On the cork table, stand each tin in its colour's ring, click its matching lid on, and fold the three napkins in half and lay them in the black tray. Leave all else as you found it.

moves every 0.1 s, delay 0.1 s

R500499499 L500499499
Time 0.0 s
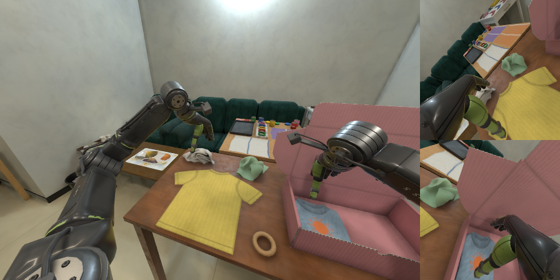C526 R584580335500600499558501581096t515488623i521606624m504606625r487607622l472604602e608555252 L493565374500600500442500418096t515512623i521394624m504394625r487393622l472396602e422562333 E536526

E510501
E534504
E567507
L500498498 E598511
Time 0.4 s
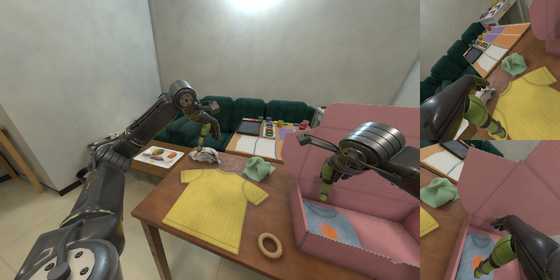C527 R592580328500600499565501576096t515488623i521606624m504606625r487607622l472604602e609555243 L505565374500600500436500423096t515512623i521394624m504394625r487393622l472396602e431562339 E540527

E620513
E625514
E614512
E588510
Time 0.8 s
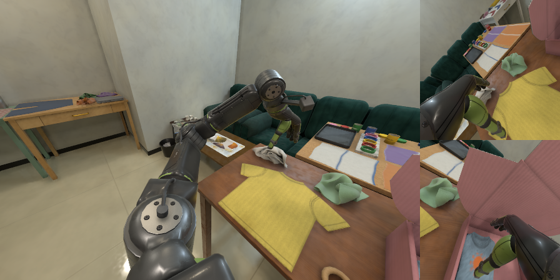C530 R629579272499600499593501536096t515488623i521606624m504606625r487607622l472604602e603553190 L575564354500600500407500463096t515512623i521394624m504394625r487393622l472396602e493560360 E569530

E552506
hold
hold
hold
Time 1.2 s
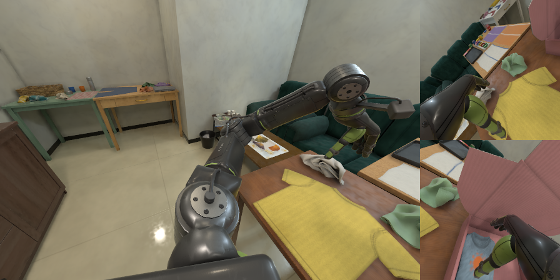C531 R635578241499600499599501513096t515488623i521606624m504606625r487607622l472604602e592553167 L602563334500600500401500486096t515512623i521394624m504394625r487393622l472396602e524560358 E583532

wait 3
E499500
E489500
E471500
E447500
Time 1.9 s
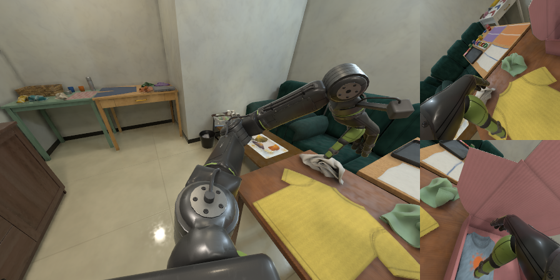C531 R635578244499600499599501515096t515488623i521606624m504606625r487607622l472604602e593553169 L600563336500600500401500484096t515512623i521394624m504394625r487393622l472396602e522560358 E582532

E422500
E398500
E376500
E358500
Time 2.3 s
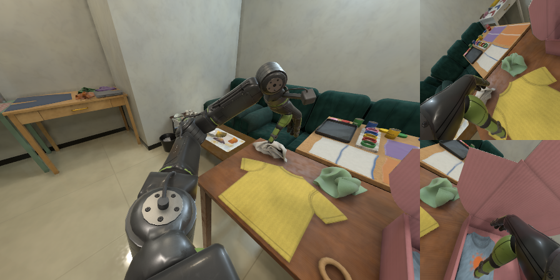C531 R622578289500600499588501548096t515488623i521606624m504606625r487607622l472604602e608553204 L557563363500600500413500451096t515512623i521394624m504394625r487393622l472396602e476560358 E562532

E343500
E332500
E325500
E322500
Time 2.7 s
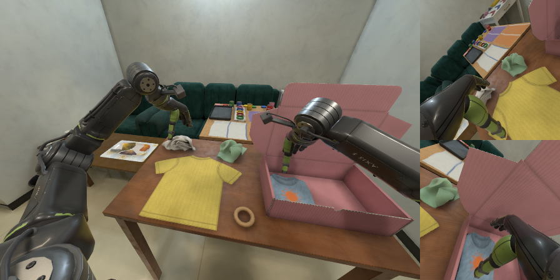C531 R555578352500600499537501593096t515488623i521606624m504606625r487607622l472604602e599553277 L459563368500600500464500407096t515512623i521394624m504394625r487393622l472396602e399560312 E522532

L501499499 E324500
E330500
E341500
E354500
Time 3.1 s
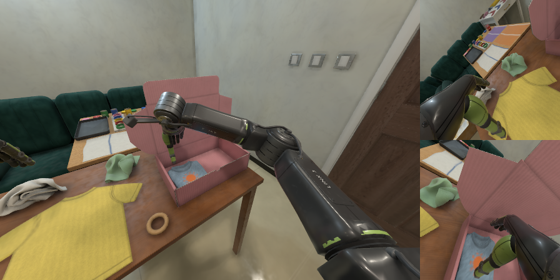C531 R454579355501600499462501592096t515488623i521606624m504606625r487607622l472604602e537553332 L373563299500600500539500408096t515512623i521394624m504394625r487393622l472396602e370560217 E478532

E372500
E393500
E416500
E442500
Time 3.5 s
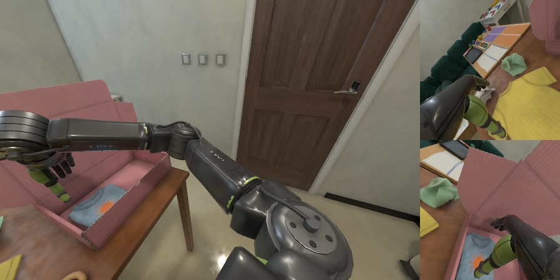C531 R395579311501600500419501559096t515488623i521606624m504606625r487607622l472604602e478553335 L355563221500600500582500442096t515512623i521394624m504394625r487393622l472396602e395560150 E446532

E467500
hold
hold
hold
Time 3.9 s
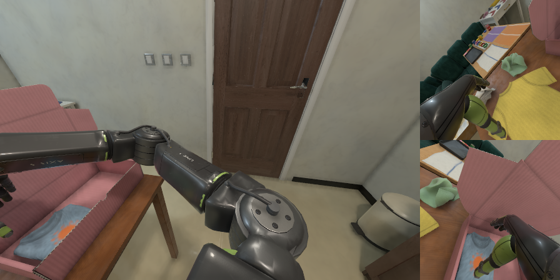C531 R383579294501600500411501545096t515488623i521606624m504606625r487607622l472604602e461553330 L358563199500600500589500455096t515512623i521394624m504394625r487393622l472396602e409560135 E437532

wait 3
B499499500
B495496500
B487489500
B478482500
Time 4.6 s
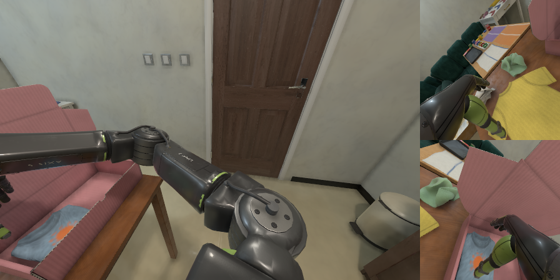C531 R383579293501600500411501545096t515488623i521606624m504606625r487607622l472604602e462553330 L358564198501600500590499456096t515512623i521394624m504394625r487393622l472396602e410560134 E437532

B469475500
B462470499
B457465499
B454462500
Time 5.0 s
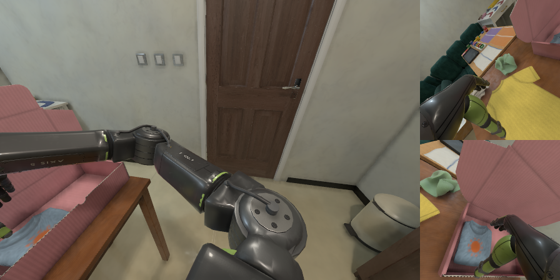C531 R384578294501600500411501545096t515488623i521606624m504606625r487607622l472604602e462553331 L359563199500600500590500455096t515512623i521394624m504394625r487393622l472396602e410560134 E437532

B451460500
B449459499
B450459499
B453461500
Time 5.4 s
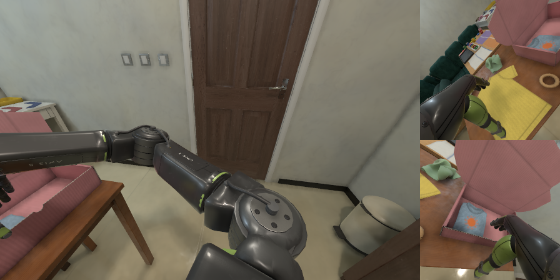C531 R383579293501600500411501545096t515488623i521606624m504606625r487607622l472604602e462553330 L358563198500600500590500456096t515512623i521394624m504394625r487393622l472396602e409560134 E437532

B457465500
B462469500
B469475500
B476481500
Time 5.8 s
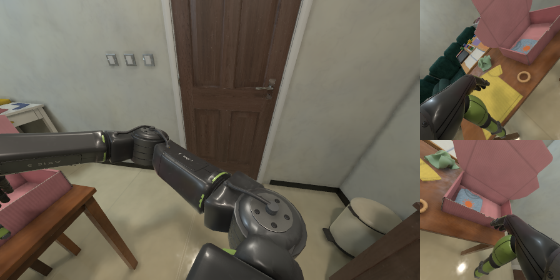C531 R383578293501600500411501545096t515488623i521606624m504606625r487607622l472604602e460553330 L358563198500600500590500456096t515512623i521394624m504394625r487393622l472396602e408560134 E437532

B485488499
R499500500 B494495500
hold
hold
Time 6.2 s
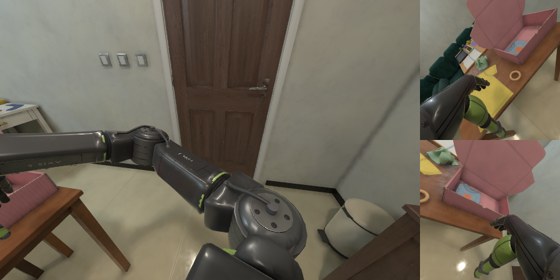C531 R382578293501600500411500545096t515488623i521606624m504606625r487607622l472604602e460553330 L358563198500600500590500456096t515512623i521394624m504394625r487393622l472396602e408560134 E437532

hold
hold
hold
hold
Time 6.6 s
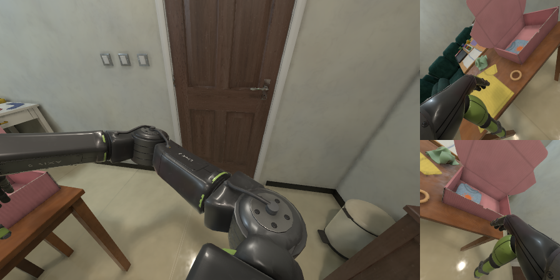C531 R383579293501600500411501545096t515488623i521606624m504606625r487607622l472604602e461553330 L358563198501600500590500456096t515512623i521394624m504394625r487393622l472396602e409560134 E437532

hold
hold
R501496500 L502496500
R502491500e500492500 L502490501e500492500
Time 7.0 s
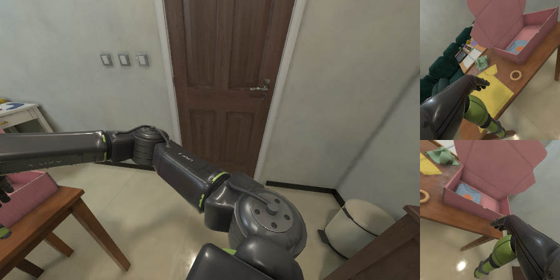C531 R383579293501600500411501545096t515488623i521606624m504606625r487607622l472604602e461553330 L358563198500600500590500456096t515512623i521394624m504394625r487393622l472396602e409560134 E437532

R502485501e500485500 L501484501e500485500
R501479501e500481500 L501479501e500482500
R501476501e499479499 L502476500e499480501
R501472500e499476499 L501472500e499477502
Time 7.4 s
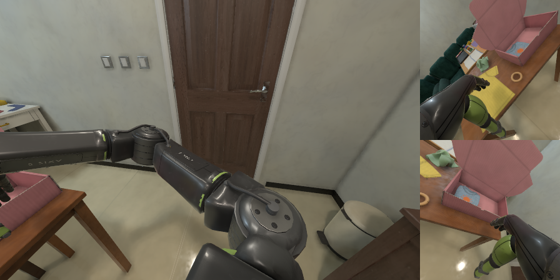C531 R383578294501600500411501545096t515488623i521606624m504606625r487607622l472604602e461553330 L358562199500600500590500456096t515512623i521394624m504394625r487393622l472396602e409560135 E437532

R502474500e499476499 L501474500e499477501
R502477500e500478500 L502477500e500478499
R502479501e500480500 L502478500e501479499
R501479501e500479500 L501478501e500479500
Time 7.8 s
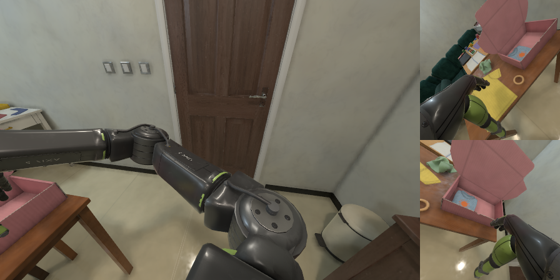C531 R383577293501600500411501545096t515488623i521606624m504606625r487607622l472604602e461552330 L358562198500600500590500456096t515512623i521394624m504394625r487393622l472396602e409560135 E437532

R501477500e499478499 L501477501e500478501
R501477500e499478499 L502477501e500478500
R502477500e499479499 L502476500e500478500
R502477501e500479500 L502476500e500478500
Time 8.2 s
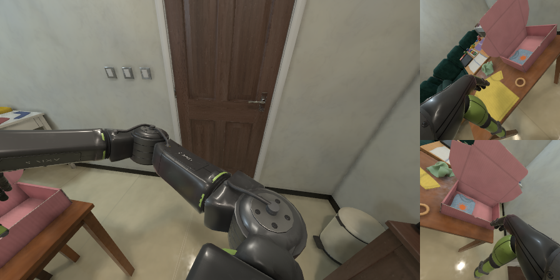C531 R383577293501600500411501545096t515488623i521606624m504606625r487607622l472604602e461552330 L358562198500600500590500456096t515512623i521394624m504394625r487393622l472396602e409560135 E437532

R502476501e500477500 L502476500e500478500
R501477500e499477499 L502477501e501479500
R501478500e499479499 L501478501e500478500
R502481500e500480500 L501480500e501479499
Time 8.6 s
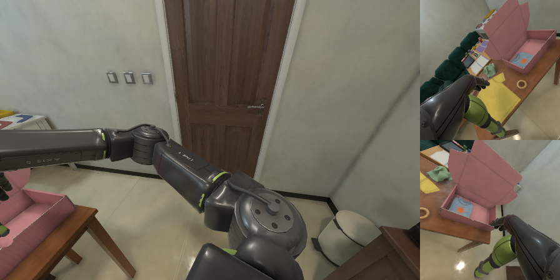C531 R383577293501600500411501545096t515488623i521606624m504606625r487607622l472604602e461552330 L359562198500600500590500456096t515512623i521394624m504394625r487393622l472396602e409560135 E437532

R502486501e500484501 L501485500e502482497
R502491501 L502491500
hold
hold
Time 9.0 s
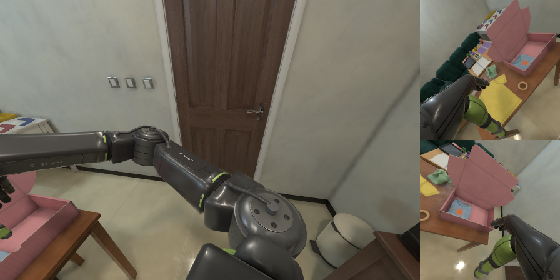C531 R383579293501600500411501545096t515488623i521606624m504606625r487607622l472604602e462553330 L358564198500600500590500456096t515512623i521394624m504394625r487393622l472396602e410560134 E437532

hold
hold
hold
R501499500
R501500498498500500500
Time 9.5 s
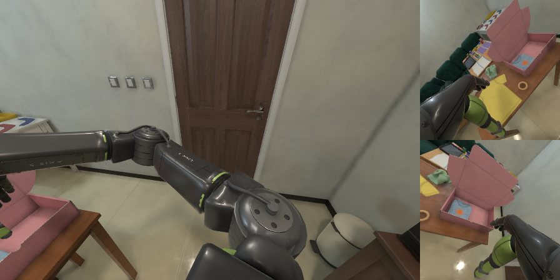C531 R383579293501600500411501545096t515488623i521606624m504606625r487607622l472604602e462553330 L358563198500600500590500456096t515512623i521394624m504394625r487393622l472396602e410560134 E437532

R501502493494500501500
R502504488490499501500e501504502
R503507483485499501500e504505505
R503508478480500501500e504508505
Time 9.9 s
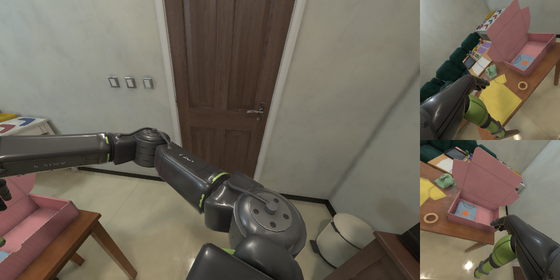C531 R383581289500599489410505544096t515488623i521606624m504606625r487607622l472604602e462555331 L358564198500600500590500456096t515512623i521394624m504394625r487393622l472396602e410560134 E437532

R504507473476501500500e504513505
R506503468472502500500e505512506
R508500465467503499500e508516508
R510495464462504497500e510519509
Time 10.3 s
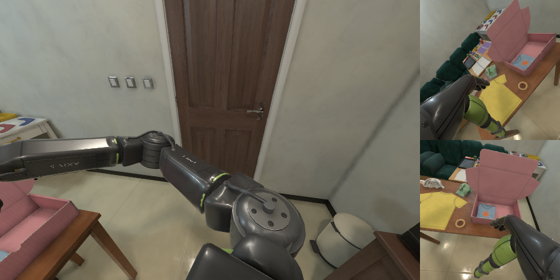C531 R385583274499588452411522541096t515488623i521606624m504606625r487607622l472604602e464559333 L358563198500600500590500456096t515512623i521394624m504394625r487393622l472396602e410560134 E437532

R511486464457506495500e510517509
R512479467454508491500e512521509
R513470473450510488500e513521509
R511461481447511485500e515521509
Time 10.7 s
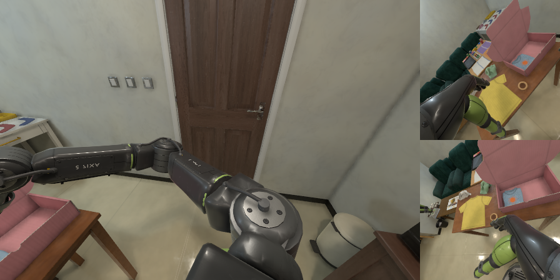C531 R389574257498540408419553525096t515488623i521606624m504606625r487607622l472604602e469567337 L358563198500600500590500456096t515512623i521394624m504394625r487393622l472396602e409560134 E437532

R508456491445512482500e515522508
R505451503443512478500e515520507
R501450516441511475500e515519506
R496452528440510473500e515519505
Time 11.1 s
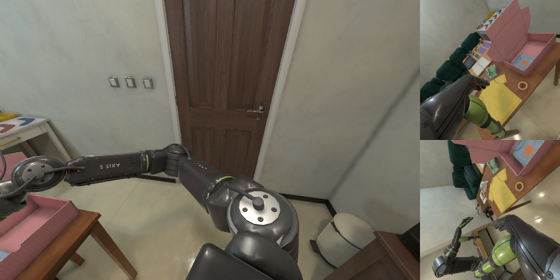C531 R390552255480462410441578480096t515488623i521606624m504606625r487607622l472604602e475575341 L358563198500600500590500456096t515512623i521394624m504394625r487393622l472396602e409560134 E437532

R492459539439509471500e514519503
R490470548439508470500e514518503
R489483556438507469500
R488498560438506469500
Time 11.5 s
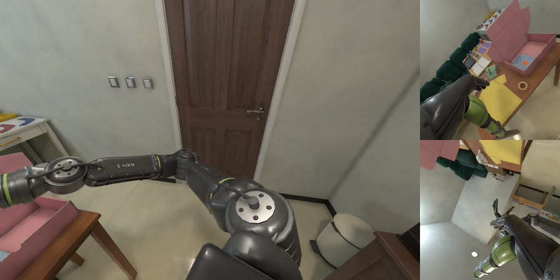C531 R384535275442423474466552422096t515488623i521606624m504606625r487607622l472604602e482582344 L358563198500600500590500456096t515512623i521394624m504394625r487393622l472396602e409560134 E437532

R489512559440505470500
R492526556441505470500
R496538550443506471500
R501546543445507472500e515513501
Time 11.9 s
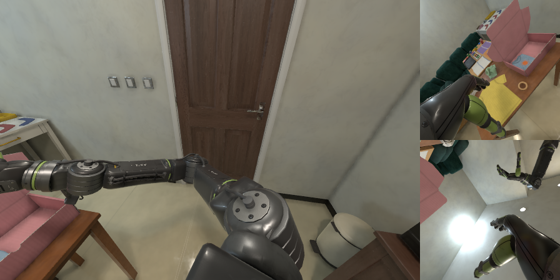C531 R378544303413466537467483407096t515488623i521606624m504606625r487607622l472604602e488588345 L358563198500600500590500456096t515512623i521394624m504394625r487393622l472396602e409560134 E437532

R507551535448508474500e514510501
R512554527452510475500e513509501
R516556519455510475500e512509501
R520552513459511477500e511507501
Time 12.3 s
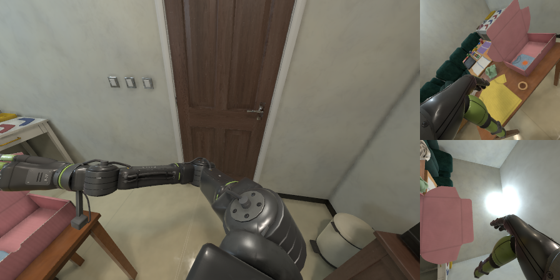C531 R382571317420536547441441445096t515488623i521606624m504606625r487607622l472604602e495593345 L358563198500600500590500456096t515512623i521394624m504394625r487393622l472396602e409560134 E437532

R523549508464511478500e511506501
R525543503469511480500e510505500
R526538499474511482500e508504500
R525532498478510483500
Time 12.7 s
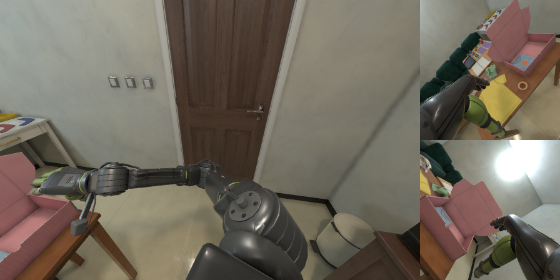C531 R393594319445579527417446488096t515488623i521606624m504606625r487607622l472604602e500597345 L358563198500600500590500456096t515512623i521394624m504394625r487393622l472396602e409560134 E437532

R523527497481508485500
R520520496485507488500
R517515497489506490500
R512510498492504493500
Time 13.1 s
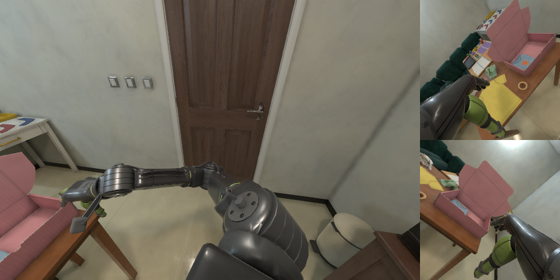C531 R403606317466593510407465511096t515488623i521606624m504606625r487607622l472604602e503598345 L358563198500600500590500456096t515512623i521394624m504394625r487393622l472396602e409560134 E437532

R508506499496502496500
hold
hold
R501499500500500500500
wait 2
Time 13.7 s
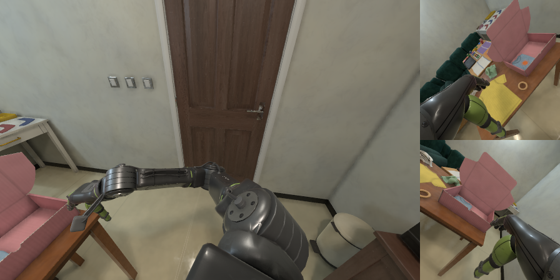C531 R405608316471596505406470516096t515488623i521606624m504606625r487607622l472604602e504599345 L358563198500600500590500456096t515512623i521394624m504394625r487393622l472396602e409560134 E437532

hold
hold
R502498500
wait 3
L503503506501501501500
L505509513501502502500
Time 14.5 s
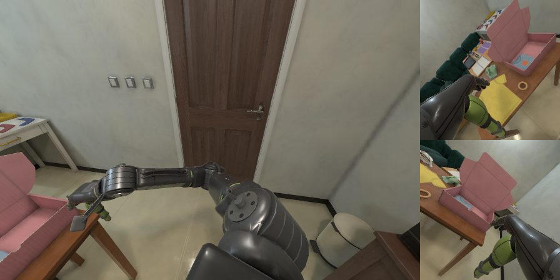C531 R406608316471596505406470516096t515488623i521606624m504606625r487607622l472604602e504599345 L358563198500600500590500455096t515512623i521394624m504394625r487393622l472396602e409560134 E437532

L508515520501503503500
L510519525502504503500
L510521527503504503500
L510522529503505504500
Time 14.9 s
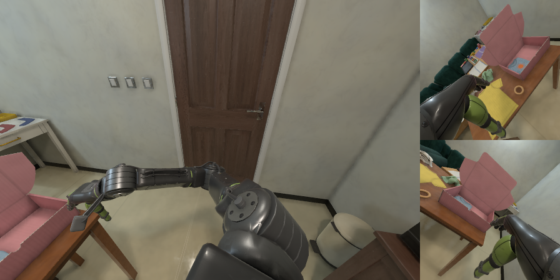C531 R406608316471596505406470516096t515488623i521606624m504606625r487607622l472604602e504599345 L361571208496600503587505451096t515512623i521394624m504394625r487393622l472396602e409563134 E437532

L511523529503505504500
L511523530503505504500
L511523530503505504500
L511524530503505504500
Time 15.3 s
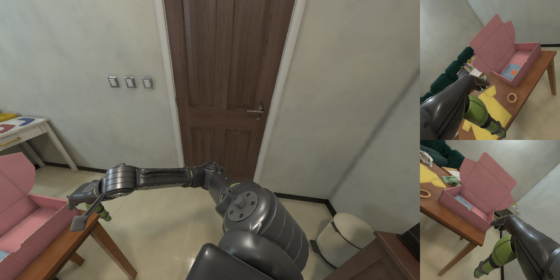C531 R406608316471596505406470516096t515488623i521606624m504606625r487607622l472604602e504599345 L365581221490599507583512445096t515512623i521394624m504394625r487393622l472396602e408568137 E437532

L511524530504505504500
L511523530504505504500e496513511
Re500497502 L510523530503505504500
L510523529503504504500
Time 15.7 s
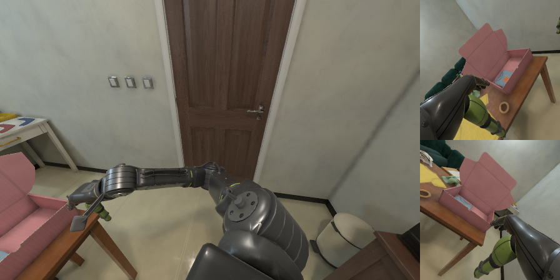C531 R406608316471596505406470516096t515488623i521606624m504606625r487607622l472604602e504599345 L369592235485598513577520440096t515512623i521394624m504394625r487393622l472396602e406574141 E437532

L510523529503504504500
L510522528503505504500
L509519525502504503500
L508516520502503502500
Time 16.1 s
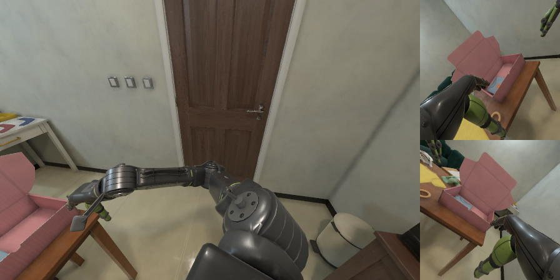C531 R406608316471596505406470516096t515488623i521606624m504606625r487607622l472604602e504598346 L372603247481596518571526435096t515512623i521394624m504394625r487393622l472396602e404582148 E437532

L506511514502503502500
L504507509501502502500
L502503504
hold
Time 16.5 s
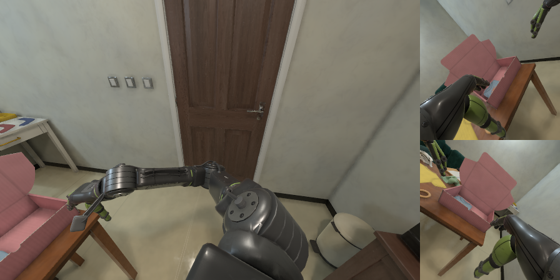C531 R406608316471596505406470516096t515488623i521606624m504606625r487607622l472604602e504598346 L374607254479596520568529433096t515512623i521394624m504394625r487393622l472396602e404587152 E437532

L501499500
hold
hold
hold
L501498499
hold
L501498499
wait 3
Le502506502
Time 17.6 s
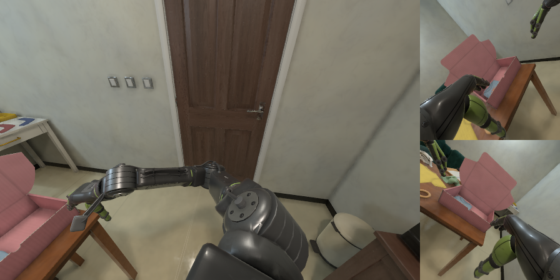C531 R406608316471596505406470516096t515488623i521606624m504606625r487607622l472604602e504598346 L374607254479596520568529433096t515512623i521394624m504394625r487393622l472396602e404587153 E437532

Le506519506
L501499500e510529511
L501499500e512533514
Le514533517
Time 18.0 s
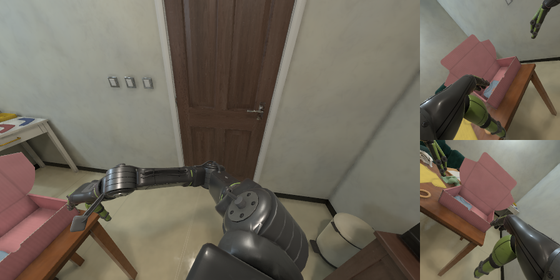C531 R406608316471596505406470516096t515488623i521606624m504606625r487607622l472604602e504598346 L374608254479596520568529433096t515512623i521394624m504394625r487393622l472396602e407594155 E437532

L501498500500500501500e516533520
L500498500e517532522
Le519531525
L500499499e520529529
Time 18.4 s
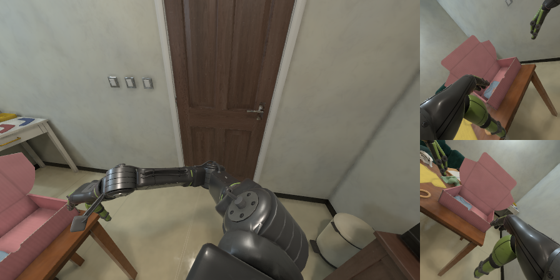C531 R406608316471596505406470516096t515488623i521606624m504606625r487607622l472604602e504598346 L374607254479596521568530433096t515512623i521394624m504394625r487393622l472396602e413608163 E437532

Le521527531
Le522524534
L501498500501499501500e523521536
L500498499e524517537
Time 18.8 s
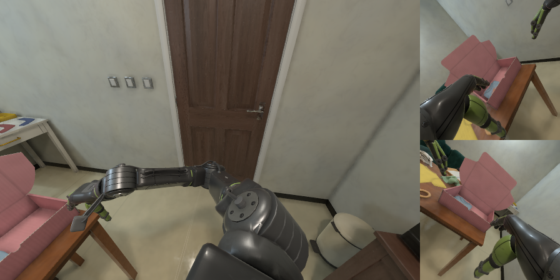C531 R406608316471596505406470516096t515488623i521606624m504606625r487607622l472604602e504598346 L374608253479596520568529433096t515512623i521394624m504394625r487393622l472396602e423620177 E437532

Le523513538
Le515506526
hold
hold
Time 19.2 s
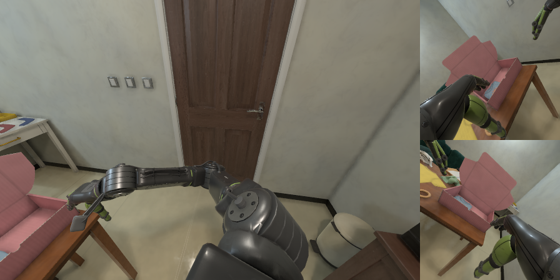C531 R405608316471596505406470516096t515488623i521606624m504606625r487607622l472604602e504598345 L374607253479595521569530434096t515512623i521394624m504394625r487393622l472396602e432626191 E437532

hold
Re498508494 L501499499500500500500
R501498499e495522484
Re493530477
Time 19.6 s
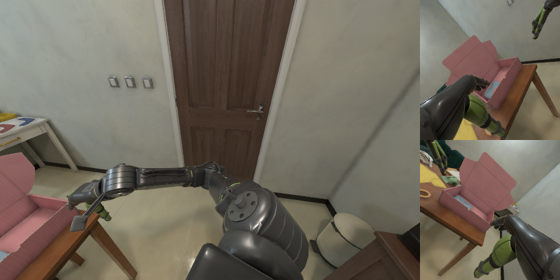C531 R406608316471596505406470516096t515488623i521606624m504606625r487607622l472604602e504600345 L374608253479595521569530434096t515512623i521394624m504394625r487393622l472396602e432626191 E437532

Re491530473
R500499499e490529469 L500498499
Re488528466
Re487525465
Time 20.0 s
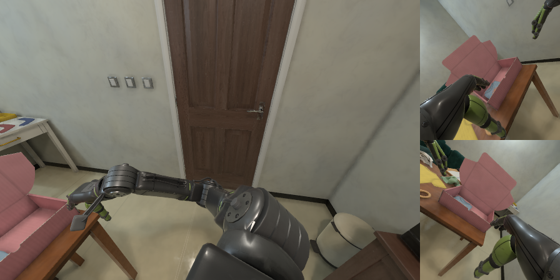C531 R405608316471596505406470516096t515488623i521606624m504606625r487607622l472604602e500613333 L374607253479595521569530434096t515512623i521394624m504394625r487393622l472396602e432626191 E437532

Re486522463
Re485519461
Re484516460
Re483513460
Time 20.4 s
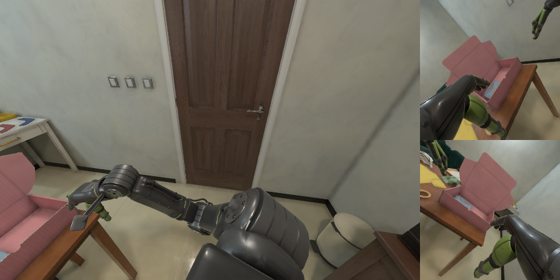C531 R405608316471596505406470516096t515488623i521606624m504606625r487607622l472604602e495623317 L374607254479595521569530434096t515512623i521394624m504394625r487393622l472396602e432626191 E437532

Re487507471
hold
hold
hold
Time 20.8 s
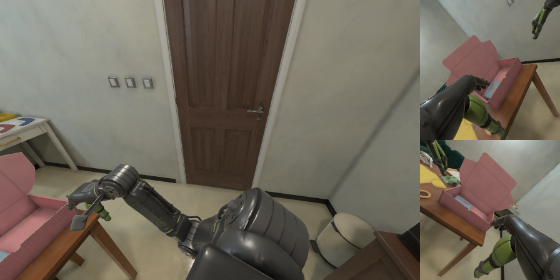C531 R405608316471596505406470516096t515488623i521606624m504606625r487607622l472604602e490626305 L374607254479595521569530434096t515512623i521394624m504394625r487393622l472396602e432626192 E437532

B500499500
B501496501
B502491502
B503485503
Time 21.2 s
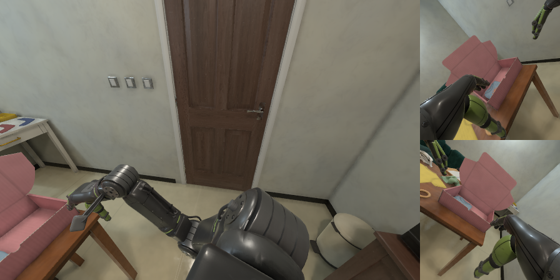C531 R405608316471596505406471516096t515488623i521606624m504606625r487607622l472604602e490626306 L374607254479595521569530434096t515512623i521394624m504394625r487393622l472396602e432626192 E437532

B504479504
B506474505
B507470506
R501499501 B507466507
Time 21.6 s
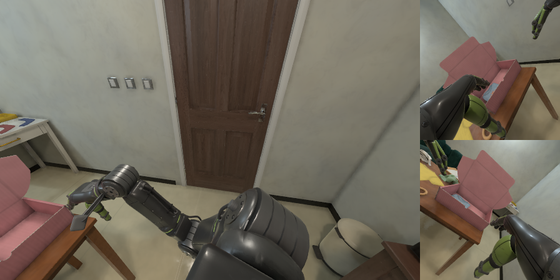C531 R405608316471596505406471516096t515488623i521606624m504606625r487607622l472604602e490626306 L374607254479595521569530434096t515512623i521394624m504394625r487393622l472396602e432626192 E437532

B508461508
B510456509
L502499501 B511452509
B511449510
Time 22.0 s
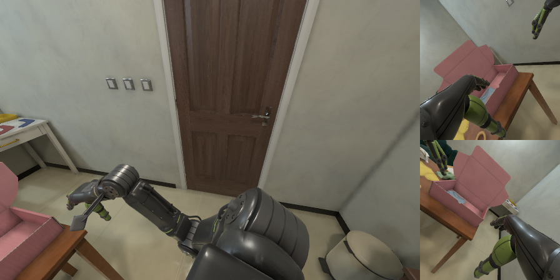C531 R405608316471596505406471516096t515488623i521606624m504606625r487607622l472604602e490626306 L374607254479595521569530434096t515512623i521394624m504394625r487393622l472396602e432626193 E437532

B512445511
B513442512
B513440512
B514437512
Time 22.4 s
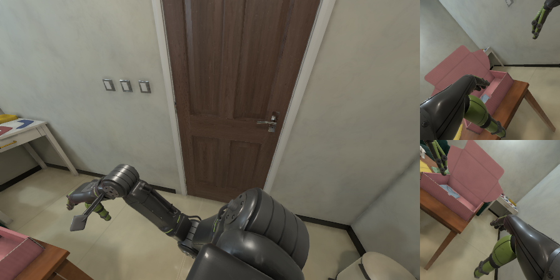C531 R405608316471596505406471516096t515488623i521606624m504606625r487607622l472604602e490626306 L374607254479595521569530434096t515512623i521394624m504394625r487393622l472396602e432626192 E437532

B515435513
B515434513
B515433513
B515432514
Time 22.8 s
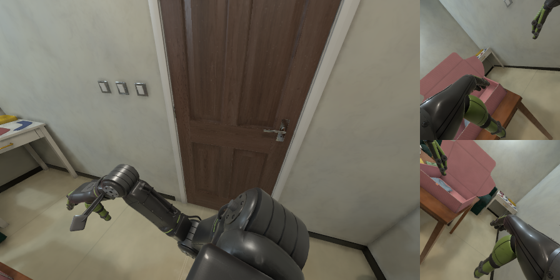C531 R405608316471596505406471516096t515488623i521606624m504606625r487607622l472604602e490626305 L374608254479595521569530434096t515512623i521394624m504394625r487393622l472396602e432626192 E437532

B515431514
B515431514
B515431513
B515432513
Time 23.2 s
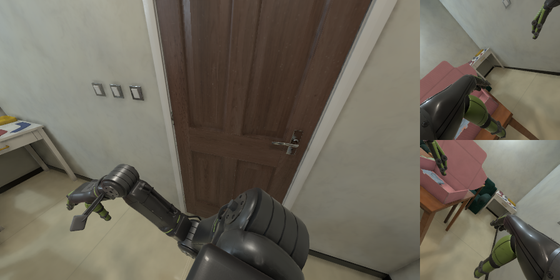C531 R405608316471596505406470516096t515488623i521606624m504606625r487607622l472604602e490626305 L374607254479595521569530434096t515512623i521394624m504394625r487393622l472396602e432626192 E437532

B515434513
B515435513
B514437513
B513440513
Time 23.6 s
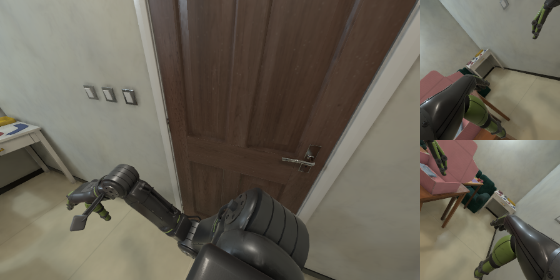C531 R405608316471596505406470516096t515488623i521606624m504606625r487607622l472604602e490626305 L374607253479595521569530434096t515512623i521394624m504394625r487393622l472396602e432626191 E437532

B513443512
B512445510
B511449510
B511453510
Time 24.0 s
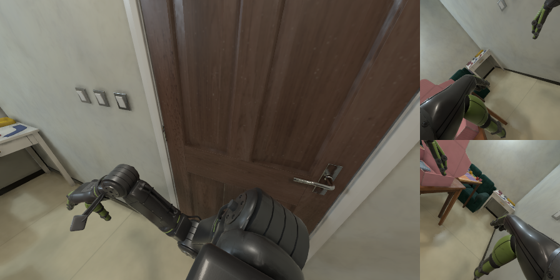C531 R405608316471596505406470516096t515488623i521606624m504606625r487607622l472604602e490626305 L374607253479595521569530434096t515512623i521394624m504394625r487393622l472396602e432626191 E437532

B510457509
B508461507
B507465507
B506470506
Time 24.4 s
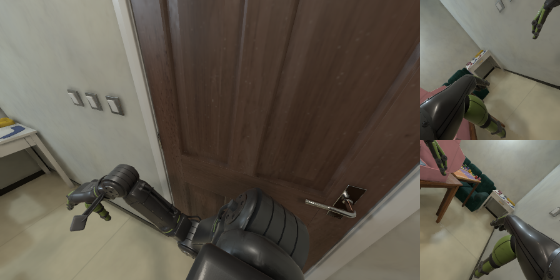C531 R405608316471596505406471516096t515488623i521606624m504606625r487607622l472604602e490626305 L374607253479595521569530434096t515512623i521394624m504394625r487393622l472396602e432626191 E437532

B505475505
B504480504
B504485503
B502491502
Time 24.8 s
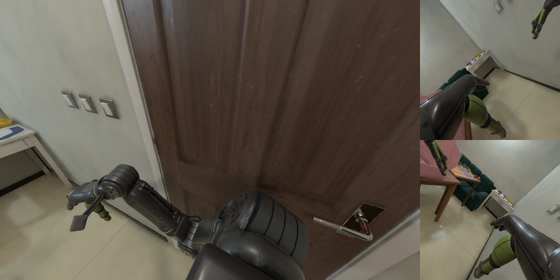C532 R405608316471596505406470516096t515488623i521606624m504606625r487607622l472604602e490626304 L374607253479595521569530434096t515512623i521394624m504394625r487393622l472396602e432626191 E437532

B501496501
hold
hold
hold
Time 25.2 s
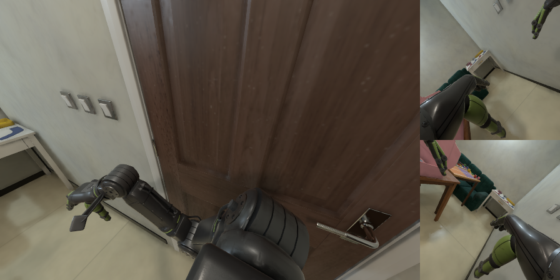C531 R405608316471596505406470516096t515488623i521606624m504606625r487607622l472604602e490626305 L374607253479595521569530434096t515512623i521394624m504394625r487393622l472396602e432626191 E437532

hold
E501500
E511500
E534501
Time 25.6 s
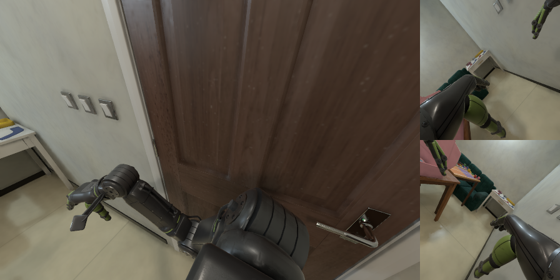C531 R406608316471596505406471516096t515488623i521606624m504606625r487607622l472604602e490626305 L374607254479595521569530434096t515512623i521394624m504394625r487393622l472396602e432626191 E437532

E565502
E597504
E623505
E642505
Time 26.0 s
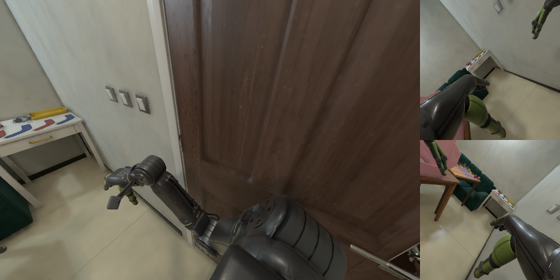C532 R428608336473596512412471537096t515488623i521606624m504606625r487607622l472604602e508626306 L383607282484595525551530420096t515512623i521394624m504394625r487393622l472396602e425626209 E450532

E651505
E650506
E639505
E618505
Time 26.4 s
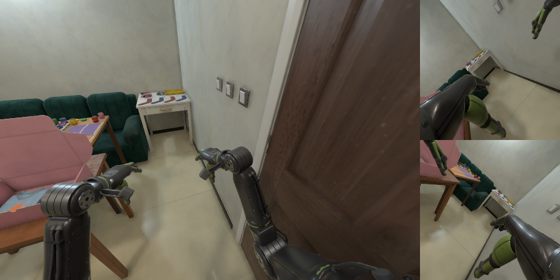C533 R507607358485596525452471582096t515488623i521606624m504606625r487607622l472604602e553625287 L439607342502595530493530405096t515512623i521394624m504394625r487393622l472396602e428625258 E487533

E589503
E555502
hold
hold
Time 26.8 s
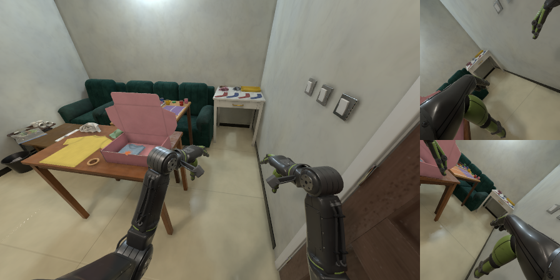C534 R561607344497596529491471595096t515488623i521606624m504606625r487607622l472604602e572625259 L493606358515595526453530417096t515512623i521394624m504394625r487393622l472396602e448625286 E512534

hold
hold
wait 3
B502500500
B508500500
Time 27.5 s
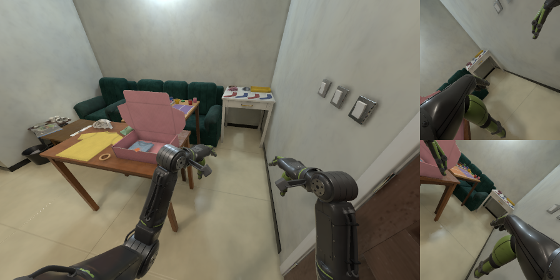C534 R566607341498596529495471595096t515488623i521606624m504606625r487607622l472604602e574625257 L498606358516595525450530418096t515512623i521394624m504394625r487393622l472396602e450625288 E514534

B515499500
B521499501
B527499501
B532499501
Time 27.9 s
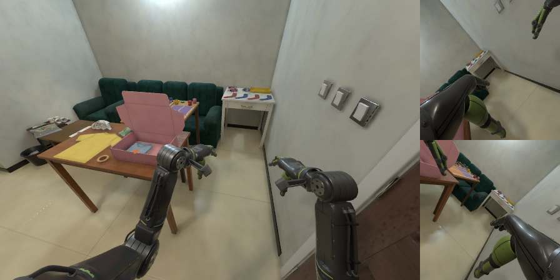C534 R566607342499595530495470595096t515488623i521606624m504606625r487607622l472604602e574625258 L498606359516595526450530419096t515512623i521394624m504394625r487393622l472396602e450625289 E514534

B538499501
B543499501
B547498501
B551498501
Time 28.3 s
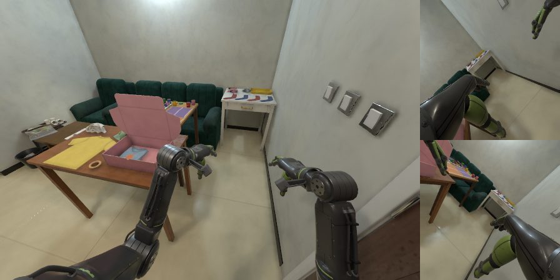C534 R566607342499596530495470595096t515488623i521606624m504606625r487607622l472604602e574625257 L498606359516595526450530419096t515512623i521394624m504394625r487393622l472396602e450625289 E514534

B554498501
B556498501
B559498501
B561498501
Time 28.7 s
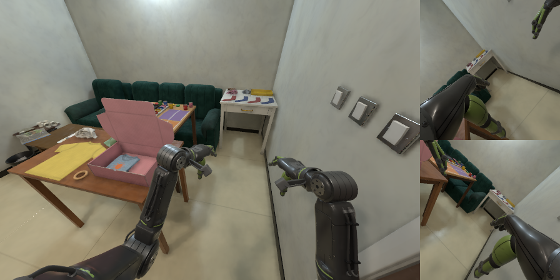C534 R566607342498596529495471595096t515488623i521606624m504606625r487607622l472604602e574625257 L498606358515595525450530418096t515512623i521394624m504394625r487393622l472396602e450625288 E514534

B561498501
B561498501
B561498502
B559498502
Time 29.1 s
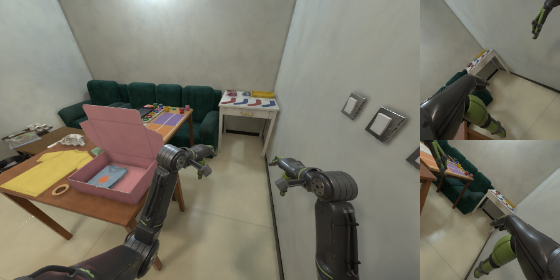C534 R566607341498596529495471595096t515488623i521606624m504606625r487607622l472604602e573625257 L498606358515595525450530418096t515512623i521394624m504394625r487393622l472396602e450625288 E514534

B556498501
B554498501
B551498501
B547498501
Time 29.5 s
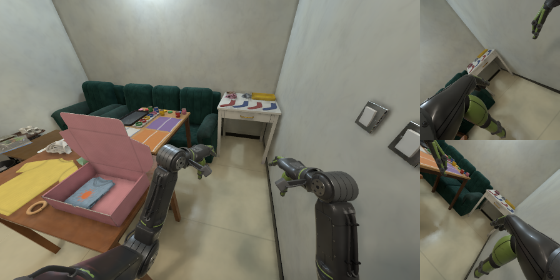C534 R565607341498596529495471595096t515488623i521606624m504606625r487607622l472604602e573625256 L498606358516595525450530418096t515512623i521394624m504394625r487393622l472396602e450625288 E514534

B542498501
B537499501
B531499501
B526499500
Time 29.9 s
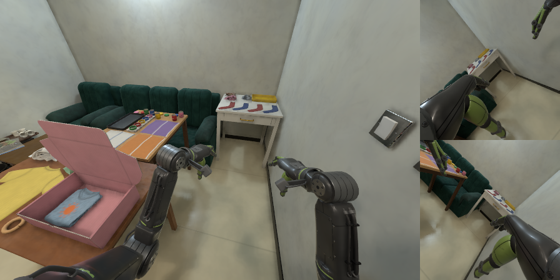C534 R565607341498596529495471595096t515488623i521606624m504606625r487607622l472604602e573625256 L498607358515596525450530418096t515512623i521394624m504394625r487393622l472396602e449625287 E514534

B520499500
B514500500
B507500500
hold
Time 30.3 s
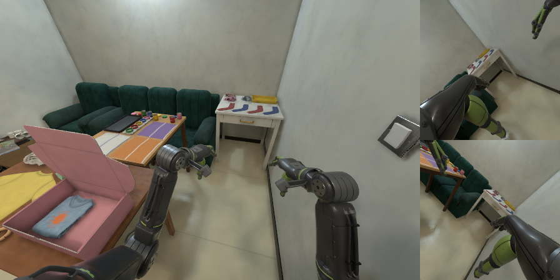C534 R565607341498596529495471595096t515488623i521606624m504606625r487607622l472604602e573625256 L498606358515596525450530418096t515512623i521394624m504394625r487393622l472396602e449625287 E514534

hold
hold
hold
hold
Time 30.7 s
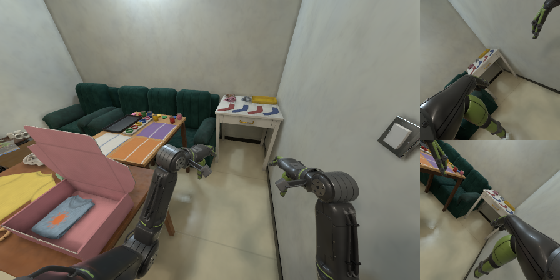C534 R566607341499596530495470595096t515488623i521606624m504606625r487607622l472604602e574625257 L498606358516595526450530419096t515512623i521394624m504394625r487393622l472396602e450625288 E514534

B501500500
B504500500
B509500500
B514500500
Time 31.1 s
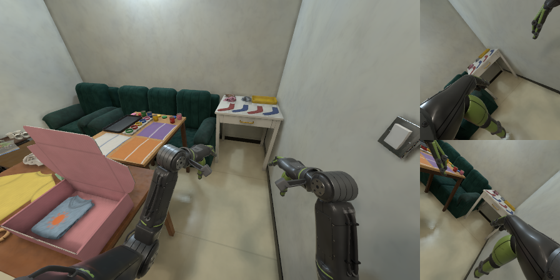C534 R566607342498596530495470595096t515488623i521606624m504606625r487607622l472604602e574625257 L498606358516595526450530419096t515512623i521394624m504394625r487393622l472396602e450625288 E514534

B519500500
B523500500
B527500500
B531500500
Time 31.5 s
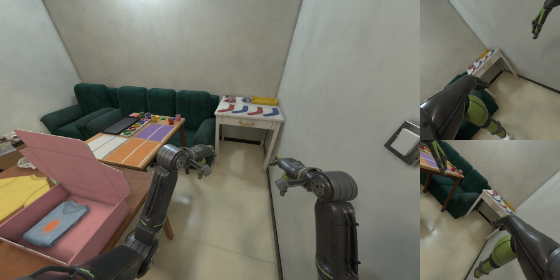C534 R566607342498596530495470595096t515488623i521606624m504606625r487607622l472604602e574625257 L498606358516595526450530419096t515512623i521394624m504394625r487393622l472396602e450625288 E514534

B536500500
B540500500
B543501500
B546501500
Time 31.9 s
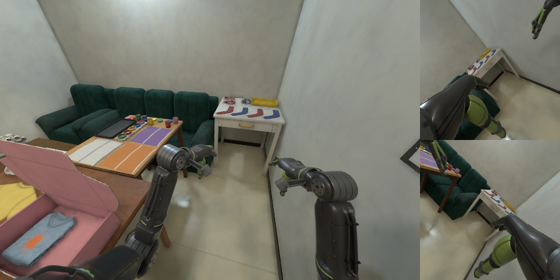C534 R566607342499595530495470595096t515488623i521606624m504606625r487607622l472604602e574625258 L498606359516595526450530419096t515512623i521394624m504394625r487393622l472396602e450625289 E514534

B549500500
B552500500
B555500500
B557500500
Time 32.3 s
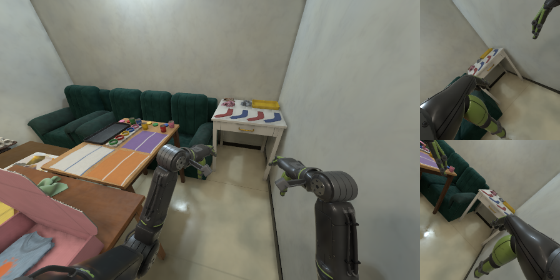C534 R566607342498596529495470595096t515488623i521606624m504606625r487607622l472604602e574625257 L498606358516595525450530418096t515512623i521394624m504394625r487393622l472396602e450625288 E514534

B559500500
B561501500
B561501501
B562500501
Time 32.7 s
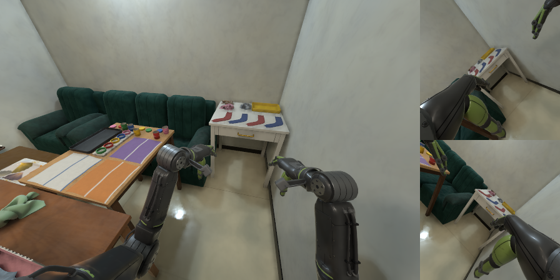C534 R566607342498596529495471595096t515488623i521606624m504606625r487607622l472604602e573625257 L498606358515595525450530418096t515512623i521394624m504394625r487393622l472396602e450625288 E514534

B564500500
B564500500
B563500500
B562500500
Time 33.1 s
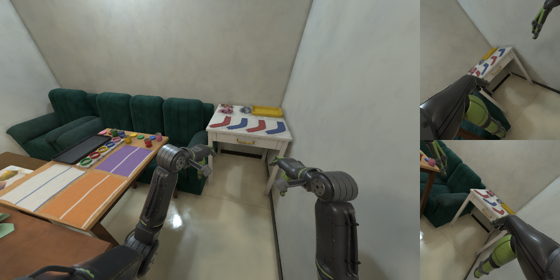C534 R566607341498596529495471595096t515488623i521606624m504606625r487607622l472604602e573625257 L498606358515595525450530418096t515512623i521394624m504394625r487393622l472396602e450625288 E514534

B562501500
B561501500
B559500500
B557500500
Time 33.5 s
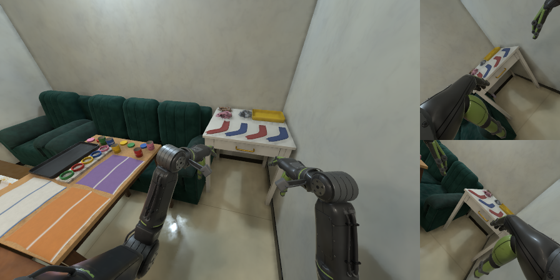C534 R566607341498596529495471595096t515488623i521606624m504606625r487607622l472604602e573625257 L498606358515595525450530418096t515512623i521394624m504394625r487393622l472396602e450625288 E514534

B555500500
B552500500
B550500500
B547501500
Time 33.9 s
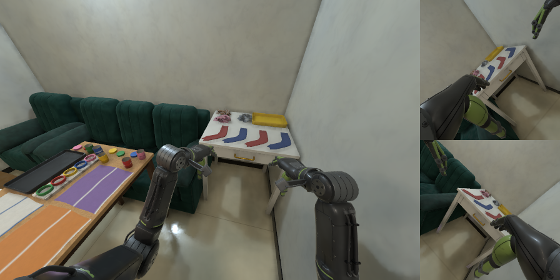C534 R565607341498596529495471595096t515488623i521606624m504606625r487607622l472604602e573625256 L498606358515595525450530418096t515512623i521394624m504394625r487393622l472396602e450625288 E514534

B543501500
B540500500
B536500500
B532500500
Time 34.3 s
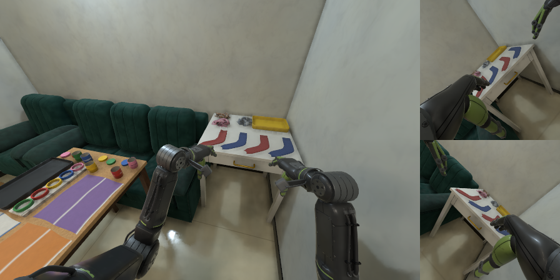C534 R566607341499596529495471595096t515488623i521606624m504606625r487607622l472604602e574625256 L498606358516595525450530418096t515512623i521394624m504394625r487393622l472396602e450625287 E514534

B528500500
B524500500
B519500500
B514500500
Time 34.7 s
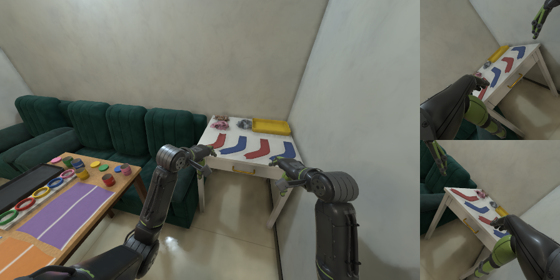C534 R565607341498596529495471595096t515488623i521606624m504606625r487607622l472604602e573625256 L498606358515595525450530418096t515512623i521394624m504394625r487393622l472396602e450625287 E514534

B510500500
hold
hold
hold
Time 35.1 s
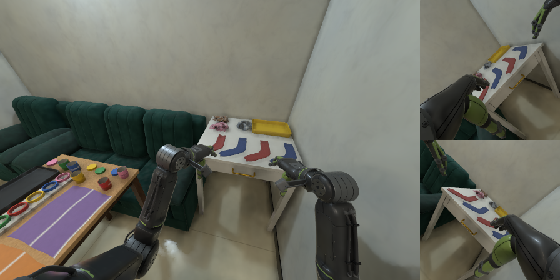C534 R565607341498596529495471595096t515488623i521606624m504606625r487607622l472604602e573625256 L498606358515595525450530418096t515512623i521394624m504394625r487393622l472396602e450625287 E514534

hold
hold
hold
B501500502
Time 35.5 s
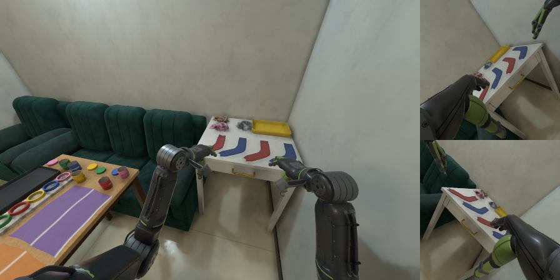C534 R566607341498596529495470595096t515488623i521606624m504606625r487607622l472604602e574625257 L498606358515595525450530418096t515512623i521394624m504394625r487393622l472396602e450625288 E514534

B502500506
B504499513
B506499520
B509499527
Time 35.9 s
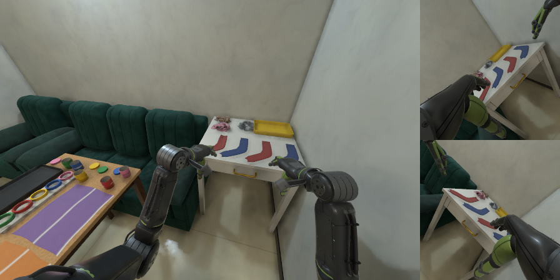C534 R566607342498596530495470595096t515488623i521606624m504606625r487607622l472604602e574625257 L498606358516595526450530419096t515512623i521394624m504394625r487393622l472396602e450625288 E514534

B511499533
B513499539
B515498545
B517498551
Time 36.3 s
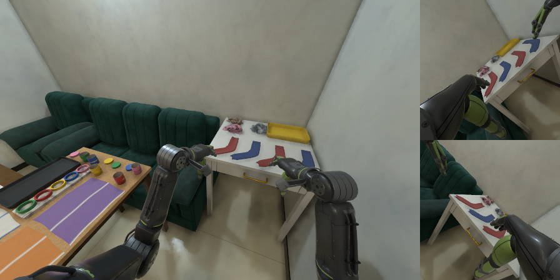C534 R566607342498596529495471595096t515488623i521606624m504606625r487607622l472604602e573625257 L498606358515595525450530418096t515512623i521394624m504394625r487393622l472396602e450625288 E514534

B519498557
B520499561
B521499566
B523498570
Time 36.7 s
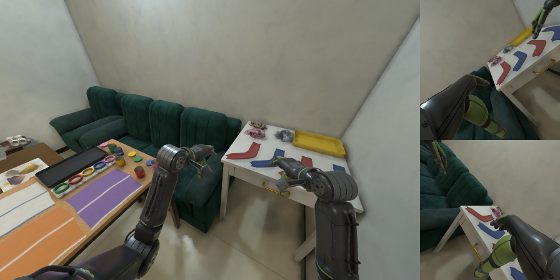C534 R565607342498596529495470595096t515488623i521606624m504606625r487607622l472604602e573625257 L498606358515595525450530418096t515512623i521394624m504394625r487393622l472396602e450625288 E514534

B524498573
B525498576
B526498579
B526498581
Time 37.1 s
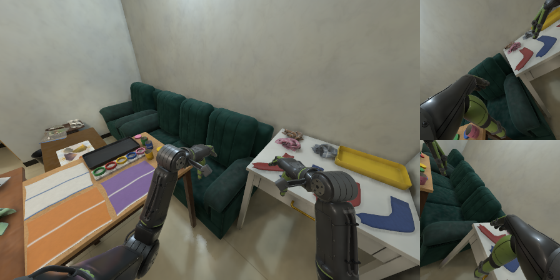C534 R566607342498596529495471595096t515488623i521606624m504606625r487607622l472604602e573625257 L498606358515595525450530418096t515512623i521394624m504394625r487393622l472396602e450625288 E514534

B527498582
B527498583
B527499583
B527499583
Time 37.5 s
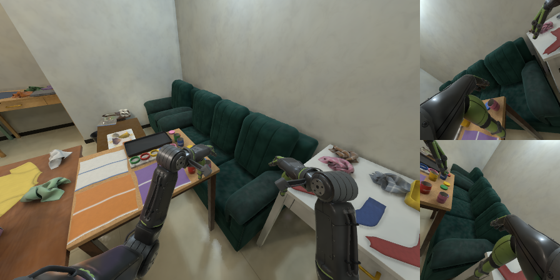C534 R566607341498596529495471595096t515488623i521606624m504606625r487607622l472604602e573625257 L498606358516595525450530418096t515512623i521394624m504394625r487393622l472396602e450625288 E514534

B527498582
B527498581
B526498579
B525498575
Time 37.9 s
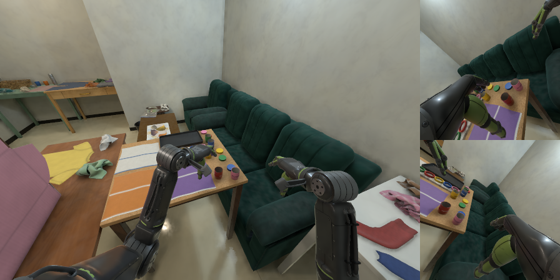C534 R566607341498596529495471595096t515488623i521606624m504606625r487607622l472604602e573625257 L498606358516595525450530418096t515512623i521394624m504394625r487393622l472396602e450625288 E514534

B524498573
B522498569
B521499565
B520499560
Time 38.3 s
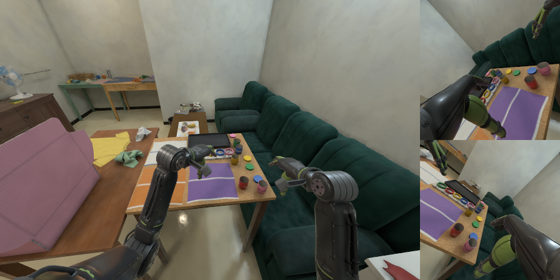C534 R565607341498596529495471595096t515488623i521606624m504606625r487607622l472604602e573625256 L498606358516595525450530418096t515512623i521394624m504394625r487393622l472396602e450625288 E514534

B518498555
B516498550
B514499544
B512499537
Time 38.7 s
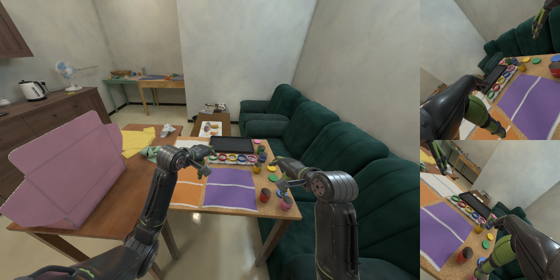C534 R566607341498596529495471595096t515488623i521606624m504606625r487607622l472604602e573625256 L498606358516595525450530418096t515512623i521394624m504394625r487393622l472396602e450625288 E514534

B511499532
B509499525
B506499518
B503499512
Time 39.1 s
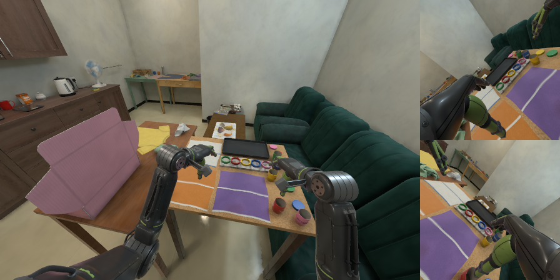C534 R566607341499596529495471595096t515488623i521606624m504606625r487607622l472604602e574625256 L498606358516595525450530418096t515512623i521394624m504394625r487393622l472396602e450625288 E514534

hold
hold
hold
hold
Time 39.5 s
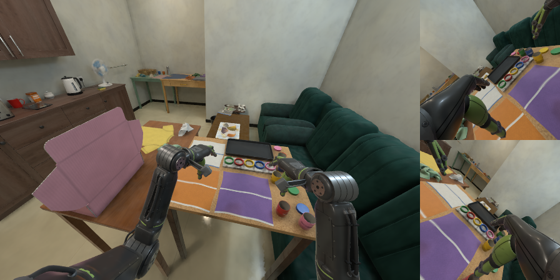C534 R566607341499596529495470595096t515488623i521606624m504606625r487607622l472604602e573625257 L498606358516595526450530419096t515512623i521394624m504394625r487393622l472396602e450625288 E514534

hold
hold
hold
E499501
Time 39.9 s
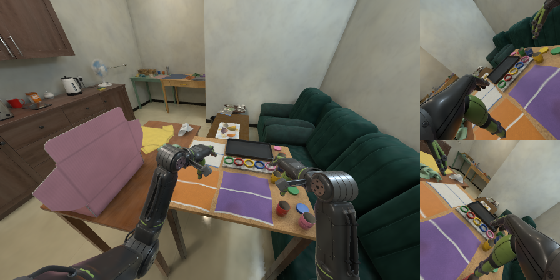C534 R566607341498596529495471595096t515488623i521606624m504606625r487607622l472604602e574625257 L498606358515595525450530418096t515512623i521394624m504394625r487393622l472396602e450625288 E514534

E486515
E464537
E445555
E445554
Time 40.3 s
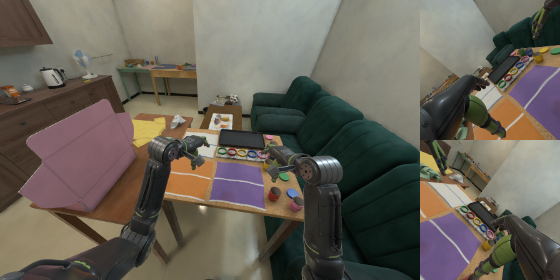C539 R556605347496596529487470595096t515488623i521606624m504606625r487607622l472604602e571623264 L487605358513595527457530415096t515512623i521394624m504394625r487393622l472396602e445623284 E509539

E464536
hold
hold
hold
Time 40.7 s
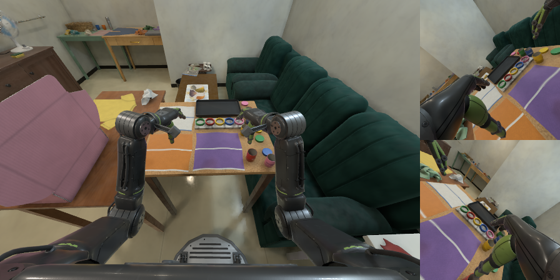C548 R537602356491596528472471591096t515488623i521606624m504606625r487607622l472604602e565620276 L467601356509595528471530409096t515512623i521394624m504394625r487393622l472396602e437620276 E500548

hold
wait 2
B502500500
B510498502
B522496504
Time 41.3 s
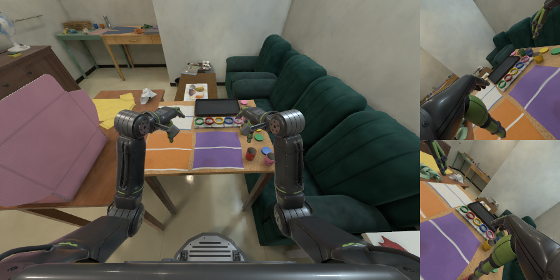C548 R536602356491595528472470591096t515488623i521606624m504606625r487607622l472604602e565620276 L467601356509595529472530409096t515512623i521394624m504394625r487393622l472396602e437620277 E500549

B534494505
B543493506
B547492507
B545492507
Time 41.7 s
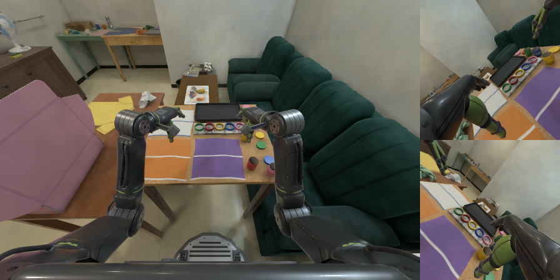C548 R536602357491596528472470591096t515488623i521606624m504606625r487607622l472604602e564620274 L466601357509595528472530409096t515512623i521394624m504394625r487393622l472396602e437620274 E500549

B538493506
B526496504
B513498502
hold
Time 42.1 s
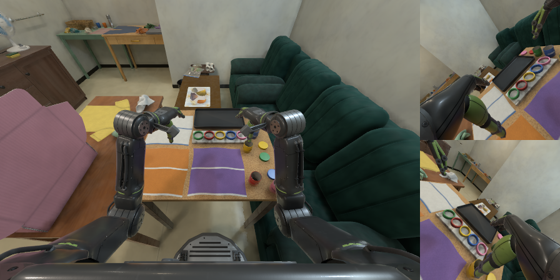C549 R536602355491596528472471591096t515488623i521606624m504606625r487607622l472604602e564620273 L466602355509596528471529409096t515512623i521394624m504394625r487393622l472396602e436620273 E500549

hold
hold
hold
hold
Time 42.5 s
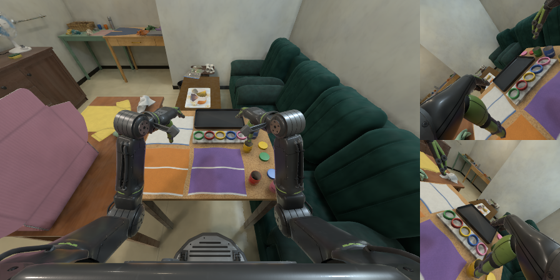C548 R536601356491595528472470591096t515488623i521606624m504606625r487607622l472604602e565620277 L466601356509595529472530409096t515512623i521394624m504394625r487393622l472396602e437620277 E500549

hold
hold
hold
hold
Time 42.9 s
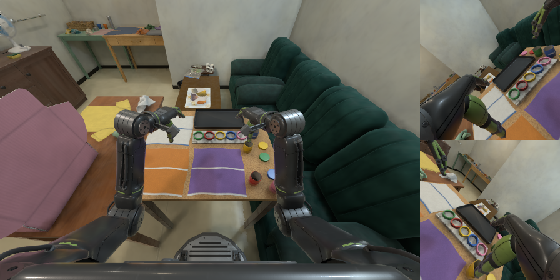C549 R536602356491596528472471591096t515488623i521606624m504606625r487607622l472604602e565620276 L467601356509595528472530409096t515512623i521394624m504394625r487393622l472396602e437620276 E500549

hold
hold
Ri501500500r500487501l500497502
Ri502500500m501500500r500460494l502476507
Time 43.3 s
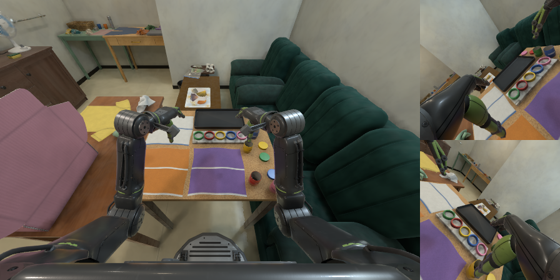C549 R536602356491596528472471591096t515488623i521606624m504606625r487606622l472604602e565620276 L466601356509595528472530409096t515512623i521394624m504394625r487393622l472396602e437620276 E500549

Ri502500500m502500500r502439468l506444494
Rm502500500r503450451l507440465
Rr502477458l504464454
Rr501496479l501492468
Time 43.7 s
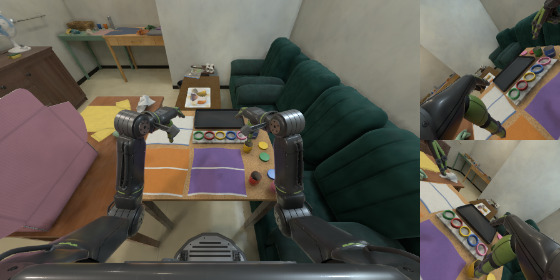C549 R536602356491596528472470591096t515488623i523606624m506606625r490541582l478540583e565620276 L467601356509595528472530409096t515512623i521394624m504394625r487393622l472396602e437620276 E500549

Rl500501486
Rt500502501i501497501m500498500r500500494
R502502500499501500500t500512501i500485501m500488500l501500497 L496499497e492499500
R504506501497503500500t500511501i500486501m500488500e507499501 L491499495500499500500e481498498
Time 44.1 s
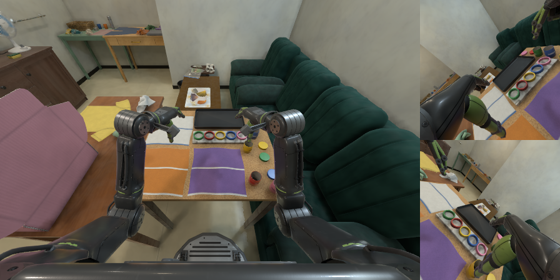C549 R536602356491596528472471591096t515489623i524603625m506605625r490540568l478539561e565620276 L466601356509595528472530409096t515512623i521394624m504394625r487393622l472396602e437620276 E500549

R507511502495505499500t500508501m500488500e514497501 L484499492499497500500e479498496
R509516504493507499500t500505500m500495500e516495502 L479499490499496500500
R511519505492508499500t500506501i500498500m500498500e516495503 L475499489499496500500
R512520505492509498500t499500500i501500500m500499500e511496503 L473500488498496501500
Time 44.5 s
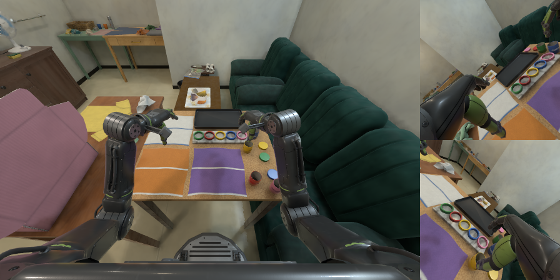C549 R540608358494598520480479596075t515501625i523591626m506592625r490540566l479539560e569619276 L459601353508596528476529407096t515512623i521394624m504394625r487393622l472396602e430620274 E500549

R513520505491509498500t500505500i500497500m500496500 L472500488498495501500
R512520505491509499500t500498499i500501500m500499500 L472499488498495500500
R511519504492509499500t500504500i500498500m500497500 L475500489498496500500
R509515503494507499500t500499500i500502500m500502500 L480499491499497501500
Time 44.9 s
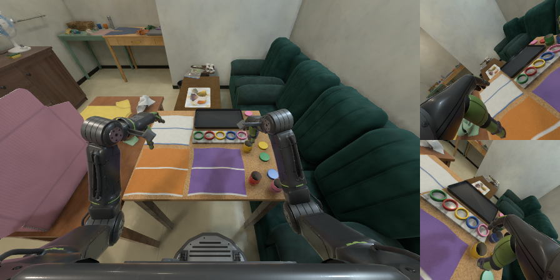C549 R546618360499600507493493600071t515503625i524590626m506589625r490540566l479539560e572618278 L446602348505597525482526405096t515512623i521394624m504394625r487393622l472396602e424620270 E500549

R507511503496505499500i500501500 L485499493499498501500
R506508502497503499500m500502500 L490499494499498500500
R503504500498502500500 L494499496
hold
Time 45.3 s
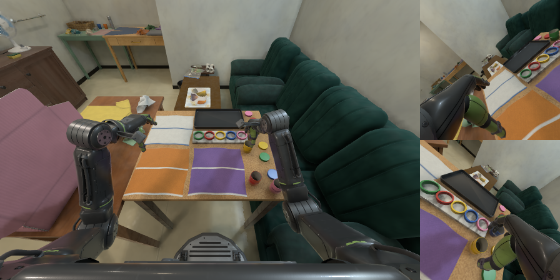C549 R548623361500600500500500600072t515504625i524590626m506591625r490540566l479539560e571617278 L440602345504597524485525404096t515512623i521394624m504394625r487393622l472396602e420620267 E500549

hold
hold
Re513495502
Re529489504
R501498500e535484506
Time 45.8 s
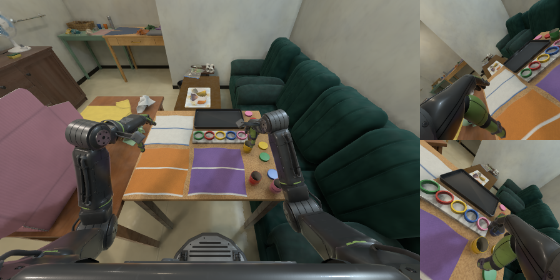C549 R548623361500600500500500600072t515504625i524590626m506591625r490540566l479539560e574617279 L440602345504597524485525404096t515512623i521394624m504394625r487393622l472396602e420620267 E500549

R501499499500500500500e535480506
Re534478506
Re532476507
Re529474507
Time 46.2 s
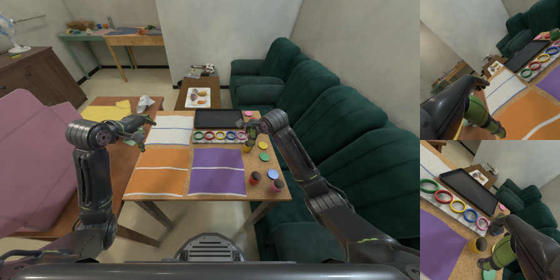C549 R548623361501600500501500600072t515504625i524590626m506591625r490540566l479539560e589609281 L440602345504597524485525404096t515512623i521394624m504394625r487393622l472396602e420620267 E500549

Re526472507
Re524471507
R500499499e521472507
R500499499e513481505
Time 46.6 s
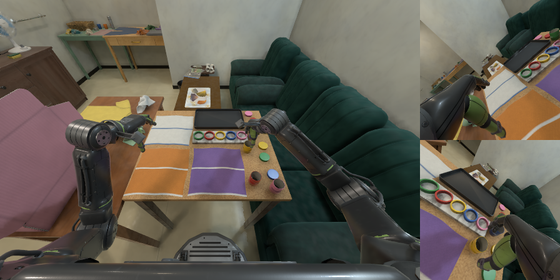C549 R548623361501600500501500600072t515504625i524590626m506591625r490540566l479539560e600597284 L440602345504597524485525404096t515512623i521394624m504394625r487393622l472396602e420620267 E500549

Re504493502
hold
hold
hold
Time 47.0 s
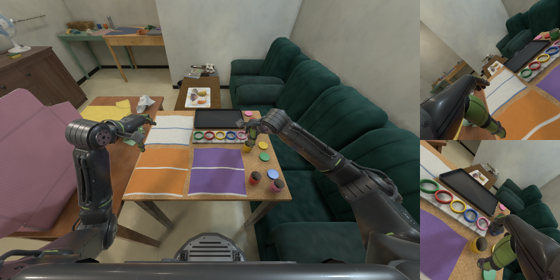C549 R548623361500600500501500600072t515504625i524590626m506591625r490540566l479539560e604591285 L440602345504597524485525404096t515512623i521394624m504394625r487393622l472396602e420620267 E500549

R501503501t500502500i500499500m500498500
R502508502t501517499i499492500m500491499r500501498l500500498
R502512504t500504500i500498500m500498500r500501500l500500499
R503516504t501520498i500489500m500489499r500500498l500500499
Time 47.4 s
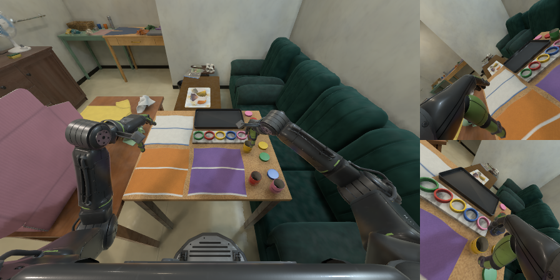C549 R549626362500600500500500600058t516512625i523586626m506585625r490540565l479539559e604592285 L440602345504597524485525404096t515512623i521394624m504394625r487393622l472396602e420620267 E500549

R502519503t499493500i501501500m500501501r500500501l500500501
R501521501m500502500
R500518500
R500514499
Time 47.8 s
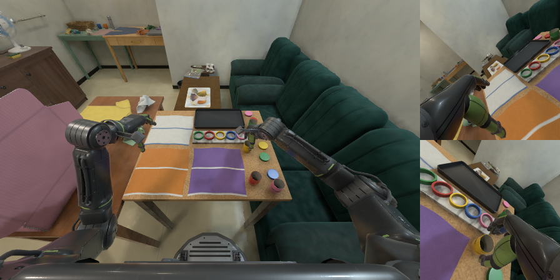C549 R550634363500600500500500600061t515509625i524586626m506585625r490540566l479539559e603595283 L440602345504597524485525404096t515512623i521394624m504394625r487393622l472396602e420620267 E500549

R500510499
R500507499
R500503499
hold
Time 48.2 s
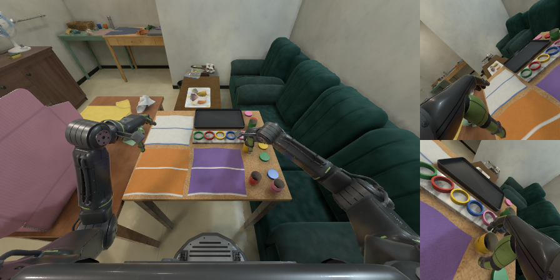C549 R550639363500600500500500600064t514507625i524586626m506586625r490540566l478539559e602597282 L440602345504597524485525404096t515512623i521394624m504394625r487393622l472396602e420620267 E500549

hold
R500499499t501505500i500496500m500495500
hold
Ri500496500m500495500
Rt500504500i500495500m500495500
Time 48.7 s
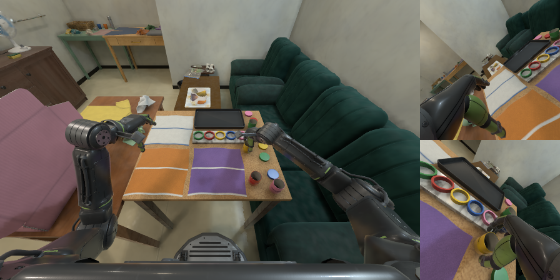C549 R550639363500600500500500600057t515511625i524583626m506582625r490540566l478539559e602597282 L440602345504597524485525404096t515512623i521394624m504394625r487393622l472396602e420620267 E500549

Rt500504500i500495500m500495500
Rt500504500i500495500m500495500
Rt500504500i500495500m500495500
Rt500504500i500494500m500495500
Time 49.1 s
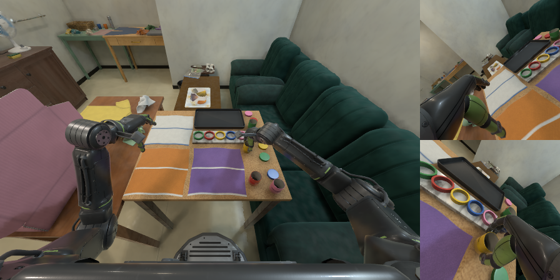C549 R550639363500600500500500600047t515515625i524577626m506576625r490540566l478539559e602597282 L440602345504597524485525404096t515512623i521394624m504394625r487393622l472396602e420620267 E500549

Rt500504500i500494500m500495500
Rt500499500i500494500m501500500
Rt500501500i500499500m500499500
Rt500508499i499497499m500497499r500500499
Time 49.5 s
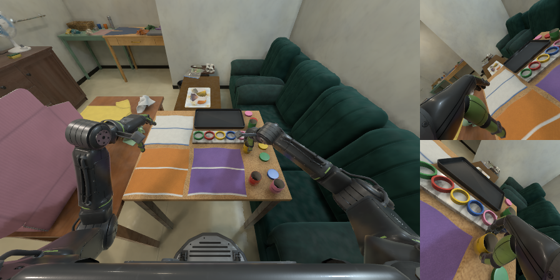C549 R550639363500600500500500600042t515516625i524571626m506574625r490540566l478539559e602597282 L440602345504597524485525404096t515512623i521394624m504394625r487393622l472396602e420620267 E500549

Rt501516497i499494498m500493498r500500497l501500497
Rt501519496i499491498m500492497
Rr500500497
Ri499490498m500490497r500500497l501500498
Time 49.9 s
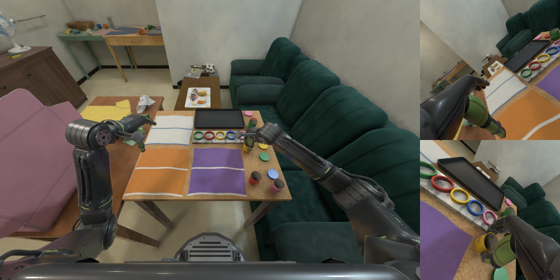C549 R550639363500600500500500600038t515519624i524571625m506573625r490540563l479539557e602597282 L440602345504597524485525404096t515512623i521394624m504394625r487393622l472396602e420620267 E500549

Rt501518497l501501498
Rr500500497l500500498
Rm499491498l500500498
Ri498491498r500501497l500500498
R500497499
R500492499
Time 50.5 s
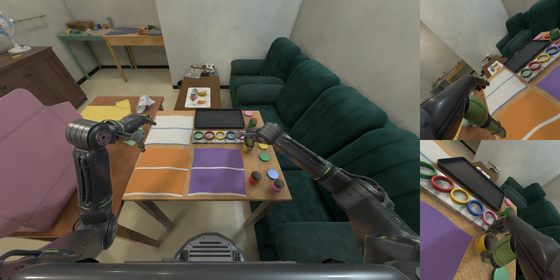C549 R550639363500600500500500600038t515518624i524571625m506572625r490540559l479540553e602597282 L440602345504597524485525404096t515512623i521394624m504394625r487393622l472396602e420620267 E500549

R500485499r500501498l500501499
R500476500500499500500
R498470501
R490472505r499501499l500501499
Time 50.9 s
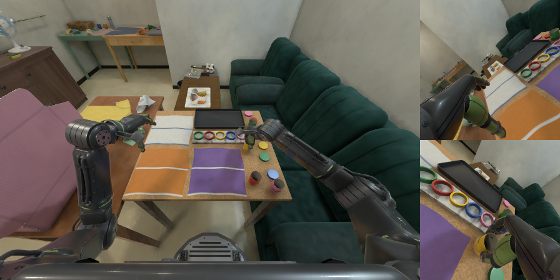C549 R550633363500600500500500600038t515518625i524571625m506572625r490542557l479540552e603595283 L440602345504597524485525404096t515512623i521394624m504394625r487393622l472396602e420620267 E500549

R480478511e484492520
R473487516e477494523
R470494518
R469498518
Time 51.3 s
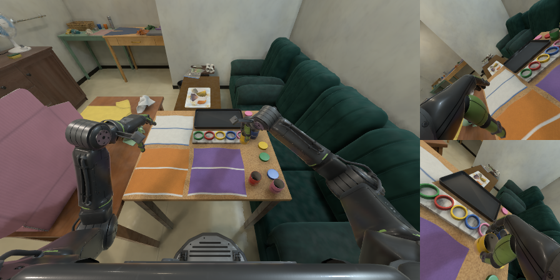C549 R542624368500600500500500600038t515518625i524571625m506572625r490542556l478541551e597592291 L440602345504597524485525404096t515512623i521394624m504394625r487393622l472396602e420620267 E500549

R469498518
R470499518
R470499517
R470499517
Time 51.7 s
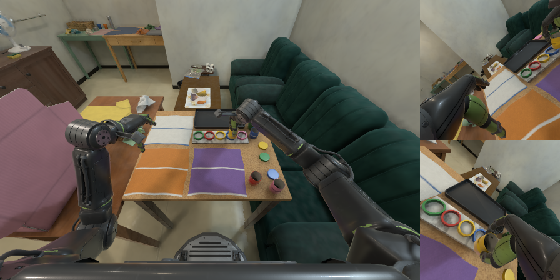C549 R529624376500600499499501600038t515518625i524571625m506572625r490542556l478541551e583591299 L440602345504597524485525404096t515512623i521394624m504394625r487393622l472396602e420620267 E500549

R471499517
R479506513
R487512507
R495513502
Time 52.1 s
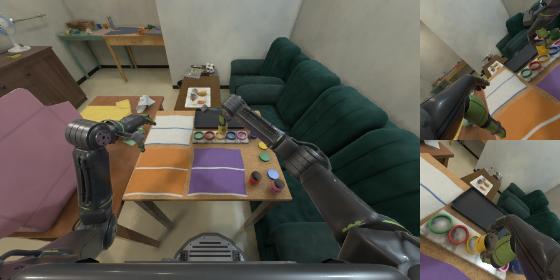C549 R517625384500600499499501600038t515518625i524571625m506572625r490542556l478541551e570589304 L440602345504597524485525404096t515512623i521394624m504394625r487393622l472396602e420620267 E500549

R499509500
R501505499
R501501499
hold
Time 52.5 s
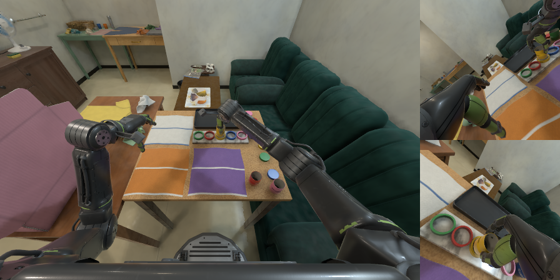C549 R515630384500600500499500600038t515518625i524571625m506572625r490542556l478541551e568590304 L440602345504597524485525404096t515512623i521394624m504394625r487393622l472396602e420620267 E500549

hold
R501499500
R502500501
R502501500
R501502499
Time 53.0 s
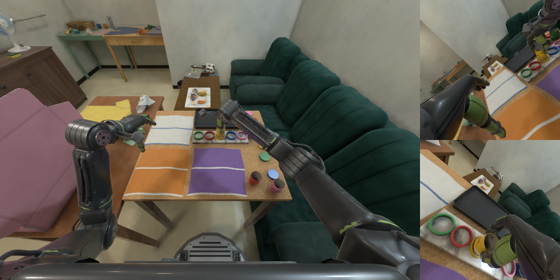C549 R516631385500600500499500600038t515518625i524571625m506572625r490542556l478541551e568590304 L440602345504597524485525404096t515512623i521394624m504394625r487393622l472396602e420620267 E500549

R501503499
R500504499
R500504499
R501504499
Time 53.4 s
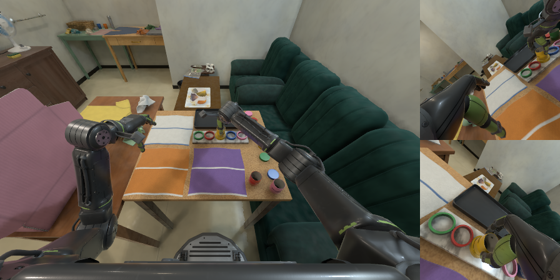C549 R516633385500600500499500600038t515518625i524571625m506572625r490542556l478541551e568591304 L440602345504597524485525404096t515512623i521394624m504394625r487393622l472396602e420620267 E500549

R501503499
R501503499
R500502499
R500502499
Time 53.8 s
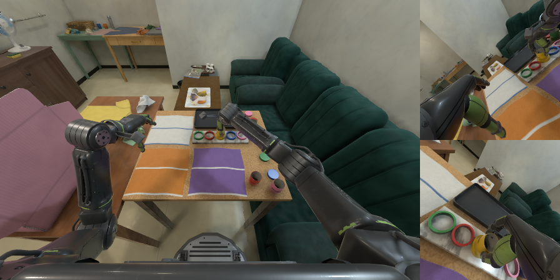C549 R516634385500600500499500600038t515518625i524571625m506572625r490542556l478541551e568592303 L440602345504597524485525404096t515512623i521394624m504394625r487393622l472396602e420620267 E500549

R501502499
R501502499
hold
hold
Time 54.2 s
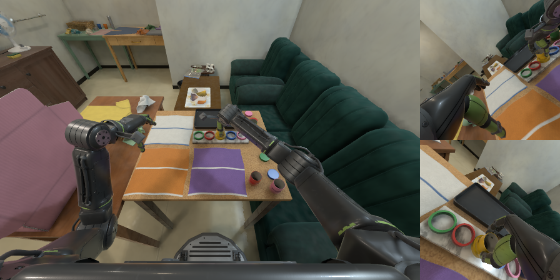C549 R516635385500600500499500600038t515518624i524571625m506572625r490542556l478541551e567592303 L440602345504597524485525404096t515512623i521394624m504394625r487393622l472396602e420620267 E500549

R501501499
hold
R501499499
Rt500518496r500501500
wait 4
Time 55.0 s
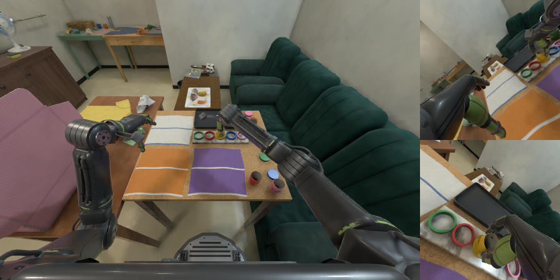C549 R516635385500600500499500600038t515518624i524571625m506572625r490543556l478541551e567592303 L440602345504597524485525404096t515512623i521394624m504394625r487393622l472396602e420620267 E500549

Rt500512498i500494499m500494498
Rt500503500i500499500m500499500
Rt500499500i500502500m500502500
Rt500497500i500504500m500504500
Rt500494500i500508500m500507500r500499501l500500501
Rt500487500i500514500m500513500r500498503l500500503
Rt500492500m500510500r500499503l500499503
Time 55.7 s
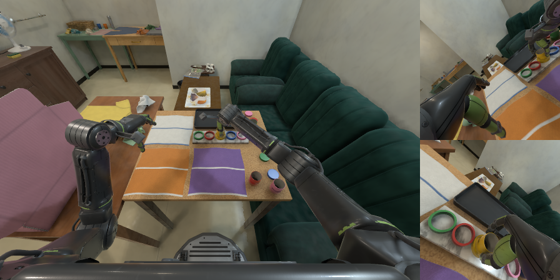C549 R516635385500600500500500600047t515514624i524575626m506577625r490543556l478541551e567592303 L440602345504597524485525404096t515512623i521394624m504394625r487393622l472396602e420620267 E500549

Rr500499506l501498505
Rr500499505l501499503
Rr500500504l500500503
Rr500500502l500500502
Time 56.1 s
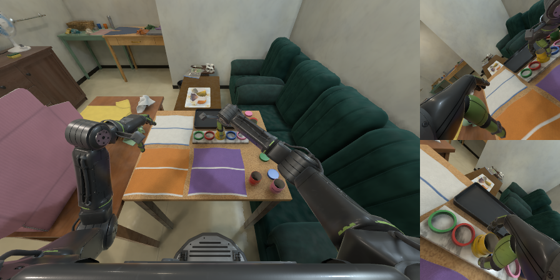C549 R516635385500600500499500600065t515506624i524587625m506587625r490541563l478540556e567592303 L440602345504597524485525404096t515512623i521394624m504394625r487393622l472396602e420620267 E500549

Rr500500502
hold
Rl501500501
Rr500499501
R501497499
R501491499l500499501
R500483499
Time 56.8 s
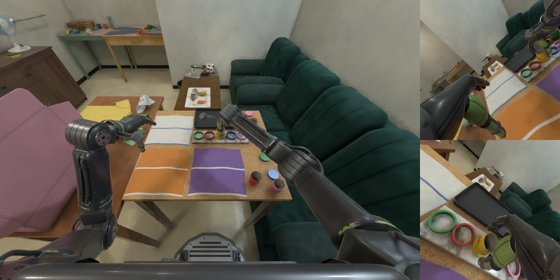C549 R516635385500600500499500600065t515506624i524587625m506587625r490540566l479540559e567592303 L440602345504597524485525404096t515512623i521394624m504394625r487393622l472396602e420620267 E500549

R500475499
R503472495
R508476485500501501500
R514484474
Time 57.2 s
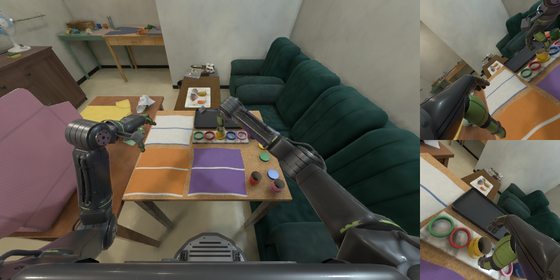C549 R516626384500600500499500600065t515506624i524587625m506587625r490540566l478539560e569589304 L440602345504597524485525404096t515512623i521394624m504394625r487393622l472396602e420620267 E500549

R517492467500502500500
R519497465
R519500464499501500500
R519500464499502500500e527506484
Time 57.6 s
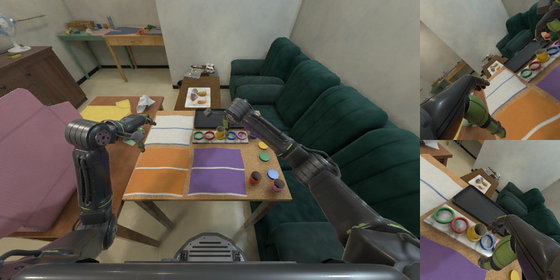C549 R522621372500600501502499600065t515506624i524587625m506587625r490540566l478539560e580593299 L440602345504597524485525404096t515512623i521394624m504394625r487393622l472396602e420620267 E500549

R518500465
R518500466499501500500
R518500465499502500500
R518500464
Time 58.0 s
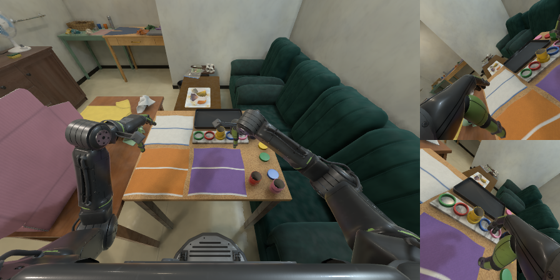C549 R530621357499600501504499600065t515506624i524587625m506587625r490540566l478539560e591596291 L440602345504597524485525404096t515512623i521394624m504394625r487393622l472396602e420620267 E500549

R518500464499501500500
R519500464499502500500
R519500464
R518500465500501500500
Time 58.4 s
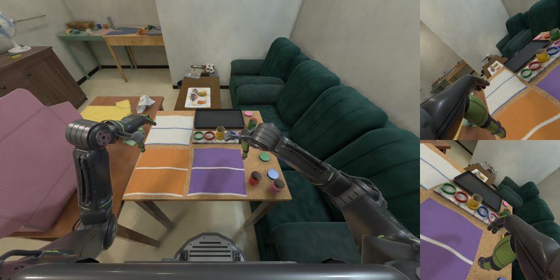C549 R538621341499600500507500600065t515506624i524587625m506587625r490540566l478539560e601598282 L440602345504597524485525404096t515512623i521394624m504394625r487393622l472396602e420620267 E500549

R518500465499502500500e523494478
R517501465
R516506467499501499500
R514513472500501500500
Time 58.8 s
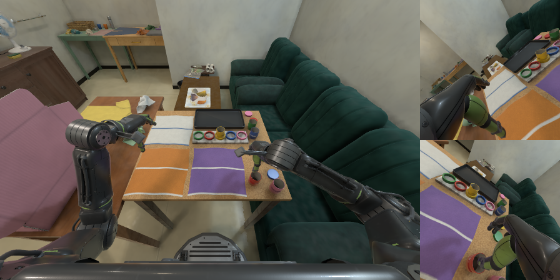C549 R546622326499600500509500600065t515506624i524587625m506587625r490540566l478539560e611596272 L440602345504597524485525404096t515512623i521394624m504394625r487393622l472396602e420620267 E500549

R508524483500501500500
R503531493
R500529498
R499522499
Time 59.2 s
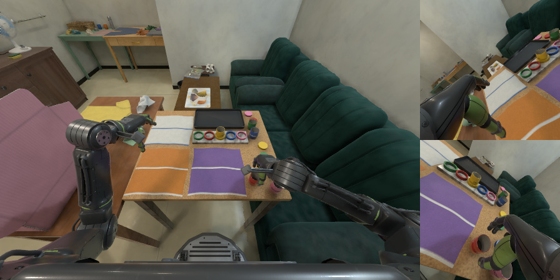C548 R550632319500600500511500599065t515506624i524587625m506587625r490540566l478539560e616597262 L440602345504597524485525404096t515512623i521394624m504394625r487393622l472396602e419620268 E500549

R499513500
R500507499
hold
R500500499
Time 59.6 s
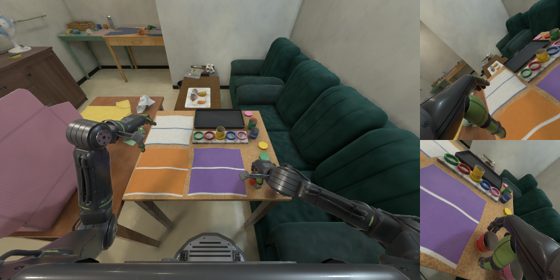C549 R550639319500600500511500599065t515506624i524587625m506587625r490540566l478539560e616599259 L440602345504597524485525404096t515512623i521394624m504394625r487393622l472396602e420620267 E500549

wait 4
R499499499
hold
R499499499
hold
hold
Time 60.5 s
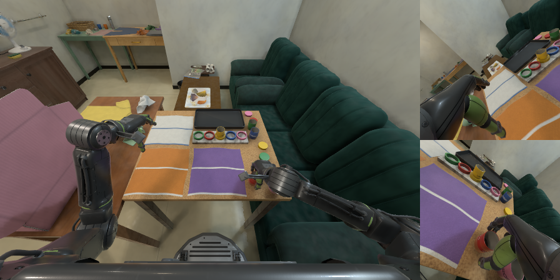C549 R550639318500600500511500599065t515506624i524587625m506587625r490540566l478539560e616599259 L440602345504597524485525404096t515512623i521394624m504394625r487393622l472396602e420620267 E500549

R500499501t500502500i500498500m500498500
R500499503t500505500i500495500m500495500
hold
Rt500505500i500495500m500495500
Rt500504500i500495500m500495500
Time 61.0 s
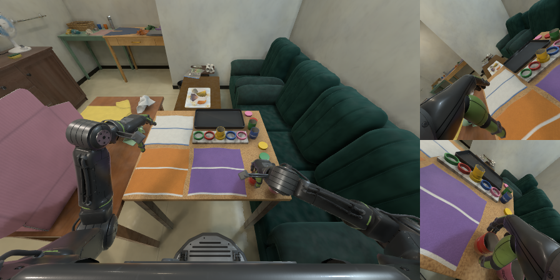C549 R550639319500600500511500599058t515510624i524583625m506583625r490540566l478539560e616599259 L440602345504597524485525404096t515512623i521394624m504394625r487393622l472396602e420620267 E500549

Rt500504500i500495500m500495500
Rt500504500i500495500m500495500
Rt500504500i500495500m500495500
Rt500504500i500495500m500495500
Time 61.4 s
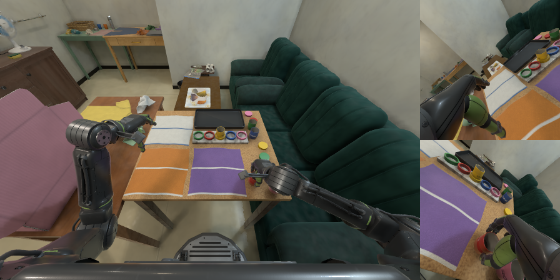C549 R550639319500600500511500599047t515515624i524577625m506577625r490540566l478539560e616599259 L440602345504597524485525404096t515512623i521394624m504394625r487393622l472396602e420620267 E500549

Rt500504500i500495500m500495500
Rt501500500i500499500m500499500
Rt501507499i499497499m500498499r500501499l501500499
Rt501514498i499494499m500495498r500500497l501500497
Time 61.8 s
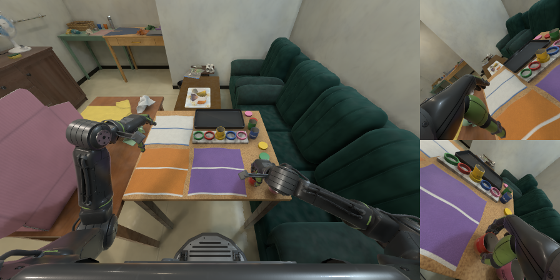C549 R550639319500600500511500599042t515516625i524573626m506573626r490540566l478539560e616599259 L440602345504597524485525404096t515512623i521394624m504394625r487393622l472396602e420620267 E500549

Rt501519496i499492498m500492497
Rt501517497r500500497l501500497
Rt501518497i499490498m500491498r500500497l501501497
Rr500500497
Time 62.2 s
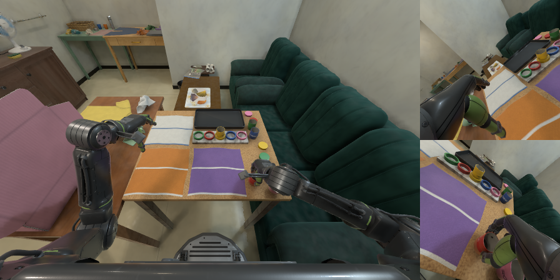C549 R550639319500600500511500599039t515518624i524573625m506573625r490540563l479539556e616599259 L440602345504597524485525404096t515512623i521394624m504394625r487393622l472396602e420620267 E500549

Rr500500497l500500498
Rr500500497l500500498
hold
hold
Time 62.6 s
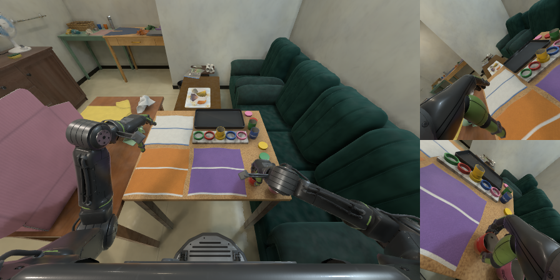C549 R550639319500600500511500599039t515518624i524572625m506572625r490540559l479539553e616599259 L440602345504597524485525404096t515512623i521394624m504394625r487393622l472396602e420620267 E500549

R500492499r500501498l500501499
R500485499
R499477500
R497473502r500501499l500501499e499494515
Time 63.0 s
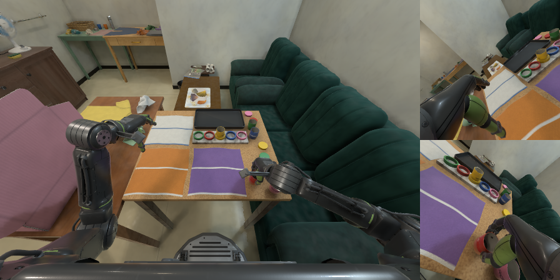C549 R550635319500600500511500599039t515518624i524572625m506572625r490541557l479540552e616598260 L440602345504597524485525404096t515512623i521394624m504394625r487393622l472396602e420620267 E500549

R489476509500499500500
R480482517500497500500
R474490523500496500500r499502499
R472496525500496500500
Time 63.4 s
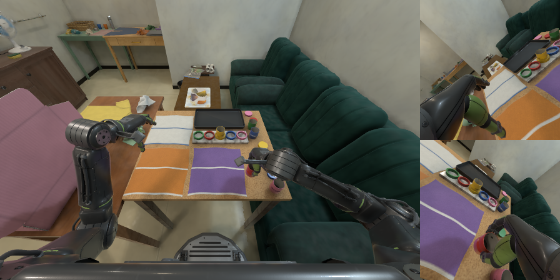C549 R544626325499600500508500600039t515518624i524572625m506572625r490541556l478541551e611598269 L440601345504597524485525404096t515512623i521394624m504394625r487393622l472396602e419620268 E500549

R472499525500497500500
R472499525500497500500
R473499524501497500500
R473498524501497500500
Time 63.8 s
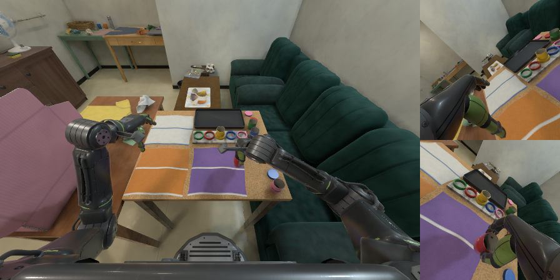C549 R531626337500600499503501600039t515518624i524572625m506572625r490543556l478541551e599601281 L440601345504597524485525404096t515512623i521394624m504394625r487393622l472396602e420620267 E500549

R473498524501496500500
R473498525501496500500
R473499525501497500500e475494519
R473499524500497501500
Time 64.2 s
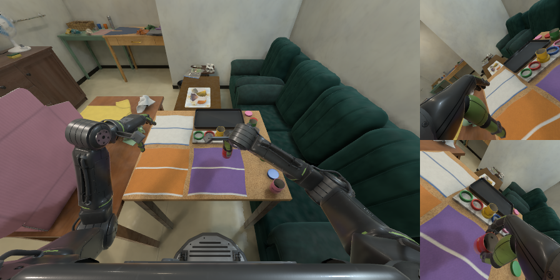C549 R519626348500600500497500600039t515518624i524572625m506572625r490543556l478541551e587601290 L440601345504597524485525404096t515512623i521394624m504394625r487393622l472396602e420620267 E500549

R473498525500496501500
R475498525501496500500
R478498527501497500500
R481499530
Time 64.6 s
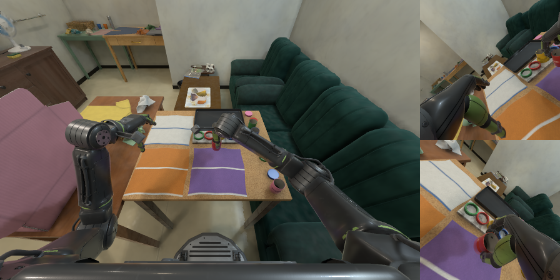C549 R508626359500600499492501600039t515518624i524572625m506572625r490543556l478541551e576598297 L440602345504597524485525404096t515512623i521394624m504394625r487393622l472396602e420620267 E500549

R486499533501499501500t500518496
R490498535
R494498535
R495499534
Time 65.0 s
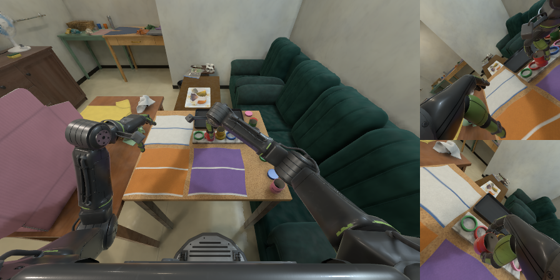C549 R502626375500600499490501600039t514518624i524572625m506572625r490543556l478541551e565593303 L440602345504597524485525404096t515512623i521394624m504394625r487393622l472396602e420620267 E500549

R497503526
R499507516
R501508507
R501506501
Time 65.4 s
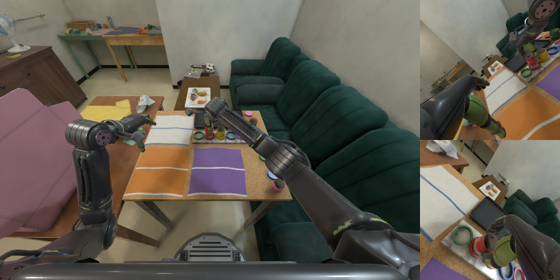C549 R500628385500600500490500600039t514518624i524572625m506572625r490543556l478541551e557589306 L440602345504597524485525404096t515512623i521394624m504394625r487393622l472396602e420620267 E500549

R501503499
hold
hold
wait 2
R503499499
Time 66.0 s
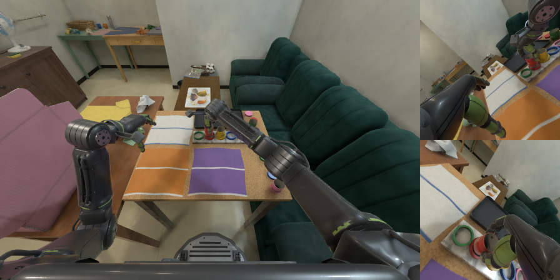C549 R500630385500600500490500600039t514518624i524572625m506572625r490543556l478541551e557589306 L440602345504597524485525404096t515512623i521394624m504394625r487393622l472396602e420620267 E500549

hold
hold
Rt502518496m500491497
hold
hold
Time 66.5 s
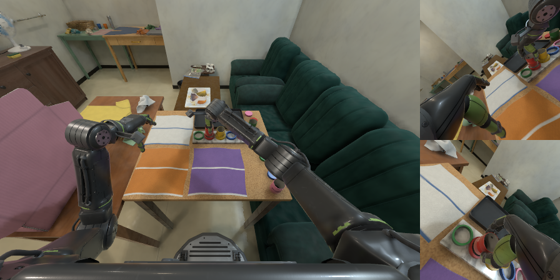C549 R500630385500600500490500600039t514518624i524572625m506572625r490543556l478541551e557589305 L440602345504597524485525404096t515512623i521394624m504394625r487393622l472396602e420620267 E500549

R501499498
R501500498
R502501498
R502502498
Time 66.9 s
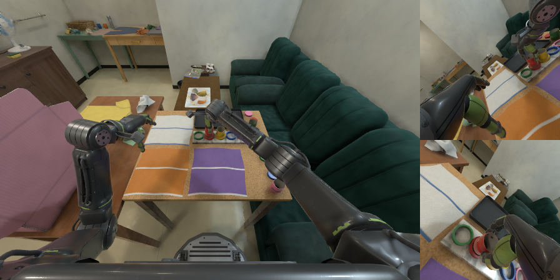C549 R500630385500600500490500600039t514518624i524572625m506572625r490543556l478541551e557590305 L440602345504597524485525404096t515512623i521394624m504394625r487393622l472396602e420620267 E500549

R501504499
R500504499
R500504499
R501504499
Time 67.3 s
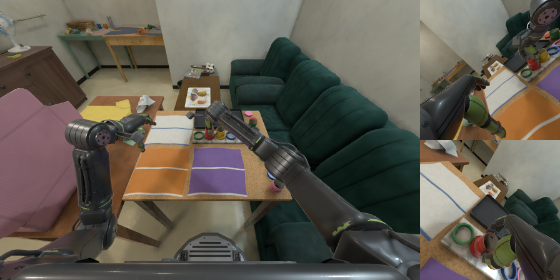C549 R501632385500600500490500600039t514518624i524572625m506572625r490543556l478541551e557590305 L440602345504597524485525404096t515512623i521394624m504394625r487393622l472396602e420620267 E500549

R501503499
R501503498e500498502
R501499499e499500500
R500498499
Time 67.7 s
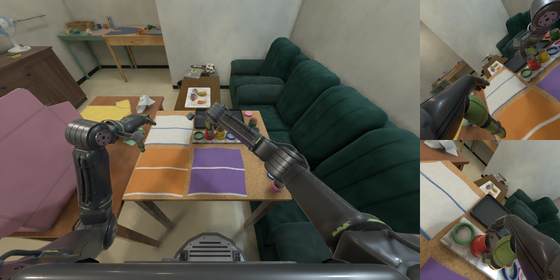C549 R501633385500600500490500600039t514518624i524572625m506573625r490543556l478541551e557590305 L440602345504597524485525404096t515512623i521394624m504394625r487393622l472396602e420620267 E500549

hold
hold
hold
hold
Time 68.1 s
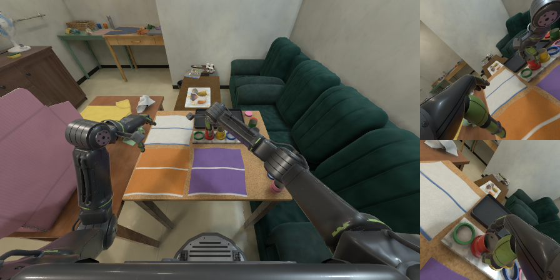C549 R501633385500600500490500600039t514518624i524572625m506572625r490543556l478541551e557591305 L440602345504597524485525404096t515512623i521394624m504394625r487393622l472396602e420620267 E500549

hold
R501500498
R501502498t503518497
R501502499
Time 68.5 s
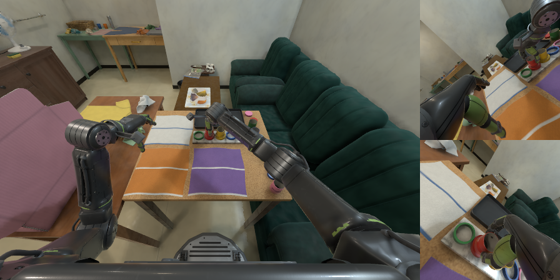C549 R501634385500600500490500600039t514518624i524572625m506572625r490543556l478541551e557591305 L440602345504597524485525404096t515512623i521394624m504394625r487393622l472396602e420620267 E500549

R501502499
R500502499
R501502499
R501502499
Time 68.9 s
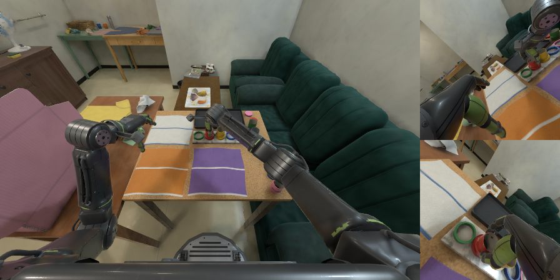C549 R500635385500600500490500600039t516518624i524572625m506572625r490543556l478541551e557592304 L440602345504597524485525404096t515512623i521394624m504394625r487393622l472396602e420620267 E500549

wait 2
R501501499t500514498i499493499m500494498
Rt500505500i500498500m500498500
Rt500499500i500501500m500501500
Rt500497500i500503500m500503500
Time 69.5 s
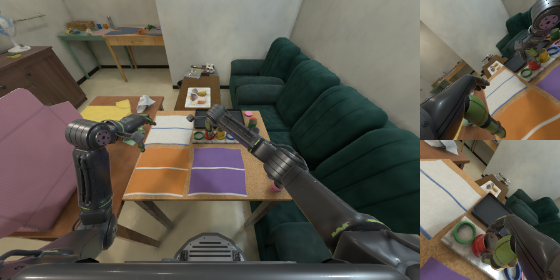C549 R501635385500600500490500600040t515517625i524573625m506573625r490543556l478541551e556592304 L440602345504597524485525404096t515512623i521394624m504394625r487393622l472396602e420620267 E500549

Rt500495500i500505500m500505500
Rt500488500i500514500m500514500r500498504l500499502
Rt500492500i500511500m500512500r500499504l501498505
Rm500507500r500498507l500499504
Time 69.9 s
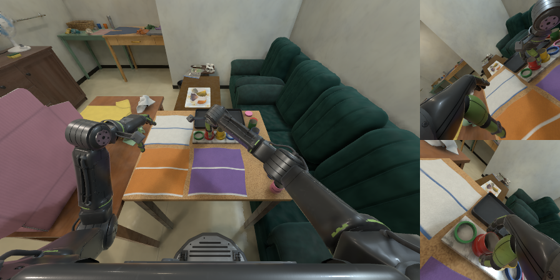C549 R501636385500600500490500600059t515509625i524583626m506583625r490541558l478541552e556592304 L440602345504597524485525404096t515512623i521394624m504394625r487393622l472396602e420620267 E500549

hold
Rr500501503l500500502
Rr500500502
Rr500500502
Rl500500502
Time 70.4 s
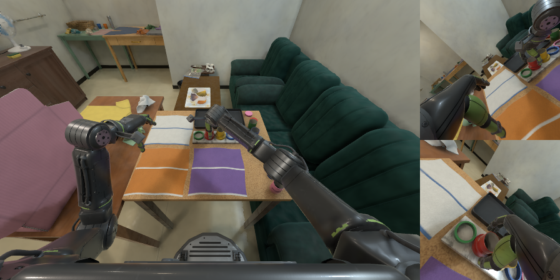C549 R501636385500600500490500600065t515507624i524586625m506586625r490541564l478540557e557592304 L440602345504597524485525404096t515512623i521394624m504394625r487393622l472396602e420620267 E500549

Rr500500501
Rr500500501
R501498499l501500501
R501492499
R501484499
R500476499l500499500
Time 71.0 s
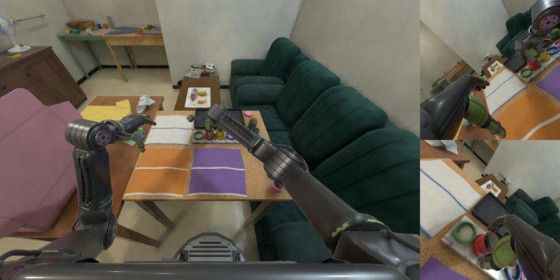C549 R501635385500600500490500600065t515507624i524586625m506586625r490541566l479540559e557592304 L440602345504597524485525404096t515512623i521394624m504394625r487393622l472396602e420620267 E500549

R501471499
R508471499500503500500
R515475499500506500500
R525485500500510500500
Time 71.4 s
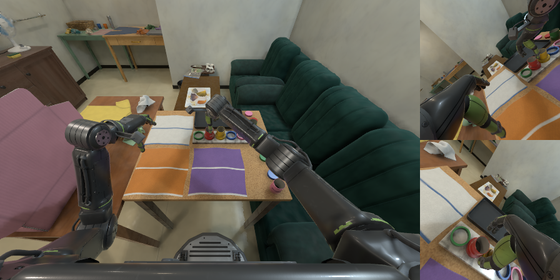C549 R502624385500600500492500600065t515507624i524586625m506586625r490541566l478539559e558588306 L440602345504597524485525404096t515512623i521394624m504394625r487393622l472396602e420620267 E500549

R534495500500514500500
R537499500500516500500e517501498
R537499501500516500500
R536498501500515500500
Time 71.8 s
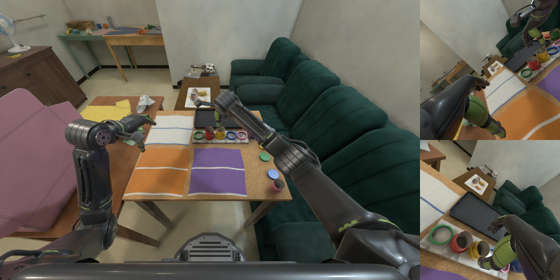C549 R515620385500600501512499599065t515507624i524586625m506586625r490541566l478539559e565588306 L440602345504597524485525404096t515512623i521394624m504394625r487393622l472396602e420620267 E500549

R535499500499514500500
R535499500499515500500
R536499500500516499500
R536499500500515499500
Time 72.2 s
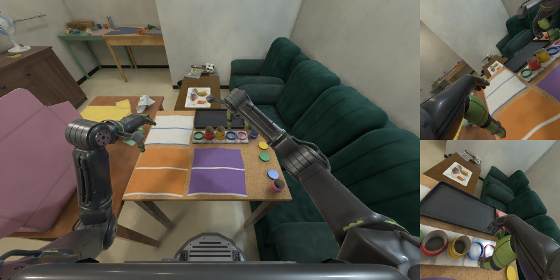C549 R530620386499600500534500594065t515507624i524586625m506586625r490541566l478539559e571589304 L440602345504597524485525404096t515512623i521394624m504394625r487393622l472396602e420620267 E500549

R537499501500515500500
R536499501500515500500
R535499500500515500500e511495499
R535499500500515500500
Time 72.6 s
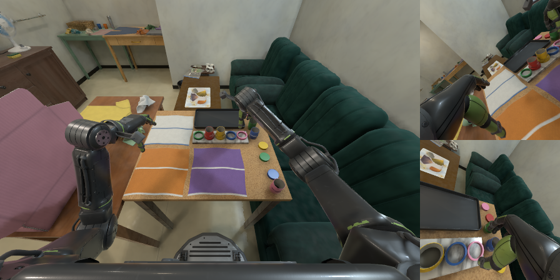C549 R546620386500600500555500583065t515507624i524586625m506586625r490541566l478539559e575589303 L440602345504597524485525404096t515512623i521394624m504394625r487393622l472396602e420620267 E500549

R536500500500515500500
R530506500500513500500
R524514500500510499500
R513525500500506499500
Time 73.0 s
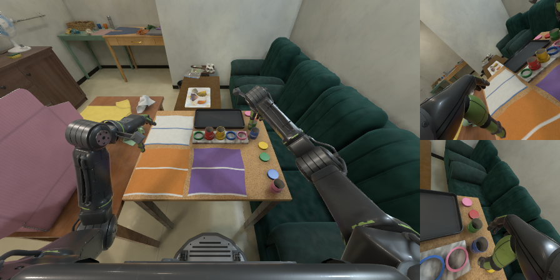C549 R561622387500600500572500569065t515507624i524586625m506586625r490541566l478539559e579588302 L440602345504597524485525404096t515512623i521394624m504394625r487393622l472396602e420620267 E500549

R504532500
R500529499
R500522499
R500514499
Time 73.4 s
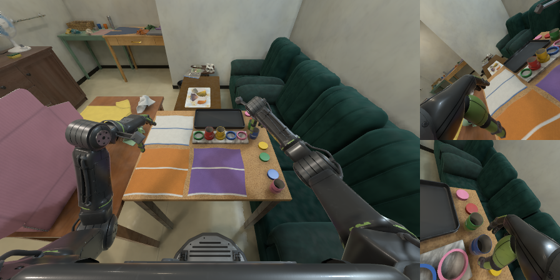C549 R564634387500600500576500566065t515507624i524586625m506586625r490541566l478539559e578592300 L440602345504597524485525404096t515512623i521394624m504394625r487393622l472396602e420620267 E500549

R499509498
R500503499
R500500499
hold
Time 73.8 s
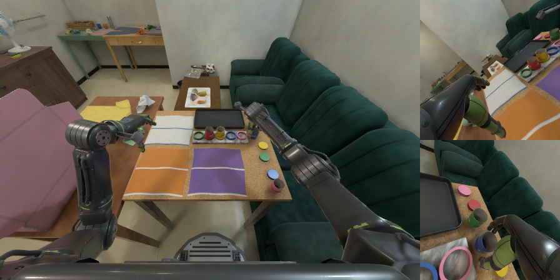C549 R564639387500600500575500566065t515507624i524586625m506586625r490541566l478539559e577594300 L440602345504597524485525404096t515512623i521394624m504394625r487393622l472396602e420620267 E500549

hold
R500499500t500505500i500495500m500495500
R499499501
Rt500505500i500495500m500495500
Rt500504500i500495500m500495500
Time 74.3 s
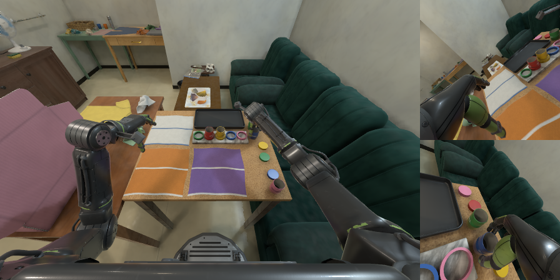C549 R564639387500600500575500566057t515511624i524582625m506582625r490541566l478539559e577593300 L440602345504597524485525404096t515512623i521394624m504394625r487393622l472396602e420620267 E500549

Rt500504500i500495500m500495500
Rt500504500i500495500m500495500
Rt500504500i500495500m500495500
Rt500504500i500495500m500495500
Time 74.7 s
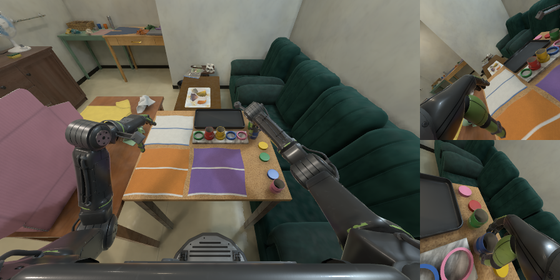C549 R564639387500600500575500566046t515515624i524576626m506576625r490541566l478539559e576593300 L440602345504597524485525404096t515512623i521394624m504394625r487393622l472396602e420620267 E500549

Rt500504500i500495500m500495500
Rt499500500i500499500m500498500
Rt500506499i499497499m500498499r500500499
Rt501514498i499494499m500495498r500500497l501501498
Rt501519496i499492498m500493497l501501497
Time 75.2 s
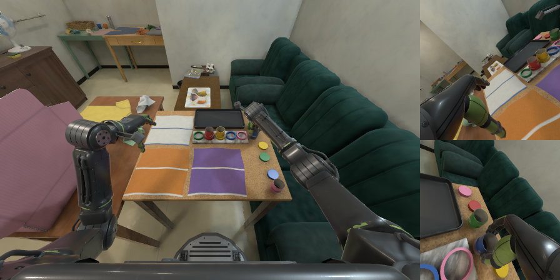C549 R564639387500600500575500566042t515516625i524573625m506573626r490540566l478539559e577593300 L440602345504597524485525404096t515512623i521394624m504394625r487393622l472396602e420620267 E500549

Rr500500497
Rt501518497i499490498m500491498r500500497l501500498
Rr500500497l501501498
Rr500500497l500500498
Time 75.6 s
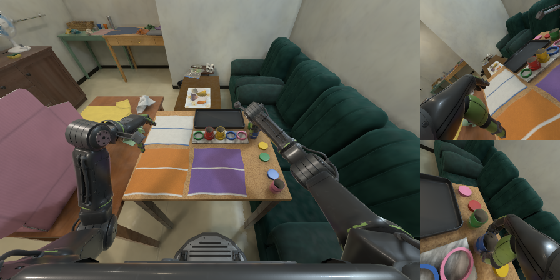C549 R564639387500600500575500566039t515519624i524573625m506573625r490540562l479540556e577593300 L440602345504597524485525404096t515512623i521394624m504394625r487393622l472396602e420620267 E500549

Rr500500497l500500498
hold
Rr500501497l500501498
hold
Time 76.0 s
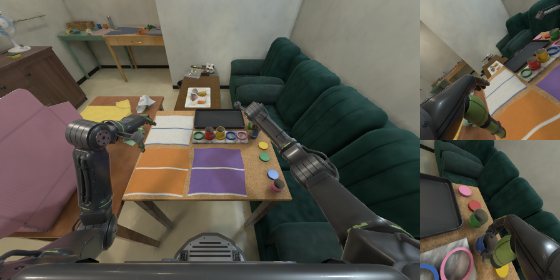C549 R564639387500600500575500566039t515518624i524572625m506572625r490540559l479540553e577593300 L440602345504597524485525404096t515512623i521394624m504394625r487393622l472396602e420620267 E500549

hold
Rr500501499l500501499
hold
hold
R499498499t502518496r499501499
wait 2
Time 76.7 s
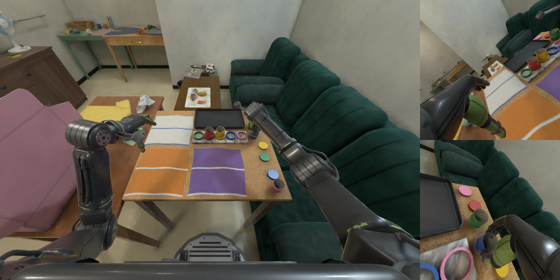C549 R564639387500600500575500566039t515518624i524572625m506572625r490542556l478542551e576593300 L440602345504597524485525404096t515512623i521394624m504394625r487393622l472396602e420620267 E500549

hold
R501493499
R501485499
R500477499
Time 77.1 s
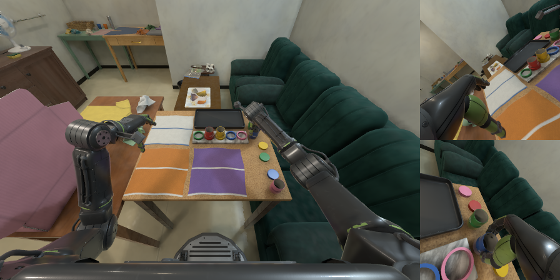C549 R564638387500600500575500566039t516518624i524572625m506572625r489543556l478542551e577593300 L440602345504597524485525404096t515512623i521394624m504394625r487393622l472396602e420620267 E500549

R499473498500499500500
R494474498500496500500e505490504
R489478498500493500500
R486486498500490500500
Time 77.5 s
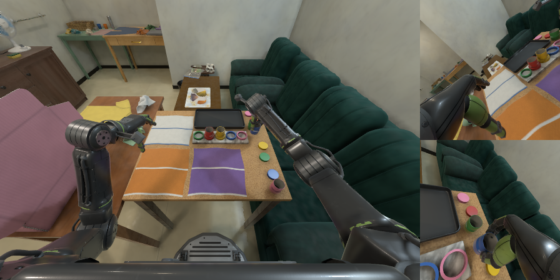C549 R562628387500600500574500568039t516518624i524572625m506572625r489543556l478542551e579590302 L440602345504597524485525404096t515512623i521394624m504394625r487393622l472396602e420620267 E500549

R484493498500487501500
R483497497500485500500
R481499497500485500500
R480499497500485500500
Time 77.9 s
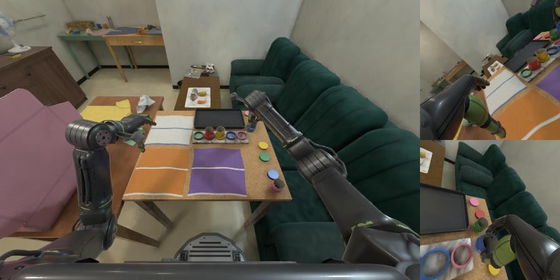C549 R556624387500600500560500580039t516518624i524572625m506572625r489543556l478542551e580590301 L440602345504597524485525404096t515512623i521394624m504394625r487393622l472396602e420620267 E500549

R480499497500485501500
R481499497500486501500
R481499497500486500500
R481499498500486500500
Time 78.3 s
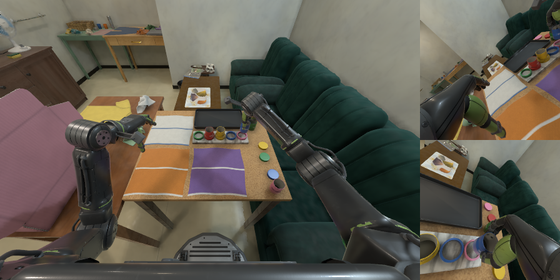C549 R547624386500600500540500591039t516518624i524572625m506572625r489543556l478542551e580591300 L440602345504597524485525404096t515512623i521394624m504394625r487393622l472396602e420620267 E500549

R481499498500485500500
R481499497500485500500
R481499497500485501500
R482499498500486501500
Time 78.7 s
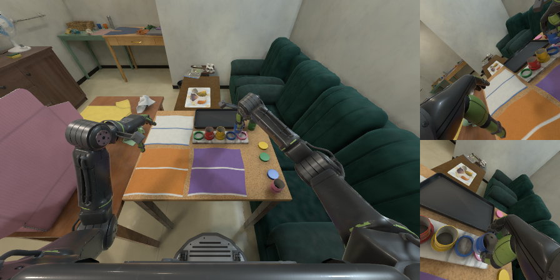C549 R538624385500600500519500598039t516518624i524572625m506572625r489543556l478542551e579591301 L440602345504597524485525404096t515512623i521394624m504394625r487393622l472396602e420620267 E500549

R485502498500487500500
R490508498500492500500
R495513498500497500500e499503499
R498511499
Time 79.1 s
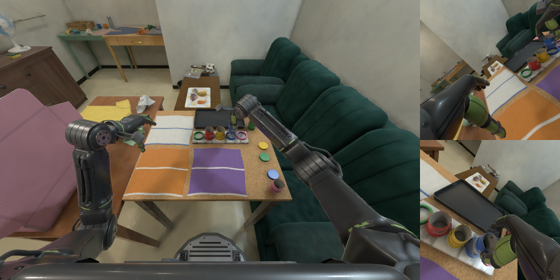C549 R532626385500600500501500600039t516518624i524572625m506572625r489543556l478542551e578592301 L440602345504597524485525404096t515512623i521394624m504394625r487393622l472396602e420620267 E500549

R500507499
R500503499501500501500
hold
R501499499500500500500
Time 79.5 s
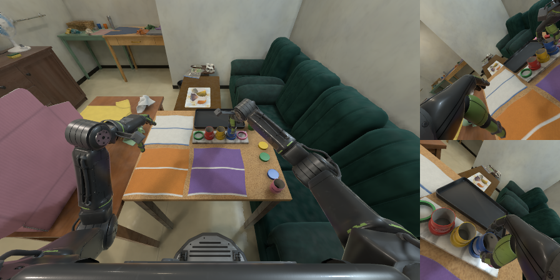C549 R531630385500600500500500600039t516518624i524572625m506572625r489543556l478542551e578593300 L440602345504597524485525404096t515512623i521394624m504394625r487393622l472396602e420620267 E500549

hold
hold
R501499499
R502499499
R502500499
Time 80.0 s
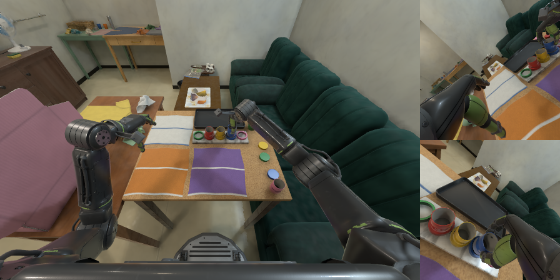C549 R531630385500600500500500600039t516518624i524572625m506572625r489543556l478542551e578593300 L440602345504597524485525404096t515512623i521394624m504394625r487393622l472396602e420620267 E500549

R501501499
R500502499
R500503499
R500504500
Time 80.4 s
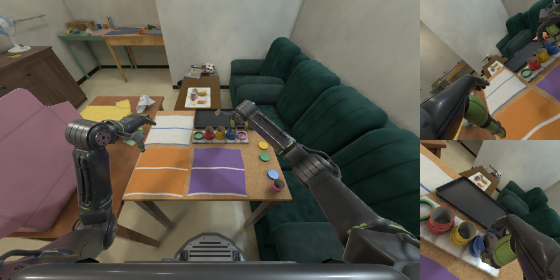C549 R531631385500600500500500600039t516518624i524572625m506572625r489543556l478542551e578593300 L440602345504597524485525404096t515512623i521394624m504394625r487393622l472396602e420620267 E500549

R500504500
R501504499
R501504498
R501503499
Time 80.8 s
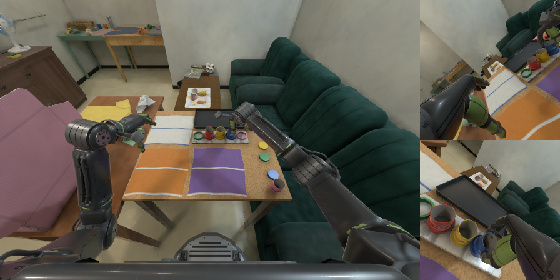C549 R531634385500600500500500600039t516518624i524572625m506572625r489543556l478542551e578594299 L440602345504597524485525404096t515512623i521394624m504394625r487393622l472396602e420620267 E500549

R500502499
R500502499
R500502499
hold
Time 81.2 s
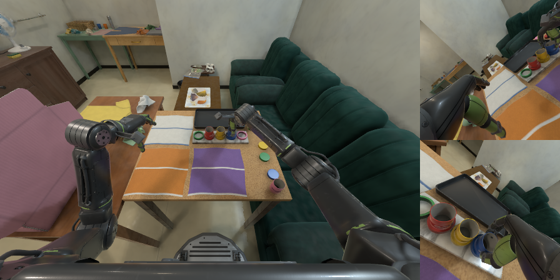C549 R531635385500600500500500600039t516518624i524572625m506572625r489543556l478542551e578594299 L440602345504597524485525404096t515512623i521394624m504394625r487393622l472396602e420620267 E500549

hold
Rt500514498i500493499m500493498
Rt500505500i500498500m500498500
Rt500499500i500501500m500501500
Rt500497500i499503500m500503500
Rt500496500i500505500m500505500
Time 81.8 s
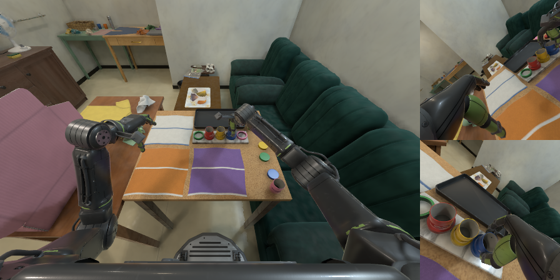C549 R531635385500600500500500600042t515516624i524573625m506573625r489543556l478542551e578594299 L440602345504597524485525404096t515512623i521394624m504394625r487393622l472396602e420620267 E500549

Rt500488500i500514500m500515500r500500503l501498502
Rt500492500i500512500m500512500r500499504l500499503
Ri500507500r500498507l501498506
Rr500499504l500500504
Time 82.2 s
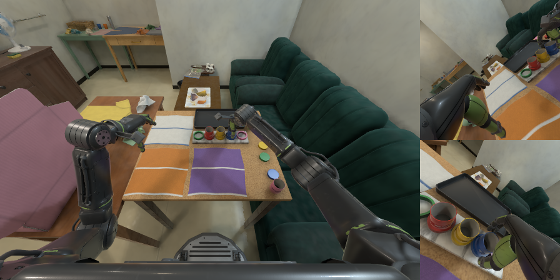C549 R531636385500600500500500600064t515507624i524586626m506586625r490542559l478540554e578595299 L440602345504597524485525404096t515512623i521394624m504394625r487393622l472396602e420620267 E500549

Rr500501503l500500502
Rr500500502l500500502
hold
Rr500500502
Rr500500502l501500501
hold
R500498499r500499501
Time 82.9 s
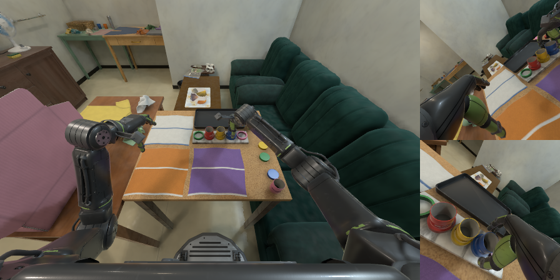C549 R531636385500600500500500600065t515507624i524586626m506587625r490541565l478540559e578595299 L440602345504597524485525404096t515512623i521394624m504394625r487393622l472396602e420620267 E500549

R500493499
R500485499
R501477499
R502472500
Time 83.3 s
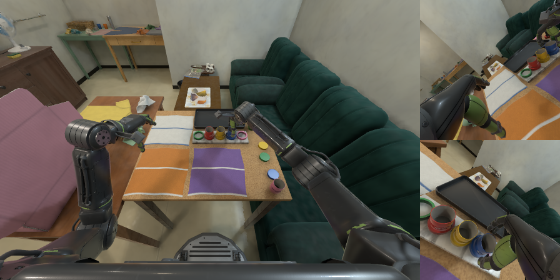C549 R531632385500600500500500600065t515507624i524586626m506587625r490540566l479540559e578594299 L440602345504597524485525404096t515512623i521394624m504394625r487393622l472396602e420620267 E500549

R510474505
R519479510500501500500
R527488515
R531495518500501500500
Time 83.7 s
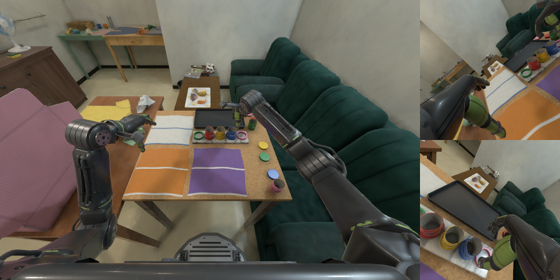C549 R537622388500600500501500600065t515507624i524586626m506587625r490540566l479540559e580589302 L440602345504597524485525404096t515512623i521394624m504394625r487393622l472396602e420620267 E500549

R534499519500502500500
R533499518
R532498518501501500500
R532499518501502499500
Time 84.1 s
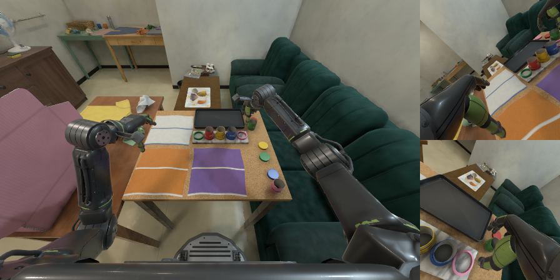C549 R551622397500600500503500600065t515507624i524586626m506587625r490540566l479540559e581585303 L440602345504597524485525404096t515512623i521394624m504394625r487393622l472396602e420620267 E500549

R530503517
R526511515501501500500
R517522509
R506531502
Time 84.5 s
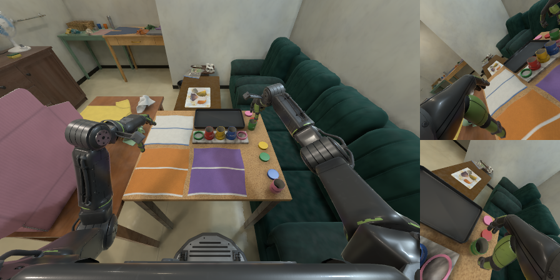C549 R564625404500600500505500600065t515507624i524586626m506587625r490540566l479540559e580581305 L440602345504597524485525404096t515512623i521394624m504394625r487393622l472396602e420620267 E500549

R500529499
R500522499
R499514499
R499508499
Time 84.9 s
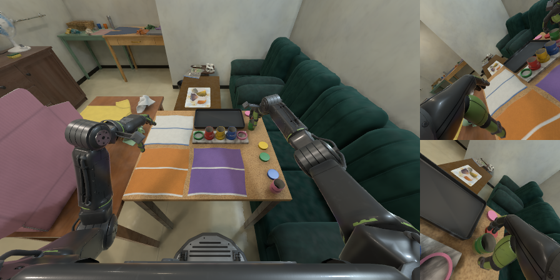C549 R564637405500600500505500600065t515507624i524586626m506587625r490540566l479540559e577584305 L440602345504597524485525404096t515512623i521394624m504394625r487393622l472396602e420620267 E500549

R500503499
hold
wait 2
Rt500505500i500496500m500495500
hold
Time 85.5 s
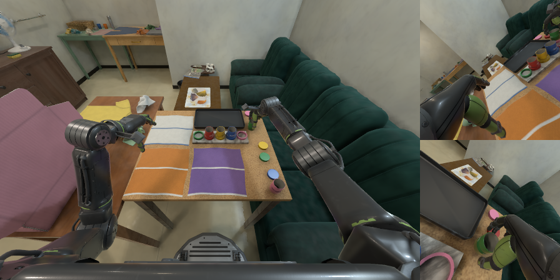C549 R564639405500600501505499600065t515507624i524586626m506587625r490540566l479540559e576584305 L440602345504597524485525404096t515512623i521394624m504394625r487393622l472396602e420620267 E500549

Rt500505500i500496500m500495500
Rt500504500i500495500m500495500
Rt500504500i500495500m500495500
Rt500504500i500495500m500495500
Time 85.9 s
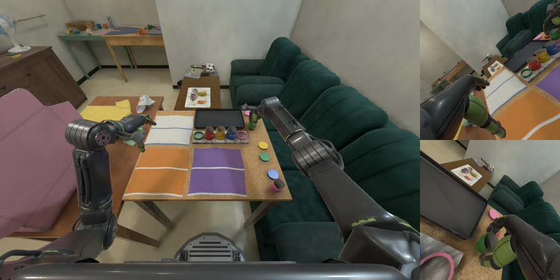C549 R564639405500600501505499600054t515512624i524581626m506581625r490540566l479540559e576584305 L440602345504597524485525404096t515512623i521394624m504394625r487393622l472396602e420620267 E500549

Rt499504500i500495500m500495500
Rt499504500i500494500m500495500
Rt500504500i500494500m500495500
Rt501500500i500494500m500499500
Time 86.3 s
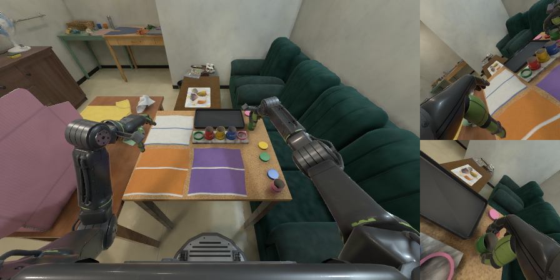C549 R564639405500600501505499600043t515517624i524574626m506575626r490540566l479540559e576584305 L440602345504597524485525404096t515512623i521394624m504394625r487393622l472396602e420620267 E500549

Rt500503499i500498499m500498499
Rt500511499i499496499m500496499r500500498l500500499
Rt501518497i499494498m500493498r500500497l500500497
Rt501518497i499492499m500492498
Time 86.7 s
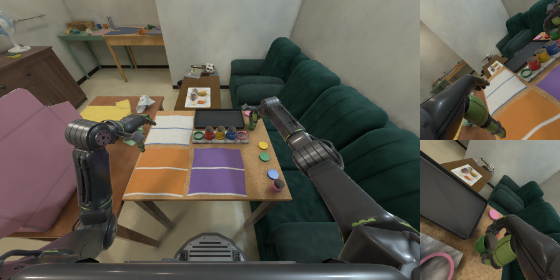C549 R564639405500600501505499600041t515517624i524572625m506573625r490540566l479540559e576584305 L440602345504597524485525404096t515512623i521394624m504394625r487393622l472396602e420620267 E500549

Rt501518496i499490498m500490497r500500497l501501498
Rr500500497l501501498
Rl501501498
Rt502518497r500500497l500500498
hold
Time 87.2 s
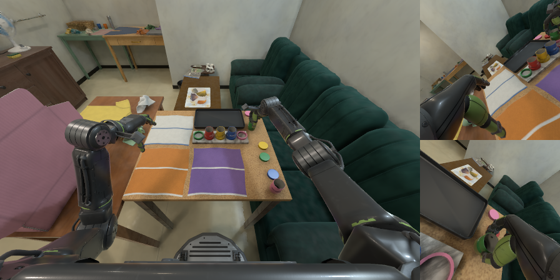C549 R564639405500600501505499600039t515519624i524571625m507573625r490540561l479541555e576584305 L440602345504597524485525404096t515512623i521394624m504394625r487393622l472396602e420620267 E500549

R500495498r500501497l500500498
R500488498
R501481499e506491502
R501474499i499491498r500501498l500501498
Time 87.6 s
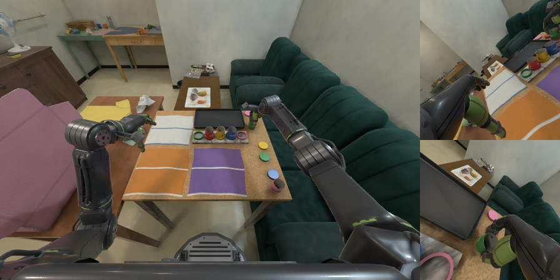C549 R564636405500600501505499600039t515518624i524571625m507573625r490541558l478541552e577584305 L440602345504597524485525404096t515512623i521394624m504394625r487393622l472396602e420620267 E500549

R500468498
R499463498
R493464497r500502499
R484471495499499500500
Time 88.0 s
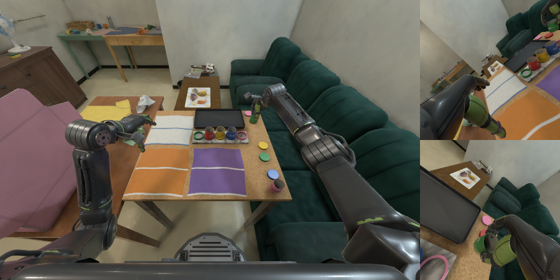C549 R564622405500600501505499600039t515518624i524571625m507573625r490542556l478542551e580580306 L440602345504597524485525404096t515512623i521394624m504394625r487393622l472396602e420620267 E500549

R475481492499498500500
R467491490500497500500
R464498490500496500500
R463499490500496500500
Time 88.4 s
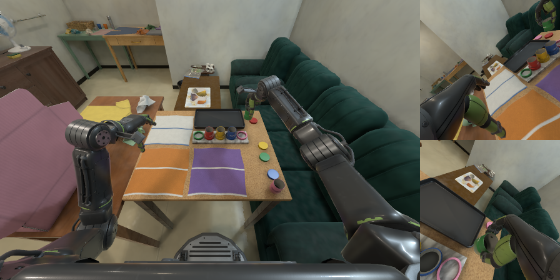C549 R552616402500600500502500600039t515518624i524571625m507572625r490543556l478542551e580579306 L440602345504597524485525404096t515512623i521394624m504394625r487393622l472396602e420620267 E500549

R464499490500497500500
R465499489500497500500
R465499489499497500500
R463499490499497500500
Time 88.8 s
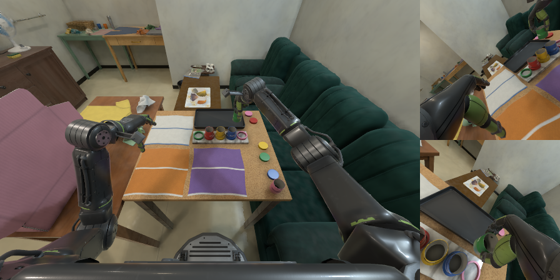C549 R536616398500600500497500600039t515518624i524571625m507572625r490543556l478542551e574581307 L440602345504597524485525404096t515512623i521394624m504394625r487393622l472396602e420620267 E500549

R463498490500496500500e485498504
R464499490500496500500
R465498490500497501500
R466498490500497501500
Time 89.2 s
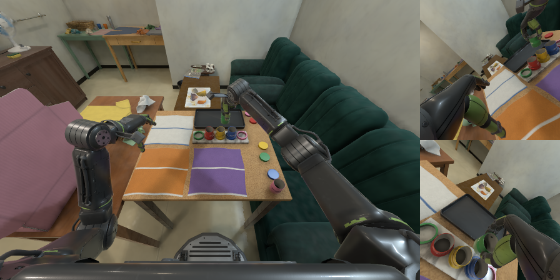C549 R519616394500600500491500600039t515518624i524571625m507572625r490543556l478542551e568581308 L440602345504597524485525404096t515512623i521394624m504394625r487393622l472396602e420620267 E500549

R465499489500497500500
R465499489500497500500
R465499490500497500500
R464499490500496500500
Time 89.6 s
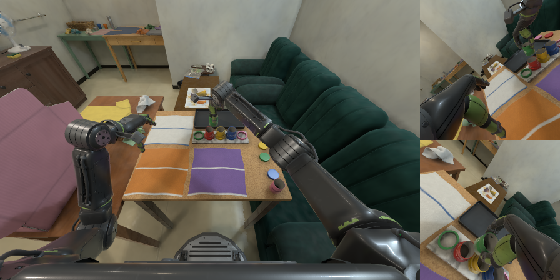C549 R504616389500600499487501599039t515518624i524571625m507572625r490543556l478542551e559582309 L440602345504597524485525404096t515512623i521394624m504394625r487393622l472396602e420620267 E500549

R464499490500496500500
R465499490501497500500e480491502
R472508491501498501500e488490503
R485521495500498501500e495495501
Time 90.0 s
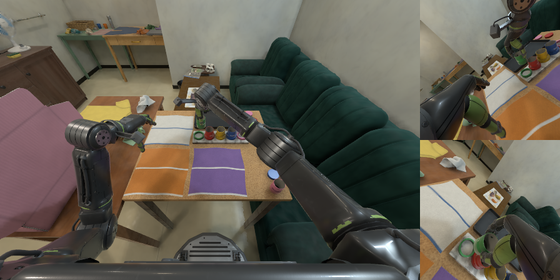C549 R488616386500600500482500598039t515518624i524571625m507572625r490543556l478542551e549580309 L440602345504597524485525404096t515512623i521394624m504394625r487393622l472396602e420620267 E500549

R496528498e498500500
R501524499e500500500
R502517498e501499501
R501510498e499499501
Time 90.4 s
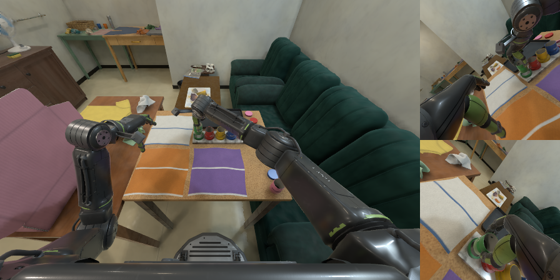C549 R485628385500600500480500598039t515518624i524571625m507572625r490543556l478542551e548579310 L440602345504597524485525404096t515512623i521394624m504394625r487393622l472396602e420620267 E500549

R501505499e499500500
hold
hold
hold
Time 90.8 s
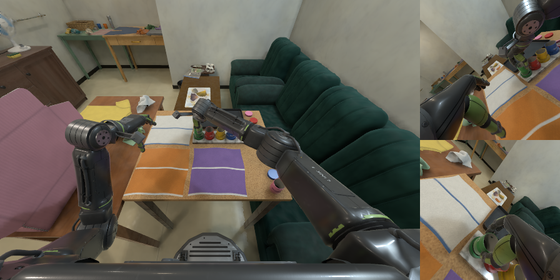C549 R485630385500600500480500598039t515518624i524571625m507572625r490543556l478542551e549578310 L440602345504597524485525404096t515512623i521394624m504394625r487393622l472396602e420620267 E500549

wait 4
R502499498
hold
R502500499e499495503
R501500499e500494502
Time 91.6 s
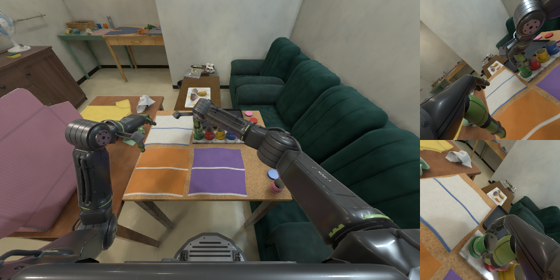C549 R486630385500600500480500598039t515518624i524571625m507572625r490543556l478542551e549579310 L440602345504597524485525404096t515512623i521394624m504394625r487393622l472396602e420620267 E500549

R501501499e499495502
R501502499500500500500e498496501
R501503499e498497501
R500504499e497497501
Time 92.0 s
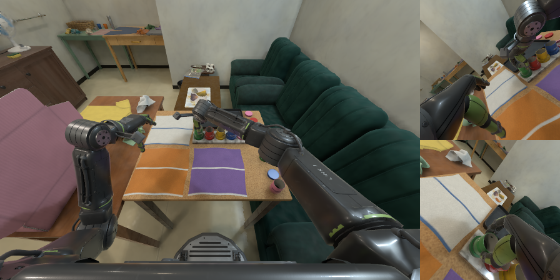C549 R486631385500600500480500598039t515518624i524571625m507572625r490543556l478542551e550576311 L440602345504597524485525404096t515512623i521394624m504394625r487393622l472396602e420620267 E500549

R501504499
R501503499
R501504498
R501503498
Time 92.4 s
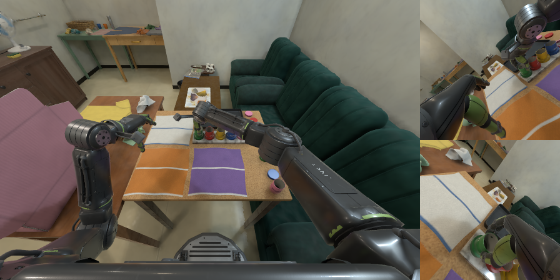C549 R486633385500600500481500598039t515518624i524571625m507572625r490543556l478542551e549576311 L440602345504597524485525404096t515512623i521394624m504394625r487393622l472396602e420620267 E500549

R501502499
R501501499
R501501499
hold
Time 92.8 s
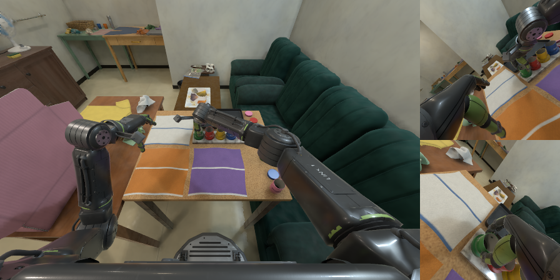C549 R486635385500600500480500598038t515518624i524571625m507572625r490543556l478542551e549577311 L440602345504597524485525404096t515512623i521394624m504394625r487393622l472396602e420620267 E500549

hold
R501499499
hold
hold
R501499499
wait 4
Rt502518496i499492498m499492498
Rt501509499i499496499m500496499
Rt500499500i500501500m501500500
Rt500498500i500502500m500502500
Rt500496500i500504500m500504500
Rt500490500i500513500m500512500r500498502l500499502
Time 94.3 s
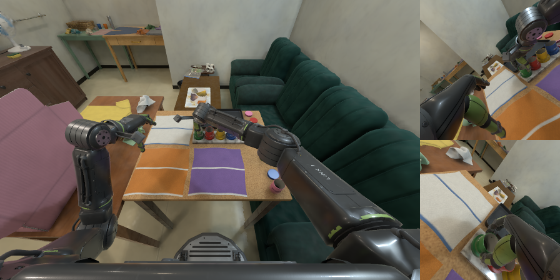C549 R486635385500600500480500598042t515516625i524573625m507574625r490543556l478542551e549577310 L440602345504597524485525404096t515512623i521394624m504394625r487393622l472396602e420620267 E500549

Rt500489500i500513500m500512500r500499504l500499503
Rt500494500r500498507l501498506
Rl500500504
Rr500500504l500500502
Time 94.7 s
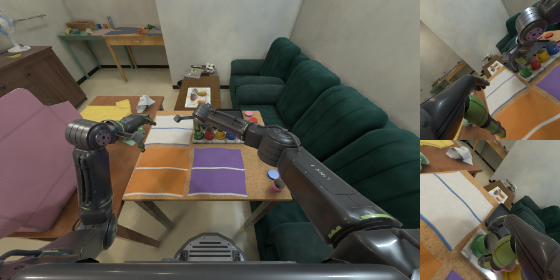C549 R486635385500600500480500598065t515506625i524586625m507586625r490542560l478540554e549577310 L440602345504597524485525404096t515512623i521394624m504394625r487393622l472396602e420620267 E500549

R501498499r500500502l500500502
Rr500500502
hold
Rr500500502l500500501
Rr500499501
Rl501500501
R501495499
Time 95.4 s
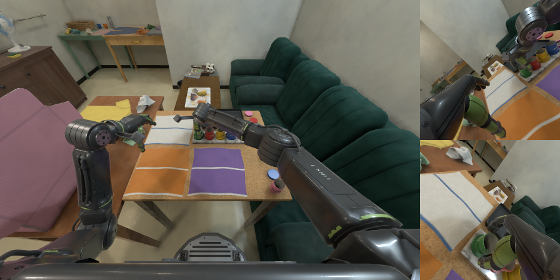C549 R486635385500600500480500598065t515507625i524586625m507586625r490541566l478540558e549577310 L440602345504597524485525404096t515512623i521394624m504394625r487393622l472396602e420620267 E500549

R501490498e501493503
R502482498l500499501e504489504
R502475498e505487504
R508474493500501500500
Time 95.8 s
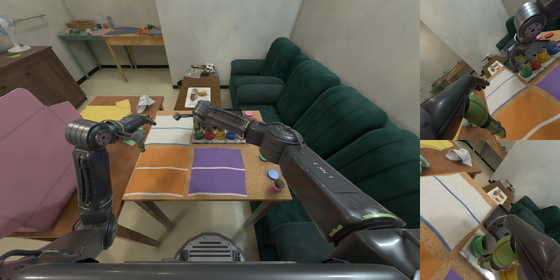C549 R486631385500600500480500598065t515507625i524586625m507587625r490540566l479539559e550574311 L440602345504597524485525404096t515512623i521394624m504394625r487393622l472396602e420620267 E500549

R517479485500503500500
R525487479500504500500
R528494476500504500500
R529499475500505500500
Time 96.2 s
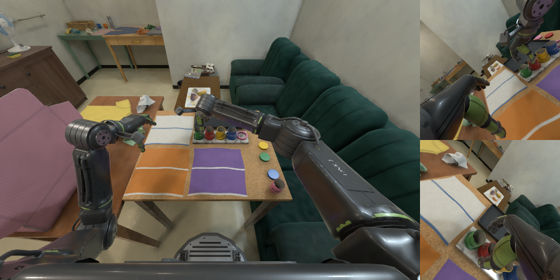C549 R492622380500600500484500599065t515507625i524586625m507587625r490540566l479539560e561571312 L440602345504597524485525404096t515512623i521394624m504394625r487393622l472396602e420620267 E500549

R529500474499505500500
R530500474499505500500
R530500474499505500500e532501491
R530500474500505500500e531500490
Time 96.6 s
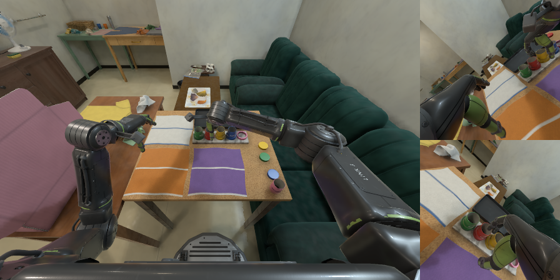C549 R504622369500600501491499600065t515507625i524586625m507587625r490540566l479539560e576573309 L440602345504597524485525404096t515512623i521394624m504394625r487393622l472396602e420620267 E500549

R529500475500504500500
R529501474499504500500
R529499475499505500500
R530499474499505500500
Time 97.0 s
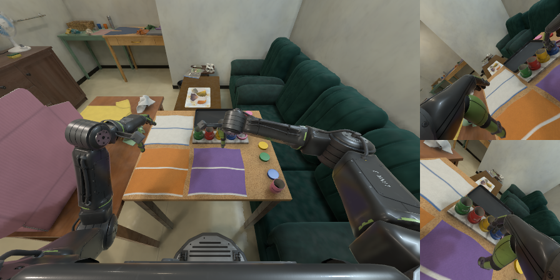C549 R517622358500600501498499600065t515507625i524586625m507587625r490540566l479539560e590574304 L440602345504597524485525404096t515512623i521394624m504394625r487393622l472396602e420620267 E500549

R530500474499505500500
R529500474500505500500e526497483
R528499475500504499500
R528499476499504499500
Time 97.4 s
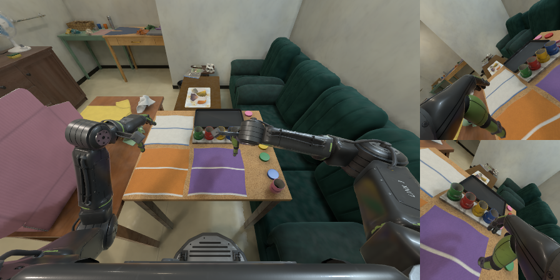C549 R530622347499600501506499600065t515507625i524586625m507587625r490540566l479539560e602574296 L440602345504597524485525404096t515512623i521394624m504394625r487393622l472396602e420620267 E500549

R528500475499505500500
R529499474500505500500
R529499474500505500500
R529499475499505500500
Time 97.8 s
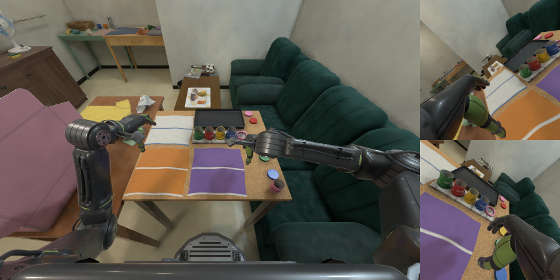C549 R542622336500600501513499599065t515507625i524586625m507587625r490540566l479539560e613573287 L440602345504597524485525404096t515512623i521394624m504394625r487393622l472396602e420620267 E500549

R528500475499505500500
R527500475500504500500
R528499475500504500500
R528499475500505500500
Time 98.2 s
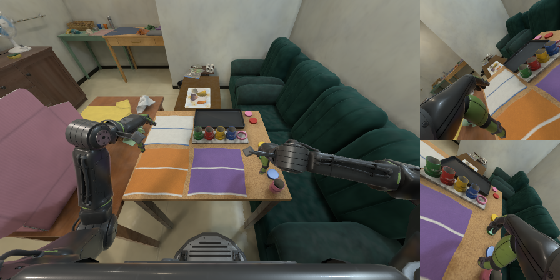C549 R555622325499600501520500598065t515507625i524586625m507587625r490540566l479539560e623570274 L440602345504597524485525404096t515512623i521394624m504394625r487393622l472396602e420620267 E500549

R527499476499505499500
R526503477499504499500
R518505484500503500500
R508503493
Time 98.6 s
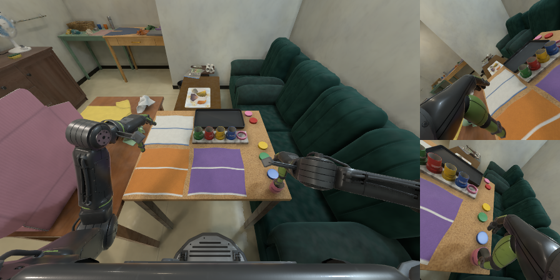C549 R567623315500600500527500596065t515507625i524586625m507587625r490540566l479539560e630565259 L440602345504597524485525404096t515512623i521394624m504394625r487393622l472396602e419620267 E500549

hold
hold
hold
hold
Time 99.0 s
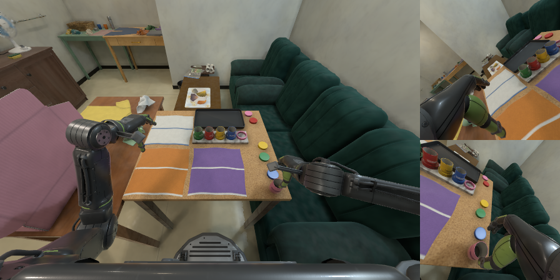C549 R569624313500600500528500596065t515507625i524586625m507587625r490540566l479539560e631564256 L440602345504597524485525404096t515512623i521394624m504394625r487393622l472396602e419620267 E500549

hold
hold
R498499500
hold
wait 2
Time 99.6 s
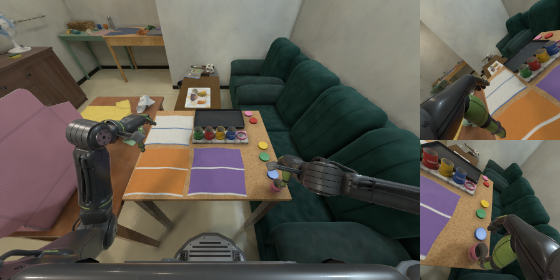C549 R569624314500600500528500596065t515507625i524586625m507587625r490540566l479539560e631565257 L440602345504597524485525404096t515512623i521394624m504394625r487393622l472396602e419620267 E500549

R501503497500497500500
R502507495500494500500
R504511493500492500500
R504515493499491500500
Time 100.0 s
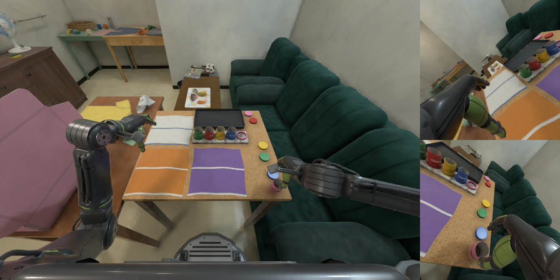C549 R569626313500600500524500597065t515507625i524586625m507587625r490540566l479539560e632564255 L440602345504597524485525404096t515512623i521394624m504394625r487393622l472396602e420620267 E500549

R503518495500494500500
R501519498
R499518499
R499514499500500500500
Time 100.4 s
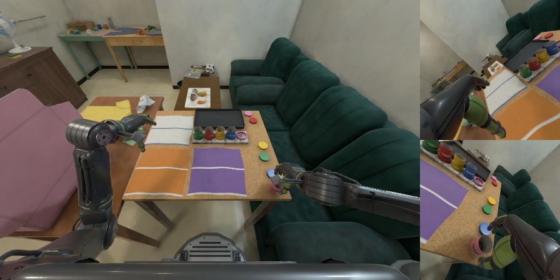C548 R571634311500600500515500599065t515507625i524586625m507587625r490540566l479539560e633564252 L440602345504597524485525404096t515512623i521394624m504394625r487393622l472396602e419620268 E500549

R499509499
R500506499
R500503499
hold
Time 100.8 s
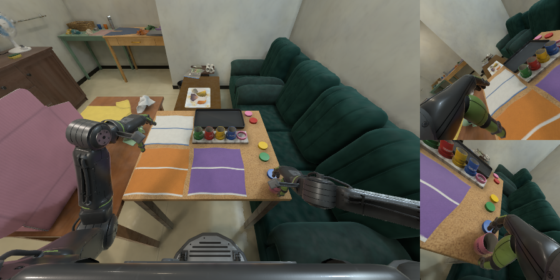C549 R571639311500600500515500599065t515507625i524586625m507587625r490540566l479539560e632566252 L440602345504597524485525404096t515512623i521394624m504394625r487393622l472396602e419620267 E500549

hold
Rt500504500i500494500m500495500
hold
Rt500504500i500494500m500495500
Rt500504500i500495500m500495500
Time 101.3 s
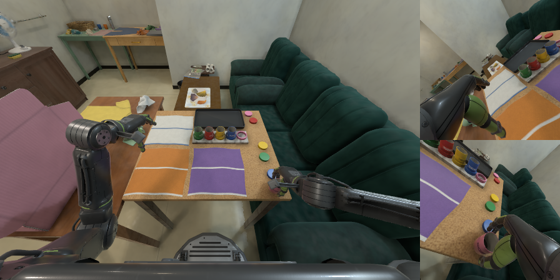C549 R571639311500600500515500599058t515509625i524582625m506583625r490540566l479539560e632566252 L440602345504597524485525404096t515512623i521394624m504394625r487393622l472396602e419620268 E500549

Rt500504500i500495500m500495500
Rt500504500i500495500m500495500
Rt500504500i500495500m500495500
Rt500504500i500495500m500495500
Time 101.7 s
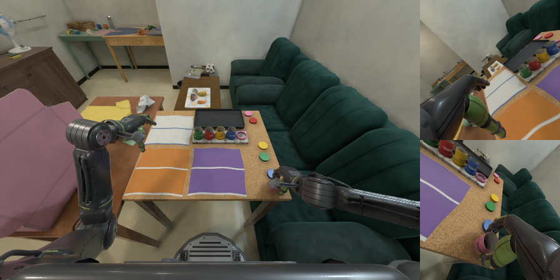C549 R571639311500600500515500599048t515514625i524576625m506577625r490540566l479539560e632566252 L440602345504597524485525404096t515512623i521394624m504394625r487393622l472396602e419620268 E500549

Rt500504500i500495500m500495500
Rt500501500i500495500m500495500
Rt500504500i499499500m500499500
Rt501512498i499497499m500497498r500500498l500501498
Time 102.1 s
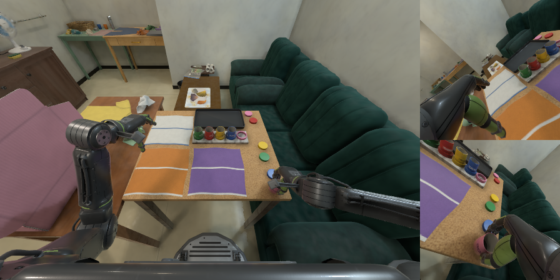C549 R571639311500600500515500599041t515516625i524571626m506572626r490540566l479539560e632566252 L440602345504597524485525404096t515512623i521394624m504394625r487393622l472396602e419620268 E500549

Rt501519496i499494498m500494497r500500497l501500497
Rt501518496i499492498m500492497l501501497
Rt501518497i499490498m499490498r500500497l501501497
Rt501517497r500500497
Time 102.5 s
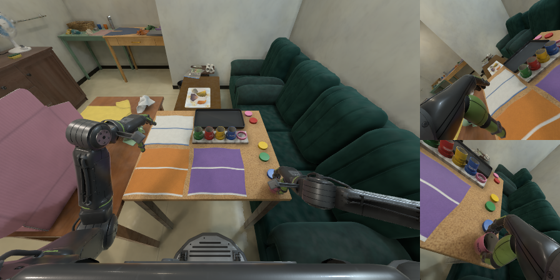C549 R571639311500600500515500599039t515518624i524572625m507573625r490540563l479539557e632566252 L440602345504597524485525404096t515512623i521394624m504394625r487393622l472396602e419620268 E500549

Rr500500497l500500498
Rr500500497l500500498
hold
R499498499r500501497l500501498
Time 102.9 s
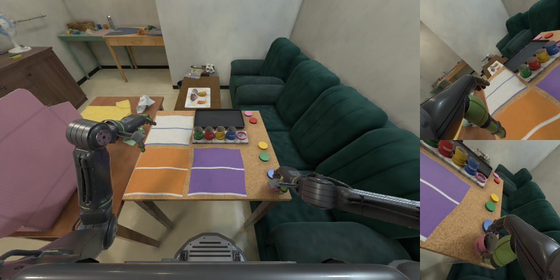C549 R571639311500600500515500599039t515518624i524571625m506572625r491540560l479540554e632566252 L440602345504597524485525404096t515512623i521394624m504394625r487393622l472396602e419620268 E500549

R499492499
R499486501
R497481505500499500500r499501499l500501499e500492504
R494479512500498500500
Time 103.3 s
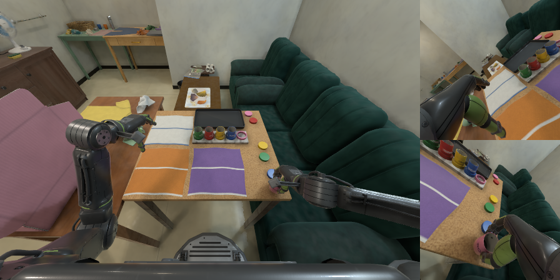C549 R571636311500600500515500599038t515518624i524571625m506572625r491541557l479541552e632565252 L440602345504597524485525404096t515512623i521394624m504394625r487393622l472396602e419620268 E500549

R491483521500497500500
R488489529500496500500r500502499l500500499
R486492533500495500500
R486493533500495500500
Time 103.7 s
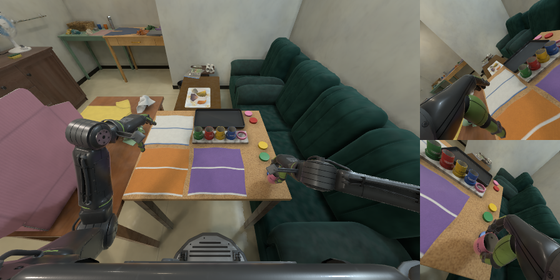C548 R567629320500600500511500599038t515518624i524571625m506572625r490542556l478542551e631565259 L440601345504597524485525404096t515512623i521394624m504394625r487393622l472396602e419620268 E500549

R486493533500495499500
R487494533501495499500
R487494533501496500500
R488495533501497500500
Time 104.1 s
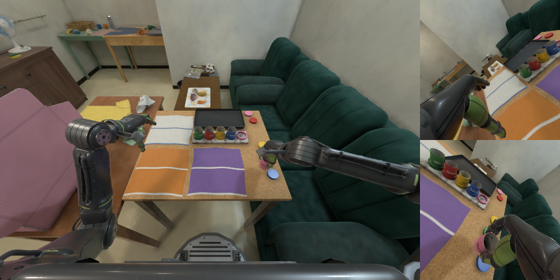C549 R561627335500600499503501600038t515518624i524571625m505572625r490543556l478542551e626568270 L440601345504597524485525404096t515512623i521394624m504394625r487393622l472396602e419620268 E500549

R488496533e484501525
R488498534
R489498534500500500500
R489499533
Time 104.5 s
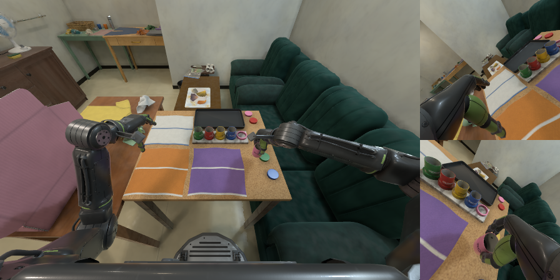C549 R556626351500600500500500600038t515518624i524571625m505572625r490543556l478542551e619569281 L440602345504597524485525404096t515512623i521394624m504394625r487393622l472396602e419620267 E500549

R489498533
R489498533
R489498534t500518496m501491497
R489499534e476500521
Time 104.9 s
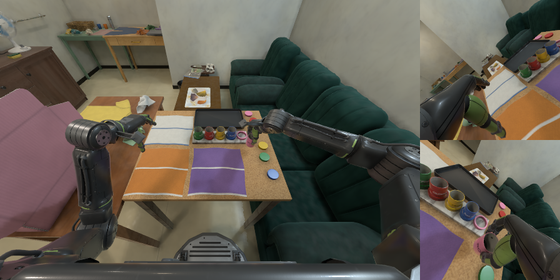C549 R552626366500600499500501600038t515518624i524571625m505572625r490543556l478542551e610571291 L440602345504597524485525404096t515512623i521394624m504394625r487393622l472396602e420620267 E500549

R489498534e475499520
R490499532e475499518
R492503524e479501514
R495508514
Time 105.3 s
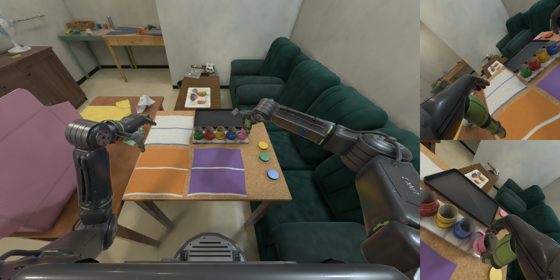C549 R547626381500600499500501600038t514518624i524571625m507572625r490543556l478542551e599570300 L440602345504597524485525404096t515512623i521394624m504394625r487393622l472396602e420620267 E500549

R498508505
R500506500
R501503499
hold
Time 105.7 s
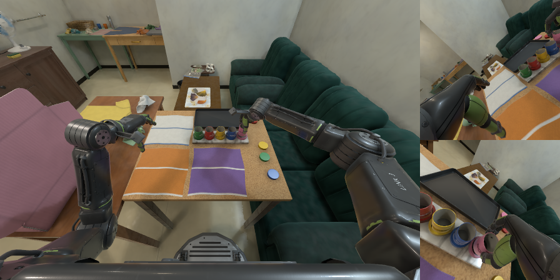C549 R546630385500600499500501600038t514518624i524571625m507572625r490543556l478542551e595572302 L440601345504597524485525404096t515512623i521394624m504394625r487393622l472396602e420620267 E500549

R500499499
Rt502518497
hold
R500499499
hold
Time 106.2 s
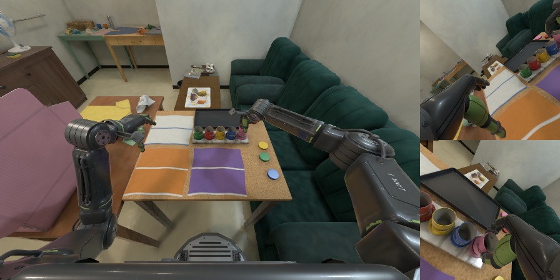C549 R546630385500600500500500600039t514518624i524570625m507572625r490543556l478542551e595572302 L440601345504597524485525404096t515512623i521394624m504394625r487393622l472396602e420620267 E500549

R500500499
R500501499
R500502499
R500503499
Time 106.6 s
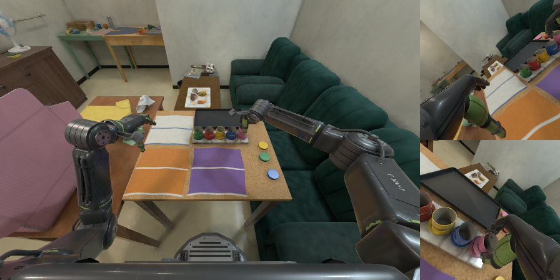C549 R546631385500600500500500600039t514518624i524570625m507572625r490543556l478542551e595572302 L440601345504597524485525404096t515512623i521394624m504394625r487393622l472396602e420620267 E500549

R500504499
R500504499
R500504499t503519497
R500504499
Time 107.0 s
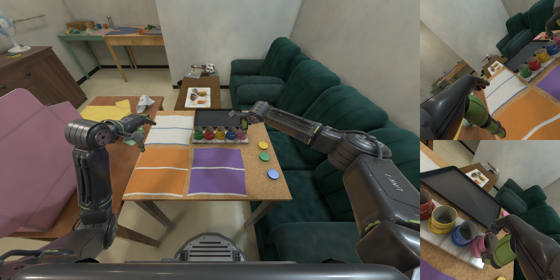C549 R546633385500600500500500600039t514518624i524570625m507572625r490543556l478542551e594573302 L440601345504597524485525404096t515512623i521394624m504394625r487393622l472396602e420620267 E500549

R500503499
R500502499
R500502499
R500502499
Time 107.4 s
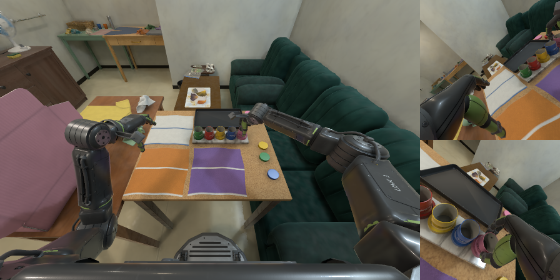C549 R546635385500600500500500600038t516518625i524571625m507572625r490543556l478542551e594574301 L440601345504597524485525404096t515512623i521394624m504394625r487393622l472396602e420620267 E500549

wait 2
Rt501514498i499494499m500494498
Rt500505500i500498500m500498500
Rt500499500i500501500m500501500
Rt500497500i500503500m500503500
Rt500495500i500505500m500505500
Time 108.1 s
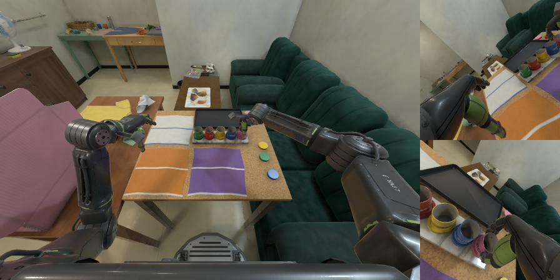C549 R546635385500600500500500600041t516516625i525571625m507572625r490543556l478542551e594575302 L440601345504597524485525404096t515512623i521394624m504394625r487393622l472396602e420620267 E500549

Rt500488500i500516500m500515500r500498504l500498504
Rt500492500i499513500m500512500l500499503
Rr500498507l501498506
Rr500500504l501500503
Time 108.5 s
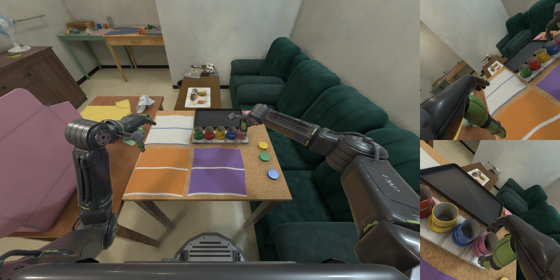C549 R546636385500600500500500600064t515507625i524585626m507585625r490541559l478540553e594575301 L440601345504597524485525404096t515512623i521394624m504394625r487393622l472396602e420620267 E500549

R500499499t500501500r500500504l500500503
Rl500500502
Rr500500502
Rr500500502
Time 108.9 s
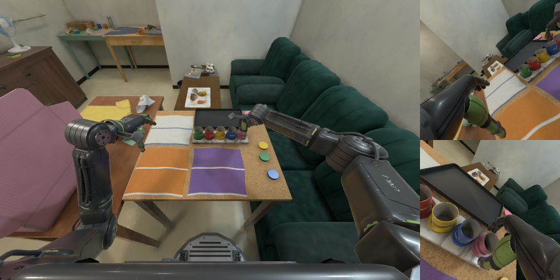C549 R546636385500600500500500600065t515507625i523587625m507587625r490541564l478540558e594575301 L440601345504597524485525404096t515512623i521394624m504394625r487393622l472396602e420620267 E500549

Rl501500501
Rr500499501
R500497499
R500492499
R500485499
R500476499
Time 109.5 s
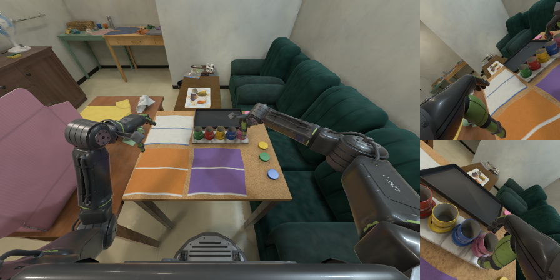C549 R546635385500600500500500600065t515507625i523587625m507587625r490540566l479540559e594574301 L440601345504597524485525404096t515512623i521394624m504394625r487393622l472396602e420620267 E500549

R502471498500499500500
R512476492500495500500e517488492
R523484486500490501500e527489485
R531492481500487501500e532493478
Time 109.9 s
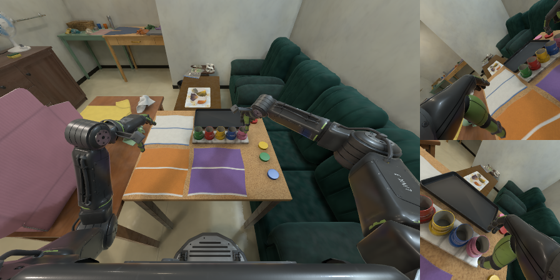C549 R548624384501600500497500600065t515507625i523587625m507587625r490540566l479540559e598570300 L440602345504597524485525404096t515512623i521394624m504394625r487393622l472396602e420620267 E500549

R534497480500486500500e531495476
R535500480500486500500
R533502480500486500500
R529507482500487500500
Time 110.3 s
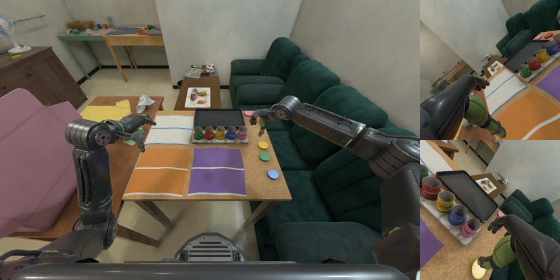C549 R562623376500600500477500597065t515507625i523587625m507587625r490540566l479540559e612567290 L440601345504597524485525404096t515512623i521394624m504394625r487393622l472396602e419620267 E500549

R523516486500489501500
R514527491500493501500
R506533495
R502530498
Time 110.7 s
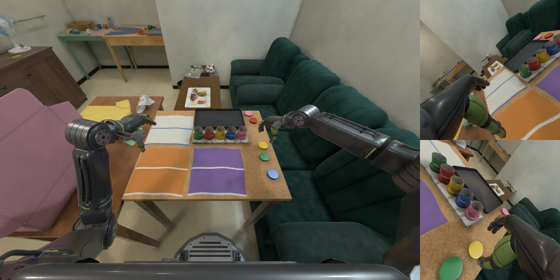C549 R572630370499600501461499592065t515507625i523587625m507587625r490540566l479540559e618569282 L440601345504597524485525404096t515512623i521394624m504394625r487393622l472396602e419620267 E500549

R500523499
R499515499
R499508499
R500503499
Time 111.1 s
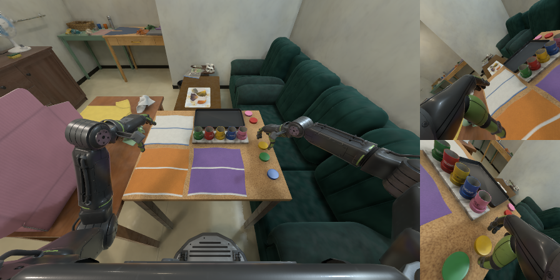C549 R573641370499600500461499592065t515507625i523587625m507587625r490540566l479540559e617573282 L440601345504597524485525404096t515512623i521394624m504394625r487393622l472396602e419620267 E500549

hold
hold
R499499499
R499500499
R499502499
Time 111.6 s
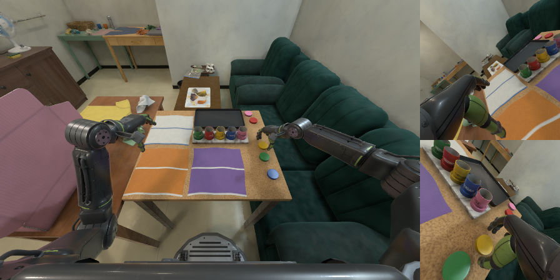C549 R573642370499600500461499592065t515507625i523587625m507587625r490540566l479540559e616574282 L440601345504597524485525404096t515512623i521394624m504394625r487393622l472396602e419620267 E500549

R500503499
R500503499
R499503499
R499502499
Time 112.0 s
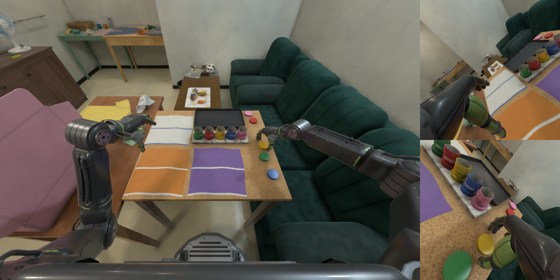C549 R573644370499600500461499592065t515507625i523587625m507587625r490540566l479540559e616575282 L440601345504597524485525404096t515512623i521394624m504394625r487393622l472396602e419620267 E500549

R500502499
R500501499
R499501499
R499501499
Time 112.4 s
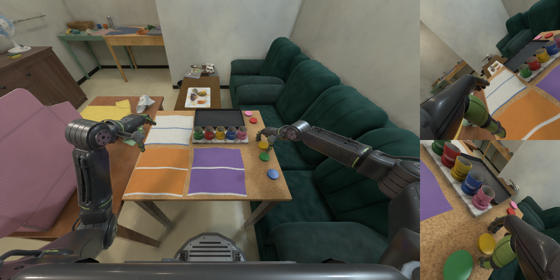C549 R573645370499600501461499592065t515507625i523587625m507587625r490540566l479540559e616575282 L440601345504597524485525404096t515512623i521394624m504394625r487393622l472396602e419620267 E500549

R499501499
R499501499
R500501499
R500501499e499497503
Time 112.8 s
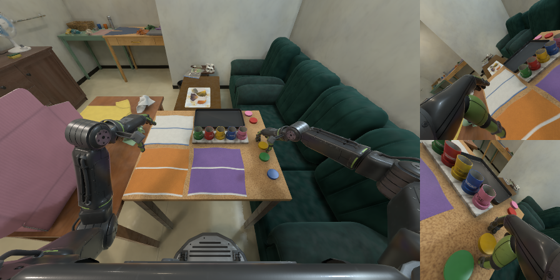C549 R573646370499600501461499592065t515507625i523587625m507587625r490540566l479540559e615576282 L440601345504597524485525404096t515512623i521394624m504394625r487393622l472396602e419620267 E500549

Re499497503
R500499499t499500499e499503500
hold
hold
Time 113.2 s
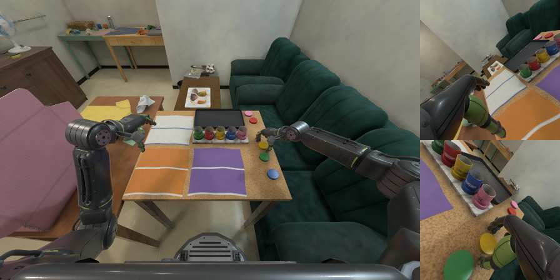C549 R573647370499600500461500592065t515507624i523587625m507587625r490540566l479540559e615575283 L440602345504597524485525404096t515512623i521394624m504394625r487393622l472396602e420620267 E500549

hold
Rm499500500
hold
Rt500507501i500495500m500495500
hold
Ri500495500m500495500
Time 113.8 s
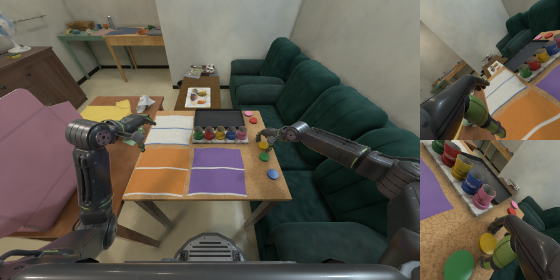C549 R573647370499600501461499592060t515509624i523584625m506585625r490540566l479540559e615576282 L440602345504597524485525404096t515512623i521394624m504394625r487393622l472396602e419620267 E500549

Rt500504500i500495500m500495500
R499499500t500504500i500495500m500495500
Ri500495500m500495500
Rt500504500i500495500m500495500
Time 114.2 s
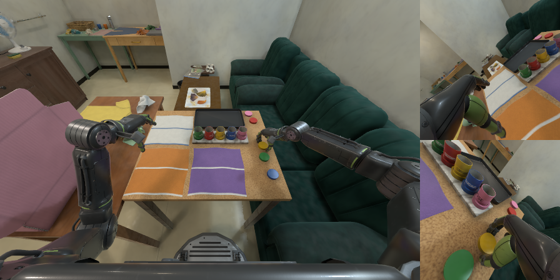C549 R573647370499600500461500592051t515512625i523578625m506578625r490540566l479540559e615576283 L440602345504597524485525404096t515512623i521394624m504394625r487393622l472396602e419620267 E500549

Rt500504500i500495500m500495500
Rt500505500i500495500m500495500
Rt500504500i500499500m500499500
Rt501513498i500496499m500496498r500500498l500500499
Rt502521496i499492498m500492497r500500497l500500497
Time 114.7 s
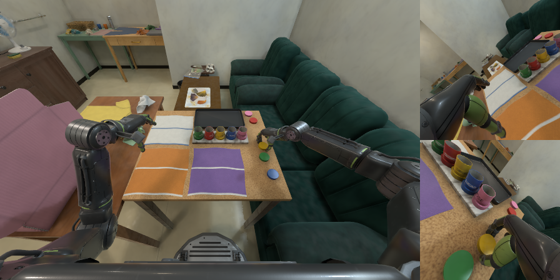C549 R573646370499600500461499592047t515513625i524574626m506574626r490540566l479540559e615576282 L440602345504597524485525404096t515512623i521394624m504394625r487393622l472396602e419620267 E500549

Rt502523496i499490498m500490497r500500497
Rt501523496i499488498m500488497r500500497l501500498
Rr500500497l501501498
Rm499488497r500500497l500501498
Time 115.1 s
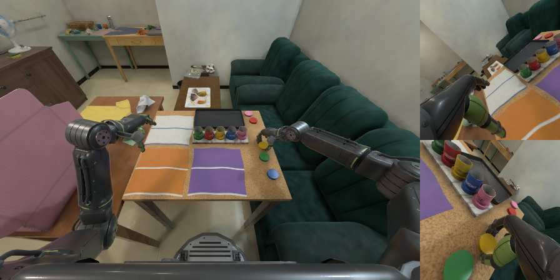C549 R573647370499600500461499592044t515515624i524573625m507574625r490540562l479540556e615576282 L440602345504597524485525404096t515512623i521394624m504394625r487393622l472396602e419620267 E500549

Rr500500497l500500498
R500495499r500500497l500500498
R500489499
R499481499t502523496m500489497r500501498l500501498
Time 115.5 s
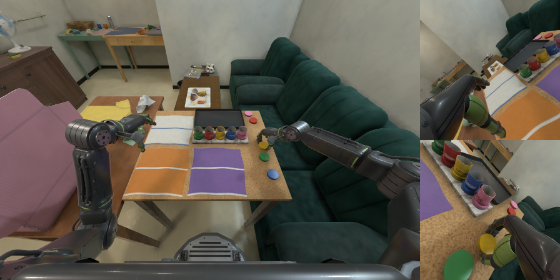C549 R573645370499600500461499592043t515515624i524573625m506574625r491540559l479540553e615576282 L440602345504597524485525404096t515512623i521394624m504394625r487393622l472396602e419620267 E500549

R499474499
R498468499
R497464500r499501499l500501499
R490465502500501500500
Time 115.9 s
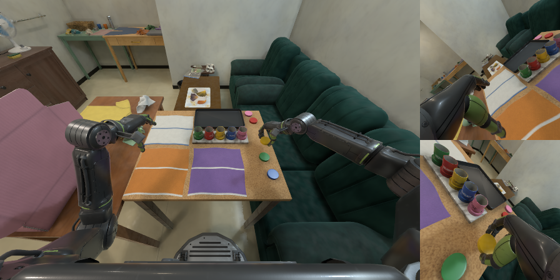C549 R572634370499600501461499592043t515515624i524573625m506574625r491541557l479541552e617572281 L440602345504597524485525404096t515512623i521394624m504394625r487393622l472396602e419620267 E500549

R482470504499503499500
R473478506499506499500r500502499
R466487508500507500500
R463494509500508500500e480500522
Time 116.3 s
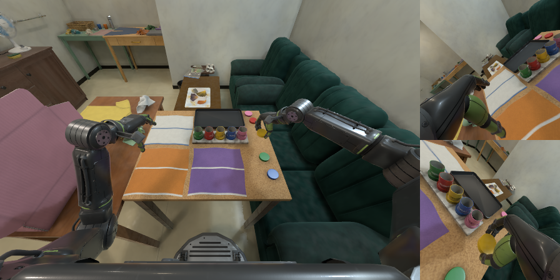C549 R563623372500600500467500594043t515515624i524573625m506574625r490542556l478542551e615568285 L440602345504597524485525404096t515512623i521394624m504394625r487393622l472396602e419620267 E500549

R463497509500508500500e477501523
R464499509501507499500e476502521
R464499509501507500500
R465499508500507500500
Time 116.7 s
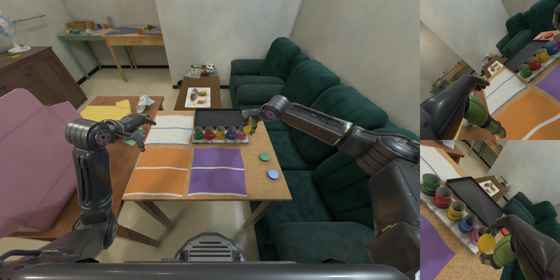C549 R547622377500600500478500598043t515515624i524573625m506574625r490543556l478542551e606569295 L440601345504597524485525404096t515512623i521394624m504394625r487393622l472396602e420620267 E500549

R464499508500507500500
R464499509500507499500
R464499509500507499500
R463499509501507500500
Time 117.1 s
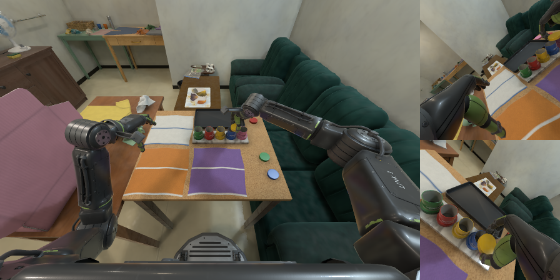C549 R532622381501600499489501599043t515515624i524573625m506574625r490543556l478542551e593570303 L440601345504597524485525404096t515512623i521394624m504394625r487393622l472396602e420620267 E500549

R464499508501507500500
R470501507500506500500e466499512
R480505505500505500500e475500507
R489508502e485503503
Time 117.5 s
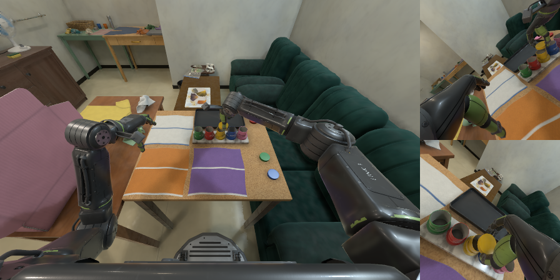C549 R517623385501600499499501600043t515515624i524573625m506574625r490543556l478542551e578571309 L440602345504597524485525404096t515512623i521394624m504394625r487393622l472396602e420620267 E500549

R496508499t503523496
R501505499501500500500
hold
hold
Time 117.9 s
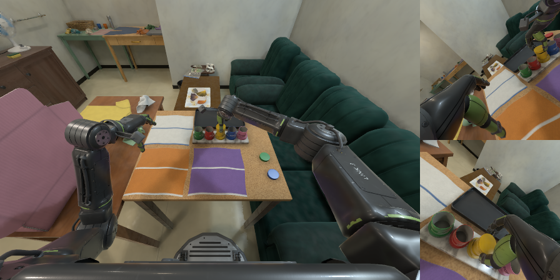C549 R516626385501600500500500600043t516515625i524573625m506574625r490543556l478542551e574572310 L440601345504597524485525404096t515512623i521394624m504394625r487393622l472396602e420620267 E500549

hold
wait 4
R502499499
R502500500
R501501500
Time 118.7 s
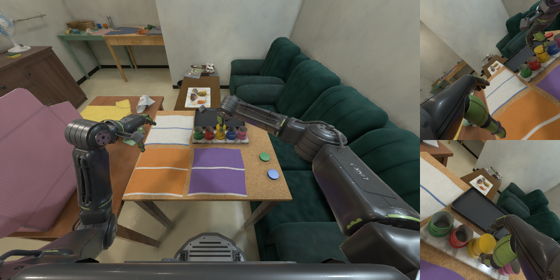C549 R516626385501600500500500600043t516515625i524573625m506574625r490543556l478542551e574572310 L440601345504597524485525404096t515512623i521394624m504394625r487393622l472396602e420620267 E500549

R500502499
R501502499
R501502499
R501503499
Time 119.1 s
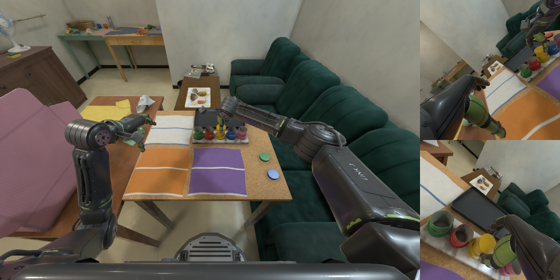C549 R516628385501600500500500600043t516515625i524573625m506574625r490543556l478542551e574573310 L440601345504597524485525404096t515512623i521394624m504394625r487393622l472396602e420620267 E500549

R500503499
R500502499
R500503498
R500504499
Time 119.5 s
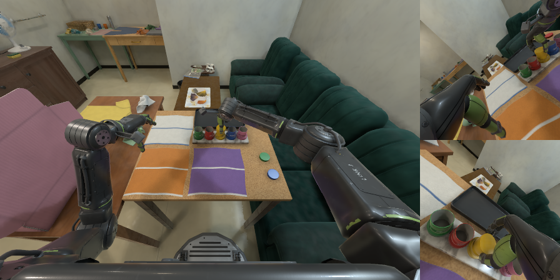C549 R516629386501600500500500600043t516515624i524573625m506574625r490543556l478542551e574574310 L440601345504597524485525404096t515512623i521394624m504394625r487393622l472396602e420620267 E500549

R501505499
R501504499
R501502499
R501501499
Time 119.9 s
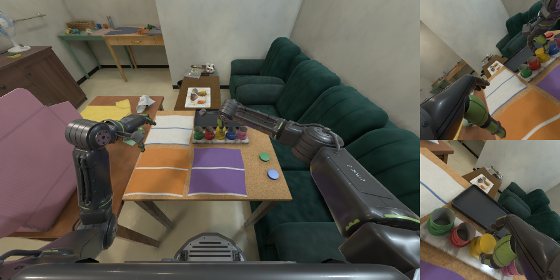C549 R516631385501600500500500600043t516515625i524573625m506574625r490543556l478542551e574574309 L440602345504597524485525404096t515512623i521394624m504394625r487393622l472396602e420620267 E500549

R501502499t500523495i498488497
hold
R501502499
hold
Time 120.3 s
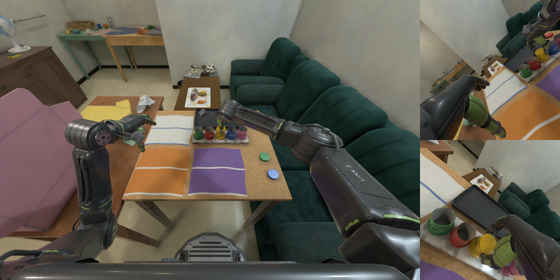C549 R516631386501600500500500600043t515515624i524572625m506573625r490543556l478542551e573575310 L440601345504597524485525404096t515512623i521394624m504394625r487393622l472396602e420620267 E500549

hold
R501503498t503533492i498485497m500485496
R501505498t503537490i498483496m500484495
R501507498t503538489i498482495m500482494
R502508499
R502508499
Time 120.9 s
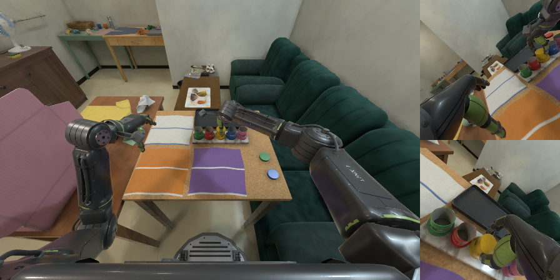C549 R516631386501600501500499600042t515515624i523572625m507573625r490543556l478542551e573575310 L440601345504597524485525404096t515512623i521394624m504394625r487393622l472396602e420620268 E500549

R502508498m499483495
R502509498
hold
R502509498
R502510498
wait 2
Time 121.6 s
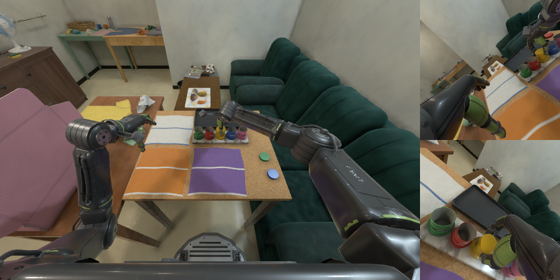C548 R515632387500600501500499600042t515515624i523571625m506572624r490543556l478542551e573576310 L440601345504597524485525404096t515512623i521394624m504394625r487393622l472396602e420620268 E500549

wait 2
R503505498
R503500498
R502496498
R502493498
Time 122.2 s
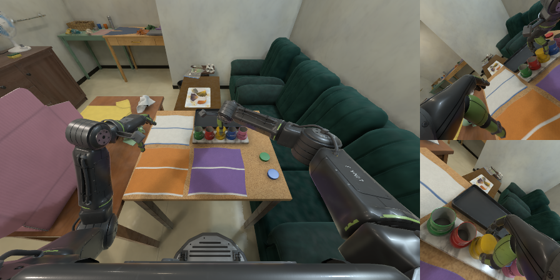C549 R516632386501600500500500600042t515515624i523571625m506573625r490543556l478542551e573575310 L440602345504597524485525404096t515512623i521394624m504394625r487393622l472396602e420620267 E500549

R501493498t502535490i498484496m500484495
Rt502528494i499488497m500487496
hold
hold
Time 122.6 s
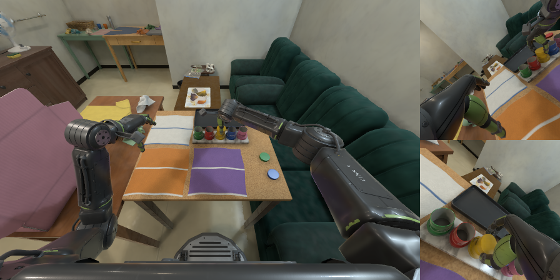C549 R516630385501600500500500600042t515515624i524572625m507573625r490543556l478542551e574575309 L440601345504597524485525404096t515512623i521394624m504394625r487393622l472396602e420620267 E500549

Ri498487497
R501500499
R501502499
R501503499
R500503499
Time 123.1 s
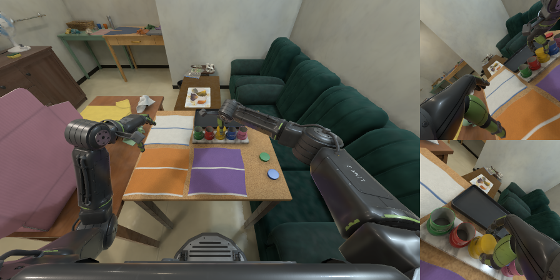C549 R516631386501600500500500600043t515515624i524571625m507573625r490543556l478542551e574575309 L440601345504597524485525404096t515512623i521394624m504394625r487393622l472396602e420620267 E500549

hold
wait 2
Rt501515498i499494499m500493498
Rt499500500i500499500m500499500
Rt500498500i500502500m500502500
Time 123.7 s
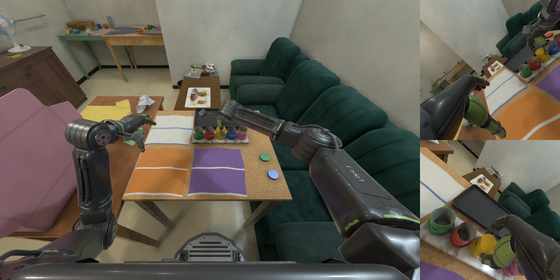C549 R516631386501600500500500600043t515514624i524572625m507573625r490543556l478542551e573575309 L440601345504597524485525404096t515512623i521394624m504394625r487393622l472396602e420620267 E500549

Rt500496500i500504500m500504500
Rt500492500i500512500m500511500r500499502l500499501
R501499499t500490499i500514500m500513500r500497503l501497503
Rt500495500r500498506l500499504
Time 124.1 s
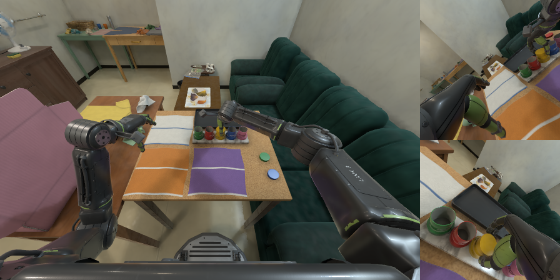C549 R516632386501600500500500600059t515507625i524580625m507581625r490542557l478541551e573575309 L440601345504597524485525404096t515512623i521394624m504394625r487393622l472396602e420620267 E500549

Rt501500500m499504500r500499504l500499503
Rt500502500l500501504
Rt500502500r500500502l501499504
Rl501499504
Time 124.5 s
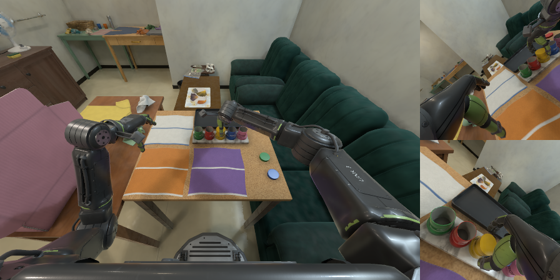C549 R516632386501600500500500600068t515505624i524588625m506588625r490540562l478540556e573575309 L440601345504597524485525404096t515512623i521394624m504394625r487393622l472396602e420620267 E500549

Rr500500502
Rr500500502
R501495499r500500502
R500489499r500500502
R502483498
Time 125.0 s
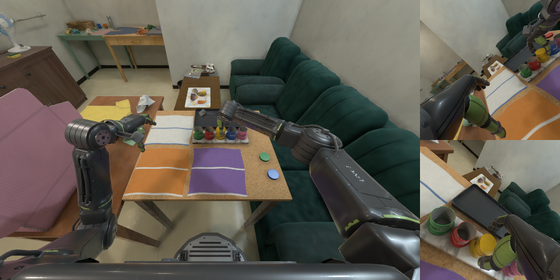C549 R516631385501600500500500600067t515506624i524588625m506588625r490540565l479539559e573575309 L440601345504597524485525404096t515512623i521394624m504394625r487393622l472396602e420620267 E500549

R505477495
R513479491
R524489485
R531497481e535498488
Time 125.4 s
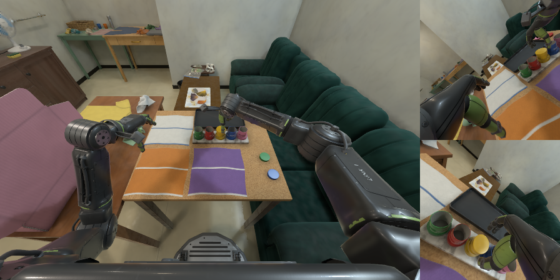C549 R519623384501600500500500600067t515506624i524588625m506588625r490540566l479539559e578572309 L440601345504597524485525404096t515512623i521394624m504394625r487393622l472396602e420620267 E500549

R533499479e536499485
R531499479e533499484
R531500479e531500483
R531500480e531499481
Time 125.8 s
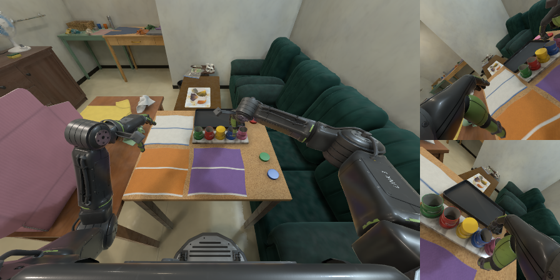C549 R532623375501600500500500600067t515506624i524588625m506588625r490540566l479539559e593572303 L440601345504597524485525404096t515512623i521394624m504394625r487393622l472396602e420620267 E500549

R531499480e530497480
R531499480
R531499480
R531499480
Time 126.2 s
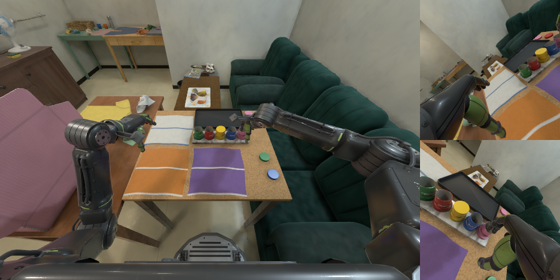C549 R546623367501600500500500600067t515506624i524588625m506588625r490540566l479539559e606571294 L440601345504597524485525404096t515512623i521394624m504394625r487393622l472396602e420620267 E500549

R531499480500500501500
R530500480
R530501480
R528506482
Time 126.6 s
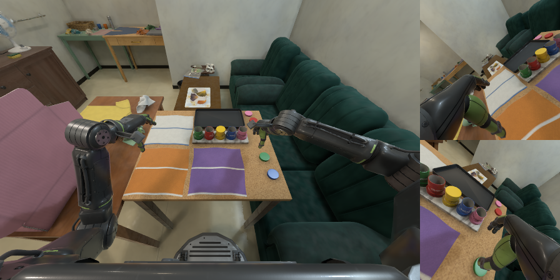C549 R559623358500600500500500600067t515506624i524588625m506588625r490540566l479539559e618569282 L440601345504597524485525404096t515512623i521394624m504394625r487393622l472396602e419620267 E500549

R524515484
R517525488
R508532494e501506495
R502531498
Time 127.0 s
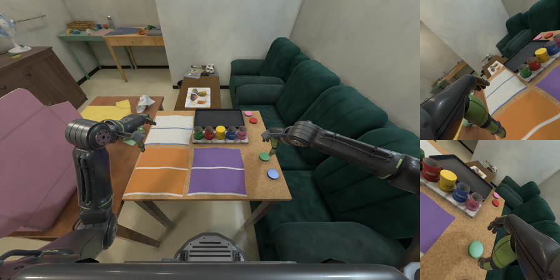C549 R570629352500600500500500600067t515506624i524588625m506588625r490540566l479539559e624569273 L440601345504597524485525404096t515512623i521394624m504394625r487393622l472396602e419620268 E500549

R499524499
R499517499
R500510499
R499505499
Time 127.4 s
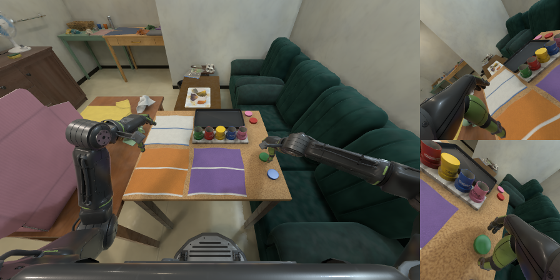C549 R570641351500600500500500600067t515506624i524588625m506588625r490540566l479539559e623573273 L440602345504597524485525404096t515512623i521394624m504394625r487393622l472396602e419620267 E500549

hold
hold
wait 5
R499499500
R498501500
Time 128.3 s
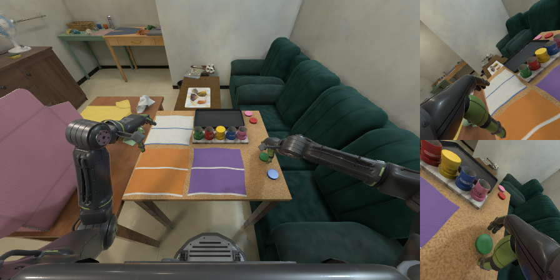C549 R570643351500600500500500600067t515506624i524588625m506588625r490540566l479539559e622574273 L440602345504597524485525404096t515512623i521394624m504394625r487393622l472396602e419620267 E500549

R498503500
R499504499
R500503499
R500502499
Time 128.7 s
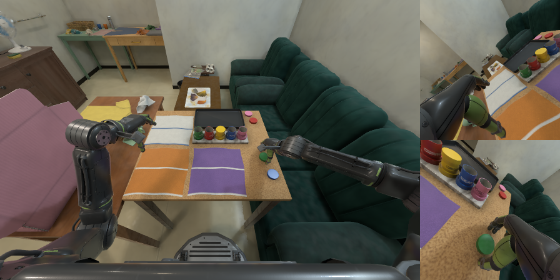C549 R570645351500600500501500600067t515506624i524588625m506588625r490540566l479539559e622575273 L440602345504597524485525404096t515512623i521394624m504394625r487393622l472396602e419620267 E500549

R499502500
R499502500
R499501499
R499501499
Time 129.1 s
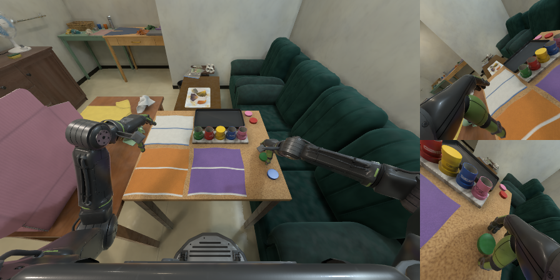C549 R570646352500600500500500600067t515506624i524588625m506588625r490540566l479539559e622575274 L440602345504597524485525404096t515512623i521394624m504394625r487393622l472396602e419620267 E500549

R499501499
R500501499
R500501499
hold
R500499499
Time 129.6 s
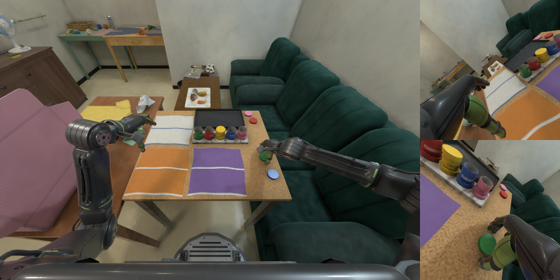C549 R570647352500600500500500600067t515506624i524588625m506588625r490540566l479539559e621576274 L440602345504597524485525404096t515512623i521394624m504394625r487393622l472396602e420620267 E500549

hold
Rm501500500
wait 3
Rt500505500i500494500m500495500
hold
Rt500505500i500494500
Rt500505500i500495500m500495500
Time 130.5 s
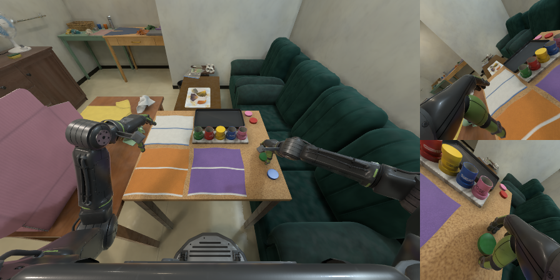C549 R570647352500600500500500600060t515509624i524583625m507585625r490540566l479539559e621576274 L440602345504597524485525404096t515512623i521394624m504394625r487393622l472396602e419620267 E500549

Ri500495500m500495500
Rt500504500i500495500m500495500
Rt500504500i500495500m500495500
Rt500504500i500495500m500495500
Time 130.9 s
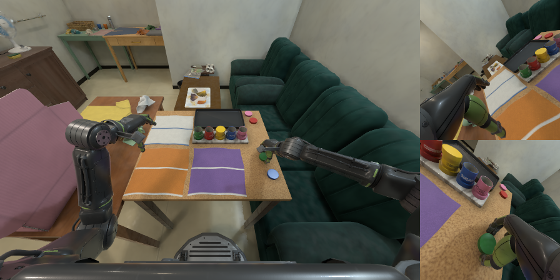C549 R570647352500600500500500600051t515513624i524577625m507581625r490540566l479539559e621576274 L440602345504597524485525404096t515512623i521394624m504394625r487393622l472396602e419620267 E500549

Rt500499500i499500500m500495500
Ri500501500m500495500
Rm500495500
Rt500506500i500497500m499498500
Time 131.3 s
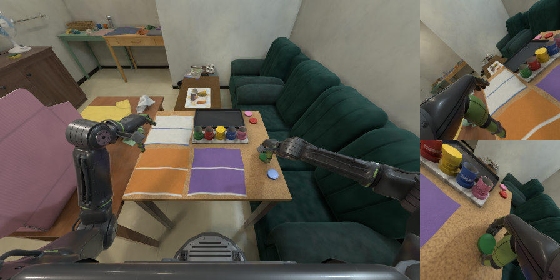C549 R570647352500600500500500600048t515513624i524576625m507576625r490540566l479539559e621576274 L440602345504597524485525404096t515512623i521394624m504394625r487393622l472396602e420620267 E500549

Rt501516498i499493499m499495498r500500498l500500498
Rt502523496i499490498m499491497r500500497
Rt501522496i499490498m500490497l501500497
Rt501523496i499489498m500488497r500500497
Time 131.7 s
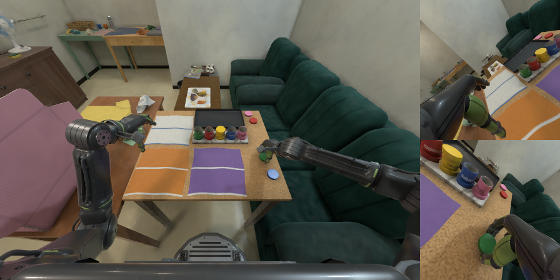C549 R570647352500600500500500600044t515516624i524574625m506575625r490540564l479539558e621576274 L440602345504597524485525404096t515512623i521394624m504394625r487393622l472396602e420620267 E500549

Rr500500497l501501497
Ri499489498r500500497
Rt501523495m500489497r500500497l500500498
R500498499r500501497l500500498
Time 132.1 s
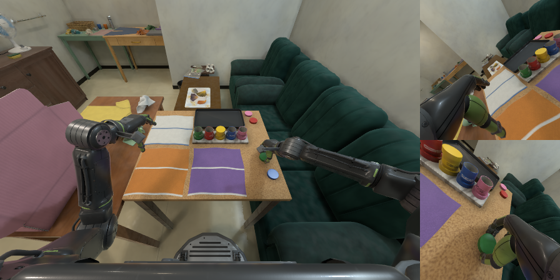C549 R570647352500600500500500600043t515516625i524573625m506575625r490540561l479540555e621576274 L440602345504597524485525404096t515512623i521394624m504394625r487393622l472396602e420620267 E500549

R500492499
R500484499
R499476499r499501498l500501498
R499470499
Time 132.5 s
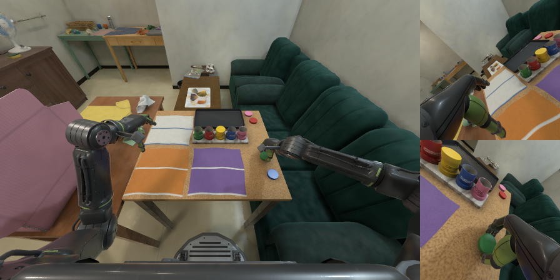C549 R570644351500600500500500600043t515516624i524573625m506575625r491541558l479540553e622574273 L440602345504597524485525404096t515512623i521394624m504394625r487393622l472396602e419620267 E500549

R497466500
R494464501r500502499l500501499
R486467505500499500500
R477474508499498500500
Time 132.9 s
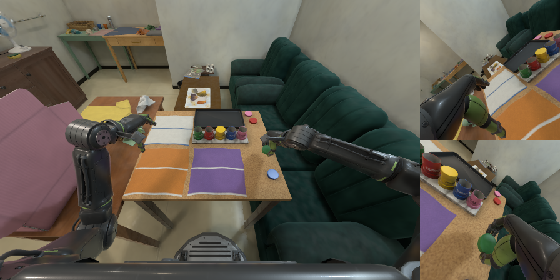C549 R569630352500600500501500600043t515516624i524573625m506575625r490542556l478541551e623570273 L440602345504597524485525404096t515512623i521394624m504394625r487393622l472396602e419620267 E500549

R470484511499498500500e485498524
R467492512500498500500
R466496512501497500500
R466498512
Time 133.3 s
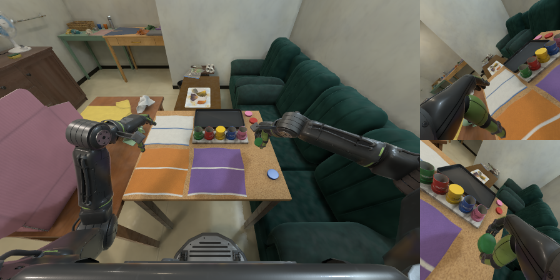C549 R557622357499600499497501600043t515516624i524573625m506575625r490543556l478542551e617569283 L440602345504597524485525404096t515512623i521394624m504394625r487393622l472396602e420620267 E500549

R465499512500498500500
R465499512500497499500
R465498513
R466499513501498500500e473501521
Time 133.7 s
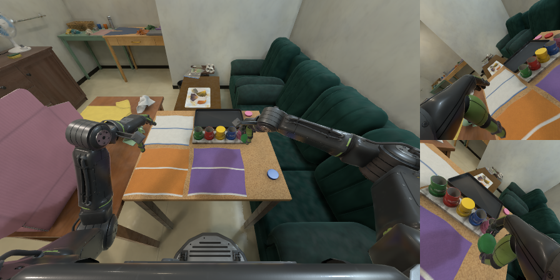C549 R542622362500600499493501600043t515516624i524573625m506575625r490543556l478542551e607572293 L440602345504597524485525404096t515512623i521394624m504394625r487393622l472396602e420620267 E500549

R466499512501497501500e473500519
R466499512500497500500e471501518
R465498512500498500500e469501517
R465499512501498500500e468500516
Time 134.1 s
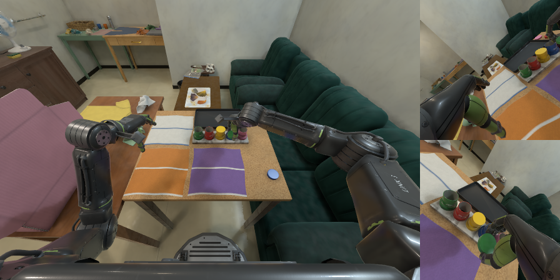C549 R527622369500600499490501599043t515516624i524573625m506575625r490543556l478542551e594572302 L440602345504597524485525404096t515512623i521394624m504394625r487393622l472396602e420620267 E500549

R466498513501498500500
R466499513501498500500
R466499512501497500500
R466499512
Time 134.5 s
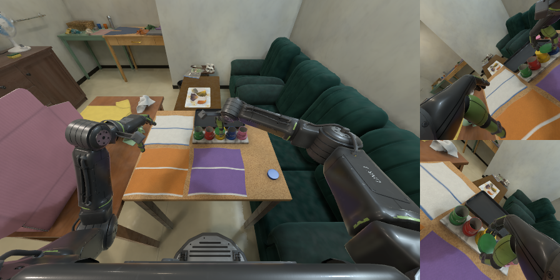C549 R511622375500600500487500599043t515516624i524573625m506575625r490543556l478542551e580572308 L440602345504597524485525404096t515512623i521394624m504394625r487393622l472396602e420620267 E500549

R466498512500498500500
R466498512500497501500
R467498513
R469499512501498500500t500523495i498489498
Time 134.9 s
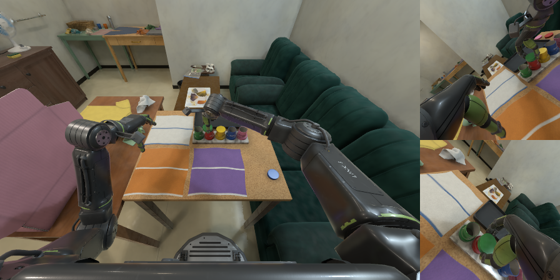C549 R496622380500600499483501598043t515516624i524573625m506575625r490543556l478542551e564572312 L440602345504597524485525404096t515512623i521394624m504394625r487393622l472396602e420620267 E500549

R477503508
R487507504501499500500
R496508501
R500506500
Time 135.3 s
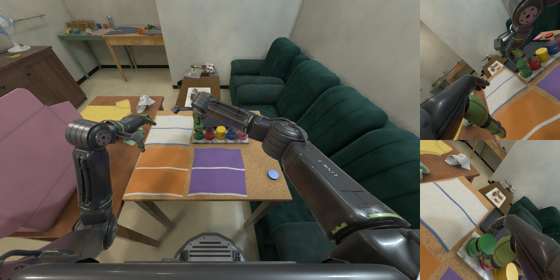C549 R486624385501600499480501598043t514516624i524573625m506575625r490543556l478542551e551572312 L440602345504597524485525404096t515512623i521394624m504394625r487393622l472396602e420620267 E500549

R502503499
hold
hold
hold
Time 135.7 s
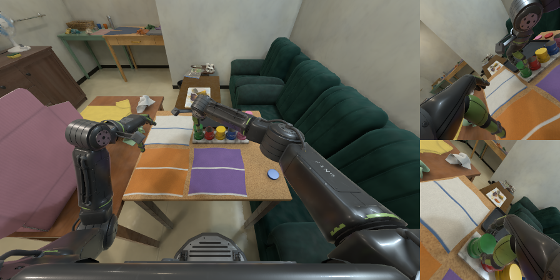C549 R485626385501600500480500598043t514516624i524573625m506575625r490543556l478542551e550573312 L440602345504597524485525404096t515512623i521394624m504394625r487393622l472396602e420620267 E500549

hold
hold
R502499499
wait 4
R501500499
R501501499
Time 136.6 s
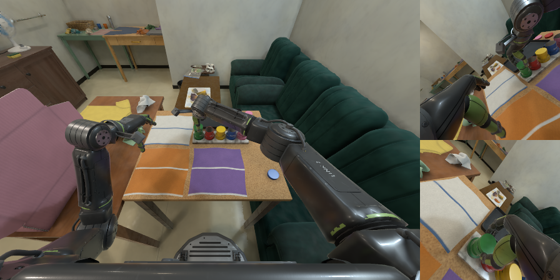C549 R485626385501600500480500598043t514516624i524573625m506575625r490543556l478542551e550573312 L440602345504597524485525404096t515512623i521394624m504394625r487393622l472396602e420620267 E500549

R501502499
R500502499
R500502498
R501502498t502523495e500498500
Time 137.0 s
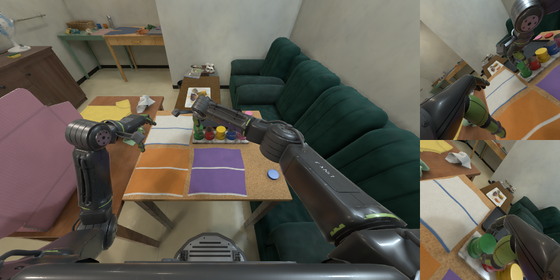C549 R485628385501600500480500598043t514516624i524573625m506575625r490543556l478542551e550573311 L440602345504597524485525404096t515512623i521394624m504394625r487393622l472396602e420620267 E500549

R501502499
R501502500
R501503498
R501502498
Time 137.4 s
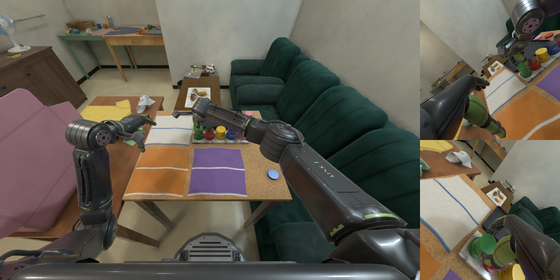C549 R485629385501600500480500598043t514516624i524573625m506575625r490543556l478542551e549573311 L440602345504597524485525404096t515512623i521394624m504394625r487393622l472396602e420620267 E500549

R501502499
R501502499
R501502499
R501502499
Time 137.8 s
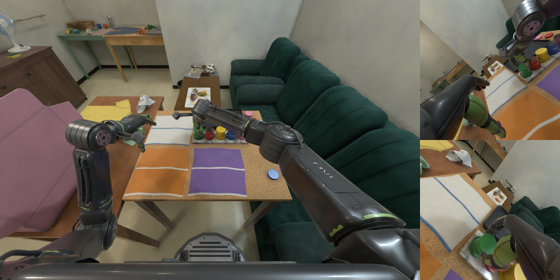C549 R485631385501600500480500598043t514516624i524573625m506575625r490543556l478542551e549574311 L440602345504597524485525404096t515512623i521394624m504394625r487393622l472396602e420620267 E500549

R501502499
R501502499
hold
hold
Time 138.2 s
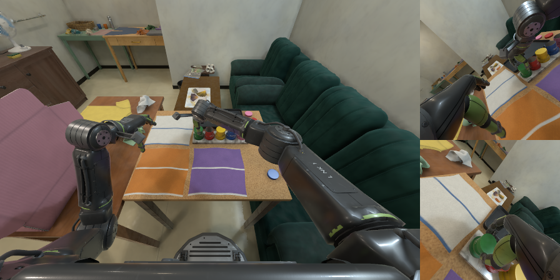C549 R485631385500600500480500598043t514516624i523573625m506575625r490543556l478542551e549574311 L440602345504597524485525404096t515512623i521394624m504394625r487393622l472396602e420620267 E500549

R501503499t503528493i498487497m500487496
R501504499t504535490i498483496m500483495
R501506498t504536490
R502507498t504536489
R502507499i498483496
R501507499
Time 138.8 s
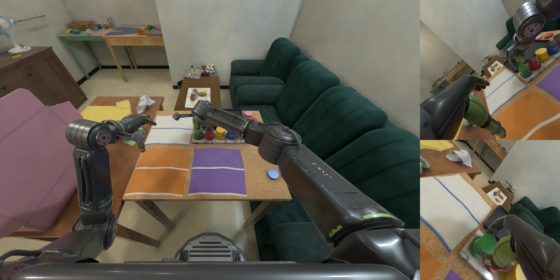C548 R485632385500600501480499598042t514516624i523573625m507575625r490543556l478542551e549575312 L440602345504597524485525404096t515512623i521394624m504394625r487393622l472396602e420620267 E500549

R501508498
hold
hold
R502509499
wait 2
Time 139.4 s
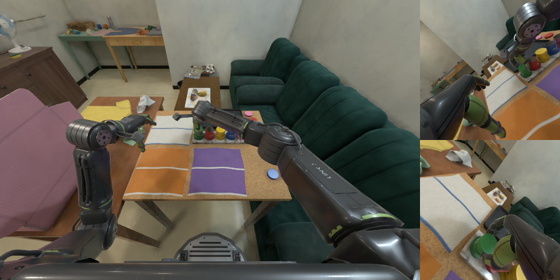C548 R485632386500600501480499598042t514516624i523572625m507574625r490543556l478542551e548575312 L440602345504597524485525404096t515512623i521394624m504394625r487393622l472396602e420620268 E500549

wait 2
R502504498
R502500498
R502496499e502494502
R502492498
R501492498t504533491i499484496m499484495
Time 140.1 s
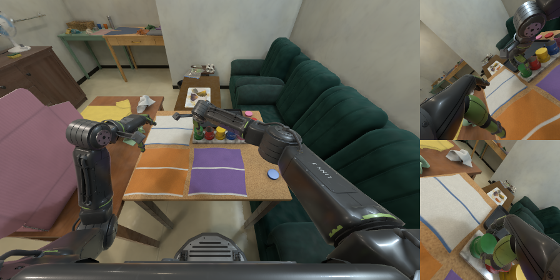C549 R485631385501600500480500598042t514517624i523573625m507575625r490543556l478542551e549574311 L440602345504597524485525404096t515512623i521394624m504394625r487393622l472396602e420620267 E500549

Rt503526494i499488497m499487496
hold
hold
R501499499
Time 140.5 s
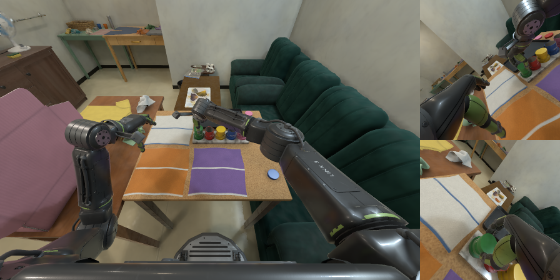C549 R485630385501600500480500598043t515516624i523573625m506575625r490543556l478542551e550573312 L440602345504597524485525404096t515512623i521394624m504394625r487393622l472396602e420620267 E500549

R501501499
R501503499
R501504499
R501504498t502529493i499486497m500486496
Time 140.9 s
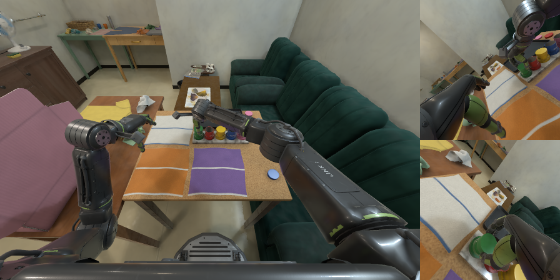C549 R485631385500600500480500598043t516516624i523573625m506575625r490543556l478542551e549573311 L440602345504597524485525404096t515512623i521394624m504394625r487393622l472396602e420620267 E500549

Rt502533491i498484496m500484495
Rt502536490i498482496m500483495
R501501499
hold
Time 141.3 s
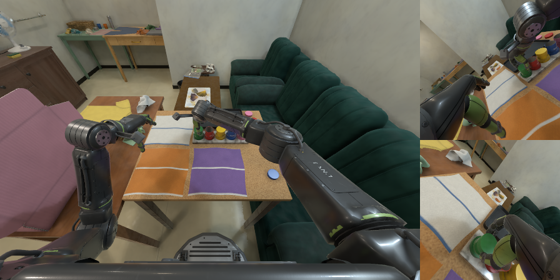C549 R485632385500600500480500598042t515517624i523573625m506575625r490543556l478542551e549574311 L440602345504597524485525404096t515512623i521394624m504394625r487393622l472396602e420620267 E500549

R501499499
hold
hold
hold
R501499499
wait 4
Rt501521496i499490498m500490497
Rt500502500i500499500m500499500
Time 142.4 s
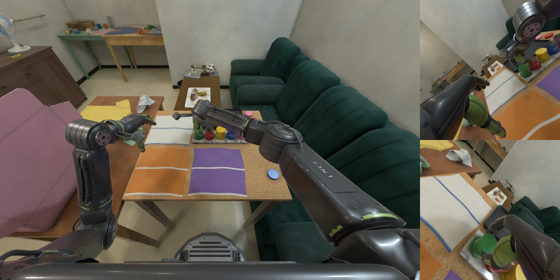C549 R485631385501600500480500598042t515516624i523573625m506575625r490543556l478542551e549574311 L440602345504597524485525404096t515512623i521394624m504394625r487393622l472396602e420620267 E500549

Rt500498500i500502500m500502500
Rt500497500i500504500m500504500
Rt500493500i500510500m500509500r500499502l500499501
Rt500489500i500514500m500512500r500498504l500499503
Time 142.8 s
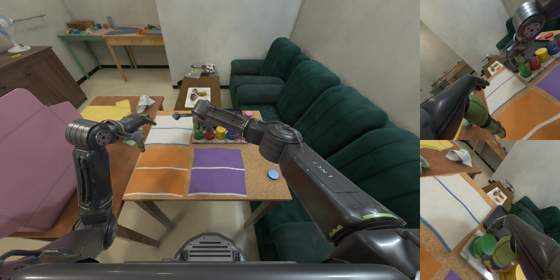C549 R485632385501600500480500598048t515513624i524575625m506577625r490543556l478542551e549574311 L440602345504597524485525404096t515512623i521394624m504394625r487393622l472396602e420620267 E500549

Rt500493500i500510500m500508500r500497505l501498506
Rt500498500r500499506l500500504
Rl500500502
Rr500501503l500500502
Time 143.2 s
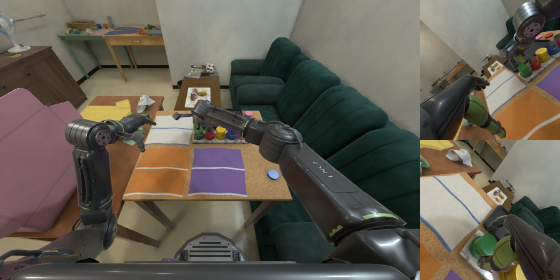C549 R485632385501600500480500598068t515505624i524588625m507587625r490540561l478540556e549574311 L440602345504597524485525404096t515512623i521394624m504394625r487393622l472396602e420620267 E500549

Rr500500502
Rr500500502
Rl500500502
Rr500499501
hold
R501496499l501499501
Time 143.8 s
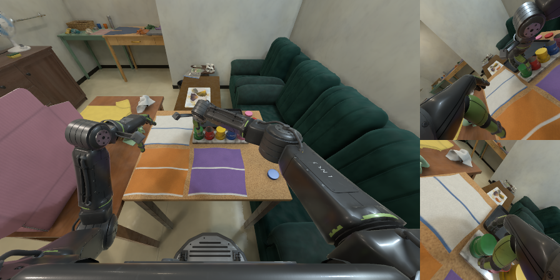C549 R485632385501600500480500598067t515506624i524588625m507587625r490540566l478540559e549574311 L440602345504597524485525404096t515512623i521394624m504394625r487393622l472396602e420620267 E500549

R501490498
R505484496
R511479492
R520481487501501501500
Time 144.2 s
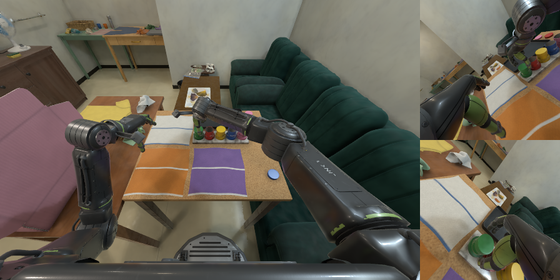C549 R486627384501600500480500598067t515506624i524588625m507587625r490540566l479539560e551572312 L440602345504597524485525404096t515512623i521394624m504394625r487393622l472396602e420620267 E500549

R529490481500502501500
R536498477499503500500
R537500476e543501493
R537500476500502500500e542500491
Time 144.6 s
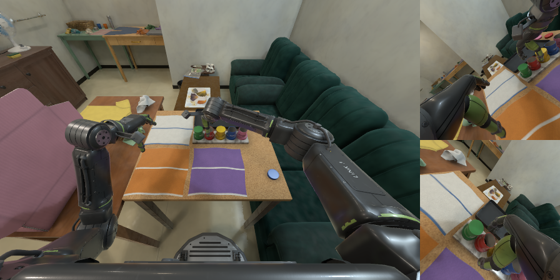C549 R499623376500600501483499599067t515506624i524588625m507587625r490540566l479539560e567572311 L440602345504597524485525404096t515512623i521394624m504394625r487393622l472396602e420620267 E500549

R537500476499503500500e539501489
R537501475e539502486
R537502476499502500500e538501484
R537503476499503500500
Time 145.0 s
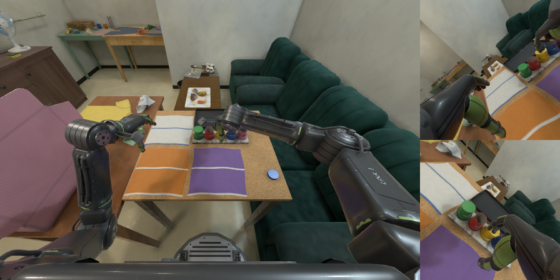C549 R515623366500600501486499599067t515506624i524588625m507587625r490540566l479539560e585573306 L440602345504597524485525404096t515512623i521394624m504394625r487393622l472396602e420620267 E500549

R537504476
R537505476500502500500
R536505476500503500500
R535504476
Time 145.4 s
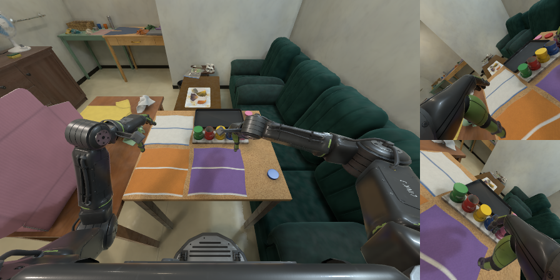C549 R531626355500600501490499600067t515506624i524588625m507587625r490540566l479539560e601573297 L440602345504597524485525404096t515512623i521394624m504394625r487393622l472396602e420620267 E500549

R535505476499502500500
R536505476499502500500e529493472
R536505476499502500500e527491471
R536505477500503500500
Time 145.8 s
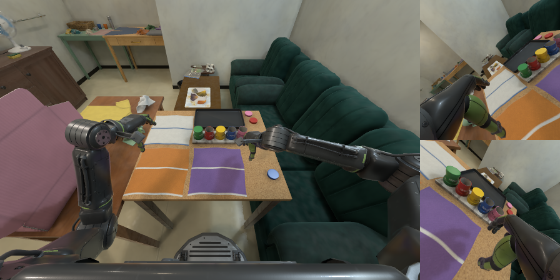C549 R547628345499600500494500600067t515506624i524588625m507587625r490540566l479539560e615572285 L440601345504597524485525404096t515512623i521394624m504394625r487393622l472396602e420620267 E500549

R535505477500503500500
R535505476
R535505476499502500500
R534508477500503500500
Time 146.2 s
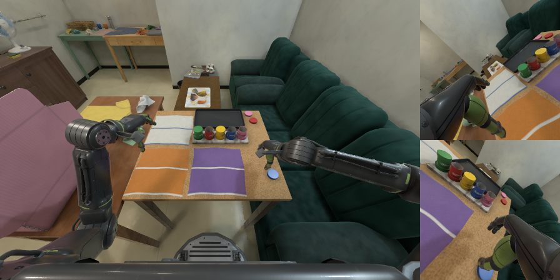C549 R562631335499600500497500600067t515506624i524588625m507587625r490540566l479539560e626569270 L440601345504597524485525404096t515512623i521394624m504394625r487393622l472396602e419620267 E500549

R530515480500502500500
R522520485
R511522493
R503520498
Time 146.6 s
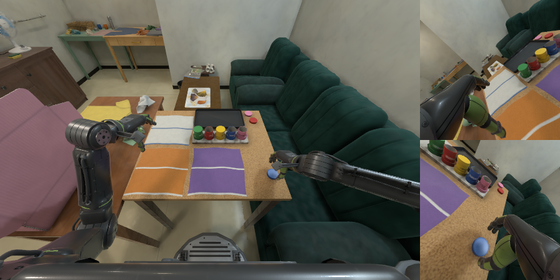C548 R574638328499600500500500600067t515506624i524588625m507587625r490540566l479539560e631565257 L440601345504597524485525404096t515512623i521394624m504394625r487393622l472396602e419620268 E500549

R499514499
R499507499500501499500
hold
hold
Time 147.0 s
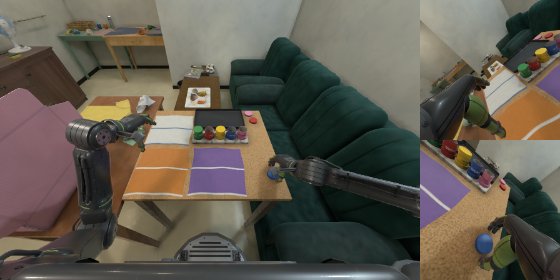C549 R574644328500600500500500600067t515506624i524588625m507587625r490540566l479539560e631568257 L440601345504597524485525404096t515512623i521394624m504394625r487393622l472396602e419620268 E500549

hold
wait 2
R498499499
R498499500
R498499500
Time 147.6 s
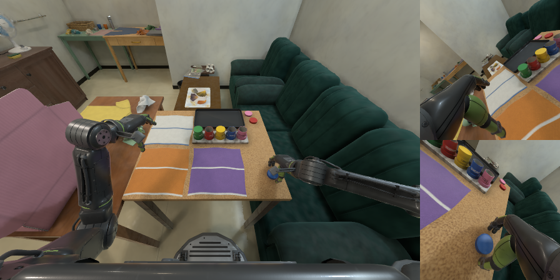C549 R574644328500600500500500600067t515506624i524588625m507587625r490540566l479539560e630568258 L440601345504597524485525404096t515512623i521394624m504394625r487393622l472396602e419620268 E500549

hold
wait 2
R499500498
R499501498
R499502498
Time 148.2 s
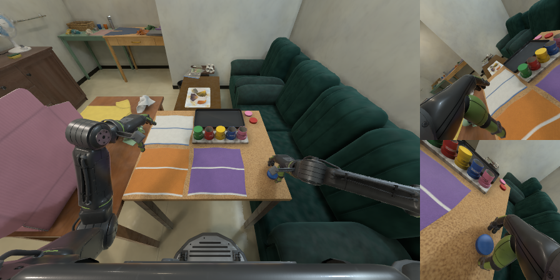C549 R574644328500600500500500600067t515506624i524588625m507587625r490540566l479539560e630568258 L440601345504597524485525404096t515512623i521394624m504394625r487393622l472396602e419620268 E500549

R499503499
R499502499
R500501499
R500501499
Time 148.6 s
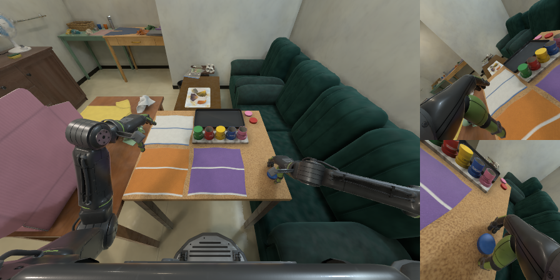C549 R573645328500600500500500600067t515506624i524588625m507587625r490540566l479539560e630569258 L440601345504597524485525404096t515512623i521394624m504394625r487393622l472396602e419620268 E500549

R500501499
R499501499
hold
R499500499
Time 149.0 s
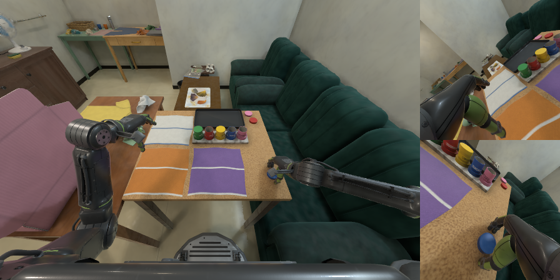C549 R574646328500600500500500600067t515506624i524588625m507587625r490540566l479539560e630569258 L440601345504597524485525404096t515512623i521394624m504394625r487393622l472396602e419620268 E500549

R499501499
hold
R499499499
hold
hold
Rm500501500
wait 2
Rt500505500i500495500m500495500
hold
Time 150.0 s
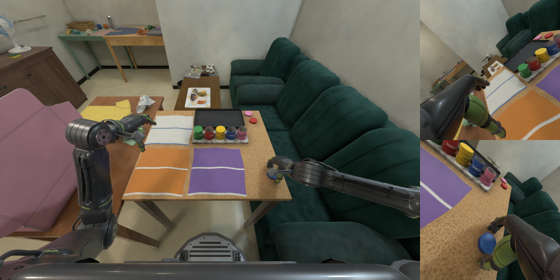C549 R573646328500600500500500600067t515506624i524588625m506587625r490540566l479539560e630569258 L440601345504597524485525404096t515512623i521394624m504394625r487393622l472396602e419620268 E500549

Rt500505500
Rt500504500i500495500m500495500
Rt500504500i500495500m500495500
Rt500504500i500495500m500495500
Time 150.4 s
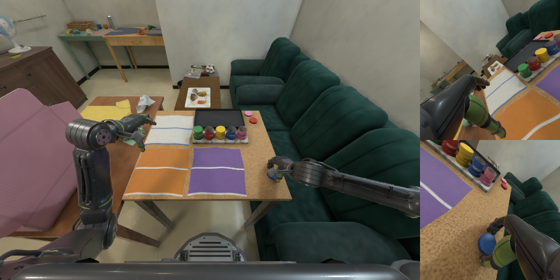C549 R573646328500600500500500600055t515511624i524581626m506582625r490540566l479539560e630569258 L440601345504597524485525404096t515512623i521394624m504394625r487393622l472396602e419620268 E500549

Rt500504500i500495500m500495500
R500499499t500504500i500495500m500495500
Rt500504500i500495500m500495500
Rt500499500i500494500m500499500
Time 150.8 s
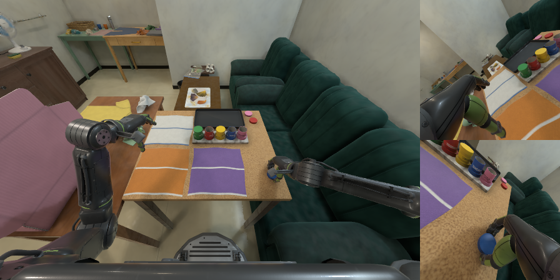C549 R574646328500600500500500600047t515514625i524576626m506576625r490540566l479539560e630569258 L440601345504597524485525404096t515512623i521394624m504394625r487393622l472396602e419620268 E500549

Ri500497500m500501500
Rt501509499i500496499m500496499r500500499l500500499
Rt501519497i499493498m500492498r500500497l500500497
Rt502524496i499490498m500489498l501500497
Rm500490497r500500497
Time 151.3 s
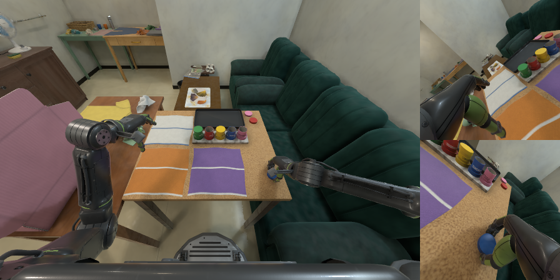C549 R574646328500600500500500600045t515515624i524574625m506575625r490540565l479539558e630569258 L440601345504597524485525404096t515512623i521394624m504394625r487393622l472396602e419620268 E500549

Rt502523496i499488498m500489497r500500497l501501497
hold
Rr500500497l500500498
Rr500500497l500500498
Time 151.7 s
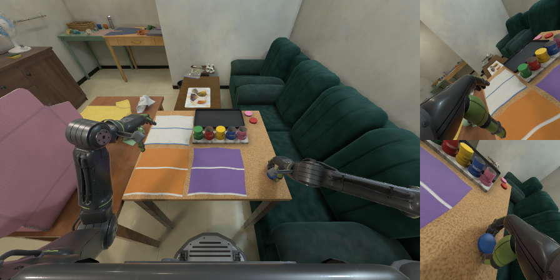C549 R574646328500600500500500600043t515516624i525574625m506575625r490540561l479540555e630569258 L440601345504597524485525404096t515512623i521394624m504394625r487393622l472396602e419620268 E500549

R499498499
R499492499
R500483499r500501499l500501498
R500475499
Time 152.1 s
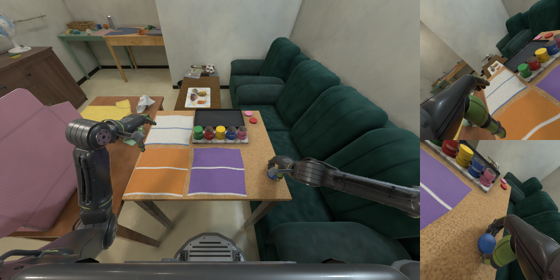C549 R573644328500600500500500600043t515516624i525574625m506575625r491540558l479540553e630569258 L440601345504597524485525404096t515512623i521394624m504394625r487393622l472396602e419620268 E500549

R499469499
R498464501r499501499l500501499
R495464505
R488468513
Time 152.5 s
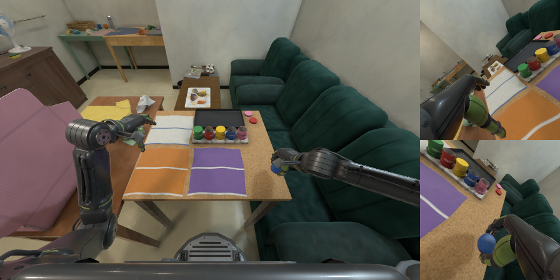C549 R573631328500600500501500600043t515516624i525574625m506575625r490541557l478541551e631564256 L440601345504597524485525404096t515512623i521394624m504394625r487393622l472396602e419620268 E500549

R483475522r500502499
R479485528
R476494530e483509536
R475497531e481507536
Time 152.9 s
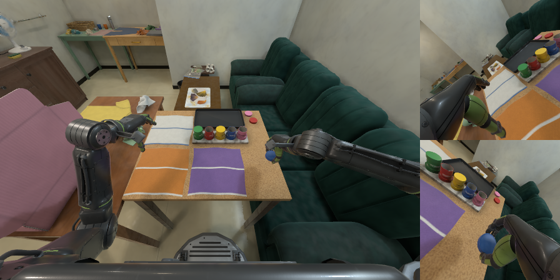C549 R565622339500600500500500600043t515516624i525574625m506575625r490543556l478542551e628566265 L440601345504597524485525404096t515512623i521394624m504394625r487393622l472396602e419620268 E500549

R476498530
R476499530
R476499530
R477498530
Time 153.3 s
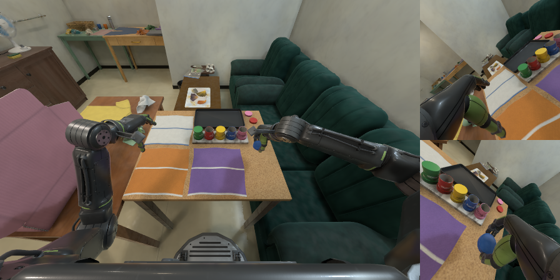C549 R555622352500600499500501600043t515516624i525574625m506575625r490543556l478542551e619569281 L440602345504597524485525404096t515512623i521394624m504394625r487393622l472396602e420620267 E500549

R477498530
R476498530
R476498530e472500525
R477498530
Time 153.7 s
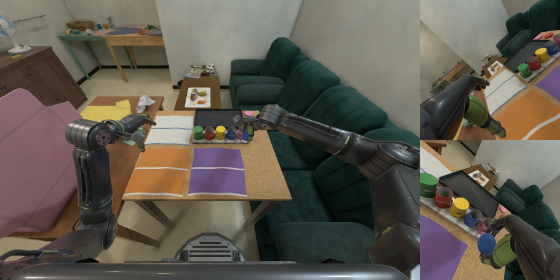C549 R545622366500600499500501600043t515516624i525574625m506575625r490543556l478542551e607572293 L440602345504597524485525404096t515512623i521394624m504394625r487393622l472396602e420620267 E500549

R477498530
R476499530
R478500528
R484503521
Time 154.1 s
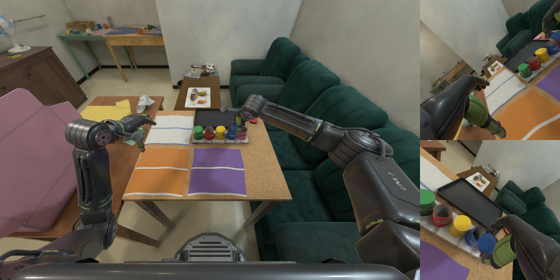C549 R534622380500600499500501600043t515516624i525574625m506575625r490543556l478542551e594571302 L440601345504597524485525404096t515512623i521394624m504394625r487393622l472396602e420620267 E500549

R490507513
R496508505
R500507500
hold
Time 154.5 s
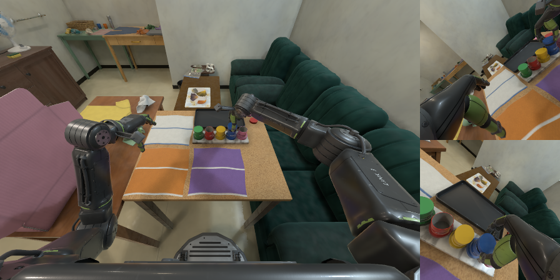C549 R531625385500600500500500600043t515516624i525574625m506575625r490543556l478542551e586573306 L440601345504597524485525404096t515512623i521394624m504394625r487393622l472396602e420620267 E500549

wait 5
R501499499
hold
hold
hold
hold
R501500499
R501501500
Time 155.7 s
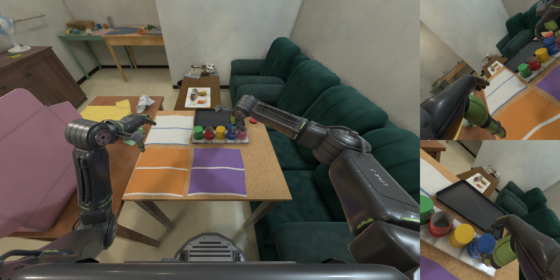C549 R531626385500600500500500600043t515516624i525574625m506575625r490543556l478542551e586573306 L440601345504597524485525404096t515512623i521394624m504394625r487393622l472396602e420620267 E500549

R500503500
R500503499
R500503498
R500502499
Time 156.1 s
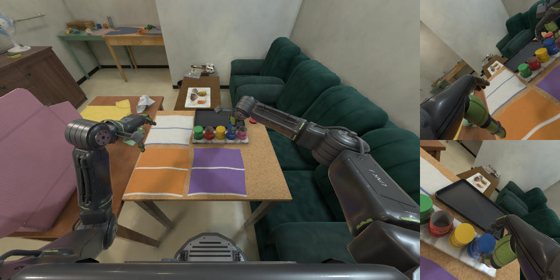C549 R531627385500600500500500600043t515516624i525574625m506575625r490543556l478542551e586574306 L440601345504597524485525404096t515512623i521394624m504394625r487393622l472396602e420620267 E500549

R500502499
R500503499
R500503499
R500502499
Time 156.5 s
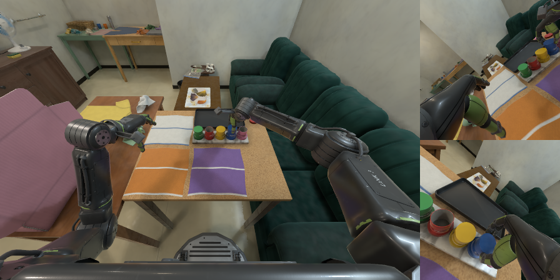C549 R531629385500600500500500600043t515516624i525574625m506575625r490543556l478542551e586575306 L440601345504597524485525404096t515512623i521394624m504394625r487393622l472396602e420620267 E500549

R501502499
R501502499
R500502499
R500502499
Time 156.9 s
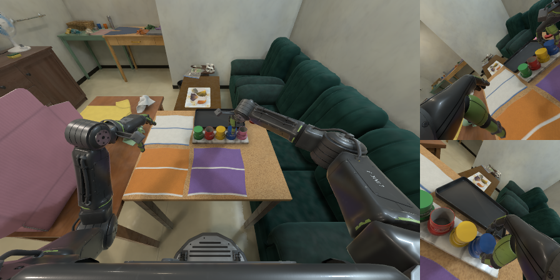C549 R531630385500600500500500600043t515516624i525574625m506575625r490543556l478542551e585575305 L440601345504597524485525404096t515512623i521394624m504394625r487393622l472396602e420620267 E500549

R500502499
hold
hold
R501503499t503528493i497486496m500487496
R501505499t504535490i497482496m500483495
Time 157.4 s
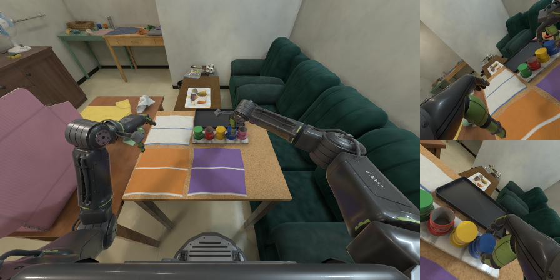C549 R531631386500600500500500600043t515516624i524573625m506575625r490543556l478542551e585576306 L440601345504597524485525404096t515512623i521394624m504394625r487393622l472396602e420620267 E500549

R501506498t504536489i497482495
R501507498t504537489m500483495
R501508499
R501509498t504536489
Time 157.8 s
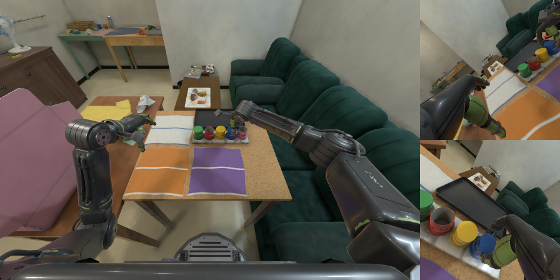C548 R531631386500600501500499600042t515516624i524573625m506574625r490543556l478542551e585576306 L440601345504597524485525404096t515512623i521394624m504394625r487393622l472396602e420620268 E500549

R501509498
hold
R501509498
R501510498
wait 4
R501505498
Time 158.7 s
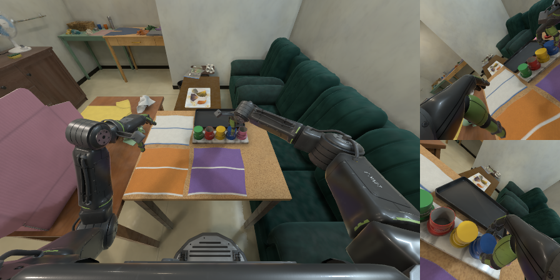C548 R531632386500600501500499600042t515515624i523572625m506573624r490543556l478542551e585577306 L440601345504597524485525404096t515512623i521394624m504394625r487393622l472396602e420620268 E500549

R501500498
R501496498
R501493498
R501492498
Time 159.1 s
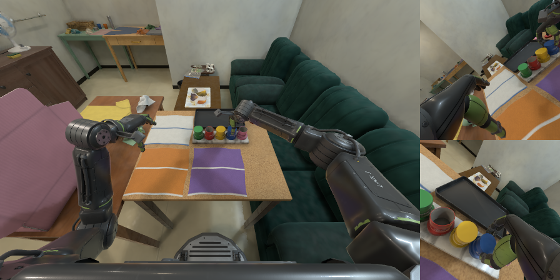C549 R531631385500600500500500600042t516516624i523573625m506574625r490543556l478542551e585576305 L440602345504597524485525404096t515512623i521394624m504394625r487393622l472396602e420620267 E500549

hold
hold
hold
R500499499
R500501499
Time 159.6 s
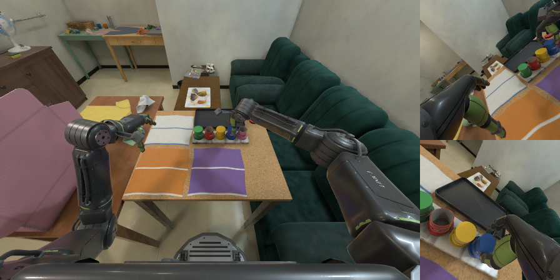C549 R531630385500600500500500600042t516516624i523573625m506574625r490543556l478542551e585575305 L440601345504597524485525404096t515512623i521394624m504394625r487393622l472396602e420620267 E500549

R500504499
R500504499
R500503499
Rt502537489i498483496
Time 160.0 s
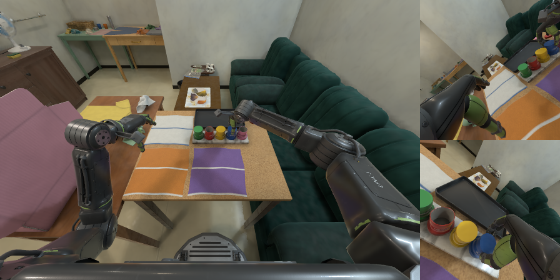C549 R531631385500600500500500600042t516516624i523573625m506574625r490543556l478542551e585576305 L440601345504597524485525404096t515512623i521394624m504394625r487393622l472396602e420620267 E500549

hold
hold
Rt501519497i499491499m500491498
Rt501500500i499500500m500499500
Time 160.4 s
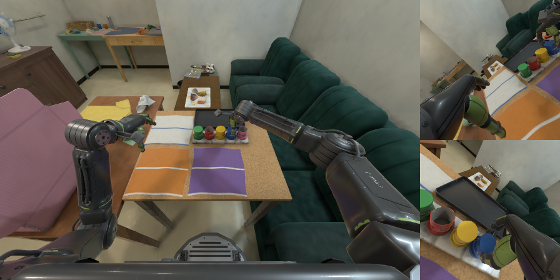C549 R531631385500600500500500600043t515516624i524573625m506574625r490543556l478542551e585576305 L440601345504597524485525404096t515512623i521394624m504394625r487393622l472396602e420620267 E500549

Rt501498500i500502500m500502500
Rt501497500i500504500m500504500
Rt500492500i500511500m500511500r500499502l500499501
Rt500489500i500513500m500513500r500497503l500498505
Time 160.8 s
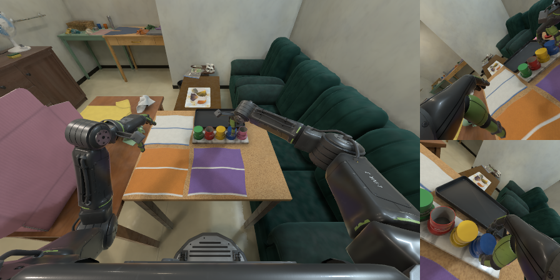C549 R531632385500600500500500600050t516512624i524576625m506577625r490543556l478542551e585576305 L440601345504597524485525404096t515512623i521394624m504394625r487393622l472396602e420620267 E500549

Rt499493500i500509500m500509500r500498506l500499504
Rt500499500m500503500r500499504l501498504
Rt500502500r500500503l501499504
Rr500500502l501499504
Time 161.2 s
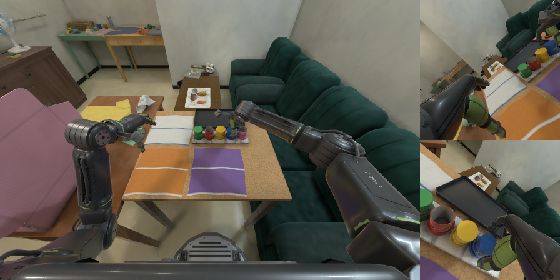C549 R531632385500600500500500600068t515504624i524587625m506588625r490540562l478539556e585576305 L440601345504597524485525404096t515512623i521394624m504394625r487393622l472396602e420620267 E500549

Rr500500502
Rr500500502
Rr500500502
Rr500500502
hold
R500495499
R500488499
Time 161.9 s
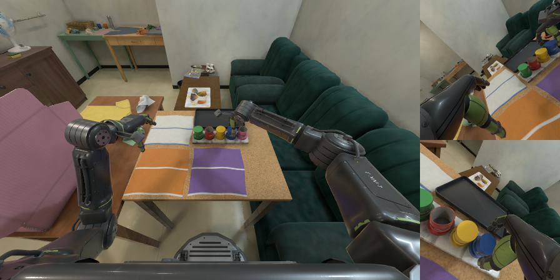C549 R531632385500600500500500600067t515506624i524587625m506588625r490540566l479539559e585576305 L440601345504597524485525404096t515512623i521394624m504394625r487393622l472396602e420620267 E500549

R501479499
R503472499
R511473500500502501500
R525482501500506500500
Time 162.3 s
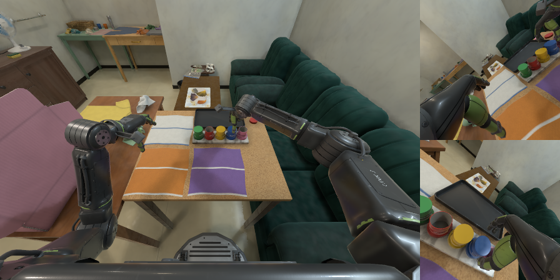C549 R531624385500600500500500600067t515506624i524587625m506588625r490540566l479539559e586573306 L440601345504597524485525404096t515512623i521394624m504394625r487393622l472396602e420620267 E500549

R535491502500509500500e516493494
R539496503500510500500e516495493
R539499503500510500500e515498492
R539500503500510500500e513499493
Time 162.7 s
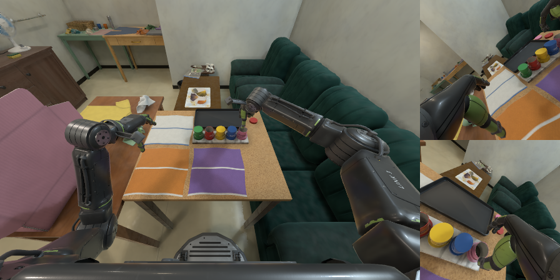C549 R545619387500600500512500599067t515506624i524587625m506588625r490540566l479539559e593570303 L440601345504597524485525404096t515512623i521394624m504394625r487393622l472396602e420620267 E500549

R536499502500509500500e512499493
R530499501500507500500e509499495
R522499501500505500500e506498497
R516499501500504500500
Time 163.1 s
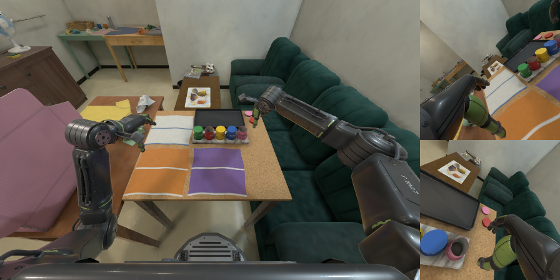C549 R560619388499600500525500597067t515506624i524587625m506588625r490540566l479539559e598570300 L440601345504597524485525404096t515512623i521394624m504394625r487393622l472396602e420620267 E500549

R509499500500503499500
hold
R500498499
R500498499
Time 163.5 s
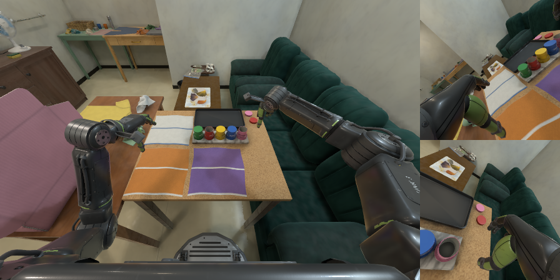C549 R565619388500600500530500596067t515506624i524587625m506588625r490540566l479539559e600569299 L440601345504597524485525404096t515512623i521394624m504394625r487393622l472396602e420620267 E500549

hold
Le491497498
Le476491496
Le466485494
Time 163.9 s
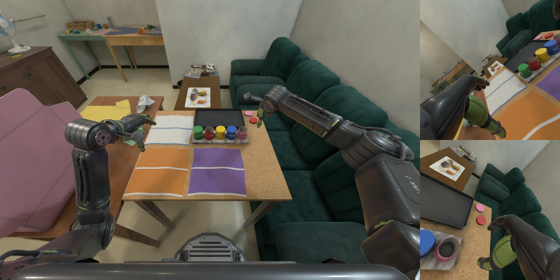C549 R565619388500600500530500596067t515506624i524587625m506588625r490540566l479539559e600569299 L440601345504597525485525404096t515512623i521394624m504394625r487393622l472396602e418620267 E500549

Le463482494
L500500498e464479494
Le466477495
L501499499e468474496
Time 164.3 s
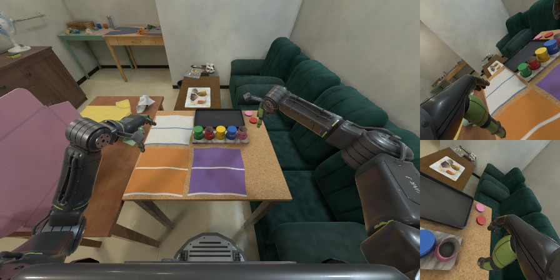C549 R565619388500600500530500596067t515506624i524587625m506588625r490540566l479539559e600569299 L440601345504597525486525404096t515512623i521394624m504394625r487393622l472396602e403612264 E500549

Le470473497
Le472471497
Le480476498
L500499498
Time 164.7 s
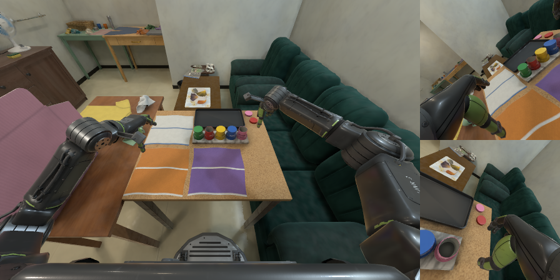C549 R565619388500600500530500596067t515506624i524587625m506588625r490540566l479539559e600569299 L440601345503597525486525404096t515512623i521394624m504394625r487393622l472396602e389600263 E500549

hold
hold
L500499499499500500500
hold
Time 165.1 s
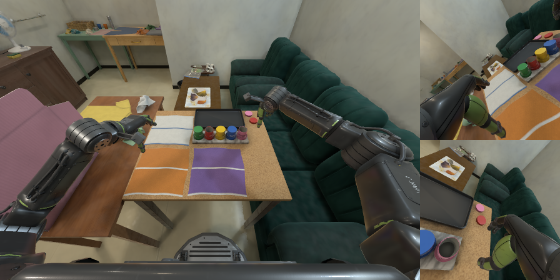C549 R565619388500600500530500596067t515506624i524587625m506588625r490540566l479539559e600569299 L440602345504597525486525404096t515512623i521394624m504394625r487393622l472396602e387598262 E500549

B503500500
B513499500
B526497500
L501501504 B537496500
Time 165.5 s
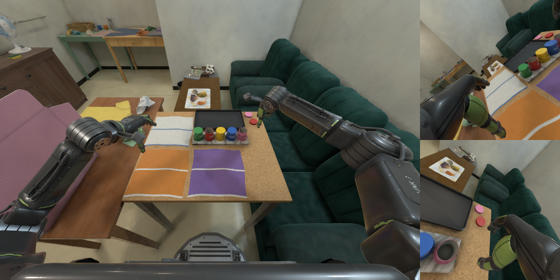C548 R565618390500600501530499596067t515506624i524587625m506588625r490540566l479539559e600569300 L440601346504597525486525404096t515512623i521394624m504394625r487393622l472396602e387598263 E500549

B544496500
B544497501
B539497501
B529497500
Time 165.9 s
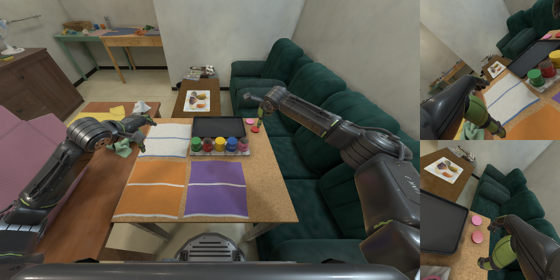C549 R565620388500600499530501596067t515506624i524587625m506588625r490540566l479539559e599569296 L440602345504597524486524404096t515512623i521394624m504394625r487393622l472396602e387598259 E500549

B516498500
hold
hold
hold
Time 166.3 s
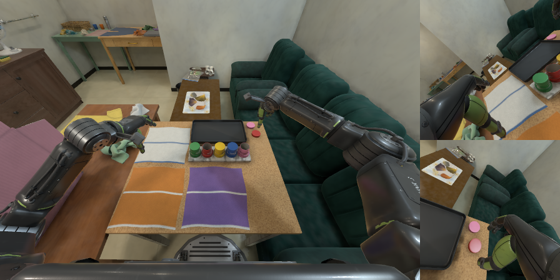C549 R565619387500600500530500596067t515506624i524587625m506588625r490540566l479539559e600569298 L440601344504597524486525404096t515512623i521394624m504394625r487393622l472396602e386597261 E500549

hold
hold
hold
hold
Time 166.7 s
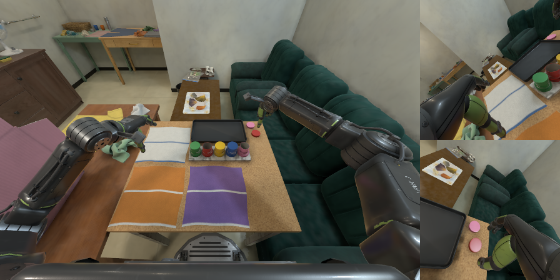C549 R565619389500600500530500596067t515506624i524587625m506588625r490540566l479539559e600569299 L440602345504597524486524404096t515512623i521394624m504394625r487393622l472396602e387598262 E500549

hold
hold
hold
R500502500 L500502500
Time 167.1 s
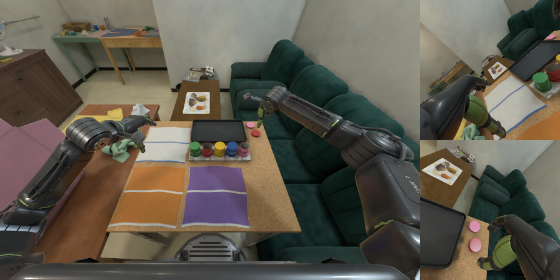C549 R565619388500600500530500596067t515506624i524587625m506588625r490540566l479539559e600569299 L440602345504597524486524404096t515512623i521394624m504394625r487393622l472396602e387598262 E500549

R500508499e499509501 L500508500e501509501
R500516499e499518500 L501516499e501518501
R500522498e499522500 L501522498e500522500
R500522499e499522501 L500522498e500522499
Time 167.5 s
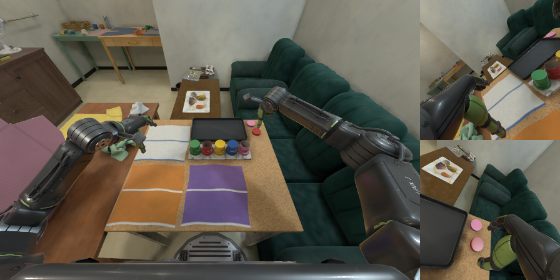C549 R565620388500600500530500596067t515506624i524587625m506588625r490540566l479539559e600568299 L440603345504597524486524404096t515512623i521394624m504394625r487393622l472396602e387597262 E500549

R500520499e499522501 L500520499e500522500
R500514499e499519501 L500515499e501519504
R500506499 Le500511503
hold
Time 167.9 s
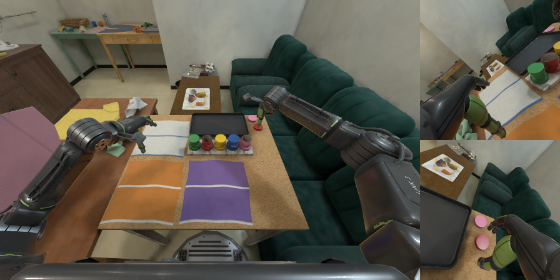C549 R565619388500600500530500596067t515506624i524587625m506588625r490540566l479539559e600569299 L440602345504597524486524404096t515512623i521394624m504394625r487393622l472396602e387597262 E500549

hold
hold
hold
R502503501500504500500
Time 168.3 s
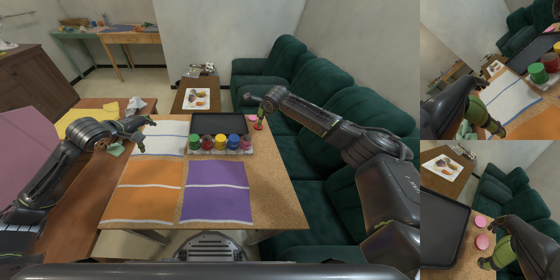C549 R565619389500600500530500596067t515506624i524587625m506588625r490540566l479539559e600569300 L440601345504597524486524404096t515512623i521394624m504394625r487393622l472396602e387598263 E500549

R503505503500508500500
R504507504500511500500
R505509505500513500500
R506510505500514500500
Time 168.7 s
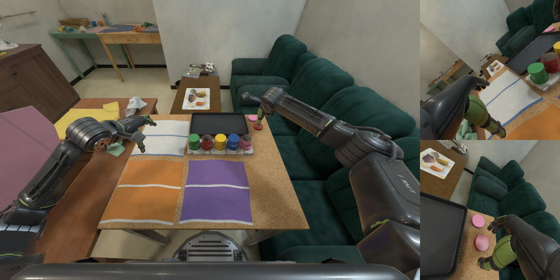C549 R567622390500600500542500591067t515506624i524587625m506588625r490540566l479539559e597570301 L440602345504597524486524404096t515512623i521394624m504394625r487393622l472396602e387598262 E500549

R505509505501514500500
R503509503501510500500
R503510501500504500500
R502509500
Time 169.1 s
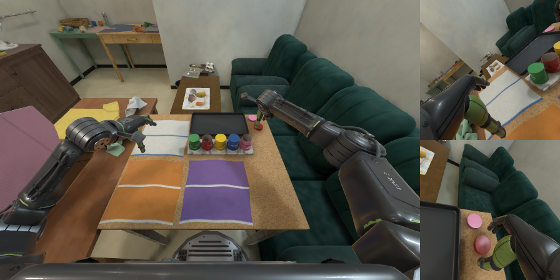C549 R568627392500600500557500582067t515506624i524587625m506588625r490540566l479539559e592572303 L440602345504597524486524404096t515512623i521394624m504394625r487393622l472396602e387598262 E500549

R501506500
R500503499
R500500499
hold
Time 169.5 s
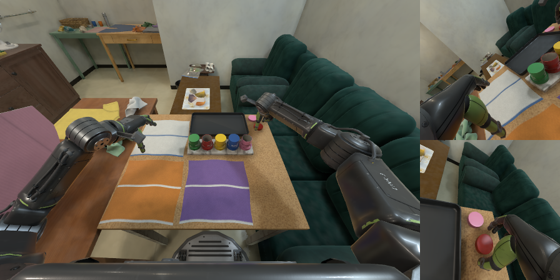C549 R568629392500600500557500582067t515506624i524587625m506588625r490540566l479539559e591574303 L440602345504597524486524404096t515512623i521394624m504394625r487393622l472396602e387598262 E500549

hold
R500499499
R500501499
R500503499
R500503499
R500503499
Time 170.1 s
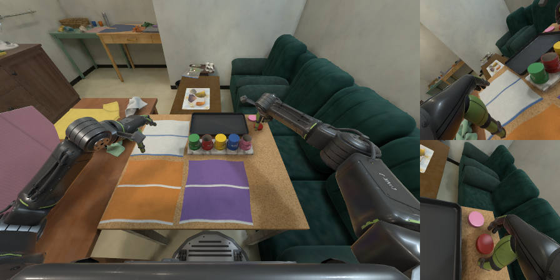C549 R568630392500600500557500582067t515506624i524587625m506588625r490540566l479539559e591574303 L440602345504597524486524404096t515512623i521394624m504394625r487393622l472396602e387598262 E500549

R500502499
R500502499
R500502499
R500502499
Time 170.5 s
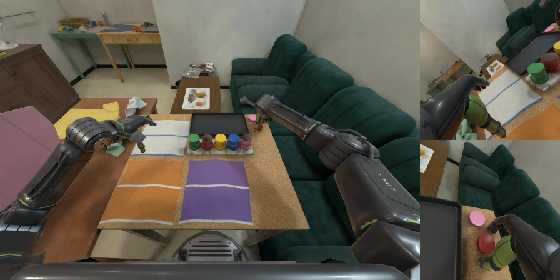C549 R568632393500600500557500582067t515506624i524587625m506588625r490540566l479539559e590575303 L440602345504597524486524404096t515512623i521394624m504394625r487393622l472396602e387598262 E500549

R500501499
R500501499
R500501499
hold
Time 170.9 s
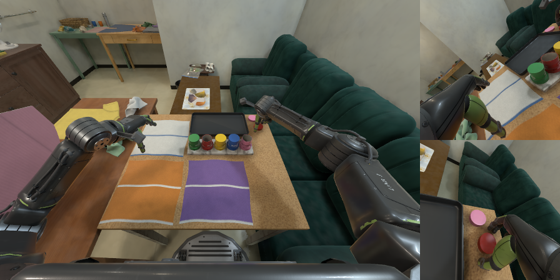C549 R568633393500600500557500582067t515506624i524587625m506588625r490540566l479539559e590575303 L440602345504597524486524404096t515512623i521394624m504394625r487393622l472396602e387598262 E500549

R501500499
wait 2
Rt500505500i500495500m500495500
hold
Rt500505500i500495500
Rt500504500i500495500m500495500
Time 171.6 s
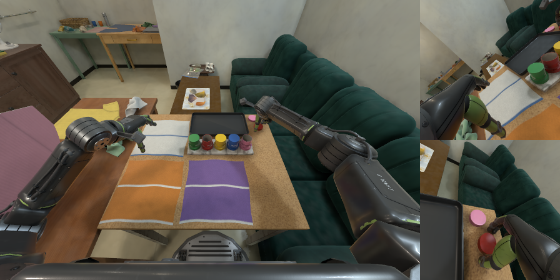C549 R568633393500600500557500582060t515510624i524583625m506586625r490540566l479539559e590575303 L440602345504597524486524404096t515512623i521394624m504394625r487393622l472396602e387598262 E500549

Rt500504500i500495500m500495500
Rt500504500i500495500m500495500
Rt500504500i500495500m500495500
Rt500504500i500495500m500495500
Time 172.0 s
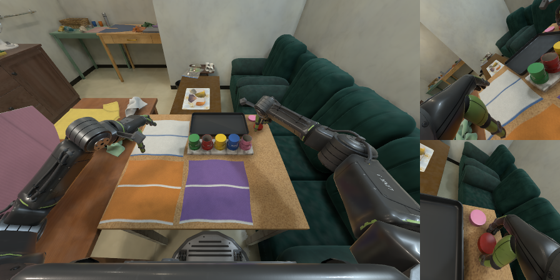C549 R568633393500600500557500582052t515513624i524577625m507582625r490540566l479539559e590575303 L440602345504597524486524404096t515512623i521394624m504394625r487393622l472396602e387598263 E500549

Rt500504500i500495500m500495500
Rt499500500i500495500m500495500
Ri500499500m500495500
Rm500495500
Rt500502500i500498500m499500500
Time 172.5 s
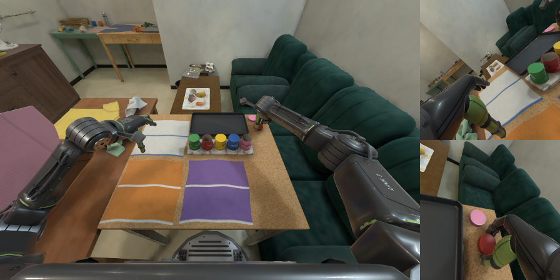C549 R568633393500600500557500582047t515513625i524574626m507575625r490540566l479539559e590575303 L440602345504597524486524404096t515512623i521394624m504394625r487393622l472396602e387598263 E500549

Rt501511499i499494499m500497499r500500499l500501499
Rt501519497i499490498m500493498r500500497l500500498
Rt502523496i499488497m500490497l501500497
Rr500500497l501500497
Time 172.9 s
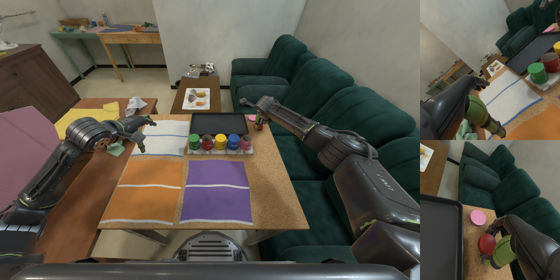C549 R568633393500600500557500582044t515515624i524573625m506575625r490540564l479539558e590575303 L440602345504597524486524404096t515512623i521394624m504394625r487393622l472396602e387598263 E500549

Rt502522496i499487498m499488497r500500497
Rr500500497l500500498
Rm500489497r500500497l500500498
hold
R500497499t501523495i498488497r500501497l500501498
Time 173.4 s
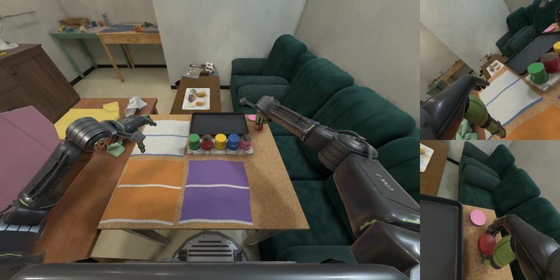C549 R568633393500600500557500582043t515515624i524572626m506574625r490540560l479539554e590575303 L440602345504597524486524404096t515512623i521394624m504394625r487393622l472396602e387598263 E500549

R500490499
R500480499
R500472499r499501499l500501499e504487502
R499467499e504484502 L500499499
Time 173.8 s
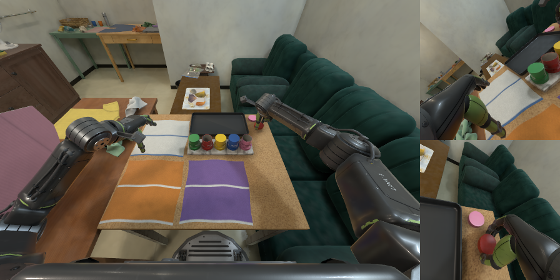C549 R568629392500600500557500582043t515515624i524572626m506574625r491541557l479540552e591574303 L440602345504597524486524404096t515512623i521394624m504394625r487393622l472396602e387598262 E500549

R497463498e503484502
R491464494500499500500t502523496r500501499l500501499e502484503
R482469490500496500500
R474479485500492500500
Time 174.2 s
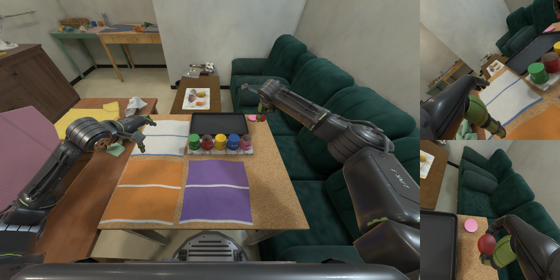C549 R566614392500600500556500583043t515515624i524572626m506574625r490542557l478541551e593567304 L440602345504597524486524404096t515512623i521394624m504394625r487393622l472396602e387598262 E500549

R469489483500491500500
R467496482499491500500 L501499499
R466499482499491500500
R466499482500491500500
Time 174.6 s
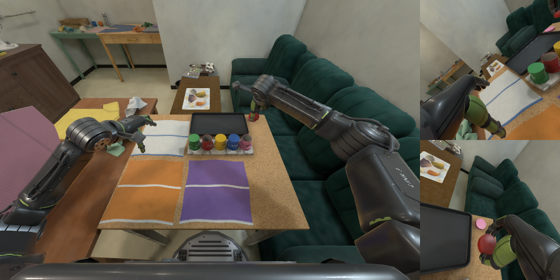C549 R553609385500600500545500589043t515515624i524572626m506574625r490542556l478542551e593566304 L440602345504597524486524404096t515512623i521394624m504394625r487393622l472396602e387598262 E500549

R465499482500490500500e494500503
R465499482500490500500
R466499482500491500500
R466500481499491500500
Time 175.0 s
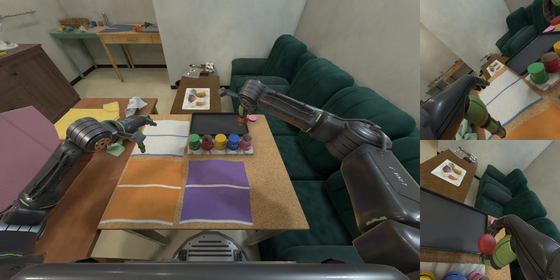C549 R538608377500600500532500595043t515515624i524572626m506574625r490542556l478542551e591567306 L440602345504597524486524404096t515512623i521394624m504394625r487393622l472396602e387598262 E500549

R466499482500491500500
R467499482500491500500
R467499482500491500500e488499505
R466499482500491501500
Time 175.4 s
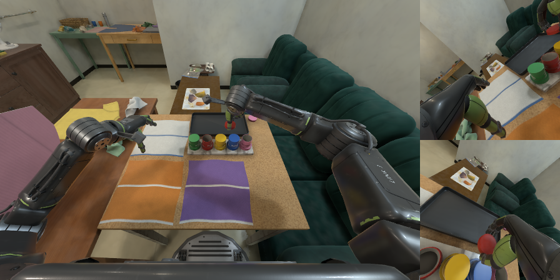C549 R523609370501600500519500598043t515515624i524572626m506574625r490542556l478542551e585568308 L440602345504597524486524404096t515512623i521394624m504394625r487393622l472396602e387598262 E500549

R466499482500491501500
R466499482499491500500
R467499482500491500500
R472501484500492500500
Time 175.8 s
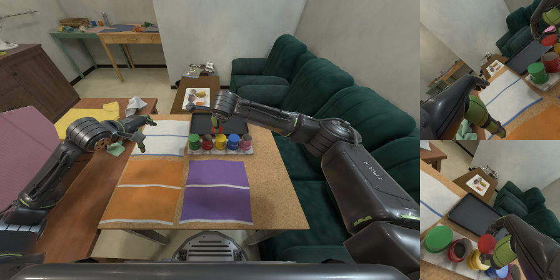C549 R507609362500600500505500600043t515515624i524572626m506574625r490542556l478542551e578568310 L440602345504597524486524404096t515512623i521394624m504394625r487393622l472396602e387598263 E500549

R480506489500494500500
R490508494500497501500
R497508497
R501505498
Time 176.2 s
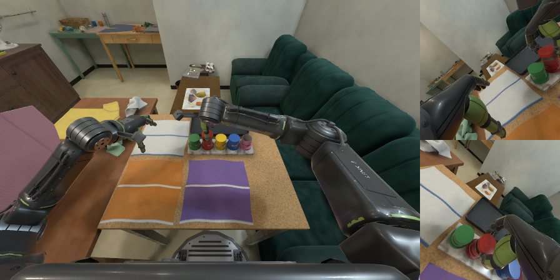C549 R498611357500600500496500600043t515515624i524572626m506574625r490542556l478542551e573570311 L440602345504597524486524404096t515512623i521394624m504394625r487393622l472396602e387598263 E500549

R501502499
hold
hold
hold
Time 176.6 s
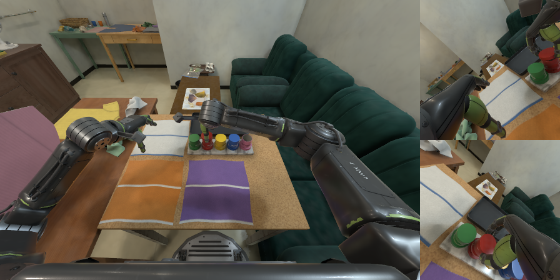C549 R497613357500600500496500600043t515515624i524572626m506574625r490542556l478542551e573571311 L440602345504597524486524404096t515512623i521394624m504394625r487393622l472396602e387598263 E500549

hold
R502500499
R502501499
R502502499e499497501
R501502500
R501501500
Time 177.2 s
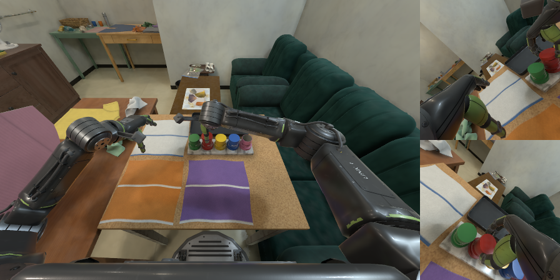C549 R498614357500600500496500600043t515515624i524572626m506574625r490542556l478542551e573571311 L440602345504597524486524404096t515512623i521394624m504394625r487393622l472396602e387598263 E500549

R501502499
R501502499
R501503499
R501503499
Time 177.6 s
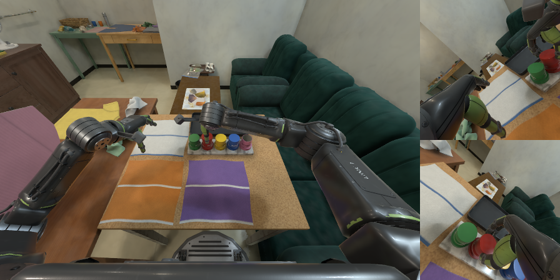C549 R498615357500600500496500600043t515515624i524572626m506574625r490542556l478542551e573572311 L440602345504597524486524404096t515512623i521394624m504394625r487393622l472396602e387598263 E500549

R501503499
R501503499
R501502499
R501502499
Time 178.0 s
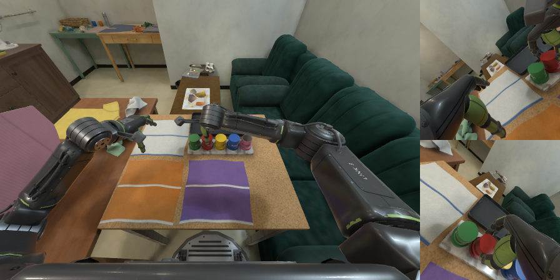C549 R498617357500600500496500600043t515515624i524572625m506574625r490542556l478542551e573572310 L440602345504597524486524404096t515512623i521394624m504394625r487393622l472396602e387598263 E500549

R501501499
R501502499
hold
R501502499
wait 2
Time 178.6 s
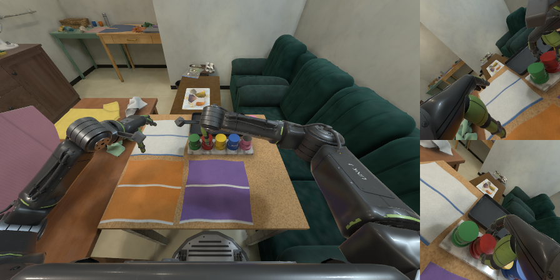C549 R498617358500600500496500600043t515515624i524572625m506574625r490542556l478542551e573573310 L440602345504597524486524404096t515512623i521394624m504394625r487393622l472396602e387598263 E500549

R501503499t503533492i498484496m499485496r500501500
R501505499t503537490i498482495m499484495
R501506499
R501507499t503537489
R501508499m500484495
hold
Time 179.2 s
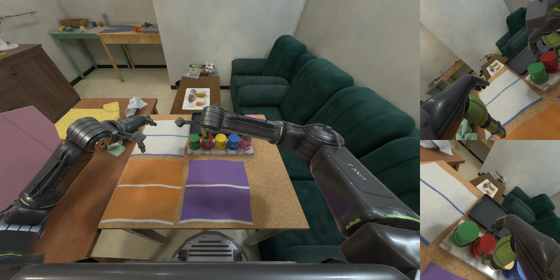C548 R498618358499600500496500600042t514515624i524571625m506573625r490543556l478542551e573573311 L440602345504597524486525404096t515512623i521394624m504394625r487393622l472396602e387598263 E500549

R502508499
hold
hold
R501509499499500499500
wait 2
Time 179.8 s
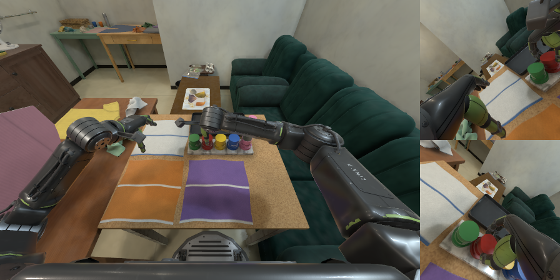C548 R497618358500600501496499600042t514515624i524571625m506573624r490543556l478542551e573574311 L440602345504597524486525404096t515512623i521394624m504394625r487393622l472396602e387598263 E500549

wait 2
R502503499
R502499499
R502495499
R502492498
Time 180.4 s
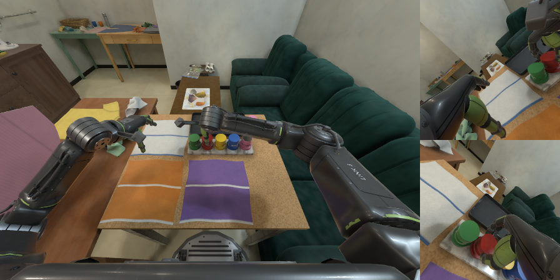C549 R498618358500600500496500600042t514515624i524571625m506573625r490543556l478542551e573573310 L440602345504597524486524404096t515512623i521394624m504394625r487393622l472396602e387598263 E500549

R501492498t504530493i498486497m500487496r500500499
Rt503527494i498488497m500488496
Ri498487497
hold
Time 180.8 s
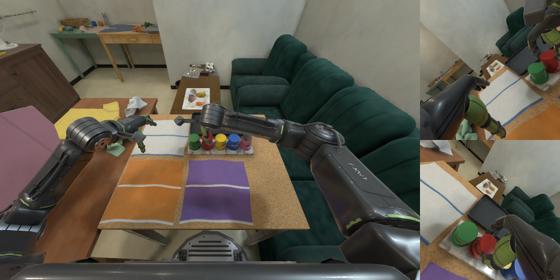C549 R498616357500600500496500600042t515515624i524572625m506574625r490543556l478542551e573572310 L440602345504597524486524404096t515512623i521394624m504394625r487393622l472396602e387598263 E500549

R501499499
R501501499
R501503499
R501504499
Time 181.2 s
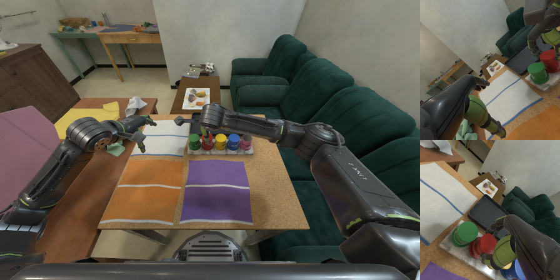C549 R498616357500600500496500600042t515515624i524572625m506574625r490543555l478542551e573573310 L440602345504597524486524404096t515512623i521394624m504394625r487393622l472396602e387598263 E500549

R501504499
hold
hold
R501500499t502523496i498489498m500490498
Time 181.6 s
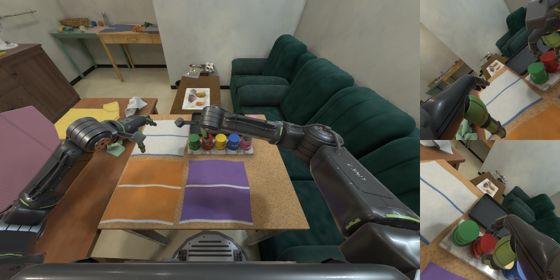C549 R498618357500600500496500600042t515515624i524572625m506574625r490543555l478542551e573573310 L440602345504597524486524404096t515512623i521394624m504394625r487393622l472396602e387598263 E500549

Rt501509499i499496499m500496499
Rt500499500i500501500m500501500
Rt500497500i500503500m500503500
Rt500496500i500505500m500505500
Rt500489500i500516500m500514500r500499502l500499501
Rt500492500i500513500m500511500r500498506l501498505
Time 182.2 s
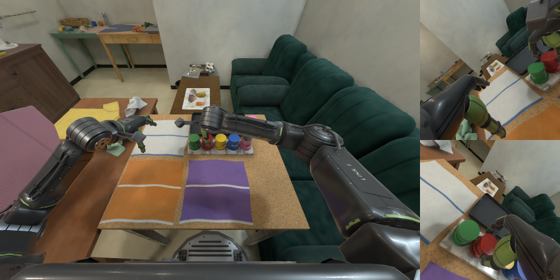C549 R498618357500600500496500600049t515512624i524575625m506577625r490543555l478542551e573574310 L440602345504597524486524404096t515512623i521394624m504394625r487393622l472396602e387598263 E500549

Rt500496500r500499504l500498504
Rt500501500m500501500r500499507l501499506
hold
Rr500499505l501500504
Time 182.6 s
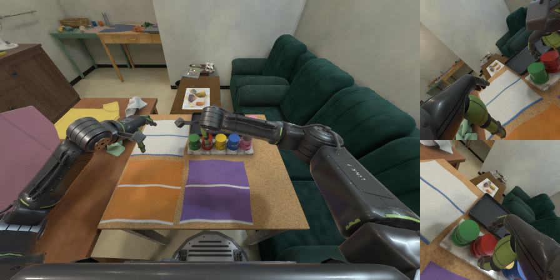C549 R498618357500600500496500600068t515505624i524588625m506588625r490541561l478539555e573574310 L440602345504597524486524404096t515512623i521394624m504394625r487393622l472396602e387598263 E500549

Rl500500502
hold
R501498499
R501492499
R501485499
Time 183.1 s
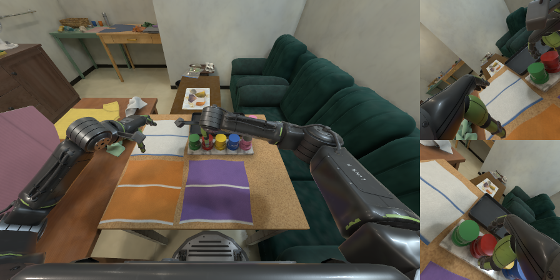C549 R498618357500600500496500600067t515506624i524588625m506588625r490540566l479539559e573574310 L440602345504597524486524404096t515512623i521394624m504394625r487393622l472396602e387598263 E500549

R505478502
R510475506
R520482515
R530493522500501500500e518492497
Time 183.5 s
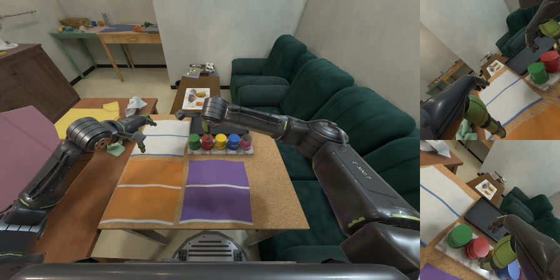C549 R500610359500600500496500600067t515506624i524588625m506588625r490540566l479539559e575570311 L440602345504597524486524404096t515512623i521394624m504394625r487393622l472396602e387598263 E500549

R535498526e521494495
R535499526e518496495
R534500526
R533501525501501500500
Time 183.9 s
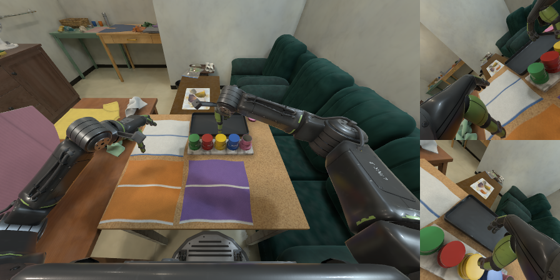C549 R513608370500600500497500600067t515506624i524588625m506588625r490540566l479539559e583567309 L440602345504597524486524404096t515512623i521394624m504394625r487393622l472396602e387598263 E500549

R534502525
R535503526
R534504526500501501500
R534504526
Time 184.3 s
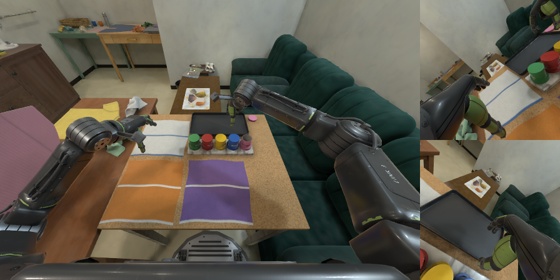C549 R528609382500600500497500600067t515506624i524588625m506588625r490540566l479539559e588567307 L440602345504597524486524404096t515512623i521394624m504394625r487393622l472396602e387598263 E500549

R533504525
R533504525501501500500
R534504525
R534504526e494496503
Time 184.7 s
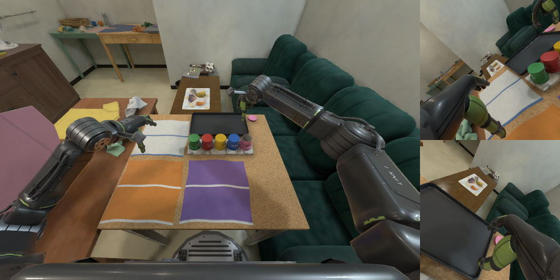C549 R543612393500600500499500600067t515506624i524588625m506588625r490540566l479539559e589567306 L440602345504597524486524404096t515512623i521394624m504394625r487393622l472396602e387598262 E500549

R533504526501501500500e489495506
R532505525
R528514522
R522523517
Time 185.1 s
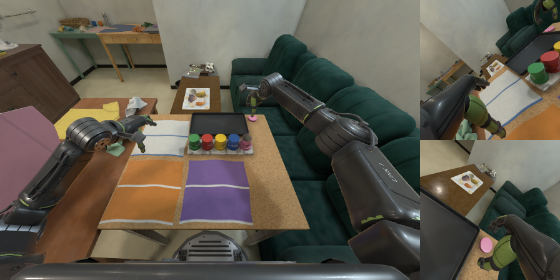C549 R557615405500600500500500600067t515506624i524588625m506588625r490540566l479539559e584566308 L440602345504597524486524404096t515512623i521394624m504394625r487393622l472396602e387598262 E500549

R512526509
R504523502
R500517499
R500510498
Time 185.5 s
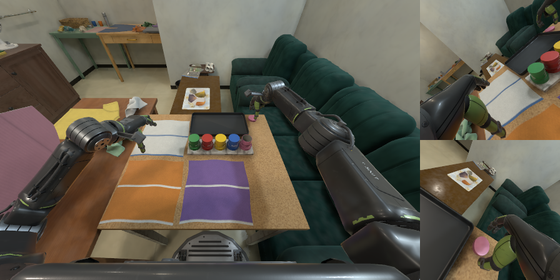C549 R564625410500600500500500600067t515506624i524588625m506588625r490540566l479539559e576569310 L440602345504597524486524404096t515512623i521394624m504394625r487393622l472396602e387598262 E500549

R500504498
hold
R500499499
hold
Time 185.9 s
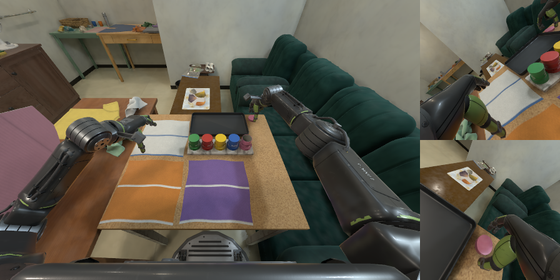C549 R564628410500600500500500600067t515506624i524588625m506588625r490540566l479539559e574570310 L440602345504597524486524404096t515512623i521394624m504394625r487393622l472396602e387598262 E500549

hold
hold
R500500498
R501502498
R501504498
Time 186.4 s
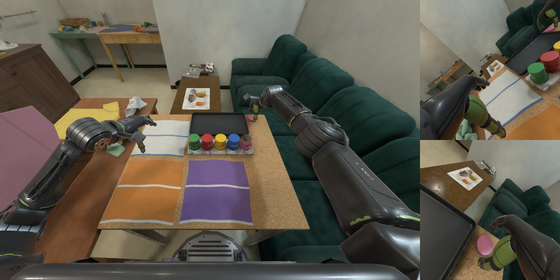C549 R564629410500600500500500600067t515506624i524588625m506588625r490540566l479539559e574570311 L440602345504597524486524404096t515512623i521394624m504394625r487393622l472396602e387598262 E500549

R500504498
R500504498
R501503499
R500502499
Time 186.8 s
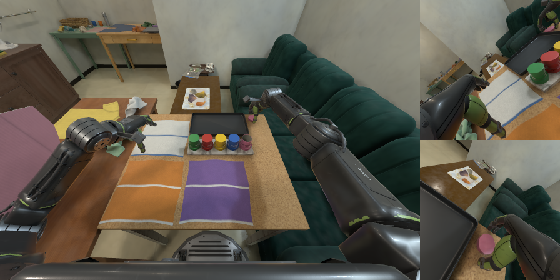C549 R564631410500600500500500600067t515506624i524588625m506588625r490540566l479539559e573571311 L440602345504597524486524404096t515512623i521394624m504394625r487393622l472396602e387598262 E500549

R500501498
R500502498
R501502498
R500501498
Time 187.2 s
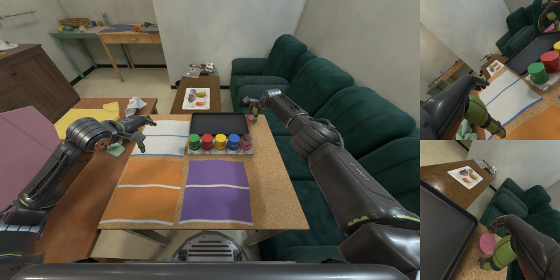C549 R564633410500600500500500600067t515506624i524588625m506588625r490540566l479539559e572571311 L440602345504597524486524404096t515512623i521394624m504394625r487393622l472396602e387598262 E500549

R501501498
hold
R500500498
hold
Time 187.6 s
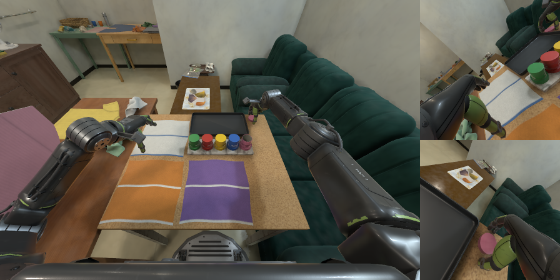C549 R564633410500600501500499600067t515506624i524588625m506588625r490540566l479539559e571572311 L440602345504597524486524404096t515512623i521394624m504394625r487393622l472396602e387598262 E500549

R501499498t500501500
hold
R500499499
hold
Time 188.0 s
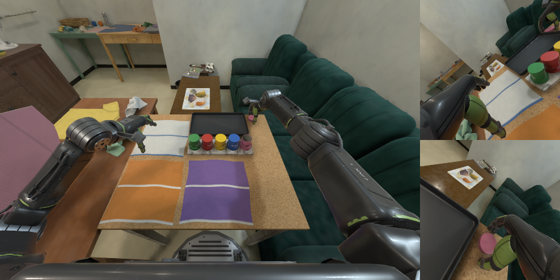C549 R564633410500600500500500600067t515506624i524588625m506588625r490540566l479539559e572572311 L440602345504597524486524404096t515512623i521394624m504394625r487393622l472396602e387598262 E500549

hold
hold
Rt500506500i500495500m500495500
hold
Ri500495500m500495500
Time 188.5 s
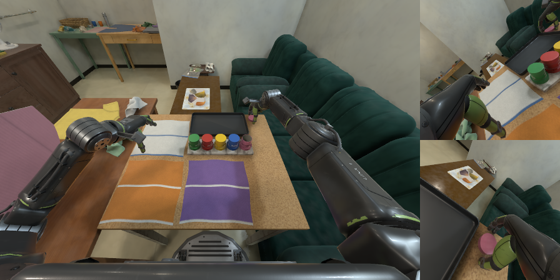C549 R564633410500600500500500600062t515508624i524585625m506585625r490540566l479539559e571572311 L440602345504597524486524404096t515512623i521394624m504394625r487393622l472396602e387598262 E500549

R501499498t500505500i500495500m500495500
Rt500505500i500495500m500495500
Rt500504500i500495500m500495500
Rt500505500i500495500m500495500
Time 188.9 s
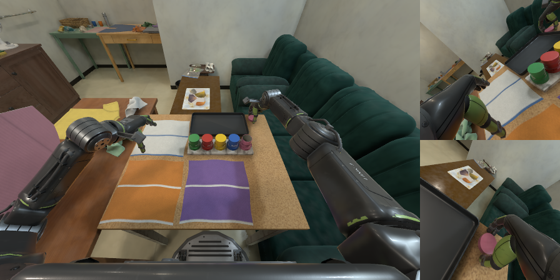C549 R564633410500600500500500600052t515512624i524579625m506579625r490540566l479539559e571572311 L440602345504597524486524404096t515512623i521394624m504394625r487393622l472396602e387598262 E500549

Ri500495500m500495500
Rt500505500i500495500m500495500
Rt501500500i500495500m500501500
Rt500501500i500499500m500499500
Rt500510499i499496499m500496499r500500499l500500499
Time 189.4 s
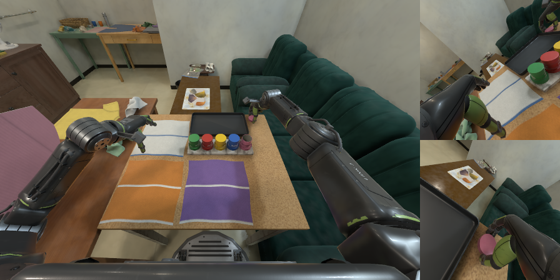C549 R564633410500600500500500600047t515513624i524573626m506575625r490540566l479539559e571572311 L440602345504597524486524404096t515512623i521394624m504394625r487393622l472396602e387598262 E500549

Rt501519497i499493498m500491497r500500497l500500497
Rt502524496i499490498m500490497l501500497
Rr500500497
Rt502524496i499489498m500489498r500500497l501501498
Rr500500497l500500498
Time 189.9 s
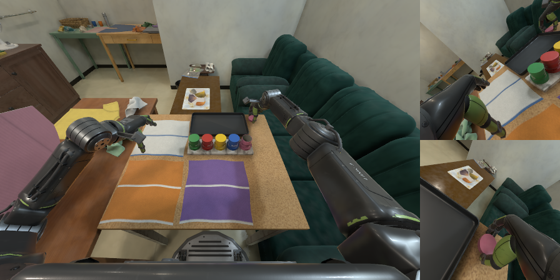C549 R564633410500600500500500600043t515515624i524572625m506574625r490540563l479539556e571572311 L440602345504597524486524404096t515512623i521394624m504394625r487393622l472396602e387598262 E500549

Rm500489497r500500497l500500498
Rr500500497l500500498
R500498499
R500493498r500501498l500501498
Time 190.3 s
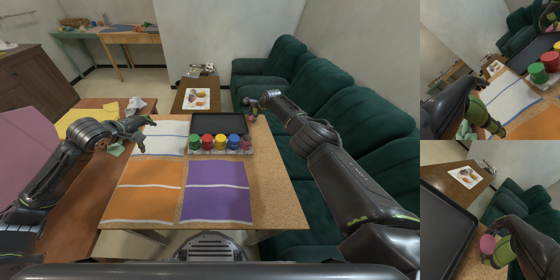C549 R564633410500600500500500600043t515515624i524572625m507573625r490540559l479540554e571572311 L440602345504597524486524404096t515512623i521394624m504394625r487393622l472396602e387598262 E500549

R500486498
R501477498
R501471498r499501499l500501499
R500466497
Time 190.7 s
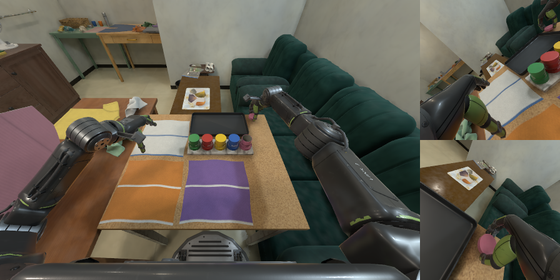C549 R564628410500600500500500600043t515515624i524572625m507573625r491541558l479541552e575570310 L440602345504597524486524404096t515512623i521394624m504394625r487393622l472396602e387598262 E500549

R499465494
R496467487r500501499
R493473479
R491482472
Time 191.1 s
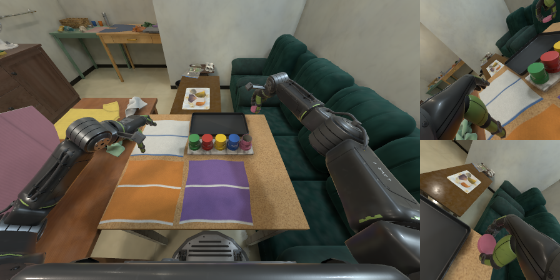C549 R563613407500600501500499600043t515515624i524572625m507573625r490542557l478542551e583566309 L440602345504597524486524404096t515512623i521394624m504394625r487393622l472396602e387598262 E500549

R488490467499501500500e527500487
R487497465e525501486
R487499465e521503487
R487501465e518503488
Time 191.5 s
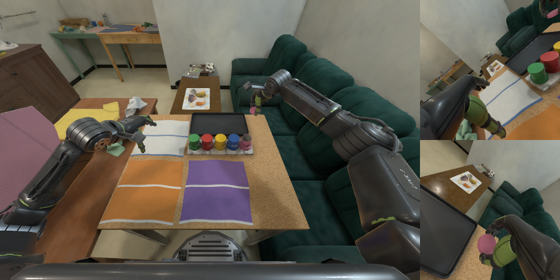C549 R558608395500600501501499600043t515515624i524572625m507573625r490542556l478542551e596566303 L440602345504597524486524404096t515512623i521394624m504394625r487393622l472396602e387598262 E500549

R487500466
R486500465
R486500465
R487500465
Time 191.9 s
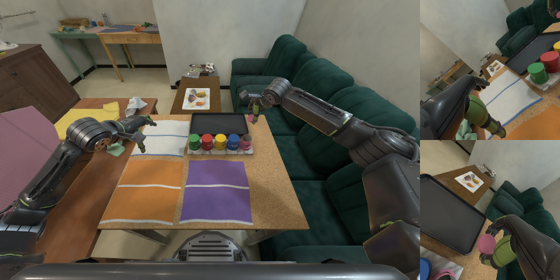C549 R552608380500600501501499600043t515515624i524572625m507573625r490542556l478542551e603567298 L440602345504597524486524404096t515512623i521394624m504394625r487393622l472396602e387598262 E500549

R487499466
R487499466
R488501468
R490504475
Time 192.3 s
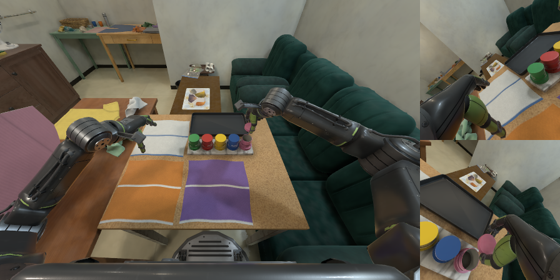C549 R546608365500600501501499600043t515515624i524572625m507573625r490542556l478542551e607569294 L440602345504597524486524404096t515512623i521394624m504394625r487393622l472396602e387598263 E500549

R494508484
R497509492
R500507498
R500503499
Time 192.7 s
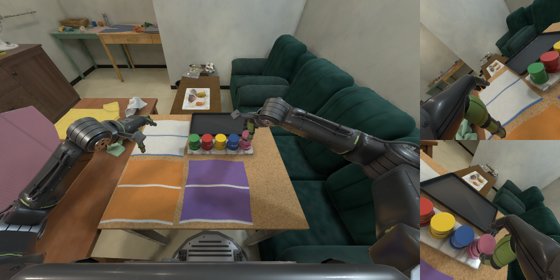C549 R543611357500600500501500600043t515515624i524572625m507573625r490542556l478542551e609571292 L440602345504597524486524404096t515512623i521394624m504394625r487393622l472396602e387598263 E500549

hold
hold
R500499500
R501500500
R501501500e500497501
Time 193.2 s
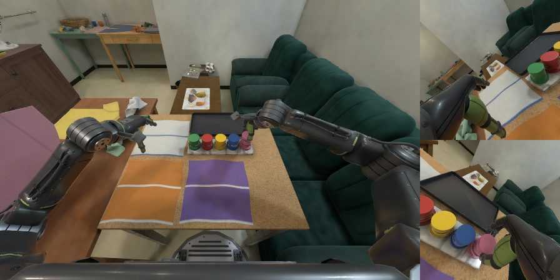C549 R543613357500600500501500600043t515515624i524572625m507573625r490542556l478542551e608571292 L440602345504597524486524404096t515512623i521394624m504394625r487393622l472396602e387598263 E500549

R501502500
R500502499
R500503499
R500503499
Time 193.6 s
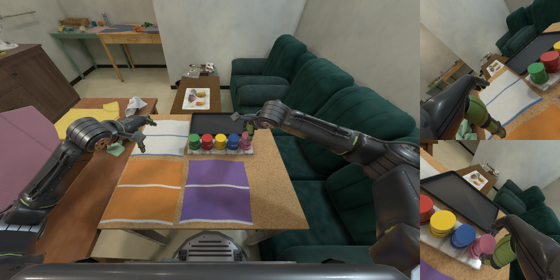C549 R543614358500600500501500600043t515515624i524572625m507573625r490542556l478542551e609571292 L440602345504597524486524404096t515512623i521394624m504394625r487393622l472396602e387598263 E500549

R500503499
R500503499
R501502499
R501503499
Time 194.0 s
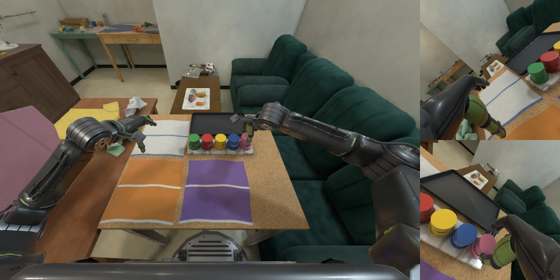C549 R543615358500600500501500600043t515515624i524572625m507573625r490542556l478542551e608572292 L440602345504597524486524404096t515512623i521394624m504394625r487393622l472396602e387598263 E500549

R501504499
R500504499
R500502500
R500501499
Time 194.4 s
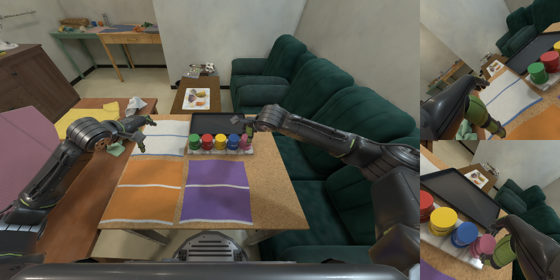C549 R543617357500600500501500600043t515515624i524572625m507573625r490542556l478542551e608572292 L440602345504597524486524404096t515512623i521394624m504394625r487393622l472396602e387598263 E500549

R500502499
R500503499
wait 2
R500504499t504533491i498485496m499485495r500501500
R500505499t504537490i498483496m499483494
R501507499t504537489
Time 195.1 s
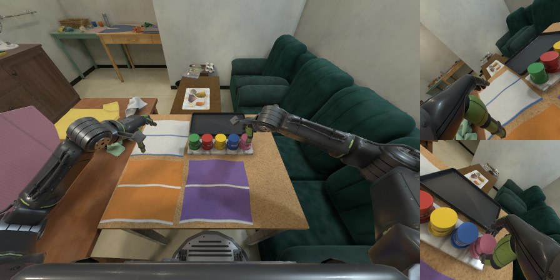C548 R543617358500600500501500600042t515515624i524571625m506573625r490542556l478542551e608573292 L440602345504597524486524404096t515512623i521394624m504394625r487393622l472396602e387598263 E500549

R501507499t504537489
R501507499
R501508499
hold
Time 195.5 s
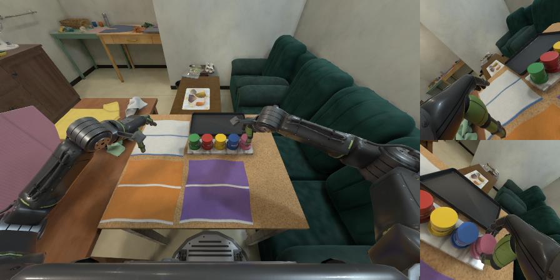C548 R543618358500600501501499600042t515515624i524571625m506573625r490543556l478542551e608573292 L440602345504597524486525404096t515512623i521394624m504394625r487393622l472396602e387598263 E500549

R501509499
hold
hold
R501509498
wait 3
R501505499
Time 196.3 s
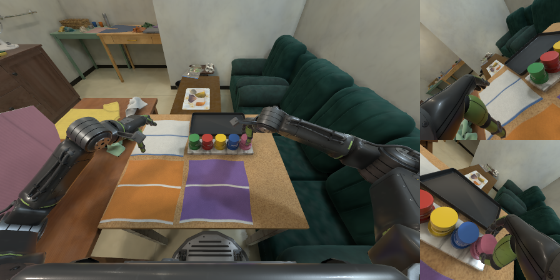C548 R543618358500600501501499600042t516515624i524571625m506573624r490543556l478542551e608573292 L440602345504597524486525404096t515512623i521394624m504394625r487393622l472396602e387598263 E500549

R501500499
R501496499
R501493498
R500493498
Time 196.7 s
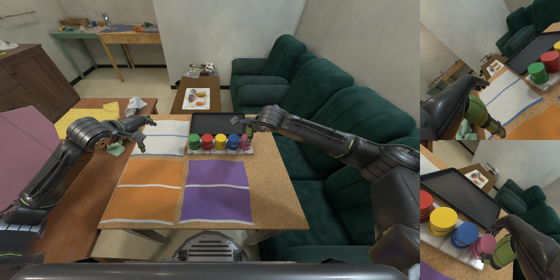C549 R543617358500600500501500600042t516515624i524571625m506573625r490543556l478542551e608573292 L440602345504597524486524404096t515512623i521394624m504394625r487393622l472396602e387598263 E500549

hold
hold
hold
hold
R500501499
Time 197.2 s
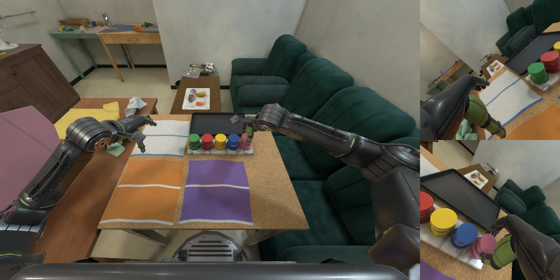C549 R543616358500600500501500600042t516516624i524571626m506573625r490543556l478542551e608572292 L440602345504597524486524404096t515512623i521394624m504394625r487393622l472396602e387598263 E500549

R500503499
R501503499t502536489i497483495
R501502499
R500501499
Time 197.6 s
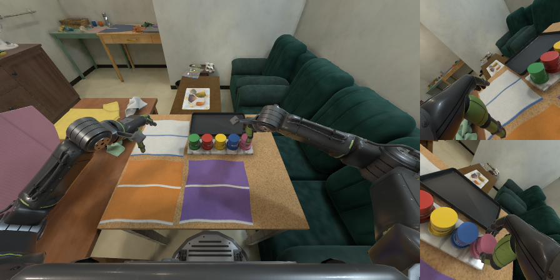C549 R543617358500600500501500600042t516516624i524572625m506573625r490543556l478542551e608573292 L440602345504597524486524404096t515512623i521394624m504394625r487393622l472396602e387598263 E500549

R500500499t501533491i498485496m500485496
Rt500526494i499488497m500488497r500501499l500500499
hold
Rt500520497i499491498m500491498
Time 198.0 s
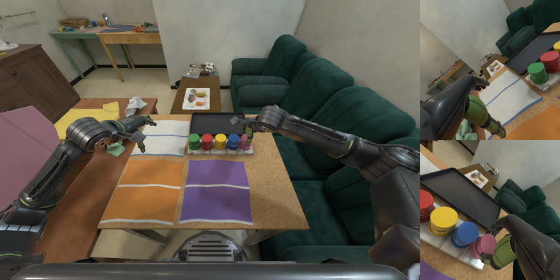C549 R543618358500600500501500600042t515515624i524572625m506574625r490543556l478542551e608573292 L440602345504597524486524404096t515512623i521394624m504394625r487393622l472396602e387598263 E500549

Rt500507499i499497499m500497499r500499500l500500501
Rt501499500i499501500m500501500r500499501
Rt501498500i500503500m500503500
Rt501496500i500505500m500505500
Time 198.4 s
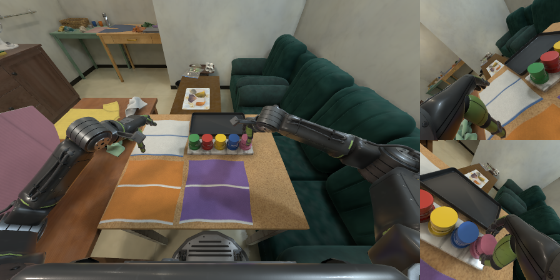C549 R543618358500600500501500600046t515513624i523573625m506575625r490543556l478542551e608573292 L440602345504597524486524404096t515512623i521394624m504394625r487393622l472396602e387598263 E500549

Rt500491500i500514500m500512500r500499502l501499503
Rt500494500i500511500m500509500r500498506l500499503
Rt500498500r500498506l501498505
Ri500501500r500499503l500500503
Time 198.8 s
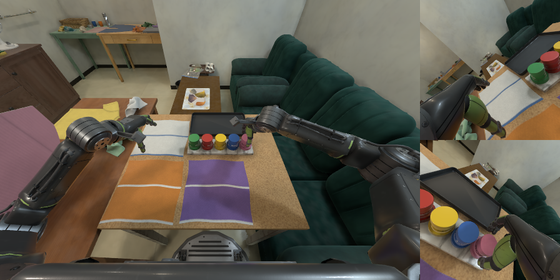C549 R543618358500600500501500600064t515506624i524585625m506585625r490541560l478541554e608573292 L440602345504597524486524404096t515512623i521394624m504394625r487393622l472396602e387598263 E500549

Rt500502500r500500502l500500503
Rr500500502l500500502
hold
Rr500500502
R500498499r500500502l501500501
R500493499
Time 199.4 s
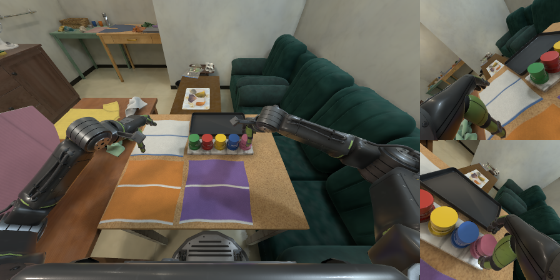C549 R543618358500600500501500600063t515508624i524586625m506586625r490540565l478540558e608573292 L440602345504597524486524404096t515512623i521394624m504394625r487393622l472396602e387598263 E500549

R500487499
R500480499l500499501
R501476499
R500476499
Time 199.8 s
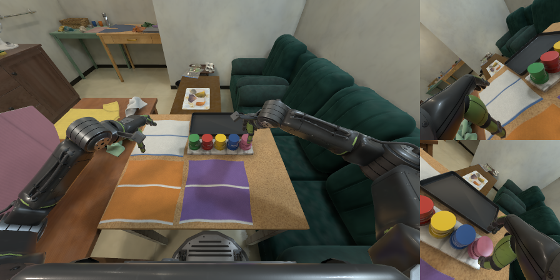C549 R543611358500600500501500600063t515508624i524586625m506586625r490540566l479539559e608571292 L440602345504597524486524404096t515512623i521394624m504394625r487393622l472396602e387598263 E500549

R500479499
R500484499
R500488499
R500493499
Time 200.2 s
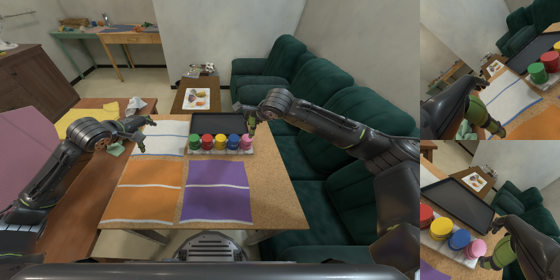C549 R543604358500600500501500600063t515508624i524586625m506586625r490540566l479539560e608568293 L440602345504597524486524404096t515512623i521394624m504394625r487393622l472396602e387598263 E500549

hold
hold
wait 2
R500497499e501494500 L500496499
R500491499e501488500 L500490499e500491500
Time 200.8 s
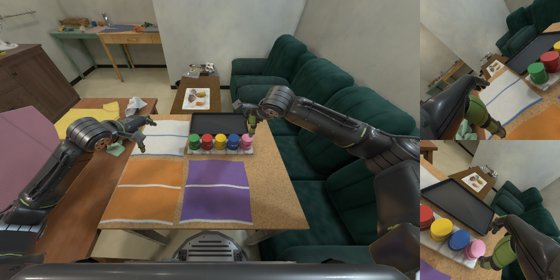C549 R543603358500600500501500600063t515508624i524586625m506586625r490540566l479539560e608567294 L440602345504597524486524404096t515512623i521394624m504394625r487393622l472396602e387598263 E500549

R501481499e500483500 L500482499e500484501
R501476499e500480500 L501476499e500480502
R500474499e500478501 L501474499e500478502
R500477499e499479501 L500478499e500479501
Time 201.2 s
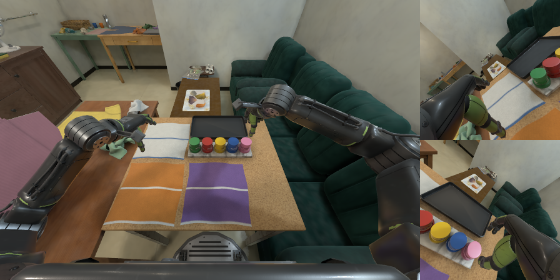C549 R543601357500600500501500600063t515508624i524586625m506586625r490540566l479539560e608567294 L440600345504597524486525404096t515512623i521394624m504394625r487393622l472396602e387598263 E500549

R500484499e500482500 L500484499e500482498
R500492499e500489499 L500492499e501489497
hold
hold
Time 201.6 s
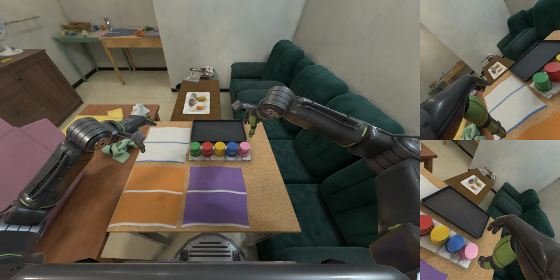C549 R543603357500600500501500600063t515508624i524586625m506586625r490540566l479539560e608567294 L440602345504597524486524404096t515512623i521394624m504394625r487393622l472396602e387598263 E500549

hold
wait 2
Lr500501500
Li501500500m501500500r500518501l500505503
Li502500500r500547490l503533506
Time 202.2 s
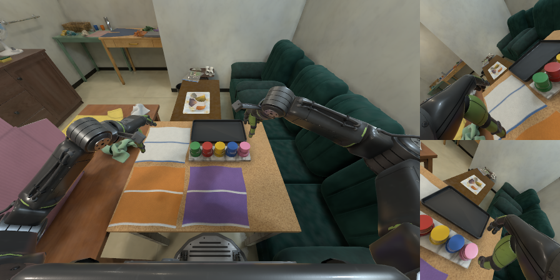C549 R543603357500600500501500600063t515508624i524586625m506586625r490540566l479539560e608566294 L440602345504597524486524404096t515512623i521394624m504394625r487393622l472396602e387598262 E500549

Li502500500m502500500r502562461l507560489
Lr503543450l507556460
Lr502517459l502528455
Ll501504470
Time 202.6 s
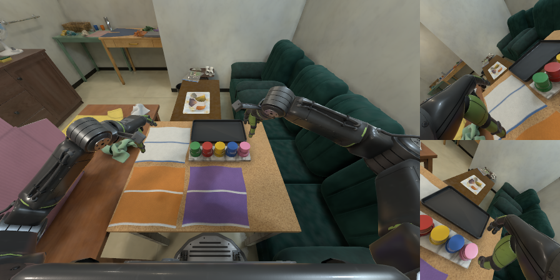C549 R543603357500600500501500600063t515508624i524586625m506586625r490540566l479539560e608566294 L440602345504597524486524404096t515512623i523394624m506394625r489458586l478457590e387598262 E500549

Ll500500492
Rt500505500i500495500m500495500 L501499498t500496501i501506501m500505500r500500497l501500496
R499501495 L505501496t500488501i501515501m500512500
R498504490501499500500t500505500i500495500m500495500 L511504493499501500500t500488501i500514501m500512500
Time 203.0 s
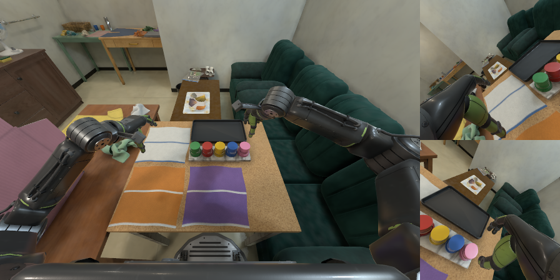C549 R543603357500600500501500600061t515509624i524584625m506585625r490540566l479539560e608566294 L440602345504597524486524404096t515511623i523396625m506395625r490460567l478462562e387598262 E500549

R497508484501497500500t500504500i500495500m500495500 L518507490497501501500t500487500i500511500m500512500
R495510479500496500500t500504500 L523509487496501501500t500488500i500511500m500512500
R494512476500496500500i500498500m500498500 L528511484496501501500t500487500i500511500m500512500
R493513474500496500500t500513498i500494499m500494498r500500498l500500498 L530513483496501501500t500488500i500510500m500512500
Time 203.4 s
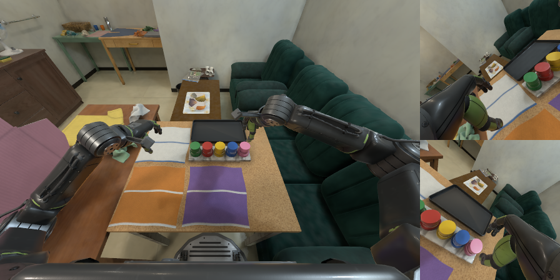C549 R541606351500600501497499600048t516515624i524578625m506578625r490540566l479539560e610568291 L447605341503598520484521403067t515495624i524414626m506411625r490460566l479461560e390601265 E500549

R492513473500495500500t500503500i500498500m500498500r499500500l501500500 L531513483496502501500t500490500i500503500m500504500r500500499l500500499
R492513472501495500500t499498500i500501500m500501500 L531514482495502501500t500499500i500502500m500503500r500499500l500500499
R493514472501496500500r500500501l500500501 L531514482495502501500t500495499i500505499m500504499r500499500
R492514472500496500500 L531514482496502501500t501481496i499512498m500512497r500500498l500500498
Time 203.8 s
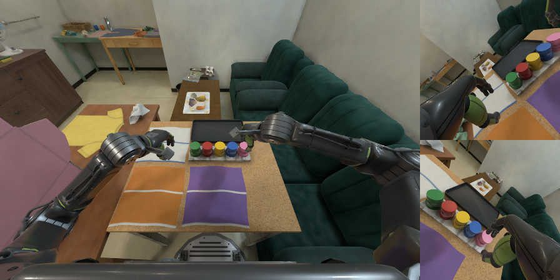C549 R537612340500600502490498600040t515520624i524575625m506575625r490540566l479539559e612572288 L460612333502599514482514403046t515483624i524422626m506421625r490460565l479461559e398606269 E500549

R492514473500495500500t500499500e502505495 L531514482496501500500t500495500i500503500m500503500r500501500l500500501
R493514473500495500500 L531514482495501500500t500506501i500496501m500497501
R493515473500495501500 L528516481495502501500
R494517472500495500500 L525518480495502501500i500496500
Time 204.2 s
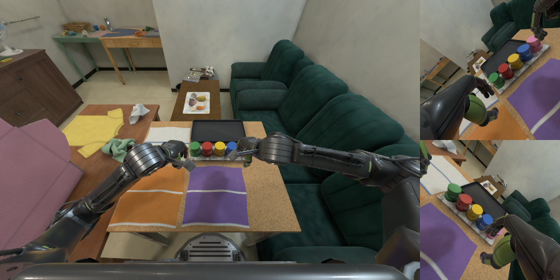C549 R534619328500600502483498599045t515517624i524577625m506577625r490540566l479539560e614575285 L474619325502600507480507402035t515476624i524427625m506426625r490460565l478461559e409612272 E500549

R495520471500497500500 L518520478
R496523471 L511522476
R497525471 L505525474
R498526472 L501526475
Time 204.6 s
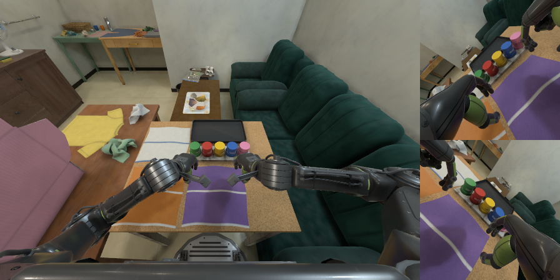C549 R532628316499600502479497598045t515517624i524577625m506577625r490540566l479539560e614582281 L482628316501600503478503402044t515483624i524423625m506423625r490460566l478461560e414618268 E500549

R499524480e500512490 L500524482
R500521489e500508494 L500521489
R500516495 L500516495
R500511499 L499511499
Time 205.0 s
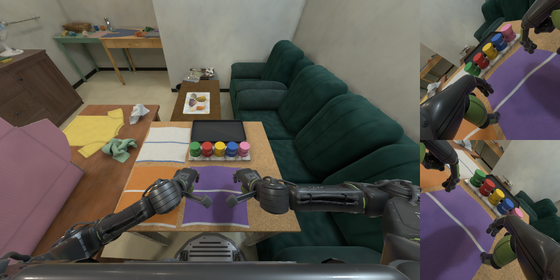C548 R531639308499600503479497598045t515517624i524577625m506577625r490540566l479539560e614587277 L483639308500600503478503403045t515483624i524423625m506423625r490460566l478461560e411620258 E500549

R500505500 L499505500
hold
hold
hold
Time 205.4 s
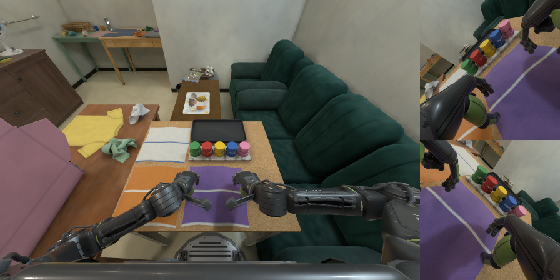C548 R531642307499600502479498598045t515517624i524577625m506577625r490540566l479539560e614588276 L483642308501600503478503403045t515483624i524423625m506423625r490460566l478461560e410620256 E500549

hold
R499499500
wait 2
R499500499 L500500500
R499503498 L500504499
R500507496 L499507499
R500508496 L499509499
R500508498 L500509499
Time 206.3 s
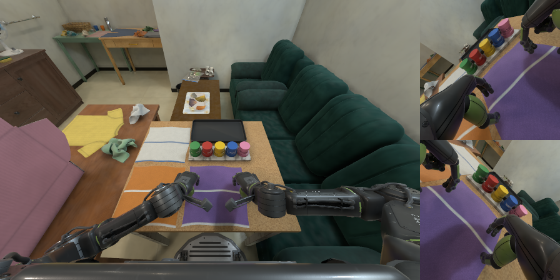C549 R531644307499600502479498598045t515517624i524577625m506577625r490540566l479539560e614589275 L483644308500600503478503403045t515483624i524423625m506423625r490460566l478461560e409620255 E500549

R499506499 L500507499
R499503499 L500505499
R500502499 L500504499
L500504500
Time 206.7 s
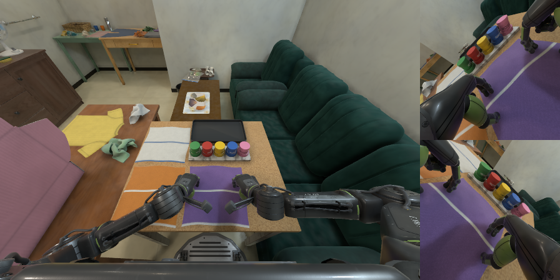C548 R531646306499600502479498598045t514517624i524577625m506577625r490540566l479539560e614591275 L483647308501600503478503403045t515483624i524423625m506423625r490460566l478461560e409620254 E500549

Rt502500501
L499503500
Rt502499501 L499502499500500500500
R500502500
hold
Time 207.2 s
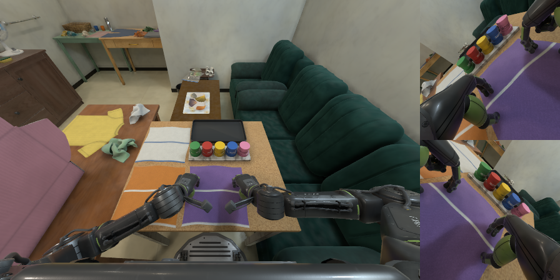C548 R531646306499600502479498598045t514517624i524577625m506577625r490540566l479539560e614590275 L483647308501600502478502403044t515483624i524423625m506423625r490460566l478461560e409620254 E500549

hold
R500501499t502499500
hold
Rt502499500
Lt500501501
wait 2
Rt502504500i500495500m500496500 Lt500495500i500505500m500504500
Rt501505500 Lm500505500
Ri500495500m500496500 Lt500494500i500505500m500505500
Rt500505500i500495500m500496500 Li500505500m500505500
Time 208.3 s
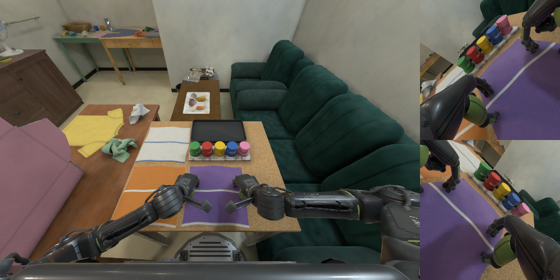C548 R531646306499600502479498598040t515518624i524573625m506574625r490540566l479539560e614590275 L483647308501600502478502403040t515482625i524427625m506426625r490460566l478461560e409620254 E500549

Ri500495500m500496500 L499502501t501494499i500505500m500505500
Rt501505500i500495500m500496500 Lt501493499i500505500m500505500
Rt501506500i500495500m501496500 Li500505500m500505500
Ri500495500m501496501 Lt500498500i500505500m500505500
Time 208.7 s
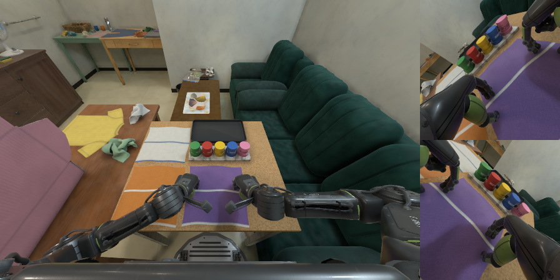C548 R531646306499600502479498598034t514520625i524567625m506569625r490540566l479539560e614591275 L483647308501600502478502403032t515480625i524433625m506433625r490460566l478461560e409620254 E500549

Rt501502500i500495500m500496501 Li500505500m500505500
Ri500495500m500495500 Li500505500m500505500
Ri500495500m500494500 Li500505500m500505500
Ri500495500m500494500 Li500505500m500505500
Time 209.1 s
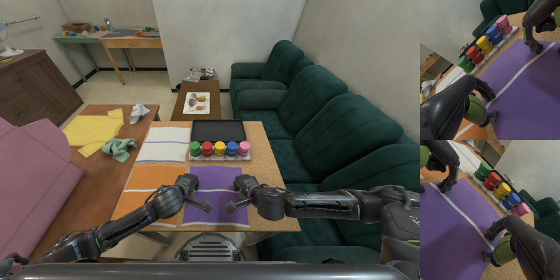C548 R531646306499600502479498598028t514520625i524561625m506564626r490540566l479539560e614590275 L483647308501600502478502403026t515480625i524439625m506439625r490460566l478461560e409620254 E500549

Ri500495500m500494500 Li500505500m500505500
Ri500495500m500494500 Li500505500m500505500
Ri500494500m500494500 Li500506500m500505500
Ri500494500m500494500 Li500506500m500505500
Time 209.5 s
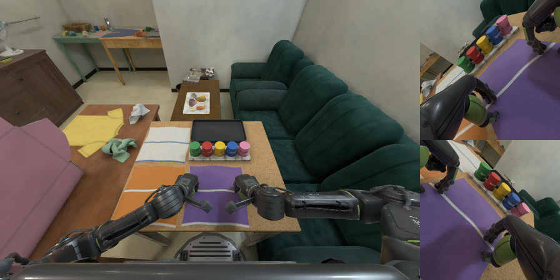C548 R531646306499600502479498598021t514519625i524555626m507556626r490540566l479539560e614590275 L483647308501600502478502403020t515481625i524445626m506445625r490460566l478461560e409620254 E500549

Ri500494499m500494500 Li500506499m500505500
Ri500495498m500494499 Li500505499m500505500
Rt501510499i499497499m500498499 Lt501490499i499503499m500501499r500499500l500500499
Ri500499500m500498500 Lt501485498i499503499m500503498r500499498l501500498
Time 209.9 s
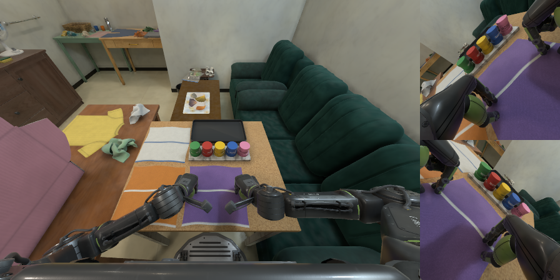C548 R531646306499600502479498598014t514519625i524547625m507549626r490540566l479539560e614590275 L483647308501600502478502403014t515481625i524453625m506451626r490460566l478461560e409620254 E500549

Rt501507499i500502501m500499500 Lt501482497i498504499m500503498r500500497l501500497
R500502502t501510499i499498500m499496499r500500499l500500499 Lt501484497i499504498m500504498r500500497
Rt501509500i500499500m500499500r499500500l501500500 Lt501490498m500503499r500500497l501500497
Rt501509499m500499499r499500500 Lr500500497
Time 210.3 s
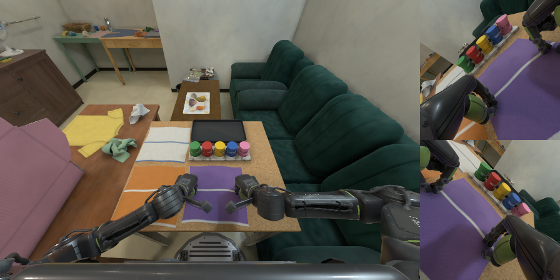C548 R531646306499600502479498598008t514523625i523547625m506546625r490540566l478539560e614591275 L483647308501600502478502403000t515467623i522456623m506455623r490460563l479461557e409620254 E500549

Rt502513497i499497499m500497498r500500498l500501498 L500501501r500500497l500500498
R500501502t502517496i498496498m499496498r500500497l501500497 L500502501t501494499m499502500r500500497l500500498
Rl501500497 Ll500499498
R499501501r500500497l501501497 Lr500499498l500499498
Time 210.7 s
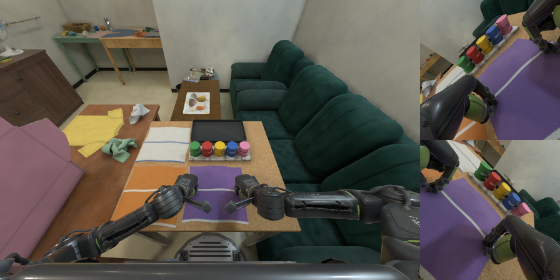C548 R531646306499600502479498598000t515533623i522544623m506543623r490540564l479539558e614591275 L483647308501600503478503403000t515466623i523456623m506456623r490460560l479461554e409620254 E500549

R500501500r500500497l500500498 Lr500499498l500499498
R500502500l500500498
Rr500501497l500500498 Lr499499499l500499499
Rl500501498 Lt501494498
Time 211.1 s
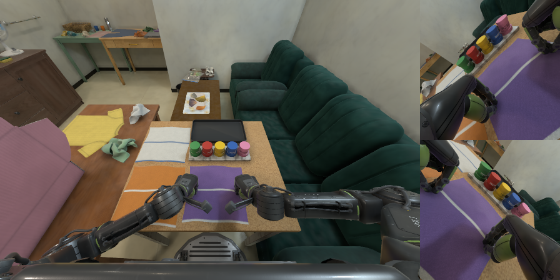C548 R531647306499600502479497598000t515535623i522545624m505543624r490540561l479539555e614591275 L483647308501600502478503403000t515466624i523456623m505457624r491459557l479460552e409620254 E500549

Rt501505499r500501497l500501498 Lr499499499l500499499
Rl500501498 Lr500498499
Rr500501498
Rl500501499
Rr500501499
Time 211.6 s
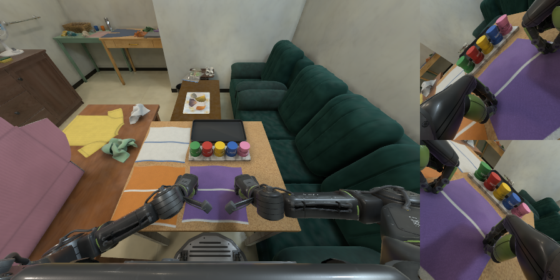C548 R531646306499600502479497598000t515535623i522545624m505543624r490542557l478541551e614591275 L483647308501600502478503403000t515466623i523456623m505457624r490457556l478458551e409620254 E500549

Rr500502499
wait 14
R500499501t501508497i499496498m500497498 L500499501t501491497i499503499m500503498l500500501
R500495501t502517494i498492497m499493496r500499501l501500501 L500495501t502482494i497507497m500507496r500500501
R500490500t503523491i496489495m499490494l501500500 L500490501t503477491i496510495m499509494
R500488499t503522491m498491494 L499488500t503478491
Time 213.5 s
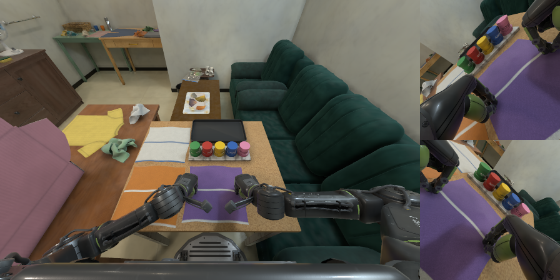C549 R531645306499600502479498598000t516537623i524544624m506543623r490543556l478542551e614590275 L483646307501600502478502403000t515463623i523456624m505458623r490457556l478458551e409620254 E500549

R500488499t502522490i495491495r499501499 L499488499t503479491r500500499l501500500
R500490499t503522490 L500488499m499506495
R500494499 Li498509495m499504495
Ri497493496m499496495 Lt503479491
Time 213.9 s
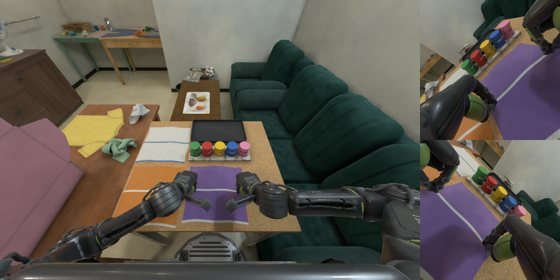C548 R531641306499600502479498598000t515538623i523543623m506541623r490543556l478542551e614589275 L483641308501600503478503403000t515462622i522454624m506458622r490457556l478458551e410620256 E500549

R499499500t503523490i497494496 L499499499t502487495i499505497m499501498r499499498l500499498
Rt502515494i500497498m499500498r500501498l500501498 Lt500497499i500501499m499498501
Rt502510496i503498499m499502500l500500499 Lt499502500i500499500m500496502
Rt500496501i503509502m500513504r500499501l500499501 L500500500t499512503i503488504m501484505r500501501l500501501
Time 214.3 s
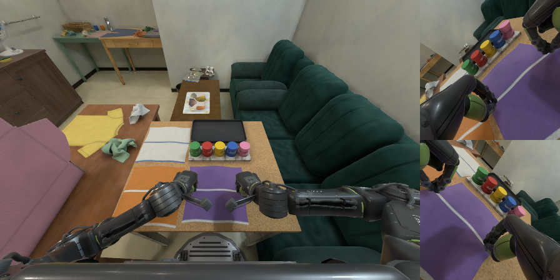C548 R531641306499600502479498598000t515540622i522547624m505545622r490544555l478542550e614589276 L483641308501600502478503403000t516461622i523452624m505455623r489456554l478457550e410620256 E500549

R500500500t499472504i504531505m500535506r500497506l501498505 Lt499530504i504468505m501464506r500502504l501501504
Rt499457503i503542503m500544504r500497508l501497509 Lt499539502i501459502m500456502r501503507l501503510
R500501499t500462500i500534500m501539499 L500500500t500531499i500468498
Ri497522496 Li498480497m500481497
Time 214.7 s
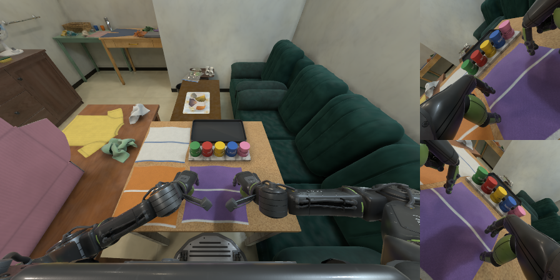C549 R531641306499600502479498598059t514509626i527582629m505584628r490541561l479539557e614589275 L483641308501600502478503403062t514494626i526419629m506415628r490459560l478460556e410620256 E500549

R499501499i498511497r500500502 L499501500499500500500i498488497m500492498r500500502
Rr500500502 L499501500i499491497r500500502
R500501499t500500501i499502499r500500502 Li500493497
R500501499499500499500m500499500r500500502 L500500500i500494497r500500502
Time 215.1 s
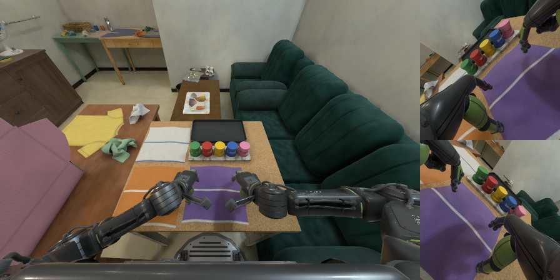C549 R531642306499600502479498598088t515495624i524598626m506598626r490540564l479539559e614589275 L483642308501600502478502403084t515504624i523408628m506403626r490460563l478461560e410620256 E500549

Rt500501500 L500501500r500500502
R499500500
L499501500499500500500r500500502
R500501499
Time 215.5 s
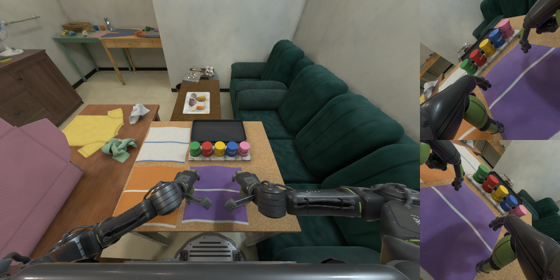C549 R531642306500600501479499598086t515496624i523598625m506597626r490540566l479539559e614590276 L483642308501600501478501403087t515504624i523403625m506402626r490460565l479461560e410620256 E500549

R500501499 L499500500
R500501500499500500500 L500500500
L500501500
R499500499
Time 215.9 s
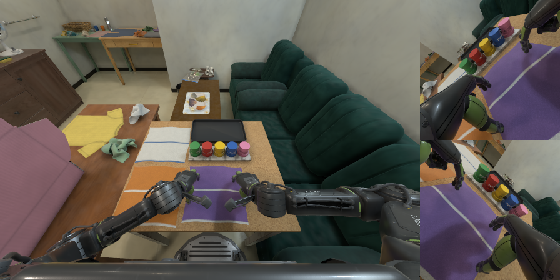C548 R531643306500600501479500598086t515496624i523598625m506597626r490540566l479539559e614590276 L483643308501600501478501403087t515504624i523402625m506402626r490460566l479461560e410620256 E500549

R499500499 L499500500499500501500
hold
L500499500500500500500
hold
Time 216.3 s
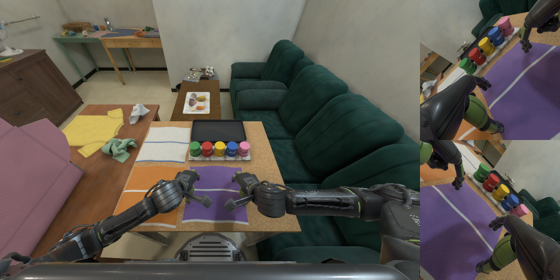C549 R531643306500600500479500598086t515496624i523598625m506597626r490540566l479539559e613590276 L483643309500600500478500403087t515504624i523402625m506402626r490460566l479461560e410620257 E500549

hold
R500500499 L499500499
R500503499 L500503499
R500505499 L500506499
R499506500 L500507499
R499506500 L499507500
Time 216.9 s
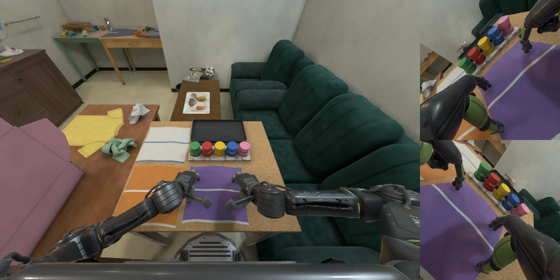C548 R531645306500600500479500598086t515496624i523598625m506597626r490540566l479539559e613590275 L483645309500600500478500403087t515504624i523402625m506402626r490460566l479461560e410620256 E500549

R500505499 L499506500
R500504499 L500505499
L500504499
Rm501501500 L500504499
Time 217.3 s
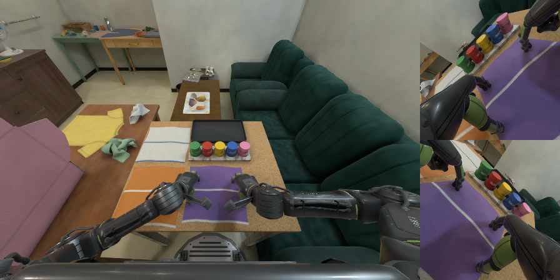C548 R531647306500600501479499598087t515496624i523598625m506597625r490540566l479539559e613591275 L483647309500600501478501403087t515504624i523402625m506403625r490460566l479461560e410620255 E500549

hold
hold
R500503499
Rt501500500 L500503499t501499501
Rt501500501 Lm501499501
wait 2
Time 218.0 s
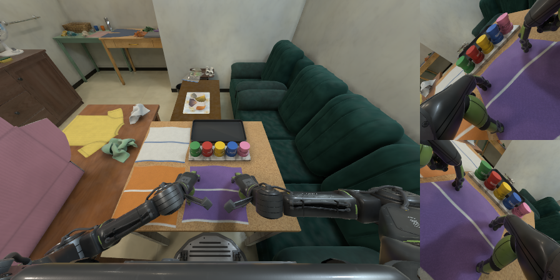C548 R531647306500600501479499598087t515496624i523598625m506598625r490540566l479539559e613591275 L483647309500600501478501403086t514504625i523402625m506403625r490460566l479461560e410621255 E500549

R500502499 Lm501499500
Lt501499500
hold
Rt501499499 L500503499t502499500m501499500
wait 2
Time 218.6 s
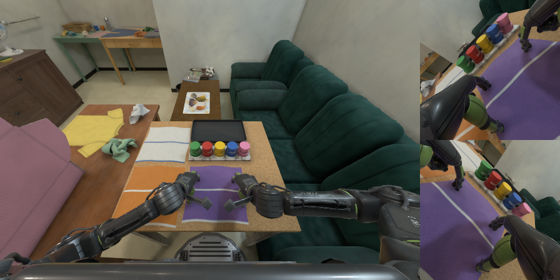C548 R531646306500600500479500598086t515497625i523598625m506598625r490540566l479539559e613591275 L483647309500600501478500402086t515504624i523402625m506403625r490460566l479461560e410621255 E500549

R500503499499500500500m500500501
R500503499498500500500
Rt502500500 Lm501499501
Rt501500500
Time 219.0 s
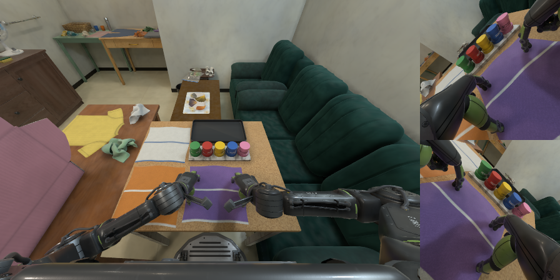C548 R531646306500600500479500598087t515496624i523598625m506598625r490540566l479539559e613591275 L483647309500600501478500403086t515504624i523402625m506402625r490460566l479461560e410621255 E500549

Rm501500501
Rt499500501
hold
Rt499500500
R500503499
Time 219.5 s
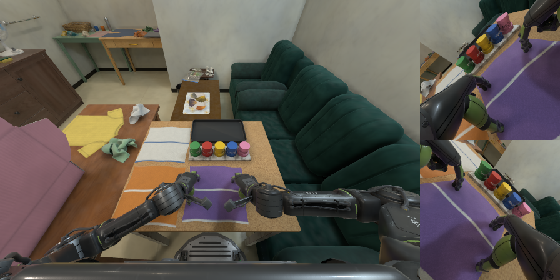C548 R531646307500600500479500598086t516496625i523598625m506597626r490540566l479539559e613591275 L483647309500600501478501403086t515504624i523402625m506403625r490460566l479461560e410620255 E500549

Ri500498500
Rt500504501i500495501m500497500r500500499
Rt500507501i500494501m500495500r500500497l501500497
Lt501494500i500507500m500505500
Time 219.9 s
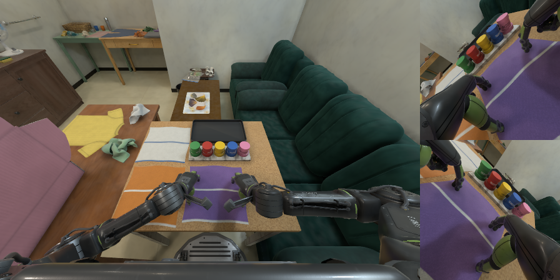C548 R531646307500600500479500598084t515497625i523594626m506597625r490540565l479539559e613591275 L483647309500600501478501403086t515504624i523402625m506403625r490460566l479461560e410620255 E500549

Rt500509501i500496500m500494500r500500497 L500504499t500488500i500513500m500511500
R501504499t500508501r500500497l501501497 Lt500488500i500513500m500512500
Rt500508501i500497500m500493500 Lt500494500i500501500m500501500
Rr500500497 Lt500493500i500501500m500504500r500500499l500500499
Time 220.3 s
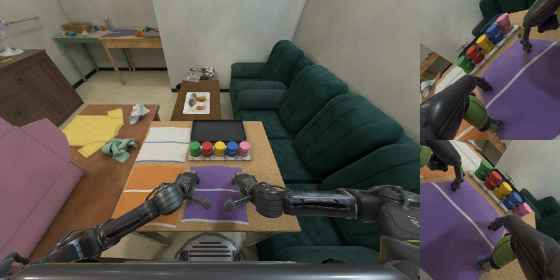C548 R531646307500600500479500598079t515500625i523590626m506596625r490540561l479539555e613591275 L483647309500600501478501403073t515499624i523415625m506406625r490460566l479461560e410620255 E500549

R501503499t500508500r500501497l500500498 Lt500488501i500504500m500506500r500500497l500500497
Rm500494500l500500498 Lt501487501i500506500m500508500l501500497
Rt500508500i500497500r500501497 L500503500r500500497
Rt500508500i500496500m500494500l500501499 Lt501487500i500503500m500507500r500500497l501499498
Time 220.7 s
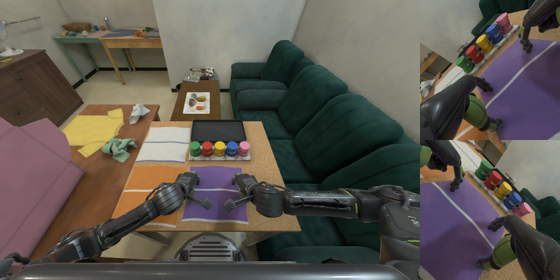C548 R531646306500600500479500598073t515503625i523590626m506593625r490541558l479540553e613591275 L483647309500600500478500403069t515497624i523418625m506408625r491460564l479460557e410620255 E500549

R500504499i500495500m500494500r500501498 Lt501488500m500506500l500500498
Rt501508500i500495500l500501499 Lt501488500i500502500m500506500r499500497l500500498
Rt501509500i500495500m500494500r499501499l500501499 Lt501488500i500503500m500506500r499500497l500500498
Ri500495500r499501499 Lm500506500l500499498
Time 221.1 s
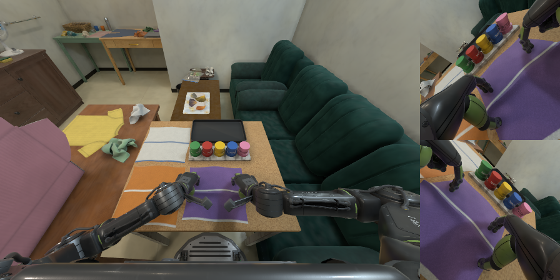C548 R531646306500600500479500598070t515504625i523588626m506590625r490542556l478541551e613591275 L483647309500600500477500403062t514493624i523420625m506411625r490460560l479460554e410621255 E500549

R501504500t501509500i500494500m500494500 Lt501488500i500503500m500506500r500499497l500499498
Rt501509500 Lt501488499l500499498
Rt501509500i500494500m500494500 Lt501488499i500502500m500505500
Rt501510500 Lt501488499i500502500m500506500r500499499l500499499
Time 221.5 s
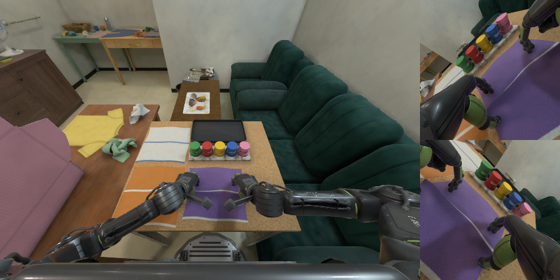C548 R531646307500600500479500598065t515507625i523585625m506587625r490543556l478541551e613591275 L483647309500600500477500403055t514489624i523424625m506414625r490459557l478459552e410621255 E500549

Ri500494500m500494500 Lt501489499i500504499m500507499
Rt501510500 Lm500507500r500498499
R501504499500500499500i500495500m500495500 Lt501493500i500502500
Rt501510500i500495500m500495500 Lt501495500r500499500
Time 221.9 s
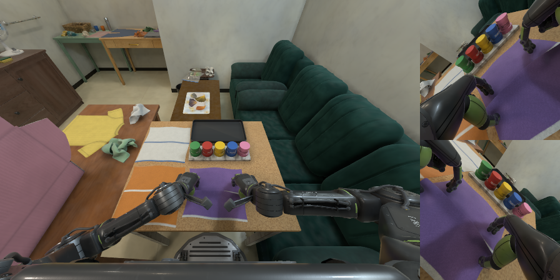C548 R531646307500600500479500598059t515509625i524583625m506583625r490543556l478541551e613591275 L483647309500600500477500403046t515485624i523427624m506420625r490458556l478458551e410621255 E500549

Rt501510499i500494499 Lr500500502l501501501
Rt501511499m500497499 Lr500501503l501501502
Rt501515498i499492499m500496499 Lt501493500i500502500m500503500r500501504l501502503
R500503501t501519498i499492500m500492499 Lt501487498i500504499m500506499r500501502l500501502
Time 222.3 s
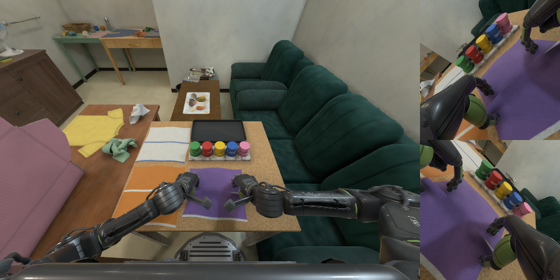C548 R531646306500600499478501598053t515511624i524578625m506579624r490543556l478541551e613591276 L483647309500600500477500403046t515485624i523428625m506420625r490458558l479459553e410621256 E500549

Rt501519498i499491500m500493500 Lt502481497i499507499m500508499r500500499l500499500
Rt501515498i500490499m500493499 Lt502481497i499506499m500508499l500499498
Rt501510498i500489498m500493499 Lt502482497i500505499m500506499r500499497
Rt500507498i499489498m500493499 Lt501489498i500506499m499506499l500499498
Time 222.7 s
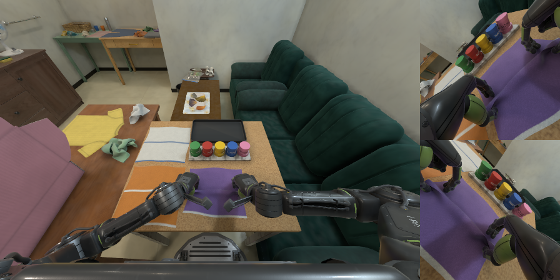C548 R531646307500600500479500598025t516531622i523573625m506570623r490543556l478541551e613591275 L483647309500600500477500403023t516469622i523435624m507428624r490458558l478459553e410621255 E500549

R501504497t500506499i499489499m500494500 Lt500493499i500505500m499506500r499499498
Ri499490499m500496500 L499503498i500505500
Rt500504500i499490499m500496500 Lt500496499i500506499m500505499
Rt500504499i499489498m500496499 L499504497t500495499i499507499m500505499
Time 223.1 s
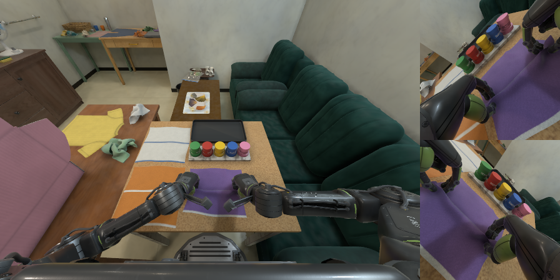C548 R531646307500600501479499598012t516538621i523567625m506563623r490543556l478541551e613591275 L483647309500600501478501403010t517461621i523438624m506434623r490457556l478458551e410620255 E500549

Rt500504499i499489498m500496499 Li499507499
Rt500504499i499489498m500496500 Li499507499m500503500
Ri499490498 Lt500497499i499508498m500503500
Rt500503500i499489498m500497500 Lt500497499i499509498
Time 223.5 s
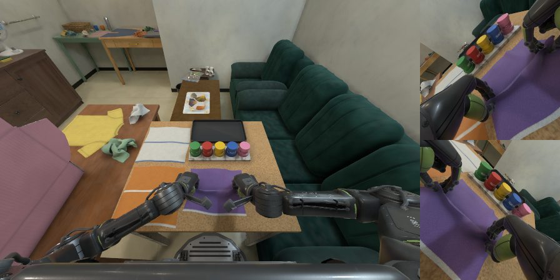C549 R531646307500600501479499598004t516542620i524564625m506558623r490543556l478541551e613591275 L483647309501600501478501403003t517457620i523439625m506439623r490457556l478458551e410620254 E500549

Rt500503499i499489497 Lt500497500m500502500
Rt500503499i499489497m499497499 Lt500497500i499509498m500502500
R502504495t500504499i498489497 Li499509498m500502500
Rm500497499 L499504495t500496499i499510497m500503499
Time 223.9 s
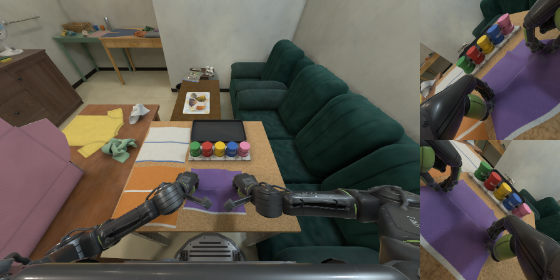C549 R531646307500600501479499598000t517544620i524561625m506556623r490543556l478541551e613591275 L483647309501600502478502402000t517455620i523441625m506441623r490457556l478458551e410620254 E500549

Lm500503499
Rt500505499i498490498m500496499 Li498510497m500503499
Lm500504499
Ri499490497m500495498 Lt500495498
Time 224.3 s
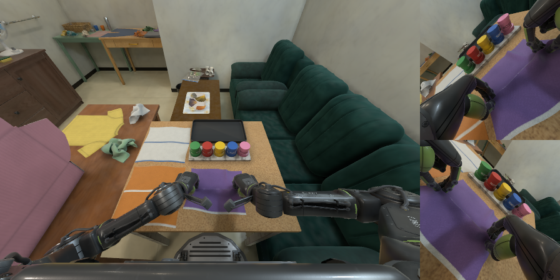C549 R531646307500600501479499598000t516544621i523559626m506556624r490543556l478541551e613591275 L483647309501600501478502402000t517455621i524442625m506442623r490457556l478458551e410620254 E500549

Rt500507498i499489496m500494498 Li498511497
hold
R501504496 Lm500504499
Ri498489496m499493497 L499504496t500494498
Rt500508497 Lt500493498i498511496
hold
Lm500504498
Lt500493497i498512496m500505498
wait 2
Lt500492497
R500502496t500512495i497487496m500491496 Lt500488495i497514495m500506497
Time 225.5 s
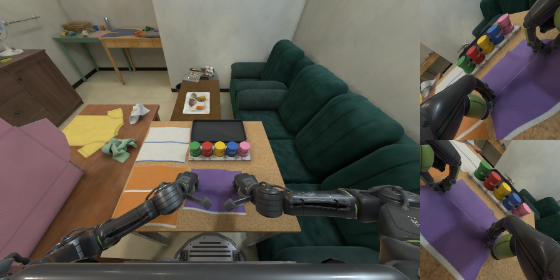C549 R531646307500600501479499598000t517543622i525558626m506556625r490543556l478541551e613591275 L483647309501600501478501402000t517456621i524443626m506444624r490457556l478458551e410620255 E500549

R500500496t501513494i497486495 L500501496t500487495
R501497497m500490495 L499499496m499507497
R501494498t501514494i497487495 L499495498t500486494i498515494
R500490500 L499491500
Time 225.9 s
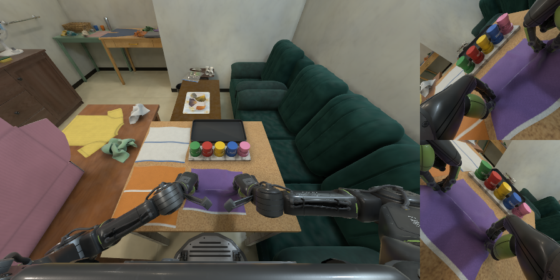C549 R531646306500600499479501598000t517543622i525556625m507556625r490543556l478541551e613591275 L483646309500600500478500403000t517455622i524443626m506444624r490457556l478458551e410620255 E500549

R499487502 L500487502
R499486504 L500486503m500505498
R500485504 L500485504i495513495
R500486504 L500486504
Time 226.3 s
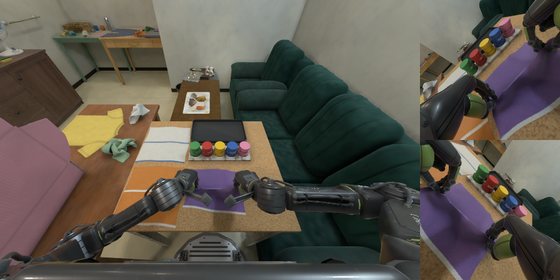C549 R531640307501600499479501598000t517543622i525556625m507556625r490543556l478541551e613589276 L483641310500600500478500403000t517455622i526445626m505447623r490457556l478458551e411620257 E500549

R500488503 L500488503t501486494
R499492501 L500491502i497514495m500505498
R499496500
hold
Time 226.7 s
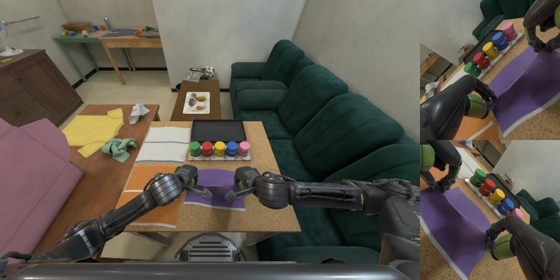C549 R531636309501600499479501598000t517543622i525556625m507556625r490543556l478541551e613588278 L483637311500600500478500403000t517455622i524445626m505447623r490457556l478458551e413620261 E500549

Lt501485493i496514494m500505497
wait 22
R500496501 L500495501
R500492504 L499491503
R500488507 L499488505
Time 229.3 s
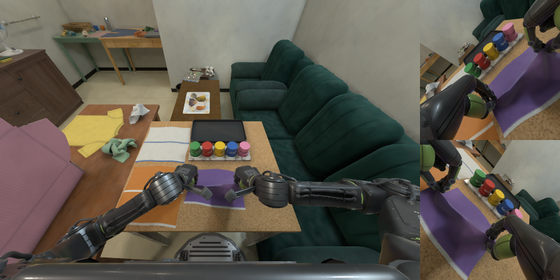C548 R531635309501600499479501598000t517543622i525556625m507556625r490543556l478541551e613587278 L483636312500600500478500403000t516455622i524445626m505447623r490457556l478458551e413620261 E500549

R500486509 L500486506
R500485510e501489507 L500483507
R500484510e501489507 L500482508
R500483510e501491506 L500483508
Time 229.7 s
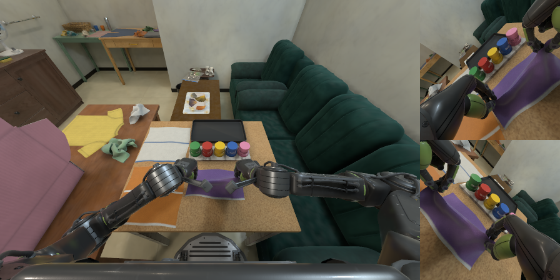C549 R531630313500600499479501598000t517543622i525556625m507556625r490543556l478541551e613584280 L483630315500600500478500402000t516455622i524445626m505447623r490457556l478458551e415619266 E500549

R500483510500500501500e501491505 L500483508
R500483509e501490505 L499482508
R501483509501500500500 L500483508
R501483509 L501483508
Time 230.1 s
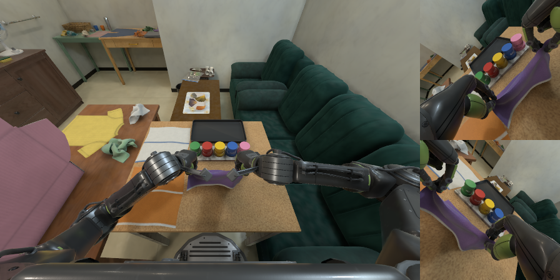C549 R531623318500600499479500598000t517543622i525556625m507556625r490543556l478541551e613580283 L483622319500600500478500402000t516455622i524445626m505447623r490457556l478458551e418617272 E500549

R500483510 L500483509
R500483509 L500483509501501500500
R500483509 L500483508
R500485508 L500486506
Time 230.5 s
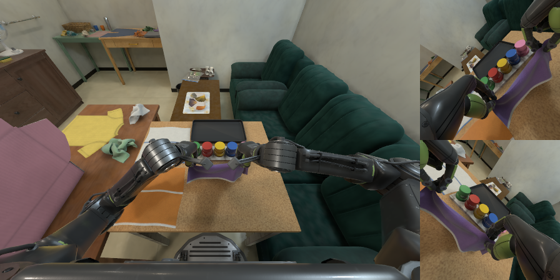C549 R532616322500600500479500598000t517543622i525556625m507556625r490543556l478541551e613576285 L483615323500600500477500403000t516455622i524445626m505447623r490457556l478458551e421615278 E500549

R500488506 L500488505
R500491504 L500491504
R500494502 L500493502
R500496501
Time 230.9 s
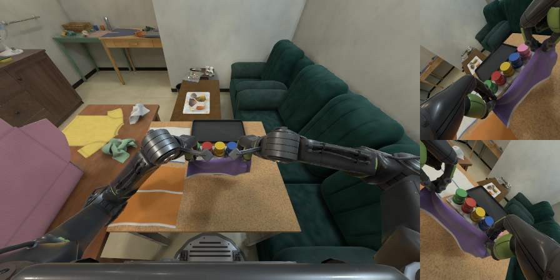C549 R532611325500600500479500598000t517543622i525556625m507556625r490543556l478541551e613574286 L484611325500600500477500403000t516455622i524445626m505447623r490457556l478458551e423612283 E500549

L499498500
hold
hold
hold
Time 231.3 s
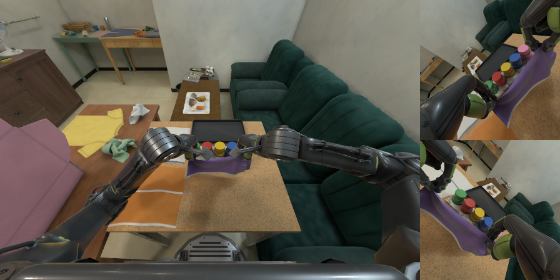C549 R532611326500600500479500598000t517543622i525556625m507556625r490543556l478541551e613573287 L484610326500600500477500403000t516455622i524445626m505447623r490457556l478458551e423612283 E500549

hold
hold
hold
hold
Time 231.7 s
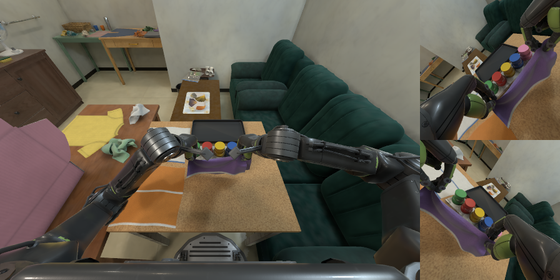C549 R532611326500600500479500598000t517543622i525556625m507556625r490543556l478541551e613573287 L484610326500600500477500403000t516455622i524445626m505447623r490457556l478458551e423612283 E500549

hold
hold
R499495501 L500495501
R500491503 L500491503e501493509
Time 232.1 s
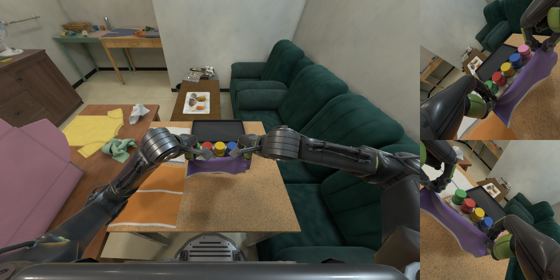C549 R532611326500600500479500598000t517543622i525556625m507556625r490543556l478541551e613573287 L484610326500600500477500403000t516455622i524445626m505447623r490457556l478458551e423612283 E500549

R500486506501500500500 L500486506501500501500e498486515
R500483509502500500500 L500481509502499501500e495480519
R500479512503500500500 L501477511502499500500e493474523
R501477514503500499500 L501475513502500500500e491469524
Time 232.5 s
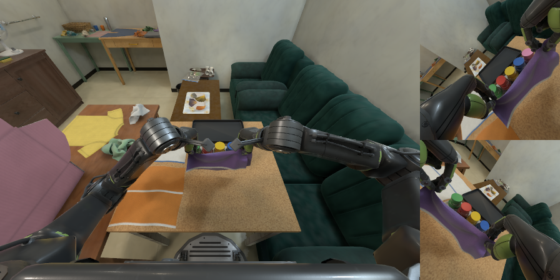C549 R532604329500600502479498598000t517543622i525556625m507556625r490543556l478541551e612571288 L484604330500600502478502402000t516455622i524445626m505447623r490457556l478458551e423606289 E500549

R501478517503500499500 L501476517503500500500e489467522
R501481520503500500500 L501479520503500500500e488467518
R501487523503500500500 L501485523503500500500e488469514
R501490526503500500500 L501489526503500499500e492477509
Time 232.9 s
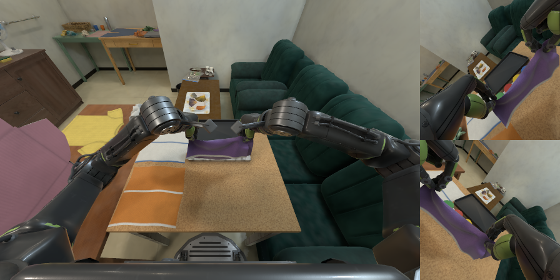C549 R533596338500600506479494597000t517543622i525556625m507556625r490543556l478541551e611567290 L485594338499600506478506403000t516455622i524445626m505447623r490457556l478458551e419592299 E500549

R500495527503500500500 L501493528503500499500e498488505
R500498528503500500500 L501496529
R501499528503500500500 L501498528503500500500
R501500528503500500500 L501498527503500500500
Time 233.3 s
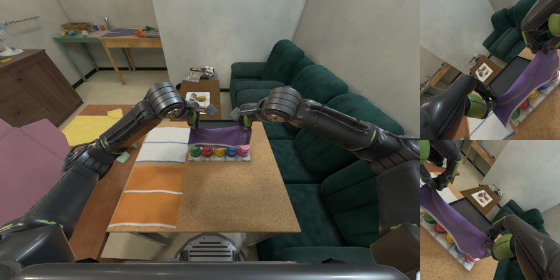C549 R534595351501600510479491597000t517543622i525556625m507556625r490543556l478541551e609566293 L485592351499600509478509403000t516455622i524445626m505447623r490457556l478458551e417585302 E500549

R501501528503500500500 L501500527503500500500
R501503527503500500500e493500506 L501502528503500499500
R501508526503500500500 L500506526503500499500
R500513524503500500500 L500510523503500500500e507506500
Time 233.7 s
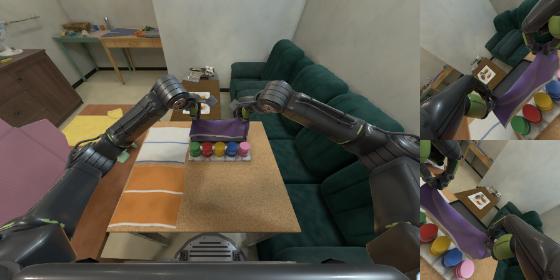C549 R534596364501599513478487597000t517543622i525556625m507556625r490543556l478541551e605567295 L486593364500599513478512403000t516455622i524445626m505447623r490457556l478458551e420584304 E500549

R499518519 L500516520503500500500
R500522516502500501500 L500520516
R500525514502500501500 L500522514502500500500
R500525512502500500500 L500522513
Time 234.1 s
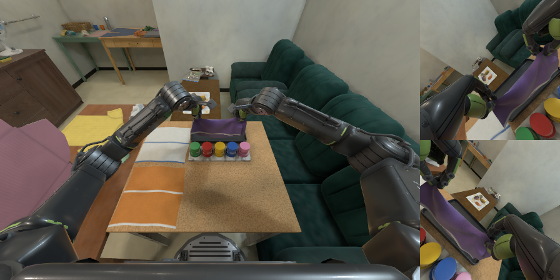C549 R535605373500599516478485596000t517543622i525556625m507556625r490543556l478541551e603570297 L486601373499599516478515404000t516455622i524445626m505447623r490457556l478458551e422587303 E500549

R500524513 L499524513502500499500
R500523513 L499523514
R499520511501501500500 L500520513
R500516508 L500515511
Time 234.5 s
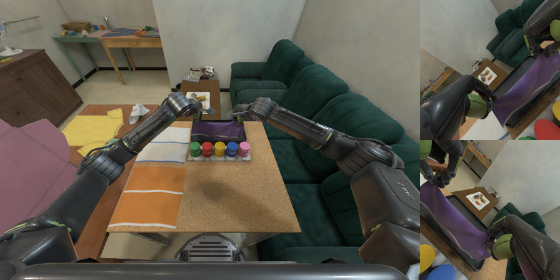C549 R535616379500599517478484596000t517543622i525556625m507556625r490543556l478541551e600576297 L486612379500598517478517404000t516455622i524445626m505447623r490457556l478458551e423591301 E500549

R500510506501500500500 L500510507
R500506504e497500502 L500506504
R499502501 L500503502
L499500500
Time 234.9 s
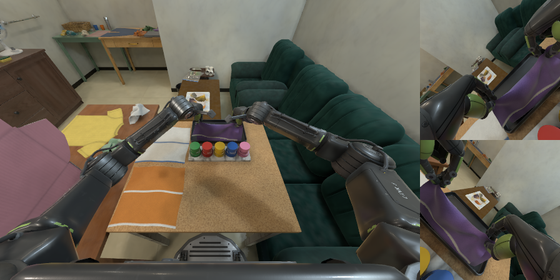C549 R535621381500598518479483596000t517543622i525556625m507556625r490543556l478541551e597578298 L486616383500598518478517404000t516455622i524445626m505447623r490457556l478458551e425592301 E500549

hold
R500499499
hold
hold
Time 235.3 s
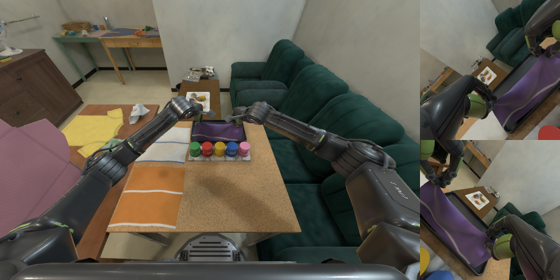C549 R535621382500598518479483596000t517543622i525556625m507556625r490543556l478541551e597577298 L486616383500598518478517404000t516455622i524445626m505447623r490457556l478458551e425592301 E500549

hold
hold
R500497498 L500496497
R500496498 L500492495
R500494499 L500488493
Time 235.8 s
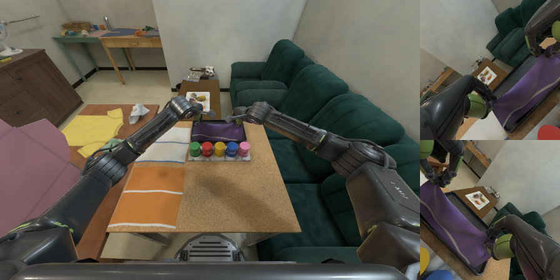C549 R535621381500598518479483596000t517543622i525556625m507556625r490543556l478541551e598577298 L486615382500598518478517404000t516455622i524445626m505447623r490457556l478458551e425592301 E500549

R501494499 L501486493
R501496502 L501490499
R501498506 L501495507
R500500508 L501501512
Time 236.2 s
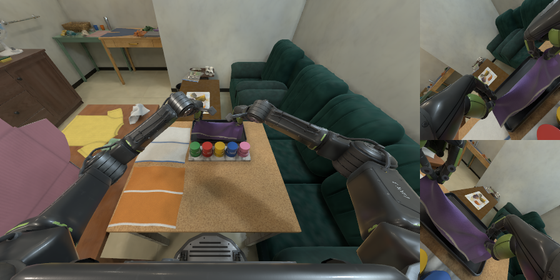C549 R535619382500598518479483596000t517543622i525556625m507556625r490543556l478541551e598577298 L487611382500598518478517404000t516455622i524445626m505447623r490457556l478458551e425591302 E500549

R500502509 L500505515
R500503509 L500507515
R500502509 L500507514
R500502508 L500508513
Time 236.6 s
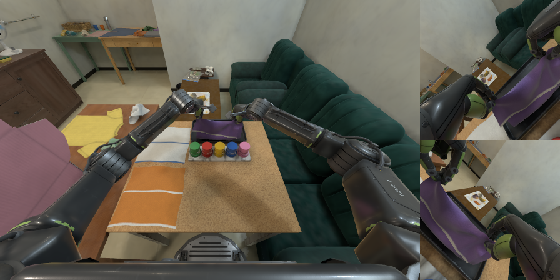C549 R536621387500598518479483596000t517543622i525556625m507556625r490543556l478541551e595577299 L487614388500598517478517404000t516455622i524445626m505447623r490457556l478458551e428589303 E500549

R500502508 L500509512
R500502507 L500509511
R500501506 L500508509
R499500505 L500506506
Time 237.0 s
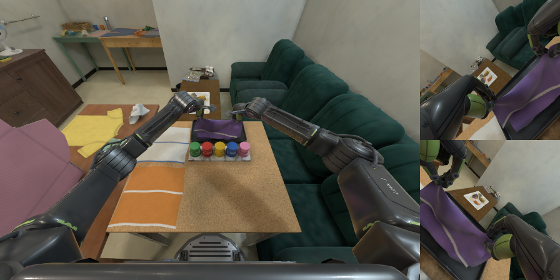C549 R536622390500598518479483596000t517543622i525556625m507556625r490543556l478541551e593577301 L487618394500598517478517404000t516455622i524445626m505447623r490457556l478458551e432589305 E500549

R499500503 L500504504
hold
R500499499 L499499500
hold
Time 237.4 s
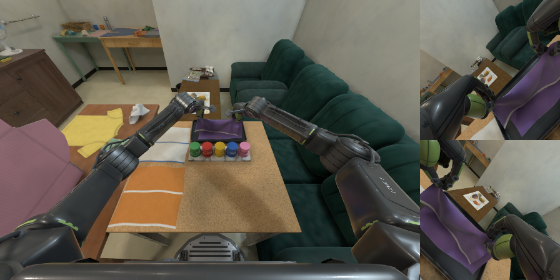C549 R536623392500598518479483596000t517543622i525556625m507556625r490543556l478541551e591577301 L487620396500598518477517404000t516455622i524445626m505447623r490457556l478458551e434589305 E500549

hold
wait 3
L500499498
R500499498 L500501497
R501500498 L501504495
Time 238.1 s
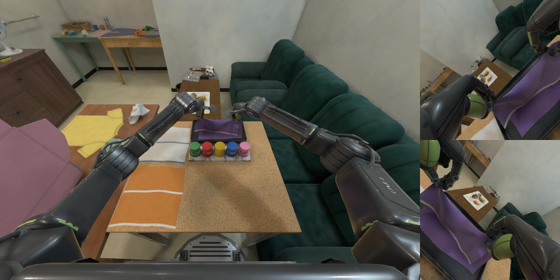C549 R536623392500598518479483596000t517543622i525556625m507556625r490543556l478541551e591577301 L487620396500598518478517404000t516455622i524445626m505447623r490457556l478458551e434589305 E500549

R502501497 L502506493
R503502497 L503507492
R503502497 L503508492501499499500
R503502497 L503509491e498505497
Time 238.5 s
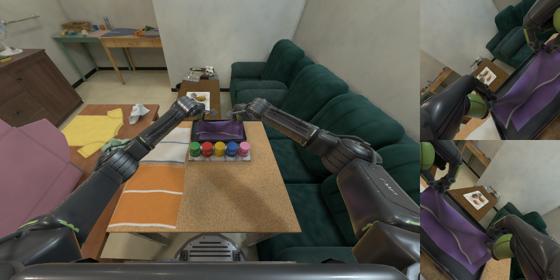C549 R537624391500598518479483596000t517543622i525556625m507556625r490543556l478541551e592578301 L488624393500598518478517404000t516455622i524445626m505447623r490457556l478458551e433591304 E500549

R503502497 L504510492
R502503499500499500500 L503509495
R502506503 L502510499
R501508506 L501510504
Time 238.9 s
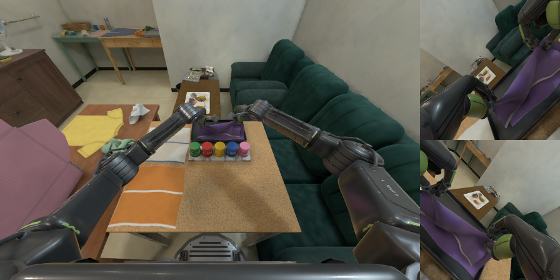C549 R538626391500598518478483596000t517543622i525556625m507556625r490543556l478541551e593578300 L490628391500598519479518404000t516455622i524445626m505447623r490457556l478458551e433593302 E500549

R500508507 L500509506
R500506506 L500506506
R500504504 L500504504
R500503502 L500502502
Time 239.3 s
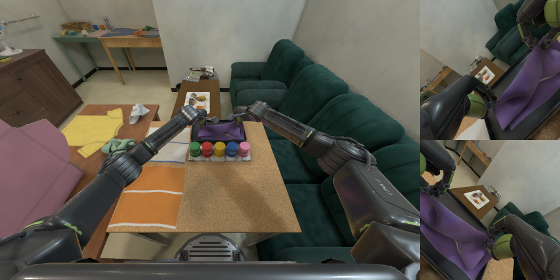C549 R539629394500598518478483596000t517543622i525556625m507556625r490543556l478541551e591579301 L490633394500598518478518404000t516455622i524445626m505447623r490457556l478458551e435594302 E500549

R499501501
hold
L499499499
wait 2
L500499499
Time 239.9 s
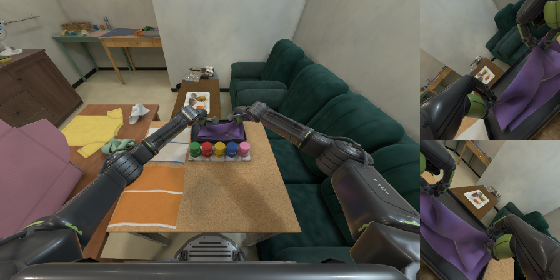C549 R539630395500598518478483596000t517543622i525556625m507556625r490543556l478541551e590580301 L490633394500598518478518404000t516455622i524445626m505447623r490457556l478458551e436594302 E500549

hold
R500498498
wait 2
R499498499
hold
R499496499 L499497499
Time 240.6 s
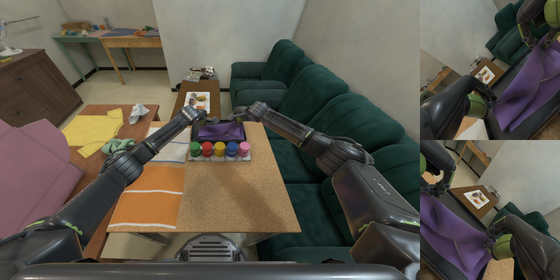C549 R539630395500598518478483596000t517543622i525556625m507556625r490543556l478541551e590580301 L490633394500598518478518404000t516455622i524445626m505447623r490457556l478458551e436594302 E500549

R499493497 L499493498
R498489496499500500500 L498488497499501500500
R498486495 L497485496498501500500
R497484495499501500500e501491503 L497482496
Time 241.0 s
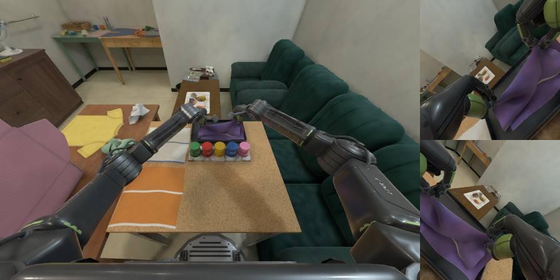C549 R538627394500599517478483596000t517543622i525556625m507556625r490543556l478541551e590579301 L490630394500598517478517404000t516455622i524445626m505447623r490457556l478458551e435593303 E500549

R497483494499501500500e502490503 L497481495498500500500
R498484491498500500500 L497483493498500500500
R498489487497500500500 L497488488497500500500
R497492484497500500500 L497493484497500500500
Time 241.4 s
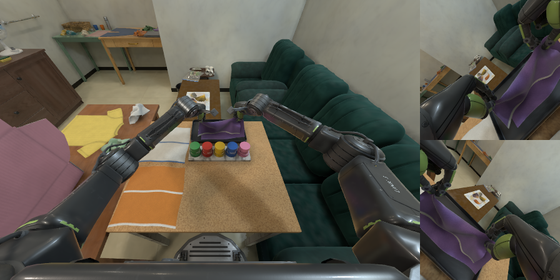C549 R537620391500599515479486597000t517543622i525556625m507556625r490543556l478541551e592575301 L489623391500599515478514404000t516455622i524445626m505447623r490457556l478458551e433590304 E500549

R497496482497500500500 L497497482497500500500
R497499482497500500500 L497499482497500500500
R498500484497500500500 L498500484497500500500
R499499487498500500500 L498499487
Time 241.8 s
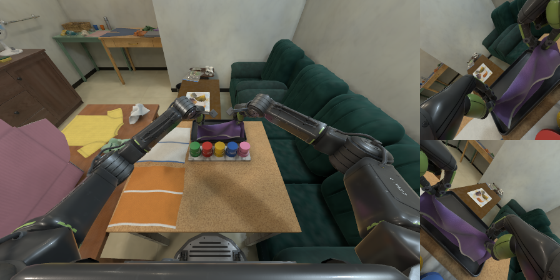C549 R536619384500599510479490597000t517543622i525556625m507556625r490543556l478541551e595575300 L488622384500599510478510403000t516455622i524445626m505447623r490457556l478458551e429592302 E500549

R499498490498500500500 L499499490498500500500
R498498493 L499499493
hold
hold
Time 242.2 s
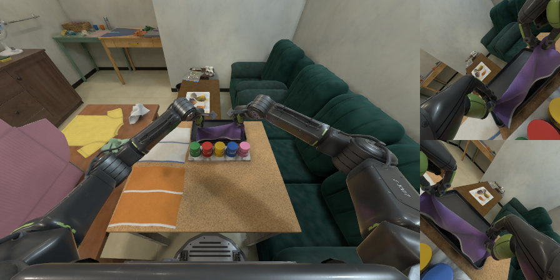C549 R536619380500600508479492597000t517543622i525556625m507556625r490543556l478541551e597575299 L488622380500600508478508403000t516455622i524445626m505447623r490457556l478458551e428593301 E500549

hold
hold
hold
hold
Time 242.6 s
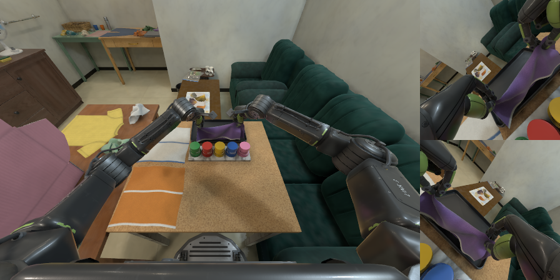C549 R536619380500600508479492597000t517543622i525556625m507556625r490543556l478541551e597575299 L488622380500600508478508403000t516455622i524445626m505447623r490457556l478458551e428593301 E500549

hold
hold
hold
hold
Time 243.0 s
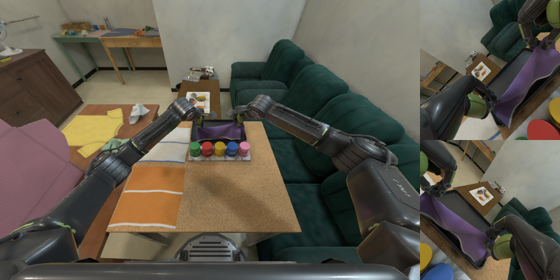C549 R536619380500600508479492597000t517543622i525556625m507556625r490543556l478541551e597575299 L488622380500600508478508403000t516455622i524445626m505447623r490457556l478458551e428593301 E500549

hold
hold
hold
R502502500 L501502500
R504505502 L504504501
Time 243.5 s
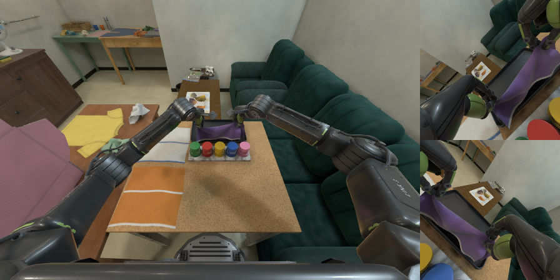C549 R536619380500600508479492597000t517543622i525556625m507556625r490543556l478541551e597575299 L488622380500600508478508403000t516455622i524445626m505447623r490457556l478458551e428593301 E500549

R507508504 L506506502
R508510506 L507507504
R506509509 L506508508
R503507512501499500500 L504506512501500500500
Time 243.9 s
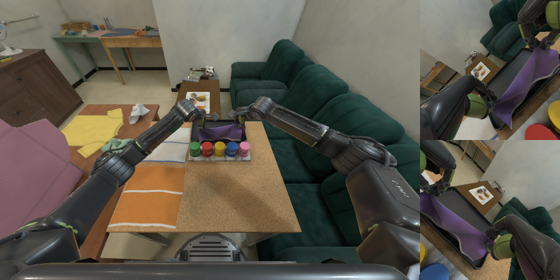C549 R539623382500600508479492597000t517543622i525556625m507556625r490543556l478541551e597576299 L490625382500600508478508403000t516455622i524445626m505447623r490457556l478458551e430593302 E500549

R500505514 L501504515502500500500
R500504514502500500500 L499504515502500500500
R499504514 L499504515502500500500
R499506514502500500500 L499505515503500500500
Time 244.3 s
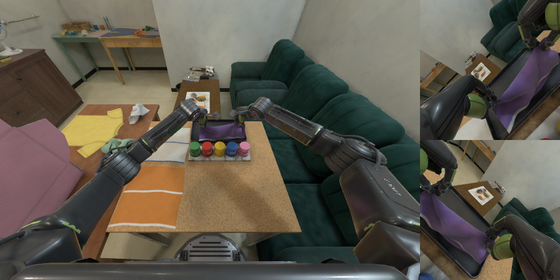C549 R540626389500600509478491597000t517543622i525556625m507556625r490543556l478541551e593577300 L491628388500600509478509403000t516455622i524445626m505447623r490457556l478458551e435592303 E500549

R498507514503500500500 L499507514
R498508513 L498509513502500500500
R498509512502500500500e486501506 L498509512502500500500
R499511511502500500500e486501506 L498510511502500500500
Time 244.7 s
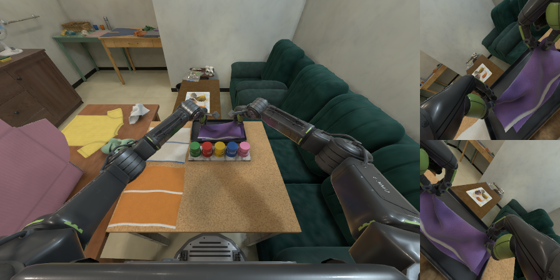C549 R539630395500599512478488597000t517543622i525556625m507556625r490543556l478541551e588579302 L491632395500599512477511403000t516455622i524445626m505447623r490457556l478458551e439591304 E500549

R499510509502500500500 L499509509502500500500
R499509507 L499508507502500500500
R499507505 L498506505
R498505504501501500500 L499505503
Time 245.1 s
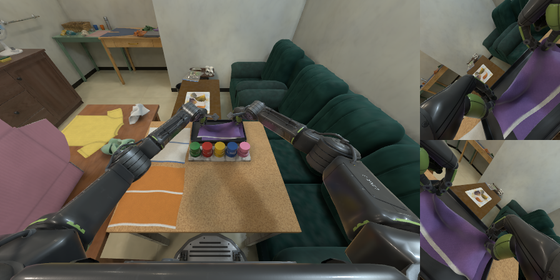C549 R539635400500599514478487597000t517543622i525556625m507556625r490543556l478541551e583580304 L490637400500599514477514404000t516455622i524445626m505447623r490457556l478458551e443590305 E500549

hold
R500499499501500499500
hold
hold
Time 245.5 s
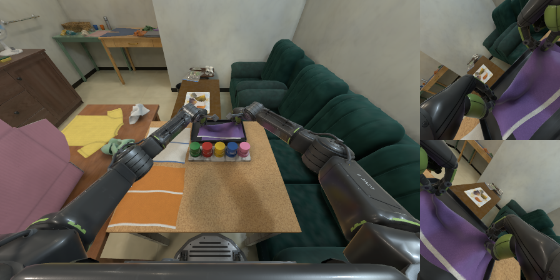C549 R539637401500599515478486597000t517543622i525556625m507556625r490543556l478541551e581580305 L490638401500599515477514404000t516455622i524445626m505447623r490457556l478458551e444590305 E500549

hold
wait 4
R500500500 L499501497
R500503502 L500504496501500500500
R500505504501500501500 L501507495
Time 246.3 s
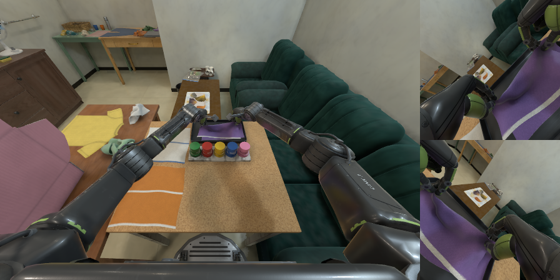C549 R539637402500599515478486597000t517543622i525556625m507556625r490543556l478541551e581580305 L490639401500599515477514404000t516455622i524445626m505447623r490457556l478458551e444590305 E500549

R500505504 L502507494501500499500
R500506504 L502507492
R500506504 L501506492
R499505503 L501503493e497501499
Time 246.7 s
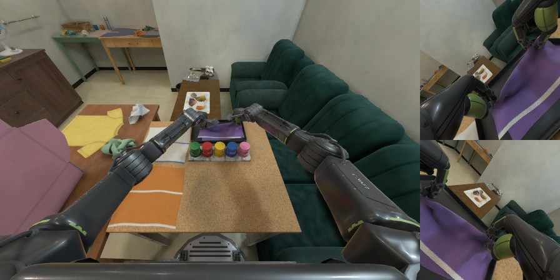C549 R539640404500599515479485596000t517543622i525556625m507556625r490543556l478541551e578581305 L491642399500599516478515404000t516455622i524445626m505447623r490457556l478458551e443593303 E500549

R500503501 L501502494
hold
R500499499
hold
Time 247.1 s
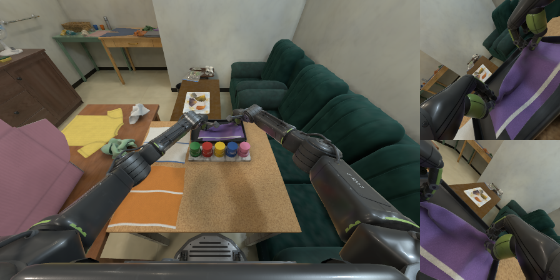C549 R539642405499599516479485596000t517543622i525556625m507556625r490543556l478541551e575582306 L492644397500599516477516404000t516455622i524445626m505447623r490457556l478458551e442594303 E500549

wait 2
Lt501485494
Rt500507497i498494497m499495497r500499502l500499501 Lt500493497i498507497m501500499r500501502l501501501
Rt499492501i499505499m499506499r500498506l501498505 Lt499509501i500495499m501490501r501503504l501502505
Rt498482502i499513500m499513500r501497507l501497506 Lt499520502i500487499m501484502r500502508
Rt498480503i500515501m500514501r500499507l501499506 Lt499522503i500485500m500484503r500501507
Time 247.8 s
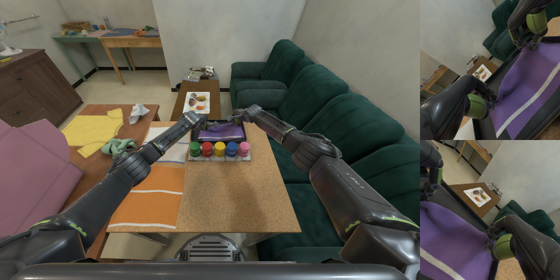C549 R539642406499599516479485596003t516540622i524558624m506559624r490541560l478540554e575582306 L491644397500599516478515404001t516459622i524443625m506442623r490460559l479460554e442594303 E500549

Rt499487502i500510501l500500504 Li500489500m500491501l500500502
Ri500503500m500503500r500500502 Lt500505500i500496500m500497500r500500502l500500502
Rt500499500r500500502 Lt500501500
Lr500500501l500500502
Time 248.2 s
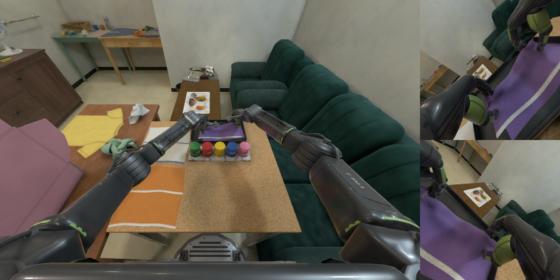C549 R539642406499599516479485596032t515523625i524570625m506570625r490540565l478539559e575582306 L492644397500599516477515404032t515476624i524430625m506430625r490460565l478460558e442594303 E500549

hold
Ll500501501
R499498498 L499498498
R499497498
L499498499
R500497499 L500497499
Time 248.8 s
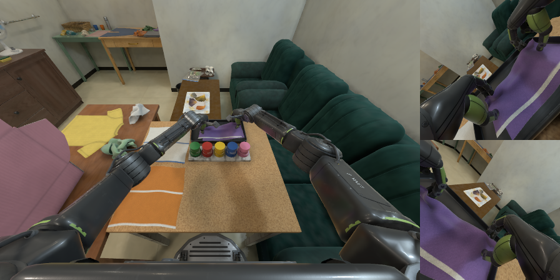C549 R539642405499599516479485596032t515523624i524570625m506570625r490540566l478539559e575582306 L491644397500599516477515404032t515477624i524430625m506430625r490460566l478461559e441594303 E500549

R500497499
R499496498 L500497498
R499496498 L499496498
R500496498 L499496499
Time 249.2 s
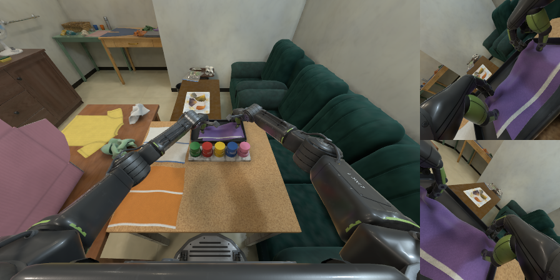C549 R539641405499599516479485596032t515523624i524570625m506570625r490540566l478539559e576581306 L492643397500599516477516404032t515477624i524430625m506430625r490460566l478461559e441594303 E500549

R499495498 L499495499
R499494498 L500494499
R499490498 L500490499
R500486499 L500486498
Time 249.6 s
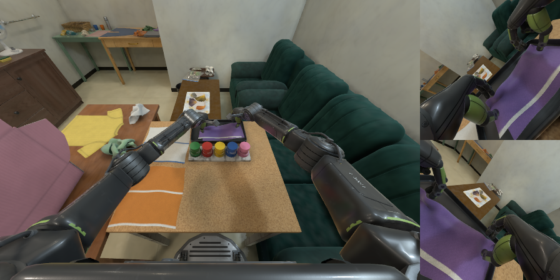C549 R539639405499599516479485596032t515523624i524570625m506570625r490540566l478539559e576581306 L491641397500599516478515404032t515477624i524430625m506430625r490460566l478461559e441593303 E500549

R500483499 L499483498
R500481498 L499482498
R500482498 L500483499
R499485498 L500485499
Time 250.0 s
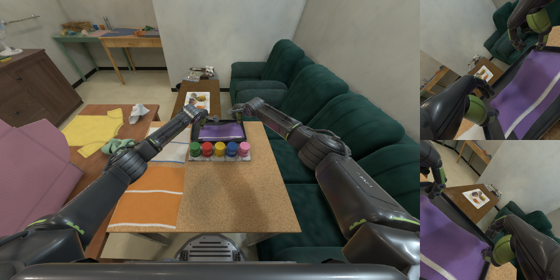C549 R539632406500599516479484596032t515523624i524570625m506570625r490540566l478539559e579578306 L492634396500599516478516404032t515477624i524430625m506430625r490460566l478461559e439592304 E500549

R499489499 L499489499
R500492499 L499492499
R500495498 L499495499
hold
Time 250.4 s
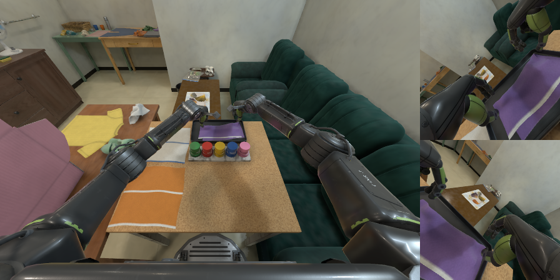C549 R539628405500599516479485596032t515523624i524570625m506570625r490540566l478539559e580577306 L492630397501599516478516404032t515477624i524430625m506430625r490460566l478461559e439591305 E500549

hold
hold
L499499498502500500500t500512500i500488500m500488500
L499500498503500500500t500524500i500476500m500476500
L499501497503500500500t500525500i500476500m500476500
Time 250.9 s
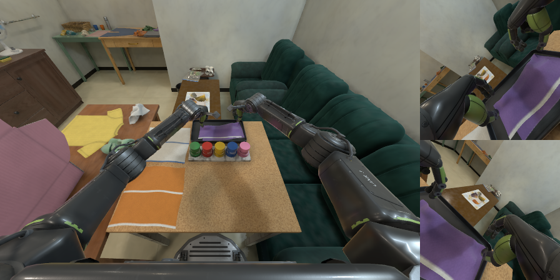C549 R539628405499599516479485596032t515523624i524570625m506570625r490540566l478539559e580577306 L491630397500599517478517404037t515479625i524427626m506427625r490460566l478461559e438591304 E500549

L499501497504500500500
L498502497504500500500m500494500
L498502497505500500500
L497502498505500500500
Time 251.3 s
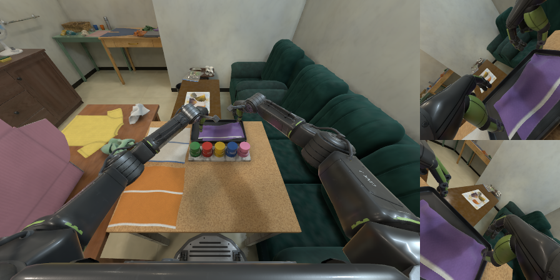C549 R539628405499599516479485596032t515523624i524570625m506570625r490540566l478539559e580577306 L491631396500598522478522405086t515504625i524403626m506403625r490460566l478461559e436593303 E500549

L498502498505500500500
L498502497505500500500
L498502497505500500500
L498502498505500500500
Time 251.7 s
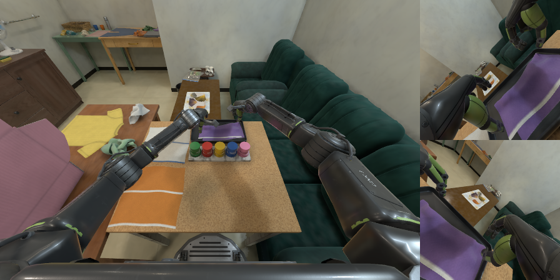C549 R539628405499599516479485596032t515523624i524570625m506570625r490540566l478539559e580577306 L490632396500596530477529407086t515504625i524403626m506403625r490460566l478461559e434596300 E500549

L499502498505500500500
L499503497504500500500
L498504498503499500500
L498505499
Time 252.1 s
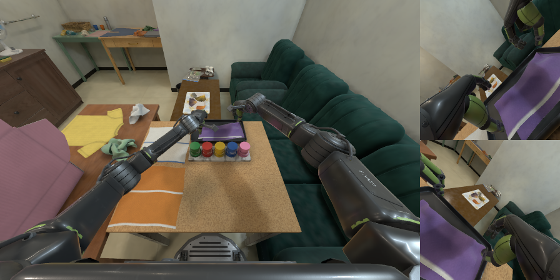C549 R539628405499599516479485596032t515523624i524570625m506570625r490540566l478539559e580577306 L490634396500593536477535409086t515504625i524403626m506403625r490460566l478461559e433599298 E500549

L499505499
L500504499
L500502499
L500500499
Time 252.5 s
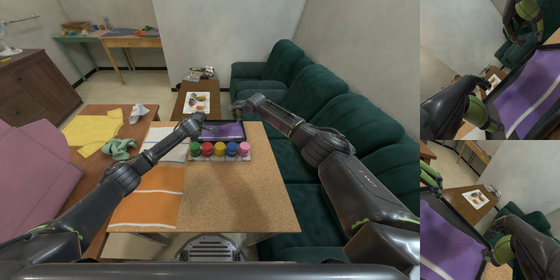C549 R539628405499599516479485596032t515523624i524570625m506570625r490540566l478539559e580577306 L489636396500593537478536409086t515504625i524403626m506403625r490460566l478461559e434601297 E500549

hold
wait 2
L499500499
L499502499
L499504499
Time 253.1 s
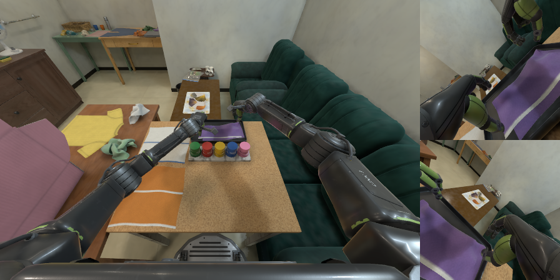C549 R539628405499599516479485596032t515523624i524570625m506570625r490540566l478539559e580577307 L489637396500593537478536409086t515504625i524403626m506403625r490460566l478461559e434601297 E500549

L500505499
L500504499e500498501
L500503499
L499502499
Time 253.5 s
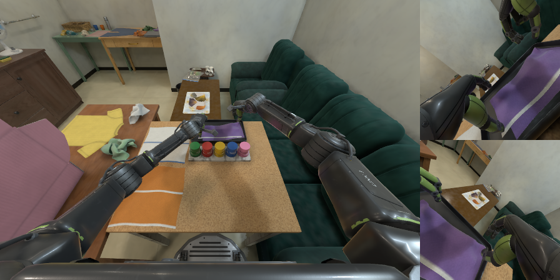C549 R539628405499599516479485596032t515523624i524570625m506570625r490540566l478539559e580577307 L489639396500593537478536409086t515504625i524403626m506403625r490460566l478461559e434601297 E500549

hold
L500501499
L500501499
L499501499
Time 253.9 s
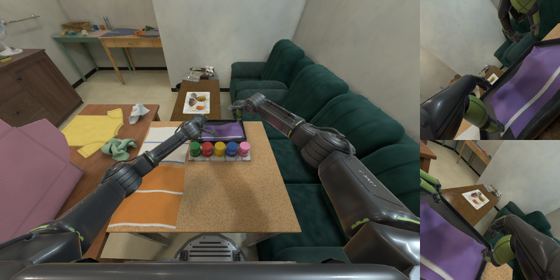C549 R539628405499599516479485596032t515523624i524570625m506570625r490540566l478539559e580577307 L489641396500593537478536410086t515504625i524403626m506403625r490460566l478461559e434601297 E500549

L499501499
L499501499
L500501498
L500501498
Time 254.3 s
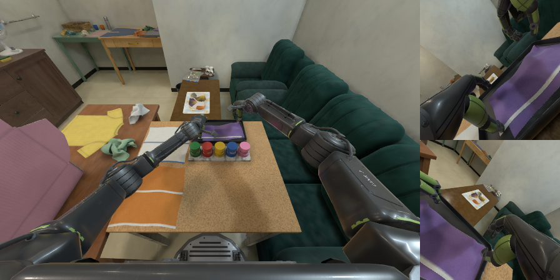C549 R539628405499599516479485596032t515523624i524570625m506570625r490540566l478539559e580577306 L489641396500593537478536410086t515504625i524403626m506403625r490460566l478461559e434601297 E500549

L499499499
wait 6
L500499499
hold
L501499498
L502500497t500500499
L503500495
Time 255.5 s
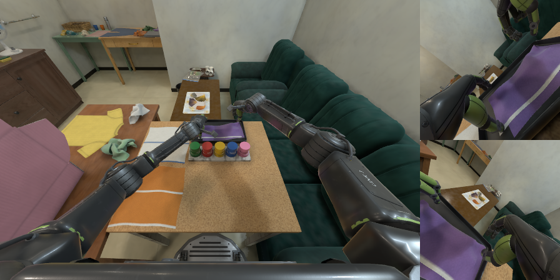C549 R539628405499599516479485596032t515523624i524570625m506570625r490540566l478539559e580577307 L489642396499593537478536409086t515504625i524403626m506403625r490460566l478461559e434602297 E500549

L503500494
L503500495
L503500495t501502500
L504501494
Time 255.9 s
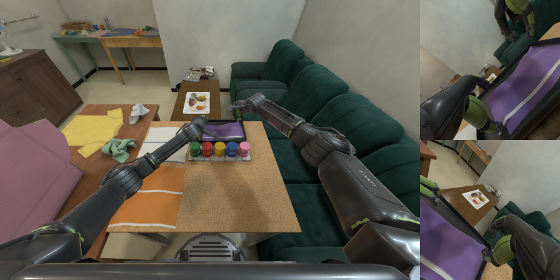C549 R539628405499599516479485596032t515523624i524570625m506570625r490540566l478539559e580577307 L491642394499593537478536409084t514502624i524403626m506403625r490460566l478461559e435602296 E500549

L503501494
L503501495t502503500
Lt503504500
L501501498
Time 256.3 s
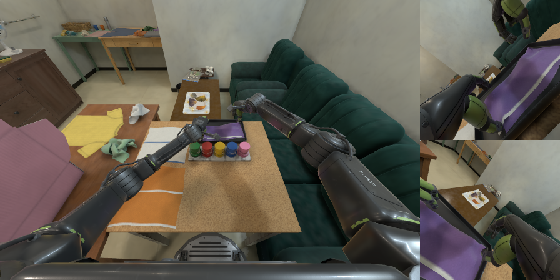C549 R539628406499599516479485596032t515523624i524570625m506570625r490540566l478539559e580577307 L492642392499593537478536409084t513502624i524403626m506403625r490460566l478461559e435603295 E500549

Lt503504500
Lt504505500
L500502498
Rt500495500i500505500m500505500 L500501498
R499496496t500483500i500517500m500517500 L500498498
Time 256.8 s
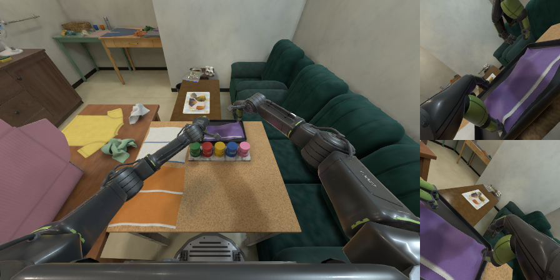C549 R539628406499599516479485596032t515523624i524570625m506570625r490540566l478539559e580577307 L492642392499593537478536409085t514503625i524403626m506403625r490460566l478461559e435603295 E500549

R497494494t500474500i500526500m500526500 L500493498t503504499
R496490490 L500484498
R493486486 L499476499t499498500
R491484482 L498469498t498497500
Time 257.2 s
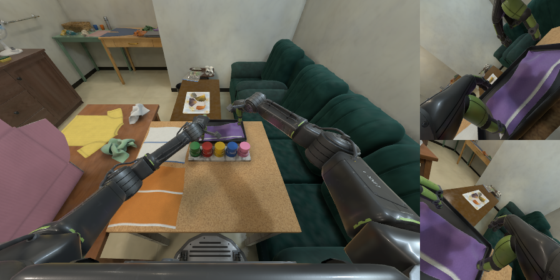C549 R538625402499599516479485596083t515498625i524596626m506596625r490540566l478539559e582576306 L493637391500593537478536409089t518507624i524403626m506403625r490460566l478461559e434603295 E500549

R488483478 L496466496500501500500
R486486474499502500500 L491472493498503500500
R483490471498504500500 L485480490495504501500t499500500
R481495470497506500500 L481488487494505501500
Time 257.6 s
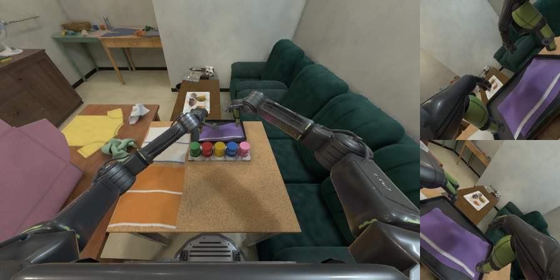C549 R532619393500599515481485597086t515496624i524597625m506597625r490540566l478539559e588576304 L490625390500594535476534409086t516504624i524403626m506403625r490460566l478461559e430599297 E500549

R480498470496506500500 L479494484493506501500
R479500470496506500500e496502501 L478497483492507501500e474490497
R479500470497506501500e494502502 L478497484493507501500e475489496
R480500470497506501500e493504502 L478497484493506501500e477490495
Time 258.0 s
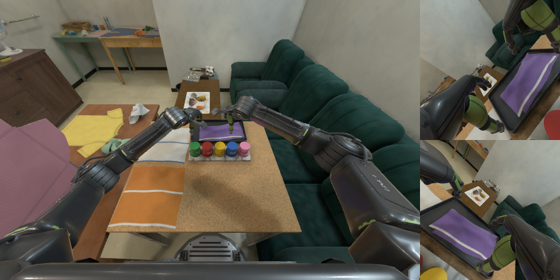C549 R524619380500599511490489599086t515496624i524597625m506597625r490540566l478539559e588577303 L481623383501597525467524409086t515504624i524403626m506403625r490460566l478461559e419596296 E500549

R481501470497506500500e490505503 L478497484492506501500
R481501470497506500500e489505503 L478497484492507501500
R480500470496506500500 L478497484493507501500
R480500470496506500500 L478497484493506501500
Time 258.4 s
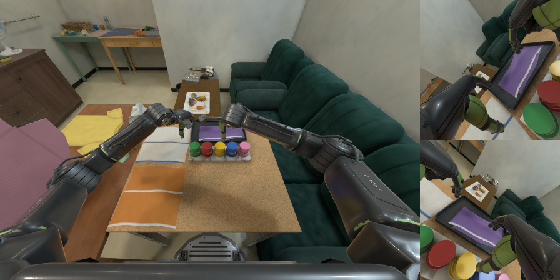C549 R515619367500600506500494600086t515496624i524597625m506597625r490540566l478539559e585579304 L471622376502599514457514411086t515504624i524403626m506403625r490460566l478461559e409592294 E500549

R481501471497506500500 L479498484493506501500
R484501474497506500500 L481497486494505501500
R486500477497505500500 L484498488494505501500
R490500483498503500500 L489498491495504501500
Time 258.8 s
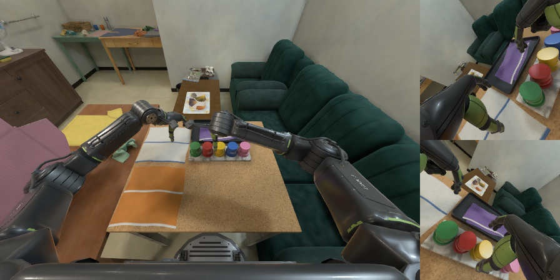C549 R508620355501600502509498600086t515496624i524597625m506597625r490540566l478539559e579582305 L462621369501600505450505413086t515504624i524403626m506403625r490460566l478461559e401588290 E500549

R493500488499502501500 L492498493497502501500
R497499493
L500499498
R501499499
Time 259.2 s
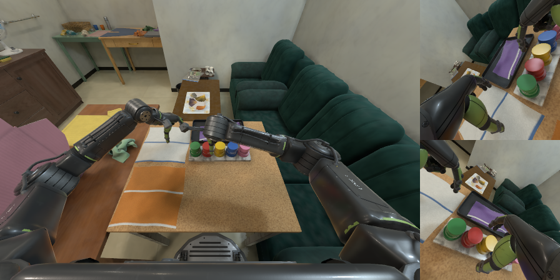C549 R505620351500600500512500599086t515496624i524597625m506597625r490540566l478539559e576584305 L459621367501600501447501415086t515504624i524403626m506403625r490460566l478461559e399587289 E500549

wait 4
R502500499 L502499499
hold
hold
hold
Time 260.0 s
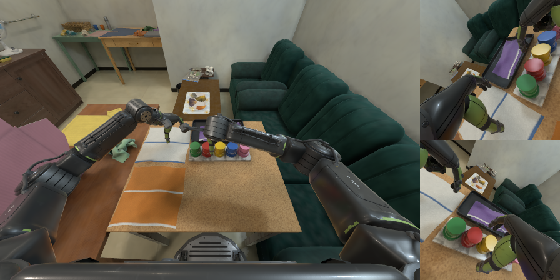C549 R505621351500600500512500599086t515496624i524597625m506597625r490540566l478539559e576584305 L459621367501600501448501415086t515504624i524403626m506403625r490460566l478461559e399587289 E500549

B497500503
B488502515
B475504532
B463504548
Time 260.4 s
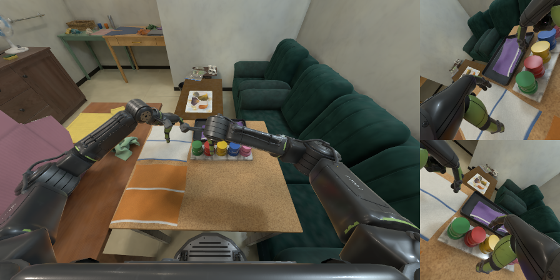C549 R505621350499600500512500599086t515496624i524597625m506597625r490540566l478539559e577584303 L459622366500600500447500415086t515504624i524403626m506402625r490460566l478461559e399587289 E500549

B453505558
B448506564
B449505564
B454504558
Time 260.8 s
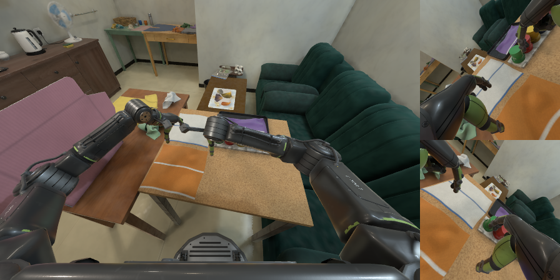C549 R505620350500600501511499599086t515496624i524597625m506597625r490540566l478539559e579584306 L459621367501600501448501415086t515504624i524403626m506403625r490460566l478461559e401587294 E500549

B463504547
B475503533
B488501515
hold
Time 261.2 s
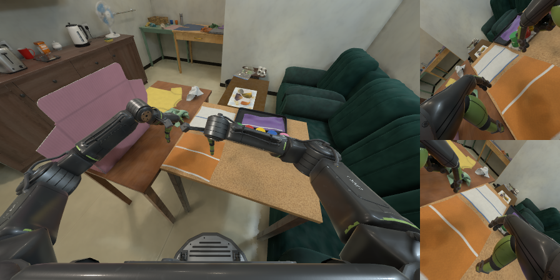C548 R505620352500600501512499599086t515496624i524597625m506597625r490540566l478539559e577584307 L460621368501600501448501415086t515504624i524403626m506403625r490460566l478461559e400587292 E500549

hold
hold
hold
hold
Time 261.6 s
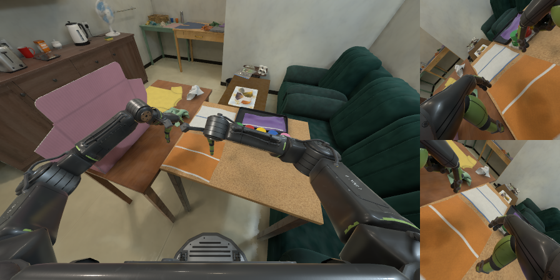C549 R505621351500600500512500599086t515496624i524597625m506597625r490540566l478539559e576584304 L459622367501600500448500415086t515504624i524403626m506403625r490460566l478461559e399587288 E500549

hold
hold
hold
hold
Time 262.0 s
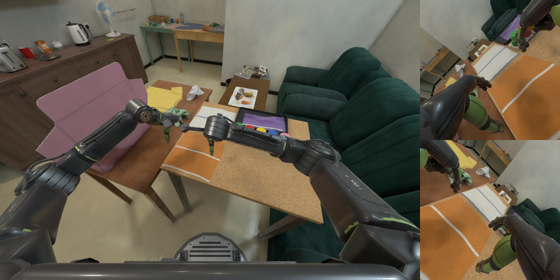C549 R505620351500600500512500599086t515496624i524597625m506597625r490540566l478539559e576584305 L459621367501600501448501415086t515504624i524403626m506403625r490460566l478461559e399587289 E500549

R501506499 L501505499
R501513498 L502512499
R502521498 L502520499
R503526499 L502525500
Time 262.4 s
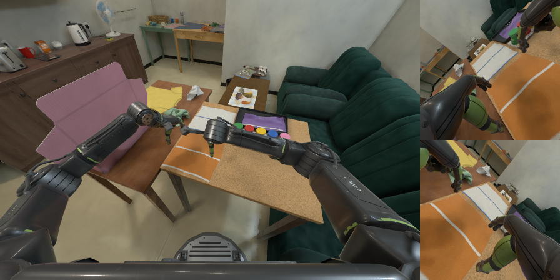C549 R505625351500600500511500599086t515496624i524597625m506597625r490540566l478539559e576585305 L460625367501600501448501415086t515504624i524403626m506403625r490460566l478461559e399588288 E500549

R503530499 L503528500
R502529499499501500500 L503527501500501500500
R502525499 L503524501
R501519498e500505497 L502519500
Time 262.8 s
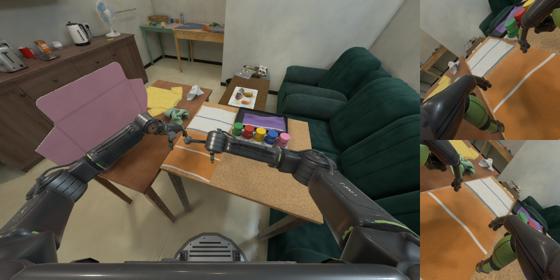C549 R506638350500600499512501599086t515496624i524597625m506597625r490540566l478539559e576591301 L460638368500600500447500415086t515504624i524403626m506403625r490460566l478461559e401593287 E500549

R501513498 L501512499
R502508499 L501507499
L501503499
R501500500
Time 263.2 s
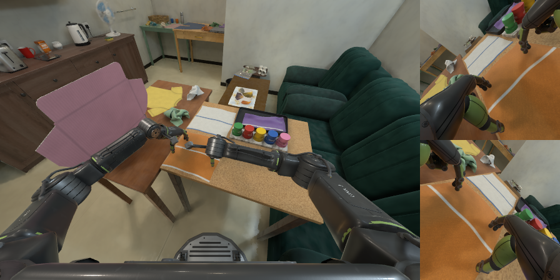C549 R506643350500600499512501599086t515496624i524597625m506597625r490540566l478539559e576593300 L461643368500600500447500415086t515504624i524403626m506403625r490460566l478461559e403595286 E500549

hold
hold
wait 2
R500500499 L501501499
R500503499 L501504499
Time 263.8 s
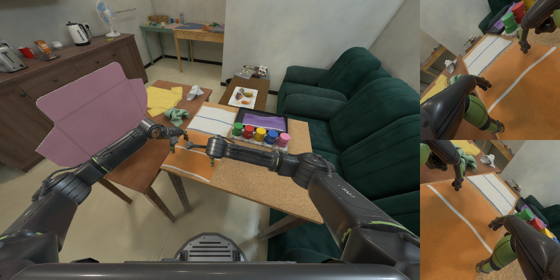C549 R506644350500600499512501599086t515496624i524597625m506597625r490540566l478539559e576593300 L461643368500600500447500415086t515504624i524403626m506403625r490460566l478461559e403595286 E500549

R501505499 L501506499
R501505499 L501505499
R501504499 L501504499
R501504499 L501504499
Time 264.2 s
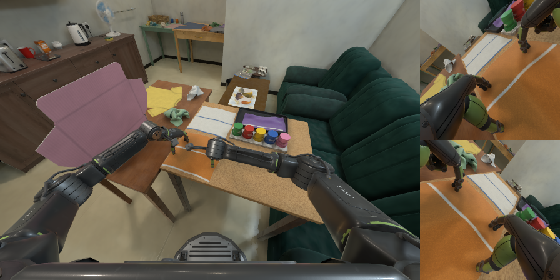C549 R506646350500600499512501599086t515496624i524597625m506597625r490540566l478539559e576594300 L461646368500600500447500415086t515504624i524403626m506403625r490460566l478461559e403596286 E500549

R501503499 L500504499
R501504498 L500504499
hold
L500504499t500499500
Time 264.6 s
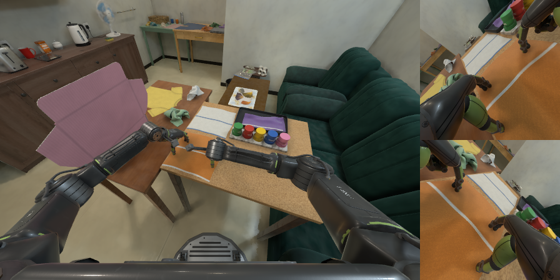C548 R506647351500600500512500599086t515497624i524597625m506597625r490540566l478539559e576595300 L461647369501600501447501415087t515505624i524403626m506403625r490460566l478461559e404597286 E500549

Rm500500501
R501503499t500499500
hold
Rm501501501 Lt500498501
Rt501499500 Lt500497501
Lm500498501
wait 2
Rt500511500i500488500m500488500 Lt500488500i500511500m500511500
hold
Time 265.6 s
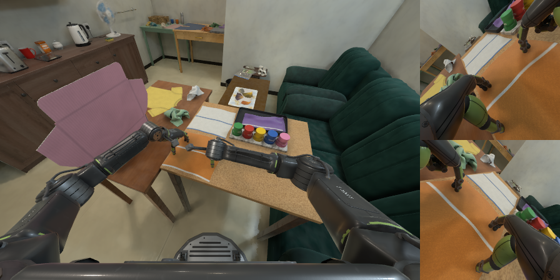C548 R506647351500600500513500599085t515496624i524597625m506597625r490540566l478539559e576595300 L461647369501600501447501415086t515505624i524403626m506403625r490460566l478461559e404597287 E500549

Rt500511500i500489500 Lt500491500i500511500m500512500
Rt500511500m500502500 L500504498t500496501i500499500m500501500
Rt500510500i500495500 Lt500491501i500501500m500504500r500500499
Rt500504500i500498500m500496500r500500499 Lt500485501i500503500m500506500r500500497l501499497
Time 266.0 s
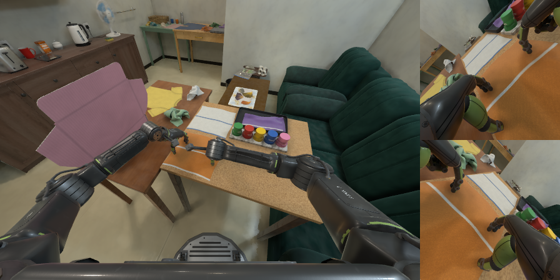C549 R506647351500600500512500599068t515505624i524584626m506594625r490540566l478539559e576595300 L461647369501600501447501415075t515501624i524413626m507408625r490460566l478461559e404597287 E500549

Rt501508500i500496500m500492500r500500497l501500498
R501504499t501510500i499495500m500490500 Lr500500497
Rr500500497l501501497 Li500502500m499506500r500500497l501500498
Rt501510500i500494500m500494500r500500497 Lt501488500l500500498
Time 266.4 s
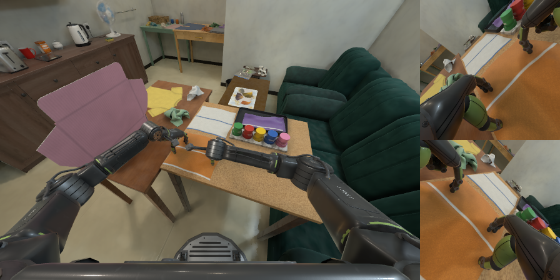C548 R506647351500600500512500599062t515508624i524582626m506589625r490540564l479539557e576595300 L461647369500600500447500415069t514498624i524417626m507410625r490460563l479460556e404597287 E500549

Rt501510500i500494500m500494500r500500497l500500498 L500504499t501488500i500502500r500500497l500500498
Rt501510500i500494500r500500497l500500498 Lt501488500i500502500m500505500l500500498
Rt501510499i500493499m500495499r500500497l500500498 Lt501488500i500503500m500506500r500499497l500499498
R501503499t501510499m500496500l500501498 Lt501488500l500499498
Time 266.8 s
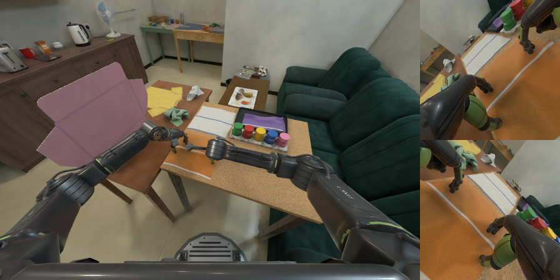C548 R506646351500600500512500599055t515512625i524580626m506583625r490540560l479540554e576595300 L461647369500600500446500416064t514495624i524419626m506412625r490460559l479460553e404597287 E500549

Rt501510499i500493499m500496500r500501497l500501498 Lt501488500i500503500m500506500r500499498l500499498
Rl500501498 Lt501487499i499503499m500506499r500499498
Rt500505500i500496500r500501499 L500503499m500506499
R501504499t500503500r500502500l500500501 L500503499t501487499i500503499m500505499r500499499
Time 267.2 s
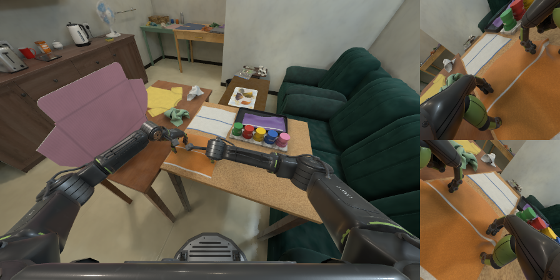C548 R506647351500600499512501599044t515517624i524573625m506580625r490541557l478541552e576595300 L461647369500600500446500416058t515493624i523422625m506417625r490459557l478459551e404597287 E500549

Rt500502500r500501502 Lt501487500i500504500m500505500r499498499
Rr500500503l501499503 Lt501487500m500504500
R502504498t500501500r500499503l501499503 Lt501488500
Rr500499503 Lt501490499
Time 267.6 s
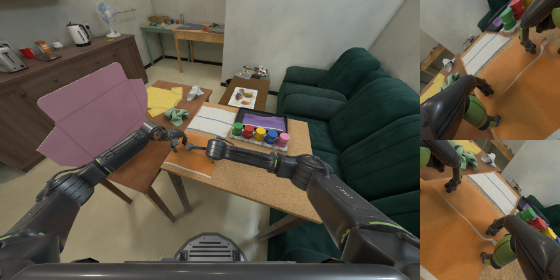C548 R506647351500600499512501599044t515517624i524572625m506580625r490541560l479540554e576595300 L461647368500600500447500415050t515490624i523426625m506423624r490457556l478459551e404596287 E500549

Rr500500503l500499502 Lt500492499r500501501l501500501
Rt500505500i500498500m500497500 L501503500500500500500t501488499i500502500m500502500r500501503l501501502
Rt501510499i499495500m500495500r499500500 Lt501483499i500505500m500504500r500500502
R502504499499500500500t501514498i499493499m500493499r500500497l501501498 L501503500500500501500t501483498i500506499m500505499r500499500l500499500
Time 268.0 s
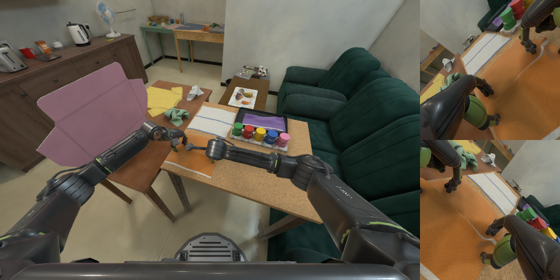C548 R506647351500600499512501599043t515517624i524572625m506579625r490541563l479539556e576595300 L461647369500600499447499415044t515484624i523427625m506424624r490458558l479459552e404596287 E500549

Rt501515498i499492499m500493499 Lt501485498i500506499m500506499r500499498l500499499
Rt500510498i499491499m500494499r500500497l501501498 L500504498t501490498i500507499m500506499
R502503496t500506499i499491499m500495500r500501497l500500498 Lt500494499i500507500m500505500l500500499
R500499499500500500500t499495502i500502500m500498501r500499506l500499505 L500498499500500500500t500495500i499507500m500504500
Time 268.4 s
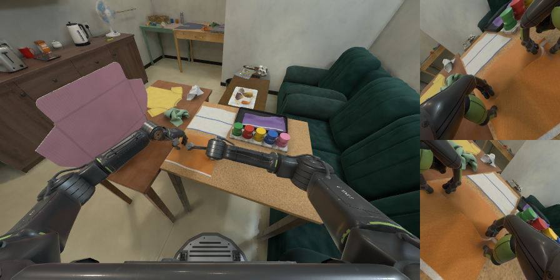C549 R506646351499600500512500599021t516533622i524568625m506570624r490541559l479540554e576595299 L461647369500600500447500415022t516468622i523431624m506432623r490457557l478458552e405596287 E500549

R500499499m500498501 Lt500496500i499508499m500504500
Rt500496501i500499500m500501500 L501499499t500496500i499507499m500504500
Rt501505499i500494500m500498500r500501500l500501500 Lt500495499i500505499m500505499
Rt501511497i499491499m500496499r500500497l500500497 Li500504500
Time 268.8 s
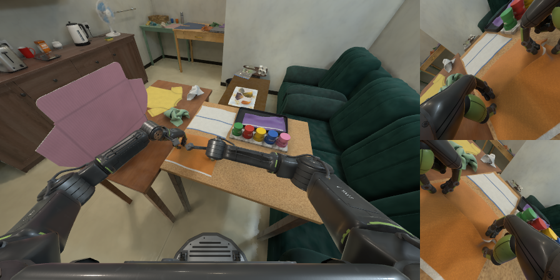C549 R506646351499600500512500599024t515529624i523567625m506569624r490540565l479539559e576595299 L461647369500600500447500416010t516463622i522440624m506437623r490457556l478458551e405596287 E500549

Rt501511498m500495499l501500497 Lt499510503i501494502m500496502r500501502l501501501
Rt499493502i501504501m500500501r500500502l500500502 Lt499512503i501491502r500502507l501502506
Ri501506501r500500502l500500502
L500499499t499505501i501494501
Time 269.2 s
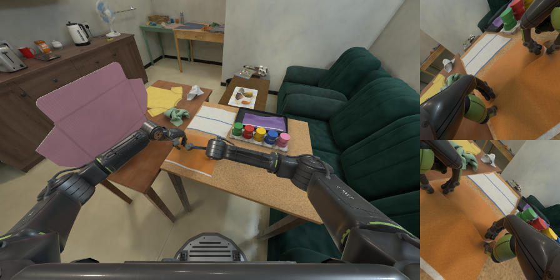C549 R506646351499600500512501599016t516534623i523563625m506566625r491540564l479539558e576595299 L461647369500600500446500416020t515470624i523436625m506434625r490459561l479460555e405596287 E500549

Ri500503500r500500501l500500501 Li501496500r500500502l500500502
Rt500497500 Lt500501500i500496500r500500502l500500502
Lt500501500i500497500r500500502
Li500501500
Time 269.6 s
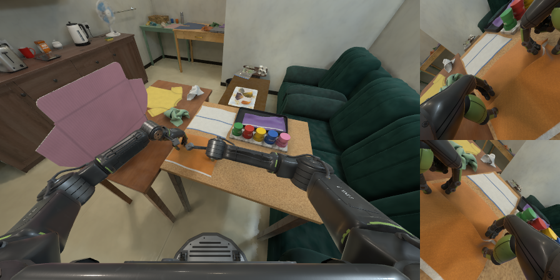C549 R506646351499600500512501599024t515528624i524567625m506566625r491540566l479539559e576595299 L461647369500600500447500416025t515473624i524431625m506434625r490459564l478460558e405596287 E500549

Li500502500m500499500r500501501l501500501
hold
Rt500492500i500506500m500508500 Lt500508500i500495500m500493500
Rt500477500i500518500m500523500 L500500499t500522499i500481499m500482500
R501500499501500500500t501463498i500527500m500536498 L500501499501500500500t500537498i499466498m500472500
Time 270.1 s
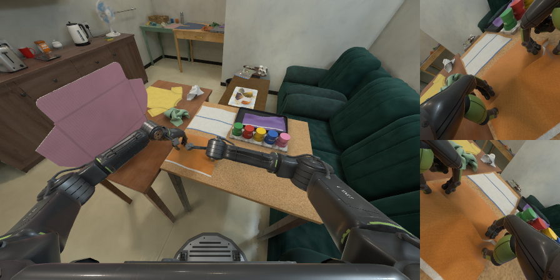C549 R506646351499600500512501599028t515525624i523568625m506568625r490540566l479539559e576595299 L461647369500600500447500415027t515474624i524431625m506432625r490460566l479461560e405596287 E500549

R501501499t501465496m499535496 Lt500536497i498467497m500475500
Rt500486499m499525496 Lt500529495i500488499m500481499
Rt499500500i500503500m500503500 L501501499t500508498i501503501m500487499
R500500500t500508502i500499500m501494503 Lt500492502i501507502m500490499
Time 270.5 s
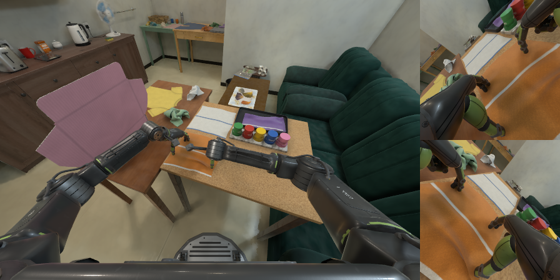C549 R506647351499600500512500599096t516488622i523594625m506608622r490540566l479539559e576595299 L461647369500600501447500415096t515514622i523397623m507406625r490460566l479461560e404597287 E500549

R501501500t500513502i500495500m501488503r500500499l500500499 L501501499t500487503i500504501
Rt500517503i500493501m500489502r500500497l500500497 Lt500490502m499496500
R501501499t500519502i500492500m500489501l501500497 L501501500t500491502i500504500m500503501
Rt501513501i500495500r500500497 Lt500486502i500506501m500508501r500499498l500500498
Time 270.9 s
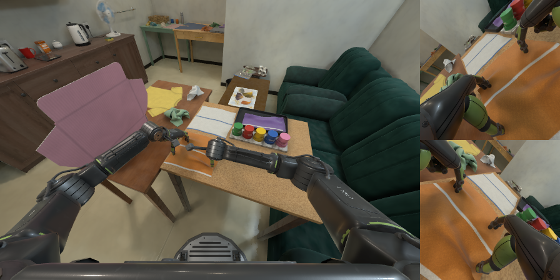C549 R506647352499600501512500599084t515497624i523591626m506601625r491540565l478539558e576595300 L461647369500600501447501415091t515507623i524403625m506398624r490460566l479461560e404597287 E500549

Rt501508501i500499500m500496501r500500497l501501498 Lt501484502i500507501m500510501r500500497
Rt501505500i500499500m500497500l500500498 Lt501488502i500504501m500508501r500500497l501500497
R501501500t500503500i501500500m500498500r499500497l500500498 Lt501492501r500500497
Rt500502500i500501500r499501498l500501498 Lt500495500i500500499m500502500r500500497l500500498
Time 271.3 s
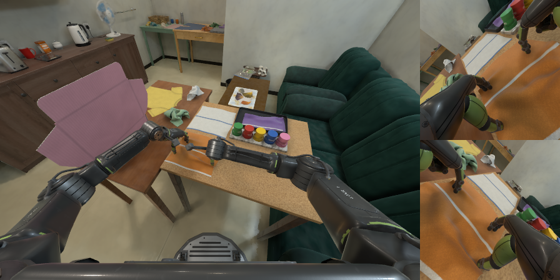C548 R506646352499600500512500599073t515503625i523586626m506595625r491540561l479540555e576595300 L461647369500600501447500415078t515500625i524410626m506405625r490460563l479460557e405597287 E500549

Rm500499500r499501500l500501500 Lt500496500i500499499l500500498
Rt500501500l500500501 L500501498t500497500m500501500r500499499l500499499
Rr500500502l500499502 Lm500502500r500499500
Rt500501500r500500503l501499502 Lr500499501l500500501
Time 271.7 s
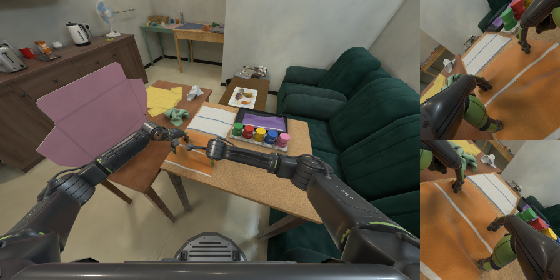C549 R506646352499600500512500599074t515502625i523587626m507594625r490541560l478540555e576595300 L461647369500600501447500416078t515500624i524409625m506405625r490459560l479460555e405597287 E500549

Rl501499502 L501501499r500500502l500501502
Rt500501500r500500502 Lr500500502
Rl500500501 Lr500500502
Rm500500501r500500501l500500501 Ll500500501
Lt500498500r500500501
Rr500500501
R501500499t501503500m500499500 L500500499t501495500i500501500r500500501l501500501
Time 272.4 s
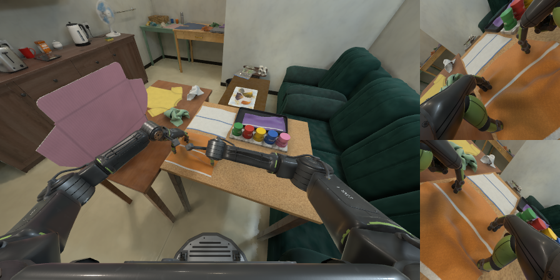C549 R506646352499600501512499599074t515502625i523587626m506594626r490540564l479539558e576595300 L461647369500600501447500415078t515500624i524409625m506406625r490459564l478461557e405597287 E500549

R501495499499500500500t501512501i500495500m500495500r500500499 L500494499t501486501i500506500m500507500r500500499l501500500
R501489499498500499500t501522499i500490499m500490499r500500497l500501498 L500487499499500500500t501475500i499512501m500513500r500500497l500500498
R500486498t501529497i499485499m500485499l501501497 L501484499t501469497i499516500m500516499l500500498
R500488496t501526495i499484498m499484498r500500497 L501486499t501474495i499516499m500516498r500500497l501500498
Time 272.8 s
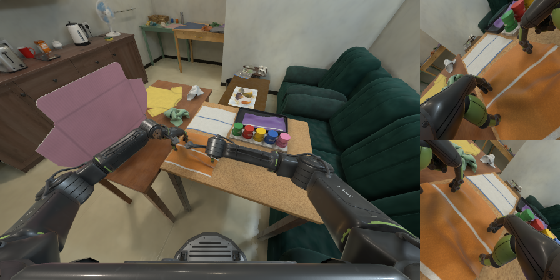C549 R506644351500600499512501599050t516518625i523580625m506586625r490540562l478540557e576594300 L461644369500600500447500415050t515482625i523418626m506416625r490459562l479460557e404596287 E500549

R501492497t499492500i501502500m500495500r500500504l500499504 L501492499t499504500i501501499m500500501r500500505l500500503
Ri501507501r500500502l500500502 L501496500t499517502i501495500m500498501l500501503
Rt499483502r500500502l500500502
Rr500500502l500500501 Lt500509501l500500501
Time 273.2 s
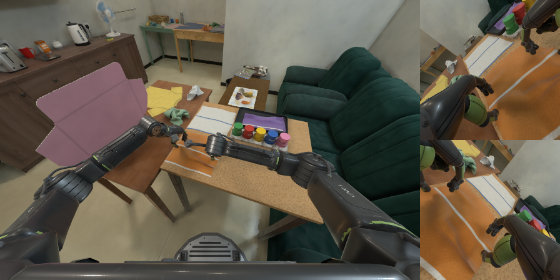C549 R506641351500600499512501599044t515518624i524578625m506578625r490540564l478540558e576593300 L461641369500600500447500415043t515480624i524423625m506421625r490460566l479461559e404595287 E500549

Rt500501500i500499500m500499500 Lt500501500i500501500m500501500
R500499497t500505500i500498500 L501498500t500495500r500500499
R500499495t501511499i500495499m500497500r500500499l501500499 L502498502t501489499i500504500m500503500r500500498l500500499
R499500493t500504500i500498500m500499500r500500501l501500500 L503499504t500496500i500502500m500502500r500500499l501500500
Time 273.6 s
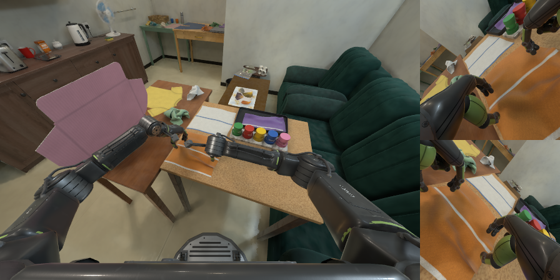C549 R506641350500600499512501599043t515519624i524577626m506578625r490540566l478539559e576593300 L461641369500600500447500415044t515481624i524423625m506422625r490459566l478461559e404595288 E500549

R499500493t500497500m500499500r500500501 L503500504t500503500r500500501
R499502495r500500501l500500501 L502502502l500500501
R500505497 L501505500
R501507498 L500507499
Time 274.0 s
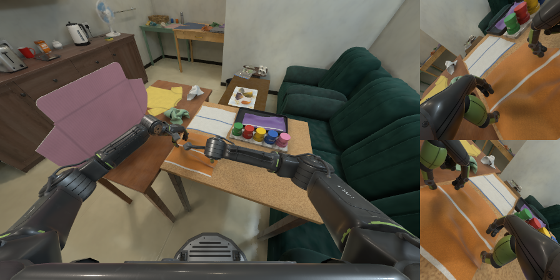C549 R505642348500600499512501599042t515519624i524575626m506576625r490540566l479539559e576594300 L462642371500600500447500415042t515481624i524425625m506424625r490459566l479461559e405595289 E500549

R501506499 L500506499
R501503499 L501503499
hold
hold
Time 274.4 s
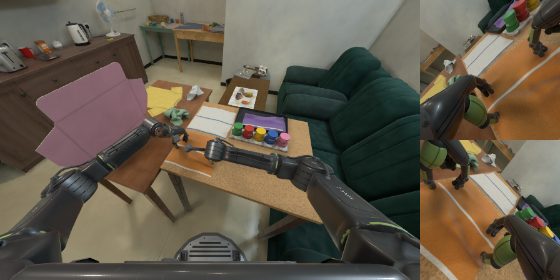C549 R505645348500600499512501599043t515518624i524575626m506576625r490540566l479539559e576595299 L462645371500600500447500415043t515482624i524425625m506424625r490459566l478461560e406596288 E500549

hold
R500500499 L500500500
R500502499 L500502500
R501504499 L501504499
R501504500 L501504499
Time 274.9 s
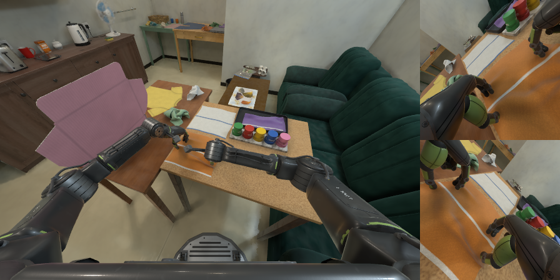C549 R505646348500600499512501599043t515518624i524575626m506576625r490540566l479539559e576596299 L462646371500600500447500415043t515482624i524425625m506424625r490459566l478461560e406596289 E500549

R501502500 L501504499
R501502499i500501500 L500504499
L500504499
hold
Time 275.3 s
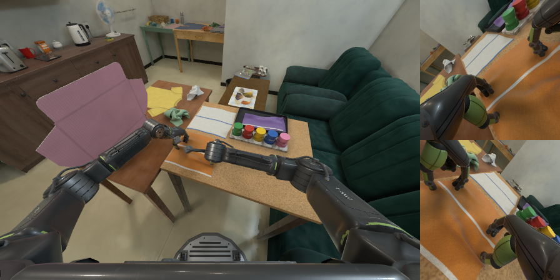C549 R505646348500600499512501599043t515518624i524575625m506576625r490540566l479539559e575596299 L462647372500600500447500416043t515482624i524425625m506424625r490459566l478461560e407596289 E500549

R501503499i500501500 Li500499500
hold
Ri500502500 L500504498
Lm500500501
R501503499t500500501m500500501
Lt500499501
hold
L500504498
Ri500499500 Lm500499500
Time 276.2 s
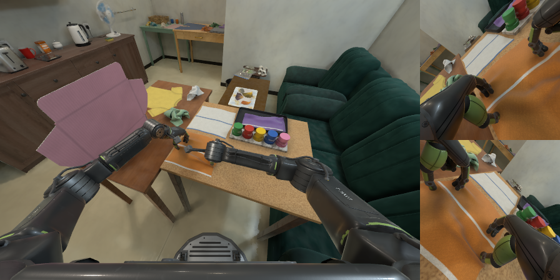C548 R505646349500600499512501599044t515518625i524577625m506576625r490540566l479539559e575596299 L462647372500600500447500415043t515482625i524424625m506424626r490459566l478461560e407596289 E500549

hold
L500504498
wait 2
R501503499499500500500t500500499 L500504499499500501500
R501503499498500501500 L500503499498500501500
R501503499498500501500 L500503499498500501500
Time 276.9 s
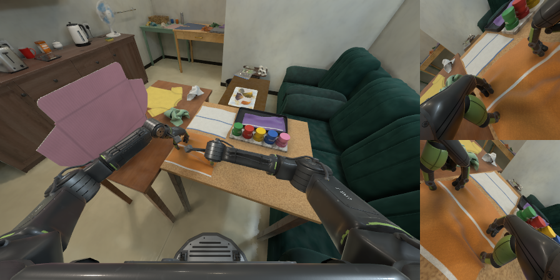C548 R505646349500600498512502599043t515518624i524576625m506575625r490540566l479539559e575596299 L462647372499600499447498415043t515482625i524424625m506424625r490459566l478461560e407596290 E500549

Lt500500499
hold
Rm500502501 L500504498
Lm500498501
hold
Ri501501500
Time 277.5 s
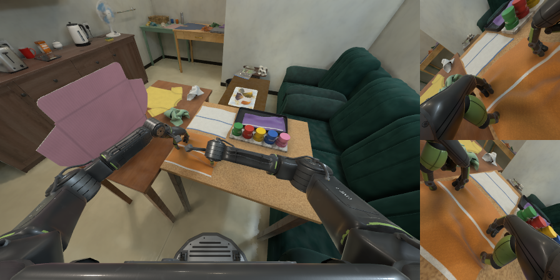C549 R505646349499600498512502599043t515518624i524575625m506575625r490540566l479539559e576596299 L462647372499600498447498415043t515482624i524425625m506425625r490459566l478461560e408596290 E500549

Ri501501500m500502501
Ri501501501
Ri500501501m500503501 Li500499501
Rt500501501i500500501m500501502 Li500500501m500499502
R500503498t500511500i500489500m500490500 Lt500489500i500511500m500510500
Rt501511499i499494499m500495499r500500499l500500499 Lt501489499i500505499m500505499r500500498l501500499
Rt502522495i499487497m500488496r500500497l500500497 L499505497499500501500t502478495i499511497m500511496r500500497l501500497
Rt502527491i498486496m499483495l501500497 Lt502473491i498514496m499515495
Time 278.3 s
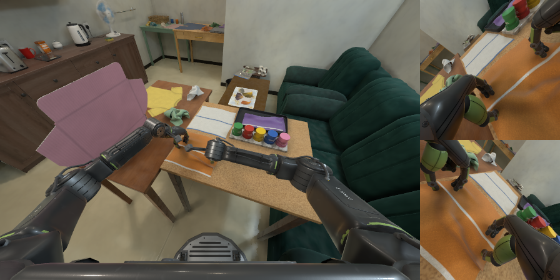C549 R505646349499600498512502599030t515526624i524569626m506573626r490540566l479539559e575596299 L462647372499600499447498415031t515475624i524430626m506428625r490459566l479461559e408596290 E500549

R500498498500500500500t499498501i500501500m500497501r500500501l500500501 L500498498500500500500t502479493r500500497l501500497
Rt499489504i500503501 Li499513497m500508498r500500497l501500497
Rt500497502i500499501m500500501r500501500l500500501 L501497500t500495499i500507499m500505500
Rt502517494i499489498m500491497r500500497l501500497 Lt500495499i500507499m500505500r499500497l500500498
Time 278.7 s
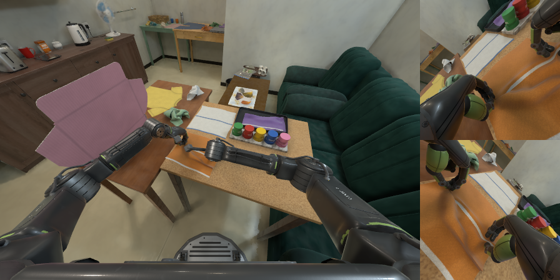C549 R505646348499600498512502599016t516535623i523566625m506564624r490540565l478539559e576596299 L462647371499600499447499415000t518451617i522442622m505443621r491459562l480461556e407596289 E500549

R501499500t502524490i499486496m500488495r500500497l501501497 Lt500494498i499508498m500505499l500500498
Rt499488503i501504501m500504502r500500502l500500502 Lt498519506i501493502m501490504r500500502l500500502
Rt498481505i501507502m500508503r500500502l500500502 Ll499499505
Rt498479505m500509503r500500502 Lt498518506r500500503l500500506
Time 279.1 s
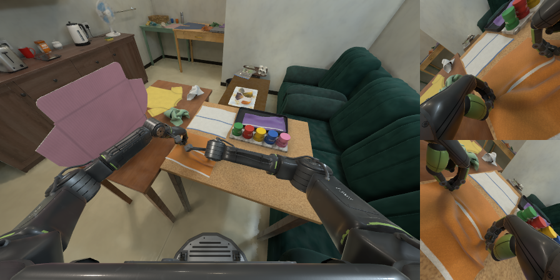C549 R505646349499600498512502599000t516545619i523559624m506558622r490540563l479540557e576596299 L462647372499600499447498415000t517453619i523443623m506445622r490460560l479461554e408596289 E500549

Rt499493502m500503501r500500501l500500501 Li500497501r500500502l500500503
Rt500500501 Lt500503501r500500502
Ri500499500m500499500 Lr500500502l500500501
Rt500504500 Lr500500502
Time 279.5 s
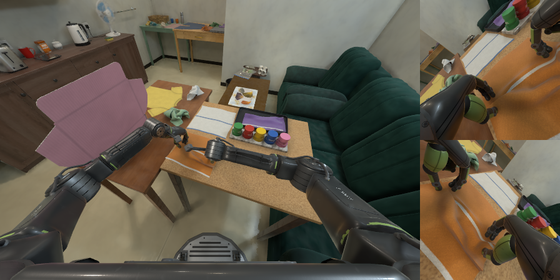C549 R505646349499600498512502599023t515527625i524565625m506566625r490540566l478539559e576596299 L462647372499600499447498416020t515471625i524436625m507435625r490460564l478461559e408596289 E500549

Rt500507500i500495500m500495500
Ri500495500m500495500
Rt500506500i500495500m500495500
Rt500506500i500494500m500495500
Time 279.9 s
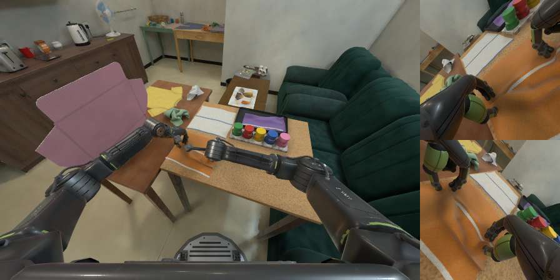C549 R505646349499600498512502599013t515533625i524561626m506561625r490540566l478539559e576596299 L462647372499600499447498416021t515471624i524435625m507435625r490460566l478461560e408596289 E500549

R501501499t500506500i500494500m500495500
R501502499t500506500i500494500m500495500
R501503498t500508499i500493499m500494499
Rt500508499i500493499m500494500
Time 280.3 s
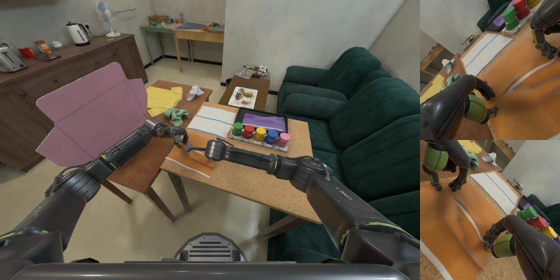C549 R505646349499600498512502599002t515538626i524555626m506556626r490540566l478539559e576596299 L462647372499600499447498416021t515471624i524435626m507435625r490460566l478461560e408596289 E500549

Rt501503499i500494499m500494500
Rt501509497i499497499m500496498
Rt502519494i497493497m499493496r500500498l501500498
Rt503528490i496490496m499489494r500500497
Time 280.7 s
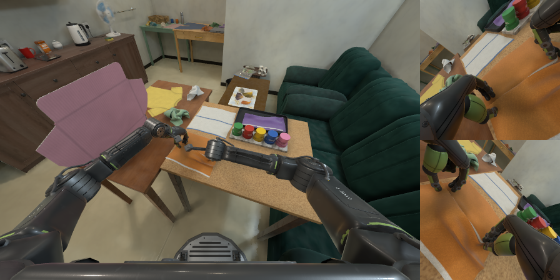C549 R505646349499600498512502599000t515538626i524549625m507552626r490540566l478539559e576596299 L462647372499600499447498416020t515471625i524436625m507435625r490460566l478461560e408596289 E500549

R501503498t503530488i497489495m499488493l501500497
Ri497489495m499489494r500500497
Rr500500497l500500498
Rr500500497l500500498
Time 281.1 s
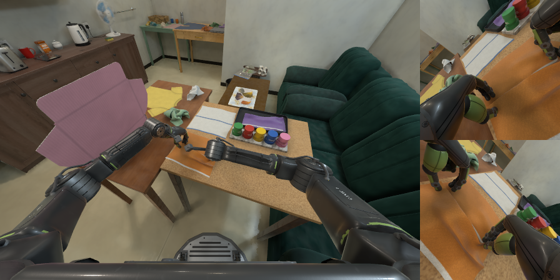C549 R505646349499600498512502599000t515541626i525550626m508552625r490540563l479540556e575596299 L462647372499600499447498416021t515471625i524436625m507435625r490460566l478461560e408596290 E500549

Rr500500497l500500498
Rr500500497l500501498
R501503498l500501498
Rr500501498l500501498
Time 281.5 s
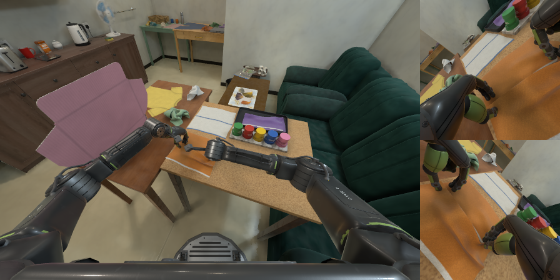C549 R505646349499600498512502599000t514541626i525551626m508552625r491540559l479540553e575596299 L462647372499600499447498416021t515471625i524436625m507435625r490460566l478461560e408596290 E500549

Rl500501498
hold
Rr499501499l500501499
hold
Rr499501499
Rr500502499
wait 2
Lt500507500i500493500m500493500
L500501498502500499500t500519500i500481500m500481500
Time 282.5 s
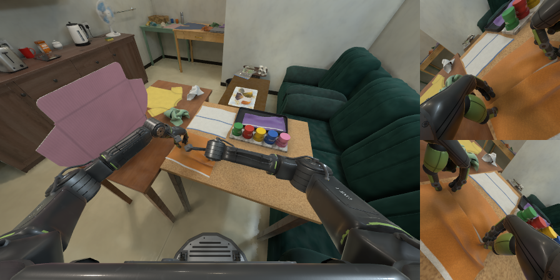C549 R505646349499600498512502599000t514541626i525551626m508552625r490543556l478542551e575596299 L462647372499600499447498416021t515471625i524435626m507435625r490460566l478461560e408596290 E500549

L499502496503500498500t500529500i500470500m500472501
L499503495502500499500t500527499i500473499m500476500
L498504495t500525498i500487499
L498505494t501520497
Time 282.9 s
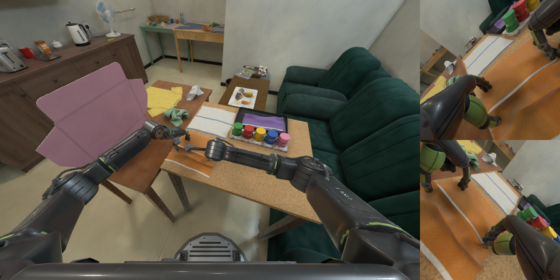C549 R505646349499600498512502599000t514541626i525551626m508552625r490543556l478542551e575596299 L463647371501600502446502416073t514494625i524404625m507406626r490460566l478461560e406597288 E500549

L498504494t501517497
L497504494
L498503495t502508499
L498503495t501503499m500502500
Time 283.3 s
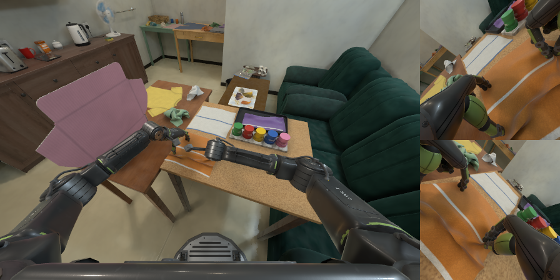C549 R505646349499600498512502599000t514541626i525551626m508552625r490543556l478542551e575596299 L462647370501600502446502416092t515510623i524404625m507402625r490460566l478461560e405597287 E500549

L498503495t501500500
L498504494t500490503i500504501l501500499
L498504494t500482503i500508501m500507500r500500498l501500497
L498504494t501481503i500508501m500507501r500500497
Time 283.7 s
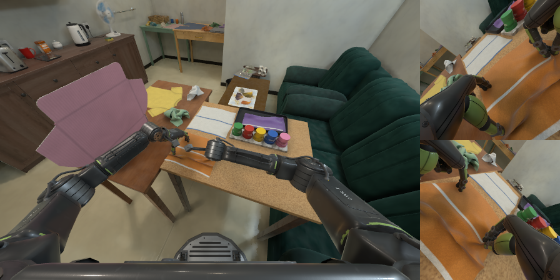C549 R505646349499600498512502599000t514541626i525551626m508552625r490543556l478542551e575596299 L461647369501600502446502416087t514507624i524406626m507404625r490460566l479461559e404597286 E500549

L499505495m500505500l501500497
L500505496t501488501r500500497l501500497
L500504496t501492501i500500499m500501500r500500497
L499504496t501494500i500499499m500499500l500500498
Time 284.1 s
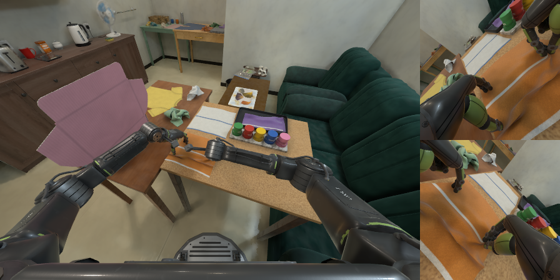C548 R505646349499600498512502599000t514541625i525551626m508553625r490543556l478542551e575596299 L461647367500600501447501415074t514500625i524412626m507410625r491460562l480461555e404597286 E500549

L499503496t502496500r499499498l500499499
L500503495
L500503495r500499501l500499501
L499503495t503506500i500493500m500495500r500500507l500501506
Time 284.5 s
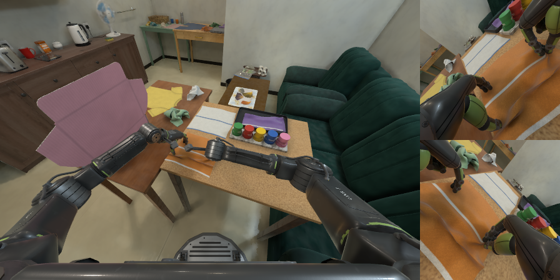C549 R505646349499600498512502599000t514541626i525551626m508552625r490543556l478542551e575596299 L460647366500600501446501416072t513497625i524411625m507409625r490459560l479460554e403597285 E500549

L499503495t503507500
Lt504509499
Lt504509499r500500501
Lt504509499
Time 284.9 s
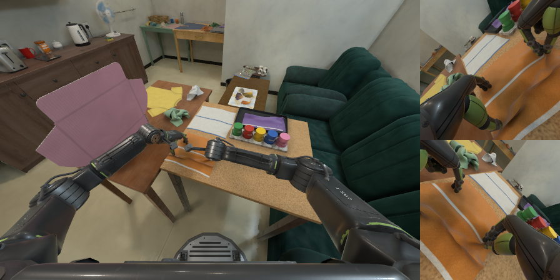C549 R505646349499600498512502599000t514541626i525551626m508552625r490543556l478542551e575596299 L460647365501600502446502416080t513499625i524405625m507404625r490460566l479461560e402597284 E500549

Lt504508499
hold
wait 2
R501503498501500500500t503526489i496489495 Lt503505499
R500503497503500499500t502512495i498499499m498499498r500499502l500499501
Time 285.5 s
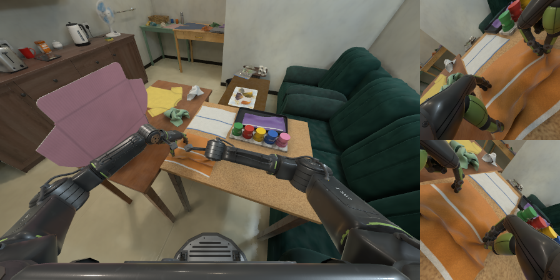C549 R505646349499600498512502599000t514541626i525551626m508552625r490543556l478542551e575596299 L460647365501600502446502416084t515503624i524405625m507404625r490460566l479461560e402597283 E500549

R500503496504500498500t501488499i500516501m499516500r500498507l501498506
R500503496503500499500t501473499i500526500m499526500 Lt502503499
R500503496t501469500m500524501r500499504l500499504 Lt502502499
R500502496t501470499i499524498m500514500r500500502l500500502
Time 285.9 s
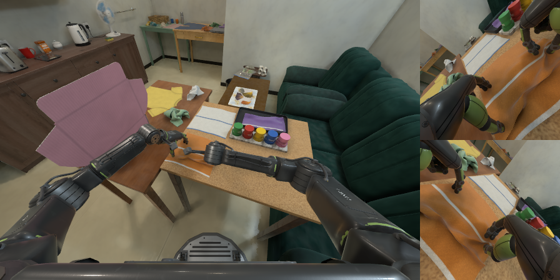C549 R505646348500600503512497599025t515531624i524569626m507572625r490541562l479540556e575597298 L460647365501600502446502416085t516505624i524405625m507404625r490460566l479461560e402597283 E500549

R500503495t501475499i499510499r500500502l500500502 Lt501501500
R499503494t500479499i500503500
Rt500484499i500497501r500500502 Lt501500500
R499503495l500500501 Lt501500500
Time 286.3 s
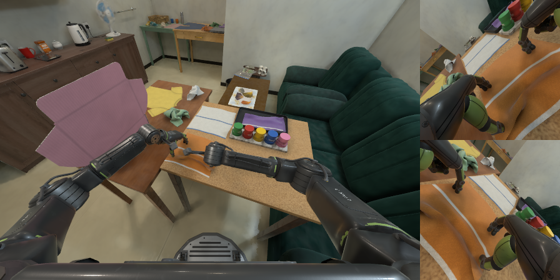C549 R504646347500600503512497599057t515509623i524582625m507581625r490541564l478540558e575597298 L460647365501600502446502416085t516505624i524405625m507404625r490460566l479461560e401597283 E500549

R500503494t500492500r500499501 Lt501499500
R500503494t500496501r500499501 Lt500499501
R500503495t500497501l501499501
R500503495t500497501 Lt500499501
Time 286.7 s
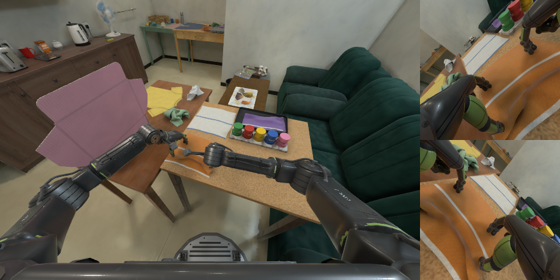C549 R504646347500600503512497599058t515508623i523580626m507581625r490540566l478540559e575597298 L460647365501600502446502416085t516504624i524405625m507404625r490460566l479461560e401597283 E500549

R500503495t500497500 Lt500499500
R500503495t501498500
R499504495t501498500 Lt500498500
R499503495t501498500
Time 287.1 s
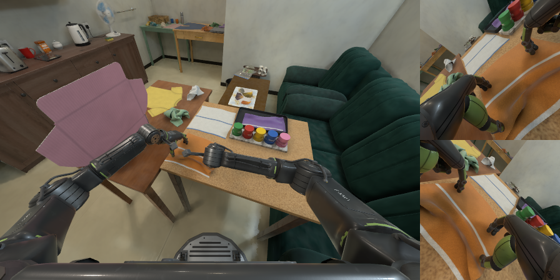C549 R504646346500600503512497599054t515512623i523580626m507581625r490540566l479539560e575598298 L460647365501600501446501416084t516504624i524405625m507404625r490460566l479461560e401597283 E500549

R500503495
R500503496
Rt502496501 Lt500497501
hold
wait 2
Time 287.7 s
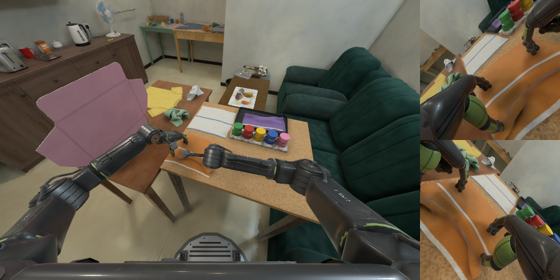C549 R503646345500600503512497599051t515515623i523580626m507581625r490540566l479539560e575598298 L460647365500600501447501416084t515503625i524405625m507404625r490460566l479461560e401597284 E500549

R500500498497500500500 L500498499499500500500
R500496499495500500500t502495502 L500493499498500501500
R500492499497500500500t501496501 L501490499t499498500
R501490499t499501500 L501489499500500500500t499501499
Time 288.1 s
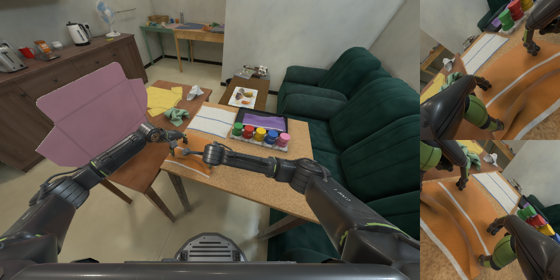C549 R503645344500600498512502599055t516510625i523580626m507581625r490540566l479539560e575597298 L460646365500600499447499416082t515501625i524405625m507404625r490460566l479461560e402597284 E500549

R501492498t499503500 L500491499
R501494499 L501494499
Lt500501500
hold
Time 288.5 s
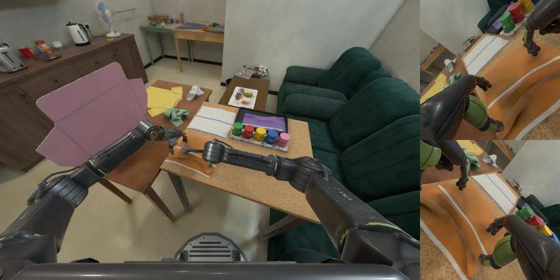C549 R503643344500600498512502599053t516513625i523580626m507581625r490540566l479539560e575596299 L460643365500600499447499415083t515502624i524405625m507404625r490460566l479461560e401596285 E500549

hold
R500498498499500500500 Lt500487500i500512500m500512500
R499498497497500501500 Lt500488500
R499498497495500501500 Lt500489500i500511500m500512500
R499498495494500501500 Lt500498500i500501500m500502500l500500499
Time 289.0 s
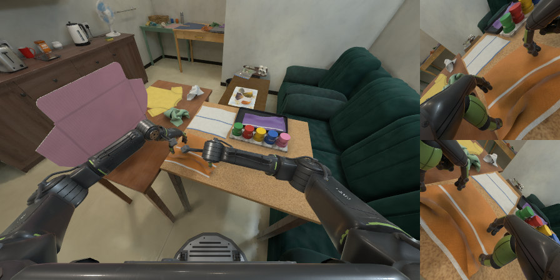C549 R503643344500600496512504599053t516513625i523580626m507581625r490540566l479539560e575596299 L460643365500600499447499415065t515493624i524414625m507413625r490460566l479461560e401596284 E500549

R498497495494500501500 Lt501488499i500505500m500506499r500500498l500500498
R498497495493500501500 Lt500498500i500502500m500502500r500500499l500500499
R498498495493500501500 L501499500t501488499i499508499m500508499r500500498l500500499
R499500495494500501500 Lt500503500i500501500m500500501r500500501l500500501
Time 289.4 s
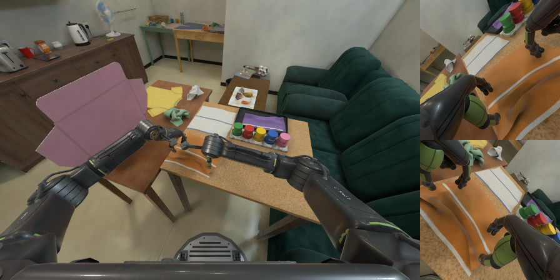C549 R502642342498599486512514598053t516513625i523580626m507581625r490540566l479539560e573596299 L460643365500600499447499415050t515484624i524419626m507420625r490460565l479461559e401596284 E500549

R499503495 L501498500t500503500i500499500
R499505495
R500505496 Lm500499500
R500503497 L501499500499500501500
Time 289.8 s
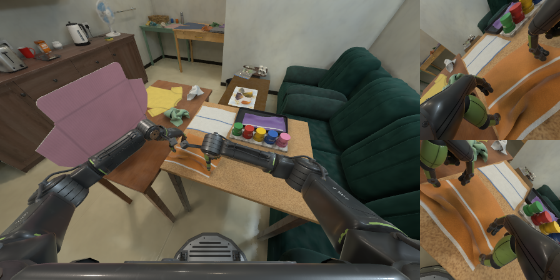C549 R501643340498598480512520597053t516513625i523580626m507581625r490540566l479539560e572597299 L460643365500600499447499415051t515486624i523420625m507420626r490460566l478461559e402596285 E500549

R501501498
R501500499 L501499499500500500500
hold
hold
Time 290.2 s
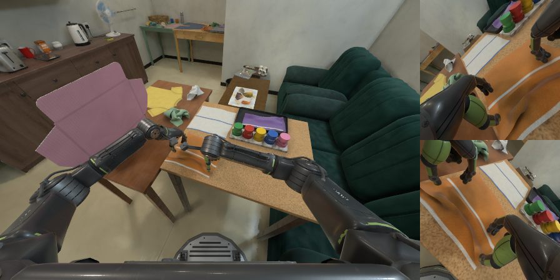C549 R501644339497598480512520597053t516513625i523580626m507581625r490540566l479539560e572597299 L460643365499600498447498416052t515487624i523420625m507420626r490460566l478461560e402595285 E500549

hold
R501501499
R501503499
R501503498
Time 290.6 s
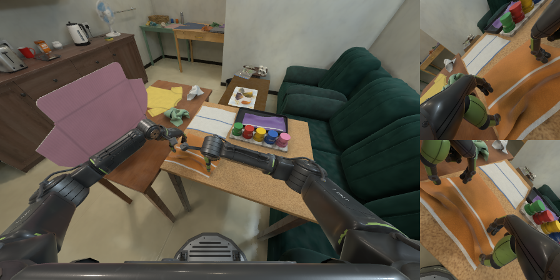C549 R501645339497598481512519597052t516513625i523580626m507581625r490540566l479539560e572597299 L460643365499600498447498415052t515487624i523420625m507420626r490460566l478461560e402596285 E500549

R501503498
R502503500i501501500
R503502502
R504502504
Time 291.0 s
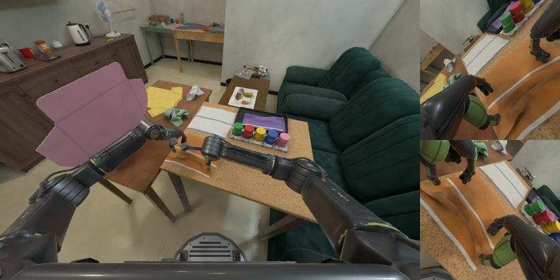C549 R501645340497598481512519598051t516513625i524579625m507580625r490540566l479539560e573598299 L460643365499600498447498415052t515487624i523420625m507420626r490460566l478461560e402596285 E500549

R505502507
R507502509i500505500
R507503509i500507500
R507503509i500508500m499503501
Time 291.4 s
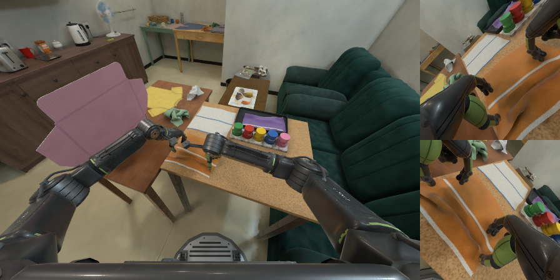C549 R503645343497598481512519597049t515513625i524576625m507578625r490540566l479539560e573597299 L460643365499600498447498415052t515487624i523420625m507420626r490460566l478461560e402596286 E500549

R507503509m499505501
R507503508i500510501
R507503506i501510501m500506502
Ri501511501m500507502
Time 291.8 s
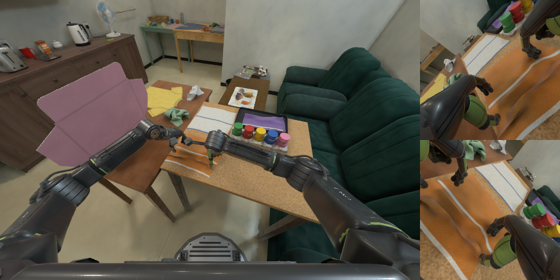C549 R504645346497598481511519597049t515513625i523576625m506578624r490540566l479539560e574596300 L460643365499600498447498415052t515487624i523420625m507420626r490460566l478461560e402596286 E500549

R504504502i501512501
Ri501512501m500507502
Ri501513501m500508502
Ri501514500
Rm500509501
Ri501514500
Ri501514500m501509501
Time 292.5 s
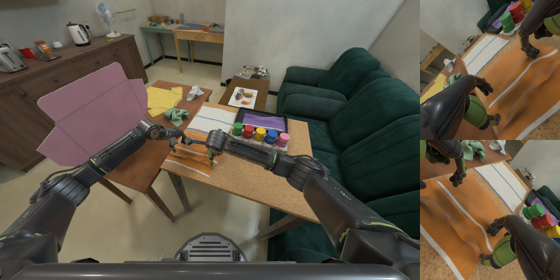C548 R504645347497598481511519598051t515513625i524578625m506579625r490540566l479539560e574596300 L460643366499600498447498415052t515487624i523420625m507420626r490460566l478461560e402596286 E500549

Ri501514500
Ri501515500m501508501
hold
R503504501m500508501 L500498500
R503501501500501499500 L500497500
R503499501502501499500i501514500 L501496501
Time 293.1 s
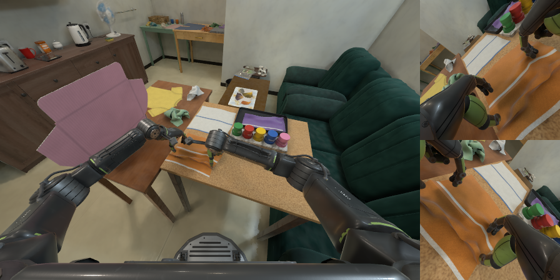C548 R504645347497598482512519598054t515513625i524581626m506582625r490540566l479539560e574596300 L460643366499600498447498415052t515487624i523420625m507420626r490460566l478461560e402596286 E500549

R502496501504501499500m500504501 L502494501
R501494501505501499500t500505499i500501500m500499500l500500499 L503494502
R500494502507500499500t500514498i499489500m500491498r500500497l500500498 L503496505
R500497503507500499500t500499500i499499500m500498499r499500500l500501500 L503499507
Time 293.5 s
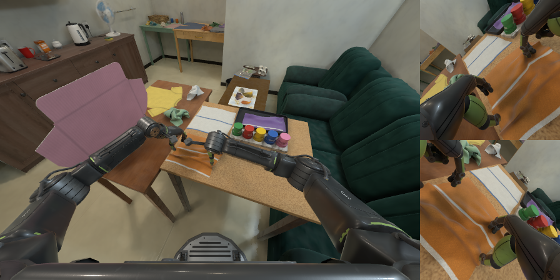C549 R505643348499599488513512598058t515516624i524591626m506586626r490540566l479539559e574596299 L460641366499600498447498415052t515487624i523420625m507420626r490460566l478461560e402595286 E500549

R500500504506500499500i500496500m500496500r500500501l500500501 L503502507
R500503503505500499500i500496500l500500501 L503504505
R501505501503500500500i500496500 L502505502501500500500
R501505500i500496500 L501506500
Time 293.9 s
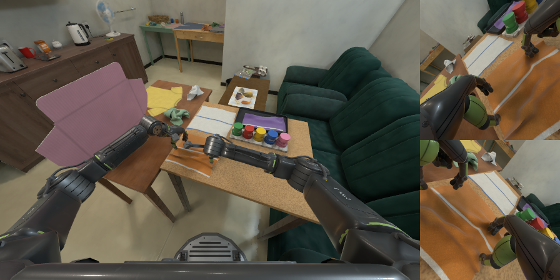C549 R505644350501600497513503599054t515514625i524584626m506581625r490540566l479539560e574596299 L461642369499600498447498415052t515487624i523420625m507420626r490460566l478461560e405595288 E500549

R501503499t500507499m500497499r500500499 L500505499
R500502499t500514498i499495499m500493498r500500497l501500497 L500503499
Rt501516497i499494499m500492498
Rt500508499m500495500r500500497
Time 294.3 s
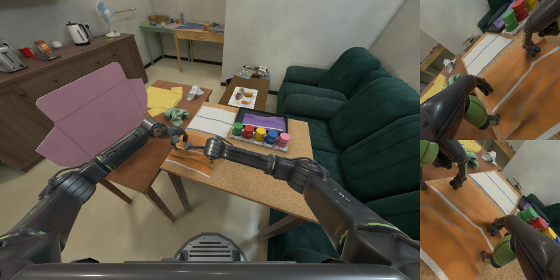C549 R505646350500600497513503599040t515523623i523579625m506575624r490540564l479539558e574597298 L461645369499600499447499415052t515487624i523420625m507420626r490460566l478461560e405596288 E500549

Rt499488502i501502501m500506502r500500502l500500502
Rt499485502i501504501r500500502l500500502
hold
Rm500503500r500500501l500500501 L501499499
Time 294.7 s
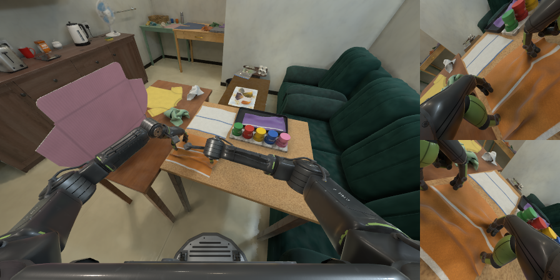C549 R505646350500600497513503599048t515516624i524579626m506579625r490540565l479539559e574597298 L461645369499600499447499415052t515487624i523420625m507420626r490460566l478461560e405596288 E500549

R501500499 L501501499
R501501499 L501504499
R501502499i500502499 L501506499
L501506499
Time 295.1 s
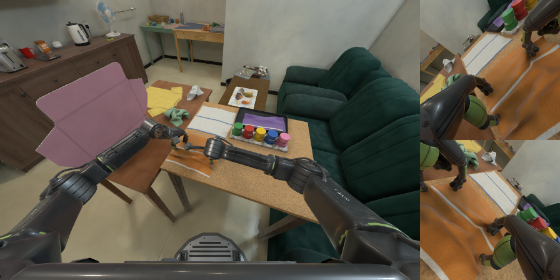C549 R505646350500600497513503599051t515514624i524579626m506580625r490540566l479539560e574597298 L461646369499600499447499415052t515487624i523420625m507420626r490460566l478461560e406596288 E500549

R501503499 L501505499
R501503499i500501500 L500505499
R501503499i500500501m500502501
R501504499i500499501
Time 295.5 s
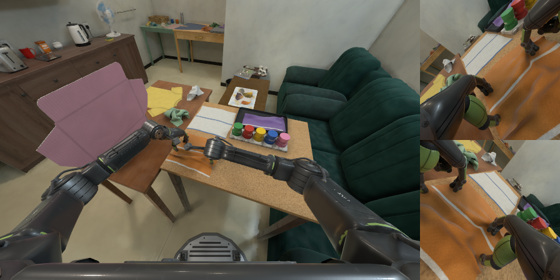C548 R505647351500600498513502599052t515513624i524581625m506580625r490540566l479539560e574598299 L461647370500600500447500416052t515488624i523420625m507421625r490460566l478461560e406597288 E500549

Lt500499500m500498500
Lm499498501
R501505499 Lm499497501
Rm500503501 Lt500498500
Li501499500m500497501
hold
Lt500498501
Rm500504501 Lm500496502
R501504498
Lt501498500
Rm500504501
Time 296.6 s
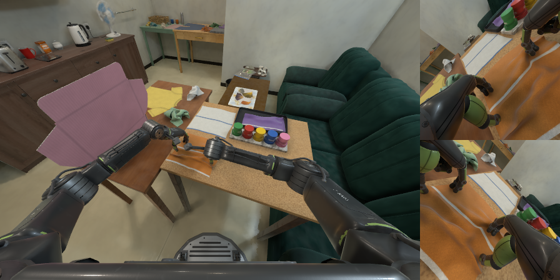C548 R504646351500600499513501599052t515513624i524581626m506580625r490540566l479539560e574598299 L461647370500600499447499416052t515487625i524419625m506421625r490460566l478461560e406597288 E500549

Li499500500m500495501
Rt500505500i500495500m500498501 Lt500494500i499505500m500503501
Rm500496500 Lt500495500m500504500
R501505499499500500500t500505500m500495500 Li500505500m500505500
Rt500504500i500495500m500495500 Lt500500499i500505500m500505500
Rt500504500i500494500m500495500 Lm500505500
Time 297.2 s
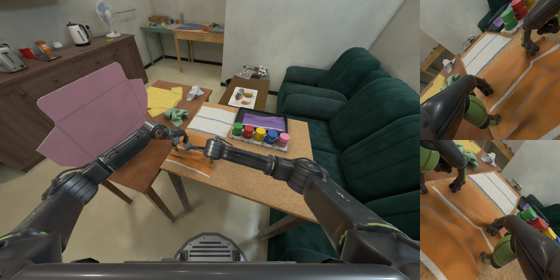C548 R505646351500600499513501599045t515518624i524579626m506577625r490540566l479539560e574598299 L462647370500600500446500416050t515488625i523424625m506422625r490460566l478461560e406597288 E500549

Rm500495500 Li500504500m500501500
Rt500504500i500494500m500495500 Lt500499500i500504500
Rt500504500i500498500m500495500 Li500505500m500499500
R501505496499500499500t500504500m500495500
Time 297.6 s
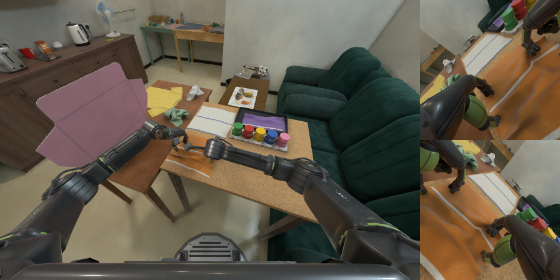C549 R505646351500600499513501599040t515521624i524577626m506574625r490540566l479539560e574598298 L462647370500600500446500416048t515489624i523428625m506424625r490460566l478461560e406597288 E500549

Rt500504500m500494500 Lt500495500i500502499m500501500
Rt500505500 Lt501487499i500506498m500505499r500500498l501500499
Rt500505500m500499500 L499505497500500501500t501480498i499510498m500509498r500500497l501500497
R500505497499500500500t500506499m500499499 L499505498500500500500t501478497i499509499m499510498
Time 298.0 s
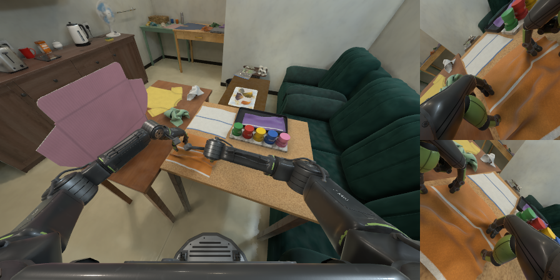C549 R505646351501600500513500599036t515523625i524576626m507572626r490540566l479539560e574598299 L462647370500600500447500415046t515487624i523430625m507423625r490460565l479461559e406597288 E500549

Rt500506499 L500505499t501478496i499507499m499508498r500500497l501500497
Rt500506500 Lt501478496i500505499m500506499r500500497
L502504501t501482496i500505499m500505499l501500498
Rt501503499i500497499m500499500 Lt501488498i500505500m500505500r500500497l500500498
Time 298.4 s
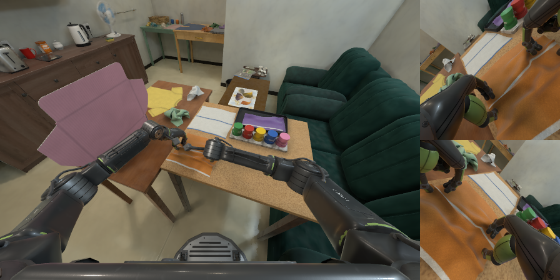C548 R505646351501600499513500599033t514526625i524576626m507571625r490540566l479539560e574598299 L461648370500600499447499415019t515472622i522440623m506435622r490460562l479461556e406597288 E500549

Rt502511497i500493499m500494499r500501498l500500498 Lt501493499i500505500m500505500l500500498
R502504499t502519494i499489498m499491497r500500497 L500503498i500505500m500505500r500499497l500500498
Rt503523493i499489498m499491497l501500497 L500504497t501494498i500506499m500505499l500499498
Rt501513496i499490498r500500497l501501497 L500505497t500492498i499507499m500505499
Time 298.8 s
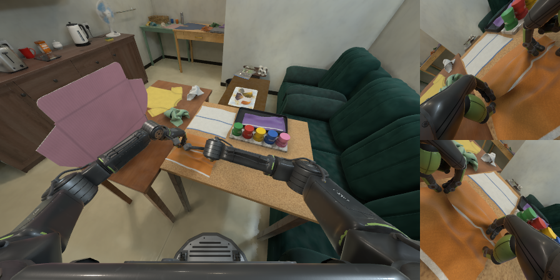C549 R504646351500600499513501599019t515535623i524573625m506566624r490540564l479539558e573598298 L461648370500600500447500415003t516461621i523445623m506441622r491460559l479461553e406597288 E500549

Ri499492499m500497500r500500497 Lr499499499
Rt500502500i499493499m500497500r500500497l500500498 Lt500491498i499507498m500503500l500499499
R501504497t500502500i499493499m500497500r500500497l500500498 Lt501490497i499508497m500503500r499499499
Rt500503500m500497500l500500498 Lt501490497i499509498m500504500r500499499l500499499
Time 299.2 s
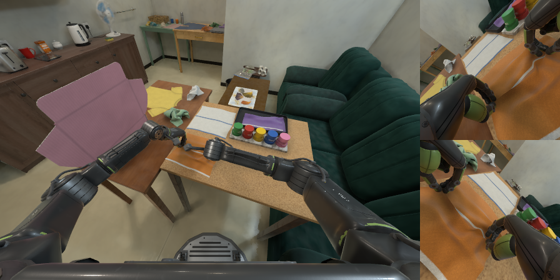C549 R505647351500600500513500599000t517547619i523565624m506560622r491540561l479540555e573598298 L461647370501600501447501415000t516460621i523446624m506446622r490459557l479460552e406597287 E500549

R501505497t500504499i500493498m500497499r500501497l500501498 Lt501489496i498510497r500499499
Ri500493499m500496499l500501498 L500505497m500504499r500499499
Rt500504499i499493499 Lt501487496i498510497
Ri499493499m500496499r499501499l500501499 Lm500503499
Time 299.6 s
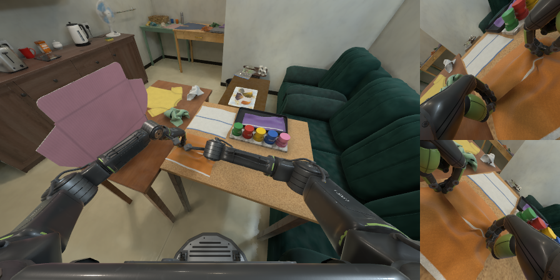C549 R505647351500600500514500599000t517549619i523564624m506558623r491541557l479540552e574598298 L461647370500600501447501415000t516460622i523448625m506449622r490458556l478459551e406597287 E500549

Rt500504498i499493498m500495498 Li498511496m499504498
Rt500505498i499492498r499501499 Lt501486495m499504499
Rr500502499 Li497512495
Lt501486495i497512496
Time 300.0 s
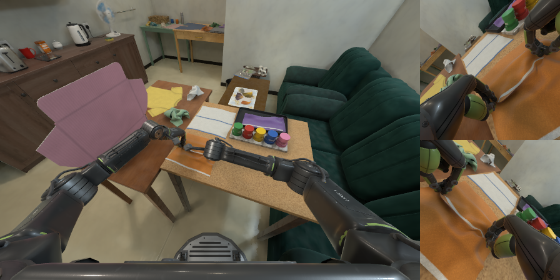C549 R505647351500600500514500599000t517551619i523562624m506557623r490542556l478541551e574598298 L461647370500600500447501415000t516460622i524448626m505452622r490457556l478459551e406597288 E500549

Rm500495498
Lt502485494m500503499
Li496513495
hold
Lt502485494m500503499
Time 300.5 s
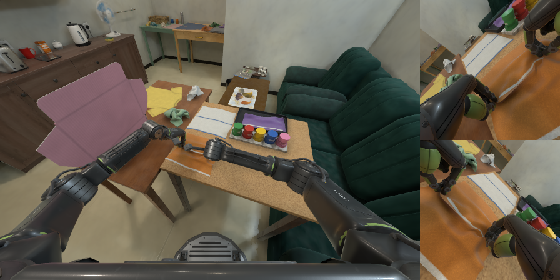C549 R505647351500600500514500599000t517551619i523562624m506556623r490543556l478541551e574598298 L462647370500600500447500415000t515459623i524449626m505453622r490457556l478459551e406597288 E500549

hold
Ri499493498 Lt503484494m500503499
hold
R501504496t500506497i499492498m500495498 L499506497t503482493i497514494m500504498
R501503496t500507497i499491498 L499504497t503481492
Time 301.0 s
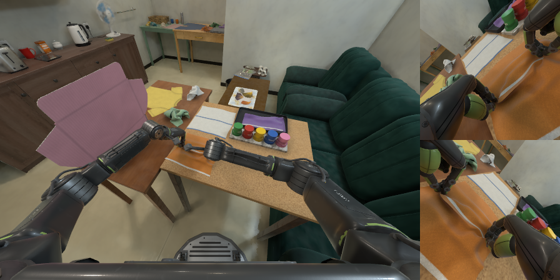C549 R505647351500600500514500599000t517551619i523562624m506556623r490543556l478541551e574598298 L462647370500600500447500415000t514459623i523449626m505454622r490457556l478459551e406597288 E500549

R501500496m500494498 L499502497
R500498497 L500500498t503481493m500504498
R500495498t500507497i499493497 L500497499
R500492499i499493498m499495498 L500494498
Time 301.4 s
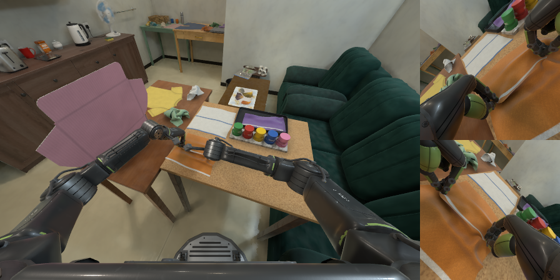C549 R505646350501600499513501599000t518552619i523559624m506554623r490543556l478541551e574598298 L461646370500600500447500415000t516456622i527452625m506454622r490457556l478459551e406597287 E500549

R501491499 L500492498t501484493m499506497
R501490499 L501490499501500500500
R501490499t501507497i499491497 L501489499
R501490499 L500489499
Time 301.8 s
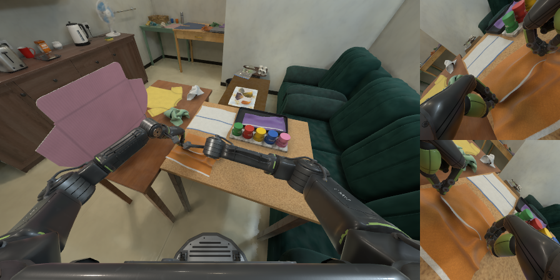C549 R505643350501600499513501599000t517553619i523559625m505551622r490543556l478541551e574597298 L461643369500600500447500416000t517454622i526454624m507453623r490457556l478459551e405596287 E500549

R501492499t498490506i501497501m501502504r500497510l501498508 L500491499
Rt498490505 L501495499
Ri500495500m501500502 Lt501485493i495506497
Ri499492499m501499501
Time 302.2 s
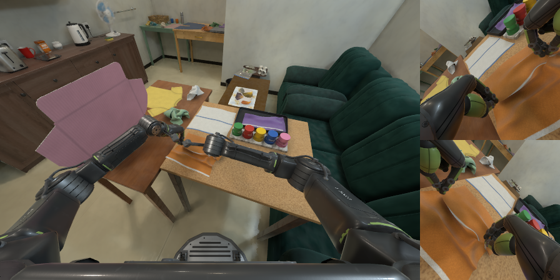C549 R505640350501600499513501599000t517548623i524558626m506552625r490540565l479539558e574596299 L461641369500600500447500415000t517454622i526453624m507453623r490457556l478459551e404595287 E500549

Rt498499500i499496499m500499500 Lt500488495i496505497m499504498r500499499l500499499
R501498499r500500499l500500499 L501498499t499493496i498505497m499502499
R501495500t498495500i500503499m500506500 L501495500t498501498i500499499m499496501r500500501l500500501
R501491501t498484501i501512500m500515500r500500501l500499500 L501491500t498515501i500486502m499483503r500502506l501502505
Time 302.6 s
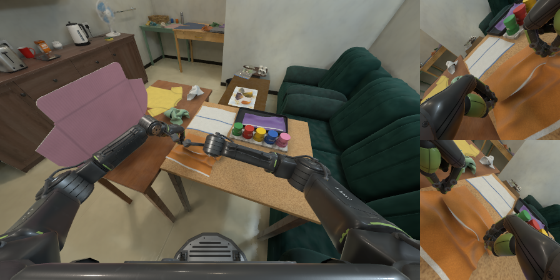C549 R505640350501600499513501599000t517545623i524555626m506550625r490540565l479539559e574596299 L461641369500600500447500415000t516454622i525450625m506453623r490457555l478458550e404595287 E500549

R502487502t498477501i501514500m500519500r500500501l500500501 L501487501t498525502i502478502m500476503r500503509l501503508
R503485504t499481501i500514500m500516500l500500501 L501485502t498523502i501481501m500479502r500501505l500502504
R504489505499498500500t500489500 L502488502499498501500i499488499m500488500r500500502l500500502
R504494505498495500500 L502493501498496502500i498496499r500500502l500500502
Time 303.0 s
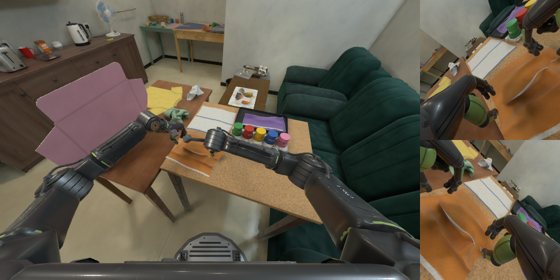C549 R506635352501600499513501599032t515524624i524570625m506570625r490540566l479539559e574594300 L462635370500600500447500415033t514477623i526429626m506429626r490459563l478461557e404593289 E500549

R505496505497494501500 L501496500497495502500t501501501m500499500r500501503
R505497506497495501500 L501497500497494501500r500500502
R505498506497495501500 L502497500497494502500r500500502l501500501
R505498506497494500500 L502497500497495502500t501499500m501501500r500500501
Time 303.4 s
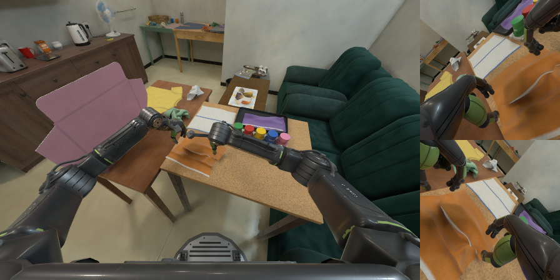C549 R507634354500600494505506600036t515521624i524573625m506572625r490540566l479539559e576592301 L462634371498600496454495411038t515480624i524427626m506427626r490460565l478461559e406592291 E500549

R505498506498495500500 L501498500497496501500
R504499504499496501500 L501498500498497501500
R503499502499497500500 L501498499499497501500
R502499502499498500500 L501499499499498501500
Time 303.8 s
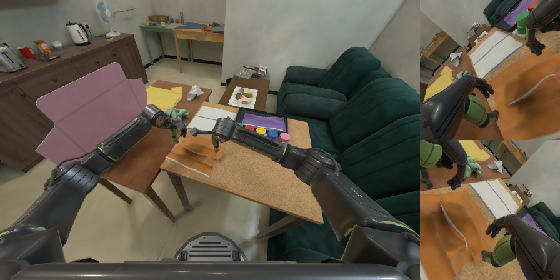C549 R509634357500600491497509600037t515521624i524573625m506572625r490540566l479539559e578590301 L462634371496600492460491409037t515479624i524427626m507428625r490460566l479461559e408592293 E500549

hold
hold
hold
B498503498
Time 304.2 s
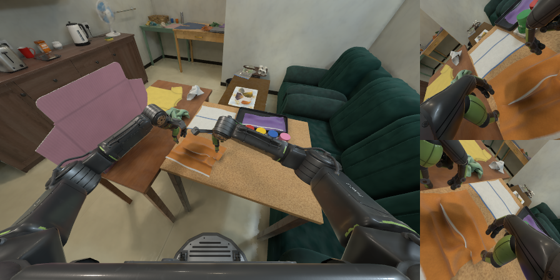C549 R509634357500600490496510599037t515521624i524573625m506572625r490540566l479539559e578590301 L462634371496599491461490409037t515479624i524427626m507428625r490460566l479461559e409592293 E500549

B491511492
B481522484
R497497496 B473533477
B468541473
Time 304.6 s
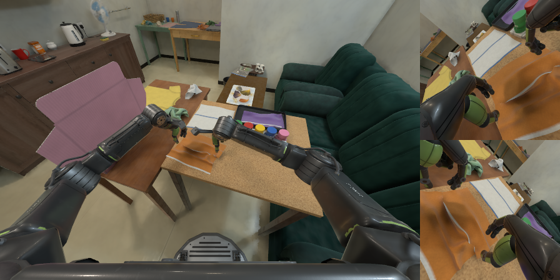C549 R508634356500599490496510599037t515521624i524573625m506572625r490540566l479539559e578590302 L461634370495599490461489409037t515479624i524427626m507428625r490460566l479461559e408591292 E500549

B465545470
B466543470
B469539473
B475531478
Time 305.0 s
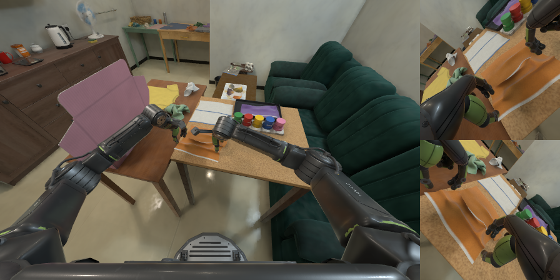C548 R509633358501600490496510599037t515521624i524573625m506572625r490540566l479539559e581590305 L463634371496600491461490409037t515479624i524427626m507428625r490460566l479461559e411592295 E500549

B484521485
B493509494
hold
hold
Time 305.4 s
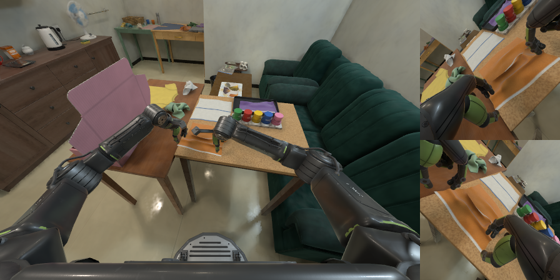C548 R510634358501600490496510599037t515521624i524573625m506572625r490540566l479539559e580590302 L463634372496600491461490409037t515479624i524427626m507428625r490460566l479461559e411592295 E500549

hold
hold
hold
hold
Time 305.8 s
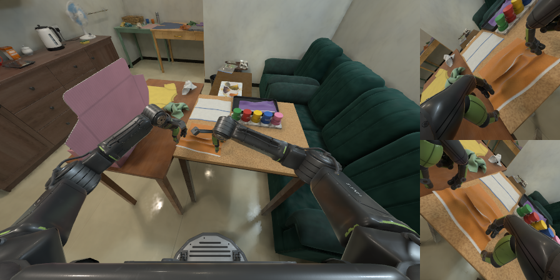C549 R509634357500600490496510599037t515521624i524573625m506572625r490540566l479539559e578590301 L462634371496599491461490409037t515479624i524427626m507428625r490460566l479461559e408592293 E500549

hold
hold
hold
R500503498 L500503498
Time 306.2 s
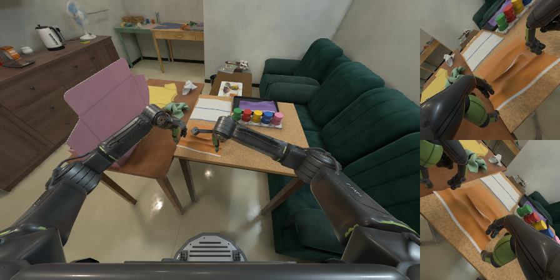C549 R509634357500600490496510599037t515521624i524573625m506572625r490540566l479539559e578590301 L462634371496599491461490409037t515479624i524427626m507428625r490460566l479461559e408592293 E500549

R500507498 L500507498
R500511498 L500511498
R500513498 L501513498
R500514497 L501514498
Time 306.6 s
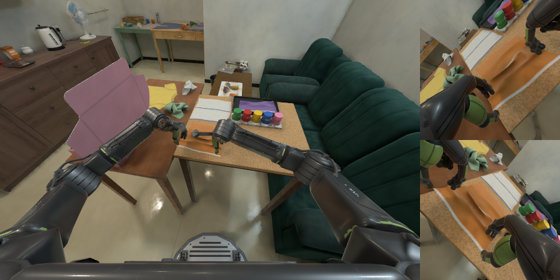C549 R509638357500600490496510599037t515521624i524573625m506572625r490540566l479539559e578591301 L462638370496599491461490409037t515479624i524427626m507428625r490460566l479461559e409593292 E500549

R500513497 L500514498
R500511498 L500512498
R501509498 L500509498
R501507498 L501506499
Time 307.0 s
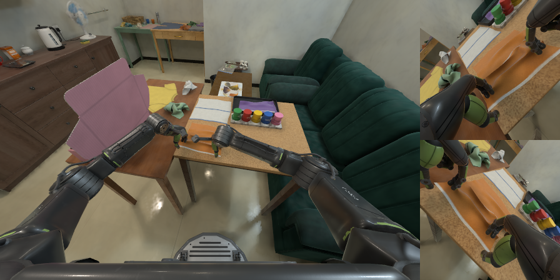C549 R509644356500600490496510599037t515521624i524573625m506572625r490540566l479539559e578594299 L462644370496599491461490409037t515479624i524427626m507428625r490460566l479461559e409595291 E500549

R501504499 L501504499
R500501499
hold
L500499499
R501499499
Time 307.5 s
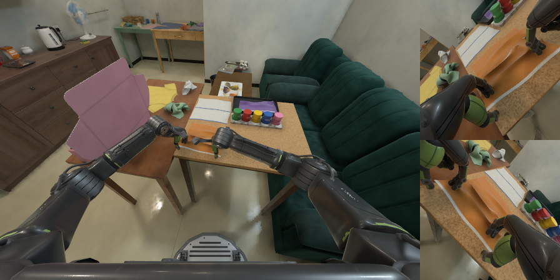C549 R509645356500600490496510599037t515521624i524573625m506572625r490540566l479539559e577595298 L462646370496599491461490409037t515479624i524427626m507428625r490460566l479461559e410596291 E500549

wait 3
L501500499
R501501499 L501501499
R501502499 L501502499500500499500
R500502499 L500502499i499500500
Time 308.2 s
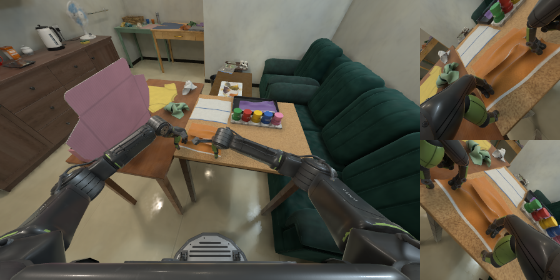C549 R509646356500600490496510599036t515521624i524572625m506572625r490540566l479539559e578595298 L462646370496600491461490409036t515479624i524427625m507428625r490460566l479461559e410596291 E500549

R501502498499501500500 L500502497
R501502496i499500500 L501502494m500499500
R502502494 L501502491
R502502492 L501502488i501502500
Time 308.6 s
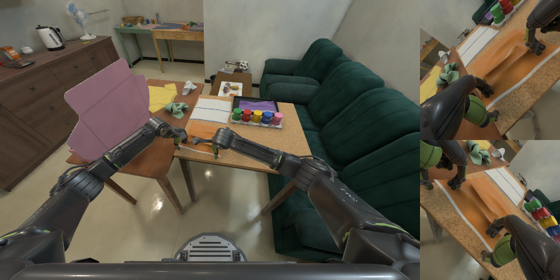C549 R509646356500600490497510599037t515521624i524574625m506572625r490540566l479539559e577596298 L462646369497600492461491408037t515479624i523425626m507428625r490460566l479461559e409597290 E500549

R503502491 L501502486
R503502490i499496500 L502502486499500501500i501504499
R503502490 L502502486i500505499
R502502490i500494500 L502502486
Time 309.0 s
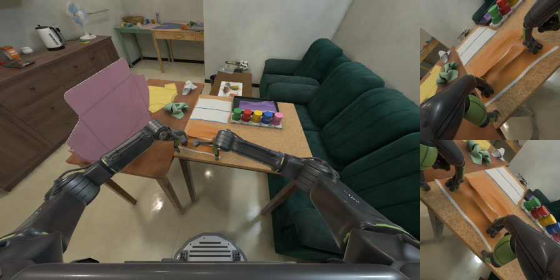C549 R509646353500600491497509600038t515521624i524576626m506572625r490540566l479539559e579596297 L463646365497600492461491408037t515479624i524426625m507427625r490460566l479461559e407598288 E500549

R502502490 L501502486i500504500
R502502489i500493499 L501502485
R503502489 L501502484i500502500
R503502489i499494499 L502502484m500502500
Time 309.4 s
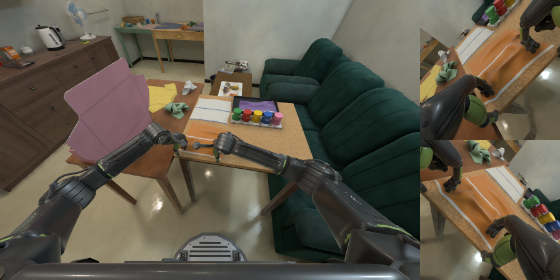C549 R510646350500600490497510600037t515521624i524573626m506572625r490540566l479539559e581597296 L463646360497600492461491408036t515479624i524430625m506426625r490460566l479461559e405599285 E500549

R502502490502499500500 L501503486501500499500i500498500
R501503490507500500500 L500504487505500497500m500503500
R501504489510500500500 L499504488508500496500i500498500
R500504489510500500500 L499504489509500496500m500504500
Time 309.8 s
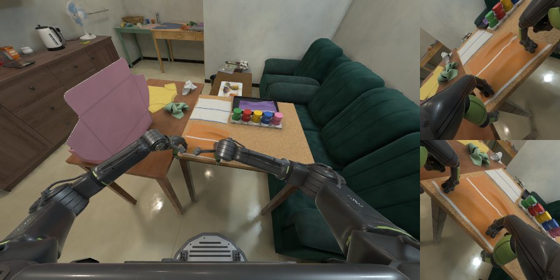C549 R510646347500600498497502600036t515521624i524571625m506573625r490540566l479539559e583599294 L463647355500600498461498408037t515479624i524428625m506426625r490460566l479461559e401600280 E500549

R500504489510500500500 L499505490510500496500
R500504490511500500500i500498499 L499505490510500495500m500505500
R501504491511500500500 L499505490509500495500
R500505491511499501500m500499501 L499505491509500496500
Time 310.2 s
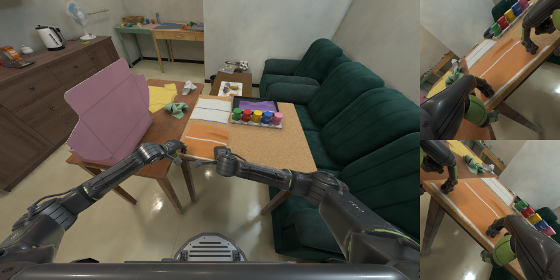C549 R511647344500599515497485599036t515521624i523570625m506574625r490540566l479539559e585602290 L463648353506599515462516409038t515479624i524427625m506425626r490460566l479461559e397603271 E500549

R500505491511499501500i500501500 L500505492510500496500m500506499
R500505491511500500500i500502501m500496500 L500505492510500495500
R500505492511500500500 L500505493510500495500m500507498
R500506493511500501500i500502500m500493498 L499506493510500496500
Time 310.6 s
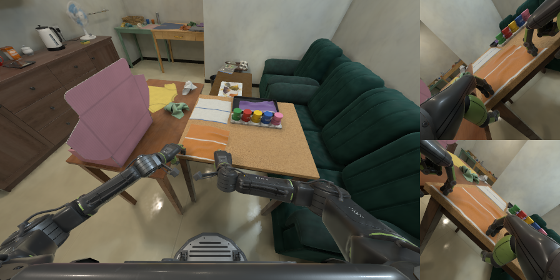C549 R511649342499595532497468595038t515521624i523571625m506577627r490540566l479539559e587606285 L463649351513595530463533413037t515479624i524427625m506426626r490460566l479461559e395607262 E500549

R500505493511500501500i500501500m500493498 L499505494510500496500
R500505494510500501500m500492498 L500505495510499495500
R500505495511500501500 L500505495510499495500m500506498
R500506495511500500500m500492498 L500505496510500496500
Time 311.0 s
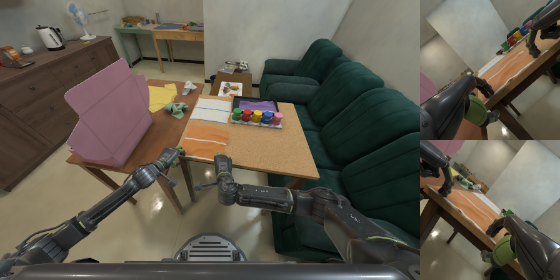C549 R511650341498588548498452588038t515521624i524573625m506575626r490540566l479539559e588610280 L463651350519587545466549419036t515479624i524427625m506427625r490460566l479461559e397612252 E500549

R500505496508500500500 L500504497508500497500
Rm500491498 L500503498
hold
L500502499
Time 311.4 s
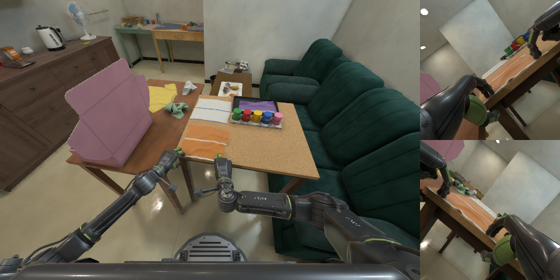C548 R511651341498582557498443582038t515521624i524573625m507575626r490540566l479539559e587612278 L463651350523582552468557424036t515479624i524427625m506428625r490460566l479461559e401617245 E500549

Ri500499500m499491498 Lm500505499
Rm499490498
hold
R501500498499499500500t500492500i500508500m500499498 L500500498t500508500i500492500m499496500
R502496498i500510500m500500498 L500496498m499494500
R503493500t500494500i500507500m500502498 L500494499499500501500i500494500m499493500
R503493503m500505500 L500493503m500495500
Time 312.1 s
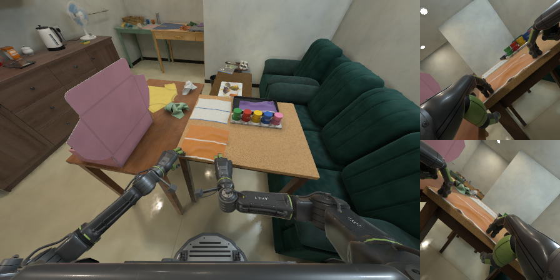C549 R511650340498583556497444583046t515515624i524579625m506573624r490540566l479539559e588612278 L463651349522582552468557424046t515484624i524421625m506425625r490460566l479461559e400616245 E500549

R502497506i500499500m500506501 L501496506
R502499509 L502499509
R503502509 L502502509
R502504507 L502504508
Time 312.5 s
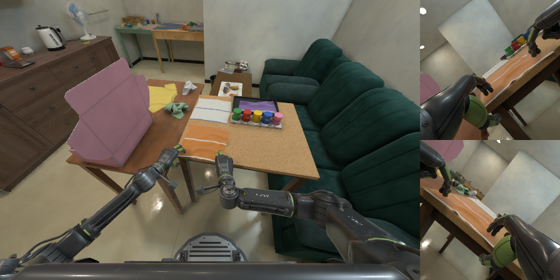C549 R512649343498583556497444583052t515513624i524580625m506579625r490540566l479539559e588611279 L463650352522583551467556424052t515487624i524420625m506420625r490460566l479461559e400616248 E500549

R501504504 L502504505
R501502501 L501502501
R501501499 L500501499
hold
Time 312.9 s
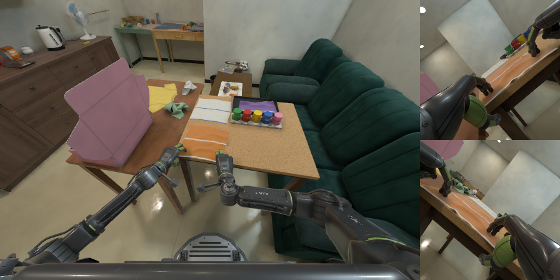C549 R512651346498583556497444583052t515513624i524580625m506580625r490540566l479539559e588611279 L463652354522583551467556424052t515487624i524420625m506420625r490460566l479461559e402616250 E500549

R500500499
hold
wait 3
R500500499 L501500499
R500501499 L500501499
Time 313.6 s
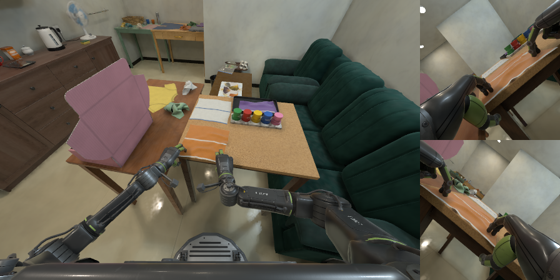C549 R512651346498583556497444583052t515513624i524580625m506580625r490540566l479539559e588611279 L463652354522583551467556424052t515487624i524420625m506420625r490460566l479461559e402616250 E500549

L500501500
L500502499
R500500496m500500501 L500501496m501500501
R500500493 L499501493
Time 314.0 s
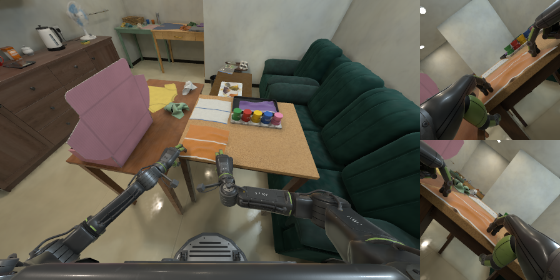C548 R512652345498583556497444583052t515513624i524580625m506580625r490540566l479539559e588611279 L463653354522583552467556424053t515487624i524419625m506419625r490460566l479461559e402617250 E500549

R499500490 L499501490
R498500488 L499501487i500502500m500503500
R498500487 L498501486m500504499
R498500487m500497499 L498500487m500505499
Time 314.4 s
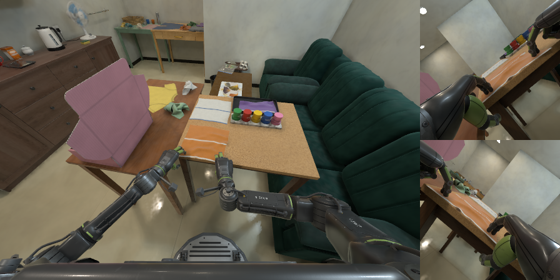C549 R512652341498583556497444583054t515513624i524581625m506582626r490540566l479539559e588612277 L463653350522583552468556424055t515487624i524418625m507416626r490460566l479461559e401617246 E500549

R499500490 L498501490m500505499
R500500494i500498500m500496499 L499501494i499503500m499505499
Rm500496499 Lm499506499
R500500499m500496499 L500501498
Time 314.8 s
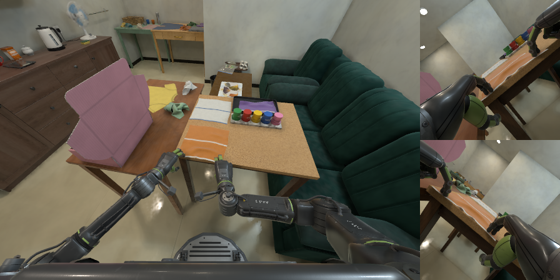C549 R511652338498583556497444583053t515513624i524581625m506582625r490540566l479539559e588613275 L462653347522583552467556424053t515487624i523420625m506418625r490460566l479461559e401617243 E500549

Rm500495499
Lm500506499
Lm500507499
R501496500499500500500 L499497500498500500500
R502493502498500500500i500498499 L499492502497500501500i500501500
R503491507496500500500i500499500 L501491506496500502500i501500500
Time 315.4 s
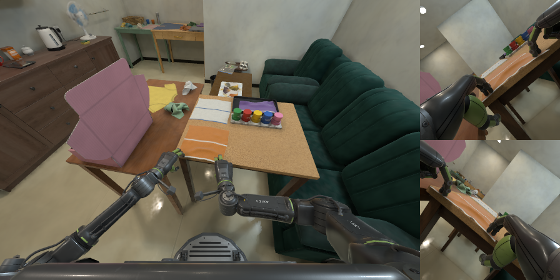C548 R511651338498583555497445583051t515513624i524580625m506578625r490540566l479539559e588613276 L462652348522583551467555423050t515487624i523421625m506422625r490460566l479461559e400616243 E500549

R503492511494500500500i500501500m500502501 L503492510495500502500i501499500m500498500
R504494514493500500500m500503501 L503495514494500503500m500496501
R504497516494500500500 L503498515494500503500i500499500m500496501
R503501512495500500500 L503501511495500502500
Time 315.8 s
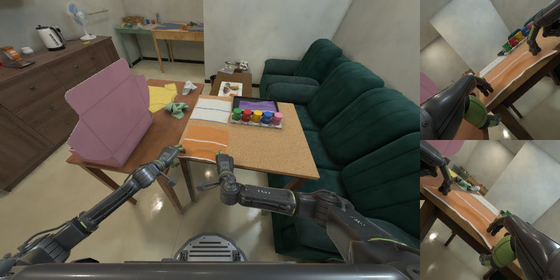C549 R513649343498588548497452588052t515513624i524580625m506580625r490540566l479539559e589611278 L463650353519588544466548419051t515487624i524420625m506421625r490460566l479461559e397613252 E500549

R501503506496500500500 L502503506496500502500m500499500
R501501502 L501501502
L500499500499500500500
R501499499500500500500 Lm500499500
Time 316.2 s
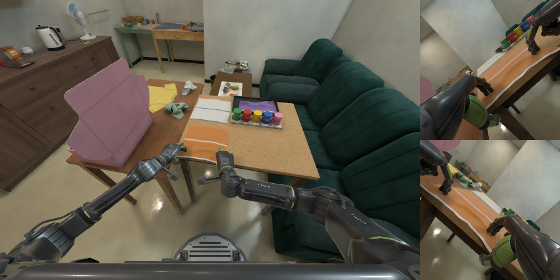C549 R513650346498590543497457590052t515513624i524580625m506580625r490540566l479539559e589609280 L463651355517590540465543417052t515487624i524420625m506420625r490460566l479461559e397611258 E500549

hold
hold
R500502500 L500502499
R500504500 L500505499
R500505499 L500506499
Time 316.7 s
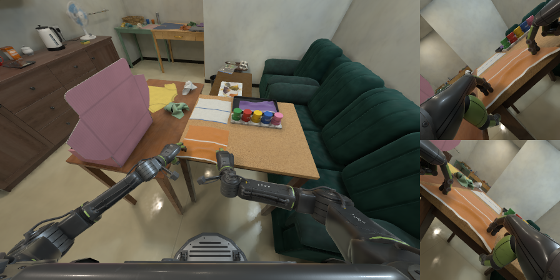C549 R513650346498590543497456590052t515513624i524580625m506580625r490540566l479539559e589609280 L463651355517590540465543417052t515487624i524420625m506420625r490460566l479461559e397611258 E500549

L500506500
Lm501500501
R501505500
R500505498 L500506498m500500502
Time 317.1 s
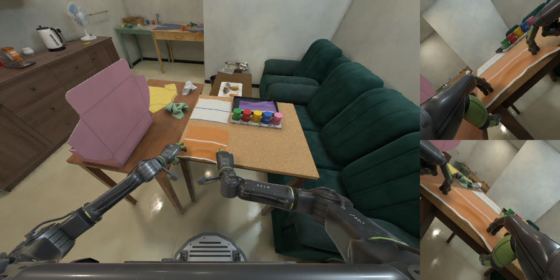C548 R513651347498590544497456590052t515513624i524580625m506581625r490540566l479539559e588610281 L463651356517590541465544417053t515487624i524420625m506419624r490460566l479461559e398611258 E500549

R500505497 L500506497
R500505495m500498501 L500506495m500501502
R499505494 L500506494m500502501
R499505493m500495500 L500506493m500504501
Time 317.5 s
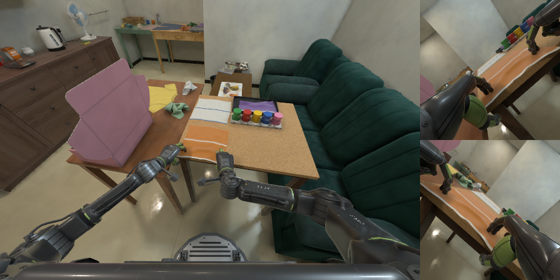C548 R513651345498589545497455589054t515513624i524581625m506584626r490540566l479539559e588610280 L462652355517590541465545417054t515487624i524419625m506416626r490460566l479461559e398612257 E500549

R498505491i500498500m500493499 L500505492m500506500
R498505490m501491499 L500505491i499502500m501508499
R498504490m501489499 L500505490i499503500m501511499
R498505490i500496500m501488498 L499505490i499504500m501513498
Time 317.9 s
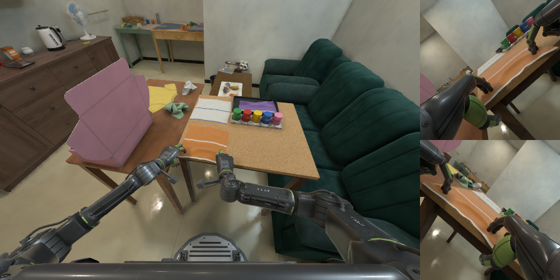C549 R512651343498589545497455589057t515513624i524583625m506587626r490540566l479539559e588611278 L462652352517590541465544417057t515487624i524417625m506412627r490460566l479461559e397612254 E500549

R498505489m500487498 L499506490i500505500m501514498
R498505489i500495500m500485498 L499506491m500515497
R499505491m499485498 L499506491i500506500m500516497
R499505492i500495500m499484497 L500506492i500506500m499517497
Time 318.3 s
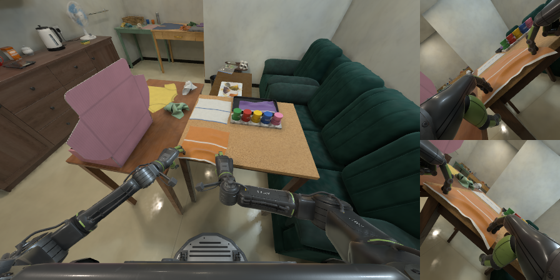C549 R512651341498589545497455589056t515513624i524582625m507586626r490540566l479539559e588612277 L462652350517589541465545418056t515487624i523417625m507414626r490460566l479461559e396612252 E500549

Rm499484497 L500506493m499517497
R500506494i499495500m500484497 Li500506499
Rm500484497 Lm500517496
Rm500484497 Lm500517496
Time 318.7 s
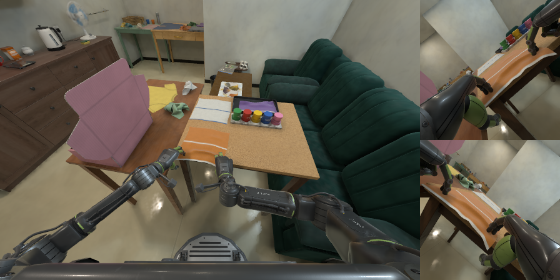C549 R512651340498589545497455589054t515513624i524580626m506583625r490540566l479539559e588612277 L462652349518589541465545418054t515487624i523420625m506416626r490460566l479461559e396612251 E500549

Rm500484497
Rm499484497 Lm500517497
R500506495m499483497 L499506496i500503500
R499502497498500499500 L499503498499500501500
R498499499500500499500i500497499 L499499500500501500500m499516497
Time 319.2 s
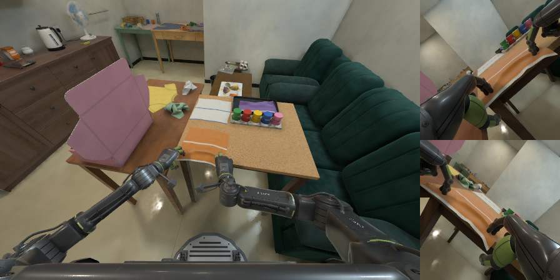C549 R512651340498589545497455589052t515513624i523579626m506581625r490540566l479539559e588612277 L462651349518589541465545418051t515487624i524422625m507420625r490460566l479461559e396612251 E500549

R498500499505500500500 L499499500502501499500i501500501
R499501499509500501500i501503500 L499500499505500498500i500497500m499509498
R500503499512500501500m500496498 L499501499508499497500i500497500m500504499
R501504500514500501500i500503500m501499499 L500502501509499496500m500501500
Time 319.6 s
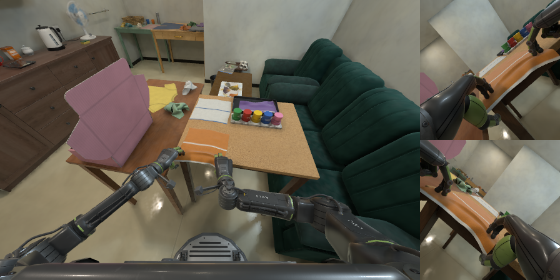C549 R511650341498584554497446584045t515513624i524578625m506569623r490540566l479539559e588613276 L462651350520586546466551421045t515487624i524422625m506431623r490460566l479461559e396612250 E500549

R501505501514500501500m501503500 L501502503509500496500i500499500m500497501
R501505504514500501500i500501500m501505502e496503498 L501502504508500497500m500494502
R501504505511499500500m500507502e496501501 L502503505506500498500i500499500m500491502
R501502506507499500500m500508502 L502501505504500498500m500491501
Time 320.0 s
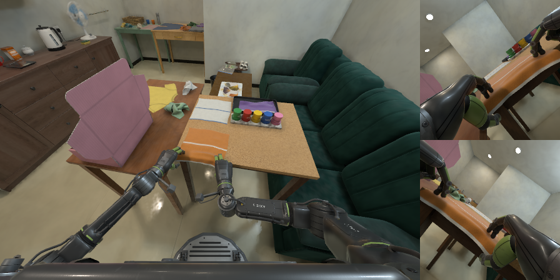C548 R511652343498571570497430571048t515513624i524580625m507572624r490540566l479539559e586615274 L462652352525579557469562428048t515487624i524420625m506428624r490460566l479461559e402618244 E500549

Rm500507501 L501500503
R500499500501500500500 L500499500501500500500
hold
hold
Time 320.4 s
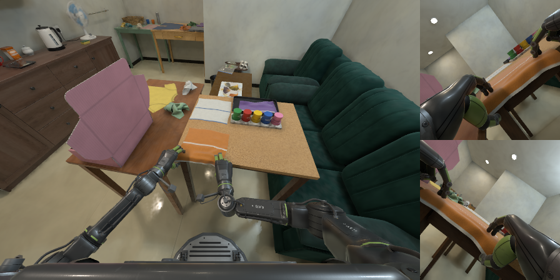C549 R511652344497568573497427568052t515513624i524580625m507580625r490540566l479539559e586616274 L462652353525577559469564430052t515487624i524420625m506420625r490460566l479461559e405620243 E500549

L501499499
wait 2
R501499499
R501501499501501501500 L500501499501499499500
R501505498502501501500 L500503499502499499500
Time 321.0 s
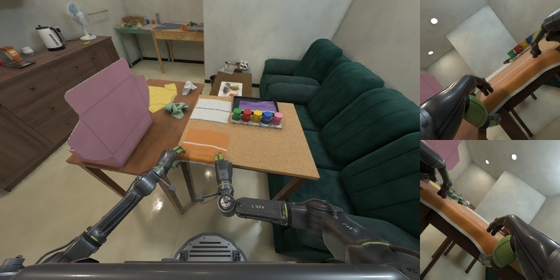C549 R511652344497568573497427568052t515513624i524580625m507580625r490540566l479539559e586616274 L462652353525577559469564430052t515487624i524420625m506420625r490460566l479461559e405620243 E500549

R500506498502501501500 L500504499502500499500
R501505499 L500505499
R501504500 L501504499
Rm499499500 L501503500
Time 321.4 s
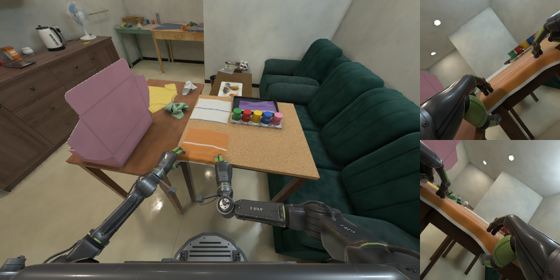C548 R511654344497566575499425566053t515513624i524581625m507581625r490540566l479539559e584617273 L462654353527575561471566431052t515487624i524419625m506420625r490460566l479461559e408621241 E500549

R501503502 Lm500501501
R501503503i500498500m499498500 L501502503i500501500
R502503505m500497501 L502502504
R502503506i500497500 L502503505i500501501
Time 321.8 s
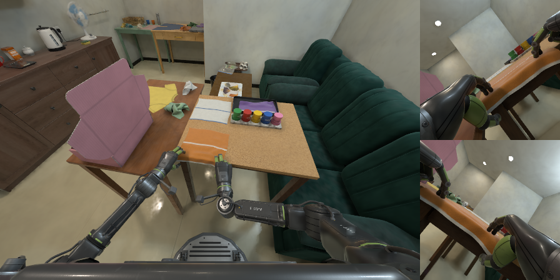C548 R511654345497565576499424565054t515513624i524582625m506582625r490540566l479539559e584617273 L462654353527574561471567431053t515487624i524419625m506419625r490460566l479461559e408622242 E500549

R503503507 L501503506
R503504508i499498501 L501503506i500501500
R503504508m500498501 L501503507
R503504507 L502503507
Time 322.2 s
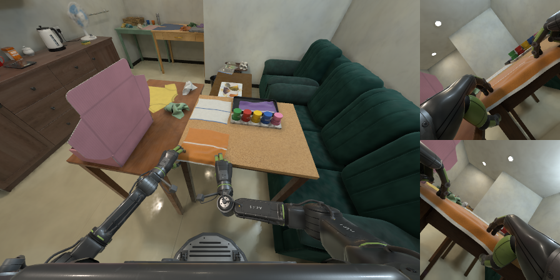C548 R512654346497565576499424565052t515513624i524580625m506581625r490540566l479539559e584617274 L463654355527574561471567432052t515487624i524420626m506420625r490460566l479461559e409622244 E500549

R503504507 L502503506
R503504507 L501503506
R503504506 L501503505m500500501
hold
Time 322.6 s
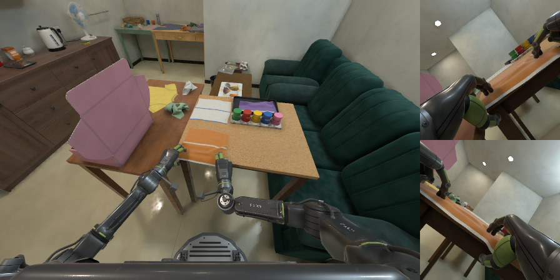C548 R512654348497565576499424565052t515513624i523580626m507580625r490540566l479539559e584616275 L463654357527574561471567432052t515487624i524420625m506420625r490460566l479461559e409622246 E500549

Rm499498500
Ri500499499
hold
Ri501499499 Li500499500
R502504502t500505500i501495500m500494500 Lt500495500i500505500m500505500
R501502499496500499500m500495500 L500502499498499501500
R500500496493500499500t500505500m500500501 L500501496t500495500i500505500
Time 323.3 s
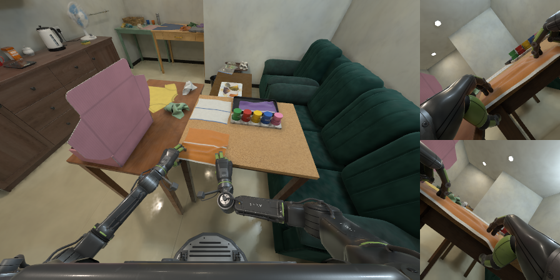C548 R512654349497565576498424565051t515514624i524580625m506580625r490540566l479539559e584616275 L463654357527574561471567432051t515486624i524421625m506420625r490460566l479461559e409622246 E500549

R500498494492500499500t500504500i499495500m500500499 L500499495t500496500i500505500m500501500
R499496493492500499500t500504500i499499500m500499499 L500497494499500501500t500496501
R499493494493500499500i499499500 L500494494t500497500i500506499
R499491496494499500500t500503500m500500501 L500492495t500496500i500506500
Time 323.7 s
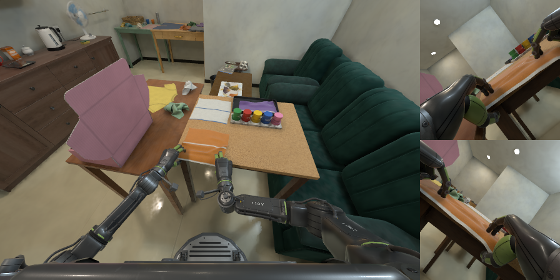C549 R512653346498572569498431572045t515520624i524579626m506580625r490540566l479539559e585616274 L463653355525575561471566431043t515480624i524423626m506421626r490460566l479461559e408622243 E500549

R500490497t500503500 L501490496t500496500i500505500
R500490497499500500500t500503500 L501491496t499496500i500504500
R500491497t500501500i500498500m500498500e501497504 L500492496t499496500i500506500
R499493497t501509498i500494499m500493498r500500498l500500499 L500492496t500496500i500505500
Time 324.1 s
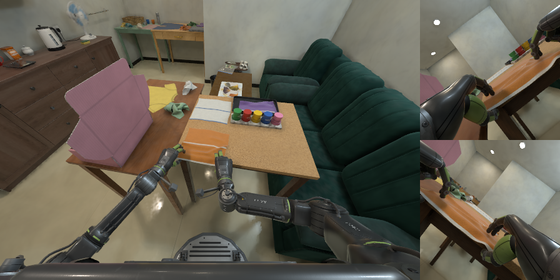C549 R511649344498576565497435576041t515523624i523579626m506580626r490540566l479539559e587615274 L463650353525576560471565430035t515476625i524430625m506421626r490460566l479461559e406621243 E500549

R499494497t500503500i500495500m500494499r500500501l501500500 L501493497t500496500i500505500
R499496497t500502500i500495500m500495500r500500501 L501495498t500496500i500506500
R500497498t499500501i500496501m500496501r500500501l500500501 L501496498t500496500i500505500
R500497498t499502500i500495500m500496500 L500498497t500496500i500506500
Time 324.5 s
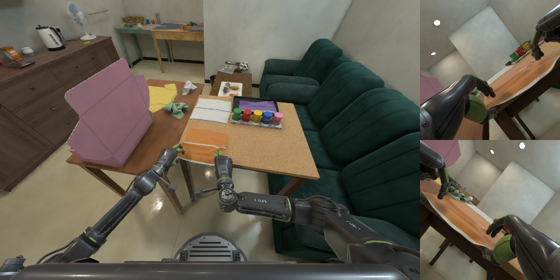C549 R511647343498576565497435576031t516528624i523573625m506574625r490540566l479539559e587614275 L463647353525576560471565430027t515471625i524437626m506421626r490460566l479461559e405620242 E500549

R500498498t500503500i500495500m500495500 L500499497t500496500i500506500
R500499498t500503500i500494500m500495500 Lt500496500i500506500
R499499498t500503500i500495500m500495500 L501499498t500496500i500506500
Rt500503500i500494500m500495500 Lt500496500i500506500
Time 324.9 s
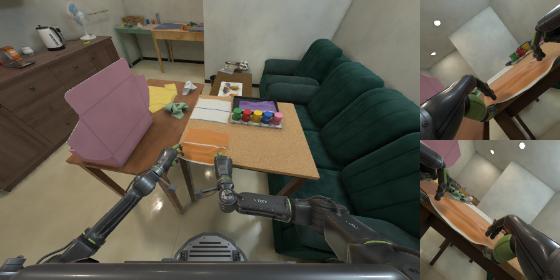C549 R511647343498576565497435576022t515530624i523567626m506568625r490540566l478539560e587614275 L463647352525576560471565430018t515466625i524444626m506421626r490460566l479461559e405620242 E500549

Rt500503500i500494500m500495500 Lt500496500i500506499
Rt500503500i500494500m500495500 L501498499t500496500i499506499
Rt500503500i500494500m500495500 Lt500495500
R501498499t500503500i500494500m500495500 L501498499t500495500
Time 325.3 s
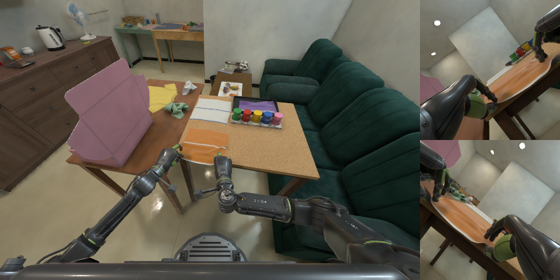C549 R510647343498576565497435576012t515534624i523559626m506562625r490540566l478539560e587614275 L463647352525576560471565430011t515462625i524450625m506421626r490460566l479461559e405620241 E500549

Rt500504500i500494500m500495500 Lt500492499
Rt500504500i500493499m500495500
Rt500504500i500493499m500495500 Lt501495499m500501500
Rt500504500i500495499m500495500 Lt502489496i498506498m500505499r500500499l500500499
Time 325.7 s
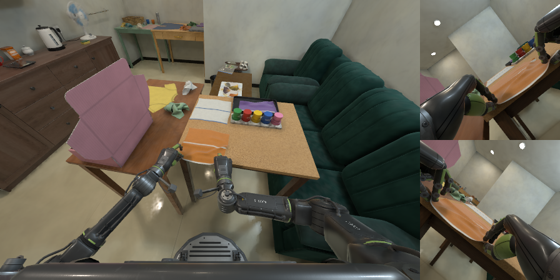C549 R510646343498576565497435576001t515538624i524552626m506555625r490540566l478539560e587614275 L463647351525576560471565430009t514460626i524451625m506421626r490460566l479461559e405620241 E500549

R500499499t500505500m500494500 Lt503482492i497509496m500509498r500500497l500500497
Rt500507499m500493499 Lt503478490i496511495m500510497
Rt500509498i498496499m500496498 Lr500500497
Rt501517494i497492497m499492495r500500497l501500498 Lr500500497l501499498
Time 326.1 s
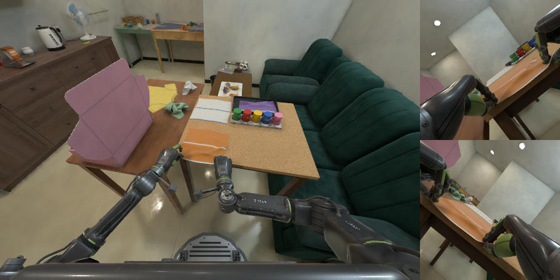C549 R510646343498576565497435576000t515537626i525550626m507552627r490540566l478539560e587614275 L463647351525576560471565430000t512453622i524451625m506430624r490460563l479461557e405620241 E500549

Rt502524490i496488495m498489493 Ll501499498
Rt502525490m498488493r500500497l501500497 Lt506488495r500500497l501499498
Ri496488495r500500497l501500497 Ll500500498
Rr500500497 Lr500499497l500500498
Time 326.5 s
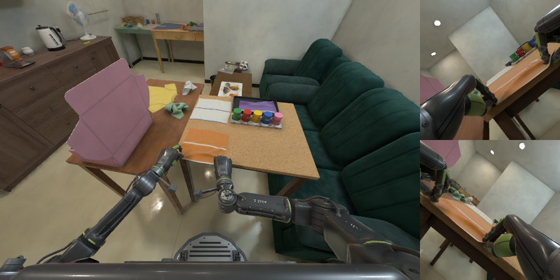C549 R510646343498576565497435576000t516541625i525549625m505549625r490540563l479539558e587614275 L463647351525576560471566430000t510450621i524452625m506432623r490460560l479460554e405620241 E500549

Rm501491495r500500497l500500498 Ll500500498
Rr500500497l500500498 Lr500499498l500499498
Rt501521491l500500498
Rr500501497l500501498 Lr499499499
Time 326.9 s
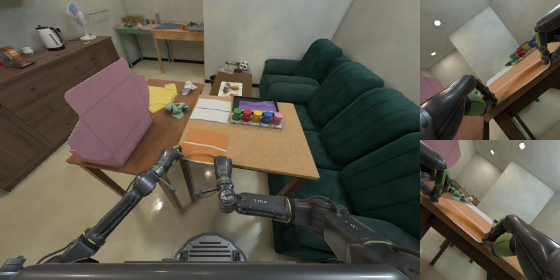C549 R510646343498576565497435576000t516542625i526549625m506549625r490540560l479539554e587614275 L463647351525576560471565430000t510450621i524451625m506432623r490459557l479459552e405620241 E500549

Rl500501498
Lr499499499
R501497500r499501499l500501499 L500496500r500499499
R501494501 L500493500
R501489502r500501499l500501499 L501489501499501500500
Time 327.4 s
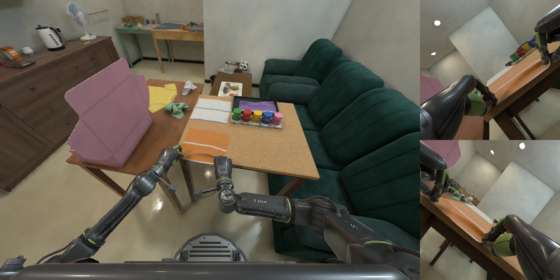C549 R510646343498576565497435576000t517542625i526549625m506549625r490541557l479541552e587614275 L463646352525576560471565430000t510450621i524451625m506432623r490458556l478459551e405620242 E500549

R502486503r500502499 L501486503
R502483505 L501482506
R502480507 L502480507499500501500
R502478509499500500500e503491511 L502478509
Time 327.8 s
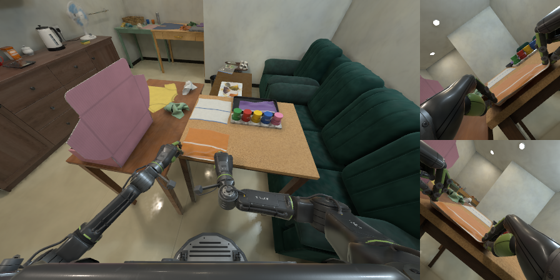C549 R511641345498576565497435576000t517542625i526549625m506549625r490543556l478542551e588613277 L464641353526576560470565430000t510450621i524452625m506432623r490457556l478459551e402617245 E500549

R503479510498500500500e503490512 L502479509499500501500
R502479510498500500500e502491510 L503480509498500501500
R502479509e501492509 L502479509
R503480509499500500500e501492509 L502480509499501501500e491486520
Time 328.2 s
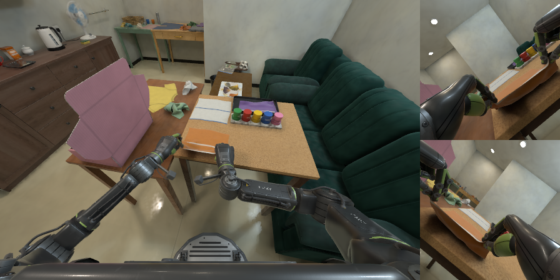C549 R511632349498578563497437578000t517542624i526549625m506549625r490543556l478542551e589609281 L464632358525578558469563428000t510450621i524452625m506432623r490457556l478459551e398613253 E500549

R503482508e501492508 L502482508498501501500
R502485506499500500500 L502484507
R502488505 L502488505
L501493502
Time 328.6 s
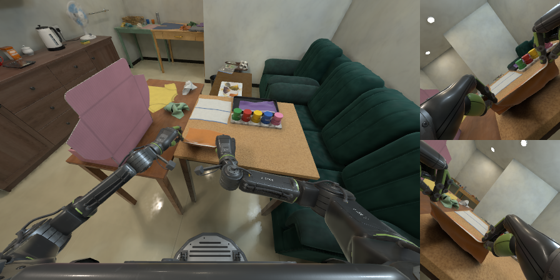C549 R512624353498579562497438579000t517542624i526549625m506549625r490543556l478542551e589606284 L465625362524579556468561427000t510450621i524452625m506432623r490457556l478459551e396608260 E500549

R501497500
hold
hold
hold
R502493503499500500500 L502492503
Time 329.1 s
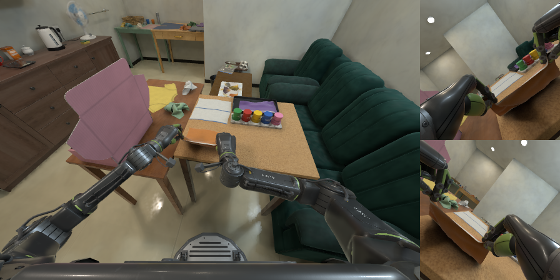C549 R512623354498579562497438579000t517542624i526549625m506549625r490543556l478542551e589605285 L465623362524579556468561427000t510450621i524452625m506432623r490457556l478459551e395608261 E500549

R504485507 L503485506499500500500
R505478511499500500500 L505478510499500501500
R506474513499500500500 L506474513499500501500
R507471514498500500500e503483513 L507471515498500501500
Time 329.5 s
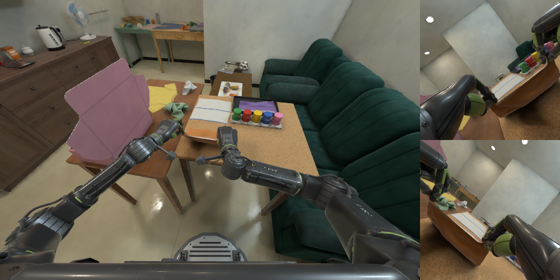C549 R514616358498580560497440580000t517542624i526549625m506549625r490543556l478542551e590603287 L467616366524580555468560427000t510450621i524452625m506432623r490457556l478459551e396605266 E500549

R507470515e504481514 L507470515
R507470517499500500500e503482513 L507469516499500501500
R508470517498500500500e502483512 L508470516499500501500
R509471518e502482511 L509470517
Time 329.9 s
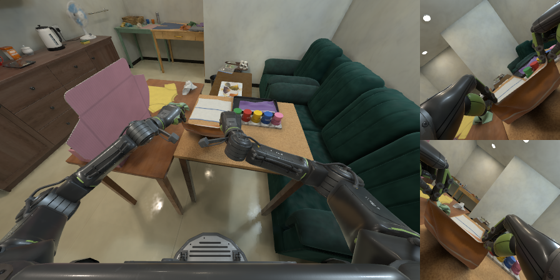C549 R517604365498581558497442581000t517542624i526549625m506549625r490543556l478542551e591595293 L470603374523581553468558425000t510450621i524452625m506432623r490457556l478459551e397599277 E500549

R510473520498500500500 L510472518499499500500
R511474521498499500500 L511474519498499501500
R511475522499498500500 L511476519498498501500
R512477523499497500500 L511477519499497501500
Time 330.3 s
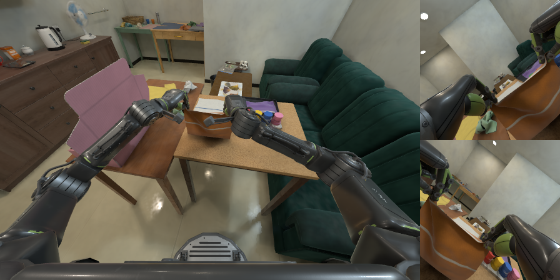C549 R521592374497583556496444583000t517542624i526549625m506549625r490543556l478542551e592587297 L474592382521583552468556423000t510449621i524452625m506432623r490457556l478459551e403593288 E500549

R512478524498497500500 L511478519499497501500
R513479525499497500500 L511479520499497500500
R513480525499496500500 L511480520499496500500
R513481526499496500500e502481506 L512481520499496501500
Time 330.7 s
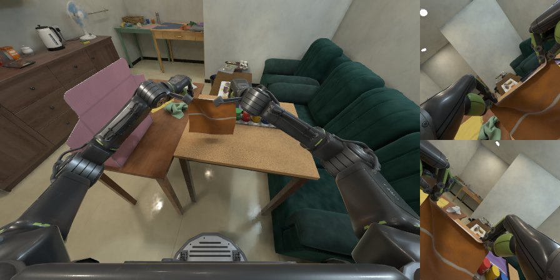C549 R526584385495584553492446584000t517542624i526549625m506549625r490543556l478542551e593580300 L479583391519584550472554421000t510449621i524452625m506432623r490457556l478459551e411587298 E500549

R514482527499497500500 L513481520499496501500
R514482526498497500500 L512482521499497501500
R513482526498496500500 L512482521499497501500
R513482527499496500500 L512481521499496500500
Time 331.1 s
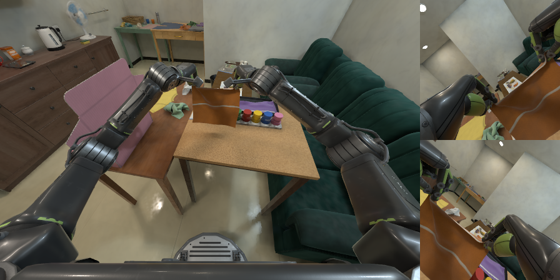C549 R532576397492586550488449585000t517542624i526549625m506549625r490543556l478542551e593572302 L484576401515586549475551418000t510449621i524452625m506432623r490457556l478459551e422580306 E500549

R513482527499497499500 L512481521499496500500
R513483526499497499500 L512482520499497501500
R513483525499497500500 L512482520499497501500
R511486521499498500500 L510485517499497500500
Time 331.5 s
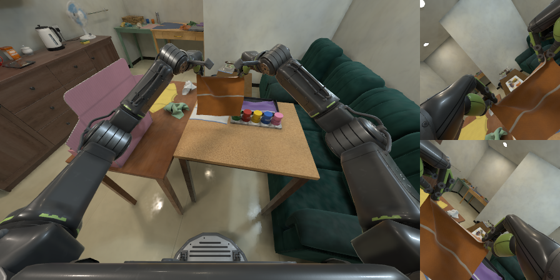C549 R537569409490587548483451586000t516542624i526549625m506549625r490543556l478542551e589565306 L490569410512587548479549415000t510449621i524452625m506432623r490457556l478459551e433571311 E500549

R508488517500498499500 L507487513500497500500
R505492511500498499500 L503491508500498500500
R503494506 L502494504
L500497501
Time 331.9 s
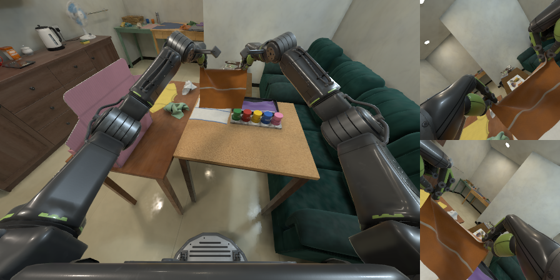C549 R541565416489588546480452586000t516542624i526549625m506549625r490543556l478542551e584559308 L493565416510588547482548414000t510449621i524452625m506432623r490457556l478459551e442563314 E500549

hold
R500499499
hold
hold
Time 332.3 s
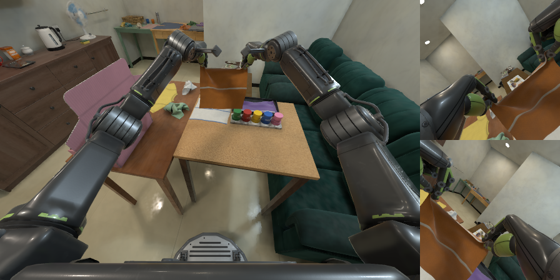C549 R541565417489588547480452585000t516542624i526549625m506549625r490543556l478542551e584558309 L493564416510588547482548414000t510449621i524452625m506432623r490457556l478459551e443562314 E500549

hold
R499499498
hold
hold
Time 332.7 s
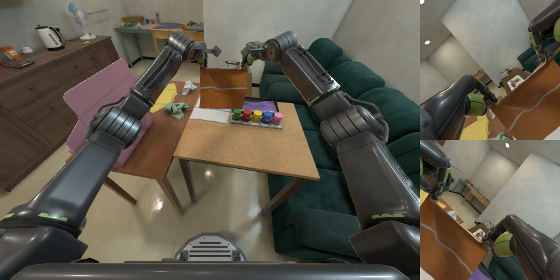C549 R541565417489588547480452585000t516542624i526549625m506549625r490543556l478542551e584558309 L493564416510588547482548414000t510449621i524452625m506432623r490457556l478459551e443562314 E500549

hold
hold
hold
hold
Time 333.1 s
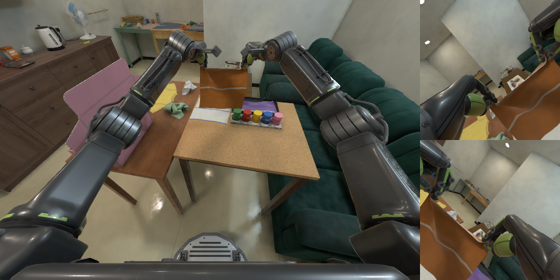C549 R541565417489588547480452585000t516542624i526549625m506549625r490543556l478542551e584558309 L493564416510588547482548414000t510449621i524452625m506432623r490457556l478459551e443562314 E500549

hold
hold
hold
hold
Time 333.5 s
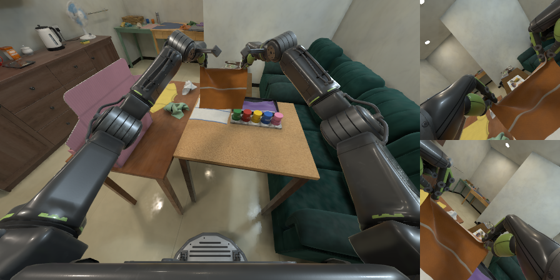C549 R541565417489588547480452585000t516542624i526549625m506549625r490543556l478542551e584558309 L493564416510588547482548414000t510449621i524452625m506432623r490457556l478459551e443562314 E500549

hold
hold
hold
hold
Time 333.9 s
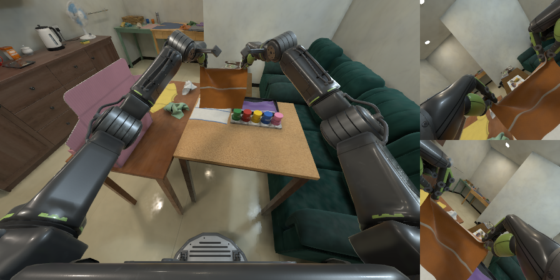C549 R541565417489588547480452585000t516542624i526549625m506549625r490543556l478542551e584558309 L493564416510588547482548414000t510449621i524452625m506432623r490457556l478459551e443562314 E500549

B504499498
B511496496
B519493493
B526490490
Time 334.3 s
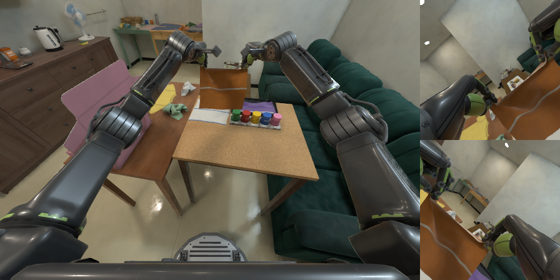C548 R541564418489588547480452585000t516542624i526549625m506549625r490543556l478542551e584558310 L493564417510588547482548414000t510449621i524452625m506432623r490457556l478459551e443562314 E500549

L502500502 B533487486
B539485484
B543483483
B547481481
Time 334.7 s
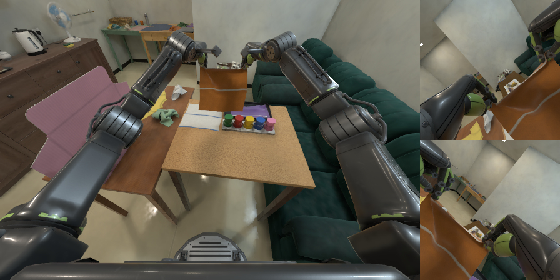C549 R541565418489588547480452586000t517542624i526549625m506549625r490543556l478542551e582558307 L493564417510588547482548414000t510449621i524452625m506432623r490457556l478459551e443562312 E500549

B549481480
B550481480
B549480480
B548481480
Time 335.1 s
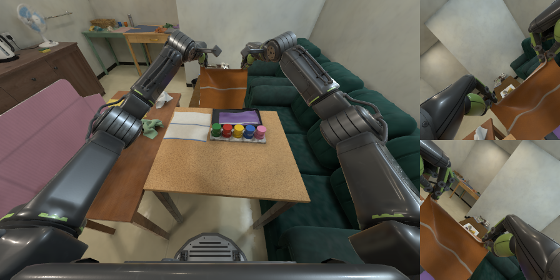C549 R541565417489588547480452586000t517542624i526549625m506549625r490543556l478542551e582558306 L493564417510588547482548414000t510449621i524452625m506432623r490457556l478459551e442562311 E500549

B546482482
B542484483
B537486485
B531488487
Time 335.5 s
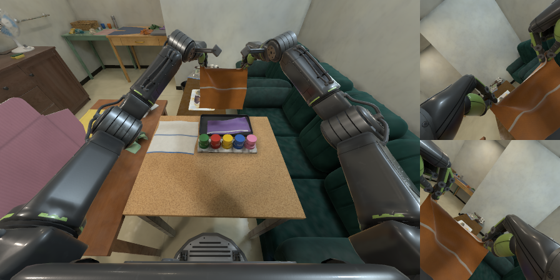C549 R541565417489588546480452586000t517542624i526549625m506549625r490543556l478542551e582558306 L493564416510588547482548414000t510449621i524452625m506432623r490457556l478459551e442562311 E500549

B525490490
B517493493
B509496496
hold
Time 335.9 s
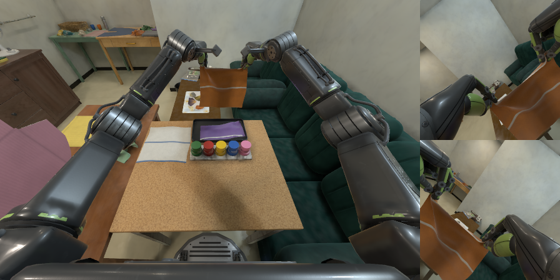C549 R541565416489588546480452586000t517542624i526549625m506549625r490543556l478542551e583558307 L493564416510588547482548414000t510449621i524452625m506432623r490457556l478459551e442562312 E500549

hold
hold
hold
hold
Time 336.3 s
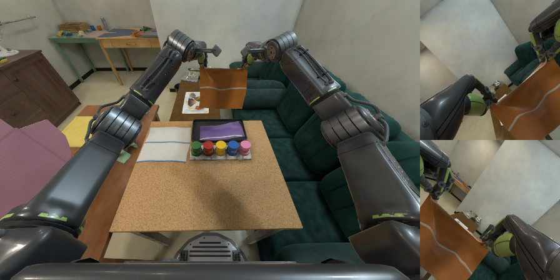C549 R541564417489588547480452585000t517542624i526549625m506549625r490543556l478542551e584558309 L493564416510588547482548414000t510449621i524452625m506432623r490457556l478459551e443562315 E500549

hold
hold
hold
hold
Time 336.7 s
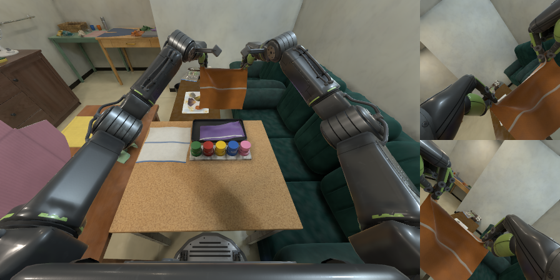C549 R541565417489588547480452585000t517542624i526549625m506549625r490543556l478542551e584558309 L493564416510588547482548414000t510449621i524452625m506432623r490457556l478459551e443562314 E500549

hold
hold
hold
hold
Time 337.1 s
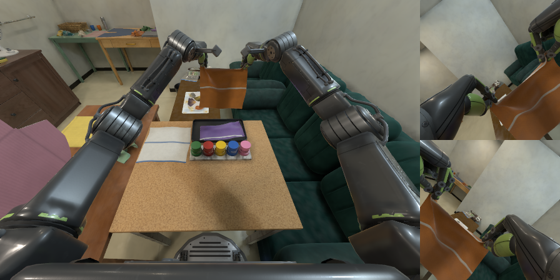C549 R541565417489588547480452585000t517542624i526549625m506549625r490543556l478542551e584558309 L493564416510588547482548414000t510449621i524452625m506432623r490457556l478459551e443562314 E500549

hold
hold
hold
hold
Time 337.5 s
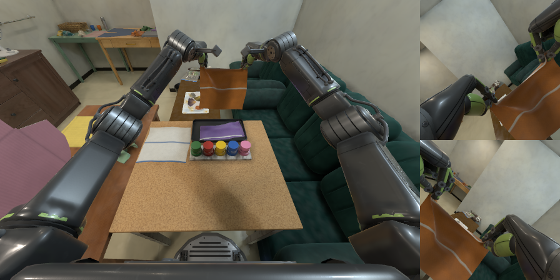C549 R541565417489588547480452585000t517542624i526549625m506549625r490543556l478542551e584558309 L493564416510588547482548414000t510449621i524452625m506432623r490457556l478459551e443562314 E500549

hold
hold
hold
hold
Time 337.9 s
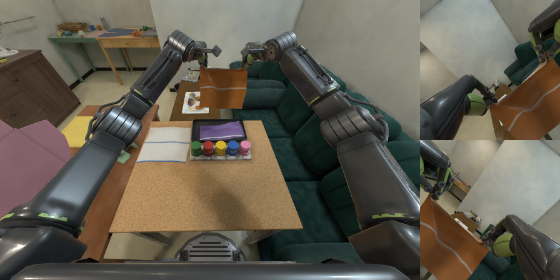C549 R541565417489588547480452585000t517542624i526549625m506549625r490543556l478542551e584558309 L493564416510588547482548414000t510449621i524452625m506432623r490457556l478459551e443562314 E500549

hold
hold
hold
hold
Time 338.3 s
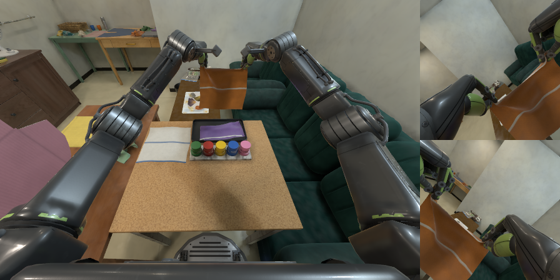C549 R541565417489588547480452585000t517542624i526549625m506549625r490543556l478542551e584558309 L493564416510588547482548414000t510449621i524452625m506432623r490457556l478459551e443562314 E500549

R499502498e497503501 L499502498e502502500
R499509498e497510501 L499509498e502509500
R499518499e498517501 L499518499e502517500
R500523499e498522501 L499523499e502522500
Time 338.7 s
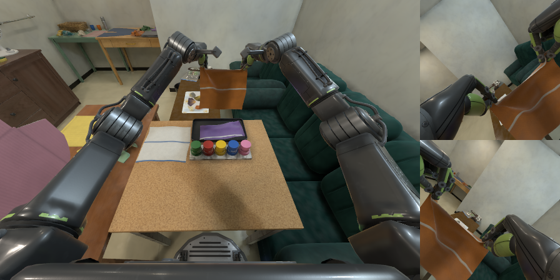C549 R541566417489588547480452585000t517542624i526549625m506549625r490543556l478542551e584558309 L493565416510588547482548414000t510449621i524452625m506432623r490457556l478459551e443562314 E500549

R500523498e498523501 L499523498e501523500
R500520498e498522501 L499520498e501521500
R499515499e497518501 L499516498e502517501
R499507499e496512502 L499508498e503511501
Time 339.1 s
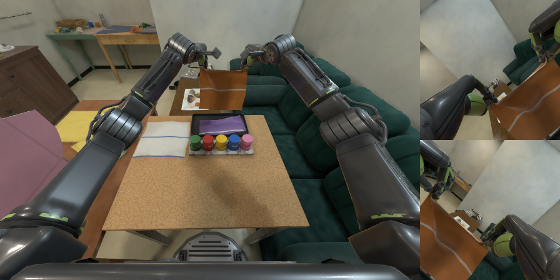C549 R541566417489588547480452586000t517542624i526549625m506549625r490543556l478542551e584558309 L493566417510588547482548414000t510449621i524452625m506432623r490457556l478459551e443562314 E500549

hold
hold
hold
hold
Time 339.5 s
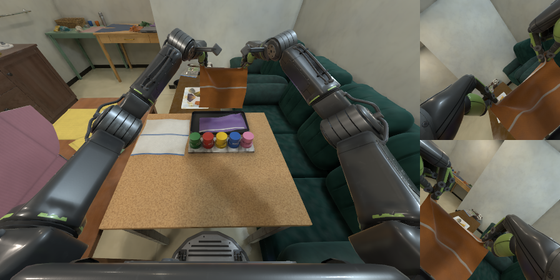C549 R541564417489588547480452585000t517542624i526549625m506549625r490543556l478542551e584558309 L493563416510588547482548414000t510449621i524452625m506432623r490457556l478459551e444561314 E500549

L499500499
hold
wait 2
R498502499 L498502499
R497505499 L497505500
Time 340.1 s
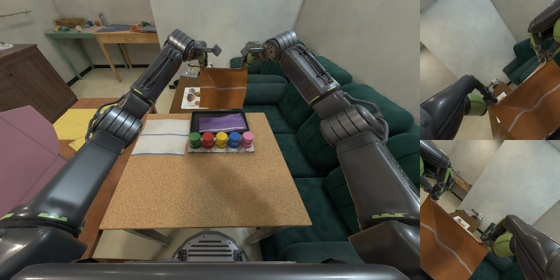C549 R541564417489588547480452585000t517542624i526549625m506549625r490543556l478542551e583558309 L493564417510588547482548414000t510449621i524452625m506432623r490457556l478459551e444562314 E500549

R496508500499500500500 L495508501499500500500
R495510500 L494511501
R495512498499500499500 L495512499499500500500
R496512495499500499500 L496513495499500501500
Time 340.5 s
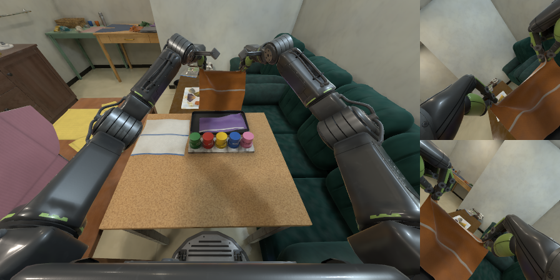C549 R539568418489588546480453586000t517542624i526549625m506549625r490543556l478542551e582559309 L492568417510588546482547414000t510449621i524452625m506432623r490457556l478459551e443563314 E500549

R498510492499500499500 L498512491499500501500
R499510490 L499511489499500500500
R500510488499500500500 L499509489499500500500
R500510487498500500500 L499509488498500500500
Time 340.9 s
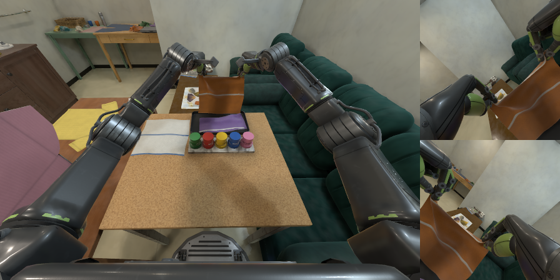C549 R538573415490589545480454587000t517542624i526549625m506549625r490543556l478542551e584563308 L491573415509589545481546413000t510449621i524452625m506432623r490457556l478459551e440568313 E500549

R500509488 L499509487
R499508488499500499500 L499509487499500501500
R500509487498500499500 L499509487499500501500
R500508487 L499509487498500500500
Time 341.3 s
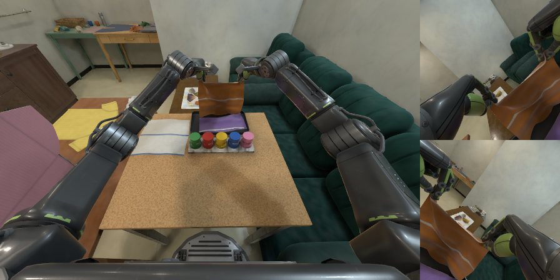C549 R538578410490590543480456588000t517542624i526549625m506549625r490543556l478542551e588566306 L491578410509590543481544412000t510449621i524452625m506432623r490457556l478459551e437573312 E500549

R500508487499500500500 L499509487498500500500
R500508487498500500500 L499508487498500500500
R500508487 L499508487
R500508487498500499500 L499508487498500501500
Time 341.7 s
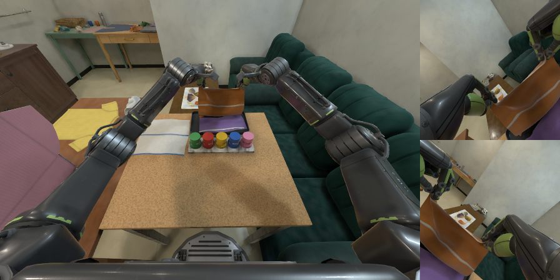C549 R538582405490591541479458589000t517542624i526549625m506549625r490543556l478542551e591569304 L491582404509591541481542411000t510449621i524452625m506432623r490457556l478459551e434577310 E500549

R500508487 L499508487498500501500
R500508487498500499500e507501495 L499507488498500500500
R500508487 L500508487498500500500
R500507487498500500500 L500508487498500501500
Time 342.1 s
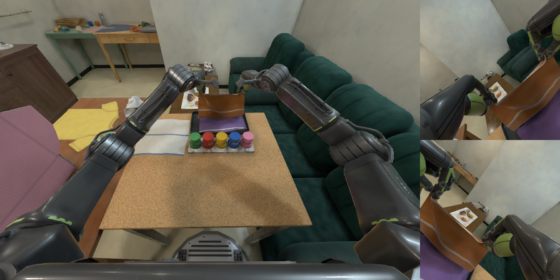C549 R539587399491592538479461590000t517542624i526549625m506549625r490543556l478542551e595572301 L491587399508592538481539410000t510449621i524452625m506432623r490457556l478459551e432581308 E500549

R500509487497500499500 L499509487497500501500
R500508488497500499500 L499508487
R499508488497499499500 L499508488498500501500
R500508488 L499509488497500501500
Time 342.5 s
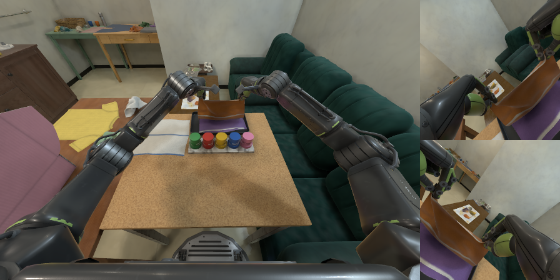C549 R539591394492593535479464591000t517542624i526549625m506549625r490543556l478542551e597573299 L491591394507593536481536409000t510449621i524452625m506432623r490457556l478459551e430584307 E500549

R500508489498500500500 L499508489497500500500e495502498
R500507491497500500500 L499507491498500500500
R500505493498500499500 L499505493498500501500
R500503495499500499500 L499504495
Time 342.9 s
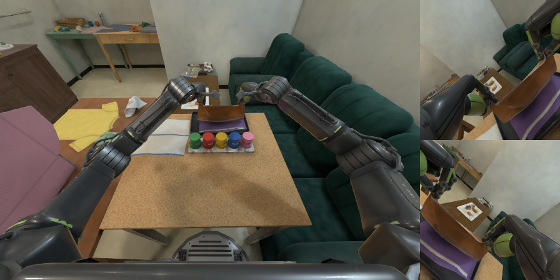C549 R539595390492595532478467592000t517542624i526549625m506549625r490543556l478542551e599575298 L491595389507594532481533408000t510449621i524452625m506432623r490457556l478459551e428586305 E500549

R500502497
R500500498
hold
hold
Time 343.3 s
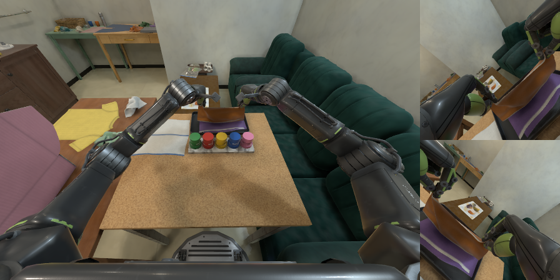C549 R539596389493595531478468592000t517542624i526549625m506549625r490543556l478542551e600575297 L491596388506595531481532407000t510449621i524452625m506432623r490457556l478459551e428586305 E500549

R500501501 L499501500499501500500
R499504503499500500500 L499505502
R499508505498500499500 L499508505498500500500
R499510507497500499500 L498510507
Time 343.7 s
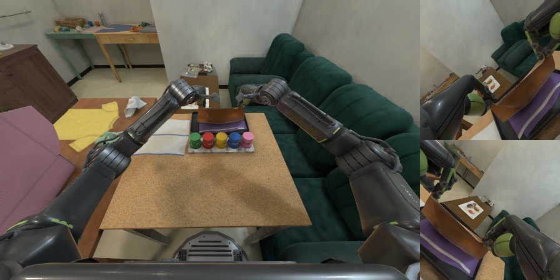C549 R539598390493595530478470593000t517542624i526549625m506549625r490543556l478542551e599576297 L491598389506595529480530407000t510449621i524452625m506432623r490457556l478459551e429587305 E500549

R500510508497500499500 L499510508498500500500
R500510509498500499500 L499511508497500501500
R499510510498500499500 L499510510497500501500
R500509511497501499500 L499509511497501501500
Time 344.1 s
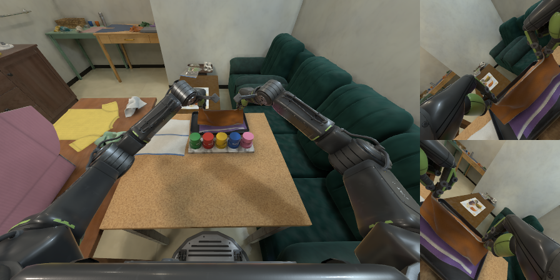C549 R538603393494597525477474594000t517543624i526549625m506549625r490543556l478542551e596576299 L491603393506597525480526405000t510449621i524452625m506432623r490457556l478459551e431586306 E500549

R500508511497500499500 L499509511497500501500
R500508511497500499500 L499508511497500500500
R500509511497500499500 L499508512498500501500
R499509511497500499500 L499509512498500501500
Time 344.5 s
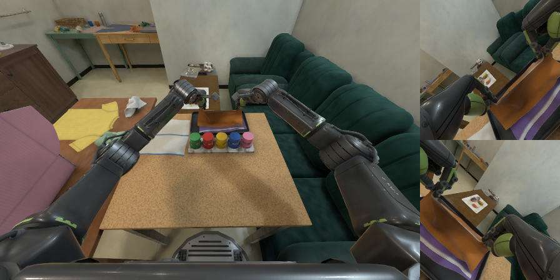C549 R538608398495598520477479595000t517543624i526549625m506549625r490543556l478542551e590576302 L491608398505598520480521404000t510449621i524452625m506432623r490457556l478459551e435585307 E500549

R500510511 L499510511498500501500
R500510511499500499500 L499509511498500500500
R500510510498500499500 L499509510498500500500
R500509509 L499510510
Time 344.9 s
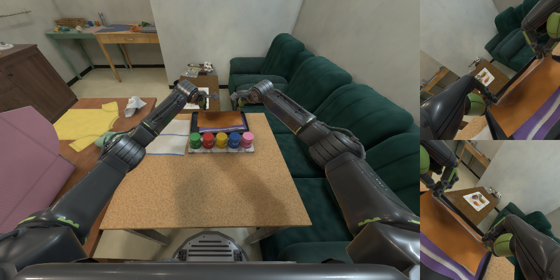C549 R538613403496599516477483596000t517543624i526549625m506549625r490543556l478542551e584576305 L491613403504599516479517404000t510449621i524452625m506432623r490457556l478459551e440582309 E500549

R499509509499500500500 L499509509499500501500
R500508507498500500500 L499507508
R500505505 L499505506499500500500
R499503503500500499500 L499504503
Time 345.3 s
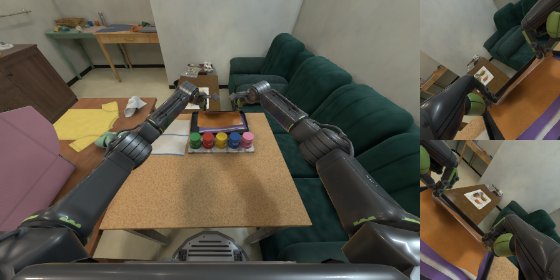C549 R538617407496599513477486596000t517543624i526549625m506549625r490543556l478542551e578575307 L491618406503599514479514403000t510449621i524452625m506432623r490457556l478459551e445580310 E500549

R500501501 L499500501
hold
hold
hold
R500499500 L499499500
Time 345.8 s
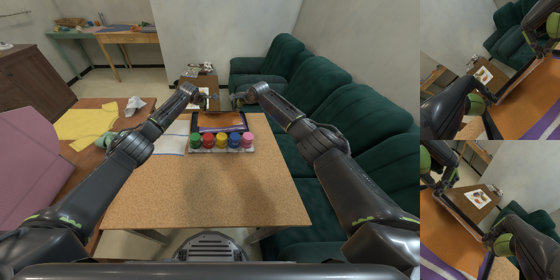C549 R538618408497599514477486596000t517543624i526549625m506549625r490543556l478542551e577575308 L491618407503599513479514403000t510449621i524452625m506432623r490457556l478459551e447579310 E500549

R500500501499501500500 L499500502499500501500
R500500502 L499500503
R500500502499500499500 L499501503
R500500502 L499501503499500500500
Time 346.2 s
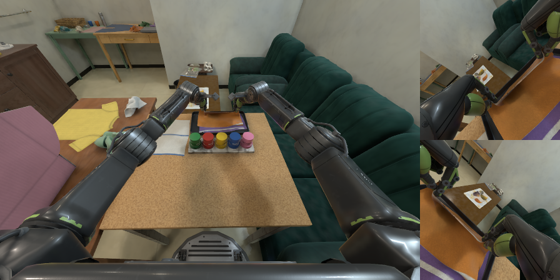C549 R538619409497599512478487597000t517543624i526549625m506549625r490543556l478542551e575574309 L491619409503599512479513403000t510449621i524452625m506432623r490457556l478459551e449577311 E500549

R499500501499500500500 L499500503
R500501501499500500500 L499500502500500501500e509488504
R500500501 L498500501e507489504
L498498500500500500500e506493503
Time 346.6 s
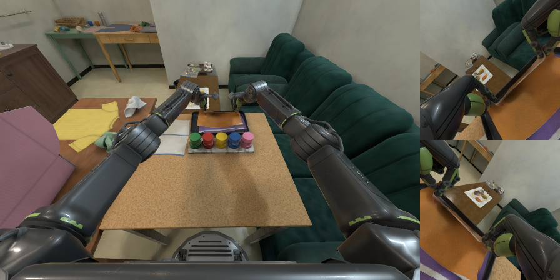C549 R538620410497599511477489597000t517543624i526549625m506549625r490543556l478542551e572573310 L491620411502599511479511403000t510449621i524452625m506432623r490457556l478459551e453573312 E500549

hold
hold
hold
R500499498t500516493i495492497m499494496r500500501l500500501 Lt506493497i498507497m500499500r500500501
Rt499497499i499506501m500510500r500498503l501499503 L499499497500499500500t505512503i501491502m500494502r500501502l500501501
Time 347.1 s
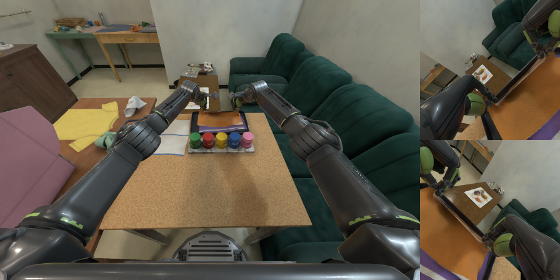C549 R538620411497599511477489597000t517543624i526550626m506549625r490543556l478542551e571573310 L491620411502599511479511403000t510449621i524452625m506432623r490457556l478459551e453572312 E500549

Rt498476501i500526502m500526501r500497506l501498507 L499499497t505533504i502473502m500488502r500502505l501502505
Rt499468501i501533501m500531501r500498508l500499504 Lt504538504i502467501m500487502r500502508l501502508
R499498499t499472500i500527499m500524500l500499502 L500498498t502530501i500476499r500501507
R499497500t500487499i498512497m500511499l500500502 L500497499t500514499i498488498e502493500
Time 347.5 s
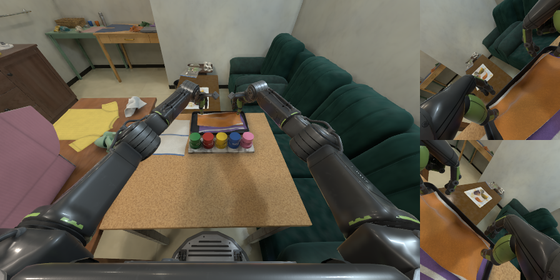C549 R539620411498599511478489597043t515518625i526577628m506577626r490540563l478540556e571573310 L490620411502599511480511403044t515481625i526424627m507419625r490460563l479461557e453572312 E500549

R499495501502500500500r500500502 L500495501502500499500r500500502l500500501
R499494502503500500500 L499494502504500499500
R499492502504500501500l500500501 L500493501504500499500
R499489503505500501500 L499490502505500499500
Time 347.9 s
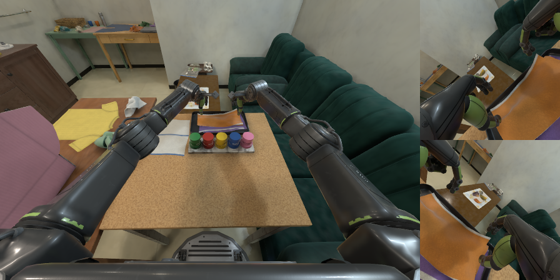C549 R538618412497599514477486596057t515511624i524583625m506583625r490540566l478540558e571573310 L491618412503599514480515403057t515489624i524417625m507417625r490460566l479461559e452571312 E500549

R500487502505500501500 L499487501505500499500
R500484499505500501500l501500501 L499484499505500499500
R500481496505500501500 L498481495504500499500
R500480493503500501500e513495498 L498480491503500499500
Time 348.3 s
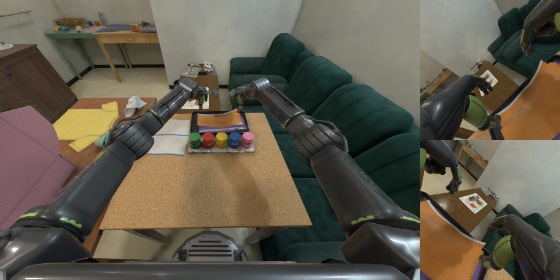C549 R539613413496598521478478595057t515511624i524583625m506583625r490540566l479540559e574573309 L490612413504598522480522404057t515490624i524417625m507417625r490460566l479461559e448572312 E500549

R499480490 L497480489
R498482489 L497483488
R499489492 L498490492
L499496497
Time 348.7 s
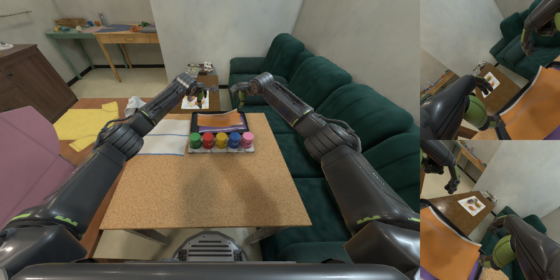C549 R538605410495597523478476595057t515511624i524583625m506583625r490540566l479540559e580571308 L490605410505597524481524405058t515490624i524417625m507417625r490460566l479461559e440573312 E500549

hold
L500499499
hold
R499498498
L499498498
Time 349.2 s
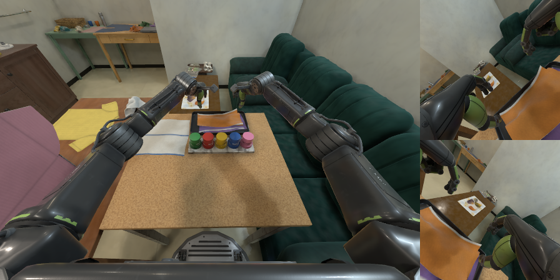C549 R538605410495597523478477595057t515511624i524583625m506583625r490540566l479540559e581571308 L490605410505597523481524405058t515490624i524417625m507417625r490460566l479461559e440573312 E500549

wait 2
B499500501
B493502511
B483504528
B473506545
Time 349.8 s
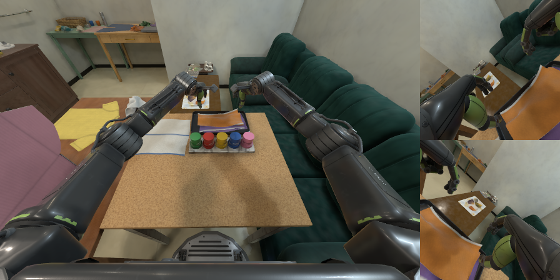C549 R538605410495597522478477595057t515511624i524583625m506583625r490540566l479540559e580571307 L490605409504597523481524405058t515490624i524417625m507417625r490460566l479461559e439573311 E500549

B467506553
B468506551
B475505540
B486503522
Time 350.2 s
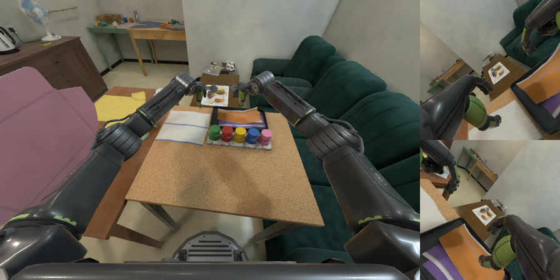C549 R538604410495597523478476595057t515511624i524583625m506583625r490540566l479540559e582571308 L490604409505597524481524405058t515490624i524417625m507417625r490460566l479461559e440573312 E500549

hold
hold
hold
hold
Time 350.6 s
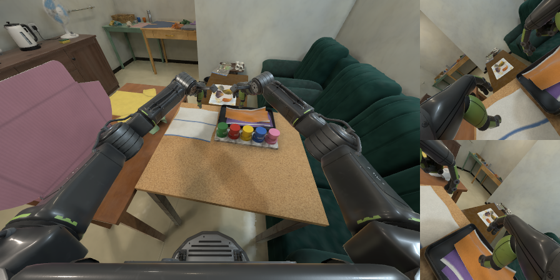C549 R538605410495597522478477595057t515511624i524583625m506583625r490540566l479540559e580571308 L490605410505597523481524405058t515490624i524417625m507417625r490460566l479461559e440573312 E500549

hold
hold
hold
hold
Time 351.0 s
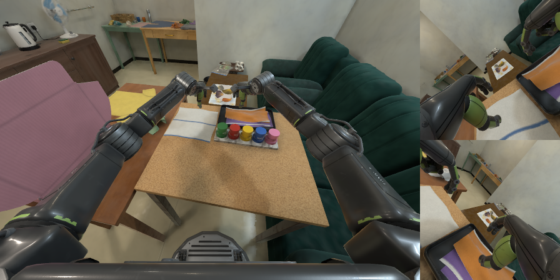C549 R538605410495597523478477595057t515511624i524583625m506583625r490540566l479540559e581571308 L490604410505597524481524405058t515490624i524417625m507417625r490460566l479461559e440573312 E500549

hold
R499498498 L499499498
R495498494499500500500 L494498495499500500500
R489498489 L489498491498501501500
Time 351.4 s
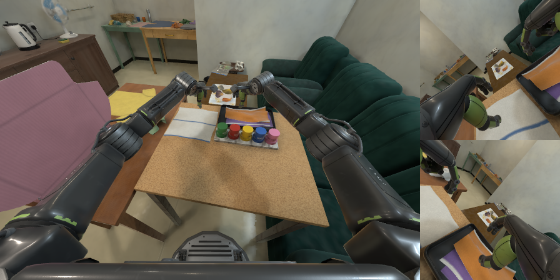C549 R538605410495597523478477595057t515511624i524583625m506583625r490540566l479540559e581571308 L490605409505597523481524405058t515490624i524417625m507417625r490460566l479461559e440573312 E500549

R482498484498501499500 L483498488498502501500
R478498481496501499500 L479499485497502501500
R475497479496500499500 L476499484496502501500
R475497478496500499500 L476498483495503501500
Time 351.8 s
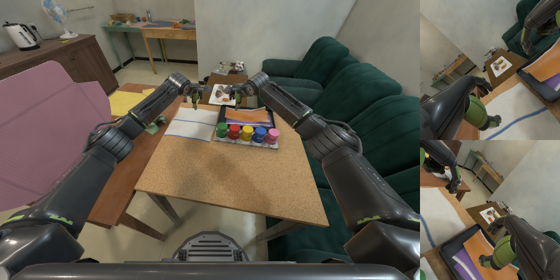C549 R531605404496598519479480596057t515511624i524583625m506583625r490540566l479540559e581572308 L483605405504598520478520405058t515490624i524417625m507417625r490460566l479461559e432575310 E500549

R475498477496501499500 L476498483495503501500
R474498477495501499500 L476498483495503501500
R474498477495500499500 L475499482495503501500
R474497477496500499500 L475498482496502501500
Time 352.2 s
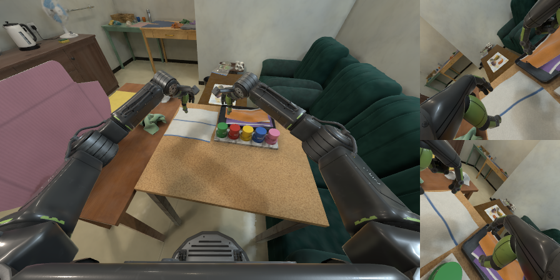C549 R520604394497599513479487597057t515511624i524583625m506583625r490540566l479540559e579573308 L473604398503599513474513404058t515490624i524417625m507417625r490460566l479461559e422576307 E500549

R475497477496501499500 L475498483496502501500
R475498477495501499500e487496504 L476499483495503501500
R475498477495500499500e486494505 L476499483495503501500
R475499478495500499500 L477500483495502502500
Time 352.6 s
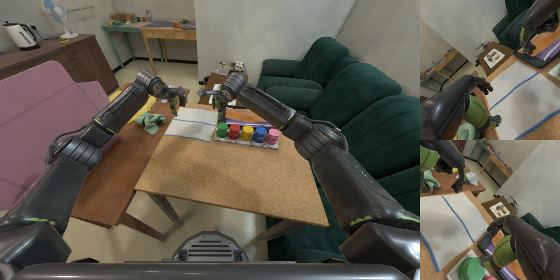C549 R509604384499600506480493598057t515511624i524583625m506583625r490540566l479540559e574572310 L461604390502600507470507405058t515490624i524417625m507417625r490460566l479461559e412577303 E500549

R476504478495500499500 L477504482494502502500
R477508478494499499500 L479508482494501502500
R481516481493498499500 L482516483493500502500
R485523485492498499500 L487523485493499502500e492503493
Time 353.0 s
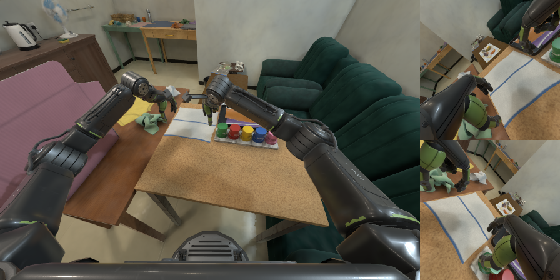C549 R498606375501600499479502598057t515511624i524583625m506583625r490540566l479540559e568572311 L451606383499600498468498405058t515490624i524417625m507417625r490460566l479461559e404577298 E500549

R490529490495498499500 L492529489495499502500
R495530494498499499500 L496529493497499501500
R499527496 L499526497
R501521498 L501520499
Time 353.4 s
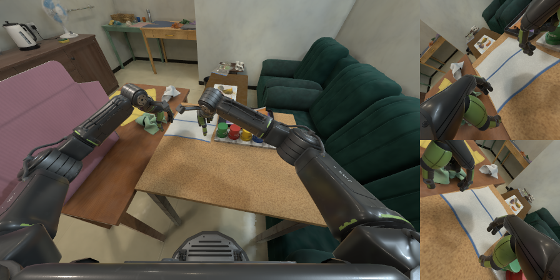C549 R493618370503600491477510597057t515511624i524583625m506583625r490540566l479540559e563578310 L447619378497600490469490405058t515490624i524417625m507417625r490460566l479461559e402580295 E500549

R501514499 L502515499
R501508499 L501508499
R501503499 L500503499
L500500499
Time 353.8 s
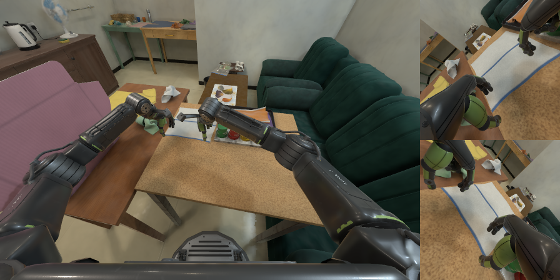C549 R493625369503600491477510597057t515511624i524583625m506583625r490540566l479540559e563581309 L447626377497599490469490405058t515490624i524417625m507417625r490460566l479461559e402583294 E500549

hold
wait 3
L502498500
hold
hold
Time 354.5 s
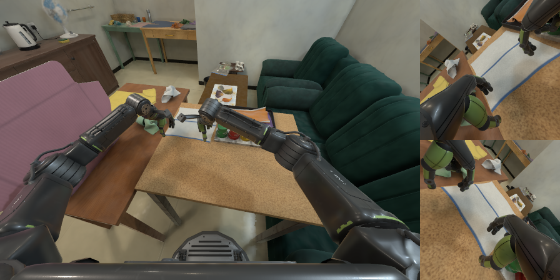C549 R493626369503600491477510597057t515511624i524583625m506583625r490540566l479540559e563581309 L447626378497599490469490405058t515490624i524417625m507417625r490460566l479461559e403583294 E500549

hold
R502504500 L501504499
R503513500499499501500 L502513499
R503517500 L503518499
R503514500 L502515500501501500500
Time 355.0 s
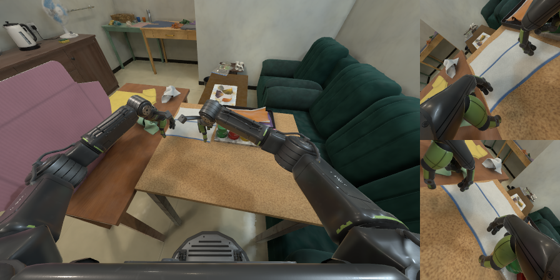C549 R494628370502599490476510597057t515511624i524583625m506583625r490540566l479540559e563583308 L447629378497599490469490405058t515490624i524417625m507417625r490460566l479461559e403585294 E500549

R501510500 L501511500
R501508499 L500510498499500501500
R501507499 L500509498m500497501
Rm500501501 L500508498m500496501
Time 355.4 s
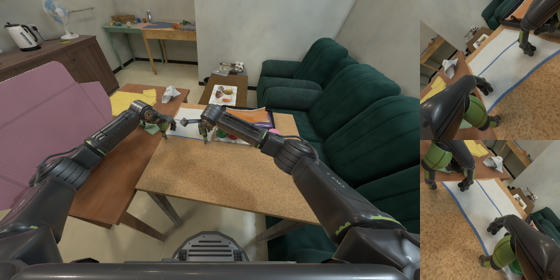C548 R494632371501600491476509597057t515511624i524582625m506582625r490540566l479540559e563585309 L447632380498600493469493405056t515490624i524419625m506419625r490460566l479461559e404586294 E500549

L500507498i500497501
R501506498i500502501 Lm500495501
Rm500503501 Li500496501
Ri500503501 Lm500495501
Rm501503501
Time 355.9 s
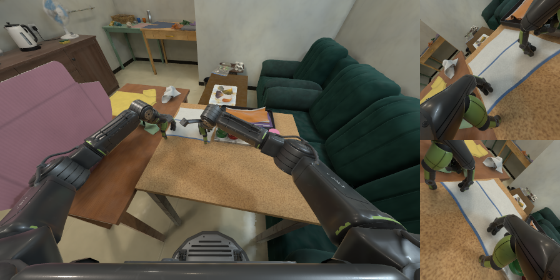C548 R494631371501600492476508597056t515511624i523582625m506582625r490540566l479540559e563585309 L447632379498600493469493405056t515490624i523419625m506418625r490460566l479461559e404586294 E500549

Li500495500m500495501
Rm501503501
hold
Ri501503500 B499500500
Li501495501 B498500500
Lm501495502 B496501500
B495501500
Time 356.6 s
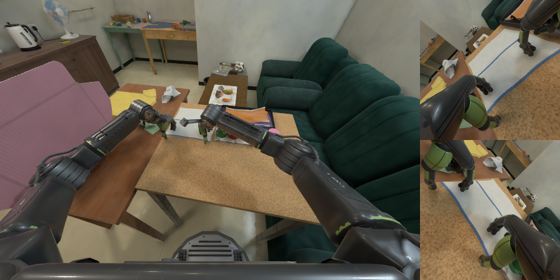C548 R494631371501600492476508597057t515511624i524583626m506583625r490540566l479540559e563585309 L447632379497600493469493405057t515490624i523418625m506417625r490460566l479461559e403586294 E500549

Li501496500 B494501500
B493501500
Rm501498502 Lm500501501 B492501500
Ri500498500m502495502 Li500501499 B491501501
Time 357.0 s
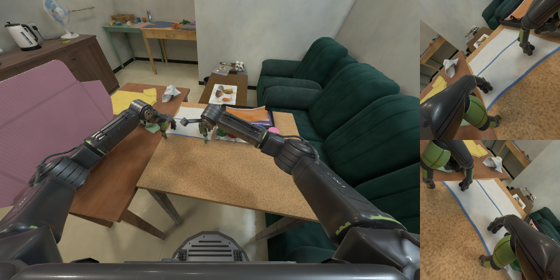C549 R494631372501600492477508597062t515511624i524587626m506588625r490540566l479540559e563584308 L447632380497600494469493405063t515490624i524413626m506411625r490460566l479461559e403586294 E500549

R499507494i500498499m502492501 Li499503500m501507501 B490501501
Ri499498500m503488500 Li499504500m502512501 B489501500
Rm503485500 Lm502517500 B488502500
Rm502483499 Lm502520500 B488502500
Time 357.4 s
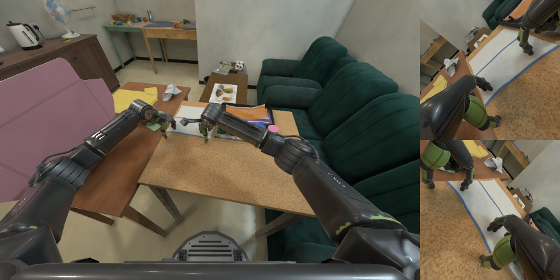C549 R494631372502600493477507597063t515511624i524584625m506593626r490540566l479540559e563584308 L447631380497600495469494405065t515490624i524416626m505403626r490460566l479461559e403586293 E500549

Rm501482499 Lm501522499 B487502500
Rm500483499 Lm500522499 B486502501
Rm500485499 Lm500521498 B486502501
Rm500487499 L499508494m499518498 B485502500
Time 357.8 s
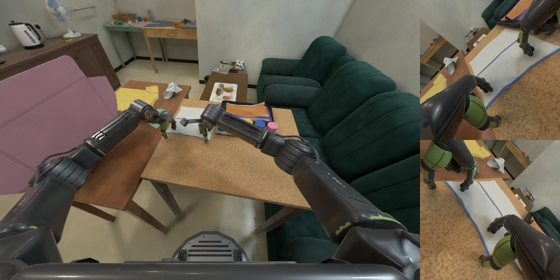C549 R494631371501600493477507597058t515511624i523583626m507585625r490540566l479540559e563584307 L447632379498600494469494405060t515490624i523417626m507413626r490460566l479461559e403586293 E500549

Ri501497500 Lm499513498 B484502500
Ri502491500m499506501 Li501507500m499494501 B484502500
Ri502487500m499510501 Li501512500m500488501 B484502500
Ri502485500 Li501515500m500489501 B484502500
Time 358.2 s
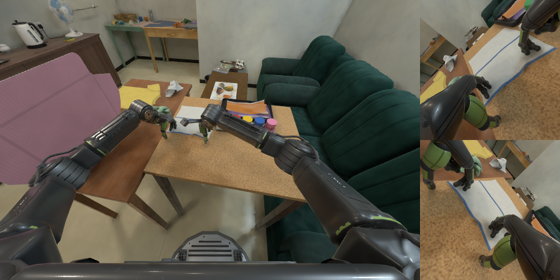C549 R494631371501600492477508597057t515511624i523593625m507574625r490540566l479540559e563585308 L447632379498600494469493405057t515490624i523406625m506429624r490460566l479461559e403586293 E500549

Ri501486500m500505500 Li501517500m500494500 B484502500
Ri500491500 Li500517500m500497501 B483502500
Li500516500m500498501 B483502500
Ri499496500m501494501 Li499515500 B483502501
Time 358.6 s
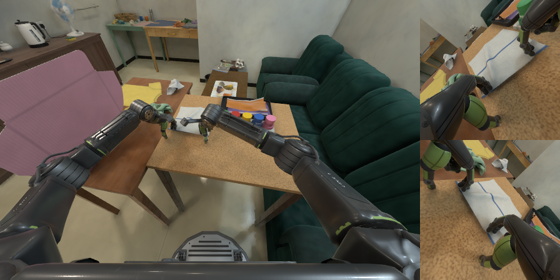C549 R494631371501600492477508597058t515511624i525580625m505588625r490540566l479540559e563584308 L447632379498600494469493405060t515490624i525413625m506416625r490460566l479461559e403586293 E500549

Ri499497500m501493501 Li500503500m501507501 B484502501
Rm502492501 Li500493501m501513501 B484502500
Ri500499500m502490500 Li500491501m501516501 B484503500
Ri500502500m502488500 Li500493500m501518500 B484503500
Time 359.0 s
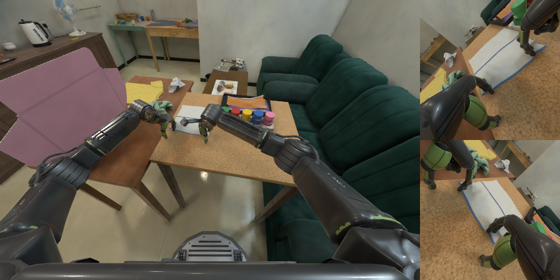C549 R494631372501600493477507597058t515511624i524578625m506590625r490540566l479540559e563584308 L447632380498600494469494405060t515490624i524425625m506405625r490460566l479461559e404586294 E500549

Ri500505500m501487500 Lm501520500 B485502500
Rm500486500 Lm500520499 B485502500
Ri500503500m500487500 Lm500519498 B486502500
Rm500487500 B487501500
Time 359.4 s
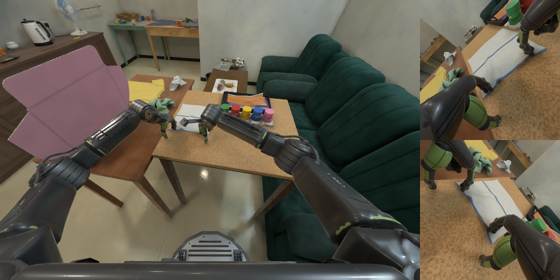C549 R494631372502600493477507597058t515511624i524581625m507587625r490540566l479540559e563584308 L447632380498600494469494405059t515490624i524418625m507413626r490460566l479461559e403586294 E500549

Rm500488500 Lm499512498 B488501500
Lm499498501 B488502500
Li500509501m500490501 B489502500
Li500513501m500489501 B490501500
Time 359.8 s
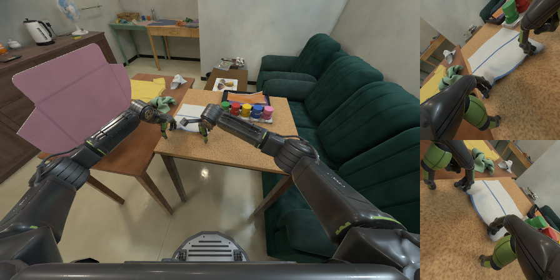C549 R494631372501600493476508597056t515511624i524582625m507582625r490540566l479540559e563584308 L447632379498600494469493405057t515490624i524408624m506428624r490460566l479461559e403586293 E500549

Rm500492499 Li500516501 B491501500
Rm500493499 Li500518501m500496501 B492501500
Li500519500 B493501500
Rm500495500 Li499518500 B494501501
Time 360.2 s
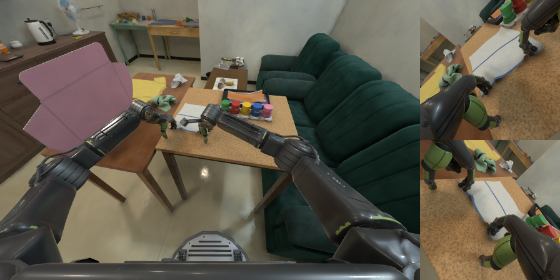C549 R494631371502600492476508597056t515511624i523584625m507580625r490540566l479540559e563584308 L447632380498600494469493405061t515490624i524410625m506417625r490460566l479461559e404586294 E500549

Rm500497500 Li499515499 B495501501
Ri501495501m500499500 Li499505499m501505500 B496501500
Ri501494501m500499500 Li500493500m501509500
Rm500500501 Li500490500m501512500
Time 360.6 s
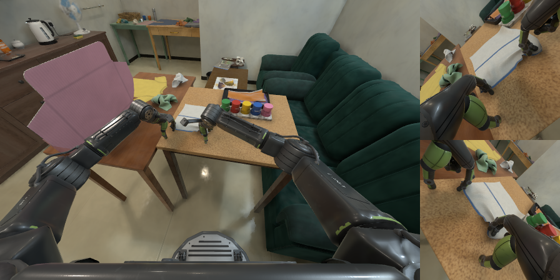C549 R494631372501600492477508597057t515511624i523587625m506578625r490540566l479540559e563584308 L447632380497600494469493405057t515490624i523428625m506408625r490460566l479461559e403586294 E500549

Ri501491500m500503500 Lm501513500
Ri502490500m500505500 Li500496500m500515500
Rm500506500 Lm500516500
Ri502490500m500506500 Lm500516500
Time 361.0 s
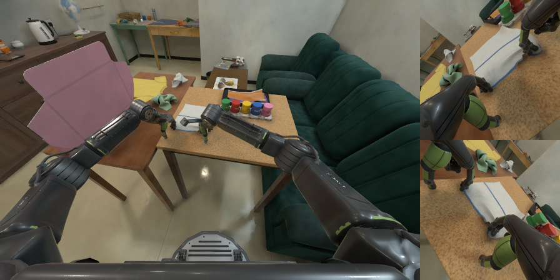C549 R494631371501600492477508597057t515511624i523587625m506579625r490540566l479540559e563584308 L447632380497600494469493405061t515490624i523418625m506410625r490460566l479461559e403586294 E500549

Ri501489500 Lm500514500
Rm500505501
Ri500489500
hold
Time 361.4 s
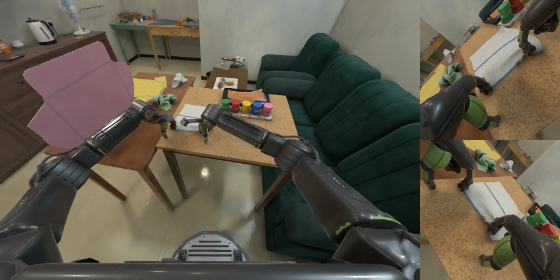C549 R494631371501600492477508597058t515511624i524585625m506583625r490540566l479540559e563585308 L447632380497600494469493405057t515490624i523417625m506418625r490460566l479461559e404586294 E500549

Ri500490499
hold
R500499500500500500500 L500499499500500500500
Lm500508499
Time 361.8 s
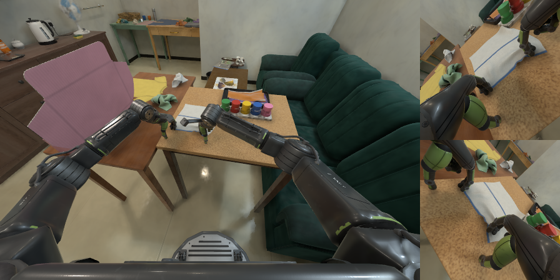C549 R494631371501600492477508597055t515511624i524577625m506584625r490540566l479540559e563585308 L447632380497600494468493405057t515490624i523417625m506418625r490460566l479461559e404586294 E500549

Ri500505501 L500499500m501502499
Ri500508501 Lm500493500
R500498498499501500500 L501496499499500500500m500491501
R500495499499502499500m500501501 L501493499498501500500
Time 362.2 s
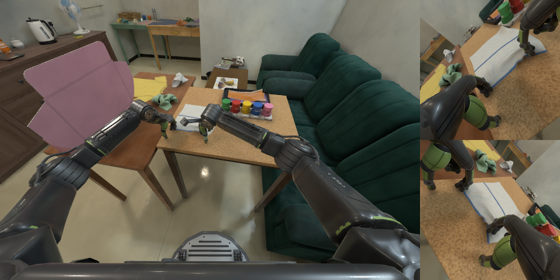C549 R494631371501600493477508597056t515511624i524579625m506584625r490540566l479540559e563584308 L448632379497600494468493405054t515490624i523417625m507424625r490460566l479461559e404586293 E500549

R501491501 L502489501498501500500
R504487502m500498500 L504486503
R507487506m500498499 L507487509
R509489510 L509490516
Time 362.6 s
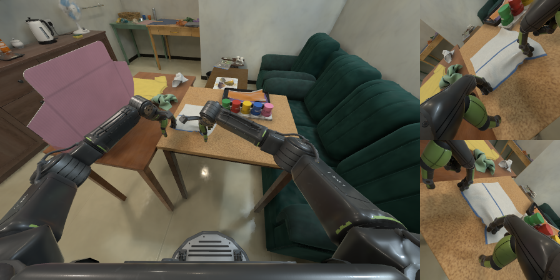C549 R495628372502600491479509597058t515511624i524582626m506585626r490540566l479540559e563583308 L448628380498600492468491406057t515490624i523417625m506418625r490460566l479461559e405584295 E500549

R510494513 L510494522
R510497516 L511496525
R508501516 L511500524
R507504514 L509504521
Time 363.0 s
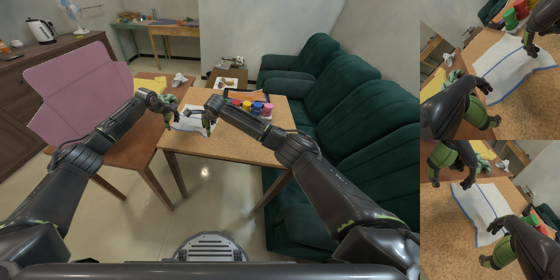C549 R498625378502600491479509597057t515511624i524582626m506583625r490540566l479540559e562580309 L452626389498600491468491406057t515490624i523417625m506418625r490460566l479461559e414581302 E500549

R505508509 L506508515
R504510505 L504509508
R503508502 L502507503
R501502500
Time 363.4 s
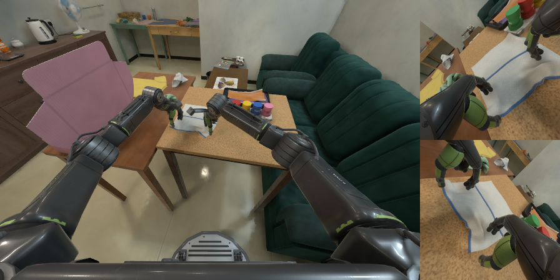C549 R500629382502600491479509597057t515511624i524582626m506583625r490540566l479540559e560580309 L455629396498600491467491406057t515490624i523417625m506418625r490460566l479461559e423579306 E500549

hold
hold
hold
R501503498 L501504498
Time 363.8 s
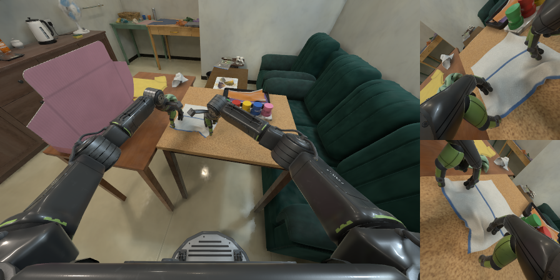C549 R500630383502600492479509597057t515511624i524582626m506583625r490540566l479540559e560581309 L455630397497600491467491406057t515490624i523417625m506418625r490460566l479461559e424580306 E500549

R501507497499501500500 L500510496500499501500
R502507497 L500510496
R502506497i499501500 L499509497
Rm500499500
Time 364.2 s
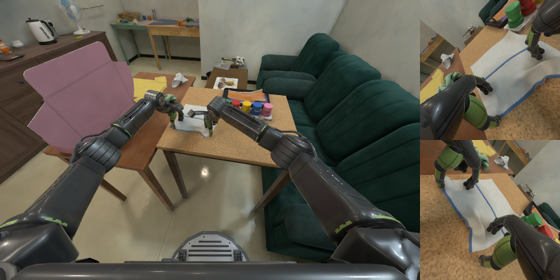C549 R500631383502600492479508598058t515511624i524583625m506584625r490540566l479540559e560582309 L455632397497600493468492405057t515490624i523417625m506417625r490460566l479461559e423581307 E500549

R501507498499500500500 L499508497i501500501m500499501
L499507496
R501506497m501498501 L499507495498500501500
R501506495 L498508493
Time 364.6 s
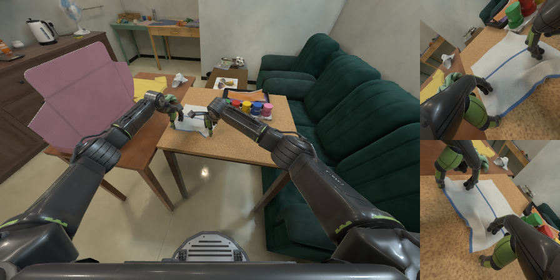C548 R500632383501600493479507598058t515511624i524583625m506584625r490540566l479540559e560582309 L455632397497600494468493405058t515490624i523417625m506417625r490460566l479461559e423581307 E500549

R500507493 L498508491
R500506491m501497501 L497507489
R499506489497501500500 L497507487
R498506488i500499500m501494501 L496507486497501501500i500504500m500505500
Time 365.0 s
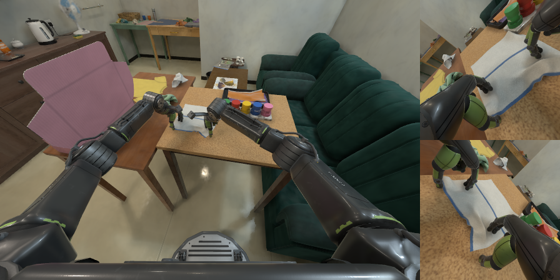C549 R500631382501600493480507598060t515511624i523584625m506588625r490540566l479540559e561583309 L454632395497600495468494405062t515490624i524415626m506411625r490460566l479461559e420582305 E500549

R497506487m501491500 L496507485m500509500
R497506487497500499500m501489500 L496507485i500500499m500512500
R498506487m501488500 L495507486m500514500
R498506488497501500500m501488499 L495507486i500499500m500516500
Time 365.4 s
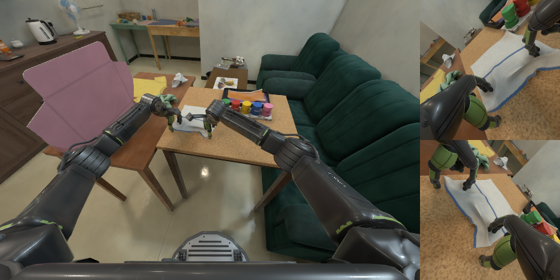C549 R499631378502600493481507598060t515511624i523583625m506588626r490540566l479540559e562584308 L453632391497600495467494406062t515490624i524418625m506409625r490460566l479461559e416584302 E500549

R498506488m501488499 L495507486m500517499
R498506488m501489499 L496507486496501501500m500516499
R498505488 L495507487m500514499
R498505488i501498500 L496506487m500503500
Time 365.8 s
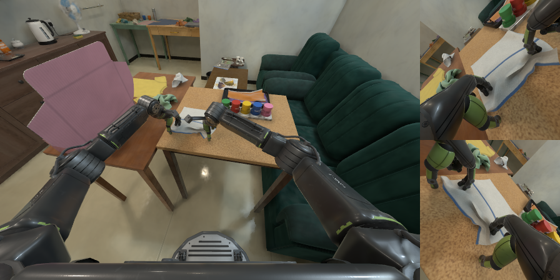C549 R498631375501600493482507598057t515511624i523585625m507580625r490540566l479540559e564585307 L452632387497600494467494406057t515490624i524412625m506424625r490460566l479461559e412586299 E500549

R498505489498501500500m499500500 L496506487i499508500m500493501
R498505489i502493500m499506500 L496507487i499512500m500491501
R497505489i502490500m499507500 L496507487i499514500
R497505489i501489500m500506500 L496507486i499514500m500496500
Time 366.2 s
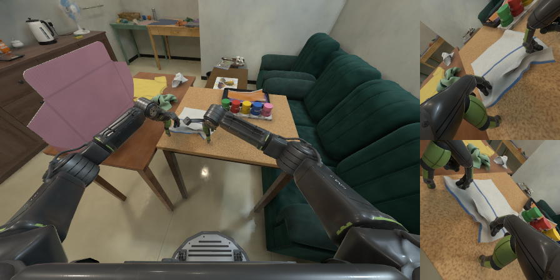C549 R498631372501600493484507598058t515511624i524589625m506579625r490540566l479540559e565586307 L451632383498600494467494406059t515490624i524412625m506419625r490460566l479461559e409587297 E500549

R497505488i501489500m500504501 L496507486497501501500i500511500m501499500
R498505488497500499500i500490500 L496507486m501503501
R498506489i500492500 L496507486i500503500m501505501
R498506489498500500500m501497501 L496507486m500507501
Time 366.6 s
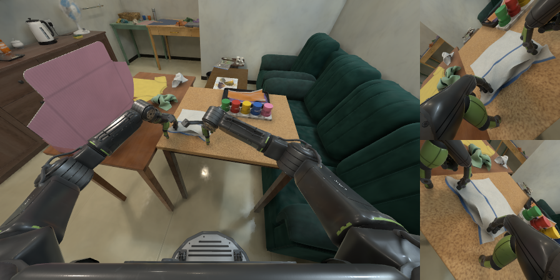C549 R497631369501600493484507598058t515511624i525579625m505588625r490540566l479540559e565587306 L450632379498600495466494406058t515490624i524422625m506410625r490460566l479461559e405587294 E500549

R498506488i499498500m502495501 L496507486i500500501m500509500
R497506488497501500500m502494501 L495507486497501501500i500499500m500511500
R497506488i499500501m502492501 L495507486i500499500m500512500
R497506487i500501501m501490501 L496507487m500509500
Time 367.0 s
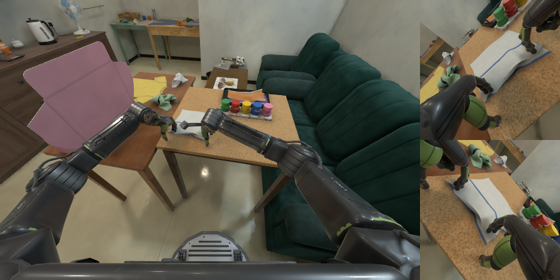C549 R496631366501600494486506599058t515511624i524578625m506590625r490540566l479540559e566588306 L448632376498600495465495406059t515490624i524418626m506415625r490460566l479461559e402588291 E500549

R497506487i500502500m501488500 L496507487
R498506488497500500500i500502500m501487500 L496507487m500509500
R498506489m501486499 L496507488496501502500
R499506491i500502500m500487499 L497507490
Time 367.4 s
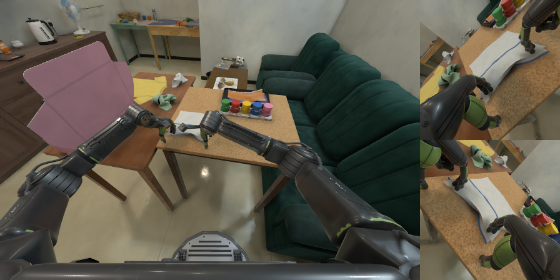C549 R495631363501600494486506599058t515511624i524581626m507586626r490540566l479540559e566589305 L447632372498600495465495407058t515490624i524417625m506417625r490460566l479461559e399588289 E500549

R499505493 L497508492
L498508493i500502500m500508500
R499505496m500498500 Lm500508500
Ri501497499m500501500 Li500499500
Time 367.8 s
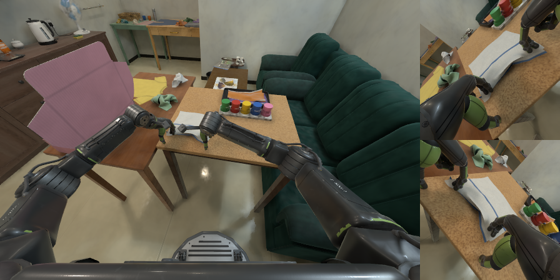C549 R495631362500600493486507599055t515511624i523586625m507575625r490540566l479540559e566589305 L447632371497600495464494407057t515490624i524419625m507417625r490460566l479461559e398588288 E500549

Ri501496500m500503501 Li500498500
Ri501495500m500504501
Rm500506501 Li500498500
Ri501494500m500507501 L498507496i500498500
R500504498m500508501 L498507498i500498500
R500504500i501493500m500508501 L499507500i500498500
R501504502m500507501 L499507502m499507500
R501504503m500507501 L499506503m499505500
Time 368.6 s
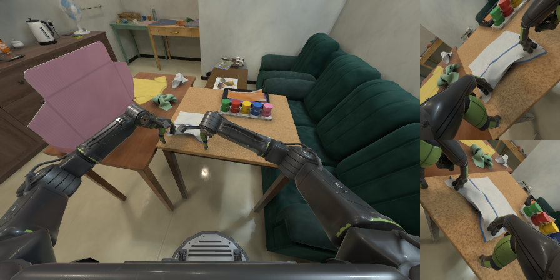C549 R495631362501600493486507599056t515511624i524584625m506580625r490540566l479540559e566589305 L447632372497600494464493407056t515490624i523418625m507419625r490460566l479461559e399588289 E500549

R501505504 L500506505498499501500m499503500
R502504505i500497501m500508501 L500506506i501496500m499501500
R502504505 L500506507i501494501m499498501
R503505506i500501501m499508501 L500506508i500492500m500496501
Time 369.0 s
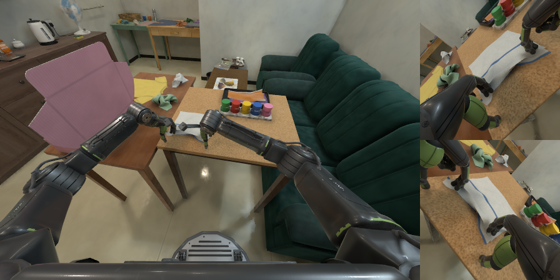C548 R495631365501600492486508599054t515511624i524579625m506581625r490540566l479540559e566589306 L448632375497600493464493407052t515490624i524422625m506424624r490460566l479461559e401588291 E500549

R503505506i500503500m499508501 L501505508i500490500m500494501
R504505507i500506500 L501505509i500488500m500493501
R505505508i500508500m500508501 L502505509i500487501m500492501
R505505508i500508500 L502505509i500487501m500492501
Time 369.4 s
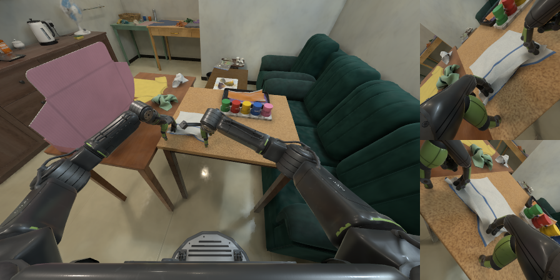C548 R496631367500600492485508599053t515511624i524576625m506581625r490540566l479540559e565588307 L448632378497600493464492407052t515490624i524422624m506422625r490460566l479461559e404588294 E500549

R504505508i500509500m500509501 L502505509m500492501
R504505508i500509500m500509502 L503506509i500488500m500493501
R504505508 L503506510m501494501
R504505508i500508501m500509502 L502506510i500488500
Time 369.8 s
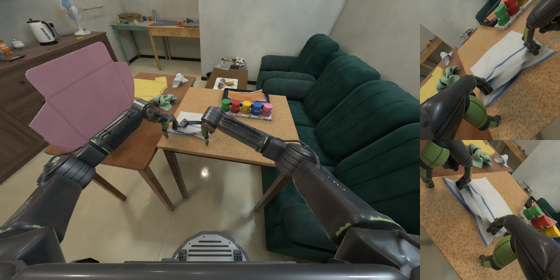C548 R496631369500600492485508599056t515511624i524581625m506582625r490540566l479540559e564588307 L449632382497600493464493407056t515490624i524419625m506418625r490460566l479461559e407587296 E500549

R505505508 L502506509i500488500
R505506508 L502506509m500494501
R505506508 L502506509
R505506507 L502506509
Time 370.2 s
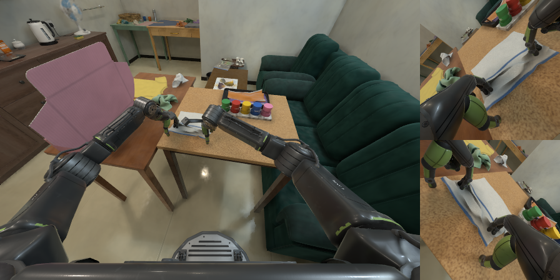C548 R497631372500600492485508599057t515511624i524583626m506583625r490540566l479540559e564587308 L450632385497600493464493407058t515490624i523417626m507417625r490460566l479461559e410586299 E500549

R504506507i500505499 L502506508i500489499
R504506506 L502506507
R504506505 L501506505
R504505504
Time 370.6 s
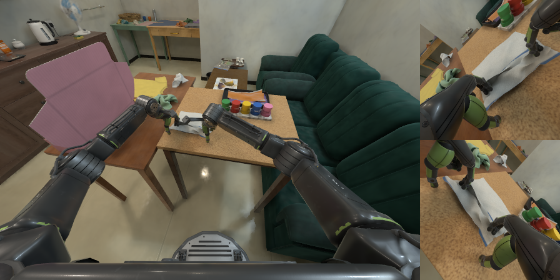C548 R497631374500600492485508599058t515511624i524585625m506582625r490540566l479540559e563586308 L450632388497600493464493407059t515490624i523415625m506417625r490460566l479461559e412586301 E500549

Rm500510502 Li501493500
Ri499501500 Li501494500
Rm499511502 Li501495500
Rt500497500i500502500m499514501 L501505501t500503500i501492499m500492501
R502502500499501499500t500485500i500515499m499528499 L501502500498499501500t500514501i501478498m499477500
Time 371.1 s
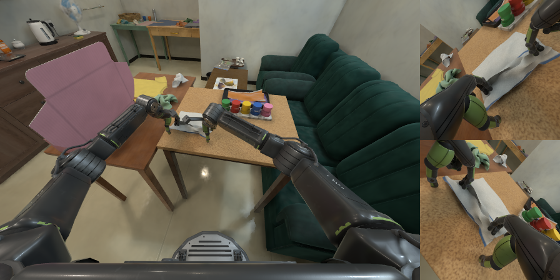C548 R497631374501600492485508599058t515511624i523587625m507582625r490540566l479540559e563586308 L451632388497600493464493407059t515490624i524414625m507417625r490460566l479461559e413586301 E500549

R501497499t500483500i500519499m499535498 L501496499498498501500t500516500i500474496m499472499
R500493497499501499500i500513499m499532496 L501492497498498501500i500482496m499471498
R500491495i500501501m499518496 L500490495i499499500m500483497
R500489492i500496501m500494501 L499489493500499500500i500508503m500505500
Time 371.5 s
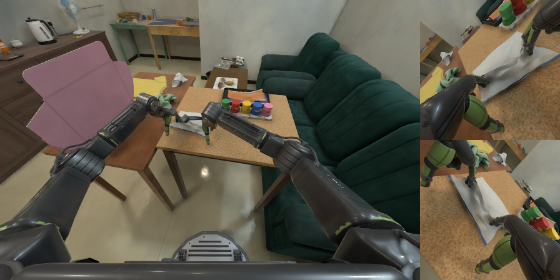C549 R497630372502600491487509599096t515494624i523605624m505616623r490540566l479540559e562585307 L451630386496600491467490406096t515505624i524389622m506388624r490460566l479461559e412585299 E500549

R501490490501500500500i500496501m501484503 L499490491501500500500i500510503m501512501
R501493489m501484503 L499493491501500500500m501512502
R500496489501500501500 L499496492501500499500
R500498490 L499498492
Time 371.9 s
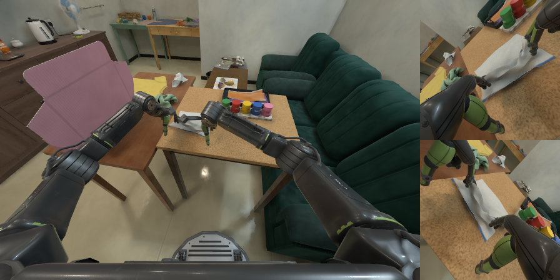C549 R497627369502600492487508599093t515493624i523600626m506602625r490540566l479540559e564585307 L450627384497600492467492406092t515506624i524399625m507398625r490460566l479461559e409585298 E500549

R500499491501500500500m500499500 L499499492501500500500
R501500492m500499500 L499499493
R501500493 L499500494
R501500495 L500500495
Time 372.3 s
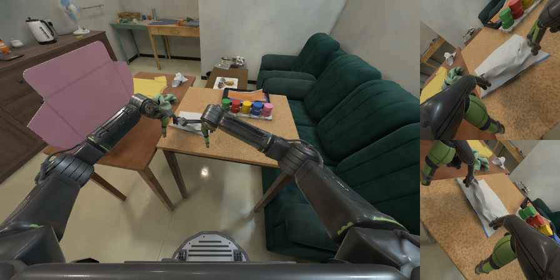C549 R497627365501600494487506599092t515493624i523600626m506600625r490540566l479540559e566587306 L449627381497600494467493406092t515506624i524400625m507399626r490460566l479461559e406586295 E500549

hold
hold
R498499501501499501500 L499500503501500499500
R495500503502499501500 L499501507502500498500
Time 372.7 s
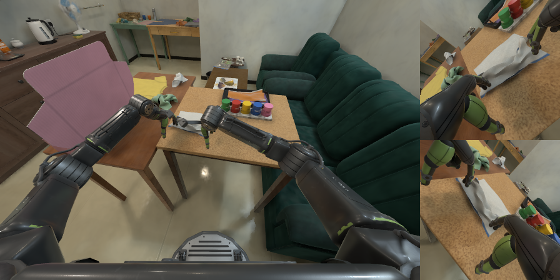C549 R497627365501600494487506599092t515493624i523600626m506600625r490540566l479540559e567587306 L449627380497600494467493406092t515506624i524400625m507399626r490460566l479461559e405586295 E500549

R494504504 L498504509502500499500
R495506504501500501500 L498506509502500500500
R498504502 L499504506
R500501500501500500500 L501500501
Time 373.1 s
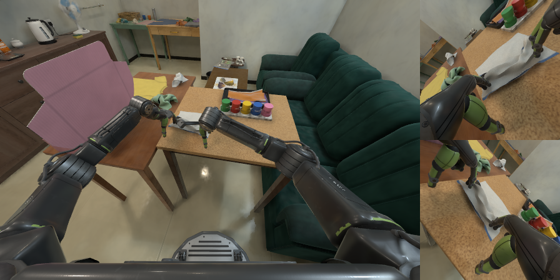C549 R494629367500600496486504599092t515493624i523600626m506600625r490540566l479540559e565588306 L448630384499600496467496406092t515506624i524400625m507399626r490460566l479461559e407587295 E500549

hold
hold
R501500499 L500500499
R501506500 L500506500
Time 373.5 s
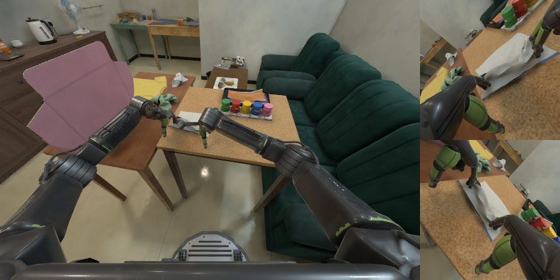C549 R494629367500600496486504599092t515493624i523600626m506600625r490540566l479540559e564588306 L448630385499600496467496406092t515506624i524400625m507399626r490460566l479461559e407587296 E500549

R501512500 L500512500
R500511499 L501511499
R501508499 L501509498
R501506499
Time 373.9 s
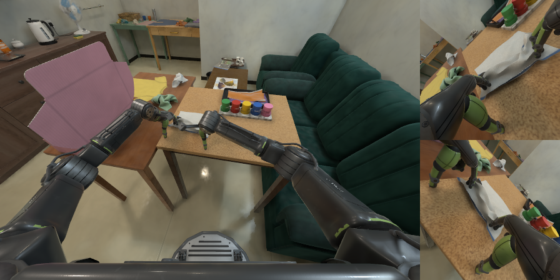C548 R494632368500600498486502599092t515493624i523600625m506600625r490540566l479540559e564590306 L448632386499600498467498406092t515506624i524400625m507400625r490460566l479461559e408588296 E500549

Rm501500501 L500507498
R501505498 L500506497
R501505497 L500507495m499499501
R501505495i501499500 L499507492
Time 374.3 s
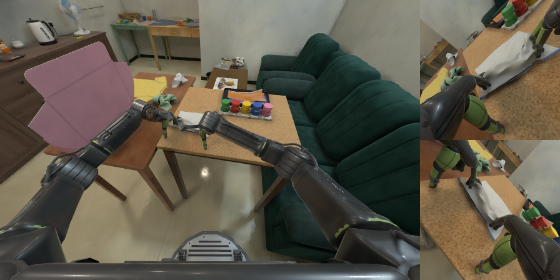C548 R494632368500600498486502599092t515493624i523600625m506600625r490540566l479540559e564590306 L448633386499600499467499406092t515506624i524400625m507400625r490460566l479461559e407588296 E500549

R501505493m502500502 L499506489
R501505492 L499506487
R501505491m502497502 L498506486
R500505490m502495501 L498506485m502509502
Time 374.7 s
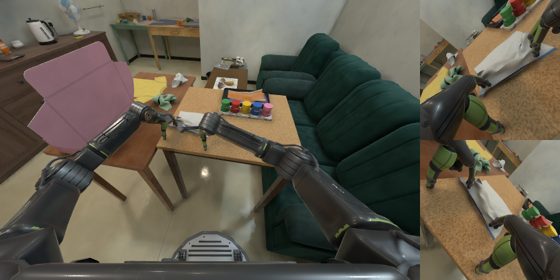C549 R494632366500600499486501599094t515493624i524600625m506605625r490540566l479540559e565590305 L447633382499600499467499406096t515506624i524399625m505391624r490460566l479461559e405589293 E500549

R500505489m502492501 L498506484i500502501m502512502
R500504488m502488502 L498506484i499503501m502514502
R500504488i499500500m501486502 L498506484i499504501m501516502
R500504489m501485502 L498506484i499505501m501517502
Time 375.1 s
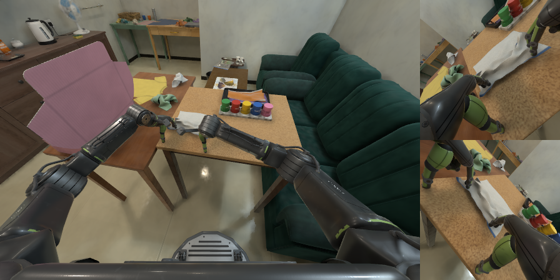C549 R494632363500600499486501599096t515493624i524600625m507608625r490540566l479540559e566591304 L446633378500600500467500406096t515506624i524397625m506392624r490460566l479461559e402590289 E500549

R500505489m500483501 L498507484i500505501m501517502
R501505490m500483501 L498507483i500504501m501517502
R501505489m500482501 L498507483
R501505489i500499500 L498507484m500517501
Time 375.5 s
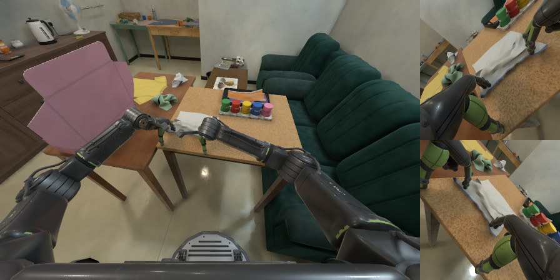C549 R494632360500600499486501599094t515493624i523601625m507603624r490540566l479540559e567592303 L446633373500600500467500406093t515506624i523401625m507396625r490460566l479461559e398591286 E500549

R501505489m500484501 L498507484m500517501
R501505489 L498507483
R501505489 L497507483m500516501
R502505489m499487502 L498508484i501500501
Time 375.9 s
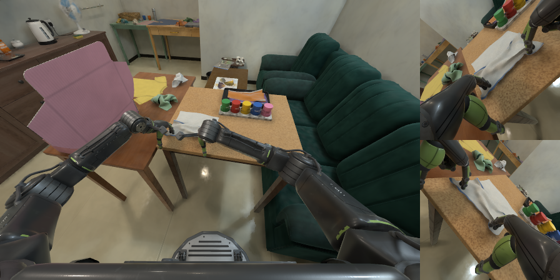C549 R494632357500600499486501599091t515493624i523600625m507600625r490540566l479540559e568593302 L445632368500600500467500406091t515506624i523402626m507400625r490460566l479461559e395591283 E500549

R501506489m499487502 L498508484i501500500
R501508487502501500500 L497510483500500499500
R501510484507502501500 L497512482505500497500
R500510483509502501500 L497512481507500497500i500498499m499513501
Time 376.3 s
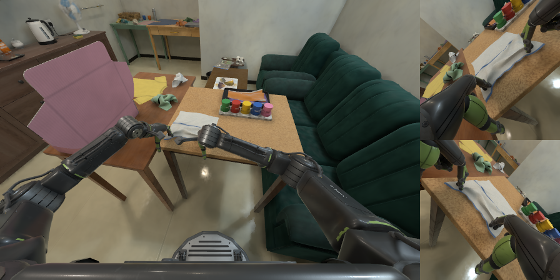C549 R493633353499600504487496599092t515493624i523600625m506601625r490540566l479540559e569595301 L444633364502600505467505406090t515506624i524402627m507402625r490460566l479461559e392591278 E500549

R499510484509502501500 L497512482508500497500i500497498m499512501
R499510486509502501500 L498512483508500497500i500496497
R500510486509502501500 L498512484508500497500m500511500
R499510486510502501500m500487500 L498512485508500497500m501511500
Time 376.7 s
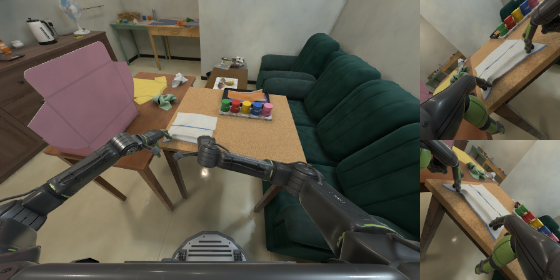C549 R493635349498597522490478597091t515493624i523600625m506599626r490540566l479540559e571600297 L444635359507597522468523408091t515506624i524400626m505401626r490460566l479461559e386593267 E500549

R499510487510502501500 L498512486509500496500i500499500m501512500
R499510488509502501500 L499511487508500496500i500501501
R499509489508501501500m501488500 L499510488507499497500
R500508491506501501500 L500510491505499498500
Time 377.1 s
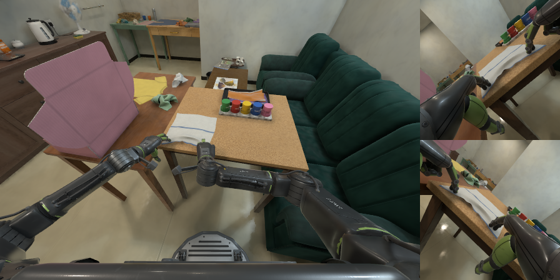C549 R492637346497592539493461592091t515493624i523600625m506599626r490540566l479540559e572606293 L443638355513592537469539413092t515506624i524399625m506400625r490460566l479461559e384597256 E500549

R500508493503501501500m501488500 L500509493503500499500
hold
R500505496499500500500m500488500 Li500501501
Li500502501
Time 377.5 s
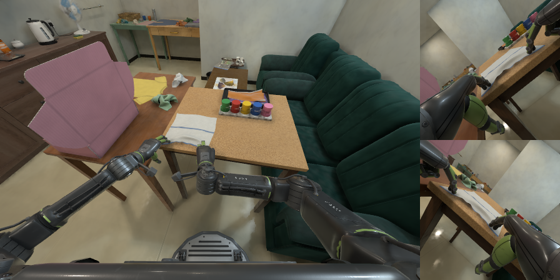C548 R492638345497589545495455589092t515493624i523601625m507601625r490540566l479540559e572608290 L443639354515589543470545416092t515506624i524399625m506399625r490460566l479461559e385600251 E500549

Ri501499501m500487500
Lm500514500
hold
R500501498 L501503497
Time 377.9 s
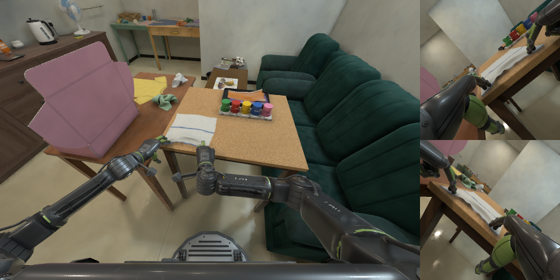C548 R492638345497589545495455589093t515493624i524601625m507600625r490540566l479540559e571608290 L443639354515589543470545416092t515506624i524399625m506400625r490460566l479461559e385600251 E500549

R500497500498499499500i500498500 L501497499i500503500
R501493502 L501493501
R501491504 L502491503i499500500m500509500
R502491506i500501500m500497500 L502491506i500498500m500503500
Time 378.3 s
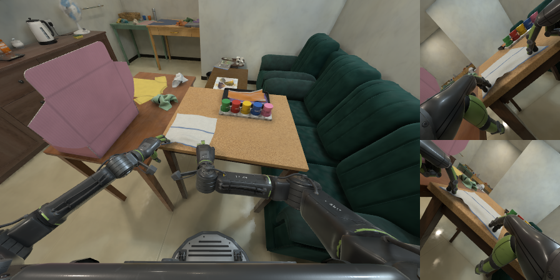C549 R492637345497590544494456590086t515493624i524599626m507590625r490540566l479540559e572607291 L443637354515590541470544415085t515506624i524402625m506410625r490460566l479461559e384599252 E500549

R503492509m500508500 L503492509m500494500
R504496511m500511500 L504496510m500489500
R503501511m500509500 L503501510m500490500
R502505508 L502505508m500494500
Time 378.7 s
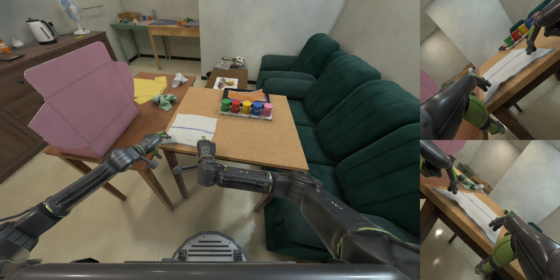C549 R493635349497590543494457590090t515493624i524600626m507597625r490540566l479540559e572606292 L444635359515590541470543415090t515506624i524400625m506404625r490460566l479461559e385598256 E500549

R502507504m500502500e500498502 L502506504
R501506501 L501506501
R501502500
hold
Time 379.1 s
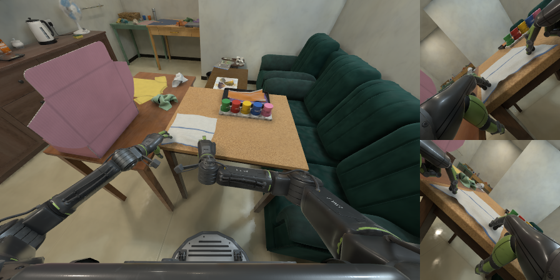C549 R493638351497590543494456590092t515493624i524600626m507600625r490540566l479540559e572605293 L444638360515590541470543415091t515506624i524400625m506400625r490460566l479461559e387600258 E500549

hold
R501502499501501500500 L501502499501500500500
R502505499502501501500 L501505499502500499500
R501505499 L501505499
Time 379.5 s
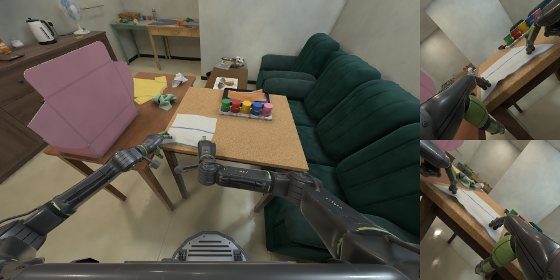C549 R493638351497589545495455589092t515493624i524600626m507601625r490540566l479540559e572605293 L444639361515590542470545416092t515506624i524400625m506400625r490460566l479461559e387600258 E500549

R501505500 L501505499500500500500
R501505499 L501505499500500500500
R501504497500500499500m500498500 L500505497500500500500
R501504494500500499500i500498500 L500504494500500500500i500502500
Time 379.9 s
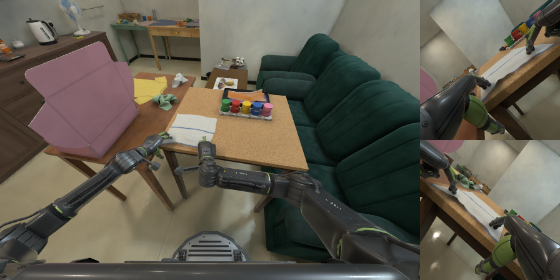C548 R493639352497589546495453588094t515493624i524602625m507602625r490540566l479540559e572606292 L444640361516588544471547417093t515506624i524398625m506398625r490460566l479461559e388602257 E500549

R500504492501500500500i500496500 L499504492500500500500i500503501m500503501
R499504490501500500500m499495501 L499504490501500500500i500504501m500505501
R499504488501500500500i500495501m499493501 L499503489501500500500i500505501m500507500
R499503487502500500500i500494502 L499503488501500500500i500506501
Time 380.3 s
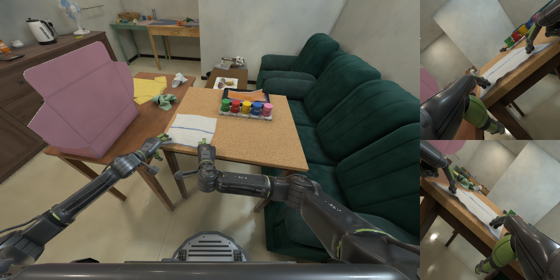C549 R493640349497587549495451587095t515493624i524603624m506604625r490540566l479540559e572608290 L444640358517587547471550418095t515506624i524397625m506395625r490460566l479461559e388603252 E500549

R499503488502500500500m500492501 L498503488502500499500i500506502m500508501
R499504488501499500500i500493502m500492501 L499504488502500499500i500506502m500508501
R499504488501499500500 L499504489501500500500i500507502m500508501
R499504488501500500500m501492501 L499504489501500500500m500509501
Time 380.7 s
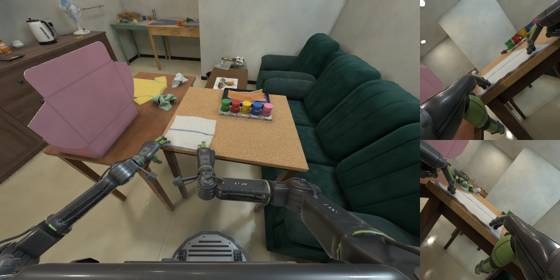C548 R492640345497585553495447585094t515493624i524602625m506602625r490540566l479540559e572610288 L443641354518585550472553420094t515506624i524398625m506398625r490460566l479461559e388605247 E500549

R499504488501500500500i499492502m501492501 L498504489501500500500
R499505488501500500500m501492501e499502497 L499505489501500499500i500507501
R499505489501500500500m500492501 L499505490i499508501m500509501
R499504491i500491502m500491501 L499504491500500500500
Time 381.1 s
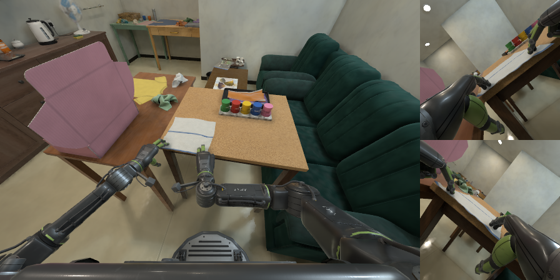C548 R491640341497583556496444583093t515493624i523602625m506601625r490540566l479540559e571611287 L442641350519583553472557422093t515506624i524399625m506399625r490460566l479461559e388606242 E500549

R499504493499499500500 L500504493
R500504495
R500504496i500491502m500491500 Li500507502
R500504496499500499500 L500504498499500500500
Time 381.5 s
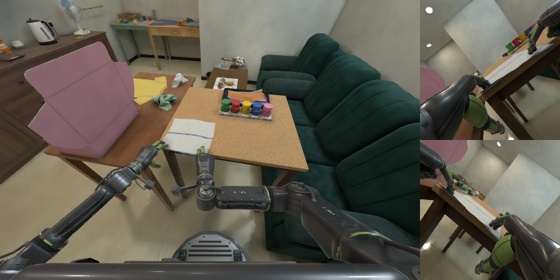C548 R491641340496582557496443582093t515493624i523601625m506601625r490540566l479540559e571612286 L442641349519582554472557423092t515506624i523400625m506399625r490460566l479461559e389607239 E500549

Lm501509501
hold
Lm500508500
hold
Rt500501500i500492501 Lt500499500i500505501m500507500
R500504499498499500500t500505500i500498500m500498500 L501504498t500494500i500501500m500501500
R501503500t500505500i500499500m500499500 L502502500499499501500t500494500i500499500m500499500
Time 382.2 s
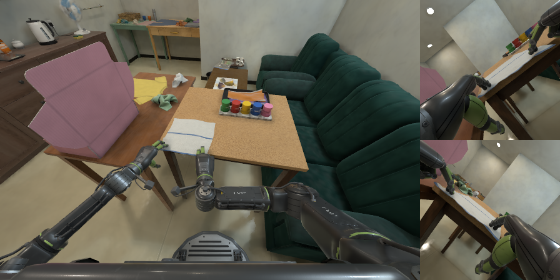C548 R491640340497581558496442581092t515494624i523601625m506600625r490540566l479540559e571612286 L442641349520581555473558423091t515506624i524400626m507400625r490460566l479461559e389607239 E500549

R501503501499499500500t500505500i501500500 L502501502t500494500
R501502503501499500500t500505500m500499501 L502500503500500500500t500494500
R501501504t500505500 L502500503501500500500t500494500
R501500504501500500500t500505500 L502499503501500500500t500494500
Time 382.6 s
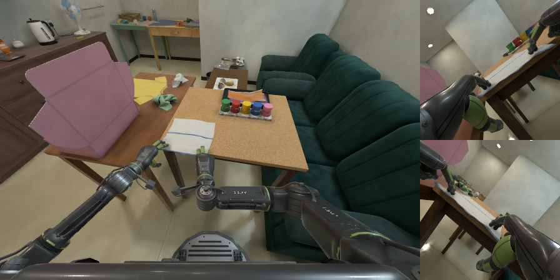C548 R491641340496581559495441581085t515500624i524601625m506600625r490540566l479540559e572612287 L442641350519581555473558423084t515498624i524399625m507399625r490460566l479461559e390608239 E500549

R501500504501500500500t500505500 L502498503502500499500t500494500
R500500504501500500500t500505500 L502498503t500494500
R500499503502500500500t500504500 L502498503502500500500t500494500
R501498503t500504500 L502498503502500500500t500495500
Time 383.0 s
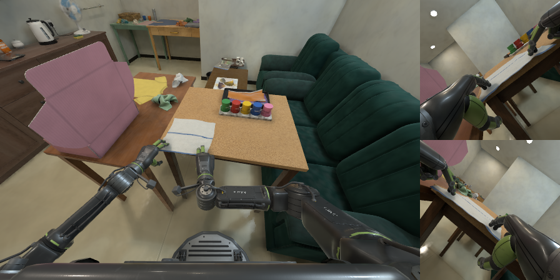C548 R491641342496580560495440579079t515506624i524601625m506600625r490540566l479540559e572612286 L443641351520580557474560425077t515491624i524399626m507399625r490460566l479461559e391609239 E500549

R501498502502500500500t500504500 L501498502502500499500t500495500
R501498502502500500500 L501497502502500499500
R500498502502500500500t500503500 L502497502502500499500t500497500
R500497502502500501500t500503500 L502497502502500500500t500498500
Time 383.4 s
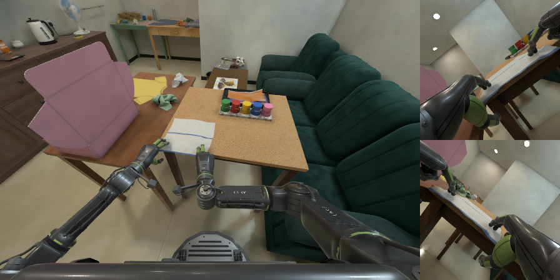C549 R491640343496578563495437578074t515511624i524601625m506599626r490540566l479540559e571612286 L443641352521578559474563426071t515485624i524399626m507399625r490460566l479461559e393610239 E500549

R500498502502500501500 L501497502502500500500t500498500
R501498502502500500500t500502500 L501497502502500499500t500503500
R501497502502500500500t500502500 L502497502502500499500t500498500i500503501m500503501r500500499
R501497502502500500500t500498500i500498501 L502497502502500500500t500499500i500505500m500505500r500499500
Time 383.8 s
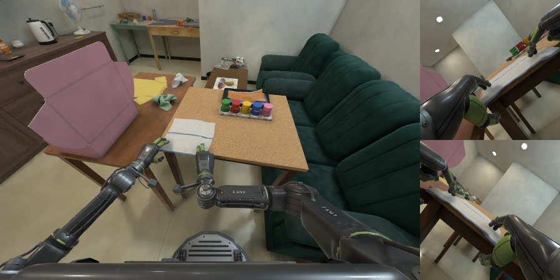C549 R491640344496576565495435576071t515514625i524601625m506599626r490540566l479540559e571612287 L444640353522576561475565428069t515484624i524399626m507399625r490460566l479461559e394612239 E500549

R501497502502500500500t500503500i499495501m500497500r500500499l500500499 L501496502502500500500i500504500r500500501
R500496502502500500500t500502500i500494500m500496500r500501500l500499500 L501496501502500499500t500499500i500502499m500504499r500500501
R500496502503500500500t500502500i500497500m500496500r500501500 L502496501502500499500i500503499m500505500
R501496502t500502500i500497500m500496500r500500501 L502497501502500499500i500504500m500505500
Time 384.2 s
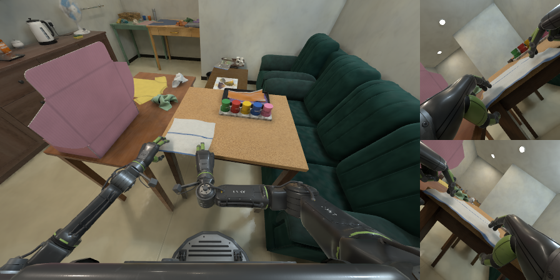C549 R491638346496574567495433574066t515515625i524596626m506597626r490540566l479539559e571611287 L444639354522574564475567430063t516483624i524404626m507404625r490460566l479461559e395613239 E500549

R501497501501500501500i500496500m500495500 L502496502t499499500i500505500m500505500
R501496501e501497504 L502496502i500505500m500505500
R500495501t500501500i500497500m500495500 L501494501t500503500i500504500m500505500
R500493501t500502500i500496500m500495500r500500499 L501493500i500505500m500505500
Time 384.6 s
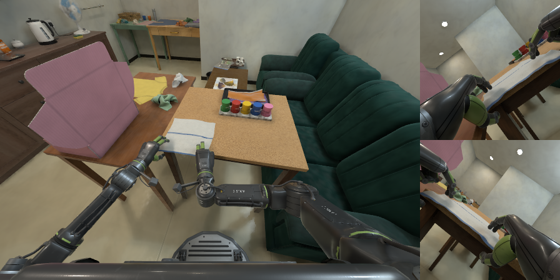C548 R491637347496573569496431572059t515517625i524591626m506592626r490540567l479539560e571611288 L444637355523573565476569432056t515482624i524410625m506411625r490460566l479461559e396613240 E500549

R500492499m500495500 L501492499i500505500m500505500
R501493499i500497500m500495500 L501492499t500502500i500505500m500505500
R501493499t500502500i500496500m500495500 L501493498i500505500m500505500
R500494498m500495500 L501494498t500501500i500505500m500505500
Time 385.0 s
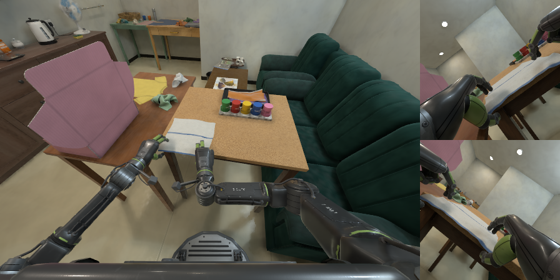C549 R491634347496573569496431573053t515519625i524587626m506586626r490540566l479539560e571610289 L445634355523573565476569431053t515485624i523416625m506417625r490460566l479461559e395612240 E500549

R500496498t500502500i500496500m500495500 L501496498t500501500i500505500m500505500
R500497498t500503500i500496500m500495500 L501497498i500505500m500505500
R500498498i500496500m500494500 L501498498i500505500m500505500
R500498498t500503500i500495500m500494500 L500498498i500505500m500505500
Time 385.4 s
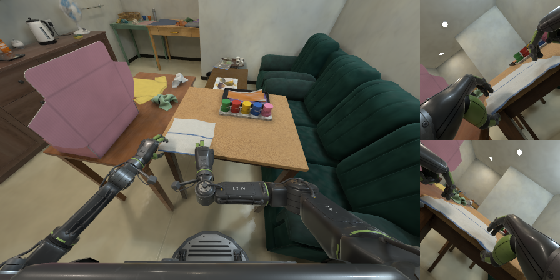C549 R490633346496573569496431572045t515521625i524582626m506579626r490540566l479539559e571610289 L445633355523573565476569432048t515486624i523422625m506424625r490460566l479461559e394612240 E500549

R500498499t500503500i500495500m500494500 L500497499i500505500m500505500
Rt500503500i500495500m500494500 Li500505500m500505500
R501497500t500504500i500494500m501494500 Li500505500m500505500
Rt500504500i500494500m501494500 L502498499i500505500m500505500
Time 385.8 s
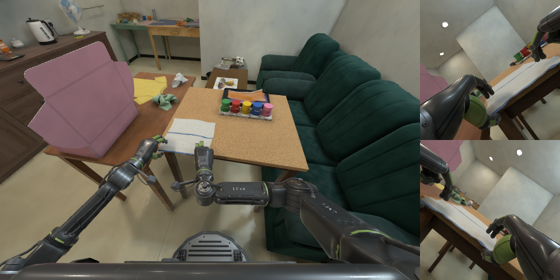C549 R490632346496573569496431572035t515524625i524576626m506571626r490540566l479539559e571610289 L444632355523573565476569431042t515486624i523429625m506430625r490460566l479461559e394611240 E500549

Rt500504500i500494500m500494500 Li500505500m500505500
Rt500504500i500494500m500494500 L501498499i500505500m500505500
Rt499504500i500494500m500494500 Li500505500m500505500
Rt499504500i500494500m500494500 Li500505500m500505500
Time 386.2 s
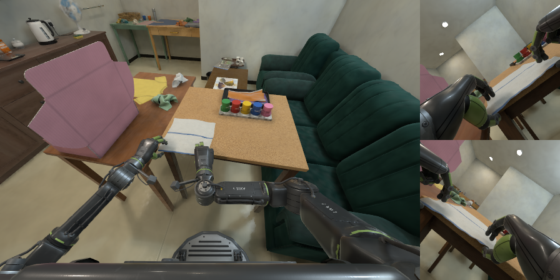C549 R490632346496573569496431572022t516529625i524569626m506564626r490540566l479539559e571610289 L445632355523573565476569432036t515486624i523435625m506436625r490460566l479461559e394611240 E500549

Rt500505500i500494500m500494500 Li500505500m500505500
Rt500505500i500494500m500494500 Li500505500m500505500
Rt500505500i500493500m500494500 Li500506500m500505500
Rt500505500i500493500m500494500 Li500506500m500505500
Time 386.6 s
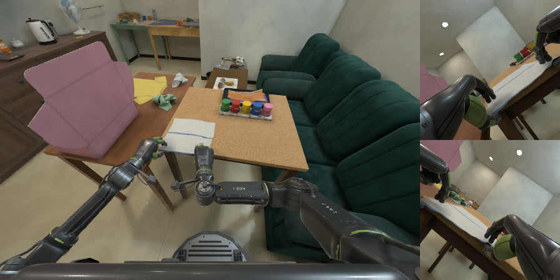C549 R490632346496573569496431572009t515535625i524561626m507556626r490540566l479539559e571610289 L445632355523573565476569432030t515486624i524441626m506443625r490460566l479461559e394611240 E500549

Rt500505499i500493499m500494499 Li500506500m500505500
Rt500506499i500493499m500494499 Lt500491500i500503499m500502499r500500499
Rt500506500i500494499 Lt501482498i499506497m499505497r500500497l500500498
Ri500495500 Lt500491500i500502500m500501500r499500500l500500501
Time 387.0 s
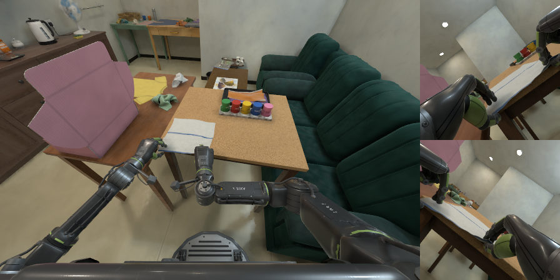C549 R490632346496573569496431572000t515538625i524553625m507551626r490540566l479539559e571610289 L445632355523573565476569432022t515485624i524448626m506448625r490460566l479461559e394611240 E500549

Rt500504498 Lt500493500i500502500m500503501r500500501l500500501
Rt501513495i498495498m499492496r500500499l500501499 Lt499496501i500502500
Rt501521492i497492497m498489494r500500497l501500497 Lt500494500i500503499m500504500
Rt502526490i497492496m498487493l501500497 Lt500494500
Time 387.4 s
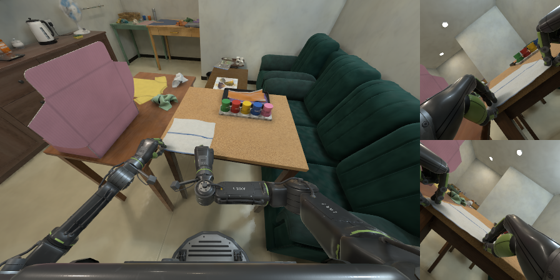C549 R490632346496573569496431572000t515538625i524548625m507550627r490540566l479539559e571610289 L445632355523573565476569432006t515472624i523452625m506451625r490460566l479461560e394611240 E500549

Rr500500497l501500497 Lt500493500
Rr500500497l501500497 Lt500494500
Rr500500497 Lt500494500
Rr500500497l500500498 Lt500494500
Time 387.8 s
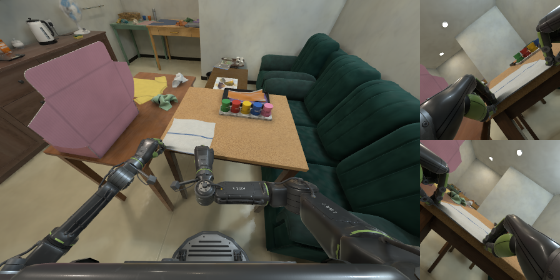C548 R490632346496573569496431572000t514539625i523547624m504548626r490540562l479539555e571610289 L445632355523573565476569432000t515465624i524453624m506454625r490460566l479461560e394611240 E500549

Rr500500497l500500498 Lt500494500i500498501
Rl500501498 Lt500493500
Rr499501498 Lt499492499
Rl500501499 Lt499492499
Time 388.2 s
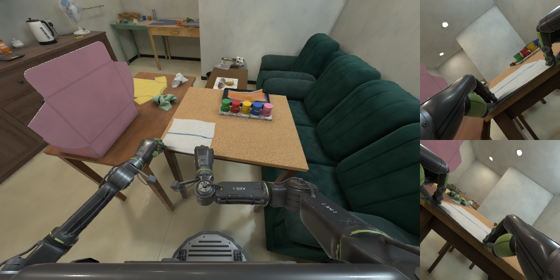C549 R490632346496573569496431572000t514539625i523546624m504548626r491540558l479539553e571610289 L445632355523573565476569432000t516461625i524450626m506453626r490460566l479461560e394611240 E500549

Rl500501499 Lt500490496i499505498m500504498r500500499l500500499
Rr500501499 Lt501483493i497509496m499508495r500500497l501500497
Rl500501499 Lt502476490i496513494m498511493
Rr500502499 Li496512495m498511494r500500497l501499497
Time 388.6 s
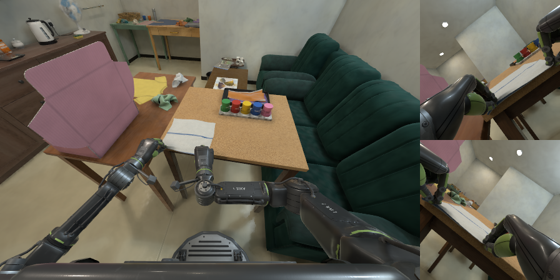C549 R490632346496573569495431572000t514539625i523546624m504548626r490541557l479541551e571610289 L445632355523573565476569432000t516458625i524451625m507452626r490460565l479461559e394611240 E500549

R501497499 L501497500r500500497l501500497
R501495499 L501494500r500500497l500500498
R501492500 L501492499r500500497l500500498
R501490500 L501491500r500500497l500500498
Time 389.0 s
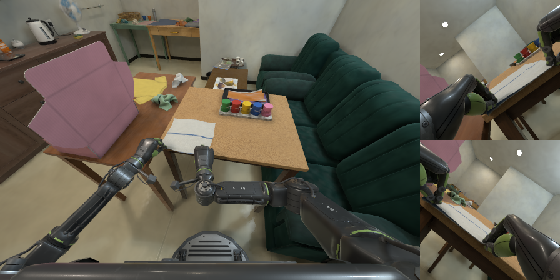C549 R490631346496573569495431573000t514539625i523546624m504548626r490543556l478541551e571609289 L445631355523572565476569432000t516457625i524452625m506454625r490460561l479461555e393611240 E500549

R501490501 L501490501l500499498
R501490501 L501490501r500499498l500499498
R501491501 L501490501
R501493501e501495505 L501492501t499500500i500499500m500496500r499499499l500499499
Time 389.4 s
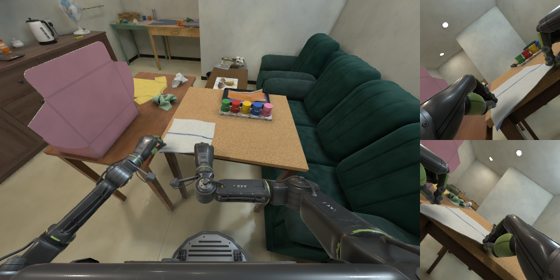C549 R490627347496573569495431572000t514539625i523546624m504548626r490543556l478541551e571609290 L445627355523572565476569432000t516457625i524452625m506454625r490460558l479460552e392610241 E500549

R501495500 L501495500i500498500r499499502l500500503
Lr500500505l500501505
Lt500494498i498502499m500502499
Lt500496498i499502499m500501499r500500502l501500502
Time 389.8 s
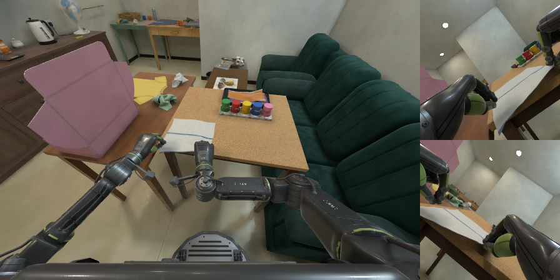C549 R490625347496573569496431572000t514539625i523546624m504548626r490543556l478541551e571607291 L445625356523573565476569432000t515458625i525449626m506450625r490459560l478460554e391609242 E500549

Lr500500501
Ll500500501
Lt500495498i499503499m500502499l500501500
L501499499501500500500t500497499i499501500m501500500
L500500498502500500500t499509501i501491502m501489502r500500501l500500501
L500501496502500500500t499525501i501477501m501474501r500500502l500500502
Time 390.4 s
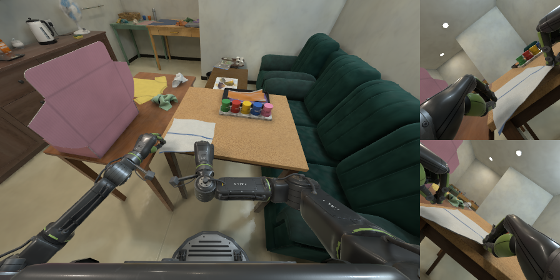C549 R490625347496573569496431572000t514539625i523546624m504548626r490543556l478541551e571607291 L445625356523572565476569432000t516457624i524448626m506450625r490459563l479461557e392609242 E500549

L500502495t500528500i502471499m501472500
L500502495t500523499i499479498m499479499r500500502l500500502
L500502495i498489499
L499502494
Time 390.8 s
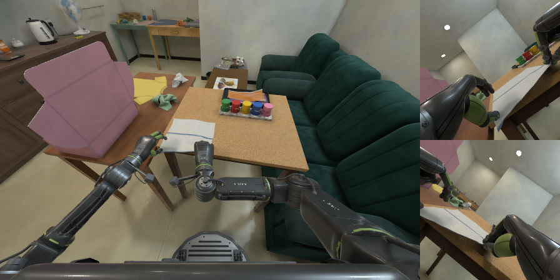C549 R490625347496573569496431572000t514539625i523546624m504548626r490543556l478541551e571607291 L444627354523571566476570433047t515484625i525421626m507421625r490459565l478461559e392610239 E500549

L499502493
L500503493t500501500
L500503494
L499503495
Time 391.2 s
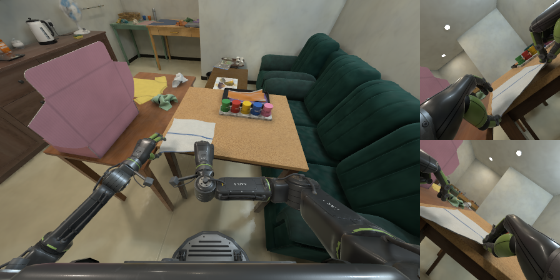C549 R490625347496573569496431572000t514539625i523546624m504548626r490543556l478541551e571607291 L444628352523571566476570433056t515489624i523418626m506417625r490459566l478461560e393610236 E500549

L499502495
L500502494
L500502494
L500502495
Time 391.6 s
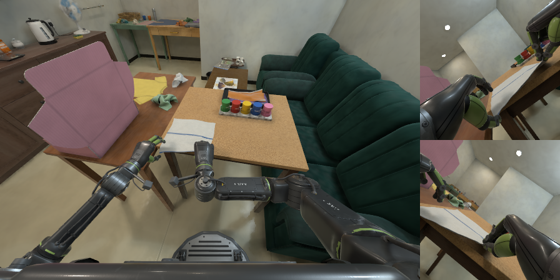C549 R490625347496573569496431572000t514539625i523546624m504548626r490543556l478541551e571607291 L443630349523571566476570433057t515489624i523418626m506417625r490459566l478461560e393611234 E500549

L500502496
L500502497
L501503497
L502504499
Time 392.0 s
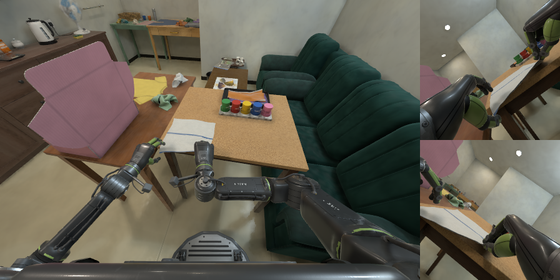C548 R490625347496573569496431572000t514539625i523546624m504548626r490543556l478541551e571607291 L443631348523571566476570433057t515489624i523418626m506417625r490459566l478461560e393611232 E500549

L502507501
L502508503
L502509505
L502508507
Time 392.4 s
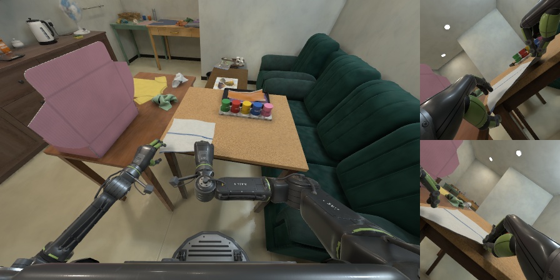C548 R490625347496573569496431572000t514539625i523546624m504548626r490543556l478541551e571607291 L443635348523571566476570433057t515489624i523418626m506417625r490459566l478461560e395612232 E500549

L502507509
L503504511
L503502513
L503500513
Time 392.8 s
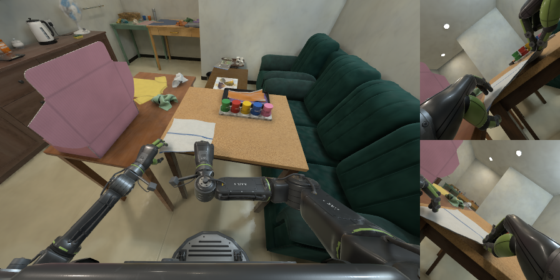C549 R490625347496573569496431572000t514539625i523546624m504548626r490543556l478541551e571607291 L444638352523571566476570433057t515489624i523418626m506417625r490459566l478461560e397614236 E500549

L503498512
L503496509
L502493506
L501490503
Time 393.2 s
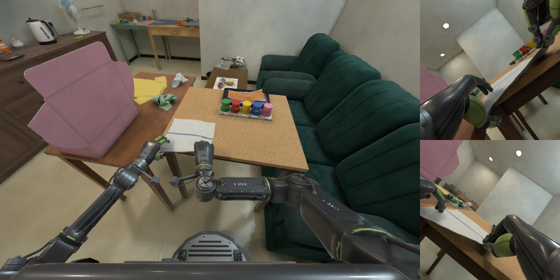C549 R490625347496573569496431572000t514539625i523546624m504548626r490543556l478541551e571607291 L445638358523571566476570433057t515489624i523418626m506417625r490459566l478461560e398615241 E500549

L501487500
L501486498
L501485497
L500487496
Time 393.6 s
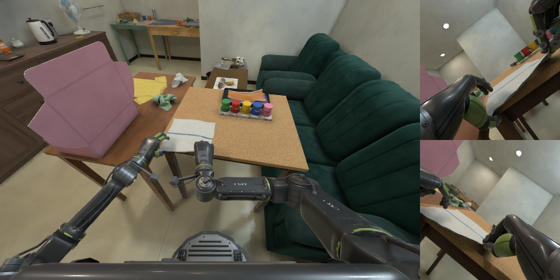C549 R490625347496573569496431572000t514539625i523546624m504548626r490543556l478541551e571607291 L445633358523571566476570433057t515489624i523418626m506417625r490459566l478461560e396613243 E500549

L500490495
L500492496
hold
L501498499
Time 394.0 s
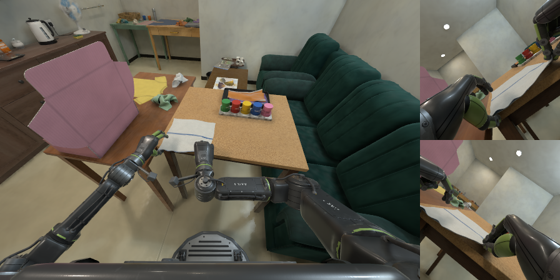C549 R490625347496573569496431572000t514539625i523546624m504548626r490543556l478541551e571607291 L445629357523571566476570433057t515489624i523418626m506417625r490459566l478461560e394611242 E500549

hold
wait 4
Lt500495500i500504500m500505500
hold
L501499499t500495500i500505500m500505500
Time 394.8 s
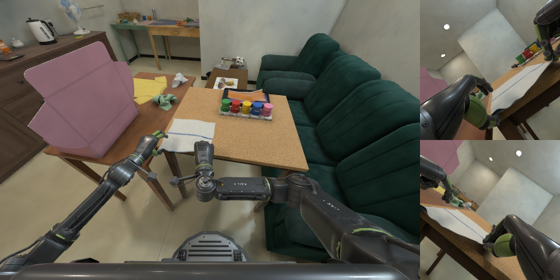C549 R490625347496573569496431572000t514539625i523546624m504548626r490543556l478541551e571607291 L445629357523571566476570433052t515487624i523420626m506420625r490459566l478461560e394611242 E500549

Lt500496500i500505500m500505500
Lt500496500i500505500m500505500
Lt500496500i500505500m500505500
Lt500496500i500506500m500505500
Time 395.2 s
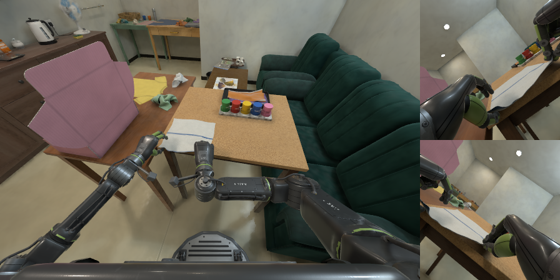C549 R490625347496573569496431572000t514539625i523546624m504548626r490543556l478541551e571607291 L445629357523571566476570433041t515482624i523426626m506426625r490459566l478461560e394611242 E500549

Lt500496500i500506500m500505500
Lt500496500i500506500m500505500
Lt500496500i500506500m500505500
Lt500496500i500506500m500505500
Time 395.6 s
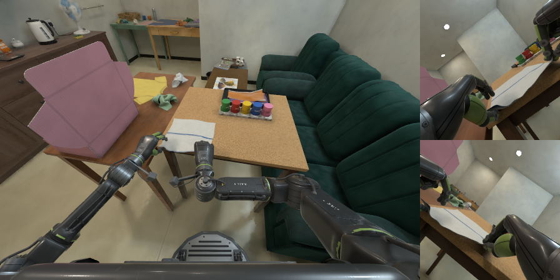C549 R490625347496573569496431572000t514539625i523546624m504548626r490543556l478541551e571607291 L445629357523571566476570433029t515477624i523433626m506433625r490459566l478461560e394611242 E500549

Lt500496500i500506500m500505500
Lt500495500i500506500m500505500
Lt500495500i500506500m500505500
Lt500495500i500506500m500505500
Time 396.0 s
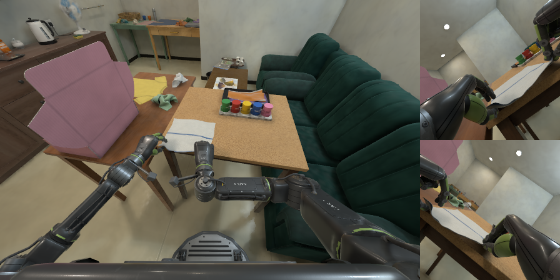C549 R490625347496573569496431572000t514539625i523546624m504548626r490543556l478541551e571607291 L445629357523571566476570433017t515472624i523441626m506439625r490459566l478461560e394611242 E500549

Lt500495500i500507500m500505500
Lt500495500i500507500m500505500
Lt500495500i500507499m500505500
Lt500495500i500506498m500505500
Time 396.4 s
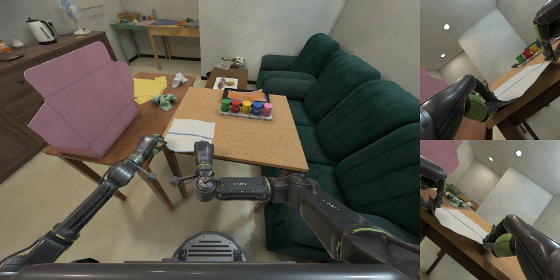C549 R490625347496573569496431572000t514539625i523546624m504548626r490543556l478541551e571607291 L445629357523571566476570433004t515466624i524448626m506445626r490459566l478461560e394611242 E500549

Lt500495500m500506500
Lt500494500m500506500
Lt500493499
hold
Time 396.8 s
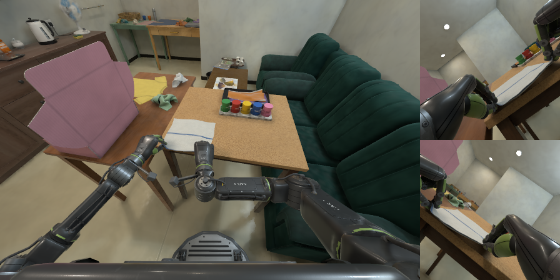C549 R490625347496573569496431572000t514539625i523546624m504548626r490543556l478541551e571607291 L445629357523571566476570433000t515464626i524451625m506450627r490459566l478461560e394611242 E500549

Lt500489497i498504499m499506497l501500499
Lt501481493i497507497m499509494r500500497l501500497
Lt502475490i496511496m499512493
Lr500500497l501500497
Lr500500497l501500498
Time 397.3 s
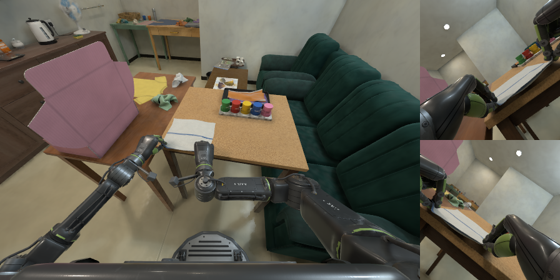C549 R490625347496573569496431572000t514539625i523547624m504548626r490543556l478541551e571607291 L445629357523571566476570433000t516461625i524450626m505454625r490459563l479461557e394611242 E500549

Ll500500498
L501500499r500500497l500500498
Ll500500498
Lr500499497l500499498
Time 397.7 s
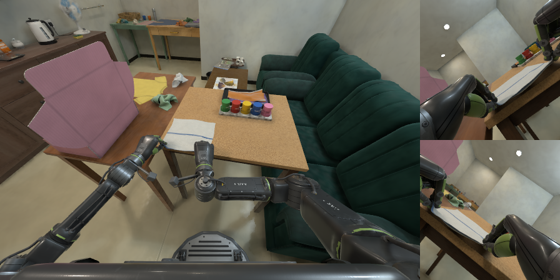C549 R490625347496573569496431572000t514539625i523547624m504548626r490543556l478541551e571607291 L445629357523571566476570433000t515460625i524450626m503456624r490459560l479461555e394611242 E500549

L500499499l500499498
Lr499499498
Lr499499498l500499499
Ri498493497 L501499499l500499499
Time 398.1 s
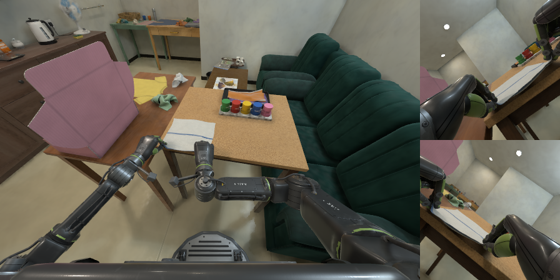C549 R490625347496573569496431572000t514539625i523547624m504548626r490543556l478541551e571607291 L445629357523571566476570433000t515460625i524450626m503456624r490458557l479459552e394611242 E500549

Lr500499499
L501499499r500499499
L501500499
hold
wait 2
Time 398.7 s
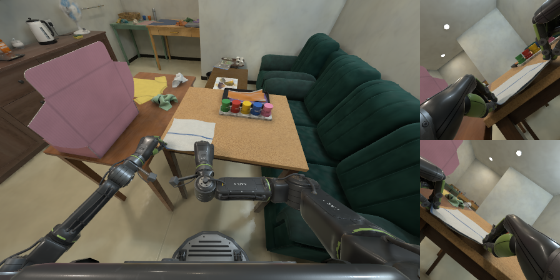C549 R490625347496573569496431572000t514540625i523546624m504548626r490543556l478541551e571607291 L445630357523571566476570433000t515460625i524450626m503456624r490457556l478459551e394612241 E500549

hold
L500499499
hold
L501499499
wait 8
R501496501 L501495500
R502492503 L501490501
R502488505 L502483503499500500500
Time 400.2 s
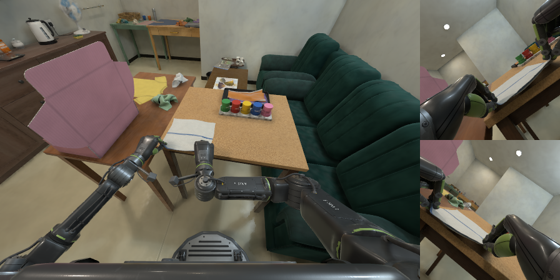C549 R490624347496573569496431572000t514540625i523546624m504548626r490543556l478541551e571607291 L445629357523571567476570433000t515460625i524450626m503456624r490457556l478459551e394611241 E500549

R502484506499500500500 L503478505498501501500
R503479509 L503472507497501501500e483479520
R505475511499499500500 L505469509497501501500e484477523
R506472513498499500500 L506468510497500501500e488480525
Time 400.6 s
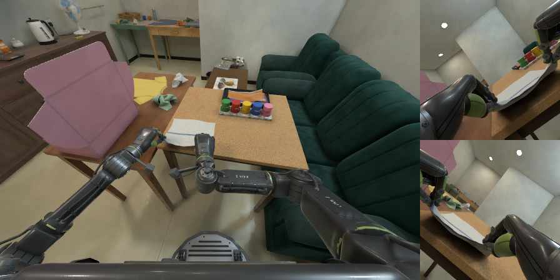C549 R491617351496573568495432573000t514540625i523546624m504548626r490543556l478541551e572605294 L446619360523573564475568431000t515460625i524450626m503456624r490457556l478459551e389606247 E500549

R508472513497499499500 L507469511497500501500
R508471513497499499500e506483511 L508470512497500501500
R508470514498499500500e506481511 L508469512498500501500
R508470514498499500500e505482511 L508470513498500501500
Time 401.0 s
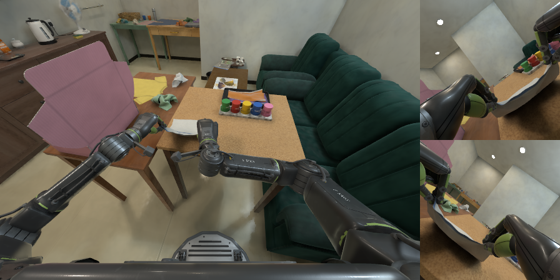C549 R494605357495576565493435576000t514540625i523546624m504548626r490543556l478541551e574598298 L449606365522576561475565428000t515460625i524450626m503456624r490457556l478459551e386598258 E500549

R509470514497499500500e505482510 L509470513498500501500
R510469514497499500500e506482509 L510469512498500501500
R511470514498499500500e506482508 L510469512498500501500
R512472514498499500500e507482507 L512471512497499501500
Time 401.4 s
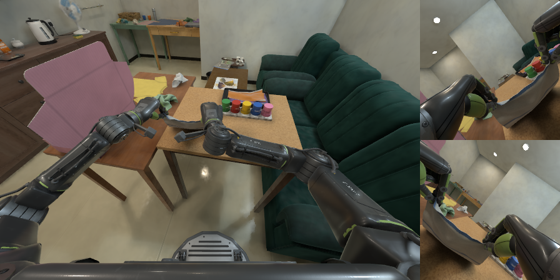C549 R498592364494579561492438578000t514540625i523547624m504548626r490543556l478541551e577590302 L452593371521579558474562426000t515460625i524450626m503456624r490457556l478459551e387592269 E500549

R513472514498499500500e508481507 L513471512497499501500
R515472514498499500500 L515472512498499501500
R516473514497498500500 L516473511498499502500
R518474514 L518474510498499501500
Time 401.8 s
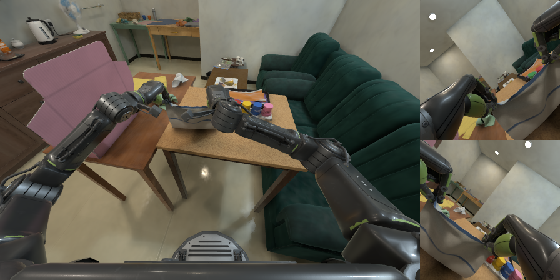C549 R503580370493581558490441580000t514540625i523547624m504548626r490543556l478541551e580581305 L458581377519581555474558423000t515460625i524450626m503456624r490457556l478459551e392587281 E500549

R519475513498498500500 L518474510498498501500
R520476513498498499500 L520476509
R522476514498498499500 L521476509499498501500
R522478513498498500500 L521478509498498501500
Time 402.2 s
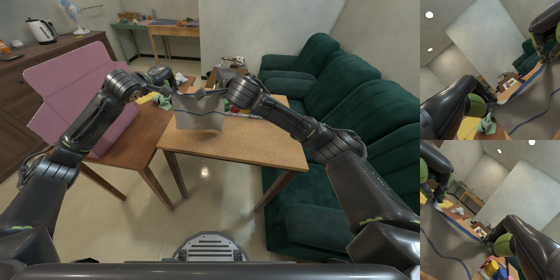C549 R511570377492583555487445582000t514540625i523547624m504548626r490543556l478541551e585574306 L466570382517583553475555420000t515460625i524450626m503456624r490457556l478459551e400583293 E500549

R523478513498498500500 L522478508498498500500
R523479513498498500500e513482498 L522479508498498500500
R523478513499498500500e511484498 L522478508499498501500
R523479512499499500500e509486498 L523479508499498501500
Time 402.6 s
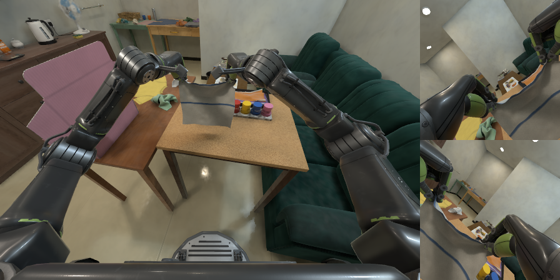C549 R521561383491585552485447584000t514540625i523547624m504548626r490543556l478541551e590568305 L475561386515585550478552418000t515460625i524450626m503456624r490457556l478459551e410577302 E500549

R522480512498498500500e507486499 L523479508498498501500
R522479513498498499500 L522479508498498501500
R522479512498498499500 L521479508499498500500
R519481510 L518482506499498500500
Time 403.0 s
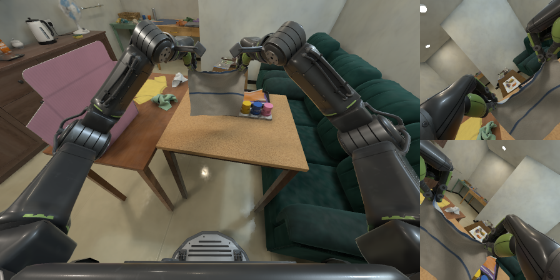C549 R531553389490587549482450585000t514540625i523546624m504548626r490543556l478541551e594561304 L485553390512587548479550416000t515460625i524450626m503456624r490457556l478459551e422568309 E500549

R515485508499499500500 L515486504
R509490505 L510490503500499500500
R505494503 L505493502
R502496501500500500500 L501496500500500500500
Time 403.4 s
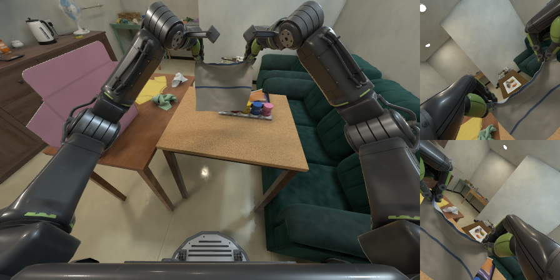C549 R537547392489587547481451585000t514540625i523546624m504548626r490543556l478541551e595557304 L491548392511587547481548415000t515460625i524450626m503456624r490457556l478459551e429562313 E500549

hold
hold
hold
hold
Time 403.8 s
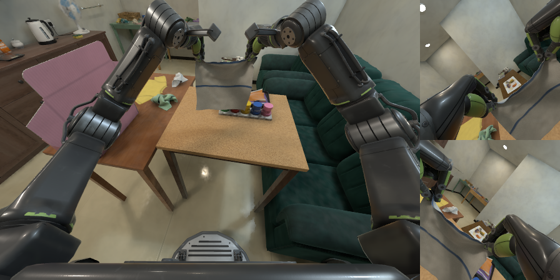C549 R537547393489587547481452585000t514540625i523546624m504548626r490543556l478541551e595557304 L491547392511588547481548415000t515460625i524450626m503456624r490457556l478459551e430561313 E500549

hold
R498499498 L498499499
hold
hold
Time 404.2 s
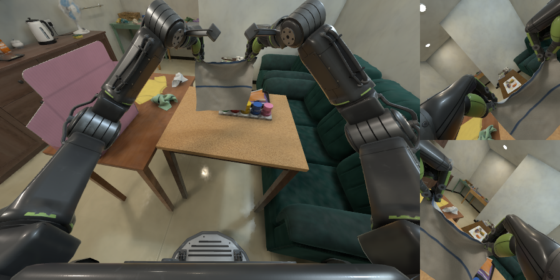C549 R537547392489587547481451585000t514540625i523546624m504548626r490543556l478541551e595557304 L491547392511588547481548415000t515460625i524450626m503456624r490457556l478459551e430561313 E500549

hold
hold
hold
hold
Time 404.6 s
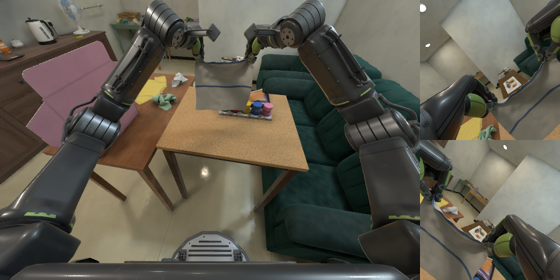C549 R537547392489587547481452585000t514540625i523546624m504548626r490543556l478541551e595557304 L491547392511588547481548415000t515460625i524450626m503456624r490457556l478459551e430561313 E500549

hold
B503500499
B510499495
B520497491
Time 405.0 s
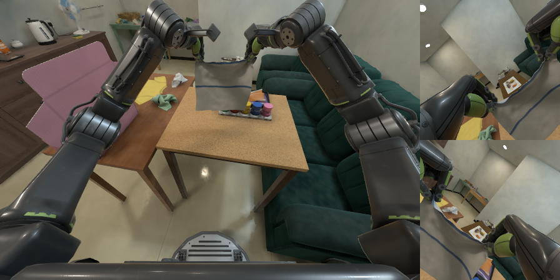C548 R537547393489587548481451585000t514540625i523546624m504548626r490543556l478541551e595557305 L491547393511587547481549415000t515460625i524450626m503456624r490457556l478459551e430562313 E500549

B529496487
B537495484
B543494481
B548493479
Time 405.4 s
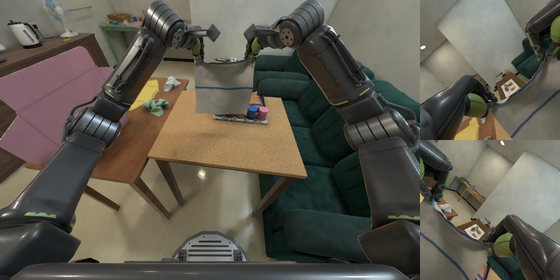C549 R537547393489587547481452585000t514540625i523546624m504548626r490543556l478541551e594557303 L491547393511588547481548415000t515460625i524450626m503456624r490457556l478459551e429562310 E500549

B551493478
B552493477
B551492477
B549492478
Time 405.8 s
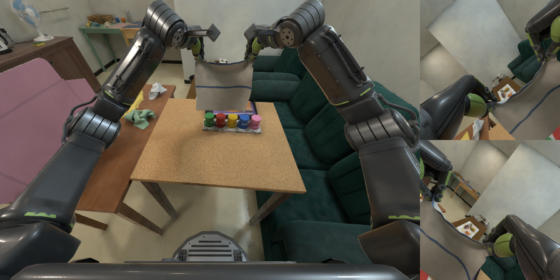C549 R537547393489588547481452585000t514540625i523547624m504548626r490543556l478541551e594557302 L491547393511588547481548415000t515460625i524450626m503456624r490457556l478459551e429561309 E500549

B546494480
B540495482
B533495485
B525496489
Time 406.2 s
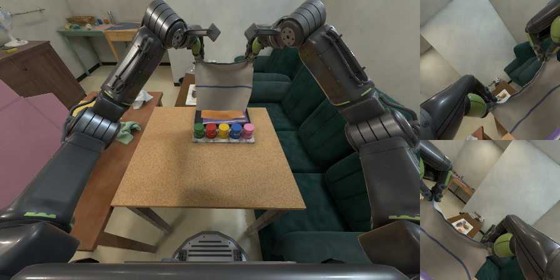C549 R537547392489588547481452585000t514540625i523547624m504548626r490543556l478541551e594556302 L491547392511588547481548415000t515460625i524450626m503456624r490457556l478459551e429561310 E500549

B516498493
B507499497
hold
hold
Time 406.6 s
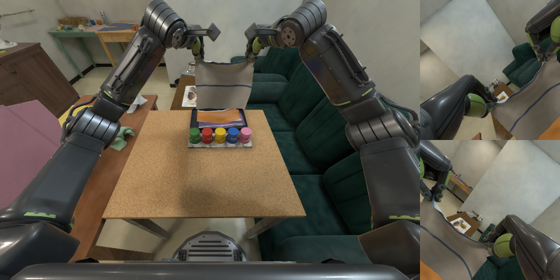C549 R537547392489587547481452585000t514540625i523547624m504548626r490543556l478541551e595556303 L491547392511588547481548415000t515460625i524450626m503456624r490457556l478459551e430561312 E500549

hold
hold
L500501501
hold
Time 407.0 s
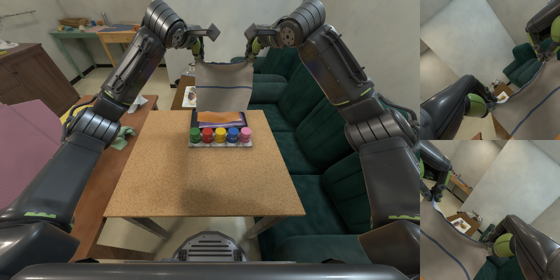C549 R537547393489587547481452585000t514540625i523547624m504548626r490543556l478541551e595557304 L491547393511588547481548415000t515460625i524450626m503456624r490457556l478459551e430561313 E500549

hold
hold
hold
hold
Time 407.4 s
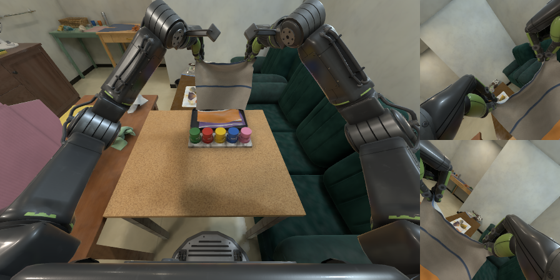C549 R537547392489587547481451585000t514540625i523547624m504548626r490543556l478541551e595557304 L491547392511588547481548415000t515460625i524450626m503456624r490457556l478459551e430562313 E500549

hold
hold
hold
hold
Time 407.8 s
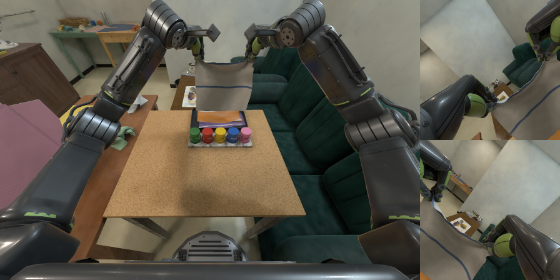C549 R537547393489587547481452585000t514540625i523547624m504548626r490543556l478541551e595557304 L491547392511588547481548415000t515460625i524450626m503456624r490457556l478459551e430562313 E500549

hold
hold
hold
hold
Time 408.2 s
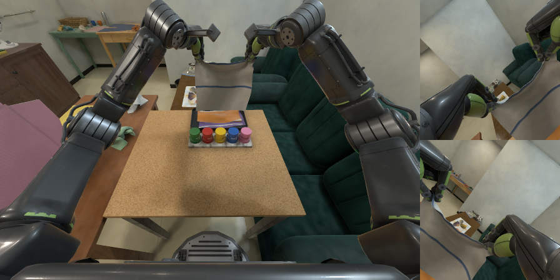C549 R537547392489587547481452585000t514540625i523547624m504548626r490543556l478541551e595557304 L491547392511588547481548415000t515460625i524450626m503456624r490457556l478459551e430562313 E500549

hold
hold
hold
hold
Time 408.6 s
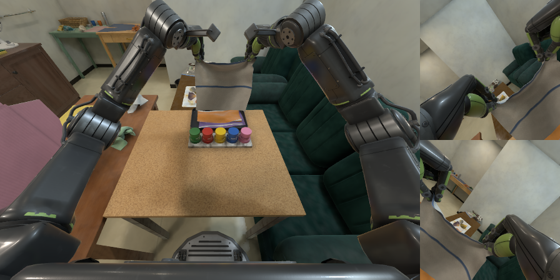C549 R537547392489587547481452585000t514540625i523547624m504548626r490543556l478541551e595557304 L491547392511588547481548415000t515460625i524450626m503456624r490457556l478459551e430562313 E500549

hold
hold
R499502499 L499503499
R499506499 L499507499
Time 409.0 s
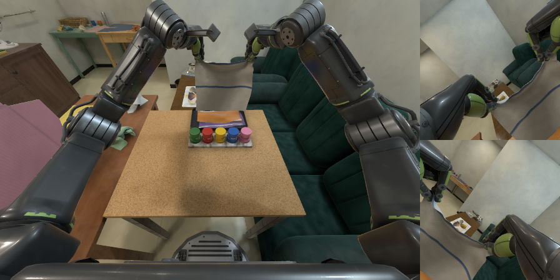C549 R537547393489587547481451585000t514540625i523547624m504548626r490543556l478541551e595557304 L491547392511587547481548415000t515460625i524450626m503456624r490457556l478459551e430562313 E500549

R500510499 L499511499
R500513499499500500500 L499513499499500500500
R499515499 L500515499
R499515500 L500516499
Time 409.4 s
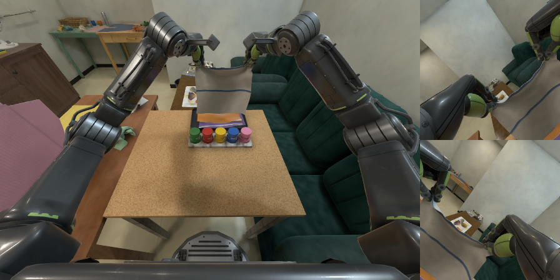C549 R537552393489588547481452586000t514540625i523547624m504548626r490543556l478541551e595559304 L491553392511588547481548414000t515460625i524450626m503456624r490457556l478459551e429565312 E500549

R499515500 L499516500
R500515499499500499500 L498516500499499500500
R500515499 L499516499
R499515500 L500516499
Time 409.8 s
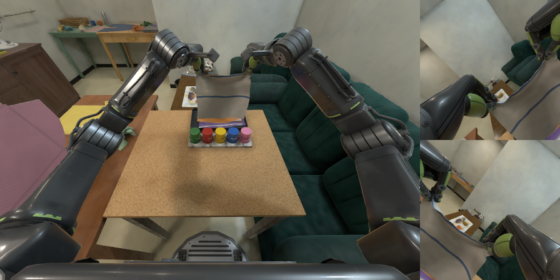C549 R537560393490588546480453586000t514540625i523547624m504548626r490543556l478541551e596563303 L491561393510588546481547414000t515460625i524450626m503456624r490457556l478459551e428569311 E500549

R499515500499500500500 L499516500
R500515501 L499516501499500500500
R500515502 L500515502
R499515503 L500514503
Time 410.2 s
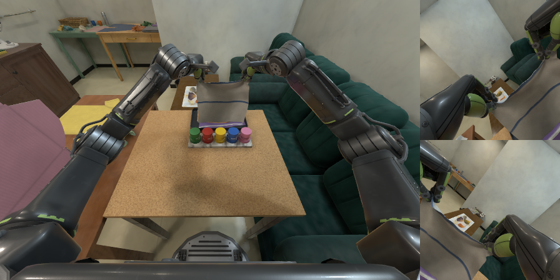C549 R537567394490589545480454587000t514540625i523547624m504548626r490543556l478541551e597567302 L490568393510589545481546413000t515460625i524450626m503456624r490457556l478459551e428574310 E500549

R499514506 L499515506
R499513508499500500500 L499514508
R499511510 L500512510
R499510511 L500510511
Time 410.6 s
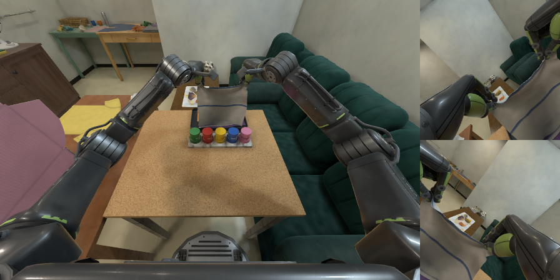C549 R537574397490589544480455587000t514540625i523547624m504548626r490543556l478541551e595570302 L491575397510589545481546413000t515460625i524450626m503456624r490457556l478459551e428577309 E500549

R500510512 L499509512
R500509513 L499508513500500500500
R499508513 L500508513
R499508513e492497505 L500508513
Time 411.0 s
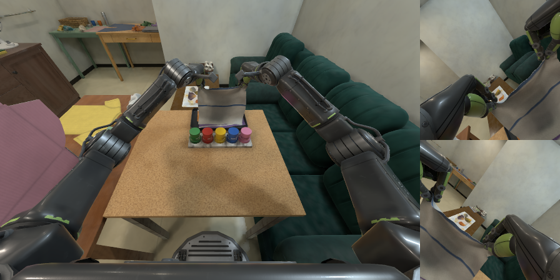C549 R537578403490589544480455587000t514540625i523547624m504548626r490543556l478541551e592571303 L491580403510589544481545413000t515460625i524450626m503456624r490457556l478459551e431577309 E500549

R500508513e492498504 L499508513
R499508512 L499508513
R499509512 L500508513
R500508513 L499509512
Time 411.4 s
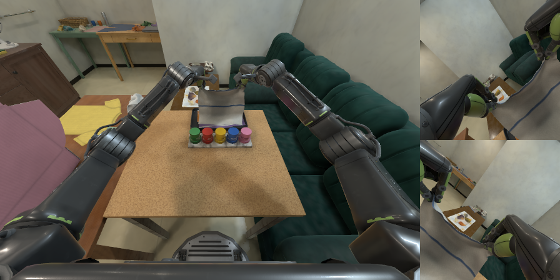C549 R537583409490589544480455587000t514540625i523547624m504548626r490543556l478541551e589571305 L490584409510589544481545413000t515460625i524450626m503456624r490457556l478459551e434577310 E500549

R500508513 L499508512
R499508512 L499508512
R499509511 L500509512
R499509511 L500509512
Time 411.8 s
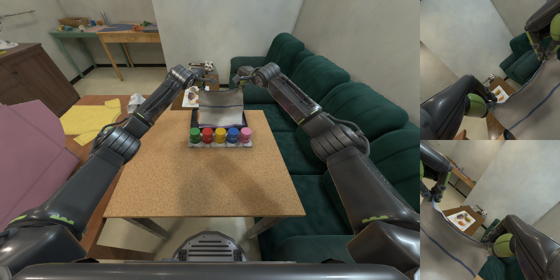C549 R537587415490589544480455587000t514540625i523547624m504548626r490543556l478541551e584571307 L490589415510589544481545413000t515460625i524450626m503456624r490457556l478459551e438576311 E500549

R500509510 L499508511
R500507508 L500507509
R500505506 L499505506
R499503504 L499503503
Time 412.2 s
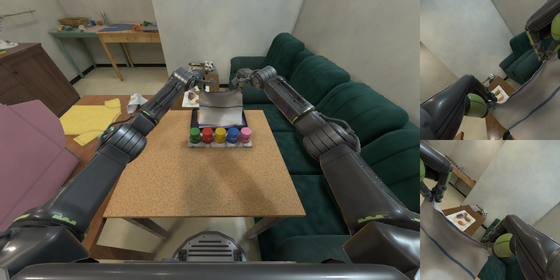C549 R537592420490589544480455587000t514540625i523547624m504548626r490543556l478541551e579571308 L491593420510589544481545413000t515460625i524450626m503456624r490457556l478459551e443574312 E500549

R499501501 L499501501
hold
hold
hold
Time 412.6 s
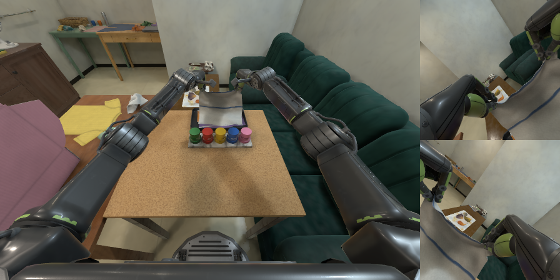C549 R537593421490589544480455587000t514540625i523547624m504548626r490543556l478541551e577571309 L490594421510589544481545413000t515460625i524450626m503456624r490457556l478459551e444573312 E500549

R500500498 L499500498
R500502497 L499502496
R500503494 L500504494499500500500
R500505491 L500505492
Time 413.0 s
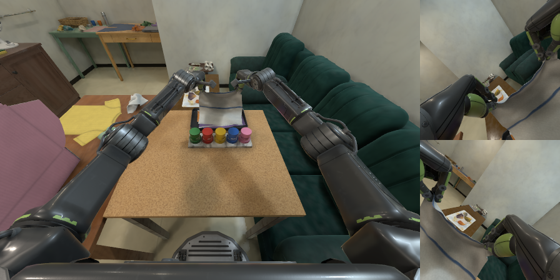C549 R537594420490589544480455587000t514540625i523547624m504548626r490543556l478541551e578571309 L490595420510589544481545413000t515460625i524450626m503456624r490457556l478459551e444574312 E500549

R500508490499500499500 L500507490499500500500
R500510489498500499500 L499509490498500501500e495505498
R500510488 L500509490e494505498
R500509488498500500500 L500509489498500500500
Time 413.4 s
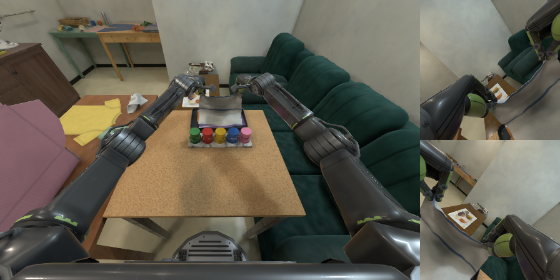C549 R537598416491590542480456588000t514540625i523547624m504548626r490543556l478541551e581574307 L491598417509590542480543412000t515460625i524450626m503456624r490457556l478459551e441577311 E500549

R500510488497500500500 L500510488497500500500
R500509489497500499500 L500509489497500501500
R500509488497500499500 L500509490497500501500
R500510488497500499500 L500509489497500500500
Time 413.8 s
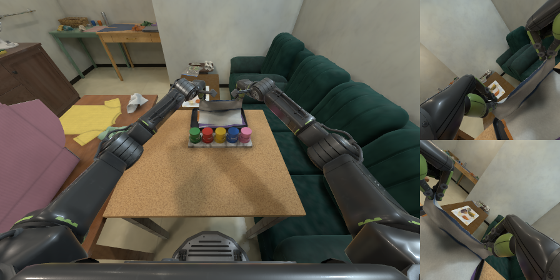C549 R538602412491592539480460589000t514540625i523547624m504548626r490543556l478541551e584577305 L491603412508592539480540410000t515460625i524450626m503456624r490457556l478459551e439580309 E500549

R500510489497500499500e505502496 L500509489497500500500
R500510489497500499500 L500509490497500501500
R500510489497500500500 L500510490497500501500
R499510489497500500500 L500510490497500501500
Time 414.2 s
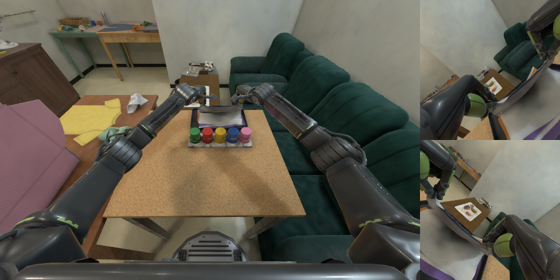C549 R538607407492593535479464591000t514541625i523547625m504548626r490543556l478541551e587579303 L491608408508594535480535409000t515460625i524450626m503456624r490457556l478459551e437583308 E500549

R500510490497500499500 L500510490497500501500
R499511490497500499500 L499511490497500500500
R499511490497500499500 L499511490497500500500
R499509491497500499500 L500509491497500501500
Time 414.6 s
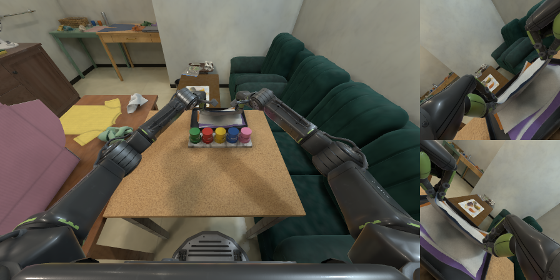C549 R538613403493595531479469593000t514541625i523547625m504548626r490543556l478541551e588581301 L491613404507595530480531407000t515460625i524450626m503456624r490457556l478459551e436586307 E500549

R500508493 L500508492
R500507494498500500500 L500506494498501500500
R500504495 L499504495
R499501497 L499501497
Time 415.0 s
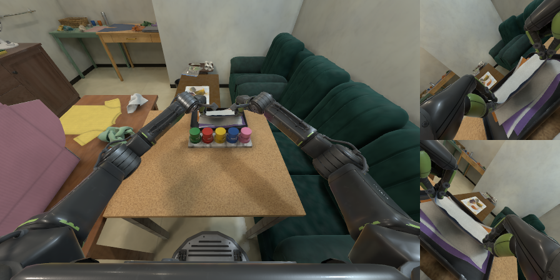C549 R538617400494596527479472594000t514541625i524547625m504548626r490543556l478541551e589583300 L491617401506596527479528406000t515460625i524450626m503456624r490457556l478459551e435588306 E500549

hold
hold
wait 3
R500497499
hold
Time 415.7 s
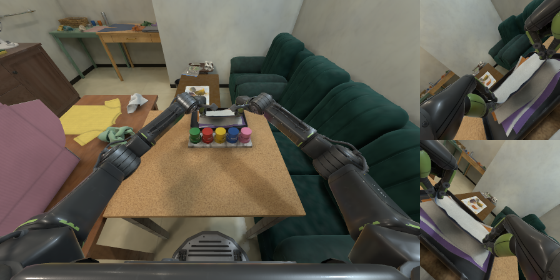C549 R538617400494596527479472594000t514541625i524547625m504548626r490543556l478541551e589583300 L491617401506596527479528406000t515460625i524450626m503456624r490457556l478459551e435588305 E500549

hold
hold
L500499499
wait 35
R499501499500500499500 L500500499
R500503499 L500502499
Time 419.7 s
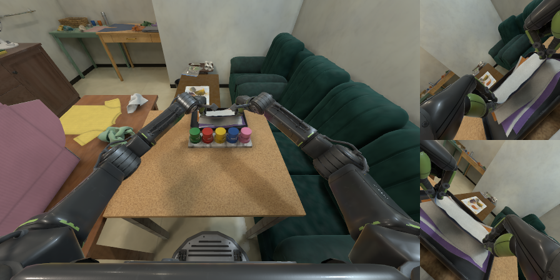C549 R538617400494596527479472594000t514541625i524547625m504548626r490543556l478541551e589583300 L491617401506596527479528406000t515460625i524450626m503456624r490457556l478459551e435588305 E500549

R500504499499500500500 L500503499499499501500
R500504499499500500500 L500503499
R499504499 L500503499
R500505498499500499500 L499504499
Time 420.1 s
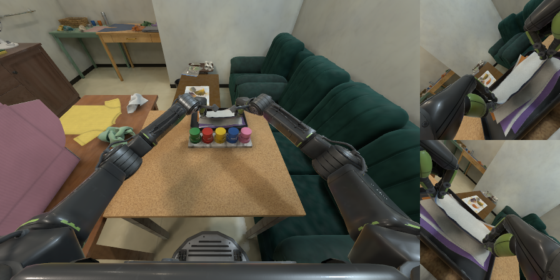C549 R538619400494596526479473594000t514541625i524547625m504548626r490543556l478541551e589584300 L491619401505596526480527406000t515460625i524450626m503456624r490457556l478459551e436588306 E500549

R500504498 L499503499499500500500
R499502499 L500502499
L500500499
hold
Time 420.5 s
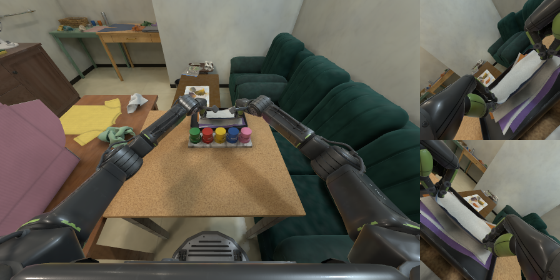C549 R538621400495597525479474594000t514541625i524547625m504548626r490543556l478541551e588584300 L491621401505597525480526406000t515460625i524450626m503456624r490457556l478459551e437589305 E500549

hold
R500499499
hold
R500499498t502517494i499498499m502493496l500500501 Lt501484494i498506498m502503498r500500501
Rt501490502i502522505m503516503r500499502 L499499498t500511502i502482503m503483504r500501504l500501501
R499499498t501458501i504546503m502542503r500498507l501498505 Lt499541501i503457502m502454505r500502508l501502506
R499499498499499501500t500447498i501548500m500554499r500498508l501498508 Lt499552498i501453500m501443501r500501506l501502507
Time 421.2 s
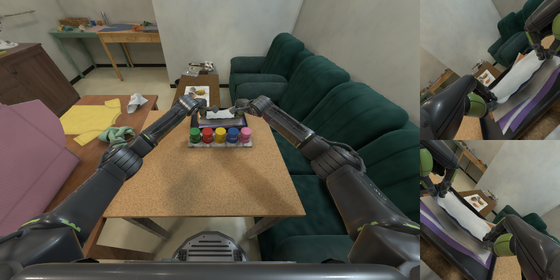C549 R538621399495597525479474594005t515537626i525559628m506556628r490542557l478541552e588585300 L491621401505597525480526406004t516463625i525443628m505446626r490458558l478459552e436589305 E500549

Ri499536496 Lt500540496i500462496r500500503
R500497498500500500500i497518496m500520496r500500504 L499498498i497479495m500480496r500500502l500500503
R499496496 L499497496r500500502
R499496495i499503499 L499496495499501500500
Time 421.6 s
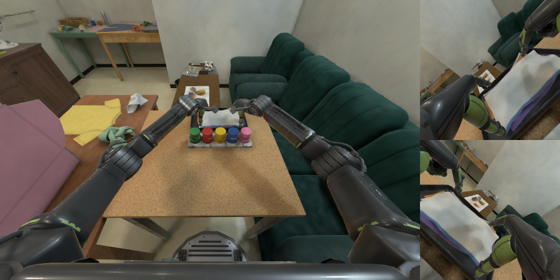C549 R538621399494597525478475594096t515489623i524604625m506605626r490540565l479539559e588584300 L491621400505597525480526406096t515511623i525397625m506395626r490459564l479461559e436589305 E500549

R500495495499500500500 L499495494r500501501
R500494494498500499500 L500493494499500500500r500501501
R500491493 L500492493
R500489493499500500500 L499489493499500500500
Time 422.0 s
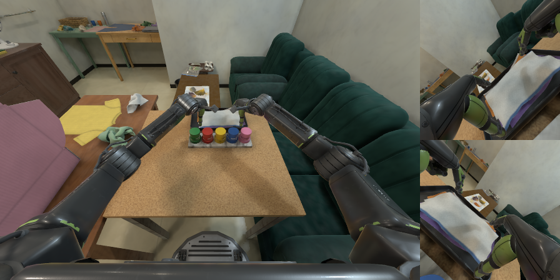C549 R538619397495597523478476595096t515488623i524606624m507606626r490540566l479539559e590584300 L491619398505597524479524405096t515512623i524396625m506394626r490460566l479461559e435589305 E500549

R499484494499500500500 L499485493
R499480495 L499480494499500500500
R499477494e504488503 L499477494
R500475494 L500474494
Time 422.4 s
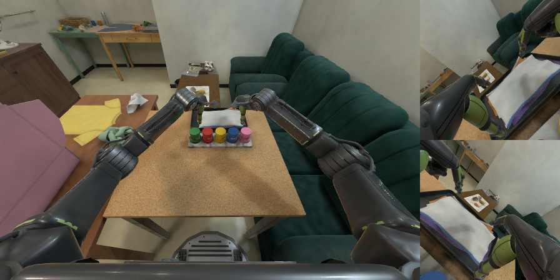C549 R538612394495597522478477595096t515488623i524606624m507606626r490540566l479539559e591582300 L491612396505597523479523405096t515512623i524396625m506394626r490460566l479461559e433588305 E500549

R500474495 L500475494
R499477494 L500478495e497489505
R499483495 L499483496
R500492497
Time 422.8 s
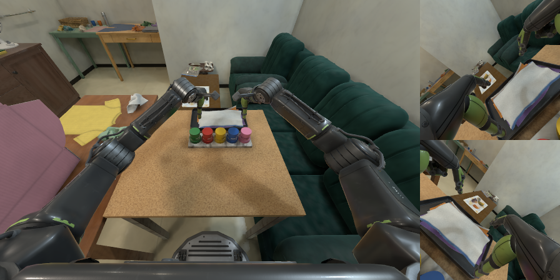C549 R538602392495597522478477595096t515488623i524606624m507606626r490540566l479539559e593577300 L491602394505597523479523405096t515512623i524396625m506394626r490460566l479461559e432583307 E500549

hold
L500499499
hold
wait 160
L499503500499500501500t500496501i500502500m500502499
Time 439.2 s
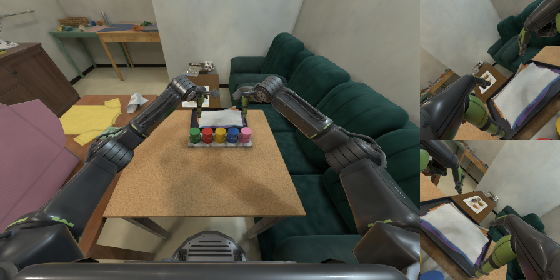C549 R538601392495597522478477595096t515488623i524606624m507606626r490540566l479539559e594576300 L491601394505597522479523405096t515512623i524396625m506394626r490460566l479461559e431582308 E500549

L498508501498500501500t500490502i500512501m500511500
L497512503496499501500i500511500m500512500
L497516504495499501500t500493500i500508499m500511500
L497518504495499501500t500496500i500501499m500505500
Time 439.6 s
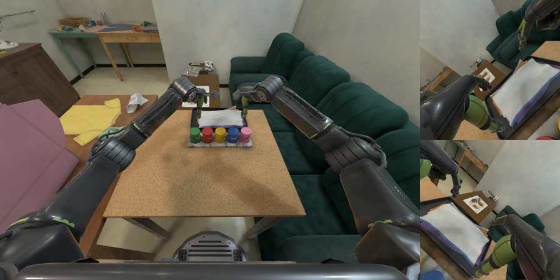C549 R538601392495597522478477595096t515488623i524606624m507606626r490540566l479539559e594576300 L490606395504598518480518404082t515503625i523408626m506405625r490460566l479461559e433582308 E500549

L496520504495499501500t500496500i500501500m500503500
L496521505495499501500i500502500
L498520505495500501500t500491501i500505501m500504500r500500499l500500499
L499518504496500501500t500497500i500501500m500502500r500500501l501500500
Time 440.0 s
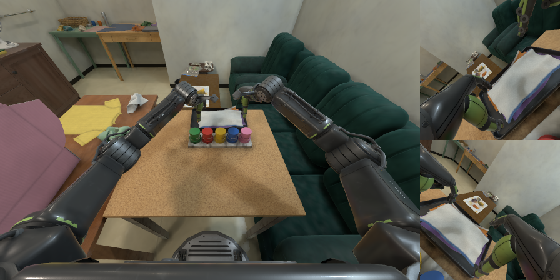C549 R538601392495597522478477595096t515488623i524606624m507606626r490540566l479539559e594576300 L489615397502600510480510402074t515499625i523410625m506409625r490460566l479461559e436583308 E500549

L500515504497500501500t500491500i500504500m500505500r500500498l500500499
L500512503498500501500t500503499i500497499m500498500r500500501l500500501
L499509502498500501500
L500508500r500500501
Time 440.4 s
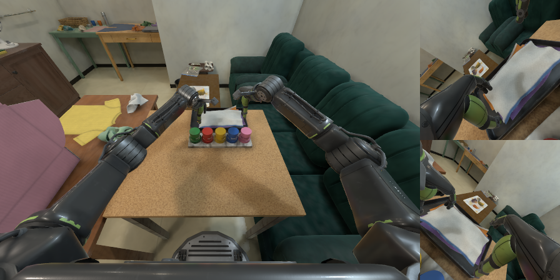C549 R538601392495597522478477595096t515488623i524606624m507606626r490540566l479539559e594576300 L489622398500600505480504402067t515494625i523411625m506411625r490460565l478461559e441582309 E500549

L500506500
L499505501
L499503501
L499501502
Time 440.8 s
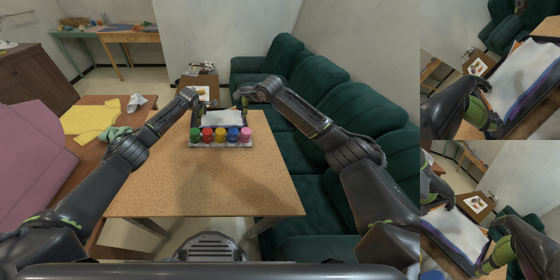C549 R538601392495597522478477595096t515488623i524606624m507606626r490540566l479539559e594576300 L489625399500600504480504402073t515497624i523409625m506409625r490460566l478461560e442583309 E500549

L500500503
L500499504
L499499504
L499499505
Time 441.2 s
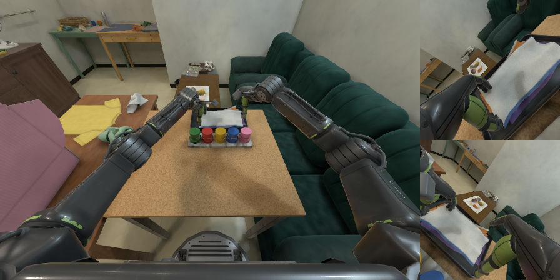C549 R538601392495597522478477595096t515488623i524606624m507606626r490540566l479539559e594576300 L489626401500600504480504402073t515497624i523409625m506409625r490460566l478461560e444582309 E500549

L499500504
L499500504
L499500504
L500499504
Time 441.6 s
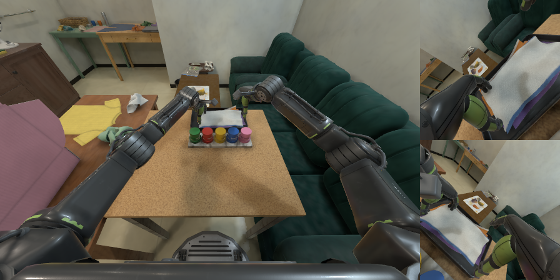C549 R538601392495597522478477595096t515488623i524606624m507606626r490540566l479539559e594576300 L489627404500600504480504402073t515497624i523409625m506409625r490460566l478461560e447580310 E500549

L500499504
L499499504
L499499502
L499498500
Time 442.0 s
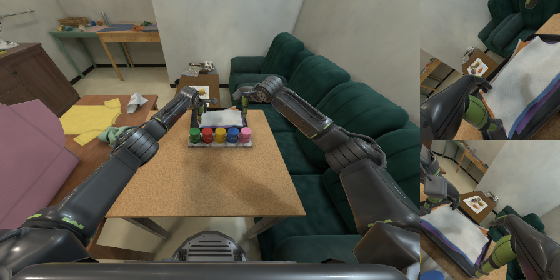C549 R538601392495597522478477595096t515488623i524606624m507606626r490540566l479539559e594576300 L489627406500600504480504402073t515497624i523409625m506409625r490460566l478461560e451577311 E500549

hold
hold
hold
L498495499504499498500t500505500i500495500m500495500
L496491499507499497500t500510500i500491501m500490500
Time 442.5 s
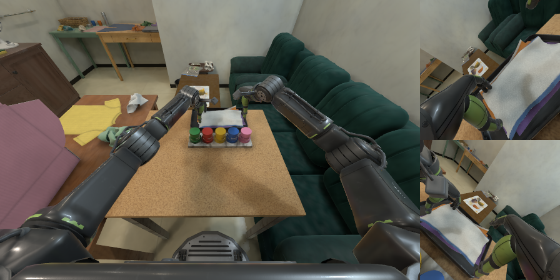C549 R538601392495597522478477595096t515488623i524606624m507606626r490540566l479539559e594576300 L489627406500600505480505402073t515497624i523409625m506409625r490460566l478461560e451576311 E500549

L494491499509500497500i500492500
L495491499510500498500
L496493499509500498500
L497495500509500498500
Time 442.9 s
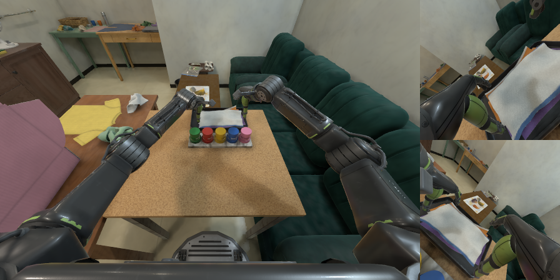C549 R538601392495597522478477595096t515488623i524606624m507606626r490540566l479539559e594576300 L487623407504598519481519404092t515507624i523400625m506400625r490460566l478461560e443583309 E500549

L497498500507500498500e491506496
L499501500505500499500
L499502500504500499500
L499502499
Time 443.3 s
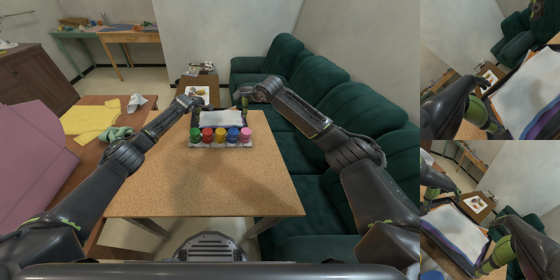C549 R538601392495597522478477595096t515488623i524606624m507606626r490540566l479539559e594576300 L487623408506596528482529406092t515507624i523400625m506400625r490460566l478461560e438586307 E500549

hold
hold
L500503501
L501506503501500501500
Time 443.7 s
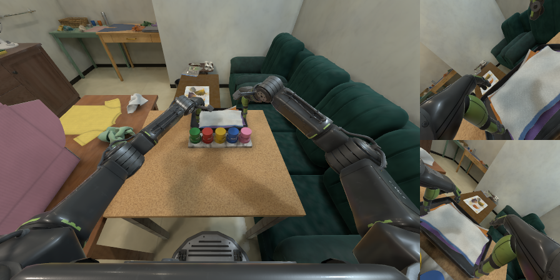C549 R538601392495597522478477595096t515488623i524606624m507606626r490540566l479539559e594576300 L486624408506596529482530406092t515507624i523400625m506400625r490460566l478461560e438587306 E500549

L501507502
L499507500
L499507499
L500506499
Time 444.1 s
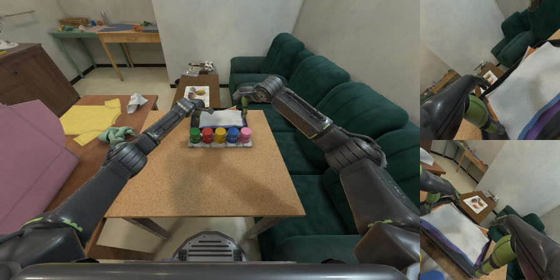C549 R538601392495597522478477595096t515488623i524606624m507606626r490540566l479539559e594576300 L487627409505595530481530406092t515507624i523400625m506400625r490460566l478461560e440588306 E500549

L500504499
L499505498
L499505497
hold
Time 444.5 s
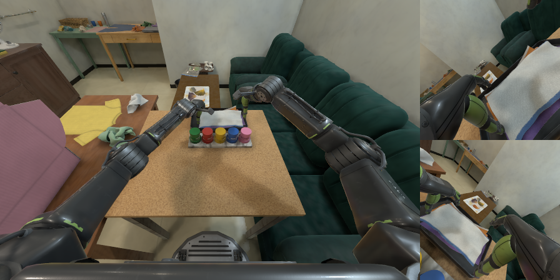C549 R538601392495597522478477595096t515488623i524606624m507606626r490540566l479539559e594576301 L487628410506595529481530406092t514507624i523400625m506400625r490460566l478461560e441588307 E500549

R499499500 L498505496
L498505494
L499505493t502502500
L499505493t502504500
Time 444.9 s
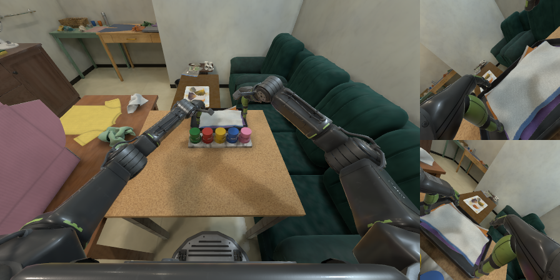C549 R538601393495597522478477595096t515488623i524606624m507606626r490540566l479539559e594576301 L487628408506595529481530406088t514503625i523400625m506400625r490460566l478461560e440588306 E500549

L498505493t503506499
L498505493t503508498
L498505493t502508498
L499505493t502509498
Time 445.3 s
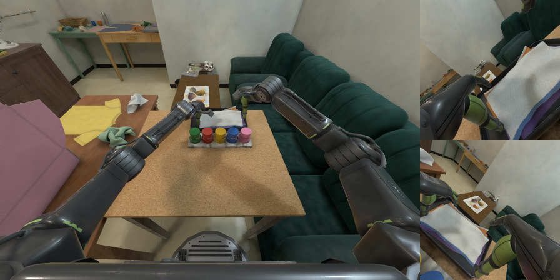C549 R538601392495597522478477595096t515488623i524606624m507606626r490540566l479539559e594576301 L487628406506595530481530406088t515503625i523400625m506400625r490460566l478461560e438590305 E500549

L498505493t502509498
L498505493
L498505494500499500500t501507498
L498505494
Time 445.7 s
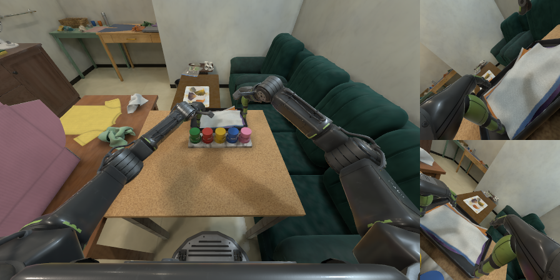C549 R538601393495597522478477595096t515488623i524606624m507606626r490540566l479539559e594576301 L487628404506595529481530406093t516507625i523400625m506400625r490460566l478461560e436591304 E500549

hold
Lt500505498
hold
Lt499504499
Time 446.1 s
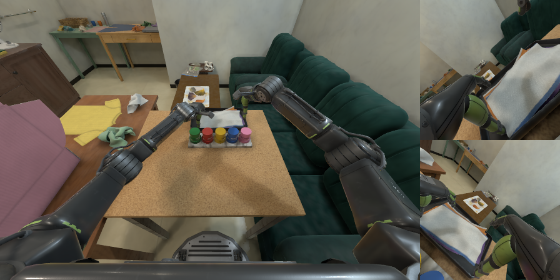C549 R538601393495597522478477595096t515488623i524606624m507606626r490540566l479539559e594576301 L487628404506596529482530406094t516509624i523400625m506400625r490460566l478461560e436592304 E500549

hold
Lt499508498i500495500m500495500
L499501498t499509497i500495499m500494500
L500496498t499509497
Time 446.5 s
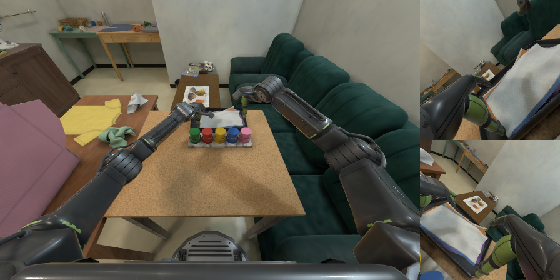C549 R538601393495597522478477595096t515488623i524606624m507606626r490540566l479539559e594576301 L487628404505596529482529406096t515511624i524397625m506397625r490460566l478461560e436592304 E500549

L500491499501501500500i500498500
L499485500t500502499
L499481499500500500500t500497501
L500477498499500500500t500495502e498488506
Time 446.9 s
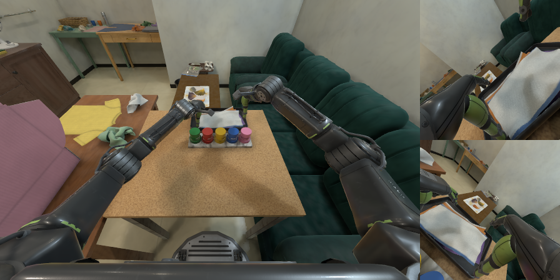C549 R538601392495597522478477595096t515488623i524606624m507606626r490540566l479539559e594576300 L487624403506596529481530406096t515518621i524394624m506394625r490460566l478461560e435591304 E500549

L502474495498500500500e496487506
L503472490498500500500
L504471486498500501500
L504471484497500501500
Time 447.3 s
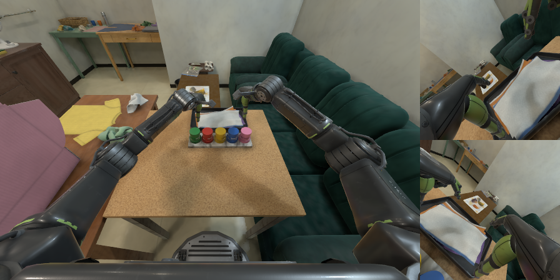C549 R538601392495597522478477595096t515488623i524606624m507606626r490540566l479539559e594576300 L488612401505596527481527406096t515513623i524394624m506394625r490460566l478461560e433586306 E500549

L504474484
L504479486498500500500
L503486490498500500500
L502490493
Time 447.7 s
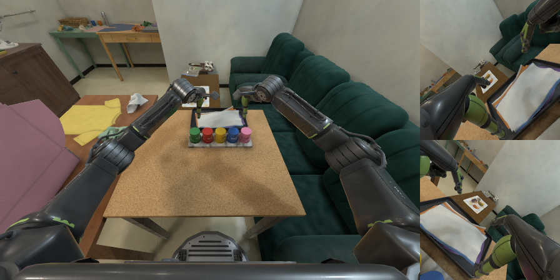C549 R538601392495597522478477595096t515488623i524606624m507606626r490540566l479539559e594576301 L490602395505597524481524405096t515513623i524394624m506394625r490460566l478461560e432584307 E500549

hold
L500498498
hold
hold
R500493495501500500500 L499494495
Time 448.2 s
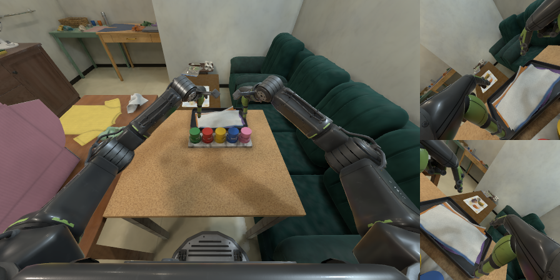C549 R538601392495597522478477595096t515488623i524606624m507606626r490540566l479539559e594576301 L491601393505597523481524405096t515513623i524394624m506394625r490460566l478461560e432583307 E500549

R500487492502500500500 L498488491501501500500
R501482488502501500500 L498482487502501500500
R501479485503500500500 L498479483503501500500
R502476483504500501500 L496476480503501500500
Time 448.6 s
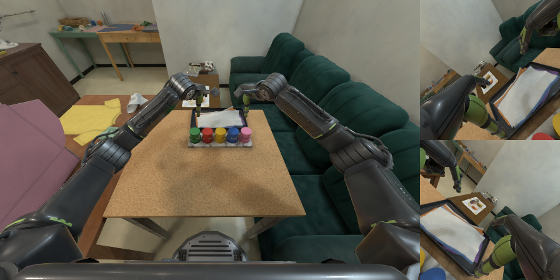C549 R538596389495597525479475594096t515488623i524606624m507606626r490540566l479539559e596576299 L490595389505597525480525405096t515513623i524394624m506394625r490460566l478461560e430583307 E500549

R502476480503500501500 L495477478503501499500
R500479477503500501500 L494479475503501499500
R499482474503500501500 L492483473503501499500e483499495
R499486471503500500500 L491487471503500500500
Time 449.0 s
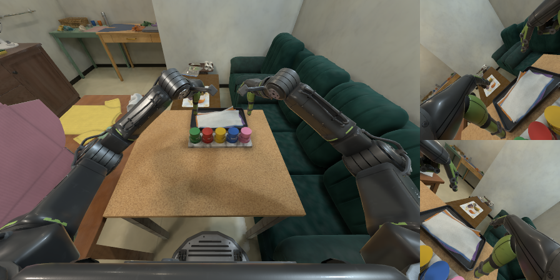C549 R539586380493595530479469593096t515488623i524606624m507606626r490540566l479539559e602574296 L488586380507595530479531407096t515513623i524394624m506394625r490460566l478461560e424583306 E500549

R499489470503500500500e514497489 L491489470503500500500
R498490470503500501500 L491490470503500499500
R498490469503500501500 L490490469503500499500
R498490470503500501500 L490490469502500499500
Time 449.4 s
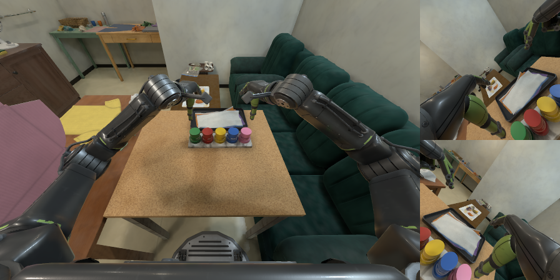C549 R539581368492593535480464591096t515488623i524606624m507606626r490540566l479539559e608574291 L484581368507593535480536409096t515513623i524394624m506394625r490460566l478461560e416584302 E500549

R498490470503500500500 L490490470502500500500
R498490470502500500500 L490490471503500500500
R498490471502500501500 L490491471503500499500
R499491475502500501500 L492492474502500499500
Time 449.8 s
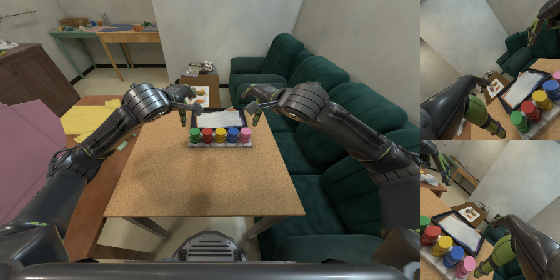C549 R538577355491591540480460589096t515488623i524606624m507606626r490540566l479539559e612573287 L480577355508591540480541411096t515513623i524394624m506394625r490460566l478461560e410585299 E500549

R499493479502500500500 L494493479502500500500
R499495485 L495495486
R499496490501499500500 L496496490
hold
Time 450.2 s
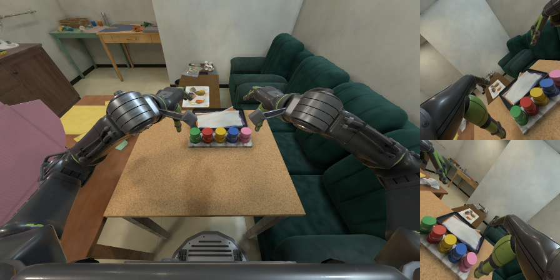C549 R538575347491590542480457588096t515488623i524606624m507606626r490540566l479539559e614573285 L478575347509590542481543412096t515513623i524394624m506394625r490460566l478461560e407585297 E500549

R500499498
L500499499
hold
hold
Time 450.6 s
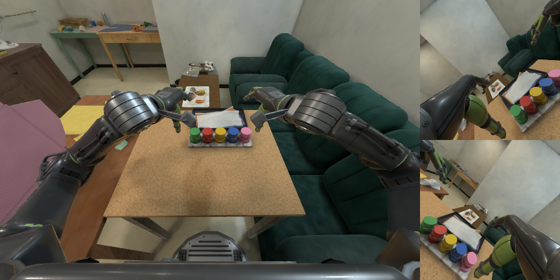C549 R538575346491590542480457588096t515488623i524606624m507606626r490540566l479539559e615573284 L478574346509590542480543412096t515513623i524394624m506394625r490460566l478461560e406585296 E500549

hold
hold
hold
hold
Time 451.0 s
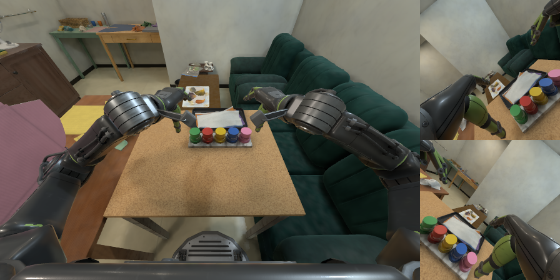C549 R538575346491590542480457588096t515488623i524606624m507606626r490540566l479539559e615573285 L478574346509590542480543412096t515513623i524394624m506394625r490460566l478461560e406585297 E500549

done
